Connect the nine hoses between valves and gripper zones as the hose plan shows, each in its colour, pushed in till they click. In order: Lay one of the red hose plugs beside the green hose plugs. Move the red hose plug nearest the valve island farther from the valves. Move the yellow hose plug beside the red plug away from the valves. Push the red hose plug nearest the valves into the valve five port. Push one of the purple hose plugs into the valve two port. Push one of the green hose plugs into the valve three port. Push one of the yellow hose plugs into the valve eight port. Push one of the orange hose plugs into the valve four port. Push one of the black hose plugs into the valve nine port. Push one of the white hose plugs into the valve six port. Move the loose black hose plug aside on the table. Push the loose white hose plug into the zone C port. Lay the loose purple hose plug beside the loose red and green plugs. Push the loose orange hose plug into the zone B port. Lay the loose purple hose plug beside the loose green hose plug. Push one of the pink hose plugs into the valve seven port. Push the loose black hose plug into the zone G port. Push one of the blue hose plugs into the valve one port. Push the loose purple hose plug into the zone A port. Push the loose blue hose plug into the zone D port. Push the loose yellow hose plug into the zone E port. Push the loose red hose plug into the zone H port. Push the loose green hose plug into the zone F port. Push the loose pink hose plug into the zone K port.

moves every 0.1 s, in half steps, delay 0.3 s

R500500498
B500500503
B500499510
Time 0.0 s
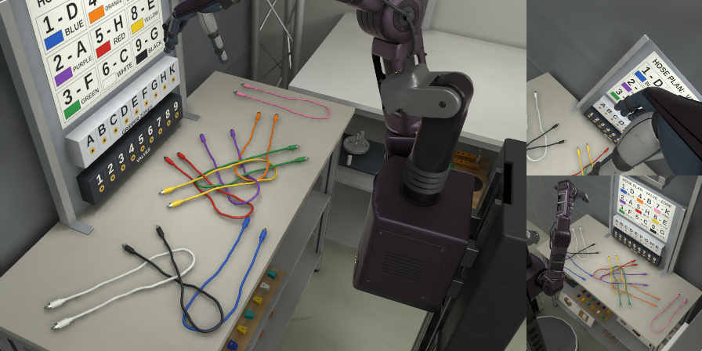C542 R473602442500600500406500535081t513490603i518589604m503590605r489590602l476588586e553587452

B501499519
B502498529
B502498539
B502497547
B502497556
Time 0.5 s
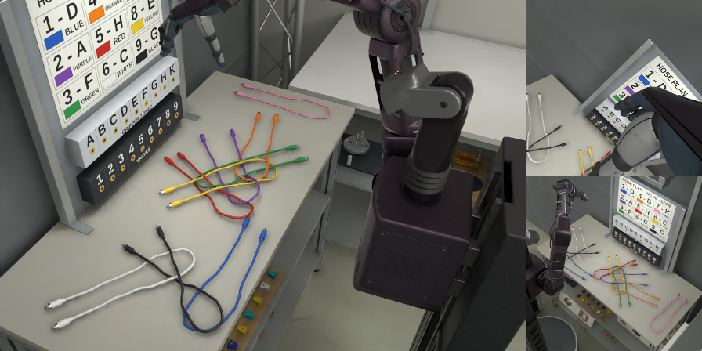C542 R472602438500600500405500531081t513490603i518589604m503590605r489590602l476588586e552587452

B503497562
B503496568
B503495573
B503496577
B504496578
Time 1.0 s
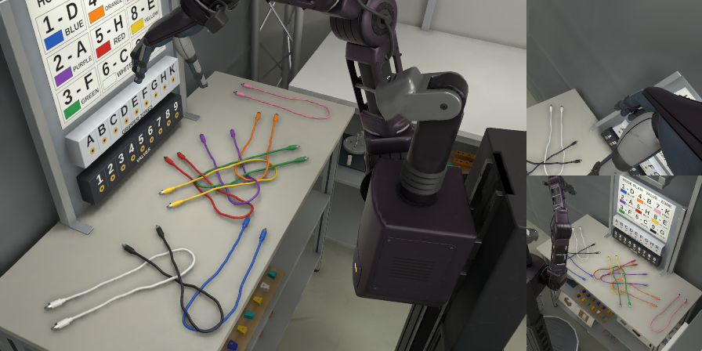C542 R465602418500600500401500512081t513490603i518589604m503590605r489590602l476588586e541587448

B504495580
B504495581
B504496578
B503496576
B503496573
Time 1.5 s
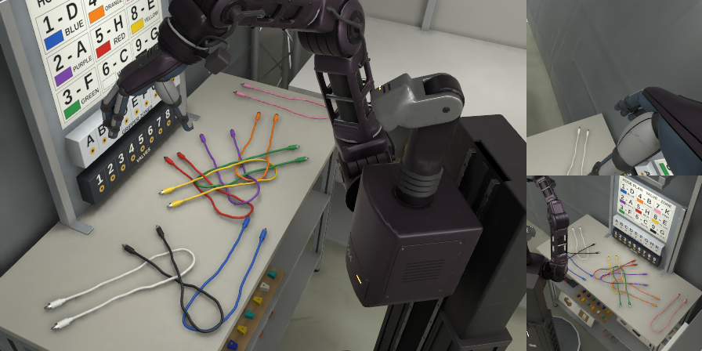C542 R463602386500600500402500482081t513490603i518589604m503590605r489590602l476588586e528587438

B503496568
B503496562
B502497555
B502497548
B502498539
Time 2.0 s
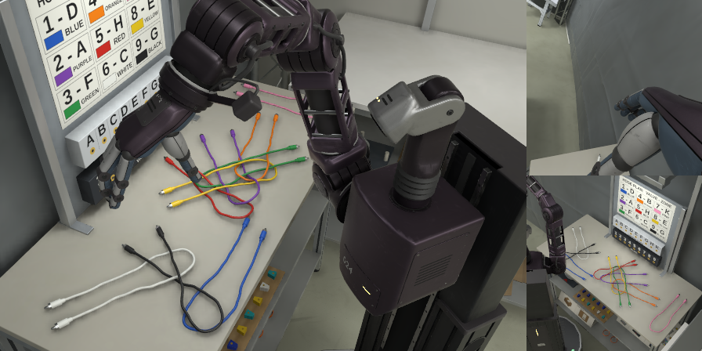C542 R470602358500600500410500456081t513490603i518589604m503590605r489590602l476588586e518587425

B502498530
B501499520
B500499510
hold
hold
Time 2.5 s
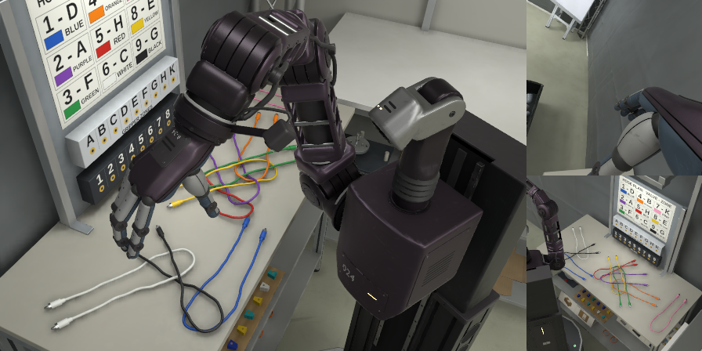C542 R477602343500600500418500443081t513490603i518589604m503590605r489590602l476588586e513587416

hold
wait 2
R504500496
R506500494498498498500
R507502488494496494500
R509502481490494493500
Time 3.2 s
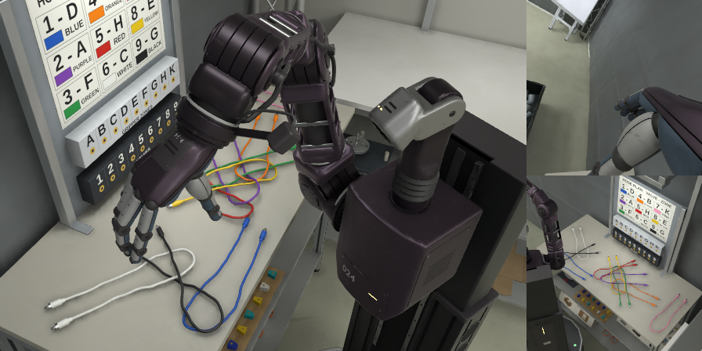C542 R477602342500600500419500442081t513490603i518589604m503590605r489590602l476588586e513587415

R511502475487492489500
R514502469485492485500e472510500
R518498467481490483500e466512502
R522494465477488479500e464514504
R524490465475488475500e462516504
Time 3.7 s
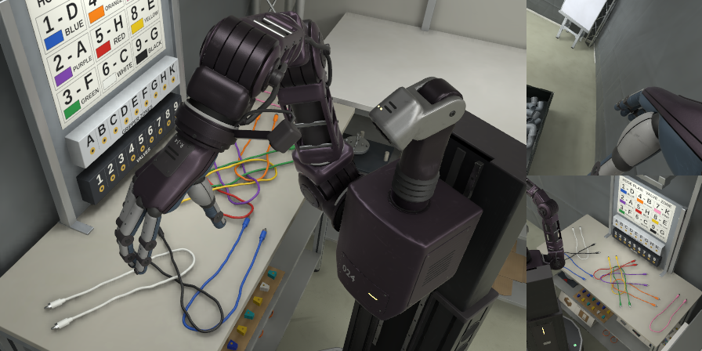C542 R479602339506600494421501438081t513490603i518589604m503590605r489590602l476588586e511588415

R526484463470488472500e458518504
R528476464466486468500e454522504
R528468468464486462500e450526507
R527460475462486456500e448530507
R531458478463484450500e446534505
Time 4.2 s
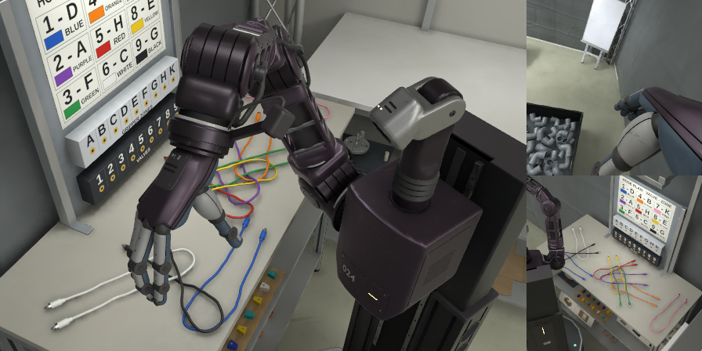C542 R485600329526593475428502431081t513490603i518589604m503590605r489590602l476588586e501591415

R547462481467478438500e440542501
R569472484476468425500e437550489
R588482491485456415500e439560477
R594482505495446406500e440568469
R587472523501440400500
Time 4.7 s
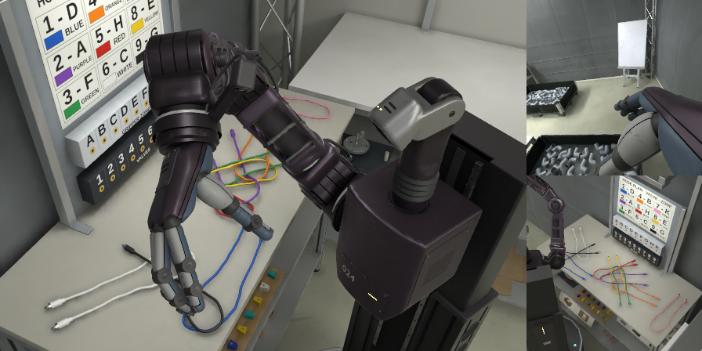C542 R495590322565562456441506420081t513490603i518589604m503590605r489590602l476588586e488599416

R562456545504438396500
R529444563508438391500
R492436575512436391500
R458438582514432391500e459602474
R440448581513428397500e469604474
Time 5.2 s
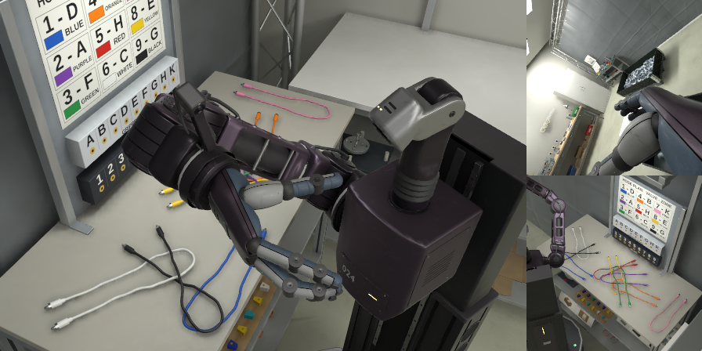C542 R516579327599485495499529404081t513490603i518589604m503590605r489590602l476588586e473617409

R446466573507424409500e482600465
R465484560500424422500e497592450
R479498547496424428500e511586439
R480506537498426432500e521580437
R471516528500428434500
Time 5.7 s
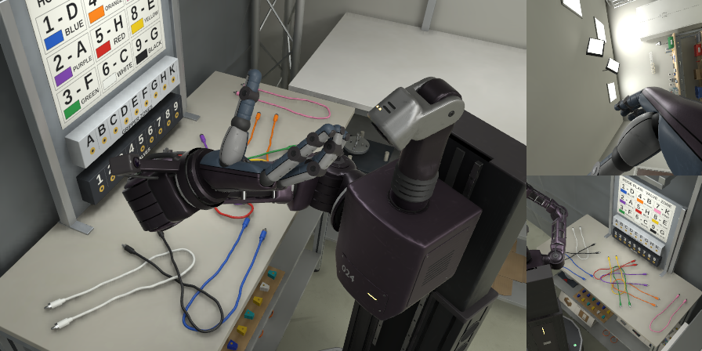C542 R504563349538414534571504430081t513490603i518589604m503590605r489590602l476588586e463643403

R463524520505430436500e535582440
R456534510509430437500e539576448
R458542504513430441500e545578451
R462550498513430445500e553580451
R470556496513432451500e560578457
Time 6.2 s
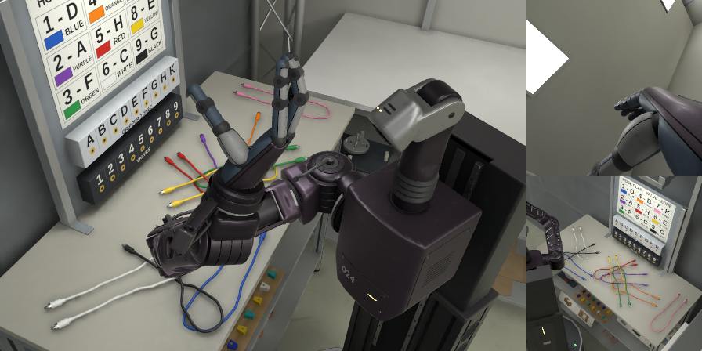C542 R492565358459415532586452484081t513490603i518589604m503590605r489590602l476588586e469664388

R480560497514432459500e566576460
R486560503510434467500e570574466
R473564521500440466500e576568470
R401568563483468445500e563550477
R324570608466514424500e525514489
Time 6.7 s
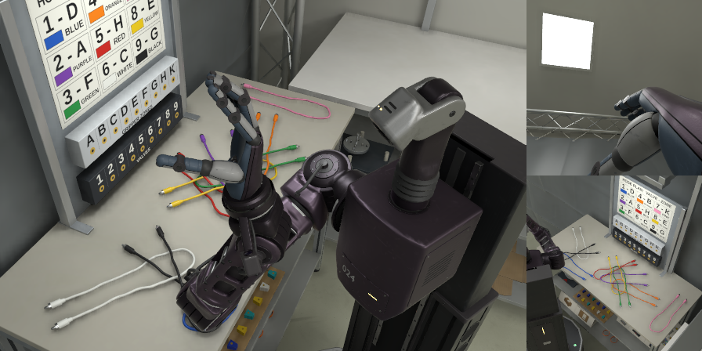C542 R481579357419444482553418520081t513490603i518589604m503590605r489590602l476588586e482685377

R301570637458550418500e492482496
R330572653452566424500e474468501
R374578661448572433500e472462502
R415584663447574443500e472462503
R450588659447576451500e472462505
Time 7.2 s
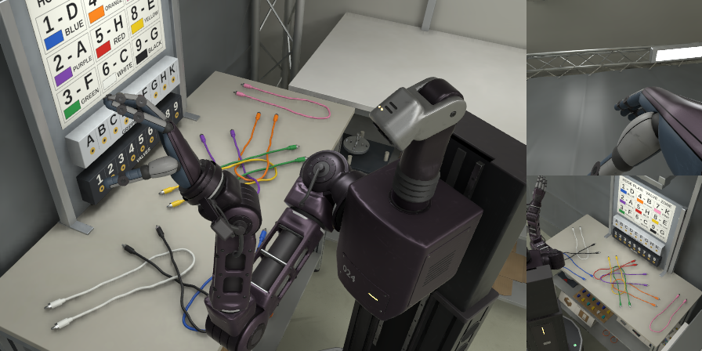C542 R450598376403484480505411544081t513490603i518589604m503590605r490590602l476588586e492693373

R480588651448580457500e470464510
R502592650450584463500e469464514
R512604654454584466500e463472524
R508612654462568470500e456492542
R500614654469548476500e455502553
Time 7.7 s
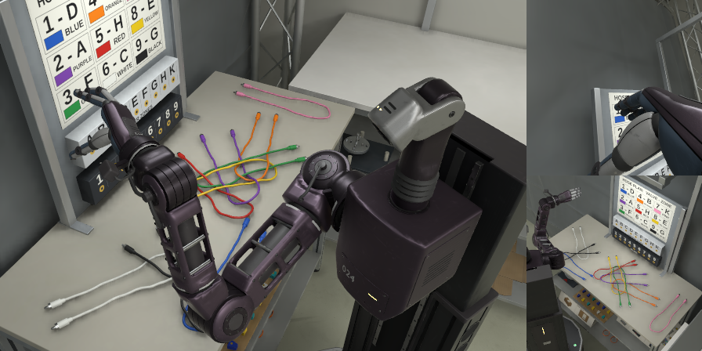C542 R428623419414537536507440579081t513490603i518589604m503590605r490590602l476588586e485685374

R502612650471530486500e457516562
R512608642474524491500e463518562
R525602635476522495500
R537594624478522497500
R546588614480522499500
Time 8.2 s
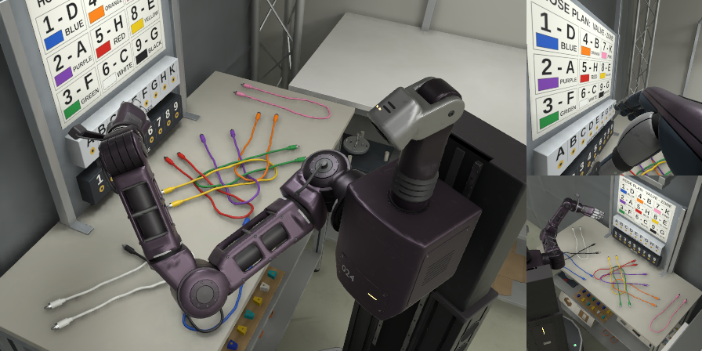C542 R429654459451570552537462585081t513490603i518589604m503590605r490590602l476588586e475684385

R550578601482522501500
R555572591484522505500e483510551
R556566581486520505500e484508547
R558560569486520505500e488508543
R555550557488518505500e490506543
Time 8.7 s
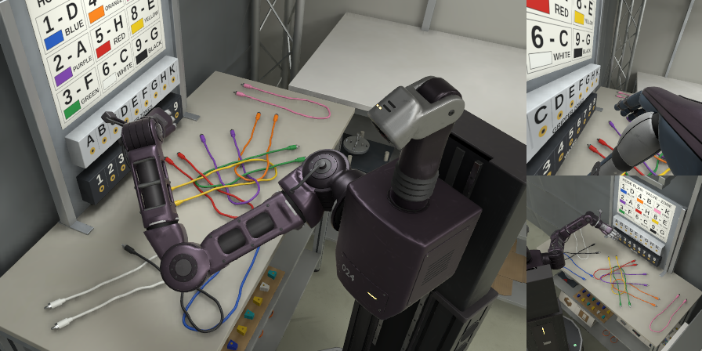C542 R438679490462581545552478582081t513490603i518589604m503590605r490590602l476588586e468690401

R551544549490516507500e494508534
R546540542492514506500e496508532
R542534534494512504500e496504528
R535526526496510502500
R529520518496510502500
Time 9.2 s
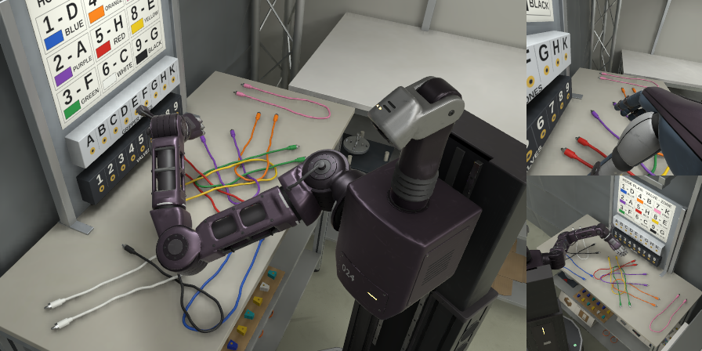C542 R452695507465584541566490575081t513490603i518589604m503590605r490590602l476588586e466692411

R523514513496508502500
R515510509498504502500
R508504504
hold
hold
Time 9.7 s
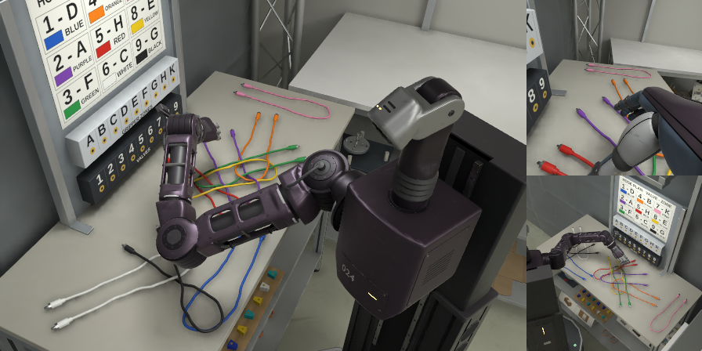C542 R461702514466585541573496569081t513490603i518589604m503590605r490590602l476588586e465693417

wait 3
R502498498
hold
hold
R502498498
Ri499500500m500490501r500494501l500499500
Ri497500500m500463490r500472499l501485506
Ri496500500m501451470r501448478l504459500
Ri496500500m502463462r502454460l506447479
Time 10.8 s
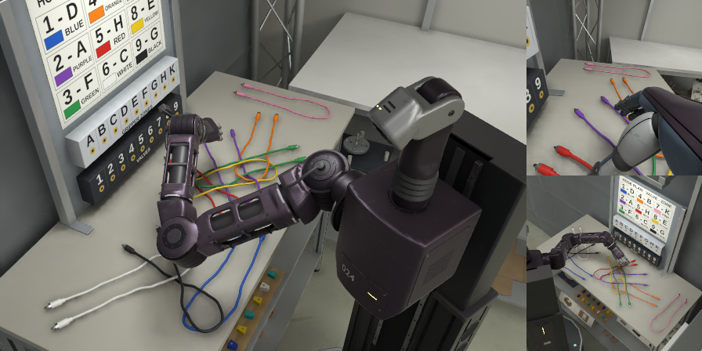C542 R461703514466585541573496568081t513490603i518589604m503589605r490590602l476588586e465693417

Rm502483471r501474457l504463462
Rr500494475l501486466
Rm500498494r501499490l500500483
Rm500500496r500501497l501500497
R500502500t500508501i500493500m500500497r501500498l501500497
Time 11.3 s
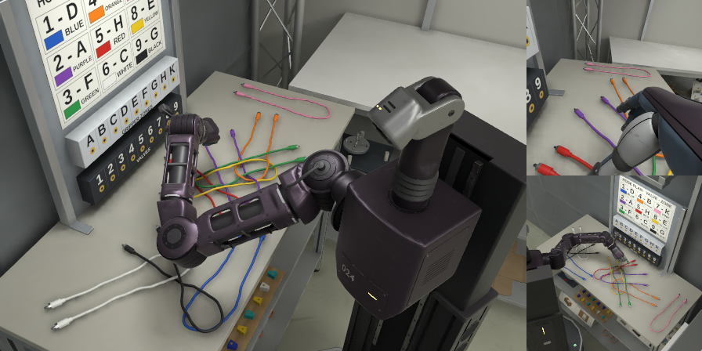C542 R461703514466585541573496568061t513489603i513588604m505538568r491534561l482532561e465693417

R494510502t500511497i500488494r500500499
R482526507t500512494i500487491
R469544514t500512488i500489487
R459558520t500512489i500490492
R453568523498502502500t501512493i501490496
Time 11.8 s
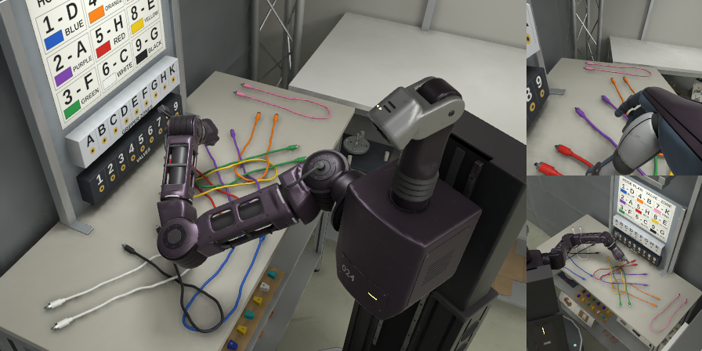C542 R460704515466585541573496568045t513499603i513577602m505537563r492534555l482533550e465693417

R457568518t501510497i501490499
R467564512t501511499i501492500
R480552507t501509499
R492536504t500504499i500499499
R500520500t500501498i502492497m500500498r500500499l500500499
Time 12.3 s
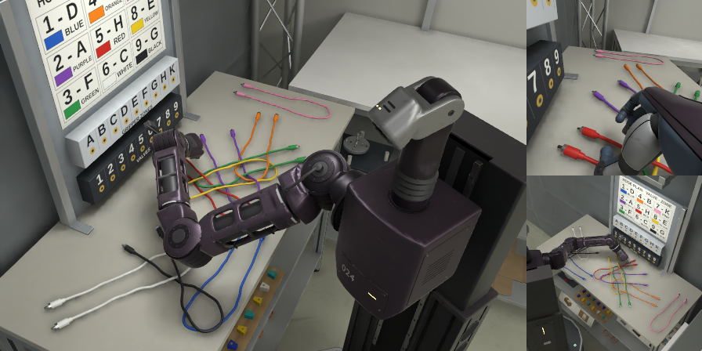C542 R449721520466585541574497567020t514516591i514561592m505537563r492534555l482533550e467699422

Rt500499500i500497500m500500499r500501500l500501500
R502500498t500501501r500500501l500500501
Rt500504499i500496499r500501500l501500500
Rt500501500i500501500m500500501r500500501l500499500
Rt500497500i500504500r500499500
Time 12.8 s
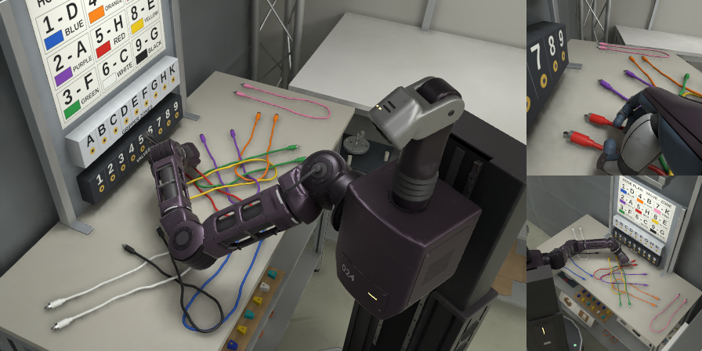C542 R448728521466585541574497568010t514522590i515554591m505537561r492534555l482533550e469702423

R496502500t500496501i499506501r500499500
R490506503500498500500
R480510509r500501500l500501500
R475514511500498500500
R471520512
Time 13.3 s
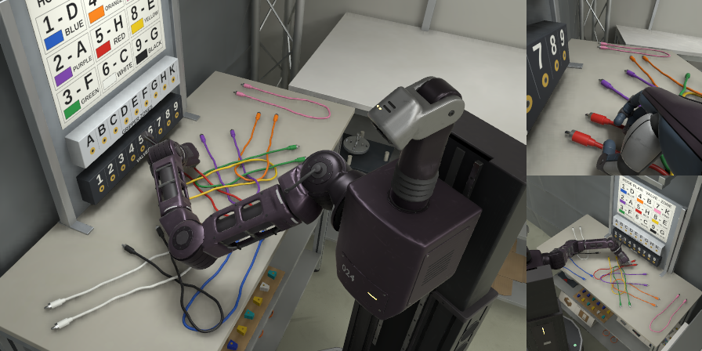C542 R447728521466585540573497568013t514521590i514557591m505537562r492533556l482532550e469702423

R475522511500498500500
R482520509
R492516504
R498510500
R500506500
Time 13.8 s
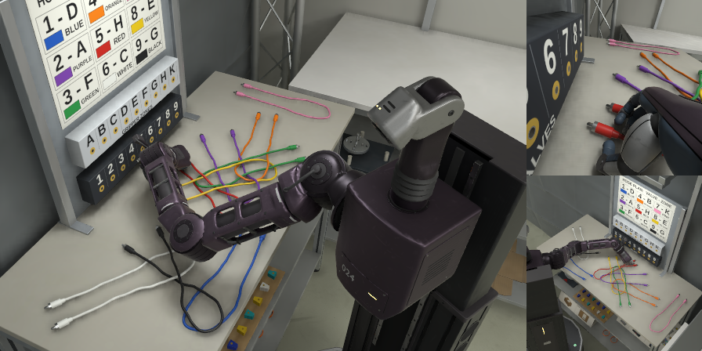C542 R440733524466585540572497569014t514521591i514558591m505537562r492534556l482533550e469702428

R500506500r500499500l501500500
hold
hold
hold
Rt499500501l500499500
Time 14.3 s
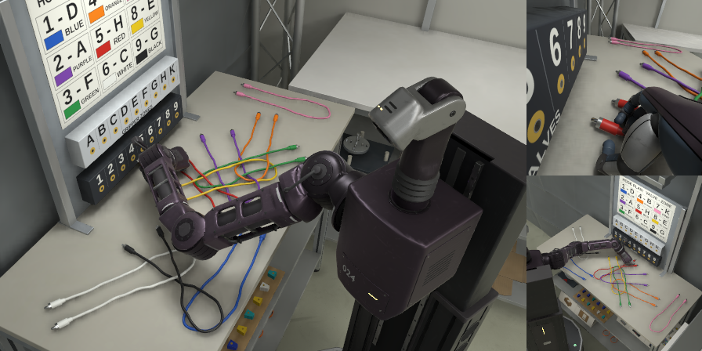C542 R439735525465585540572497569014t515521590i514558591m505537562r492534555l482533550e469703430

hold
Rt498500501
Rl500500501
hold
Rt499504500i500496500
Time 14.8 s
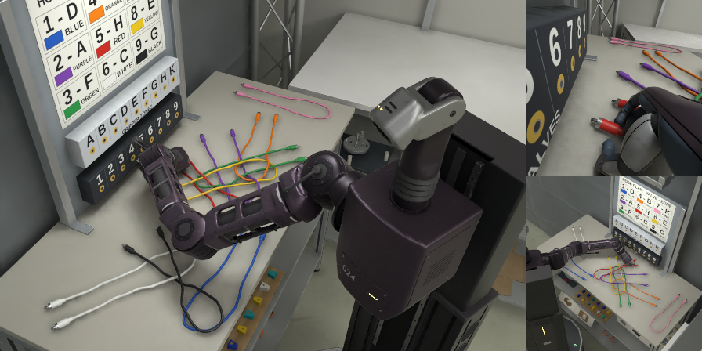C542 R439735525465585540572497569014t515521590i514558591m505537562r492533555l482532550e469703430

Rt500505500i501495500
Rl500501500
Ri501495500
Ri499501500
Rt499501500i499501500
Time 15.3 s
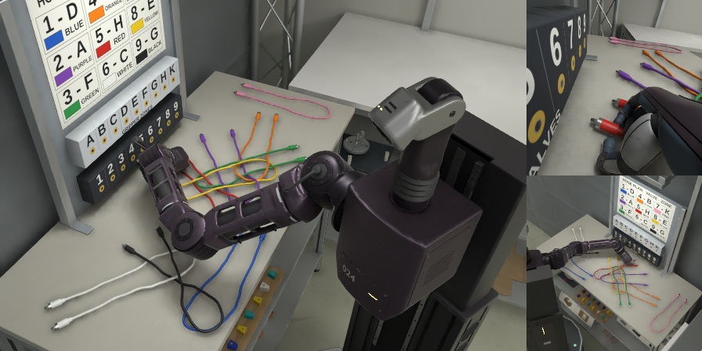C542 R439735525465585540572497569009t515524590i515554592m505536562r492533555l482532550e469703430

Rt499499500i500497499
Rt500507497i502489496m500500498r500501499l500500499
Rt501514492i504483490m500500497r500500498l500500498
Rt502519489i504481487r500500498
Ri504483489m500500497r500500498l501500498
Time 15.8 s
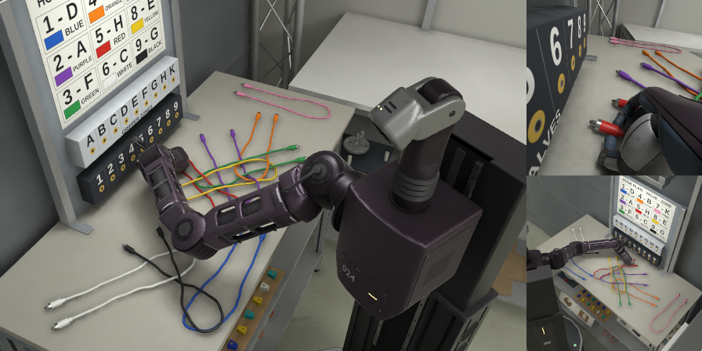C542 R439735525466585540572497569006t515526590i515552591m505536562r492533555l482533550e469703430

R500500498r500500498l501500498
R500496498t502519490i504483490m500500497r500500498
R500482498t502519489i504482489r500500498l500500498
R502466498t501516491i503484491m500500497r500500498
R506446494t501512494i502488494r500500498l500500498
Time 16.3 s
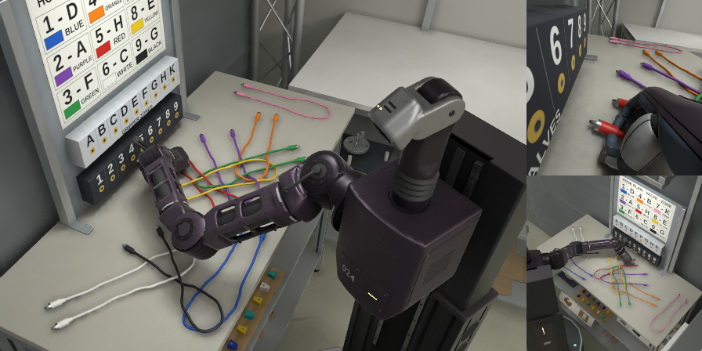C542 R439735525466585540572497569001t515529589i516548590m506537558r492533552l483533547e469703430

R509430489502498502500t501509496i502491496m500500498r500500498
R517416479m500501498r500501498l500501498
R524410469502500502500t501510495i500489494
R534408460504500502500
R540408454504500502500t501513493i499487492r499501499l500501499
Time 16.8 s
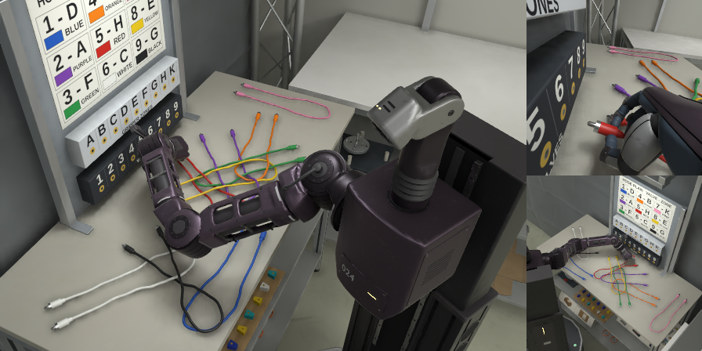C542 R440723523465585540572497570002t515528590i518548591m506537554r492533549l482533544e467699428

R541406450504500502500t502515492i498486491
R541406448502500502500t504517491i499485490r500501500
R541406448502500504500t504518489i501483488r500502500e489442451
R543406450504500504500t505520487i503481486e491436448
R543406450e494440458
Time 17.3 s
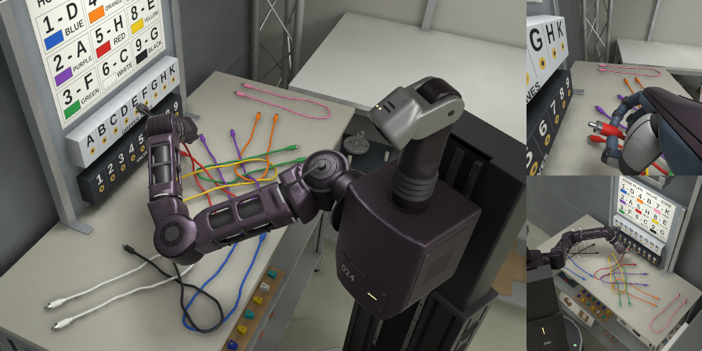C542 R449699512463583542572497570002t513529590i517548591m506538553r491535547l482535543e464690416

R541406450502500502500t504520488
R541408450502500502500
R541408450504500502500
R541406450504500502500
R541406450504500504500e510430465
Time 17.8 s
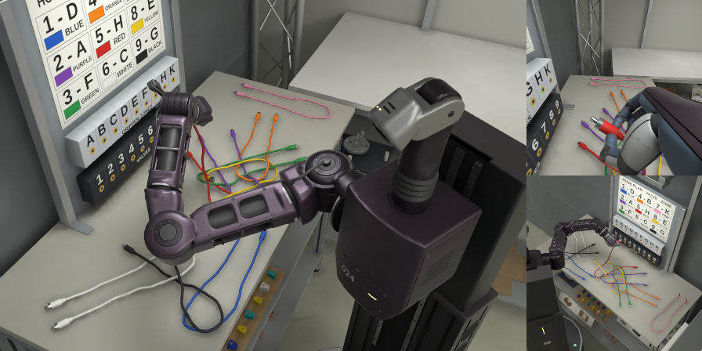C542 R459675499460580544571497570002t515529590i516548591m506538553r492537547l482535542e462676405

R541406450
R541404450504500502500e522424457
R543406450504500502500e526426463
R543408452504500502500e523438475
R546424465502502502500
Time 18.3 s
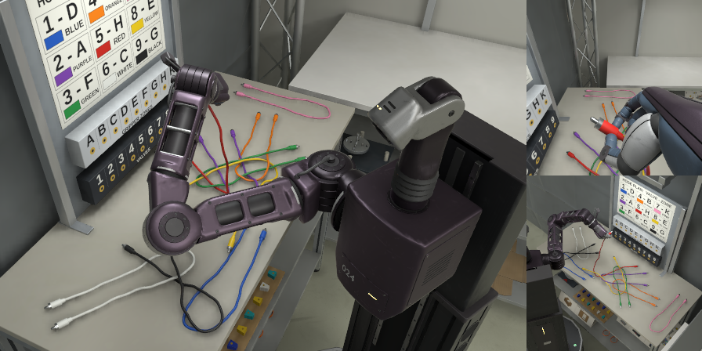C542 R469651486457578546571497570002t515529590i516548591m506538553r492537547l482535542e464660396

R549448485500506500500
R557484515498514498500
R564516541498520496500
R567538558496524494500
R570548566494524494500
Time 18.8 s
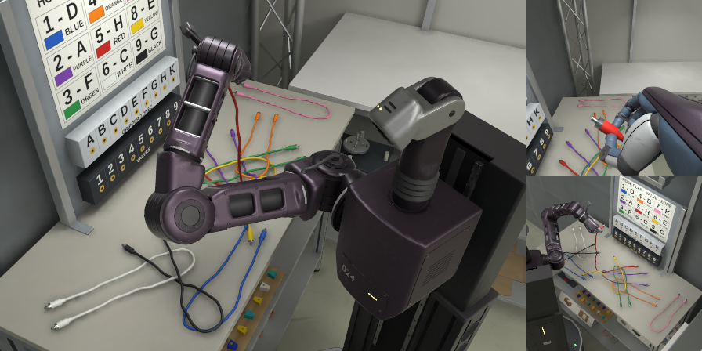C542 R481633478457576548573498569002t515529590i516548591m506538553r492537547l482535542e469644390

R570550566494524494500e470496576
R572550566494526494500t502519488
R572552568494526494500
R572552568494524496500
R572550568494526496500
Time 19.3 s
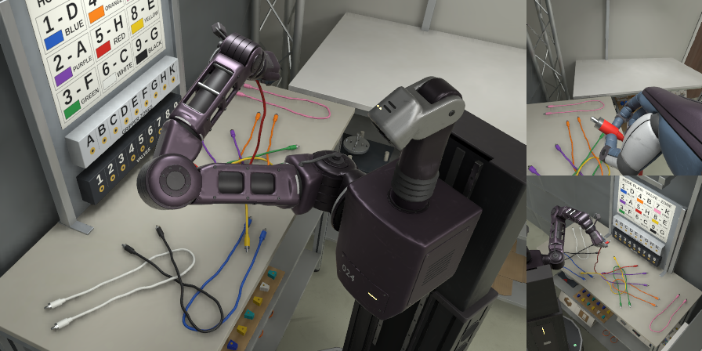C542 R499644494471581552585497552002t515529590i516548591m506538553r492537547l482535542e464640404

R570550568494526496500
R564556567494524498500
R560562565496524498500e501518598
R549568563496524498500e503532592
R541576562496524498500
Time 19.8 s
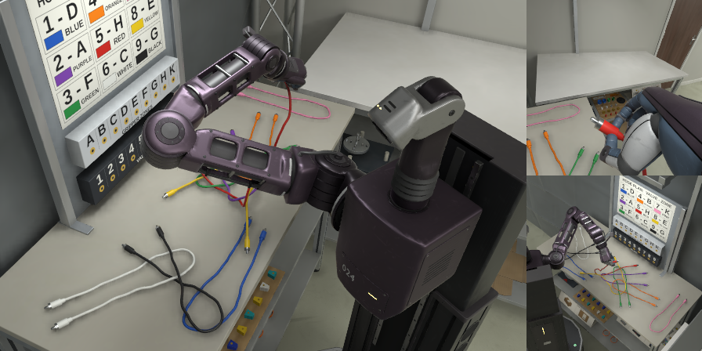C542 R517658513486585551595497532001t515529589i516548591m506538553r492537547l482535542e460638428

R535582560498524500500
R533582558498524500500
R533582558498522500500
R533582560498522500500
R533582560498524500500
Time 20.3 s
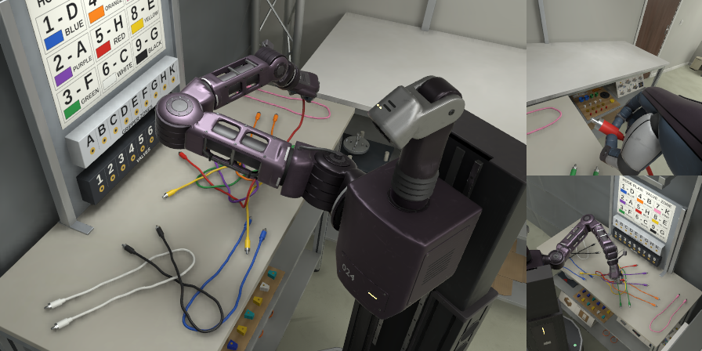C542 R529678529497587549599497511001t515529590i515548591m506538553r492537547l482535542e462644451

R533584558498524500500
R533584558498522500500
R533582558498522500500
R533580558498522500500
R531580556498522500500
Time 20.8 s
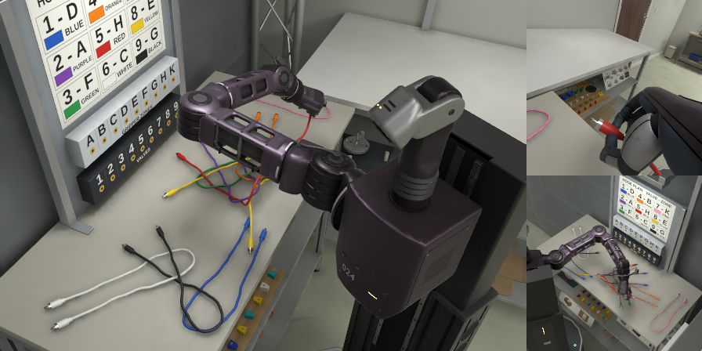C542 R538700545508589546599497490001t515529590i515548591m506538553r492537547l482535542e469654470

R529578551498520502500
R524570545498518502500t502519489i505481485
R518558531500512502500
R509548518502508500500
R502540504t501518490i504482486
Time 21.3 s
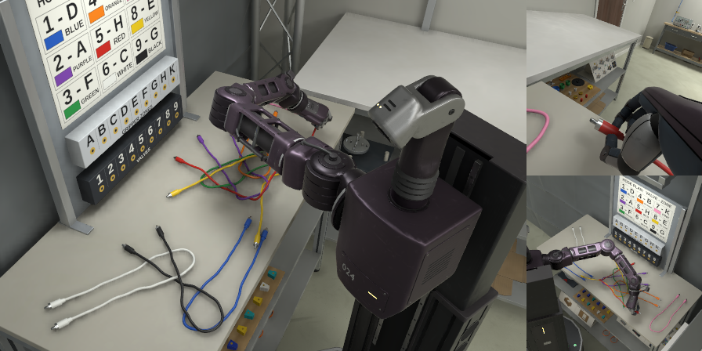C542 R547722560516590541596496471001t515529590i515548591m506538553r492537547l482535542e486662489

R500532498t501513493i503485490m500501499r500500499
R500522496t500508497i502489494
R500514498t501508497i502490494
R500506498
Rt502509496
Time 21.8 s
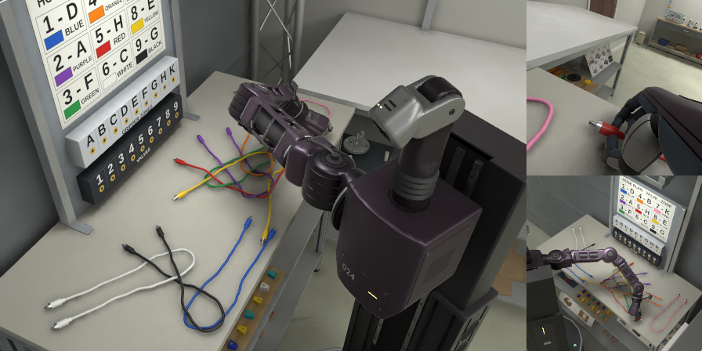C542 R549733563518590540594496466002t513528590i516548591m506538552r492536547l482535542e497664496

R500498496
hold
hold
hold
Rt503510496
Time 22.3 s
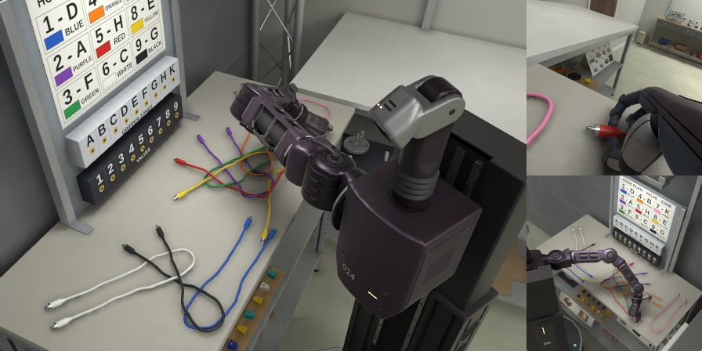C542 R549735563518590540594497466003t513528590i520547591m506539552r492536546l482535542e498665497

hold
R500498496
Rt504510496
hold
hold
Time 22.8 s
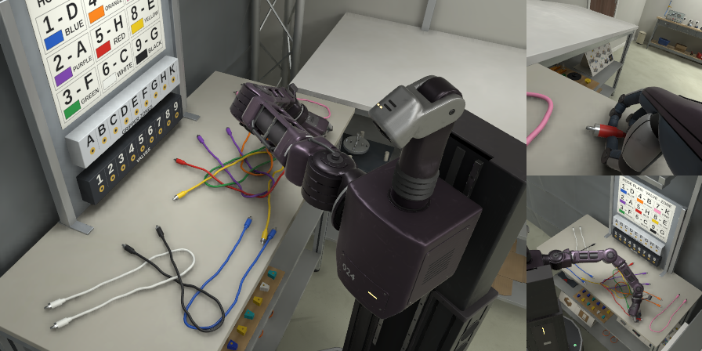C542 R549735563518590540594497466003t513528590i520547591m506539552r492536546l482535542e498665497

hold
hold
hold
Rt504511495
hold
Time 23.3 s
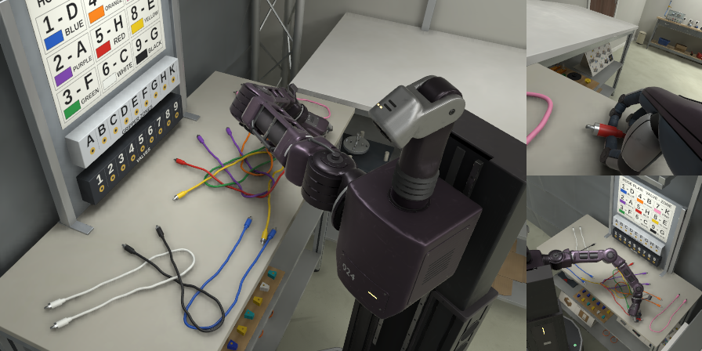C542 R549735563518590540594497466003t514527591i520547591m506539552r492536546l482535542e498665497

hold
hold
hold
Rt503510495
Rt502505498i498495497
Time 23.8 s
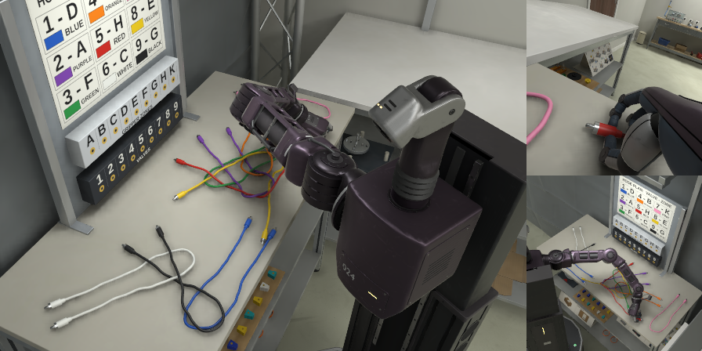C542 R549735563518590540594497466003t515527591i520547591m506539552r492536546l482535542e498665497

Rt500499500i500500501
Rt500498500i501502500
Rt499496501i501504500
Rt499496501i501504499
Rt499497500i500504500m500500501r500500501l500500501
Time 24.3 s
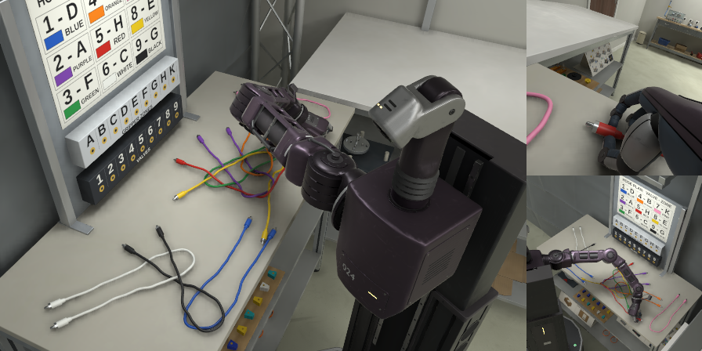C542 R549735563518590540594497466005t516526591i520548592m506539552r492536546l482535542e498665497

Rt500500499i499503500m500499504r500499503l501498502
Rt500501499i498502500
Ri497501500m500499505r500499503l501498502
Ri497501500m500499504r500499504l500499504
R500496496i497501500m500500504r500499504
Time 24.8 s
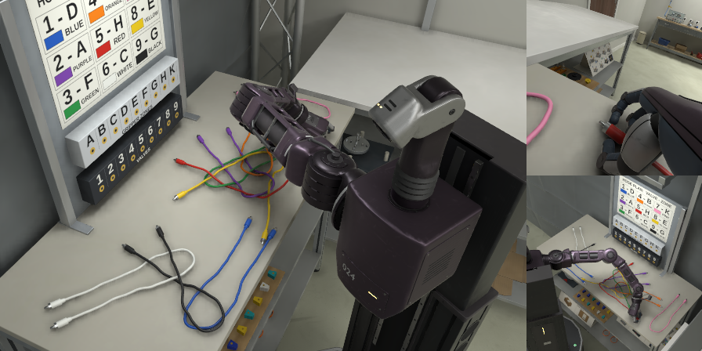C542 R549735563518590540594497466011t515523591i520554591m506538554r492536548l482534544e498665497

Rm500500504r500499504
R500488498i498500500l500500501
R500478498l500500501
R496464496500498500500r500500501l500500501
R492452492l501500501
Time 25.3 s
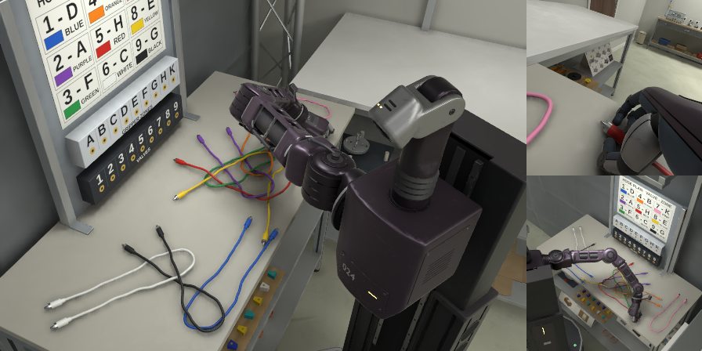C542 R549734563518590540594497466010t515523590i516555591m506537561r492534554l482532548e497665497

R477450485500492500500l501500501
R457456474500482500500m500500501
R432470464498472500500
R416486456498466500500
R407496453500464500500
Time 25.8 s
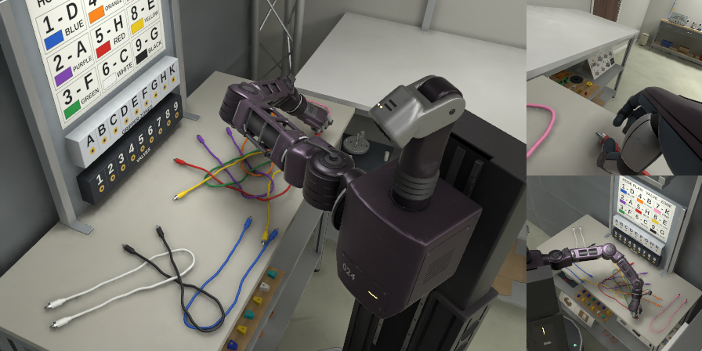C542 R545724562516590541595497470010t515523590i515555591m506537562r492534555l482532549e491663493

R405500451500462500500e436484423
R403500449498462500500e444482423
R403498449498462500500
R403498451498462500500
R405500453500462500500
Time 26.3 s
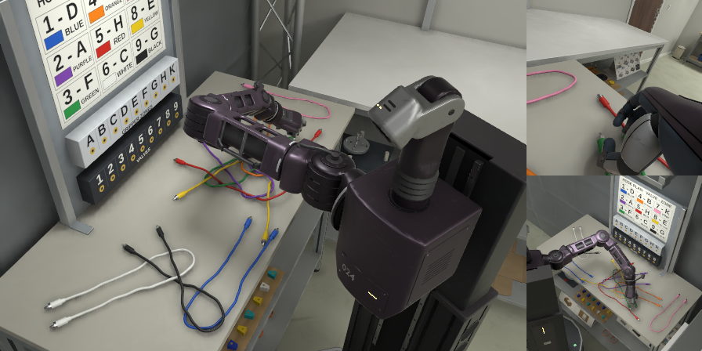C542 R522722551502590543600497501010t515523590i515555591m506537563r492534555l483532549e473660475

R403500451500460500500
R403498451498460500500
R403498451498462500500
R405500453500462500500
R405500453500462500500
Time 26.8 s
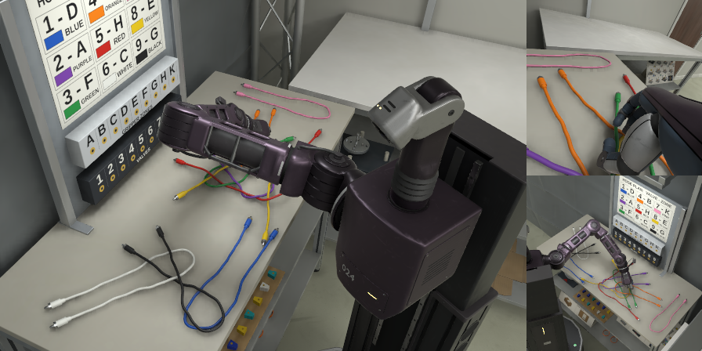C542 R496722539488591540593497536010t515523590i515555591m506537563r492534555l483532549e463651457

R403500453498462500500
R405500453498462500500
R409502455500462500500
R422508460500468500500
R440518469500476500500
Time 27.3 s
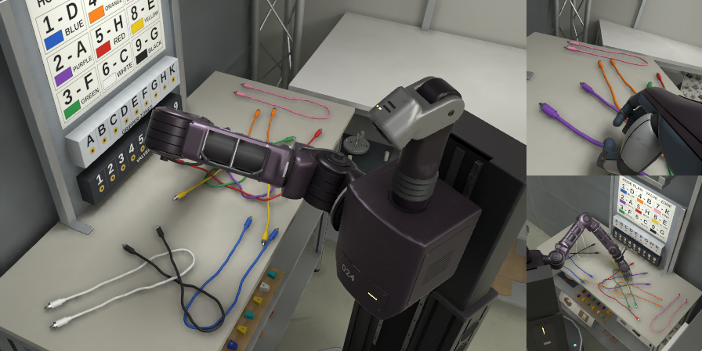C542 R470722526475591533576497565010t515523590i515555591m506537563r492534555l483532549e460645443

R463524482500484500500
R483522491
R498514498
hold
hold
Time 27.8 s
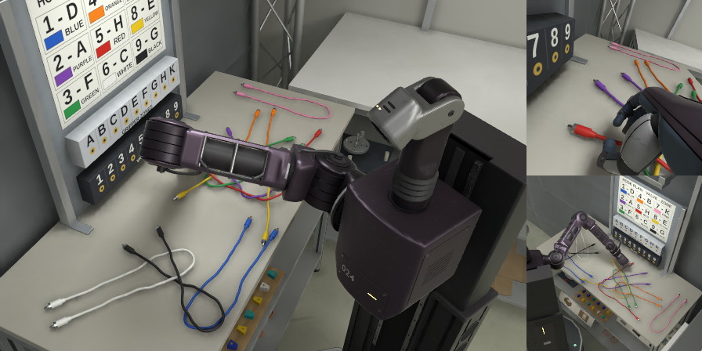C542 R454726519469591527559496581010t515523590i515555591m506537563r492534555l483532549e459645435

R502498498
hold
R500500500t499498500i499503500
R496502502500498500500
R492504506
R485510511500496500500t500499500
R479514515
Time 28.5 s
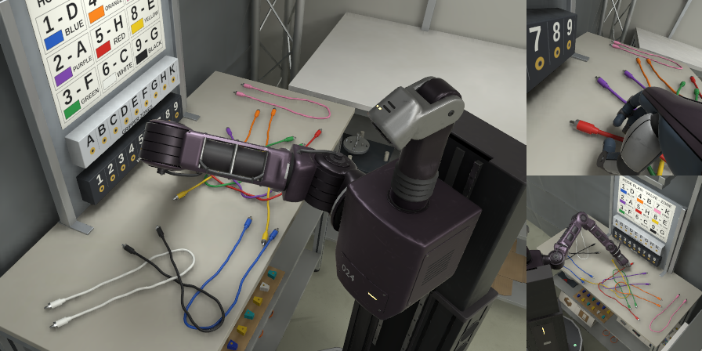C542 R454728518469591527559496581011t515523590i515555591m506537563r492534555l483532549e458646435

R479518515500496500500
R483518513
R488516507
R494514502
R498510500
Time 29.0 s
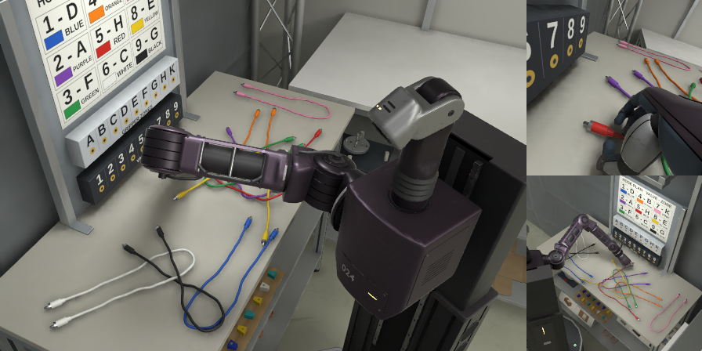C542 R449731522469591526557496582014t514521590i514558591m506537563r492534555l483532549e458651438

R500506500
Rl500501501
hold
hold
hold
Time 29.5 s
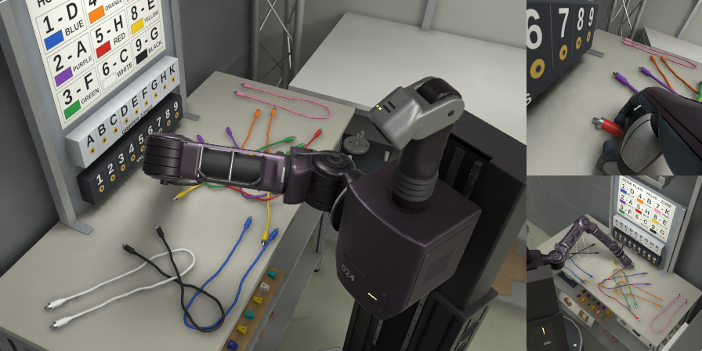C542 R447734523468591526556496583014t514521590i514558591m506537563r492534555l483532549e458656438

hold
R502498500
R504500502
Rl500499500
hold
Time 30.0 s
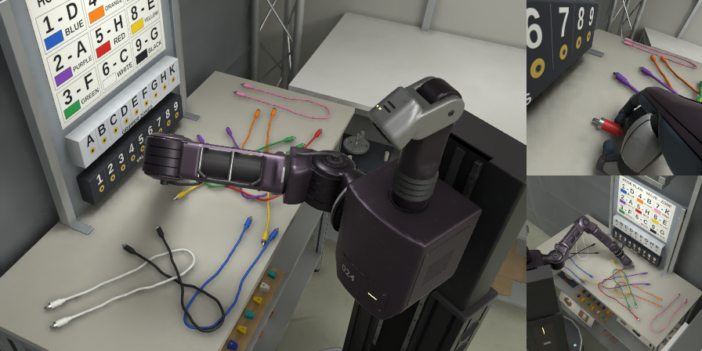C542 R447734523468591526556496583014t514521590i514558591m506537563r492534555l482533550e458656438

hold
R500498498t500505500i500495500
hold
hold
Ri500495500
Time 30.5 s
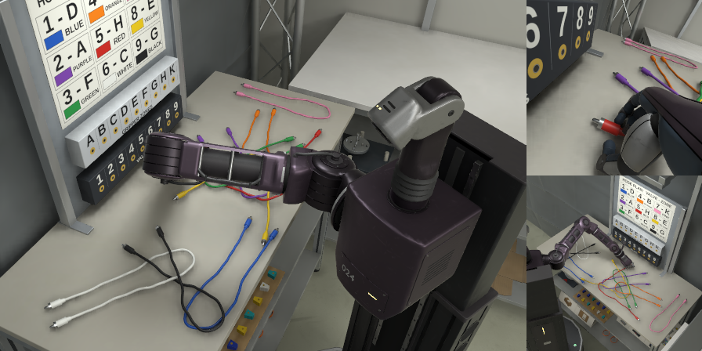C542 R447735523468591526556496583013t514521590i514558591m506537563r492534555l482532550e458656439

Ri500495500
Rt500501500i500495500
Rt500502500i500500499
Rt501504498i501495497m500500499
Rt502512494i503487493m500500497r500500498l500501498
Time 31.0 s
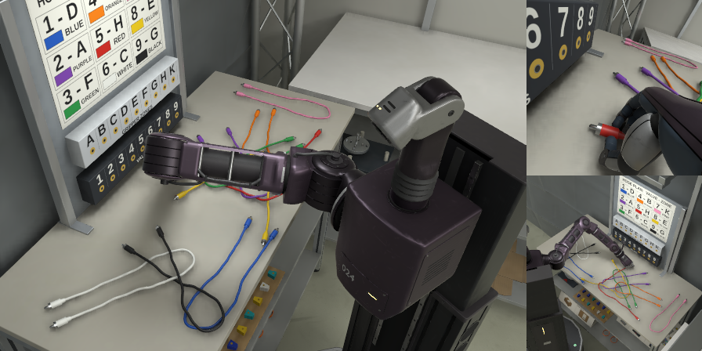C542 R447734523468591526556496583005t514526590i515550592m506537563r492534555l482532550e458656439

Rt503519489i504481488l501500498
Rt502520488i504481487m500500497r500500497l501500498
R502494500t502520488i504481487m500500497l501500498
R502488500t502518490i504483489r500500498
R502476498t501514493i503486492m500500497r500500498l500500498
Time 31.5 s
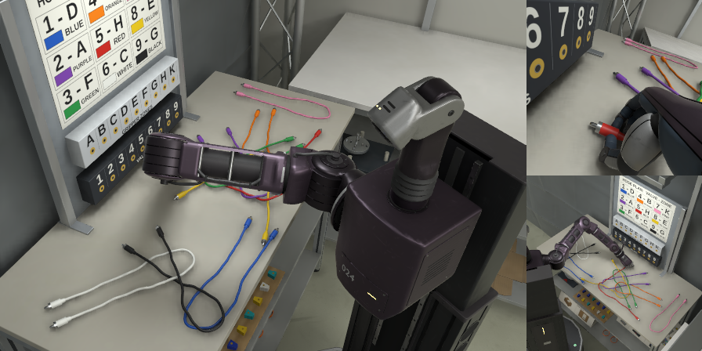C542 R447734523468591526556496583002t515528590i515548591m506537560r492534553l482533548e458656439

R502464496500498500500t500509495i502490495r500500498l500500498
R506450494500496500500m500500497r500500498
R507442490500490502500r500500498l500500498
R513442479500480500500t501510495m500500498r500501498l500501498
R518446471500472500500
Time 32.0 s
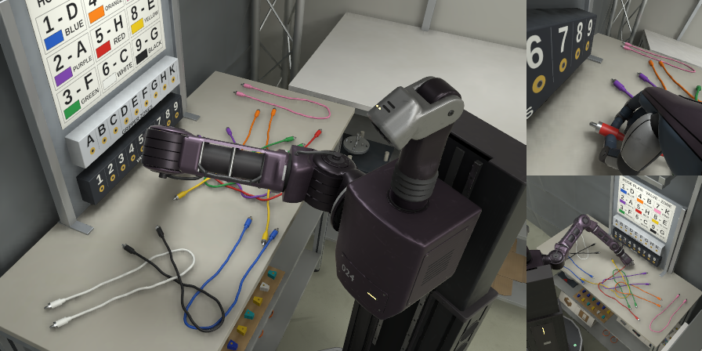C542 R447729523468591525556496583002t515528591i516548592m506537556r492534550l483533546e458652438

R522452463500466500500t501511494i500489494m500501498e548394539
R524456459500462500500t502514493i501487492m500501499r499501499l500501499e559398549
R524460459500462500500t502516491i501486490e563414547
R522460457500460500500t502517490i503484489
R522460457500460500500t502519488i504482487r500501499l500501500
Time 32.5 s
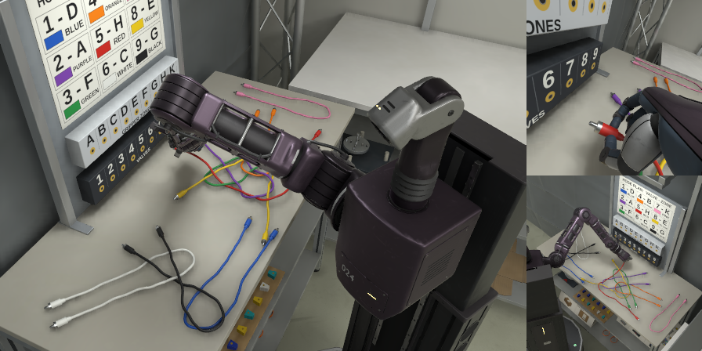C542 R451715516463591517536497593003t515528590i516548592m506538553r492534548l482534543e465628443

R524458457500460500500t502521487i504481485
R522462457500462500500e557450517
R520468457500462500500e542462506
R514484453500460500500e522480501
R507502450500460500500t502518489i504482487e502498500
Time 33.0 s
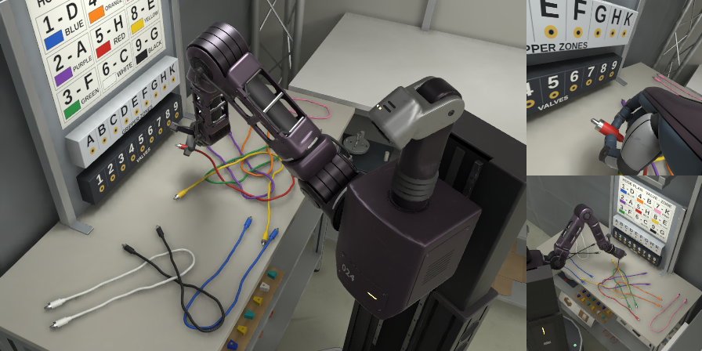C542 R456705505459591503500496600002t515528590i516548592m506538553r492536547l482535543e482608452

R501524446498462500500t502515492i503485490e480518499
R497538444498462500500t502517490i504483488e462534496
R497542442500462500500t502519488i504481486e456542500
R497544442500460500500t503520487i505481485e465542512
R497544442500460500500e473540523
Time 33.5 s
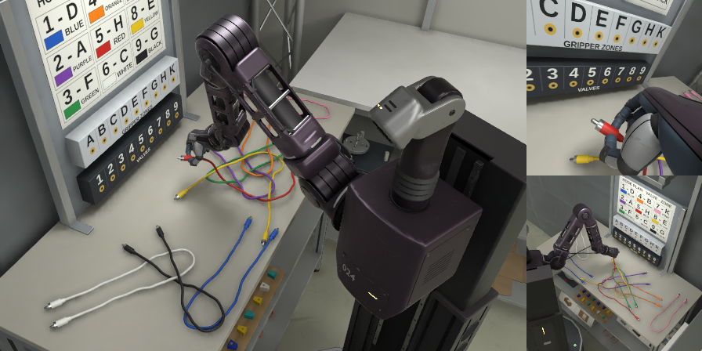C542 R458705492460591489466497594002t515528590i516548592m506538553r492536547l482535543e486604452

R497544444500462500500
R497544442500462500500t502520488
R495544442498462500500
R495544450498466500500
R498542458500472500500t501518489i504482487e487540527
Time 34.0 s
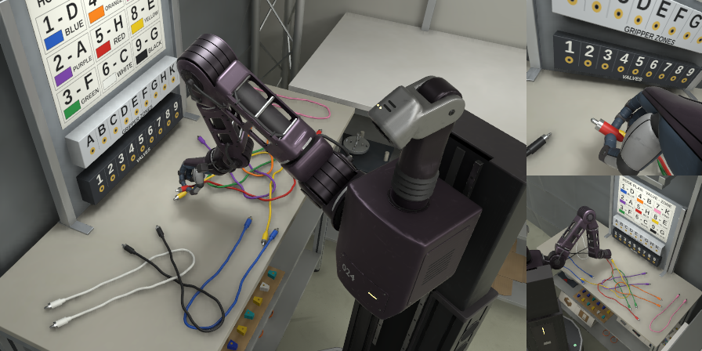C542 R457717477467591477436496577002t516528590i515548592m506538553r492536547l482535543e477615454

R498540470500480500500t501517490i504483488e496538534
R499538482500488500500t501512494i503487492m500500499r500501499l500500499e500536536
R502536492t500509496i502490494
R502530496
R500522498
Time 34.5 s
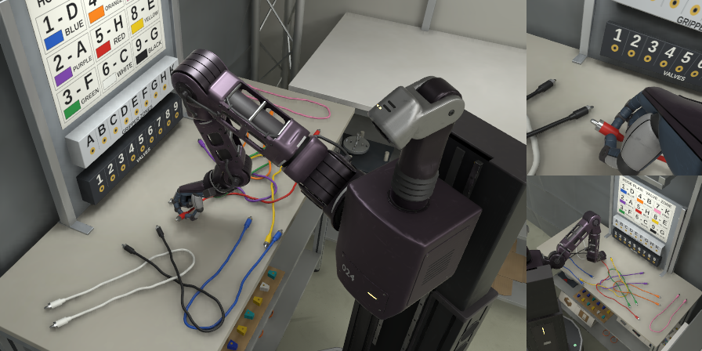C542 R456728466474591469419497558002t515528590i515548592m506538553r492536547l482535543e473626460

R502514498
R502506498
hold
hold
hold
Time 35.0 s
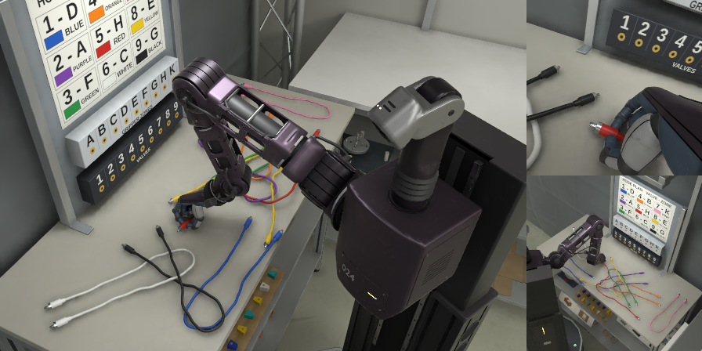C542 R457734465474591468418497557003t515528591i515548592m506538552r492537546l481535542e472632465

hold
Rt502511495m500500501r500500501l500500501
hold
Rt502511494i502489493
hold
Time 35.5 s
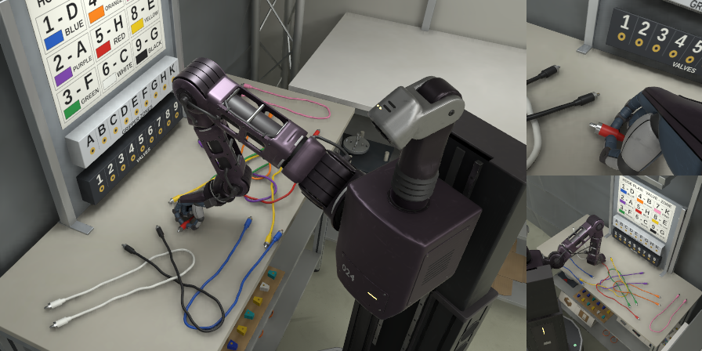C542 R457734465474591468418497557003t515528591i515548592m506538552r492537546l481535542e472633465

Rt502512494i502488493
Ri500488492
hold
Ri502488493
hold
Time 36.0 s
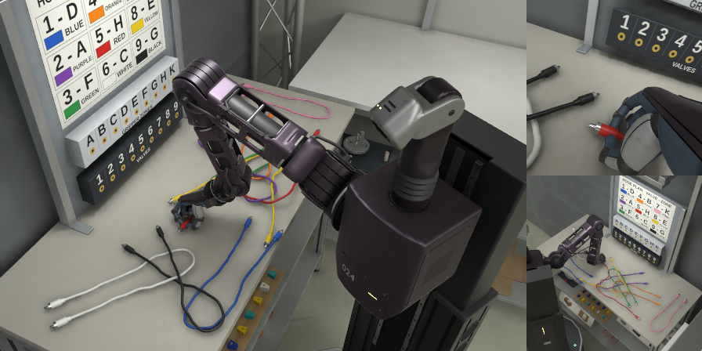C542 R457734466474591468418497557003t515527591i516548592m506538553r492537547l481535543e472633465

hold
hold
hold
hold
hold
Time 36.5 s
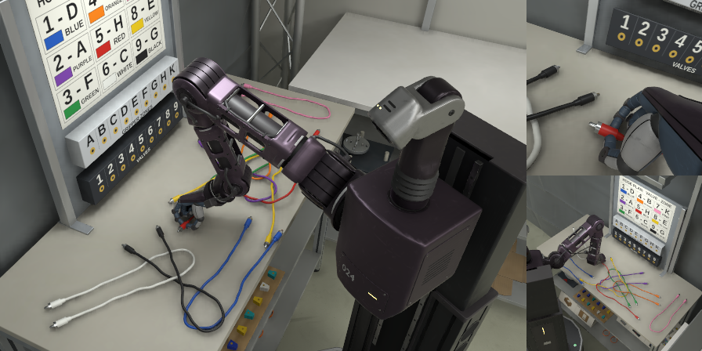C542 R457734465474591468418497557003t515527591i516548592m506538553r492537547l481535543e472633465

Rt501507497i501494497
Rt499500500i500499500
Rt500498500i500502500
Rt500496500i499504500
Rt500495500i499507499m500499502r500500501l500500501
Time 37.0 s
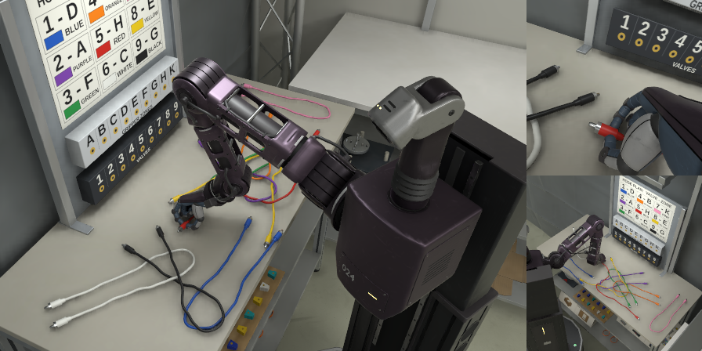C542 R457734465474591468418497557003t515527591i517548592m506538553r492537547l481535543e472633465

Ri498506500m500500505r500498505l501498504
Rt499500500m500500505r500499503l500499503
Ri499501500m500500505r500498505l501498505
Rm500499504r500499504l500500503
Rm500499504l500500501
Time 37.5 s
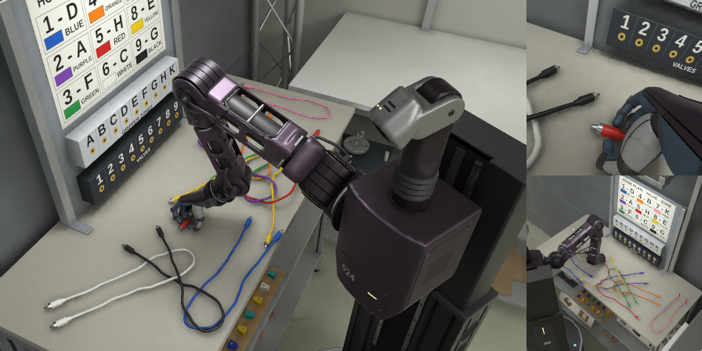C542 R456734465474591468418497557012t515522591i515555592m506537556r492535550l482534545e472633465

Rl500500501
R500498498r500500501
R500492498
R502486498r500500501l501500501
R502474500
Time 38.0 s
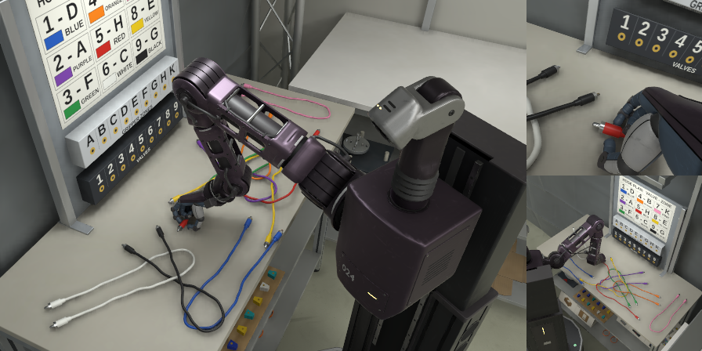C542 R456734465474591468418497557010t514523591i515555592m506536562r492534554l482533549e472633465

R502458502
R501452512498504502500
R500454528496512504500
R499468548494518504500e521474511
R500482568492526506500e522492529
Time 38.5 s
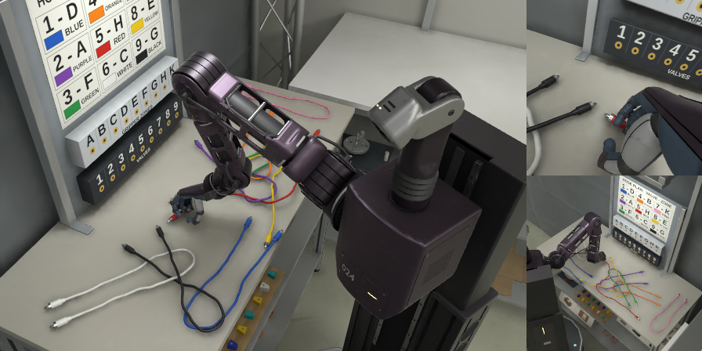C542 R456727466474591468418497558010t514523591i515555592m506536562r492534555l482533550e473627462

R500496578490530509500e518508537
R500504580493530510500e512518537
R498510568494526508500e510522536
R499518552496520506500
R500524532498514504500
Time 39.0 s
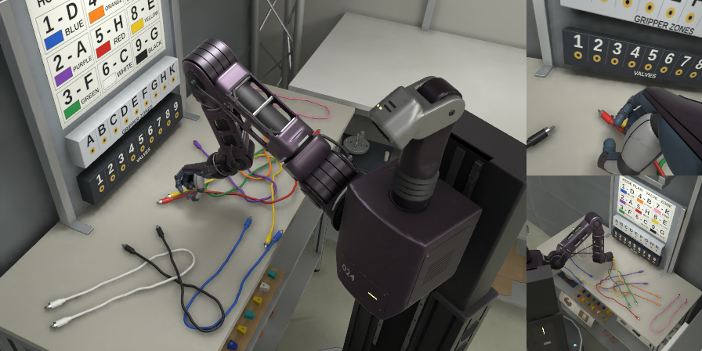C542 R456722482462587468432497573010t514523591i515555592m506536562r492534555l482533550e477622465

R501522514498508502500
R500514502
R502506498
hold
hold
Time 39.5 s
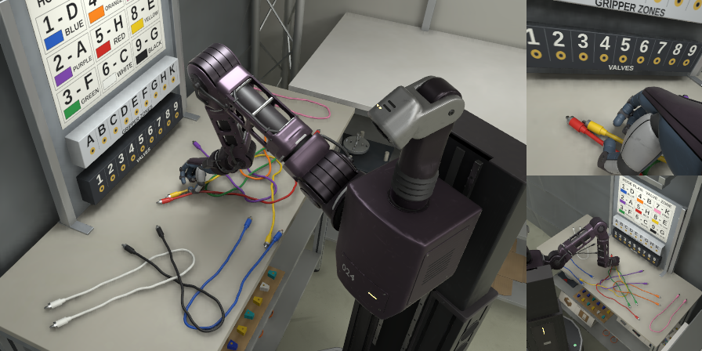C542 R455727492455584471442497582010t514523591i515555592m506536562r492534555l482533550e479629472

hold
hold
hold
hold
hold
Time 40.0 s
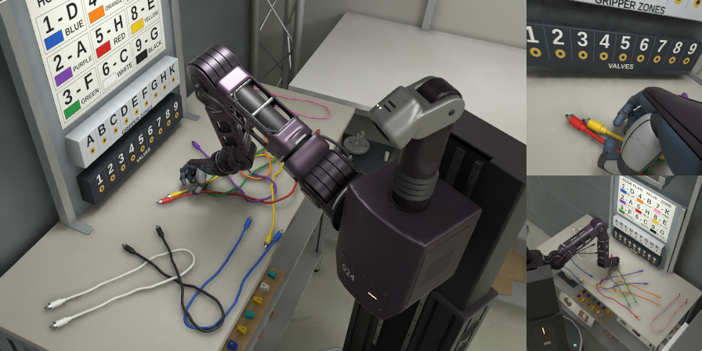C542 R455727492455584471442497582010t514523591i515555592m506536562r492534555l482533550e479629473

hold
hold
hold
hold
hold
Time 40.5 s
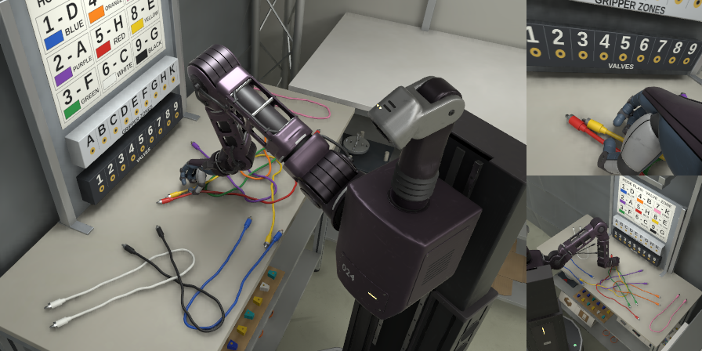C542 R455727492455584471442497582010t514523591i515555592m506536562r492534555l482533550e479629473

hold
hold
R494502498500504500500i500499500
R488506499500506500500
R480514499502512500500
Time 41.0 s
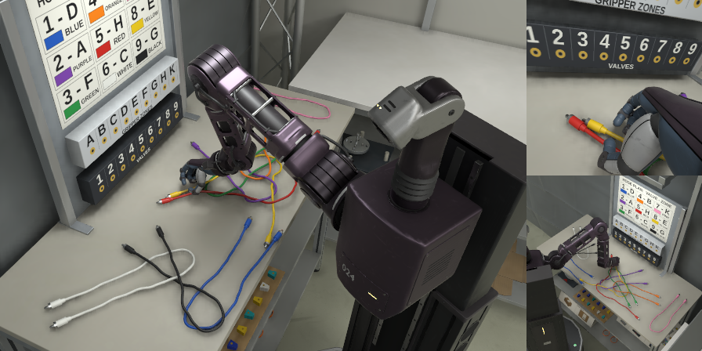C542 R455727492455584471442497582010t514523591i515555592m506536562r492534555l482533550e479629473

R472518498502516500500
R470520498500518500500
R474518499500516500500
R482514503500516500500
R488510507500516500500
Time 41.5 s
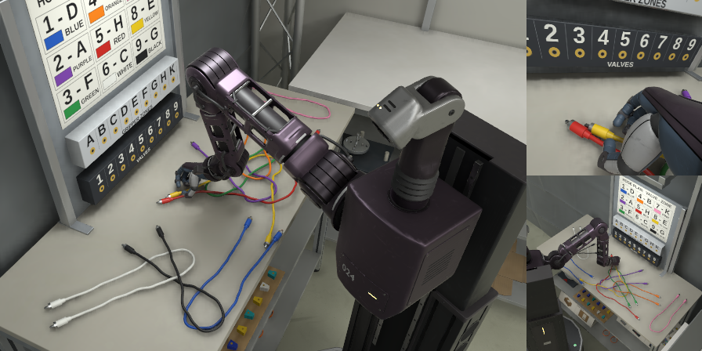C542 R450731492452585476450497587010t514523591i515555592m506536562r492534555l482533550e478631473

R492510506500514500500t501501500
R494510504500510500500
R496510504
R496512502502502500500
R496510502t499500501
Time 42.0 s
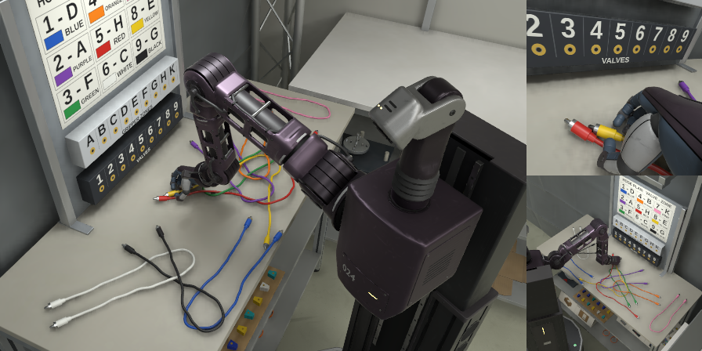C542 R447734494449584482463497593009t515524590i515555592m506536562r492534555l482533550e476634472

Rt498500502
Rt497500502
Rt497500503
Rt496500503
R498506500r500499500
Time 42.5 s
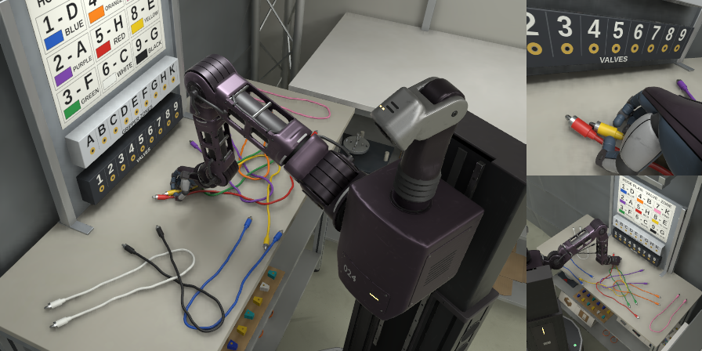C542 R446734494449584483464497593009t516524589i515555592m506536562r492534555l482533550e476635472

R498504500t496500503
R496502504t496500503
R494502508t496500503
R495504512t496501502r500501500
R493508514
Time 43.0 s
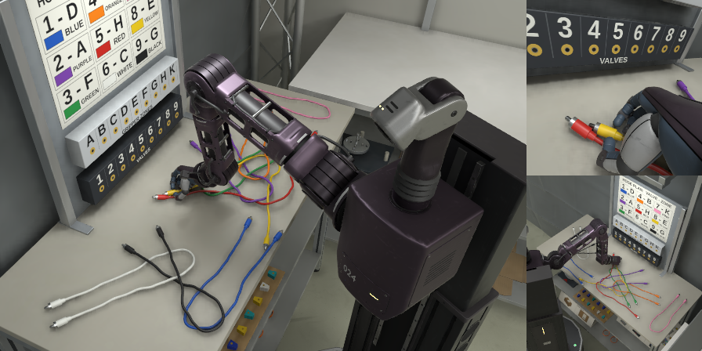C542 R446734495449584483464497593009t515524590i515555592m506536562r492533556l482533550e476634472

R495512512e505510514
R495514510t496503500
R496516508t496504500
hold
Rt495505500
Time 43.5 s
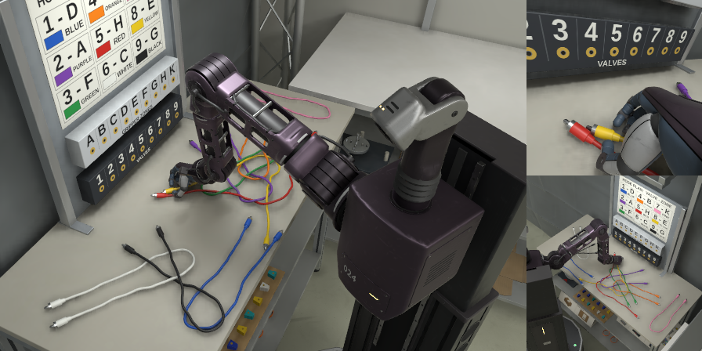C542 R445733497449584483464497593012t515521592i515555592m506536562r492534556l482533550e476634473

Rt495506500
Rt495507499
R498512504
R498508502
R500502500t494505500
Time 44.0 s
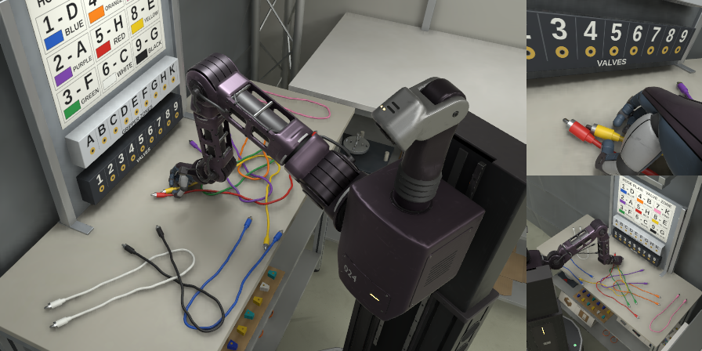C542 R445734497449584483464497593012t516522591i515555592m506536562r492534556l482533550e477634474

R504496500t495504500
R510492499
R518492501500500500500t497500500
R524496503
R522502505t500498500
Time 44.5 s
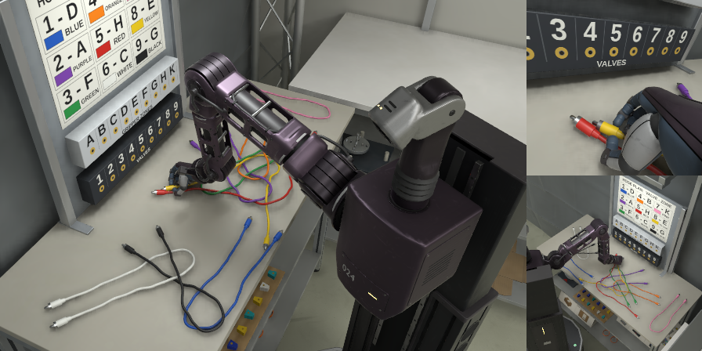C542 R445733498449585483464497593005t512528590i515555592m506536562r492534556l482533550e477634473

R518506503t501497500
R508508502t501496501
R500508496t501496501
R494506492
R489506489t501495503
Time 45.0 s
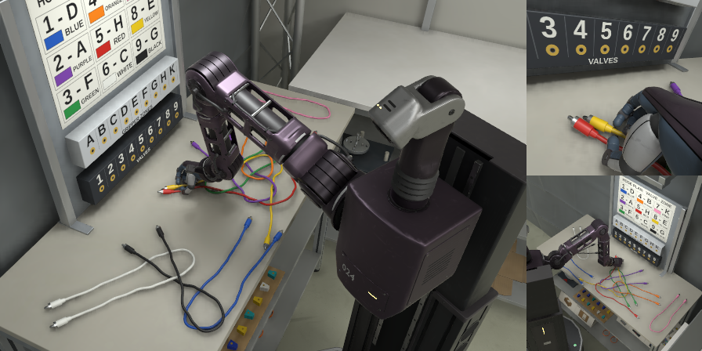C542 R449733499449585483464497593006t512527589i515555592m506536562r492534556l482533550e477634474

R483504485
R481504485t501494504l500499500
R479506487
R479506489t500494503e502506504
R481508491
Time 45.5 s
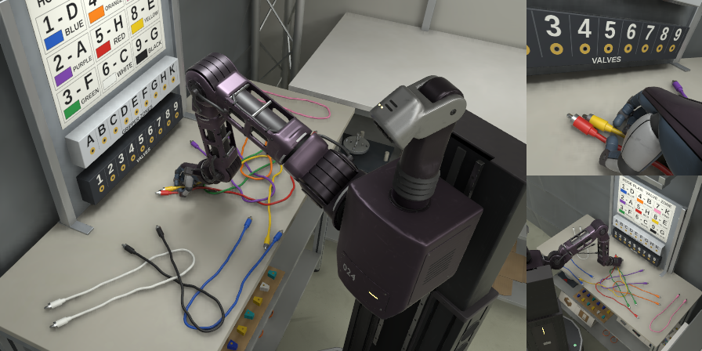C542 R448734497449585483464497593007t514526589i515555592m506536562r492534556l482533550e477634473

R486508493
Rt500495503
R494508494l500501500
hold
Rt501496503
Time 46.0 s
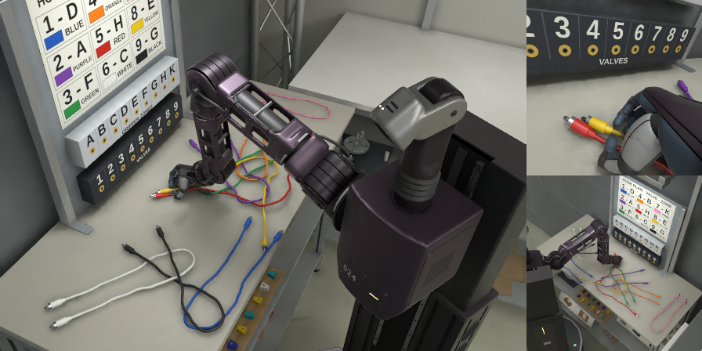C542 R445734496449585483464497593009t514525588i515555592m506536562r492534556l482532550e477634473

Rl500500501
Rt501496502
Rt500496502
hold
Rl501500500
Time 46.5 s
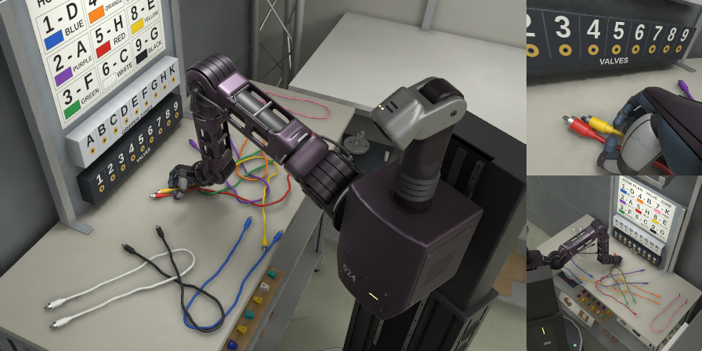C542 R445734496449585483464497593009t515524588i515555592m506536562r492534556l482533550e477634473

hold
Rt500496502
hold
hold
Rt500496503l500499500
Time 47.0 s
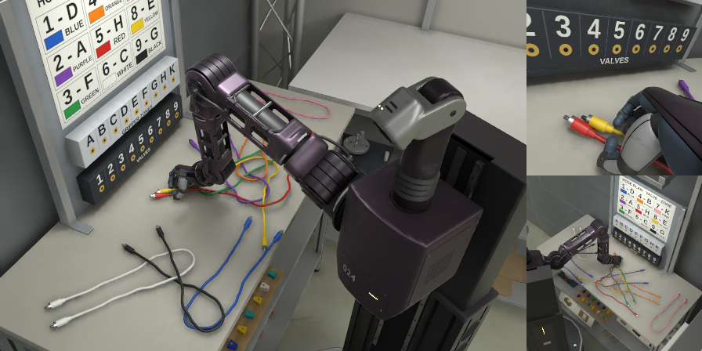C542 R445734496449585483464497593009t515524587i515555592m506536562r492534556l483533550e477634473

hold
Rt500495503
Rt499495503
hold
Rt499495503
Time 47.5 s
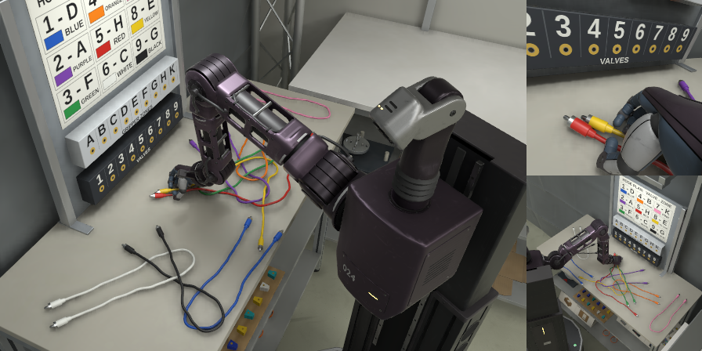C542 R444735496449585483464497593010t515524586i515555592m506536562r492534556l482532550e477634473

hold
R498502494t499494503l500501499
R498498494
R500492496t499494502
R502486498
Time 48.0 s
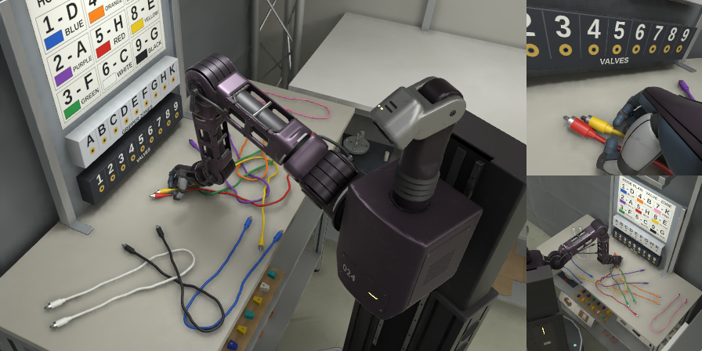C542 R444734496449585483464497593010t514523587i515555592m506536562r492534556l482532550e477634473

R496480500t500496501l500500501
R490478501
R484482501t500503501
R482488501t501507500
R486492501t501507500
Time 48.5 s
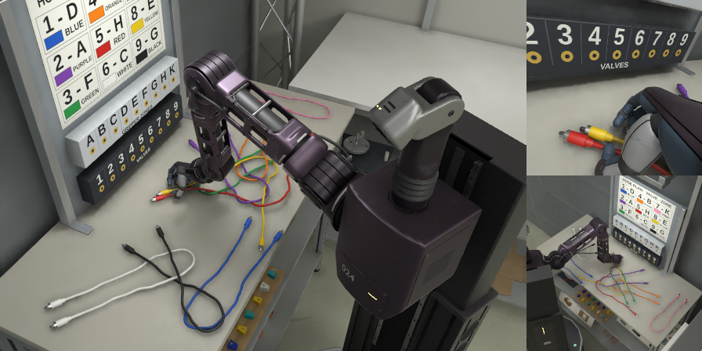C542 R444731496449585483464497593017t514516589i515555592m506536562r492534556l482533550e477632472

Rt501505500
hold
Rt500501501
hold
hold
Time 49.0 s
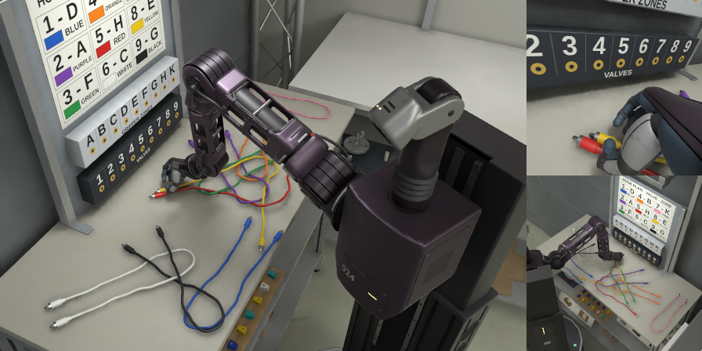C542 R441729496449585483464497593010t515523590i515555592m506536562r492534556l482533550e476630470

hold
hold
hold
hold
R500504498
R500510498
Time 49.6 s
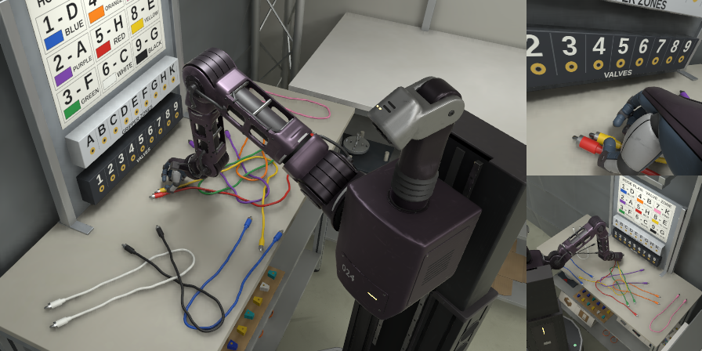C542 R441729496449585483464497593009t515524591i515555592m506536562r492534556l482533550e476630470

R496514500
R494516502
R494510508
R495504516
R493500520
R493502522e507508516
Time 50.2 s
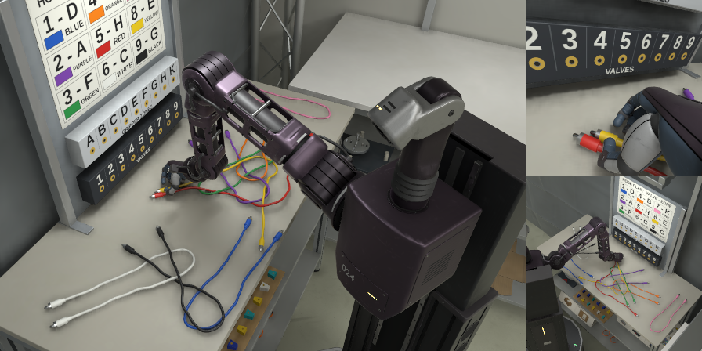C542 R440732497449585483464497593009t515524591i515555592m506536562r492534556l482533550e476632471

R493502520e507508516
R495502514
hold
hold
R500498500
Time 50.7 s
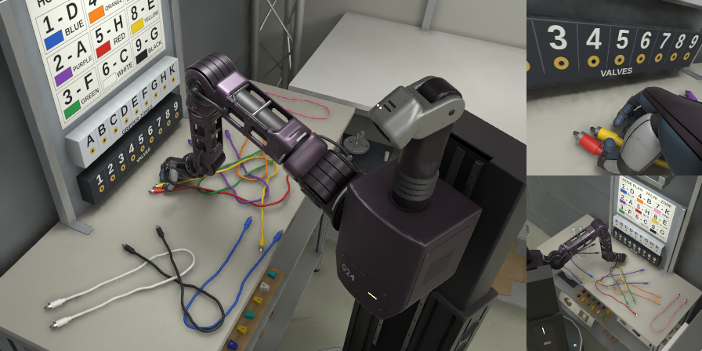C542 R438733502449585483464497593009t515524591i515555592m506536562r492534556l482533550e477634473

hold
Rt500500499
hold
hold
hold
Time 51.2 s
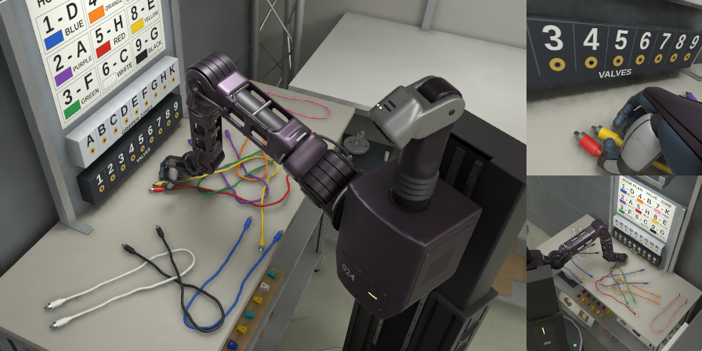C542 R438733503449585483464497593009t515524591i515555592m506536562r492534556l482533550e477634474

hold
hold
R500502498500504500500t499501501
R500504498500510500500
R498508498500514500500
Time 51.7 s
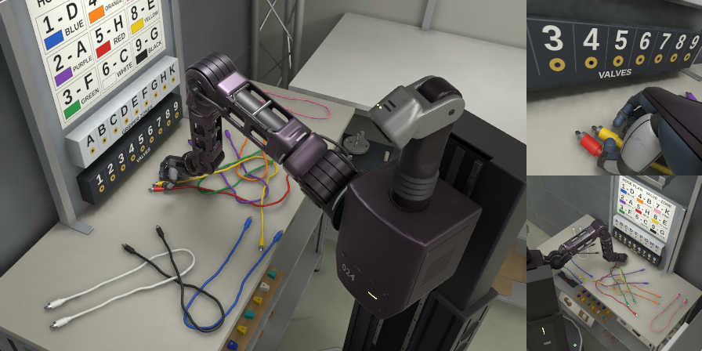C542 R438733503449585483464497593010t515524590i515555592m506536562r492534556l482533550e477634474

R498510498500514500500
R498512500502512500500
R498512498502508500500
R496512498500504500500
R496510498t499499501
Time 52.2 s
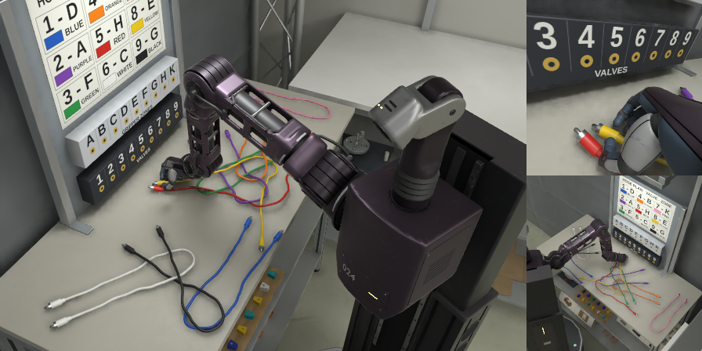C542 R438734504448584487472497596008t514525590i515555592m506536562r492534556l482533550e476635473

hold
hold
hold
Rt498499502
hold
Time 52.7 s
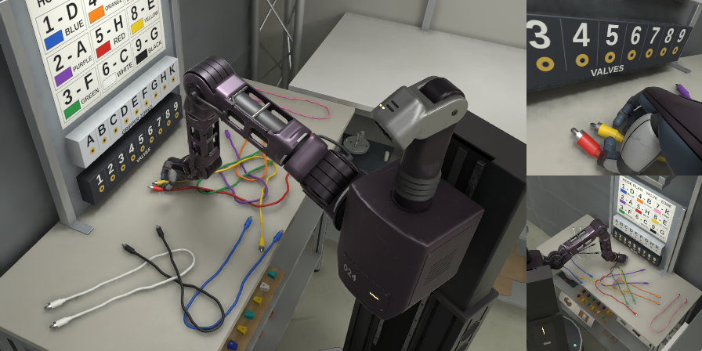C542 R438734504447584489476497597009t515525590i515555592m506536562r492534556l482533550e475636472

hold
Rt498498502
hold
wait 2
Rt498504501i500495500
Rt499504501
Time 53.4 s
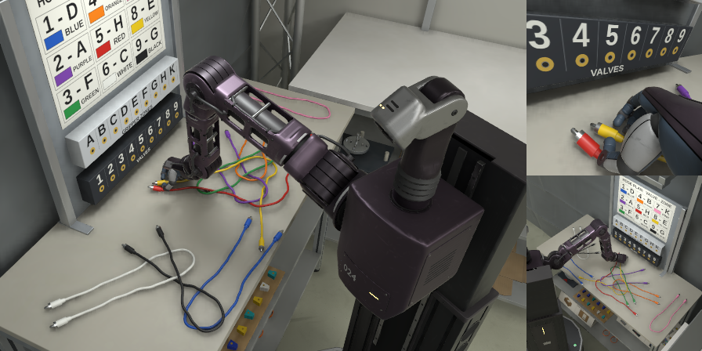C542 R438734504447584489476498597009t515524590i515555592m506536562r492534556l482533550e475635472

Ri501495500
Rt500498500i501495500
Rt500502499i501496498
Rt500511495i502488493m500500498r500500498l500500498
Rt502520490i504483487m500500497
Rt502521489i504482487r500500497l501500498
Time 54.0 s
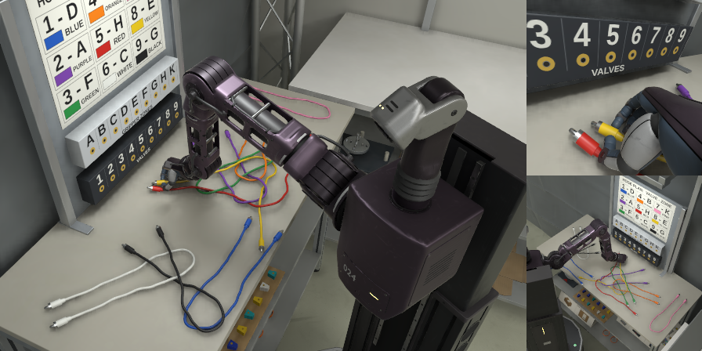C542 R438734504447584489476497597004t515526590i515550592m506536562r492534556l482533550e475636472

Rm500500497l501500498
R498502498t502521488r500500498
R498496498i505481486m500500497r500500498l500500498
R500484498t502521488r500500498l500500498
R500468498
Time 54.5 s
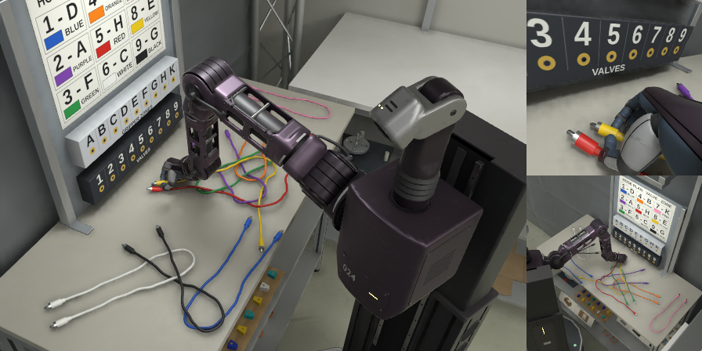C542 R437735504447584489476497597003t516527589i515548591m506537559r492534553l483533548e475636472

R500454498t502520489i504481487m500500498r500500498l500500498e507462484
R502448498t501515492i503485490m500500498r500500498e511456483
R502456498t501510495i502489494m500500498r500500498l500501498e511464487
R502470498m500501498r499501498e508476492
R500484498e504488496
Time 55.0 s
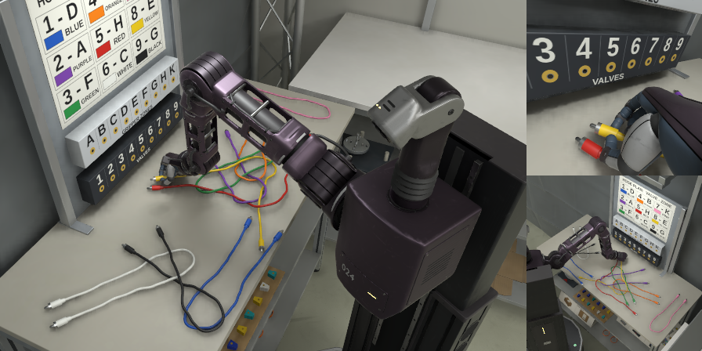C542 R437729504448585489476497597002t515528590i515548592m506537556r492534550l482533545e476630469

Rl500501499e502496498
hold
hold
Rt502511495r500501499
hold
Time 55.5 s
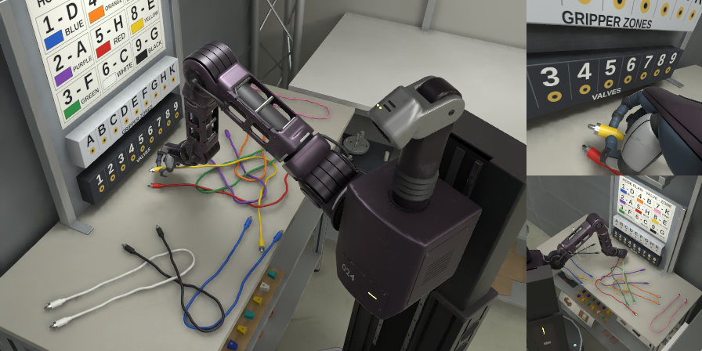C542 R437722504448584490476497597003t514528590i518548593m506538553r491535548l482534543e477624467

hold
R510494493500496498500
R521486487502490498500
R539474478502482498500e512474493
R553466471502472496500e509468481
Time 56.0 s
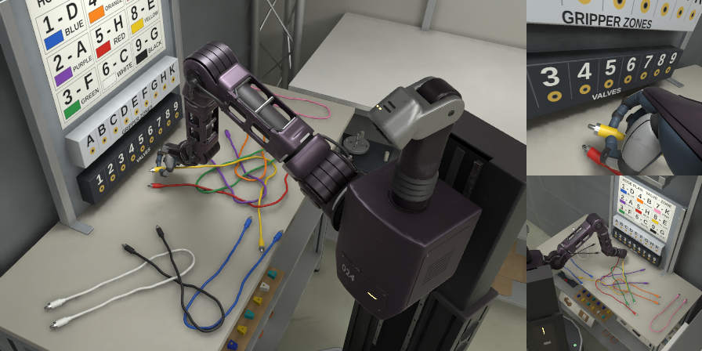C542 R437722504448584489476497597003t514528591i518548592m506538553r491536547l482535543e477625467

R564458463502466494500t503513494i500489493e502468468
R568456458504464494500t503515492i500487491e502470464
R572454458504462494500t504517491i502485490e500476464
R572456458504460494500t503518489i504484489e507476474
R570460456502460496500t503520487i504482487
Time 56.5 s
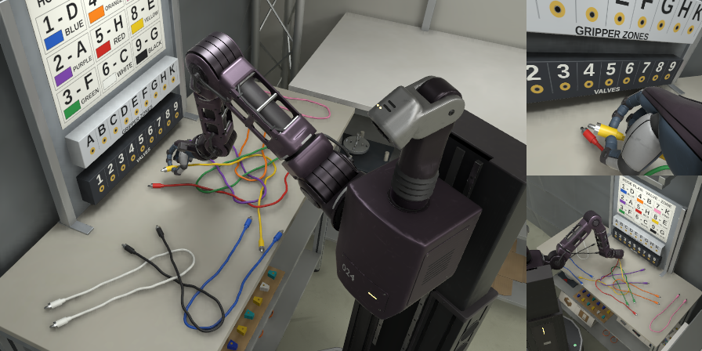C542 R448715498453586481458496591003t514528591i517548592m506538553r491536547l482535542e479618463

R564470455502462496500t504522486i505480485
R553492451502462496500e515496515
R541518448502462498500t503522486e510510534
R529540444502462500500e498530544
R521554443500462500500e488546545
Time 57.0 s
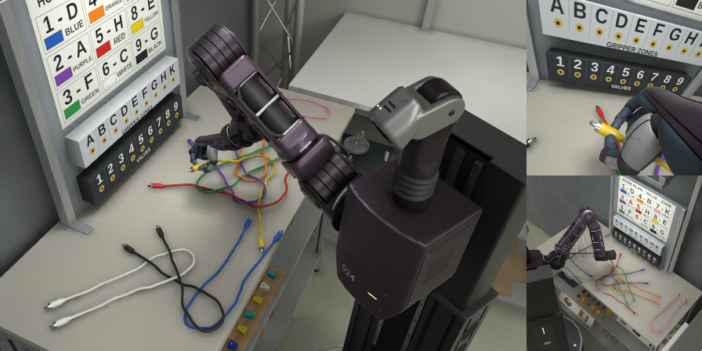C542 R466705486465589470430496571002t515528591i515548592m506538553r491536547l482535542e482611457

R519560441500464500500t503520487i505482486e486554545
R519560443500464500500t502517490i503484489r500501500e488556545
R517558447500468500500t502516491i503485490
R514554455500472500500t502517490i503484489
R510548469500482500500t502519488i503482487
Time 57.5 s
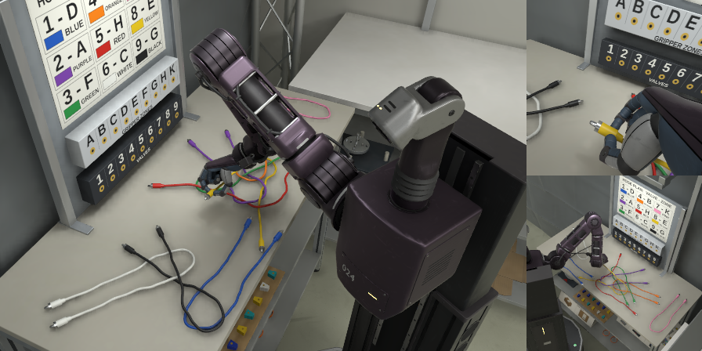C542 R474715472477590462410496544002t515528591i515548592m506538553r491536547l482535542e481619466

R507542482500490498500t503521486i504481485
R504536492500496498500t502517490i503484489
R500530496t502512494i502488493m500501499r500500499
R500522498t501511494i502490494
R500514500
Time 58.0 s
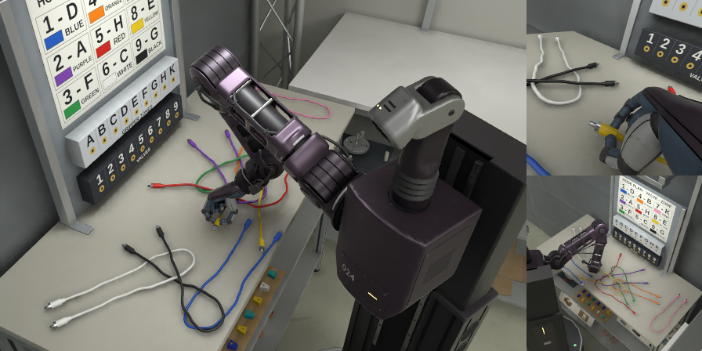C542 R477729462486590458403496524002t515528591i516548592m506538553r492536547l482535542e479632475

hold
hold
hold
hold
hold
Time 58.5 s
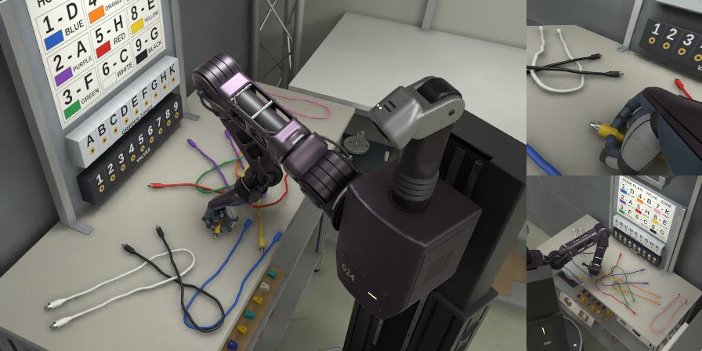C542 R477734462487590458403497524003t515528591i515548593m506539552r492536546l482535542e480637479

hold
hold
hold
hold
hold
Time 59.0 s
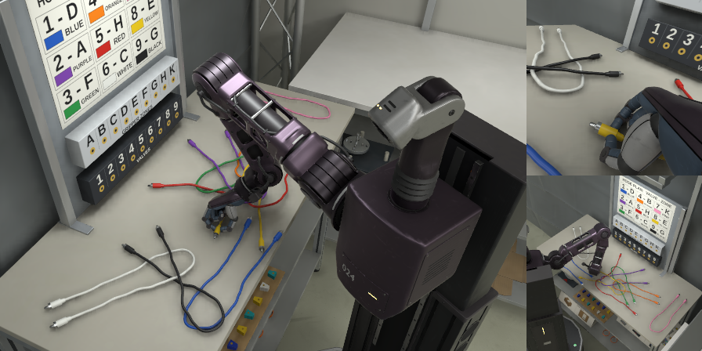C542 R477734462487590458403497524003t515528591i515548593m506539552r492536546l482535542e480637478

hold
hold
hold
hold
hold
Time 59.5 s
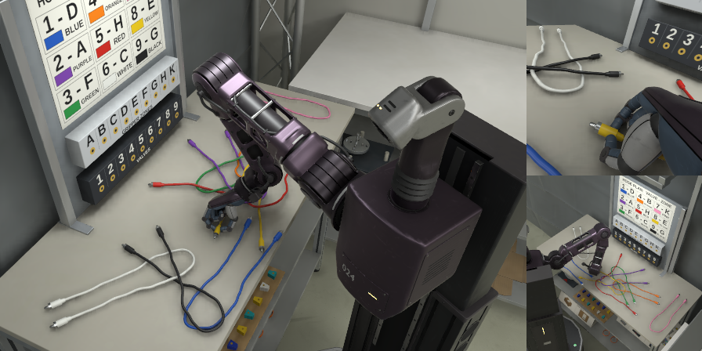C542 R477734462487590458403497524003t515528591i515548593m506539552r492536546l482535542e480637478

hold
hold
hold
Rt500506497i501494497
Rt499500500i500499500
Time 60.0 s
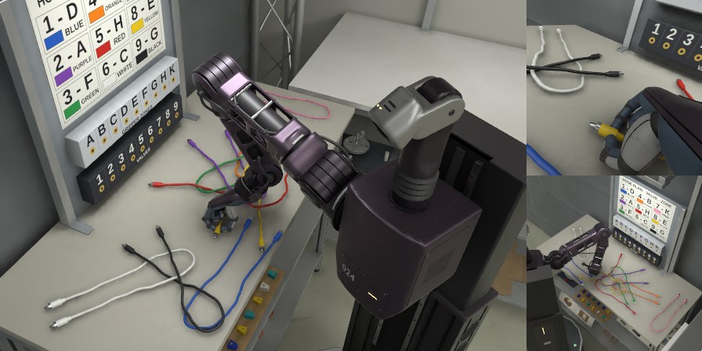C542 R477734462487590458403497524003t515528591i515548593m506539552r492536546l482535542e480637478

Rt500498500i500502500
Rt500496500i499504500
Rt500494500i499508499m500499503r500499501l500500501
Rt500495500m500499505r500499503l500498504
Rt500499500i500503499r500498506l500499503
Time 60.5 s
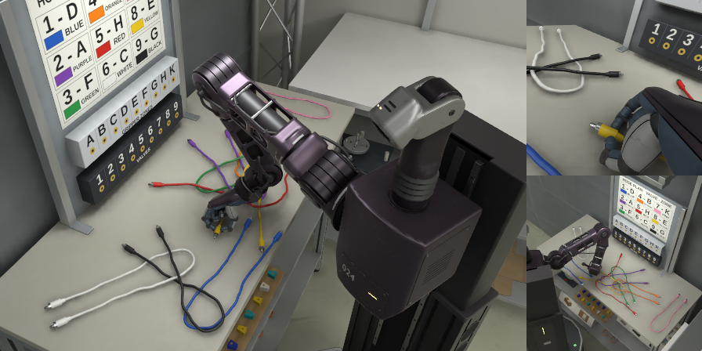C542 R477734462487590458403497524006t514526591i515550593m506539552r492536546l482535542e480637478

Rt500502500m500500505r500500504l501499505
Rm499500505r500500502
Ri500499500r500500502l500499503
Rm500499503l500499502
Rm500500501l500500501
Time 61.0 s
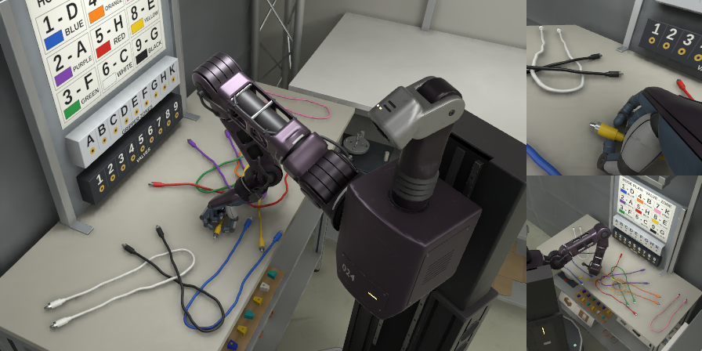C542 R477734462487590458403497524011t514523591i515556592m506537558r492535551l482533547e480637478

R502494498m500500501r500500502l500500501
R502486498m500500501
R500472498
R498458500
R496450504500506500500r500499501
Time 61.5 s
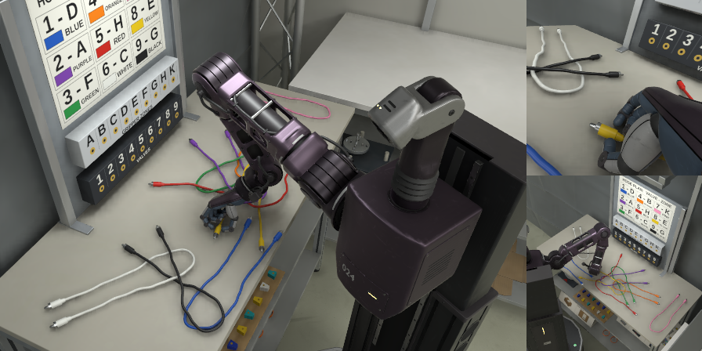C542 R477733462487590458403497524010t514524591i515555592m505537562r492534554l482533550e480637478

R491454511500514502500
R483468519500522502500
R475484527500530500500
R472494532500534500500
R470498532500536500500
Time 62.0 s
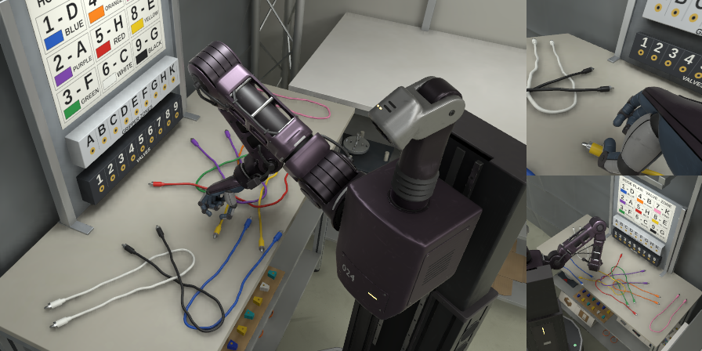C542 R476723464483590459405496530010t514524591i515555592m505537562r492534555l482533550e479627472

R470498534500538500500
R470500534500538500500e506488498
R470500534500538500500e500492492
R470500534500536500500e487496479
R470498534502536500500e483498473
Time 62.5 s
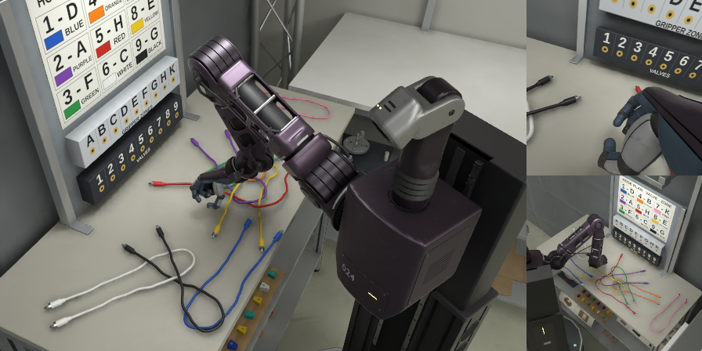C542 R468722473472589465419497558010t514524591i515555592m505537562r492534556l482533550e480623469

R470498534502538500500
R470500534502538500500
R470500534502536500500
R470500534500538500500
R470498534500538500500
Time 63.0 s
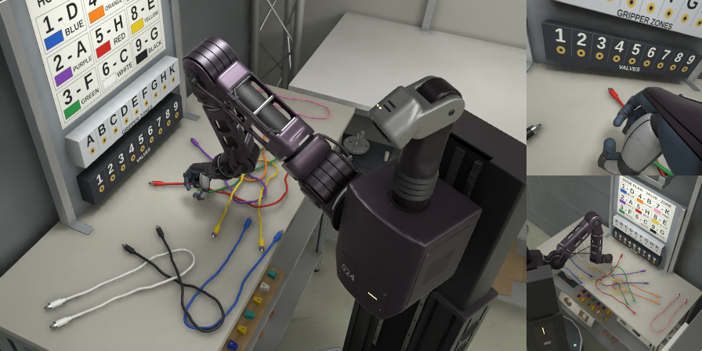C542 R459722482462590477443497582010t514524591i515555592m505537562r492534556l482533550e478621464

R470498534502538500500e489500479
R470498534502536500500
R470500534500536500500
R472502532500536500500
R475508525500530500500
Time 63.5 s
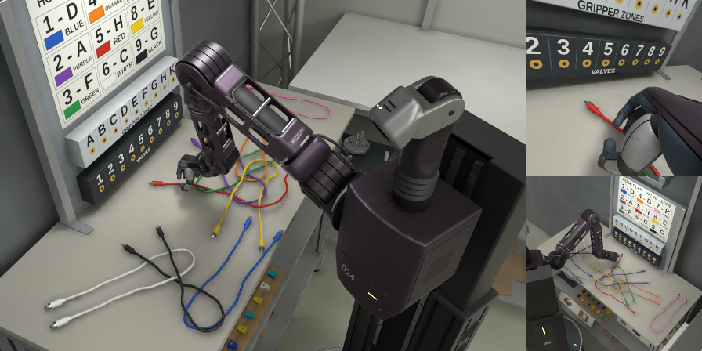C542 R451722492457590491473497596010t514524591i515555592m505537562r492534556l482533550e475621459

R481518519500524500500
R489522511502514500500
R496522506502508500500
R500514502
hold
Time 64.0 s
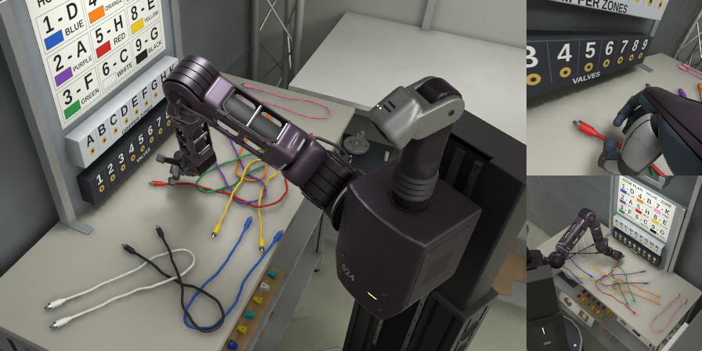C542 R444725500456590502499497600010t514524591i515555592m505537562r492534556l482533550e470625453

hold
hold
hold
hold
hold
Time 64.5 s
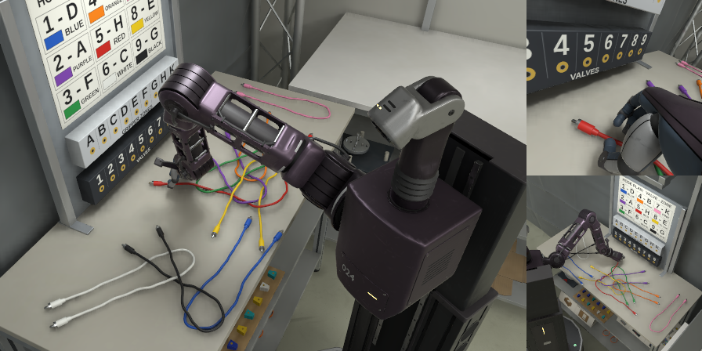C542 R444727500456590504501497600010t514524591i515555592m505537562r492534556l482533550e468628452

hold
hold
hold
hold
hold
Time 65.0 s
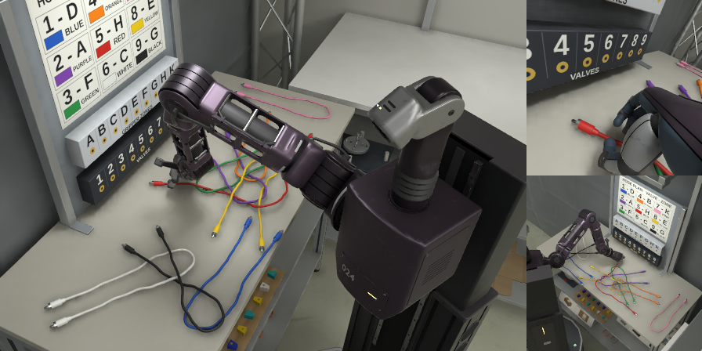C542 R444727500456590504501497600010t514524591i515555592m505537562r492534556l482533550e468628452

hold
hold
hold
hold
hold
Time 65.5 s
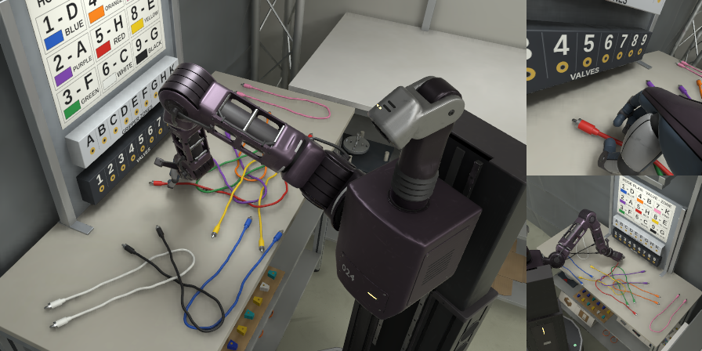C542 R444727500456590504501497600010t514524591i515555592m505537562r492534556l482533550e468628452

hold
hold
hold
hold
hold
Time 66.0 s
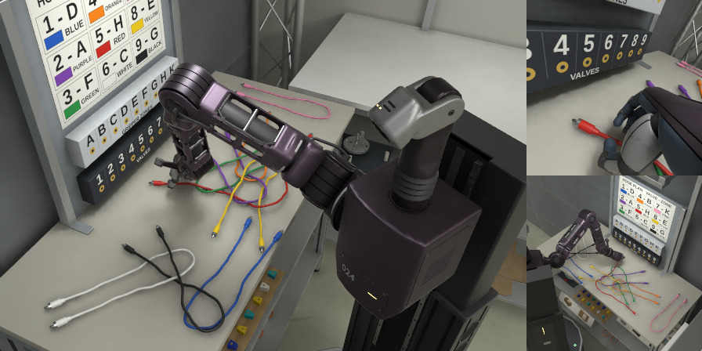C542 R444727500456590504501497600010t514524591i515555592m505537562r492534556l482533550e468628452

hold
hold
hold
hold
hold
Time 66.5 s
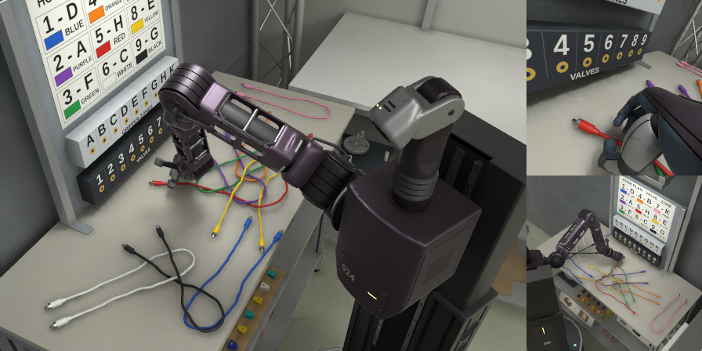C542 R444727500456590504501497600010t514524591i515555592m505537562r492534556l482533550e468628452

hold
hold
hold
hold
hold
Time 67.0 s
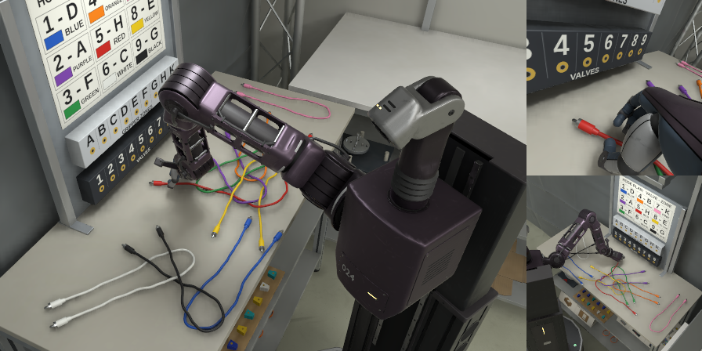C542 R444727500456590504501497600010t514524591i515555592m505537562r492534556l482533550e468628452

hold
hold
hold
hold
hold
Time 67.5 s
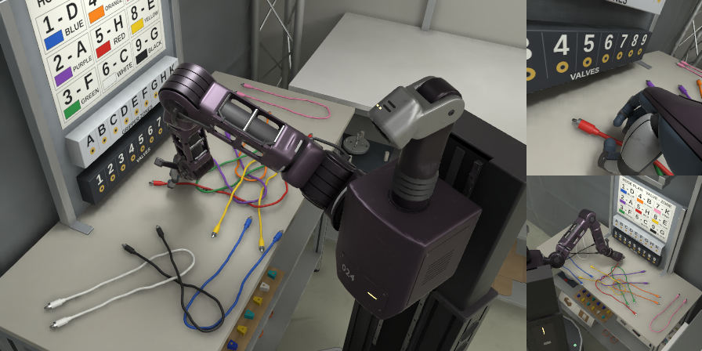C542 R444727500456590504501497600010t514524591i515555592m505537562r492534556l482533550e468628452

hold
hold
R496502498t500497500i500503500e500504506
R488506499500502500500e496510502
R478514501500504500500
R472518502500506500500
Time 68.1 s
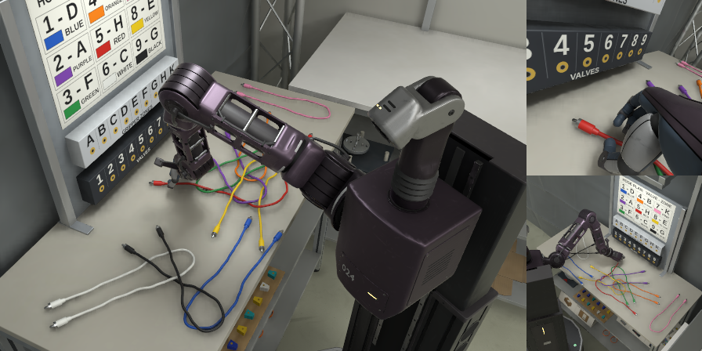C542 R444727500456590504501497600010t514524591i515555592m505537562r492534556l482533550e468628452

R472520502500506500500
R474520501500506500500
R484520501
R492516500500502500500
R496512500
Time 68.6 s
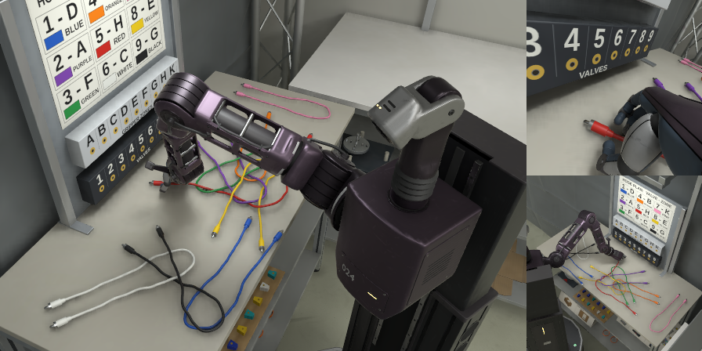C542 R438731501456590505505497600014t514521591i514558592m505537562r492534556l482533550e465633450

R500506500
hold
hold
hold
Rt499505501i500495500
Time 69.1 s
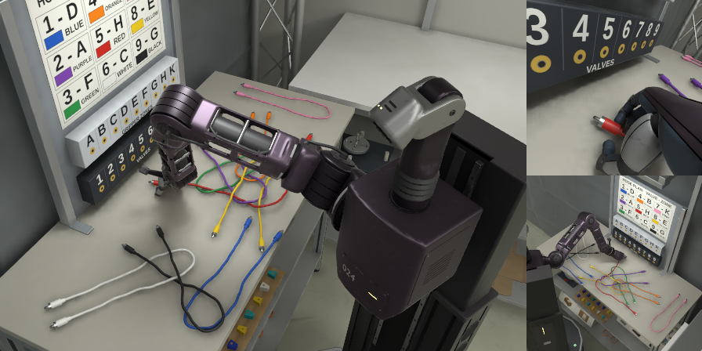C542 R436735501456590506507497600014t515521590i514558592m505537562r492533555l482533550e463637448

hold
Ri500495500
R500504500i501495500
Rt499501500i500495500
Rt499500500i500500499
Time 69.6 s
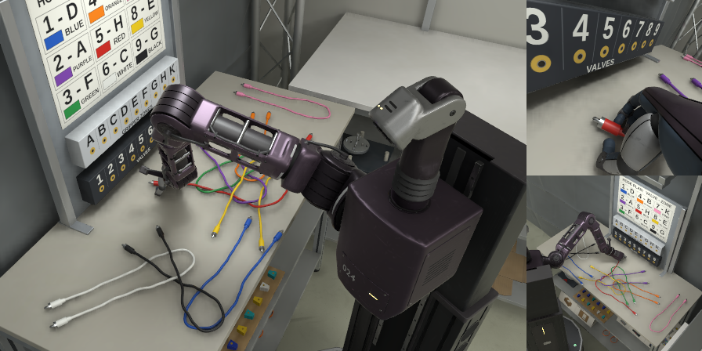C542 R436735501456590506507497600009t515524590i514555592m505537562r492533555l482533550e463637448

Rt500504498i501493497m500500499r500500499
Rt501513494i503486492m500500497r500500498l501500498
Rt502520489i505480487r500500497
Ri504482488m500500497
R500500498t502519490m500500497r500500498l501500498
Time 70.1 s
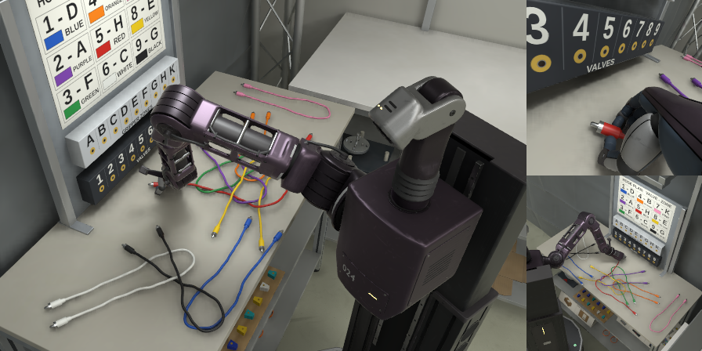C542 R436735501456590506507497600005t515526590i515551591m505537562r492533555l482533550e463638448

R500496498r500500498
R502488498t502519490i504482488m500500497r500500498l500500498
R502474500t501517491i503484490r500500498l500500498
R504456498t501512494i503487493m500500498r500500498e512464495
R508440498500502500500t501509496i502490495m500500498r500500498l500501498e517450489
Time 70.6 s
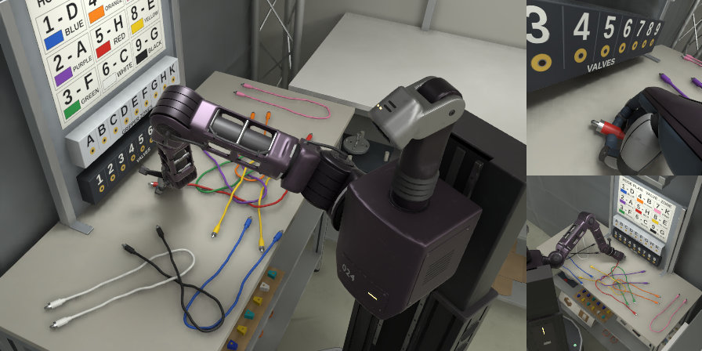C542 R435735501456590506507497600001t516528589i516548591m505537557r492533552l483533547e463638448

R518428495500506500500t501510496m500500498r500501498e523438481
R534422492500510500500t501512494i502487492m500501498
R549416489502514500500t501515492i500485490l500501499
R561414489502518500500t502516491i500483489r499501499
R567414486500520500500t503518490i502482487
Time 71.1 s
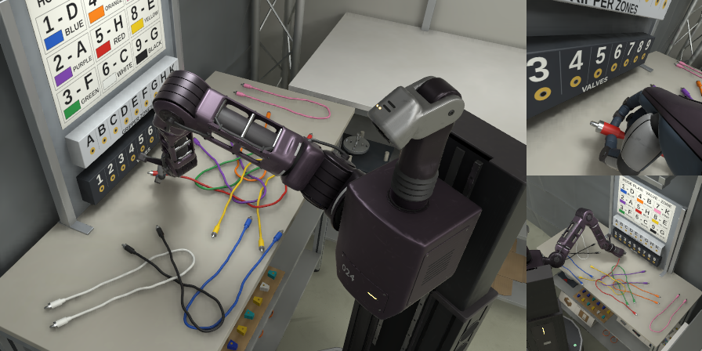C542 R437723501457590506509497600002t515528590i518548592m505537554r492533549l482534544e466627445

R571414486500520500500t504520488i503481485l500501499
R571414486500520498500i504481486r500501500
R569416486500520498500i504481486
R567416486500520500500r500501500
R569414486500522500500
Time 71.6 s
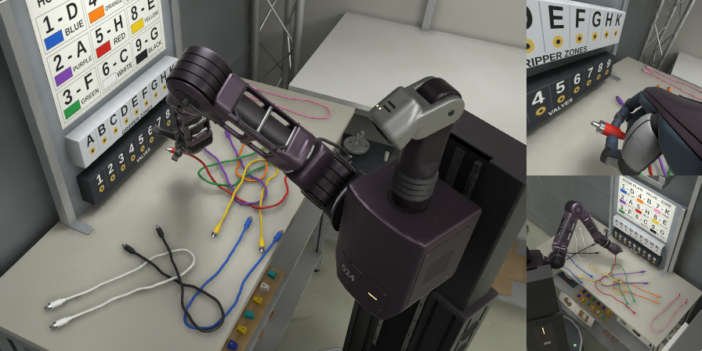C542 R452701498457590513523497597002t514528589i516548592m505538553r491535547l482535543e477609433

R567418486500522498500
R559428489500518498500
R544446494502516500500
R518482503502510502500
R491518513502504504500
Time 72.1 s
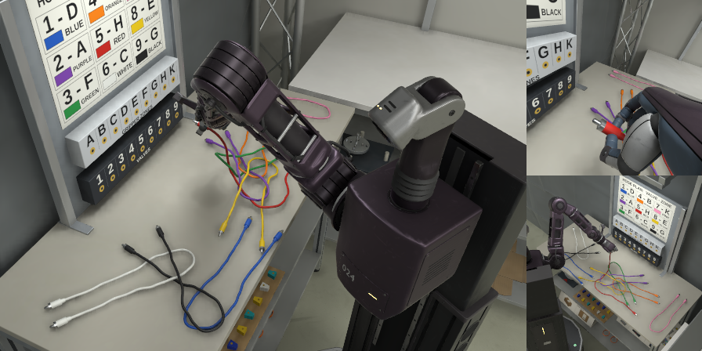C542 R470680496460590520541498591002t515529589i515548592m505538553r491536547l482535543e490598415

R465552522500500506500
R451572525502498506500
R447580525502496506500e448530579
R445580523502494508500e452534583
R447578523502494508500e454542579
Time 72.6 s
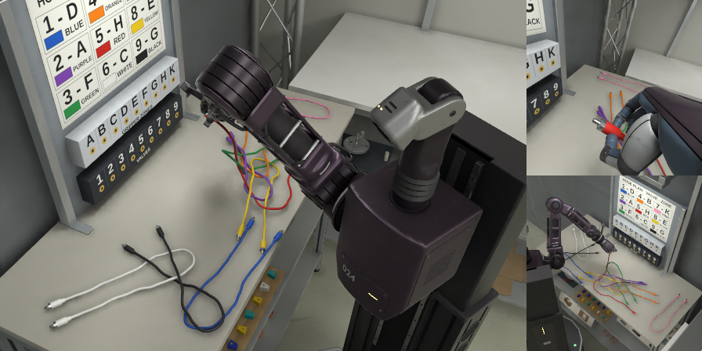C542 R472678498459588524547498588002t515529589i515548592m505538553r491536547l482535543e489599415

R445578525502494508500e452554571
R445578525500496508500
R443574525500496506500
R441568525500496502500
R439558525498496498500
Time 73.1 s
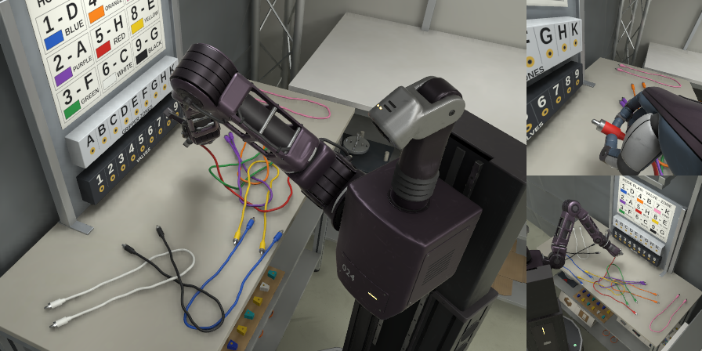C542 R458699505453585524544499590002t515529589i515548592m505538553r491536547l482535543e476609433

R439548525496498494500
R445538525496500492500
R451526521498500492500
R463516514498498494500
R476506509498498496500
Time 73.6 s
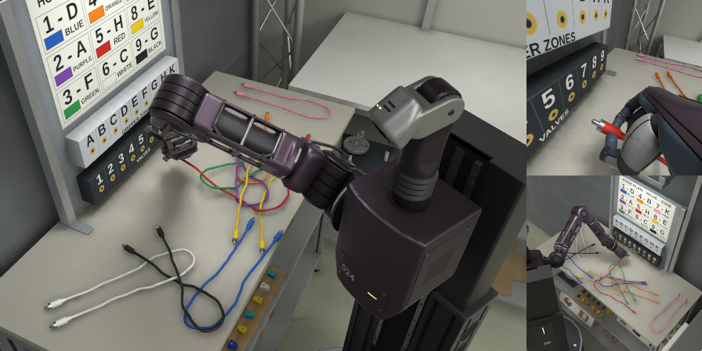C542 R442716512453585521542501591002t515529589i515548592m505538553r491536547l482535543e465628439

R488502507t503518490
Rt502514493i503485490r500501499
R500498498500500500500t501509497i502489494m500501499
Ri502490495
Ri501490494
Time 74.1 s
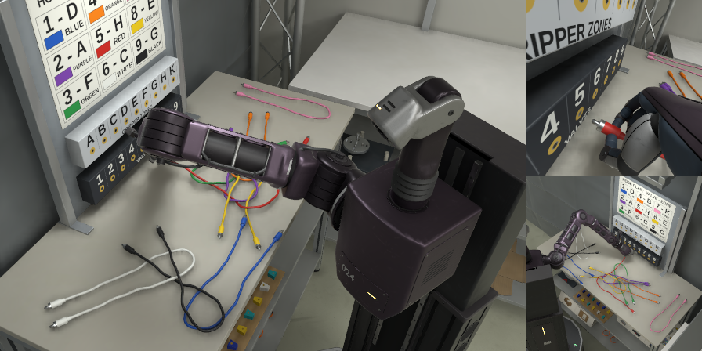C542 R433720516457588519542500591002t515529589i515548592m505538553r491536547l482535543e460641435

Rm500499500
hold
hold
hold
hold
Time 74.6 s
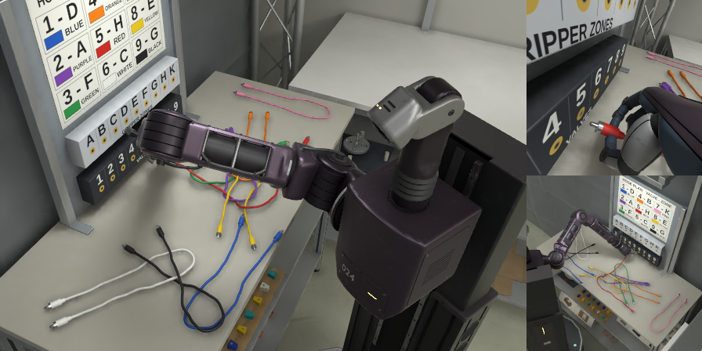C542 R433720516457588519542501591003t515528590i518548592m505538552r492536546l482535542e460641435

hold
hold
R500502504
R497504510t502510495m500500501
R495506516
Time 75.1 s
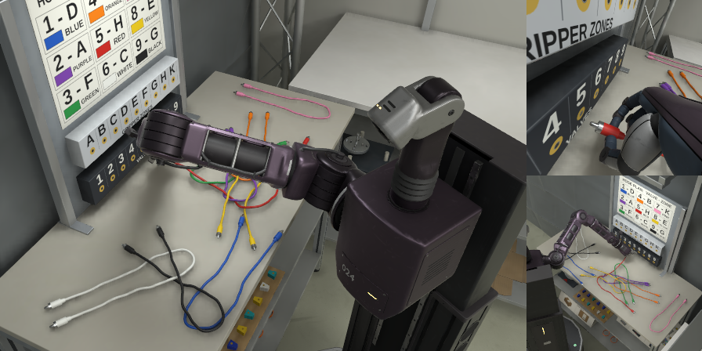C542 R433720516457588519542501591003t515528590i517548592m505538552r492536546l482535542e460641435

R493506520
R489504517
R489500511
R490498505
R494498502
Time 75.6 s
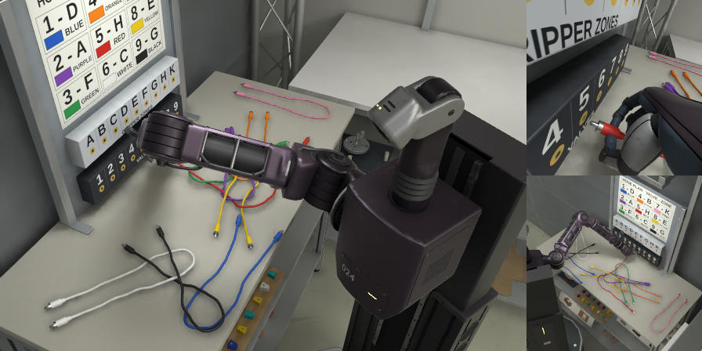C542 R432722519457588519542501591003t515528590i517548592m505538553r492536546l482535542e459644437

hold
R498498500t503511495i500489493
Rt504513494i501487492
Rt504515492i501485490
Rt504517490i502484488
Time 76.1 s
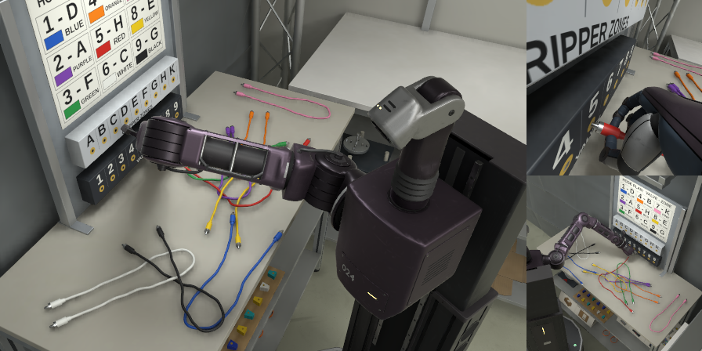C542 R430722521457588519542501591003t515528590i517548592m505538553r492536546l482535542e459646438

Rt504519489i504483488
Rt504521488i504482487
hold
hold
R500496500
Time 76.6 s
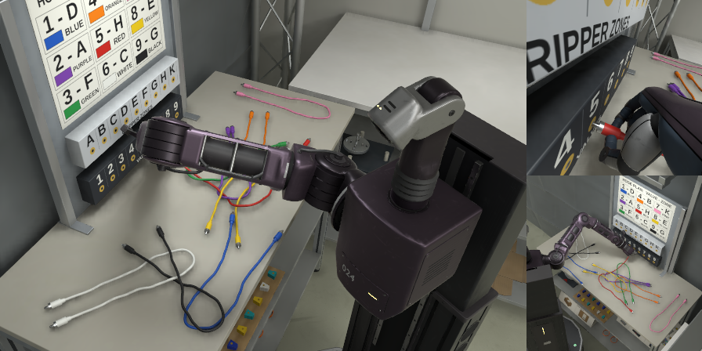C542 R429722520457588519542500591002t515528590i515547591m505538553r492536546l482535542e459647438

R498494498502500502500
R498490496502500504500
R496488494502500504500
R494488494502500504500
R494490494
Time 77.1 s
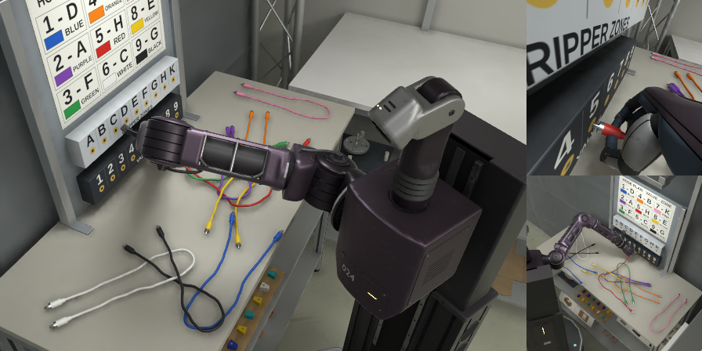C542 R429722521457588520542500591002t514528590i516548591m505538553r492536546l482535542e459646438

hold
Rt503521486i505480485
R496494498
hold
hold
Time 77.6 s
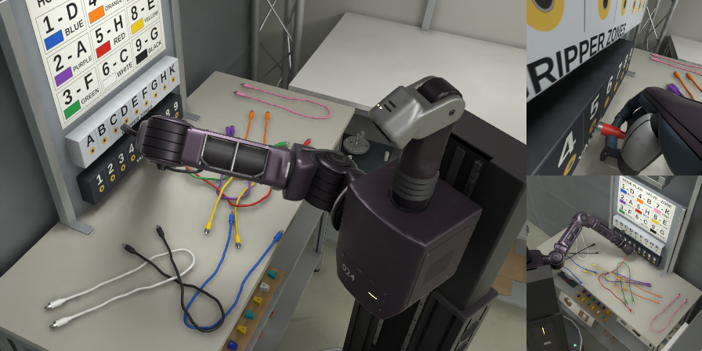C542 R429721520455587521542500591002t515528590i515548592m505538553r492536546l482535542e459645437

hold
hold
hold
hold
R496496496500500504500
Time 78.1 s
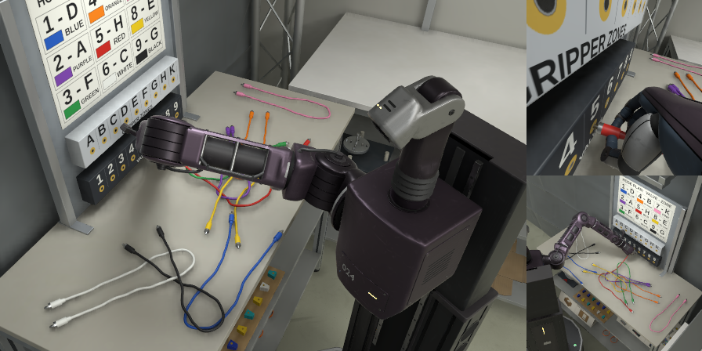C542 R429720520455587521542500591002t514529590i515548592m505538553r492536546l482535542e459645437

R494496494
R490496495502498504500
R486496495
R482496497
R478496499
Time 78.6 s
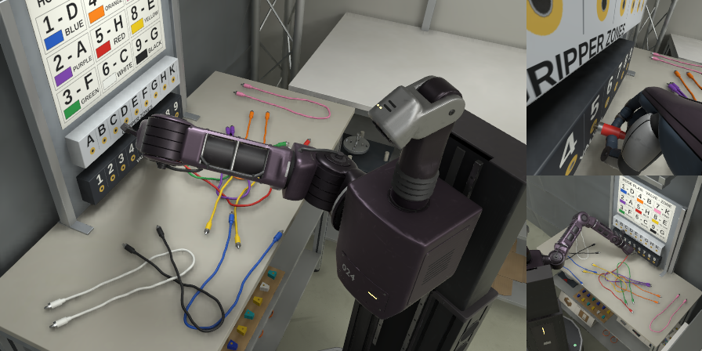C542 R429720520454586521542501591002t514529590i515548592m505538553r492536546l482535542e459645437

R478496497
R482496497
R490496495
R494496494
R496498494
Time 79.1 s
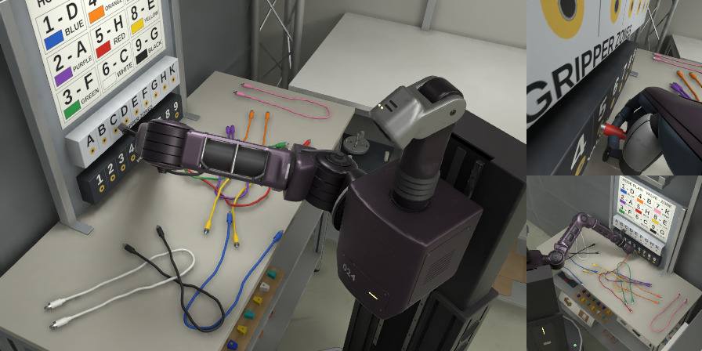C542 R427720520453586521542501591001t512530589i515549592m505538553r492536546l482535542e458647436

R500496494
hold
hold
hold
Rt504520488i505479485
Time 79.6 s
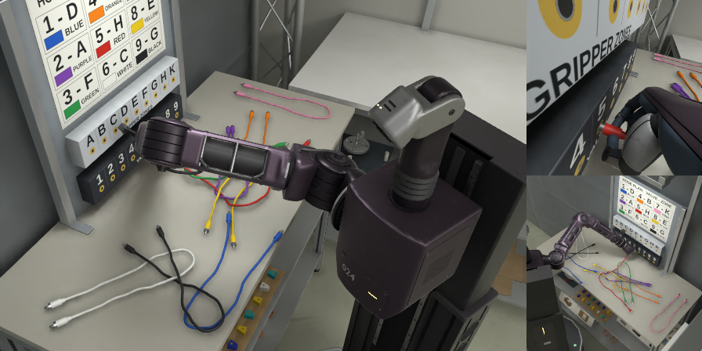C542 R427720520453586521542501591001t513529590i515548592m505538553r492536546l482535542e459646437

Rt503515492i503484490m500500502r500499501l500500501
Rt502504498i501496497m500499506r500497504l500499502
Rt501496500i499505499r500498509l501498506
Rt501494501i499507499m500500505l500498504
Ri499506499m500500505
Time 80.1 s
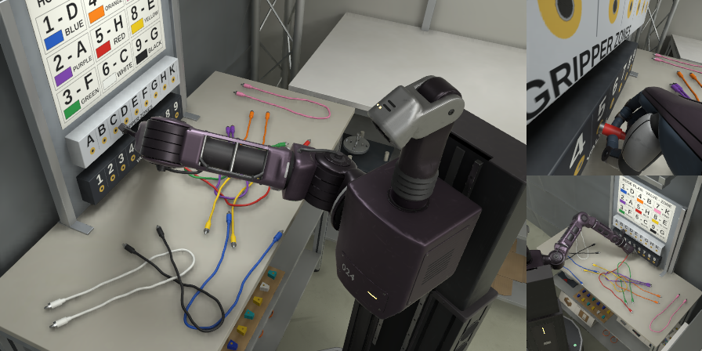C542 R427720520453586521542500591002t513529590i516549592m505537554r492536547l482535543e459646437

Rr500500502l500500501
R502500500t500499500i500501500l501500501
Ri500499500r500500501
Rr500500501l500500501
Rl500500502
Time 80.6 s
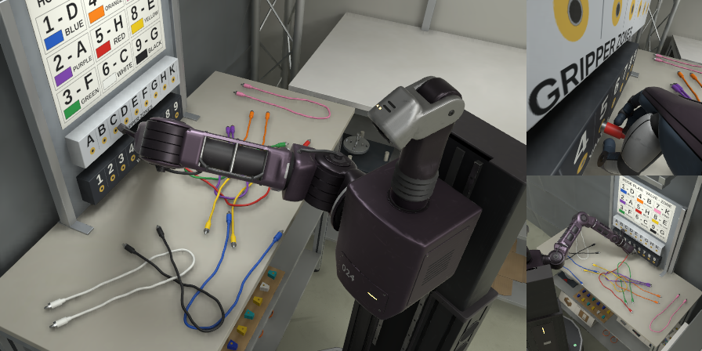C542 R426720519453586521541500591011t514523591i514557591m505536562r492534555l482533548e459646436

R502498500
R504496500
R508488498
R514480493
R529468484
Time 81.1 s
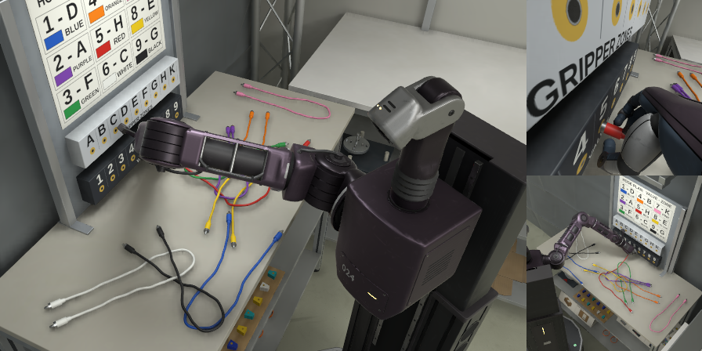C542 R426720520453586521541500591010t514523591i514556591m505536562r492534556l482533550e459646436

R545460480500502500500r500500499
R557460485500506500500
R562468493500512498500
R561480511500520498500
R555490525500528498500
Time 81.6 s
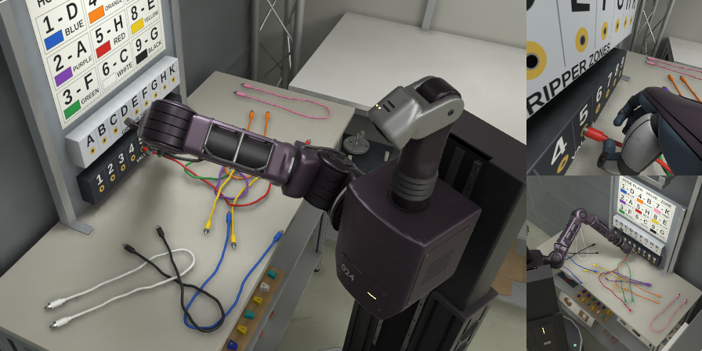C542 R433713517453586521542501591010t514523591i514556591m505536563r492534556l482533550e461636436

R552496537500534496500e479558483
R552498543500538496500e475576487
R551500545500538496500
R553502545498538496500
R553508545498538496500
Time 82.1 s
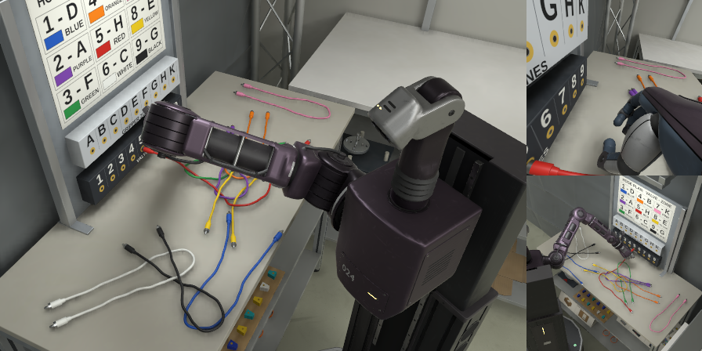C542 R448710523461587531562500579010t514523591i514556591m505536563r492534555l482533550e461635433

R553516545498538496500
R553528545500538496500
R551534545500538498500
R551534545498536498500
R551532545496536498500
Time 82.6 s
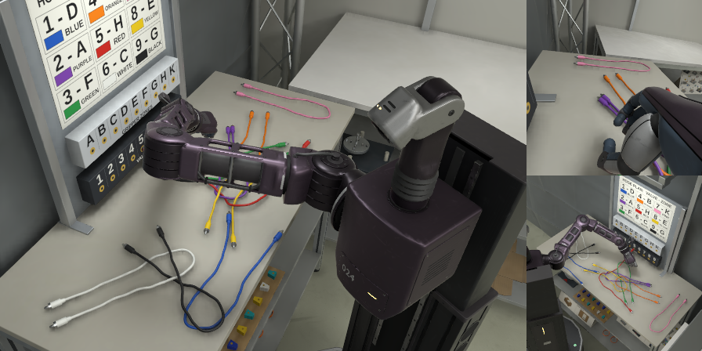C542 R462712535476588540585498553010t514523591i514556591m505536563r492534555l482533550e458653438

R551526545498536498500
R548522541498534498500
R540524534498528498500
R527528523498520500500
R515526511500512500500
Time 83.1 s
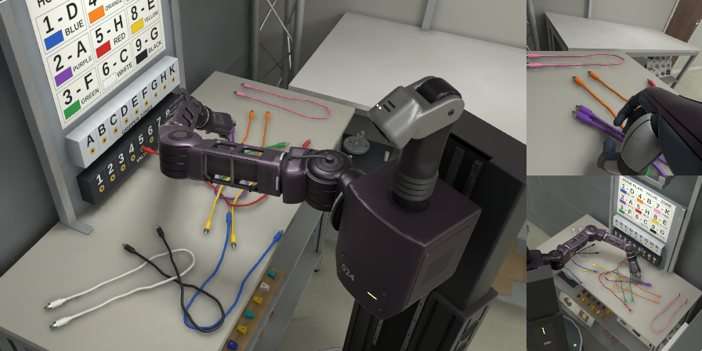C542 R475721547493589544597497522010t514523591i514556591m505536563r492534555l482533550e461667454

R506522502
R502512498
R502502498
hold
hold
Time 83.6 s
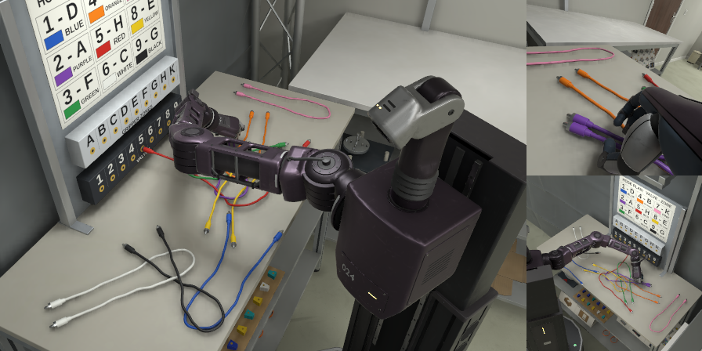C542 R480728552499590544599496509010t514523591i514556591m505536563r492534555l482533550e466672464

hold
R498500502t500502499i500498500m500500499
R496502508t501505498i501496499m500500498r500500498l500500498
R497506518t500501500i500500501m499500500r500500501l500499500
R496510528t500499501i500501501m500500501r500500501
R494512530r500500501l500500501
R494512528
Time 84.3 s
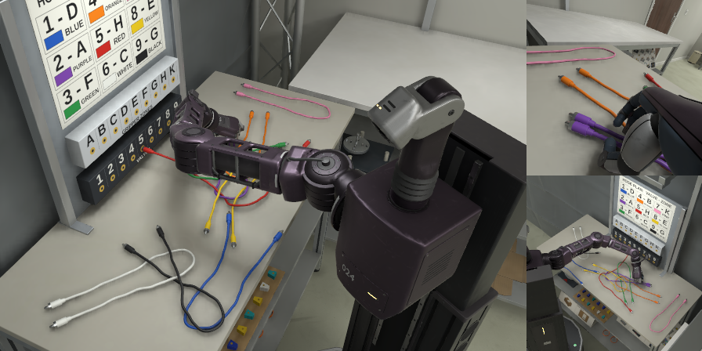C542 R480728553499590544599496510008t515525590i515554591m505536562r492534555l482533550e467673465

R495512520500498502500
R497510512500496500500
R492508504500492500500
R490506501500488500500
R488508497500486502500
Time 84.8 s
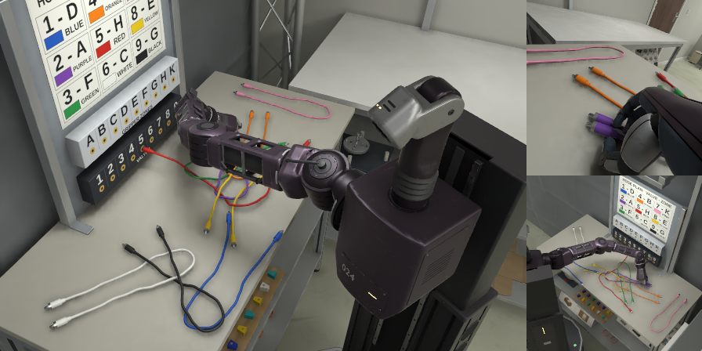C542 R478732560499590544599497510009t514524591i515555592m505536562r492534556l482533550e474676475

R488506497500486502500
R490506497500488500500i499501500
R494506496500492500500
R498504498
hold
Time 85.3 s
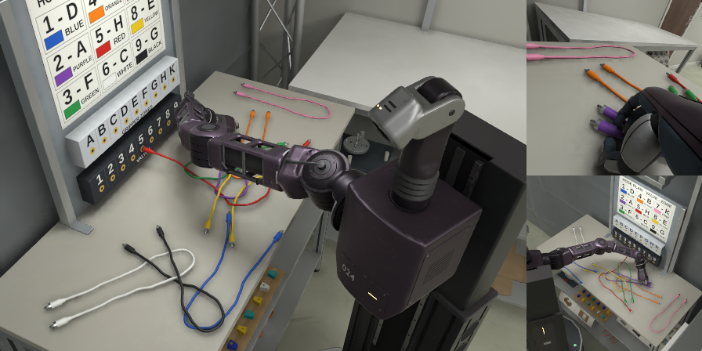C542 R475733561494590544598497520009t514524591i515555592m505536562r492534556l482533550e474677474

hold
Ri500499501
hold
hold
hold
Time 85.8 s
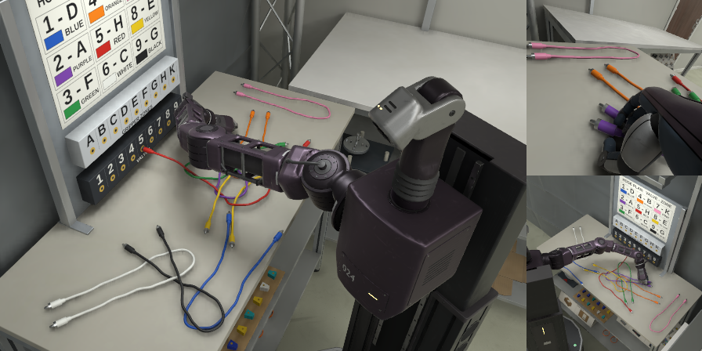C542 R475733561494590543597496523010t514524591i514556591m505536562r492534556l482533550e473677473

hold
R498504500
Ri500499500
R496506500
R498506502
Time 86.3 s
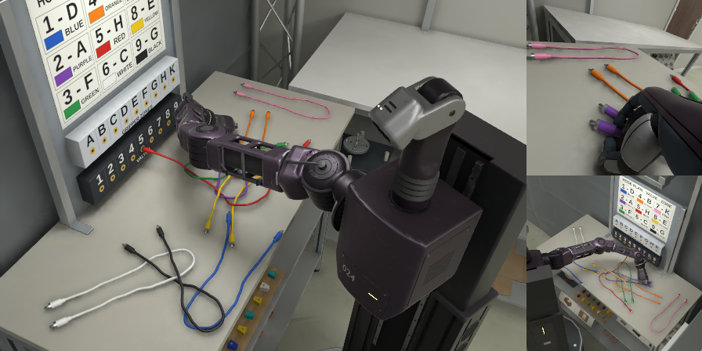C542 R475733561494590544597496523009t515524591i514555592m505536562r492534556l482533550e473677473

hold
hold
hold
hold
hold
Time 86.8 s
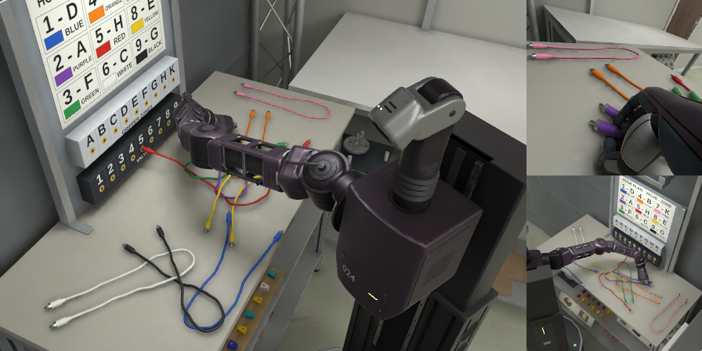C542 R474733561494590544597496523009t515524591i515554591m505536562r492534556l482533550e474677474

hold
hold
R496502498
R494502498
R492500498i499500501
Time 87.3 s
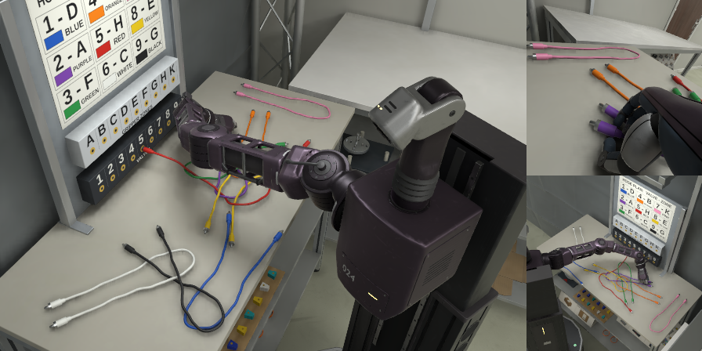C542 R474733561494590544597496523009t515524591i515554591m505536562r492534556l482533550e474677474

R490500499
R492504498
R496506498
R498508496i500500499
R500506496
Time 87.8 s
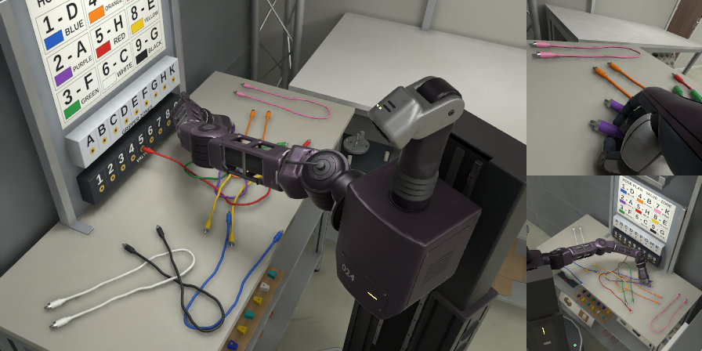C542 R472734562493590543597496523009t515524591i514555592m505536562r492534556l482533550e474677475

hold
R500504498
hold
Rt498498501
hold
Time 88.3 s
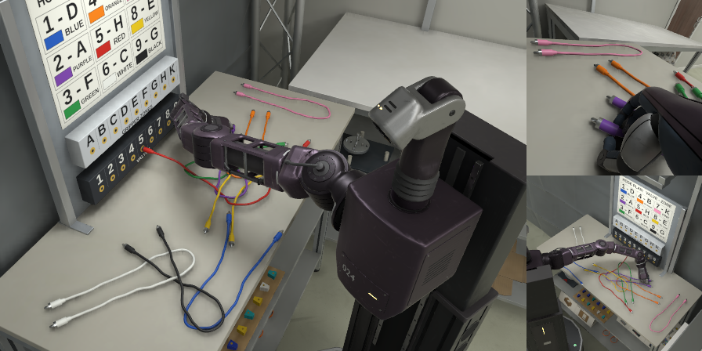C542 R471735562493590543597497523008t515525590i515555591m505536562r492534556l482533550e475678476

hold
hold
Rt499503501i501495500
hold
hold
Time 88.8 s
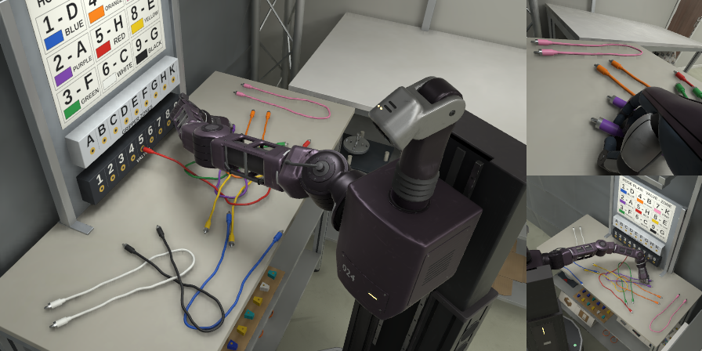C542 R471735562493590543597497523008t515525589i515555591m505536562r492534556l482533550e476678476

Rt499503501i500497500
Rt499502499i500496498
Rt500510495i502488493m500500498r500500498l501500498
Rt502518490i504482488m500500497
Rt502519489i504481487r500500497
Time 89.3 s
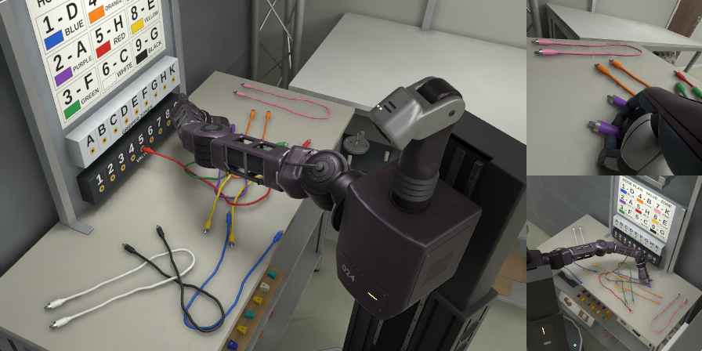C542 R471735562493590543597497523004t515527590i515550592m505536562r492534555l482533550e476678476

Rt502519490i504482488m500500497l501500498
R502498496r500500498
R502490496t502519489i504482488m500500497r500500498l500500498
R502478498r500500498l500500498
R504464498t501515492i503486491m500500497r500500498
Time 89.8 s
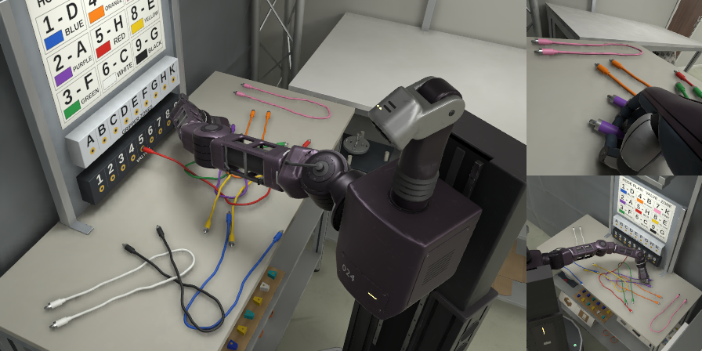C542 R471735562493590543597497523001t516528589i516548590m506537559r492534552l483533547e476678476

R504452496t500510495i502490495r500500498l500500498
R502448496t500509496i502491496m500500498r500500498
R500456496m500500498r500501498l500501498
R502472498m500501498
R502486498
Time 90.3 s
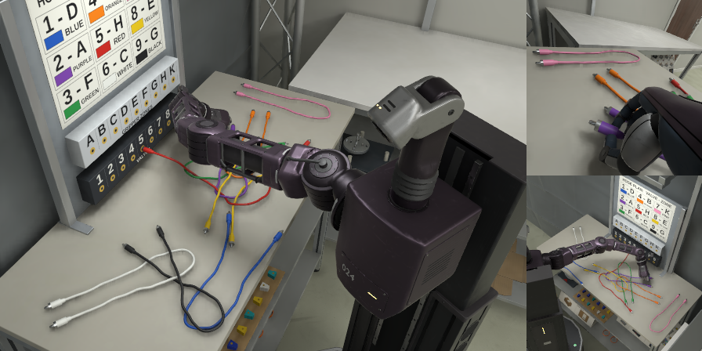C542 R471727562493590543597497523002t515528590i516548591m506537555r492533549l482533545e473674474

R502494498
Rt502509496r499501499l500501500
hold
hold
hold
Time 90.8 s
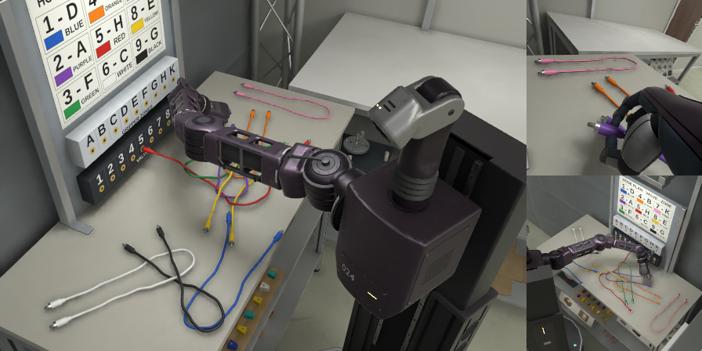C542 R471722562493590543597497523003t514528590i518548592m506538553r492534548l482534543e472671473

hold
hold
hold
hold
hold
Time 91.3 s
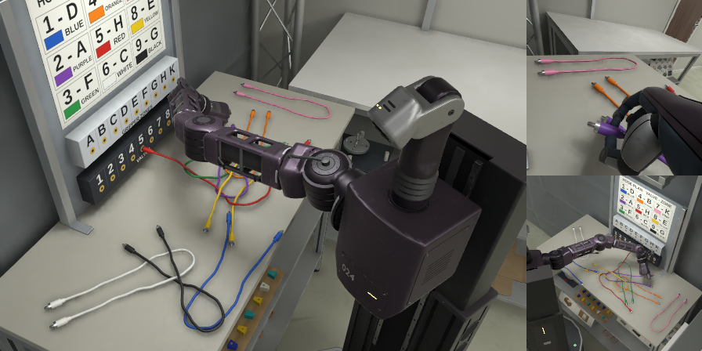C542 R471722562493590543597497523003t515528590i518548592m506538553r491535547l482535543e472671473

R501490488500498500500
R503478476500494500500
R504462456502490500500
R505446440502488502500t503510496r500501500
R504432428502486502500t503511495i500490494
R506424424504484500500t503513494i500488492
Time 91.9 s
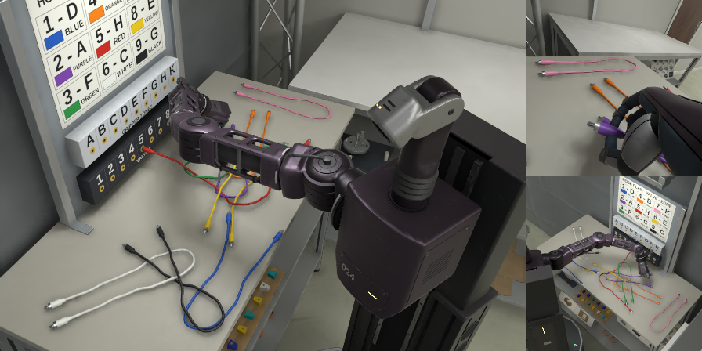C542 R472720559492590543597497526003t515528590i518548592m506538553r491535547l482535543e469669469

R508422419504484500500t502515492i500486490e475442405
R508424419504484500500t503517491i501484489
R506424420502484500500t503518489i502483488
R506426422502484500500t503520488i503482487
R506426422502484502500i504482488
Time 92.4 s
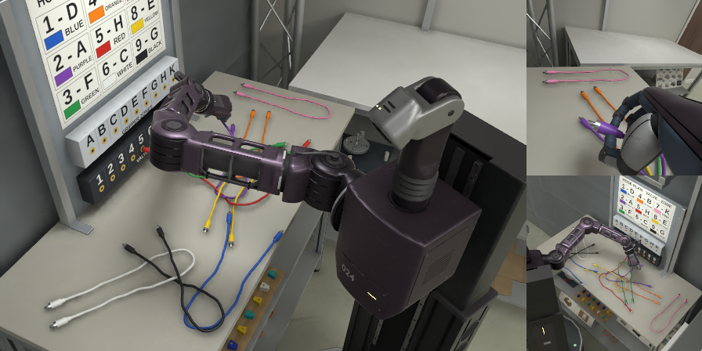C542 R472702540484588544592497539002t516528590i517548591m506538553r491536547l482535543e459655446

R506426422502482502500
R508424421502482500500
R506426422504484500500
R504432424502484502500
R498442426502482502500
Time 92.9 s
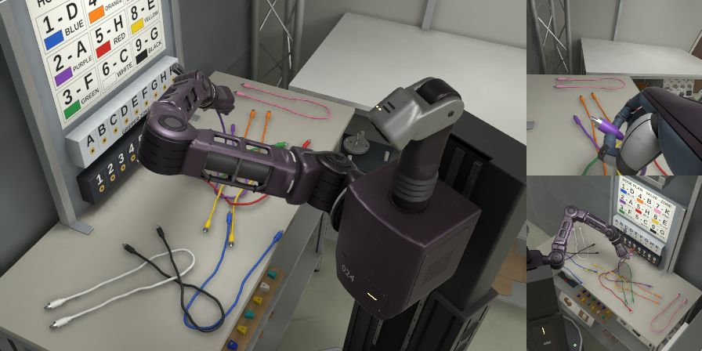C542 R473682520476587543585497553002t517529590i516548591m506538553r491536547l482535543e461636423

R486468435502482502500
R471500441502482502500e521504443
R455536452500480502500
R446560459500480502500
R442570461498480502500t502518490i504483488
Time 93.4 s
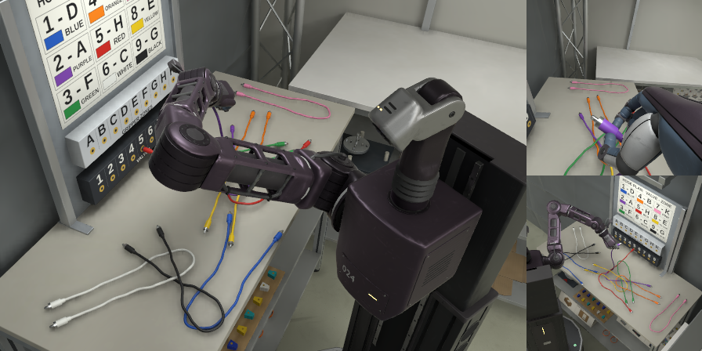C542 R471669501467585541575497566002t517529590i515548591m506538553r491536547l482535543e471625401

R442572461498480502500t502519488i505482486
R442572461500480504500
R442572461500480504500i504482487
R442572461498478504500
R442572461498478504500
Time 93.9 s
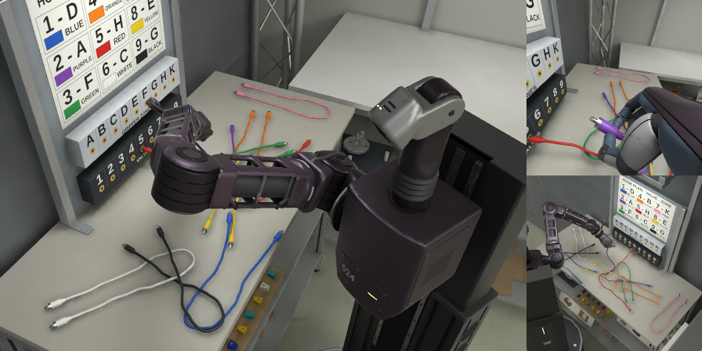C542 R456685491459585534562498578002t517529590i515548591m506538553r491536547l482535543e473629393

R440570465498480502500
R440568473498482502500
R439564485498486500500
R438558499496492496500e474582503
R441548513496496492500e474598507
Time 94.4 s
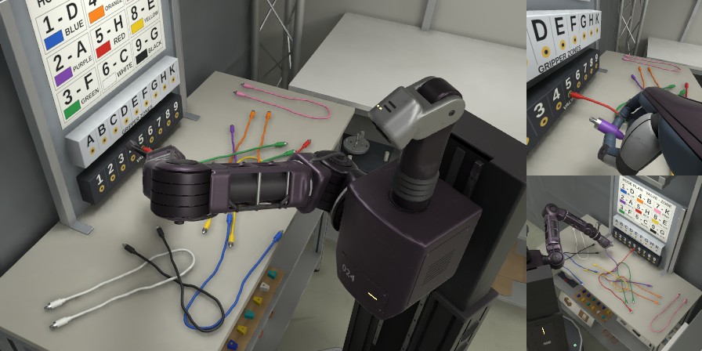C542 R440704481452584526547499588002t517529590i516548591m506538553r491536547l482535543e470634393

R443538521496498492500
R451528525496500492500
R461518520498500494500
R475508513498500496500
R486502507t501518490i504483488
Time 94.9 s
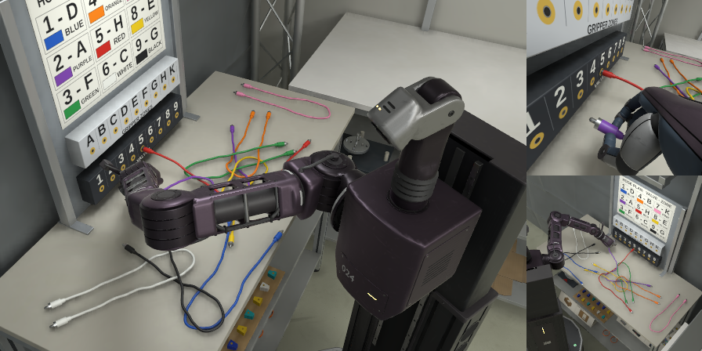C542 R424718483455587521542500591002t517529590i516548591m506538553r491536547l482535543e464654396

Rt500513494i503487492m500501499r500501499l500501499
R500498500t500508496i502491495
hold
hold
Rm500499501l500499500
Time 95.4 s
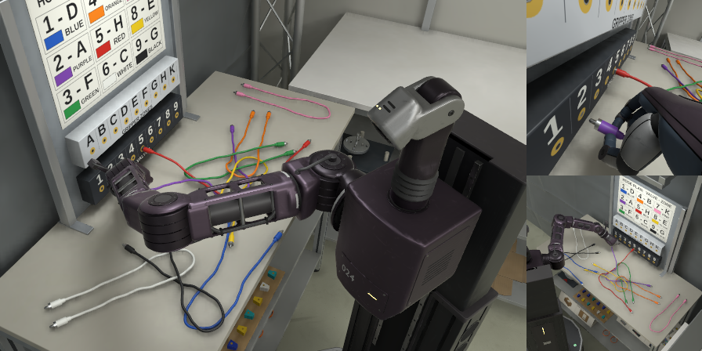C542 R419720486457588520542500591002t516528590i515548591m506538552r491536547l482535543e462660400

hold
hold
hold
hold
hold
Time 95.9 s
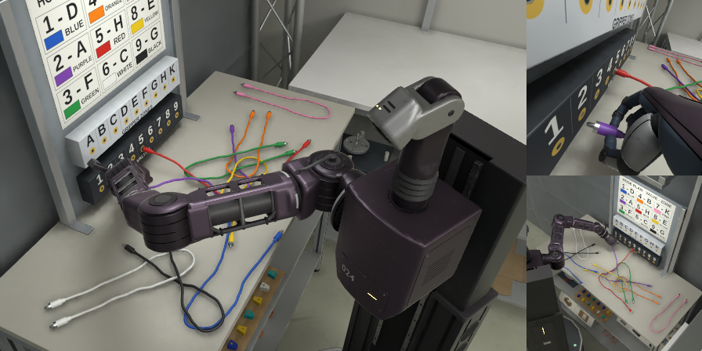C542 R419720486457588520542500591003t515527590i518548591m506538553r491537546l481535542e462660400

hold
hold
hold
hold
hold
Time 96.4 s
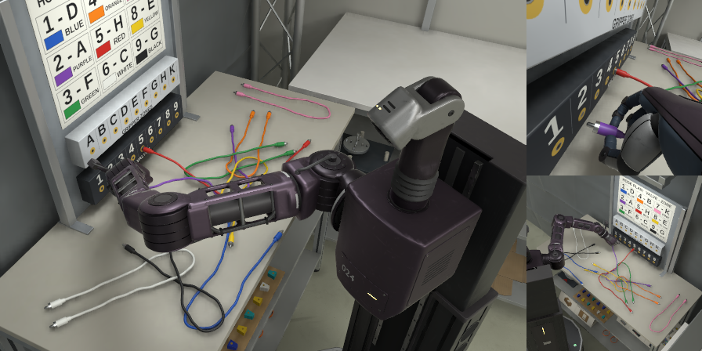C542 R419720486457588520542500591003t515527590i518548591m506537553r491537546l481535542e462660400

hold
hold
Rt503510496
hold
hold
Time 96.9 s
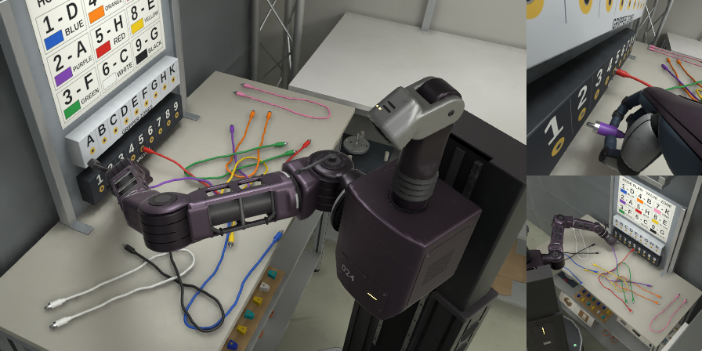C542 R419720486457588520542500591003t515527590i518548591m506537553r491537546l481535542e462660400

hold
R502500504
R501502510
R499504516
R497504520
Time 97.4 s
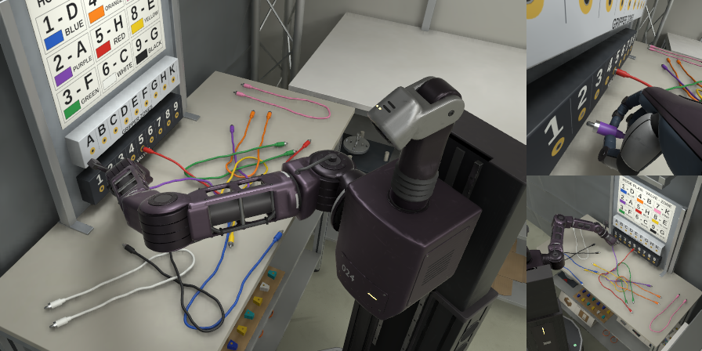C542 R419720486457588520542500591003t516527590i518548591m506537553r491537546l481535542e462660400

R495502516
R495500510
R494498504
R494498502
hold
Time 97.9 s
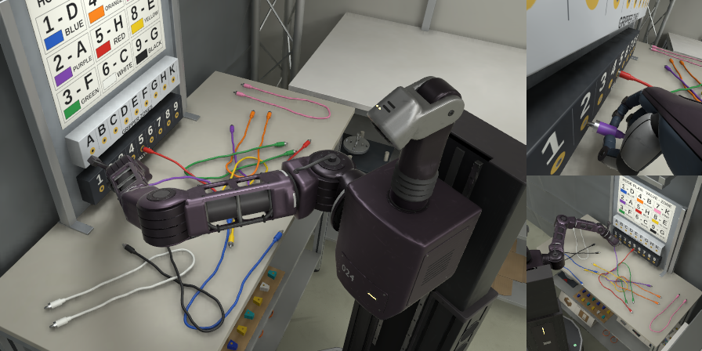C542 R418721490457588520542500591003t516527590i518548591m506537553r491537546l481535542e461661404

Rt504511495i500490494
Rt504514493i500488492
Rt504516492i501487492
Rt505518490i503486491
Rt505520489i504484490
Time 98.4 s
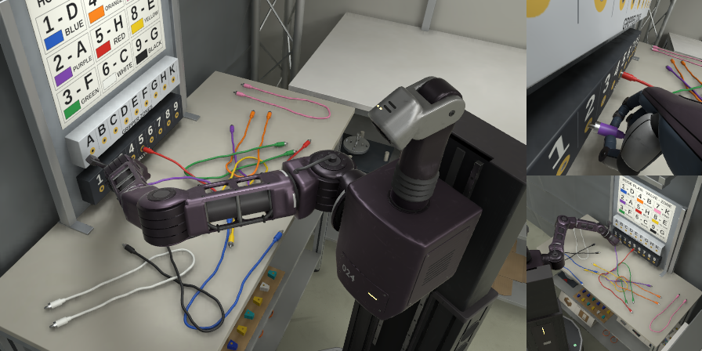C542 R417721490457588520542500591003t516527590i516548591m506537553r491537546l481535542e460662405

Rt505521487i504483488
R500496500
R498494498500500502500i504483489
R496492496
R492494496502500502500
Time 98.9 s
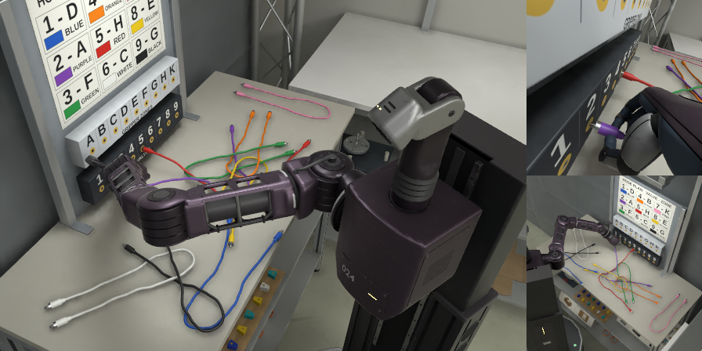C542 R416721490457588520542500591002t515528590i516547591m506537553r491537546l481535542e460662405

R488494499
R486496501500500502500
R484496503t502521487i504481487
R482498503
R484498501
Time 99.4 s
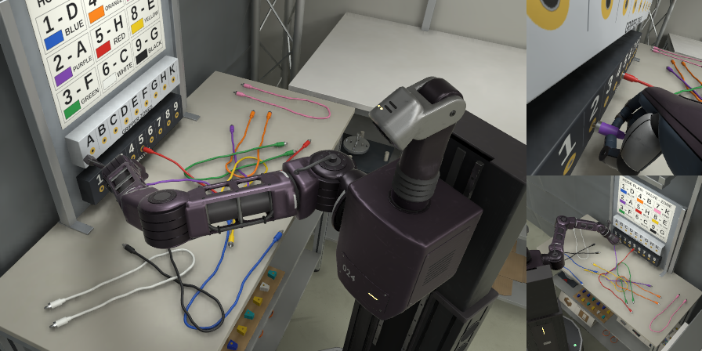C542 R415720490457588520542500591002t515528590i515548591m506537553r491537546l481535542e461663405

hold
R494498498
R498498498
R500498496
R500498496
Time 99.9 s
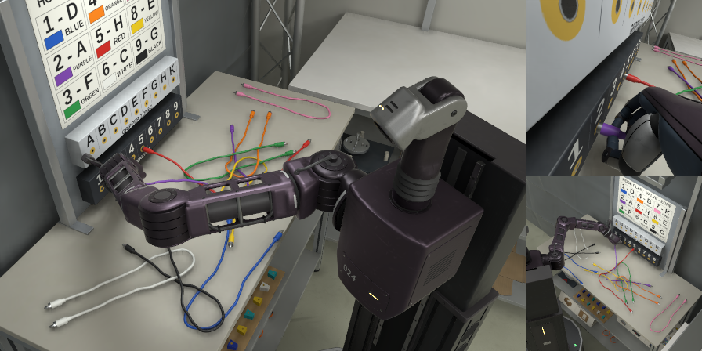C542 R414720490456588520543501590002t513529590i515548591m506537553r491537546l481535542e460664406

R500498498
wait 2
Rt504520488i504481487r500499501l500500501
Rt502513494i502489493m500500503r500500502l501499502
Rt501501499i500501499m500500505r500497505l501499504
Rt501496500i499507500m500498507r500499505l501499504
Rt501495500i499507500m500499507l500499503
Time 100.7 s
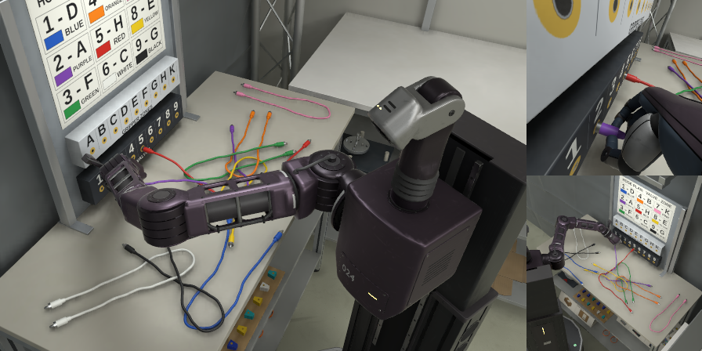C542 R414720490456588520543501590002t514528590i516548591m506537553r492536547l481535543e460663406

Rt501495501i499506500r500500502
Rt500498500i499502500r500500502l500500501
Rl500500501
Rm499501501r500500502l501500501
Rl501500501
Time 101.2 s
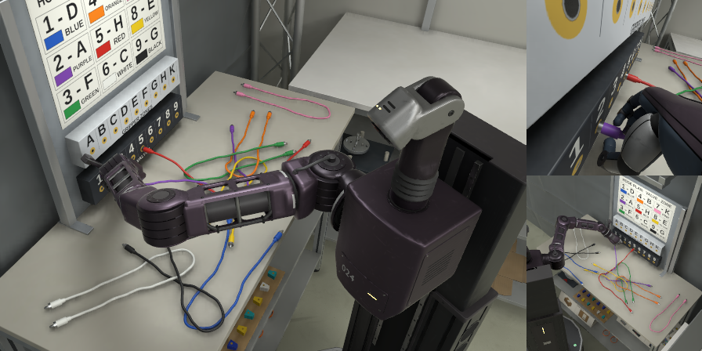C542 R414720490456588520542501591010t515523590i515556591m506536561r492535553l482533547e460663406

Rm499501502l500500501
R502498498i500499500r500499501l500500501
R504496498l500500501
R506490498m500500501
R514482493t500500501
R527470489m500500499
R539462482
R549462479
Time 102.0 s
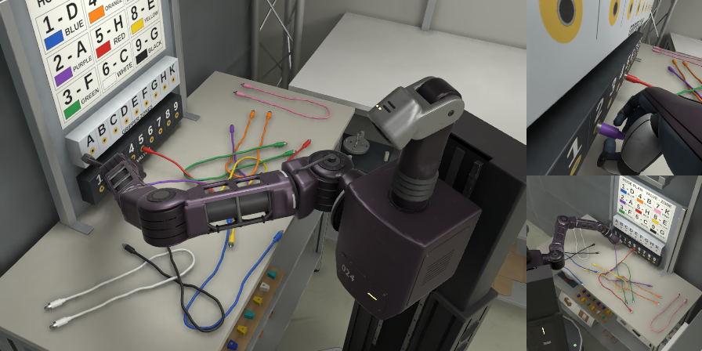C542 R414720490456588520542501591010t515524590i514556591m505537563r492534555l482533549e460662405

R547466477
R537474484
R526484491
hold
hold
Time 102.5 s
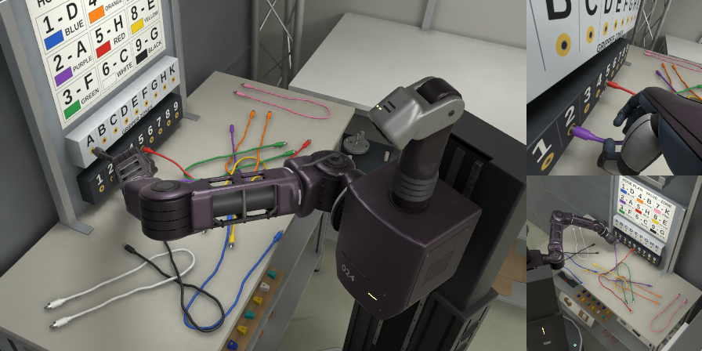C542 R423711485456587520542501591010t515524591i514555591m505537562r492534555l482533549e464651398

hold
hold
hold
hold
B497499502
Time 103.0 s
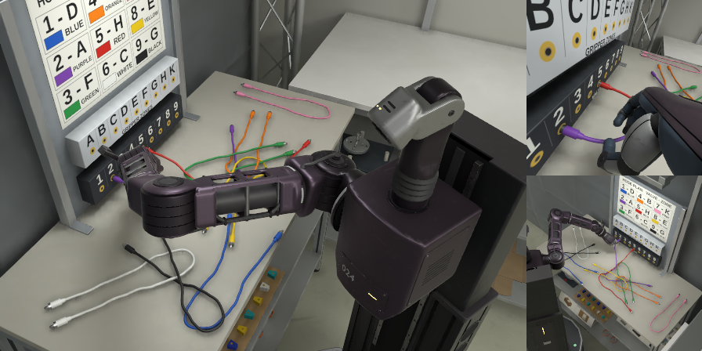C542 R426709484456588520542501591010t515524591i514555591m505537562r492534555l482533549e465648397

B489495505
B479490509
B468485513
B459481517
B451477521
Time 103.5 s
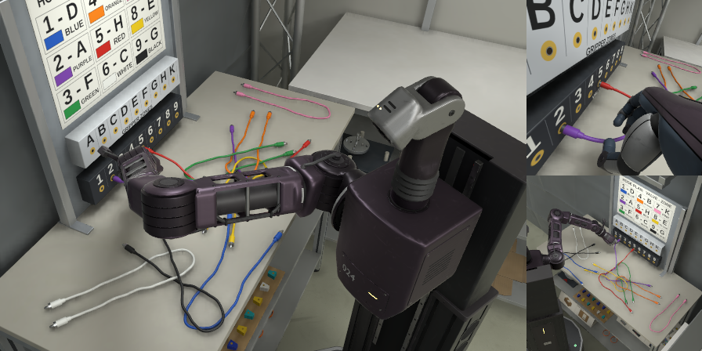C542 R426709484456588520542500591010t515524591i514555591m505537562r492534555l482533549e466648398

B446474523
B443472525
B442472525
R502498498 B442472525
B444473524
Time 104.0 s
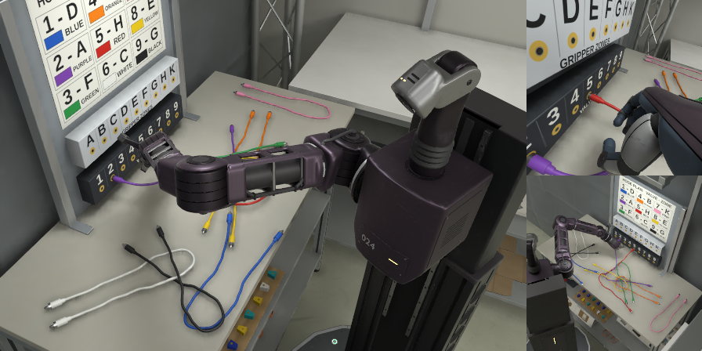C542 R434709497455588517535501594010t515524591i514555591m505537562r492534555l482533549e478648414

B448475523
B455479519
B464483516
B472487512
B482492508
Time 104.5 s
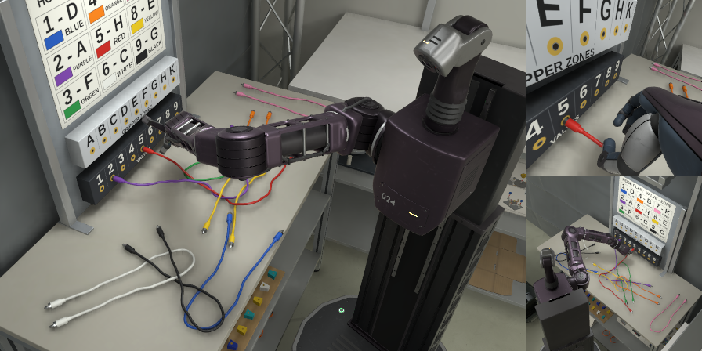C542 R442709515453588512527501596010t515524591i514555591m505537562r492534555l482533549e494648435

B493497503
hold
hold
hold
hold
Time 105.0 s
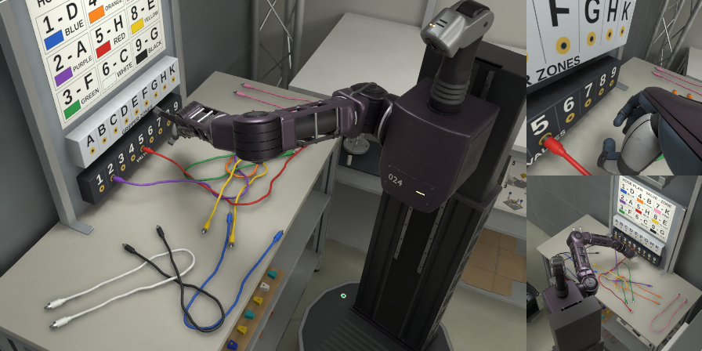C542 R445709522453587510523501597010t515524591i514555591m505537562r492534555l482533549e500648444

hold
hold
hold
R502500500
Re496498502
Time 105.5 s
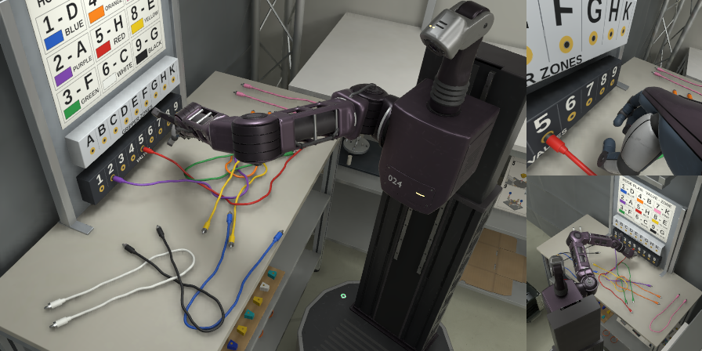C542 R444709522453588511523501597010t515524591i514555591m505537562r492534555l482533549e500648444

hold
Re494490504
Re492486506
Re492484506
Re492488504
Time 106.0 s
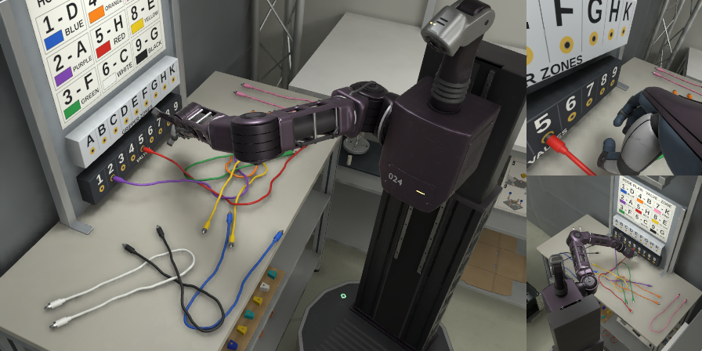C542 R444709522453588511523500597010t515524591i514555591m505537562r492534555l482533549e499647444

Re494486504
Re494486504
hold
R504498500e496492504
hold
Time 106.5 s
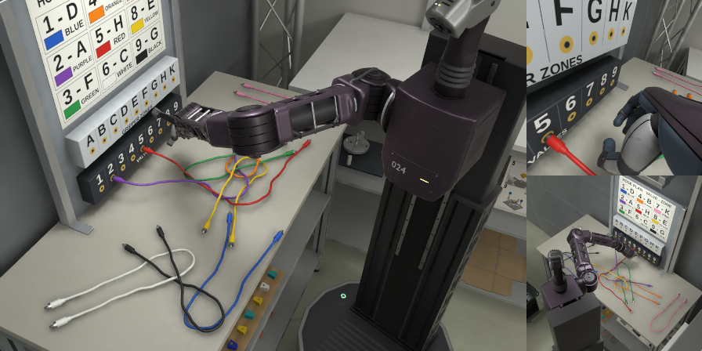C542 R444709522453588511523500597010t515524591i514555591m505537562r492534555l482533549e498643445

hold
hold
hold
hold
R508498500500504500500
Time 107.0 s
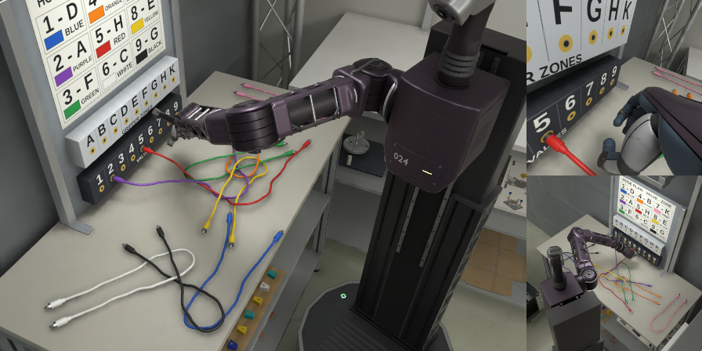C542 R445710522453588511523501597010t515524591i514555591m505537562r492534555l482533549e497642446

R516498501500510500500
R528500500500520500500
R538500502500528498500
R544500502500534498500
R548502503500536498500
R548504503500538498500
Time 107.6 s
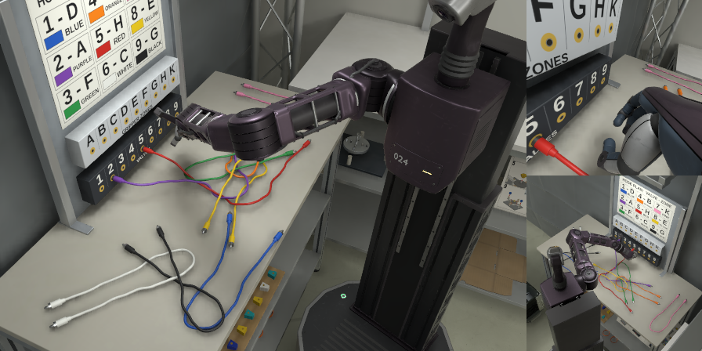C542 R448710522454588515532501595010t515524591i514555591m505537562r492534555l482533549e499645443

R550504503500538496500
R550502503500538496500
R550502503500538498500
R550504503500538498500
R550506503498538498500
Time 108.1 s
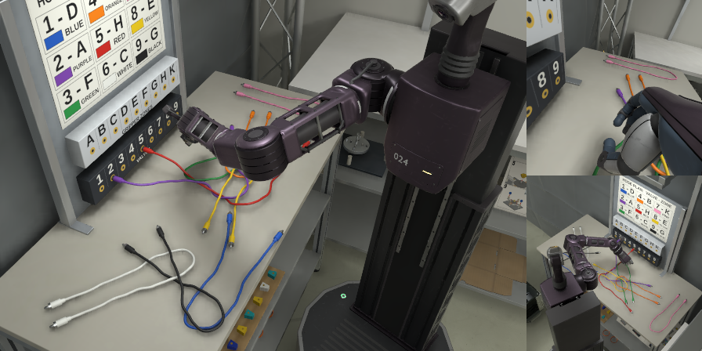C542 R461711523464589529561500579010t515524591i514555591m505537562r492534555l482533549e502653440

R550506503498538498500
R550508503498538496500
R550508503498538496500
R550508503498540498500
R550508503498538500500
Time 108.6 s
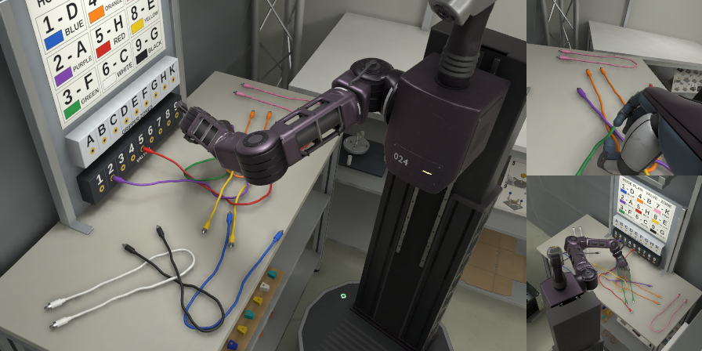C542 R474712524477589538584499554010t515524591i514555591m505537562r492534555l482533549e503657440

R548508503498538498500e483494521
R548508503496538498500e477478525
R544508504496538500500e474474531
R538508508498538498500e470474540
R531506512498538498500e470484546
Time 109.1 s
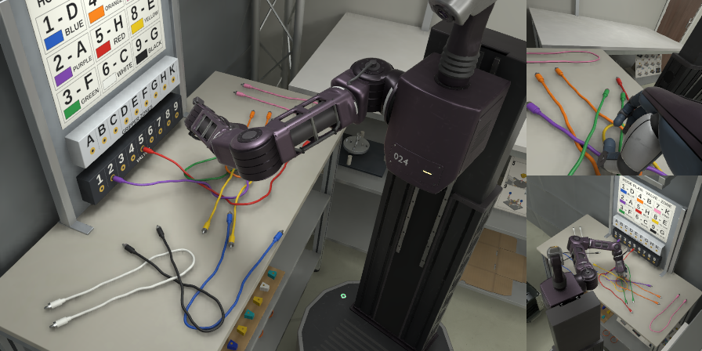C542 R487715525492590542598498522010t515524591i514555591m505537562r492534555l482533549e500657444

R523504517498538500500e469484554
R519504517498540500500e469478558
R517506517496538500500e469474564
R517506519496538500500e472476570
R517504519498538500500e476476569
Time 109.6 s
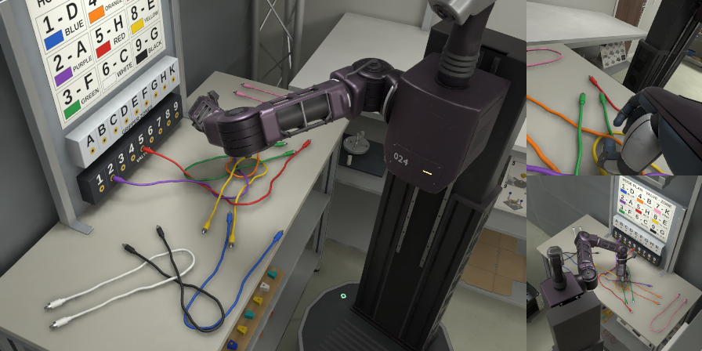C542 R495717528507591540599498487010t515524591i514555591m505537562r492534555l482533549e493652454

R519506519498538500500e478476571
R519506517496538502500e482480577
R517504517498538502500e486482577
R517504519498538502500e490482579
R517506517498538502500e494482580
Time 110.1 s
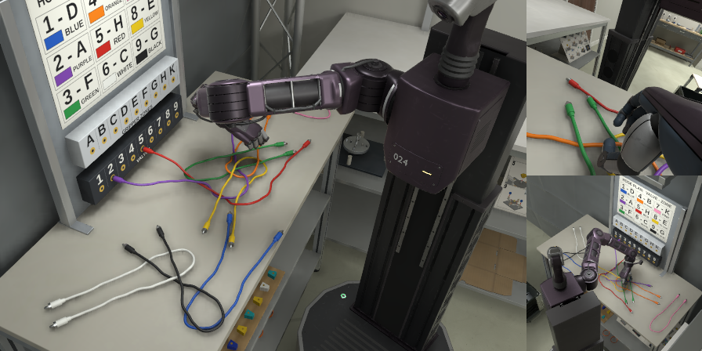C542 R500718532520592533589497454010t515524591i514555591m505537562r492534555l482533549e486645471

R519506519498538502500e498484582
R519504519498538500500e502486582
R517504517498538502500e506486578
R517506517498538502500e512484579
R517508517498538502500e516488577
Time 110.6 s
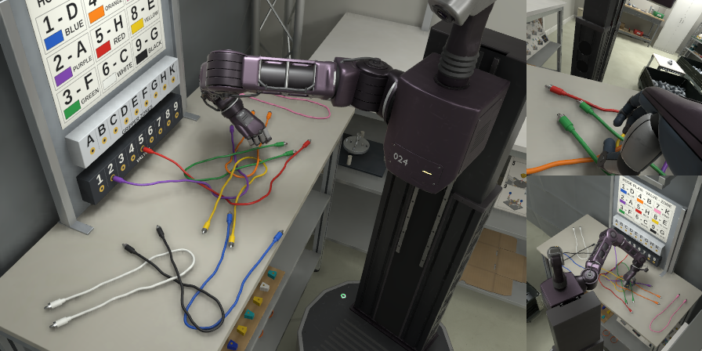C542 R504720537529593523568497427010t515524591i514555591m505537562r492534555l482533549e484640491

R517510517498534502500e518492569
R515518513500528502500e517500563
R510524507500520502500e517504555
R506524504500512502500e514506543
R502518500e509506528
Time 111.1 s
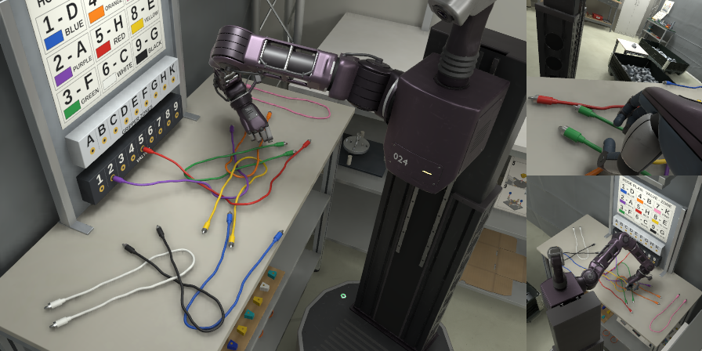C542 R508723542533594511541496409010t515524591i514555591m505537562r492534555l482533549e487636510

R500510498
hold
R502500498500500500500
hold
hold
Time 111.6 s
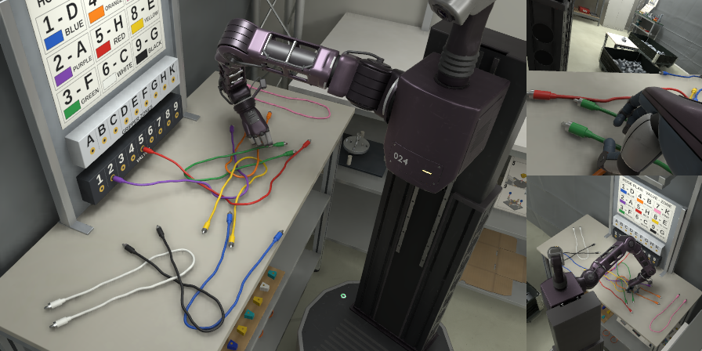C542 R509728542533594509534497406010t515524591i514555591m505537562r492534555l482533549e490637519

R506500502t500497500i500503500
R512502503500498500500e507498516
R523508509e511498523
R531512512500496500500e511504525
R533514512m501500500
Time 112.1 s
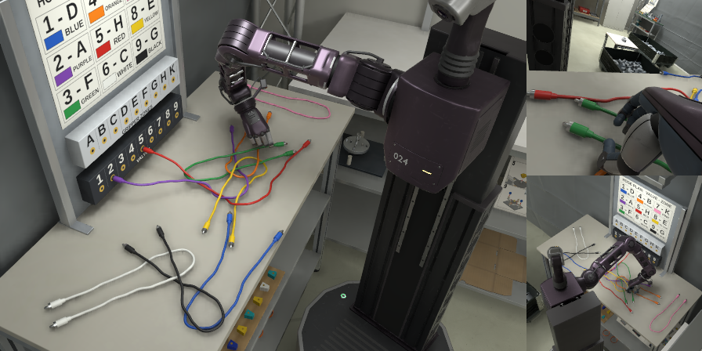C542 R510728543533594509534497406012t514522591i515557591m505537562r492534555l482533549e490637519

R526516509500496500500
R518516505
R510516503
R506512502
R504506500
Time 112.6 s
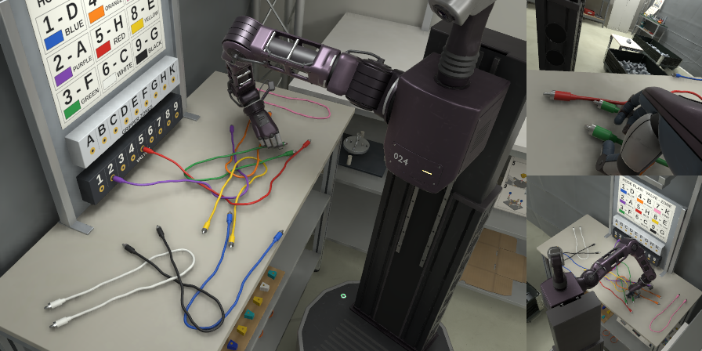C542 R516732546533594509537496407014t514521591i515558591m505537562r492534555l482533549e493638524

R502502498
hold
hold
hold
hold
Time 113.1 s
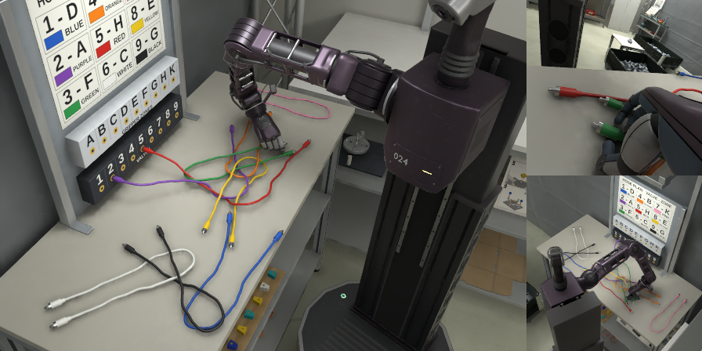C542 R517734546533594509537496407014t514521591i515558591m506537562r492534555l482533549e494640526

Rt500505500i500495500
hold
Ri500495500
Ri501495500
Rt500501500i501495500
Rt500497500i501495500
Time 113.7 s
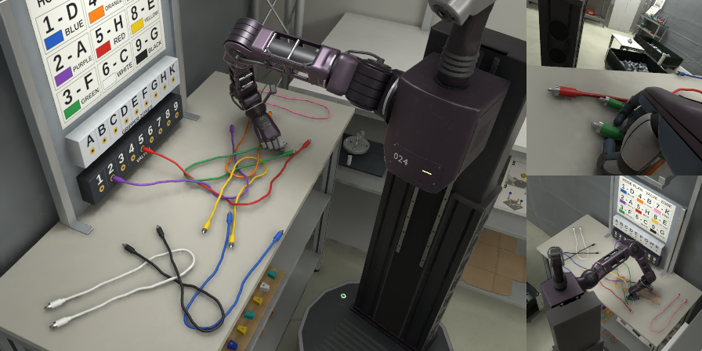C542 R517734546533594509537496407009t514524591i515555592m506537562r492534555l482533549e494640526

Ri500497500
Rt501507496i501494496m500500499r500500499
Rt502516492i503488491m500500497r500500497l500500498
Rt503523488i504482487l501500498
R502496498i504483489m500500497
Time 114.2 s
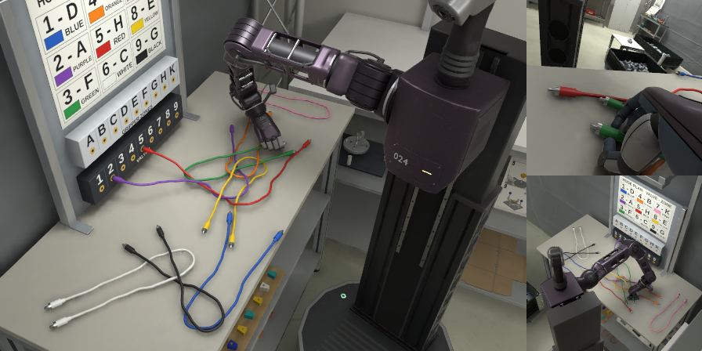C542 R517734546533594509537496407007t514523591i516548592m506537562r492534555l482533549e494640526

R502494498m500500497r500500498l501501498
R500484498i504482487r500500498
R500472498i504482487m500500497r500500498l500500498
R500460496500498500500r500500498l500500498
R496448494500494500500
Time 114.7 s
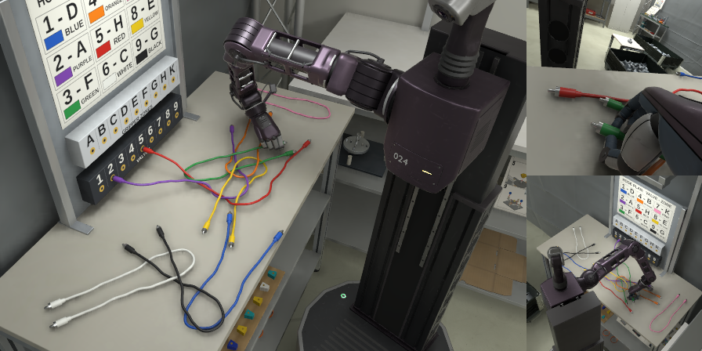C542 R517733546533594509537496407002t515528590i516547591m506537558r492534552l483533547e493639526

R489444491500488498500m500500498r500500498l500500498
R479448483502478498500
R471454478502470496500
R467458476502464496500m500501499r500501499l500501499
R465462476502462496500
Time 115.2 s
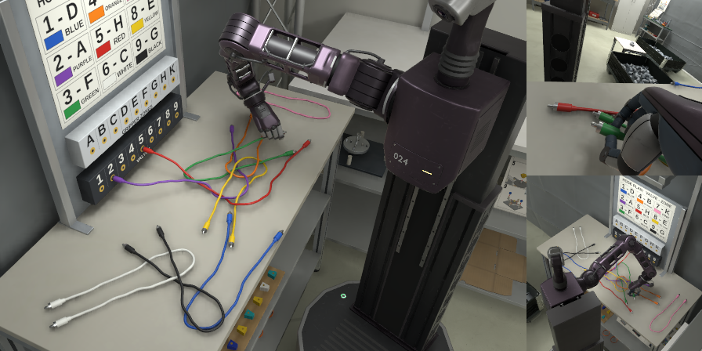C542 R516723545533594511541496409002t515528590i516547591m506537555r492534549l482534544e491633518

R463464474504462496500
R463464474504462498500
R465464474504462498500r500501499
R465464474502462498500
R465464474504464498500
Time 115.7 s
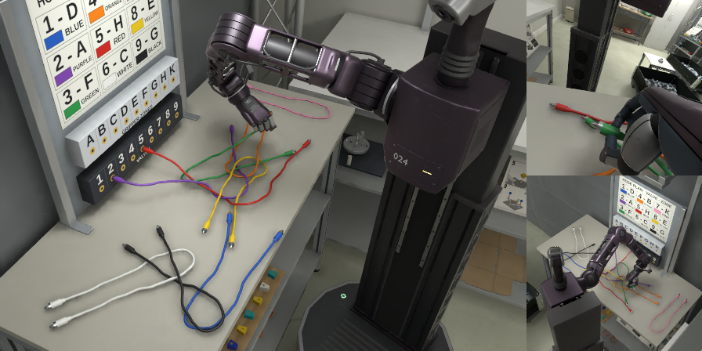C542 R507712540530593523567496426002t515528590i516547591m506538553r492534548l482535543e487626502

R463464474504462498500
R465464474504462498500
R465462476504462498500
R465464476504462498500
R465464476504462500500
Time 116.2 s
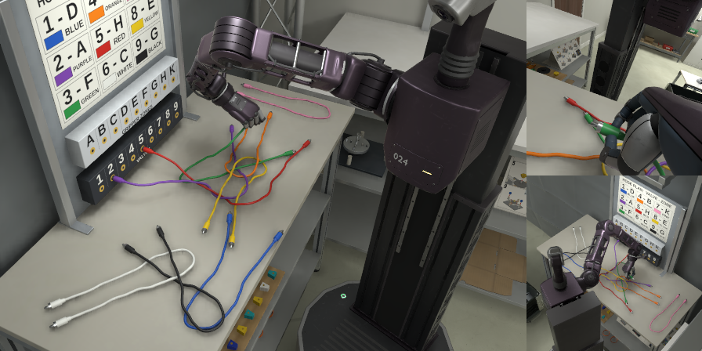C542 R497703534522591535588497452002t515528590i516547591m506538553r492535547l482535543e488620485

R465464476504462500500
R465464474504462500500
R465468474504462500500
R464476472504462502500e520488461
R462488468504464502500e518494463
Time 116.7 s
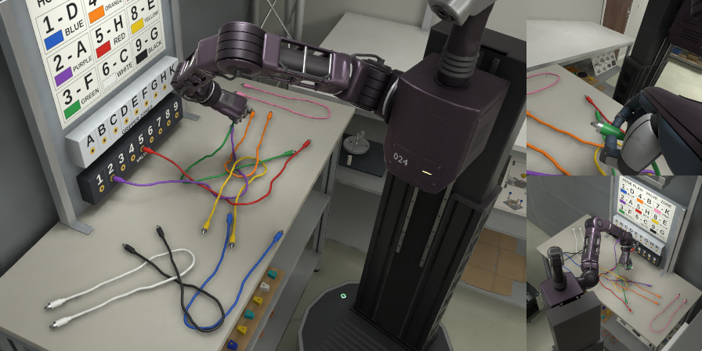C542 R487693528509590543599497485002t515528590i516547591m506538553r492535547l482535543e492615470

R460504464504464504500e514504461
R458518460504462506500
R458524456502464506500
R460526456500464506500
R458526456500464506500
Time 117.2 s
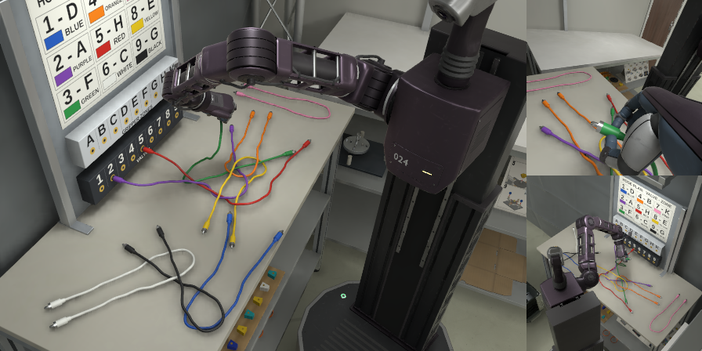C542 R476689521493588547598498519002t515528590i516547591m506538553r492535547l482535543e497613459

R458526456500462508500
R458526458500464508500
R460528458500464506500
R458526458498464506500
R458526456498464508500
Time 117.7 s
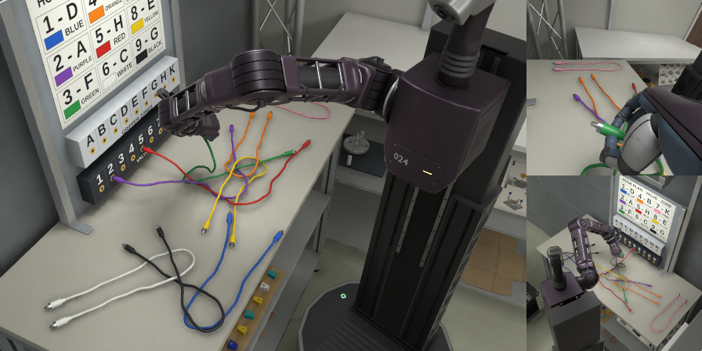C542 R463696509473586543587502550002t515528590i516547591m506538553r492535547l482535543e500619449

R458526456498464508500
R460526458498464506500
R458526460498464506500
R456528464496466506500
R453532475496472502500
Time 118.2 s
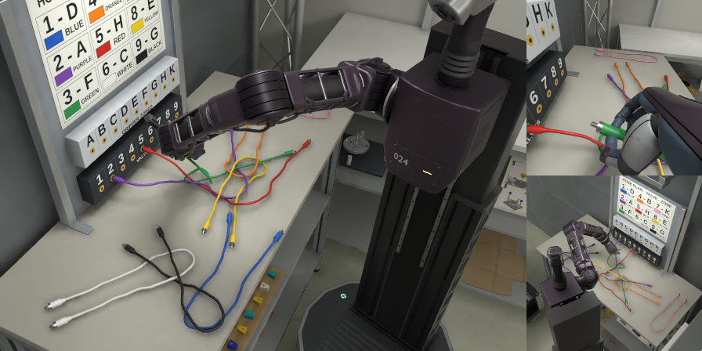C542 R451703498456584531566506575002t515528590i516547591m506538553r492535547l482535543e503625443

R449536491496478498500
R446538509496486496500
R443538519496494494500t503521487i504480486r499501500
R447534525496498492500e463552552
R455524522496500494500e472550544
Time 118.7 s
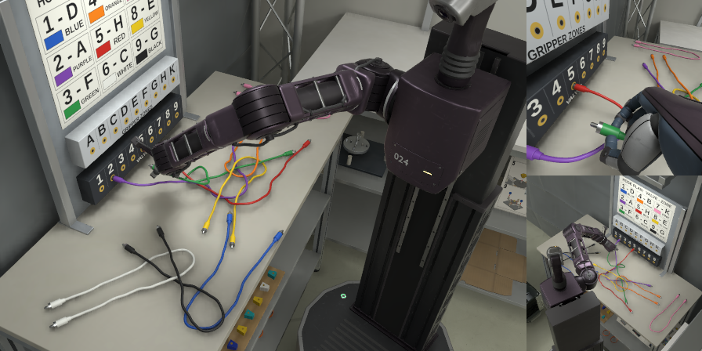C542 R438712490448584516544510590002t514528590i516547591m506538553r492535547l482535543e500632443

R467514518496498496500e482536533
R481506511e487522525
R490500507498500500500
hold
R502498500500500500500
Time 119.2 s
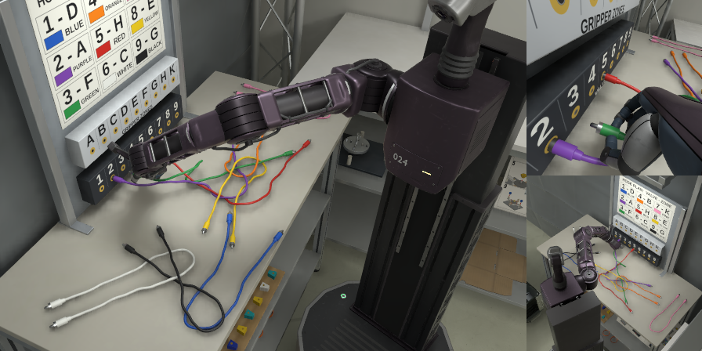C542 R425720495453588512541510590002t514528590i516547591m506538553r491536547l482535543e492644454

hold
hold
R500498504
R498498508
R495498514
R493498516
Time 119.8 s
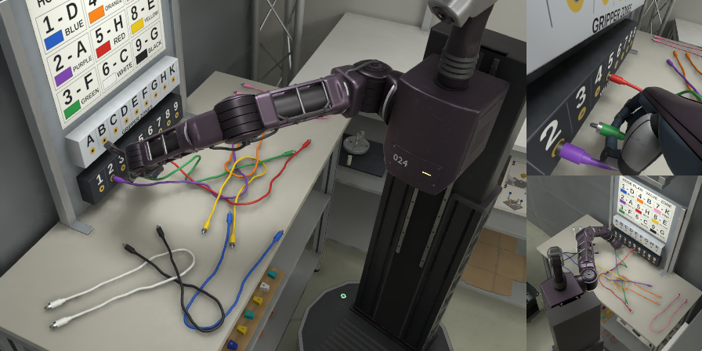C542 R423720496454588511541510590002t514528590i516547591m506538553r491536547l482535543e491646456

R491498515
R491498511e498524506
R492498506e502528500
R496498500
R498498500
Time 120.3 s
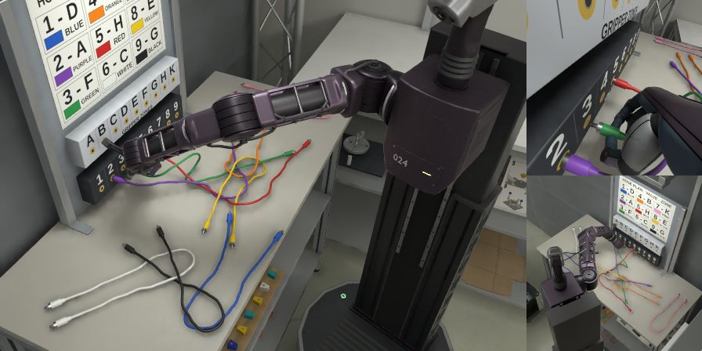C542 R421720499454588511541510590002t514528590i516547591m506538553r491536547l482535543e490647459

hold
hold
hold
hold
hold
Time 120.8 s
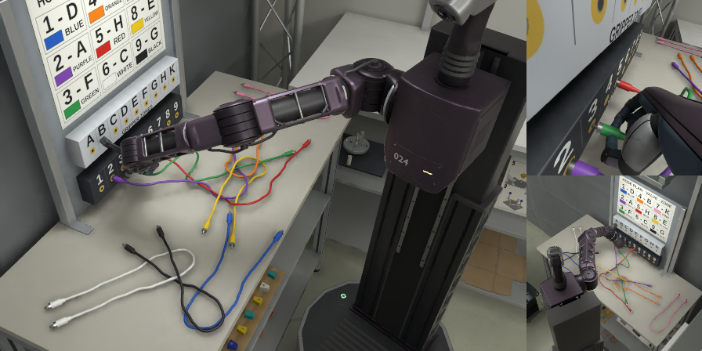C542 R420720500454588511542510590002t514528590i516547591m506538553r491536547l482535543e490650459

hold
hold
R498498498500500504500
R496496496502500506500
R492496496502500508500
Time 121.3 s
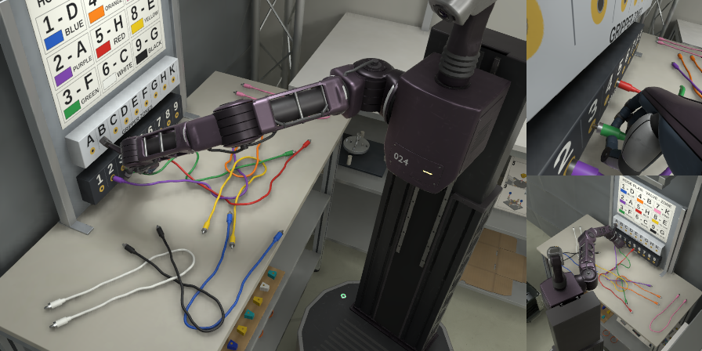C542 R420720500454588511542510590002t513528590i516547591m506538553r491536547l482535543e490650459

R488496499502500508500
R484498499
R482498499
R482498499
R486498499
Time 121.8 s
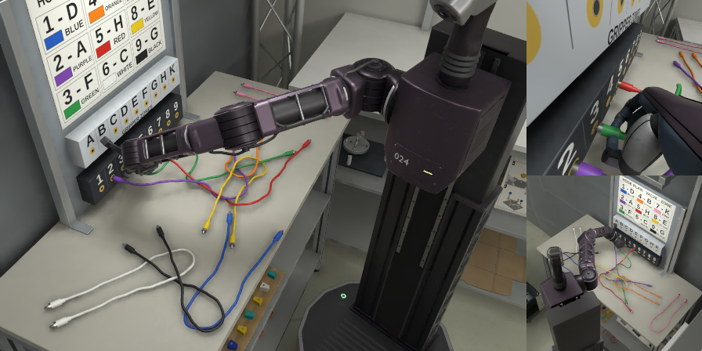C542 R419720500450586513542511590002t513528590i516548592m506538553r491536547l482535543e491651459

R490498497
R494498496
R498498496
R500498496
hold
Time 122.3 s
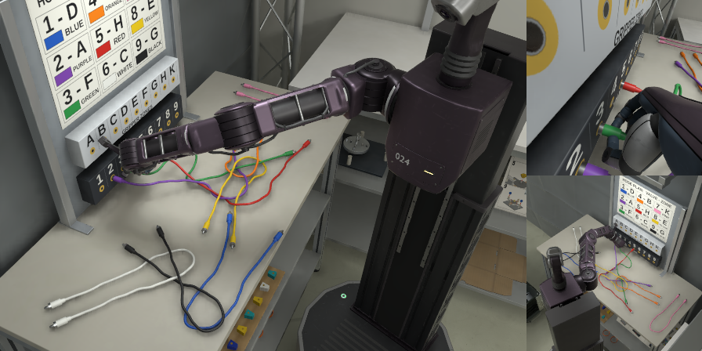C542 R418720500450585513542511590002t513529590i515548592m506538553r491536547l482535543e490653461

hold
hold
hold
hold
hold
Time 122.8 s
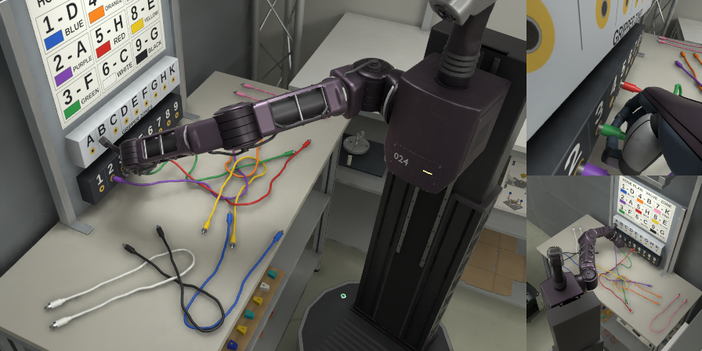C542 R418720500450585513542511590002t513529590i515548592m506538553r491536547l482535543e490652459

hold
hold
hold
hold
hold
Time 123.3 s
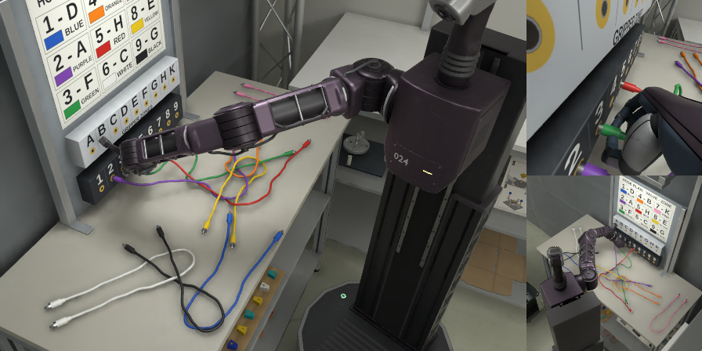C542 R418720500450585513542511590002t513529590i515548592m506538553r491536547l482535543e490652459

hold
hold
hold
hold
hold
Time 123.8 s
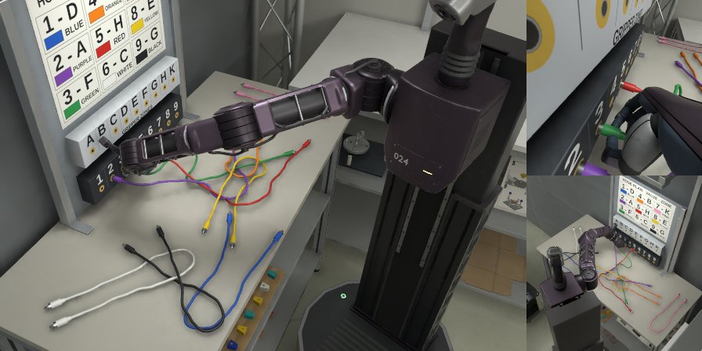C542 R418720500450585513542511590002t513529590i516548592m506538553r491536547l482535543e490652459

hold
hold
hold
hold
hold
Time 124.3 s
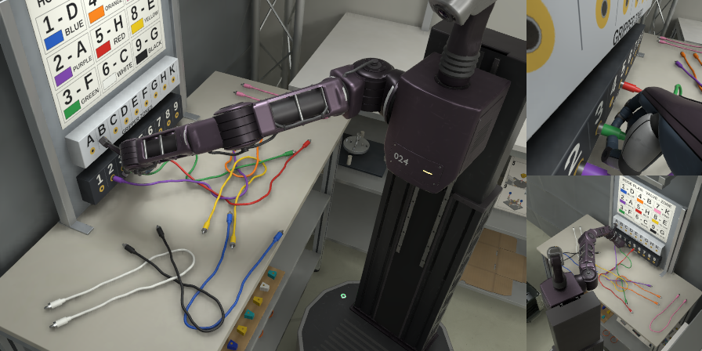C542 R418720500450585513542511590002t513529590i516548592m506538553r491536547l482535543e490652459

hold
hold
hold
hold
hold
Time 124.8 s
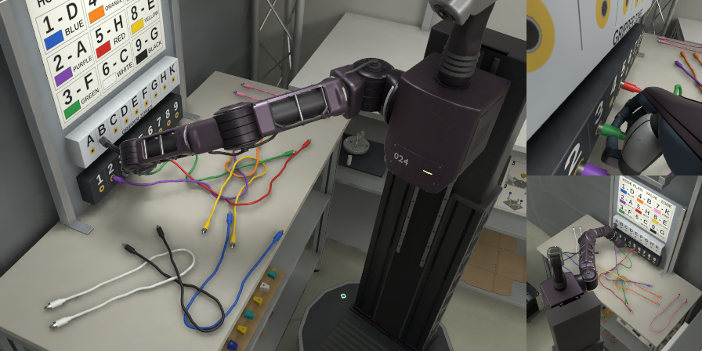C542 R418720500450585513542511590002t513529590i516548592m506538553r491536547l482535543e490652459

hold
hold
hold
hold
hold
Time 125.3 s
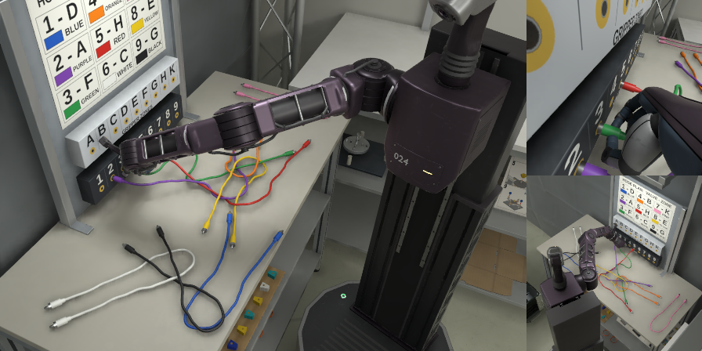C542 R418720500450585513542511590002t513529590i516548592m506538553r491536547l482535543e490652459

hold
hold
hold
hold
hold
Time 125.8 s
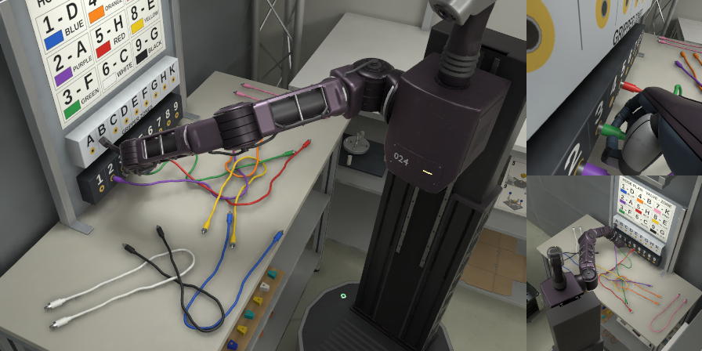C542 R418720500450585513542511590002t513529590i516548592m506538553r491536547l482535543e490652459

hold
hold
hold
hold
hold
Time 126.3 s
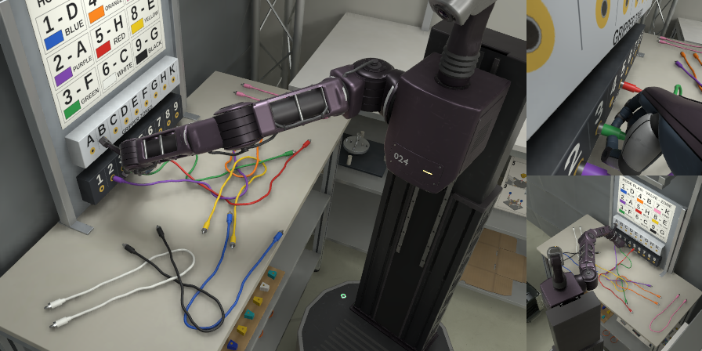C542 R418720500450585513542511590002t513529590i516548592m506538553r491536547l482535543e490652459

hold
hold
hold
hold
hold
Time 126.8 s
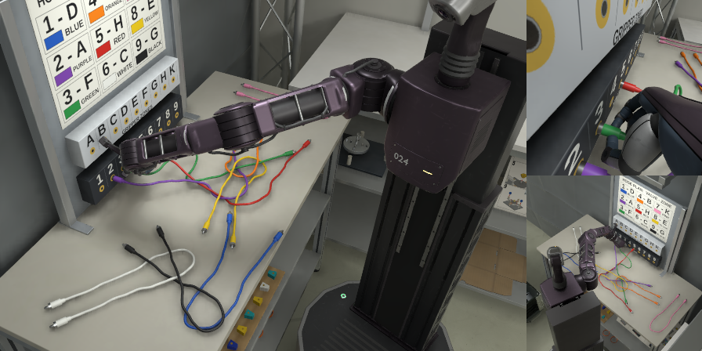C542 R418720500450585513542511590002t513529590i516548592m506538553r491536547l482535543e490652459

hold
hold
hold
hold
hold
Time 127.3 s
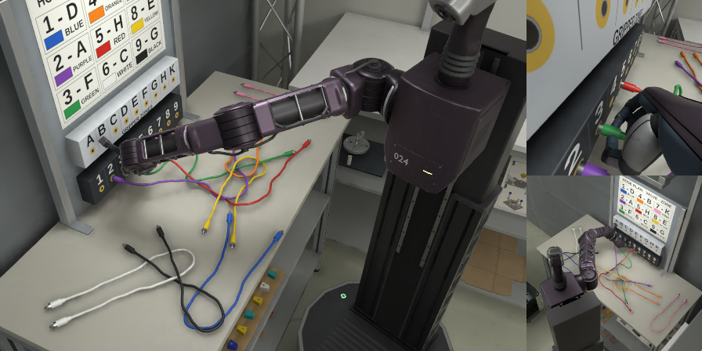C542 R418720500450585513542511590002t513529590i516548592m506538553r491536547l482535543e490652459

hold
hold
hold
Rt504519489i504481487
Rt503510495i502491494m500499504r500499503l500500502
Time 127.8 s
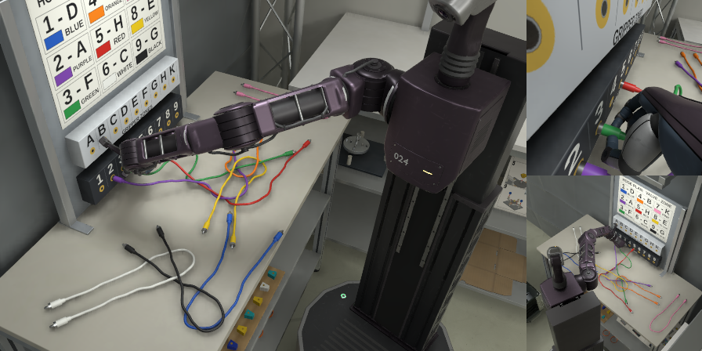C542 R418720500450585513542511590002t513529590i516548592m506538553r491536547l482535543e490652459

Rt502499500i500503499m500498507l501498506
Rt501495501i499507500m500500505r500498507l500499504
Rt501494501i498507500m499500505l500499503
Ri498505500m499500504l500500503
Rt500497500i499502500m500500503r500500502
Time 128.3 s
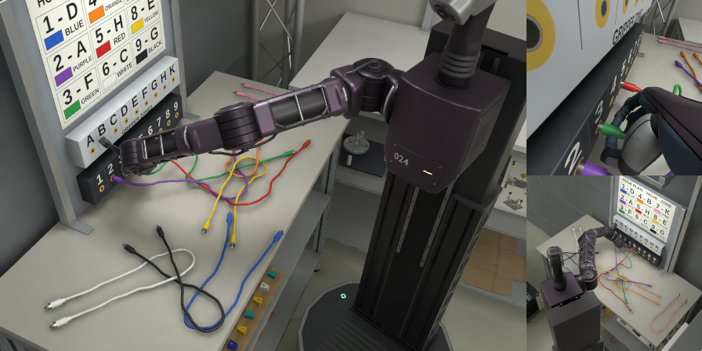C542 R418720500449585513541511590003t514528590i516551591m506536558r491535550l482533546e490652459

Ri500499500r500500502l501500504
Rr500500501
Rm500500501
hold
R504498500t499498501
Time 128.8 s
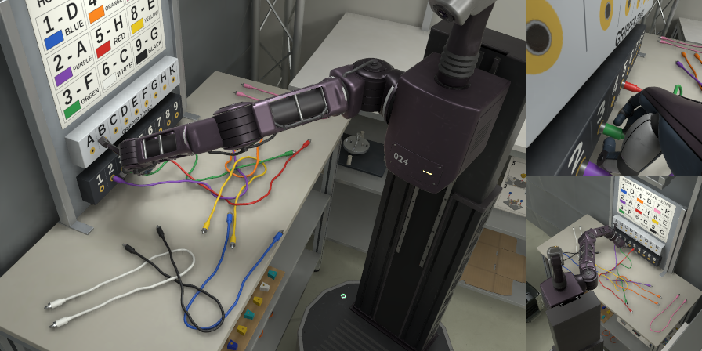C542 R417720500449585513541511590010t515524590i514556592m505536562r491534556l482533551e490652459

R506494498
R508486498
R518476493l500500499
R533466486t500501500
R545462482502498500500
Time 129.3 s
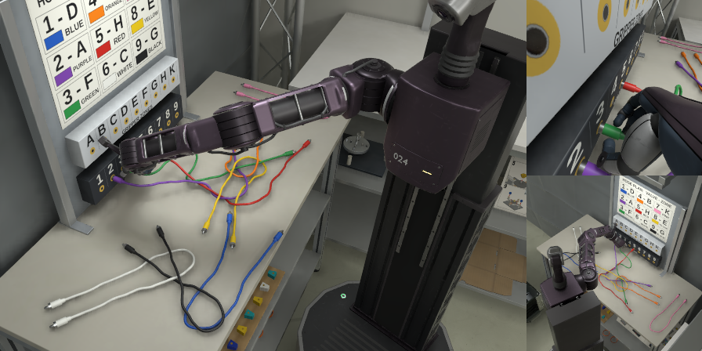C542 R418719500449585513541511590011t514523591i514555592m505536563r491534556l482533552e490651459

R553460477502494500500l500500499
R549468479502488498500
R537478486502480498500
R524490493502472498500
R514496495502466498500
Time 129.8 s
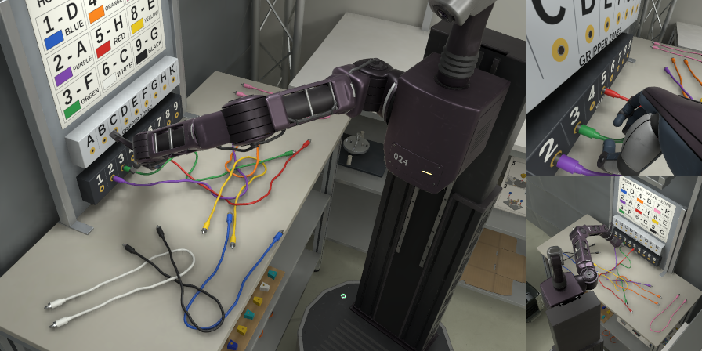C542 R427711495449585512538510592010t514523591i514555592m505536563r491534556l482533551e496641449

R508498496502464498500
R508498496502462498500
R510500497504462498500
R510500497504462498500
R508498498504464498500
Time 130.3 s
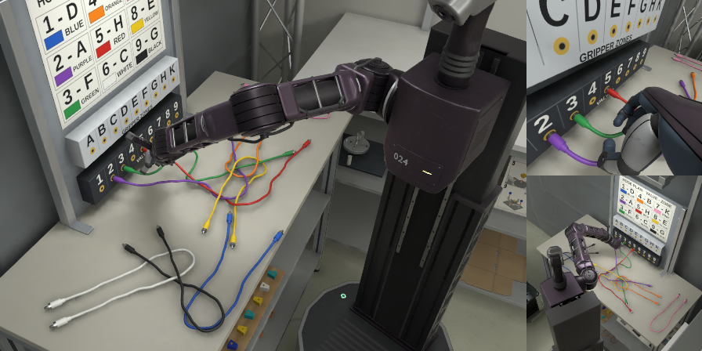C542 R431709493449586499511508599010t514523591i514555592m505536563r491534556l482533550e500631444

R508500498502464498500
R508500498502462500500
R508500498504462500500
R508498498504462500500
R508498498502462500500
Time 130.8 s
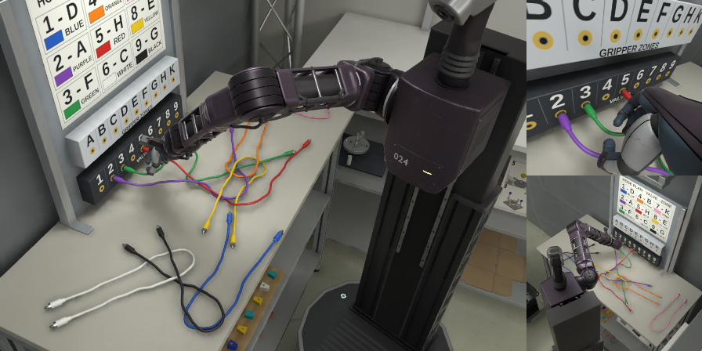C542 R433710492454587484478506597010t514523591i514555592m505536563r491534556l482533550e499625447

R508498498502464500500
R508498496504464500500
R510498495504462500500
R508498496502462502500
R510498497502462502500e486492535
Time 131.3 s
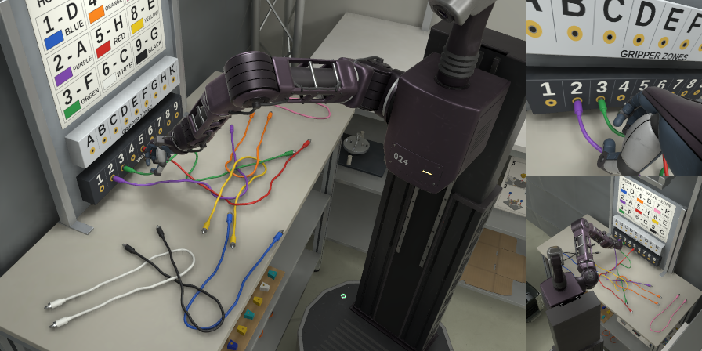C542 R435710490461588473446503584010t514523591i514555592m505536563r491534556l482533550e497621453

R510498497502462502500e488492533
R520500491502464502500e491496525
R533502484502466502500
R553506473504468502500
R572512464504470500500
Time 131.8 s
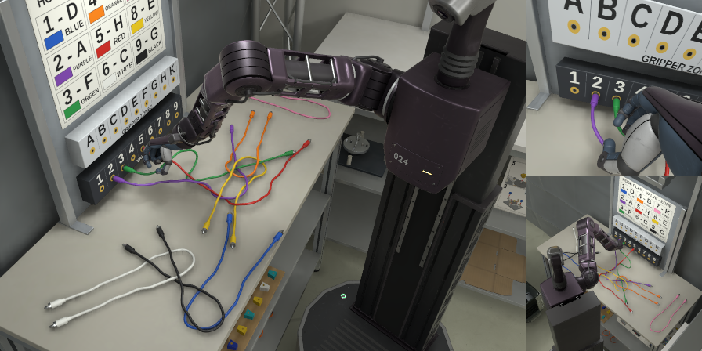C542 R437710489472589464421500561010t514523591i514555592m505536563r491534556l482533550e494620460

R584518457502472500500e508516472
R590524455500472502500e506524472
R586530457500472502500e504534470
R582538462500474500500e502546470
R568544468502480500500e501552476
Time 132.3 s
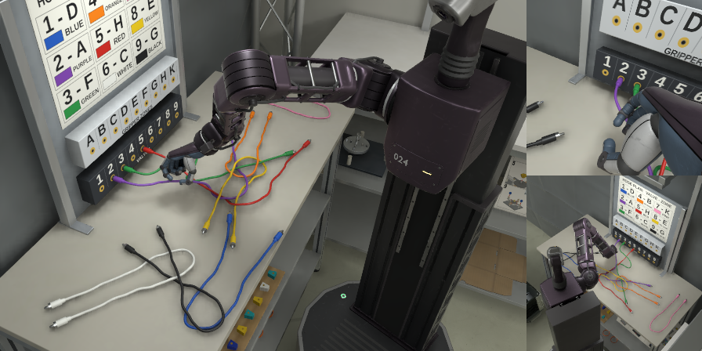C542 R453713480481590460407498537010t514523591i514555592m505536563r491534556l482533550e496622455

R549546477500486500500e497554486
R529542486500492500500e496546494
R514534493500496500500
R504520498
R502508500
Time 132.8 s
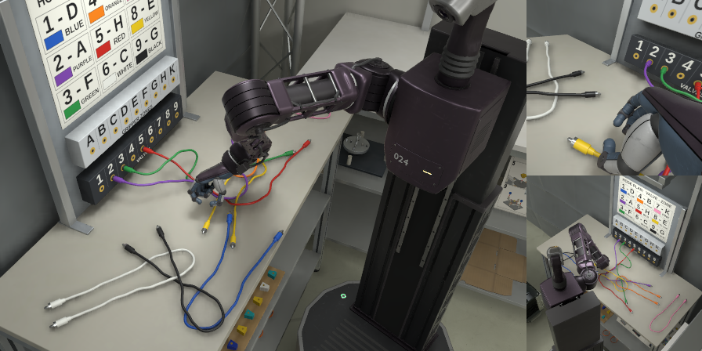C542 R470724472488590458402496520010t514523591i514555592m505536563r491534556l482533550e496633448

hold
hold
hold
R502502496t500498500i500503500
R499506490500502500500
R499514480500506500500e515516477
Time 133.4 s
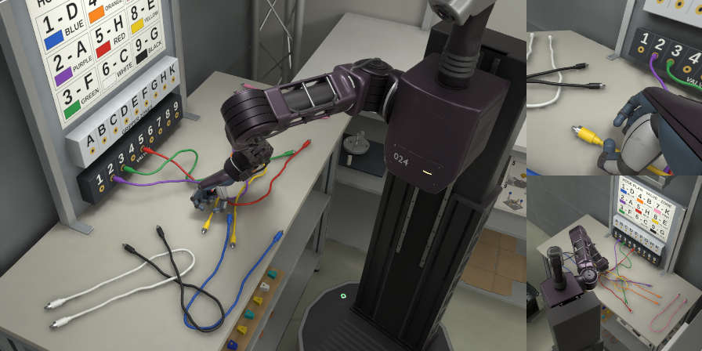C542 R471727472489590458402497519010t514523591i514555592m505536563r491534556l482533550e496638448

R499518476500508500500e526526461
R499520474500508500500e528534456
R501522478500508500500e528530462
R499520484
R500516492e511522487
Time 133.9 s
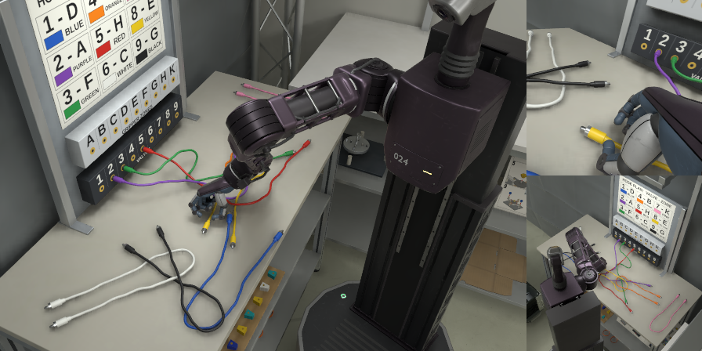C542 R470731468487590458403497523013t514521591i514558592m505536563r491534556l482533550e499641443

R500510496
R502506498
hold
R502504498t499499500
hold
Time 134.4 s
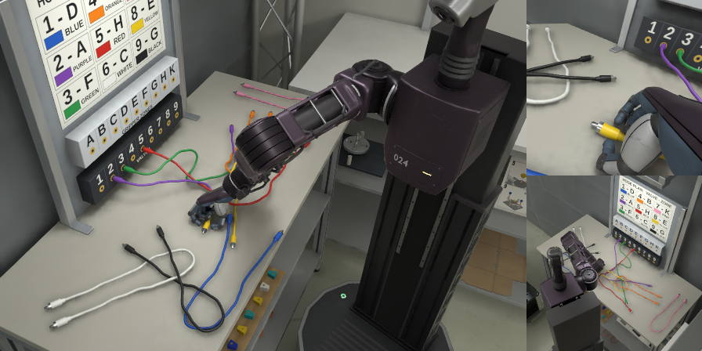C542 R470735465486590458403497526013t515522590i514558592m505536563r491534556l482533550e503647438

hold
Rt499499501
Rt499504501i500495500
hold
Rt500504501
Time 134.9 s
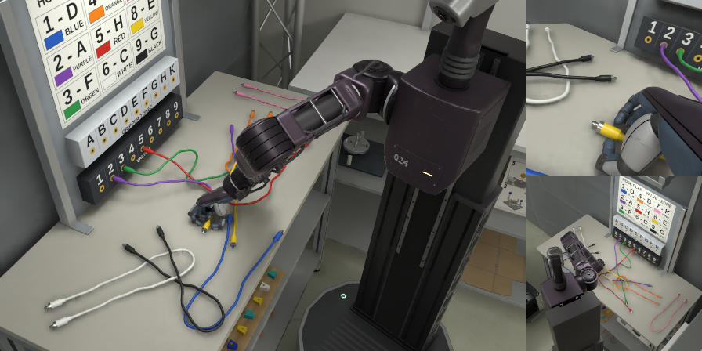C542 R470735465486590458403497526013t515522590i514558591m505536562r491534556l482533550e504647438

Ri501495500
Ri501495500
Rt499499500i501495500
Rt499497500i501495500
Rt499502499i500497498
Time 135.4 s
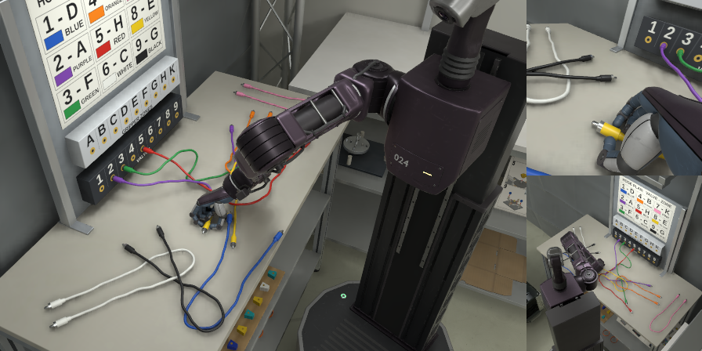C542 R470735465486590458403497526006t515525590i515552592m505536562r491534556l482533550e504647438

Rt500511496i501490494m500500498r500500498l500500498
Rt501519491i503484488m500500497l501500498
Rt502521489i504482487r500500497l501500498
R502496500m500500497l501500498
R502488500t502520490r500500498
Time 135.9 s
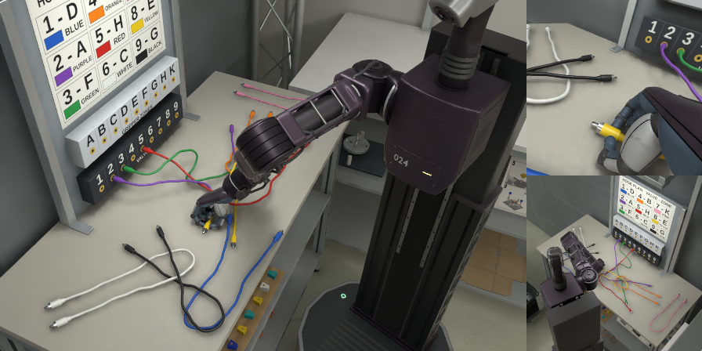C542 R470735465486590458403497526003t515526589i516547591m505537561r491534555l482533549e504647438

R500474500t502519490i504483488m500500497r500500498l500500498
R502460500t501514493i502487492r500500498l500500498
R502446502500502502500t501509496i502491495m500500497r500500498
R502442504500506502500r500500498l500501498e506444498
R501446510500514500500m500500498r500501498
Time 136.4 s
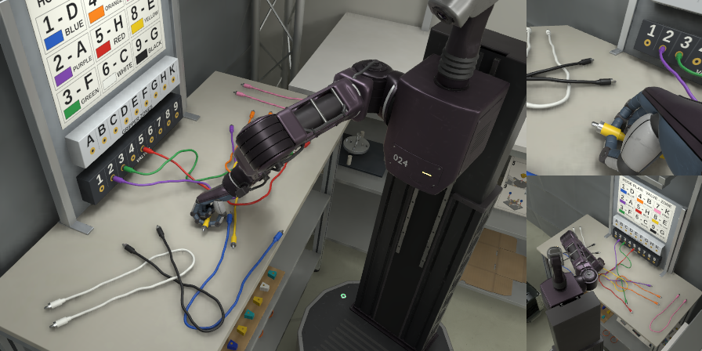C542 R470732465486590458403497526002t515527589i516547591m506537557r492533551l482533546e504645437

R499458516500522500500m500501498r500501498l500501498
R497470522500530500500
R497476526500536500500
R497480526500538500500e508468500
R497480526500538500500t503510496r500501499l500501499
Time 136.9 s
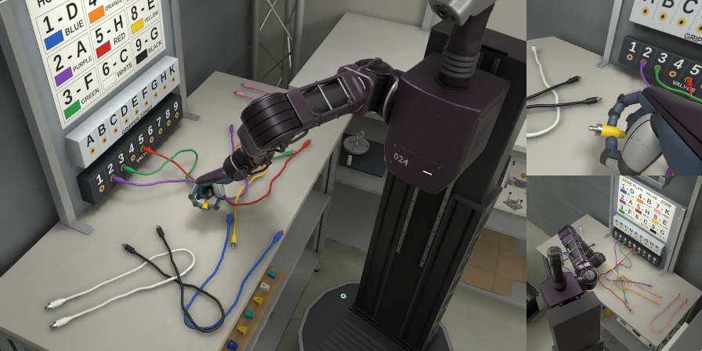C542 R469719468480590460407496537002t514527590i521546591m506537553r492534548l482534544e506633436

R498482528500540500500
R497482526500538500500e510474501
R497480526500538500500t504511495i497490494r500501499e508470506
R496480528502538500500t505510495e508470506
R496480528502540500500i498491494e508474506
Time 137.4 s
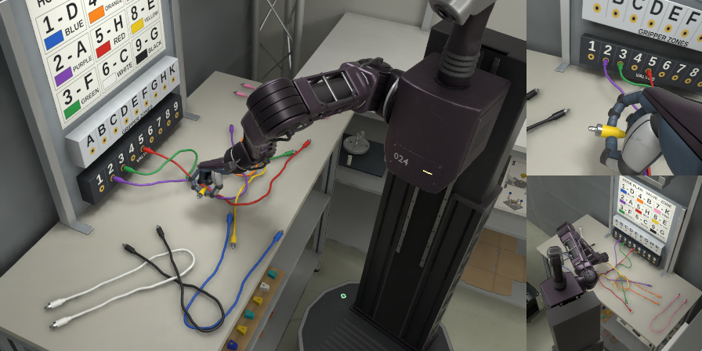C542 R467714475468590469425497567003t514527590i521546591m505538553r492535547l482535543e508625436

R495482526502538500500t503511495i502491495e508478502
R497480526500538500500t501510496i502492496e508482502
R498480528500538500500t500510496i501491495e510484499
R498482528502540500500i500490494e510490497
R496482530502538500500e510498491
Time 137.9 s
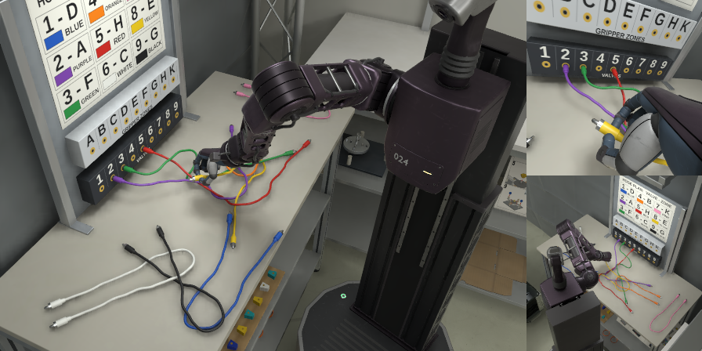C542 R466710483460590482452497588003t518527590i517547592m505538553r492536547l482535542e510618437

R496484534500538502500e505506490
R497490548498538504500e492512500
R500498566498536504500e473514517
R501504584498534506500e458518534
R499508598500534508500e447518551
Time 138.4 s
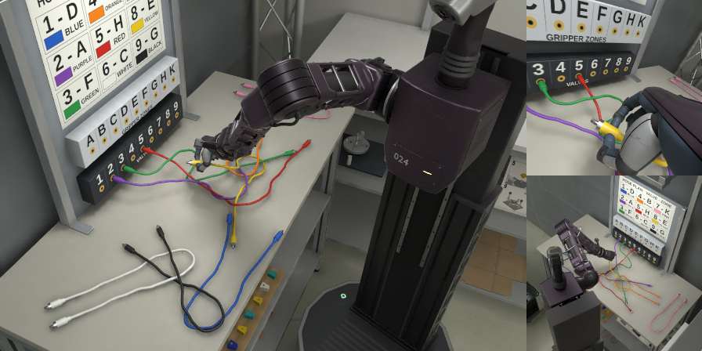C542 R464705492456590496486497599003t517527590i517547592m505538553r492536547l482535542e513615436

R500510604501536510500e443520561
R502512606501534510500e445524563
R502514604501534510500t500510496i501489493
R497514600500532508500t500512494i501487491
R487518589500528506500t500514493i503486490
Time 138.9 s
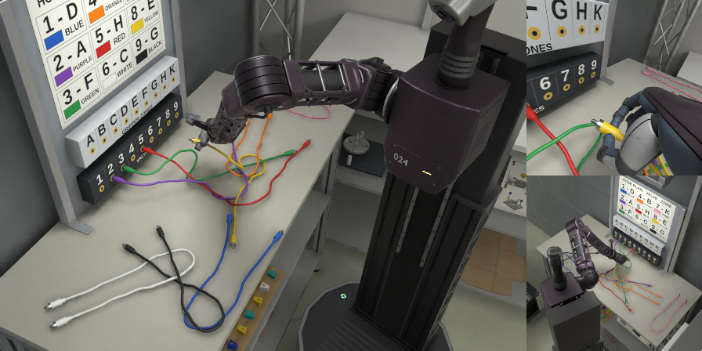C542 R463707516451587510518498598003t518527590i517547592m505538553r492536547l482535542e502619447

R474526574500520502500t500516492i504484489
R461534554498512498500t500518490i504483487
R450536539498504494500t500520489i505481485
R449534529496500492500t500519489
R455524520496500492500
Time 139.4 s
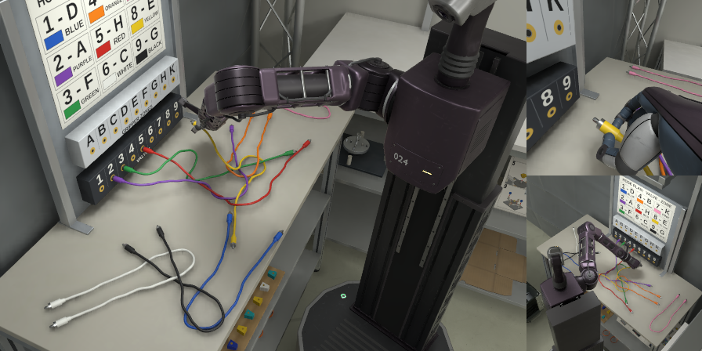C542 R459713539451585522540500591002t518528589i515547592m505538553r492536547l482535542e491631459

R465514516498500494500e495554516
R478508509e497536512
R488502503500498498500e498516508
Rt499517490i504482486e498504506
R502498500t498513494i503486490m500501499r499501500
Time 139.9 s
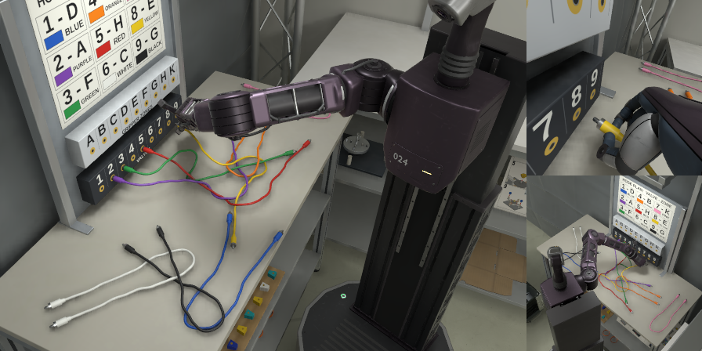C542 R447720546457588520542500591002t518528589i515547592m505538553r492536547l482535542e488648464

Rt497508497i502490493
Rt498507497i502490494m500500499
hold
Rt500509496
hold
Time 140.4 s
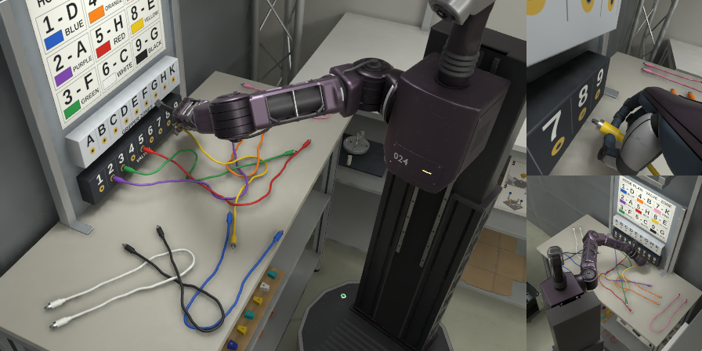C542 R446720546458588520541500591003t516527590i518547592m505538552r491536547l481535542e488650465

hold
hold
hold
hold
hold
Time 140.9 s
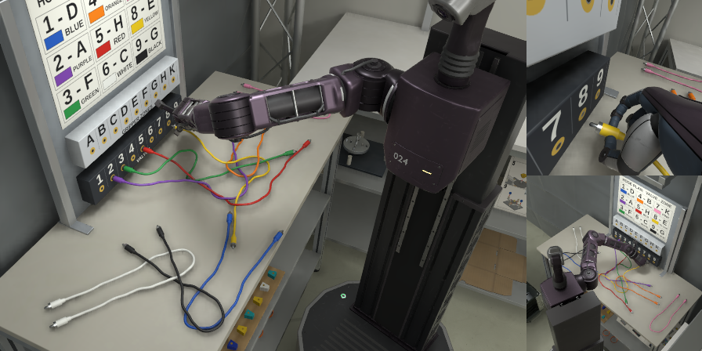C542 R446720546457588520541500591003t515527590i519547592m506538552r491536547l481535542e488650465

hold
hold
hold
Rt502509496m500500501
hold
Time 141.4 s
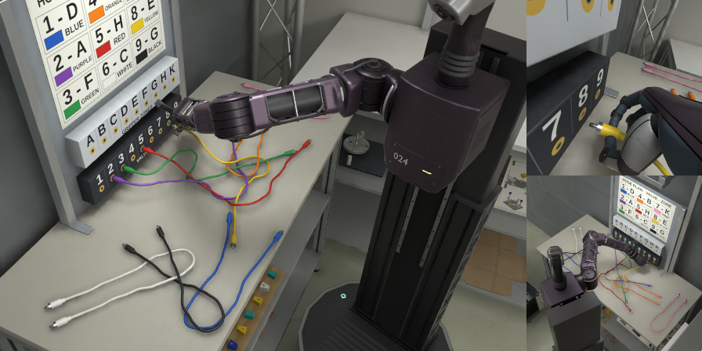C542 R446720546457588520541500591003t515527590i519547592m506538552r491536547l481535542e488650465

hold
hold
hold
hold
R500500506
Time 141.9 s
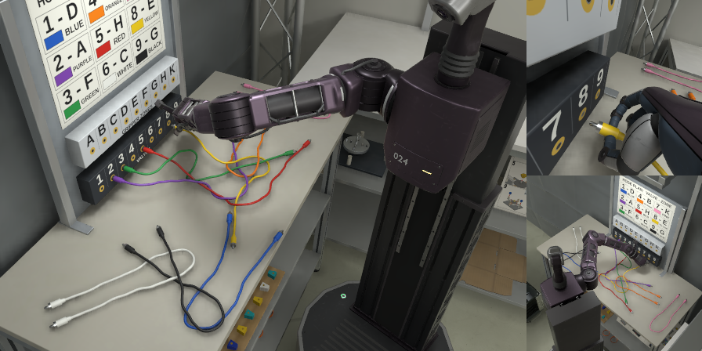C542 R446720546457588520541500591003t516527590i519547592m505538553r491536547l481535542e488650465

R499502512
R497506516
R495506518
R493502516t502510496i499490493
R493500510
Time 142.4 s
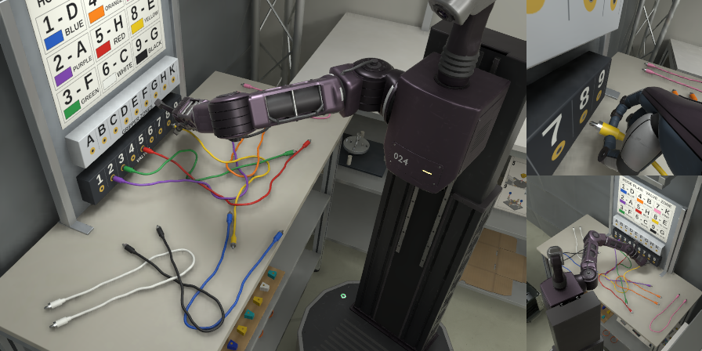C542 R446721547458588520541500591003t516527590i519547592m505538553r491536547l481535542e488651466

R492498504
R494498502i502492495
Rt501511495i502491495
Rt501513494i502489493
Rt501515493i502486491
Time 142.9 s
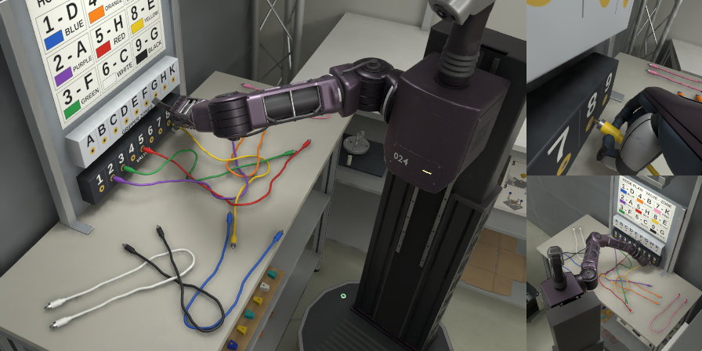C542 R444722550458589520541500591004t517527590i516547591m505538553r491536547l481535542e487653470

Rt501517492i502484489
R496498500t502518490i503483487
Rt502520488i504482486
Ri504482487
Rt502520489
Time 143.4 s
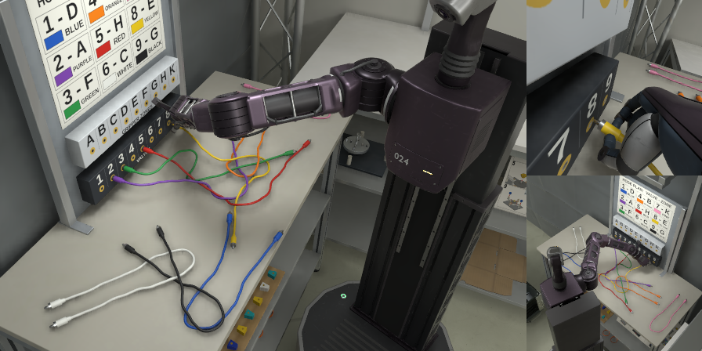C542 R444722551458588520542500591003t516527590i516547591m505538553r491536547l481535542e487653470

R498498500
R502498498
R504498496
R506498494
R506496492t501515492i503484490
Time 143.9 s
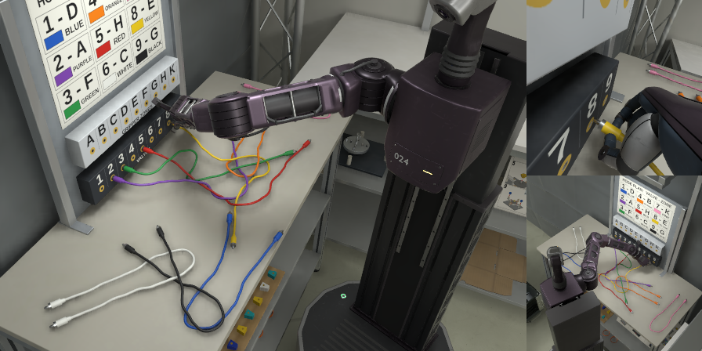C542 R444722551458588520541500591002t517528590i516547591m505538553r491536547l481535542e487653470

R501496490t500510495i502488493m500500499r500500499
R498496492t500508497i502490495
R494498496
R494498500i500490494
R494498500t500510495i500489492m500500501r500500501
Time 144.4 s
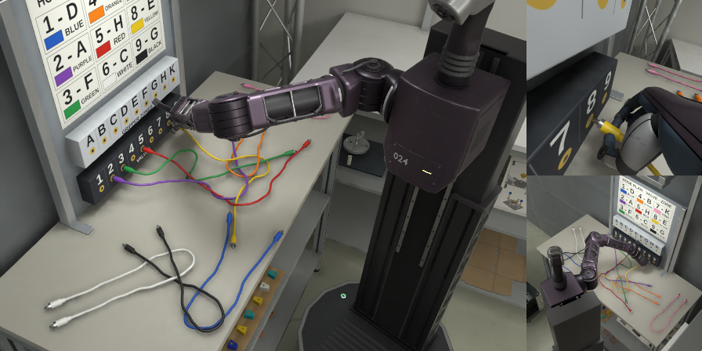C542 R444722549457588520541500591003t517528590i517548592m506538552r491536546l481535542e487652469

R496498500t500513494i500487491
Rt501515492i502486490
Rt501513494i503488493
Rt501514493i503486492
Rt501516492i503485490
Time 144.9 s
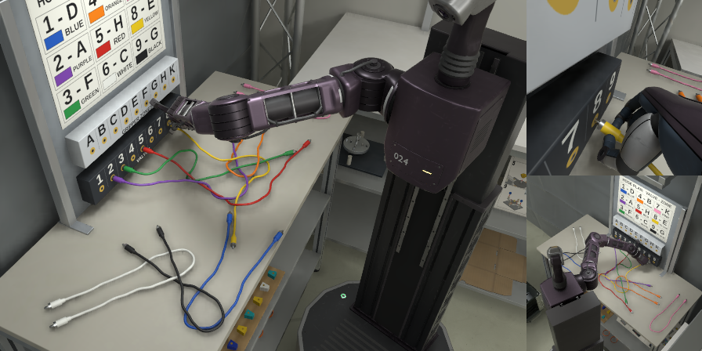C542 R442721549457588520541500591003t517527590i515547591m506538553r491536547l481535542e487654469

Rt501519489i504482487
R500498502500500502500t502520488i505482486
R500496504500500504500
R498492506502500506500
R496492506502500508500
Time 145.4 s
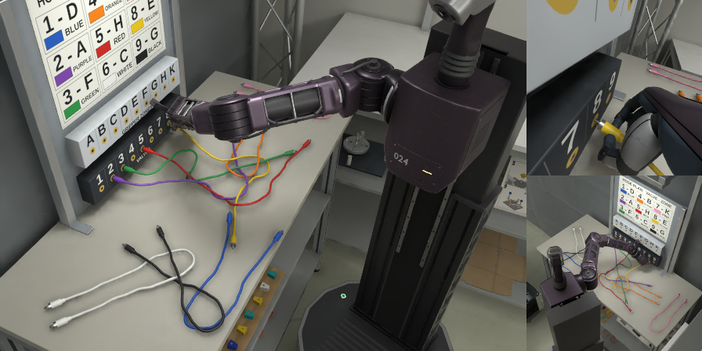C542 R442722549457588520541500591003t516528590i516547591m505538553r491536547l481535542e487654469

R492494506502500506500
R490496507
R486496507502500502500
R484496507
R484498505
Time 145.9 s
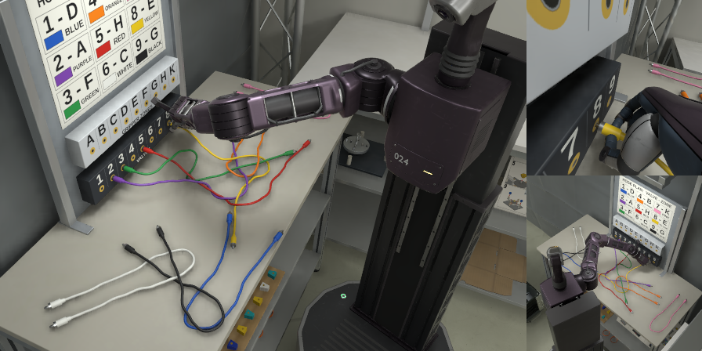C542 R442721550454586521542500591002t515528589i515547591m506538553r491536547l481535542e487653469

hold
R492498502
R496498502
R500498502
R502498502
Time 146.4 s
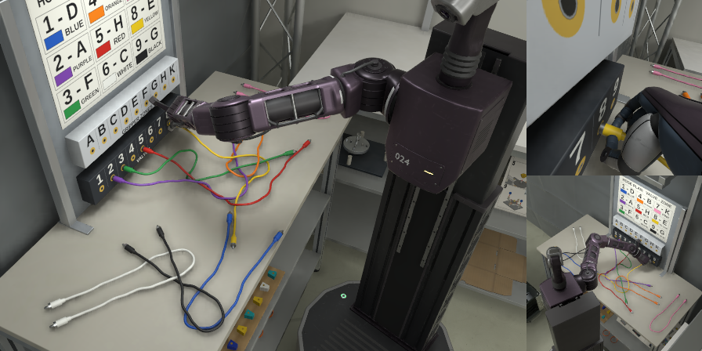C542 R440720550453586521542500591002t514528589i515547591m506538553r491536547l481535542e487655470

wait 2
Rt502515492i503485490
Rt501505498i501494497
Rt500499500i500501500
Rt500497500i499503500
Rt500495501i499505500
hold
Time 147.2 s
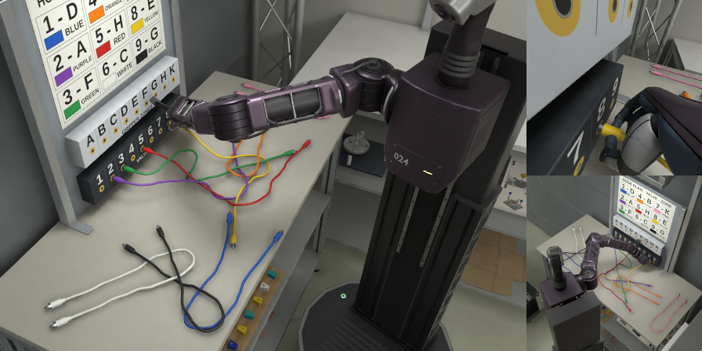C542 R441720550453586521542500591003t515527590i516547591m506538553r491536547l481535542e487654470

Rt500497500i500502500
Rt500501500i500502500m500499504r500500502l500499501
Ri500502500m500500505r500500503l501498504
R502498498m500500505r500499503l500499503
Rm500500505r500498505l501499505
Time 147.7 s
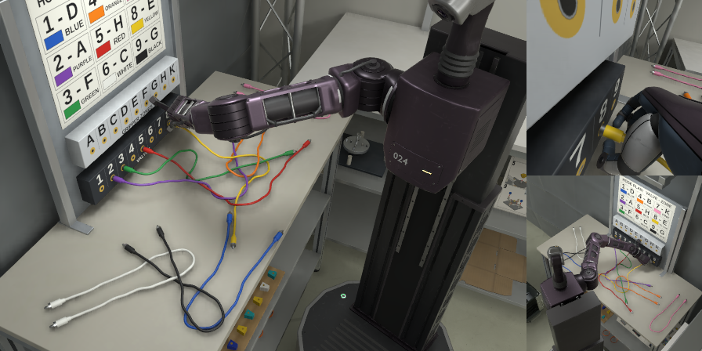C542 R440720551453586521542500591011t514522590i515553592m505538553r491536547l481535542e487654470

Rm500499504
R504496500m500500502r500499504l500500502
R508490498m500500502l500500501
R512484495m500500502l500500501
R525472489
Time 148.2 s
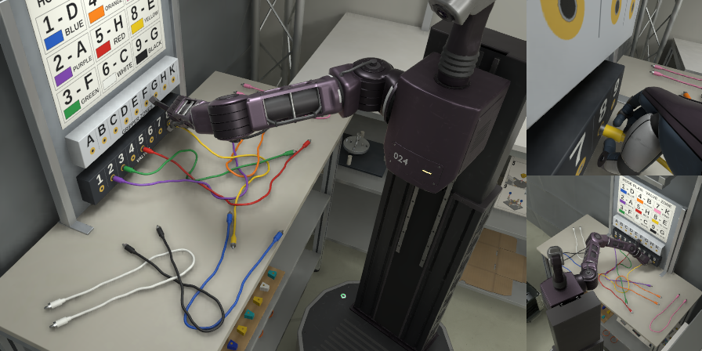C542 R440720551453586521542500591010t514524590i515555592m506537560r491534553l482533548e487654470

R539464484
R553460481500504500500l501500501
R559464485500508500500
R560474495500516498500
R558486505500526498500
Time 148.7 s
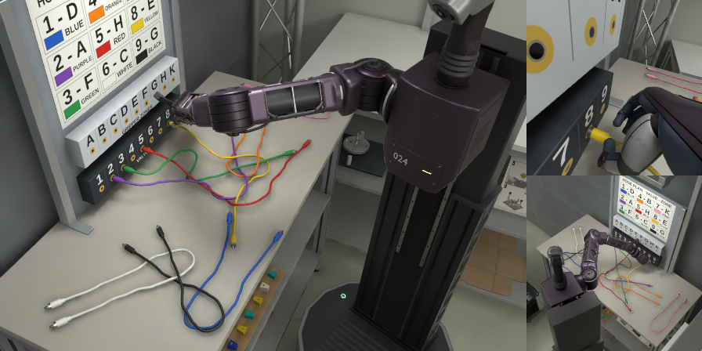C542 R445715549453586521541500591010t514524590i515555592m506537562r491534555l482533549e487646467

R553494515500532498500
R551498521500536498500
R551502523500536496500e500548500
R551504525500536496500
R549504525500538498500
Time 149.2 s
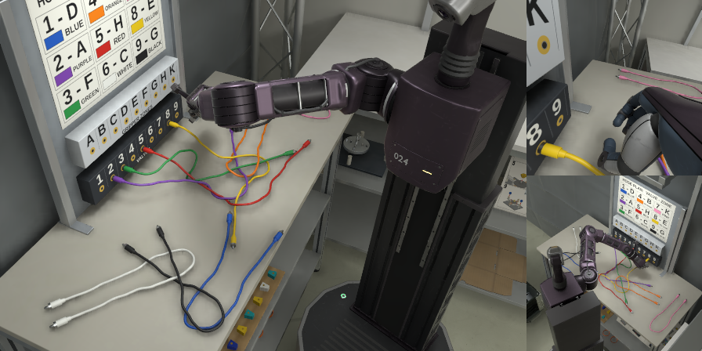C542 R460710548458586529556500583010t514524590i515555592m506537562r491534555l482533550e489641461

R551506525498538498500
R551508523498538498500
R551510523498536498500
R549512525498536496500
R551516525498538496500
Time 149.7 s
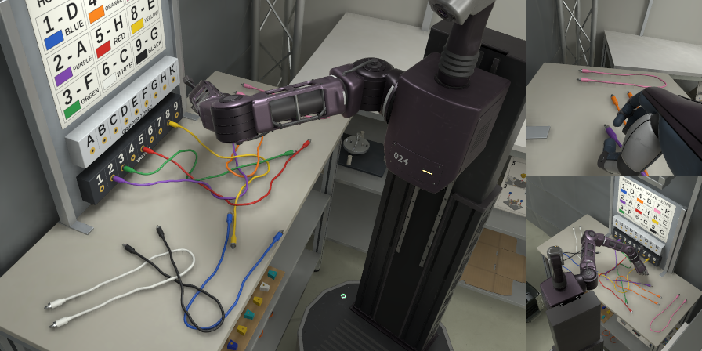C542 R473711555472587540580499559010t514524590i515555592m506537562r491534555l482533550e489650463

R551520525498538498500
R551522523498536500500
R549522523498536500500
R551520523498538498500
R551516525498538498500
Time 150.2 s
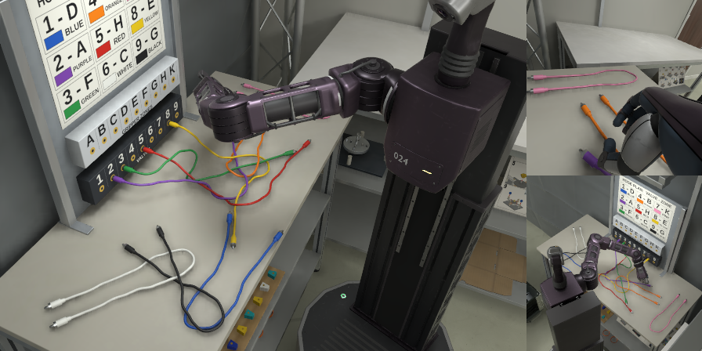C542 R486715562488588545596498529010t514524590i515555592m506537562r491534555l482533550e487656472

R551514525498536498500
R549512523498534500500
R545514522498534500500
R537522518498528500500
R527528513498520500500
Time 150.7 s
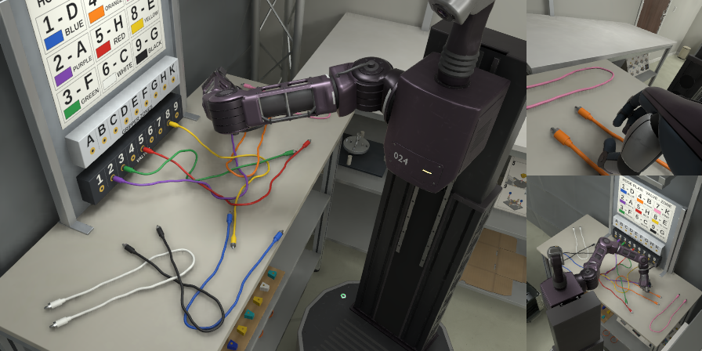C542 R500720568504589545600497497010t514524590i515555592m506537562r491534555l482533550e486661485

R516526505498510500500
R508520502
R502510498
hold
hold
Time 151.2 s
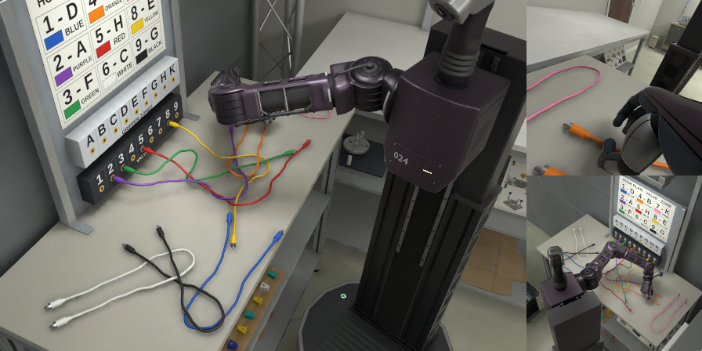C542 R508726572514590542597497475010t514524590i515555592m506537562r491534555l482533550e487664496

hold
R502500504t500497500i500503500
R505504510
R507508518t500498500
R507512524
R510514530
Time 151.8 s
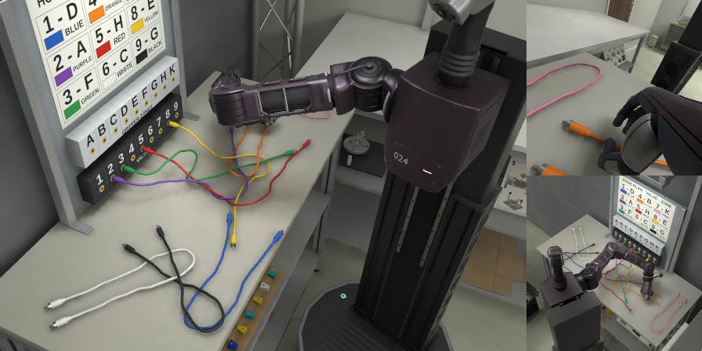C542 R508728573514590542597497476011t514523590i515555592m506537562r491534555l482533550e487665497

R510516530
R509518526i499500500
R507518520
R505514512
R504512504
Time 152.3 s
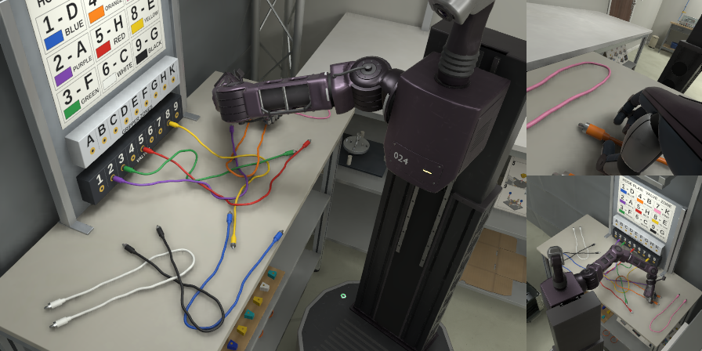C542 R510731579514590541597496475014t514521590i515558592m506537562r491534555l482533550e489667504

R504508500
R502506498
hold
Rt499500501
hold
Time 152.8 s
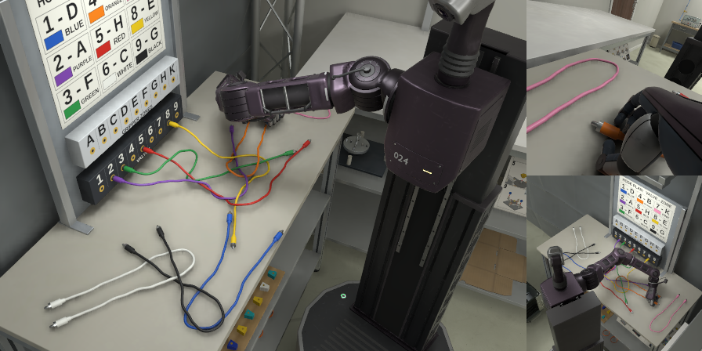C542 R511735582514590542597497476014t515521590i514558592m506537562r491534555l482533550e491670508

Rm499500500
Rt498499501
Rt499504501i500495500
hold
Ri501495500
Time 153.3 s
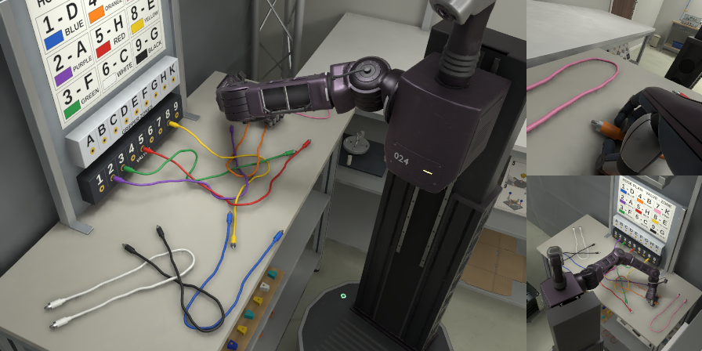C542 R511735582513590542597497476013t515521590i514558591m505537562r491534555l482533550e491670508

Ri500495500
Rt499502500i501495500
Rt499498500i501495500
Ri501495500
Rt499502500i500497499
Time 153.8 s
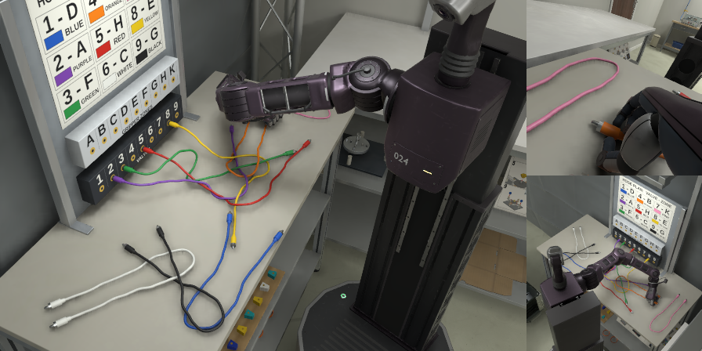C542 R511735582513590542597497476008t516524590i515552592m505537562r491534555l482533550e491670508

Rt500511496i501491494m501500498r500500498l500500498
Rt501519492i503485489m501500497
R502500498t502520490i504484488r500500497
R502496498i504483489m500500497l501500498
R502488498t502519490r500500498
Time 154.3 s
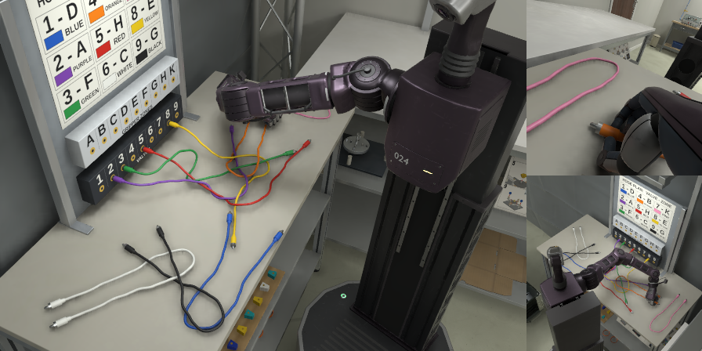C542 R511735583513590542597497476004t516525589i515547591m505537561r491534555l482533550e491670508

R502474498t501515493i503486492m500500497r500500498l501500498
R502458494500498500500t500510495i502490494r500500498l500500498
R499444490t500508497i502491496m500500497r500500498
R493436478502494500500r500500498l500500498
R486432461502488498500t501510495i501490494m500500498r500501498
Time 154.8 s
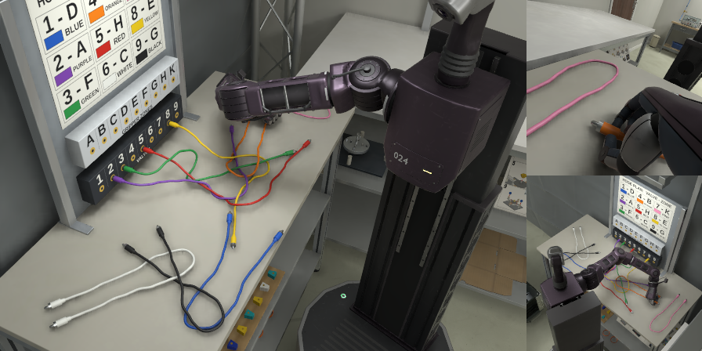C542 R511733583513590541597497476002t516528589i516547591m505537557r492534551l483533546e490668508

R477432443504480498500t501512494i500488492m500501498l500501498
R470432428504476500500t502514493i501487491r500501499
R468434420504474500500t502516492i503485490r500501499e498472388
R466436418504474498500t503518490i504484488l500501500e508476387
R466438420504474498500t503520488i504482486r500501499e516472391
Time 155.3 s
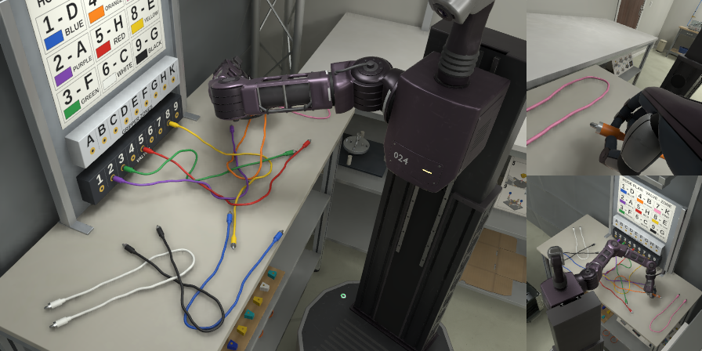C542 R508717575510589544599497484003t515527590i516547591m506537553r492534548l482533544e486660494

R466438418504472500500i504482487l500501500e523464399
R468438418504472500500t503519489
R468436418504474500500
R466440420504474500500
R464444422504472502500
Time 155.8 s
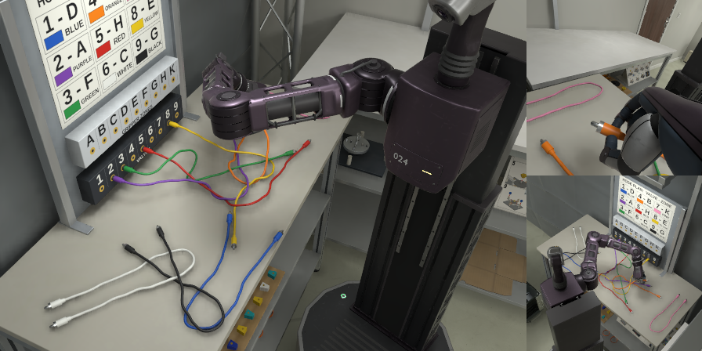C542 R498700555499588548600497508002t515528589i516547591m506538552r492536547l482535543e488651465

R462458426504472502500
R456480432502470502500
R447506439502468502500t503517490i504484489
R439528443500466504500t502513493i502487492r500501499l500500499e532502464
R437540445500464506500t502508496i502492495m500500499e527484473
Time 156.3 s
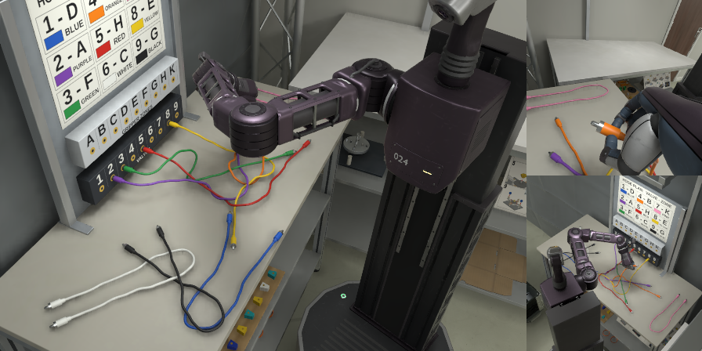C542 R488685534486586549594497533002t515528589i516547591m506538552r492536547l482535543e500642442

R435544445498462506500t502509496i502491495e517468485
R435544445498462506500t502512494i501489493e510468493
R435544447498462506500t502514493i500486491m500500501l500500501e504474500
R435544447498464506500t503516491i500485489e498474506
R435546445498462504500t504518490i503483488e493482510
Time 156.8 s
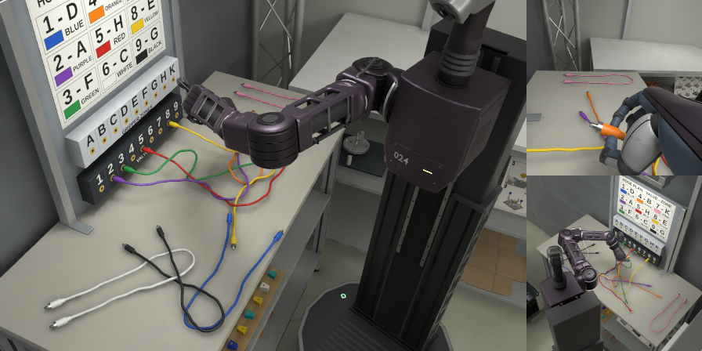C542 R472692519468585543580499560003t515527590i518547592m506538552r492537546l481535542e508640434

R435544447496464504500t504520488i503482487
R436544455496466504500
R436546469496472502500i504483488
R437546485496480498500t504519489
R440544505496488494500
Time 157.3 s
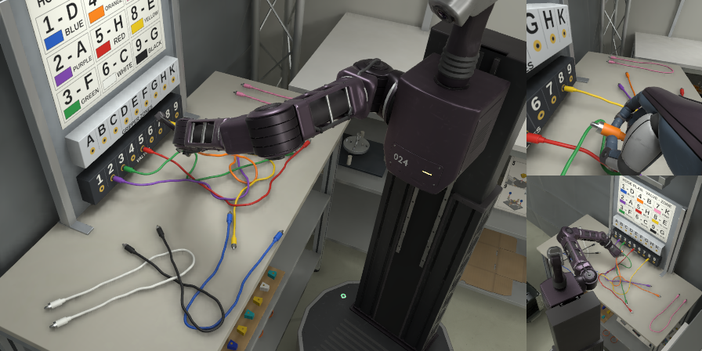C542 R453704505453584528555503583002t514528589i516547591m506538553r492537546l481535543e507636434

R441542519496494492500
R447534527496498492500
R455522524496500494500
R469512518496500496500
R483506511t504518490i504484490
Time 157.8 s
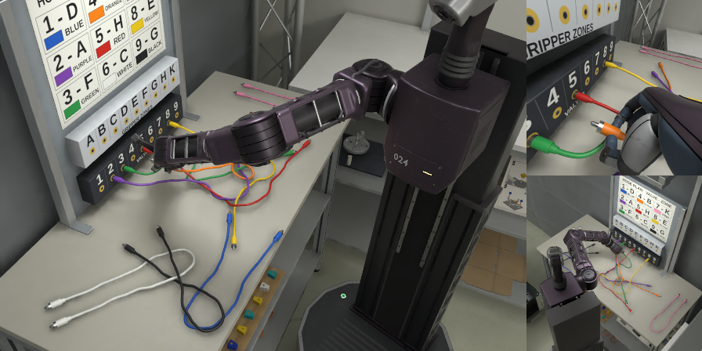C542 R436716502452586518542505591002t515528589i516547591m506538553r492537546l481535543e499646443

R490502507498498498500t503513493i503488493m500500499l501500499
Rt502508496i501492496
R502498502500500500500
hold
Ri502491495m500500501l500500501
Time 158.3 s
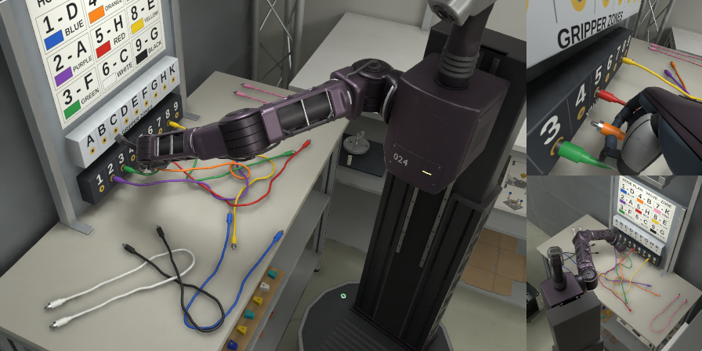C542 R428720506455588515541505591002t515528589i515547591m506538553r492537546l481535543e494651452

R502498500
hold
hold
hold
hold
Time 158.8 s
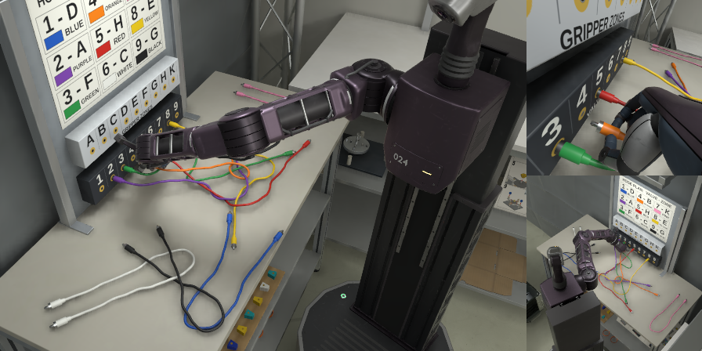C542 R428720506455588515541505591003t516527589i516548592m506538552r492537546l482535543e494651452

hold
hold
hold
hold
hold
hold
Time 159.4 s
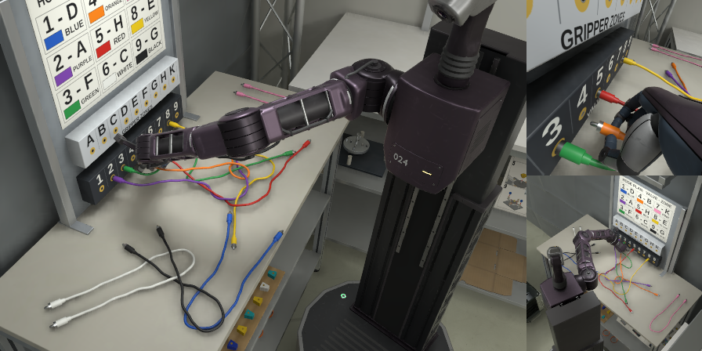C542 R428720506455588515541505591003t516527589i516548592m506538553r492537546l482535543e493651452

hold
hold
hold
hold
hold
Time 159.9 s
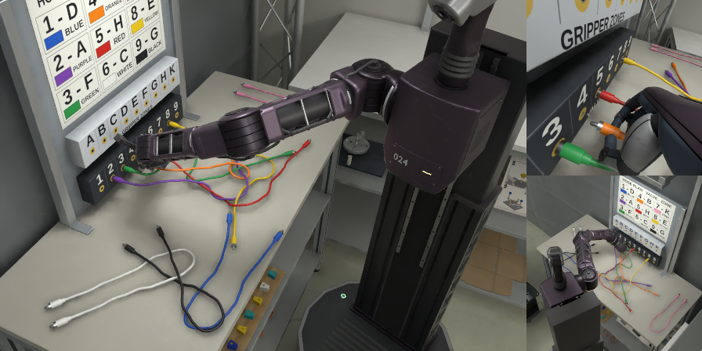C542 R428720506455588515541505591003t516527589i516548592m506538553r492537546l482535543e493651452

hold
hold
R500500504
R498502508
R495504514
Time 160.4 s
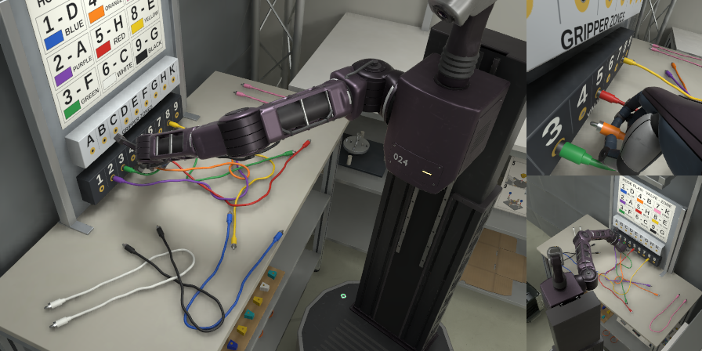C542 R428720506455588515541505591003t516527589i516548592m506538553r492537546l482535543e493651452

R493504516
R491502515
R491500511
R494498508t500510497i502489494
R496498504
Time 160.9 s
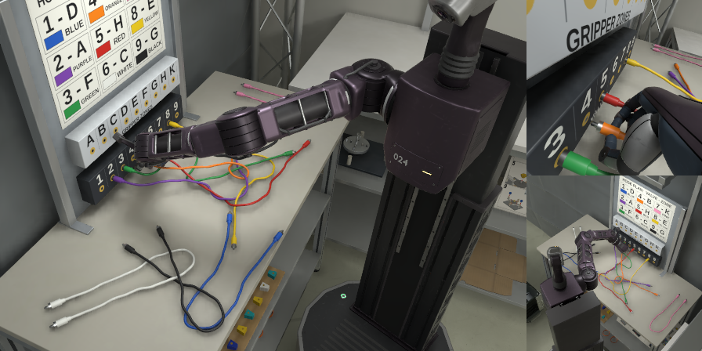C542 R426721509456588515541505591003t516527589i516548592m506538553r492537546l482535543e492652455

Rt501511496
Rt502513495i503487492
Rt502515493i503485490
Rt503517492i504483489
Rt503518490i504481487
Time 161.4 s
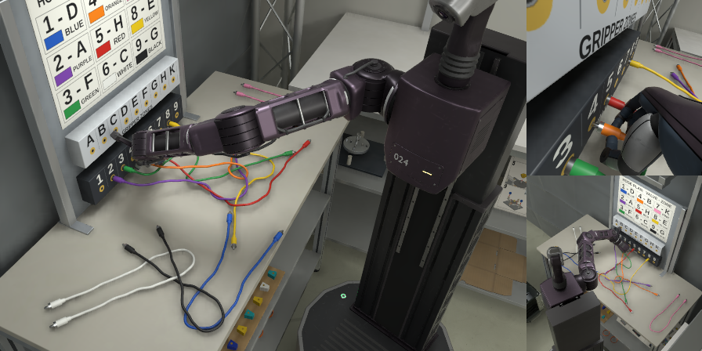C542 R425721510455588515541505591003t514528589i515548592m506538553r492537546l482535543e491653457

Rt503520489i504480485
Ri505480485
hold
R498498500500500502500
R498496498502500504500
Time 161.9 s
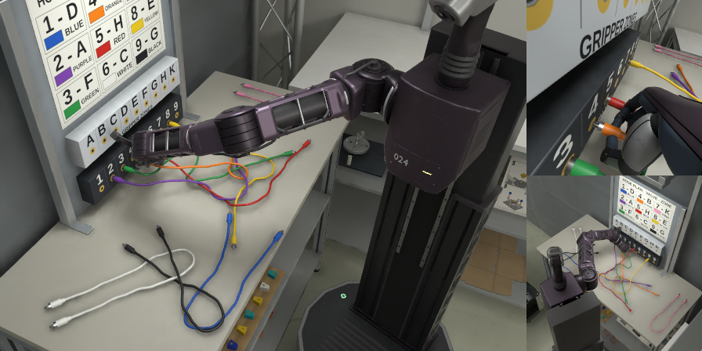C542 R425721510455588515541505591002t514528589i516547592m506538553r492537546l482535543e491653457

R496494496502500506500
R494494496502500506500
R490494497502500506500
R486494499t505520488
R484496499
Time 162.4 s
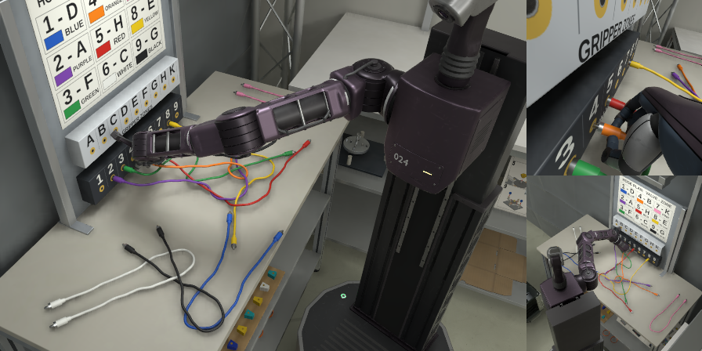C542 R424721510453587516542505591002t513529590i515548592m506538553r492537546l482535543e492653457

R482498501
R482498501
R486498499
hold
R494498496
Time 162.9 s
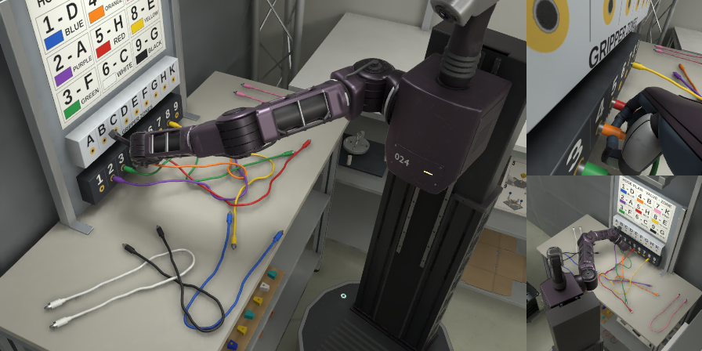C542 R422720510452586517542505590002t513529590i515548592m506538553r492537546l481535543e491655458

R496498496
R498498498
R500498498
hold
hold
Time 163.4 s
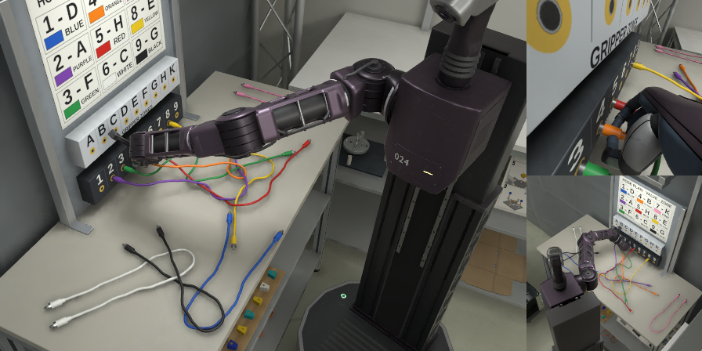C542 R422720510452586517542505590002t513529590i515548592m506538553r492537546l482535543e491655458

hold
hold
hold
hold
hold
Rt504520488i505480486r499499501
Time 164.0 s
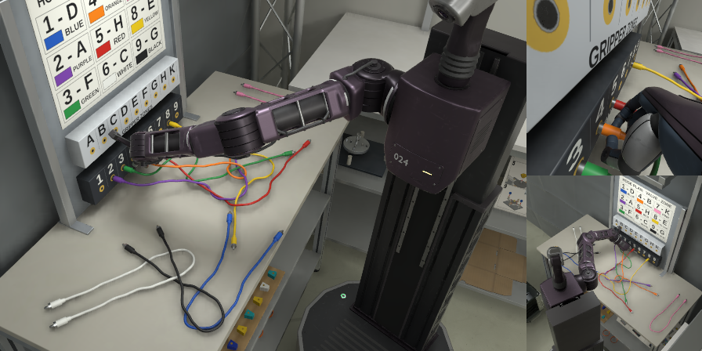C542 R422720510452586517542505591002t514529590i515548592m506538553r492537546l482535543e491654457

Rt502512493i502488492m500499503l500500501
Rt501501499i500501498m500499507r500499504l501498505
Rt501495501i499507500m500501507r500498508l500498504
Ri498507500m500500505l500499504
Rt501495501i499506500r500499504l500499503
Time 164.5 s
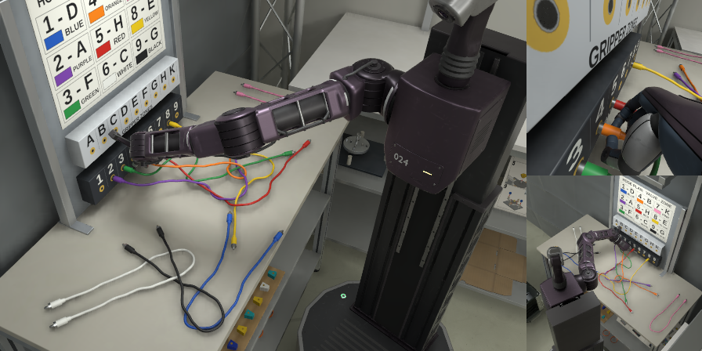C542 R422720510452586517542505591002t514528590i516548592m506538553r491536547l482535543e491654457

Rt500496501i499502500m500500502r500500502l500500503
Rt500496501m499500502r500500502
Ri500499500m499500503
hold
Rr500500501
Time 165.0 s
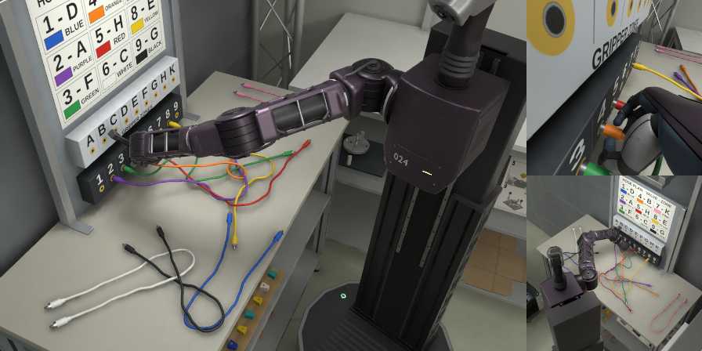C542 R422720510451586517542505591009t515524590i515556592m506537561r492534554l482533549e491654458

Rm500500502
R502496496
R506490496
R514482493t499498500
R527472489m500500499r500500499
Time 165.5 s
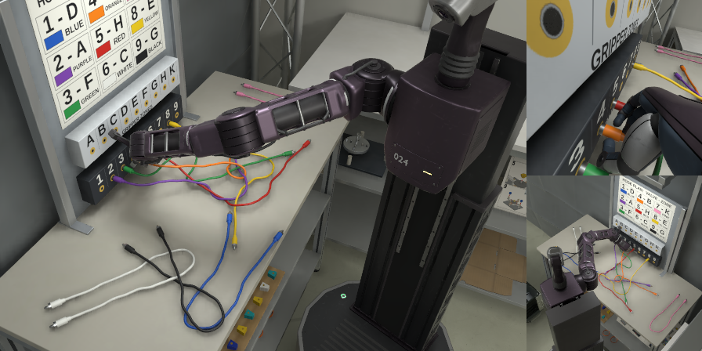C542 R422720510451586517542505591010t515523591i515555592m505537563r492534556l482533550e491654458

R539464484t500502499
R549460479
R549464479t500502500
R537474484
R524484491
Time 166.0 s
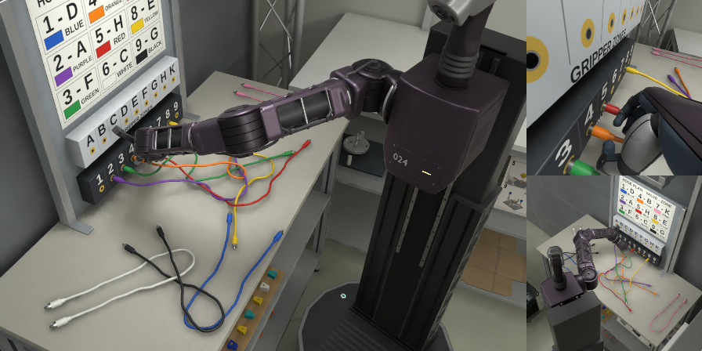C542 R427715508451586517541506591012t514522591i515555592m505536563r492534556l482533550e494648451

R512494497
hold
hold
hold
hold
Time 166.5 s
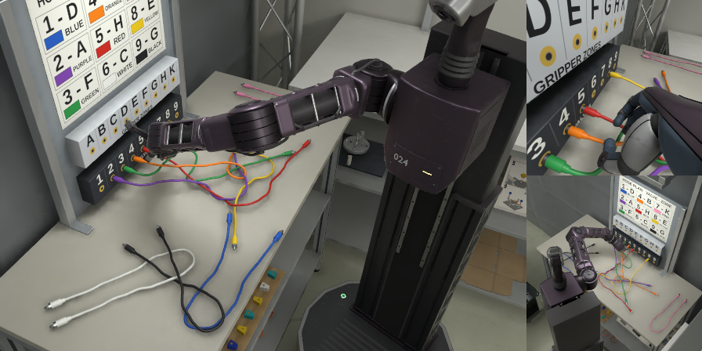C542 R434709504451586517541506591010t514524591i515555592m505536563r492534555l482533550e498641444

B505502501
B516505503
B530509504
R497500490 B542512506
B550515508
B555517509
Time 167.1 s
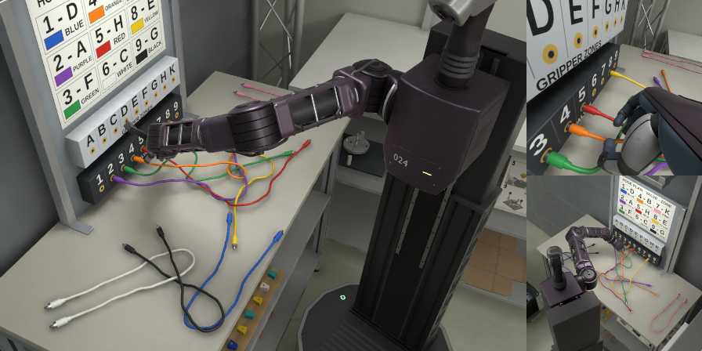C542 R434709502451586517541506591010t514524591i515555592m505536563r492534555l482533550e497641441

B558518509
B557517509
B551515508
B544513507
B532510505
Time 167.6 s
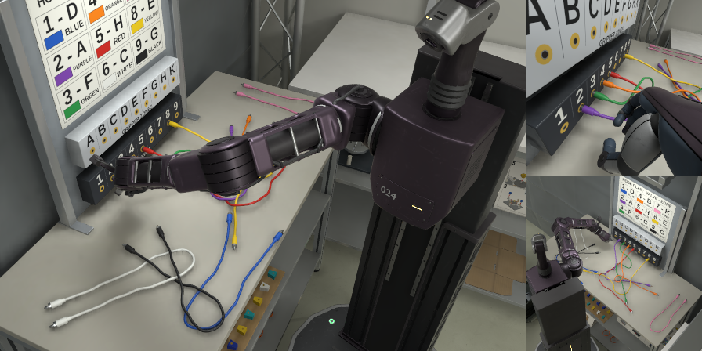C542 R420709471451586515539506592010t514524591i515555592m505536563r492534555l482533550e486641412

B519506503
hold
hold
hold
hold
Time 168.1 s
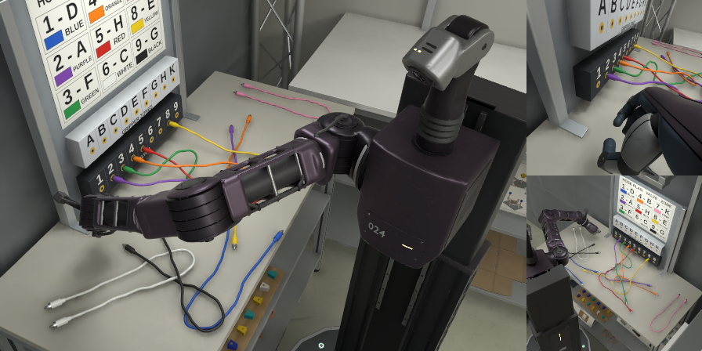C542 R411709446451586515537505593010t514524591i515555592m505536563r492534555l482533550e478640390

hold
hold
hold
hold
R510500501500504500500
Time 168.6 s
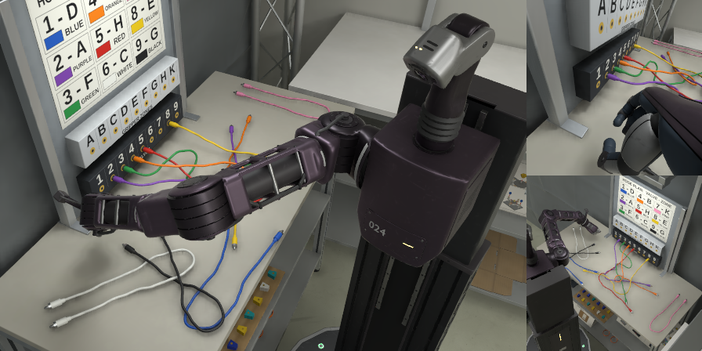C542 R411709447451586514536505593010t514524591i515555592m505536563r492534555l482533550e478641390

R520500501500510498500
R534502504502518498500
R546506506502524496500
R556508507502530496500
R560508507502534494500
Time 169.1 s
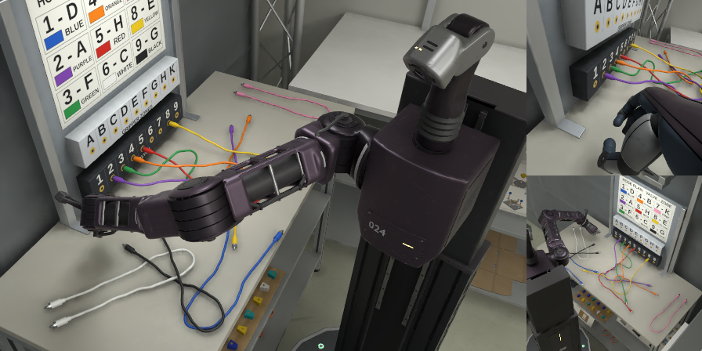C542 R413710447452586516539505592010t514524591i515555592m505536563r492534555l482533550e479641389

R560508507502534494500
R560508507500534494500
R560508507500534494500
R562508505500536494500
R560510505500534494500
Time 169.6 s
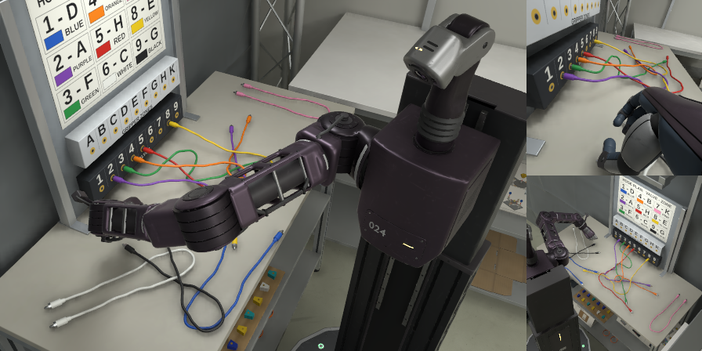C542 R426712449461587529562502578010t514524591i515555592m505536563r492534555l482533550e481643386

R554514505500532494500
R546524506500528494500
R534536504498520496500
R520546503498512498500
R510550501
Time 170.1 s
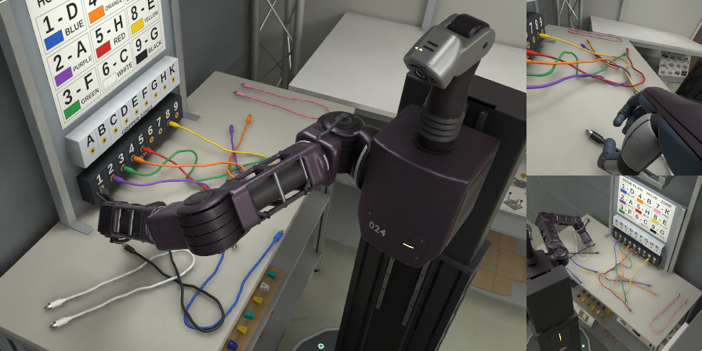C542 R442715450476589538583498556010t514524591i515555592m505536563r492534555l482533550e482644386

R506540500
R504526500
R502512500500500500500
hold
hold
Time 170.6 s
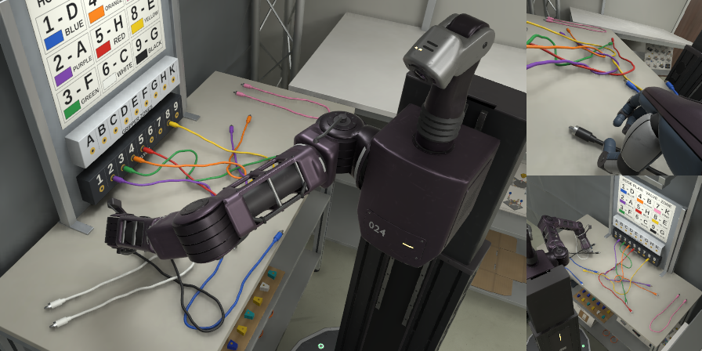C542 R447726451482590540588497547010t514524591i515555592m505536563r492534555l482533550e480652388

hold
hold
hold
R504498502
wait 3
R500502504t500497500i500503500
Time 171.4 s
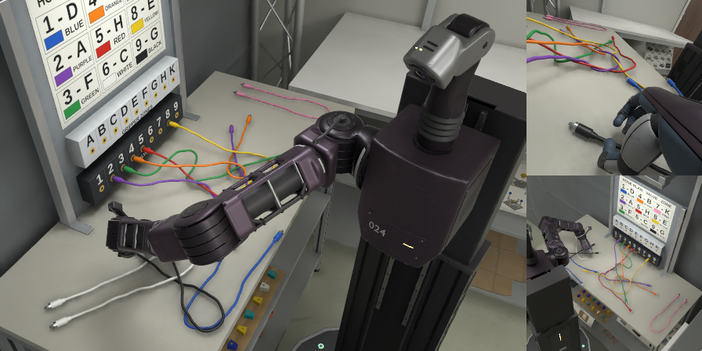C542 R447727451482590540588497547010t514524591i515555592m505536563r492534555l482533550e480653389

R497506510
R493512520500502500500t500498500
R492518528500504500500
R492520528
R493520524500502500500
R497518516
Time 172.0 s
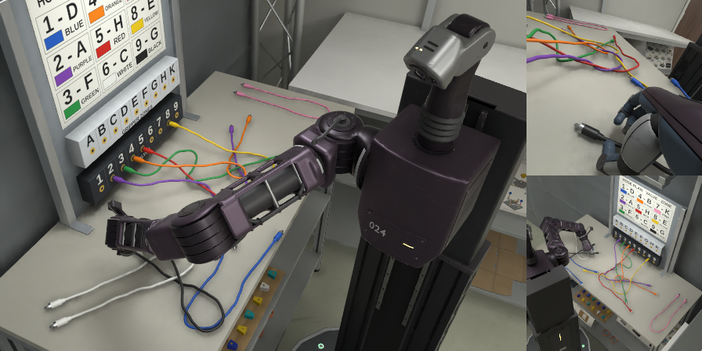C542 R445729454482590540588497546013t514521591i515558592m505536563r492534555l482533550e479655391

R498516508
R500512504
R500508502
hold
Rt499499501
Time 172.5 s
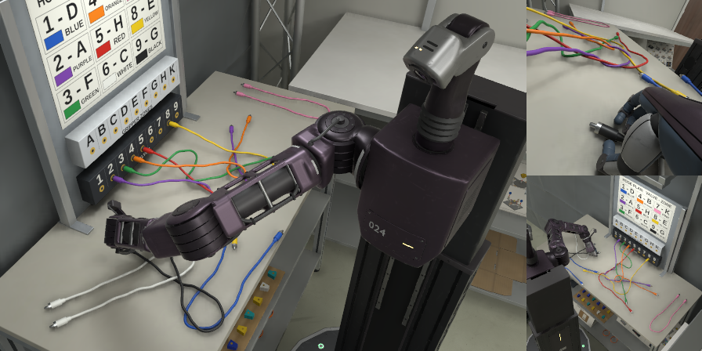C542 R444735459483590541589496545013t514521590i515558592m505536563r492534555l482533550e476660396

hold
Ri499500500
Rt499498502
Rt500504501i500495500
hold
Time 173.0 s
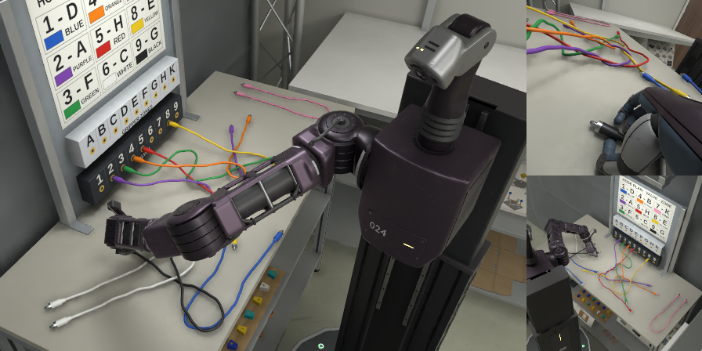C542 R444735459483590540589497545013t515522589i515558591m505536563r492534555l482533550e475660396

Ri501495500
Ri501495500
Ri500495500
Rt499497501i500495500
Ri501495500
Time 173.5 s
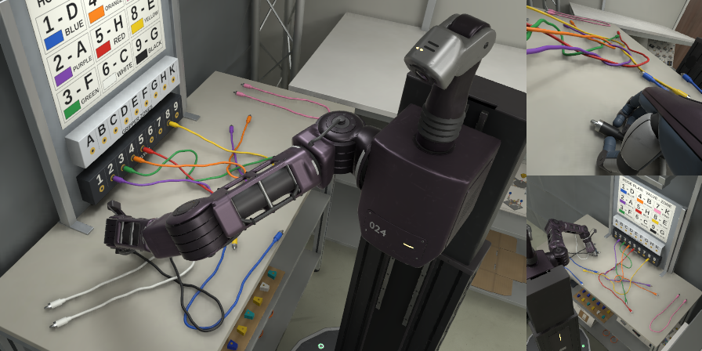C542 R443735459483590540589497545007t515525590i515553592m505536563r492534555l482533550e475660396

Rt499499501i500499500
Rt500508498i501493496m500500498r500500499l501500499
Rt501517493i503487490m500500497r500500498l501500498
Rt502522489i504482486r500500497
Ri504482488m500500497l500500498
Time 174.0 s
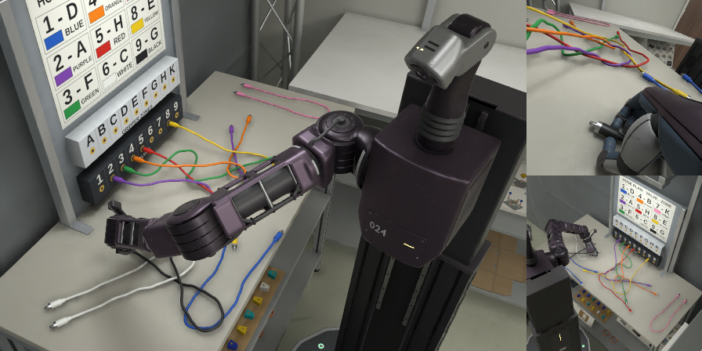C542 R444735459483590540589497545005t515524590i516548592m505536563r492533555l482533550e475660396

R504500500r500500498l500500498
R504496500m500500497r500500498
R504486500t502520489i504481487r500500498l501501498
R504470500t502519490i504483488m500500497r500500498
R502452500t501514493i503486491r500500498l500500498
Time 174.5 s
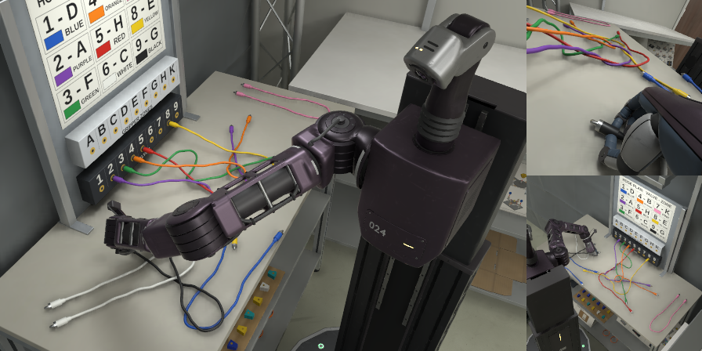C542 R443735459483590540589497545002t516528589i516547591m505536558r492533552l482533547e475660396

R502436500t501509496i502490495m500500498r500501498l500500498
R504424502m500500498r500501498
R508416504
R516412507502496502500t501511495i503489493m500501499r500501499l500501499
R525410511504490502500t501513494i503487491m500501499
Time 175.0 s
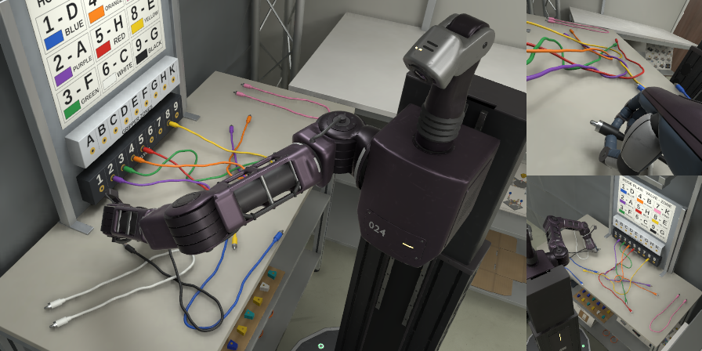C542 R443724459483590540589497545002t515527590i515547592m505536555r492534549l482534544e476654394

R535406516506486504500t501515493i503485490e529432472
R541404520508484504500t502517491i504484488r500501499e535428474
R545404524508482504500t502519490i504482487
R547402523508482504500t503520488i505481485e545422482
R549402523508482504500e546406496
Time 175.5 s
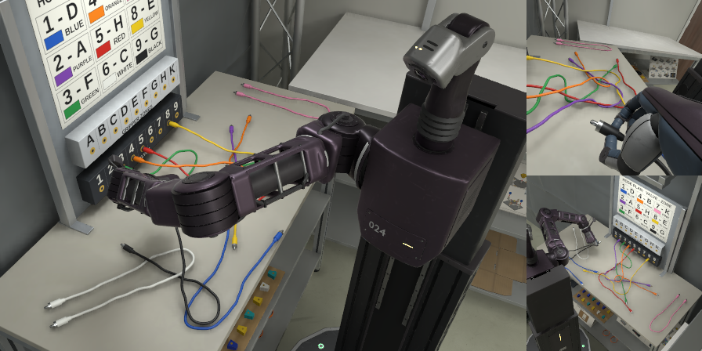C542 R449701462478588541585497552002t515528590i516547592m505537553r492535548l482535543e481636388

R547402523508482506500i505481485e550396507
R544412528506482506500e549402517
R540430536506484504500e539418526
R533458548504486504500e514438539
R522494565500486504500e481464549
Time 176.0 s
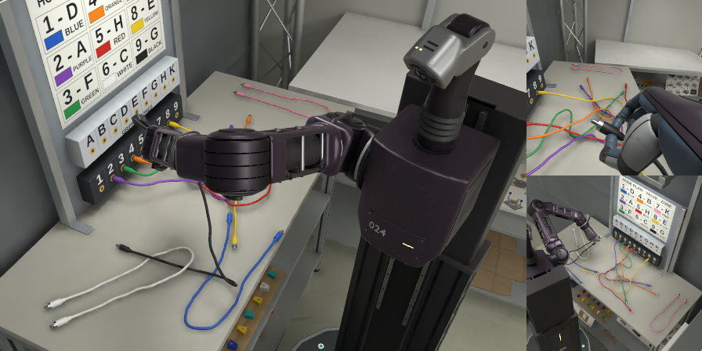C542 R460675468467585542575497566002t515528589i515547592m505537553r492536547l482535543e493613385

R512524577498488504500e449490561
R509542586498488504500
R507550590498488504500
R507552592498490504500
R507552592498490502500
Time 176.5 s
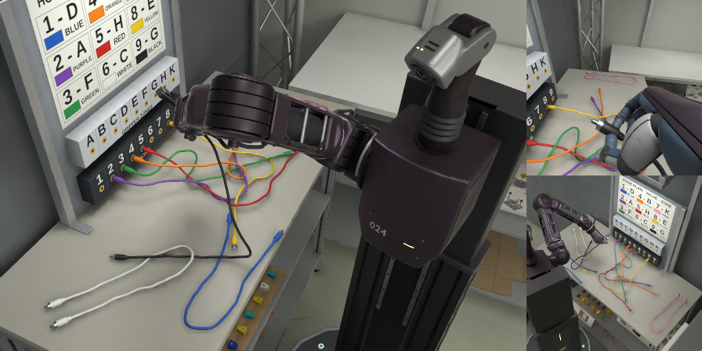C542 R466672483459583537566500575002t515528589i515547592m505537553r492536547l482535543e493598396

R507552592498488502500
R507552592498488504500
R509552594498488504500
R507550592498490504500
R507550592496490502500
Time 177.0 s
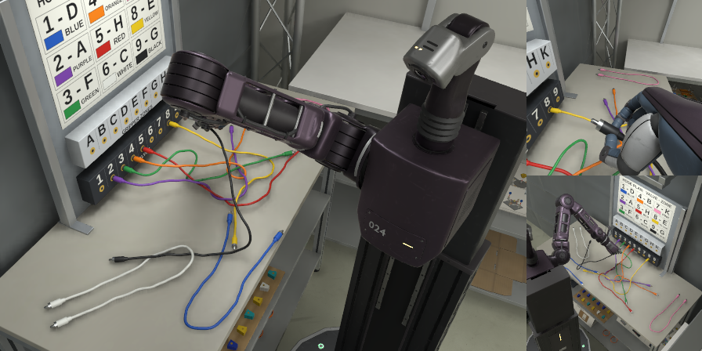C542 R467686507453583530558503581002t515528589i515547592m505537553r492536547l482535543e475604421

R507552592496488502500
R507552594498488502500
R505550592498490504500
R501548588498490502500
R490548577498492500500
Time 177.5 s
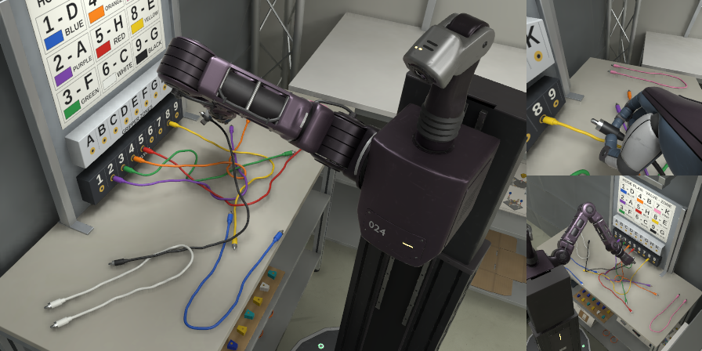C542 R468700530449583521549508587002t515528589i515547592m505537553r492536547l482535543e469614451

R473548566498494496500
R459546550498496494500
R448540537498498492500
R445532529498500492500
R453522523500500492500
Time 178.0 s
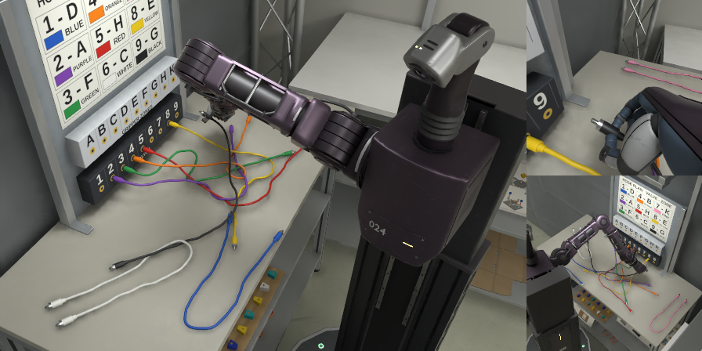C542 R465713550448584514542511590002t515528589i515547592m505537553r492536547l482535543e472626474

R467512516500500494500t502519489i505480484
R478504507
R488502503t501517491i504482486m500501500
R496500500500498500500t501515492i504483487r499501500
Rt500511495i503487491m500501499r499501499l500500499
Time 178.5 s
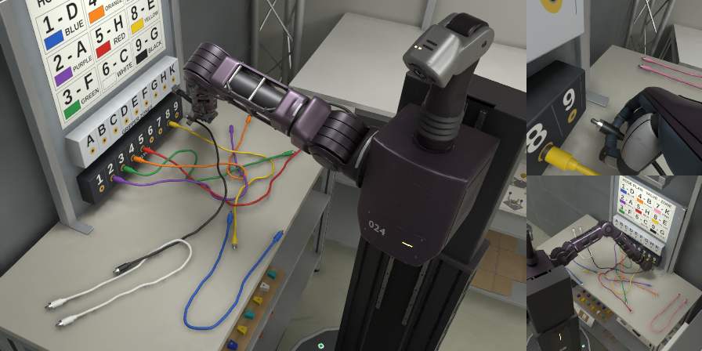C542 R453720556453588512542511590002t516528589i515547592m505537553r492536547l482535543e476633482

Rt500508497i502489493
hold
hold
hold
R500498496
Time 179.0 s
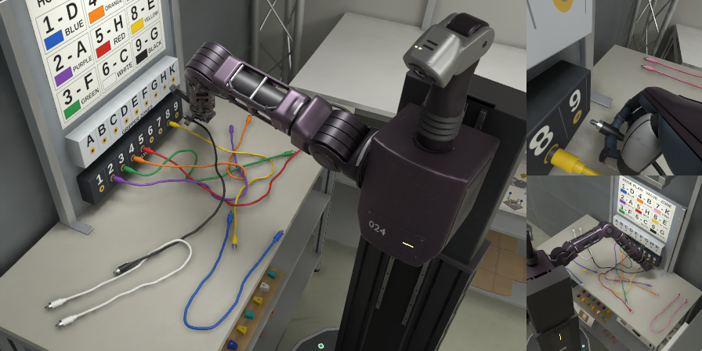C542 R452721557453588511542511590003t515527590i516547592m505538552r491536546l482535542e477634484

R500498494
hold
hold
hold
R496502500
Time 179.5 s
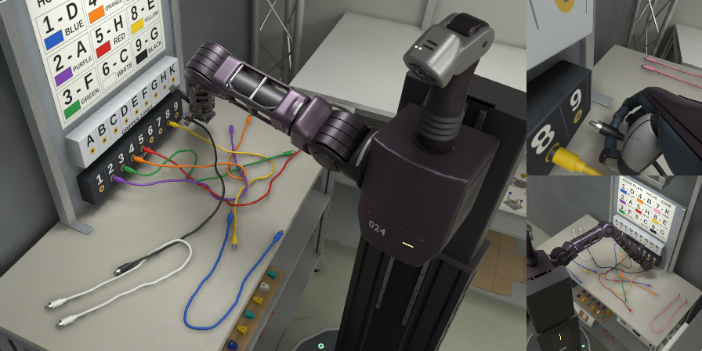C542 R452721556453588511542511590004t515527590i517547592m505538552r491536546l482535542e476633483

R492504504t502510496i501490494m500499501r500500501l500500501
R490506509
R488506509
R488504507
R488500505
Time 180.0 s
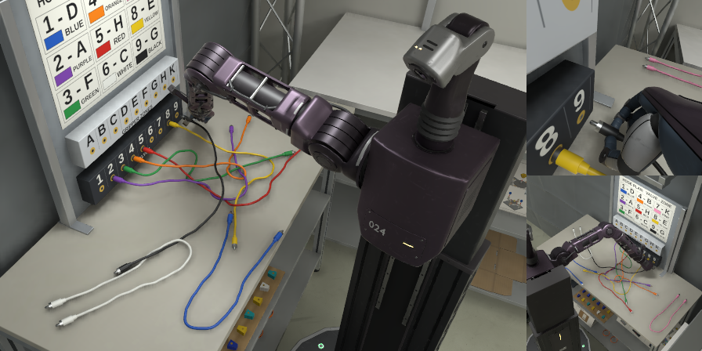C542 R451721557453588511542511590003t515527590i515547592m505538552r491536547l481535542e477634484

R490498503
R494498500
R494498498t501513494i502489492
Rt502515493i503487491
Rt503517492i503485490
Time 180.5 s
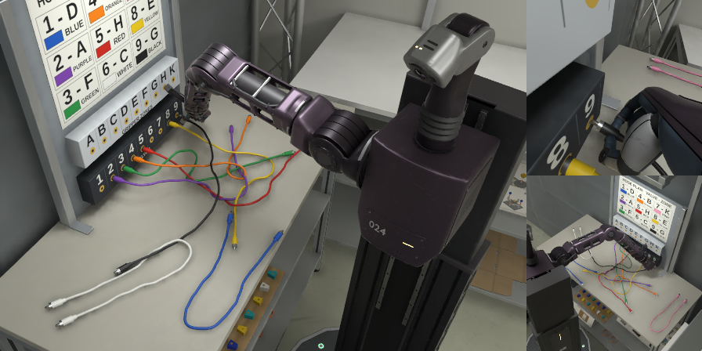C542 R448722560453588511542511590003t515527590i515547592m505537553r491536547l481535543e479636487

Rt503518490i502483488
Rt504520489i504482487
Rt504521488i504481486
hold
hold
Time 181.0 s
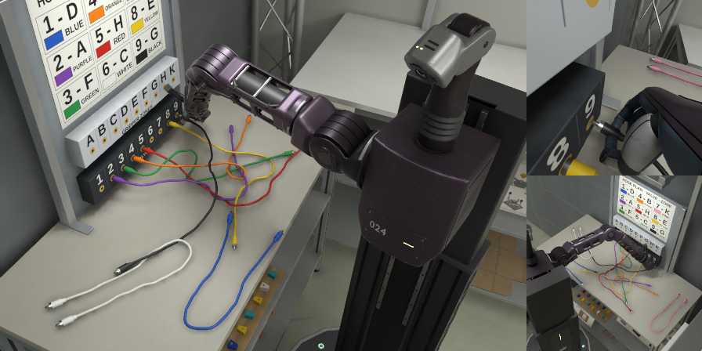C542 R448722560453588511542511590002t514527590i516547591m505538553r491536547l481535543e479637487

hold
R498496496
R500496494
R502498492
R503498490
R502498494t503519489i504483488
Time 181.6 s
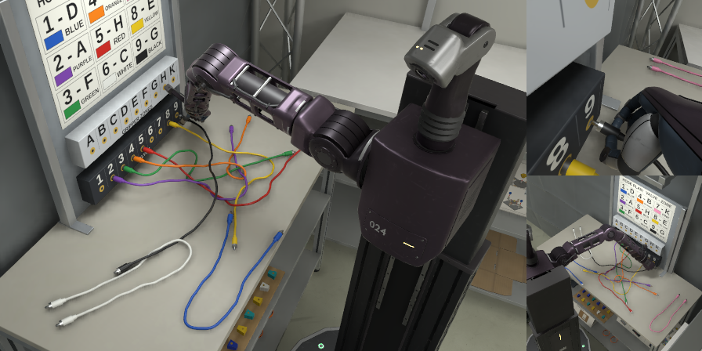C542 R448722560453588511542511590002t515528590i516547591m505538553r491536547l481535543e479636487

R496498496t502514493i502487492m500501499r500500499l500500499
R494500498t502509496i502491495
R496498498
R496498498t502512494i501488493l501500500
Rt502514493i499486491m500499501
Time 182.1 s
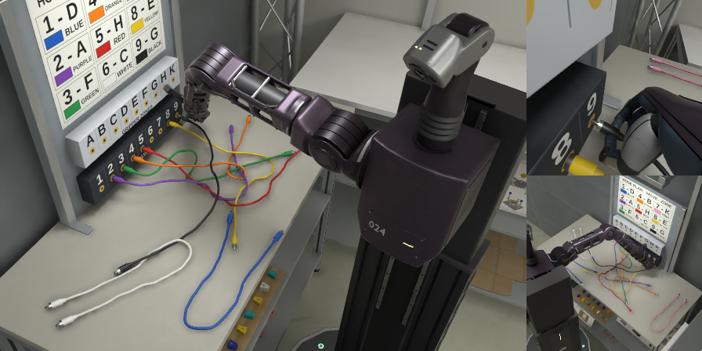C542 R448722559453588511542511590003t515527590i516547591m505538552r491536547l481535542e478636486

Rt502516492i500484489
Rt503518490i503483488
Rt503520489i504482487
Rt504520488i505481486
R498498496i504481486
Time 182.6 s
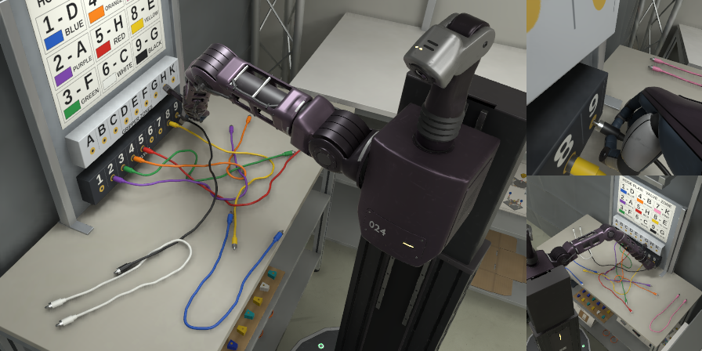C542 R447722559453588511542511590002t515528590i515547591m505538553r491536546l482535542e479636487

R498496496
R496492498502500504500
R494490498
R492490498502500504500
R488492499
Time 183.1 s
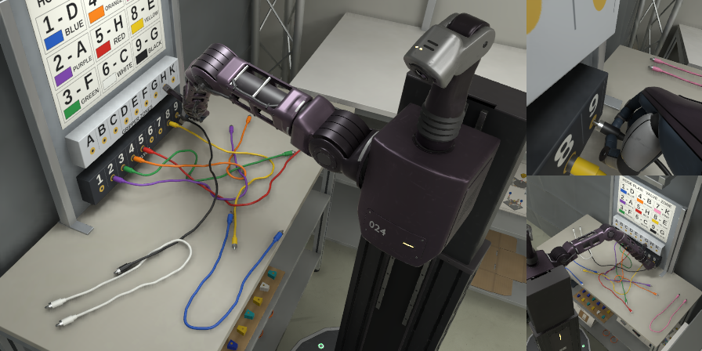C542 R447722559453588511542511590002t515528589i516547591m505537553r491536546l482535542e479636487

R484494501
R480496501
R480496501
R484496499500500502500
hold
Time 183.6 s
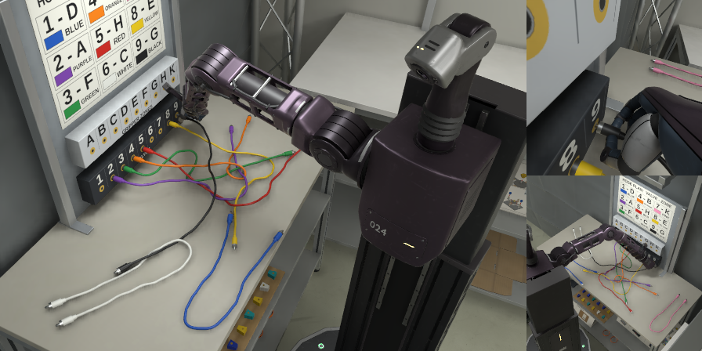C542 R446721560452587512542511590002t514528590i515547591m505537553r491536546l482535542e478636487

R490496499
R494496496
R496496496
R498496496
hold
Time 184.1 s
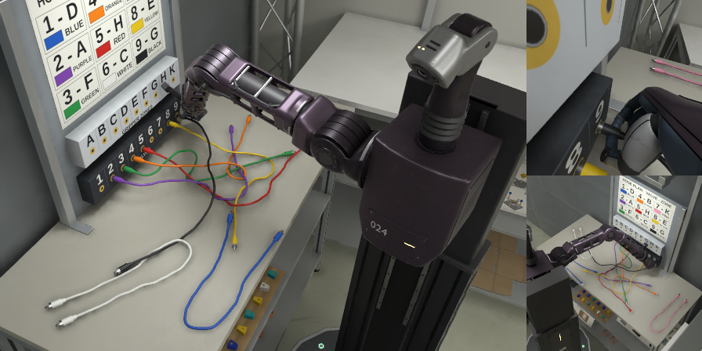C542 R446721560451586512542511590002t514528589i515547591m505537553r491536546l482535542e479637487

hold
Rt503516492i503485491
Rt501506498i501494498
Rt500499500i500501500
Rt500497500i500503500
Rt501495501i500504499
Rt500494501i499506499m500499504r500498502l501498502
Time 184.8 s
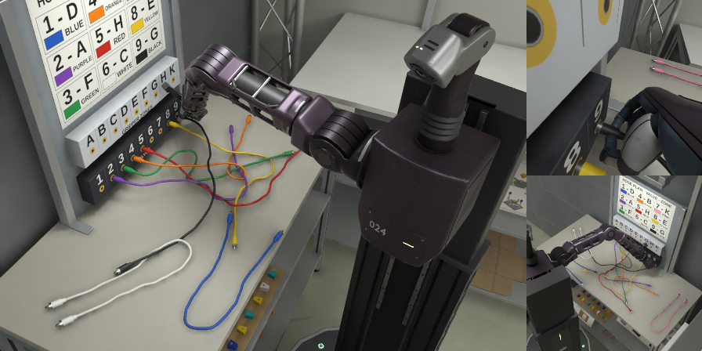C542 R446721560451586512542511590002t515528590i515548592m505537553r491536546l482535542e478636487

R502498496t500498500m500499506r500498505l500498504
Rm500499507r500499504l501498504
Rm500500505r500499506l500499505
Rm500500504
Ri500499500r500500504
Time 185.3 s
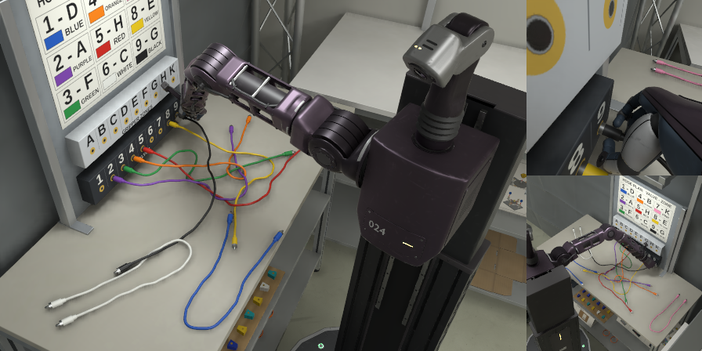C542 R445720560451586512542511590010t515523590i515555591m505536556r491535548l482533544e479636487

R502498496r500500502l501500501
R502496496l501500501
R506488494t499500501m500501501
R514480491
R529468484
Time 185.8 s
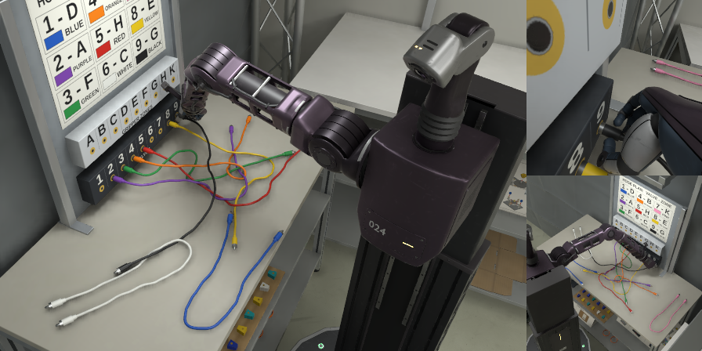C542 R445720560451586512542511590010t515523590i514555591m505536562r492534555l482532549e479636487

R543460474
R544460458502498500500
R535466442502494500500
R512478421502488498500
R491490406500484498500
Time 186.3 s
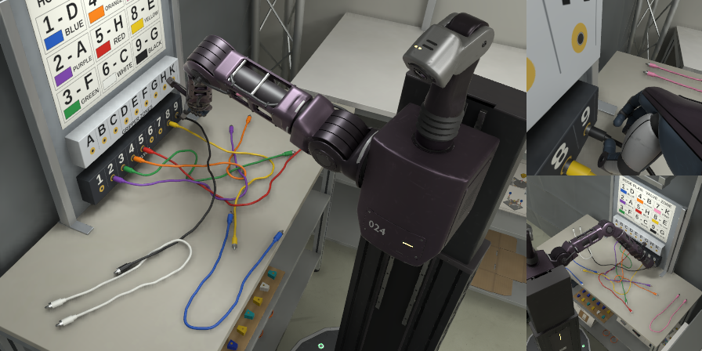C542 R451714557451586512542511590010t514523591i514555591m505537563r492534555l482532550e477629483

R476498397502482498500
R468502392502480498500e474492417
R468502392502478496500
R468502392500478498500
R468500392502480498500
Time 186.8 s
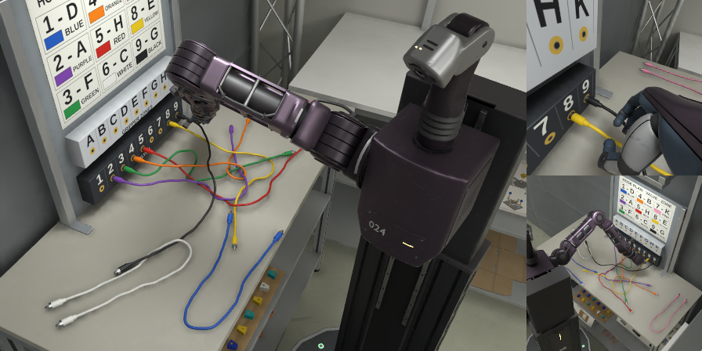C542 R452709537450586509532509594010t514523591i514555591m505537563r492534555l482532550e468623463

R468500392502480498500
R468500394502480498500
R468500394502480498500
R468498394502480498500
R468500394502480498500
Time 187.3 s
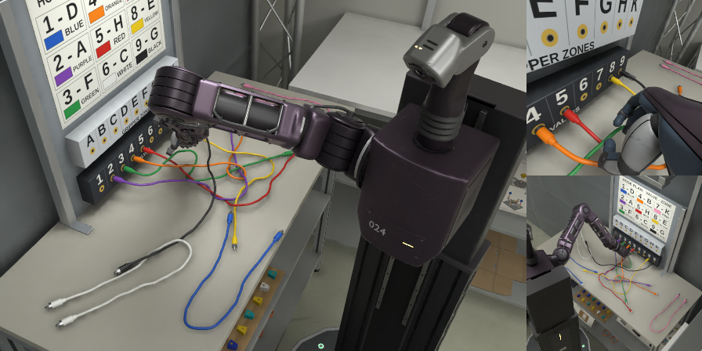C542 R444710509451587502514506599010t514523591i514555591m505537563r492534555l482532550e464623439

R468504396502480500500
R468508396502480500500
R470514397502480498500
R470518395502480498500e528520432
R468522396502480500500e531524434
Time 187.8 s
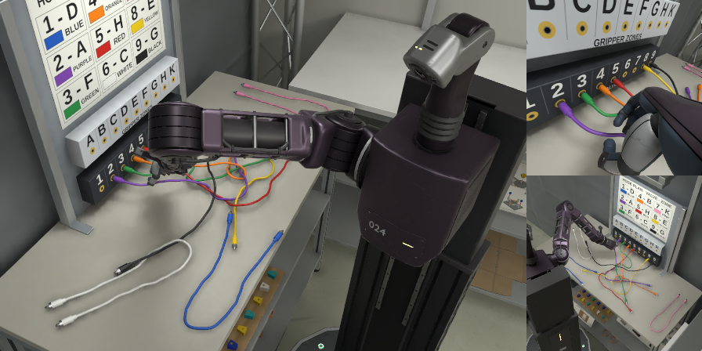C542 R435711481453588495496504600010t514523591i514555591m505537563r492534555l482532550e468624414

R468522398502480500500e529524444
R470522395502480500500
R470518395502480500500
R470516395504480500500
R468512396504480500500
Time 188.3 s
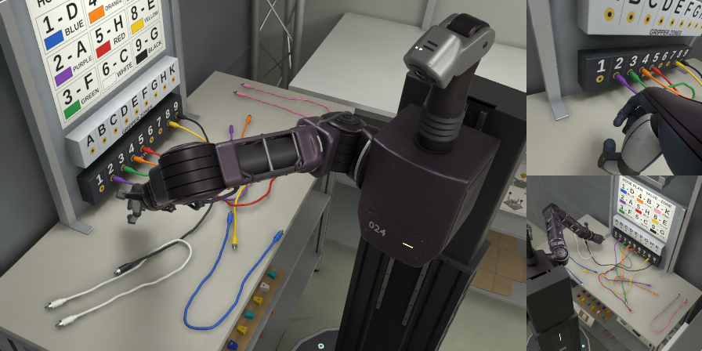C542 R426716454455589489479501598010t514523591i514555591m505537563r492534555l482532550e476630396

R468510396502480500500
R470508395502478500500
R470508395502478500500
R471510401502480502500
R478518421502486502500
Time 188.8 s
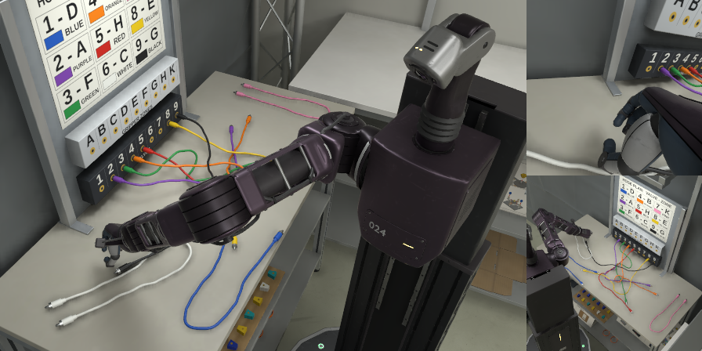C542 R418720427458589484462499592010t514523591i514555591m505537563r492534555l482532550e485636383

R485524443502490502500
R492524468500494500500
R497520488
R502512498
hold
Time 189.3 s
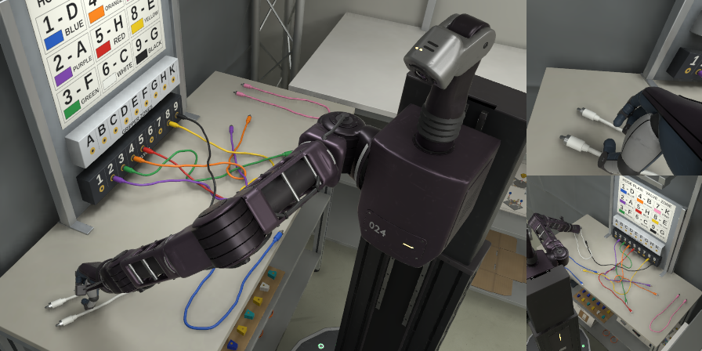C542 R411724404461590480448496586010t514523591i514555591m505537563r492534555l482532550e490643379

hold
hold
hold
hold
R502496504
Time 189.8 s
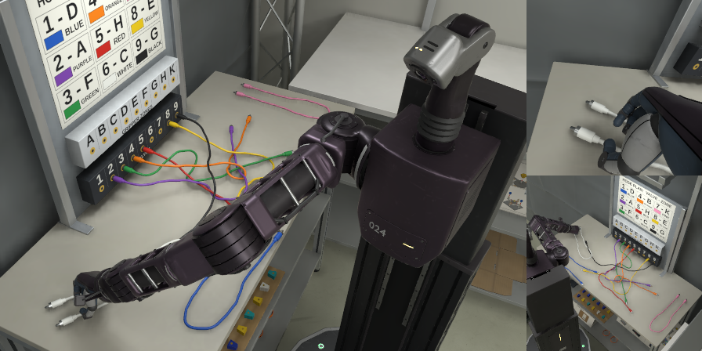C542 R410728402461590479447497585010t514523591i514555591m505537563r492534555l482532550e489646379

hold
hold
R504498502
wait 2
R498502496500498500500t500498499i500503500
R494506494
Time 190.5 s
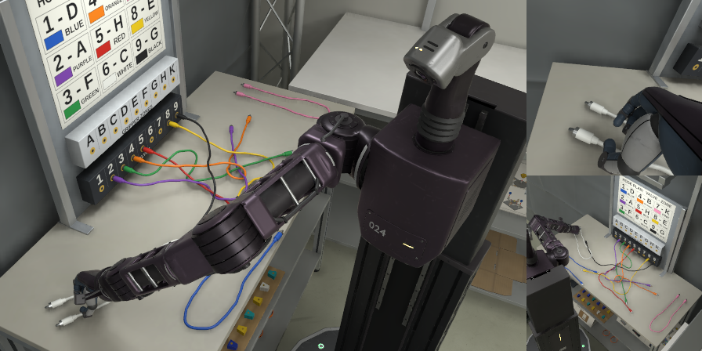C542 R410727403461590479448497585010t514523591i514555591m505537563r492534555l482532550e489645379

R487512491
R483518487500498502500t500499500
R481522485
R483522487500498500500
R491518490
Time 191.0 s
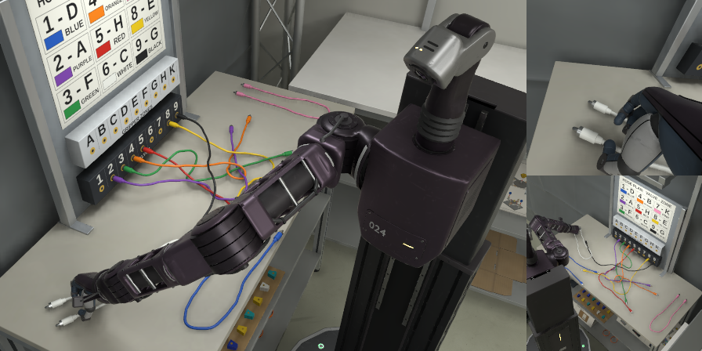C542 R408729401462590479447497585013t514522590i514558591m505537563r492534555l482532550e488647380

R496514496
R500508498
R500506500
hold
Rt500499501
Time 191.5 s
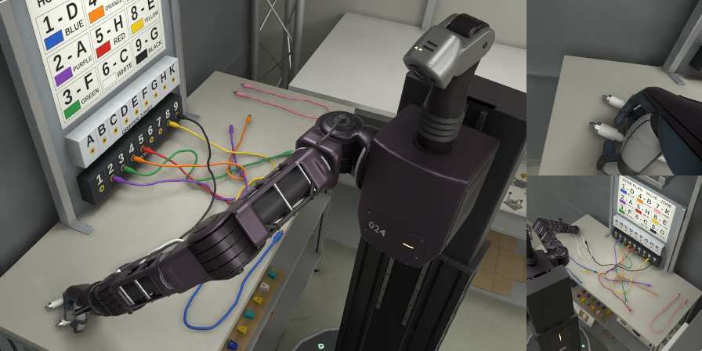C542 R405734399462590479446497584014t514521590i514558591m505537563r492534555l482532550e486654382

hold
hold
Rt500499502
Rt500504501i500495500
hold
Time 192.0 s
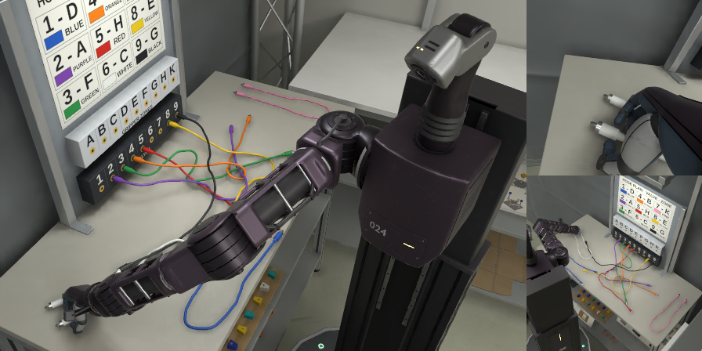C542 R404735399462590478446497584014t514522590i514558591m505537563r492534555l482532550e486654382

Ri500495500
Rt500503500i501495500
Ri501495500
Rt499497500i501495500
Ri500495500
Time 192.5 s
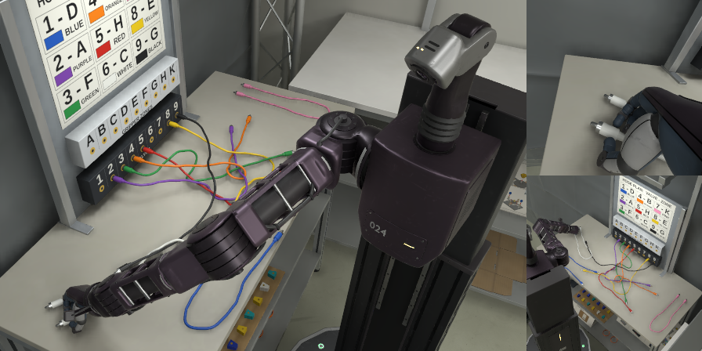C542 R404735398462590478445497584008t515524590i515554592m505537563r492534555l482532550e486654382

Rt499502499i500497498
Rt501512496i502491494m500500498r500500498l500501499
Rt502520491i504485489m500500497l500500498
R504498500t502520490i503484488r500500497l501500498
R502494500t502520490i503482488m500500497l501500498
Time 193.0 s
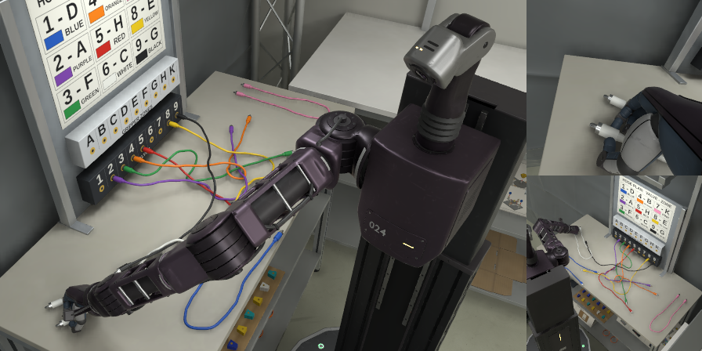C542 R404735399462590478446497584006t515524589i515547592m505537563r492534555l482532550e486654383

R502484500t502518491i504484490r500500498l501500498
R504470502t501513494i502487493m500500497r500500498l500500498
R506454502t501508497i502492496r500500498l500500498
R510440507500502502500t501508496i502491495m500500497r500500498l500500498
R521430517500506502500r500500498
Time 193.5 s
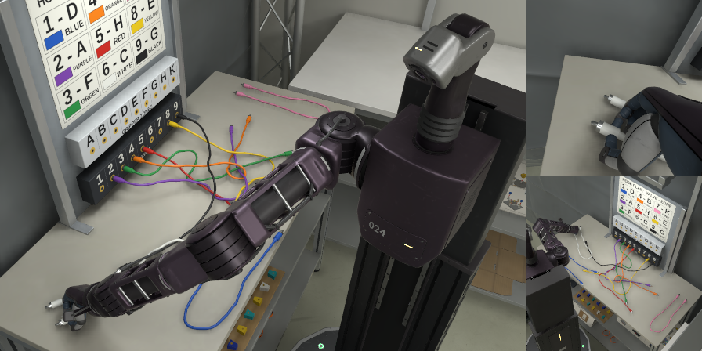C542 R404734399462590479446497584002t515528590i515547591m505537558r492534552l483533547e486653382

R536424530500510502500m500500498r500501498l500501499
R548424541498514502500t501510495i500490494m500500498l500501499
R557426551498518502500t502512494i500488492
R563428555498520502500t502514493i500486491m500501498r500501499l500501499
R565430555500518502500t503516491i500485489
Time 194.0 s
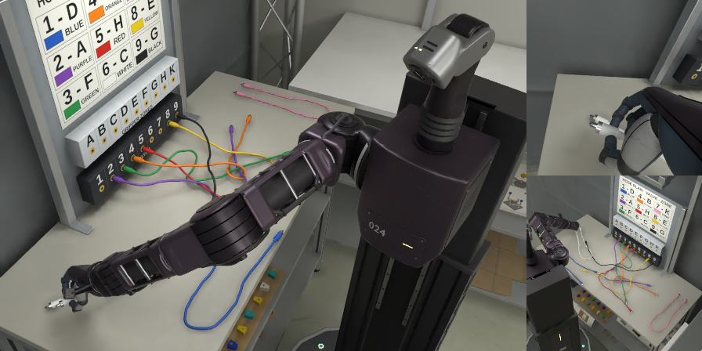C542 R408719402460589480449496586003t515527590i518548592m505537555r492534549l482533544e489639379

R565428557500520502500t503518490i502483488
R563428557500520502500t503520489i503482487r500501499l500501500
R565426557500520502500
R565428557500520502500
R563434561498520504500
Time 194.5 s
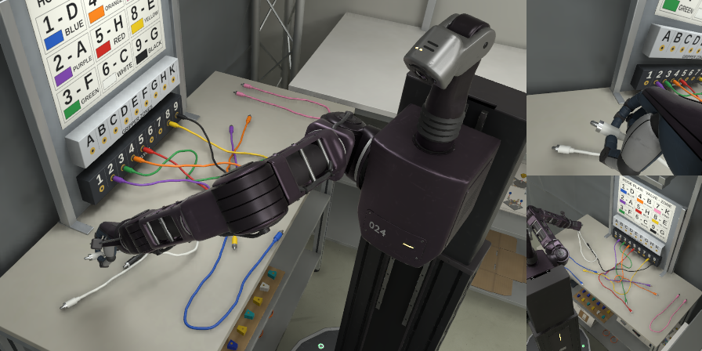C542 R423700416455588485463497593003t515528589i516547591m505538552r492535548l482534543e498620377

R556448565498520504500
R546468574498520502500
R534494582498520500500
R525516589496520500500t503515492i503485491l500500499
R519528593496522502500t503511495i502490494m500500499r499501499
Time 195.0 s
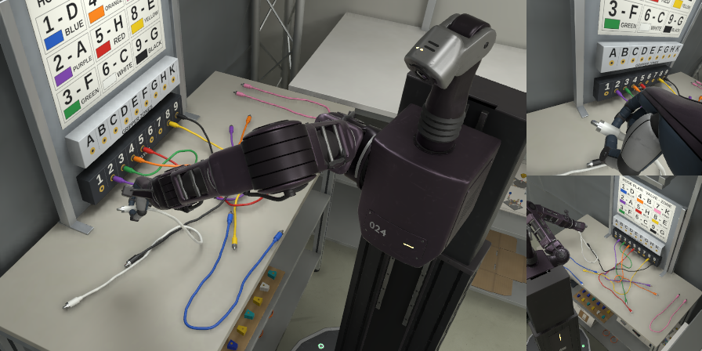C542 R439683431450586492480497598002t515528590i516547591m505538552r492536547l482535543e507605380

R517534597496522502500t502508496i501492495e423518550
R515534597496520502500e421520560
R517534599496520502500i502491495m500500501e422522568
R517534597496520502500t500509496i502490494e426526574
R517534597498522504500t500508497i502491495e430528578
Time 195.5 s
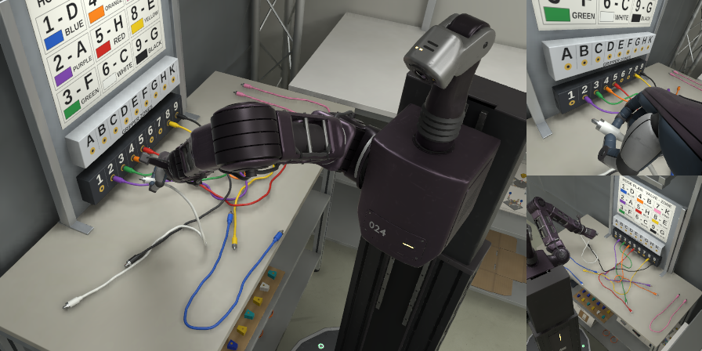C542 R445687454448586498498501600003t517528590i515548592m505538552r491537546l481535542e494605390

R517534597498522504500e438530583
R515534595496520504500t500511495i503489493l500500501e447530587
R517534597496520502500t500513494i502487492e453530593
R517532597496520502500t500515492i503485490
R517534597496520504500t501516491i504484489
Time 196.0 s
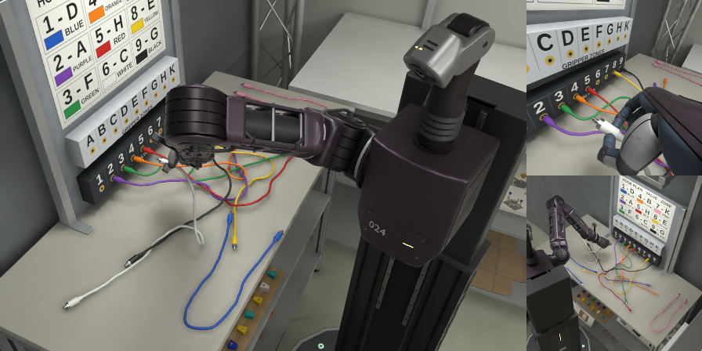C542 R448696480447584505516504599003t517528590i516548592m505538553r491537546l481535542e475611410

R513534593498520504500t501518490i504482487l501500500
R509534590498520502500t501519489i504481486
R498536578498516500500
R481540565496510498500
R463542550496506496500
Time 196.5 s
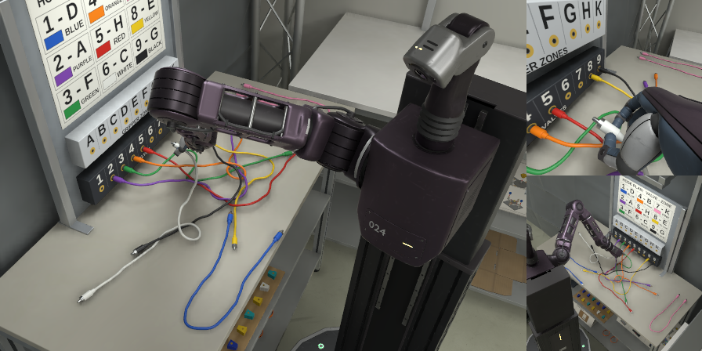C542 R452706506446583512534509594002t517528589i515548592m505538553r491537546l481535543e466619434

R450540535496502492500
R447532525498500492500
R453522519498498492500
R467514514
R480506509498500496500
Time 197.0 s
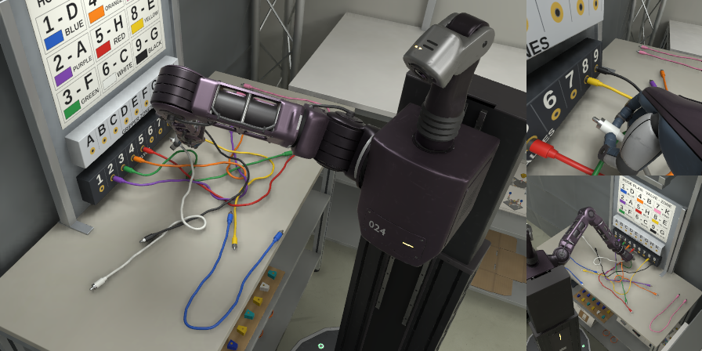C542 R446717522450585513542511590002t517529589i515548592m505538553r491537546l482535543e464628450

R490502505
Rt500514492i504484489
Rt499511495i503487492
R500498498t499507497i502490494m500500499
hold
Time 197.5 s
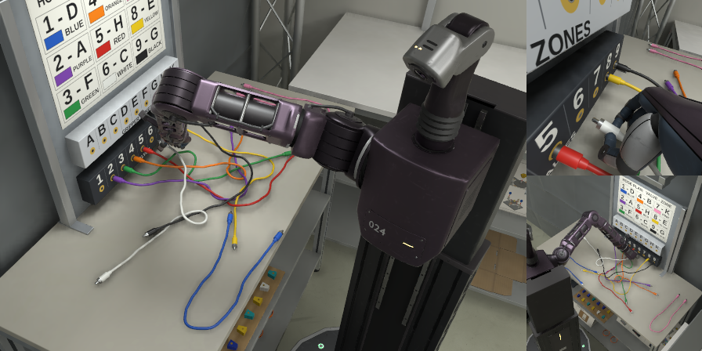C542 R438721526454588511542511590002t517529589i515548592m505538553r491537546l482535543e464632455

hold
R498500500m500500501
R494500502
R490502507
R488502507
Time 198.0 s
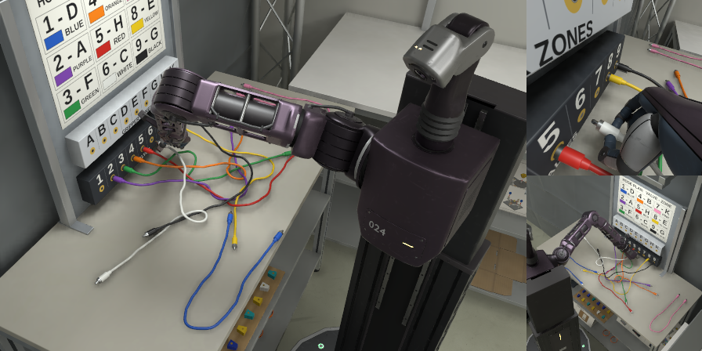C542 R437721526454588511542511590003t516527590i515548592m505538552r491537546l482535543e464632455

R488502507
R488500505
R492498502
R494498500
R496498500t499511495i502489494
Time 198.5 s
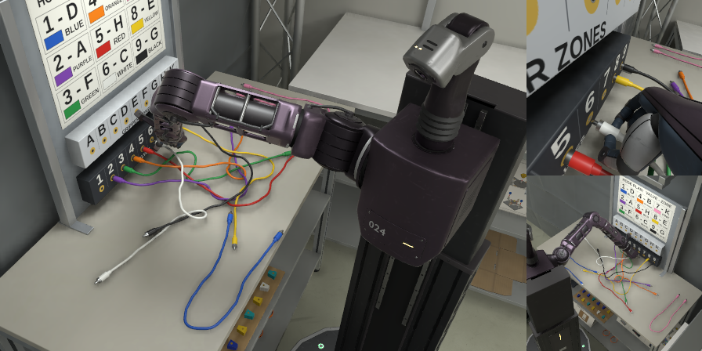C542 R434721528454588511542511590003t516527590i515547591m505538553r491537546l482535543e464634457

Rt500513493i503487492
Rt501515492i503485490
Rt501517491i502484489
Rt502519490i504482488
R498498498502498502500t502519489i504482486
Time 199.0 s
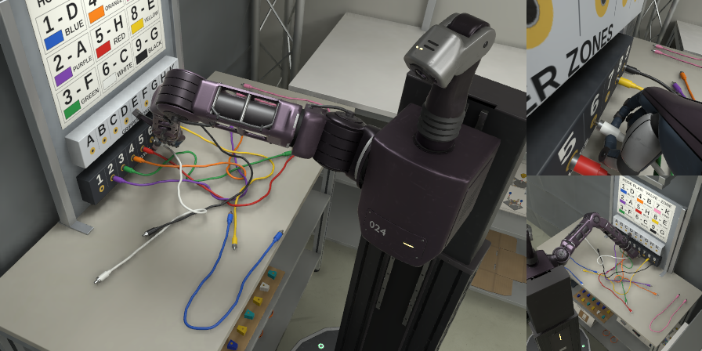C542 R433721529454588511542511590003t515527590i516548591m505538553r491537546l482535543e464634458

R498498500502500504500
R496496502502500506500
R494496504502500506500
R492496506502500506500
R488496505502500504500
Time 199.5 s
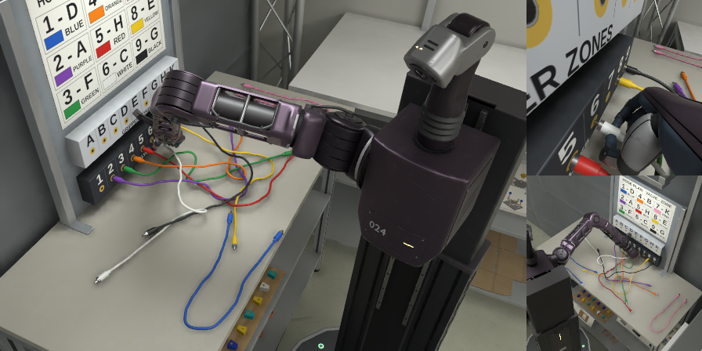C542 R433721529453587512542511590002t515528589i516548591m505538553r491537546l482535543e464634457

R484496505
R480498503
R480498501
hold
R488498499
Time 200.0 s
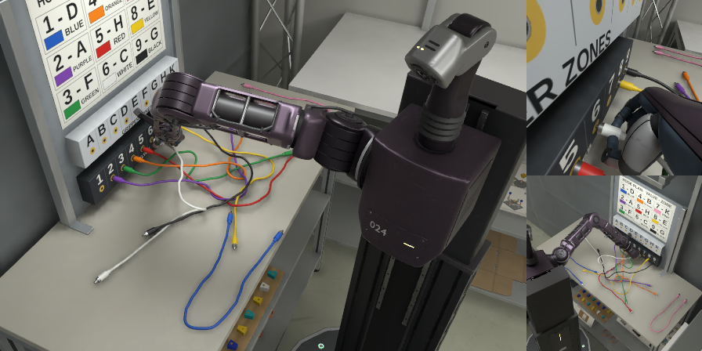C542 R432720530450586514543511590002t513528589i516548591m505538553r491537546l482535543e464636458

R492498498
R496498498
R498498498
R498498498
R498498498
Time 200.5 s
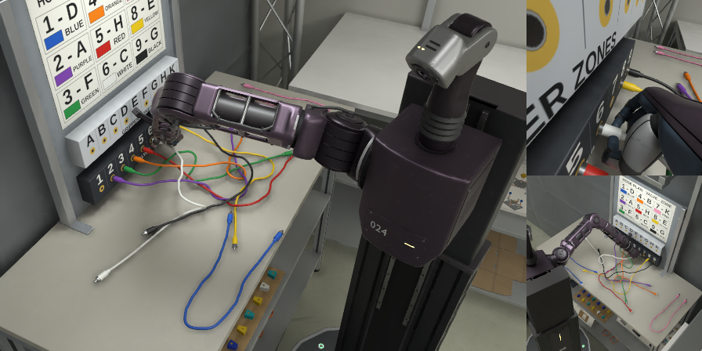C542 R432721530450586514543511590002t513528589i516548591m505538553r491537546l482535543e464636458

hold
hold
Rt503510495i502490494
Rt499500500i500499500
Rt500498500i500502500
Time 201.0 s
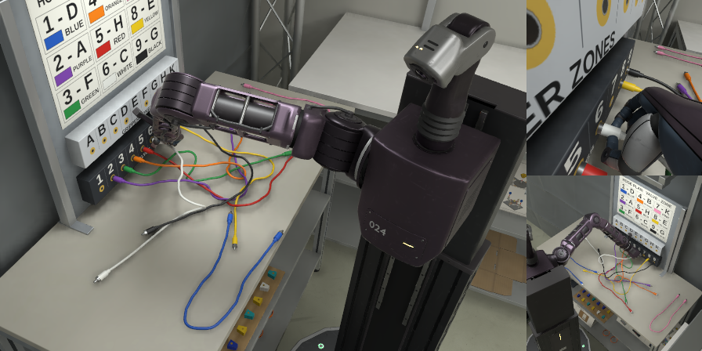C542 R432721530450586513542511590002t513528589i516547591m505538553r491537546l482535543e464636458

Rt500496501i500504500
Rt501496500i500504500
Rt500497500
Rt500499500i499503500m500499501r500499501l500499501
hold
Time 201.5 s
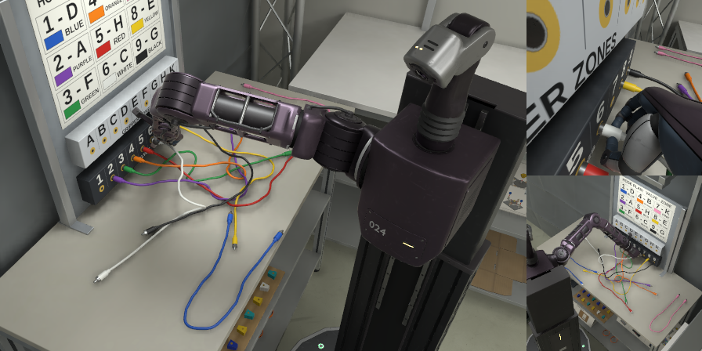C542 R431720530450585513542511590006t513526590i515550591m505538553r491537546l482535543e464636458

Rm500500501
hold
hold
R502498498
R504494496t500500499
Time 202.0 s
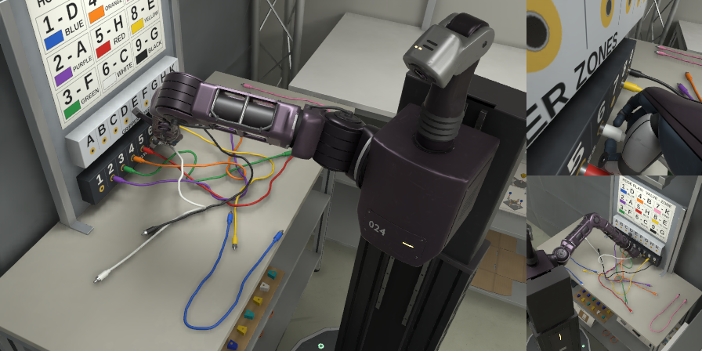C542 R431720530450585513542511590010t513524590i515554591m505537554r491536547l481534543e464635458

R508488496
R516478491t501500500m500499502r500500501l501500501
R529468486m500499504l501498502
R541462478500498500500t501500501m500499506r500499505l501499504
R548462469500496500500m500500505r500499504l500500503
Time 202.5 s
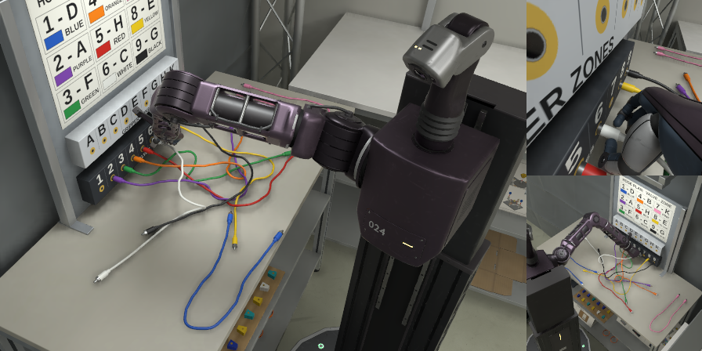C542 R432719530450585513542511590010t513524589i515555591m505538554r491536548l481534544e464634457

R544468458502490498500m500500504r500499502l500500502
R531478446502482494500r500500502l500500501
R519488437501474490500l500500501
R508496431501468490500m500500501l501500501
R502500430501464490500r500500502l501500501e502488462
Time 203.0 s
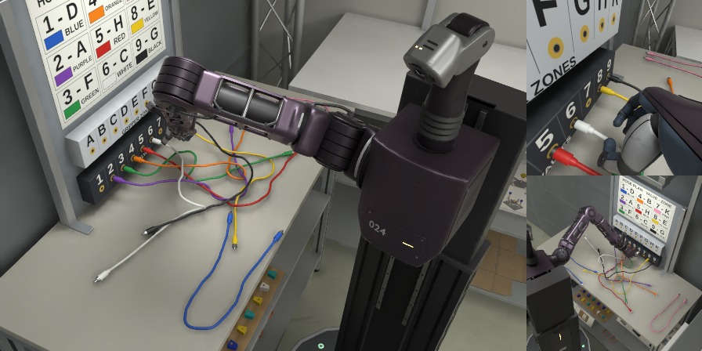C542 R442710522450586511537510592010t515524590i515555591m505537561r491534552l482533547e465624451

R498500428501464488500l500500501e502492460
R498500426503464488500l500500501e504492454
R500498426505464490500r500499501l500500501e503498450
R500500428505464490500e505498448
R500498430503466490500e505504446
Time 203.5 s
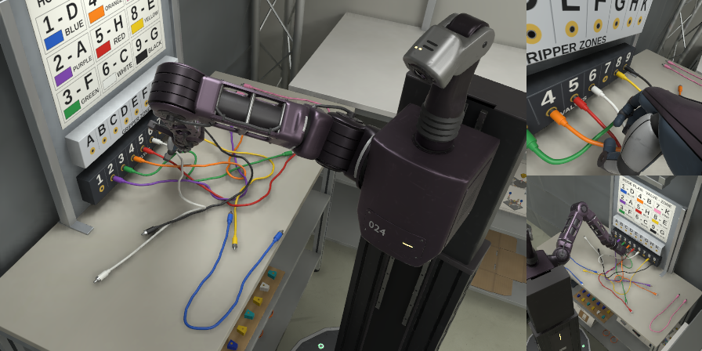C542 R443710504457590499509506599009t515524590i515555591m505536562r491535555l482533549e465620439

R500500428505466490500e509502443
R500500428506466492500e511504443
R500502428506464492500e513508441
R500502428508464492500e515510441
R500508430508466494500
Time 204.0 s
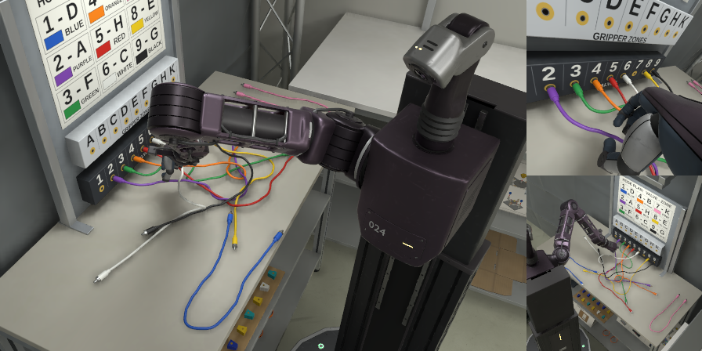C542 R443710485467594491478501598009t515524590i515555591m505536562r491534555l482533550e467620424

R501514436508470496500
R499526448506476496500
R500540464504484496500
R501552480502490498500
R502558492
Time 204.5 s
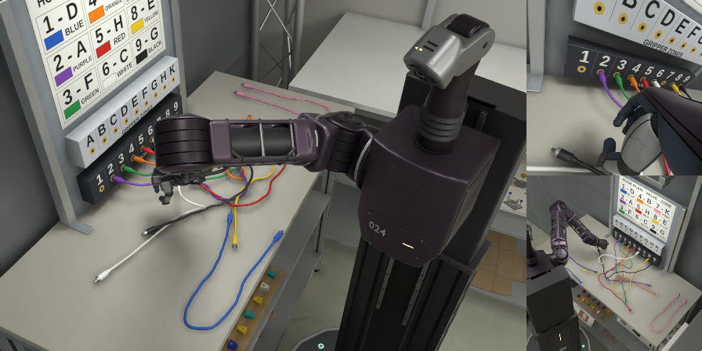C542 R443713467476596490450497587009t515524590i515555591m505536562r491534555l482533550e471624407

R502550498
R502536500
R502520500e494518508
hold
hold
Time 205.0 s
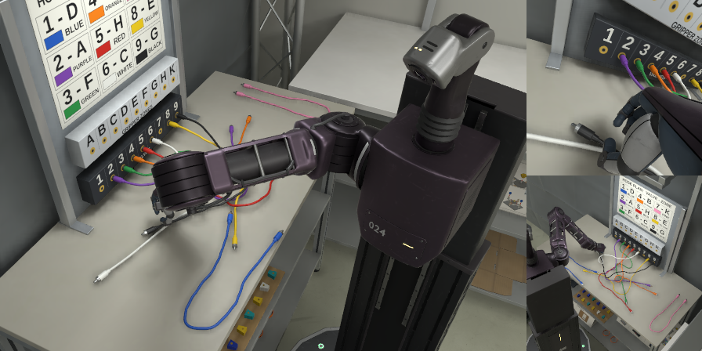C542 R443726463478597490445497584009t515524590i515555591m505536562r491534555l482533550e471638402

hold
R500502498
R494506498500502500500
R486514497500504500500
R482518495500506500500
R482522493500506500500
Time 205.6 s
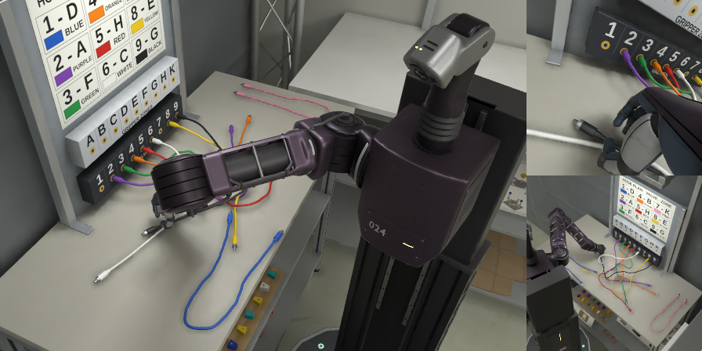C542 R443728463478597489445497584009t515524590i515555591m505536562r491534555l482533550e470640403

R486522493500504500500
R492518494
R496514498500502500500
R498510498
R498510498
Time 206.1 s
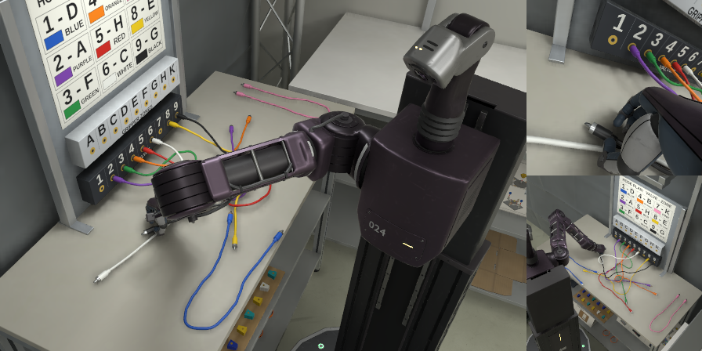C542 R438733462478597490449497586009t515524590i515555591m505536562r491534555l482533550e470644402

R496510500t500499502
hold
Rt501498503
Rt501498504
R498510500
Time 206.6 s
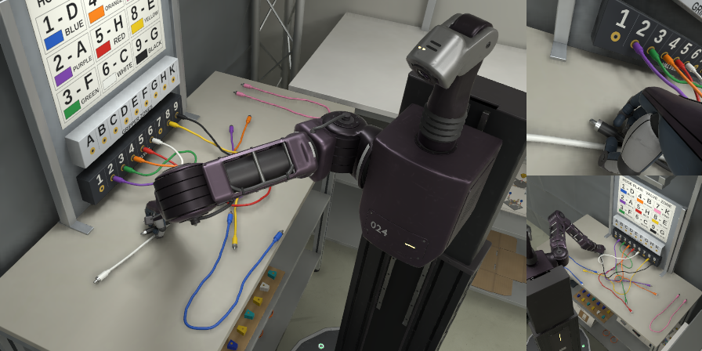C542 R438734462478597490450497586008t514525588i515555591m505536562r491534555l482533550e470645403

Rt500498502i500495500
hold
Ri501495500
Ri501495500
Ri500495500
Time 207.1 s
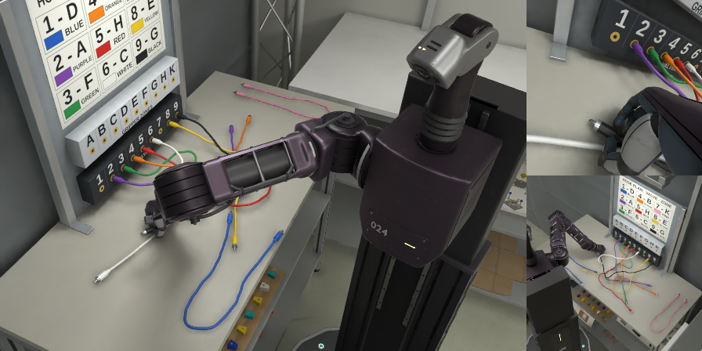C542 R438734462478597490450497586008t514524589i515554591m505536562r491534555l482533550e470645403

Ri500495500
Rt501503501i501496498
Rt501511497i502489492m500500498r500500498l501500499
Rt502519493i504483487m500500497l501500498
Rt503520491i504481485r500500497
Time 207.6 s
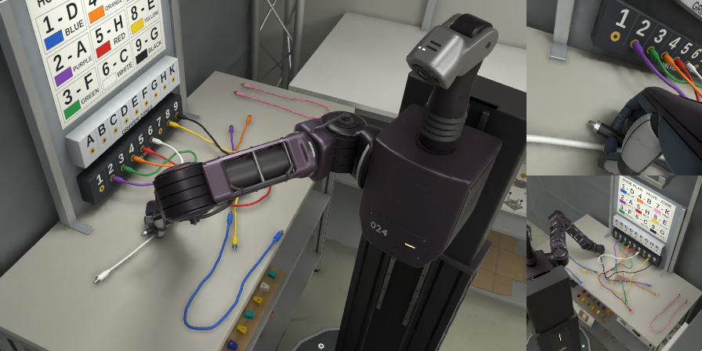C542 R438734462478597490450497586005t514524588i515547592m505536562r491534555l482533550e470645403

R496508500m500500497l501500498
R496504500t503520490r500500498l500500498
R496496500m500500497r500500498
R498486500t503520489i505480485r500500498l500500498
R502480500
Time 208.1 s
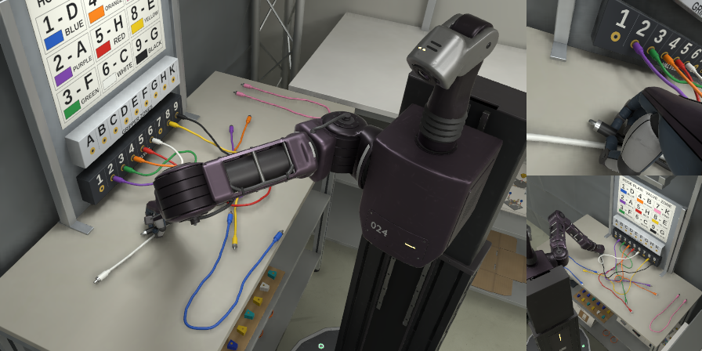C542 R438734462478597490450497586003t514526589i516546591m505537559r492534553l482533548e470645403

R504478498t503521488i505479485m500500498r500500498l500501498
R504482498
hold
Ri505480483m500501498r500501498l500501499
hold
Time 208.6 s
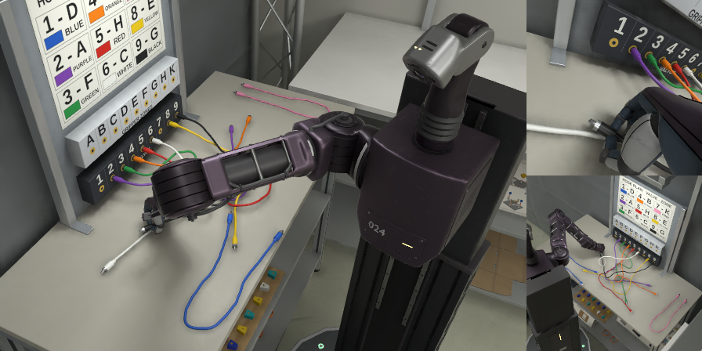C542 R437731462478597490450497586002t515527590i516546592m505537556r492533550l482533545e470642402

hold
hold
hold
Rr500501499l500500499
hold
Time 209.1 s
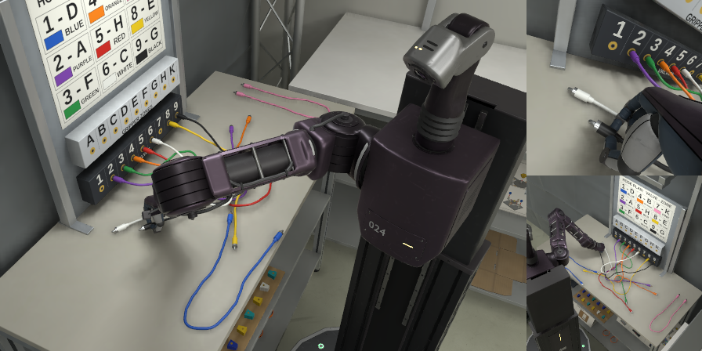C542 R437730462478597490450497586003t514527590i516546592m505538553r492534548l482535543e470641402

hold
hold
R494498494
R485498487500498502500
R471498474
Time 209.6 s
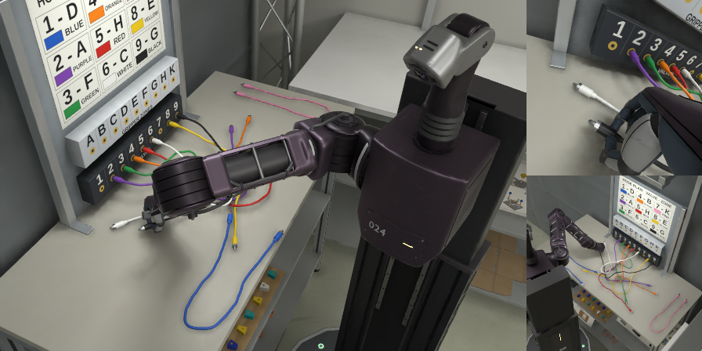C542 R437730462478597490450497586003t514527590i516546592m505538553r492535547l481535542e470641402

R456498462500496500500
R445498453500496500500
R441498449500496500500
R437498447500496500500
R439500447500494500500
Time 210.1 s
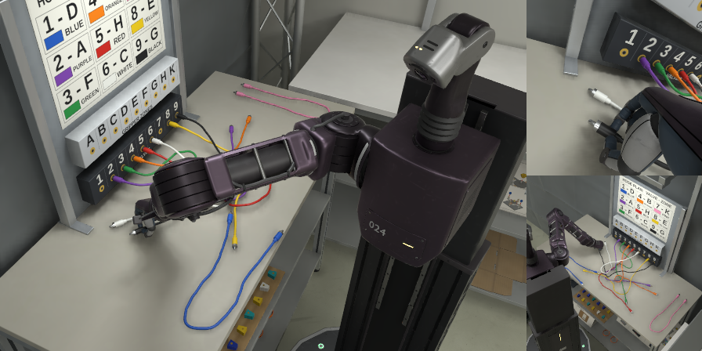C542 R431730457478597490448497585003t514527590i516546592m505538553r492535547l481535542e471640400

R445502455
R454506462500496502500
R471512474
R485516485
R496514494
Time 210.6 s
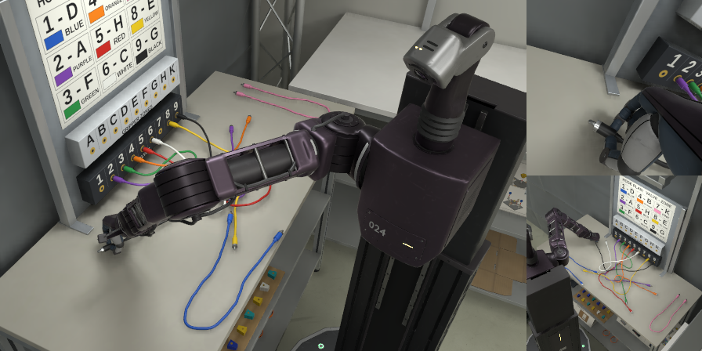C542 R415730444478597489445497583003t514527590i516546592m505538553r492535547l481535542e472640399

R500510500
R502504500
hold
hold
hold
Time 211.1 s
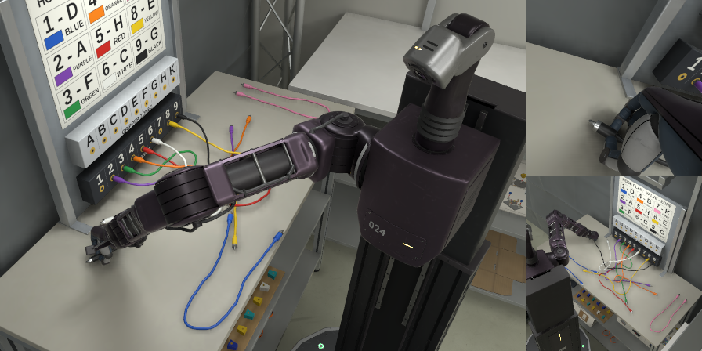C542 R410734440478597489444496583003t514527590i516546592m505538553r492535547l481535542e472644400

Rt502517491i504484488r500501500
Rt501506498i501494497
Rt500499500i500501500r500499500
Rt500497500i500503500r500499500
Rt500495500i500504499
Rt500493500i499509499m500499504r500499503l501498502
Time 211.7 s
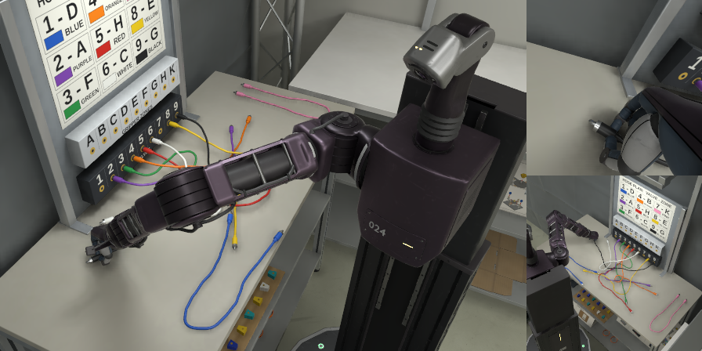C542 R410734440478597489444496583003t514527590i515546593m505538553r492536547l481535542e472644399

Rt500496500i499507499m500499506l501498505
Rt500502500i499504499m500499506r500499506l500499504
Rm500500505l500500502
Ri500499500m500500504l500500503
Rr500500502l500500502
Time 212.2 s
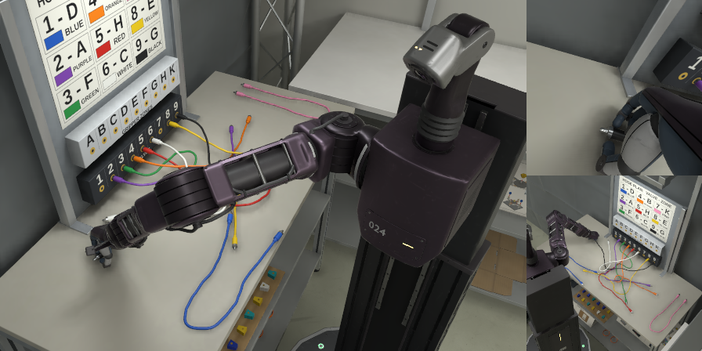C542 R410734440478597489444496583014t514520590i515555592m505537556r492534549l482533544e472644399

Rt500501500r500500502l500500502
R502496500l500500501
R502490500l501500501
R502480500
R502464502
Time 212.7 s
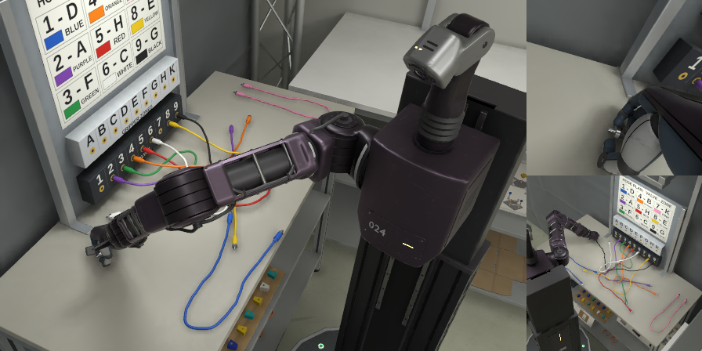C542 R410734440478597489444496583010t514523591i514555592m505536562r492533554l482533549e472644399

R504450506
R509438516498504500500
R512432529498510502500
R517434551498516504500
R522440569496520506500
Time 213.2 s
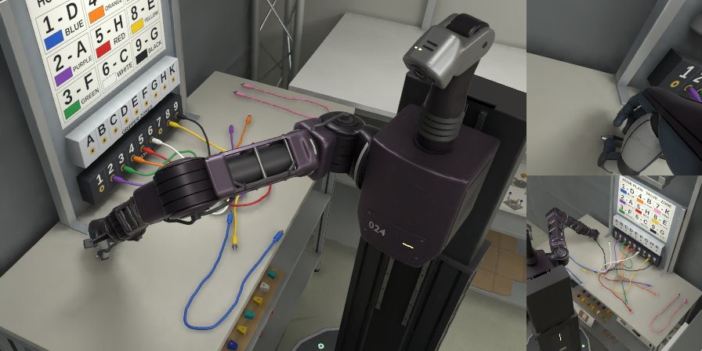C542 R410727441478597489444496583009t514524591i514555592m505536562r492533555l482533550e472638400

R526454583496524508500
R527470587496526508500
R526492581498524506500e484494541
R522514567498520506500
R517536547498516504500
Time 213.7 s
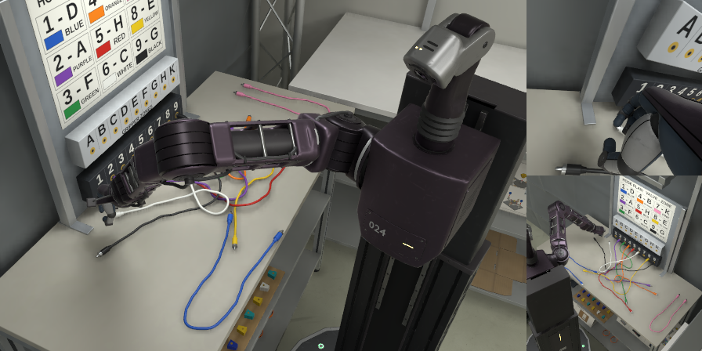C542 R414712455472596490457497590009t514524591i514555592m505536562r492533555l482533550e471624406

R509552528500510504500
R505558510
R504556502
R504544500
R504528500
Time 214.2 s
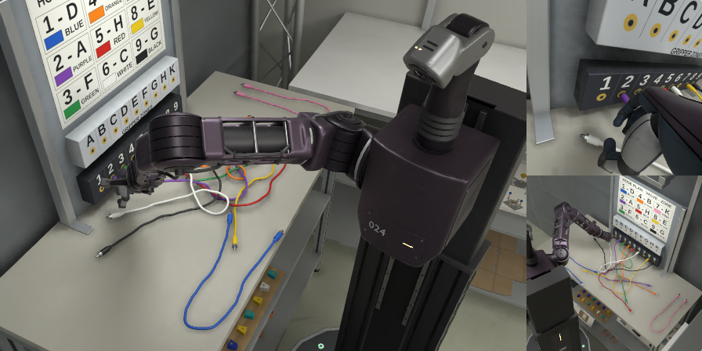C542 R419717470466594493472497596009t514524591i514555592m505536562r492533555l482533550e467629413

R502512500
hold
hold
hold
R500502502500502500500t500496500i500503500
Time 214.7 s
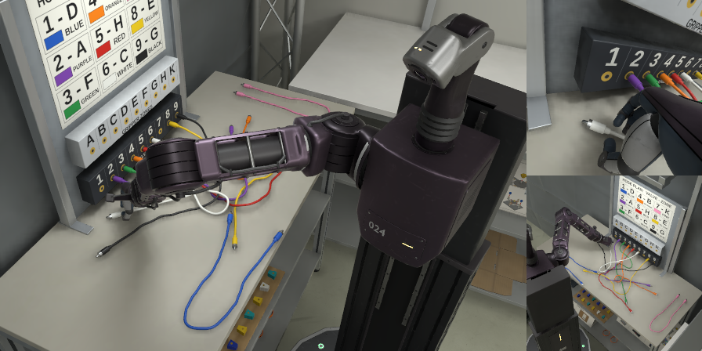C542 R419727471466594494472496596009t514524591i514555592m505536562r492533555l482533550e466639412

R496506504500506500500
R489514511500512500500t500497500
R485518513500514500500
R485522513500514500500
R487520511500512500500
R490518507500508500500
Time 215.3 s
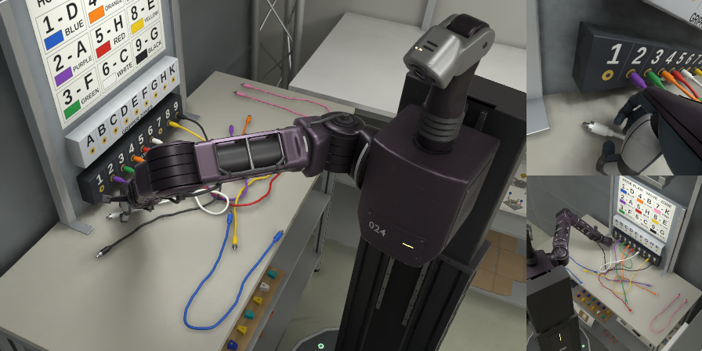C542 R417730472466594496478496597014t514520591i514558592m505536562r492533555l482533550e465641413

R496516502
R500510500
R500504500
hold
hold
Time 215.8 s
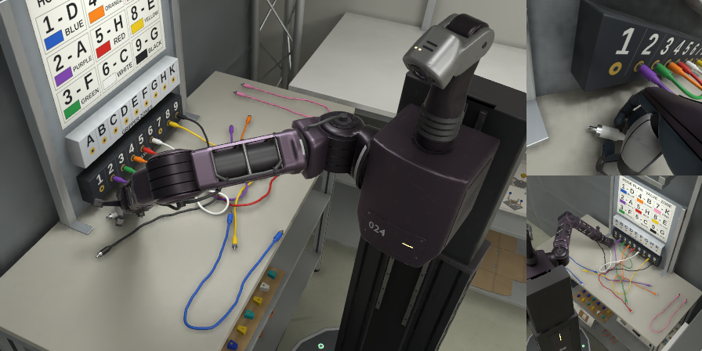C542 R414735474466594498485496599014t514520590i514558592m505536562r492533555l482533550e465648416

Rt500504501i500495500
hold
R502504500i500495500
Rt500503500i501495500
Ri501495500
Rt499502501i500495500
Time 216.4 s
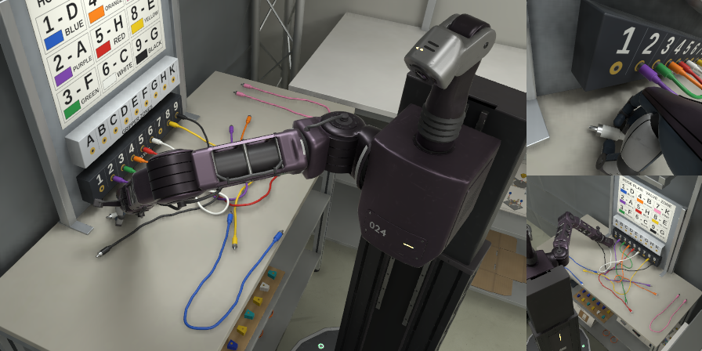C542 R414735474466594498485497599010t515523590i514555592m505536562r492533555l482533550e465648416

Rt499503501i500497500
Rt499503499i500496498
Rt500511495i502489493m500500498r500501498l500500499
Rt501518490i504483487m500500497r500500497l500500498
Rt502519490i504483488
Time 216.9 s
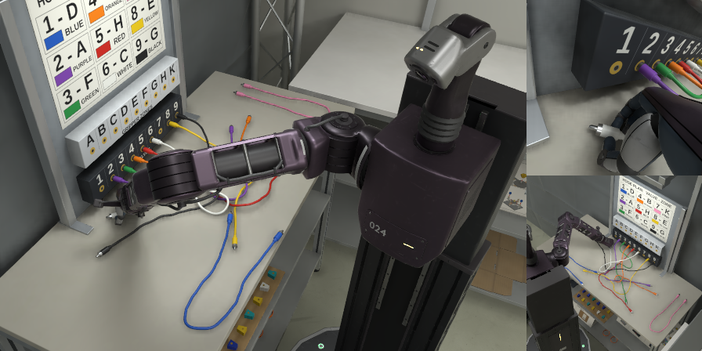C542 R414735474466594498485497599005t515525590i515549592m505536562r492533555l482533550e465648416

R502498502t502520490i504482489m500500497r500500498l500500498
R502492502i504483489r500500498l501500498
R502478500m500500497r500500498
R502462500t501516491i503486491r500500498l500500498
R502444498t501511494i502490494m500500497r500500498l500500498
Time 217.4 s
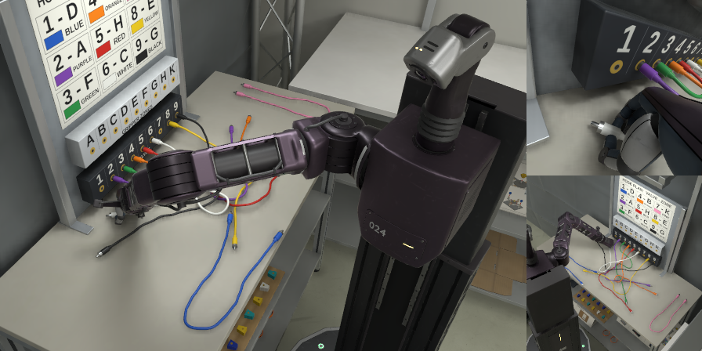C542 R414735474466594498485497599002t516527589i516547590m506536559r492534552l482533547e465648416

R504432500t501509496i502492496r500500498
R504422500m500500498r500501498l500501498
R506418502500502502500m500501498
R516420507498508506500t501510495i500490494r499501499
R527426513499516510500r499501499l500501499
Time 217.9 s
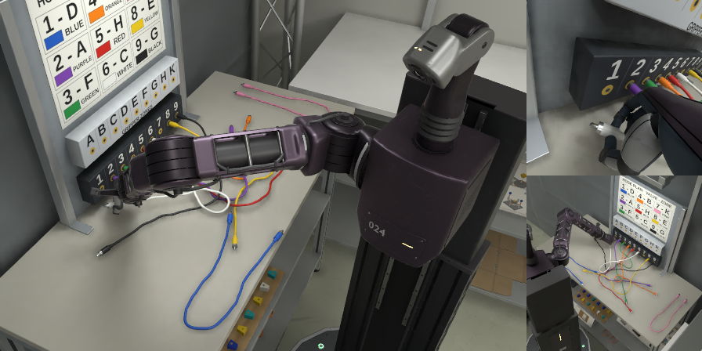C542 R414724474466594498485497599002t515527590i517547591m506536555r492533549l482533545e465638415

R539432518497524514500t501512494i500489493
R549436523497530516500t502514493i502487492r500501499
R555440525499532518500t502516491i503485490
R556442527501532520500t503518490i503483489r500501500
R556442527501532520500t503520488i504482487
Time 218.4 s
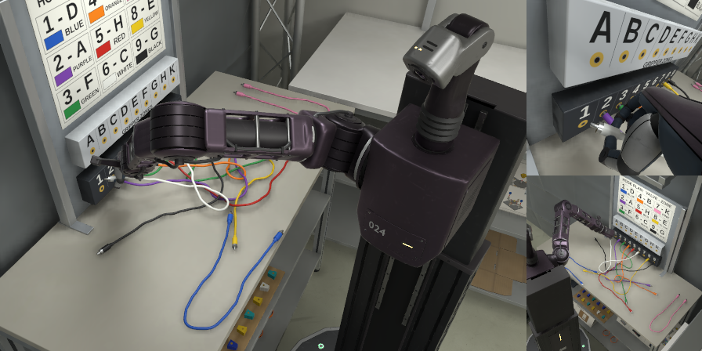C542 R419705477460591500495497600003t515527590i516547591m506537553r491535547l482535543e469621414

R553442525503532520500
R549446525503532516500
R541454526503530512500
R520474529500524502500t502517490i504484489
R492496528495516490500t501515491i503485490
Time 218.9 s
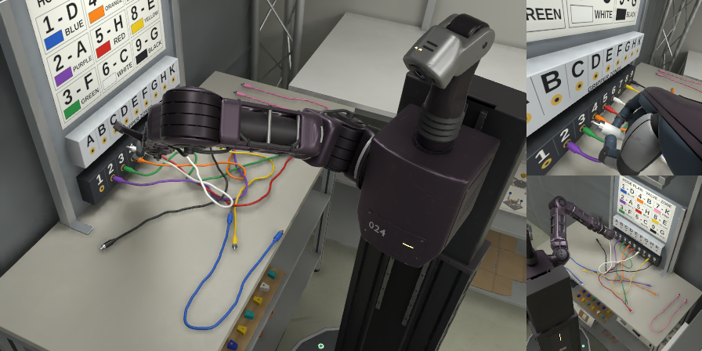C542 R432689484446583514524499597002t516528589i516547591m506537553r492536547l482535542e475612409

R464518530491510478500t501511495i502489494m500501499r500501499
R449532529489504473500t501508497i502492496e463524562
R449530525489500473500t501509496i501491495e465528562
R457520518489498477500t501512494i501488492
R473510511491498482500t502514493i502486491
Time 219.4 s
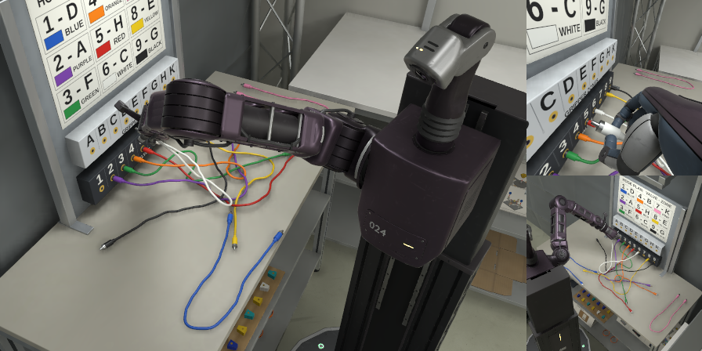C542 R434685492452585522542500591003t516527589i516547592m506538553r492536547l482535542e474610413

R486504507495500490500t502516491i504485489
R496500502t502515492i503486490
R500498500t501510495i502490494
Rt501508497i502492496
Rt500508497i501492495
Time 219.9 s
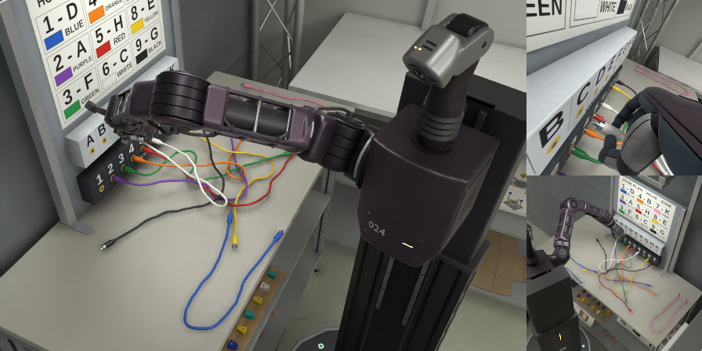C542 R424691496468594514542500591003t516527589i515547592m506538552r492537546l482535542e468615425

Ri500491495
hold
hold
R502500498
hold
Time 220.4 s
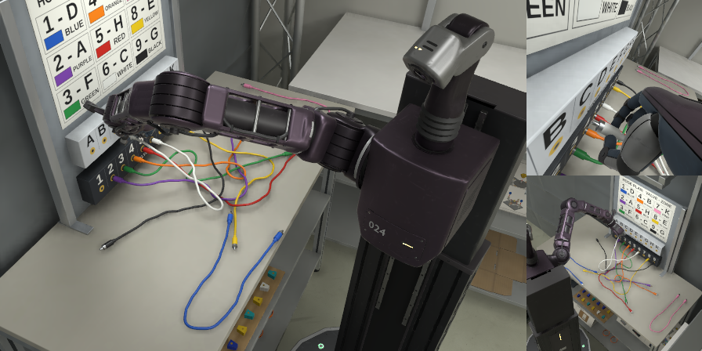C542 R424690496469594514542500591004t516527590i516548592m506538552r492537546l482535542e468615425

hold
hold
R500500502
R498502508
R495504512
R493504516
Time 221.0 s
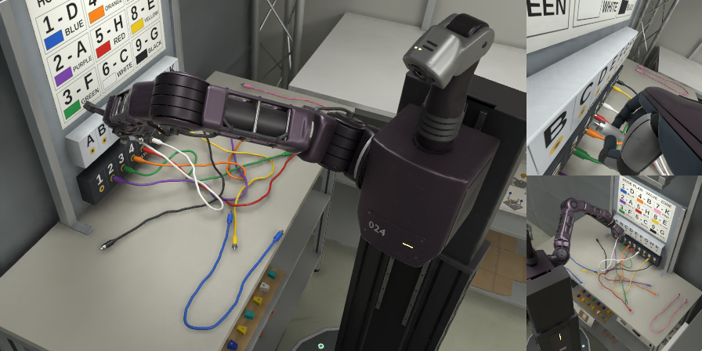C542 R424691496469594514542500591004t515527590i515548592m506538552r492537546l482535542e468615425

R491502513
R490500509
R492500504
R494498502
hold
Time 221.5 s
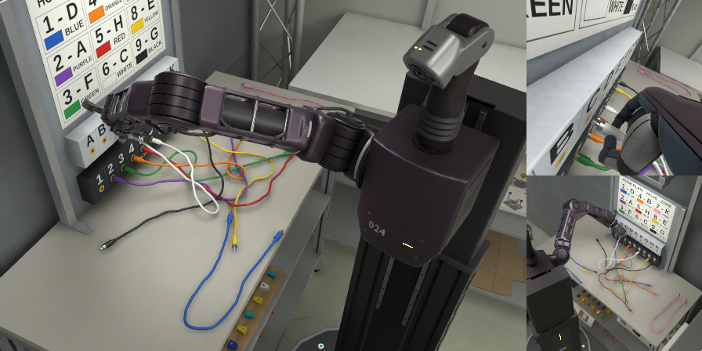C542 R422692499469594514542500591004t515527590i515548592m506538552r492537546l482535542e467617428

Rt502510496i502490494
Rt502512494i503488492m500499501
Rt502514493i503486491
Rt502516492i503485489
Rt503517491i504483488
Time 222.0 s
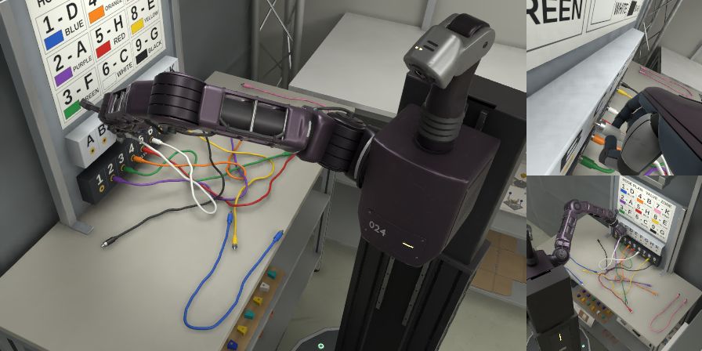C542 R420692500469594514542500591004t515527590i515548592m506538552r492537546l482535542e466618429

Rt503519489i504481486
R498496498t503520489i504480485
R496492496
R494490496
R490490497
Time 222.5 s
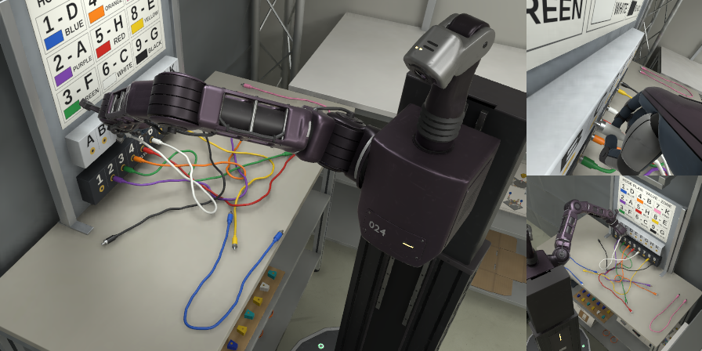C542 R420692500469594514542500591002t515528589i516547592m506537553r492537546l482535542e466618429

R486492497
R484496499
R482498501500498500500
R482498501
R484498499
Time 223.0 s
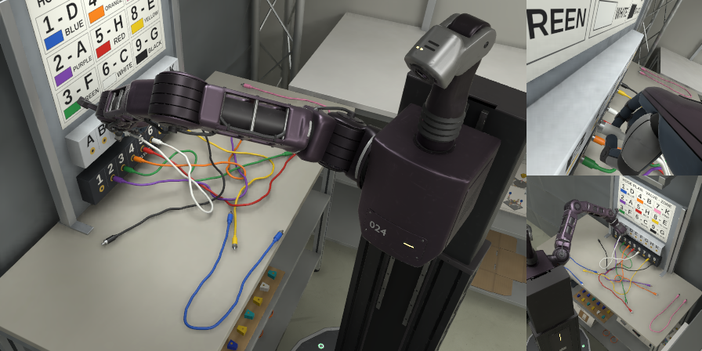C542 R420691500469594514542500591002t514529590i515548592m506537553r492537546l482535542e466618430

hold
R494498496
R496498496
R500498496
hold
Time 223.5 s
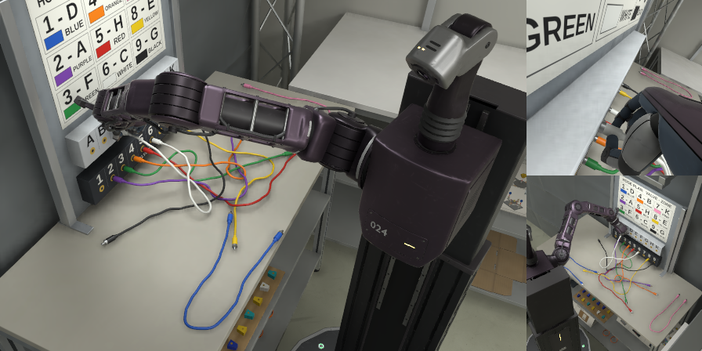C542 R418690500469594514542500591001t514529589i515548592m506537553r492537546l482535542e466619431

hold
Rt503516491i504483488
Rt501506497i501493496
Rt500499500i500501500
Rt500497500i500502500
Rt500495500i500504500
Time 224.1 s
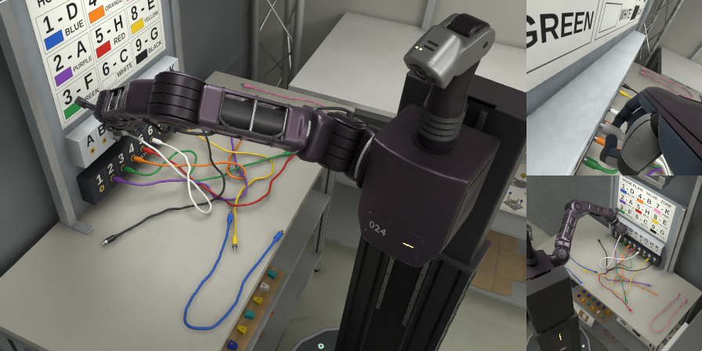C542 R419691500469594514542500591002t515528590i515548592m506537553r492537546l482535542e466618430

Rt500494501i500506499m500499504r500499501l500500502
Rt499498501i499506499m500499506r500498505l500499502
Rt500501500i500503499m500499506r500497505l501498505
Rt500502500m500500505r500499505l500499503
Ri500499500m500500504r500500503
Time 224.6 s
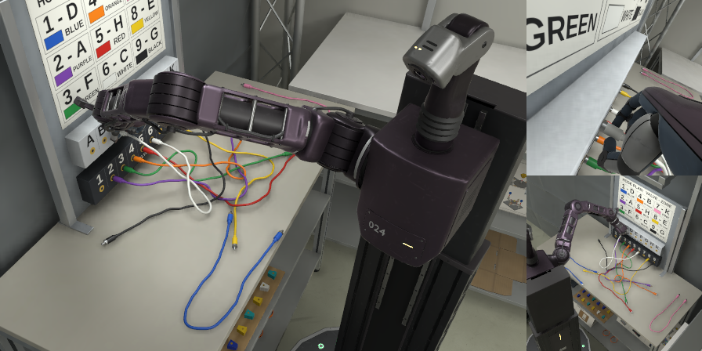C542 R418691500469594514542500591009t515523590i515553592m506537554r492537547l482535543e466618430

Rr500501503l500500501
R504498500r500500502l500500501
R504496500l500500501
R506492498r500499501l500500501
R510486495l500500501
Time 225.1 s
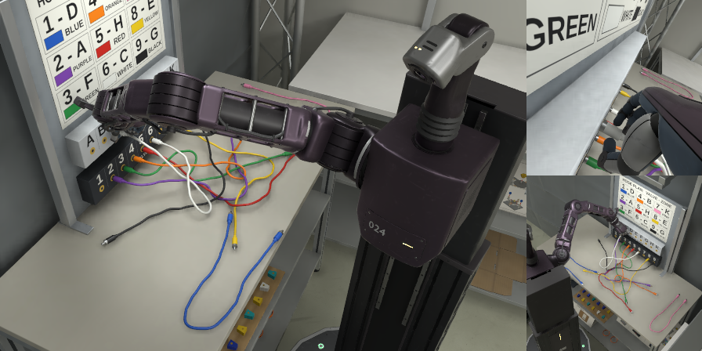C542 R418690500469594514542500591010t514524590i515556591m506536562r492535553l482533547e466618430

R522474491l501499502
R535466484
R545462480
R551462477
R543470482
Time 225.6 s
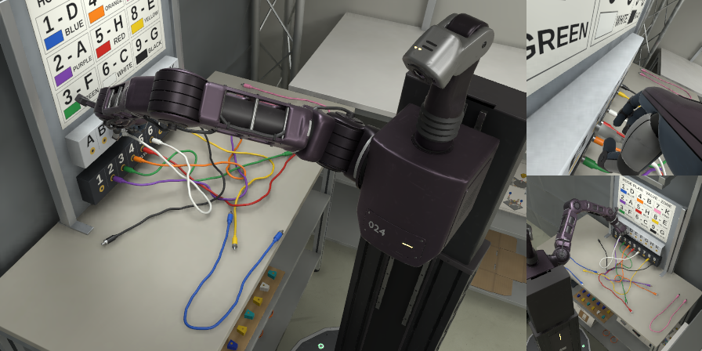C542 R420688499469594514542500591009t515524590i515555591m506536562r492534555l482533549e468615429

R529480488
R514492493
R506498498
hold
hold
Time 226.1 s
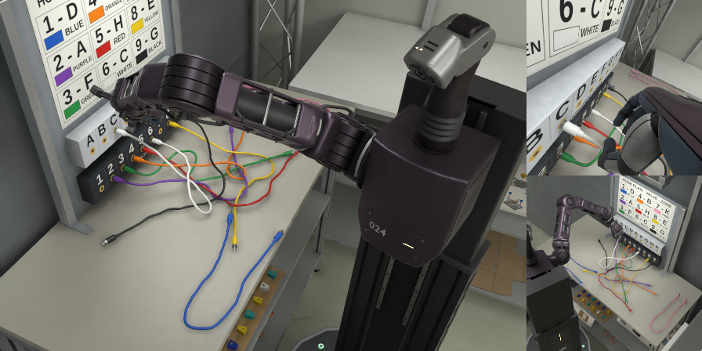C542 R430680494468594514541500591009t515524590i515555591m506536562r492534555l482532550e474606422

B497499496
B486495484
B470491467
B458488454
B454487449
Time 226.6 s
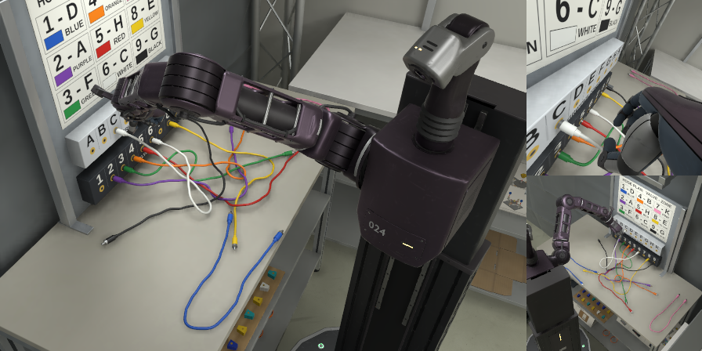C542 R431679495469594514542500591009t515524590i515555591m506536562r492534555l482532550e474605422

B458488453
R499496488 B469491465
B484495482
hold
hold
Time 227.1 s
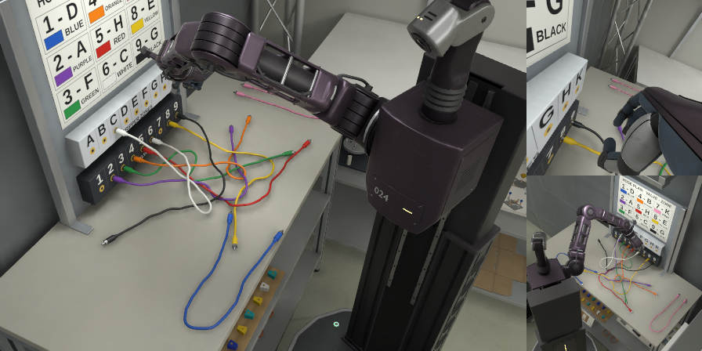C542 R453680539471594518556501583009t514524590i515555591m506536562r492534555l482532550e484605458

hold
hold
hold
hold
hold
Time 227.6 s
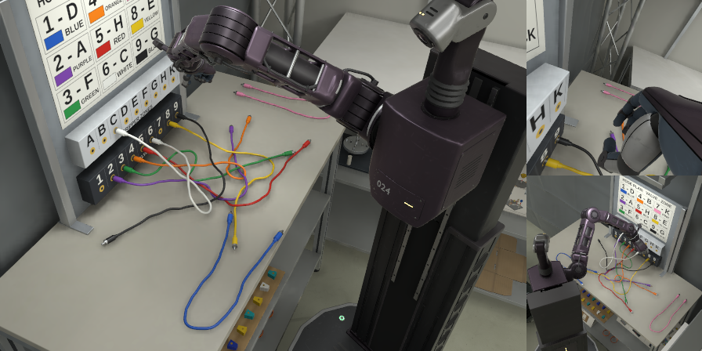C542 R457679544472594520558500581009t514524590i515555591m506536562r492534555l482532550e487605465

R504504498500504500500
R510510501502510500500
R516520505502518502500
R520528505502524502500
R526536507504530502500
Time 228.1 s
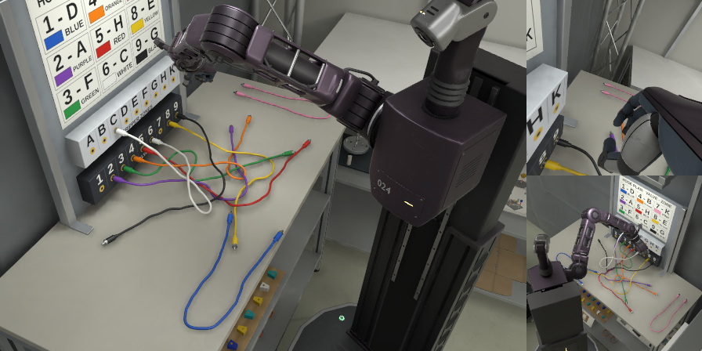C542 R458680545472594520559500581009t514524590i515555591m506536562r492534555l482532550e486606465

R530540508504534502500
R533542510504536502500
R535542512504536502500
R535542512504536502500
R533542512504536502500
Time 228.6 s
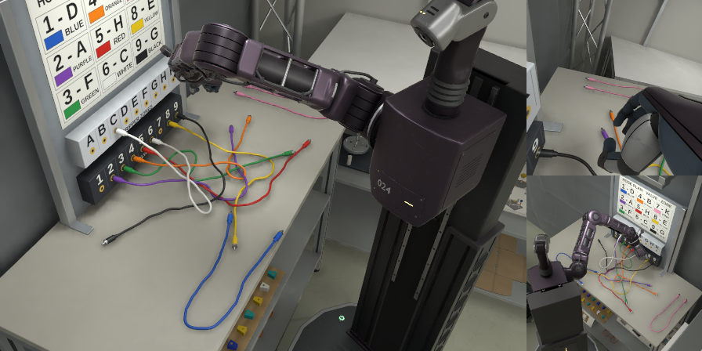C542 R463688547477593529576499565009t514524590i515555591m506536562r492534555l482532550e482614465

R535542514504536500500
R535542514504536500500
R535542514504536500500
R533542512504534500500
R529544510504530500500
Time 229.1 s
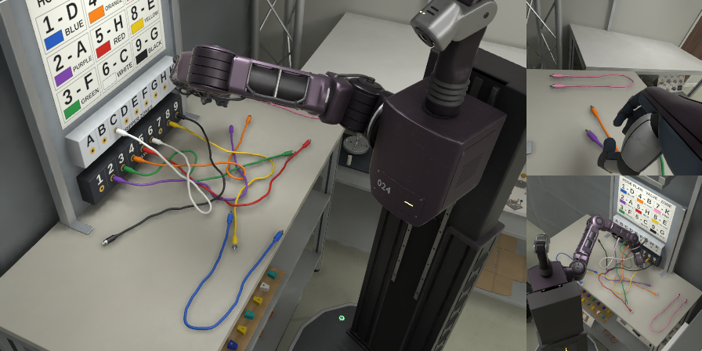C542 R472699551487591538593498537009t514524590i515555591m506536562r492534555l482532550e478627469

R525550509502524500500
R516558507502516500500
R510562503502510500500
R506560500
R504554498
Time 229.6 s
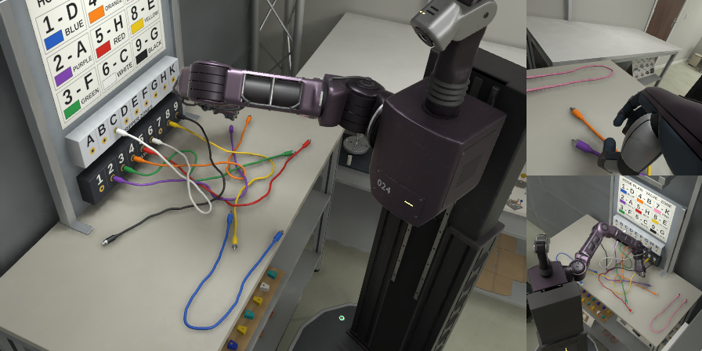C542 R480711554499590544600496509009t514524590i515555591m506536562r492534555l482532550e476639477

R502540498
R502526498
R502512498
hold
hold
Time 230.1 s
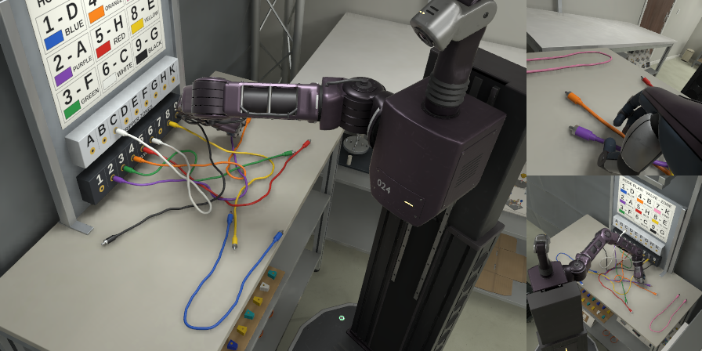C542 R481726555502589545600496505009t514524590i515555591m506536562r492534555l482532550e477651481

R502502504t500497500i500502500
R503506512
R503512522
R503516528500502502500
R505520528
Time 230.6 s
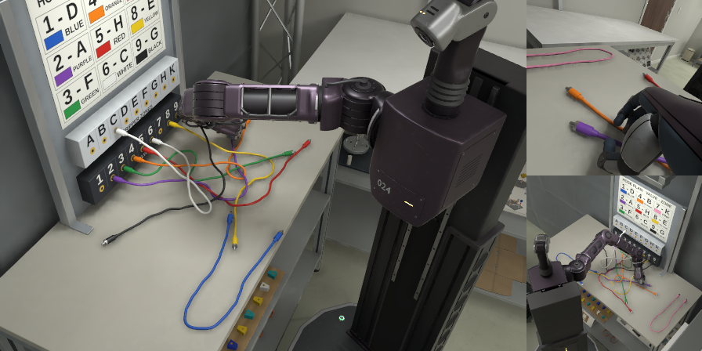C542 R481728555501590544600496505011t514523590i515556591m506536562r492534555l482532550e477652481

R505522524
R503520516500500500500
R502516508
R502510504
R502506502
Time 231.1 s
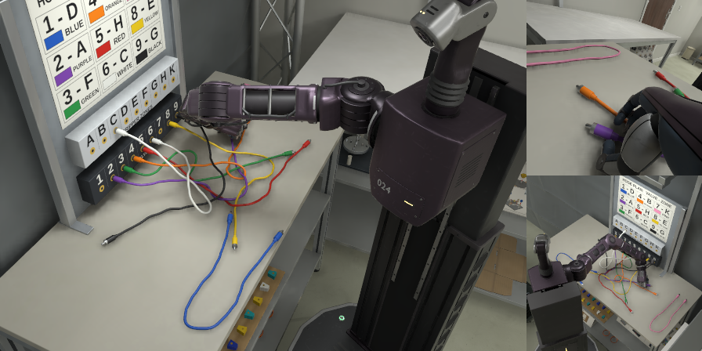C542 R482733562501590544600497504013t514521590i515557592m506536562r492534555l482532550e479657488

hold
Rt499499501i499501500
Rr500500501
hold
hold
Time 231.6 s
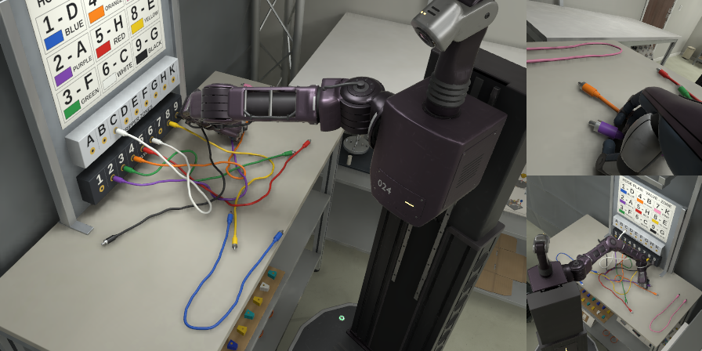C542 R482735563501590544600497504013t515521590i514557591m506536562r492534555l482532550e480660490

Rt499499502
Rt500504501i501495500
hold
hold
Rt499503501i500495500
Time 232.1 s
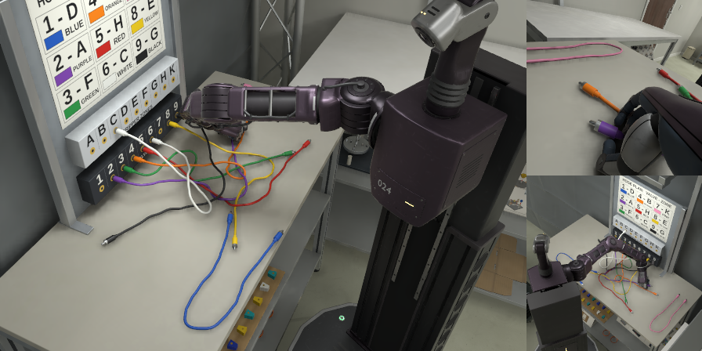C542 R482735563501590544600497504013t515522590i514558591m506536562r492534556l482532550e480660491

Rt499502501i500495500
Rt499500501i500495500
Rt499496500i501495500
Rt499505498i501494497m500500499r500500499
Rt501514494i503488492m500500498r500500497l500500498
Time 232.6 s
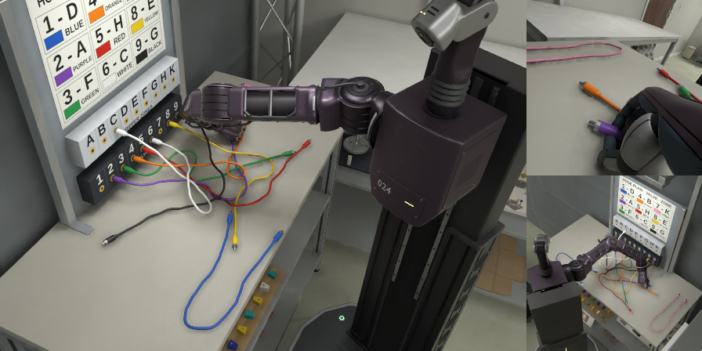C542 R482735563501590544600497504005t516526590i515550592m506536562r492534556l482532550e480660491

Rt502522490i504483487m500500497
Rm500500497r500500497l501500498
R502496498i504483488m500500497l501501498
R504490498t501520489i504482488m500500497r500500498
R506480498500502500500i504483488r500500498l500500498
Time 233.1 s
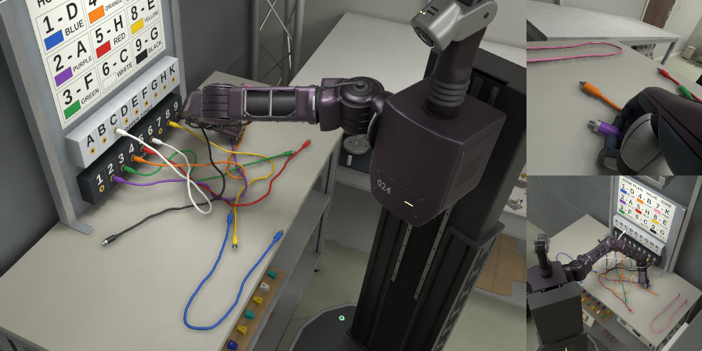C542 R482735563501590544600497504002t516527589i516547590m506536560r492534553l482532548e480660491

R512472497500506500500t501515493i503486492m500500497r500500498l500500498
R526472495500514500500t501510496i502490495r500500498
R542478496500522500500t501509496i502491495m500500498r500500498l500500498
R556488495500530500500m500501498r500501498l500501498
R566496494500536500500
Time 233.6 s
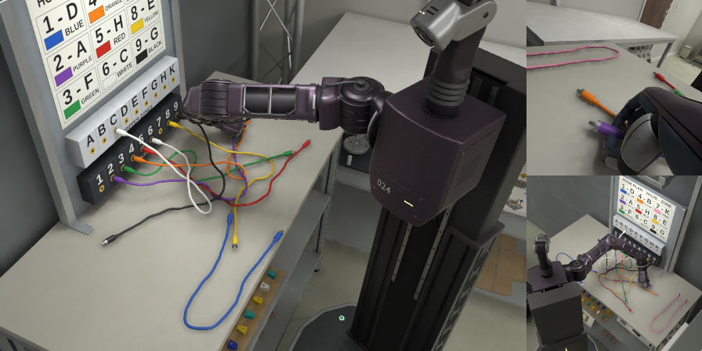C542 R483731563502590544600497501002t515528590i515548591m506536555r492533550l483533545e479657490

R570498492500538500500
R568498490500538500500
R565498484500538498500i500490494r499501499l500501500
R563498479500538498500
R561498471500538500500
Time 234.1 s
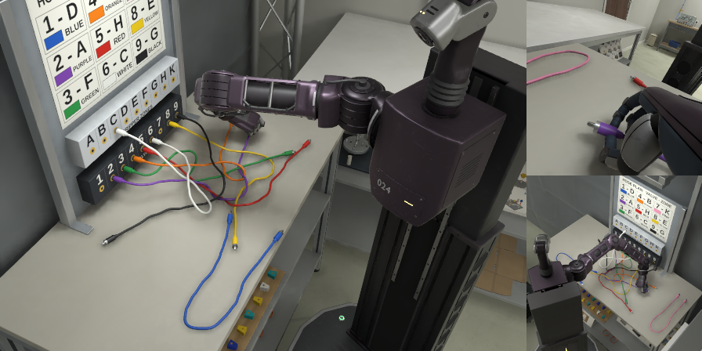C542 R499729562515590542596497472003t515527590i517548592m506537553r492534548l482534543e480654494

R556498467500538500500
R554498465498538500500
R552502467500536500500
R545506472500530500500
R533512478500522500500
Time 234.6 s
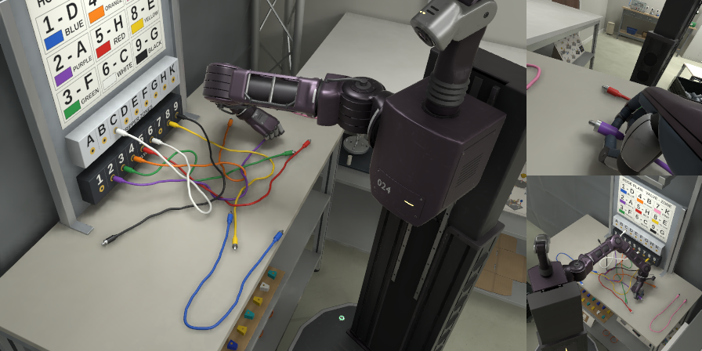C542 R515729555528590534581497441003t515527590i515548592m506537553r491535547l482535543e482652498

R519518485498512500500
R510520491500506500500
R504516498500502500500
R500510498
hold
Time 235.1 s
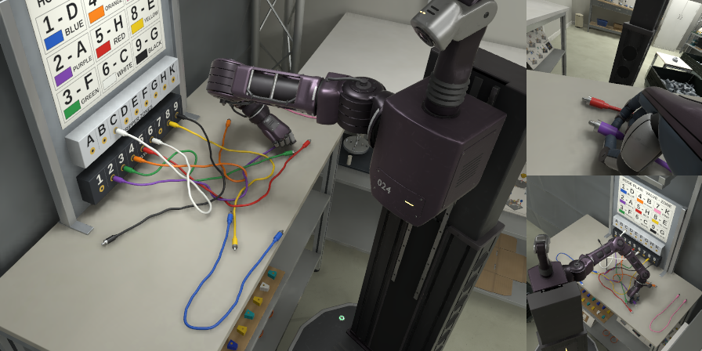C542 R524732549535590527567497426003t515527590i515548592m506537553r491535547l482535543e483652503

hold
hold
hold
Rt500508496i502492495r500501500
Rt500503499i501496498
Rt500499500i500501500r500499500
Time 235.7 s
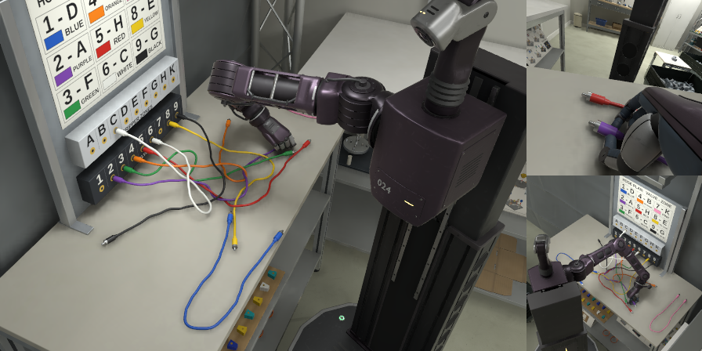C542 R524734549535590527567497426003t515527590i515548592m506537553r491535547l482535543e484653504

Rt500497500i499503500r500499500
Rt500496500i499504500
Rt500496501i499504500
Rt500498500i499504500m500500501r500500501l500499501
Rt499501500m500499505l500499503
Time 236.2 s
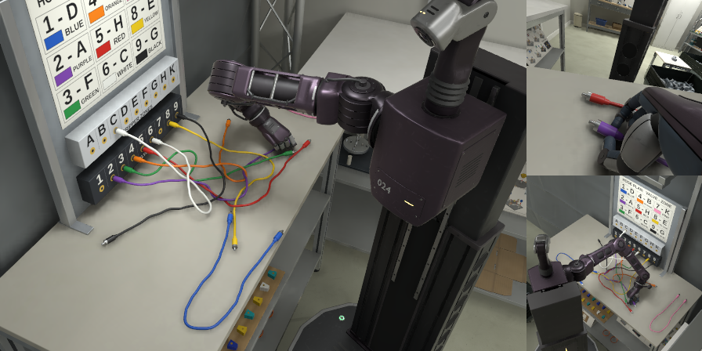C542 R524734549535590527567497426007t515525590i515550592m506537553r491535548l482535543e484653504

Rm500500505r500499505
Rm500500505r500499504l501499505
Rm500500505
Rr500500502
R502496498r500500502
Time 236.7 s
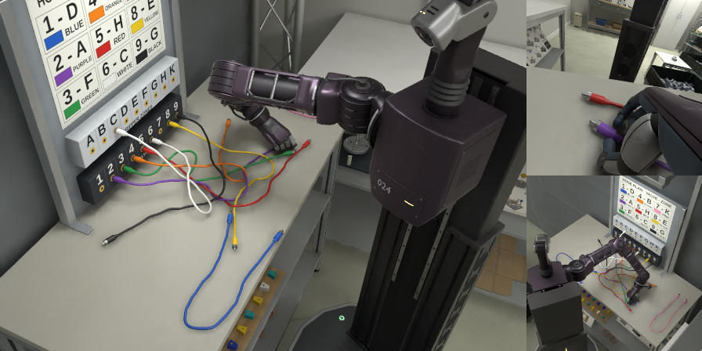C542 R524734549535590527567497426010t515523591i514555592m506537558r492534551l482534546e484653504

R502490498l500500501
R502482498r500500502
R500468500
R498454500500498500500
R488448501500492500500
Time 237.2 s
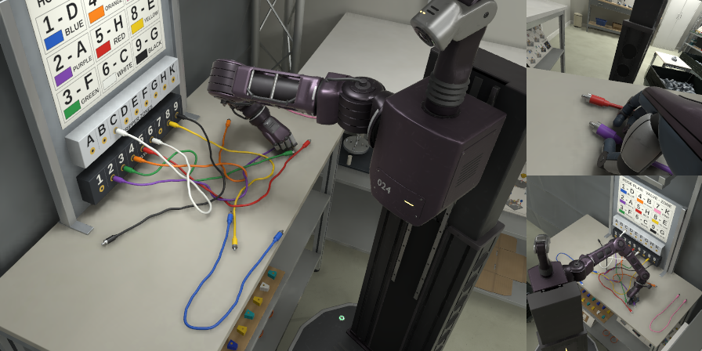C542 R524733549535590527567497426010t514523591i514555592m506537562r492534554l482533549e484653503

R478450503500484500500
R464462508500476500500
R455474512500470500500
R447482515500466500500
R445484517498464500500
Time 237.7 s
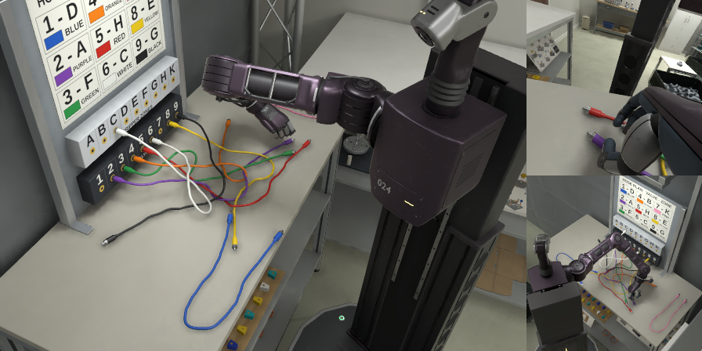C542 R520722550532590530573497432010t514523591i514555592m506537562r492534555l482533550e481647498

R445484517498462500500
R445484515500462500500
R447484515500464502500
R445484515500464502500
R445484515500464500500
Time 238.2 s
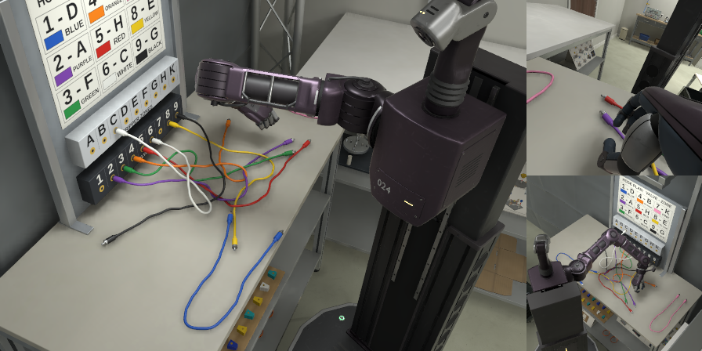C542 R506717555521590537590496457010t514523591i514555592m506537562r492534555l482533550e479645491

R445484515500462500500
R447484517498462500500
R445484517498462502500
R451492515500468500500
R457504512500472500500
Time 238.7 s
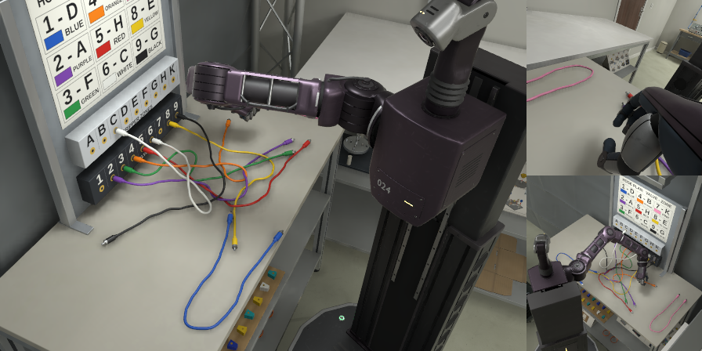C542 R491713560508591541599496489010t514523591i514555592m506537562r492534555l482533550e477644485

R470524508500480500500
R484542505500488502500
R494556502500494502500
R500558500
R502548498
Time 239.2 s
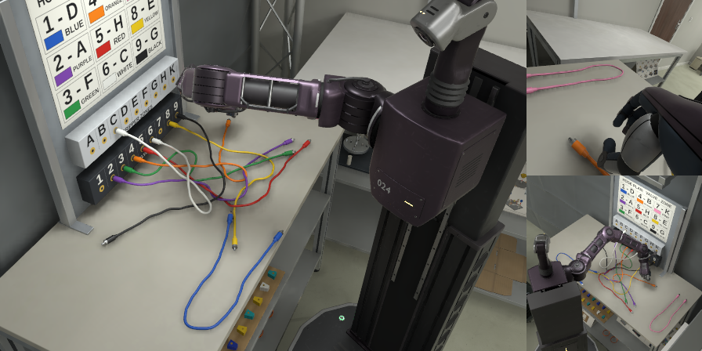C542 R479715563498591541599496514010t514523591i514555592m506537562r492534555l482533550e477645484

R502532498
R502514498
hold
hold
R502502504500498500500t500497500i500504500
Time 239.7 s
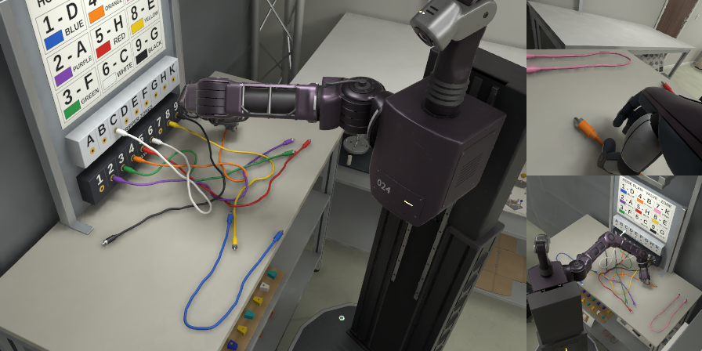C542 R478727563497591541599496515010t514523591i514555592m506537562r492534555l482533550e478654487

R503506510
R503512520500496500500
R503518526500496500500
R503520528500496500500
R503520524500496500500
R503518516
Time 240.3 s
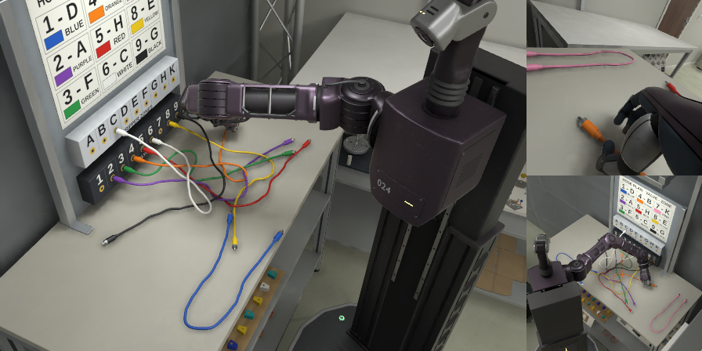C542 R479729566496591541598496517014t514521591i514558592m506537562r492534555l482533550e479656489

R502516506
R502510502
R502506500
hold
Rt499499501
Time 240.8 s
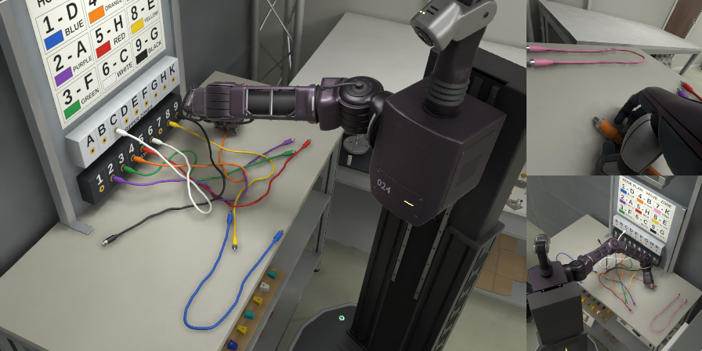C542 R479735571496591540598496519015t514521591i514559592m506537562r492534555l482533550e482662495

R500504500500500500500i499500500
hold
Rt498498502
Rt500504501i501495500
hold
Ri500495500
Ri501495500
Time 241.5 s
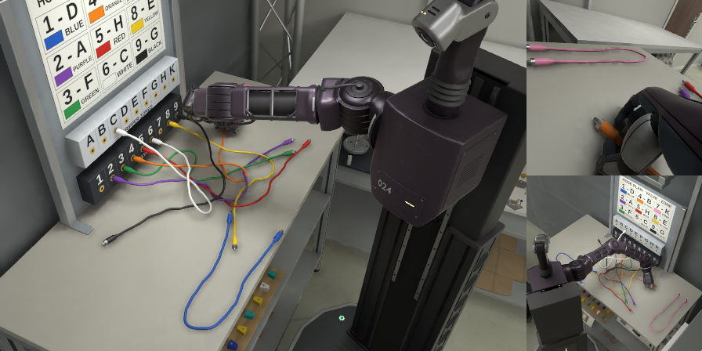C542 R479735571495591541598497520014t514521590i514558592m506537562r492534555l482533550e482662495

Ri500495500
Rt499498501i501495500
R504504498t499497501i500495500
Rt500503499i501497498
Rt501513496i502491494m500500498r500500498l500500498
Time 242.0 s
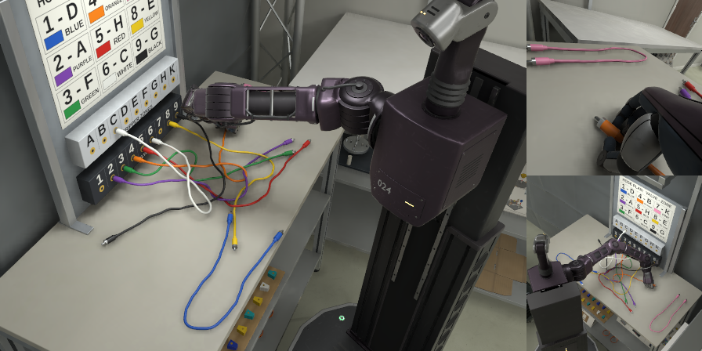C542 R479735571495591541598497520007t515524590i515550592m506537562r492534555l482533550e482662495

Rt501520491i503485489m500500497
R502500498t501520490i503484488r500500497
R504496498t501519491i503482488m500500497l501500498
R504486498r500500498
R502472498t502514494i502485491m500500497r500500498l501501498
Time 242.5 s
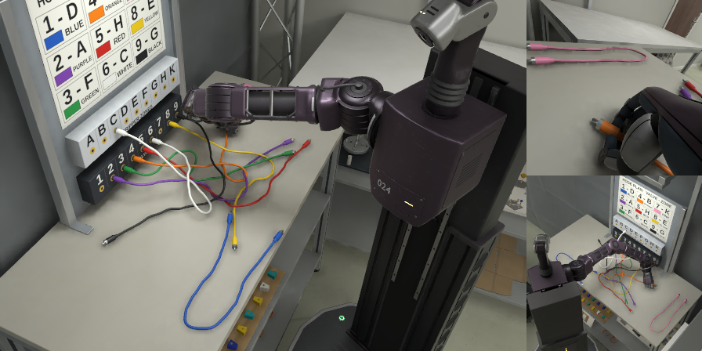C542 R479735571495591541598497520002t515528588i516547590m506537560r492534553l482533548e482662495

R502454498t503509496i502489493r500500498l500500498
R502438498t502507497i501491495m500500497r500500498l500500498
R502426496r500500498l500500498
R502418494t501509496m500500498r500501498
R499418482502496500500t502512495i503489493m500501498
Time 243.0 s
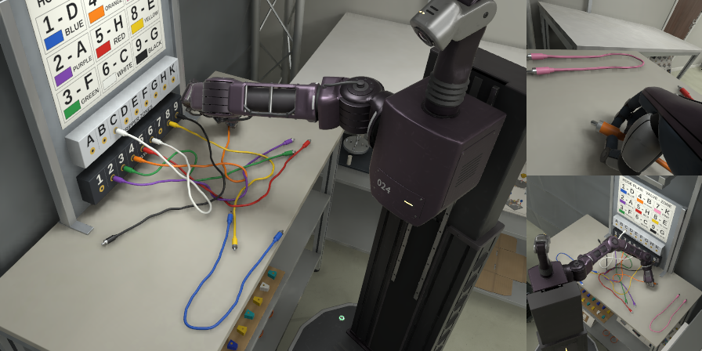C542 R479728571495591540598497520002t515527589i515548591m506537556r492534550l482534545e481658494

R496422464504490500500t502514493i503487491r500501499l500501499
R493428440506486502500t503516492i504485490
R492432422508482502500t503517491i504484489r500501499
R491436412510480501500t503519489i504482487
R489440408510478501500
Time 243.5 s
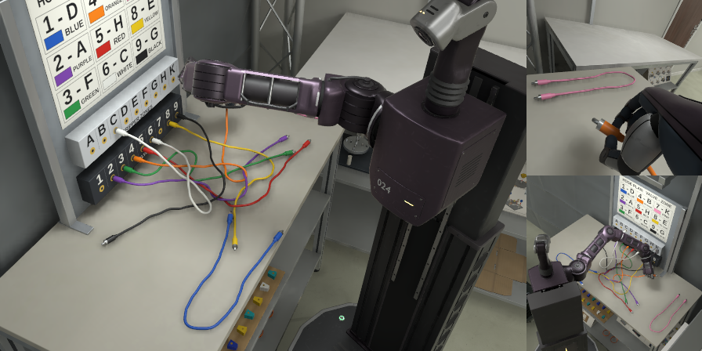C542 R478708566493591541597497524003t515527589i515547591m506538553r492534548l482534543e477642485

R489442406508478504500t503520489i504481487r499501499
R489442408508478504500
R483446409508478504500
R473458409508476502500
R463470410506474502500
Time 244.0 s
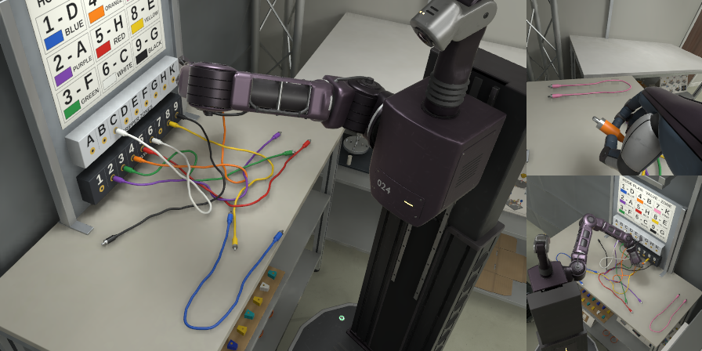C542 R474692544481587546591497542002t515528589i516547591m506538553r492536547l482535543e479628457

R453482410506472502500
R445488411504472504500
R443492411504472504500t503518490i504482487e539496444
R443492411504472504500t503515493i503485490e538482458
R443492411504470504500t503513494i503486491l500501499e534476470
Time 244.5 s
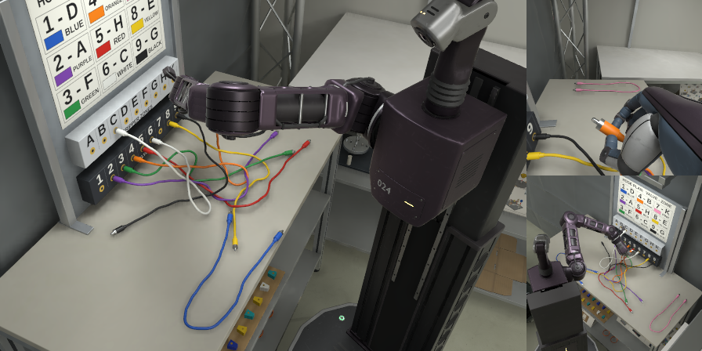C542 R464683520468583546578496562002t515528589i516547592m506538553r491536547l482535543e489622432

R443492411504470506500t503515493i503485490e531478476
R441494411504470506500t504518490i504483488e527480481
R441496415502472504500t504520489i504482487e519482489
R442496419500472502500t505520488i505481485e510486497
R441504437498476498500l500500501e496498506
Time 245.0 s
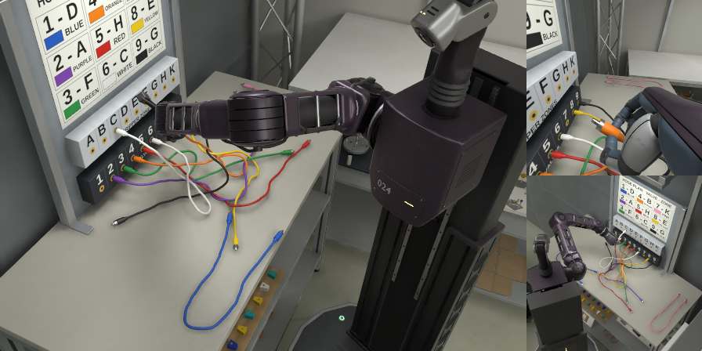C542 R448681497454579540560495580002t514528590i516547592m506538553r491536547l482536542e499619420

R440516461493484490500e473506525
R439528489489492481500e449510553
R439536511487496473500
R443534523486500471500
R453524523489500475500
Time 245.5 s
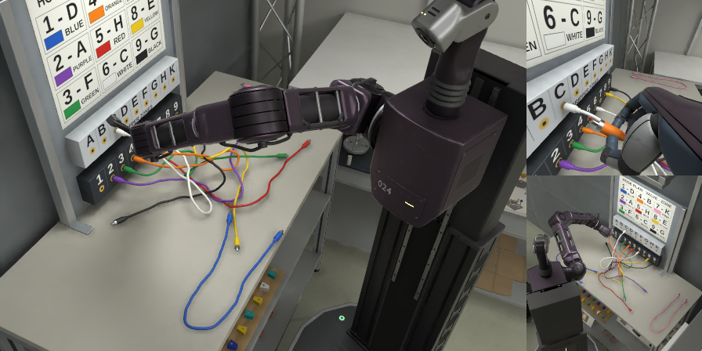C542 R432683481450582529543495590002t514528589i515547592m506538553r491536547l481536543e500618420

R467512518489500483500t504518490i504482487
R480504509493500490500t504513494i503486491m500500499l500500499
R492500504496500494500t504509497i502490495r500501499
Rr500501500
R502498500t504510496i502489493
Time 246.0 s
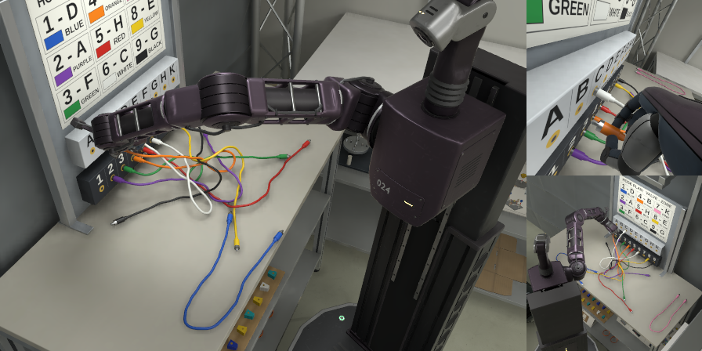C542 R420691485469593519542495591002t514528589i516547592m506538553r491536547l481536543e485624439

R502498500t504513494i502487491m500500501
Rt504515492i503485489l501500501
Rt505517491i504484488
Rt505520489i504481486r500499500
R502498504i505481486e496512496
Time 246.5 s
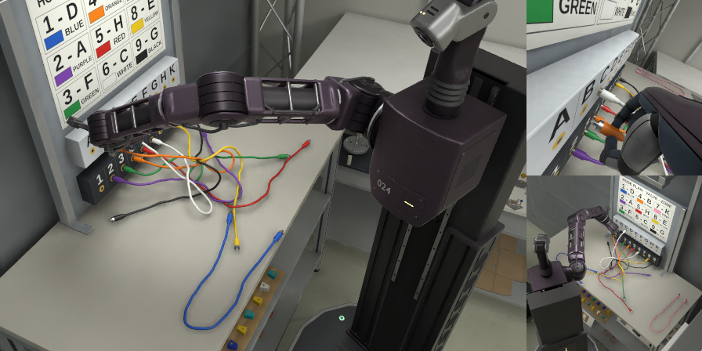C542 R419691486471594518541495591003t514527590i516547592m506538552r491537547l481536542e484625442

R498498508t505520489
R495498514t504518490i504482487
R495500518t504514493i503486491m500500499r500501499l500500499
R493500516t504509497i502491495e492518508
R492498508
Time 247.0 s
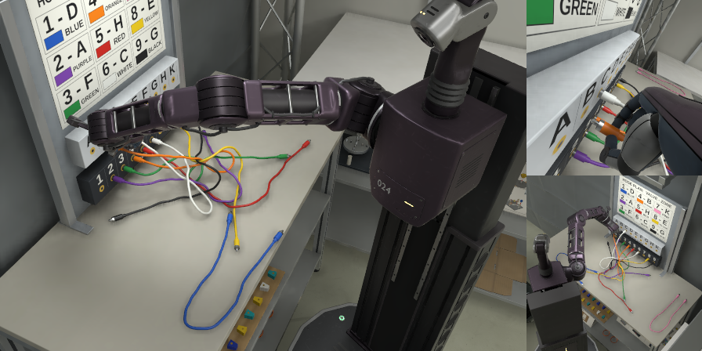C542 R418691487471594518541495591002t515528590i515547592m506538553r491536547l482536543e484626441

R492496502i501490494
R496498502i501489493
R498498502t503512494i502487492m500500501r500500501l501500501e494514500
Rt503514492i503486491e498512496
Rt503516491i503485490
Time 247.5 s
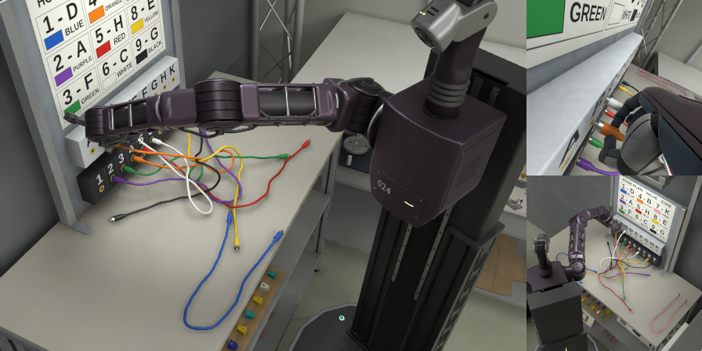C542 R416691490471594518541495591003t516527590i515548592m506538552r491537546l481536542e482629443

Rt504518490i504484489
Rt504520489i504482487
Rt504521487i504481486
hold
hold
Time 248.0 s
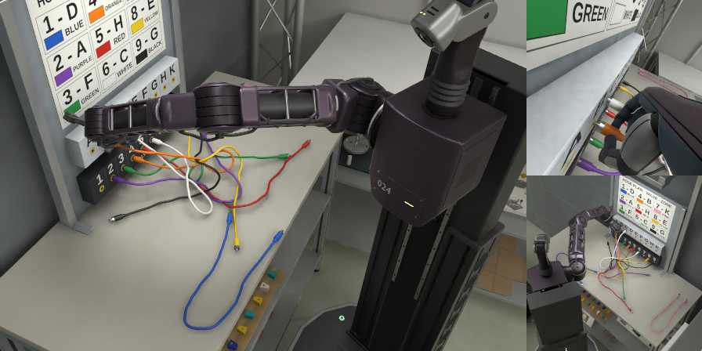C542 R416691490471594518541495591002t516528590i516547591m506538553r491537547l482536543e482630443

hold
R500496498
R498494498
R496494498
R492492498
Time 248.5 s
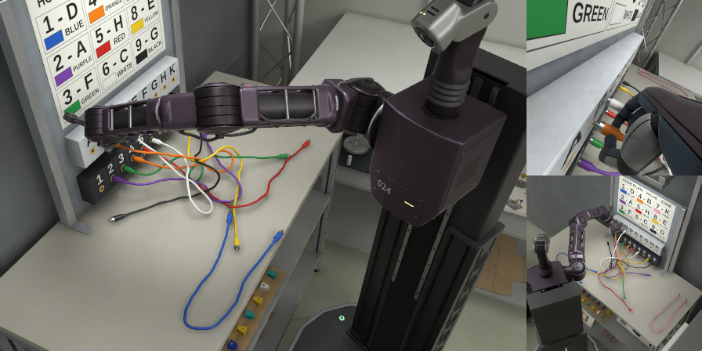C542 R416691490471594518541495591002t516528590i516547592m506538553r491537547l482536543e482630443

R488494499
R486494501
R484496503
R482498503
R484498501
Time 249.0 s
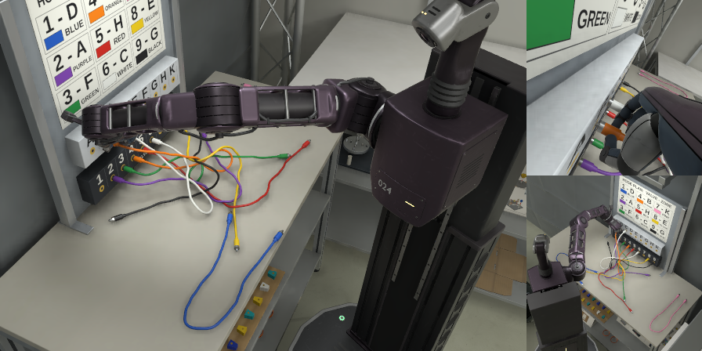C542 R415690490471594518542495591002t515528590i515547592m506538553r491537547l482536543e481631444

R488498499t503519488
R492498498
R496498498
R500498498
R502498498
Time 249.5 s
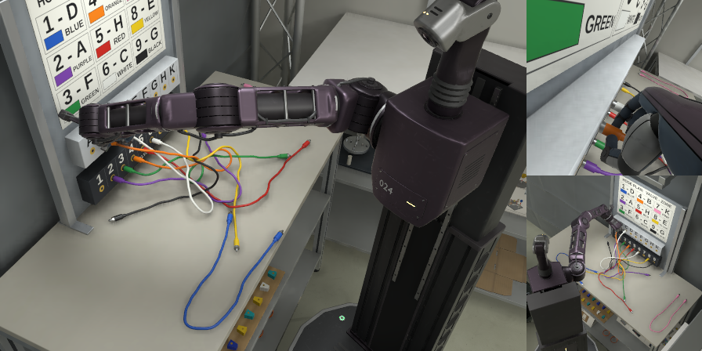C542 R414690490471594518542495591002t514529590i515548592m506538553r491537547l482536543e480633446

hold
hold
R500498498502500500500t502515491i503484489
Rt501506497i501494497
Rt500499500i500501500
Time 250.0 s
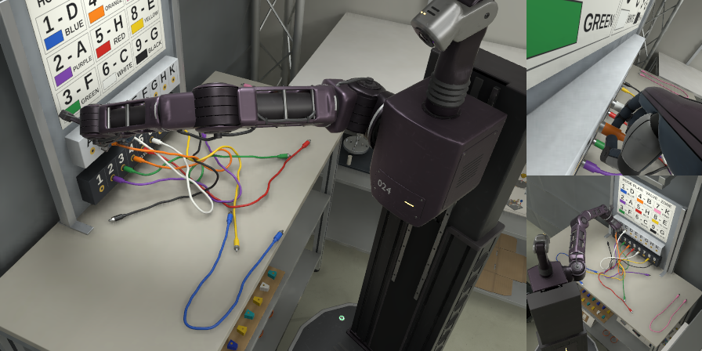C542 R414690490471594518542495591002t514529590i515548592m506538553r491537547l482536543e481632445

Rt500497500i499503500
Rt500495500i500504499
Rt500494502i499506499m500499504r500498503l500498502
Rt500498500i499506499m500500505r500498505l500499502
Ri499503500m499500506r500499503l500499503
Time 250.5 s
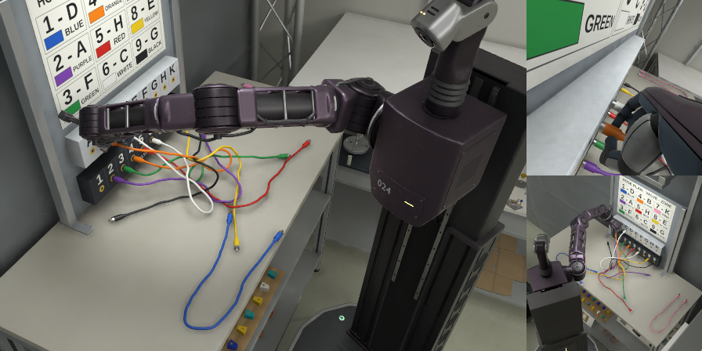C542 R414690490471594519542494591006t514526590i515551592m506538553r491537547l482536543e481632445

Ri500499500m499500505r500498503l500499502
Rt500501500i500499500m500499504r500498503l501498503
Ri500499500l501498503
R502496500m500500502r500500502
R504494500
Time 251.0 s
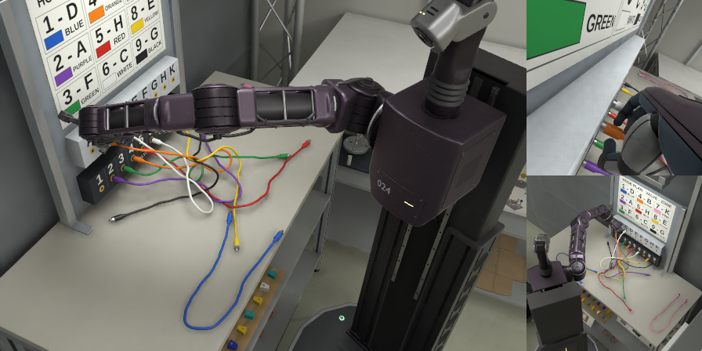C542 R413690490471594519542494591011t514523590i514556592m505537560r492534552l482534546e481632444

R510488497r500501501l500500501
R516480495
R529468488l500501501
R543462482
R553460485500496500500e536438464
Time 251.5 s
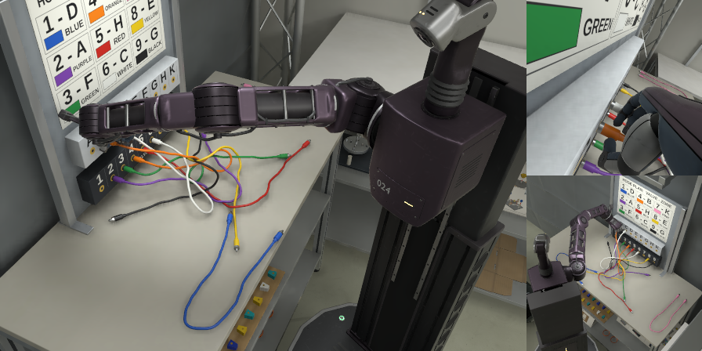C542 R414689490471594519542494591010t514524590i514555592m505537562r492534555l482532549e481631444

R558466497500490498500
R551480517498480498500
R542492538498472496500
R535500550500466496500
R533504558500462496500
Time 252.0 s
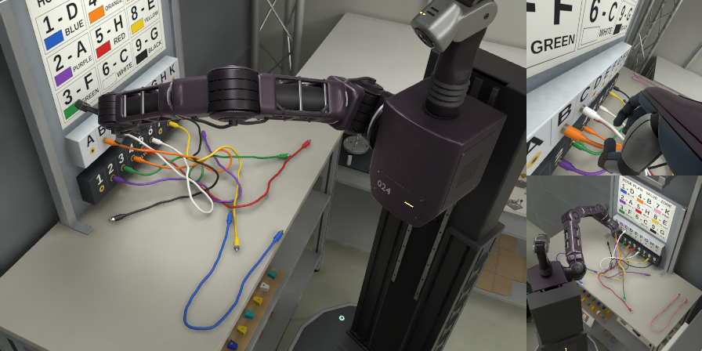C542 R426680488470594517537495593010t514524590i514555592m505537562r492534555l482533550e489618436

R531504558500462496500
R531504560500462496500
R531504560500462498500
R531504560500462498500
R529502561502462498500
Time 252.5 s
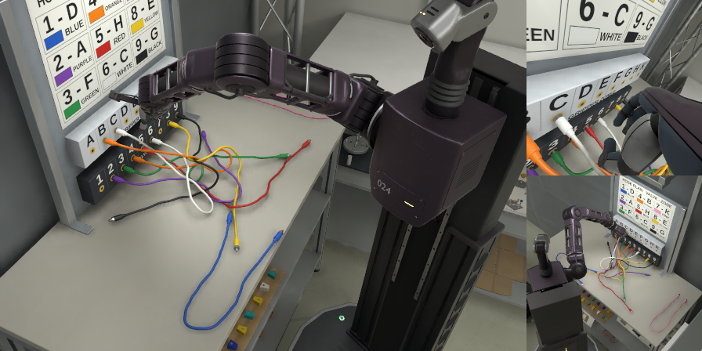C542 R434681501470595506505495600010t514524590i514555592m505537562r492534555l482533550e493606440

R529502561502462496500
R529508559502462496500
R531516558500462498500
R529530561500462498500
R529542561502462498500
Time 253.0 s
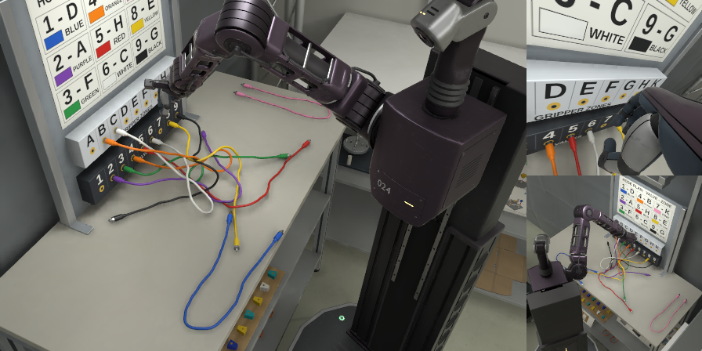C542 R441683517472596496470495595010t514524590i514555592m505537562r492534555l482533550e493597457

R529552561502462498500
R529556559502462498500
R529556559504462498500
R529552559504464498500e507544598
R529544561504462498500e517540597
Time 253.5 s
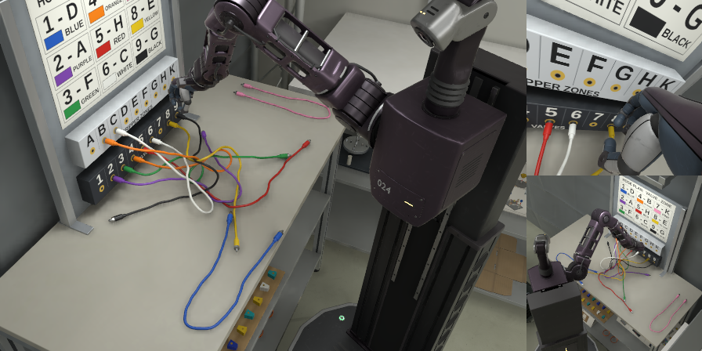C542 R449693532478597488439496579010t514524590i514555592m505537562r492534555l482533550e492598481

R529534559502462498500e518540583
R529526559502462498500
R529526557504464498500e505554552
R527528553504466498500e496564540
R522536545504470498500
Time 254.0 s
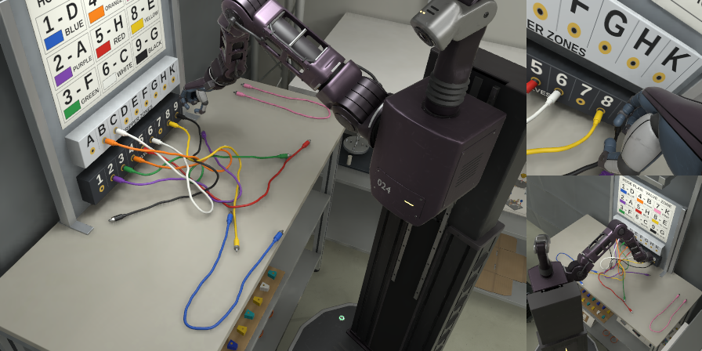C542 R456705548485597484416496554010t514524590i514555592m505537562r492534555l482533550e494609505

R516546531502478500500
R511558517502488500500
R504562508
R500560500
R500548498500500502500
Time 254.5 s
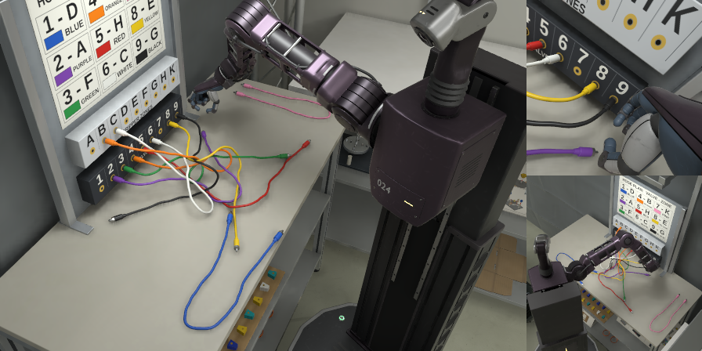C542 R462715560491598483405497530010t514524590i514555592m505537562r492534555l482533550e495624517

R502530498
R502514498
hold
hold
hold
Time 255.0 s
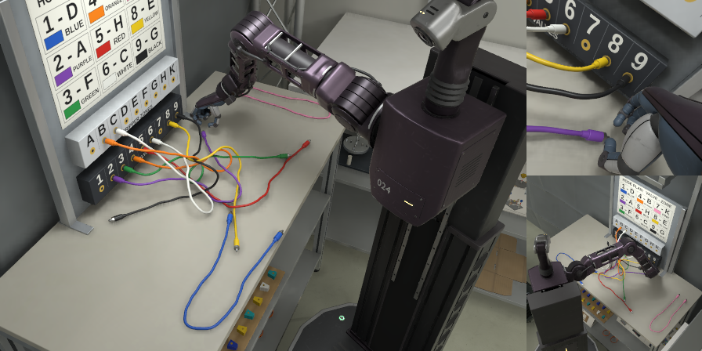C542 R462727560491598482404496529010t514524590i514555592m505537562r492534555l482533550e498634523

hold
R500502494498500500500t500494501i500505500
R499506490494500500500
R497514486488500503500t500496500
R495520482484498505500
R497522480484498505500
R497522482488500505500
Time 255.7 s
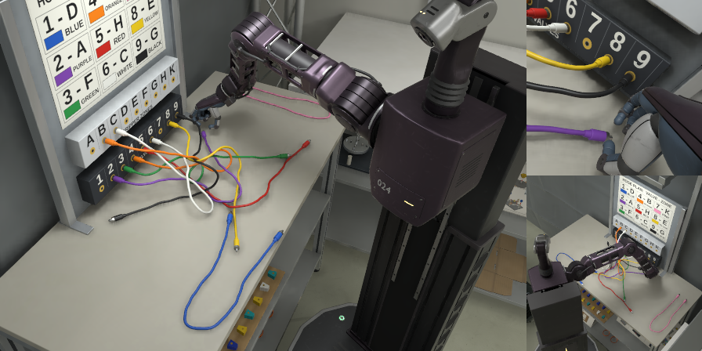C542 R462728559491598481404497529015t514520591i514559592m505537562r492534555l482533550e498635523

R497520486492500502500
R498514492
R502508496
R502506496
R502506498
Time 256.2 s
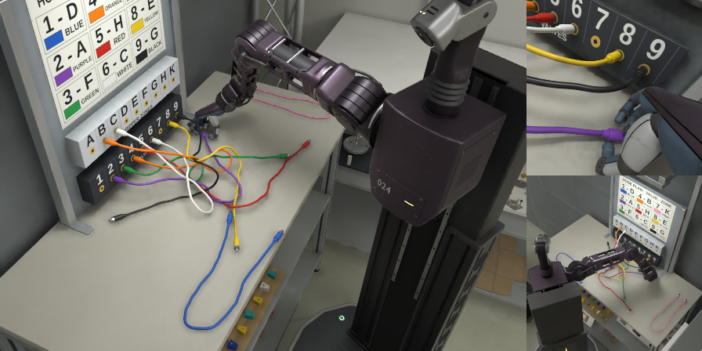C542 R461734555488594469404497528017t514519591i514560592m505537562r492534555l482533550e501641526

R502506498
Rm500500502
hold
Rt499499500m500500503
hold
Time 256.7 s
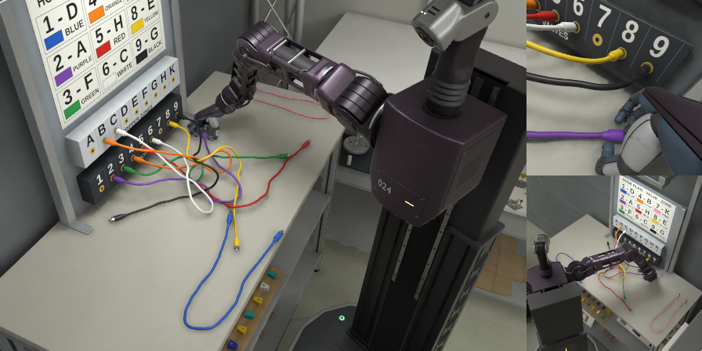C542 R460735555488594469404496528017t514519591i514560592m505537561r492534555l482533550e501642527

R502506500
R502506502m500500503
R502506502m500500504
R502506502
hold
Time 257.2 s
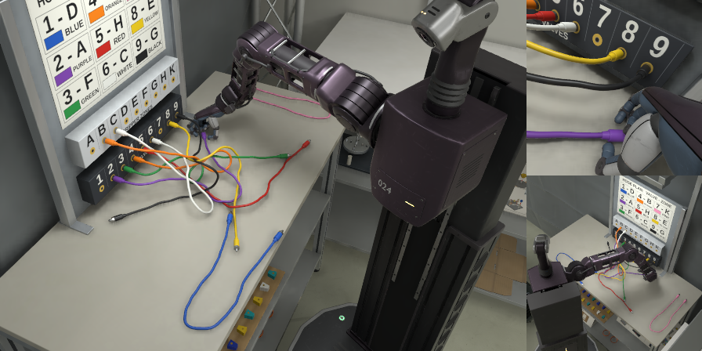C542 R460735555487594469404496528018t514518590i514560592m505536561r492534555l482533550e501642527

R502506500
Rm500501504
hold
hold
Rt501505500i500495500m500501503
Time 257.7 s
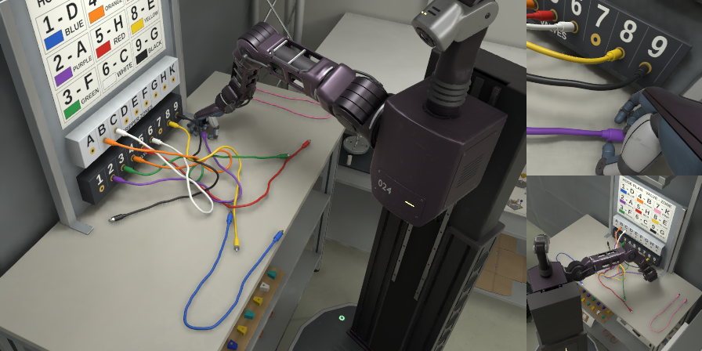C542 R460735556487594470404496528018t513518590i514560592m505536561r492534555l482533550e501643527

Rm500501502
Ri500495500m500501501
Ri501495500
Rt500497500i501495500
Ri501495500
Ri500495500
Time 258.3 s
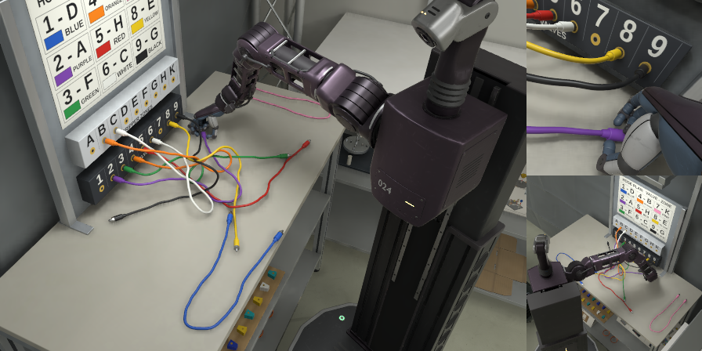C542 R460735556487594470404496528012t514522591i514556592m506536561r492534555l482533550e501643527

Ri500495500
Ri501495500
Ri501495499
Rt500502500i500498499
Rt500509497i501492494m499500500r500500499l500500499
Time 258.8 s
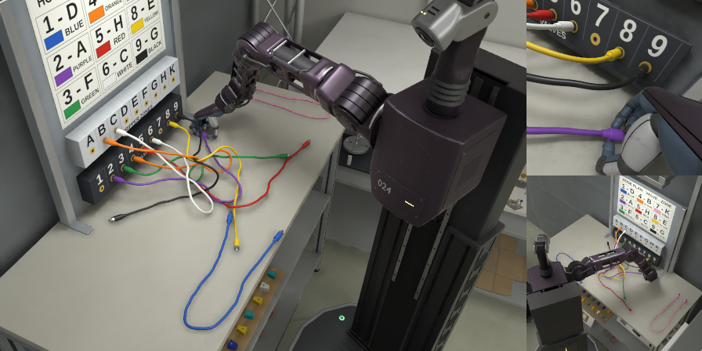C542 R460735556488594469404496528010t514520590i515548592m506537560r492534555l482533550e501643527

Rt501517493i503486489m499500498r500500497l500500498
Rt502520491i504482486m500500498l501500498
Rt502517492m500500498l501500498
R502498498t502518491i504481487m500500498r500500498l501501498
R504494498t502519490i503485490m500501498r500500498
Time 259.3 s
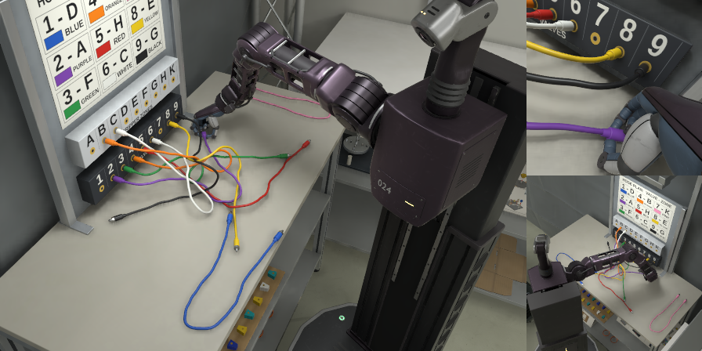C542 R460735556488594469404497528004t514524589i516545591m505537559r492534554l482533549e501643527

R510486497500502502500t502519490i503487491m500501499r500500498l500500498
R520478499t502515493i502492494m500500499r500500498l500500498
R540480502500504500500t502512494i502493494r500500498
R560486503500508500500t501509496i501496496r500501498l500500498
R576492504500510500500t501511494i501494494r500501498l500501498
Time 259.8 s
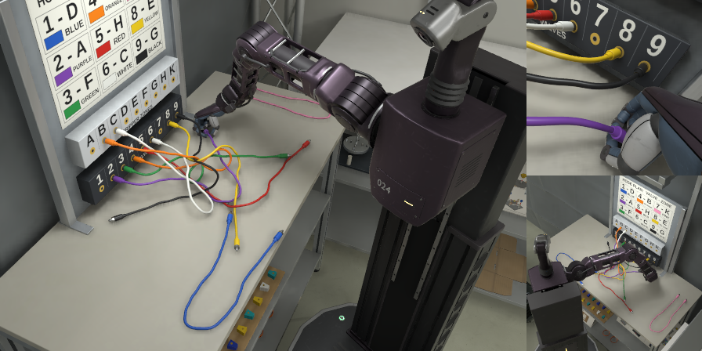C542 R461734556487594469404496529000t515530589i517537589m505538553r492534551l483534546e501642526

R586496505500510500500t502513493i502492493
R590500503500510500500t502515491i502489491r500501499
R588500501500512498500t503516490i503488490l500501500
R584500493500518498500t503518489i503486488
R575500482498524500500t503517489i503487488m500501500r499501499l500501499
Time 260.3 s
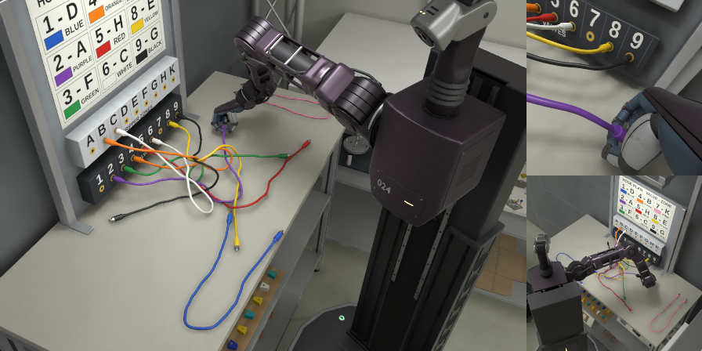C542 R477731557485594471407496535000t515532589i517539590m505538552r492535548l482534543e500638525

R569500470498530500500t502511493i502492493m500501498r499501498
R564500461500534500500t501505497i501497497l500501498
R560500457500536500500t501506496i501496496
R558500455500538500500t503514490i503489490m500499502r500501500l500500501
R554502459500536500500t503518488i504485487r500500501l500499501
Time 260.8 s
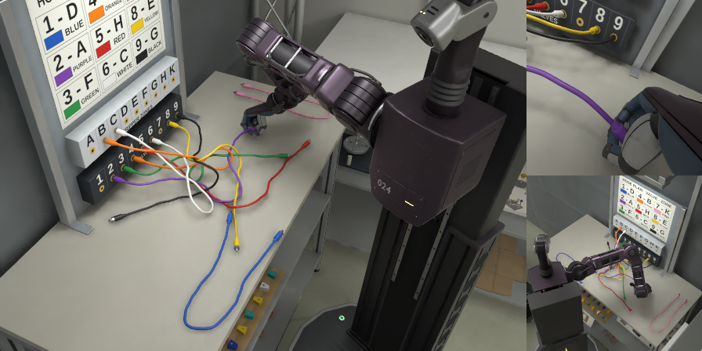C542 R498731555480594473415496552000t514532589i517539590m505539551r491536547l482536542e501640526

R550504463500532500500e517506513
R539510472498526500500e521504519
R525514479498516500500t504518488i504485487
R513514487500508498500t503517488
R506510494t502513491i503489490m500501500r500501499l500501499
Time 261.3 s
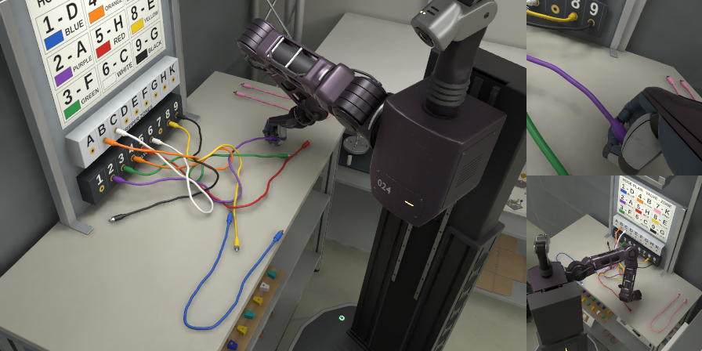C542 R512731545472594482436495577000t514533589i517540590m505538551r491536546l481535542e502640528

R500506496500500500500t502507494i502493494m500501499r500501498
R500502498t501502497i501498497m500501498l500501499
Rt500497500i500503501m500500499r500501499
Rm500499503r500500502l501499501
Rt500498500m500498505r500499503l501498503
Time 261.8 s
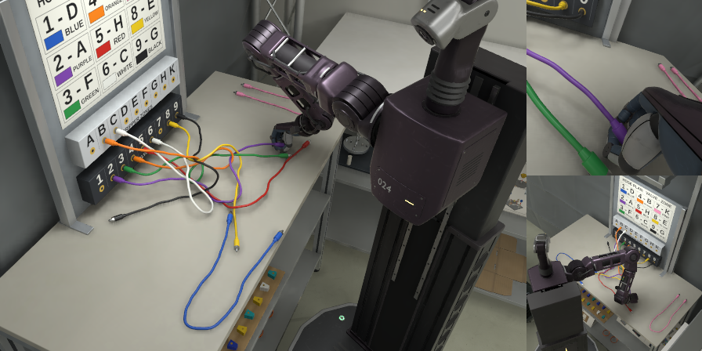C542 R515734542471594484442496582000t514533589i517540590m505539550r491537546l481536541e504643530

Rt501503498i501498498m500498506r500498504l501498504
Rt502512493i503490492
Rt503520487i504484486m500500502r500500501l501500501
R498498498i503486489m500501500r500501499l500500499
Rt502517490i504487491m500500499r500501498l500501498
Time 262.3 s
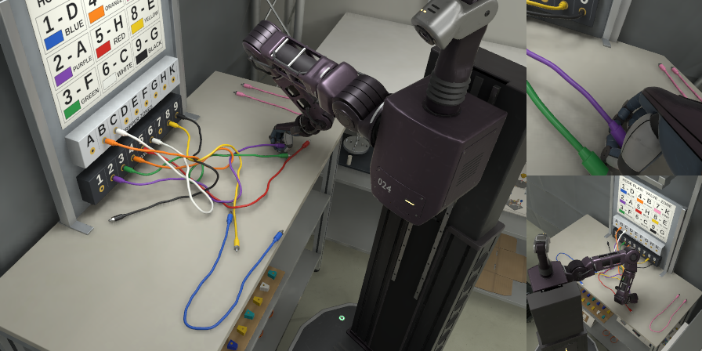C542 R515734542471594484442496581000t515529589i517542590m505537553r492536548l481534544e504643530

Rt502518488i504486488
Ri504485487
Rr500500499
hold
Rt502519488
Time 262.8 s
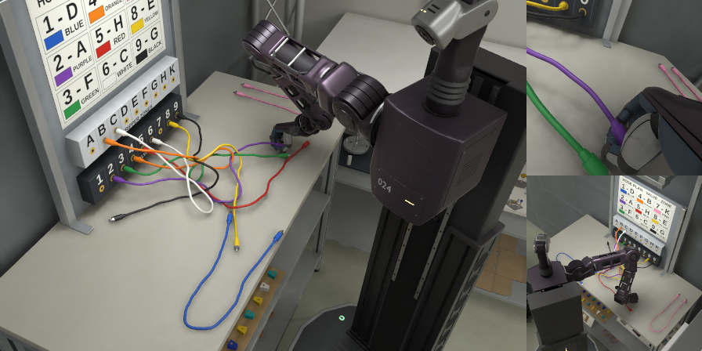C542 R515734542471594484442496581000t516532589i517540590m505538553r492536548l481535543e504643530

Rt501514491i503488490m500501499r500501498l500501499
Rt501509494i502492494m500501498l500501498
Rt500504497i501497497
Rt499498499i500502500m500500498r500501499
Rt499498500m500499502r500500501l501499501
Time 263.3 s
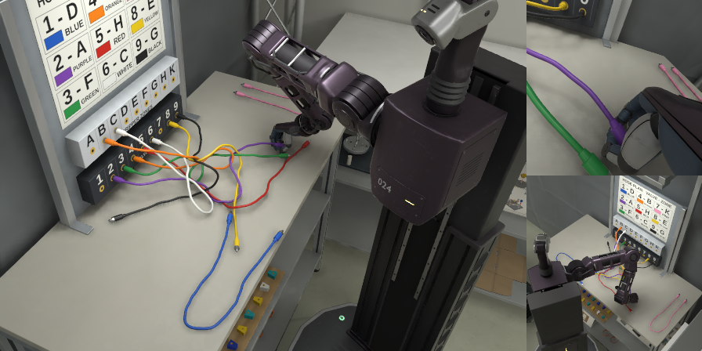C542 R515734542471594484442496581000t515533589i517540590m505538552r492536547l481535543e504643530

Rm500499504r500499503l501498503
Rt500501500m500499505r500498504l501498504
Rt501510495i502492495m500499504
Rt503517489i504486489
Rt503519487i504485487m500499500r500501499l500501499
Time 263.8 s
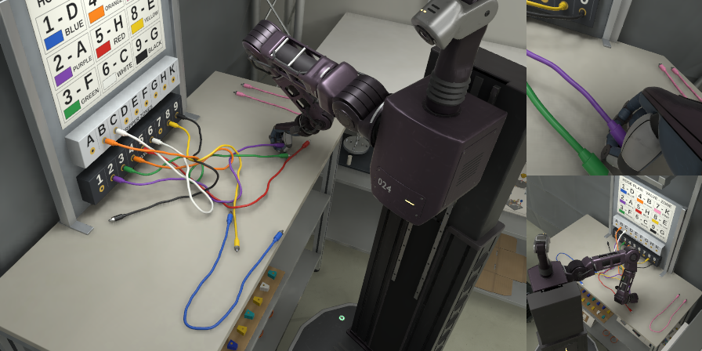C542 R515734542471594484442496581000t515530589i517542590m505538552r492536546l482535542e504643530

Rt502515490i503488490m500500498r500501498
Rt501510494i502492494l500501498
Rt500505497i501496497m500500498r499501498
Rt499499500i500501500m500500498l500501498
Rt499498500i500502501m500501499l500500499
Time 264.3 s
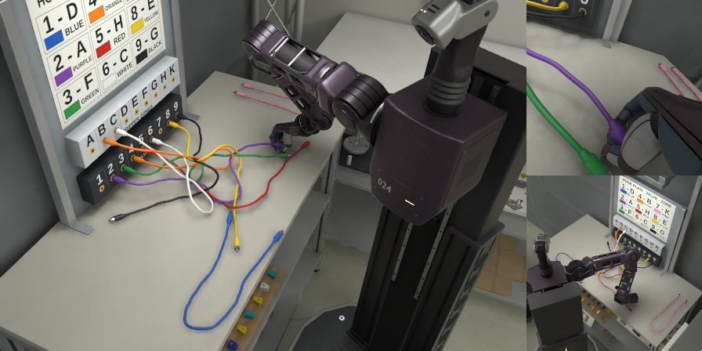C542 R515734542471594484442496581000t515532589i517540589m505537554r492536548l482535544e504643530

Rm500500502r500499501l500499501
Rt500499500m500499504r500499502l501499503
Rt501506497i501494496m500499504r500499503l501499503
Rt502514492i503487490
Rt503518488i504484486m500501500r501500500l501500500
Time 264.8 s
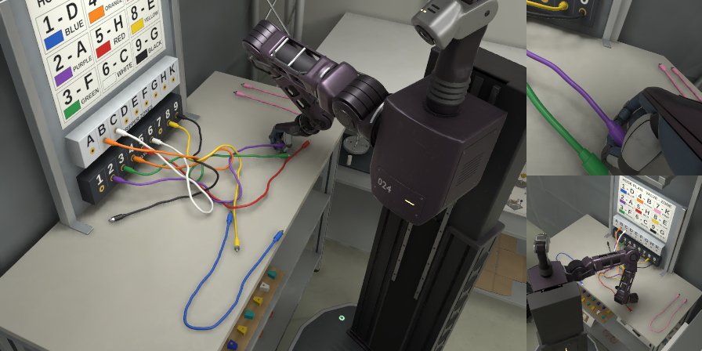C542 R515734542471594484442496581000t514530589i517542590m505538552r491536547l481535542e504643530

Rt502514492i503488491m500500498r500501498l500500498
Rt501509495i502492495
Rt501504498i501497498m500500498r500501498
Rt500499501i500501501m500500498r500501498l500501498
Rt500498500m500501499r500500499l500501499
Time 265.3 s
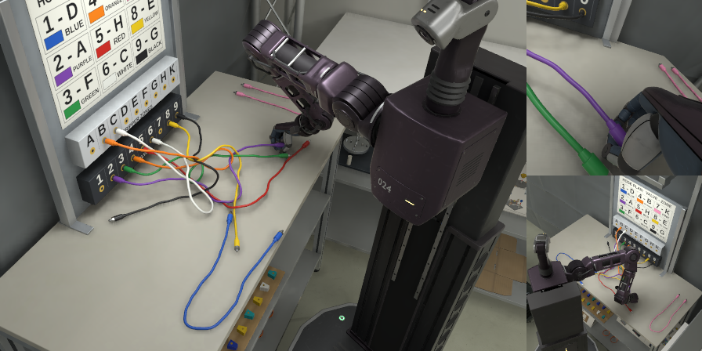C542 R515734542471594484442496581000t515532588i517541589m505537555r492536549l482534544e504643530

Rm500500501r500499501l500500501
Rt500502498i500498498m500500503r500498503l501499503
Rt501511494i502491493m500499503
Rt503518489i504485487r500500501
Rt502514492i503488491m500500498r500501498l500501498
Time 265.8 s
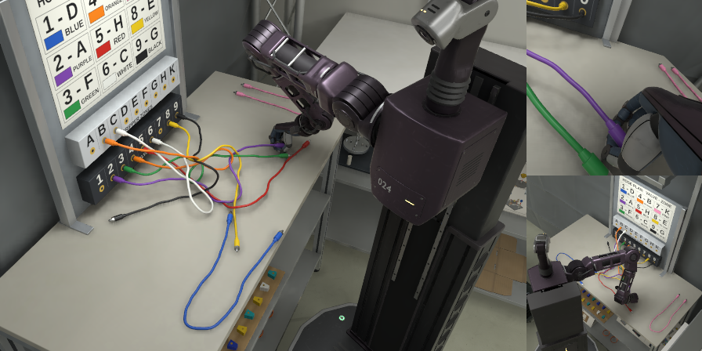C542 R515734542471594484442496581000t515530589i517542591m505538553r492536547l482535542e504643530

Rt502509495i502492495
Rt501504498i501497498
Rt501500500i501500500m500500498r500500499l500500499
Rt500498500i500503501m500499500l501500500
Rt499493501i498510502m500499505r500500503l501498502
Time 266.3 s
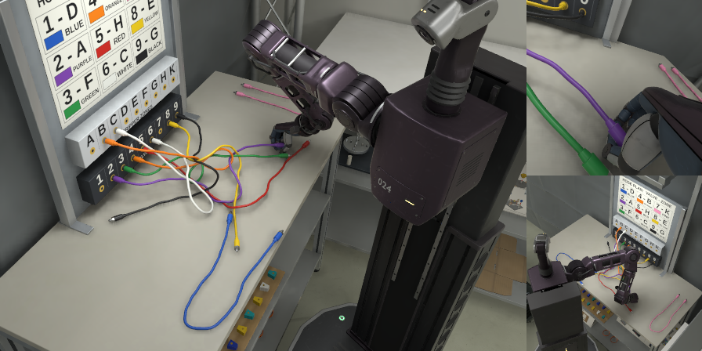C542 R515734542471594484442496581000t514532589i517540590m506537554r492536548l482535543e504643530

Rt500489502i498516502m500500507r500500505l501499506
Rt500491501i498515501m500500506r500498507l500499507
Ri498509500m500500505
Ri499503500m500500504l500499502
R498500500i499500500r500500502l500500501
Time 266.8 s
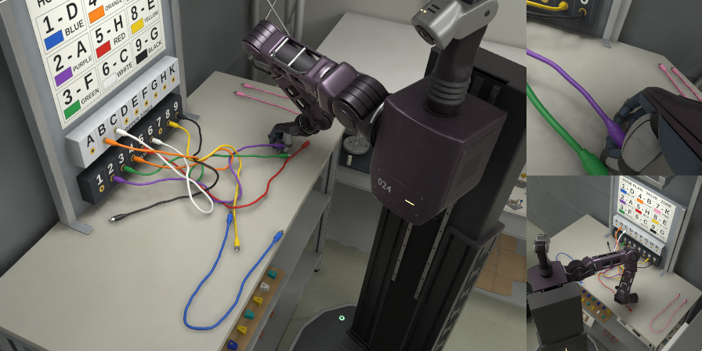C542 R515734542471594484442496581005t514526590i516550591m506536557r492535550l483533545e504643530

hold
R498500500t500500501i500499500
Rt500501501i500499500
R498500500i500499500
R498500500t500501500
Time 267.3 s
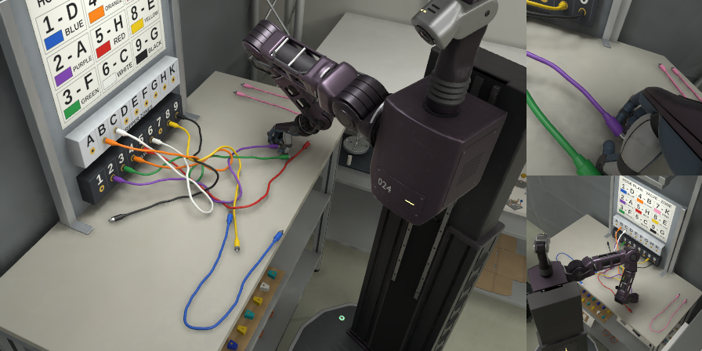C542 R515734543471594484442496581014t514521590i514558592m506536562r492534555l482533550e504642530

R498500500
Rm499500500
hold
hold
hold
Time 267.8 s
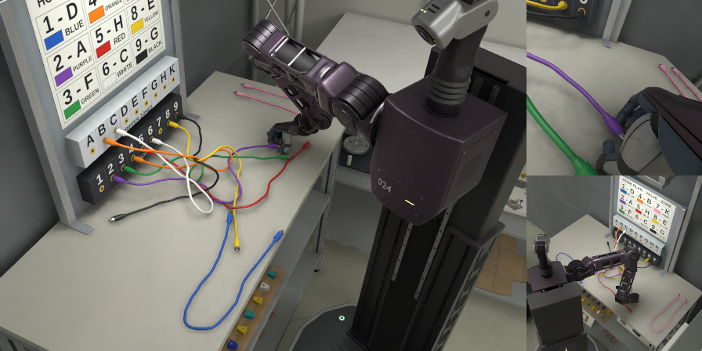C542 R514735543471594484442496581012t514522591i514557592m506536562r492534556l482533550e504642530

Rt500501500i500499500
Rt500504498i501495498m501500499r500500499l500500499
R500498498t500508497i501492497m501500497r500500497l500500498
Rt501510496i502490496
Rt500498501i500502501m500500502r500500501l500500501
Ri499505503m500500502l500500501
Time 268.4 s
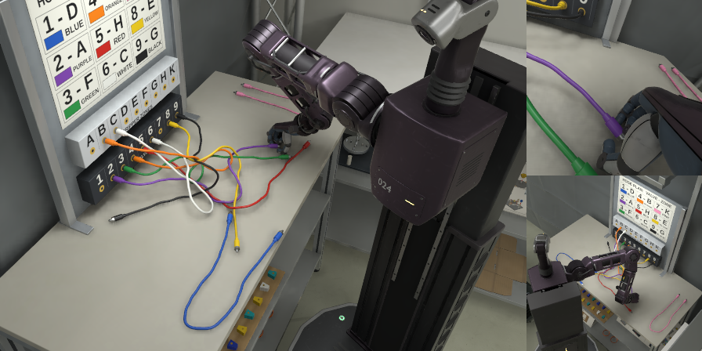C542 R514735543471594484442496581010t514523590i514556591m505536562r492534556l482533550e504642530

Rt500495502m500500503
Ri499502501
R500500500t500499501
R498500502i500499499
R500498504
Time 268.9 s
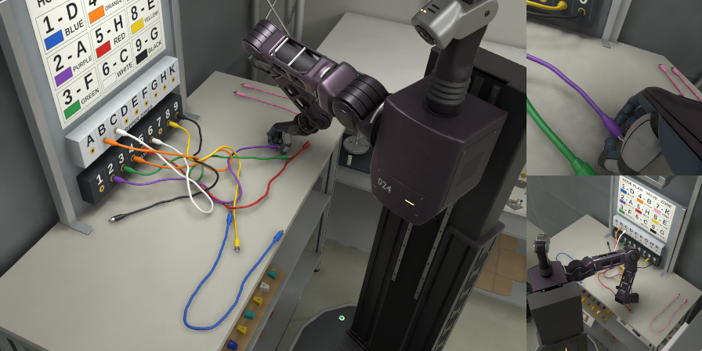C542 R514734543471594484442496581009t514524590i515555592m506536562r492534555l482533550e504642530

R500494506
R502490508
R504482508
R504470508
R505456510500502500500
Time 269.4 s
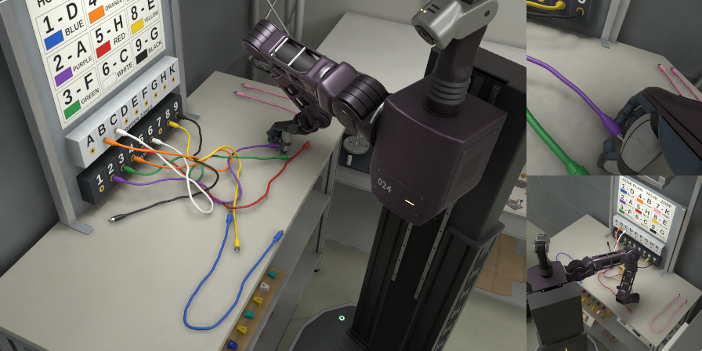C542 R514734545471594484442496581010t514523591i514555592m506536563r492534555l482533550e504642530

R501450514500506500500
R493456524498512502500
R486468541498520504500
R479482557498528506500
R475494565496532508500
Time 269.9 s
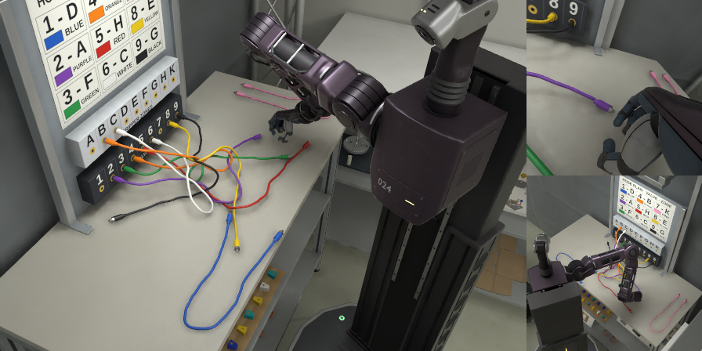C542 R515726548471594484444496583010t514523591i514555591m506536563r492534555l482533550e503636528

R474498570496534508500e494500494
R474498572498536508500e494506494
R474500570500536508500e494506496
R474500570500536508500e498506500
R474500572500536508500
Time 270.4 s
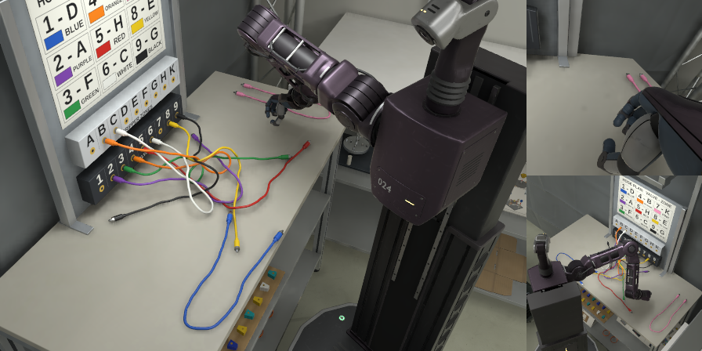C542 R510722563462592489465497594010t514523591i514555591m506536563r492534555l482533550e501632526

R474500572500536508500
R474500570500536508500
R474500570500536508500
R474500570500536508500
R474500572502536508500
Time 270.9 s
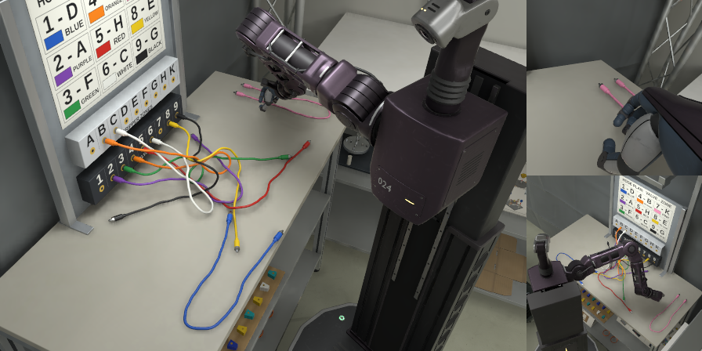C542 R503722583454589502497496600010t514523591i514555591m506536563r492534555l482533550e501633525

R474504568504534506500
R477510559502532506500
R482516547502524506500
R490522531502516504500
R497522514
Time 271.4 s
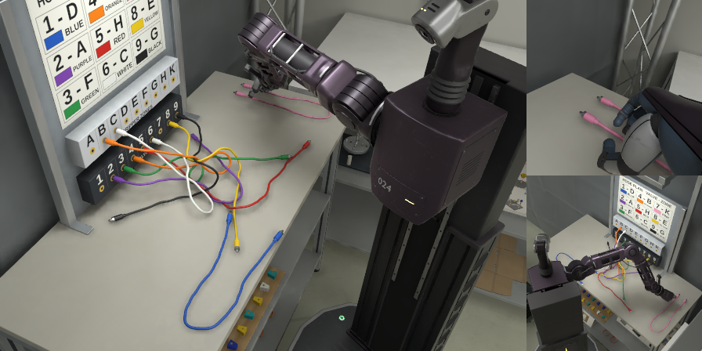C542 R495722602451585517528497596010t514523591i514555591m506536563r492534555l482533550e502638527

R500516502502504500500
R502506498
hold
hold
R496502500t500498499i500503500
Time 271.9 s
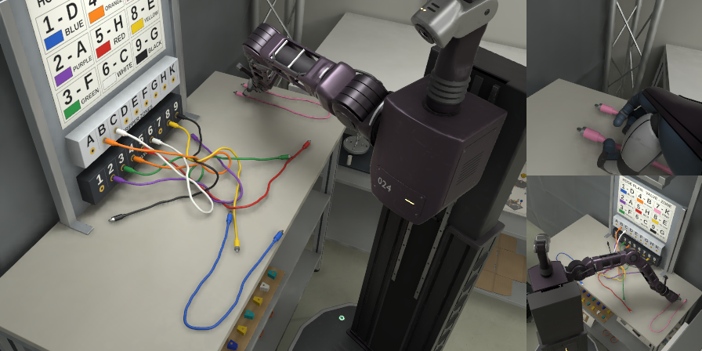C542 R493727610451584525540497591010t514523591i514555591m506536563r492534555l482533550e505645530

R492506504
R484512509t500498500
R481518511500502500500
R481522511
R483522511500502500500
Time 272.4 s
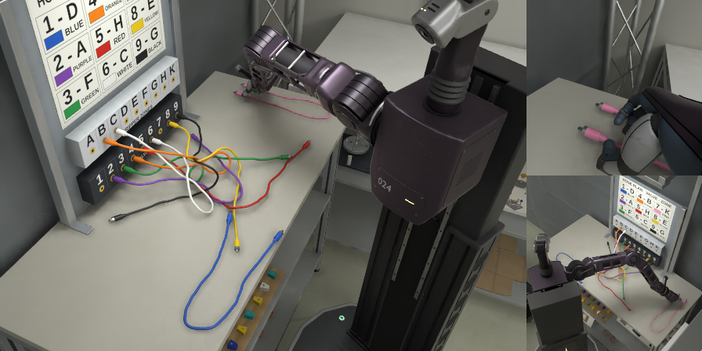C542 R492728611451584525541496591013t514522590i514558591m506536563r492534555l482533550e505646530

R488518507
R494514502
R498510500
hold
R502504498
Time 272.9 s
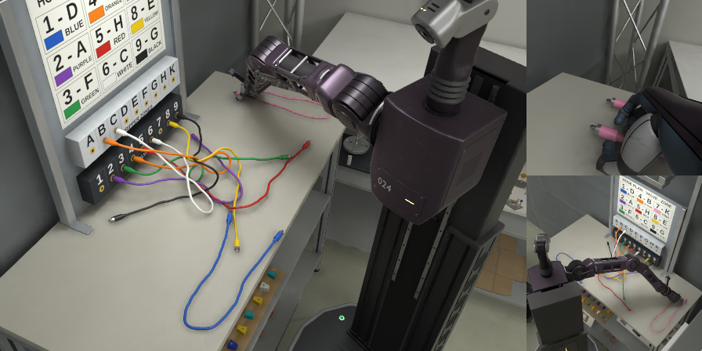C542 R487734614452584526542497591014t514521591i514558592m506536563r492534555l482533550e508654532

hold
Rt499499500m499501500r499500500
hold
hold
Rt499499501r500500501
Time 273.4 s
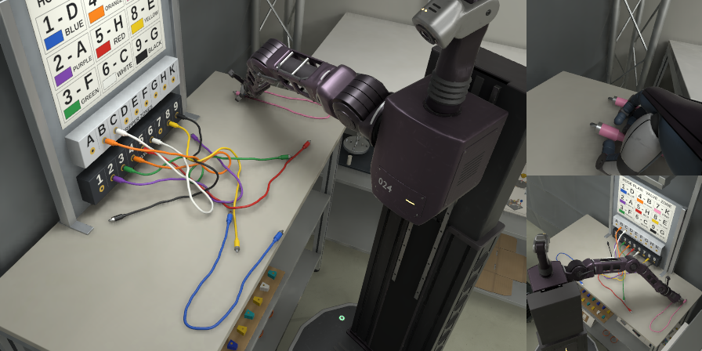C542 R487735614452584526542496591013t515521590i514558591m506536562r492534555l482533550e509656532

Rt499504501i500495500
Rt500504501
hold
R502502498t500503500i501495500m501500500
Rt499502500i501495500
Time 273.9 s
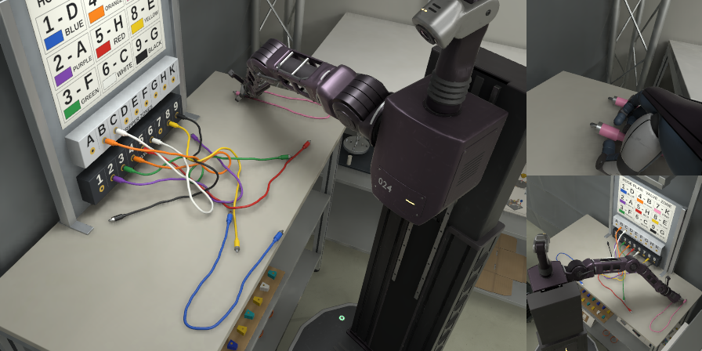C542 R487735614452584526542496591012t515522590i514556592m505537562r491534555l482533550e509656532

Rt499499500i501495500
Rt499497500i501495500
Ri500495500
Rt500506498i501494496r500500499
Rt501516494i502488491m500500497r500500498l501500498
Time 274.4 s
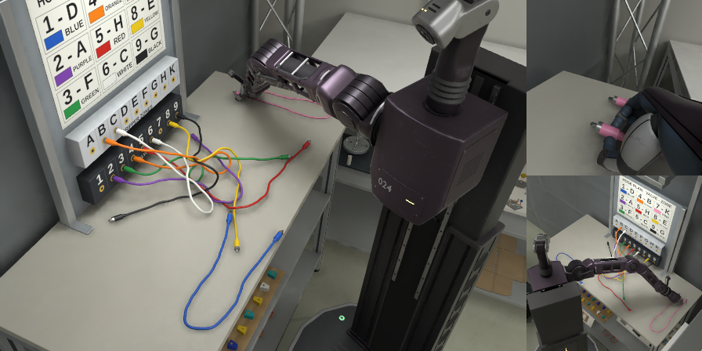C542 R487735614452584525542496591006t515525590i516549592m506537562r491534555l482533550e509656532

Rt502523488i504482485r500500498
Ri504483487r500500498
Rm500500497r500500498l500500498
R502496498i504482487r500500498
R504484498t502521488m500500497r500500498l500500498
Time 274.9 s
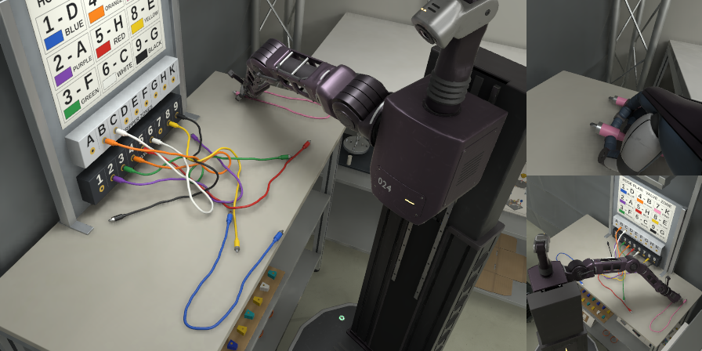C542 R487735614452584525542496591003t515527589i516546591m506537559r491534553l482533548e509656532

R504468498t502520489i504482488m500500497r500500498l501501498
R500454492t501515492i503485491r500500498
R497446484t500510495i502489494m500500498r500501498l500501498
R490446468i502490494m500500498r500501498
R483454445498500500500r500501498l500500498
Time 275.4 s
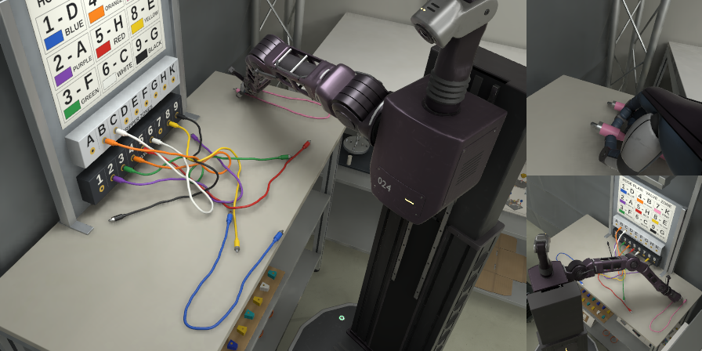C542 R487731614452584526542496591002t515527590i516547591m506537555r492534550l482534545e508653532

R474464421498500502500t502513494i502488492m500501499l500501499e458440458
R469474406t503515493i503486491r500501499e453444444
R468476398498500500500t503517491i504484489e455450440
R468472398496500500500t503519490i504483488r500501499e459450436
R467468400t503521488i505481486
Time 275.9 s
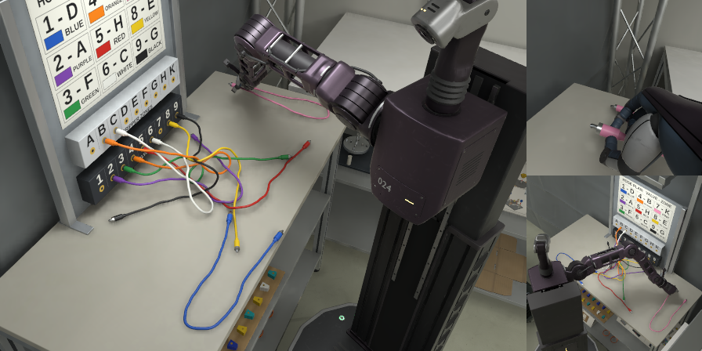C542 R483720602451583525542497591003t514527590i515547592m506538553r492535548l482535543e500637525

R467466402496498502500t503521487i505480485
R469470400
R468476398496500502500
R466486396
R466494396496500500500e475488415
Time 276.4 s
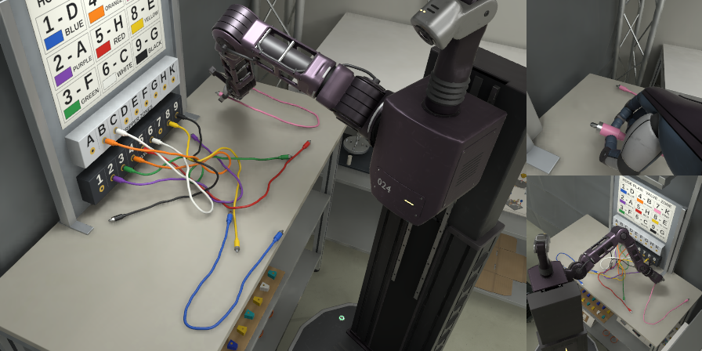C542 R474712576450583523542500591003t515528590i515547592m506538553r492536547l482535543e489624508

R466498396e479492415
R468500398496500502500e483498411
R469502400t502520488i504481486e487504405
R465504406496500502500t502516491i504484489e491512402
R462508424496500498500t502512494i503487493m500500499r499501499l500500499e493524410
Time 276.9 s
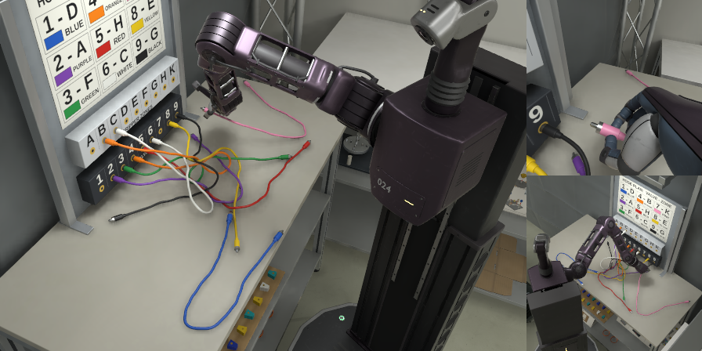C542 R466710550449583522542502591002t515528590i515547592m506538553r492536547l482535543e482618485

R455518450496500496500t502510495i502490494
R447530479496498494500
R442536507496498492500
R445534521496500492500t501512495i502488493m500500501r500500501l500500501
R451526523496500492500t502514493i503486491
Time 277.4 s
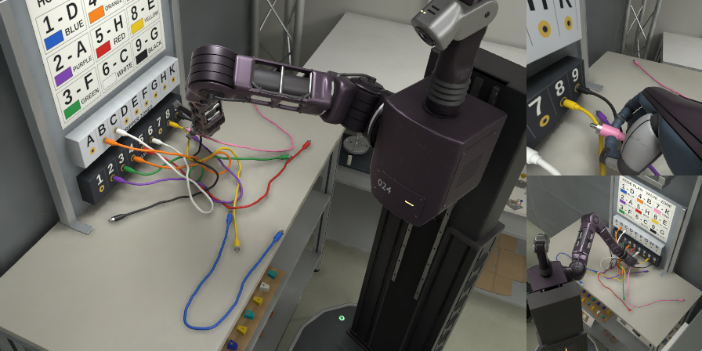C542 R455713531449584519542505591003t515527590i515547592m506538552r491536546l481535542e479623461

R465516516498498494500t502516492i503485490
R478506509498498496500t503518490i502483488
R488500507
R496500502t502513494i503487492m500500499r500500499l501500499
Rt502511495i502489494
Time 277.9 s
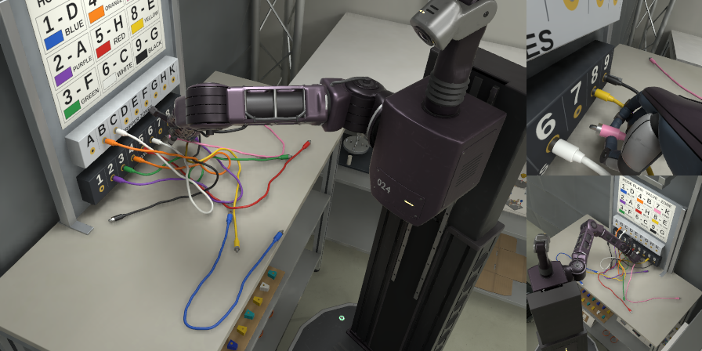C542 R443721535455588516541505591003t514527590i516547592m506538553r491536547l481535543e477640458

hold
hold
hold
hold
R504498502
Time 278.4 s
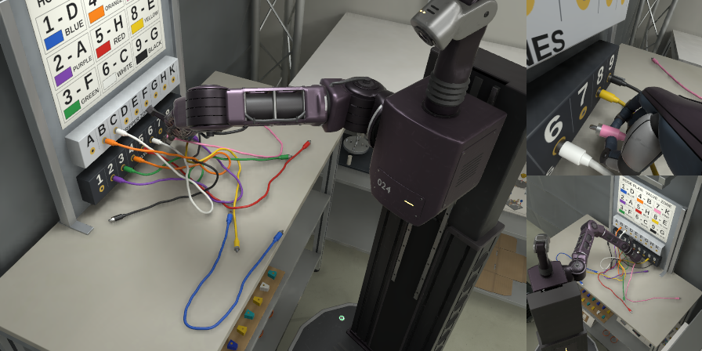C542 R441721536455588515541505591003t514527590i515547592m506538552r491536546l482535542e476642459

hold
hold
hold
hold
hold
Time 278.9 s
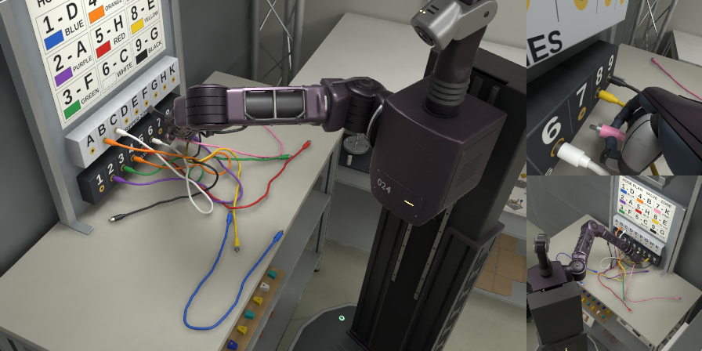C542 R442721536455588515541505591003t514527590i515547592m506538552r491536546l482535542e476641459

R500498504
R499498510
R495498516
R493496518
R491496515
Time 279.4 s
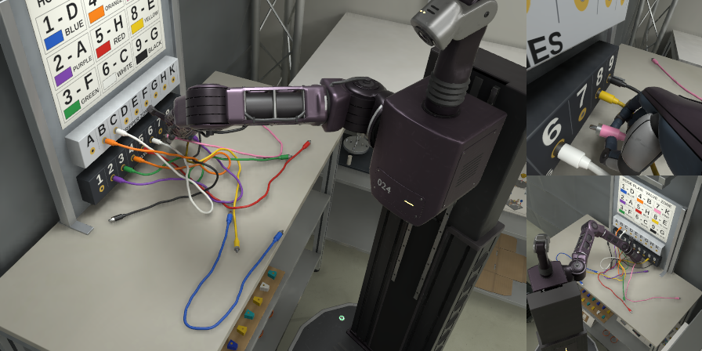C542 R441721536455588515541505591003t514527590i515547592m506538552r491536546l482535542e476641459

R490498509
R492498506
R494498504
hold
R498500500t503514494i503487492m500500501r500500501l500500501
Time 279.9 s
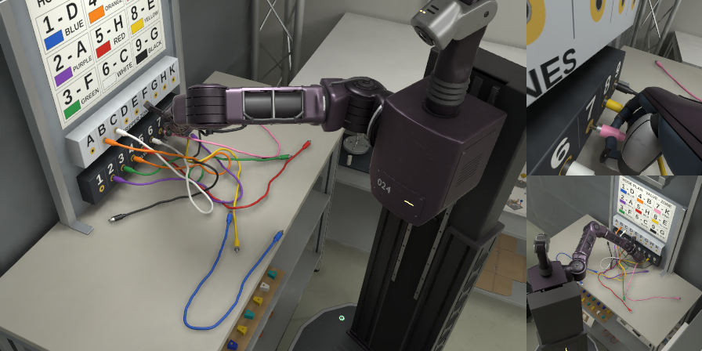C542 R439720540455588515541505591003t514527590i515547592m506538552r491536546l482535542e476643462

Rt503516492i503485490
Rt504518491i504483489
Rt504520489i504482487
Rt504521488i504480485
Rt505522487i505480484
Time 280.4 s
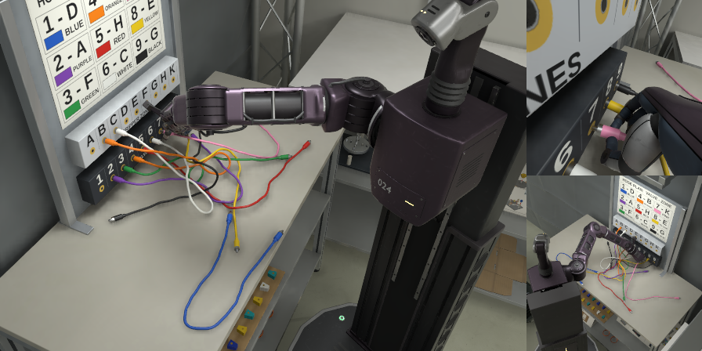C542 R438720540455588515541505591003t513527590i516547592m506538553r491536547l481535543e476644463

R498498498502500502500
R496498496502500506500
R492498494502500508500
R490498495502500506500
R486498497502500504500
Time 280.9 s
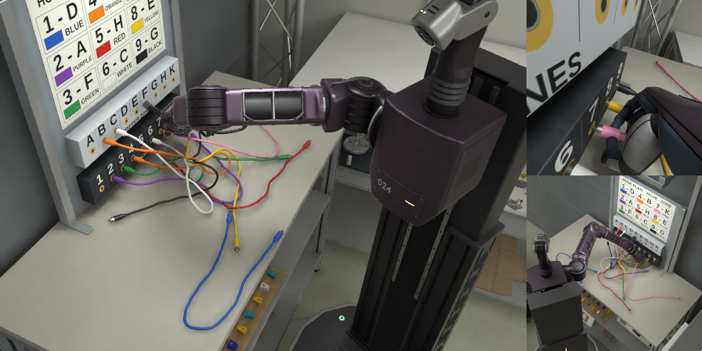C542 R438720540455588516541505591003t513527590i516546592m506538553r491536547l481535543e476644462

R482498499
R480498499
R480498499
R480500499
hold
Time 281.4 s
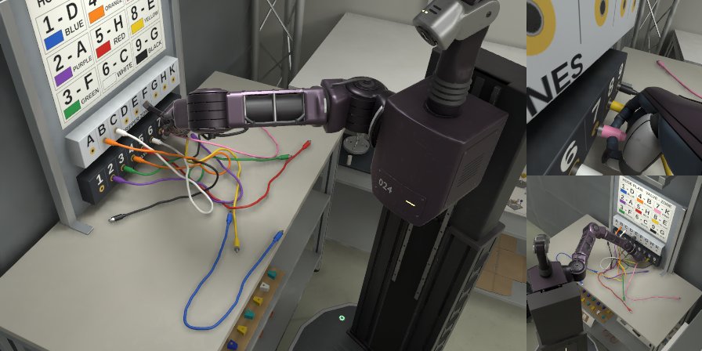C542 R437720540452586517542505590002t512528590i515547592m506538553r491536547l481535543e476645462

R492498496
R494498496
R498498496
hold
hold
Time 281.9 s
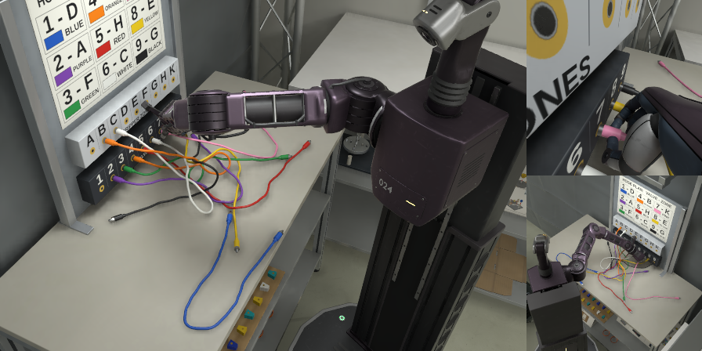C542 R436720541452586517542505590002t512528590i515547592m506538553r491536547l481535543e476646462

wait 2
Rt503516491i503485490m500499502r500499501l500500501
Rt502505498i501498497m500498506r500497503l501498504
Rt501497500i499507499m500499505r500498507
Rt502496501i499508500m500499507l501498506
Rt502495501i499507500m499500505r500500504l500499505
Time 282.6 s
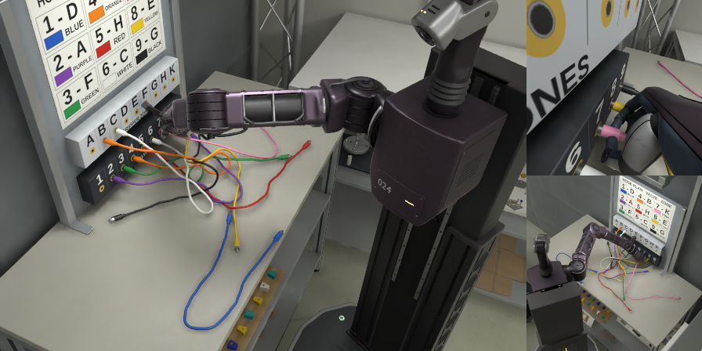C542 R436720541452586517542505591002t513528590i516547592m506537554r491536548l482535543e476645462

R502500498t501497500l500500505
Rt500499500i499503500r500500501l500500503
Rr500500501
hold
Rt499499500
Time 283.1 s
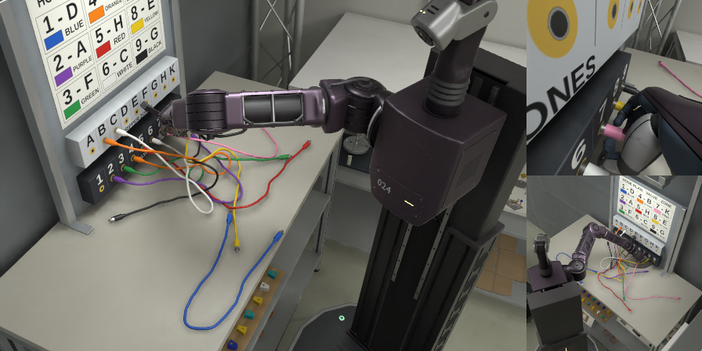C542 R436720540452586517542505591009t515524590i515555591m505536562r492534555l482533551e476645461

hold
R504498500m501501501l500500499
R508492498
R514484495
R527472489i500500501l500500499
R539460480i500499500m499499500
R553452471502500498500i500498500
R560448463502498496500
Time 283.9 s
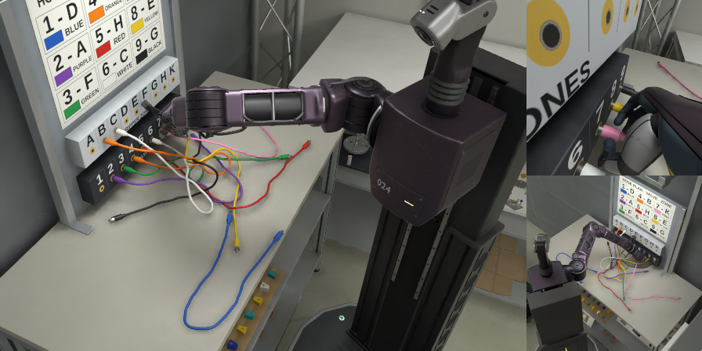C542 R437718540452586517542505591011t514524591i514557591m506537563r492534555l482533551e476643461

R560440453502496492500
R555436445503496488500
R549432437503494484500
R540436428503492482500
R526442419503490484500
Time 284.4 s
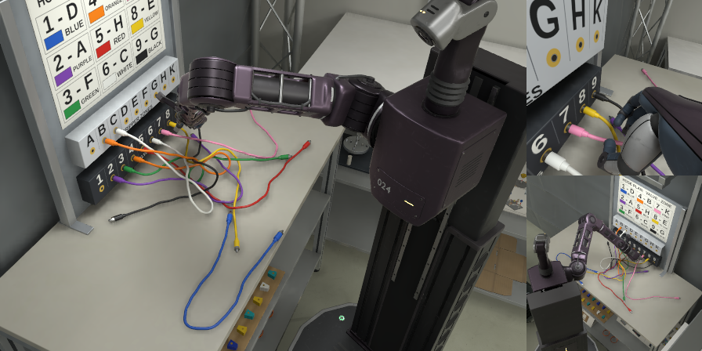C542 R449706532453587517540503592010t514523591i514555592m505536563r492534555l482533550e480624455

R511452411501486488500e553490405
R499462402499484490500e556492415
R488470396497482490500e558486429
R480480397497478490500e553482447
R473486399498476492500e546482461
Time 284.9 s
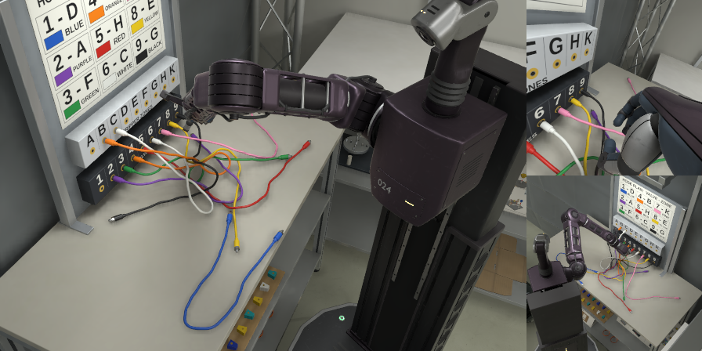C542 R458691513463592516532496595010t514523591i514555592m505536563r492534555l482533550e492614433

R467496402498474492500e535486472
R461504402498472492500e525490483
R457514408500472494500e514496491
R455524414500474496500e502504496
R452540428500476498500e486518501
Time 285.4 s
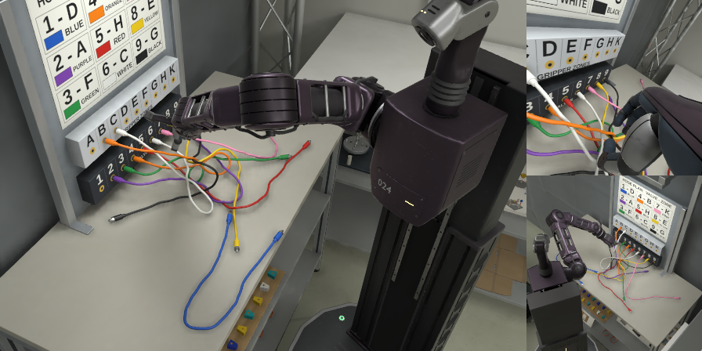C542 R452687486469595508512496599010t514523591i514555592m505536563r492534555l482533550e505611419

R449556445502478500500e472534505
R446572459502480502500e462552508
R446580469502482504500e458562510
R453580482502486506500e459566514
R460576498500490504500
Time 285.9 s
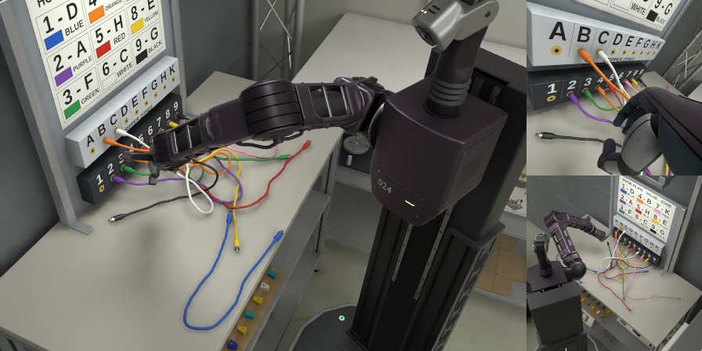C542 R439695466471596502490495599010t514523591i514555592m505536563r492534555l482533550e504614418

R469570516500494502500
R473566527
R480560531
R484552529
R489538523
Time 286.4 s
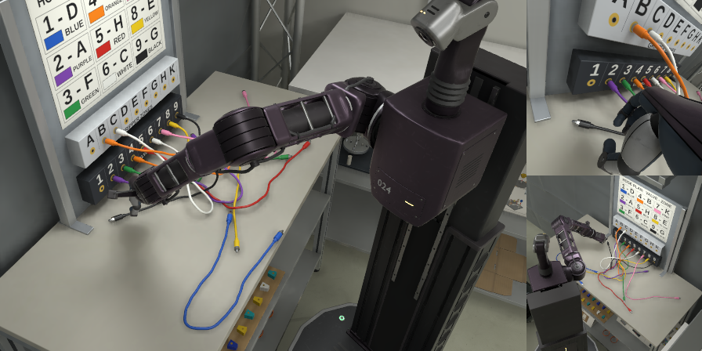C542 R427715462469595501479493598010t514523591i514555592m505536563r492534555l482533550e494631422

R493524514
R498510506
hold
hold
R502496500
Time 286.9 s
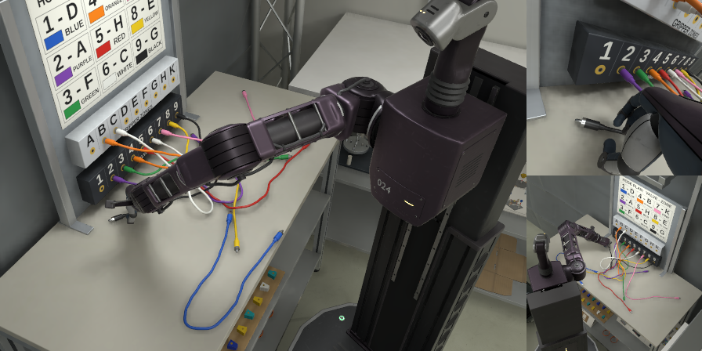C542 R422727469469595501479493597010t514523591i514555592m505536563r492534555l482533550e488643427

hold
hold
R498502502498498502500t500497500i500503500
R492506504
R484512509498498500500
R479518511496498498500
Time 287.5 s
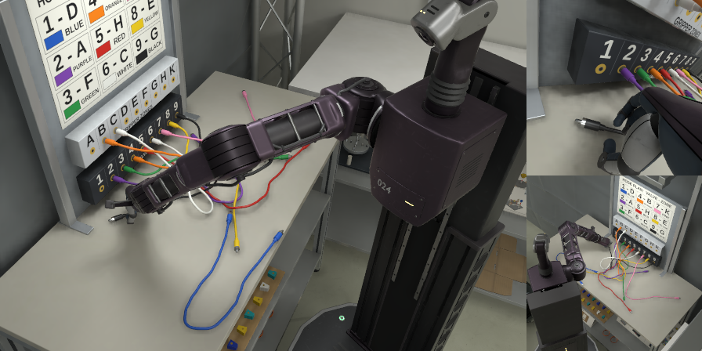C542 R422728469469595500479493597010t514523591i514555592m505536563r492534555l482533550e488643427

R477520511
R480520509496500500500
R488518505
R494516502
R498510500
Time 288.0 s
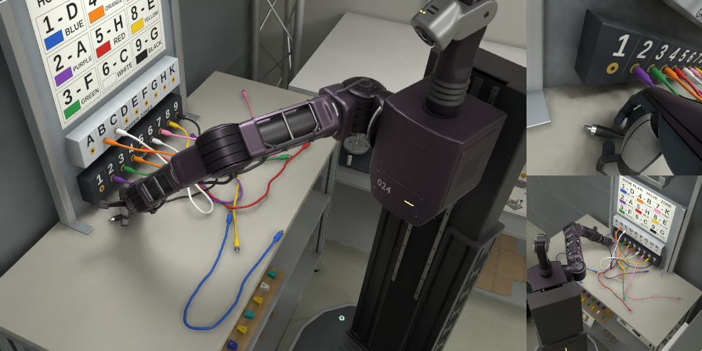C542 R417732471469595497477495597014t514520591i514558592m505536563r492534555l482533550e485647433

R500508500
hold
hold
Rt500504501i500495500
hold
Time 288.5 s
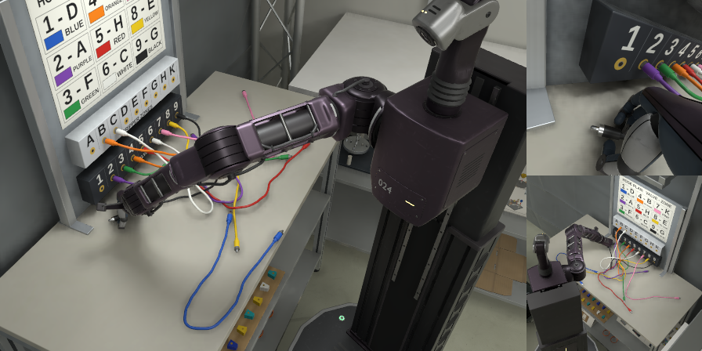C542 R415735472469595496477496597014t514521589i514558592m505536563r492534555l482533550e483651436

Ri500495500
Ri501495500
Rt500502501i501495500
Rt500502501i501495500
Rt499497501i500495500
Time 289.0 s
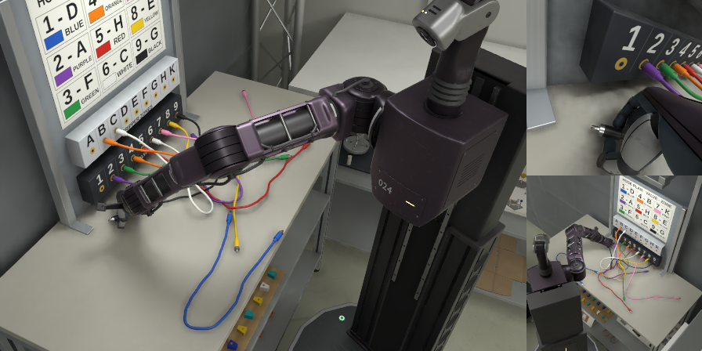C542 R415735472469595496477497597009t515524589i515554592m505536563r492534555l482533550e483651436

Rt500499501i500499500
Rt500507498i501493496m500501499r500500499l500500499
Rt501516494i503487492m500500497r500500497l501500498
Rt502521490i504483487
R502500500t502519491m500500497l501500498
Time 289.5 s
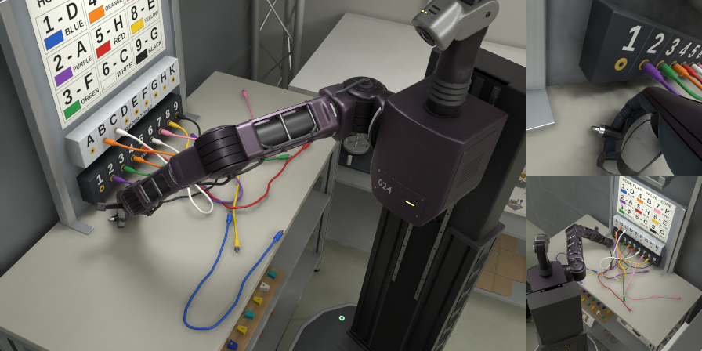C542 R415735472469595496477497597006t515524589i516548592m505536562r492534555l482533550e483651436

R504494498t502519491i504482488m500500497r500500498l501500498
R506484492500498500500r500500498
R509472483500494500500t502517492i504484490m500500497r500500498l500500498
R520462471500490500500t501513494i503487492r500500498l500500498
R532458460502486498500t501508496i502492495m500500497r500500498
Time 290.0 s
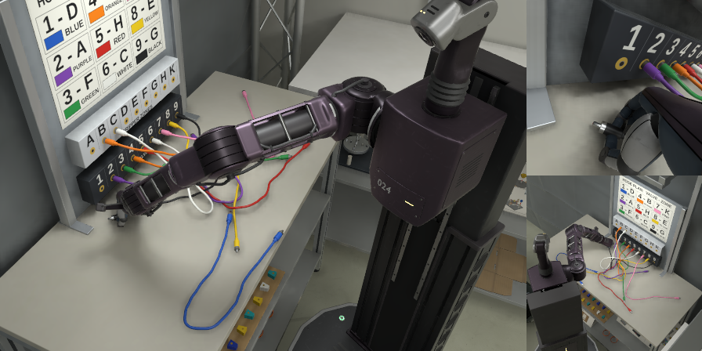C542 R415735472469595496477496597001t515528589i516547591m505536558r492533552l483533547e484650436

R549454451502480496500t501509496i502490495r500500498l500501498
R563454451504476494500t501512494i502488493m500501498r500501498
R580454454506472492500t501514493i501486491
R590456463505470488500t502516491i502485489l500501499
R595454475505474486500t503518491i503483488r500501499
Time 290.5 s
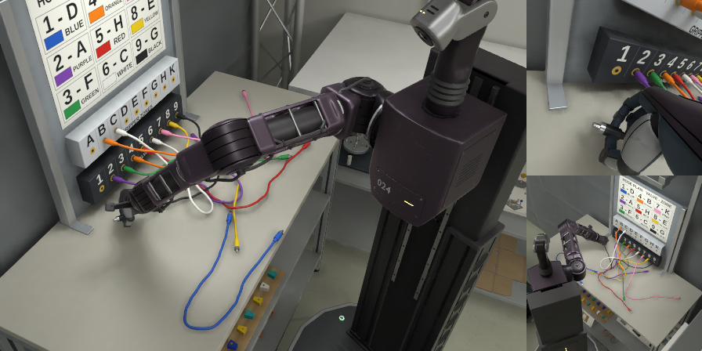C542 R423725462472596493465496593002t515527590i517547592m505536554r492533549l482533544e488640427

R593454487507480488500t503519489i503482486
R588456497507490490500i504482487l500501499
R577458508506500492500r499501499
R557462519502514494500
R542466528500526496500
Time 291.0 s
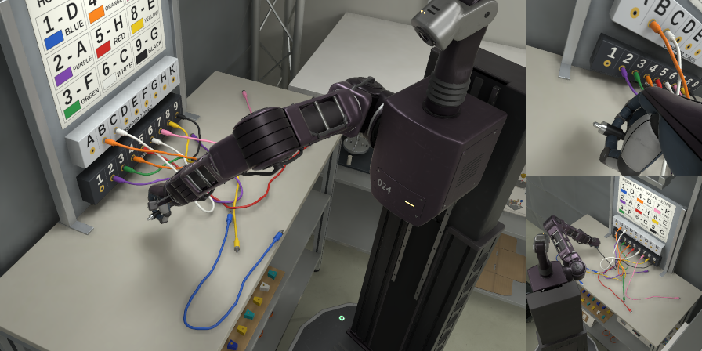C542 R446714455482598493445496583002t514528589i516547591m505537553r492535547l482535543e503624414

R532470532500534498500
R526470533500538500500t503514492i503485490m500501499r500501500e494458528
R524472533500540500500t502510496i502489494r500501499e490456535
R524470533500540502500t502507497i502491495e488458539
R524470535500540502500t501508497e488458543
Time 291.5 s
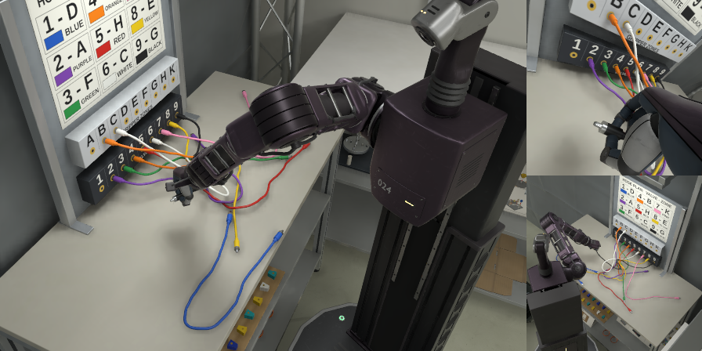C542 R458705461485599497461497592002t514528589i516547591m505537553r491536547l481535543e510613413

R522470539500538504500r500500501e488460545
R521468547500534504500e487462549
R519462559500532506500e487460555
R516458575501528510500e491464553
R511454588503526514500e494472544
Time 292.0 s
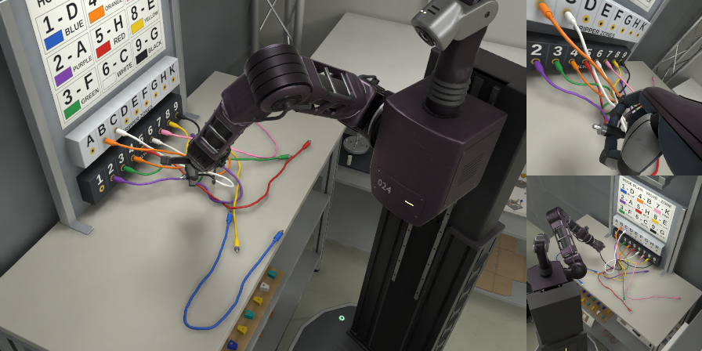C542 R463697471482598503495496600003t514527590i520547592m505538552r491536547l481535542e507602423

R509454594503524516500t503510496i497490494
R507456594503522516500i498490493
R503464594505520520500t503512494i497488492
R495472592507518524500t503515493i498487490
R487482587508516530500t503516492i503485490
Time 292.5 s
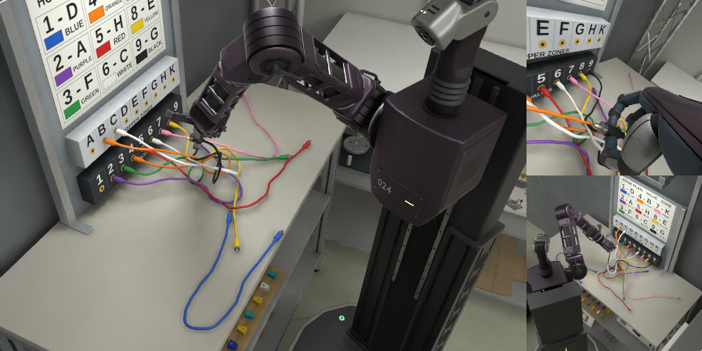C542 R466686492473596508519497598003t515527590i522546592m505538552r491536547l481535542e505594436

R481490585508516534500t502518490i503484488
R474498583510514532500t502519489i504482487
R470502580509512526500
R462512568505510514500
R455524555498508498500
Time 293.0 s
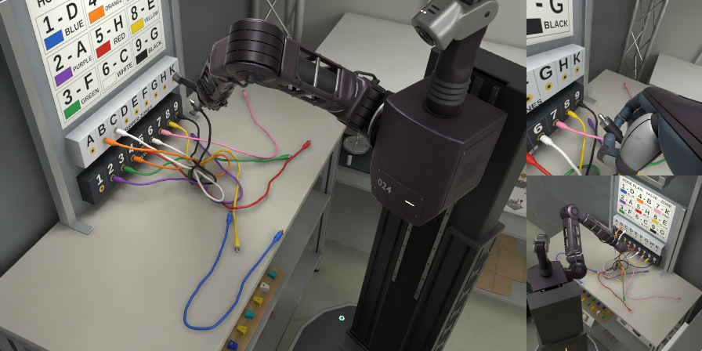C542 R462681516453586519535499594002t518528589i516547591m505538552r491536547l481535542e498599439

R448534543493504482500
R444534533489500475500
R449528525489500475500
R459518518489500479500
R472510509493500484500t499517490
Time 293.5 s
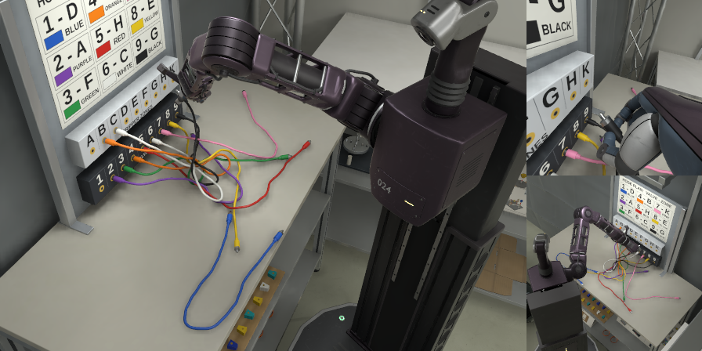C542 R450686532455587521542499591002t518529589i515547592m505538552r491536547l481535542e488606454

R484504505495500490500
hold
R500498500
R502498500500498502500t499516492i504483487
Rt498511495i503487491r500500499
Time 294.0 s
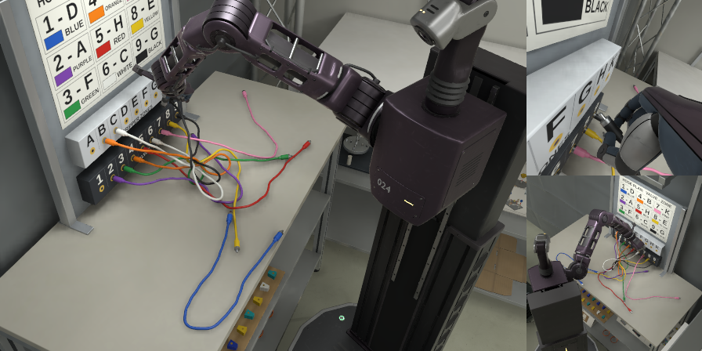C542 R442691536469594515542500591002t518529589i515547592m505538552r491536547l481535542e487605476

Rt498506498i502491494
hold
hold
R498502502t499508496
R492506504
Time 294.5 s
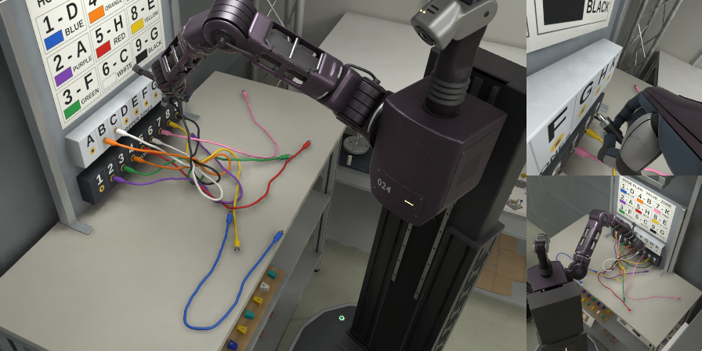C542 R442691536469594514541500591003t517527590i515547592m505538552r491536546l481535542e487605476

R488510509
R487512511t499510496
R486510509t499512495i502489493
R486504507500500500500t500514493i503487491
R490500505t500516492i503485490
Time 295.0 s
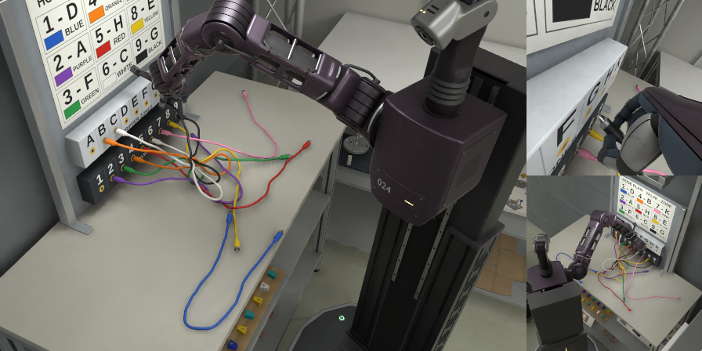C542 R440692537469594514541500591003t517527590i516547591m505538552r491536546l481535542e486607478

R494498502t501518490i504484488
Rt501519489i504482486
hold
Rt501518490
hold
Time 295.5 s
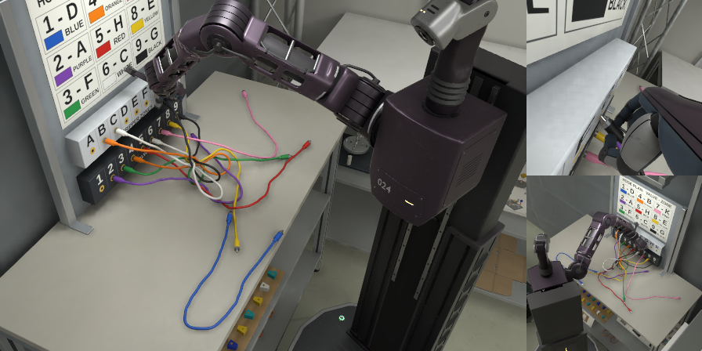C542 R437693539469594514542500591002t516528589i515547591m505538552r491536546l481535542e485610480

hold
hold
hold
hold
hold
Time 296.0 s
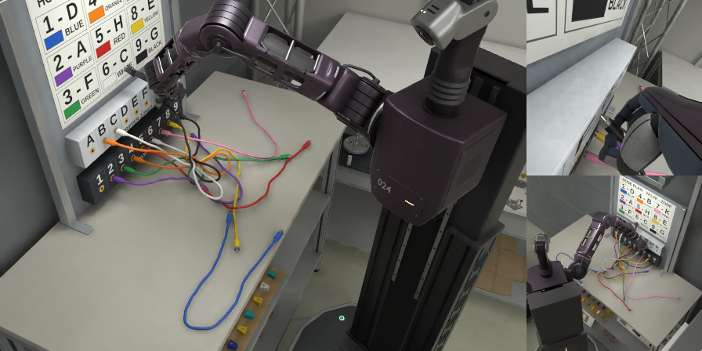C542 R437694539469594514542500591002t516529589i516547591m505538552r491536546l481535542e485610480

R498494500
R498490502
R498486502
R498482502
R498482502
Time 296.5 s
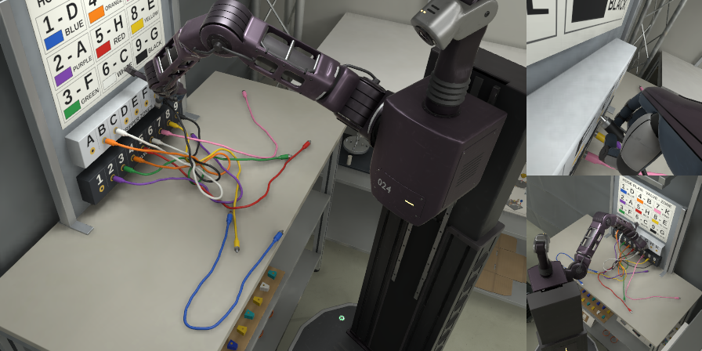C542 R437693539469594514542500591002t516529589i516547591m505538552r491536546l481535542e485610481

R496484502
hold
hold
hold
hold
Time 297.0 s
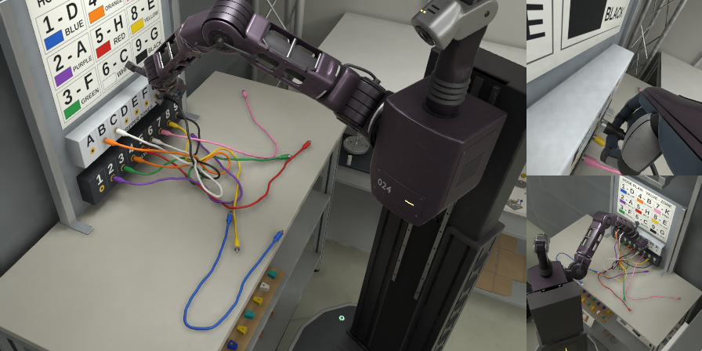C542 R437691540469594514542500591002t514529589i516548592m505538552r491536546l481535542e486608481

hold
hold
hold
R496494498
R494494498
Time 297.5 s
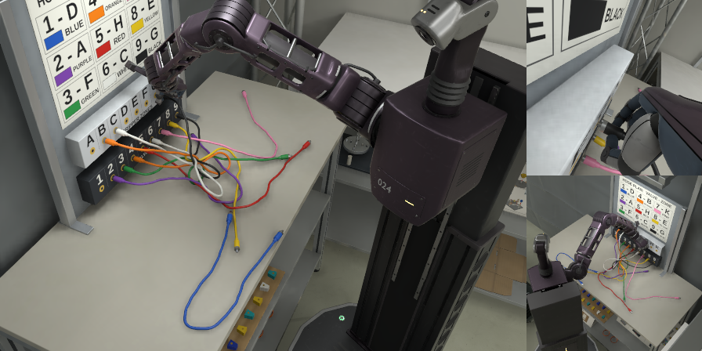C542 R437691540469594514542500591002t514529589i516548592m505538552r491536546l481535542e486608481

R490494499
R486494501
R482494501
R480494501
R482496499
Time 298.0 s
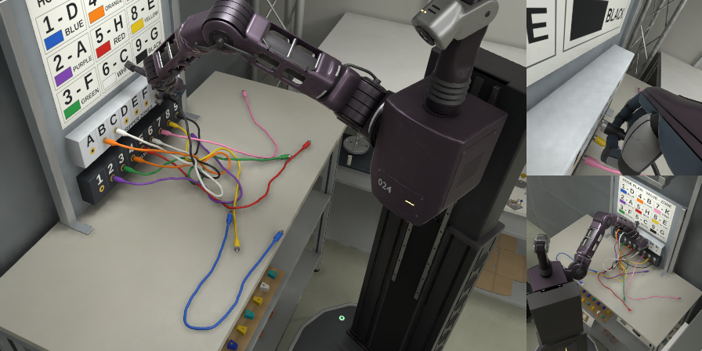C542 R437691540469594514542500591002t514529589i515548592m505538552r491536546l481535542e485609481

hold
R492494496
R494494496
R498494496
R500494496
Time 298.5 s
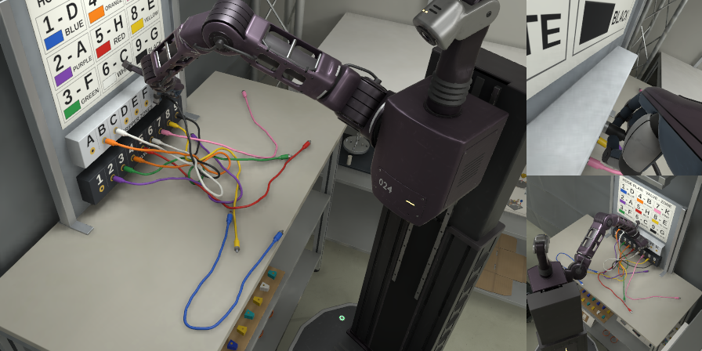C542 R436691540469594515542500591002t513529589i515548592m505538552r491536546l481535542e485610483

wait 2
Rt503514493i503485490
Rt501505498i501494497
Rt500499500i500501500
Rt500497500i500503500
Rt500495500i500504499
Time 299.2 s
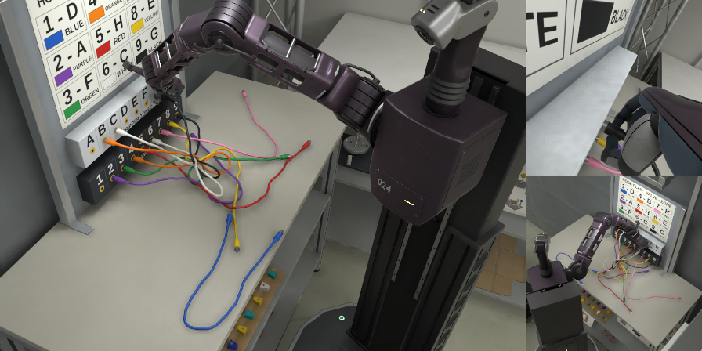C542 R436691540469594514542500591002t514529589i515548592m505538552r491536546l481535542e485609482

Rt500494502i499505499m500499504r500499503l500499503
Rt500498501i499505499m500499505
Rt501500500i500503499m500500505r500498506l501498505
Ri500501500m500500505r500499503l500499502
Ri500499500m500500505l501498503
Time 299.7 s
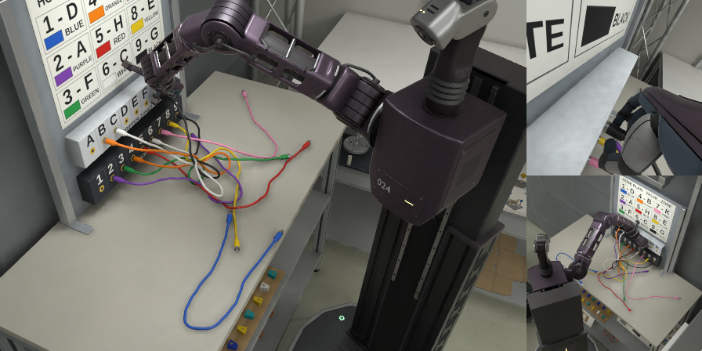C542 R435690540469594514541500591011t513523591i515554592m505537554r491535548l481535544e485609482

Rm500499504r500500502l501499502
R504496500
R504494498l500500501
R508488496r500500502l500500501
R516480493
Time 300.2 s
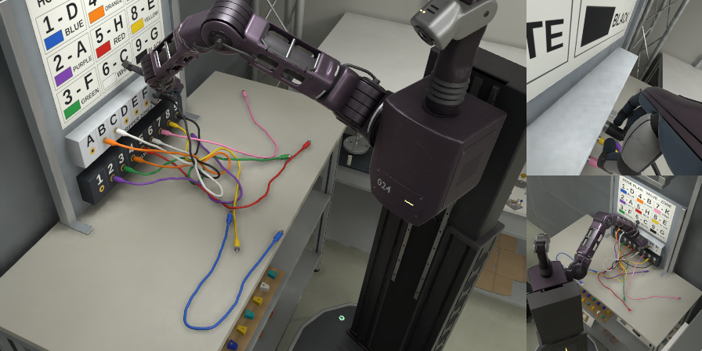C542 R435690540469594514541500591010t514523590i514556591m505537561r492534553l482532548e485609482

R531468486
R545460478500502500500
R560460465502506500500
R568468454502512500500
R569480442502522500500
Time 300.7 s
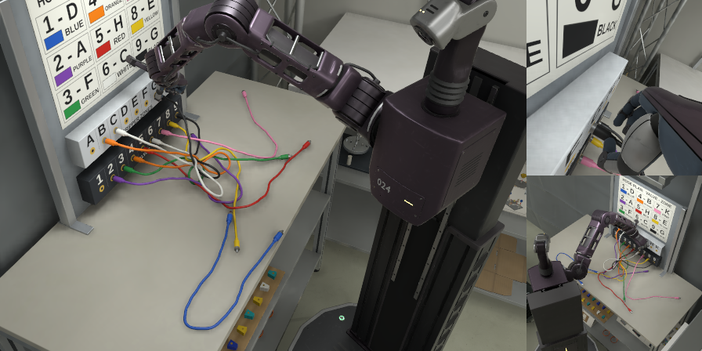C542 R440685538469594514541500591010t514524590i514556591m505536562r492534555l482532550e487604480

R565492434504530500500
R562502427504536500500
R560508423504540500500e509500439
R554516423506540502500e505508446
R550524423506540504500
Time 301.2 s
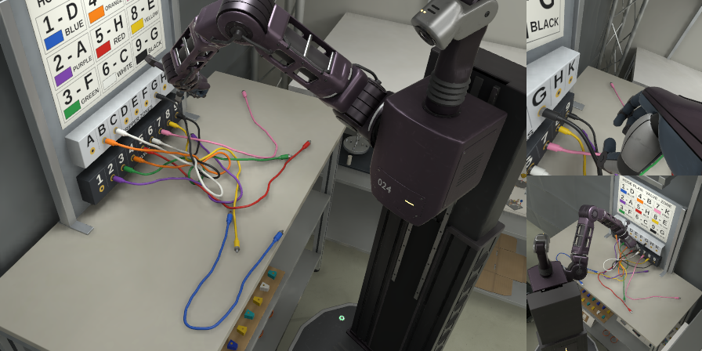C542 R456680525471593522556498583010t514524590i514556591m505536562r492534555l482532550e494595464

R542530424506538504500
R540534422506538504500
R538536422508538504500
R536536422508538504500
R536540422506540504500
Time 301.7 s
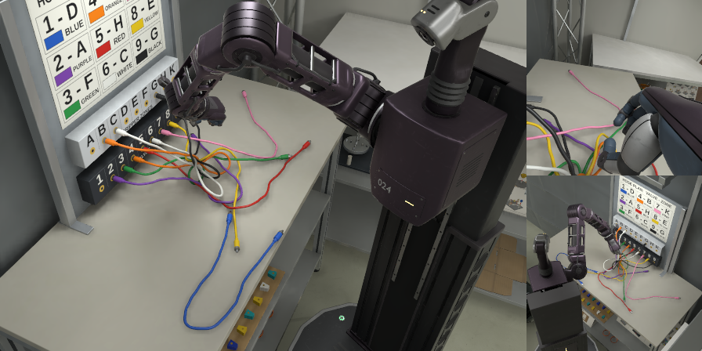C542 R469685506478590536581496558010t514524590i514556591m505536562r492534555l482532550e496597448

R534546422506538504500
R530556422506536502500e485546475
R526564422504536500500e483556475
R522572423502536500500e486572463
R520578425502534500500e493584452
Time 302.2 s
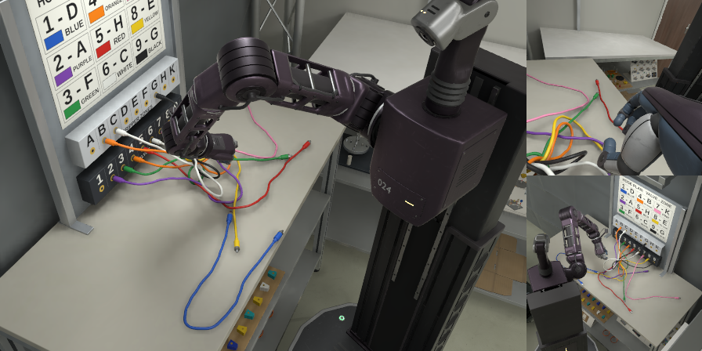C542 R478695486489586549596496528010t514524590i514556591m505536562r492534555l482532550e495606435

R518582429502530500500e498586456
R517582439500526502500e496586468
R512576459498520500500e497576480
R507566476498512500500e495566490
R505550488
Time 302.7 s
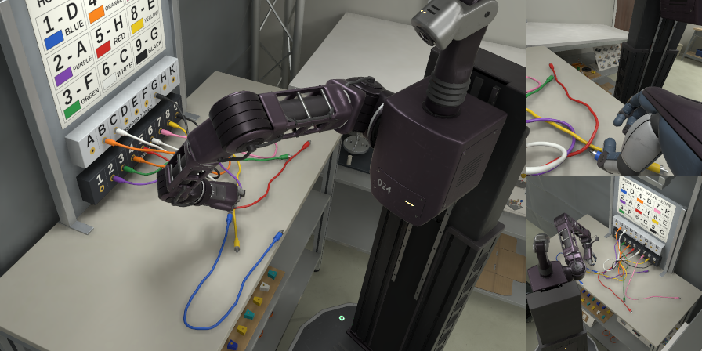C542 R483714468503584554600496500010t514524590i514556591m505536562r492534555l482532550e493625425

R504532496
R504514500
R502504500
hold
hold
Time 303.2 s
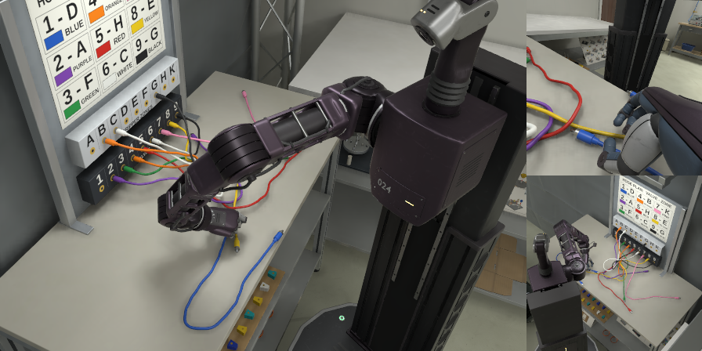C542 R484727463507584553600496492010t514524590i514556591m505536562r492534555l482532550e492639422

R502502504
R501506510500502500500
R499512520
R497516526500502500500
R495518526
R495518524
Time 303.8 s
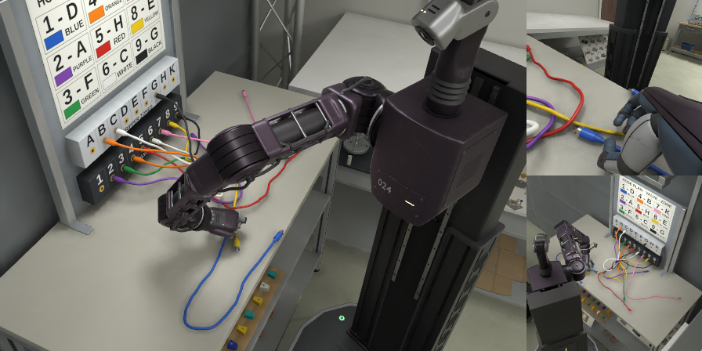C542 R484729465508585553600496491010t514524590i514556591m505536562r492534555l482532550e491641423

R495516518500494502500
R495512510500490502500
R494510504500490500500
R494508500500490500500
R496508500i500499500
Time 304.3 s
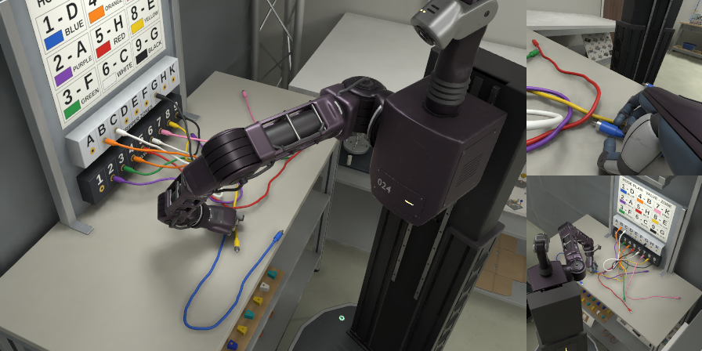C542 R482733471507585553600496493010t514524590i514556591m505536562r492534555l482532550e489645427

R498508500
Rr500500501
Rt500500501i500497500
hold
Rt499500501i500496500
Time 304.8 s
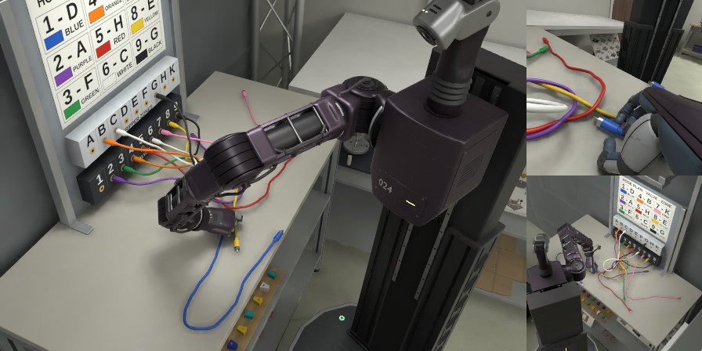C542 R481735471504585553600496499010t515524590i514557592m505536562r492534555l482532550e489647426

hold
Rt500504501i500499500
Rt500504500i500500499
hold
hold
Ri500500501
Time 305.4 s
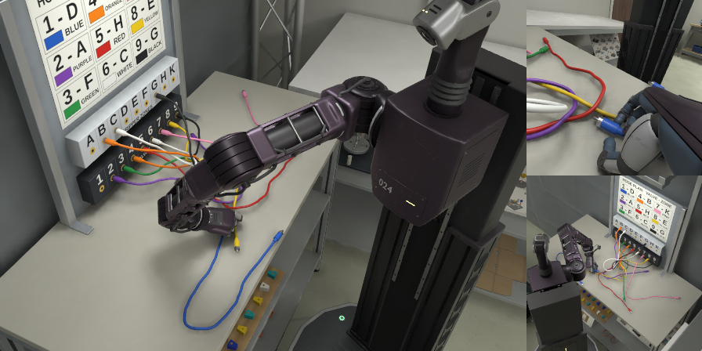C542 R481735471504585553600496499010t515524590i514557592m505536562r492534555l482532550e489647426

Rt499496500
R500506502t499502498i500495498m500500499r500500499l500501500
Rt500509495i502488495m500500498r500500498l500501498
Rt502517491i504481490m500500497r500500498l501500498
Rt502516491i503483491m500500497r500500498l501500498
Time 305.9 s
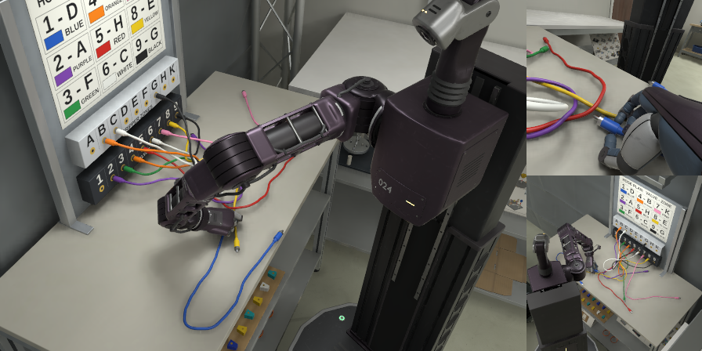C542 R481735471504585553600496499007t515528590i515558591m505536562r492534556l482532550e489647426

Rt502515492i503484492m500500497r500500498l501500498
Rr500500498
R500502502t502515491i502483492m500500497r500500498l500500498
R500500502t502516490i502482491r500500498l500500498
R500490500500498502500i503482490m500500497r500500498
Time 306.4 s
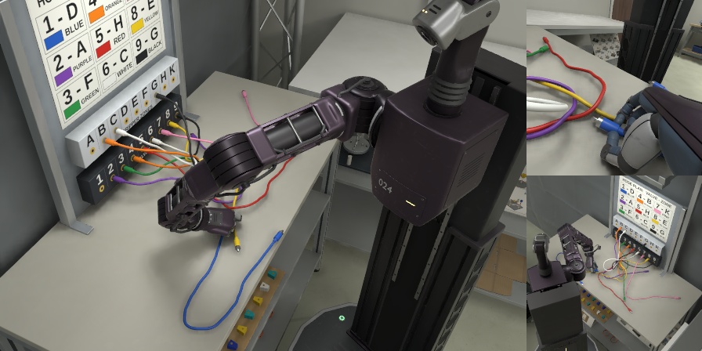C542 R481735471504585553600496499000t515532588i516553589m505537558r492534553l483533547e489648426

R502478498500496502500t503517489i503481489r500500498l500501498
R504464494502492500500t503516490i503482490m500501498r500500498
R505452490502488500500t502512493i503487493r500501498
R505452488500488500500t501507496i502491496m500501498r500501498l500501499
R505464490500490500500e511464489
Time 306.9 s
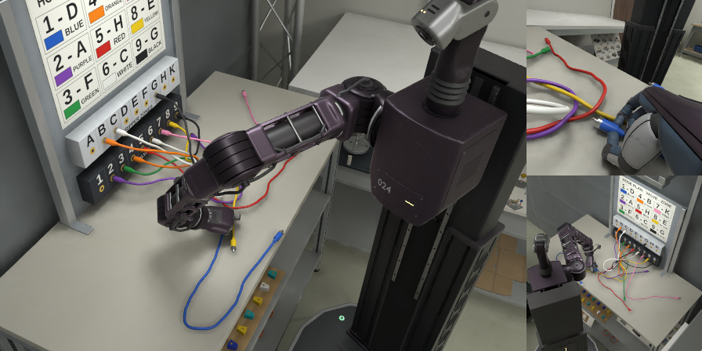C542 R480733471503585553600496500000t515532589i515552591m505537554r492534550l482533544e489645425

R504478494500492500500r500501499e504476498
Re502488500
R502496498
hold
Rt502509495i501491495m500500501r499501500
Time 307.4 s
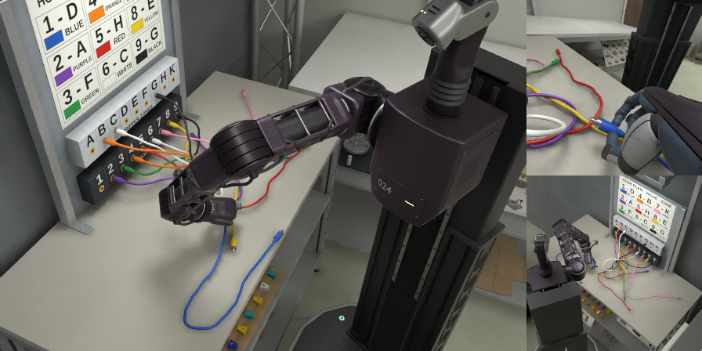C542 R481723469498585553600496509001t514531590i516552591m505538552r492535547l482535543e493636421

Rt502510495i501490495
Rt502511495i501489495
hold
Rt501512494i502489494
R500498500i502488493
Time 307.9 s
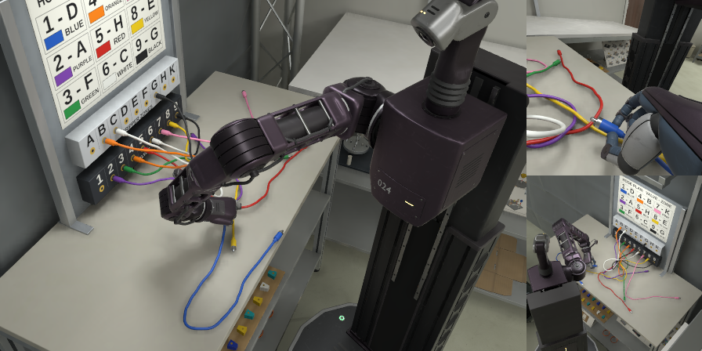C542 R481723468498585553599496510001t515531589i515552591m505538553r491536547l482535543e493636421

R494492494500496500500t502512493e498490504
R481484485500488500500t502513493i503487493e502486500
R465470474498478500500t502513492e510482491
R450462467498470500500e515478487
R442460465500464500500e511484489
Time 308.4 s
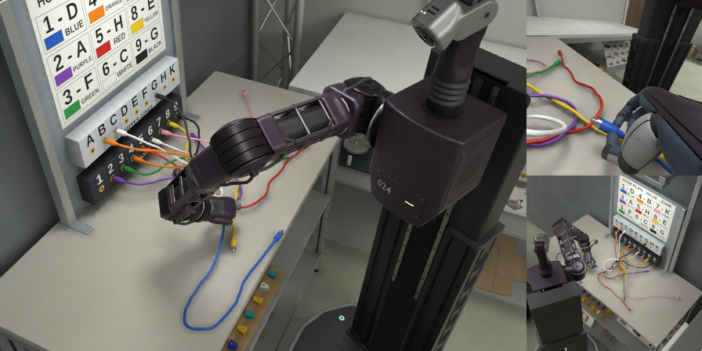C542 R480723468497585553599496511001t514532590i515552591m505538553r491536547l482535543e493635421

R438464471500462500500t503514492e510488491
R439472481500462502500t504515491i496487493e508492494
R443480491502462502500e502498498
R448488497504460502500t505517488i496486491e502500498
R446490499502460502500t506519487i496484490
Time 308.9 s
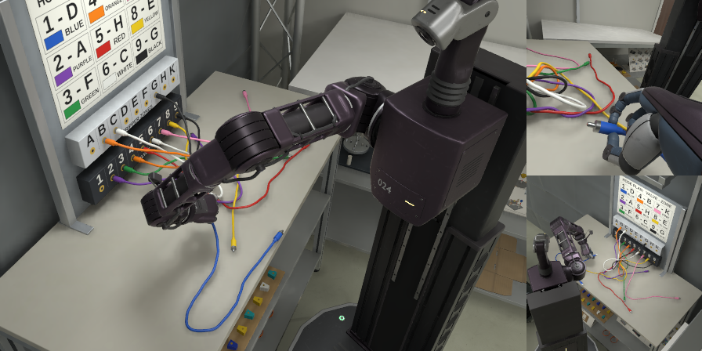C542 R466714460484585550593496537000t513532590i521550591m505538553r491536547l482535543e496631419

R446490503502462504500t506520485i497483488
R446492509504462506500e498498504
R445494519504460508500i502482488e491498511
R443496527504460508500e489496515
R442500533504462508500e485504517
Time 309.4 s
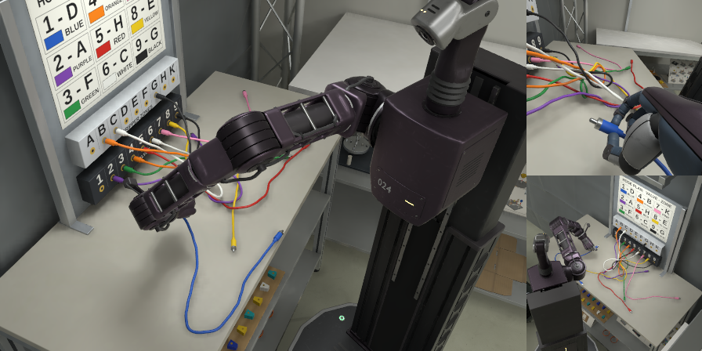C542 R450711459467584543575496566000t513532590i517551591m505538553r491536547l482535543e496631419

R442506533504466508500e483514517
R442516535502474506500
R440526535500482502500
R440534533498490500500e470558534
R444536531498496498500
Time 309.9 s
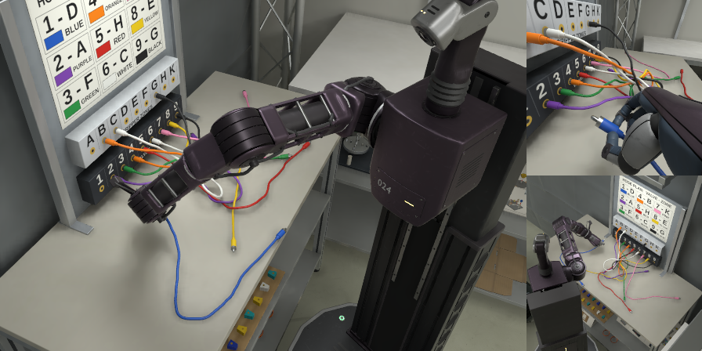C542 R434711466450580532549497587000t515532590i516551591m505538553r491536547l482535543e493631422

R451530527498500498500
R461520522498500498500
R473510515498500498500e489542523
R486504509e498532506
R496500500
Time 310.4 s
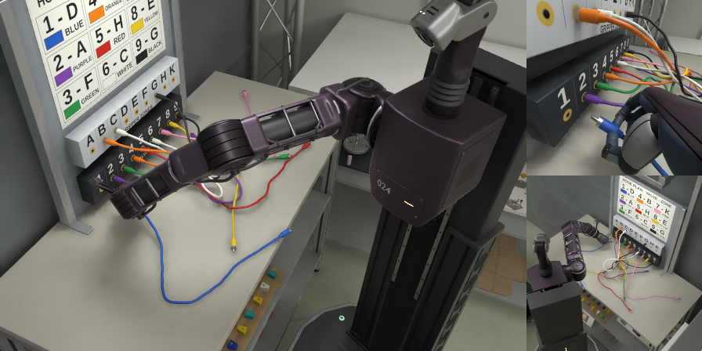C542 R418719474448581527542497591000t515532590i516551591m505538553r491536547l482535543e485645432

hold
hold
R502498502
R502498502506500498500
R502498500512500495500
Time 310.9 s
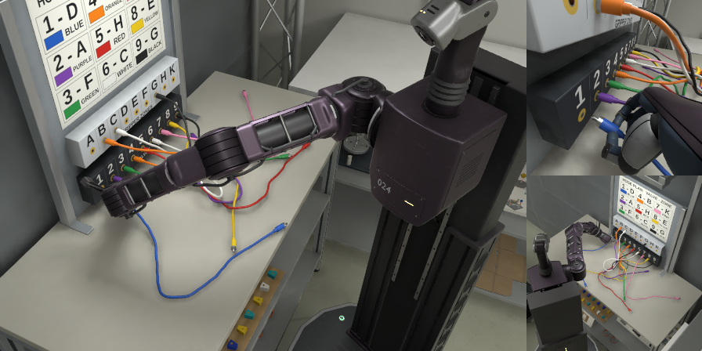C542 R414721476449582526542497591000t515532590i516551591m505538553r491536547l482535543e484651435

R500500502518500493500e500544506
R496502504520500491500
R494508508514500493500
R493510512e499538524
R493506510
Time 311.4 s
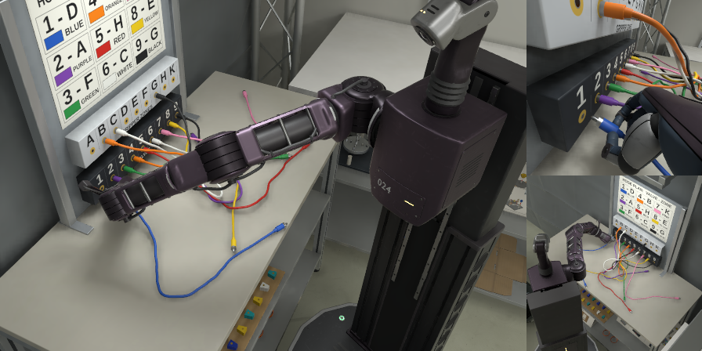C542 R414721476451581532542489590000t515532590i516551591m505538553r491536547l482535543e484655436

R492500506
R494498504
R496500504
hold
hold
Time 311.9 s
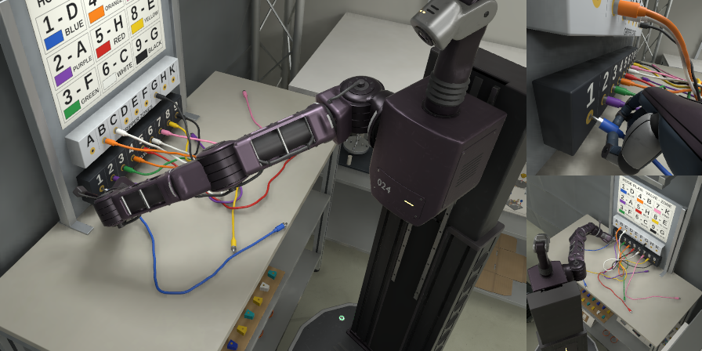C542 R411722479454581537541482589000t515532590i516551591m505538553r491536547l482535543e483663442

hold
R498494502
R498490502
R498486502e502500494
R498482500
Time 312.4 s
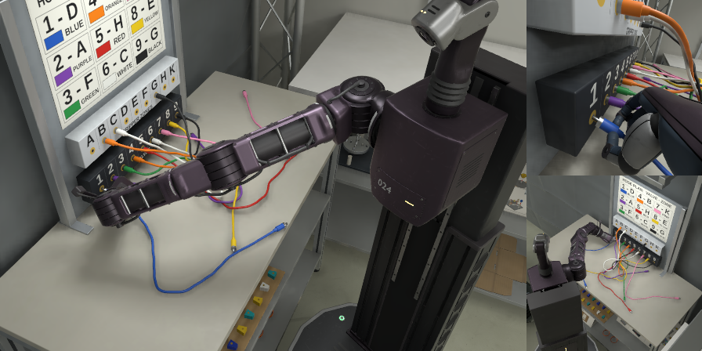C542 R411723479454581537541482589000t514532590i515551591m505538553r491536547l482535543e483665444

R498482500
R496484500
hold
hold
Rt505520487i505480486
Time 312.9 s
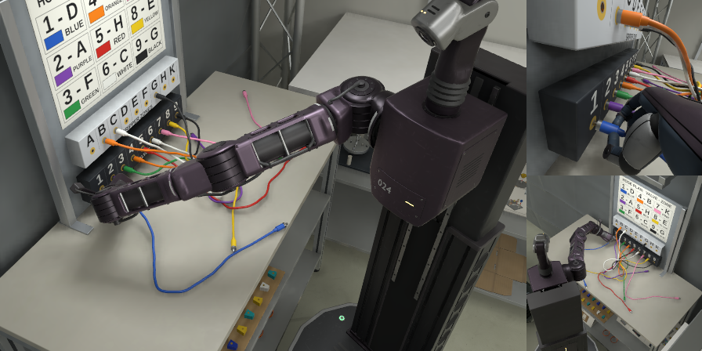C542 R411720479454581537541483589000t513532590i515552592m505538553r491536547l482535543e483664442

hold
hold
hold
R498494500
R496492498
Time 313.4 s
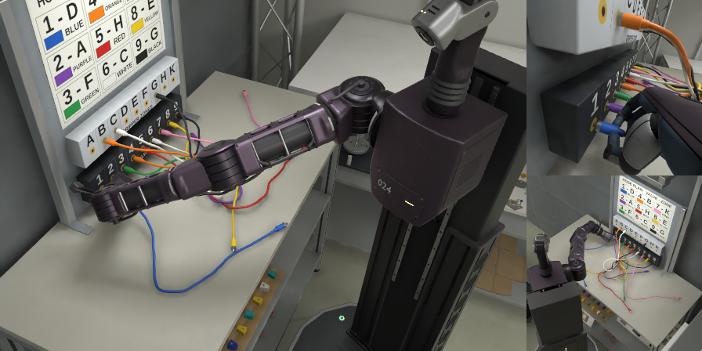C542 R410720479454581537541482589000t513532590i515552592m505538553r491536547l482535543e483663442

R492492498
R488494501
R484498501
R482498505e490532571
R486494509e491520551
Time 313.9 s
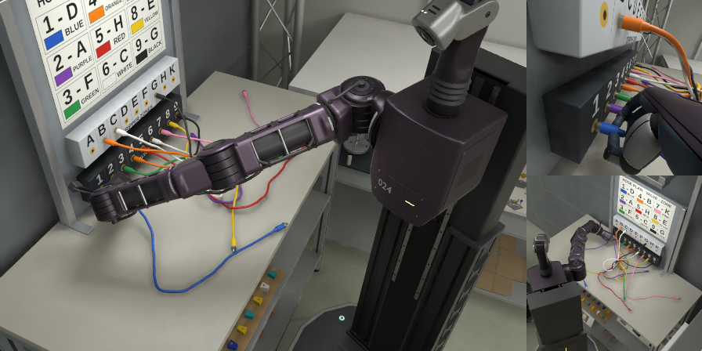C542 R410719479454581537542482589000t512532590i515552592m505538553r491536547l482535543e483664443

R492494504e495496510
R494494498e497482488
R498496496e497480482
R500498498e499478478
R502496498e501478476
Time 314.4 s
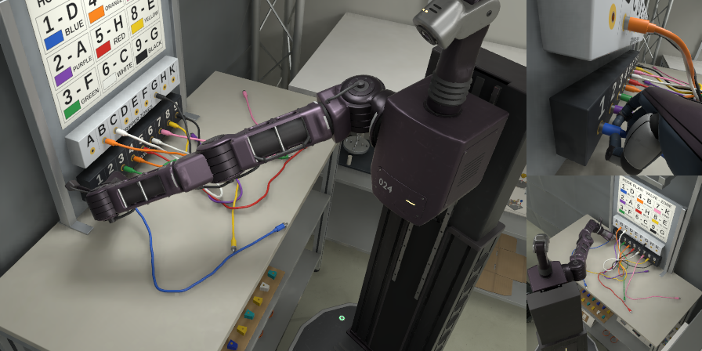C542 R408719479455581537542482589000t511533590i515553592m505538553r491536547l482535543e481668452

R504496498e499484482
hold
hold
hold
Rt506518488i505480487
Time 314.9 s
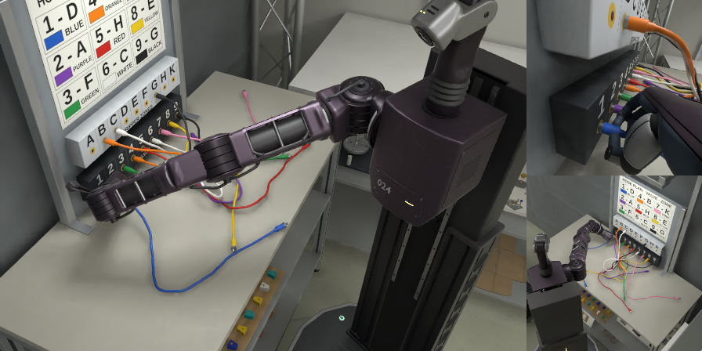C542 R408719479454581537541482589000t511532590i515553592m505538553r491536547l482535543e481663447

Rt504508494i502488493m500499504r500500501l500500502
Rt503496500i500499498m500498507r500499504l501498506
Rt503491501i500503499m500500506r500498505
Rt503491502m500500505l500499503
Rt501494501m500500504r500500502l500500502
Rt500498500m500500502r500500502
Rm500500501
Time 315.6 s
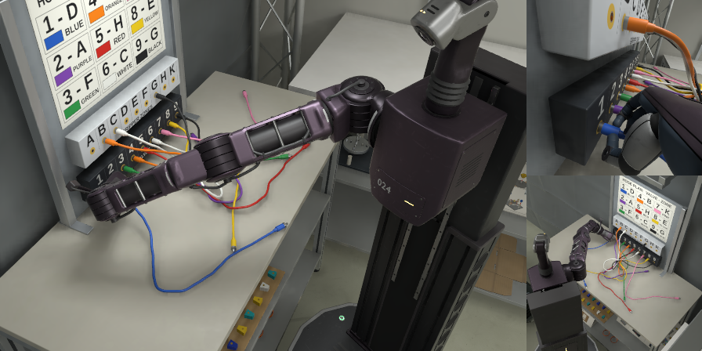C542 R408719479454581537541482589003t514529590i515553591m505536559r491535551l482533547e481663447

Rl500500501
Rr500500501
Rt500501500
R504496500
R506492498r500499501
R510484495e508482470
R522474491e513462445
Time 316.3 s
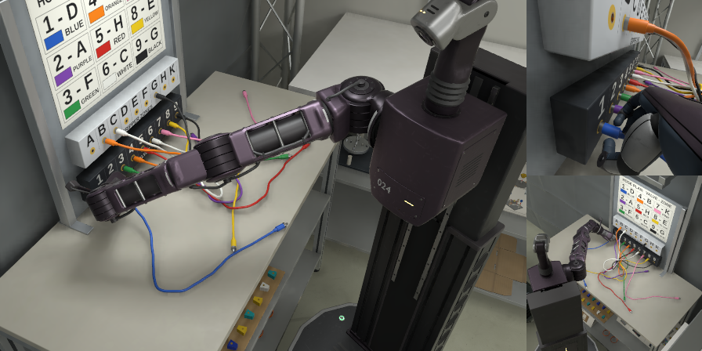C542 R408719479454581537541482589010t515524591i515556591m505536562r491535555l482533550e481663447

R537462484e520440429
R555454477e530422422
R573452472496504498500
R586454467490508499500
R592458467484514497500e540402456
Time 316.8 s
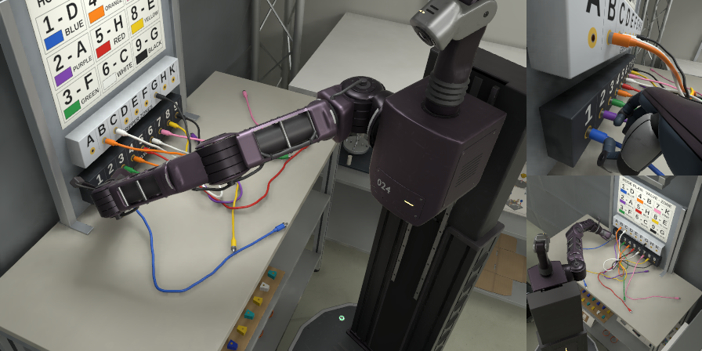C542 R413713477454581537541483590009t515524591i515556591m505536562r491534555l482533550e484654436

R592462469482516497500e529394484
R589466471480516497500e522392507
R575474474482514497500e519410517
R553482479486510497500e515440513
R531490488492506496500e508472506
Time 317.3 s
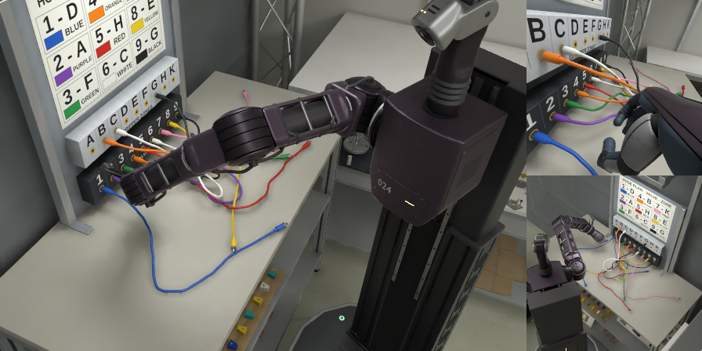C542 R435703469457585531549493587009t515524591i515556591m505536562r491534555l482533550e494630422

hold
hold
hold
hold
Ri500500501
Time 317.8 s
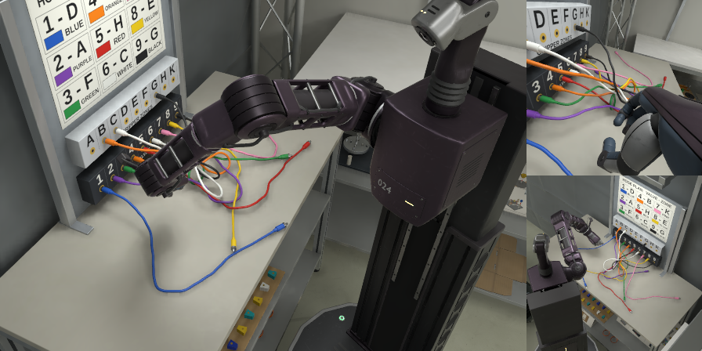C542 R445699465460588526553499584009t515524591i515556591m505536562r491534555l482533550e498616423

Rt500497503i499503505
Rt500488511i498513512
Rt500477513i498525512
Rt500472509i499526507
Rt499477502i500519500
Rt498487499
hold
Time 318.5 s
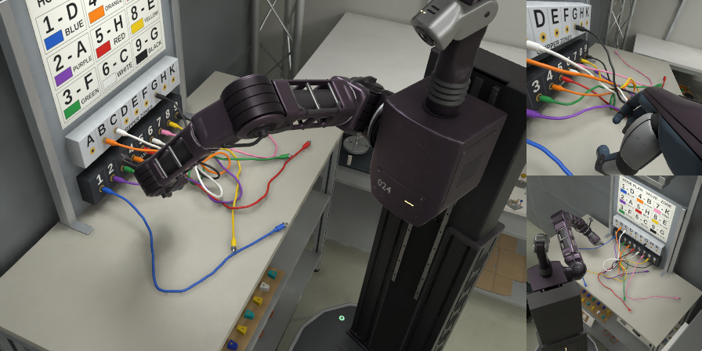C542 R445700465461588526554499584028t515513601i512570604m505536562r491534555l482533550e498616423

hold
hold
R514496503498502500500t500507501i500497500
R528496506496506500500t500517501i500488500
R551494513492510498500
R569492520490514497500t499512500e518464503
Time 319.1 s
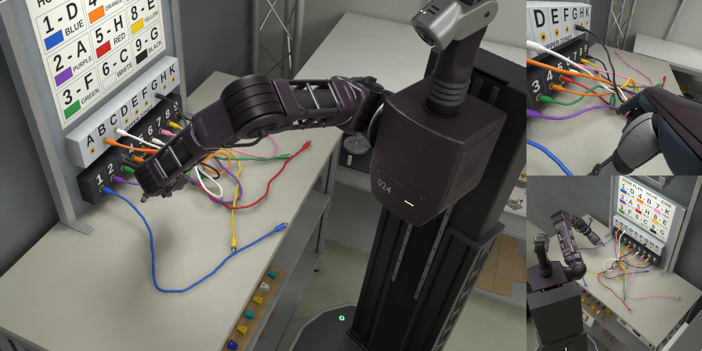C542 R445700465461588526554499584059t513490603i512585605m505536562r491534555l482533550e498616423

R583490526488516495500t500513500i500492499e520458507
R592490531486518495500t500514500i500488500e521456513
R592498537488518495500t500512500i500487500e513462519
R587506545492516496500t500509500i500488500e501472524
R577520554498514498500t500501500i500496500e485490525
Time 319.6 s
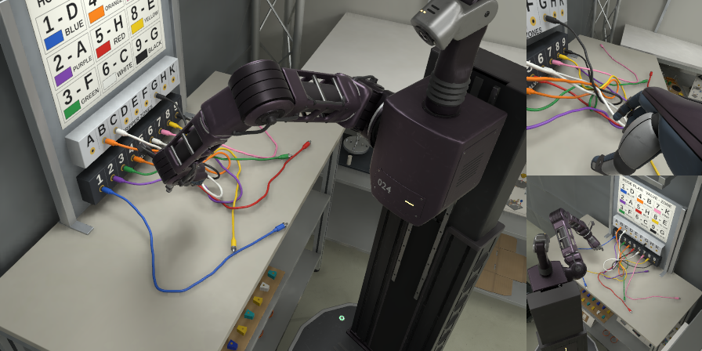C542 R458698469465591523561504579032t512509604i512572605m505536562r491534555l482533550e502608424

R569532562502510500500t501514496i502485496m500500499r500500498l501500499e475514517
R562540567506508502500t500501499i500497499m500500501r501500500l501500500e468536508
R554542567508506502500t501514496i502486496m500500499r500500499l501500499e464554500
R545546564510504499500t499497502i499503502m500500501r500500501l500500501
R537550558510504499500t501506499i501495499m500500499r500501500l500500499
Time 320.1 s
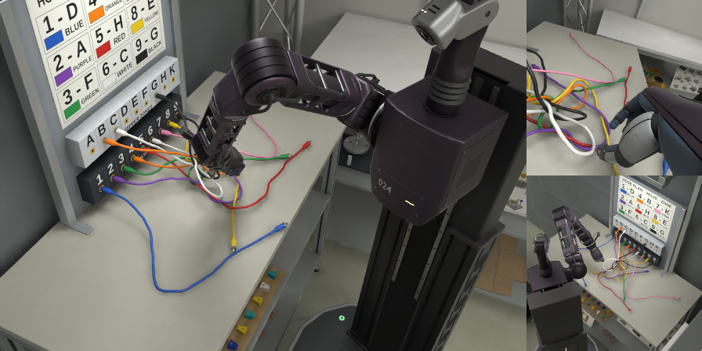C542 R479702482469593521571508570010t513523604i513555605m505536562r491534555l482533550e501604429

R523548549510502499500t500494502i499507502m500500501r500500501l500500501
R514544537508502500500t500496501i499504501
R507534526506500500500
R505520514
R502508506502500500500
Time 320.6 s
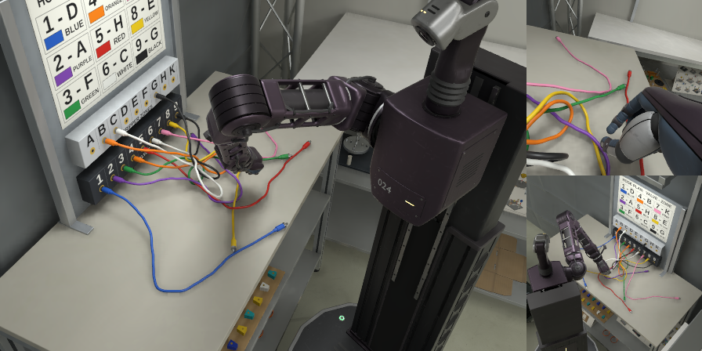C542 R490714498470591530574502568000t513530603i514548604m505536562r492534555l482533549e491621429

hold
hold
R500502502500498500500
R494508508
R489514517500496500500
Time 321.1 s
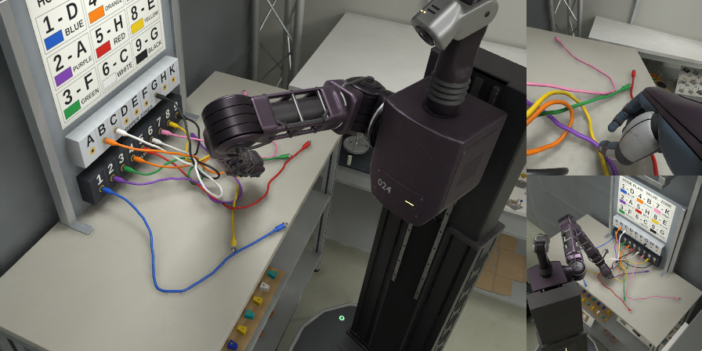C542 R490720502470590533574500567007t513525604i513553605m505536563r492534556l482533550e489629429

R485520523500494500500
R483524523500494500500
R485524521500496500500
R491520515
R496518508500498500500
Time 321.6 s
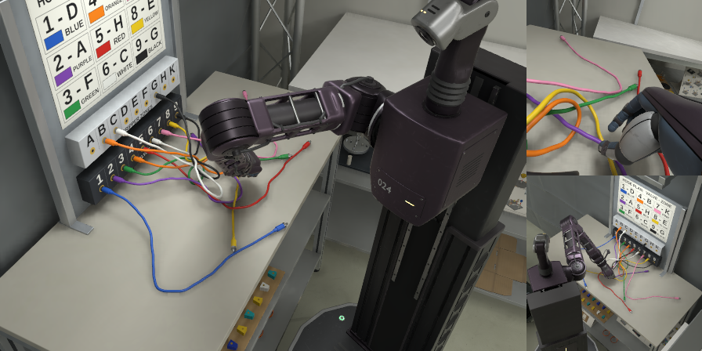C542 R488723505469590532572500570007t513525604i513553605m505536563r492534556l482533550e487633431

R500512502
R500508500
hold
hold
hold
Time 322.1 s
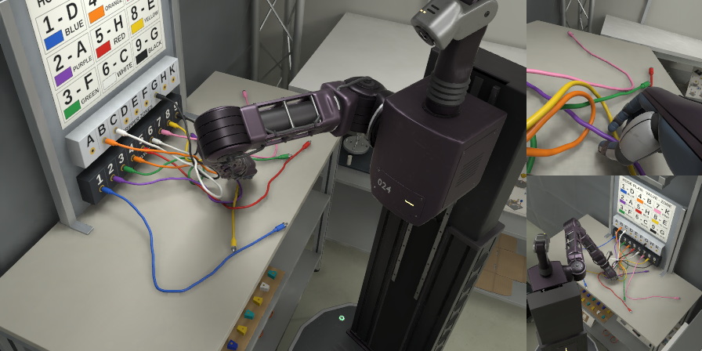C542 R485728508469590531570500571007t513525604i513553605m505536563r492534556l482533550e484639434

Rt500505500i501497500
hold
Ri500497500
Rt500504500i500497500
Rt500504500i500497500
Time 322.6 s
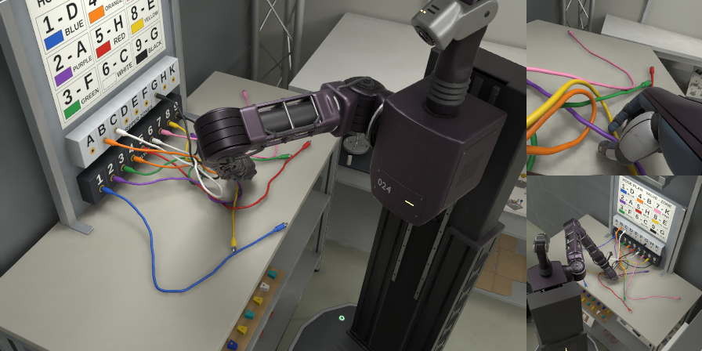C542 R485728508469590531570500571006t513526604i513552605m505536563r492534556l482533550e484639434

Rt500504500i500496500
Rt500504500i500496500
Rt500505500i501495500
Rt500507500i501494500
Rt500508499i501493499
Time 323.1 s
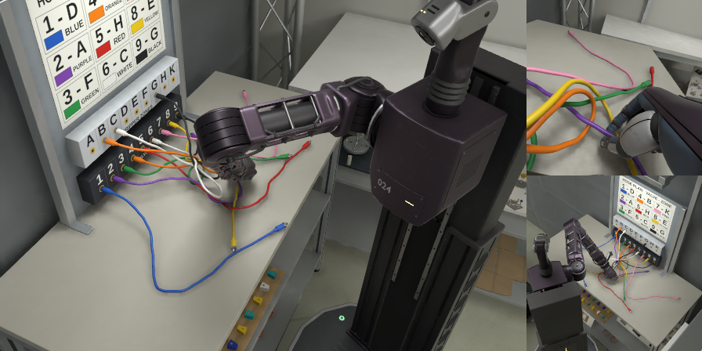C542 R485728508469590531570500571000t513532605i513548605m505536563r492534556l482533550e484639434

Rt500509498i501492498
Rt500511497i501492497
Rt500514496i502488496m500500498r500500498l500500498
Rm500500497
Rr500500497
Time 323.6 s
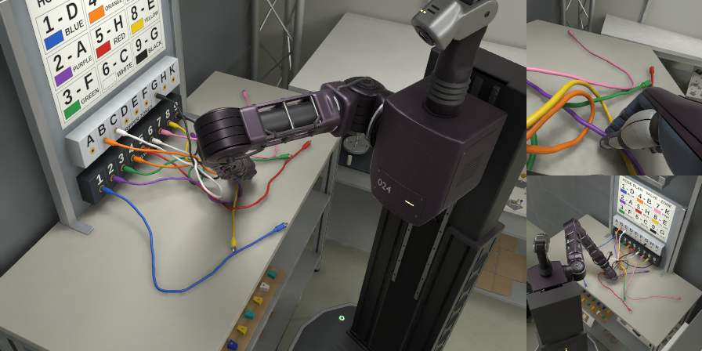C542 R485728508469590531570500571000t513532606i514546606m505536563r492534556l482533550e484639434

Rm500500497l501500498
Rm500500497r500500498
Rr500500498l501500498
Rm500500498
R504496498m500501498r500501498l500501499
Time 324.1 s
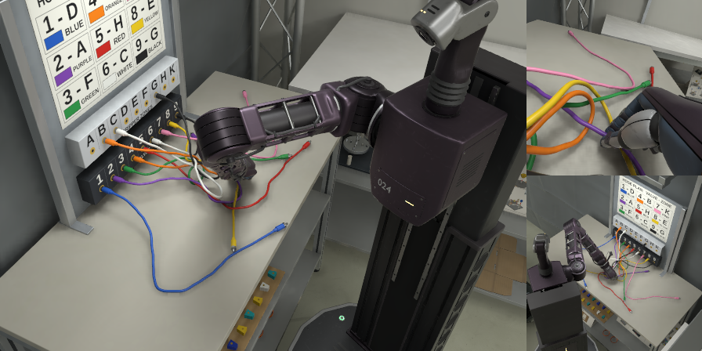C542 R485728508469590531570500571000t513532606i514547606m505536559r492534553l482533548e484639434

R504494498l500501499
R504492498
R506492498r500501499
R506492496
hold
hold
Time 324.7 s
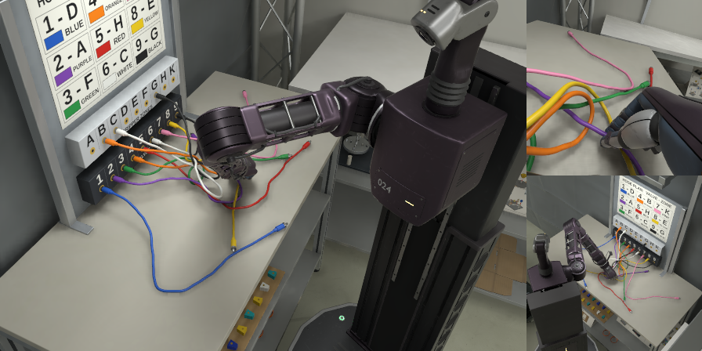C542 R485728508469590531570500571000t513532606i514547606m505537556r492534550l482534545e485638434

hold
hold
hold
hold
R504496494500502502500
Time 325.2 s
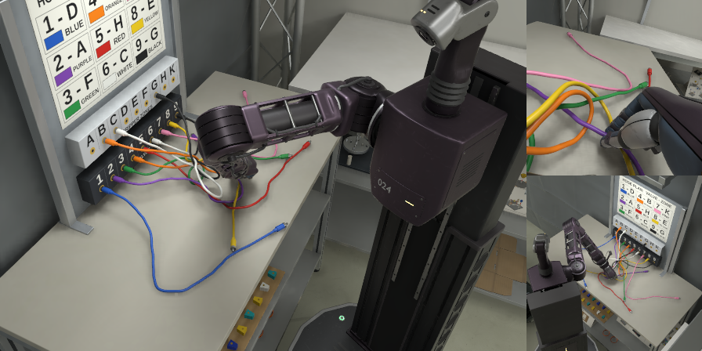C542 R486727508469590531570500571000t513533606i514547606m505537556r492535550l482534545e485637433

R507492488498506502500
R511484477496512502500
R514480467494516502500
R518476459492520502500
R518474455492522502500
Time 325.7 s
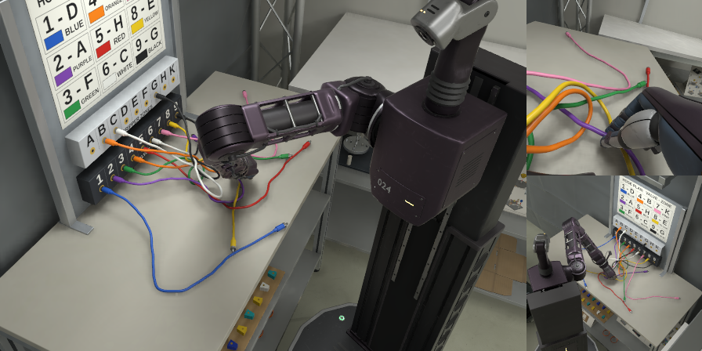C542 R486726506469590531571501570000t513533606i514547606m505537556r492535550l482534545e485636433

R514474453492524502500
R507474452492526504500
R499472450492528504500e516454503
R493474448492528504500e520460495
R491474446492528504500e520466493
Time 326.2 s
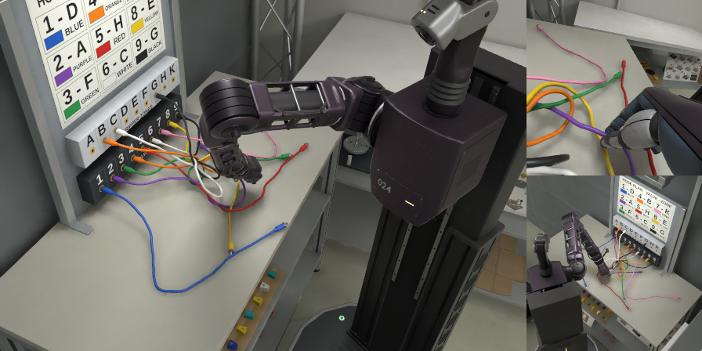C542 R490720496472591531583506556000t513533606i514547606m505537556r492535550l482534545e488623434

R491474446490528505500e520468493
R491476448492528506500
R492478456494524506500
R494484468494518504500
R497488478496512502500
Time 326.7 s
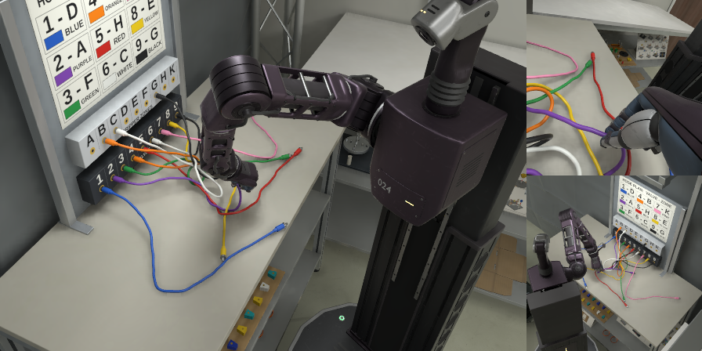C542 R488713483476592531594513533000t513533606i514547606m505537556r492535550l482534545e493612433

R501494490498506500500
hold
hold
hold
R502496494e506502492
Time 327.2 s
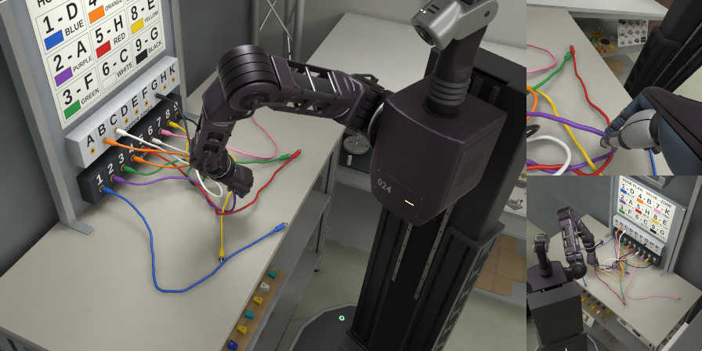C542 R487710475478592531597517518000t513533606i514546606m505537556r492535550l482534545e496608432

R499494488500502502500e509502485
R499490478498506502500e513498483
R498488468496508504500e515494483
R496484460496508504500e521492479
R496484456496508504500e523492477
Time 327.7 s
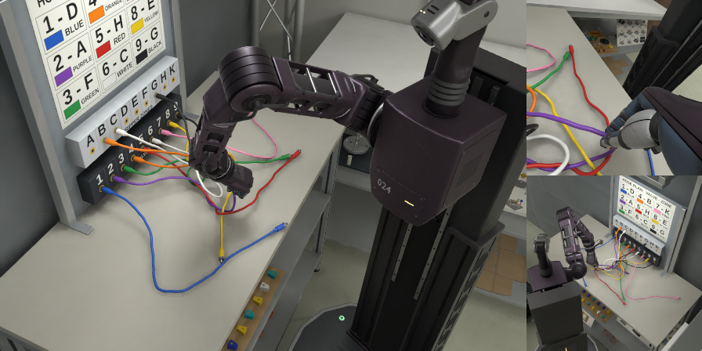C542 R486709474478593531597517518000t513533606i514546606m505537556r492535550l482534545e497608431

R496482454496510504500e523494479
R496482454496510504500e523494481
R496484458496510504500e521494483
R496486460496510502500
R494486460496510502500
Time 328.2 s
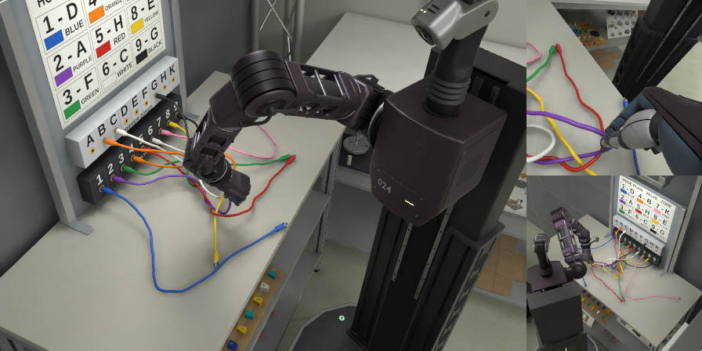C542 R485706465477593530597521510000t513532606i514546606m505537556r492535550l482534545e502606425

R494486460496508504500
R494486462498508504500
R494486462498510504500e517502483
R494486464498508504500
R494488470498506504500
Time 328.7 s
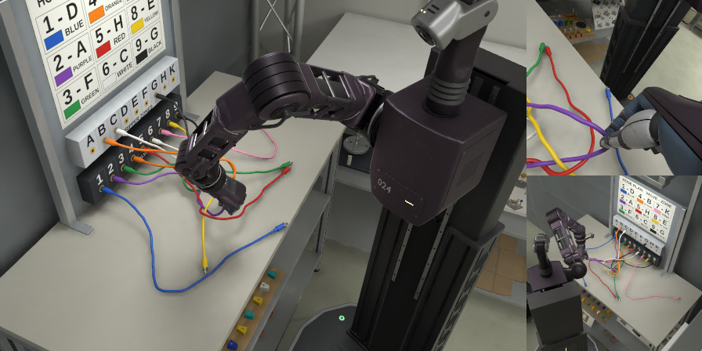C542 R483702454477593529597524500000t513532606i514546606m505537556r492535550l482534545e507605421

R497492478498506502500t500515496
R499494484
hold
hold
hold
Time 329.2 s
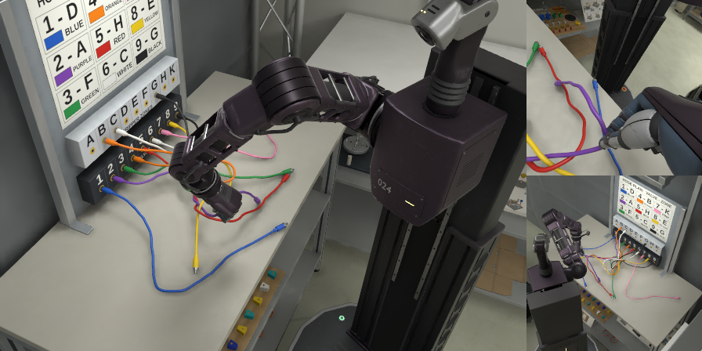C542 R481699446476592530596527493000t513531607i514545606m505537556r492535550l482534545e510605418

hold
hold
hold
R504492504498500502500
R507486510
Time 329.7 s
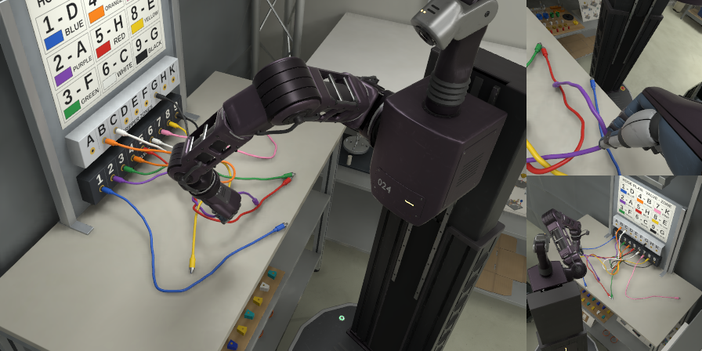C542 R480699445476592530596527493000t514531607i514545606m505537556r492535550l482534545e511605418

R509476522498500500500e501474520
R512468529e500462534
R514462539496500500500e500454546
R516460545e501450552
R519468551498500498500e495456558
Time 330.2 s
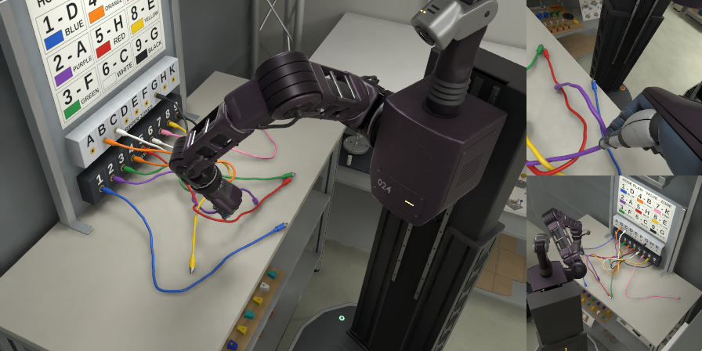C542 R481697448476593529596528492000t514531607i514545606m505537556r492535550l482534545e511602420

R519478553500502496500e487464563
R519488557502506496500e485478553
R519494561504508496500e482490539
R521500563504508494500
R521500561502508494500
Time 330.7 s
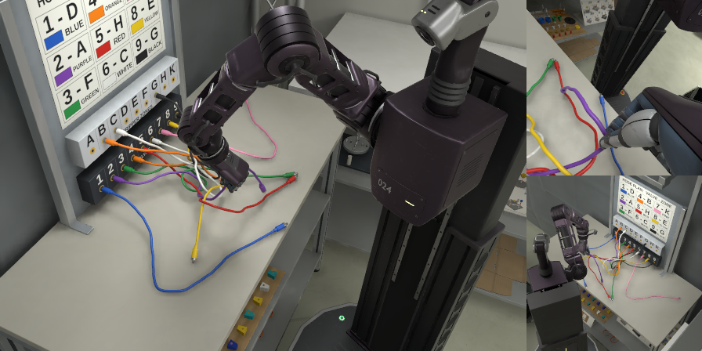C542 R485689460477594526596526491000t513531607i514546606m505537556r492535550l482534545e510591434

R519500557502508496500e480498541
R517500551502506496500e484498537
R514500537502504496500e487500525
R509500522502504498500e491502513
R507498510e496502506
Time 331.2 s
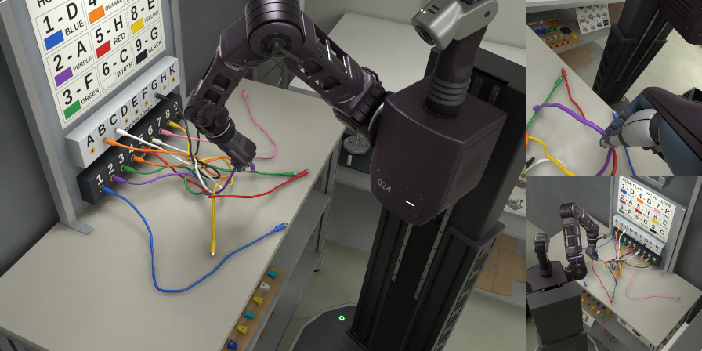C542 R489689476483594529596522484000t513533606i514546606m505537556r492535550l482534545e505589444

R504498502e498502502
R502498500502500500500e500502500
Re498502500
hold
hold
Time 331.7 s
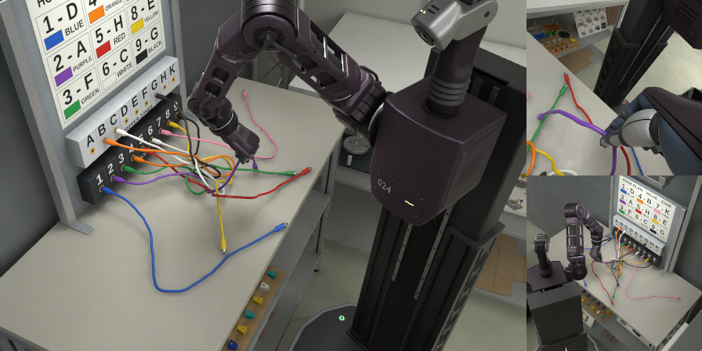C542 R491689482486594530596521482000t513533606i514546606m505537556r492535550l482534545e504589448

hold
hold
hold
hold
hold
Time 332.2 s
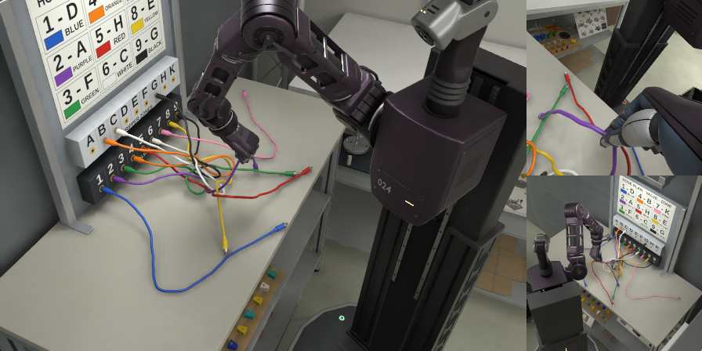C542 R491689482486594531596521482000t513533606i514546606m505537556r492535550l482534545e504589448

hold
hold
hold
R504496504502498500500
R505494512504494500500
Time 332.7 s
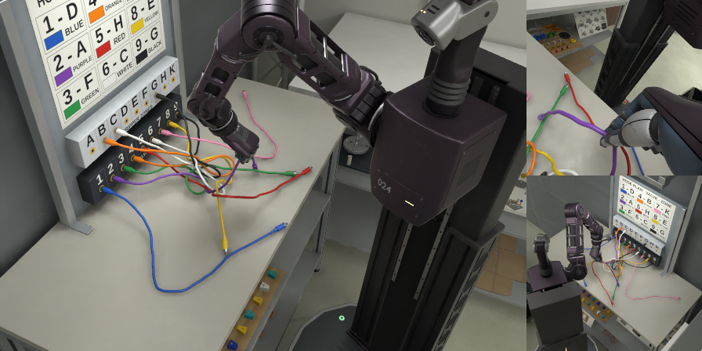C542 R491689482486594531596521482000t513533606i514546606m505537556r492535550l482534545e504589448

R509490522504490498500
R512488531506488496500
R514488541508486494500
R515490547510484493500
R517494549508484496500
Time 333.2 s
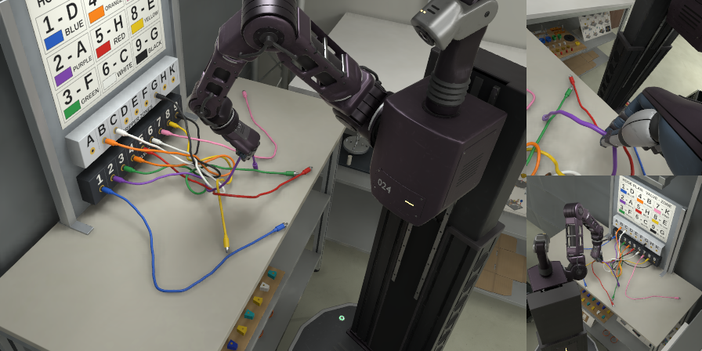C542 R492688484485594532597520486000t513533606i514546606m505537556r492535550l482534545e504588448

R517500547506486496500
R514504541506488496500
R512504535506490498500
R509502524504494498500
R509502516502496498500
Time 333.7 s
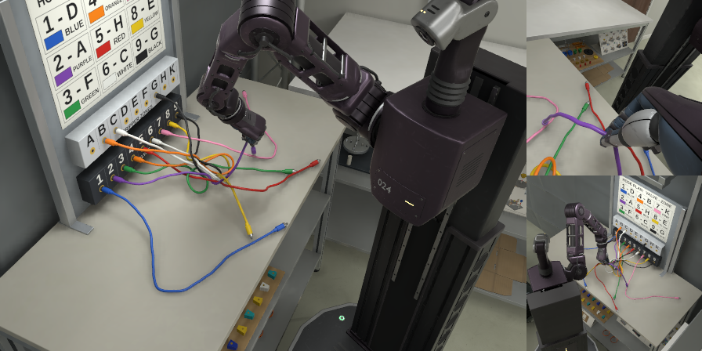C542 R495686496485592535599516500000t513533606i514546606m505537556r492535550l482534545e503589449

R506500508502498500500
hold
R502498498
hold
hold
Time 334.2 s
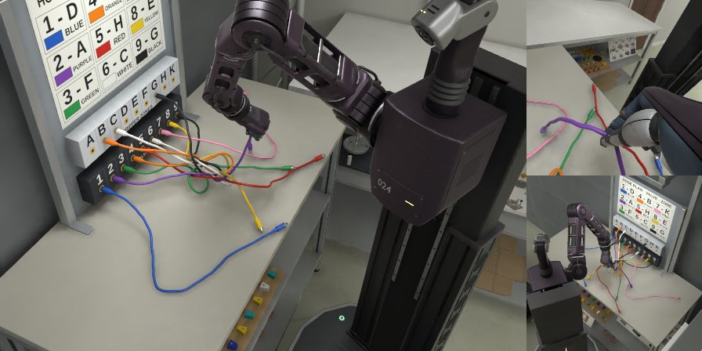C542 R497688503485592537599514506000t513533606i514546606m505537556r492535550l482534545e500591451

hold
hold
hold
hold
hold
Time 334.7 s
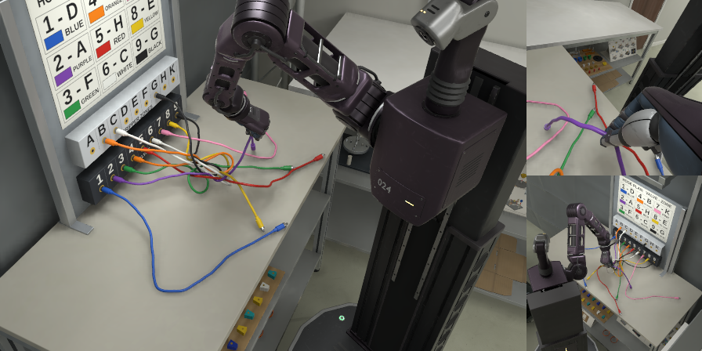C542 R497687502485592537599514506000t513533606i514546606m505537556r492535550l482534545e500591450

hold
hold
hold
hold
hold
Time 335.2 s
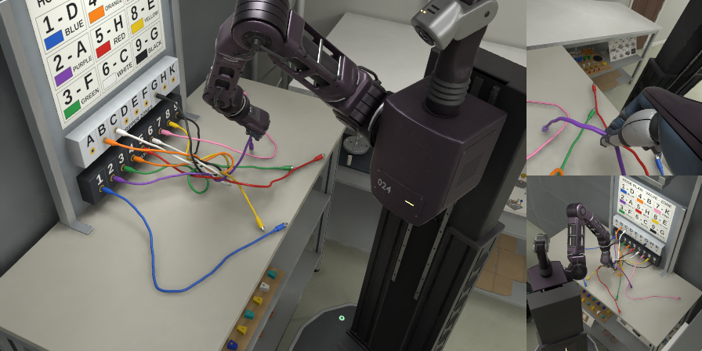C542 R497687502485592537599514506000t513533606i514546606m505537556r492535550l482534545e500591450

hold
hold
hold
hold
hold
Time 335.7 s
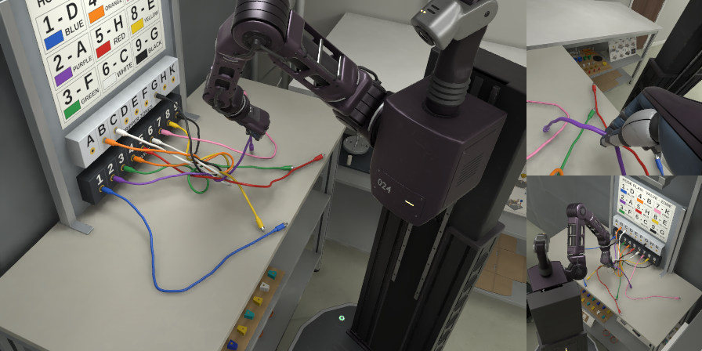C542 R497687502485592537599514506000t513533606i514546606m505537556r492535550l482534545e500591450

hold
hold
hold
hold
hold
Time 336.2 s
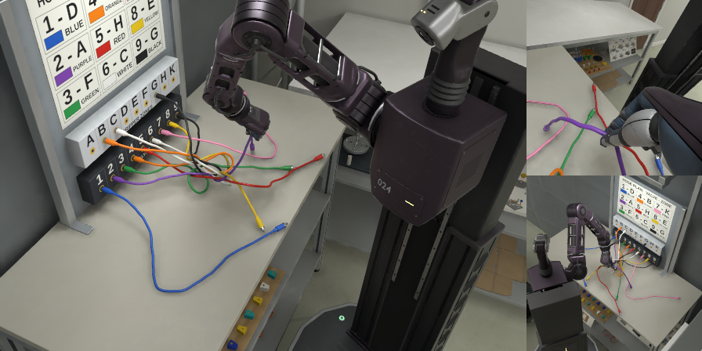C542 R497687502485592537599514506000t513533606i514546606m505537556r492535550l482534545e500591450

hold
hold
R500504496500502500500
R500512492
R495524484500506500500
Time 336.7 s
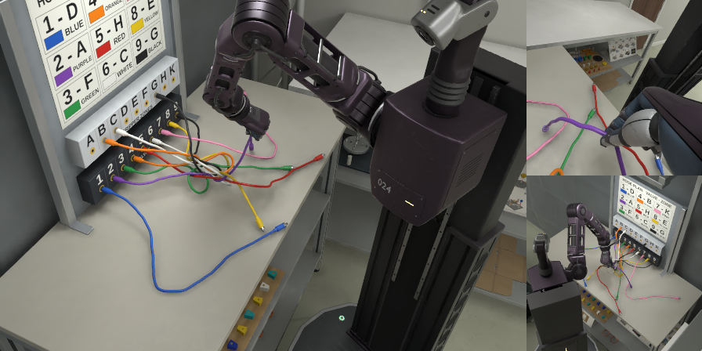C542 R497687502485592537599514506000t513533606i514546606m505537556r492535550l482534545e500591450

R491534478500508500500
R489542475500510500500
R489548475500510502500
R491550474500510502500
R491550476500510500500
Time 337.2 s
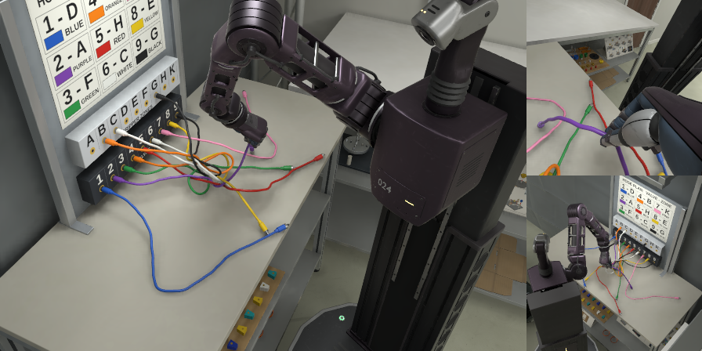C542 R496692500487592538599513502000t513534606i514546606m505537556r492535550l482534545e497595450

R491550480498508500500e471540512
R491552482498508500500
R493552484500506502500
R495550486500506502500
R495546488
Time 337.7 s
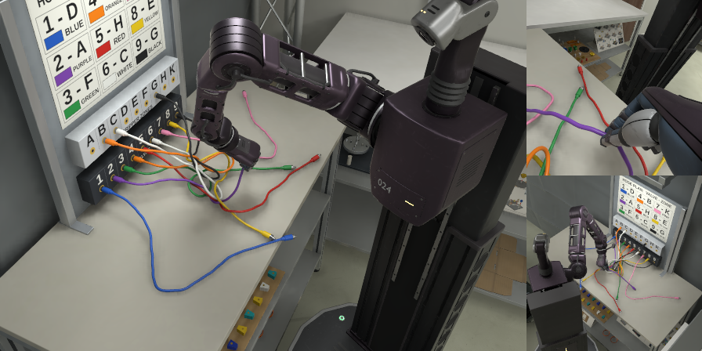C542 R493706494490592539599513494000t513534606i514546606m505537556r492535550l482534545e489605449

R496542492498504500500
R500538496
R502536498500502500500
R500532500500502502500e490536493
R500530500e493536484
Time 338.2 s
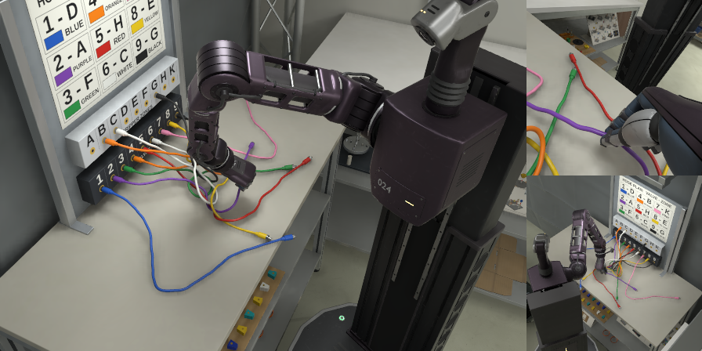C542 R491718491492592539598514489000t513534606i514546606m505537556r492535550l482534545e484616450

R500522498e495528488
R502514498e498518492
hold
hold
hold
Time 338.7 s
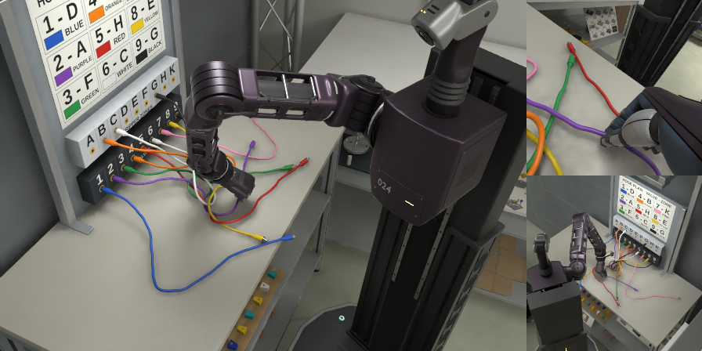C542 R490727491492592539598514488000t513534606i514546606m505537556r492535550l482534545e481625448

hold
hold
Rt500510497i502490497
Rt499500499i500500499m500499503r500500502l500500501
Rt499488499i499512500m500499506r500499504
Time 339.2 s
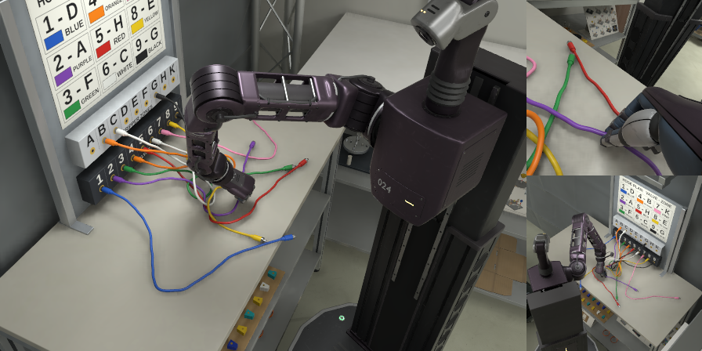C542 R490728491492592539598514488000t513534606i514546606m505537556r492535550l482534545e481626447

Rt499485498i498517499m500499506r500499503l501498503
Rt500485498i498517498m500500504l500498503
Rt500491499i499511498r500500502l500499502
Ri500503500l500500501
Ri500499500
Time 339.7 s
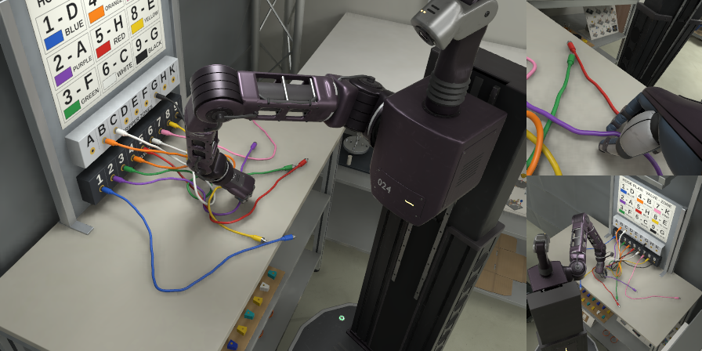C542 R490727491492592539598514488008t512525606i513554607m505536561r492534553l482533547e481626447

Rr500500501l500501501
Rt500501500
hold
R502498500
R502496500
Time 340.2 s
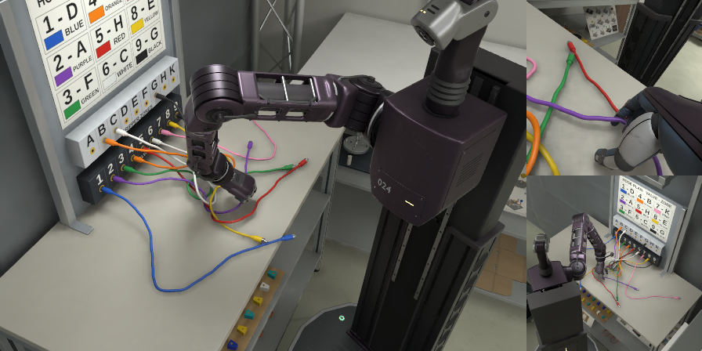C542 R490728491492592539598514487022t512516604i512563605m505536562r492534555l482532549e481626447

R504492500
R506484502
R508474508500500498500
R509466518500498496500
R514458531500496492500
R516454543499496490500
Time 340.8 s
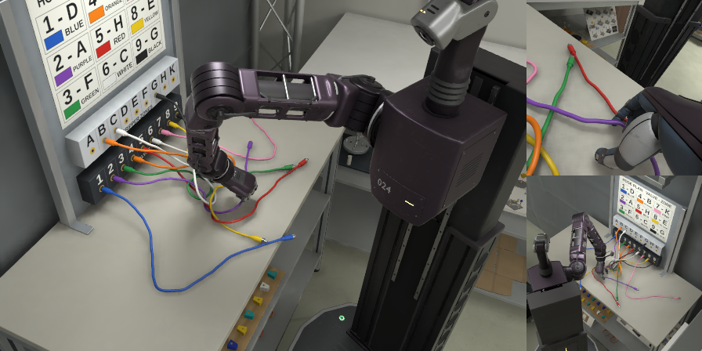C542 R491725491492592539598514488021t512516604i512563605m505536562r492534555l482533550e482624447

R517456549499496490500
R514464543499496490500
R512474531500496492500
R507484518
R504492506
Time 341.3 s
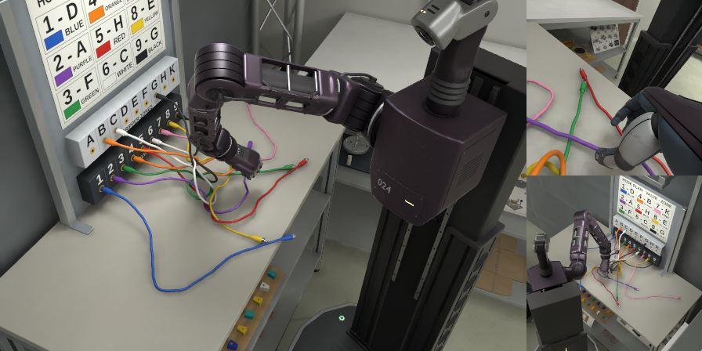C542 R494715501497593538599506491021t512516604i512563605m505536562r492534555l482533550e483617451

hold
hold
hold
Rt500497500i500503501
Rt500490501i500511501
Rt500481501i500518501
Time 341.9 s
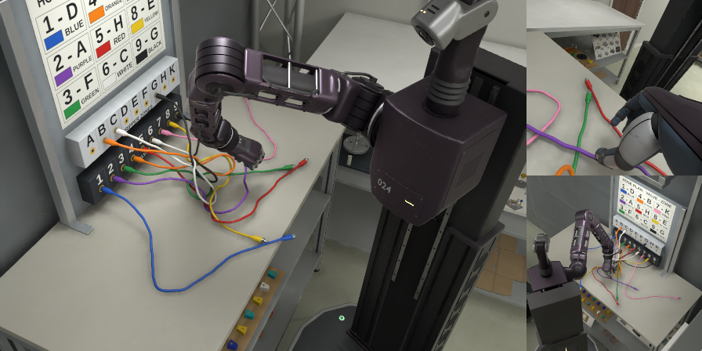C542 R495712504499593538600504492021t512516604i512563605m505536562r492534555l482533550e483615453

Rt500477499i500521498
Rt501483497i501515497
hold
Rt500496499
hold
hold
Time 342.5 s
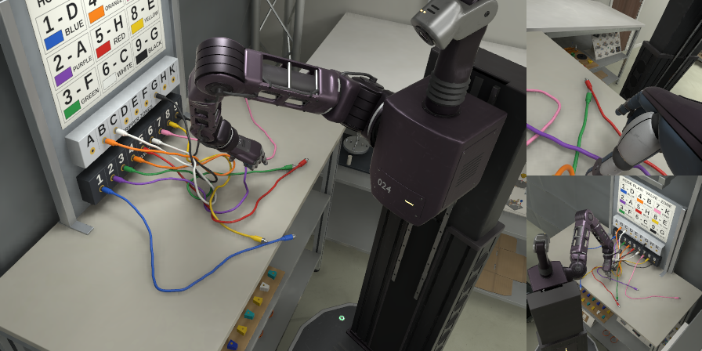C542 R495712504499593538600504492055t512493604i512585605m505536562r492534555l482533550e483616453

hold
R502500508502500498500t500502501i499499500
R501502520t500509500i499492496
R500504536502502498500t500512496i500489490
R501506550502502496500t500512494i500491489
R499510562502502494500i501491489
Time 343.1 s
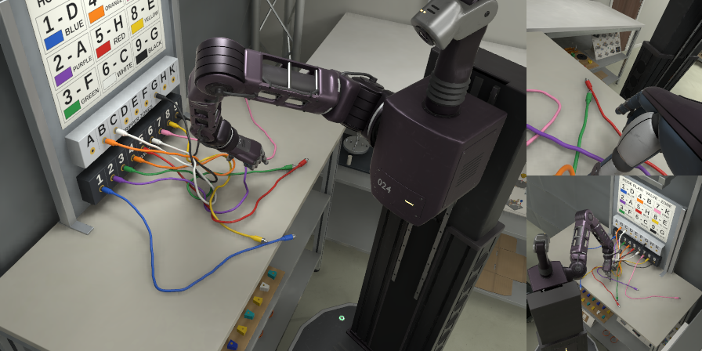C542 R495712505500593538600503492058t512490603i513584605m505536562r492534555l482533550e483616453

R500510568502502494500i501490494
R500512566502502494500t496493494i501490497
R499514560504502496500t499495489i501490499
R501520552504502498500t499501487i500495500
R500526542t500509491i500495500
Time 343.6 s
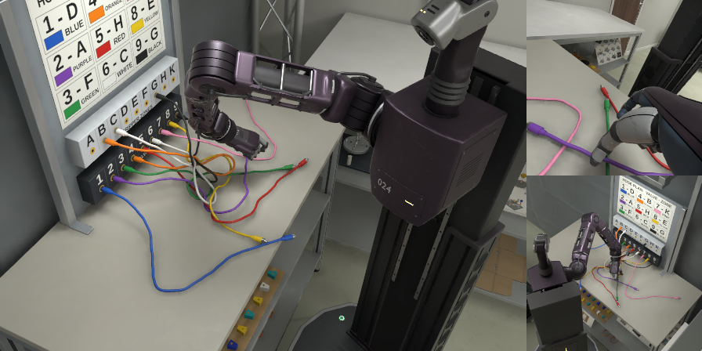C542 R495714518505592539600499490029t514510606i513567592m505536562r492534555l482533550e479622463

R500532532500500500500t501511495i501497500
R502534528t501510498i500497500
R501534524t501508500i500499500
R501530520t500500499i500497499m500500499r500500499l500500499
R501522516t500501500i500499500m500501500r500500501l501500500
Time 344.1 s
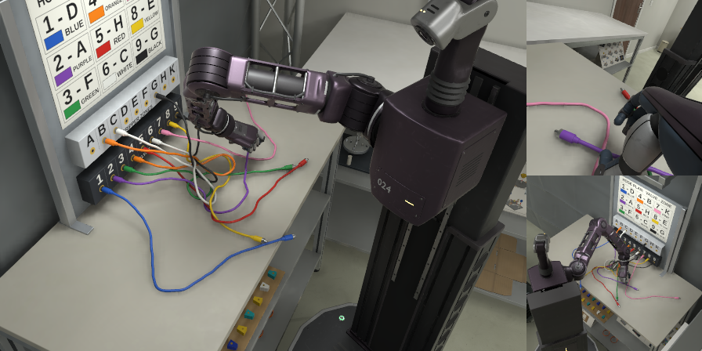C542 R495720531508591540599497489021t513513591i514557592m505536562r492534555l482533550e477631473

R503514510t500502500
R502506504m500500501l500500501
Rt501503500
Rt500502499i500498499m500500499r500500499l500500499
Rt500502500i500501500m499500500l501500500
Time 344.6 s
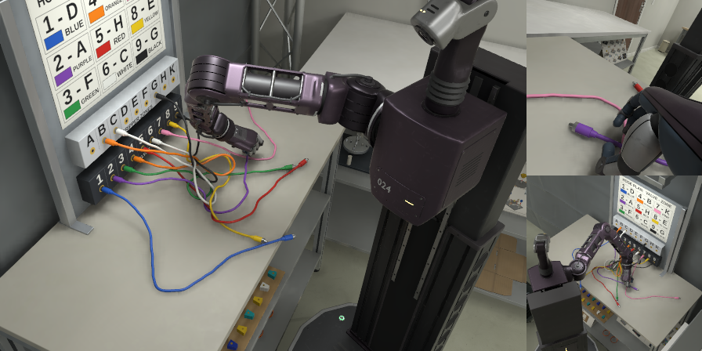C542 R495727536508591540599496489014t514520591i515555592m505537562r492534555l483533550e476638478

Ri500501500m500500501l501500500
R502500502t500498500i500504500m500500501l500500501
R502502506
R505506514
R507510522500502500500r500500501
R509514526
R509516526500502500500
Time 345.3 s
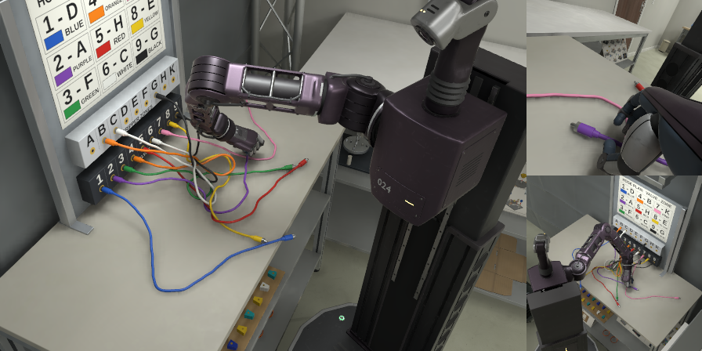C542 R495728537508591540599497489013t514522590i515557591m505537563r492534555l482533550e476638479

R507518518
R505516512
R502512504
R502508502
hold
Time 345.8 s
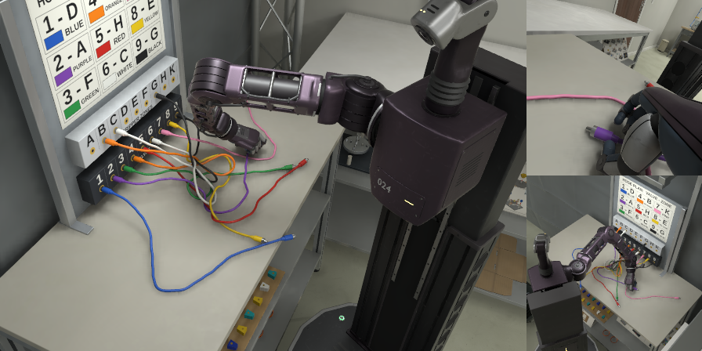C542 R496732543508591540599496487014t514521590i515558591m505537563r492534556l482533551e477643485

hold
hold
R502500498
R502502498
hold
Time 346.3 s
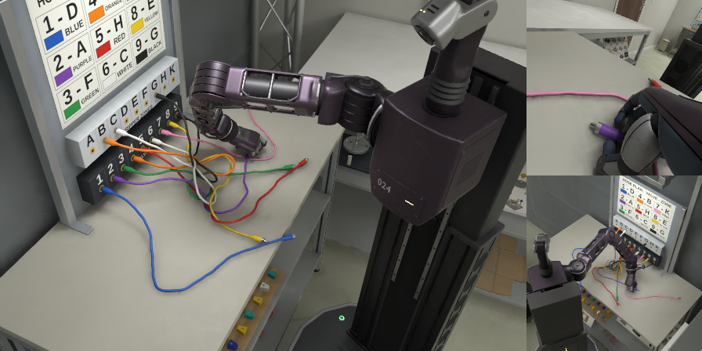C542 R496734544508591540599496487014t514521590i515558591m505537563r492534556l482533551e477645486

R502502498
Rr499500500
hold
hold
Rt500505500i500495500
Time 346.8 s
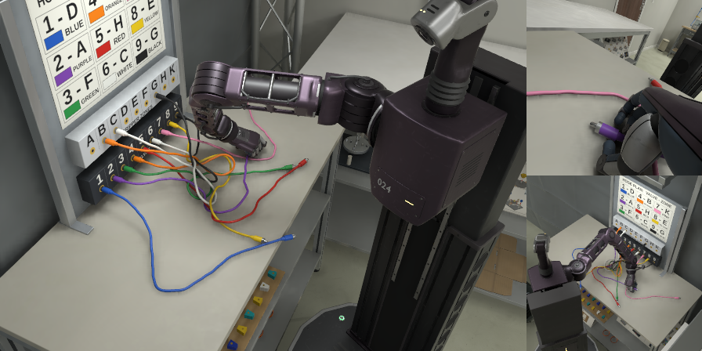C542 R497734544508591540599496487014t514521590i515558591m505537563r492534556l482533551e477645486

hold
hold
Ri500495500
hold
Rt500497500i500495500
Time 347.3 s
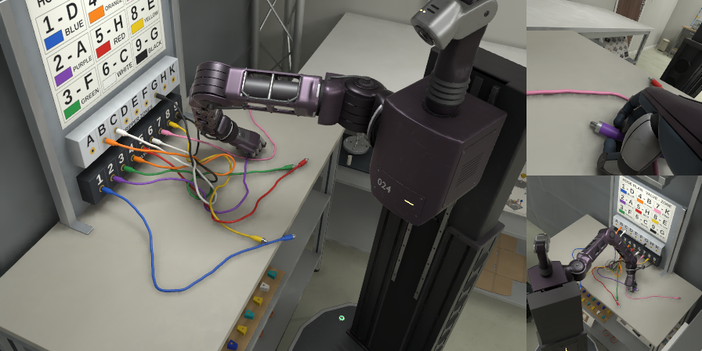C542 R497735544508591540599496487009t514524590i515555591m505537563r491534556l482533551e477645486

Ri500495500
Rt500499500i500499500
Rt501509497i501493496m500500498r500500499l500500498
Rt502518492i503486490m500500497r500500497
Rt503522488i504482486l501500498
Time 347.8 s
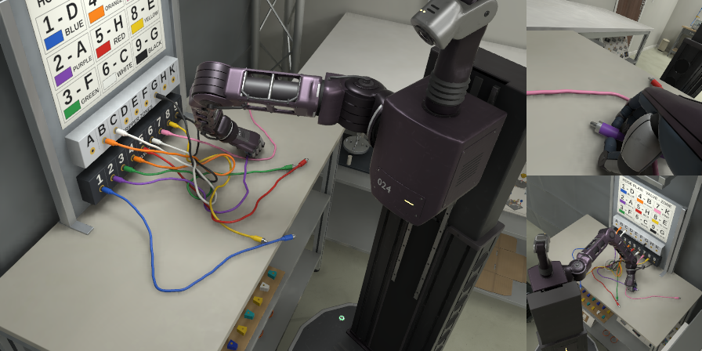C542 R497735544508591540599497487007t514524590i515549592m505537563r491534556l482533551e477645486

Ri504482487m500500497l501500498
R500496500t503520489r500500498
R500492500m500500497r500500498l500500498
R502484498t503520488i504481487r500500498l500500498
R502472496502500500500m500500497r500500498
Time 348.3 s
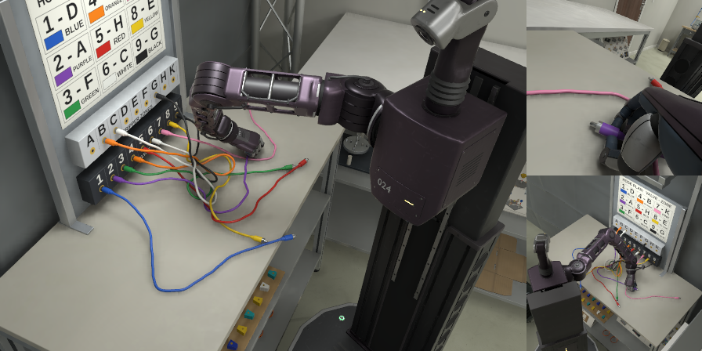C542 R497735544508591540599497487002t514528589i516547590m505537559r491534553l482533548e477645486

R502456492504498500500t503520488r500500498l500501498
R499440488508496500500e498452472
R499426482510496499500m500500498r500501498l500501498e500444460
R499416478512494497500
R493410472512490497500
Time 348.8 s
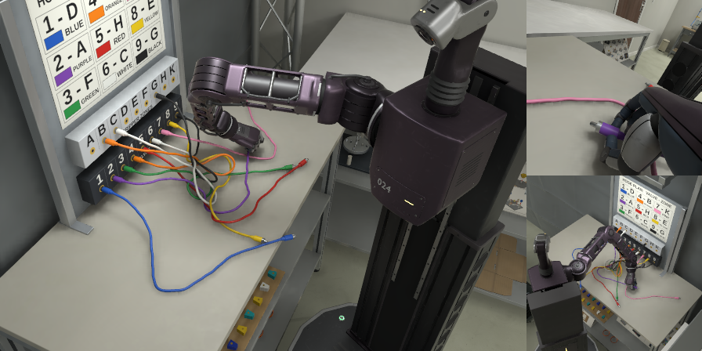C542 R496729543508591541599497488002t514528590i516547591m505537555r491534550l482533545e477641483

R486408467512486499500m500501499r500501499l500501499
R480408461510480499500
R474408457508476500500
R467410452508474500500
R465416450508472500500
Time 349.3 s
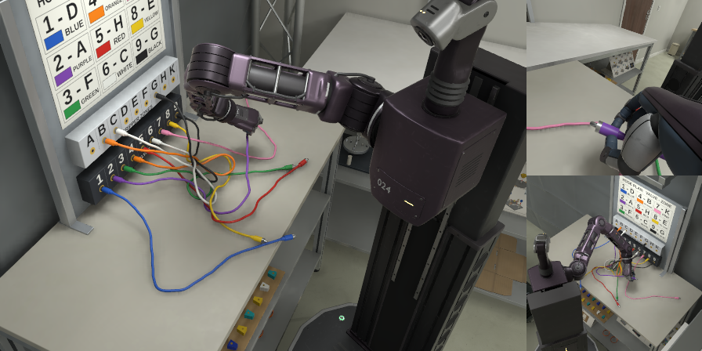C542 R494707538505587550600497496002t514528590i516547591m505537553r492535548l482535543e478625468

R457426444506470500500
R449440439504468500500
R440452435502466500500
R434458431500464500500
R432464430500464500500e536480456
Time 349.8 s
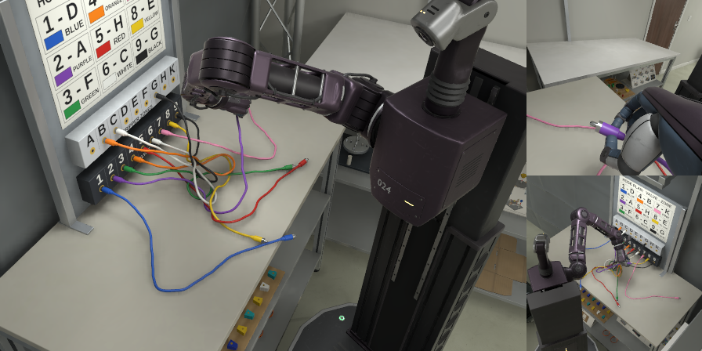C542 R485685525491583555598497520002t514528590i516547591m505538553r492535548l481535543e487611446

R430466428500464500500
R430474428502464500500e530486470
R430484426502462502500e525482485
R430494424502462504500e518482497
R430502422504462504500e508488502
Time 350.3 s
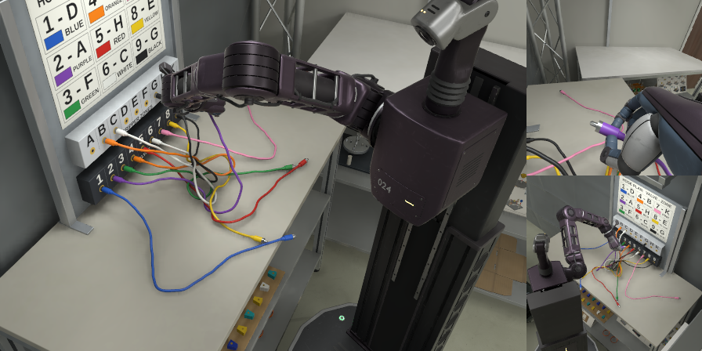C542 R467674508475583550587496550002t514528590i516547591m505538553r492535548l481535543e498605432

R430510422504462506500e500496504
R432516422504462506500e494504500
R434522423504464506500e490516497
R438528427504468504500e487530487
R439536443500474502500e479544487
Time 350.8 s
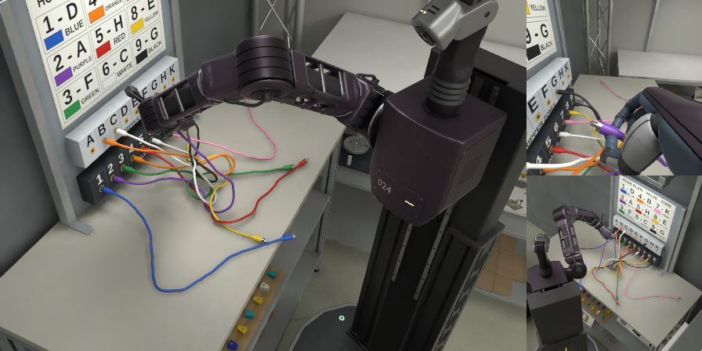C542 R447673487457580542565496576002t514528590i516547591m505538553r492535548l481535543e502602430

R440542465498480496500e468550500
R439544491495488490500e457552518
R441542513493494486500e450556533
R445534525493498484500e450558539
R455524524493500486500e460552536
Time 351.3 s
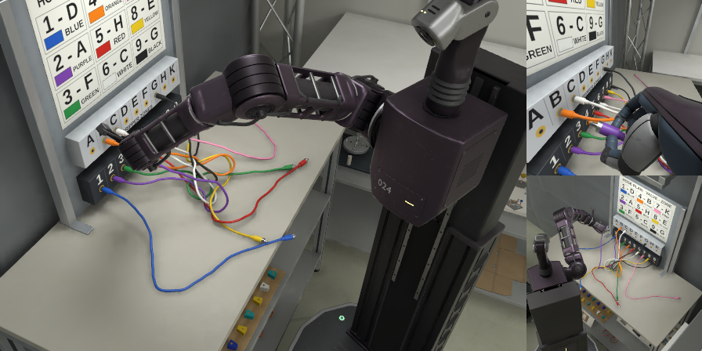C542 R429681471447579531544495590002t514528590i516547591m505538553r492535548l481535543e497611428

R467514516493500490500e472540530
R481506511496500494500e483528519
R490500507
R498498502
hold
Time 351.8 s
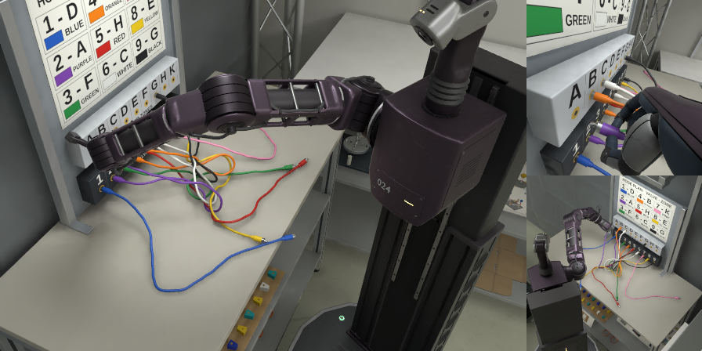C542 R416690475457587525542494591002t514528590i516547591m505538553r492535548l481535543e486624437

hold
hold
hold
hold
hold
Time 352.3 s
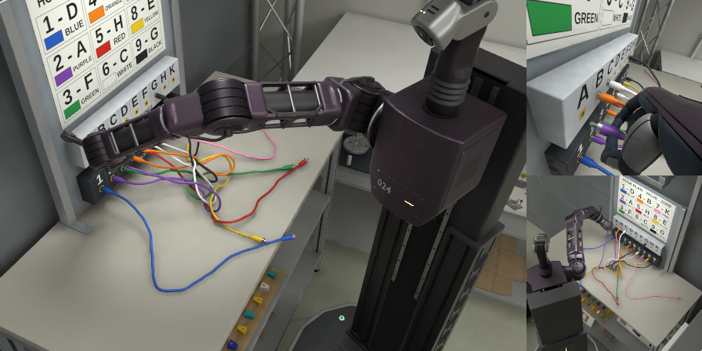C542 R414691476458587525541495591002t514528590i516547591m505538553r492535548l481535543e485626438

hold
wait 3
R502500504
R499500510
R497500514e494512504
R495500518e494514504
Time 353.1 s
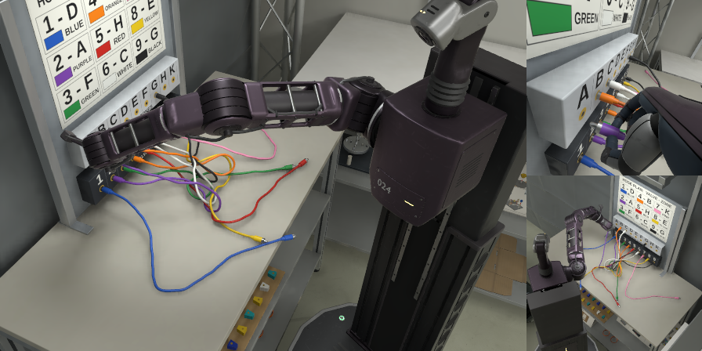C542 R414691476458587524541495591002t514528590i516547591m505538553r492535548l481535543e485626438

R493498514e492514506
R490498509e494516506
R492498506e492516506
R494498502e496512504
hold
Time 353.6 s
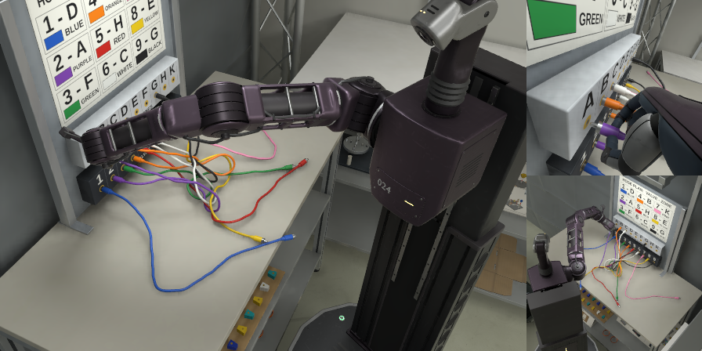C542 R412691480458587524541495591002t514528590i516547591m505538553r492535548l481535543e484628439

R500498500
hold
hold
hold
R500496498
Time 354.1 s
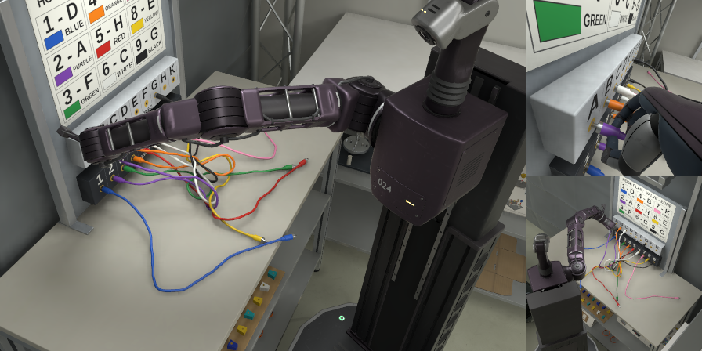C542 R411691480458587525542495591002t513528590i516547591m505538553r492535548l481535543e483631439

R498496498
R494494496t505520487r500501499e498512500
R492494496e494518500
R488496499e496518504
R486498501e493516510
R484498501e493518510
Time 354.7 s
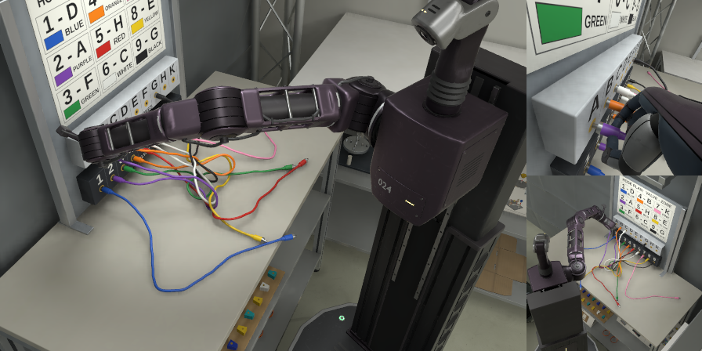C542 R411691480458587525542495591002t513528590i516547591m505538553r492535547l481535543e483631439

R482498501e493520510
hold
hold
R492500498
R496498498e500504494
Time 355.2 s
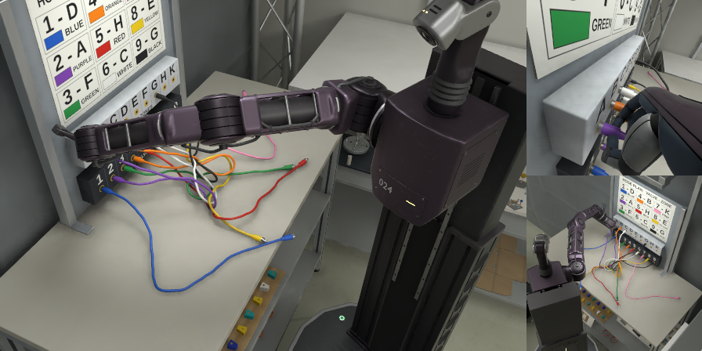C542 R409690480458587525542494591002t513529589i515548592m505538553r492536547l481535543e482636440

R498498498
R500498498
R500498500
hold
hold
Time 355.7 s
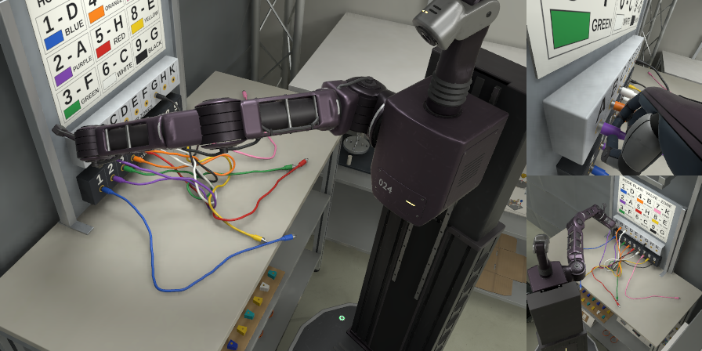C542 R409690480458587525542495591002t514529589i515548592m505538553r492536547l481535543e482636439

Rt502515492i503484490
Rt500506497i501494497
Rt500499500i500501500
Rt500497500i499503500
Rt501495500i500504500
Rt501494501i499506499m500499504r500499504l501498502
Rt501498501m500500505r500499503l500499502
Ri499502500m500500505r500498506l500498505
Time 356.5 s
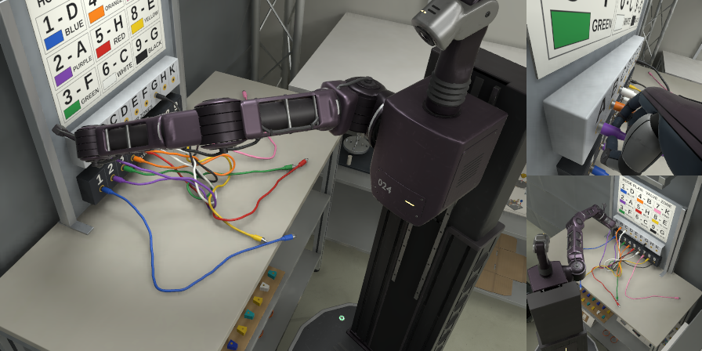C542 R409690480458587525542495591005t513527590i515550592m505538553r492536547l481535543e483636438

Rt500502500m500500505r500500503l500499503
Rm500500504r500500503
Rm500499503r500500502l501500501
Rm500500502l501500501
R504496498m500500502r500500502l500500501
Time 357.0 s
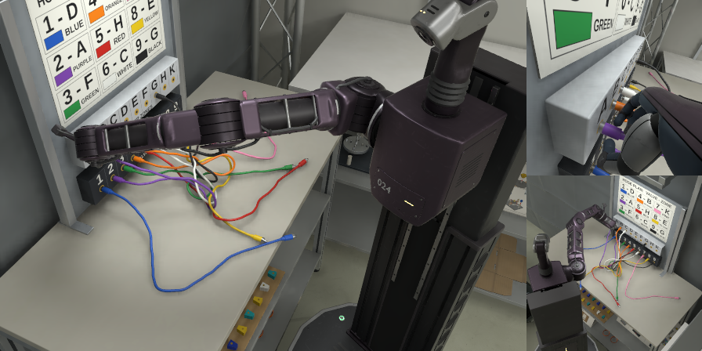C542 R409690480458587525541495591011t515523591i514555592m505537559r492534552l482533547e483636438

R510488497m500500502l500500502
R518478493m500500502r500500501
R531466486m500500501
R547460481m500500499
R563460479500506498500m500500499
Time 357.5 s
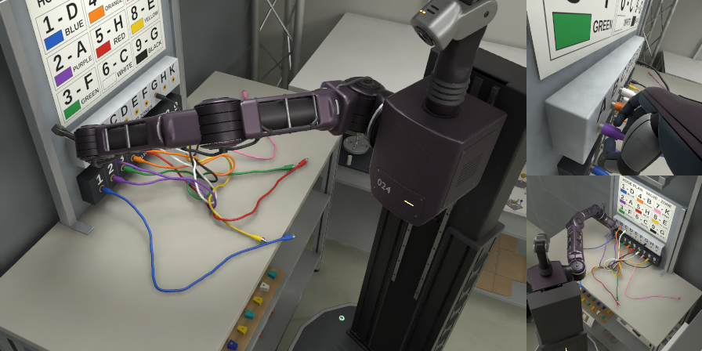C542 R409689480458587524541495591010t514524590i514555592m505537562r492534555l482533549e483635438

R575464480498514498500
R579474486496524496500
R582484494494532494500e524456491
R580492500494536494500e517450509
R582496502492540494500e513454513
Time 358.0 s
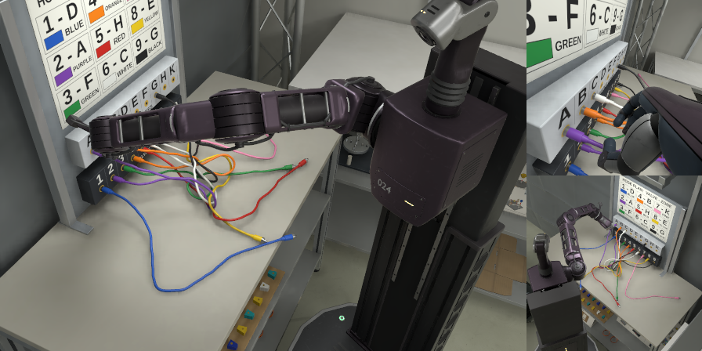C542 R422681475459588525545495589009t514524590i514555592m505536562r492534555l482533550e492623427

R582496504492540494500e511458517
R580496502492540496500e511460517
R576500498492540496500e509468516
R572506492492542498500e507476512
R561512487492542500500
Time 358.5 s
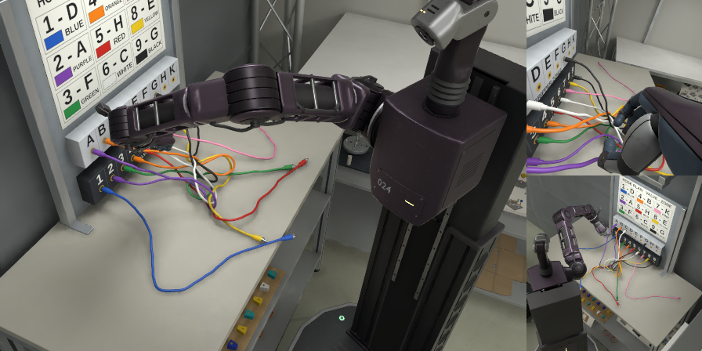C542 R442678475471591531570498572009t514524590i514555592m505536562r492534555l482533550e498611427

R553518481494540502500e500492508
R549520477496538502500e500496506
R549522477496540504500e500498502
R549522477496540504500e500496502
R549522477496538504500e500494506
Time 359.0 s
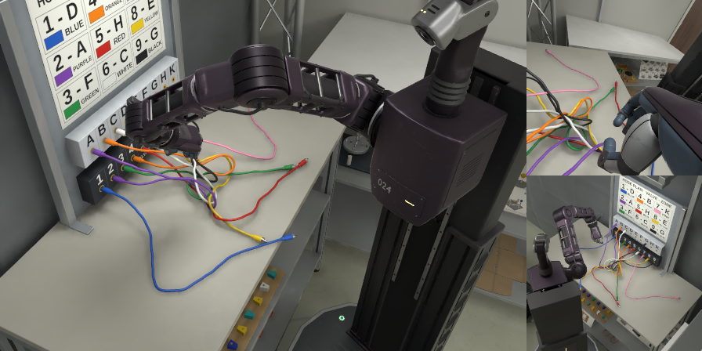C542 R459681473482593533591503542009t514524590i514555592m505536562r492534555l482533550e500605429

R549522479498538504500e499492510
R547522479498540504500e501490510
R547522477498540506500e500492506
R549522477498538506500e504496500
R547522477498538504500
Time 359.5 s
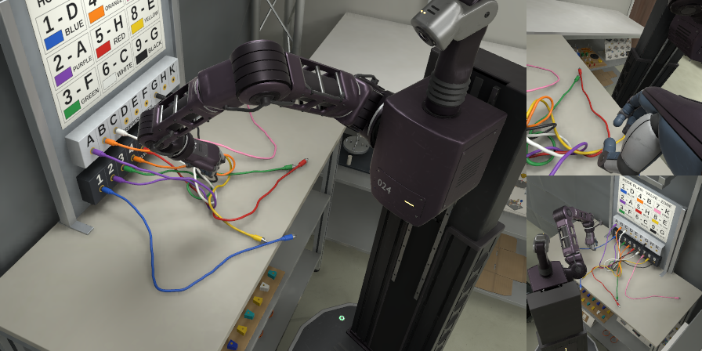C542 R472687467490593536599507509009t514524590i514555592m505536562r492534555l482533550e500604430

R547524479498538502500
R545528482496538500500
R543532484496538498500
R541534486494540496500
R541538488494540496500e477516513
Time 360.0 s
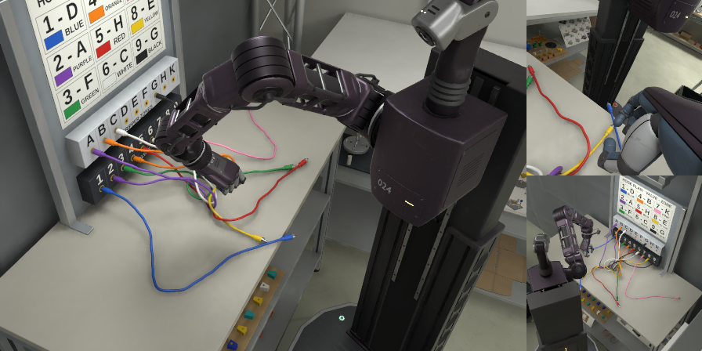C542 R484693461499593537596511474009t514524590i514555592m505536562r492534555l482533550e501603430

R541538488494538496500
R541538488492538496500
R541538488492538496500
R542538490492538496500
R542538490492538498500e472522532
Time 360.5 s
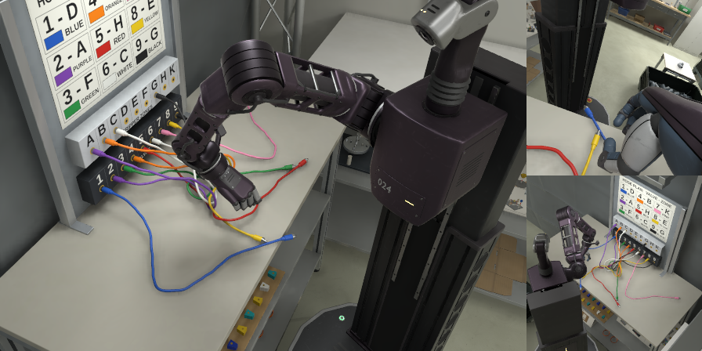C542 R495703457513594530581507442009t514524590i514555592m505536562r492534555l482533550e496606433

R542540490492538498500e473532521
R540542490492534500500e476546503
R538546492492530500500e476560495
R532550498494520500500e481572481
R526552503496512500500e487578475
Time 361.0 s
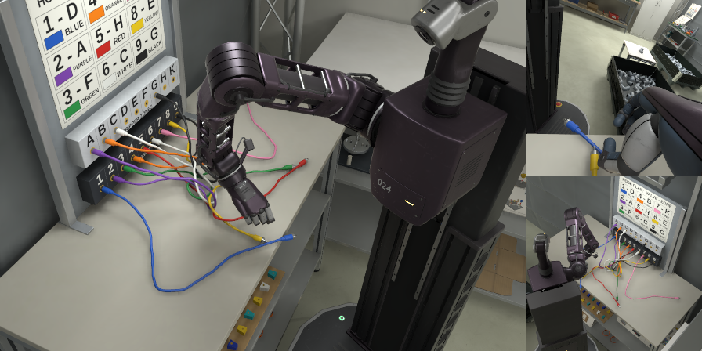C542 R505713454524596517556500417009t514524590i514555592m505536562r492534555l482533550e489612440

R518542503e495564474
R512528501e499544482
R506514502
hold
hold
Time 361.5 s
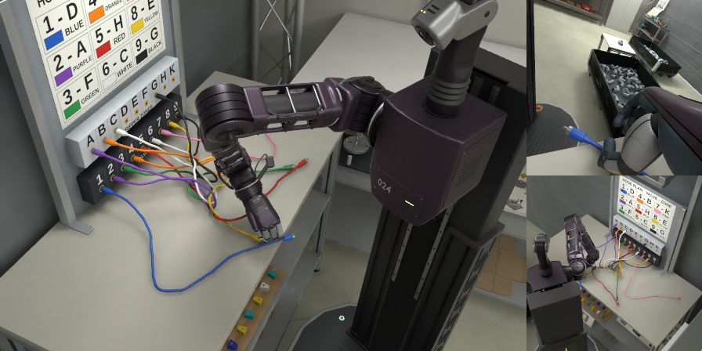C542 R512726453527596509542497409009t514524590i514555592m505536562r492534555l482533550e485629435

R502498498
hold
hold
R506502502504502502500
R508504504510502503500
R514510503518500507500e520510463
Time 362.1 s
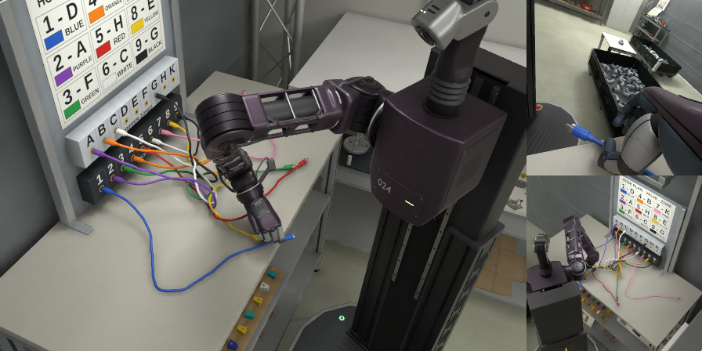C542 R513728453526596508542496409009t514524590i514555592m505536562r492534555l482533550e485632434

R520514505525502511500e531518444
R524518507531502512500e542528434
R525520509531502512500e545528436
R520520507525502509500e541534448
R516520505516500507500e532532462
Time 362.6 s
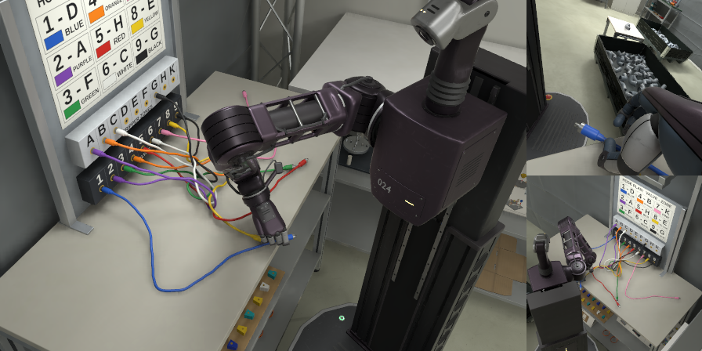C542 R516730455521595522540512409009t514524590i514555592m505536562r492534555l482533550e489634428

R512518503508500504500e521528475
R508514502504500502500e511524489
R504510500e508518494
R504506500
hold
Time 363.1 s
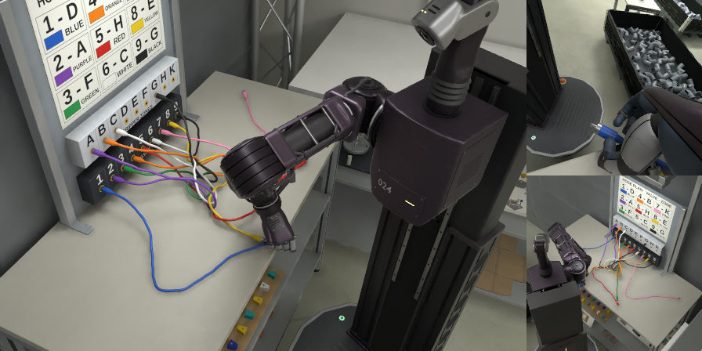C542 R520735457516591537538529412009t514524590i514555592m505536562r492534555l482533550e498642415

R502502500
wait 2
R502502500t500504501i501495500
hold
Ri501495500
Rt499499500i500495500
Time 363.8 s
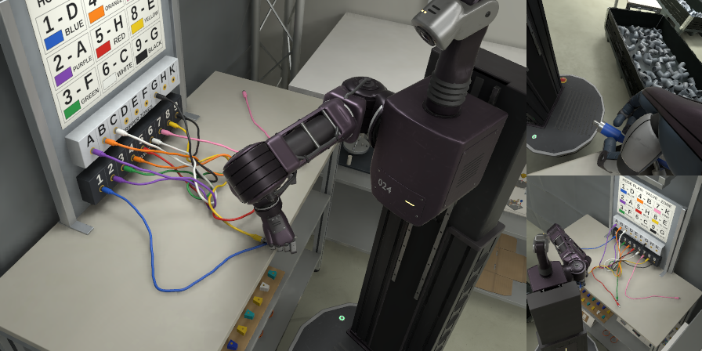C542 R520736457516591538538530413009t515524590i514555592m505536562r492534555l482533550e499644414

Rt500501498i501496498
Rt501510494i502489493m500500498r500500498l500500498
Rt502518490i504485488m500500497l501500498
Rt501514494i502489493r500500498
R502496498t501514494i502488494m500500497r500500498l501501498
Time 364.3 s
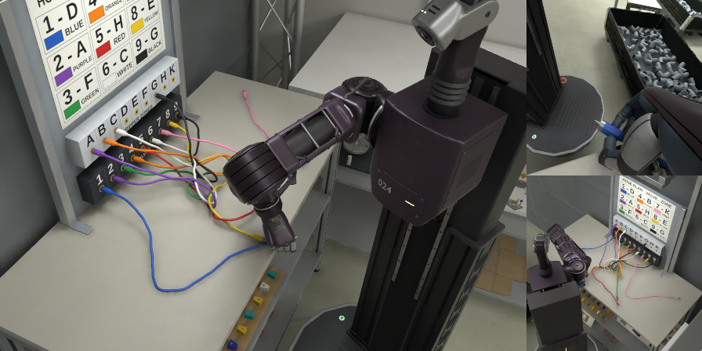C542 R520737457516591538538530412004t515526590i515549592m505536562r492534555l482533550e499644414

R502492498t502512495i502489495r500500498
R500484500498498498500t502508497i500492497m500500497r500500498l500500498e492482508
R498474498496496496500i500492496r500500498l500500498e485464517
R494464496494492492500m500500497r500500498e481450525
R488454493487486487500i501491495r500500498l500500498e480440531
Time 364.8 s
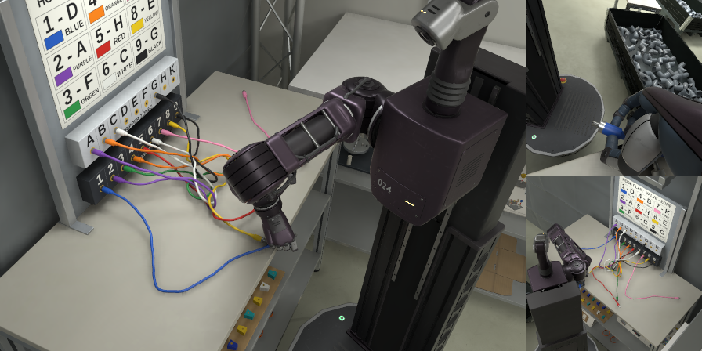C542 R520736457516591538538530412002t514528590i517548591m505537558r492534552l483534547e499643414

R482446493485480483500e480432539
R477444491485474481500t501510495i502490494m500501498r500500498l500501498e488432535
R472444494489472483500t502512494i503488493r500501498l500501499e499438524
R466444498495468486500t502514493i503487492e507440520
R460446500502466492500t502516492i503485490l500501500e513440517
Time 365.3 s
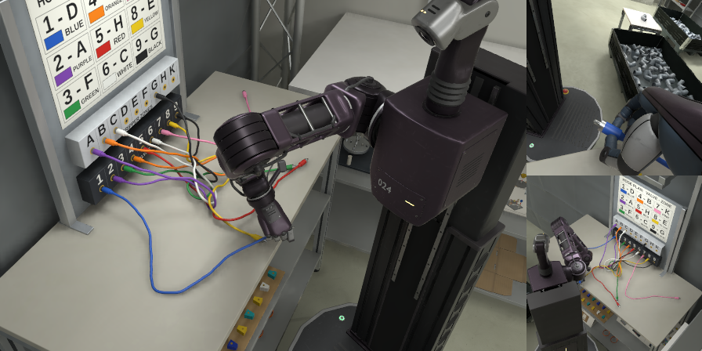C542 R517726456520593531549518415002t515528590i515549592m505537554r492534549l482533544e494630421

R454450500504464498500t503518490i504483488r499501499e517444513
R450450503504462500500t503519489i504482487e519450509
R450450503506460502500e520456507
R450450503506460502500e520462505
R450450503504462502500e520470503
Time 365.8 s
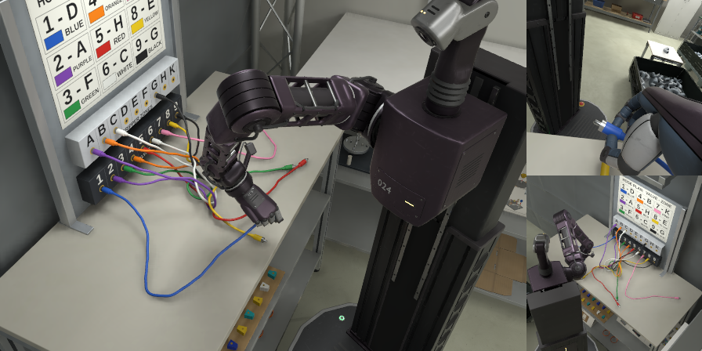C542 R507712455520592534573509432002t515529590i516548591m505538553r492535547l482535543e496614426

R450452505504462502500e518474501
R450454507504462502500e516478501
R453456513504460500500e512482503
R457460518504462498500e506486508
R457464524504462496500e501488510
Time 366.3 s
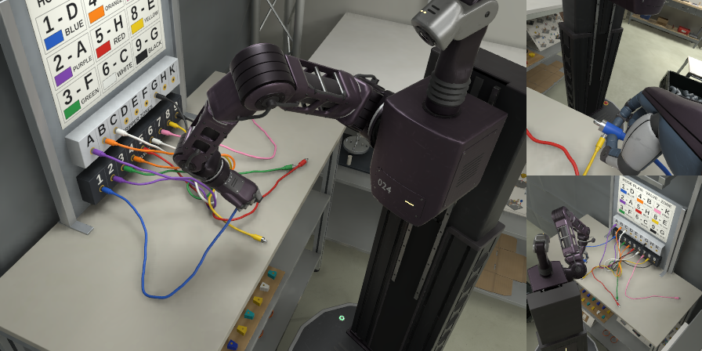C542 R493699457505591542592512462001t515529589i516548591m505538553r491536547l482535543e502604428

R459468528506462496500e499490512
R462468530506460496500e501492510
R461468528506462496500
R461468528506462496500
R462468530506462496500t503517490i504483488
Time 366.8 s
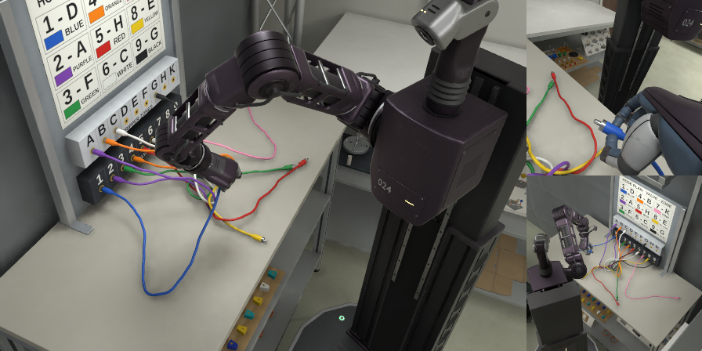C542 R480689462492589544599511496001t515529589i516548591m505538553r491536547l482535543e503600430

R464468530506462496500
R462468530508460498500
R462472532508460498500
R464478534508460498500t503516491i504484489
R466486538508462500500t503518490i504483487e498494508
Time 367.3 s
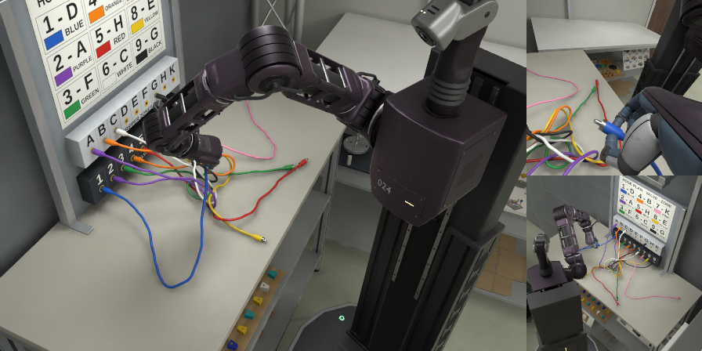C542 R469681470481588544595505530002t515529589i515548591m505538553r491536547l482535543e504599431

R468492542508462500500t503518489i504482486
R470498544508462500500
R470502544508462502500i504482487
R470506546506462504500
R471506548504464508500
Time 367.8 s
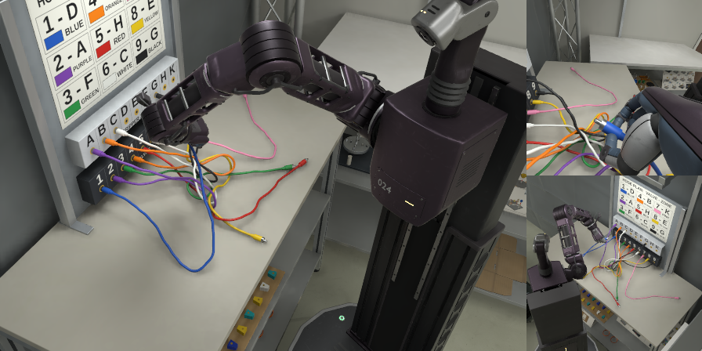C542 R458676480468586540579500562002t515529589i516548591m505538553r491536547l482535543e504597432

R471510548499466510500
R468514546491470513500
R464522546486474507500
R456530544484480499500
R448538539483488491500
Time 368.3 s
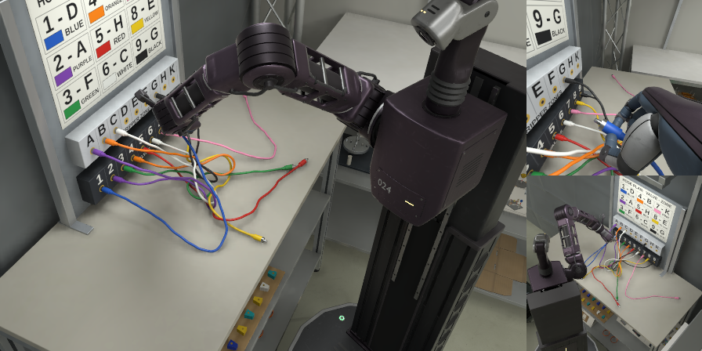C542 R449678492453583530554500584001t516529589i516548591m505538553r491536547l482535543e502598433

R444540531485494483500
R445536525489496479500
R451526523491498478500
R465514518493498484500e473532552
R479506511495498490500e485522525
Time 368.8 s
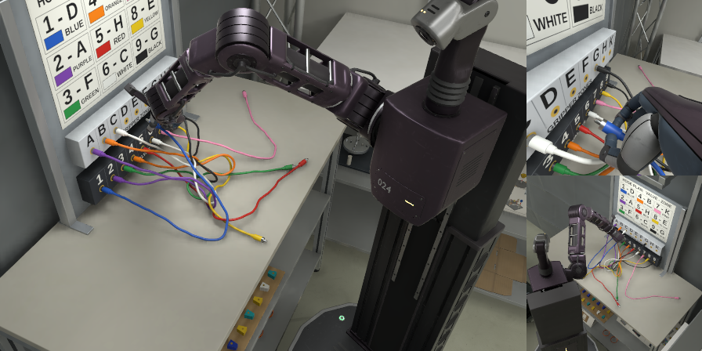C542 R437686502453588512541510590001t516529589i516548591m505538553r491536547l482535543e492601451

R490500505e491514511
R498498500498500500500t502514493i503485490r500501499l500500499e494506506
Rt501509496i502489494m500501499
Rt501507497i502491495
hold
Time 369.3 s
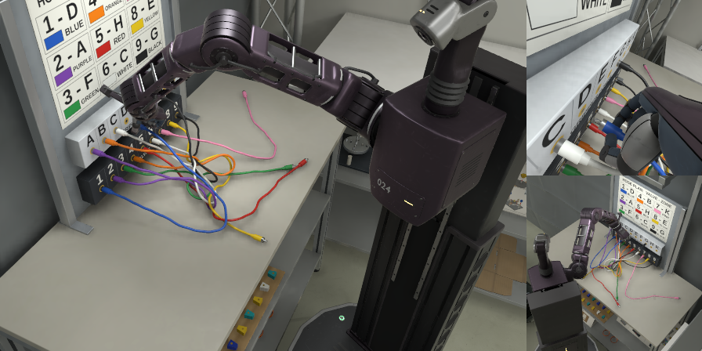C542 R428690505465593506541510591001t516529589i516548591m505538553r491536547l482535543e486607463

hold
hold
R500500504
R496502508e494510500
R493502512e492516500
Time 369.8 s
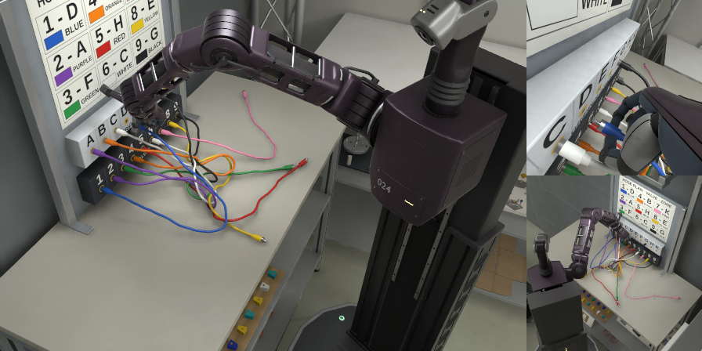C542 R428691506465593505541510590003t515528590i518548591m505539552r491537546l481535542e485607463

R491502513e492516504
R491502513e492516506
R490500509e492514504
R492498504e494512500
R496498502e496510498
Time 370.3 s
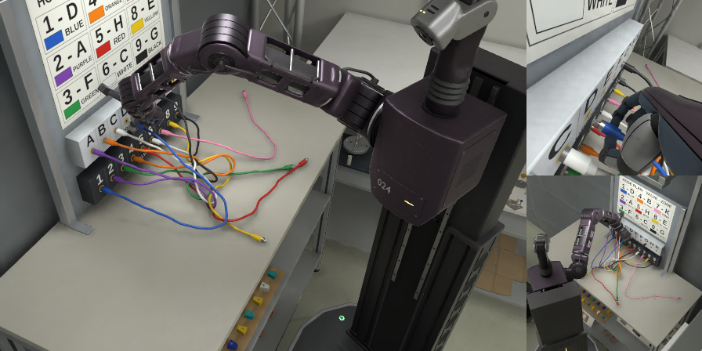C542 R426691508465593505541510590003t515528590i518548591m505539552r491537546l481535542e484609463

Rt503510496i500490494m500499501l500500501
Rt503512494i500488492
Rt503514493i499486490
Rt503516492i498485489
Rt504518490i502484488
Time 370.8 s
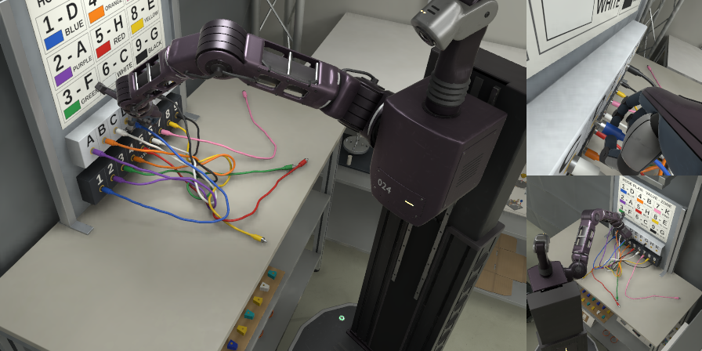C542 R425692509465593506542510590003t515528590i519548591m505538552r491537546l481535542e483612463

Rt503514494i501488493l501500500
Rt503511495i501491495
Rt503509496i501493496
R502498502
R500496502t503511495i502491495
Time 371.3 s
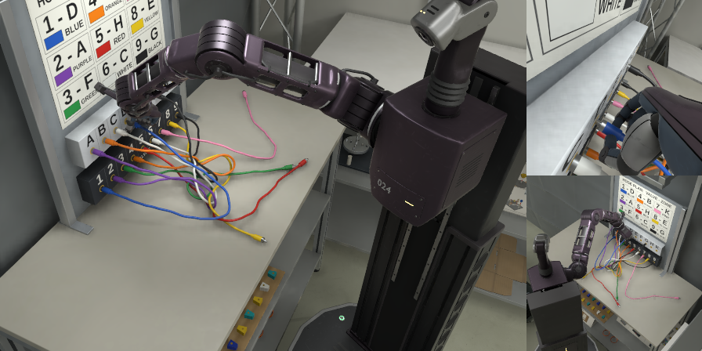C542 R424692509464593505541510591002t515528590i516547590m505538553r491537546l481535543e483612463

R498494504t503514493i502489493e496508496
R496494504t504516492i503487492e496510494
R490496505t504517491i502485490
R488498505t504519490i502483488
R486498505t505520489i504483488
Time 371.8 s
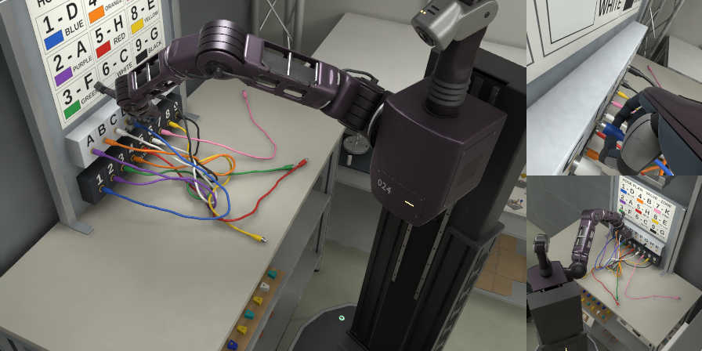C542 R424691509465593505541510590003t515528590i517548591m505538553r491537546l482535543e483612462

R484498505
Re494512498
R490500503
R494500500
R498500500
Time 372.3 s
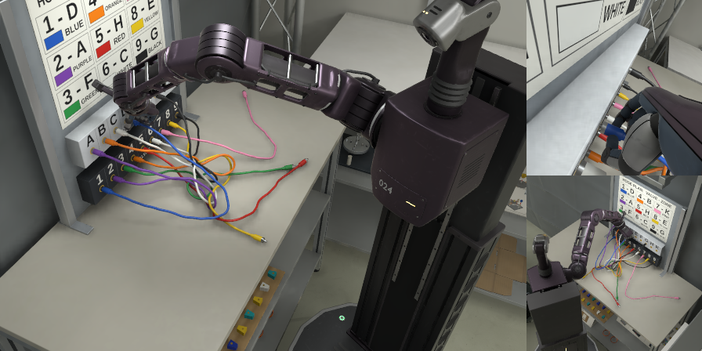C542 R423690510465593506542510590002t513529589i515548591m505538553r491537546l482535543e482614463

R500498500
R502498500
R502498502
R502498502
hold
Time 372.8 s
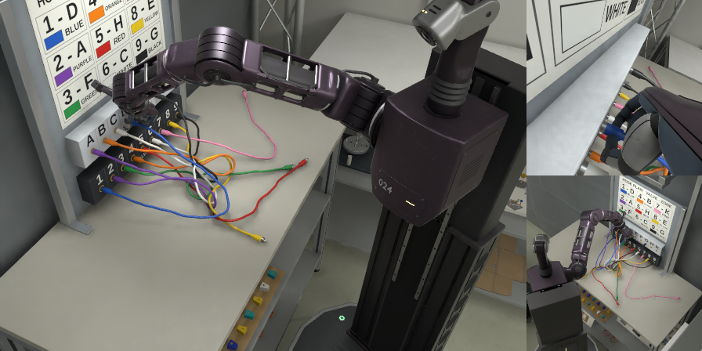C542 R422691510464593506541510590002t514529590i515548591m505538553r491537546l482535543e482614461

hold
Rt503512494i502489494
Rt501502499i501498499
Rt500498500i499501500
Rt500497500i498503500
Rt500497500i499504499
hold
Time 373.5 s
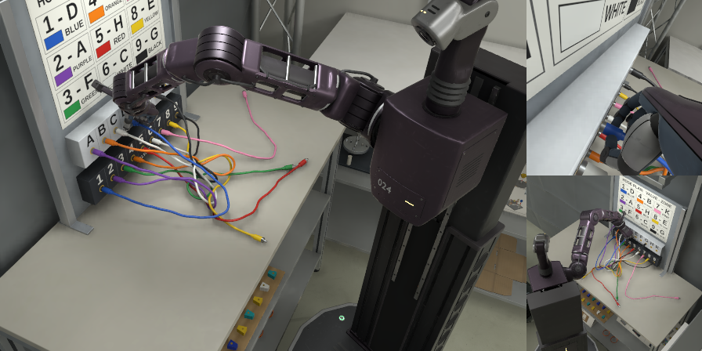C542 R423691510464593506541510590003t514528590i517548591m505538553r491537546l482535543e482614461

Rt500498500
hold
Rt501501500i500501501m500499503r500499502l500499502
Ri499502501m500499506r500499503l500499503
Rt500501500m500499506r500498506l501498505
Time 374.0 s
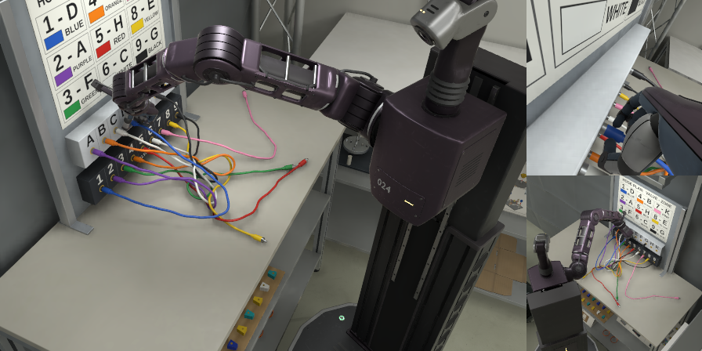C542 R422691511465593505541510590009t514523590i515553590m505538553r491537546l482535543e482614461

Rm500500505r500499503l501499504
R504496498
R508490498r500500502
R516480493m500500501l500500501
R527470489m500500501l500500501
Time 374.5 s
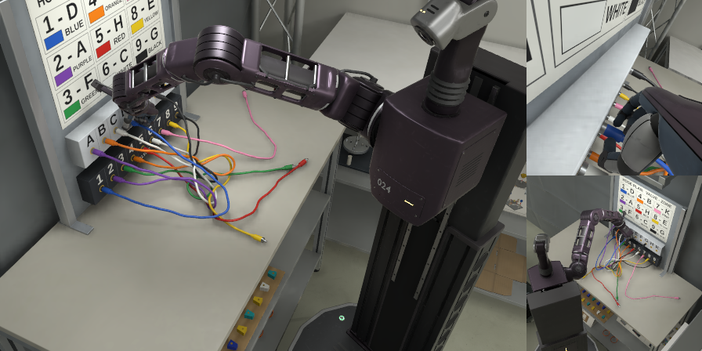C542 R422691510465593505541510590009t514524590i515555591m505536560r491535552l482533548e482614461

R539464482m500500502r500500502l500500501
R549460479
R549464479
R537474484r500499501l500500501
R523484489
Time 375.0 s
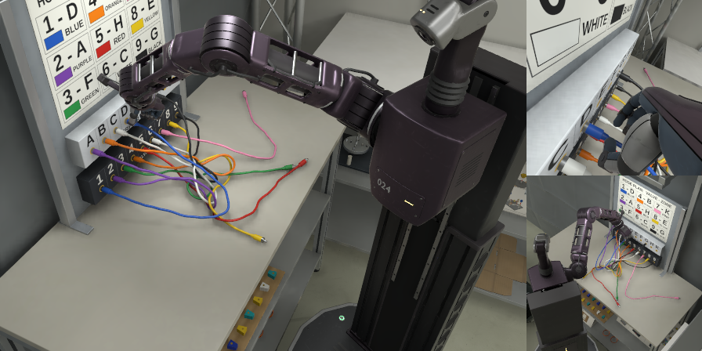C542 R428684508464593505541511591009t514524590i515555591m505536562r492534554l482533549e486607458

R512492495
hold
hold
hold
B494498507
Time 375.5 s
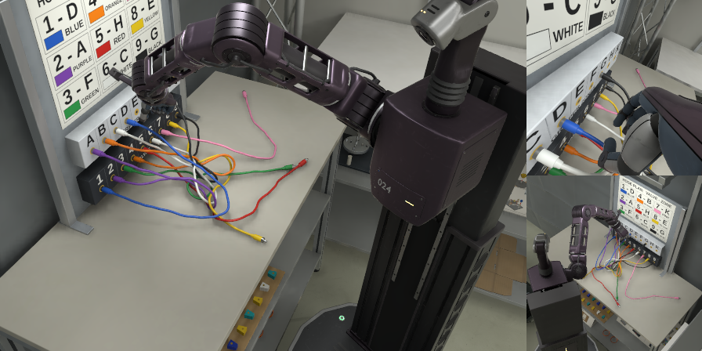C542 R435680505464593505541511590009t514524590i515555591m506536562r492534555l482533550e492600453

B483494522
B469489540
B459484553
R506498506500500500500 B452481562
B451481563
B453482561
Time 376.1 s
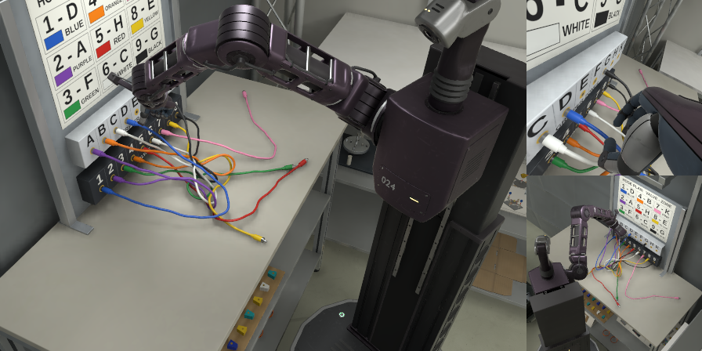C542 R435680500465593503536510593009t514524590i515555591m506536562r492534555l482533550e495600454

B461485551
R502498496 B472490536
B486495518
hold
hold
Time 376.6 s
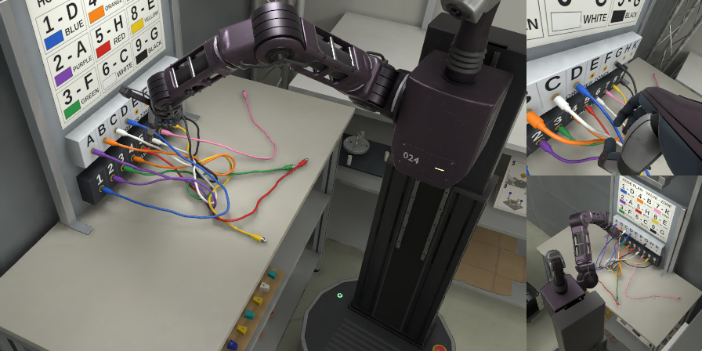C542 R440680490465593495514510598009t514524590i515555591m506536562r492534555l482533550e508600456

hold
hold
hold
hold
hold
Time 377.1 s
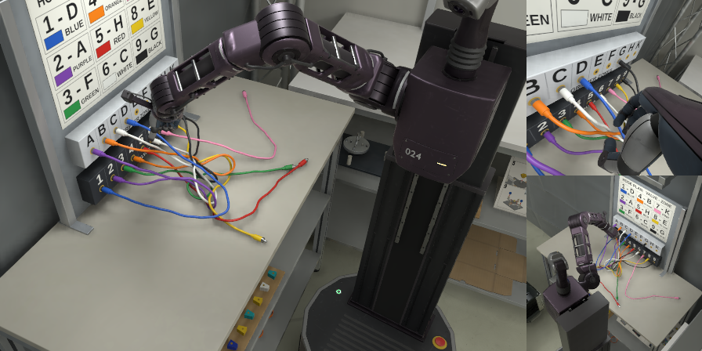C542 R440680487465593495511510599009t514524590i515555591m506536562r492534555l482533550e510600456

R504498496500496498500
R508494496502490496500
R512492491504482494500
R513488487506474492500
R517486483505468490500
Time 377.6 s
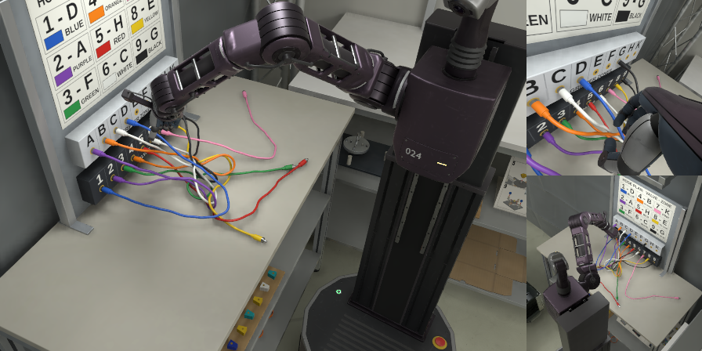C542 R440680487465594494510510599009t514524590i515555591m506536562r492534555l482533550e510600456

R517486483507466490500
R517486483507464490500
R517486481509464489500
R519488479510464491500
R519492477508464494500
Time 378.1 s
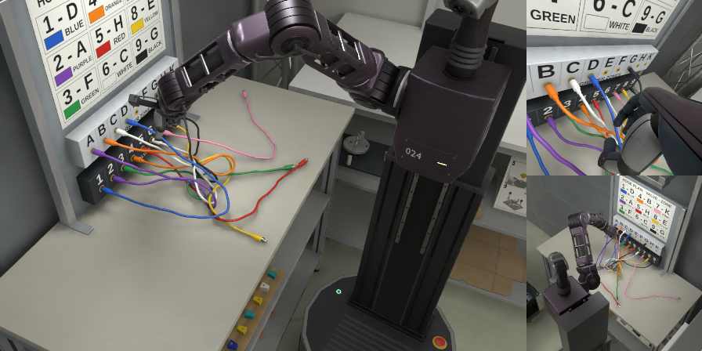C542 R444677484475596491487505599009t514524590i515555591m506536562r492534555l482533550e514595457

R521502473504464496500
R520508469502464500500
R520514467500464502500
R522518465500462502500
R522518465498462502500
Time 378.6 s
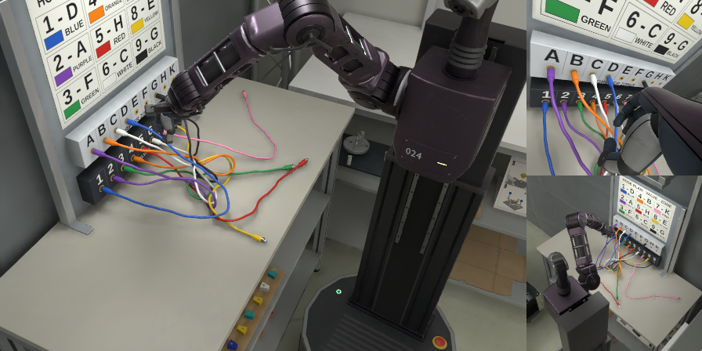C542 R448675478484598491456501590009t514524590i515555591m506536562r492534555l482533550e520591456

R522518463496462502500
R520518463496462502500
R520518463496462502500
R522518463496462502500
R522520465498462502500
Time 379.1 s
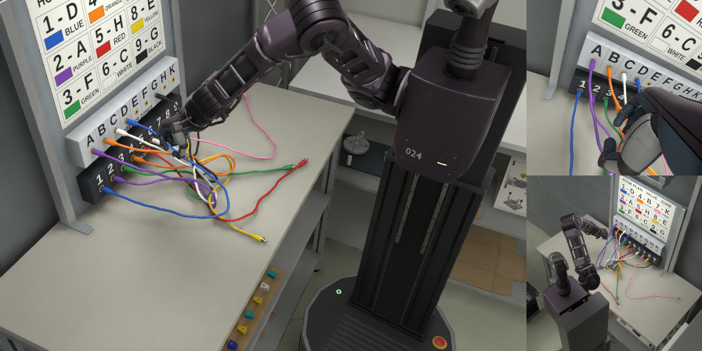C542 R453680469486598486429500570009t514524590i515555591m506536562r492534555l482533550e524591451

R522518465496464502500
R520518463496462502500
R520518465496462502500
R522522467496462500500
R529524474496462500500
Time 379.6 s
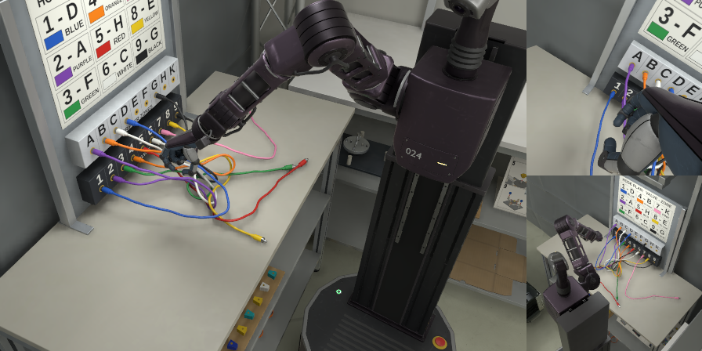C542 R458685459491597479409500542009t514524590i515555591m506536562r492534555l482533550e527594444

R533528484498462500500
R540532494498462500500
R544536502498462500500
R546538508500464500500
R549540509500462500500e468534500
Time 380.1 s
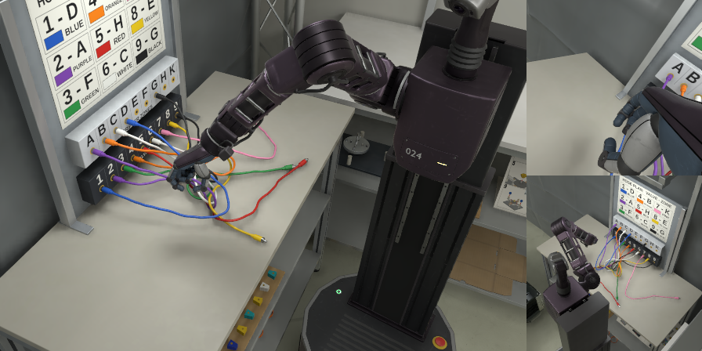C542 R465692451498597475400500508009t514524590i515555591m506536562r492534555l482533550e526600439

R548540507500462498500
R548540507498462498500
R548540507498462498500e462538508
R547540510498462500500e451526529
R545544512498464498500e442520547
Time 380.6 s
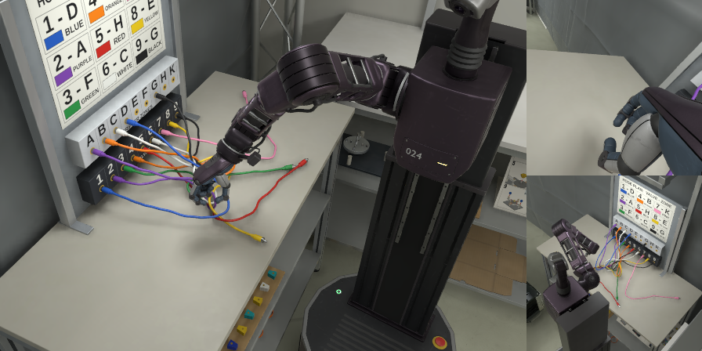C542 R476702452507597475403500475009t514524590i515555591m506536562r492534555l482533550e520609437

R539548514496464496500e441530549
R533552518494462494500e437538557
R531556520494464494500e436540568
R527554519494468494500e444542567
R523548519494470494500e459548550
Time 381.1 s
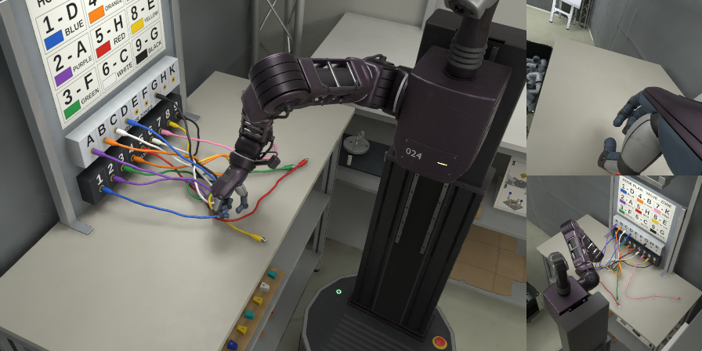C542 R488713455516596477417501444009t514524590i515555591m506536562r492534555l482533550e507618444

R517536515496478494500e474534531
R513522509498486496500e483520525
hold
hold
hold
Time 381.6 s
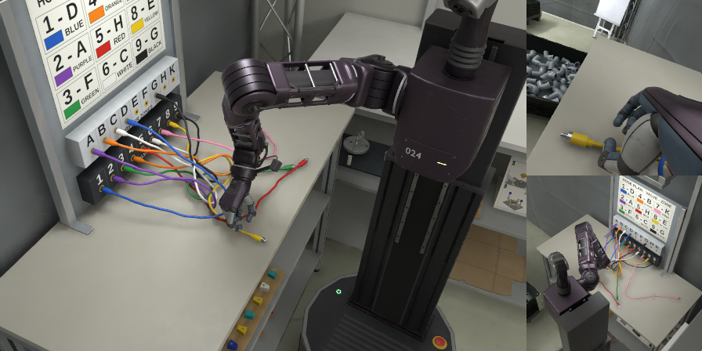C542 R494726459527594478436501423009t514524590i515555591m506536562r492534555l482533550e495628458

hold
R506504496500498500500t500497500i500502500
R510508493500496502500
R517512489500492502500
R523518485502490502500
R523522483502490500500e512530465
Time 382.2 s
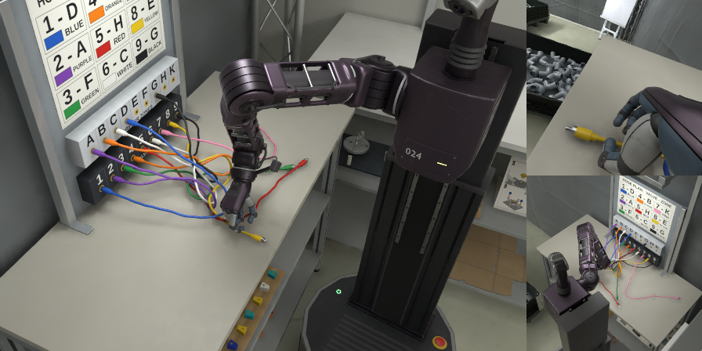C542 R495728460529593479439501421010t514524590i514555591m506536562r492534555l482533550e494629459

R521522485502490500500e520538453
R515520489e520538457
R510518495e514536471
R506512498e509526483
R504506500
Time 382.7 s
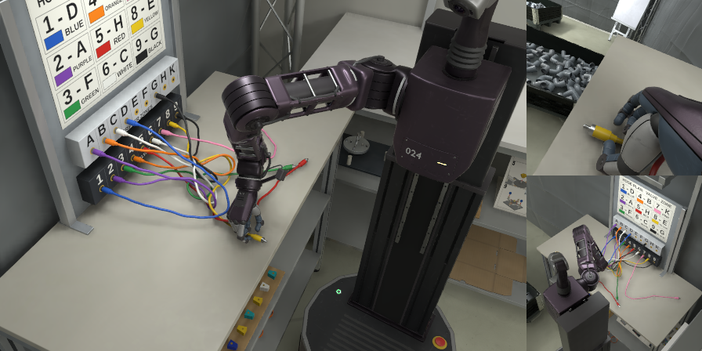C542 R500733456529594482445501416013t514521590i514557591m505536562r492534555l482533550e497636452

R504504500t500500501
Ri499501501
hold
hold
Rt500504501i500496501
hold
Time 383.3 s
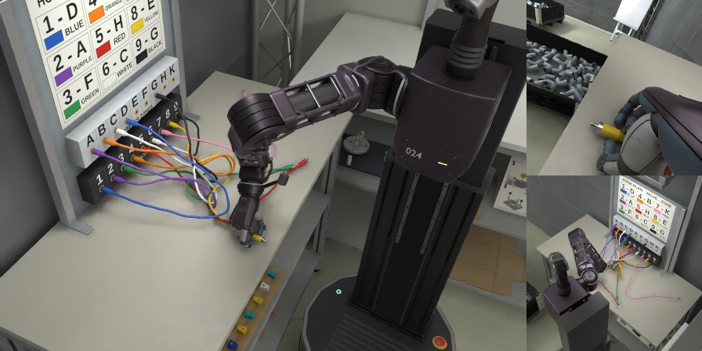C542 R501735455529594482446501416012t514522590i515557591m505536562r492534555l482533550e499640448

hold
Rt500503500i500496500
Ri501496500
Rt500498500i501496500
Rt499497501i500496501
Rt500502499i500498499
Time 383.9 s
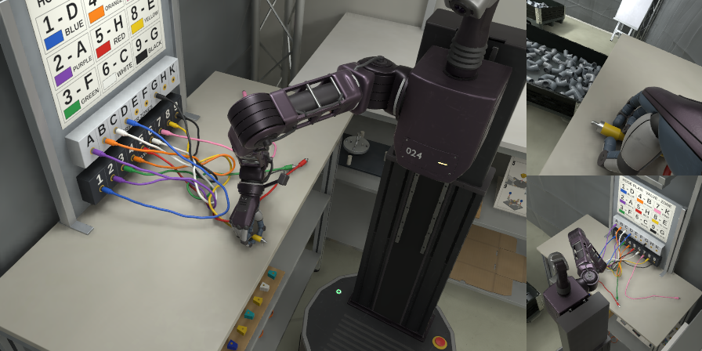C542 R501735456529594482446501416007t515525590i515553591m506536562r492534555l482533550e499640448

Rt501511495i502492495m500500498r500500498l501500498
Rt502519490i503486490m500500497
R502500500t502519490i503484490r500500497
R502496500t502519491i502484490m500500497l500500498
R500488496t502517492i502485491r500500498e498484504
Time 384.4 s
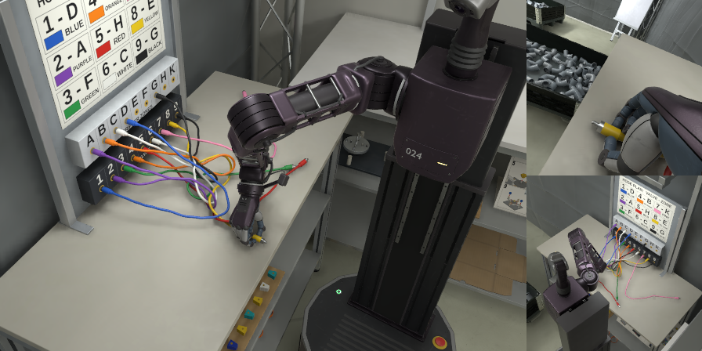C542 R501735455529594482446501416004t515526589i516548590m506536562r492534555l482533550e499641448

R499480490500504502500t502512495i502489494m500500497r500500498l500500498
R497474480498514502500t501507497i501492497m500500497r500500498l501501498
R494472466498522500500r500500498e521470475
R489472452498530500500m500500498r500500498l500500498e538474454
R487472443498536500500t501509496i501491494m500500498r500501498l500500498e557480435
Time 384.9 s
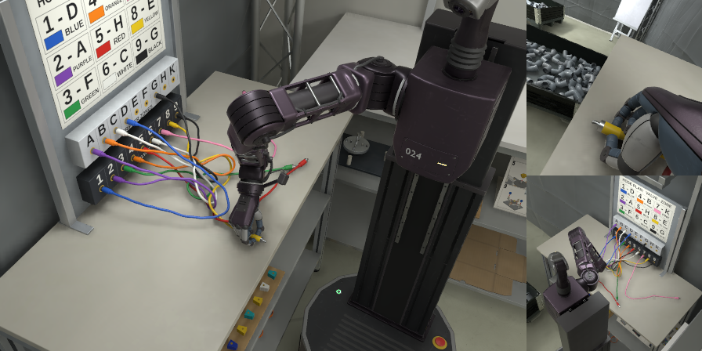C542 R501733455529594482445501417001t515529589i516548590m506537557r492533552l482533547e499638448

R489472441498538502500t502511495i502489493e568484430
R489472439498540502500t502513493i503487491m500501498r500501499e578486432
R487472437498540502500t502515492i503486491r500501499l500501499e587480433
R487472439498540502500t503517491i504484490e593482439
R485470443498540502500t503519489i504483488e595482447
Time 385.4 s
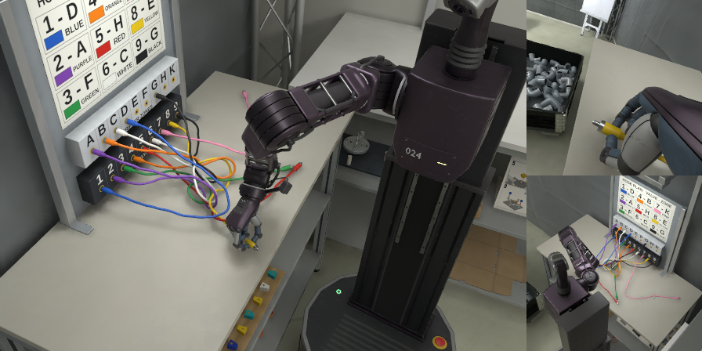C542 R497726443523594474424500434002t515528589i515548591m506537554r492534549l482534544e510632436

R485468449498540502500r500501499e586478461
R482464461498540502500t503519489i504481487e571470476
R477458481498540500500e550462491
R470452502498540500500e526452507
R467448516498538500500e511444515
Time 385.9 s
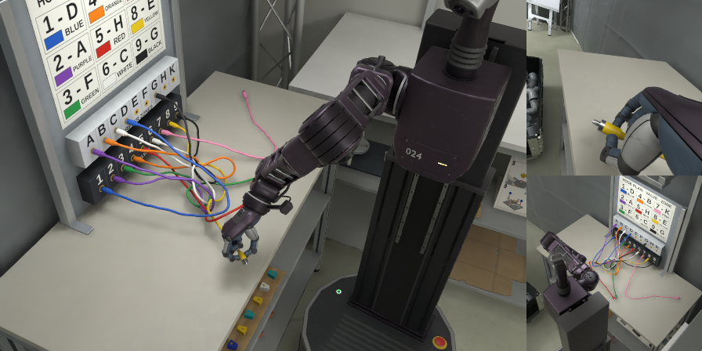C542 R492719427511594466406498465002t515529589i515548591m506538552r492535547l482535543e533627422

R465444524498540500500e503440524
R465444528498540498500t503518490i503483488e501440526
R465444528498540498500t503515493i503485491e502440530
R467444526498538500500t502510495i502489494r499501499e502442532
R467446524498538500500t502509496i501491495e504446534
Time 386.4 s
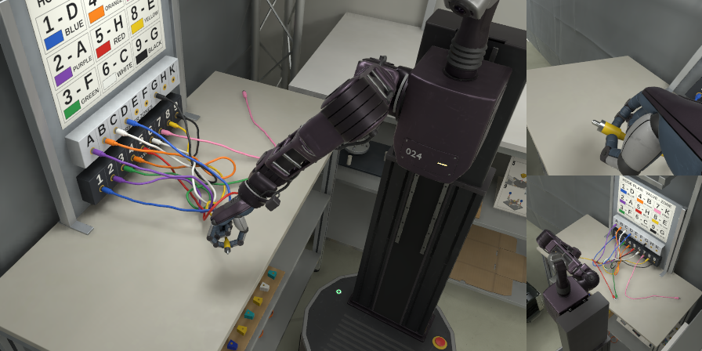C542 R484707428498593463400498500002t515529589i516548591m506538552r492536547l482535543e539614424

R469448524498536500500e504452532
R477458519500528500500e503464526
R485470511500520500500e503476518
R492484506500512500500
R498492502
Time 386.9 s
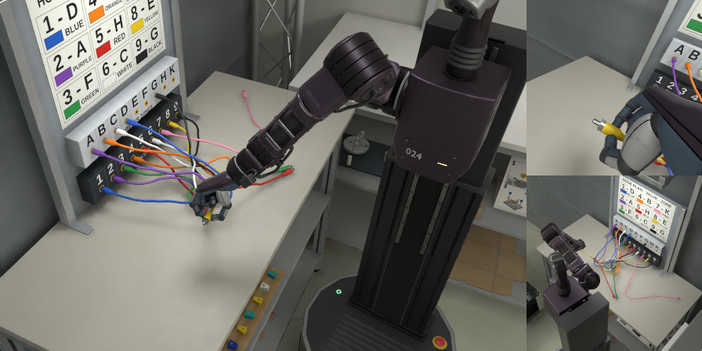C542 R474693435487592463406500534002t515528590i515548591m506538552r491536546l482535543e539600432

hold
hold
hold
hold
hold
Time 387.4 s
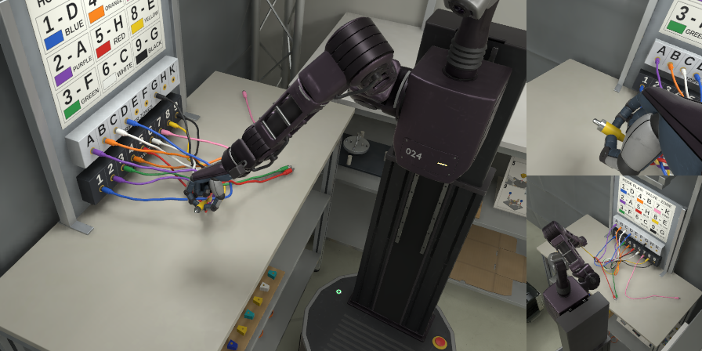C542 R472689436483592464410500543003t515528590i515548591m506538552r491536546l482535543e540596435

hold
hold
hold
hold
hold
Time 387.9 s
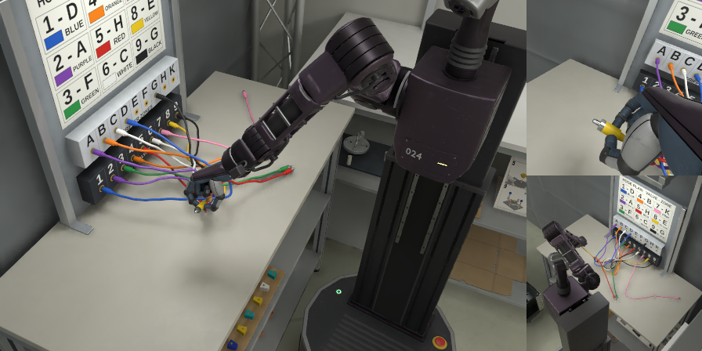C542 R472689436483592464410500543003t515528590i515548591m506538552r491536546l482535543e540596435

hold
hold
hold
hold
hold
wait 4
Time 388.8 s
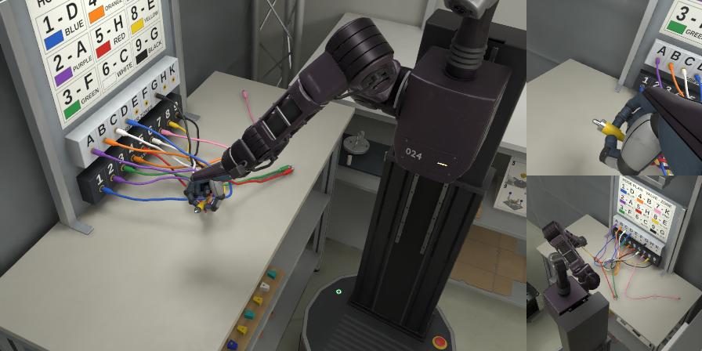C542 R472689436483592464410500543003t515528590i515548591m506538552r491536546l482535543e540596435

hold
hold
hold
hold
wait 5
Rt502509497i502490494
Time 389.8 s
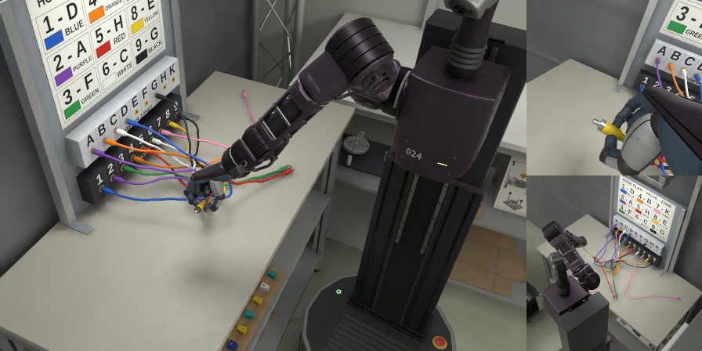C542 R472689436483592464410500543003t515528590i515548591m506538552r491536546l482535543e540596435

hold
R502496504500504500500
R501494512500508502500
R497490522500516502500e500496502
R496488534500526502500
R494484542498532502500
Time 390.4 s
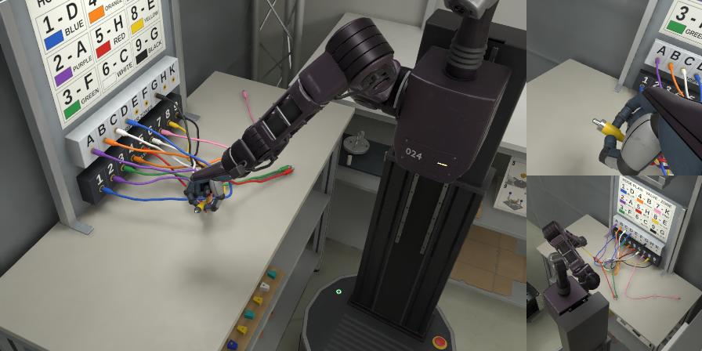C542 R472689437483592465410500544003t515528590i515548591m506538552r491536546l482535543e540596435

R494482546498536502500
R495480548498538502500
R495482550500538502500
R493482550500536504500
R493482548500536504500
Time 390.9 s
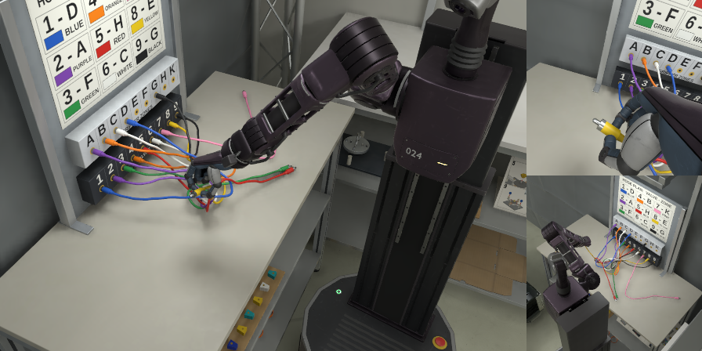C542 R469685445474591468422499563003t516527591i515548591m506538552r491536546l482535543e542596434

R493480548500538504500
R493482548502538502500
R493482548502536502500
R493482550500536504500
R489484553500536504500e482512499
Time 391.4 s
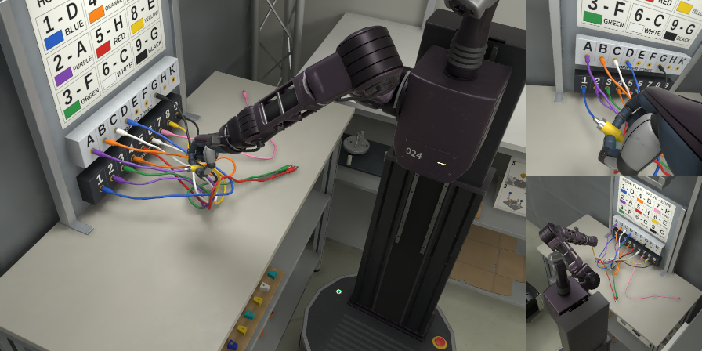C542 R467681459462590479448498585003t516527591i515548591m506538552r491536546l482535543e544598431

R487488557500536504500e470510504
R483494561500536506500e462512506
R481500563500536508500e454514510
R480502567501536510500t500510495e449516515
R478502569501536510500e447516519
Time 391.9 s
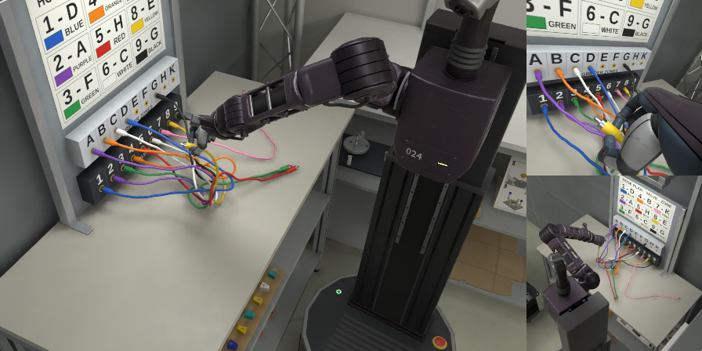C542 R463677473455589492478497597003t516527591i515548591m506538552r491536546l482535543e540602430

R478502569501536510500e445518521
R478502567503536510500t500511495e445522521
R479504563499534510500t500513494i502488493e447520523
R479506557495532510500t501515492i503486491
R479508549491528511500t501517491i503484489
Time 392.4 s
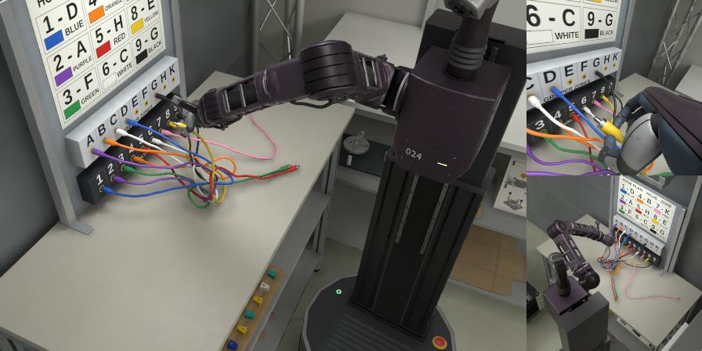C542 R457677491449585508511497599003t516528590i515548591m506538552r491536546l482535543e527605435

R482508541487524511500t502519489i502483487
R488506529489518511500t503520488i504481486
R493502518492510508500
R498500508496504504500t503519489i504482487
Rt502517491i504484489
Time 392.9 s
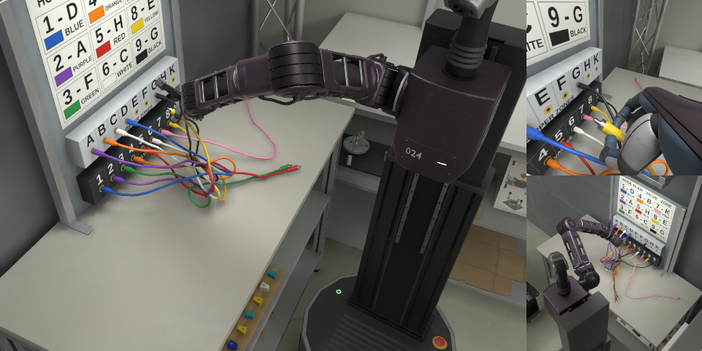C542 R451679505445582518537505593002t515528590i516548591m506538552r491536546l482535543e515608442

Rt501513494i503488493
Rt501509496i502491495
hold
hold
hold
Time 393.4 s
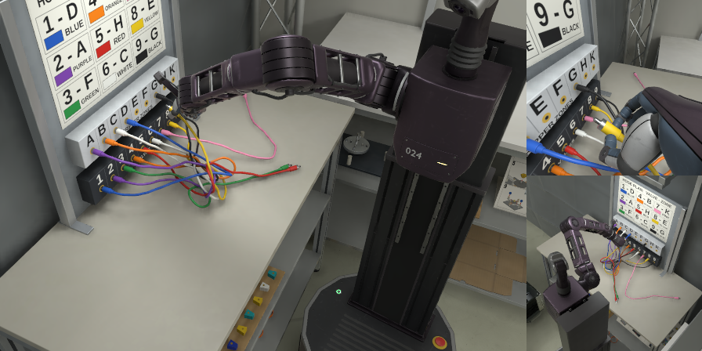C542 R450680508443580517541510590002t515528590i515548591m506538552r491536546l482535543e512608445

R496504504498500496500
R486510509496500494500
R471520514493500488500
R461528518491498482500t501511495i501489493
R453532523491496478500
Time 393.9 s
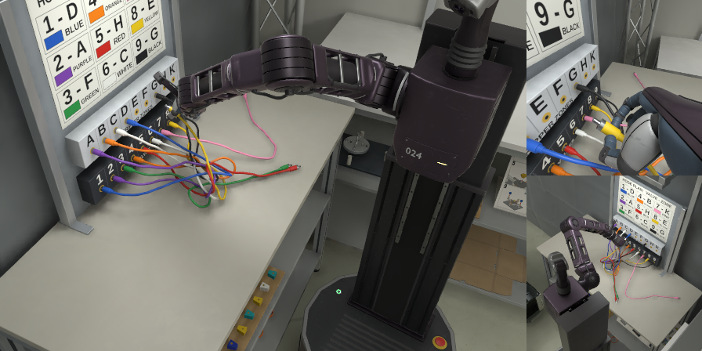C542 R449680508444581517542510590003t515528590i517548591m506538552r491536546l482535543e512608446

R451530525491496478500t501513494i502488492
R457524522491498482500t501515492i503486491
R465516518491498486500t502517491i504485489
R477508511493498490500t502519489i504483487
R488502507498498494500t503520488i505481486
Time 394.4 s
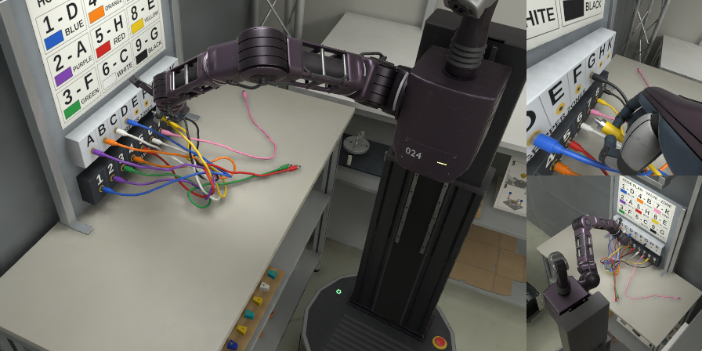C542 R439688512457590510542510590003t515528590i515548591m506538552r491536546l482535543e500612459

R496498504t502518489i504483488
R500498502500500500500t502514493i503487492
Rt501509496i502491495m500501499l500500499
hold
hold
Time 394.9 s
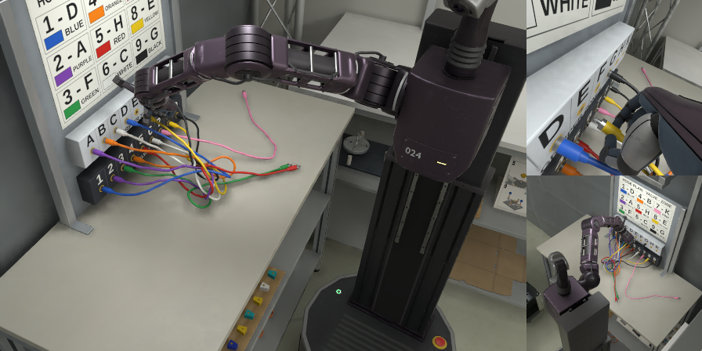C542 R433690515465593506542510590002t515528590i515548591m506538552r491536546l482535543e495616468

Rm500500501
hold
hold
R500498502
R498500506
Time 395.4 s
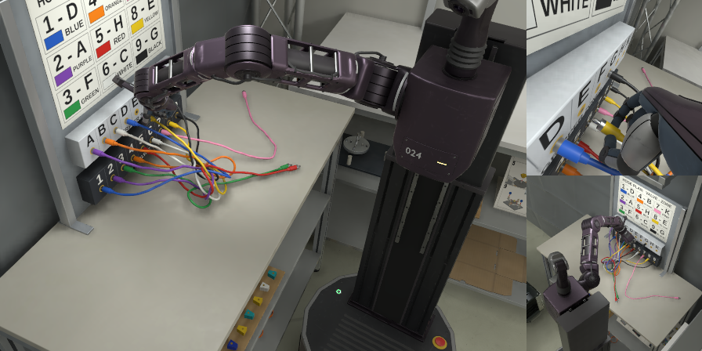C542 R433690515465593506542510590003t515528590i517548591m506539552r491537546l481535542e495616468

R495502510
R491504515
R489504513
R489502511
R490498507
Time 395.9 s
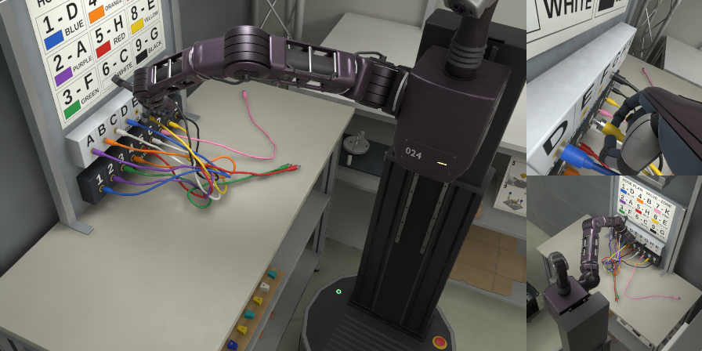C542 R432691517465593506542510590003t515528590i517548591m506538553r491537546l481535542e494617469

R494498504
R498498502
Rt502510495i501489493r500500501l500500501
Rt502513494i501487492
R500498500t502515493i502486491
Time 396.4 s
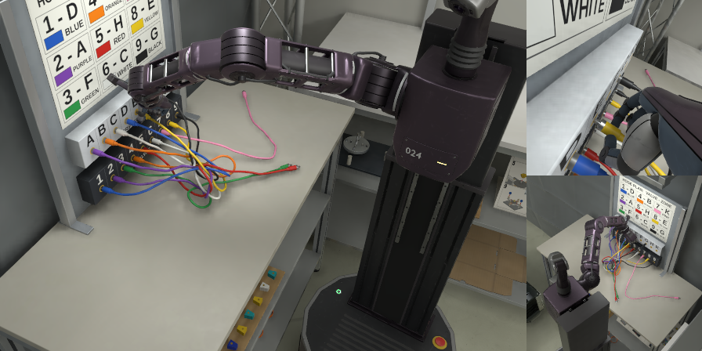C542 R429692519465593506542510590003t515528590i517548591m506538553r491537546l481535542e493619472

Rt503517491i504485489
Rt503519489i504482487
Rt503520488i504481486
hold
hold
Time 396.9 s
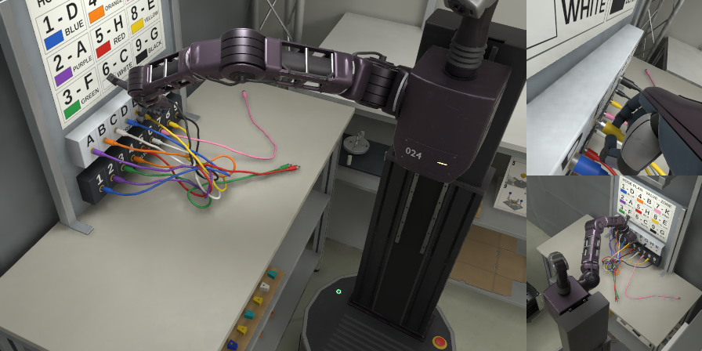C542 R429692519465593506542510590002t515528590i515548591m506538553r491536547l481535543e492619472

hold
R500496500
R498494500
R496492502
R494490502
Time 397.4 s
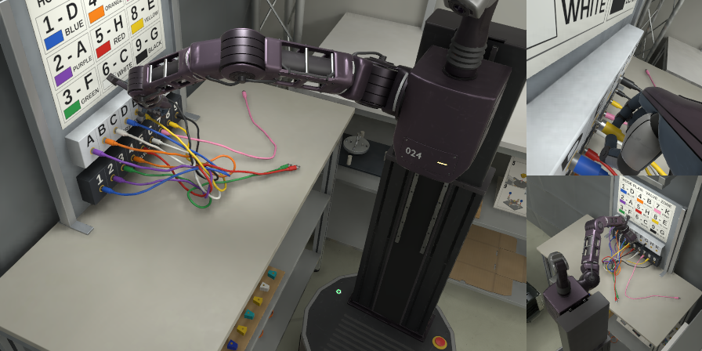C542 R429692519465593506542510590002t515529590i516548591m506538553r491536547l481535543e493619472

R492492504
R488496505
R484498505
R484498503
R486498501
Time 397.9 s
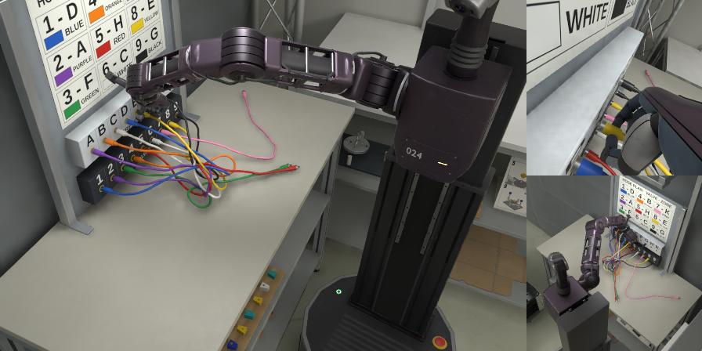C542 R428690519465593506542510590002t514529590i516548591m506538553r491536547l481535543e492620473

hold
R494498498
R498498498
R500498500
R502498500
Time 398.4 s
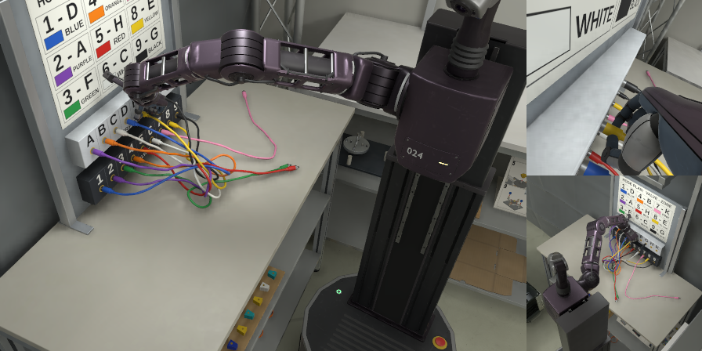C542 R427690520465593506542510590002t514529590i515548591m506538553r491536547l481535543e491621474

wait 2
Rt503515492i503485490
Rt501505498i501494497
Rt500499500i500501500
Rt500497500i500503500
Rt500495501i500504500
hold
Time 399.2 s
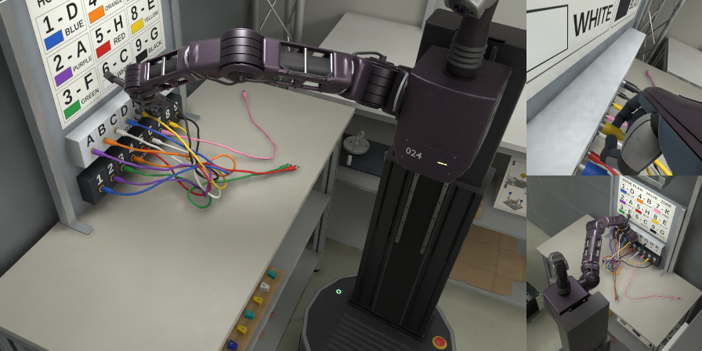C542 R427690520465593506542510590003t514528590i515549591m506538553r491536547l481535543e492620474

Rt500499500i499503500
Rm500499502r500500501l500500501
Rt500501499
Ri500501500m500499504r500499503l501498502
Rm500499506r500498505l501497503
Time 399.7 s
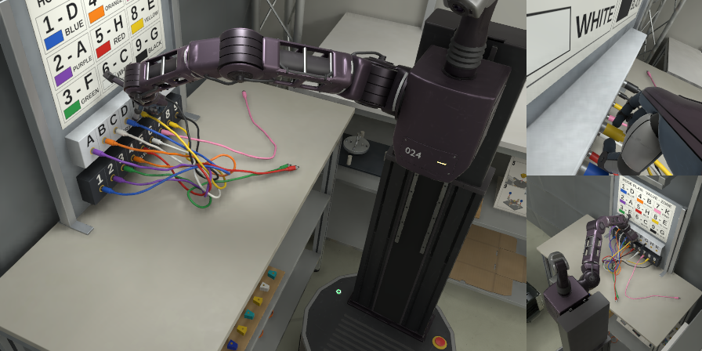C542 R427690520465593506542510590010t514524590i515553592m506538553r491536547l481535543e492620474

R504496500t500499501m500499506l501499504
R504494498m500500505r500500503
R508488496r500500502l501500502
R516480495l500500501
R531468488r500500501l500500501
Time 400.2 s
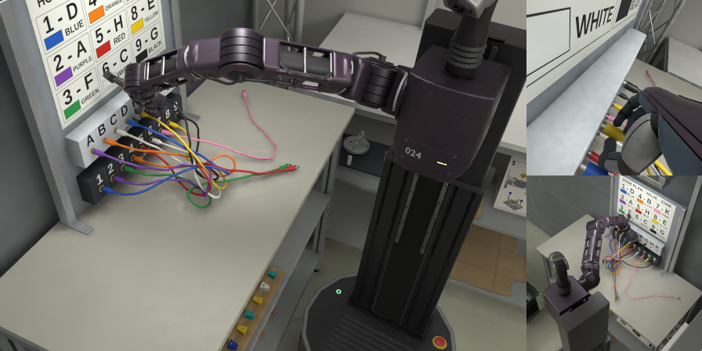C542 R427690520465593506542510590009t514524590i515555592m506536560r491534552l482533547e492620474

R547460481r500500501l500500502
R561460479500506500500
R567464482502512498500
R568474492504522498500r500499501
R566484502506532498500
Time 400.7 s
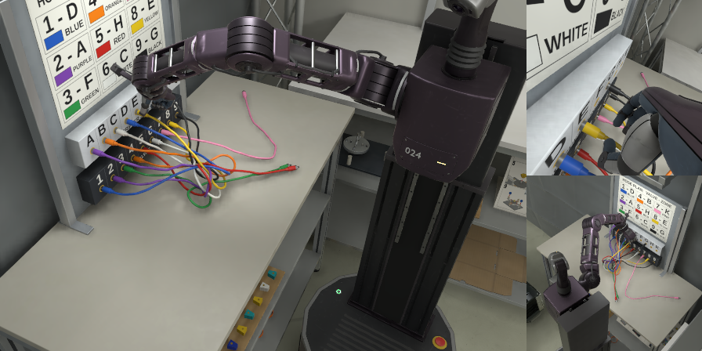C542 R434683517464593506542510590010t514523591i515555592m506537562r491535554l482533549e496612469

R565492511506536498500
R565496515508538498500
R567496514508540496500
R567494514506540496500
R565496515506540496500e500500500
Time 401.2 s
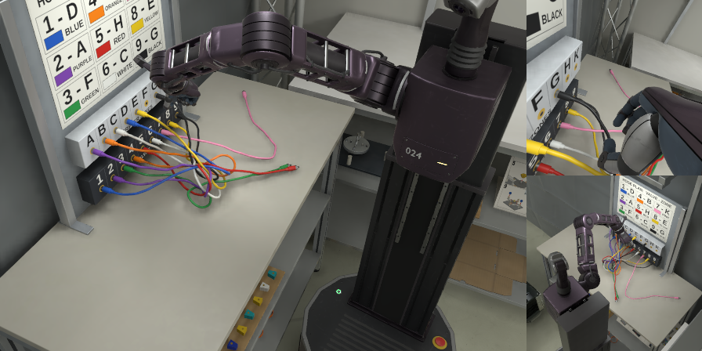C542 R451678517468593517562507578010t514523591i515555592m506537562r491534556l482533550e503606461

R561500513506540496500e496504504
R557506511504540498500e492510504
R553512511502540498500
R551516511502540498500
R547520510502540500500
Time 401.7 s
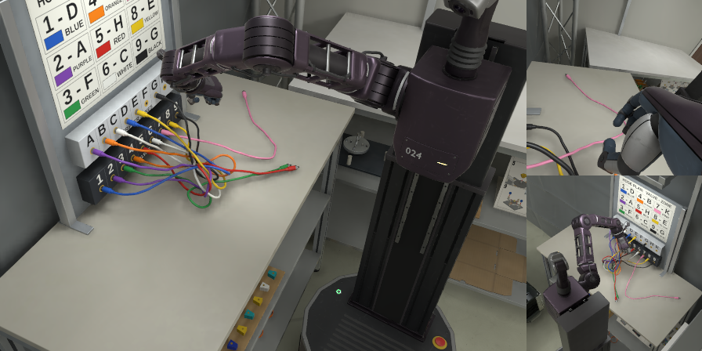C542 R467678521480593532586501551010t514523591i515555592m506537562r491534556l482533550e504606458

R546522508500540500500
R546522508500538500500
R547522510502540500500
R547520510502540500500
R546520508500540500500
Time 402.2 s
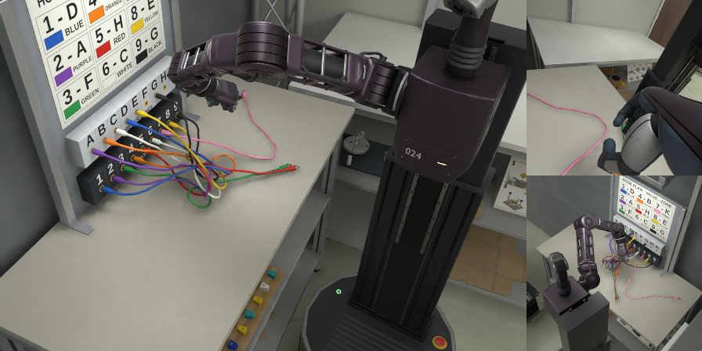C542 R480683523493592538598500518010t514523591i515555592m506537562r491534556l482533550e502609460

R546522508500538500500
R547522510502538500500
R546522508502538500500
R544524506502540500500
R542528500500540500500
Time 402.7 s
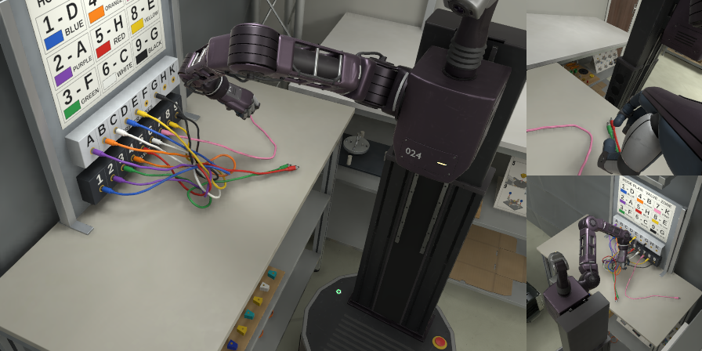C542 R492689526507592539598500483010t514523591i515555592m506537562r491534556l482533550e498613465

R538534494500540500500
R535540486502540500500e486514531
R533542482502538500500e486518531
R533544480502540502500
R531546480502540502500
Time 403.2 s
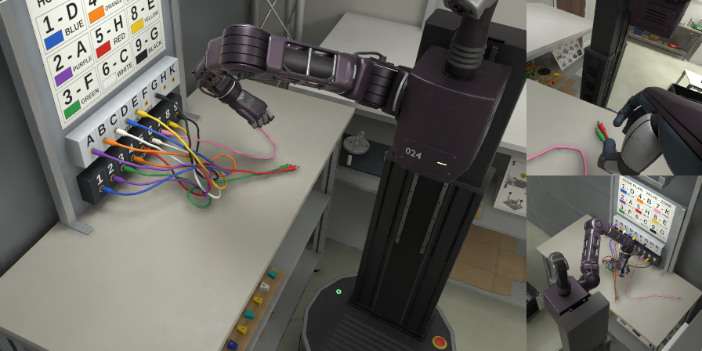C542 R503697526521591536586501449010t514523591i515555592m506537562r491534556l482533550e494617472

R531546480502540500500
R531546482502538500500
R531546480502538500500
R529548482502536500500
R525550485502530502500
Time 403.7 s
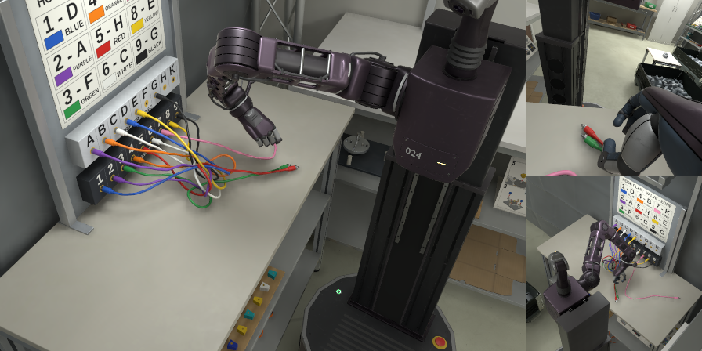C542 R511709521532590528563502422010t514523591i515555592m506537562r491534556l482533550e490622479

R517554489502520502500
R512552493500512500500
R506542498500506500500
R502528498
R502514498
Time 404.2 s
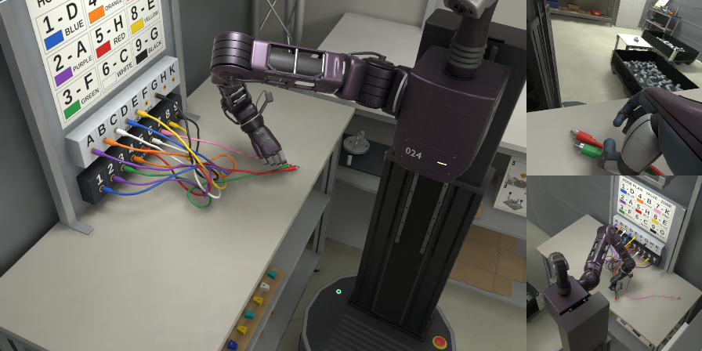C542 R517722517539590521541504409010t514523591i515555592m506537562r491534556l482533550e488629488

hold
hold
hold
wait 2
R500498498
hold
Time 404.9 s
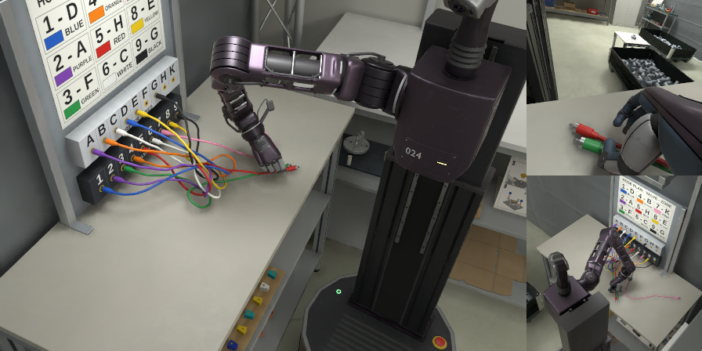C542 R517728517539590520539504408010t514523591i515555592m506537562r491534556l482533550e487634492

hold
R502500498
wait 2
R510502501498500502500
R522504503496500502500
R534506504494500502500
R542508506494498504500
R538510506494498504500
R532512506
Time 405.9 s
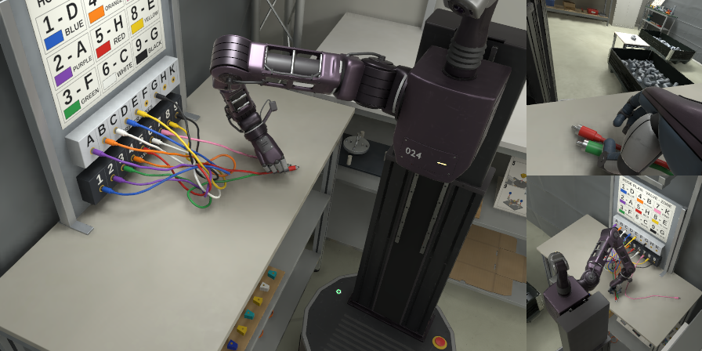C542 R520728517538591519539502408010t514523591i515555592m506537562r491534556l482533550e487634493

R520514503498500502500
R510514499
R506512496500502500500
R505510490500504500500
R507510486500506500500
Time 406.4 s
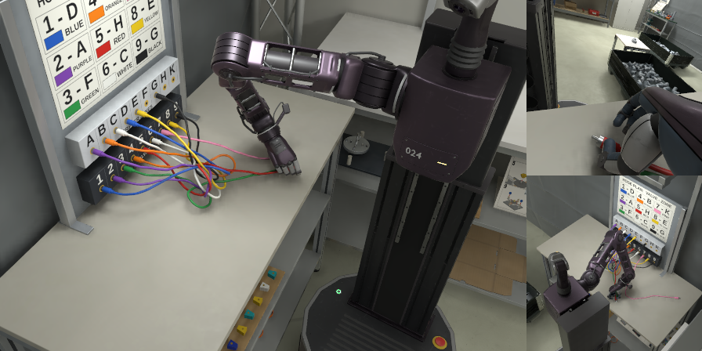C542 R527732518536592516540500408009t514524590i515555592m506537562r491534556l482533550e487636500

R507510484500506500500
R507510482500508500500t499496504
R505512482500508500500t498495505
R503516482498508498500
R503516486496506498500t496496504
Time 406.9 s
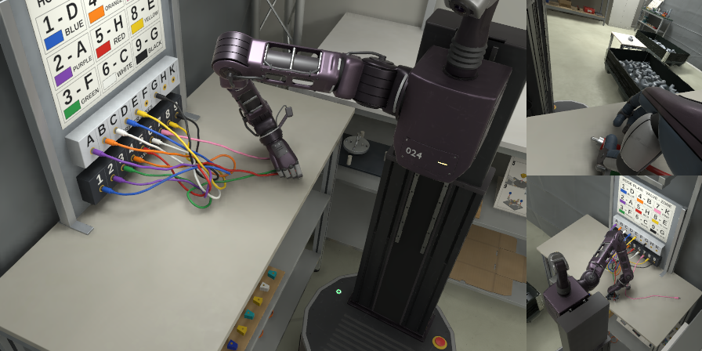C542 R528732515536592515536501407007t516526587i515555592m506537562r491534556l482533550e487636501

R501518490496506498500t495497504
R500520494t494497504
R500520496494502498500t493498503
Rt491498503
Rt490498502
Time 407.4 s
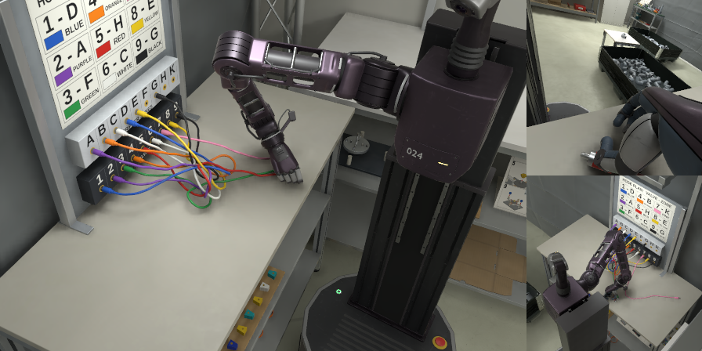C542 R529733511537592513531501405011t519523591i515555592m506537562r491534556l482533550e487636501

R500520504t489498502
Rt488499501
Rt487499501
R500516504t486499500
R500510504t486499500
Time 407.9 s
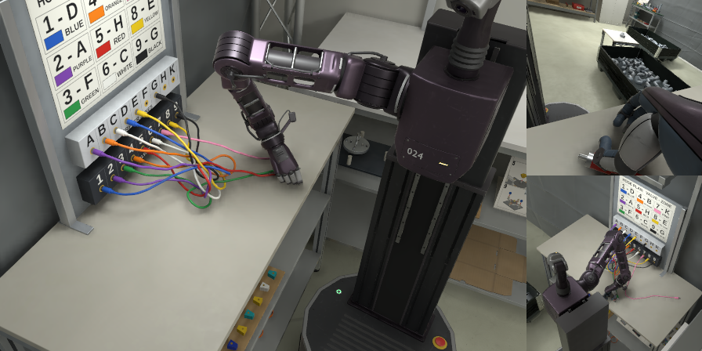C542 R529733511537592513530501405010t519523591i515555592m506537562r491534556l482533550e487636501

R498504502t486499500
R496494502t487499500
R492488506t488499500
R493486516
R493486520t502500500
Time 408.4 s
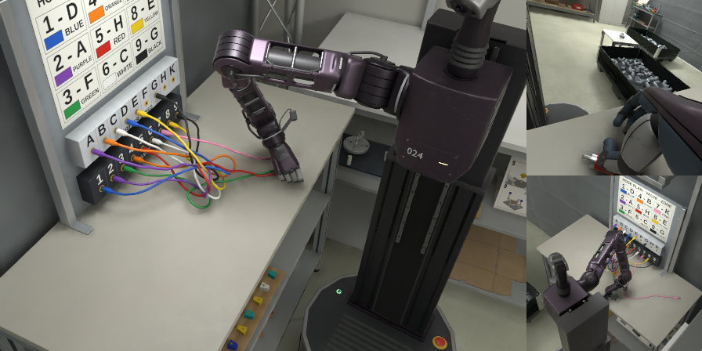C542 R529732511537592512530500405009t513524591i515555592m506537562r491534556l482533550e487635501

R495488520t509500500
R497492514t510501500
hold
hold
hold
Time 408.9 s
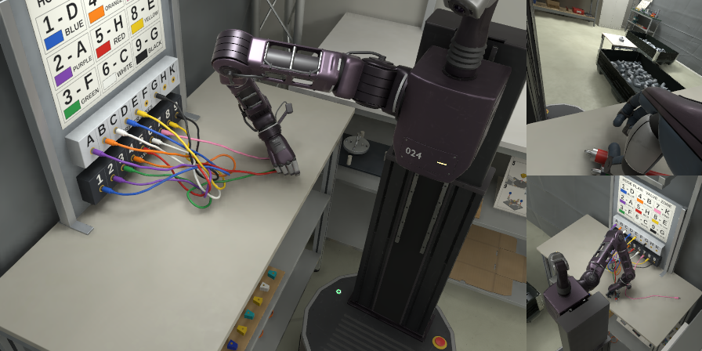C542 R527729516538592510530498405010t509523591i515555592m506537562r491534556l482533550e487635501

R502502502506496504500t501500500
R502504508512492507500
R505508514519488509500
R505510518523484511500
R505512516519486509500
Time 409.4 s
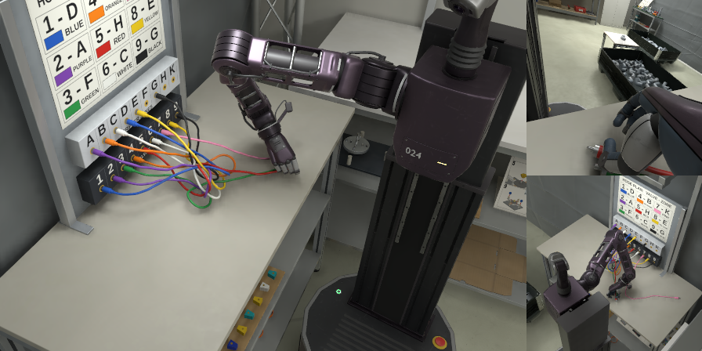C542 R527729517536592513532501405009t514524591i515555592m506537562r491534556l482533550e487634501

R502512508512492505500
R504510500
R504510494500500500500
R505506490496502500500
R505504486494504498500
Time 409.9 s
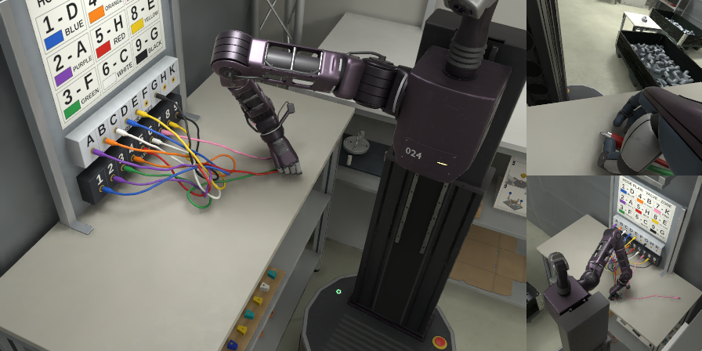C542 R527732521528591530540517410010t514524591i515555592m506537562r491534556l482533550e487633497

R505502482492506496500
R505500480490508497500
R505500482490508497500
R505500486492506496500
Rt500500499
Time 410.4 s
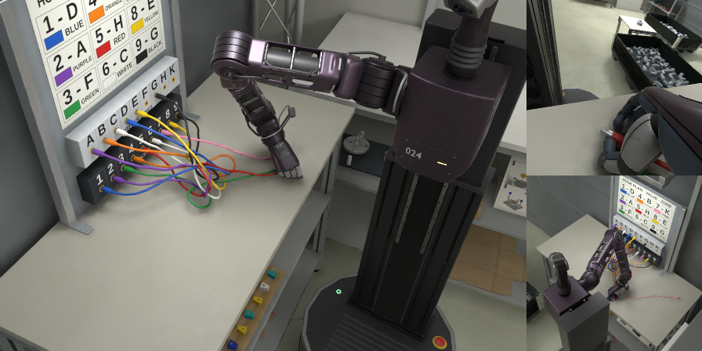C542 R528734518530592525538512408010t515524591i515555592m506537562r491534556l482533550e487634499

hold
hold
hold
R502500494500504500500
R501500488498508500500t499501500
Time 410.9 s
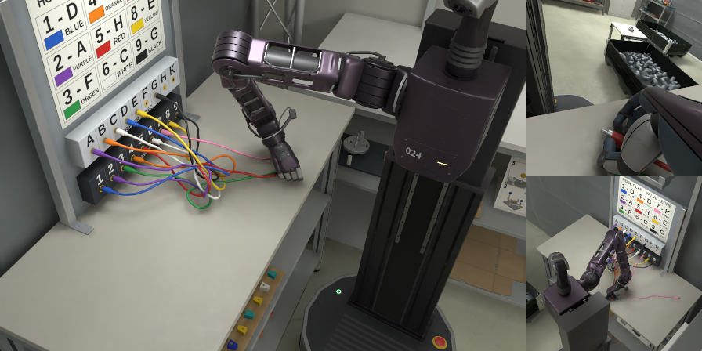C542 R529734515533592519535507406010t515523590i515555592m506537562r491534556l482533550e487635500

R501500482496512498500
R501502480494514498500
R495502484492516498500
R491502488492516498500
R486504493492512498500
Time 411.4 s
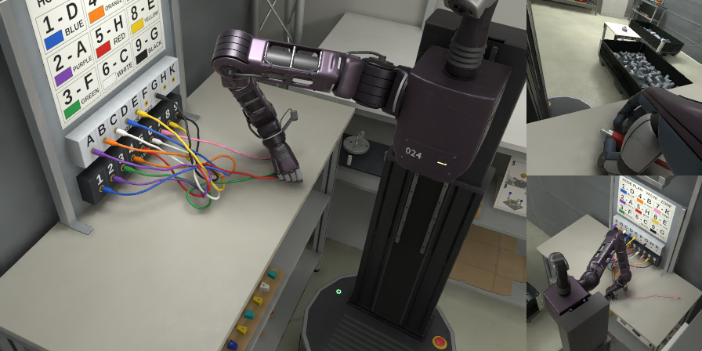C542 R529734513535593515529505404010t514524590i515555592m506537562r491534556l482533550e487635501

R484506495494508498500
R488508497t497500501
R492508498t496500501
Rt499500500
R500502498
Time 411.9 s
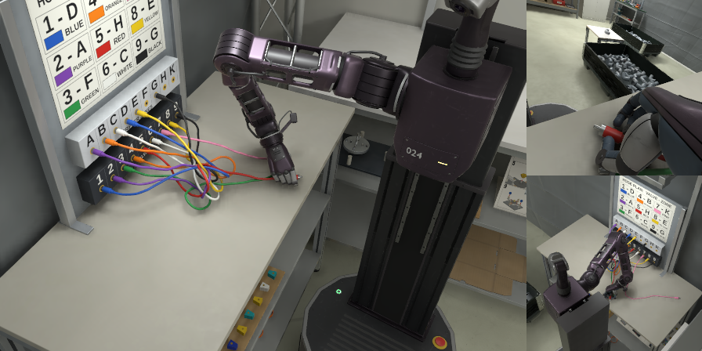C542 R526734510537593506518499402009t516524590i515555592m506537562r491534556l482533550e488636505

hold
Rt499499501
hold
Rt499504500i500495500
hold
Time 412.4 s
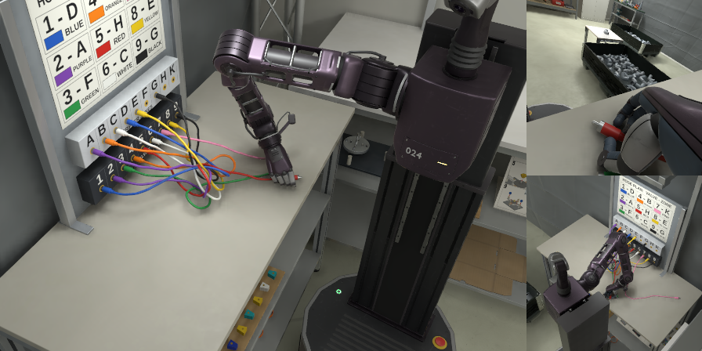C542 R526735510537593506518499402009t515524590i515555591m506537562r491534556l482533550e488637505

Rt500504500
Rt500501500i501495500
Rt500502499i501496498
Rt500510495i502489494m500500498r500500498l500500498
Rt502518490i504484489m500500497l501500498
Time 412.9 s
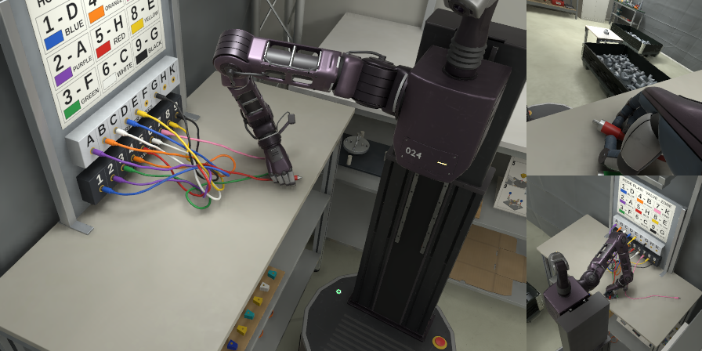C542 R526735510537593506518499402005t515527590i515551592m506537562r491534556l482533550e488637505

Rt502519489i504484488r500500497
R502498498t502516492i503486492m500500497l501501498
R502494498t501511496i502490496r500500498
R502486502500498500500t500508497i501492497m500500497r500500498l500500498
R502476506500494500500r500500498l500500498
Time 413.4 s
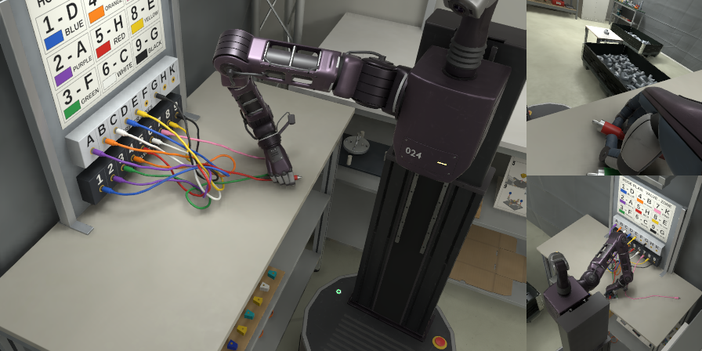C542 R525735510537593506518499402002t515528589i516548590m506537559r491534553l482533548e488637505

R505464514502486498500t501509496i501491495m500500498r500500498
R507456522502478496500m500500498r500500498l500500498
R506454530504470496500t502510495i502490494m500500498r500501498
R502456532504466496500t502512494i501488492m500500498r500501498l500501498
R498458532504464496500t503514493i502486491m500501498
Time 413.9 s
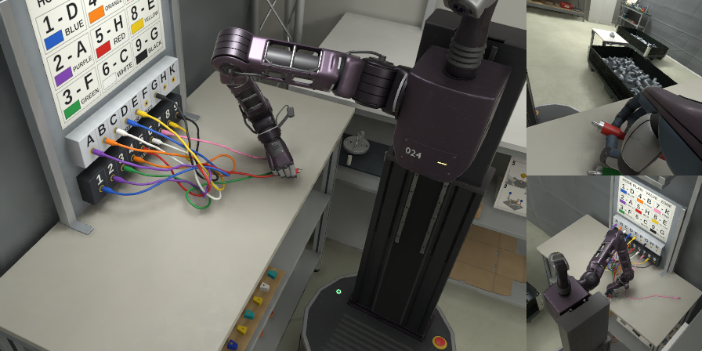C542 R526729512537592509525499403002t514528590i516549592m506537555r492534550l482534545e488634501

R494462530504464494500t503516491i503485490r500501499
R492466528504462494500t503518490i502483488r500501499l500501499
R490466529504462496500t502517491i503484490
R490468529504462496500t503518490i504484489r500501499
R488466529504462496500t502513493i503487492
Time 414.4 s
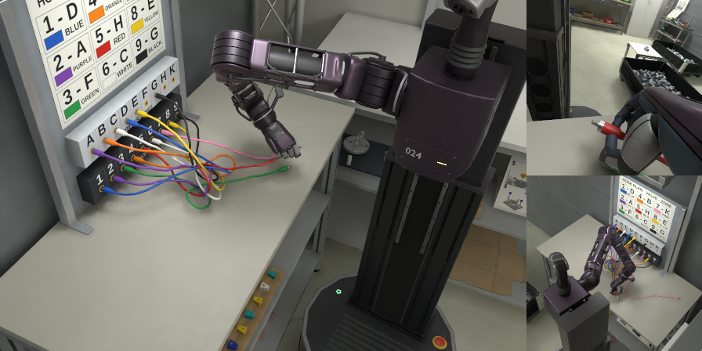C542 R525718521536590523553500415002t515528589i515548591m506538552r492535548l482535543e488629490

R481466525504462496500t502508496i502491495m500500499
R477466521504462498500t501508496
R471466518504462498500i502492495
R469466516504462498500m500500501
R467466516504462500500
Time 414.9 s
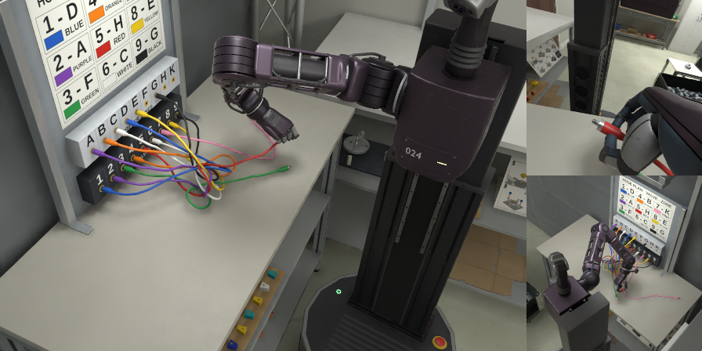C542 R521710529529588536579500438003t516528590i516548591m506538552r492536547l482535542e489627480

R467466514504460500500
R467466514504460500500
R467466516504462500500
R467466516502462500500
R467466516502462500500
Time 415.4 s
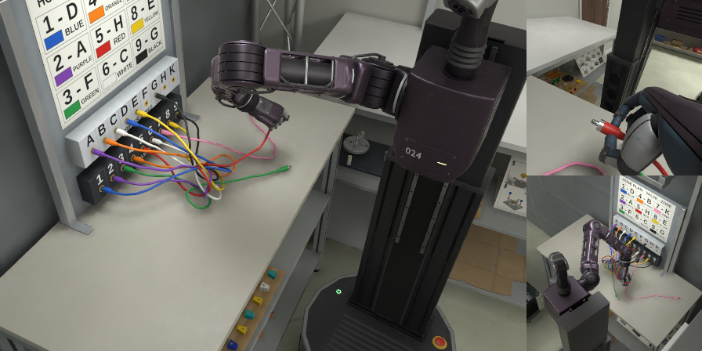C542 R511701534515587547595500469003t515528590i517548591m506538553r492536547l482535542e492623469

R467466516504462500500
R467466516504462500500
R467466516504460500500
R465468514504460502500
R462472510504462502500
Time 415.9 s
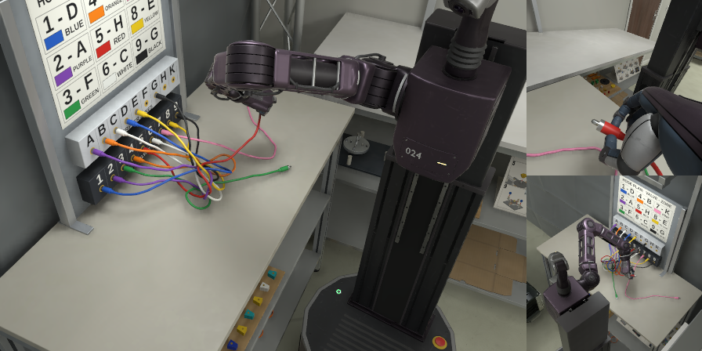C542 R502692538498586551600500503003t515528590i517548591m506538553r492536547l482535542e496619461

R462478504502462504500
R460482500502462504500
R458486496502462506500
R456488494500462506500
R456490494500462506500
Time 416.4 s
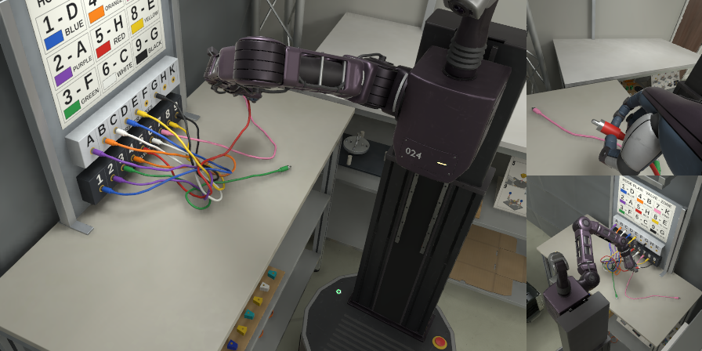C542 R491685541479585549593501537003t515528590i517548591m506538553r492536547l482535542e500615457

R456490494500462506500t502509496
R456490494500462508500
R458490494498462506500t502511495i500490494
R458490494498462506500t502514494i501488493
R456492496498462506500t502513494i502489494
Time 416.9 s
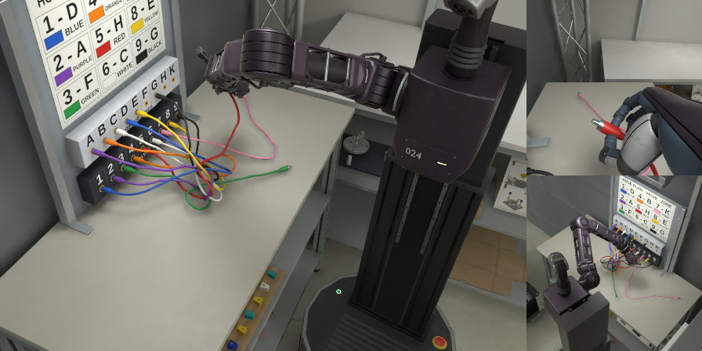C542 R478682540460583539575505566003t516528590i517548591m506538553r492536547l482535542e504610455

R454494498496464504500t501510496i502491496
R450502503494470498500t501509496i502492496
R447514511493478490500
R445526517491486484500i501490494
R443534523489492481500t501512494i501488493
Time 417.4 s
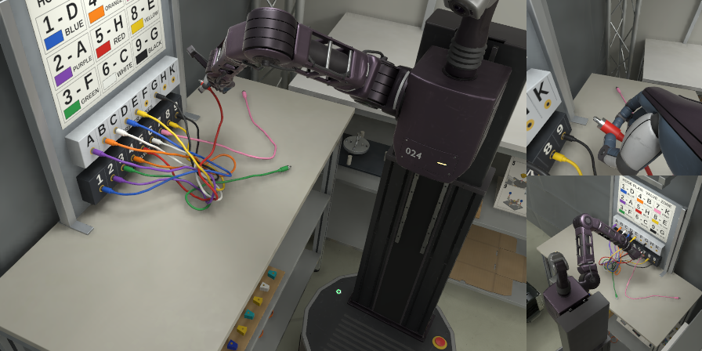C542 R465681538446582521549509587003t517528590i516549591m506538553r492536547l482535542e505604461

R445532525489496479500t501514493i503487492
R453524523491496480500t501516491i503485490
R467514516493498486500t501518490i503483489
R480506509495498490500t501519488i504482487
R492502504
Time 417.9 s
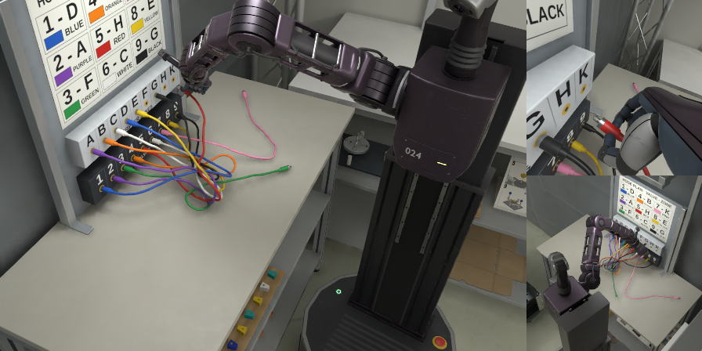C542 R451688543459591509542510590002t517528590i515548591m506538553r492536547l482535542e498606476

Rt501517490i503483489
R500498500t501515492i503485490
Rt500510495i502489494m500500499
Rt499508496i501491495
hold
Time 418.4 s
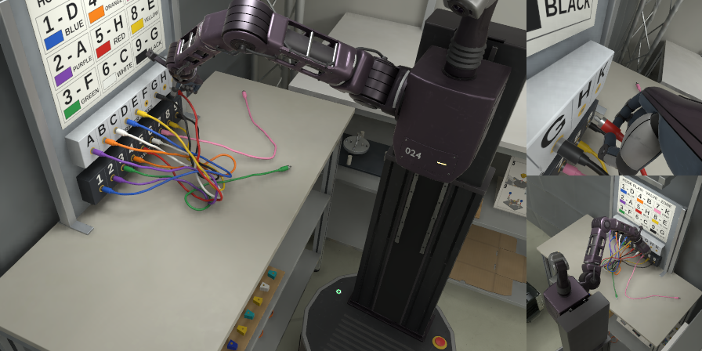C542 R447690545465593506542510590002t517529590i516548591m506538553r492536547l482535542e495609483

hold
R500500502
R496502504
R492506506
R488506509
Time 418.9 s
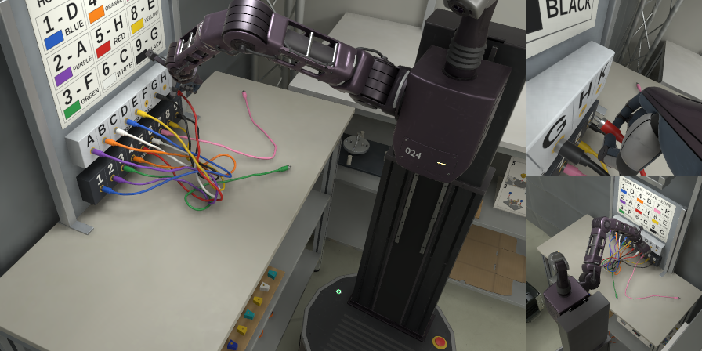C542 R446690545464593506542510590003t517528590i515548592m506538552r492536547l482535542e495609483

R488504509t500510496m500500501
R490500507t500512494i502489493
R492498504t500514492i503487491
R494498504t500511495i502490494
hold
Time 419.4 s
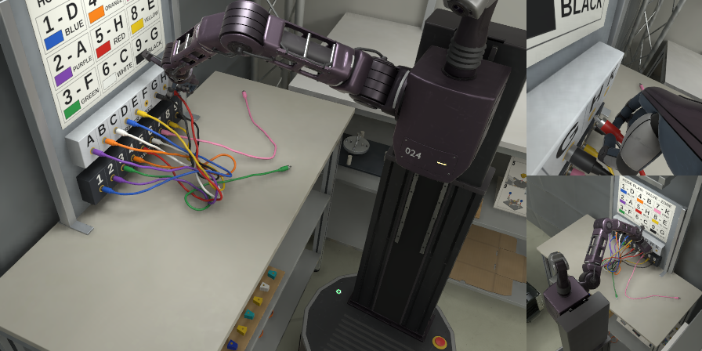C542 R443692547465593506542510590003t517528590i515548592m506538552r492536547l482535542e493612485

Rt502513494i500488492
Rt503515492i497487491
Rt504517490i498485489
Rt505519489i503483488
Rt505520488
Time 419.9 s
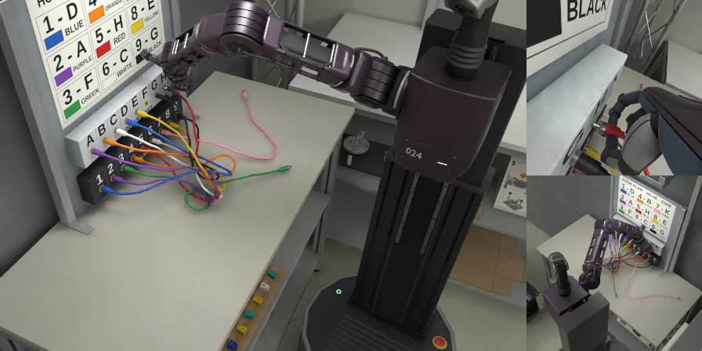C542 R442692548464593506542510590002t514528590i518548591m506538553r492536547l482535542e493613486

hold
hold
hold
R502498498
R506498498
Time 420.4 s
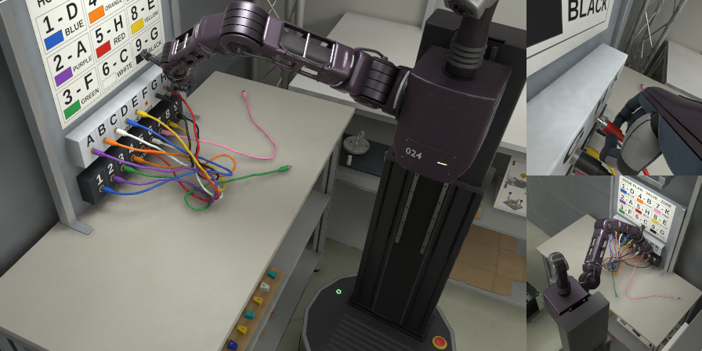C542 R443692548464593506542510590002t515529589i515548591m506538553r492536547l482535542e493613486

R508500498
R510502499t502517490i504484490
R510504501t501513493i503488493m500500499
R506506504t500508496i502492496r500501499
R500504504t500508497
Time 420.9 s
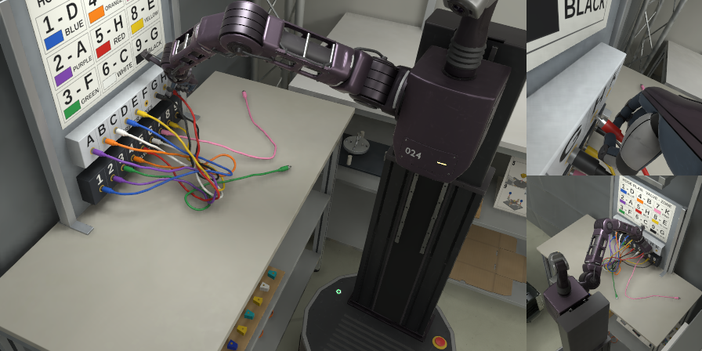C542 R443692548464593506542510590002t517529589i515548591m506538553r492536547l482535542e493612486

R496502504
R496500504m500500501
R498498502
R498498502500500500500t500510495i500490494r500499501
Rt501513494i501488493
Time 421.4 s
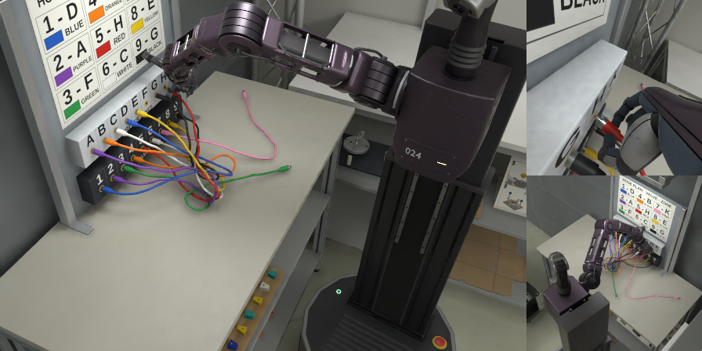C542 R443693549464593506542510590003t517528590i517548591m506538552r492537546l481535542e493613486

Rt501511495i501491495
Rt502513494i502489494
Rt503515492i503487492
R504498500t503518490i503485490
R504498498t503519489i502483488
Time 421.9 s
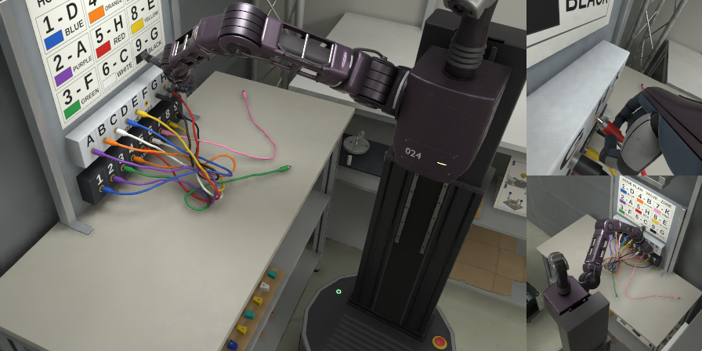C542 R443693549465593506542510590003t515528590i515548591m506538553r492536547l481535542e492614487

R508500498t503520488i504482488
R510500497i504483488
R508500500t502516491i503486491r499501499
R500500500t501511495i502490494m500500499
R496500502t500508496i501492496
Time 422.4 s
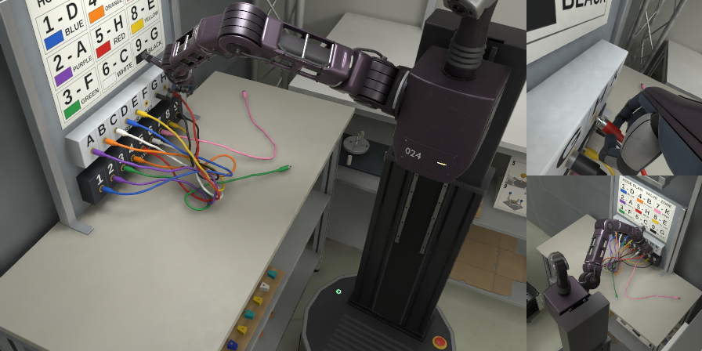C542 R443693549465593506542510590002t516529590i515548591m506538553r492536547l481535542e493613487

R496498502
hold
R500498500
Ri502491495m500500501
Rt500510496i502490494
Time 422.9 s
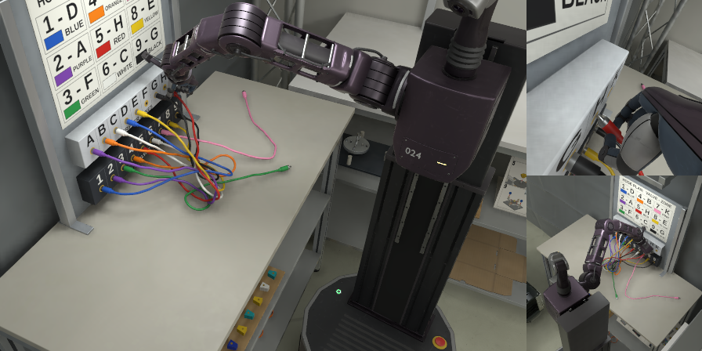C542 R443693549465593506542510590003t516528590i515549592m506538552r491537546l481535542e492614487

Rt500509497i502491495
Rt500511495i502489493
Rt501513494i503487492
Rt501515492i501485490
Rt502516491i500484488
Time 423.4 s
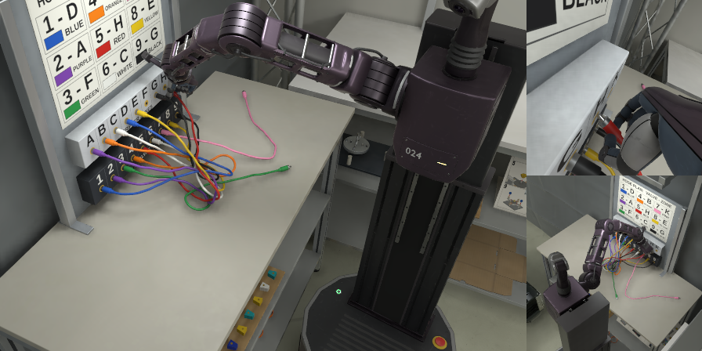C542 R443694549464593506542510590003t516528590i516549592m506538553r491537546l481535542e492614487

Rt502514493i502486491
Rt502509496i501491495m500500499
R508498500i501492495
R510500497t502509496
R510500493i502492496
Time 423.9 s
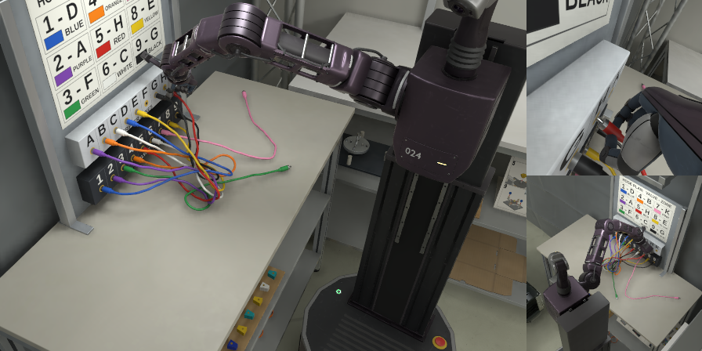C542 R443693549464593506542510590002t515528590i516548591m506538553r491537546l481535542e492614487

R506500492
R498500494
R494500498i501491495m500500501
R494500502
hold
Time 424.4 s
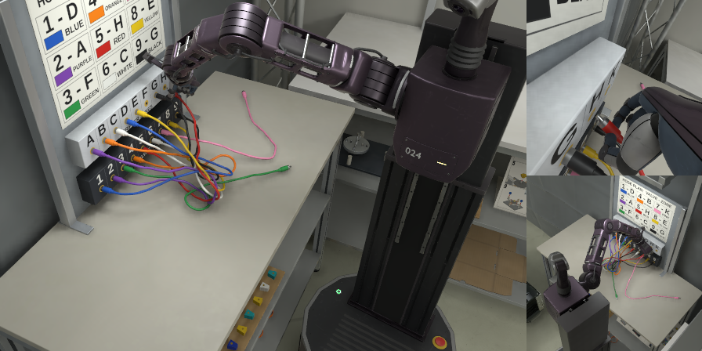C542 R444694548465593506542510590002t517529589i517548591m506538552r491537546l481535542e493613486

R500498500
hold
hold
R504498500
R508498498
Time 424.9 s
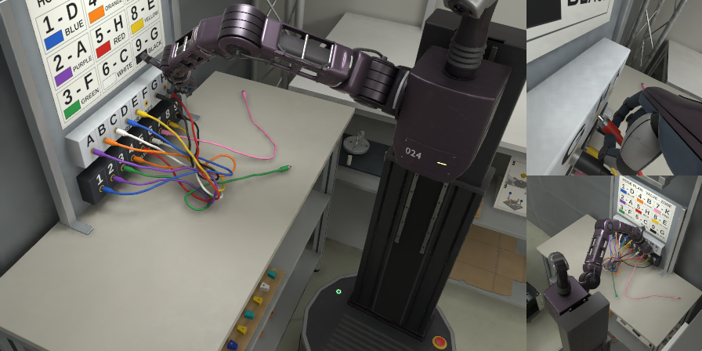C542 R443694548465593506542510590003t516528590i517548592m506538553r491537546l481535542e492614487

R514494493
R516492491
R515486489
R515484489
R511486489
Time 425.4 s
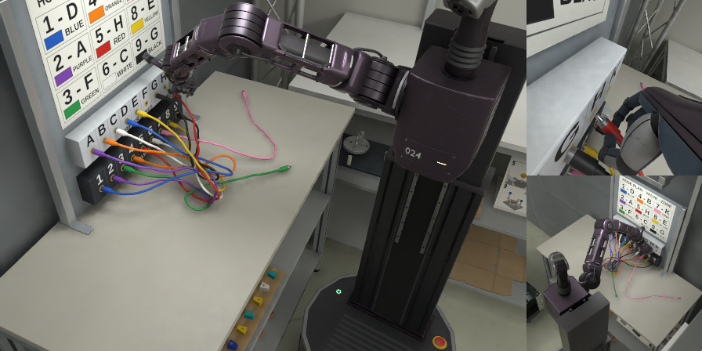C542 R444693548464593506542510590003t516528590i517548592m506538553r491537546l481535542e493613486

R508490492
hold
R504498498
hold
hold
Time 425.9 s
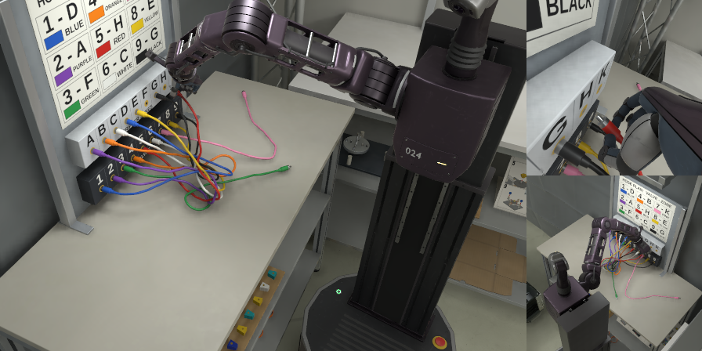C542 R446690545464593506542510590003t516528590i517548592m506538553r491537546l481535542e495610483

hold
hold
hold
hold
hold
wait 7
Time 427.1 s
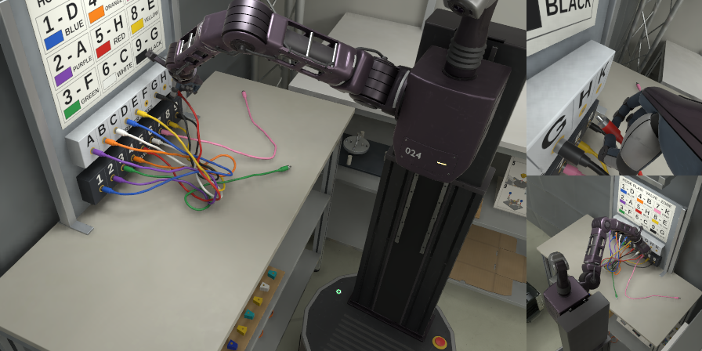C542 R447691545465593506542510590003t516528590i517548592m506538553r491537546l481535542e495610483

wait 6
R502498500492500502500
R500498500482500507500
R500500502477500511500
R498504506475500511500
R492510506482500509500
R488514509
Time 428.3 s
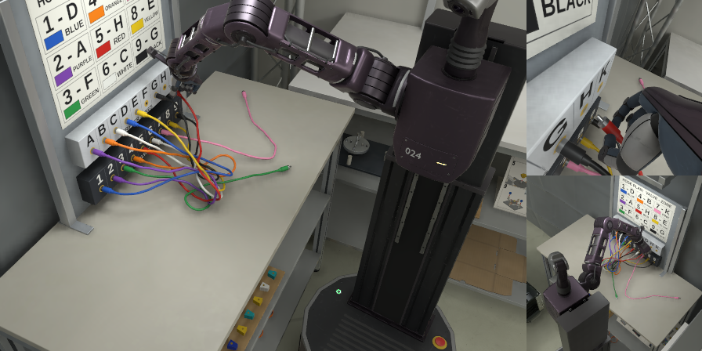C542 R446691545462592499541519589003t516528590i517548592m506538553r491537546l481535542e496607487

R486512507
R486506507
R490500505
R494498504
R496498502
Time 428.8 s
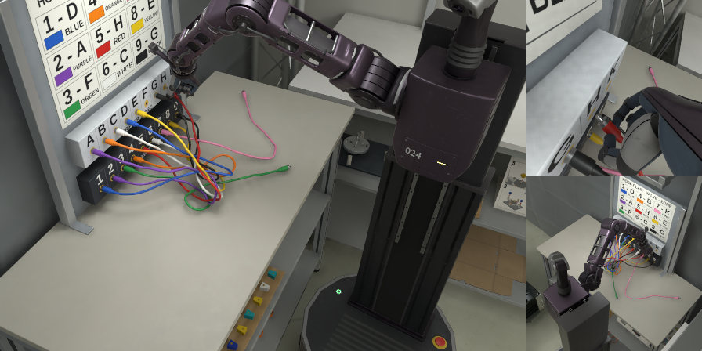C542 R443693547457590489540529587003t516528590i517548592m506538553r491537546l481535542e496606496

Rt502512495i501488493
Rt502514494i501486491
Rt503516492i503485490
Rt503518490i504484489
Rt503521488i504481486
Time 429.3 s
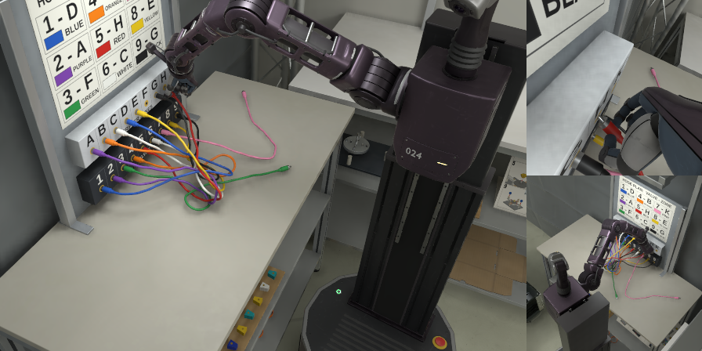C542 R442693548457590489540529587003t516528590i516548591m506538553r491537546l481535542e495608498

R500494502
R500490502
R502486504
R502484504
R500484506
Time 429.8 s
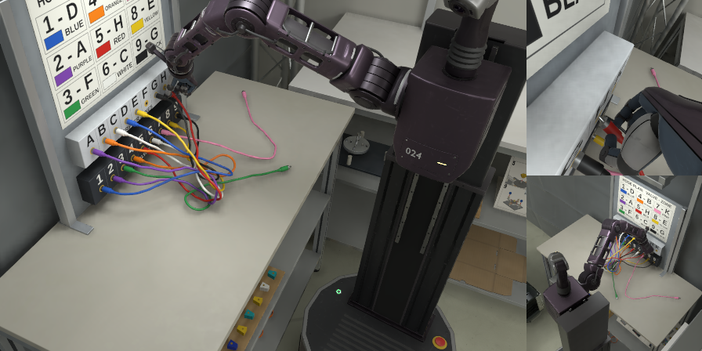C542 R442693548457590489540529587002t515529590i516548591m506538553r491537546l481535542e495608498

R500484506
R500486504
R500488504
hold
hold
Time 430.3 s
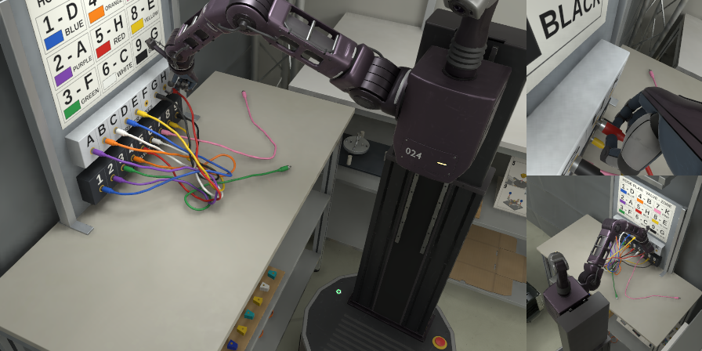C542 R442691549457590489540529587002t515529590i515548592m506538553r491537546l481535542e496606498

hold
R498494500
R496492500
R492492500
R488494503500498502500
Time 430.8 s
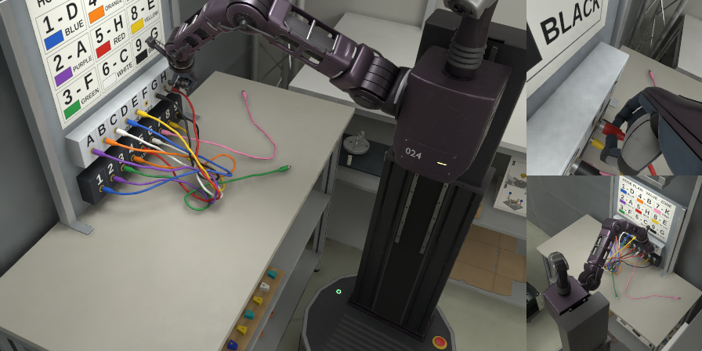C542 R442690549457590489540529587002t515529590i515548592m506538553r491537546l481535542e497606498

R484494503
R482494505
R482494503
hold
R492494500
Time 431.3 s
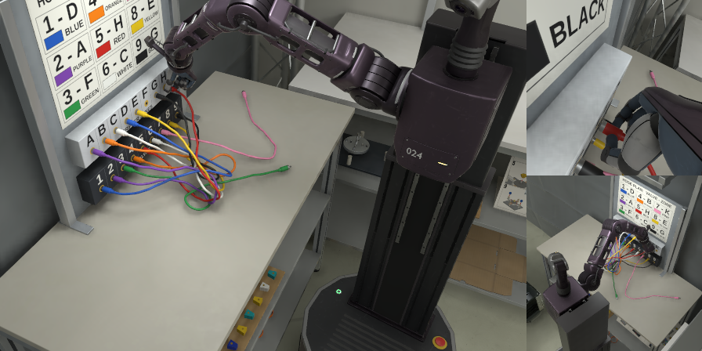C542 R441690549457590489540530587002t514529590i515548592m506538553r491537546l481535542e496607499

R496494498
R500494498
R500494500
R500494500
hold
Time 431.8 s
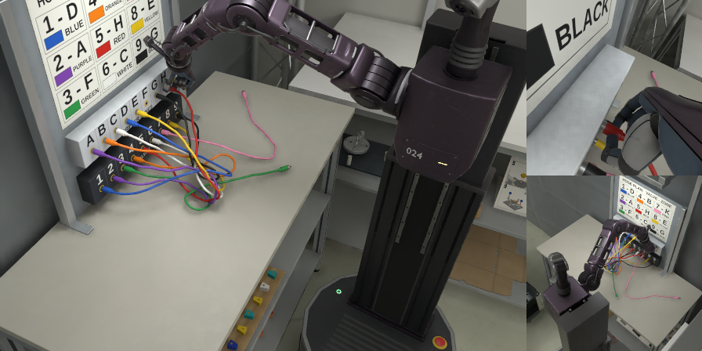C542 R440690549457590489540530587001t514529590i515549592m506538553r491537546l481535542e496608499

hold
R500494498500500500500t503511495i502489494
Rt499500500i500499500
Rt500498500i500502500
Rt500496499i500503499
R500496498t501494501i500505499m500499502r500500501l500500501
Rt500496500i499505499m500500505r500498505l501498504
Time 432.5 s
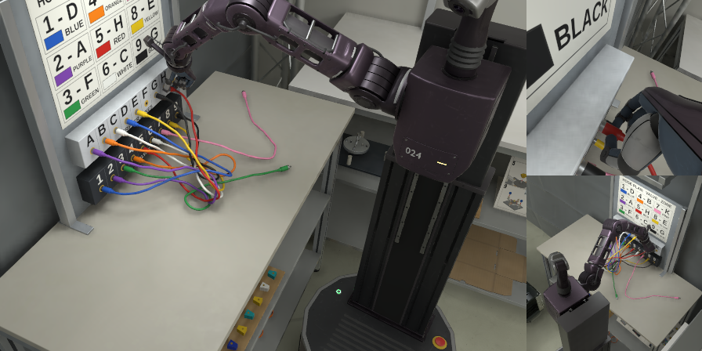C542 R441690549458590489540530587004t514528591i515550593m506538553r491537546l481535542e496607499

Rt500499500i499503499m500500505r500499503l500499503
Rm500500505r500499504l501498504
Ri500499500m500499504l500500503
R502498500m500499504r501498504
Rl500500501
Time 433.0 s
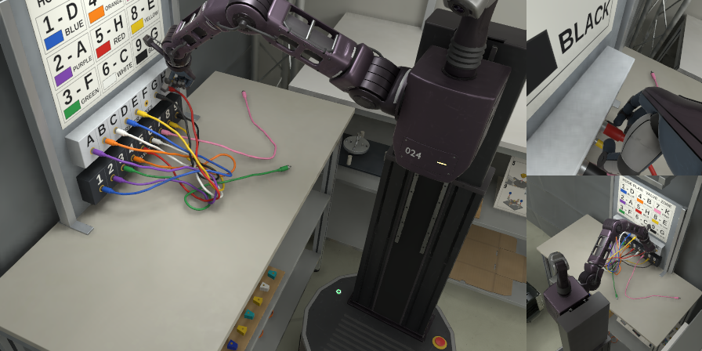C542 R440690549457590489540530587011t514523590i514556591m506538558r491535550l482534545e496607499

Rr500499503l500500501
R506492498l501499502
R512484495
R521474489
R537466482
R549460475502502500500
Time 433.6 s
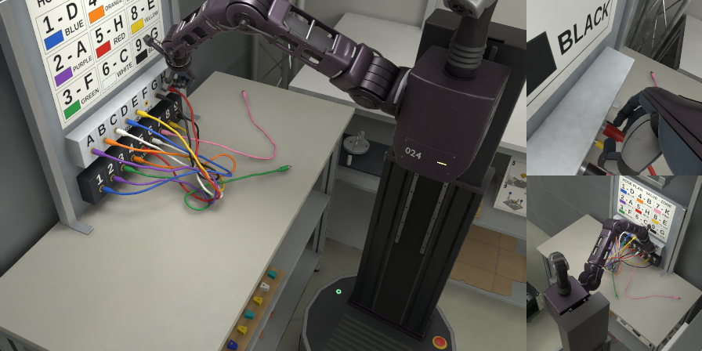C542 R441689549457590489540530587009t514524590i514555592m506536562r492533555l482533549e497606499

R556462467504506500500
R554470459508514498500
R546482455510524493500
R537492452514530491500
R531496450516532491500
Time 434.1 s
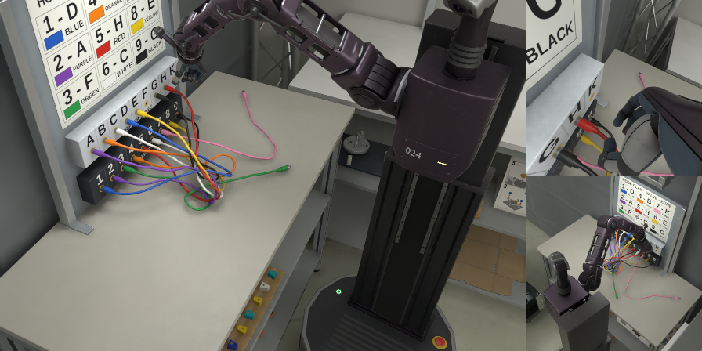C542 R450681544457590491541529586009t514524590i514555592m506536562r492533555l482533550e503596492

R529498448515534489500
R531498450515534487500
R531500450513534487500
R531500450513534487500
R532500456511534487500
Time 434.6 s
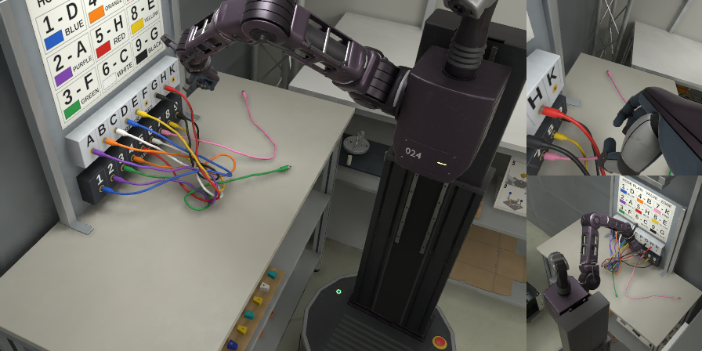C542 R460678533463592512564515576009t514524590i514555592m506536562r492533555l482533550e504599470

R534502464509536487500
R537508476508536492500
R540514490504538496500
R542518500502538498500
R542520506500538498500e483512519
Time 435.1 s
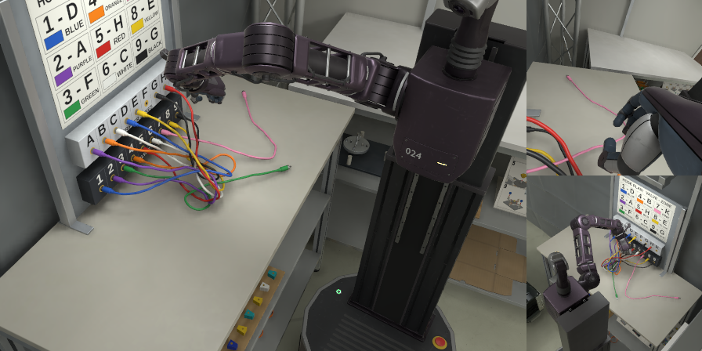C542 R468678522480593532585500553009t514524590i514555592m506536562r492533555l482533550e504609456

R544522508500540500500e481510523
R544522508500540500500e481512523
R542522508502538500500e483514521
R542522508502538500500
R544522508500540500500
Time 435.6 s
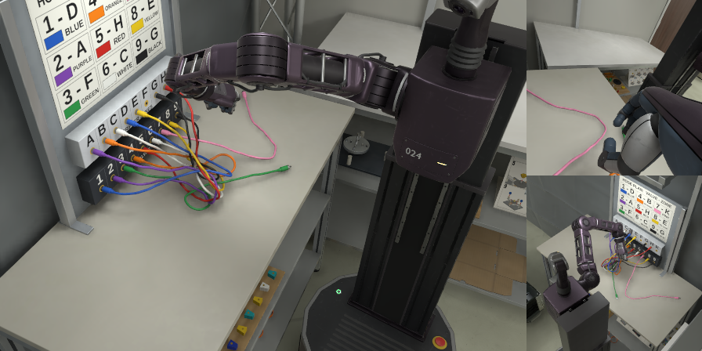C542 R479683521495592538598497521009t514524590i514555592m506536562r492533555l482533550e501613457

R545522510500540500500
R543522510502538500500e484506533
R542522508502538500500e484496545
R542524504502540500500e485496549
R540530500502538500500e487498549
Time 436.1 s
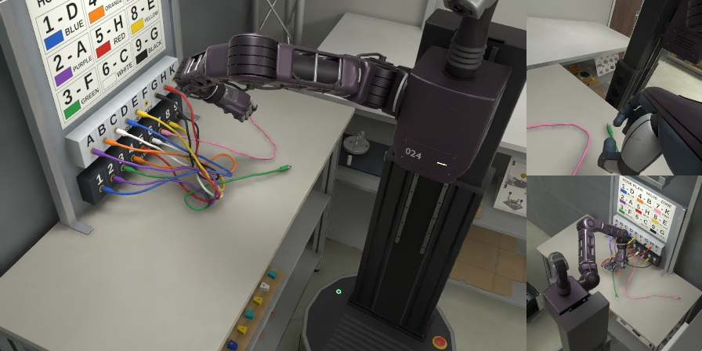C542 R490689523509592539599497486009t514524590i514555592m506536562r492533555l482533550e497616463

R538536492504538498500e486506545
R533542484504538498500
R531548480504538498500
R531550478506538496500e484524537
R529548478504538496500e486518545
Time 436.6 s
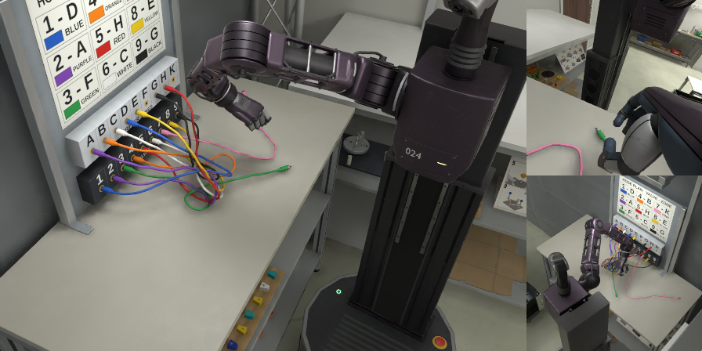C542 R501697524523591536588497453009t514524590i514555592m506536562r492533555l482533550e494616474

R529548478504538496500e486524543
R527552481504534496500
R525556481504530498500
R519558485502522498500
R512558491500514500500
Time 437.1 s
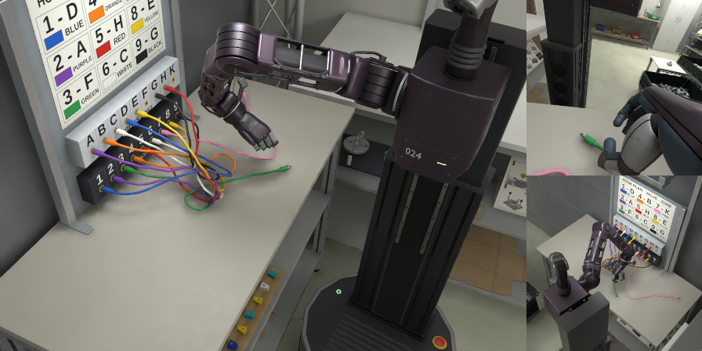C542 R509710518537588530567497426009t514524590i514555592m506536562r492533555l482533550e490622483

R506550496500506500500
R502538498
R502522498
R502508500
hold
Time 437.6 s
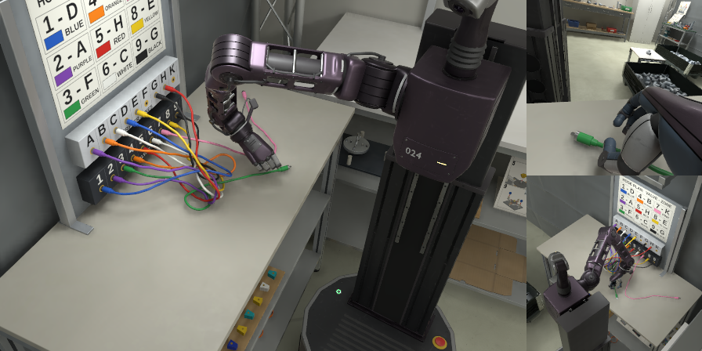C542 R513725515544586524553497415009t514524590i514555592m506536562r492533555l482533550e487633490

hold
hold
R506502500t500497500i500503500
R512506503
R520512507500502500500
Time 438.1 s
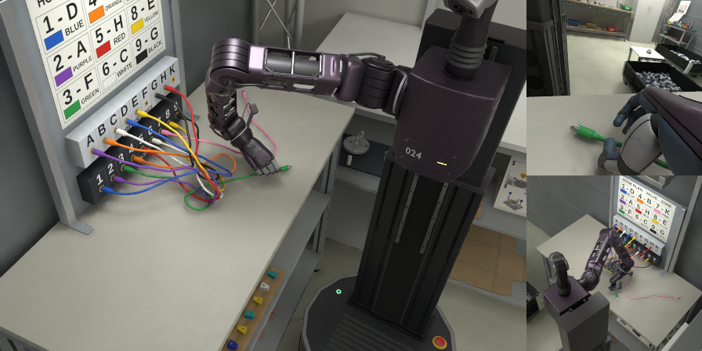C542 R513728515544586524553497415009t514524590i514555592m506536562r492533555l482533550e487635491

R527518511
R527522513
R523522511
R516520507
R510516503
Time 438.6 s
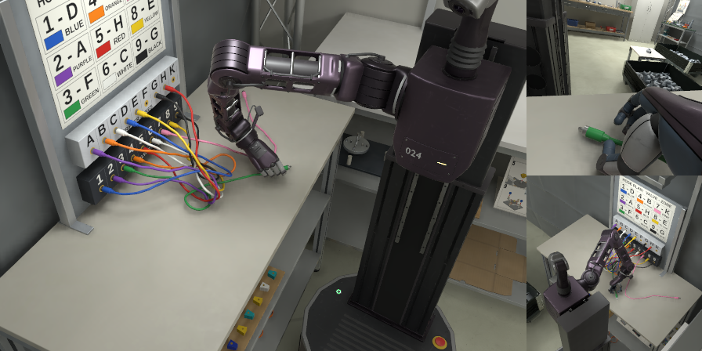C542 R517731517544586524552497415013t514521590i514558592m506536562r492533555l482533550e487637494

R506512500
R504506500
hold
R502504500
Rt498499501i499500500
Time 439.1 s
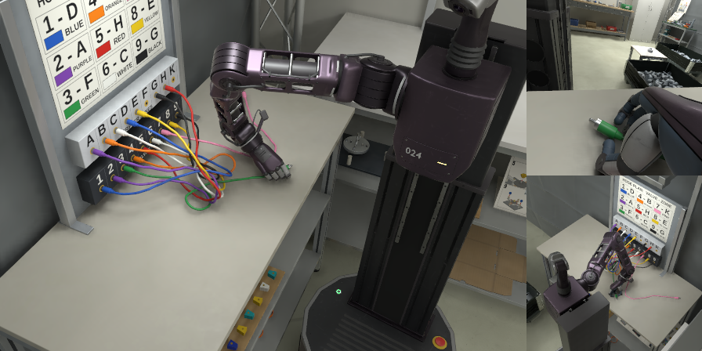C542 R520735519544586524552497415013t515521590i515558591m506536562r492533555l482533550e486640497

Rt498499502
Rr500501500
Rt499504502i500496501
Rt499504501
Ri500495501
Rt499503500i501495500
Ri501495500
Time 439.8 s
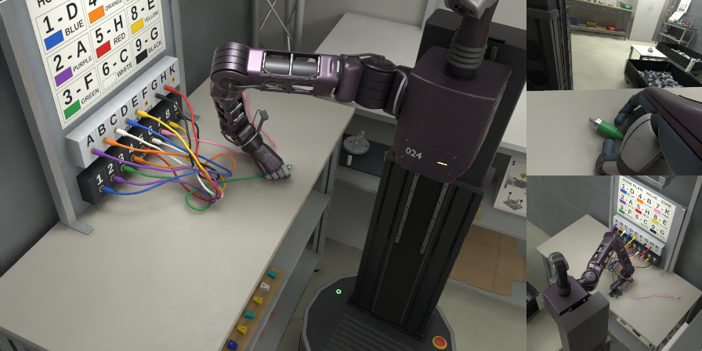C542 R520735519544587524552497415012t515522590i514557591m506536562r492534555l482533550e486640497

Rt499498500i501495500
Ri500499500
Rt499507498i501493497m500500499r500500499l500500499
Rt500515494i502487492m500500497r500500498l500500498
Rt501521490i504482487r500500498
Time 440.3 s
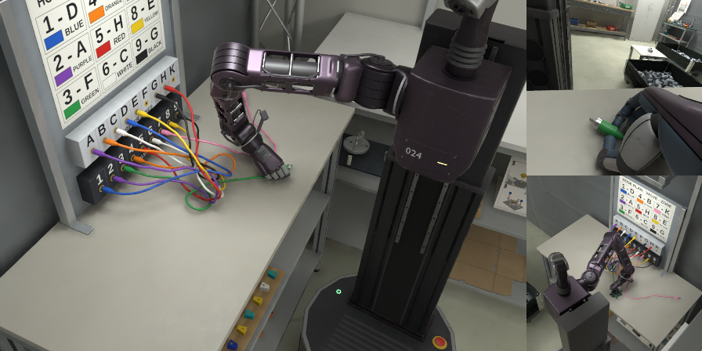C542 R520735519544587524552497415005t516525590i516550591m506536562r492534555l482533550e486641497

Rt501520490m500500497r500500498l501500498
R502496498i503482488m500500497r500500498l501501498
R504490500r500500498
R508480502500502502500i504483489m500500497r500500498l500500498
R516470505498502502500t501514494i503486492r500500498l500500498
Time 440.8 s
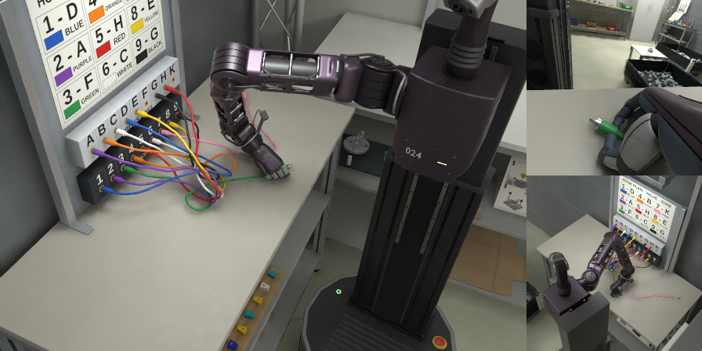C542 R520735519544586524552497415002t516528589i516547590m506537559r492534553l482533548e487641497

R527462513498504502500t501509496i502490495m500500498r500500498
R535456520498506504500t501510496m500500498r500500498l500500498
R541452526496506506500i502489494r500501498
R539450526496502506500t501512494i501487492m500501498l500501499
R527452521498494504500t502514493i502485490r500501498l500501499
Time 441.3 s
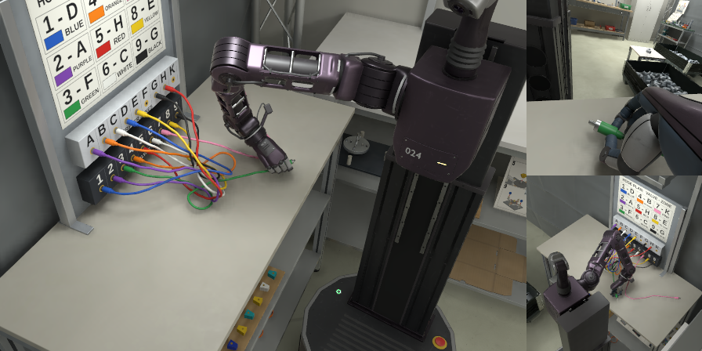C542 R522729520543587522551497414002t515528590i516548592m506537555r492534550l482533545e487636497

R511452515500484500500t502516492i503483489
R495454510500474498500t502518490i503482487r500501499l500501499
R482456509500466498500t503520489i505481486
R478456509502464498500t503519489
R476458507502462498500t502515493i503485491r499501499
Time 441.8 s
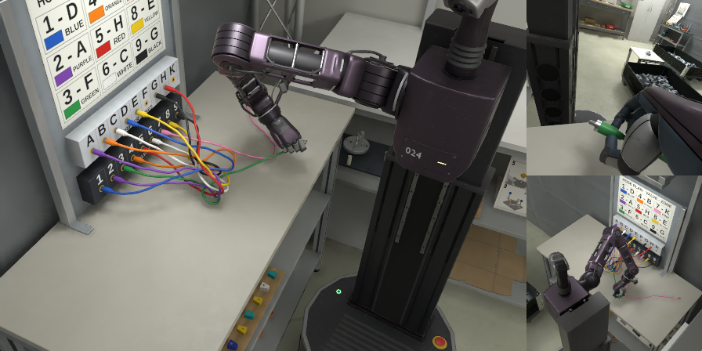C542 R529717526539590521553497415002t515528590i515547592m506538553r492535547l482534543e488628496

R476458507502462498500t501510496i502490494m500501499
R476456507502462498500
R476456509502462500500
R478458509502464500500i502489493m500500501
R480462507502468498500
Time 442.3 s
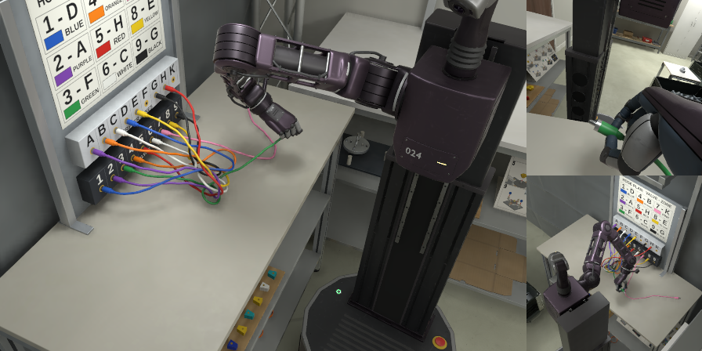C542 R523706529531589533577497436002t514528590i516548592m506538552r491537546l482535542e490621482

R484468505502474498500t502513494i503487492
R490478505502482500500t502515492i503485490
R496488502500490500500t502517491i504484489
Rt502519489i504482487
R500498500t502520488i504481485
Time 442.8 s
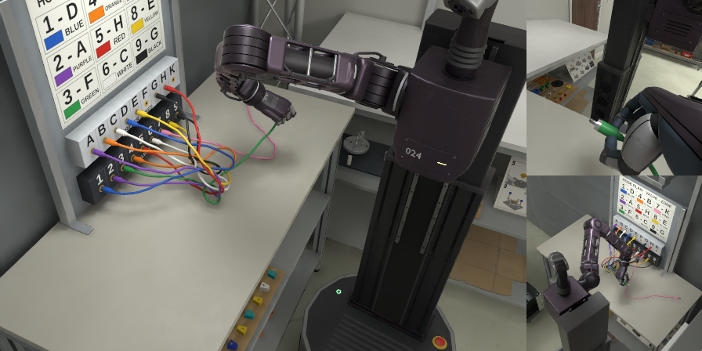C542 R517696531521588542592497462003t514528590i515548592m506538553r491537546l482535542e494616470

Rt503521487i505480484
hold
R502498498500498500500
R496496498500494500500
R488492499500490500500
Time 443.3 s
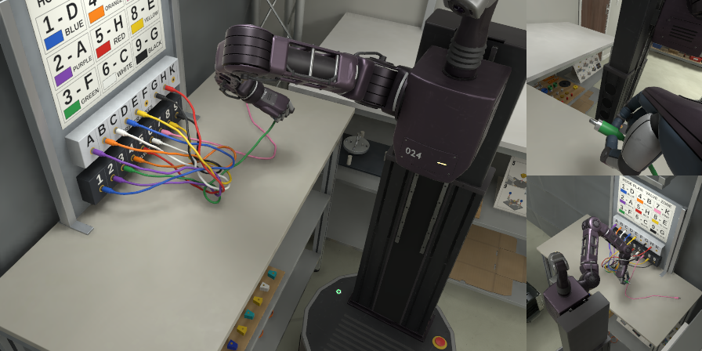C542 R516694532519588543594496466002t514528590i516547592m506538553r491537546l482535542e495615469

R476484497502480500500
R464478494502470500500
R456474492502464500500
R452470493504462500500e522486467
R450470495504462500500t502518489i504481486
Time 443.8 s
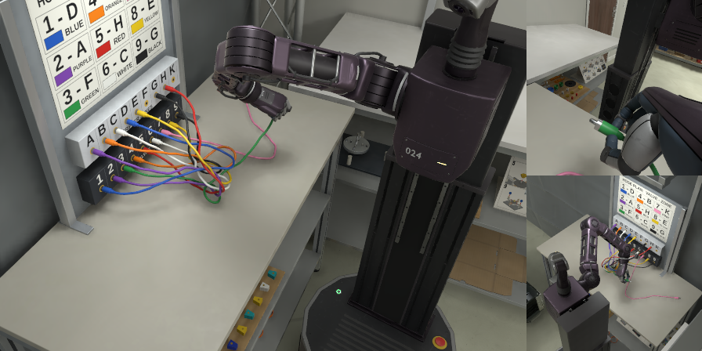C542 R513693531516588545596496473002t514529590i515548592m506538553r491537546l482535542e496615466

R450470495504460502500t501514493i503485490m500500499
R450470495504460502500t501509496i502489494
R450470493502460502500
R450470493502460500500
R450470495504460502500t502512495i501488493
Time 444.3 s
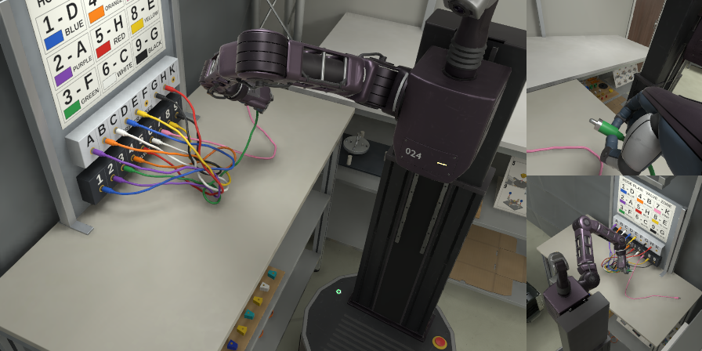C542 R499685530500587550600496507002t514528590i516548592m506538553r491537546l482535542e502611457

R450472493504460502500t502514493i501487491m500499501
R449478491502462504500t502516491i502485489
R447486487502462504500t503518490i504483488
R447496485502460506500t503517491i504484489
R447504481500460508500t502513494i503487492
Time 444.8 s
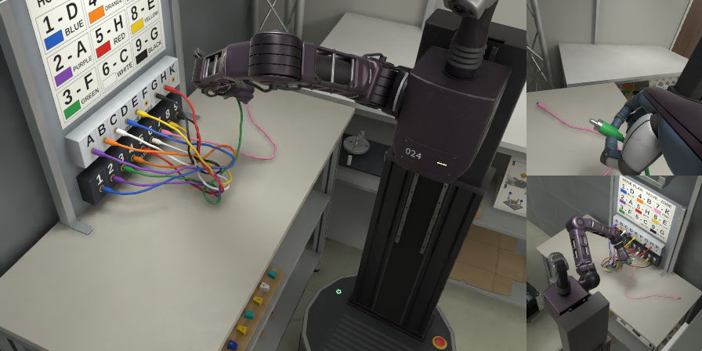C542 R485678528481585549591496541003t514528590i515547592m506538552r491537546l482535542e508609450

R447506479498460508500t502511495i503489493m500501499
R447508477498460508500t502513494i503487492
R447508479498462508500t502516492i503485490
R445508481498464506500t503518490i504483488
R445512483496466502500t503519489i504482487m500500501
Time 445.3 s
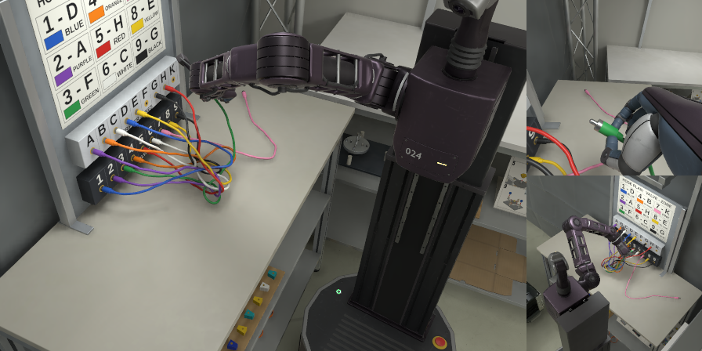C542 R470677524461583539571500570002t513528590i515547592m506538553r491537546l482535542e511608447

R444520495494472496500t504521488i504480485
R440528507491478490500
R437536517489488483500
R439536523487494479500
R447530523489498479500
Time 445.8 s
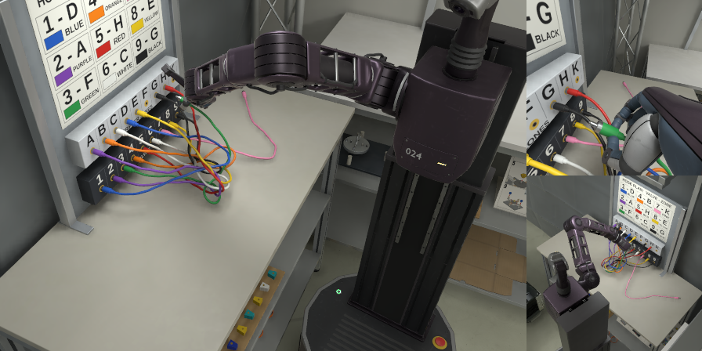C542 R454681519449583523546504589002t512528590i516547592m506538553r491537546l482535542e508608450

R459520520491498482500
R473510513493498486500
R484504509
R494500504498500498500t507521487
hold
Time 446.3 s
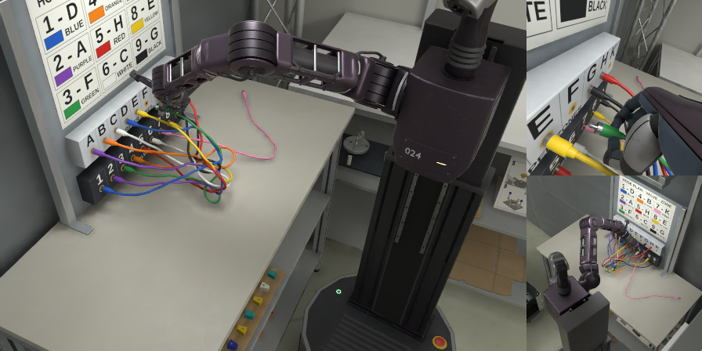C542 R440690524463592512542505591002t511528590i516547592m506538553r491537546l482535542e497613467

hold
hold
hold
hold
R502500506
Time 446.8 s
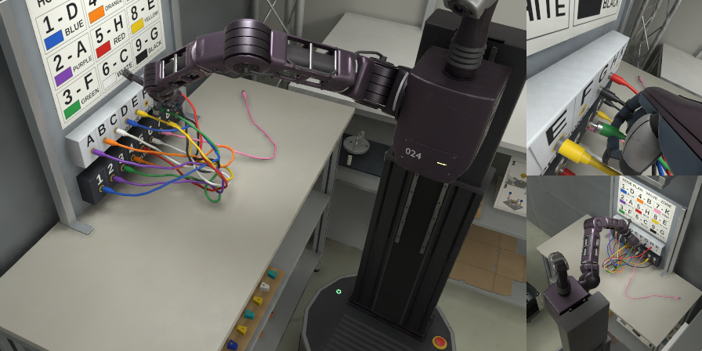C542 R437690525466594510542506591002t512528590i516547592m506538553r491537546l482535542e495614471

R501502512
R497504518
R495504520
R493504518
R493500512
R492498506
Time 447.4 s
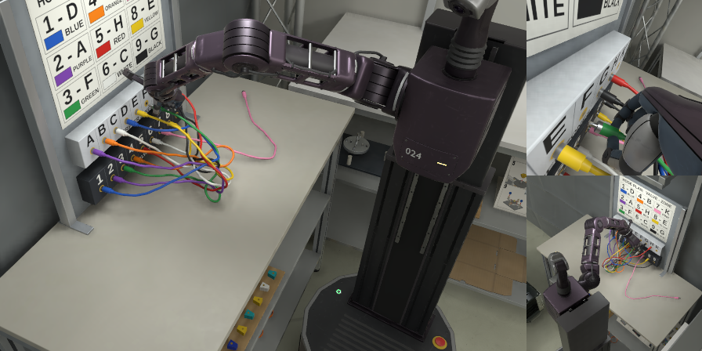C542 R437691527466594510542506591002t512528590i516547592m506538553r491537546l482535542e494615473

R494498504
R496500504
hold
hold
hold
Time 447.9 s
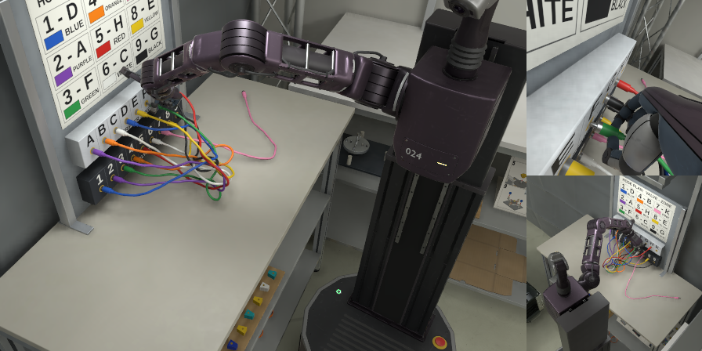C542 R435692530466594510542505591002t512528590i516547592m506538553r491537546l482535542e493617475

R498498500
R496496498
R494492494
R494490492
R493490490
R494492492
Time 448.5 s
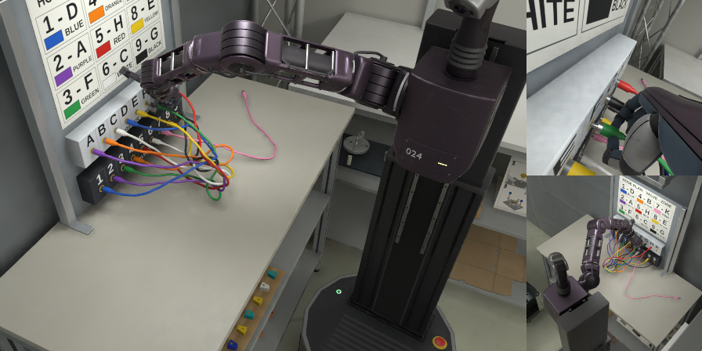C542 R435692530466594510542505591002t512529590i516547592m506538553r491537546l482535542e493617476

R494494494500498500500
hold
hold
R494496494
R492496492
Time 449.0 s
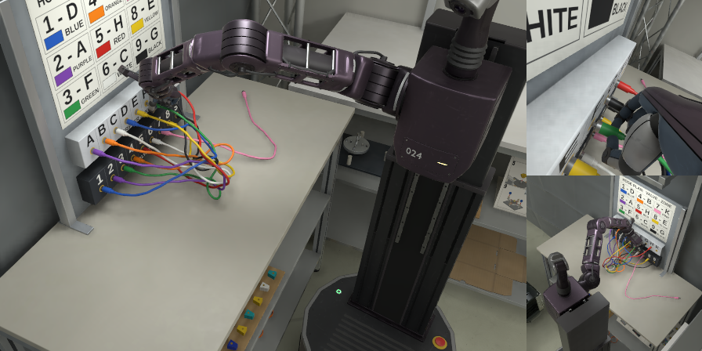C542 R434690530467594510542505591002t513529590i516547592m506538553r491537546l482535542e493617475

R490496493
R486496495
R482496497
R480496499
R480498499
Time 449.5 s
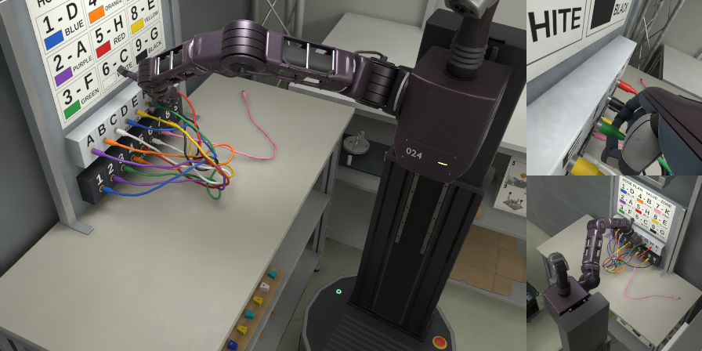C542 R434690529467594510542505591002t514529590i515548592m506538553r491537546l482535542e493617475

hold
Rt504519488
R492498496
R496498496
R498496496
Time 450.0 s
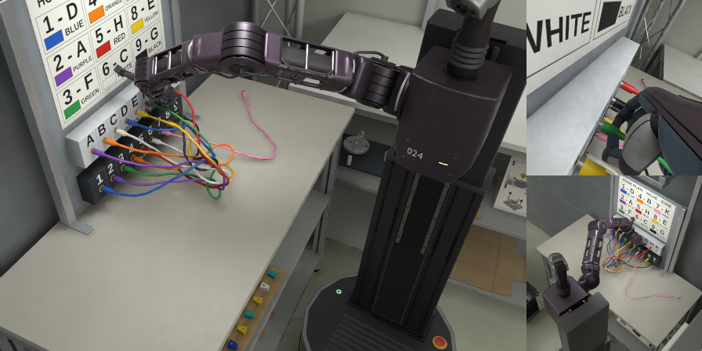C542 R432690529467594510542505590001t513530589i515549593m506538553r491537546l482535542e492619477

hold
hold
R496498496t503515492i504483489
Rt501505498i501493497
Rt500499500i500501500
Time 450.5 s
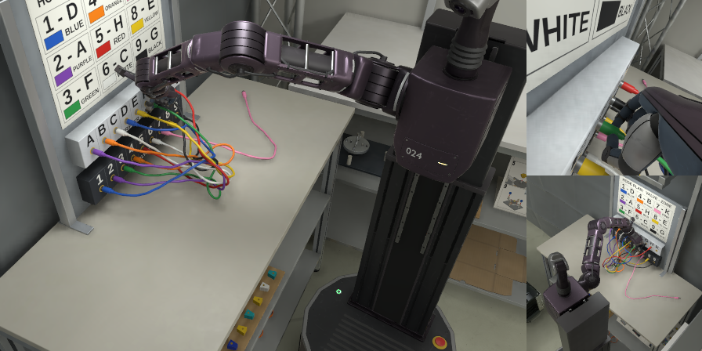C542 R432690529467594510542505591002t513530589i515549593m506538553r491537546l482535542e492618476

R496498496t500497500i500502500
Rt500495500i500504499
R500498496500500500500t501493501i500505498m500499504r500498503l500499503
Rt501496501m500500505r501497504
Ri500502499m500500505r500499504l501498505
Rt501497501m500500505r500500502l500499502
Rt501497501i500499500r500501504l500500501
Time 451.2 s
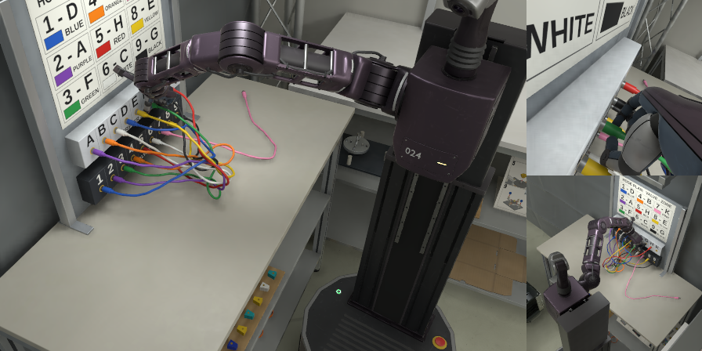C542 R432690529467594510541505591008t513526589i515554592m506538554r491536547l482535543e492618476

Rm499499503l500500501
Rt501496501
R502496496m500499501r500500501
R506490494r500499501l500500501
R512484491t500497501l500500501
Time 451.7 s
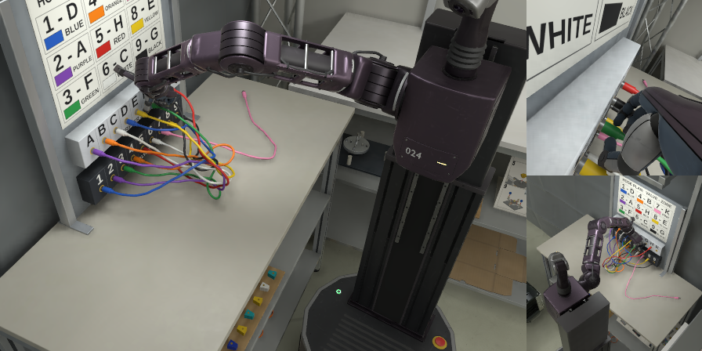C542 R432690529467594510542505591009t514525590i515556592m506537561r492535553l481533547e492618476

R525474487l500500501
R539464486t500501500r500499501l501500501
R555460487502502500500t500502500
R566464496502504500500l501500501
R571474520502510500500
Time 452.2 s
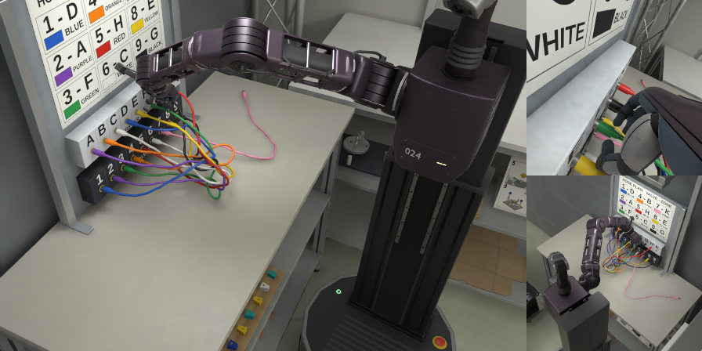C542 R434687528467594510541505591012t515521591i515555592m505536562r492534555l481533549e494614474

R573484546504514502500t499501500
R572496566504516502500
R572500576504516502500
R573502582506518502500
R573502582506520502500
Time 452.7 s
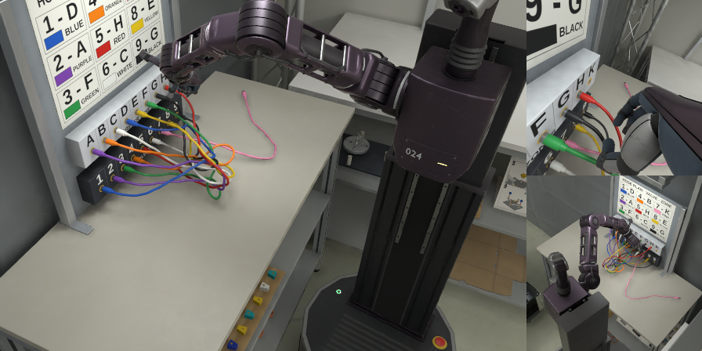C542 R450679531466593513547504588010t515523591i515555592m505536562r492533556l482533550e501603469

R571506582506520502500
R567514583506520502500
R556526581506522500500
R548540580504526500500
R542550580504528502500
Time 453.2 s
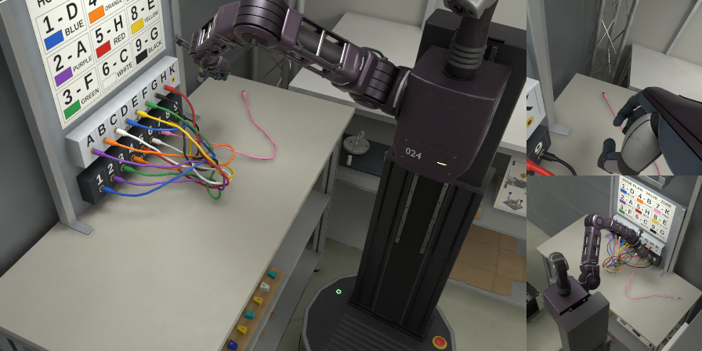C542 R468680552467592522560502580010t514524591i515555592m505536562r492533556l482533550e500602476

R540556580502530502500
R540558580502530502500
R538560578504530502500
R534560572504526502500
R530562567502524502500
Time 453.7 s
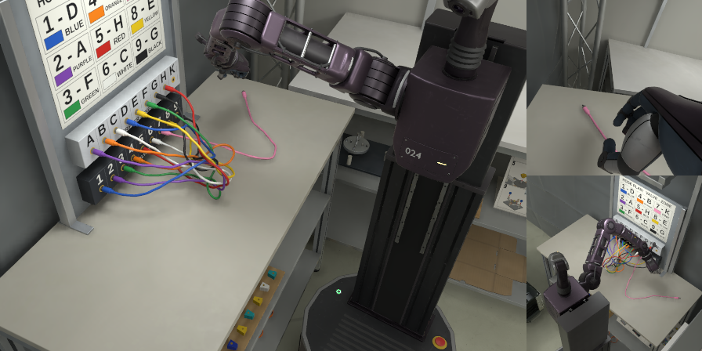C542 R481691573473591532577500564010t514524591i515555592m505536562r492533556l482533550e493612492

R523562555502518500500
R517564547502516498500
R512564539502512498500
R510564536502512498500
R510560532502510498500
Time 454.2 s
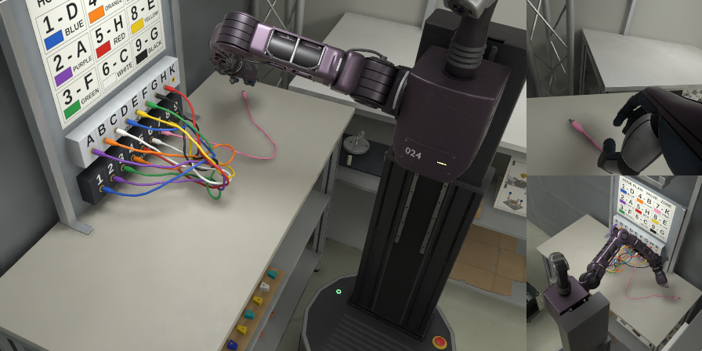C542 R489708592481590539589499545010t514524591i515555592m505536562r492533556l482533550e490629511

R510552530502508500500
R507538522500506500500
R505524514500504500500
R502510504
hold
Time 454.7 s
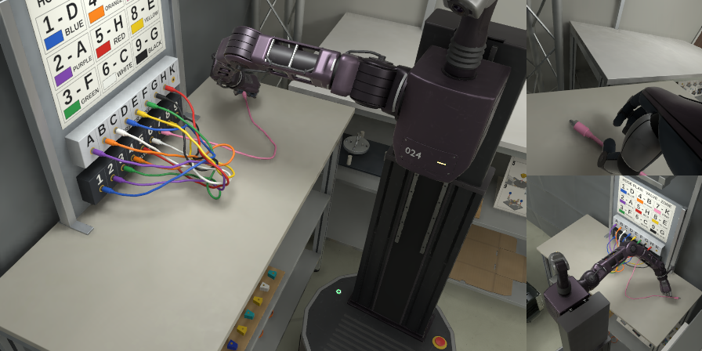C542 R492724602487590542594497535010t514524591i515555592m505536562r492533556l482533550e494644525

hold
hold
hold
hold
R502496496
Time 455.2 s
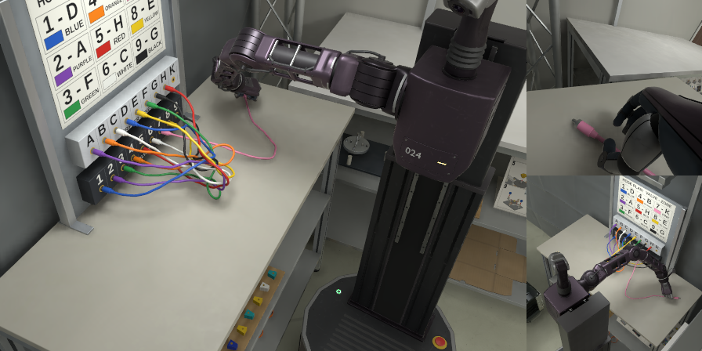C542 R492728604488590542594497533010t514524591i515555592m505536562r492533556l482533550e496647529

hold
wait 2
R500502502500502500500t500497500i500503500
R499506510
R499512520
R497516526500502500500
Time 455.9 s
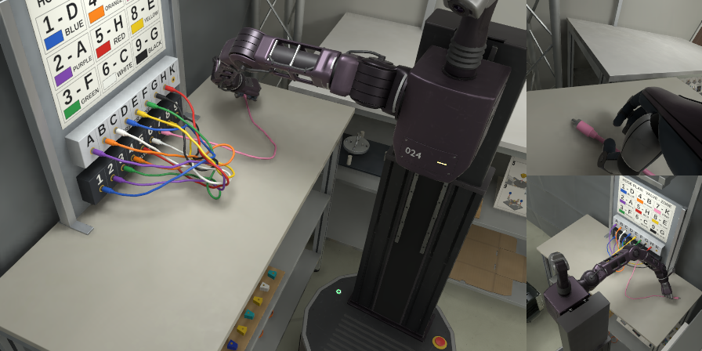C542 R492727604488590542594497534010t514524591i515555592m505536562r492533556l482533550e496647529

R497518526
R499520524502502502500
R499518516
R500516508
R500512500500500500500
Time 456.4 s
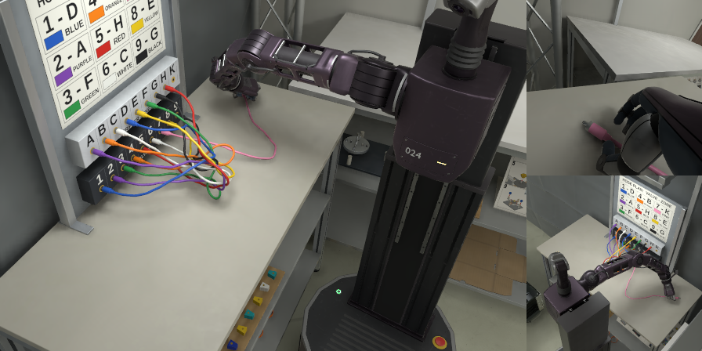C542 R491731610490590542595496532014t514521591i515558592m505536562r492533556l482533550e502652537

R502506498
hold
hold
hold
Rt500501501i500497500
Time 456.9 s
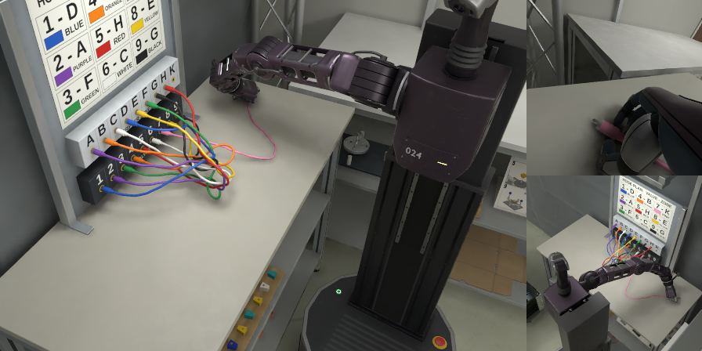C542 R491735612489590543595497531014t515521590i515558592m505536562r492533556l482533550e507659542

Rt500504501i500495500
Ri500495500
R504502498i500495500
Rt499502500i500495500
Rt499502500i501495500
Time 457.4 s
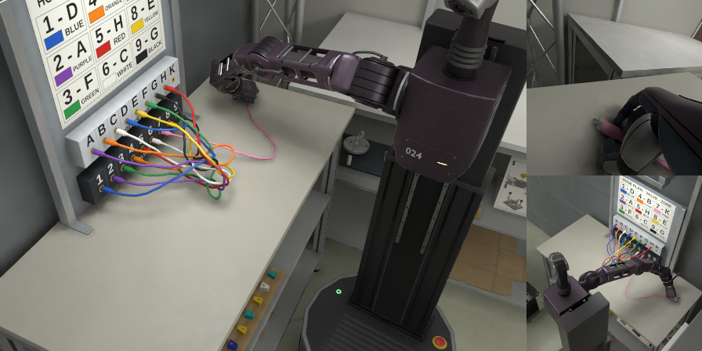C542 R490735612489590543595497531010t515523590i515555592m505536562r492533556l482533550e507659542

Rt499497500i501495500
Rt499499500i500499499
Rt500508497i501492495m500500499r500501498l500500499
Rt501517493i503487491m500500497r500500497l500500498
Rt502521490i504483488
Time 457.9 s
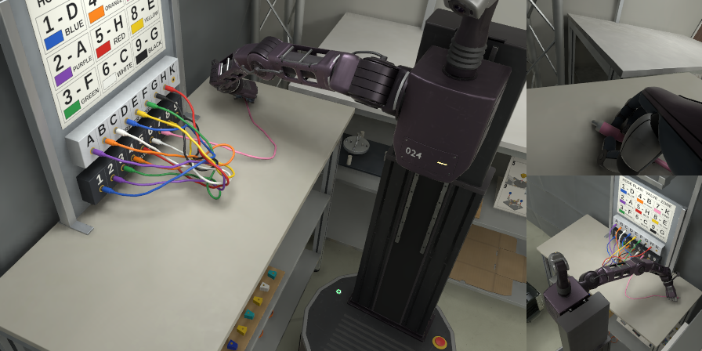C542 R491735613489590543595497531006t515524590i516548592m506536562r492533556l482533550e507659542

R504496496t502519491m500500497r500500498l500500498
R504492496t502519490i504482488m500500497r500500498l501500498
R502482494500498500500r500500498
R501468488500496500500t501514493i503486492m500500497r500500498l500500498
R503452476500490502500t500509496i502490495r500500498l500500498
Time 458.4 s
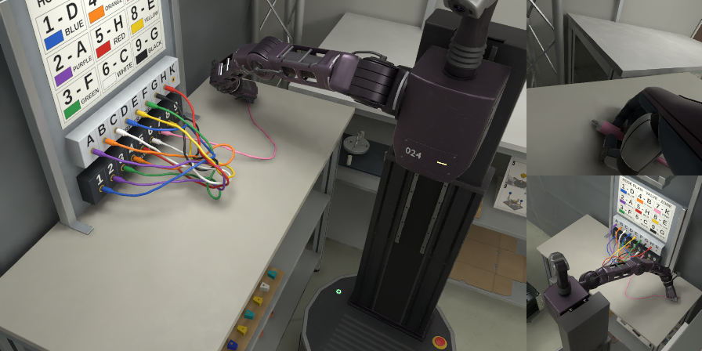C542 R491735613489590543595497531002t516528589i516548590m506537558r492534553l482533547e507659542

R504438464500484504500t500507497i502491495m500500498r500500498e438434419
R506426454502480504500t501509496i502489494m500500498r500500498l500501498
R503420448502478504500t501511495i501488493r500501498
R499418440502476504500t501508496i501490494m500501498e470428420
R492418432504478504500t501511495i500488492l500501499
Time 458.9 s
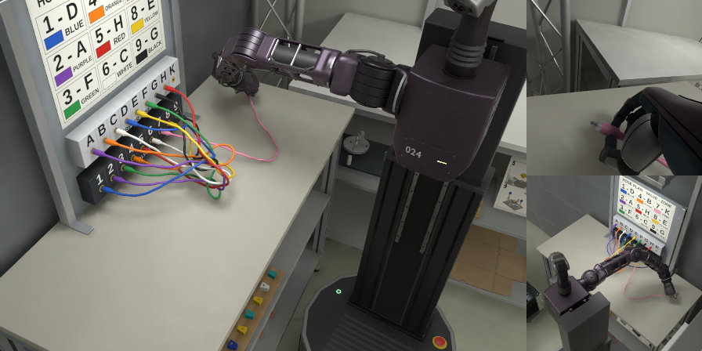C542 R491724608484589541592499540002t515528590i517548592m506537555r492533550l482533545e498648531

R488420427504480504500t502513494i499487491r499501499
R484420421506480504500t503515492i498486490
R482424417506480504500t504517491i501484488
R480426417506480504500t504519489i504482487r500501500
R476432419504478504500
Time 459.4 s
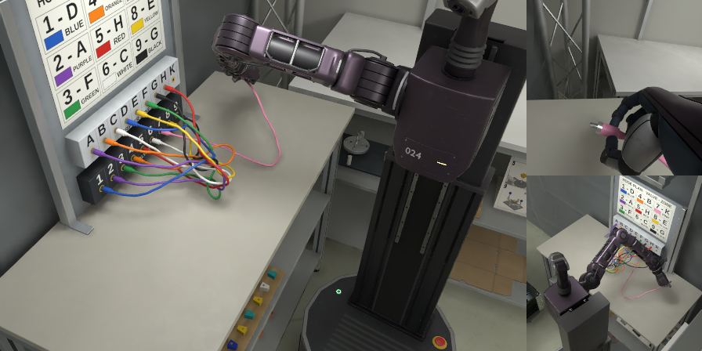C542 R488704591471587540582501558002t514528589i517547591m506538552r492535547l482535543e490628507

R472440419502474506500
R466454418500470508500
R459466416499468510500t503518490r500501499
R454476418494468508500t502514493i503486491
R450482425492468506500t502511495i503489493
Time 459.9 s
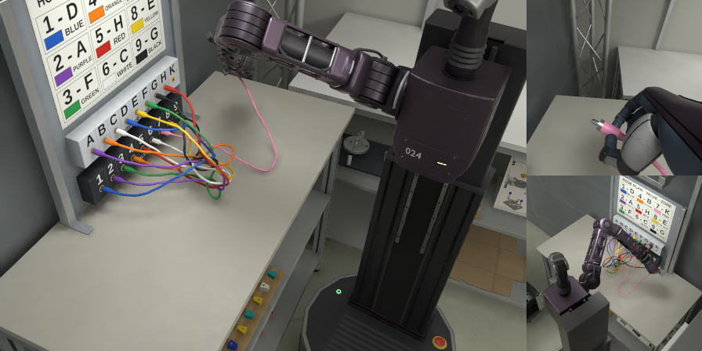C542 R481686570459584536568502574002t516528589i515547591m506538552r492535547l482535543e494611485

R445496443490472503500t501508497i501492495
R442510465490478495500i502492495
R440526493487484485500i502491495
R439536515487492479500
R445532523489496479500t502511495i502489493
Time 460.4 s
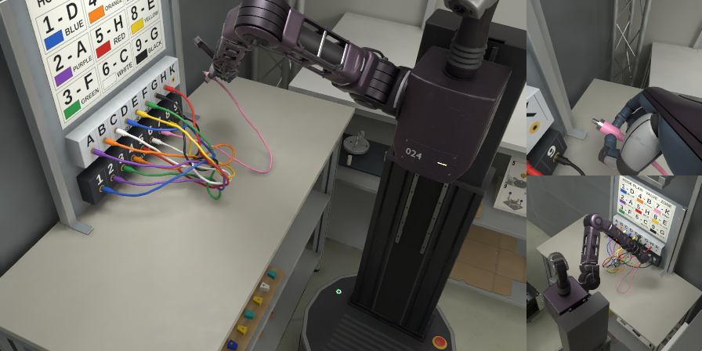C542 R467682551447583519545509589003t516528590i515548592m506538552r492536547l482535543e501601474

R453524521491496480500t502513494i503487492
R469512514493498484500t502515492i503485490
R480506509495500490500t502517491i504483489
Rt502518490i504483488
Rt501513494i503487492
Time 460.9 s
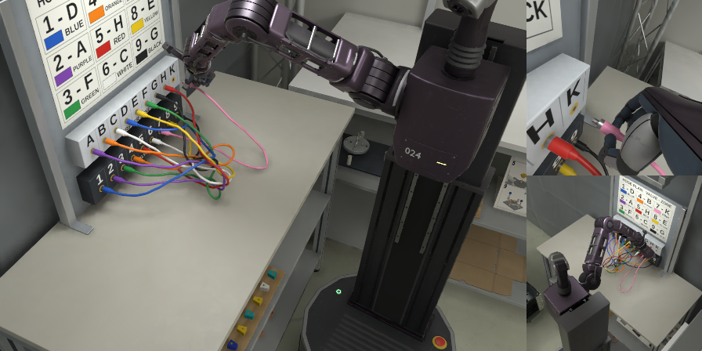C542 R453690554462592507541510590002t516528589i515548591m506538552r492536547l482535543e497606487

R502498500t501508497i502491495m500501499
Ri502492495m500501500
hold
Ri501491494
R502498498
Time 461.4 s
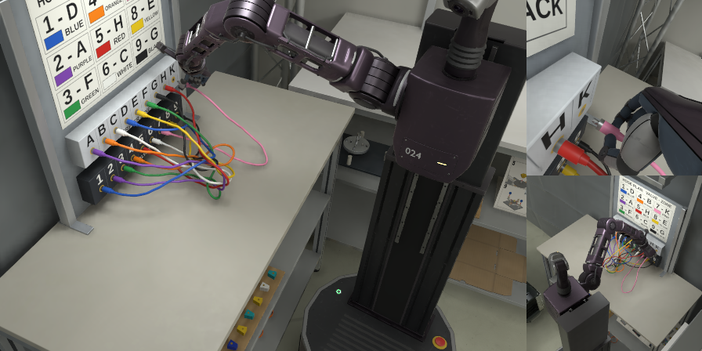C542 R451690555465593506542510590003t516528590i516548592m506538552r492536547l482535543e495608491

R502500498
R502500500
hold
hold
hold
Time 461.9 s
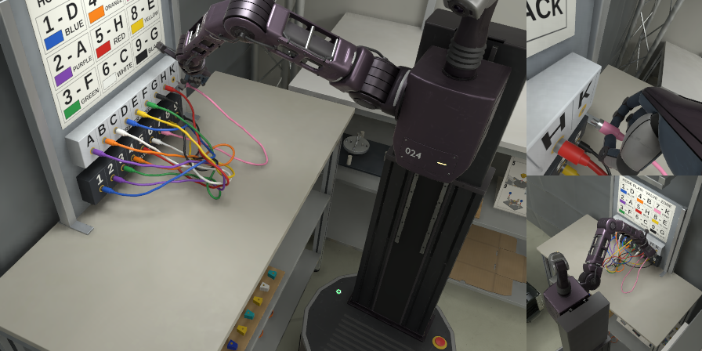C542 R451690555465593506542510590003t516528590i517548592m506539552r492536547l482535543e495608491

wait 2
R500500502
R496500506
R493502510
R491502513
R491502511
R490498507
R494498502
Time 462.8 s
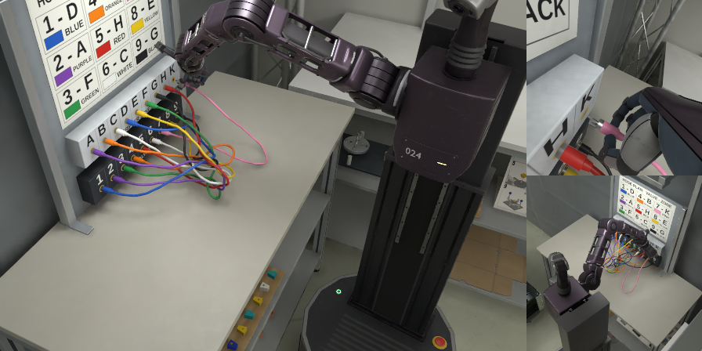C542 R450691557465593506542510590003t516528590i517548592m506539552r492536547l482535543e495609493

R496498502
R496498500500498500500t502509496i500490494m500499500
Rt503512494i501488492
Rt503514493i502486491
Rt503516492i503485490
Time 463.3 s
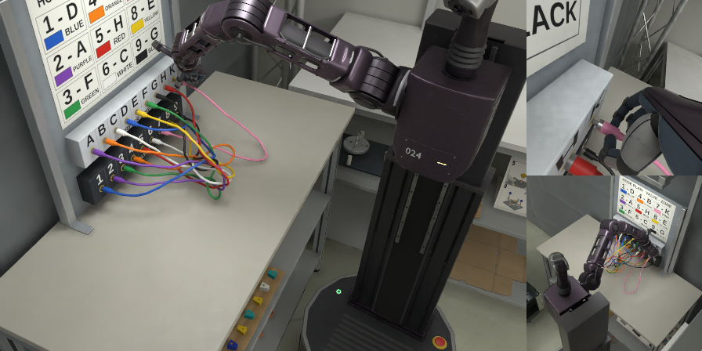C542 R448691559465593506542510590003t516528590i517548592m506539552r492536547l482535543e494610495

Rt503517491i504484489
Rt503519489i504482487
R498496500t503520489i504481487
R494496502
R490496503
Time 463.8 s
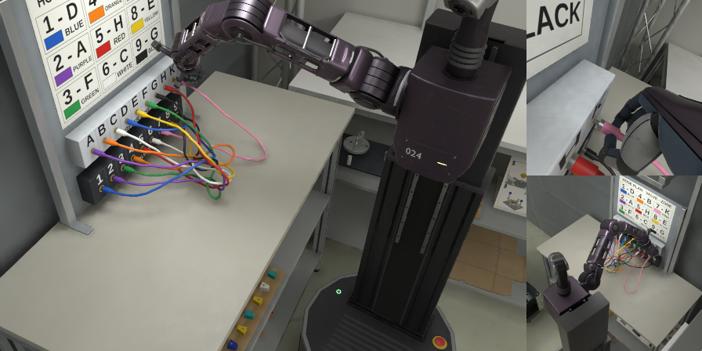C542 R448691559465593505541510591002t516528589i516548591m506538552r492536547l482535543e494610495

R486496503
R484498505
R482498503
R482500503
R488498501
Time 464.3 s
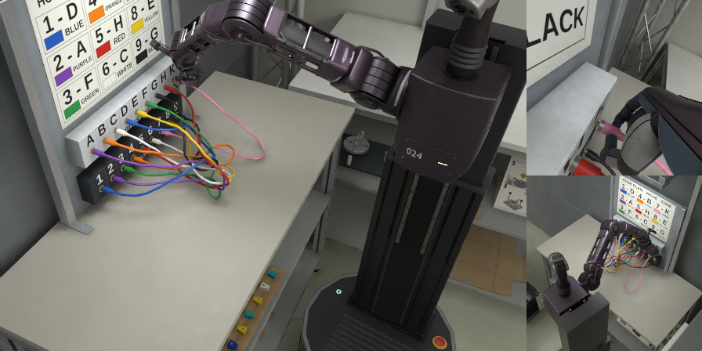C542 R447691559465594505541510590002t515528589i515548592m506538552r492536547l482535543e494611496

R494498498
R496500498
R500498498
hold
hold
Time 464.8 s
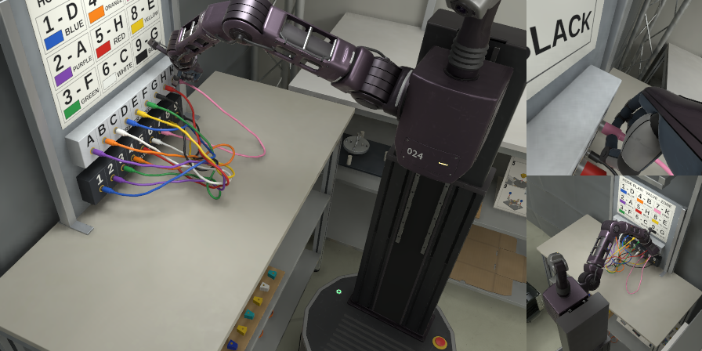C542 R446691560465594505542510590002t515529589i515548592m506538552r492536547l482535543e494612497

Rt503515492i503485490
Rt501505498i501494497
Rt500499500i500501500
Rt500497500i500503500
R500500500t500495500i500504499
Rt500494501i499506499m500499504r500499504l500499503
Rt500498501m500499505r500499503
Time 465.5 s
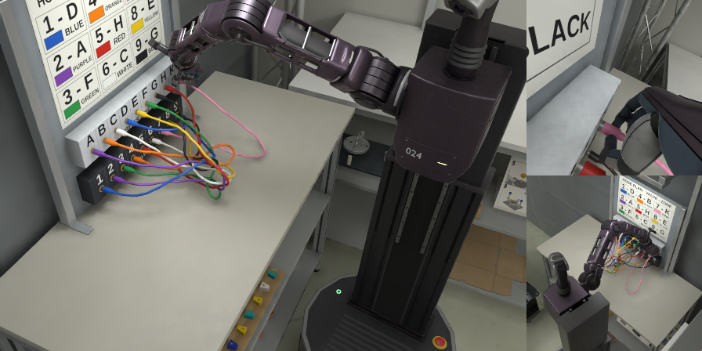C542 R446690560465593505541510591004t515527590i515550592m506538552r492536547l482535543e494611496

Ri499502500m500500505r500498506l500498505
R502498496t499501500m500500505r500500503l500499502
Rm500500505r500501503
Rr500500502l501500501
R502498500l500500502
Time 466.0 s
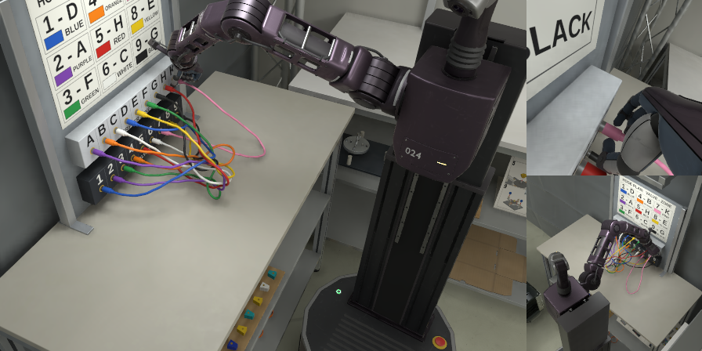C542 R446691560465593505541510591011t515523591i514556591m506537557r492534552l482533547e494611496

R504494498
R510488495r500500501l500500501
R516480493r500500501l501500501
R529468486
R543460478r500499501
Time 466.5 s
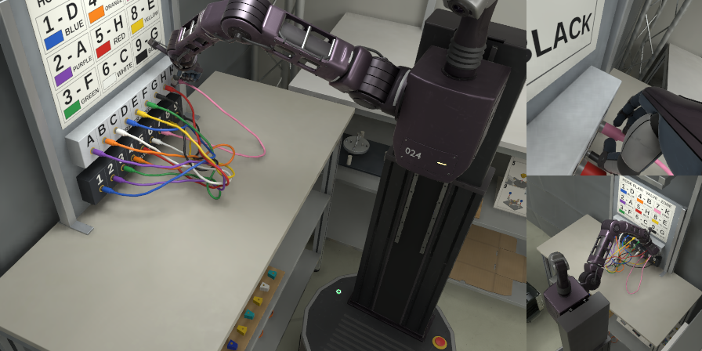C542 R446690560465593505541510591010t514524590i514555591m506537562r492534554l481533549e494611496

R548458459l500500501
R543460444502500498500
R526464421504500498500
R509470403506502496500
R496476392508502496500
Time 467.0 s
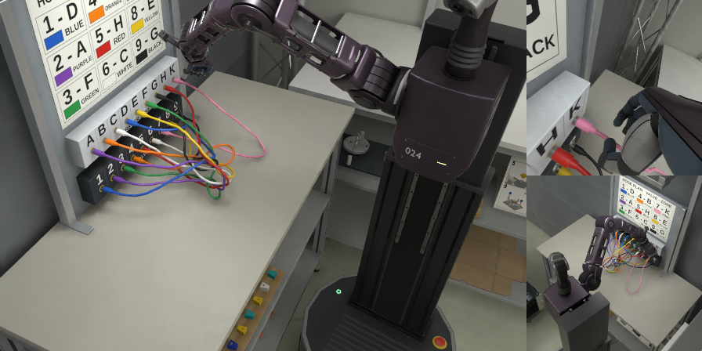C542 R455681553464593505541510591010t514524590i514555591m506537562r492534556l482533550e499601490

R490478388508500496500
R488478388506500496500
R486480391506500496500
R480486391504500498500
R472490393502500498500
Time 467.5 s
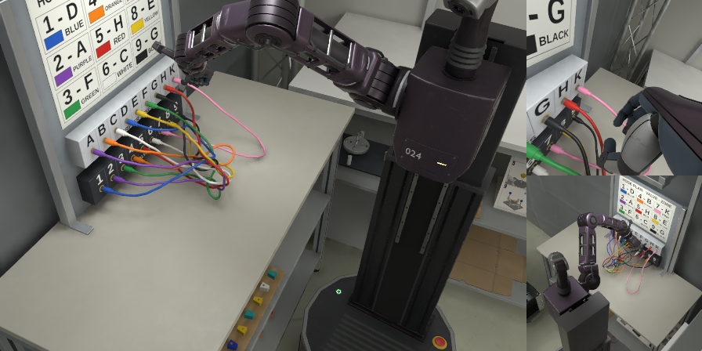C542 R455674528467594512542503591010t514524590i514555591m506537562r492534556l482533550e506598467

R462494394
R458500396
R454502396500500500500
R454502396
R459502404
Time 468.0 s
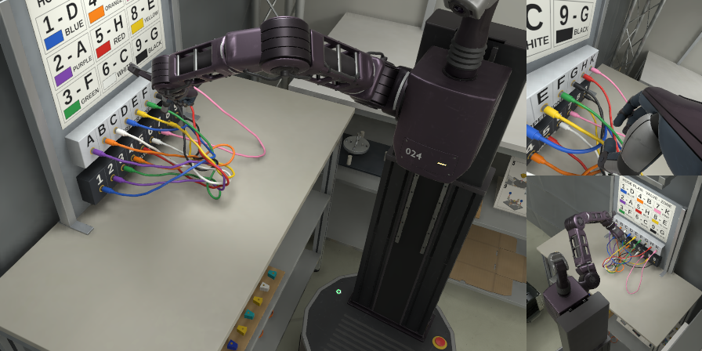C542 R448671500469594514542500591010t514524590i514555591m506537562r492534556l482533550e511603451

R463502416
R473500437
R484500461
R493498482
hold
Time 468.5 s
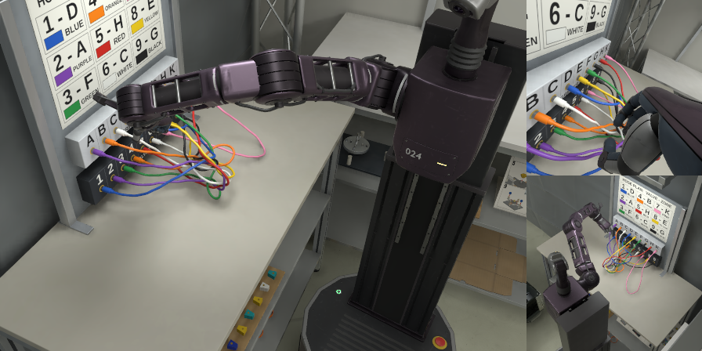C542 R436672475469594515542499591010t514524590i514555591m506537562r492534556l482533550e507615446

hold
hold
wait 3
R504498504
hold
hold
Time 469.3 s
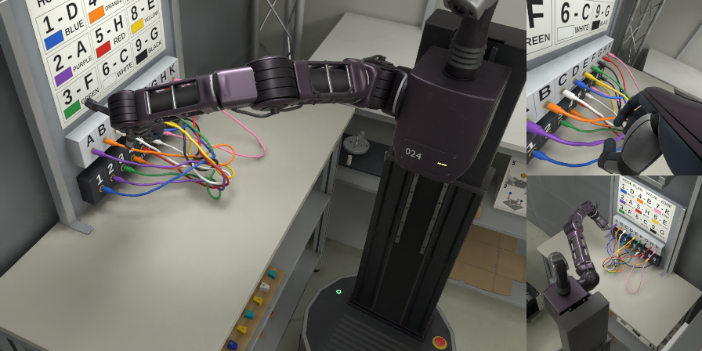C542 R435672472469594515542500591010t514524590i514555591m506537562r492534556l482533550e506619446

R502498500
hold
hold
hold
hold
hold
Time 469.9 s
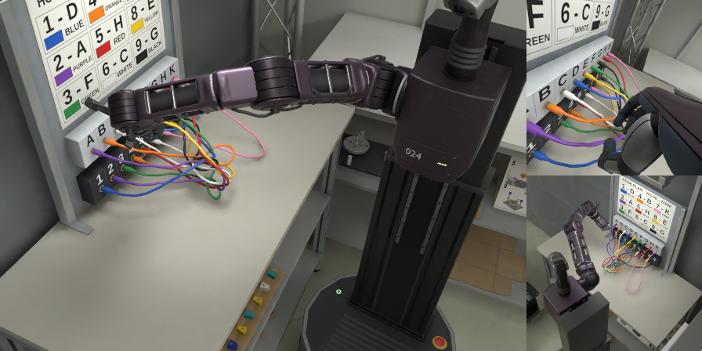C542 R434672472469594515542500591010t514524590i514555591m506537562r492534556l482533550e505619446

hold
hold
hold
hold
hold
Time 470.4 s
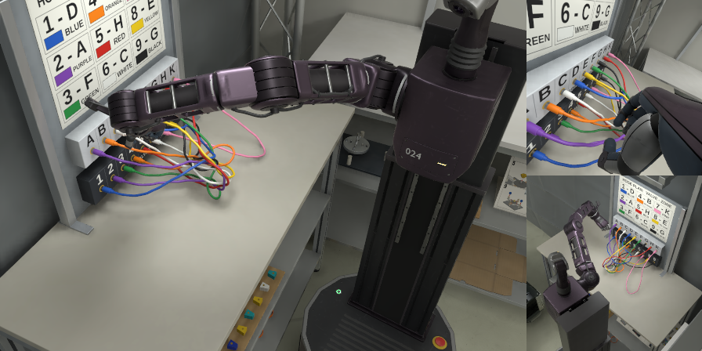C542 R434672472469594515542500591010t514524590i514555591m506537562r492534556l482533550e505619446

done
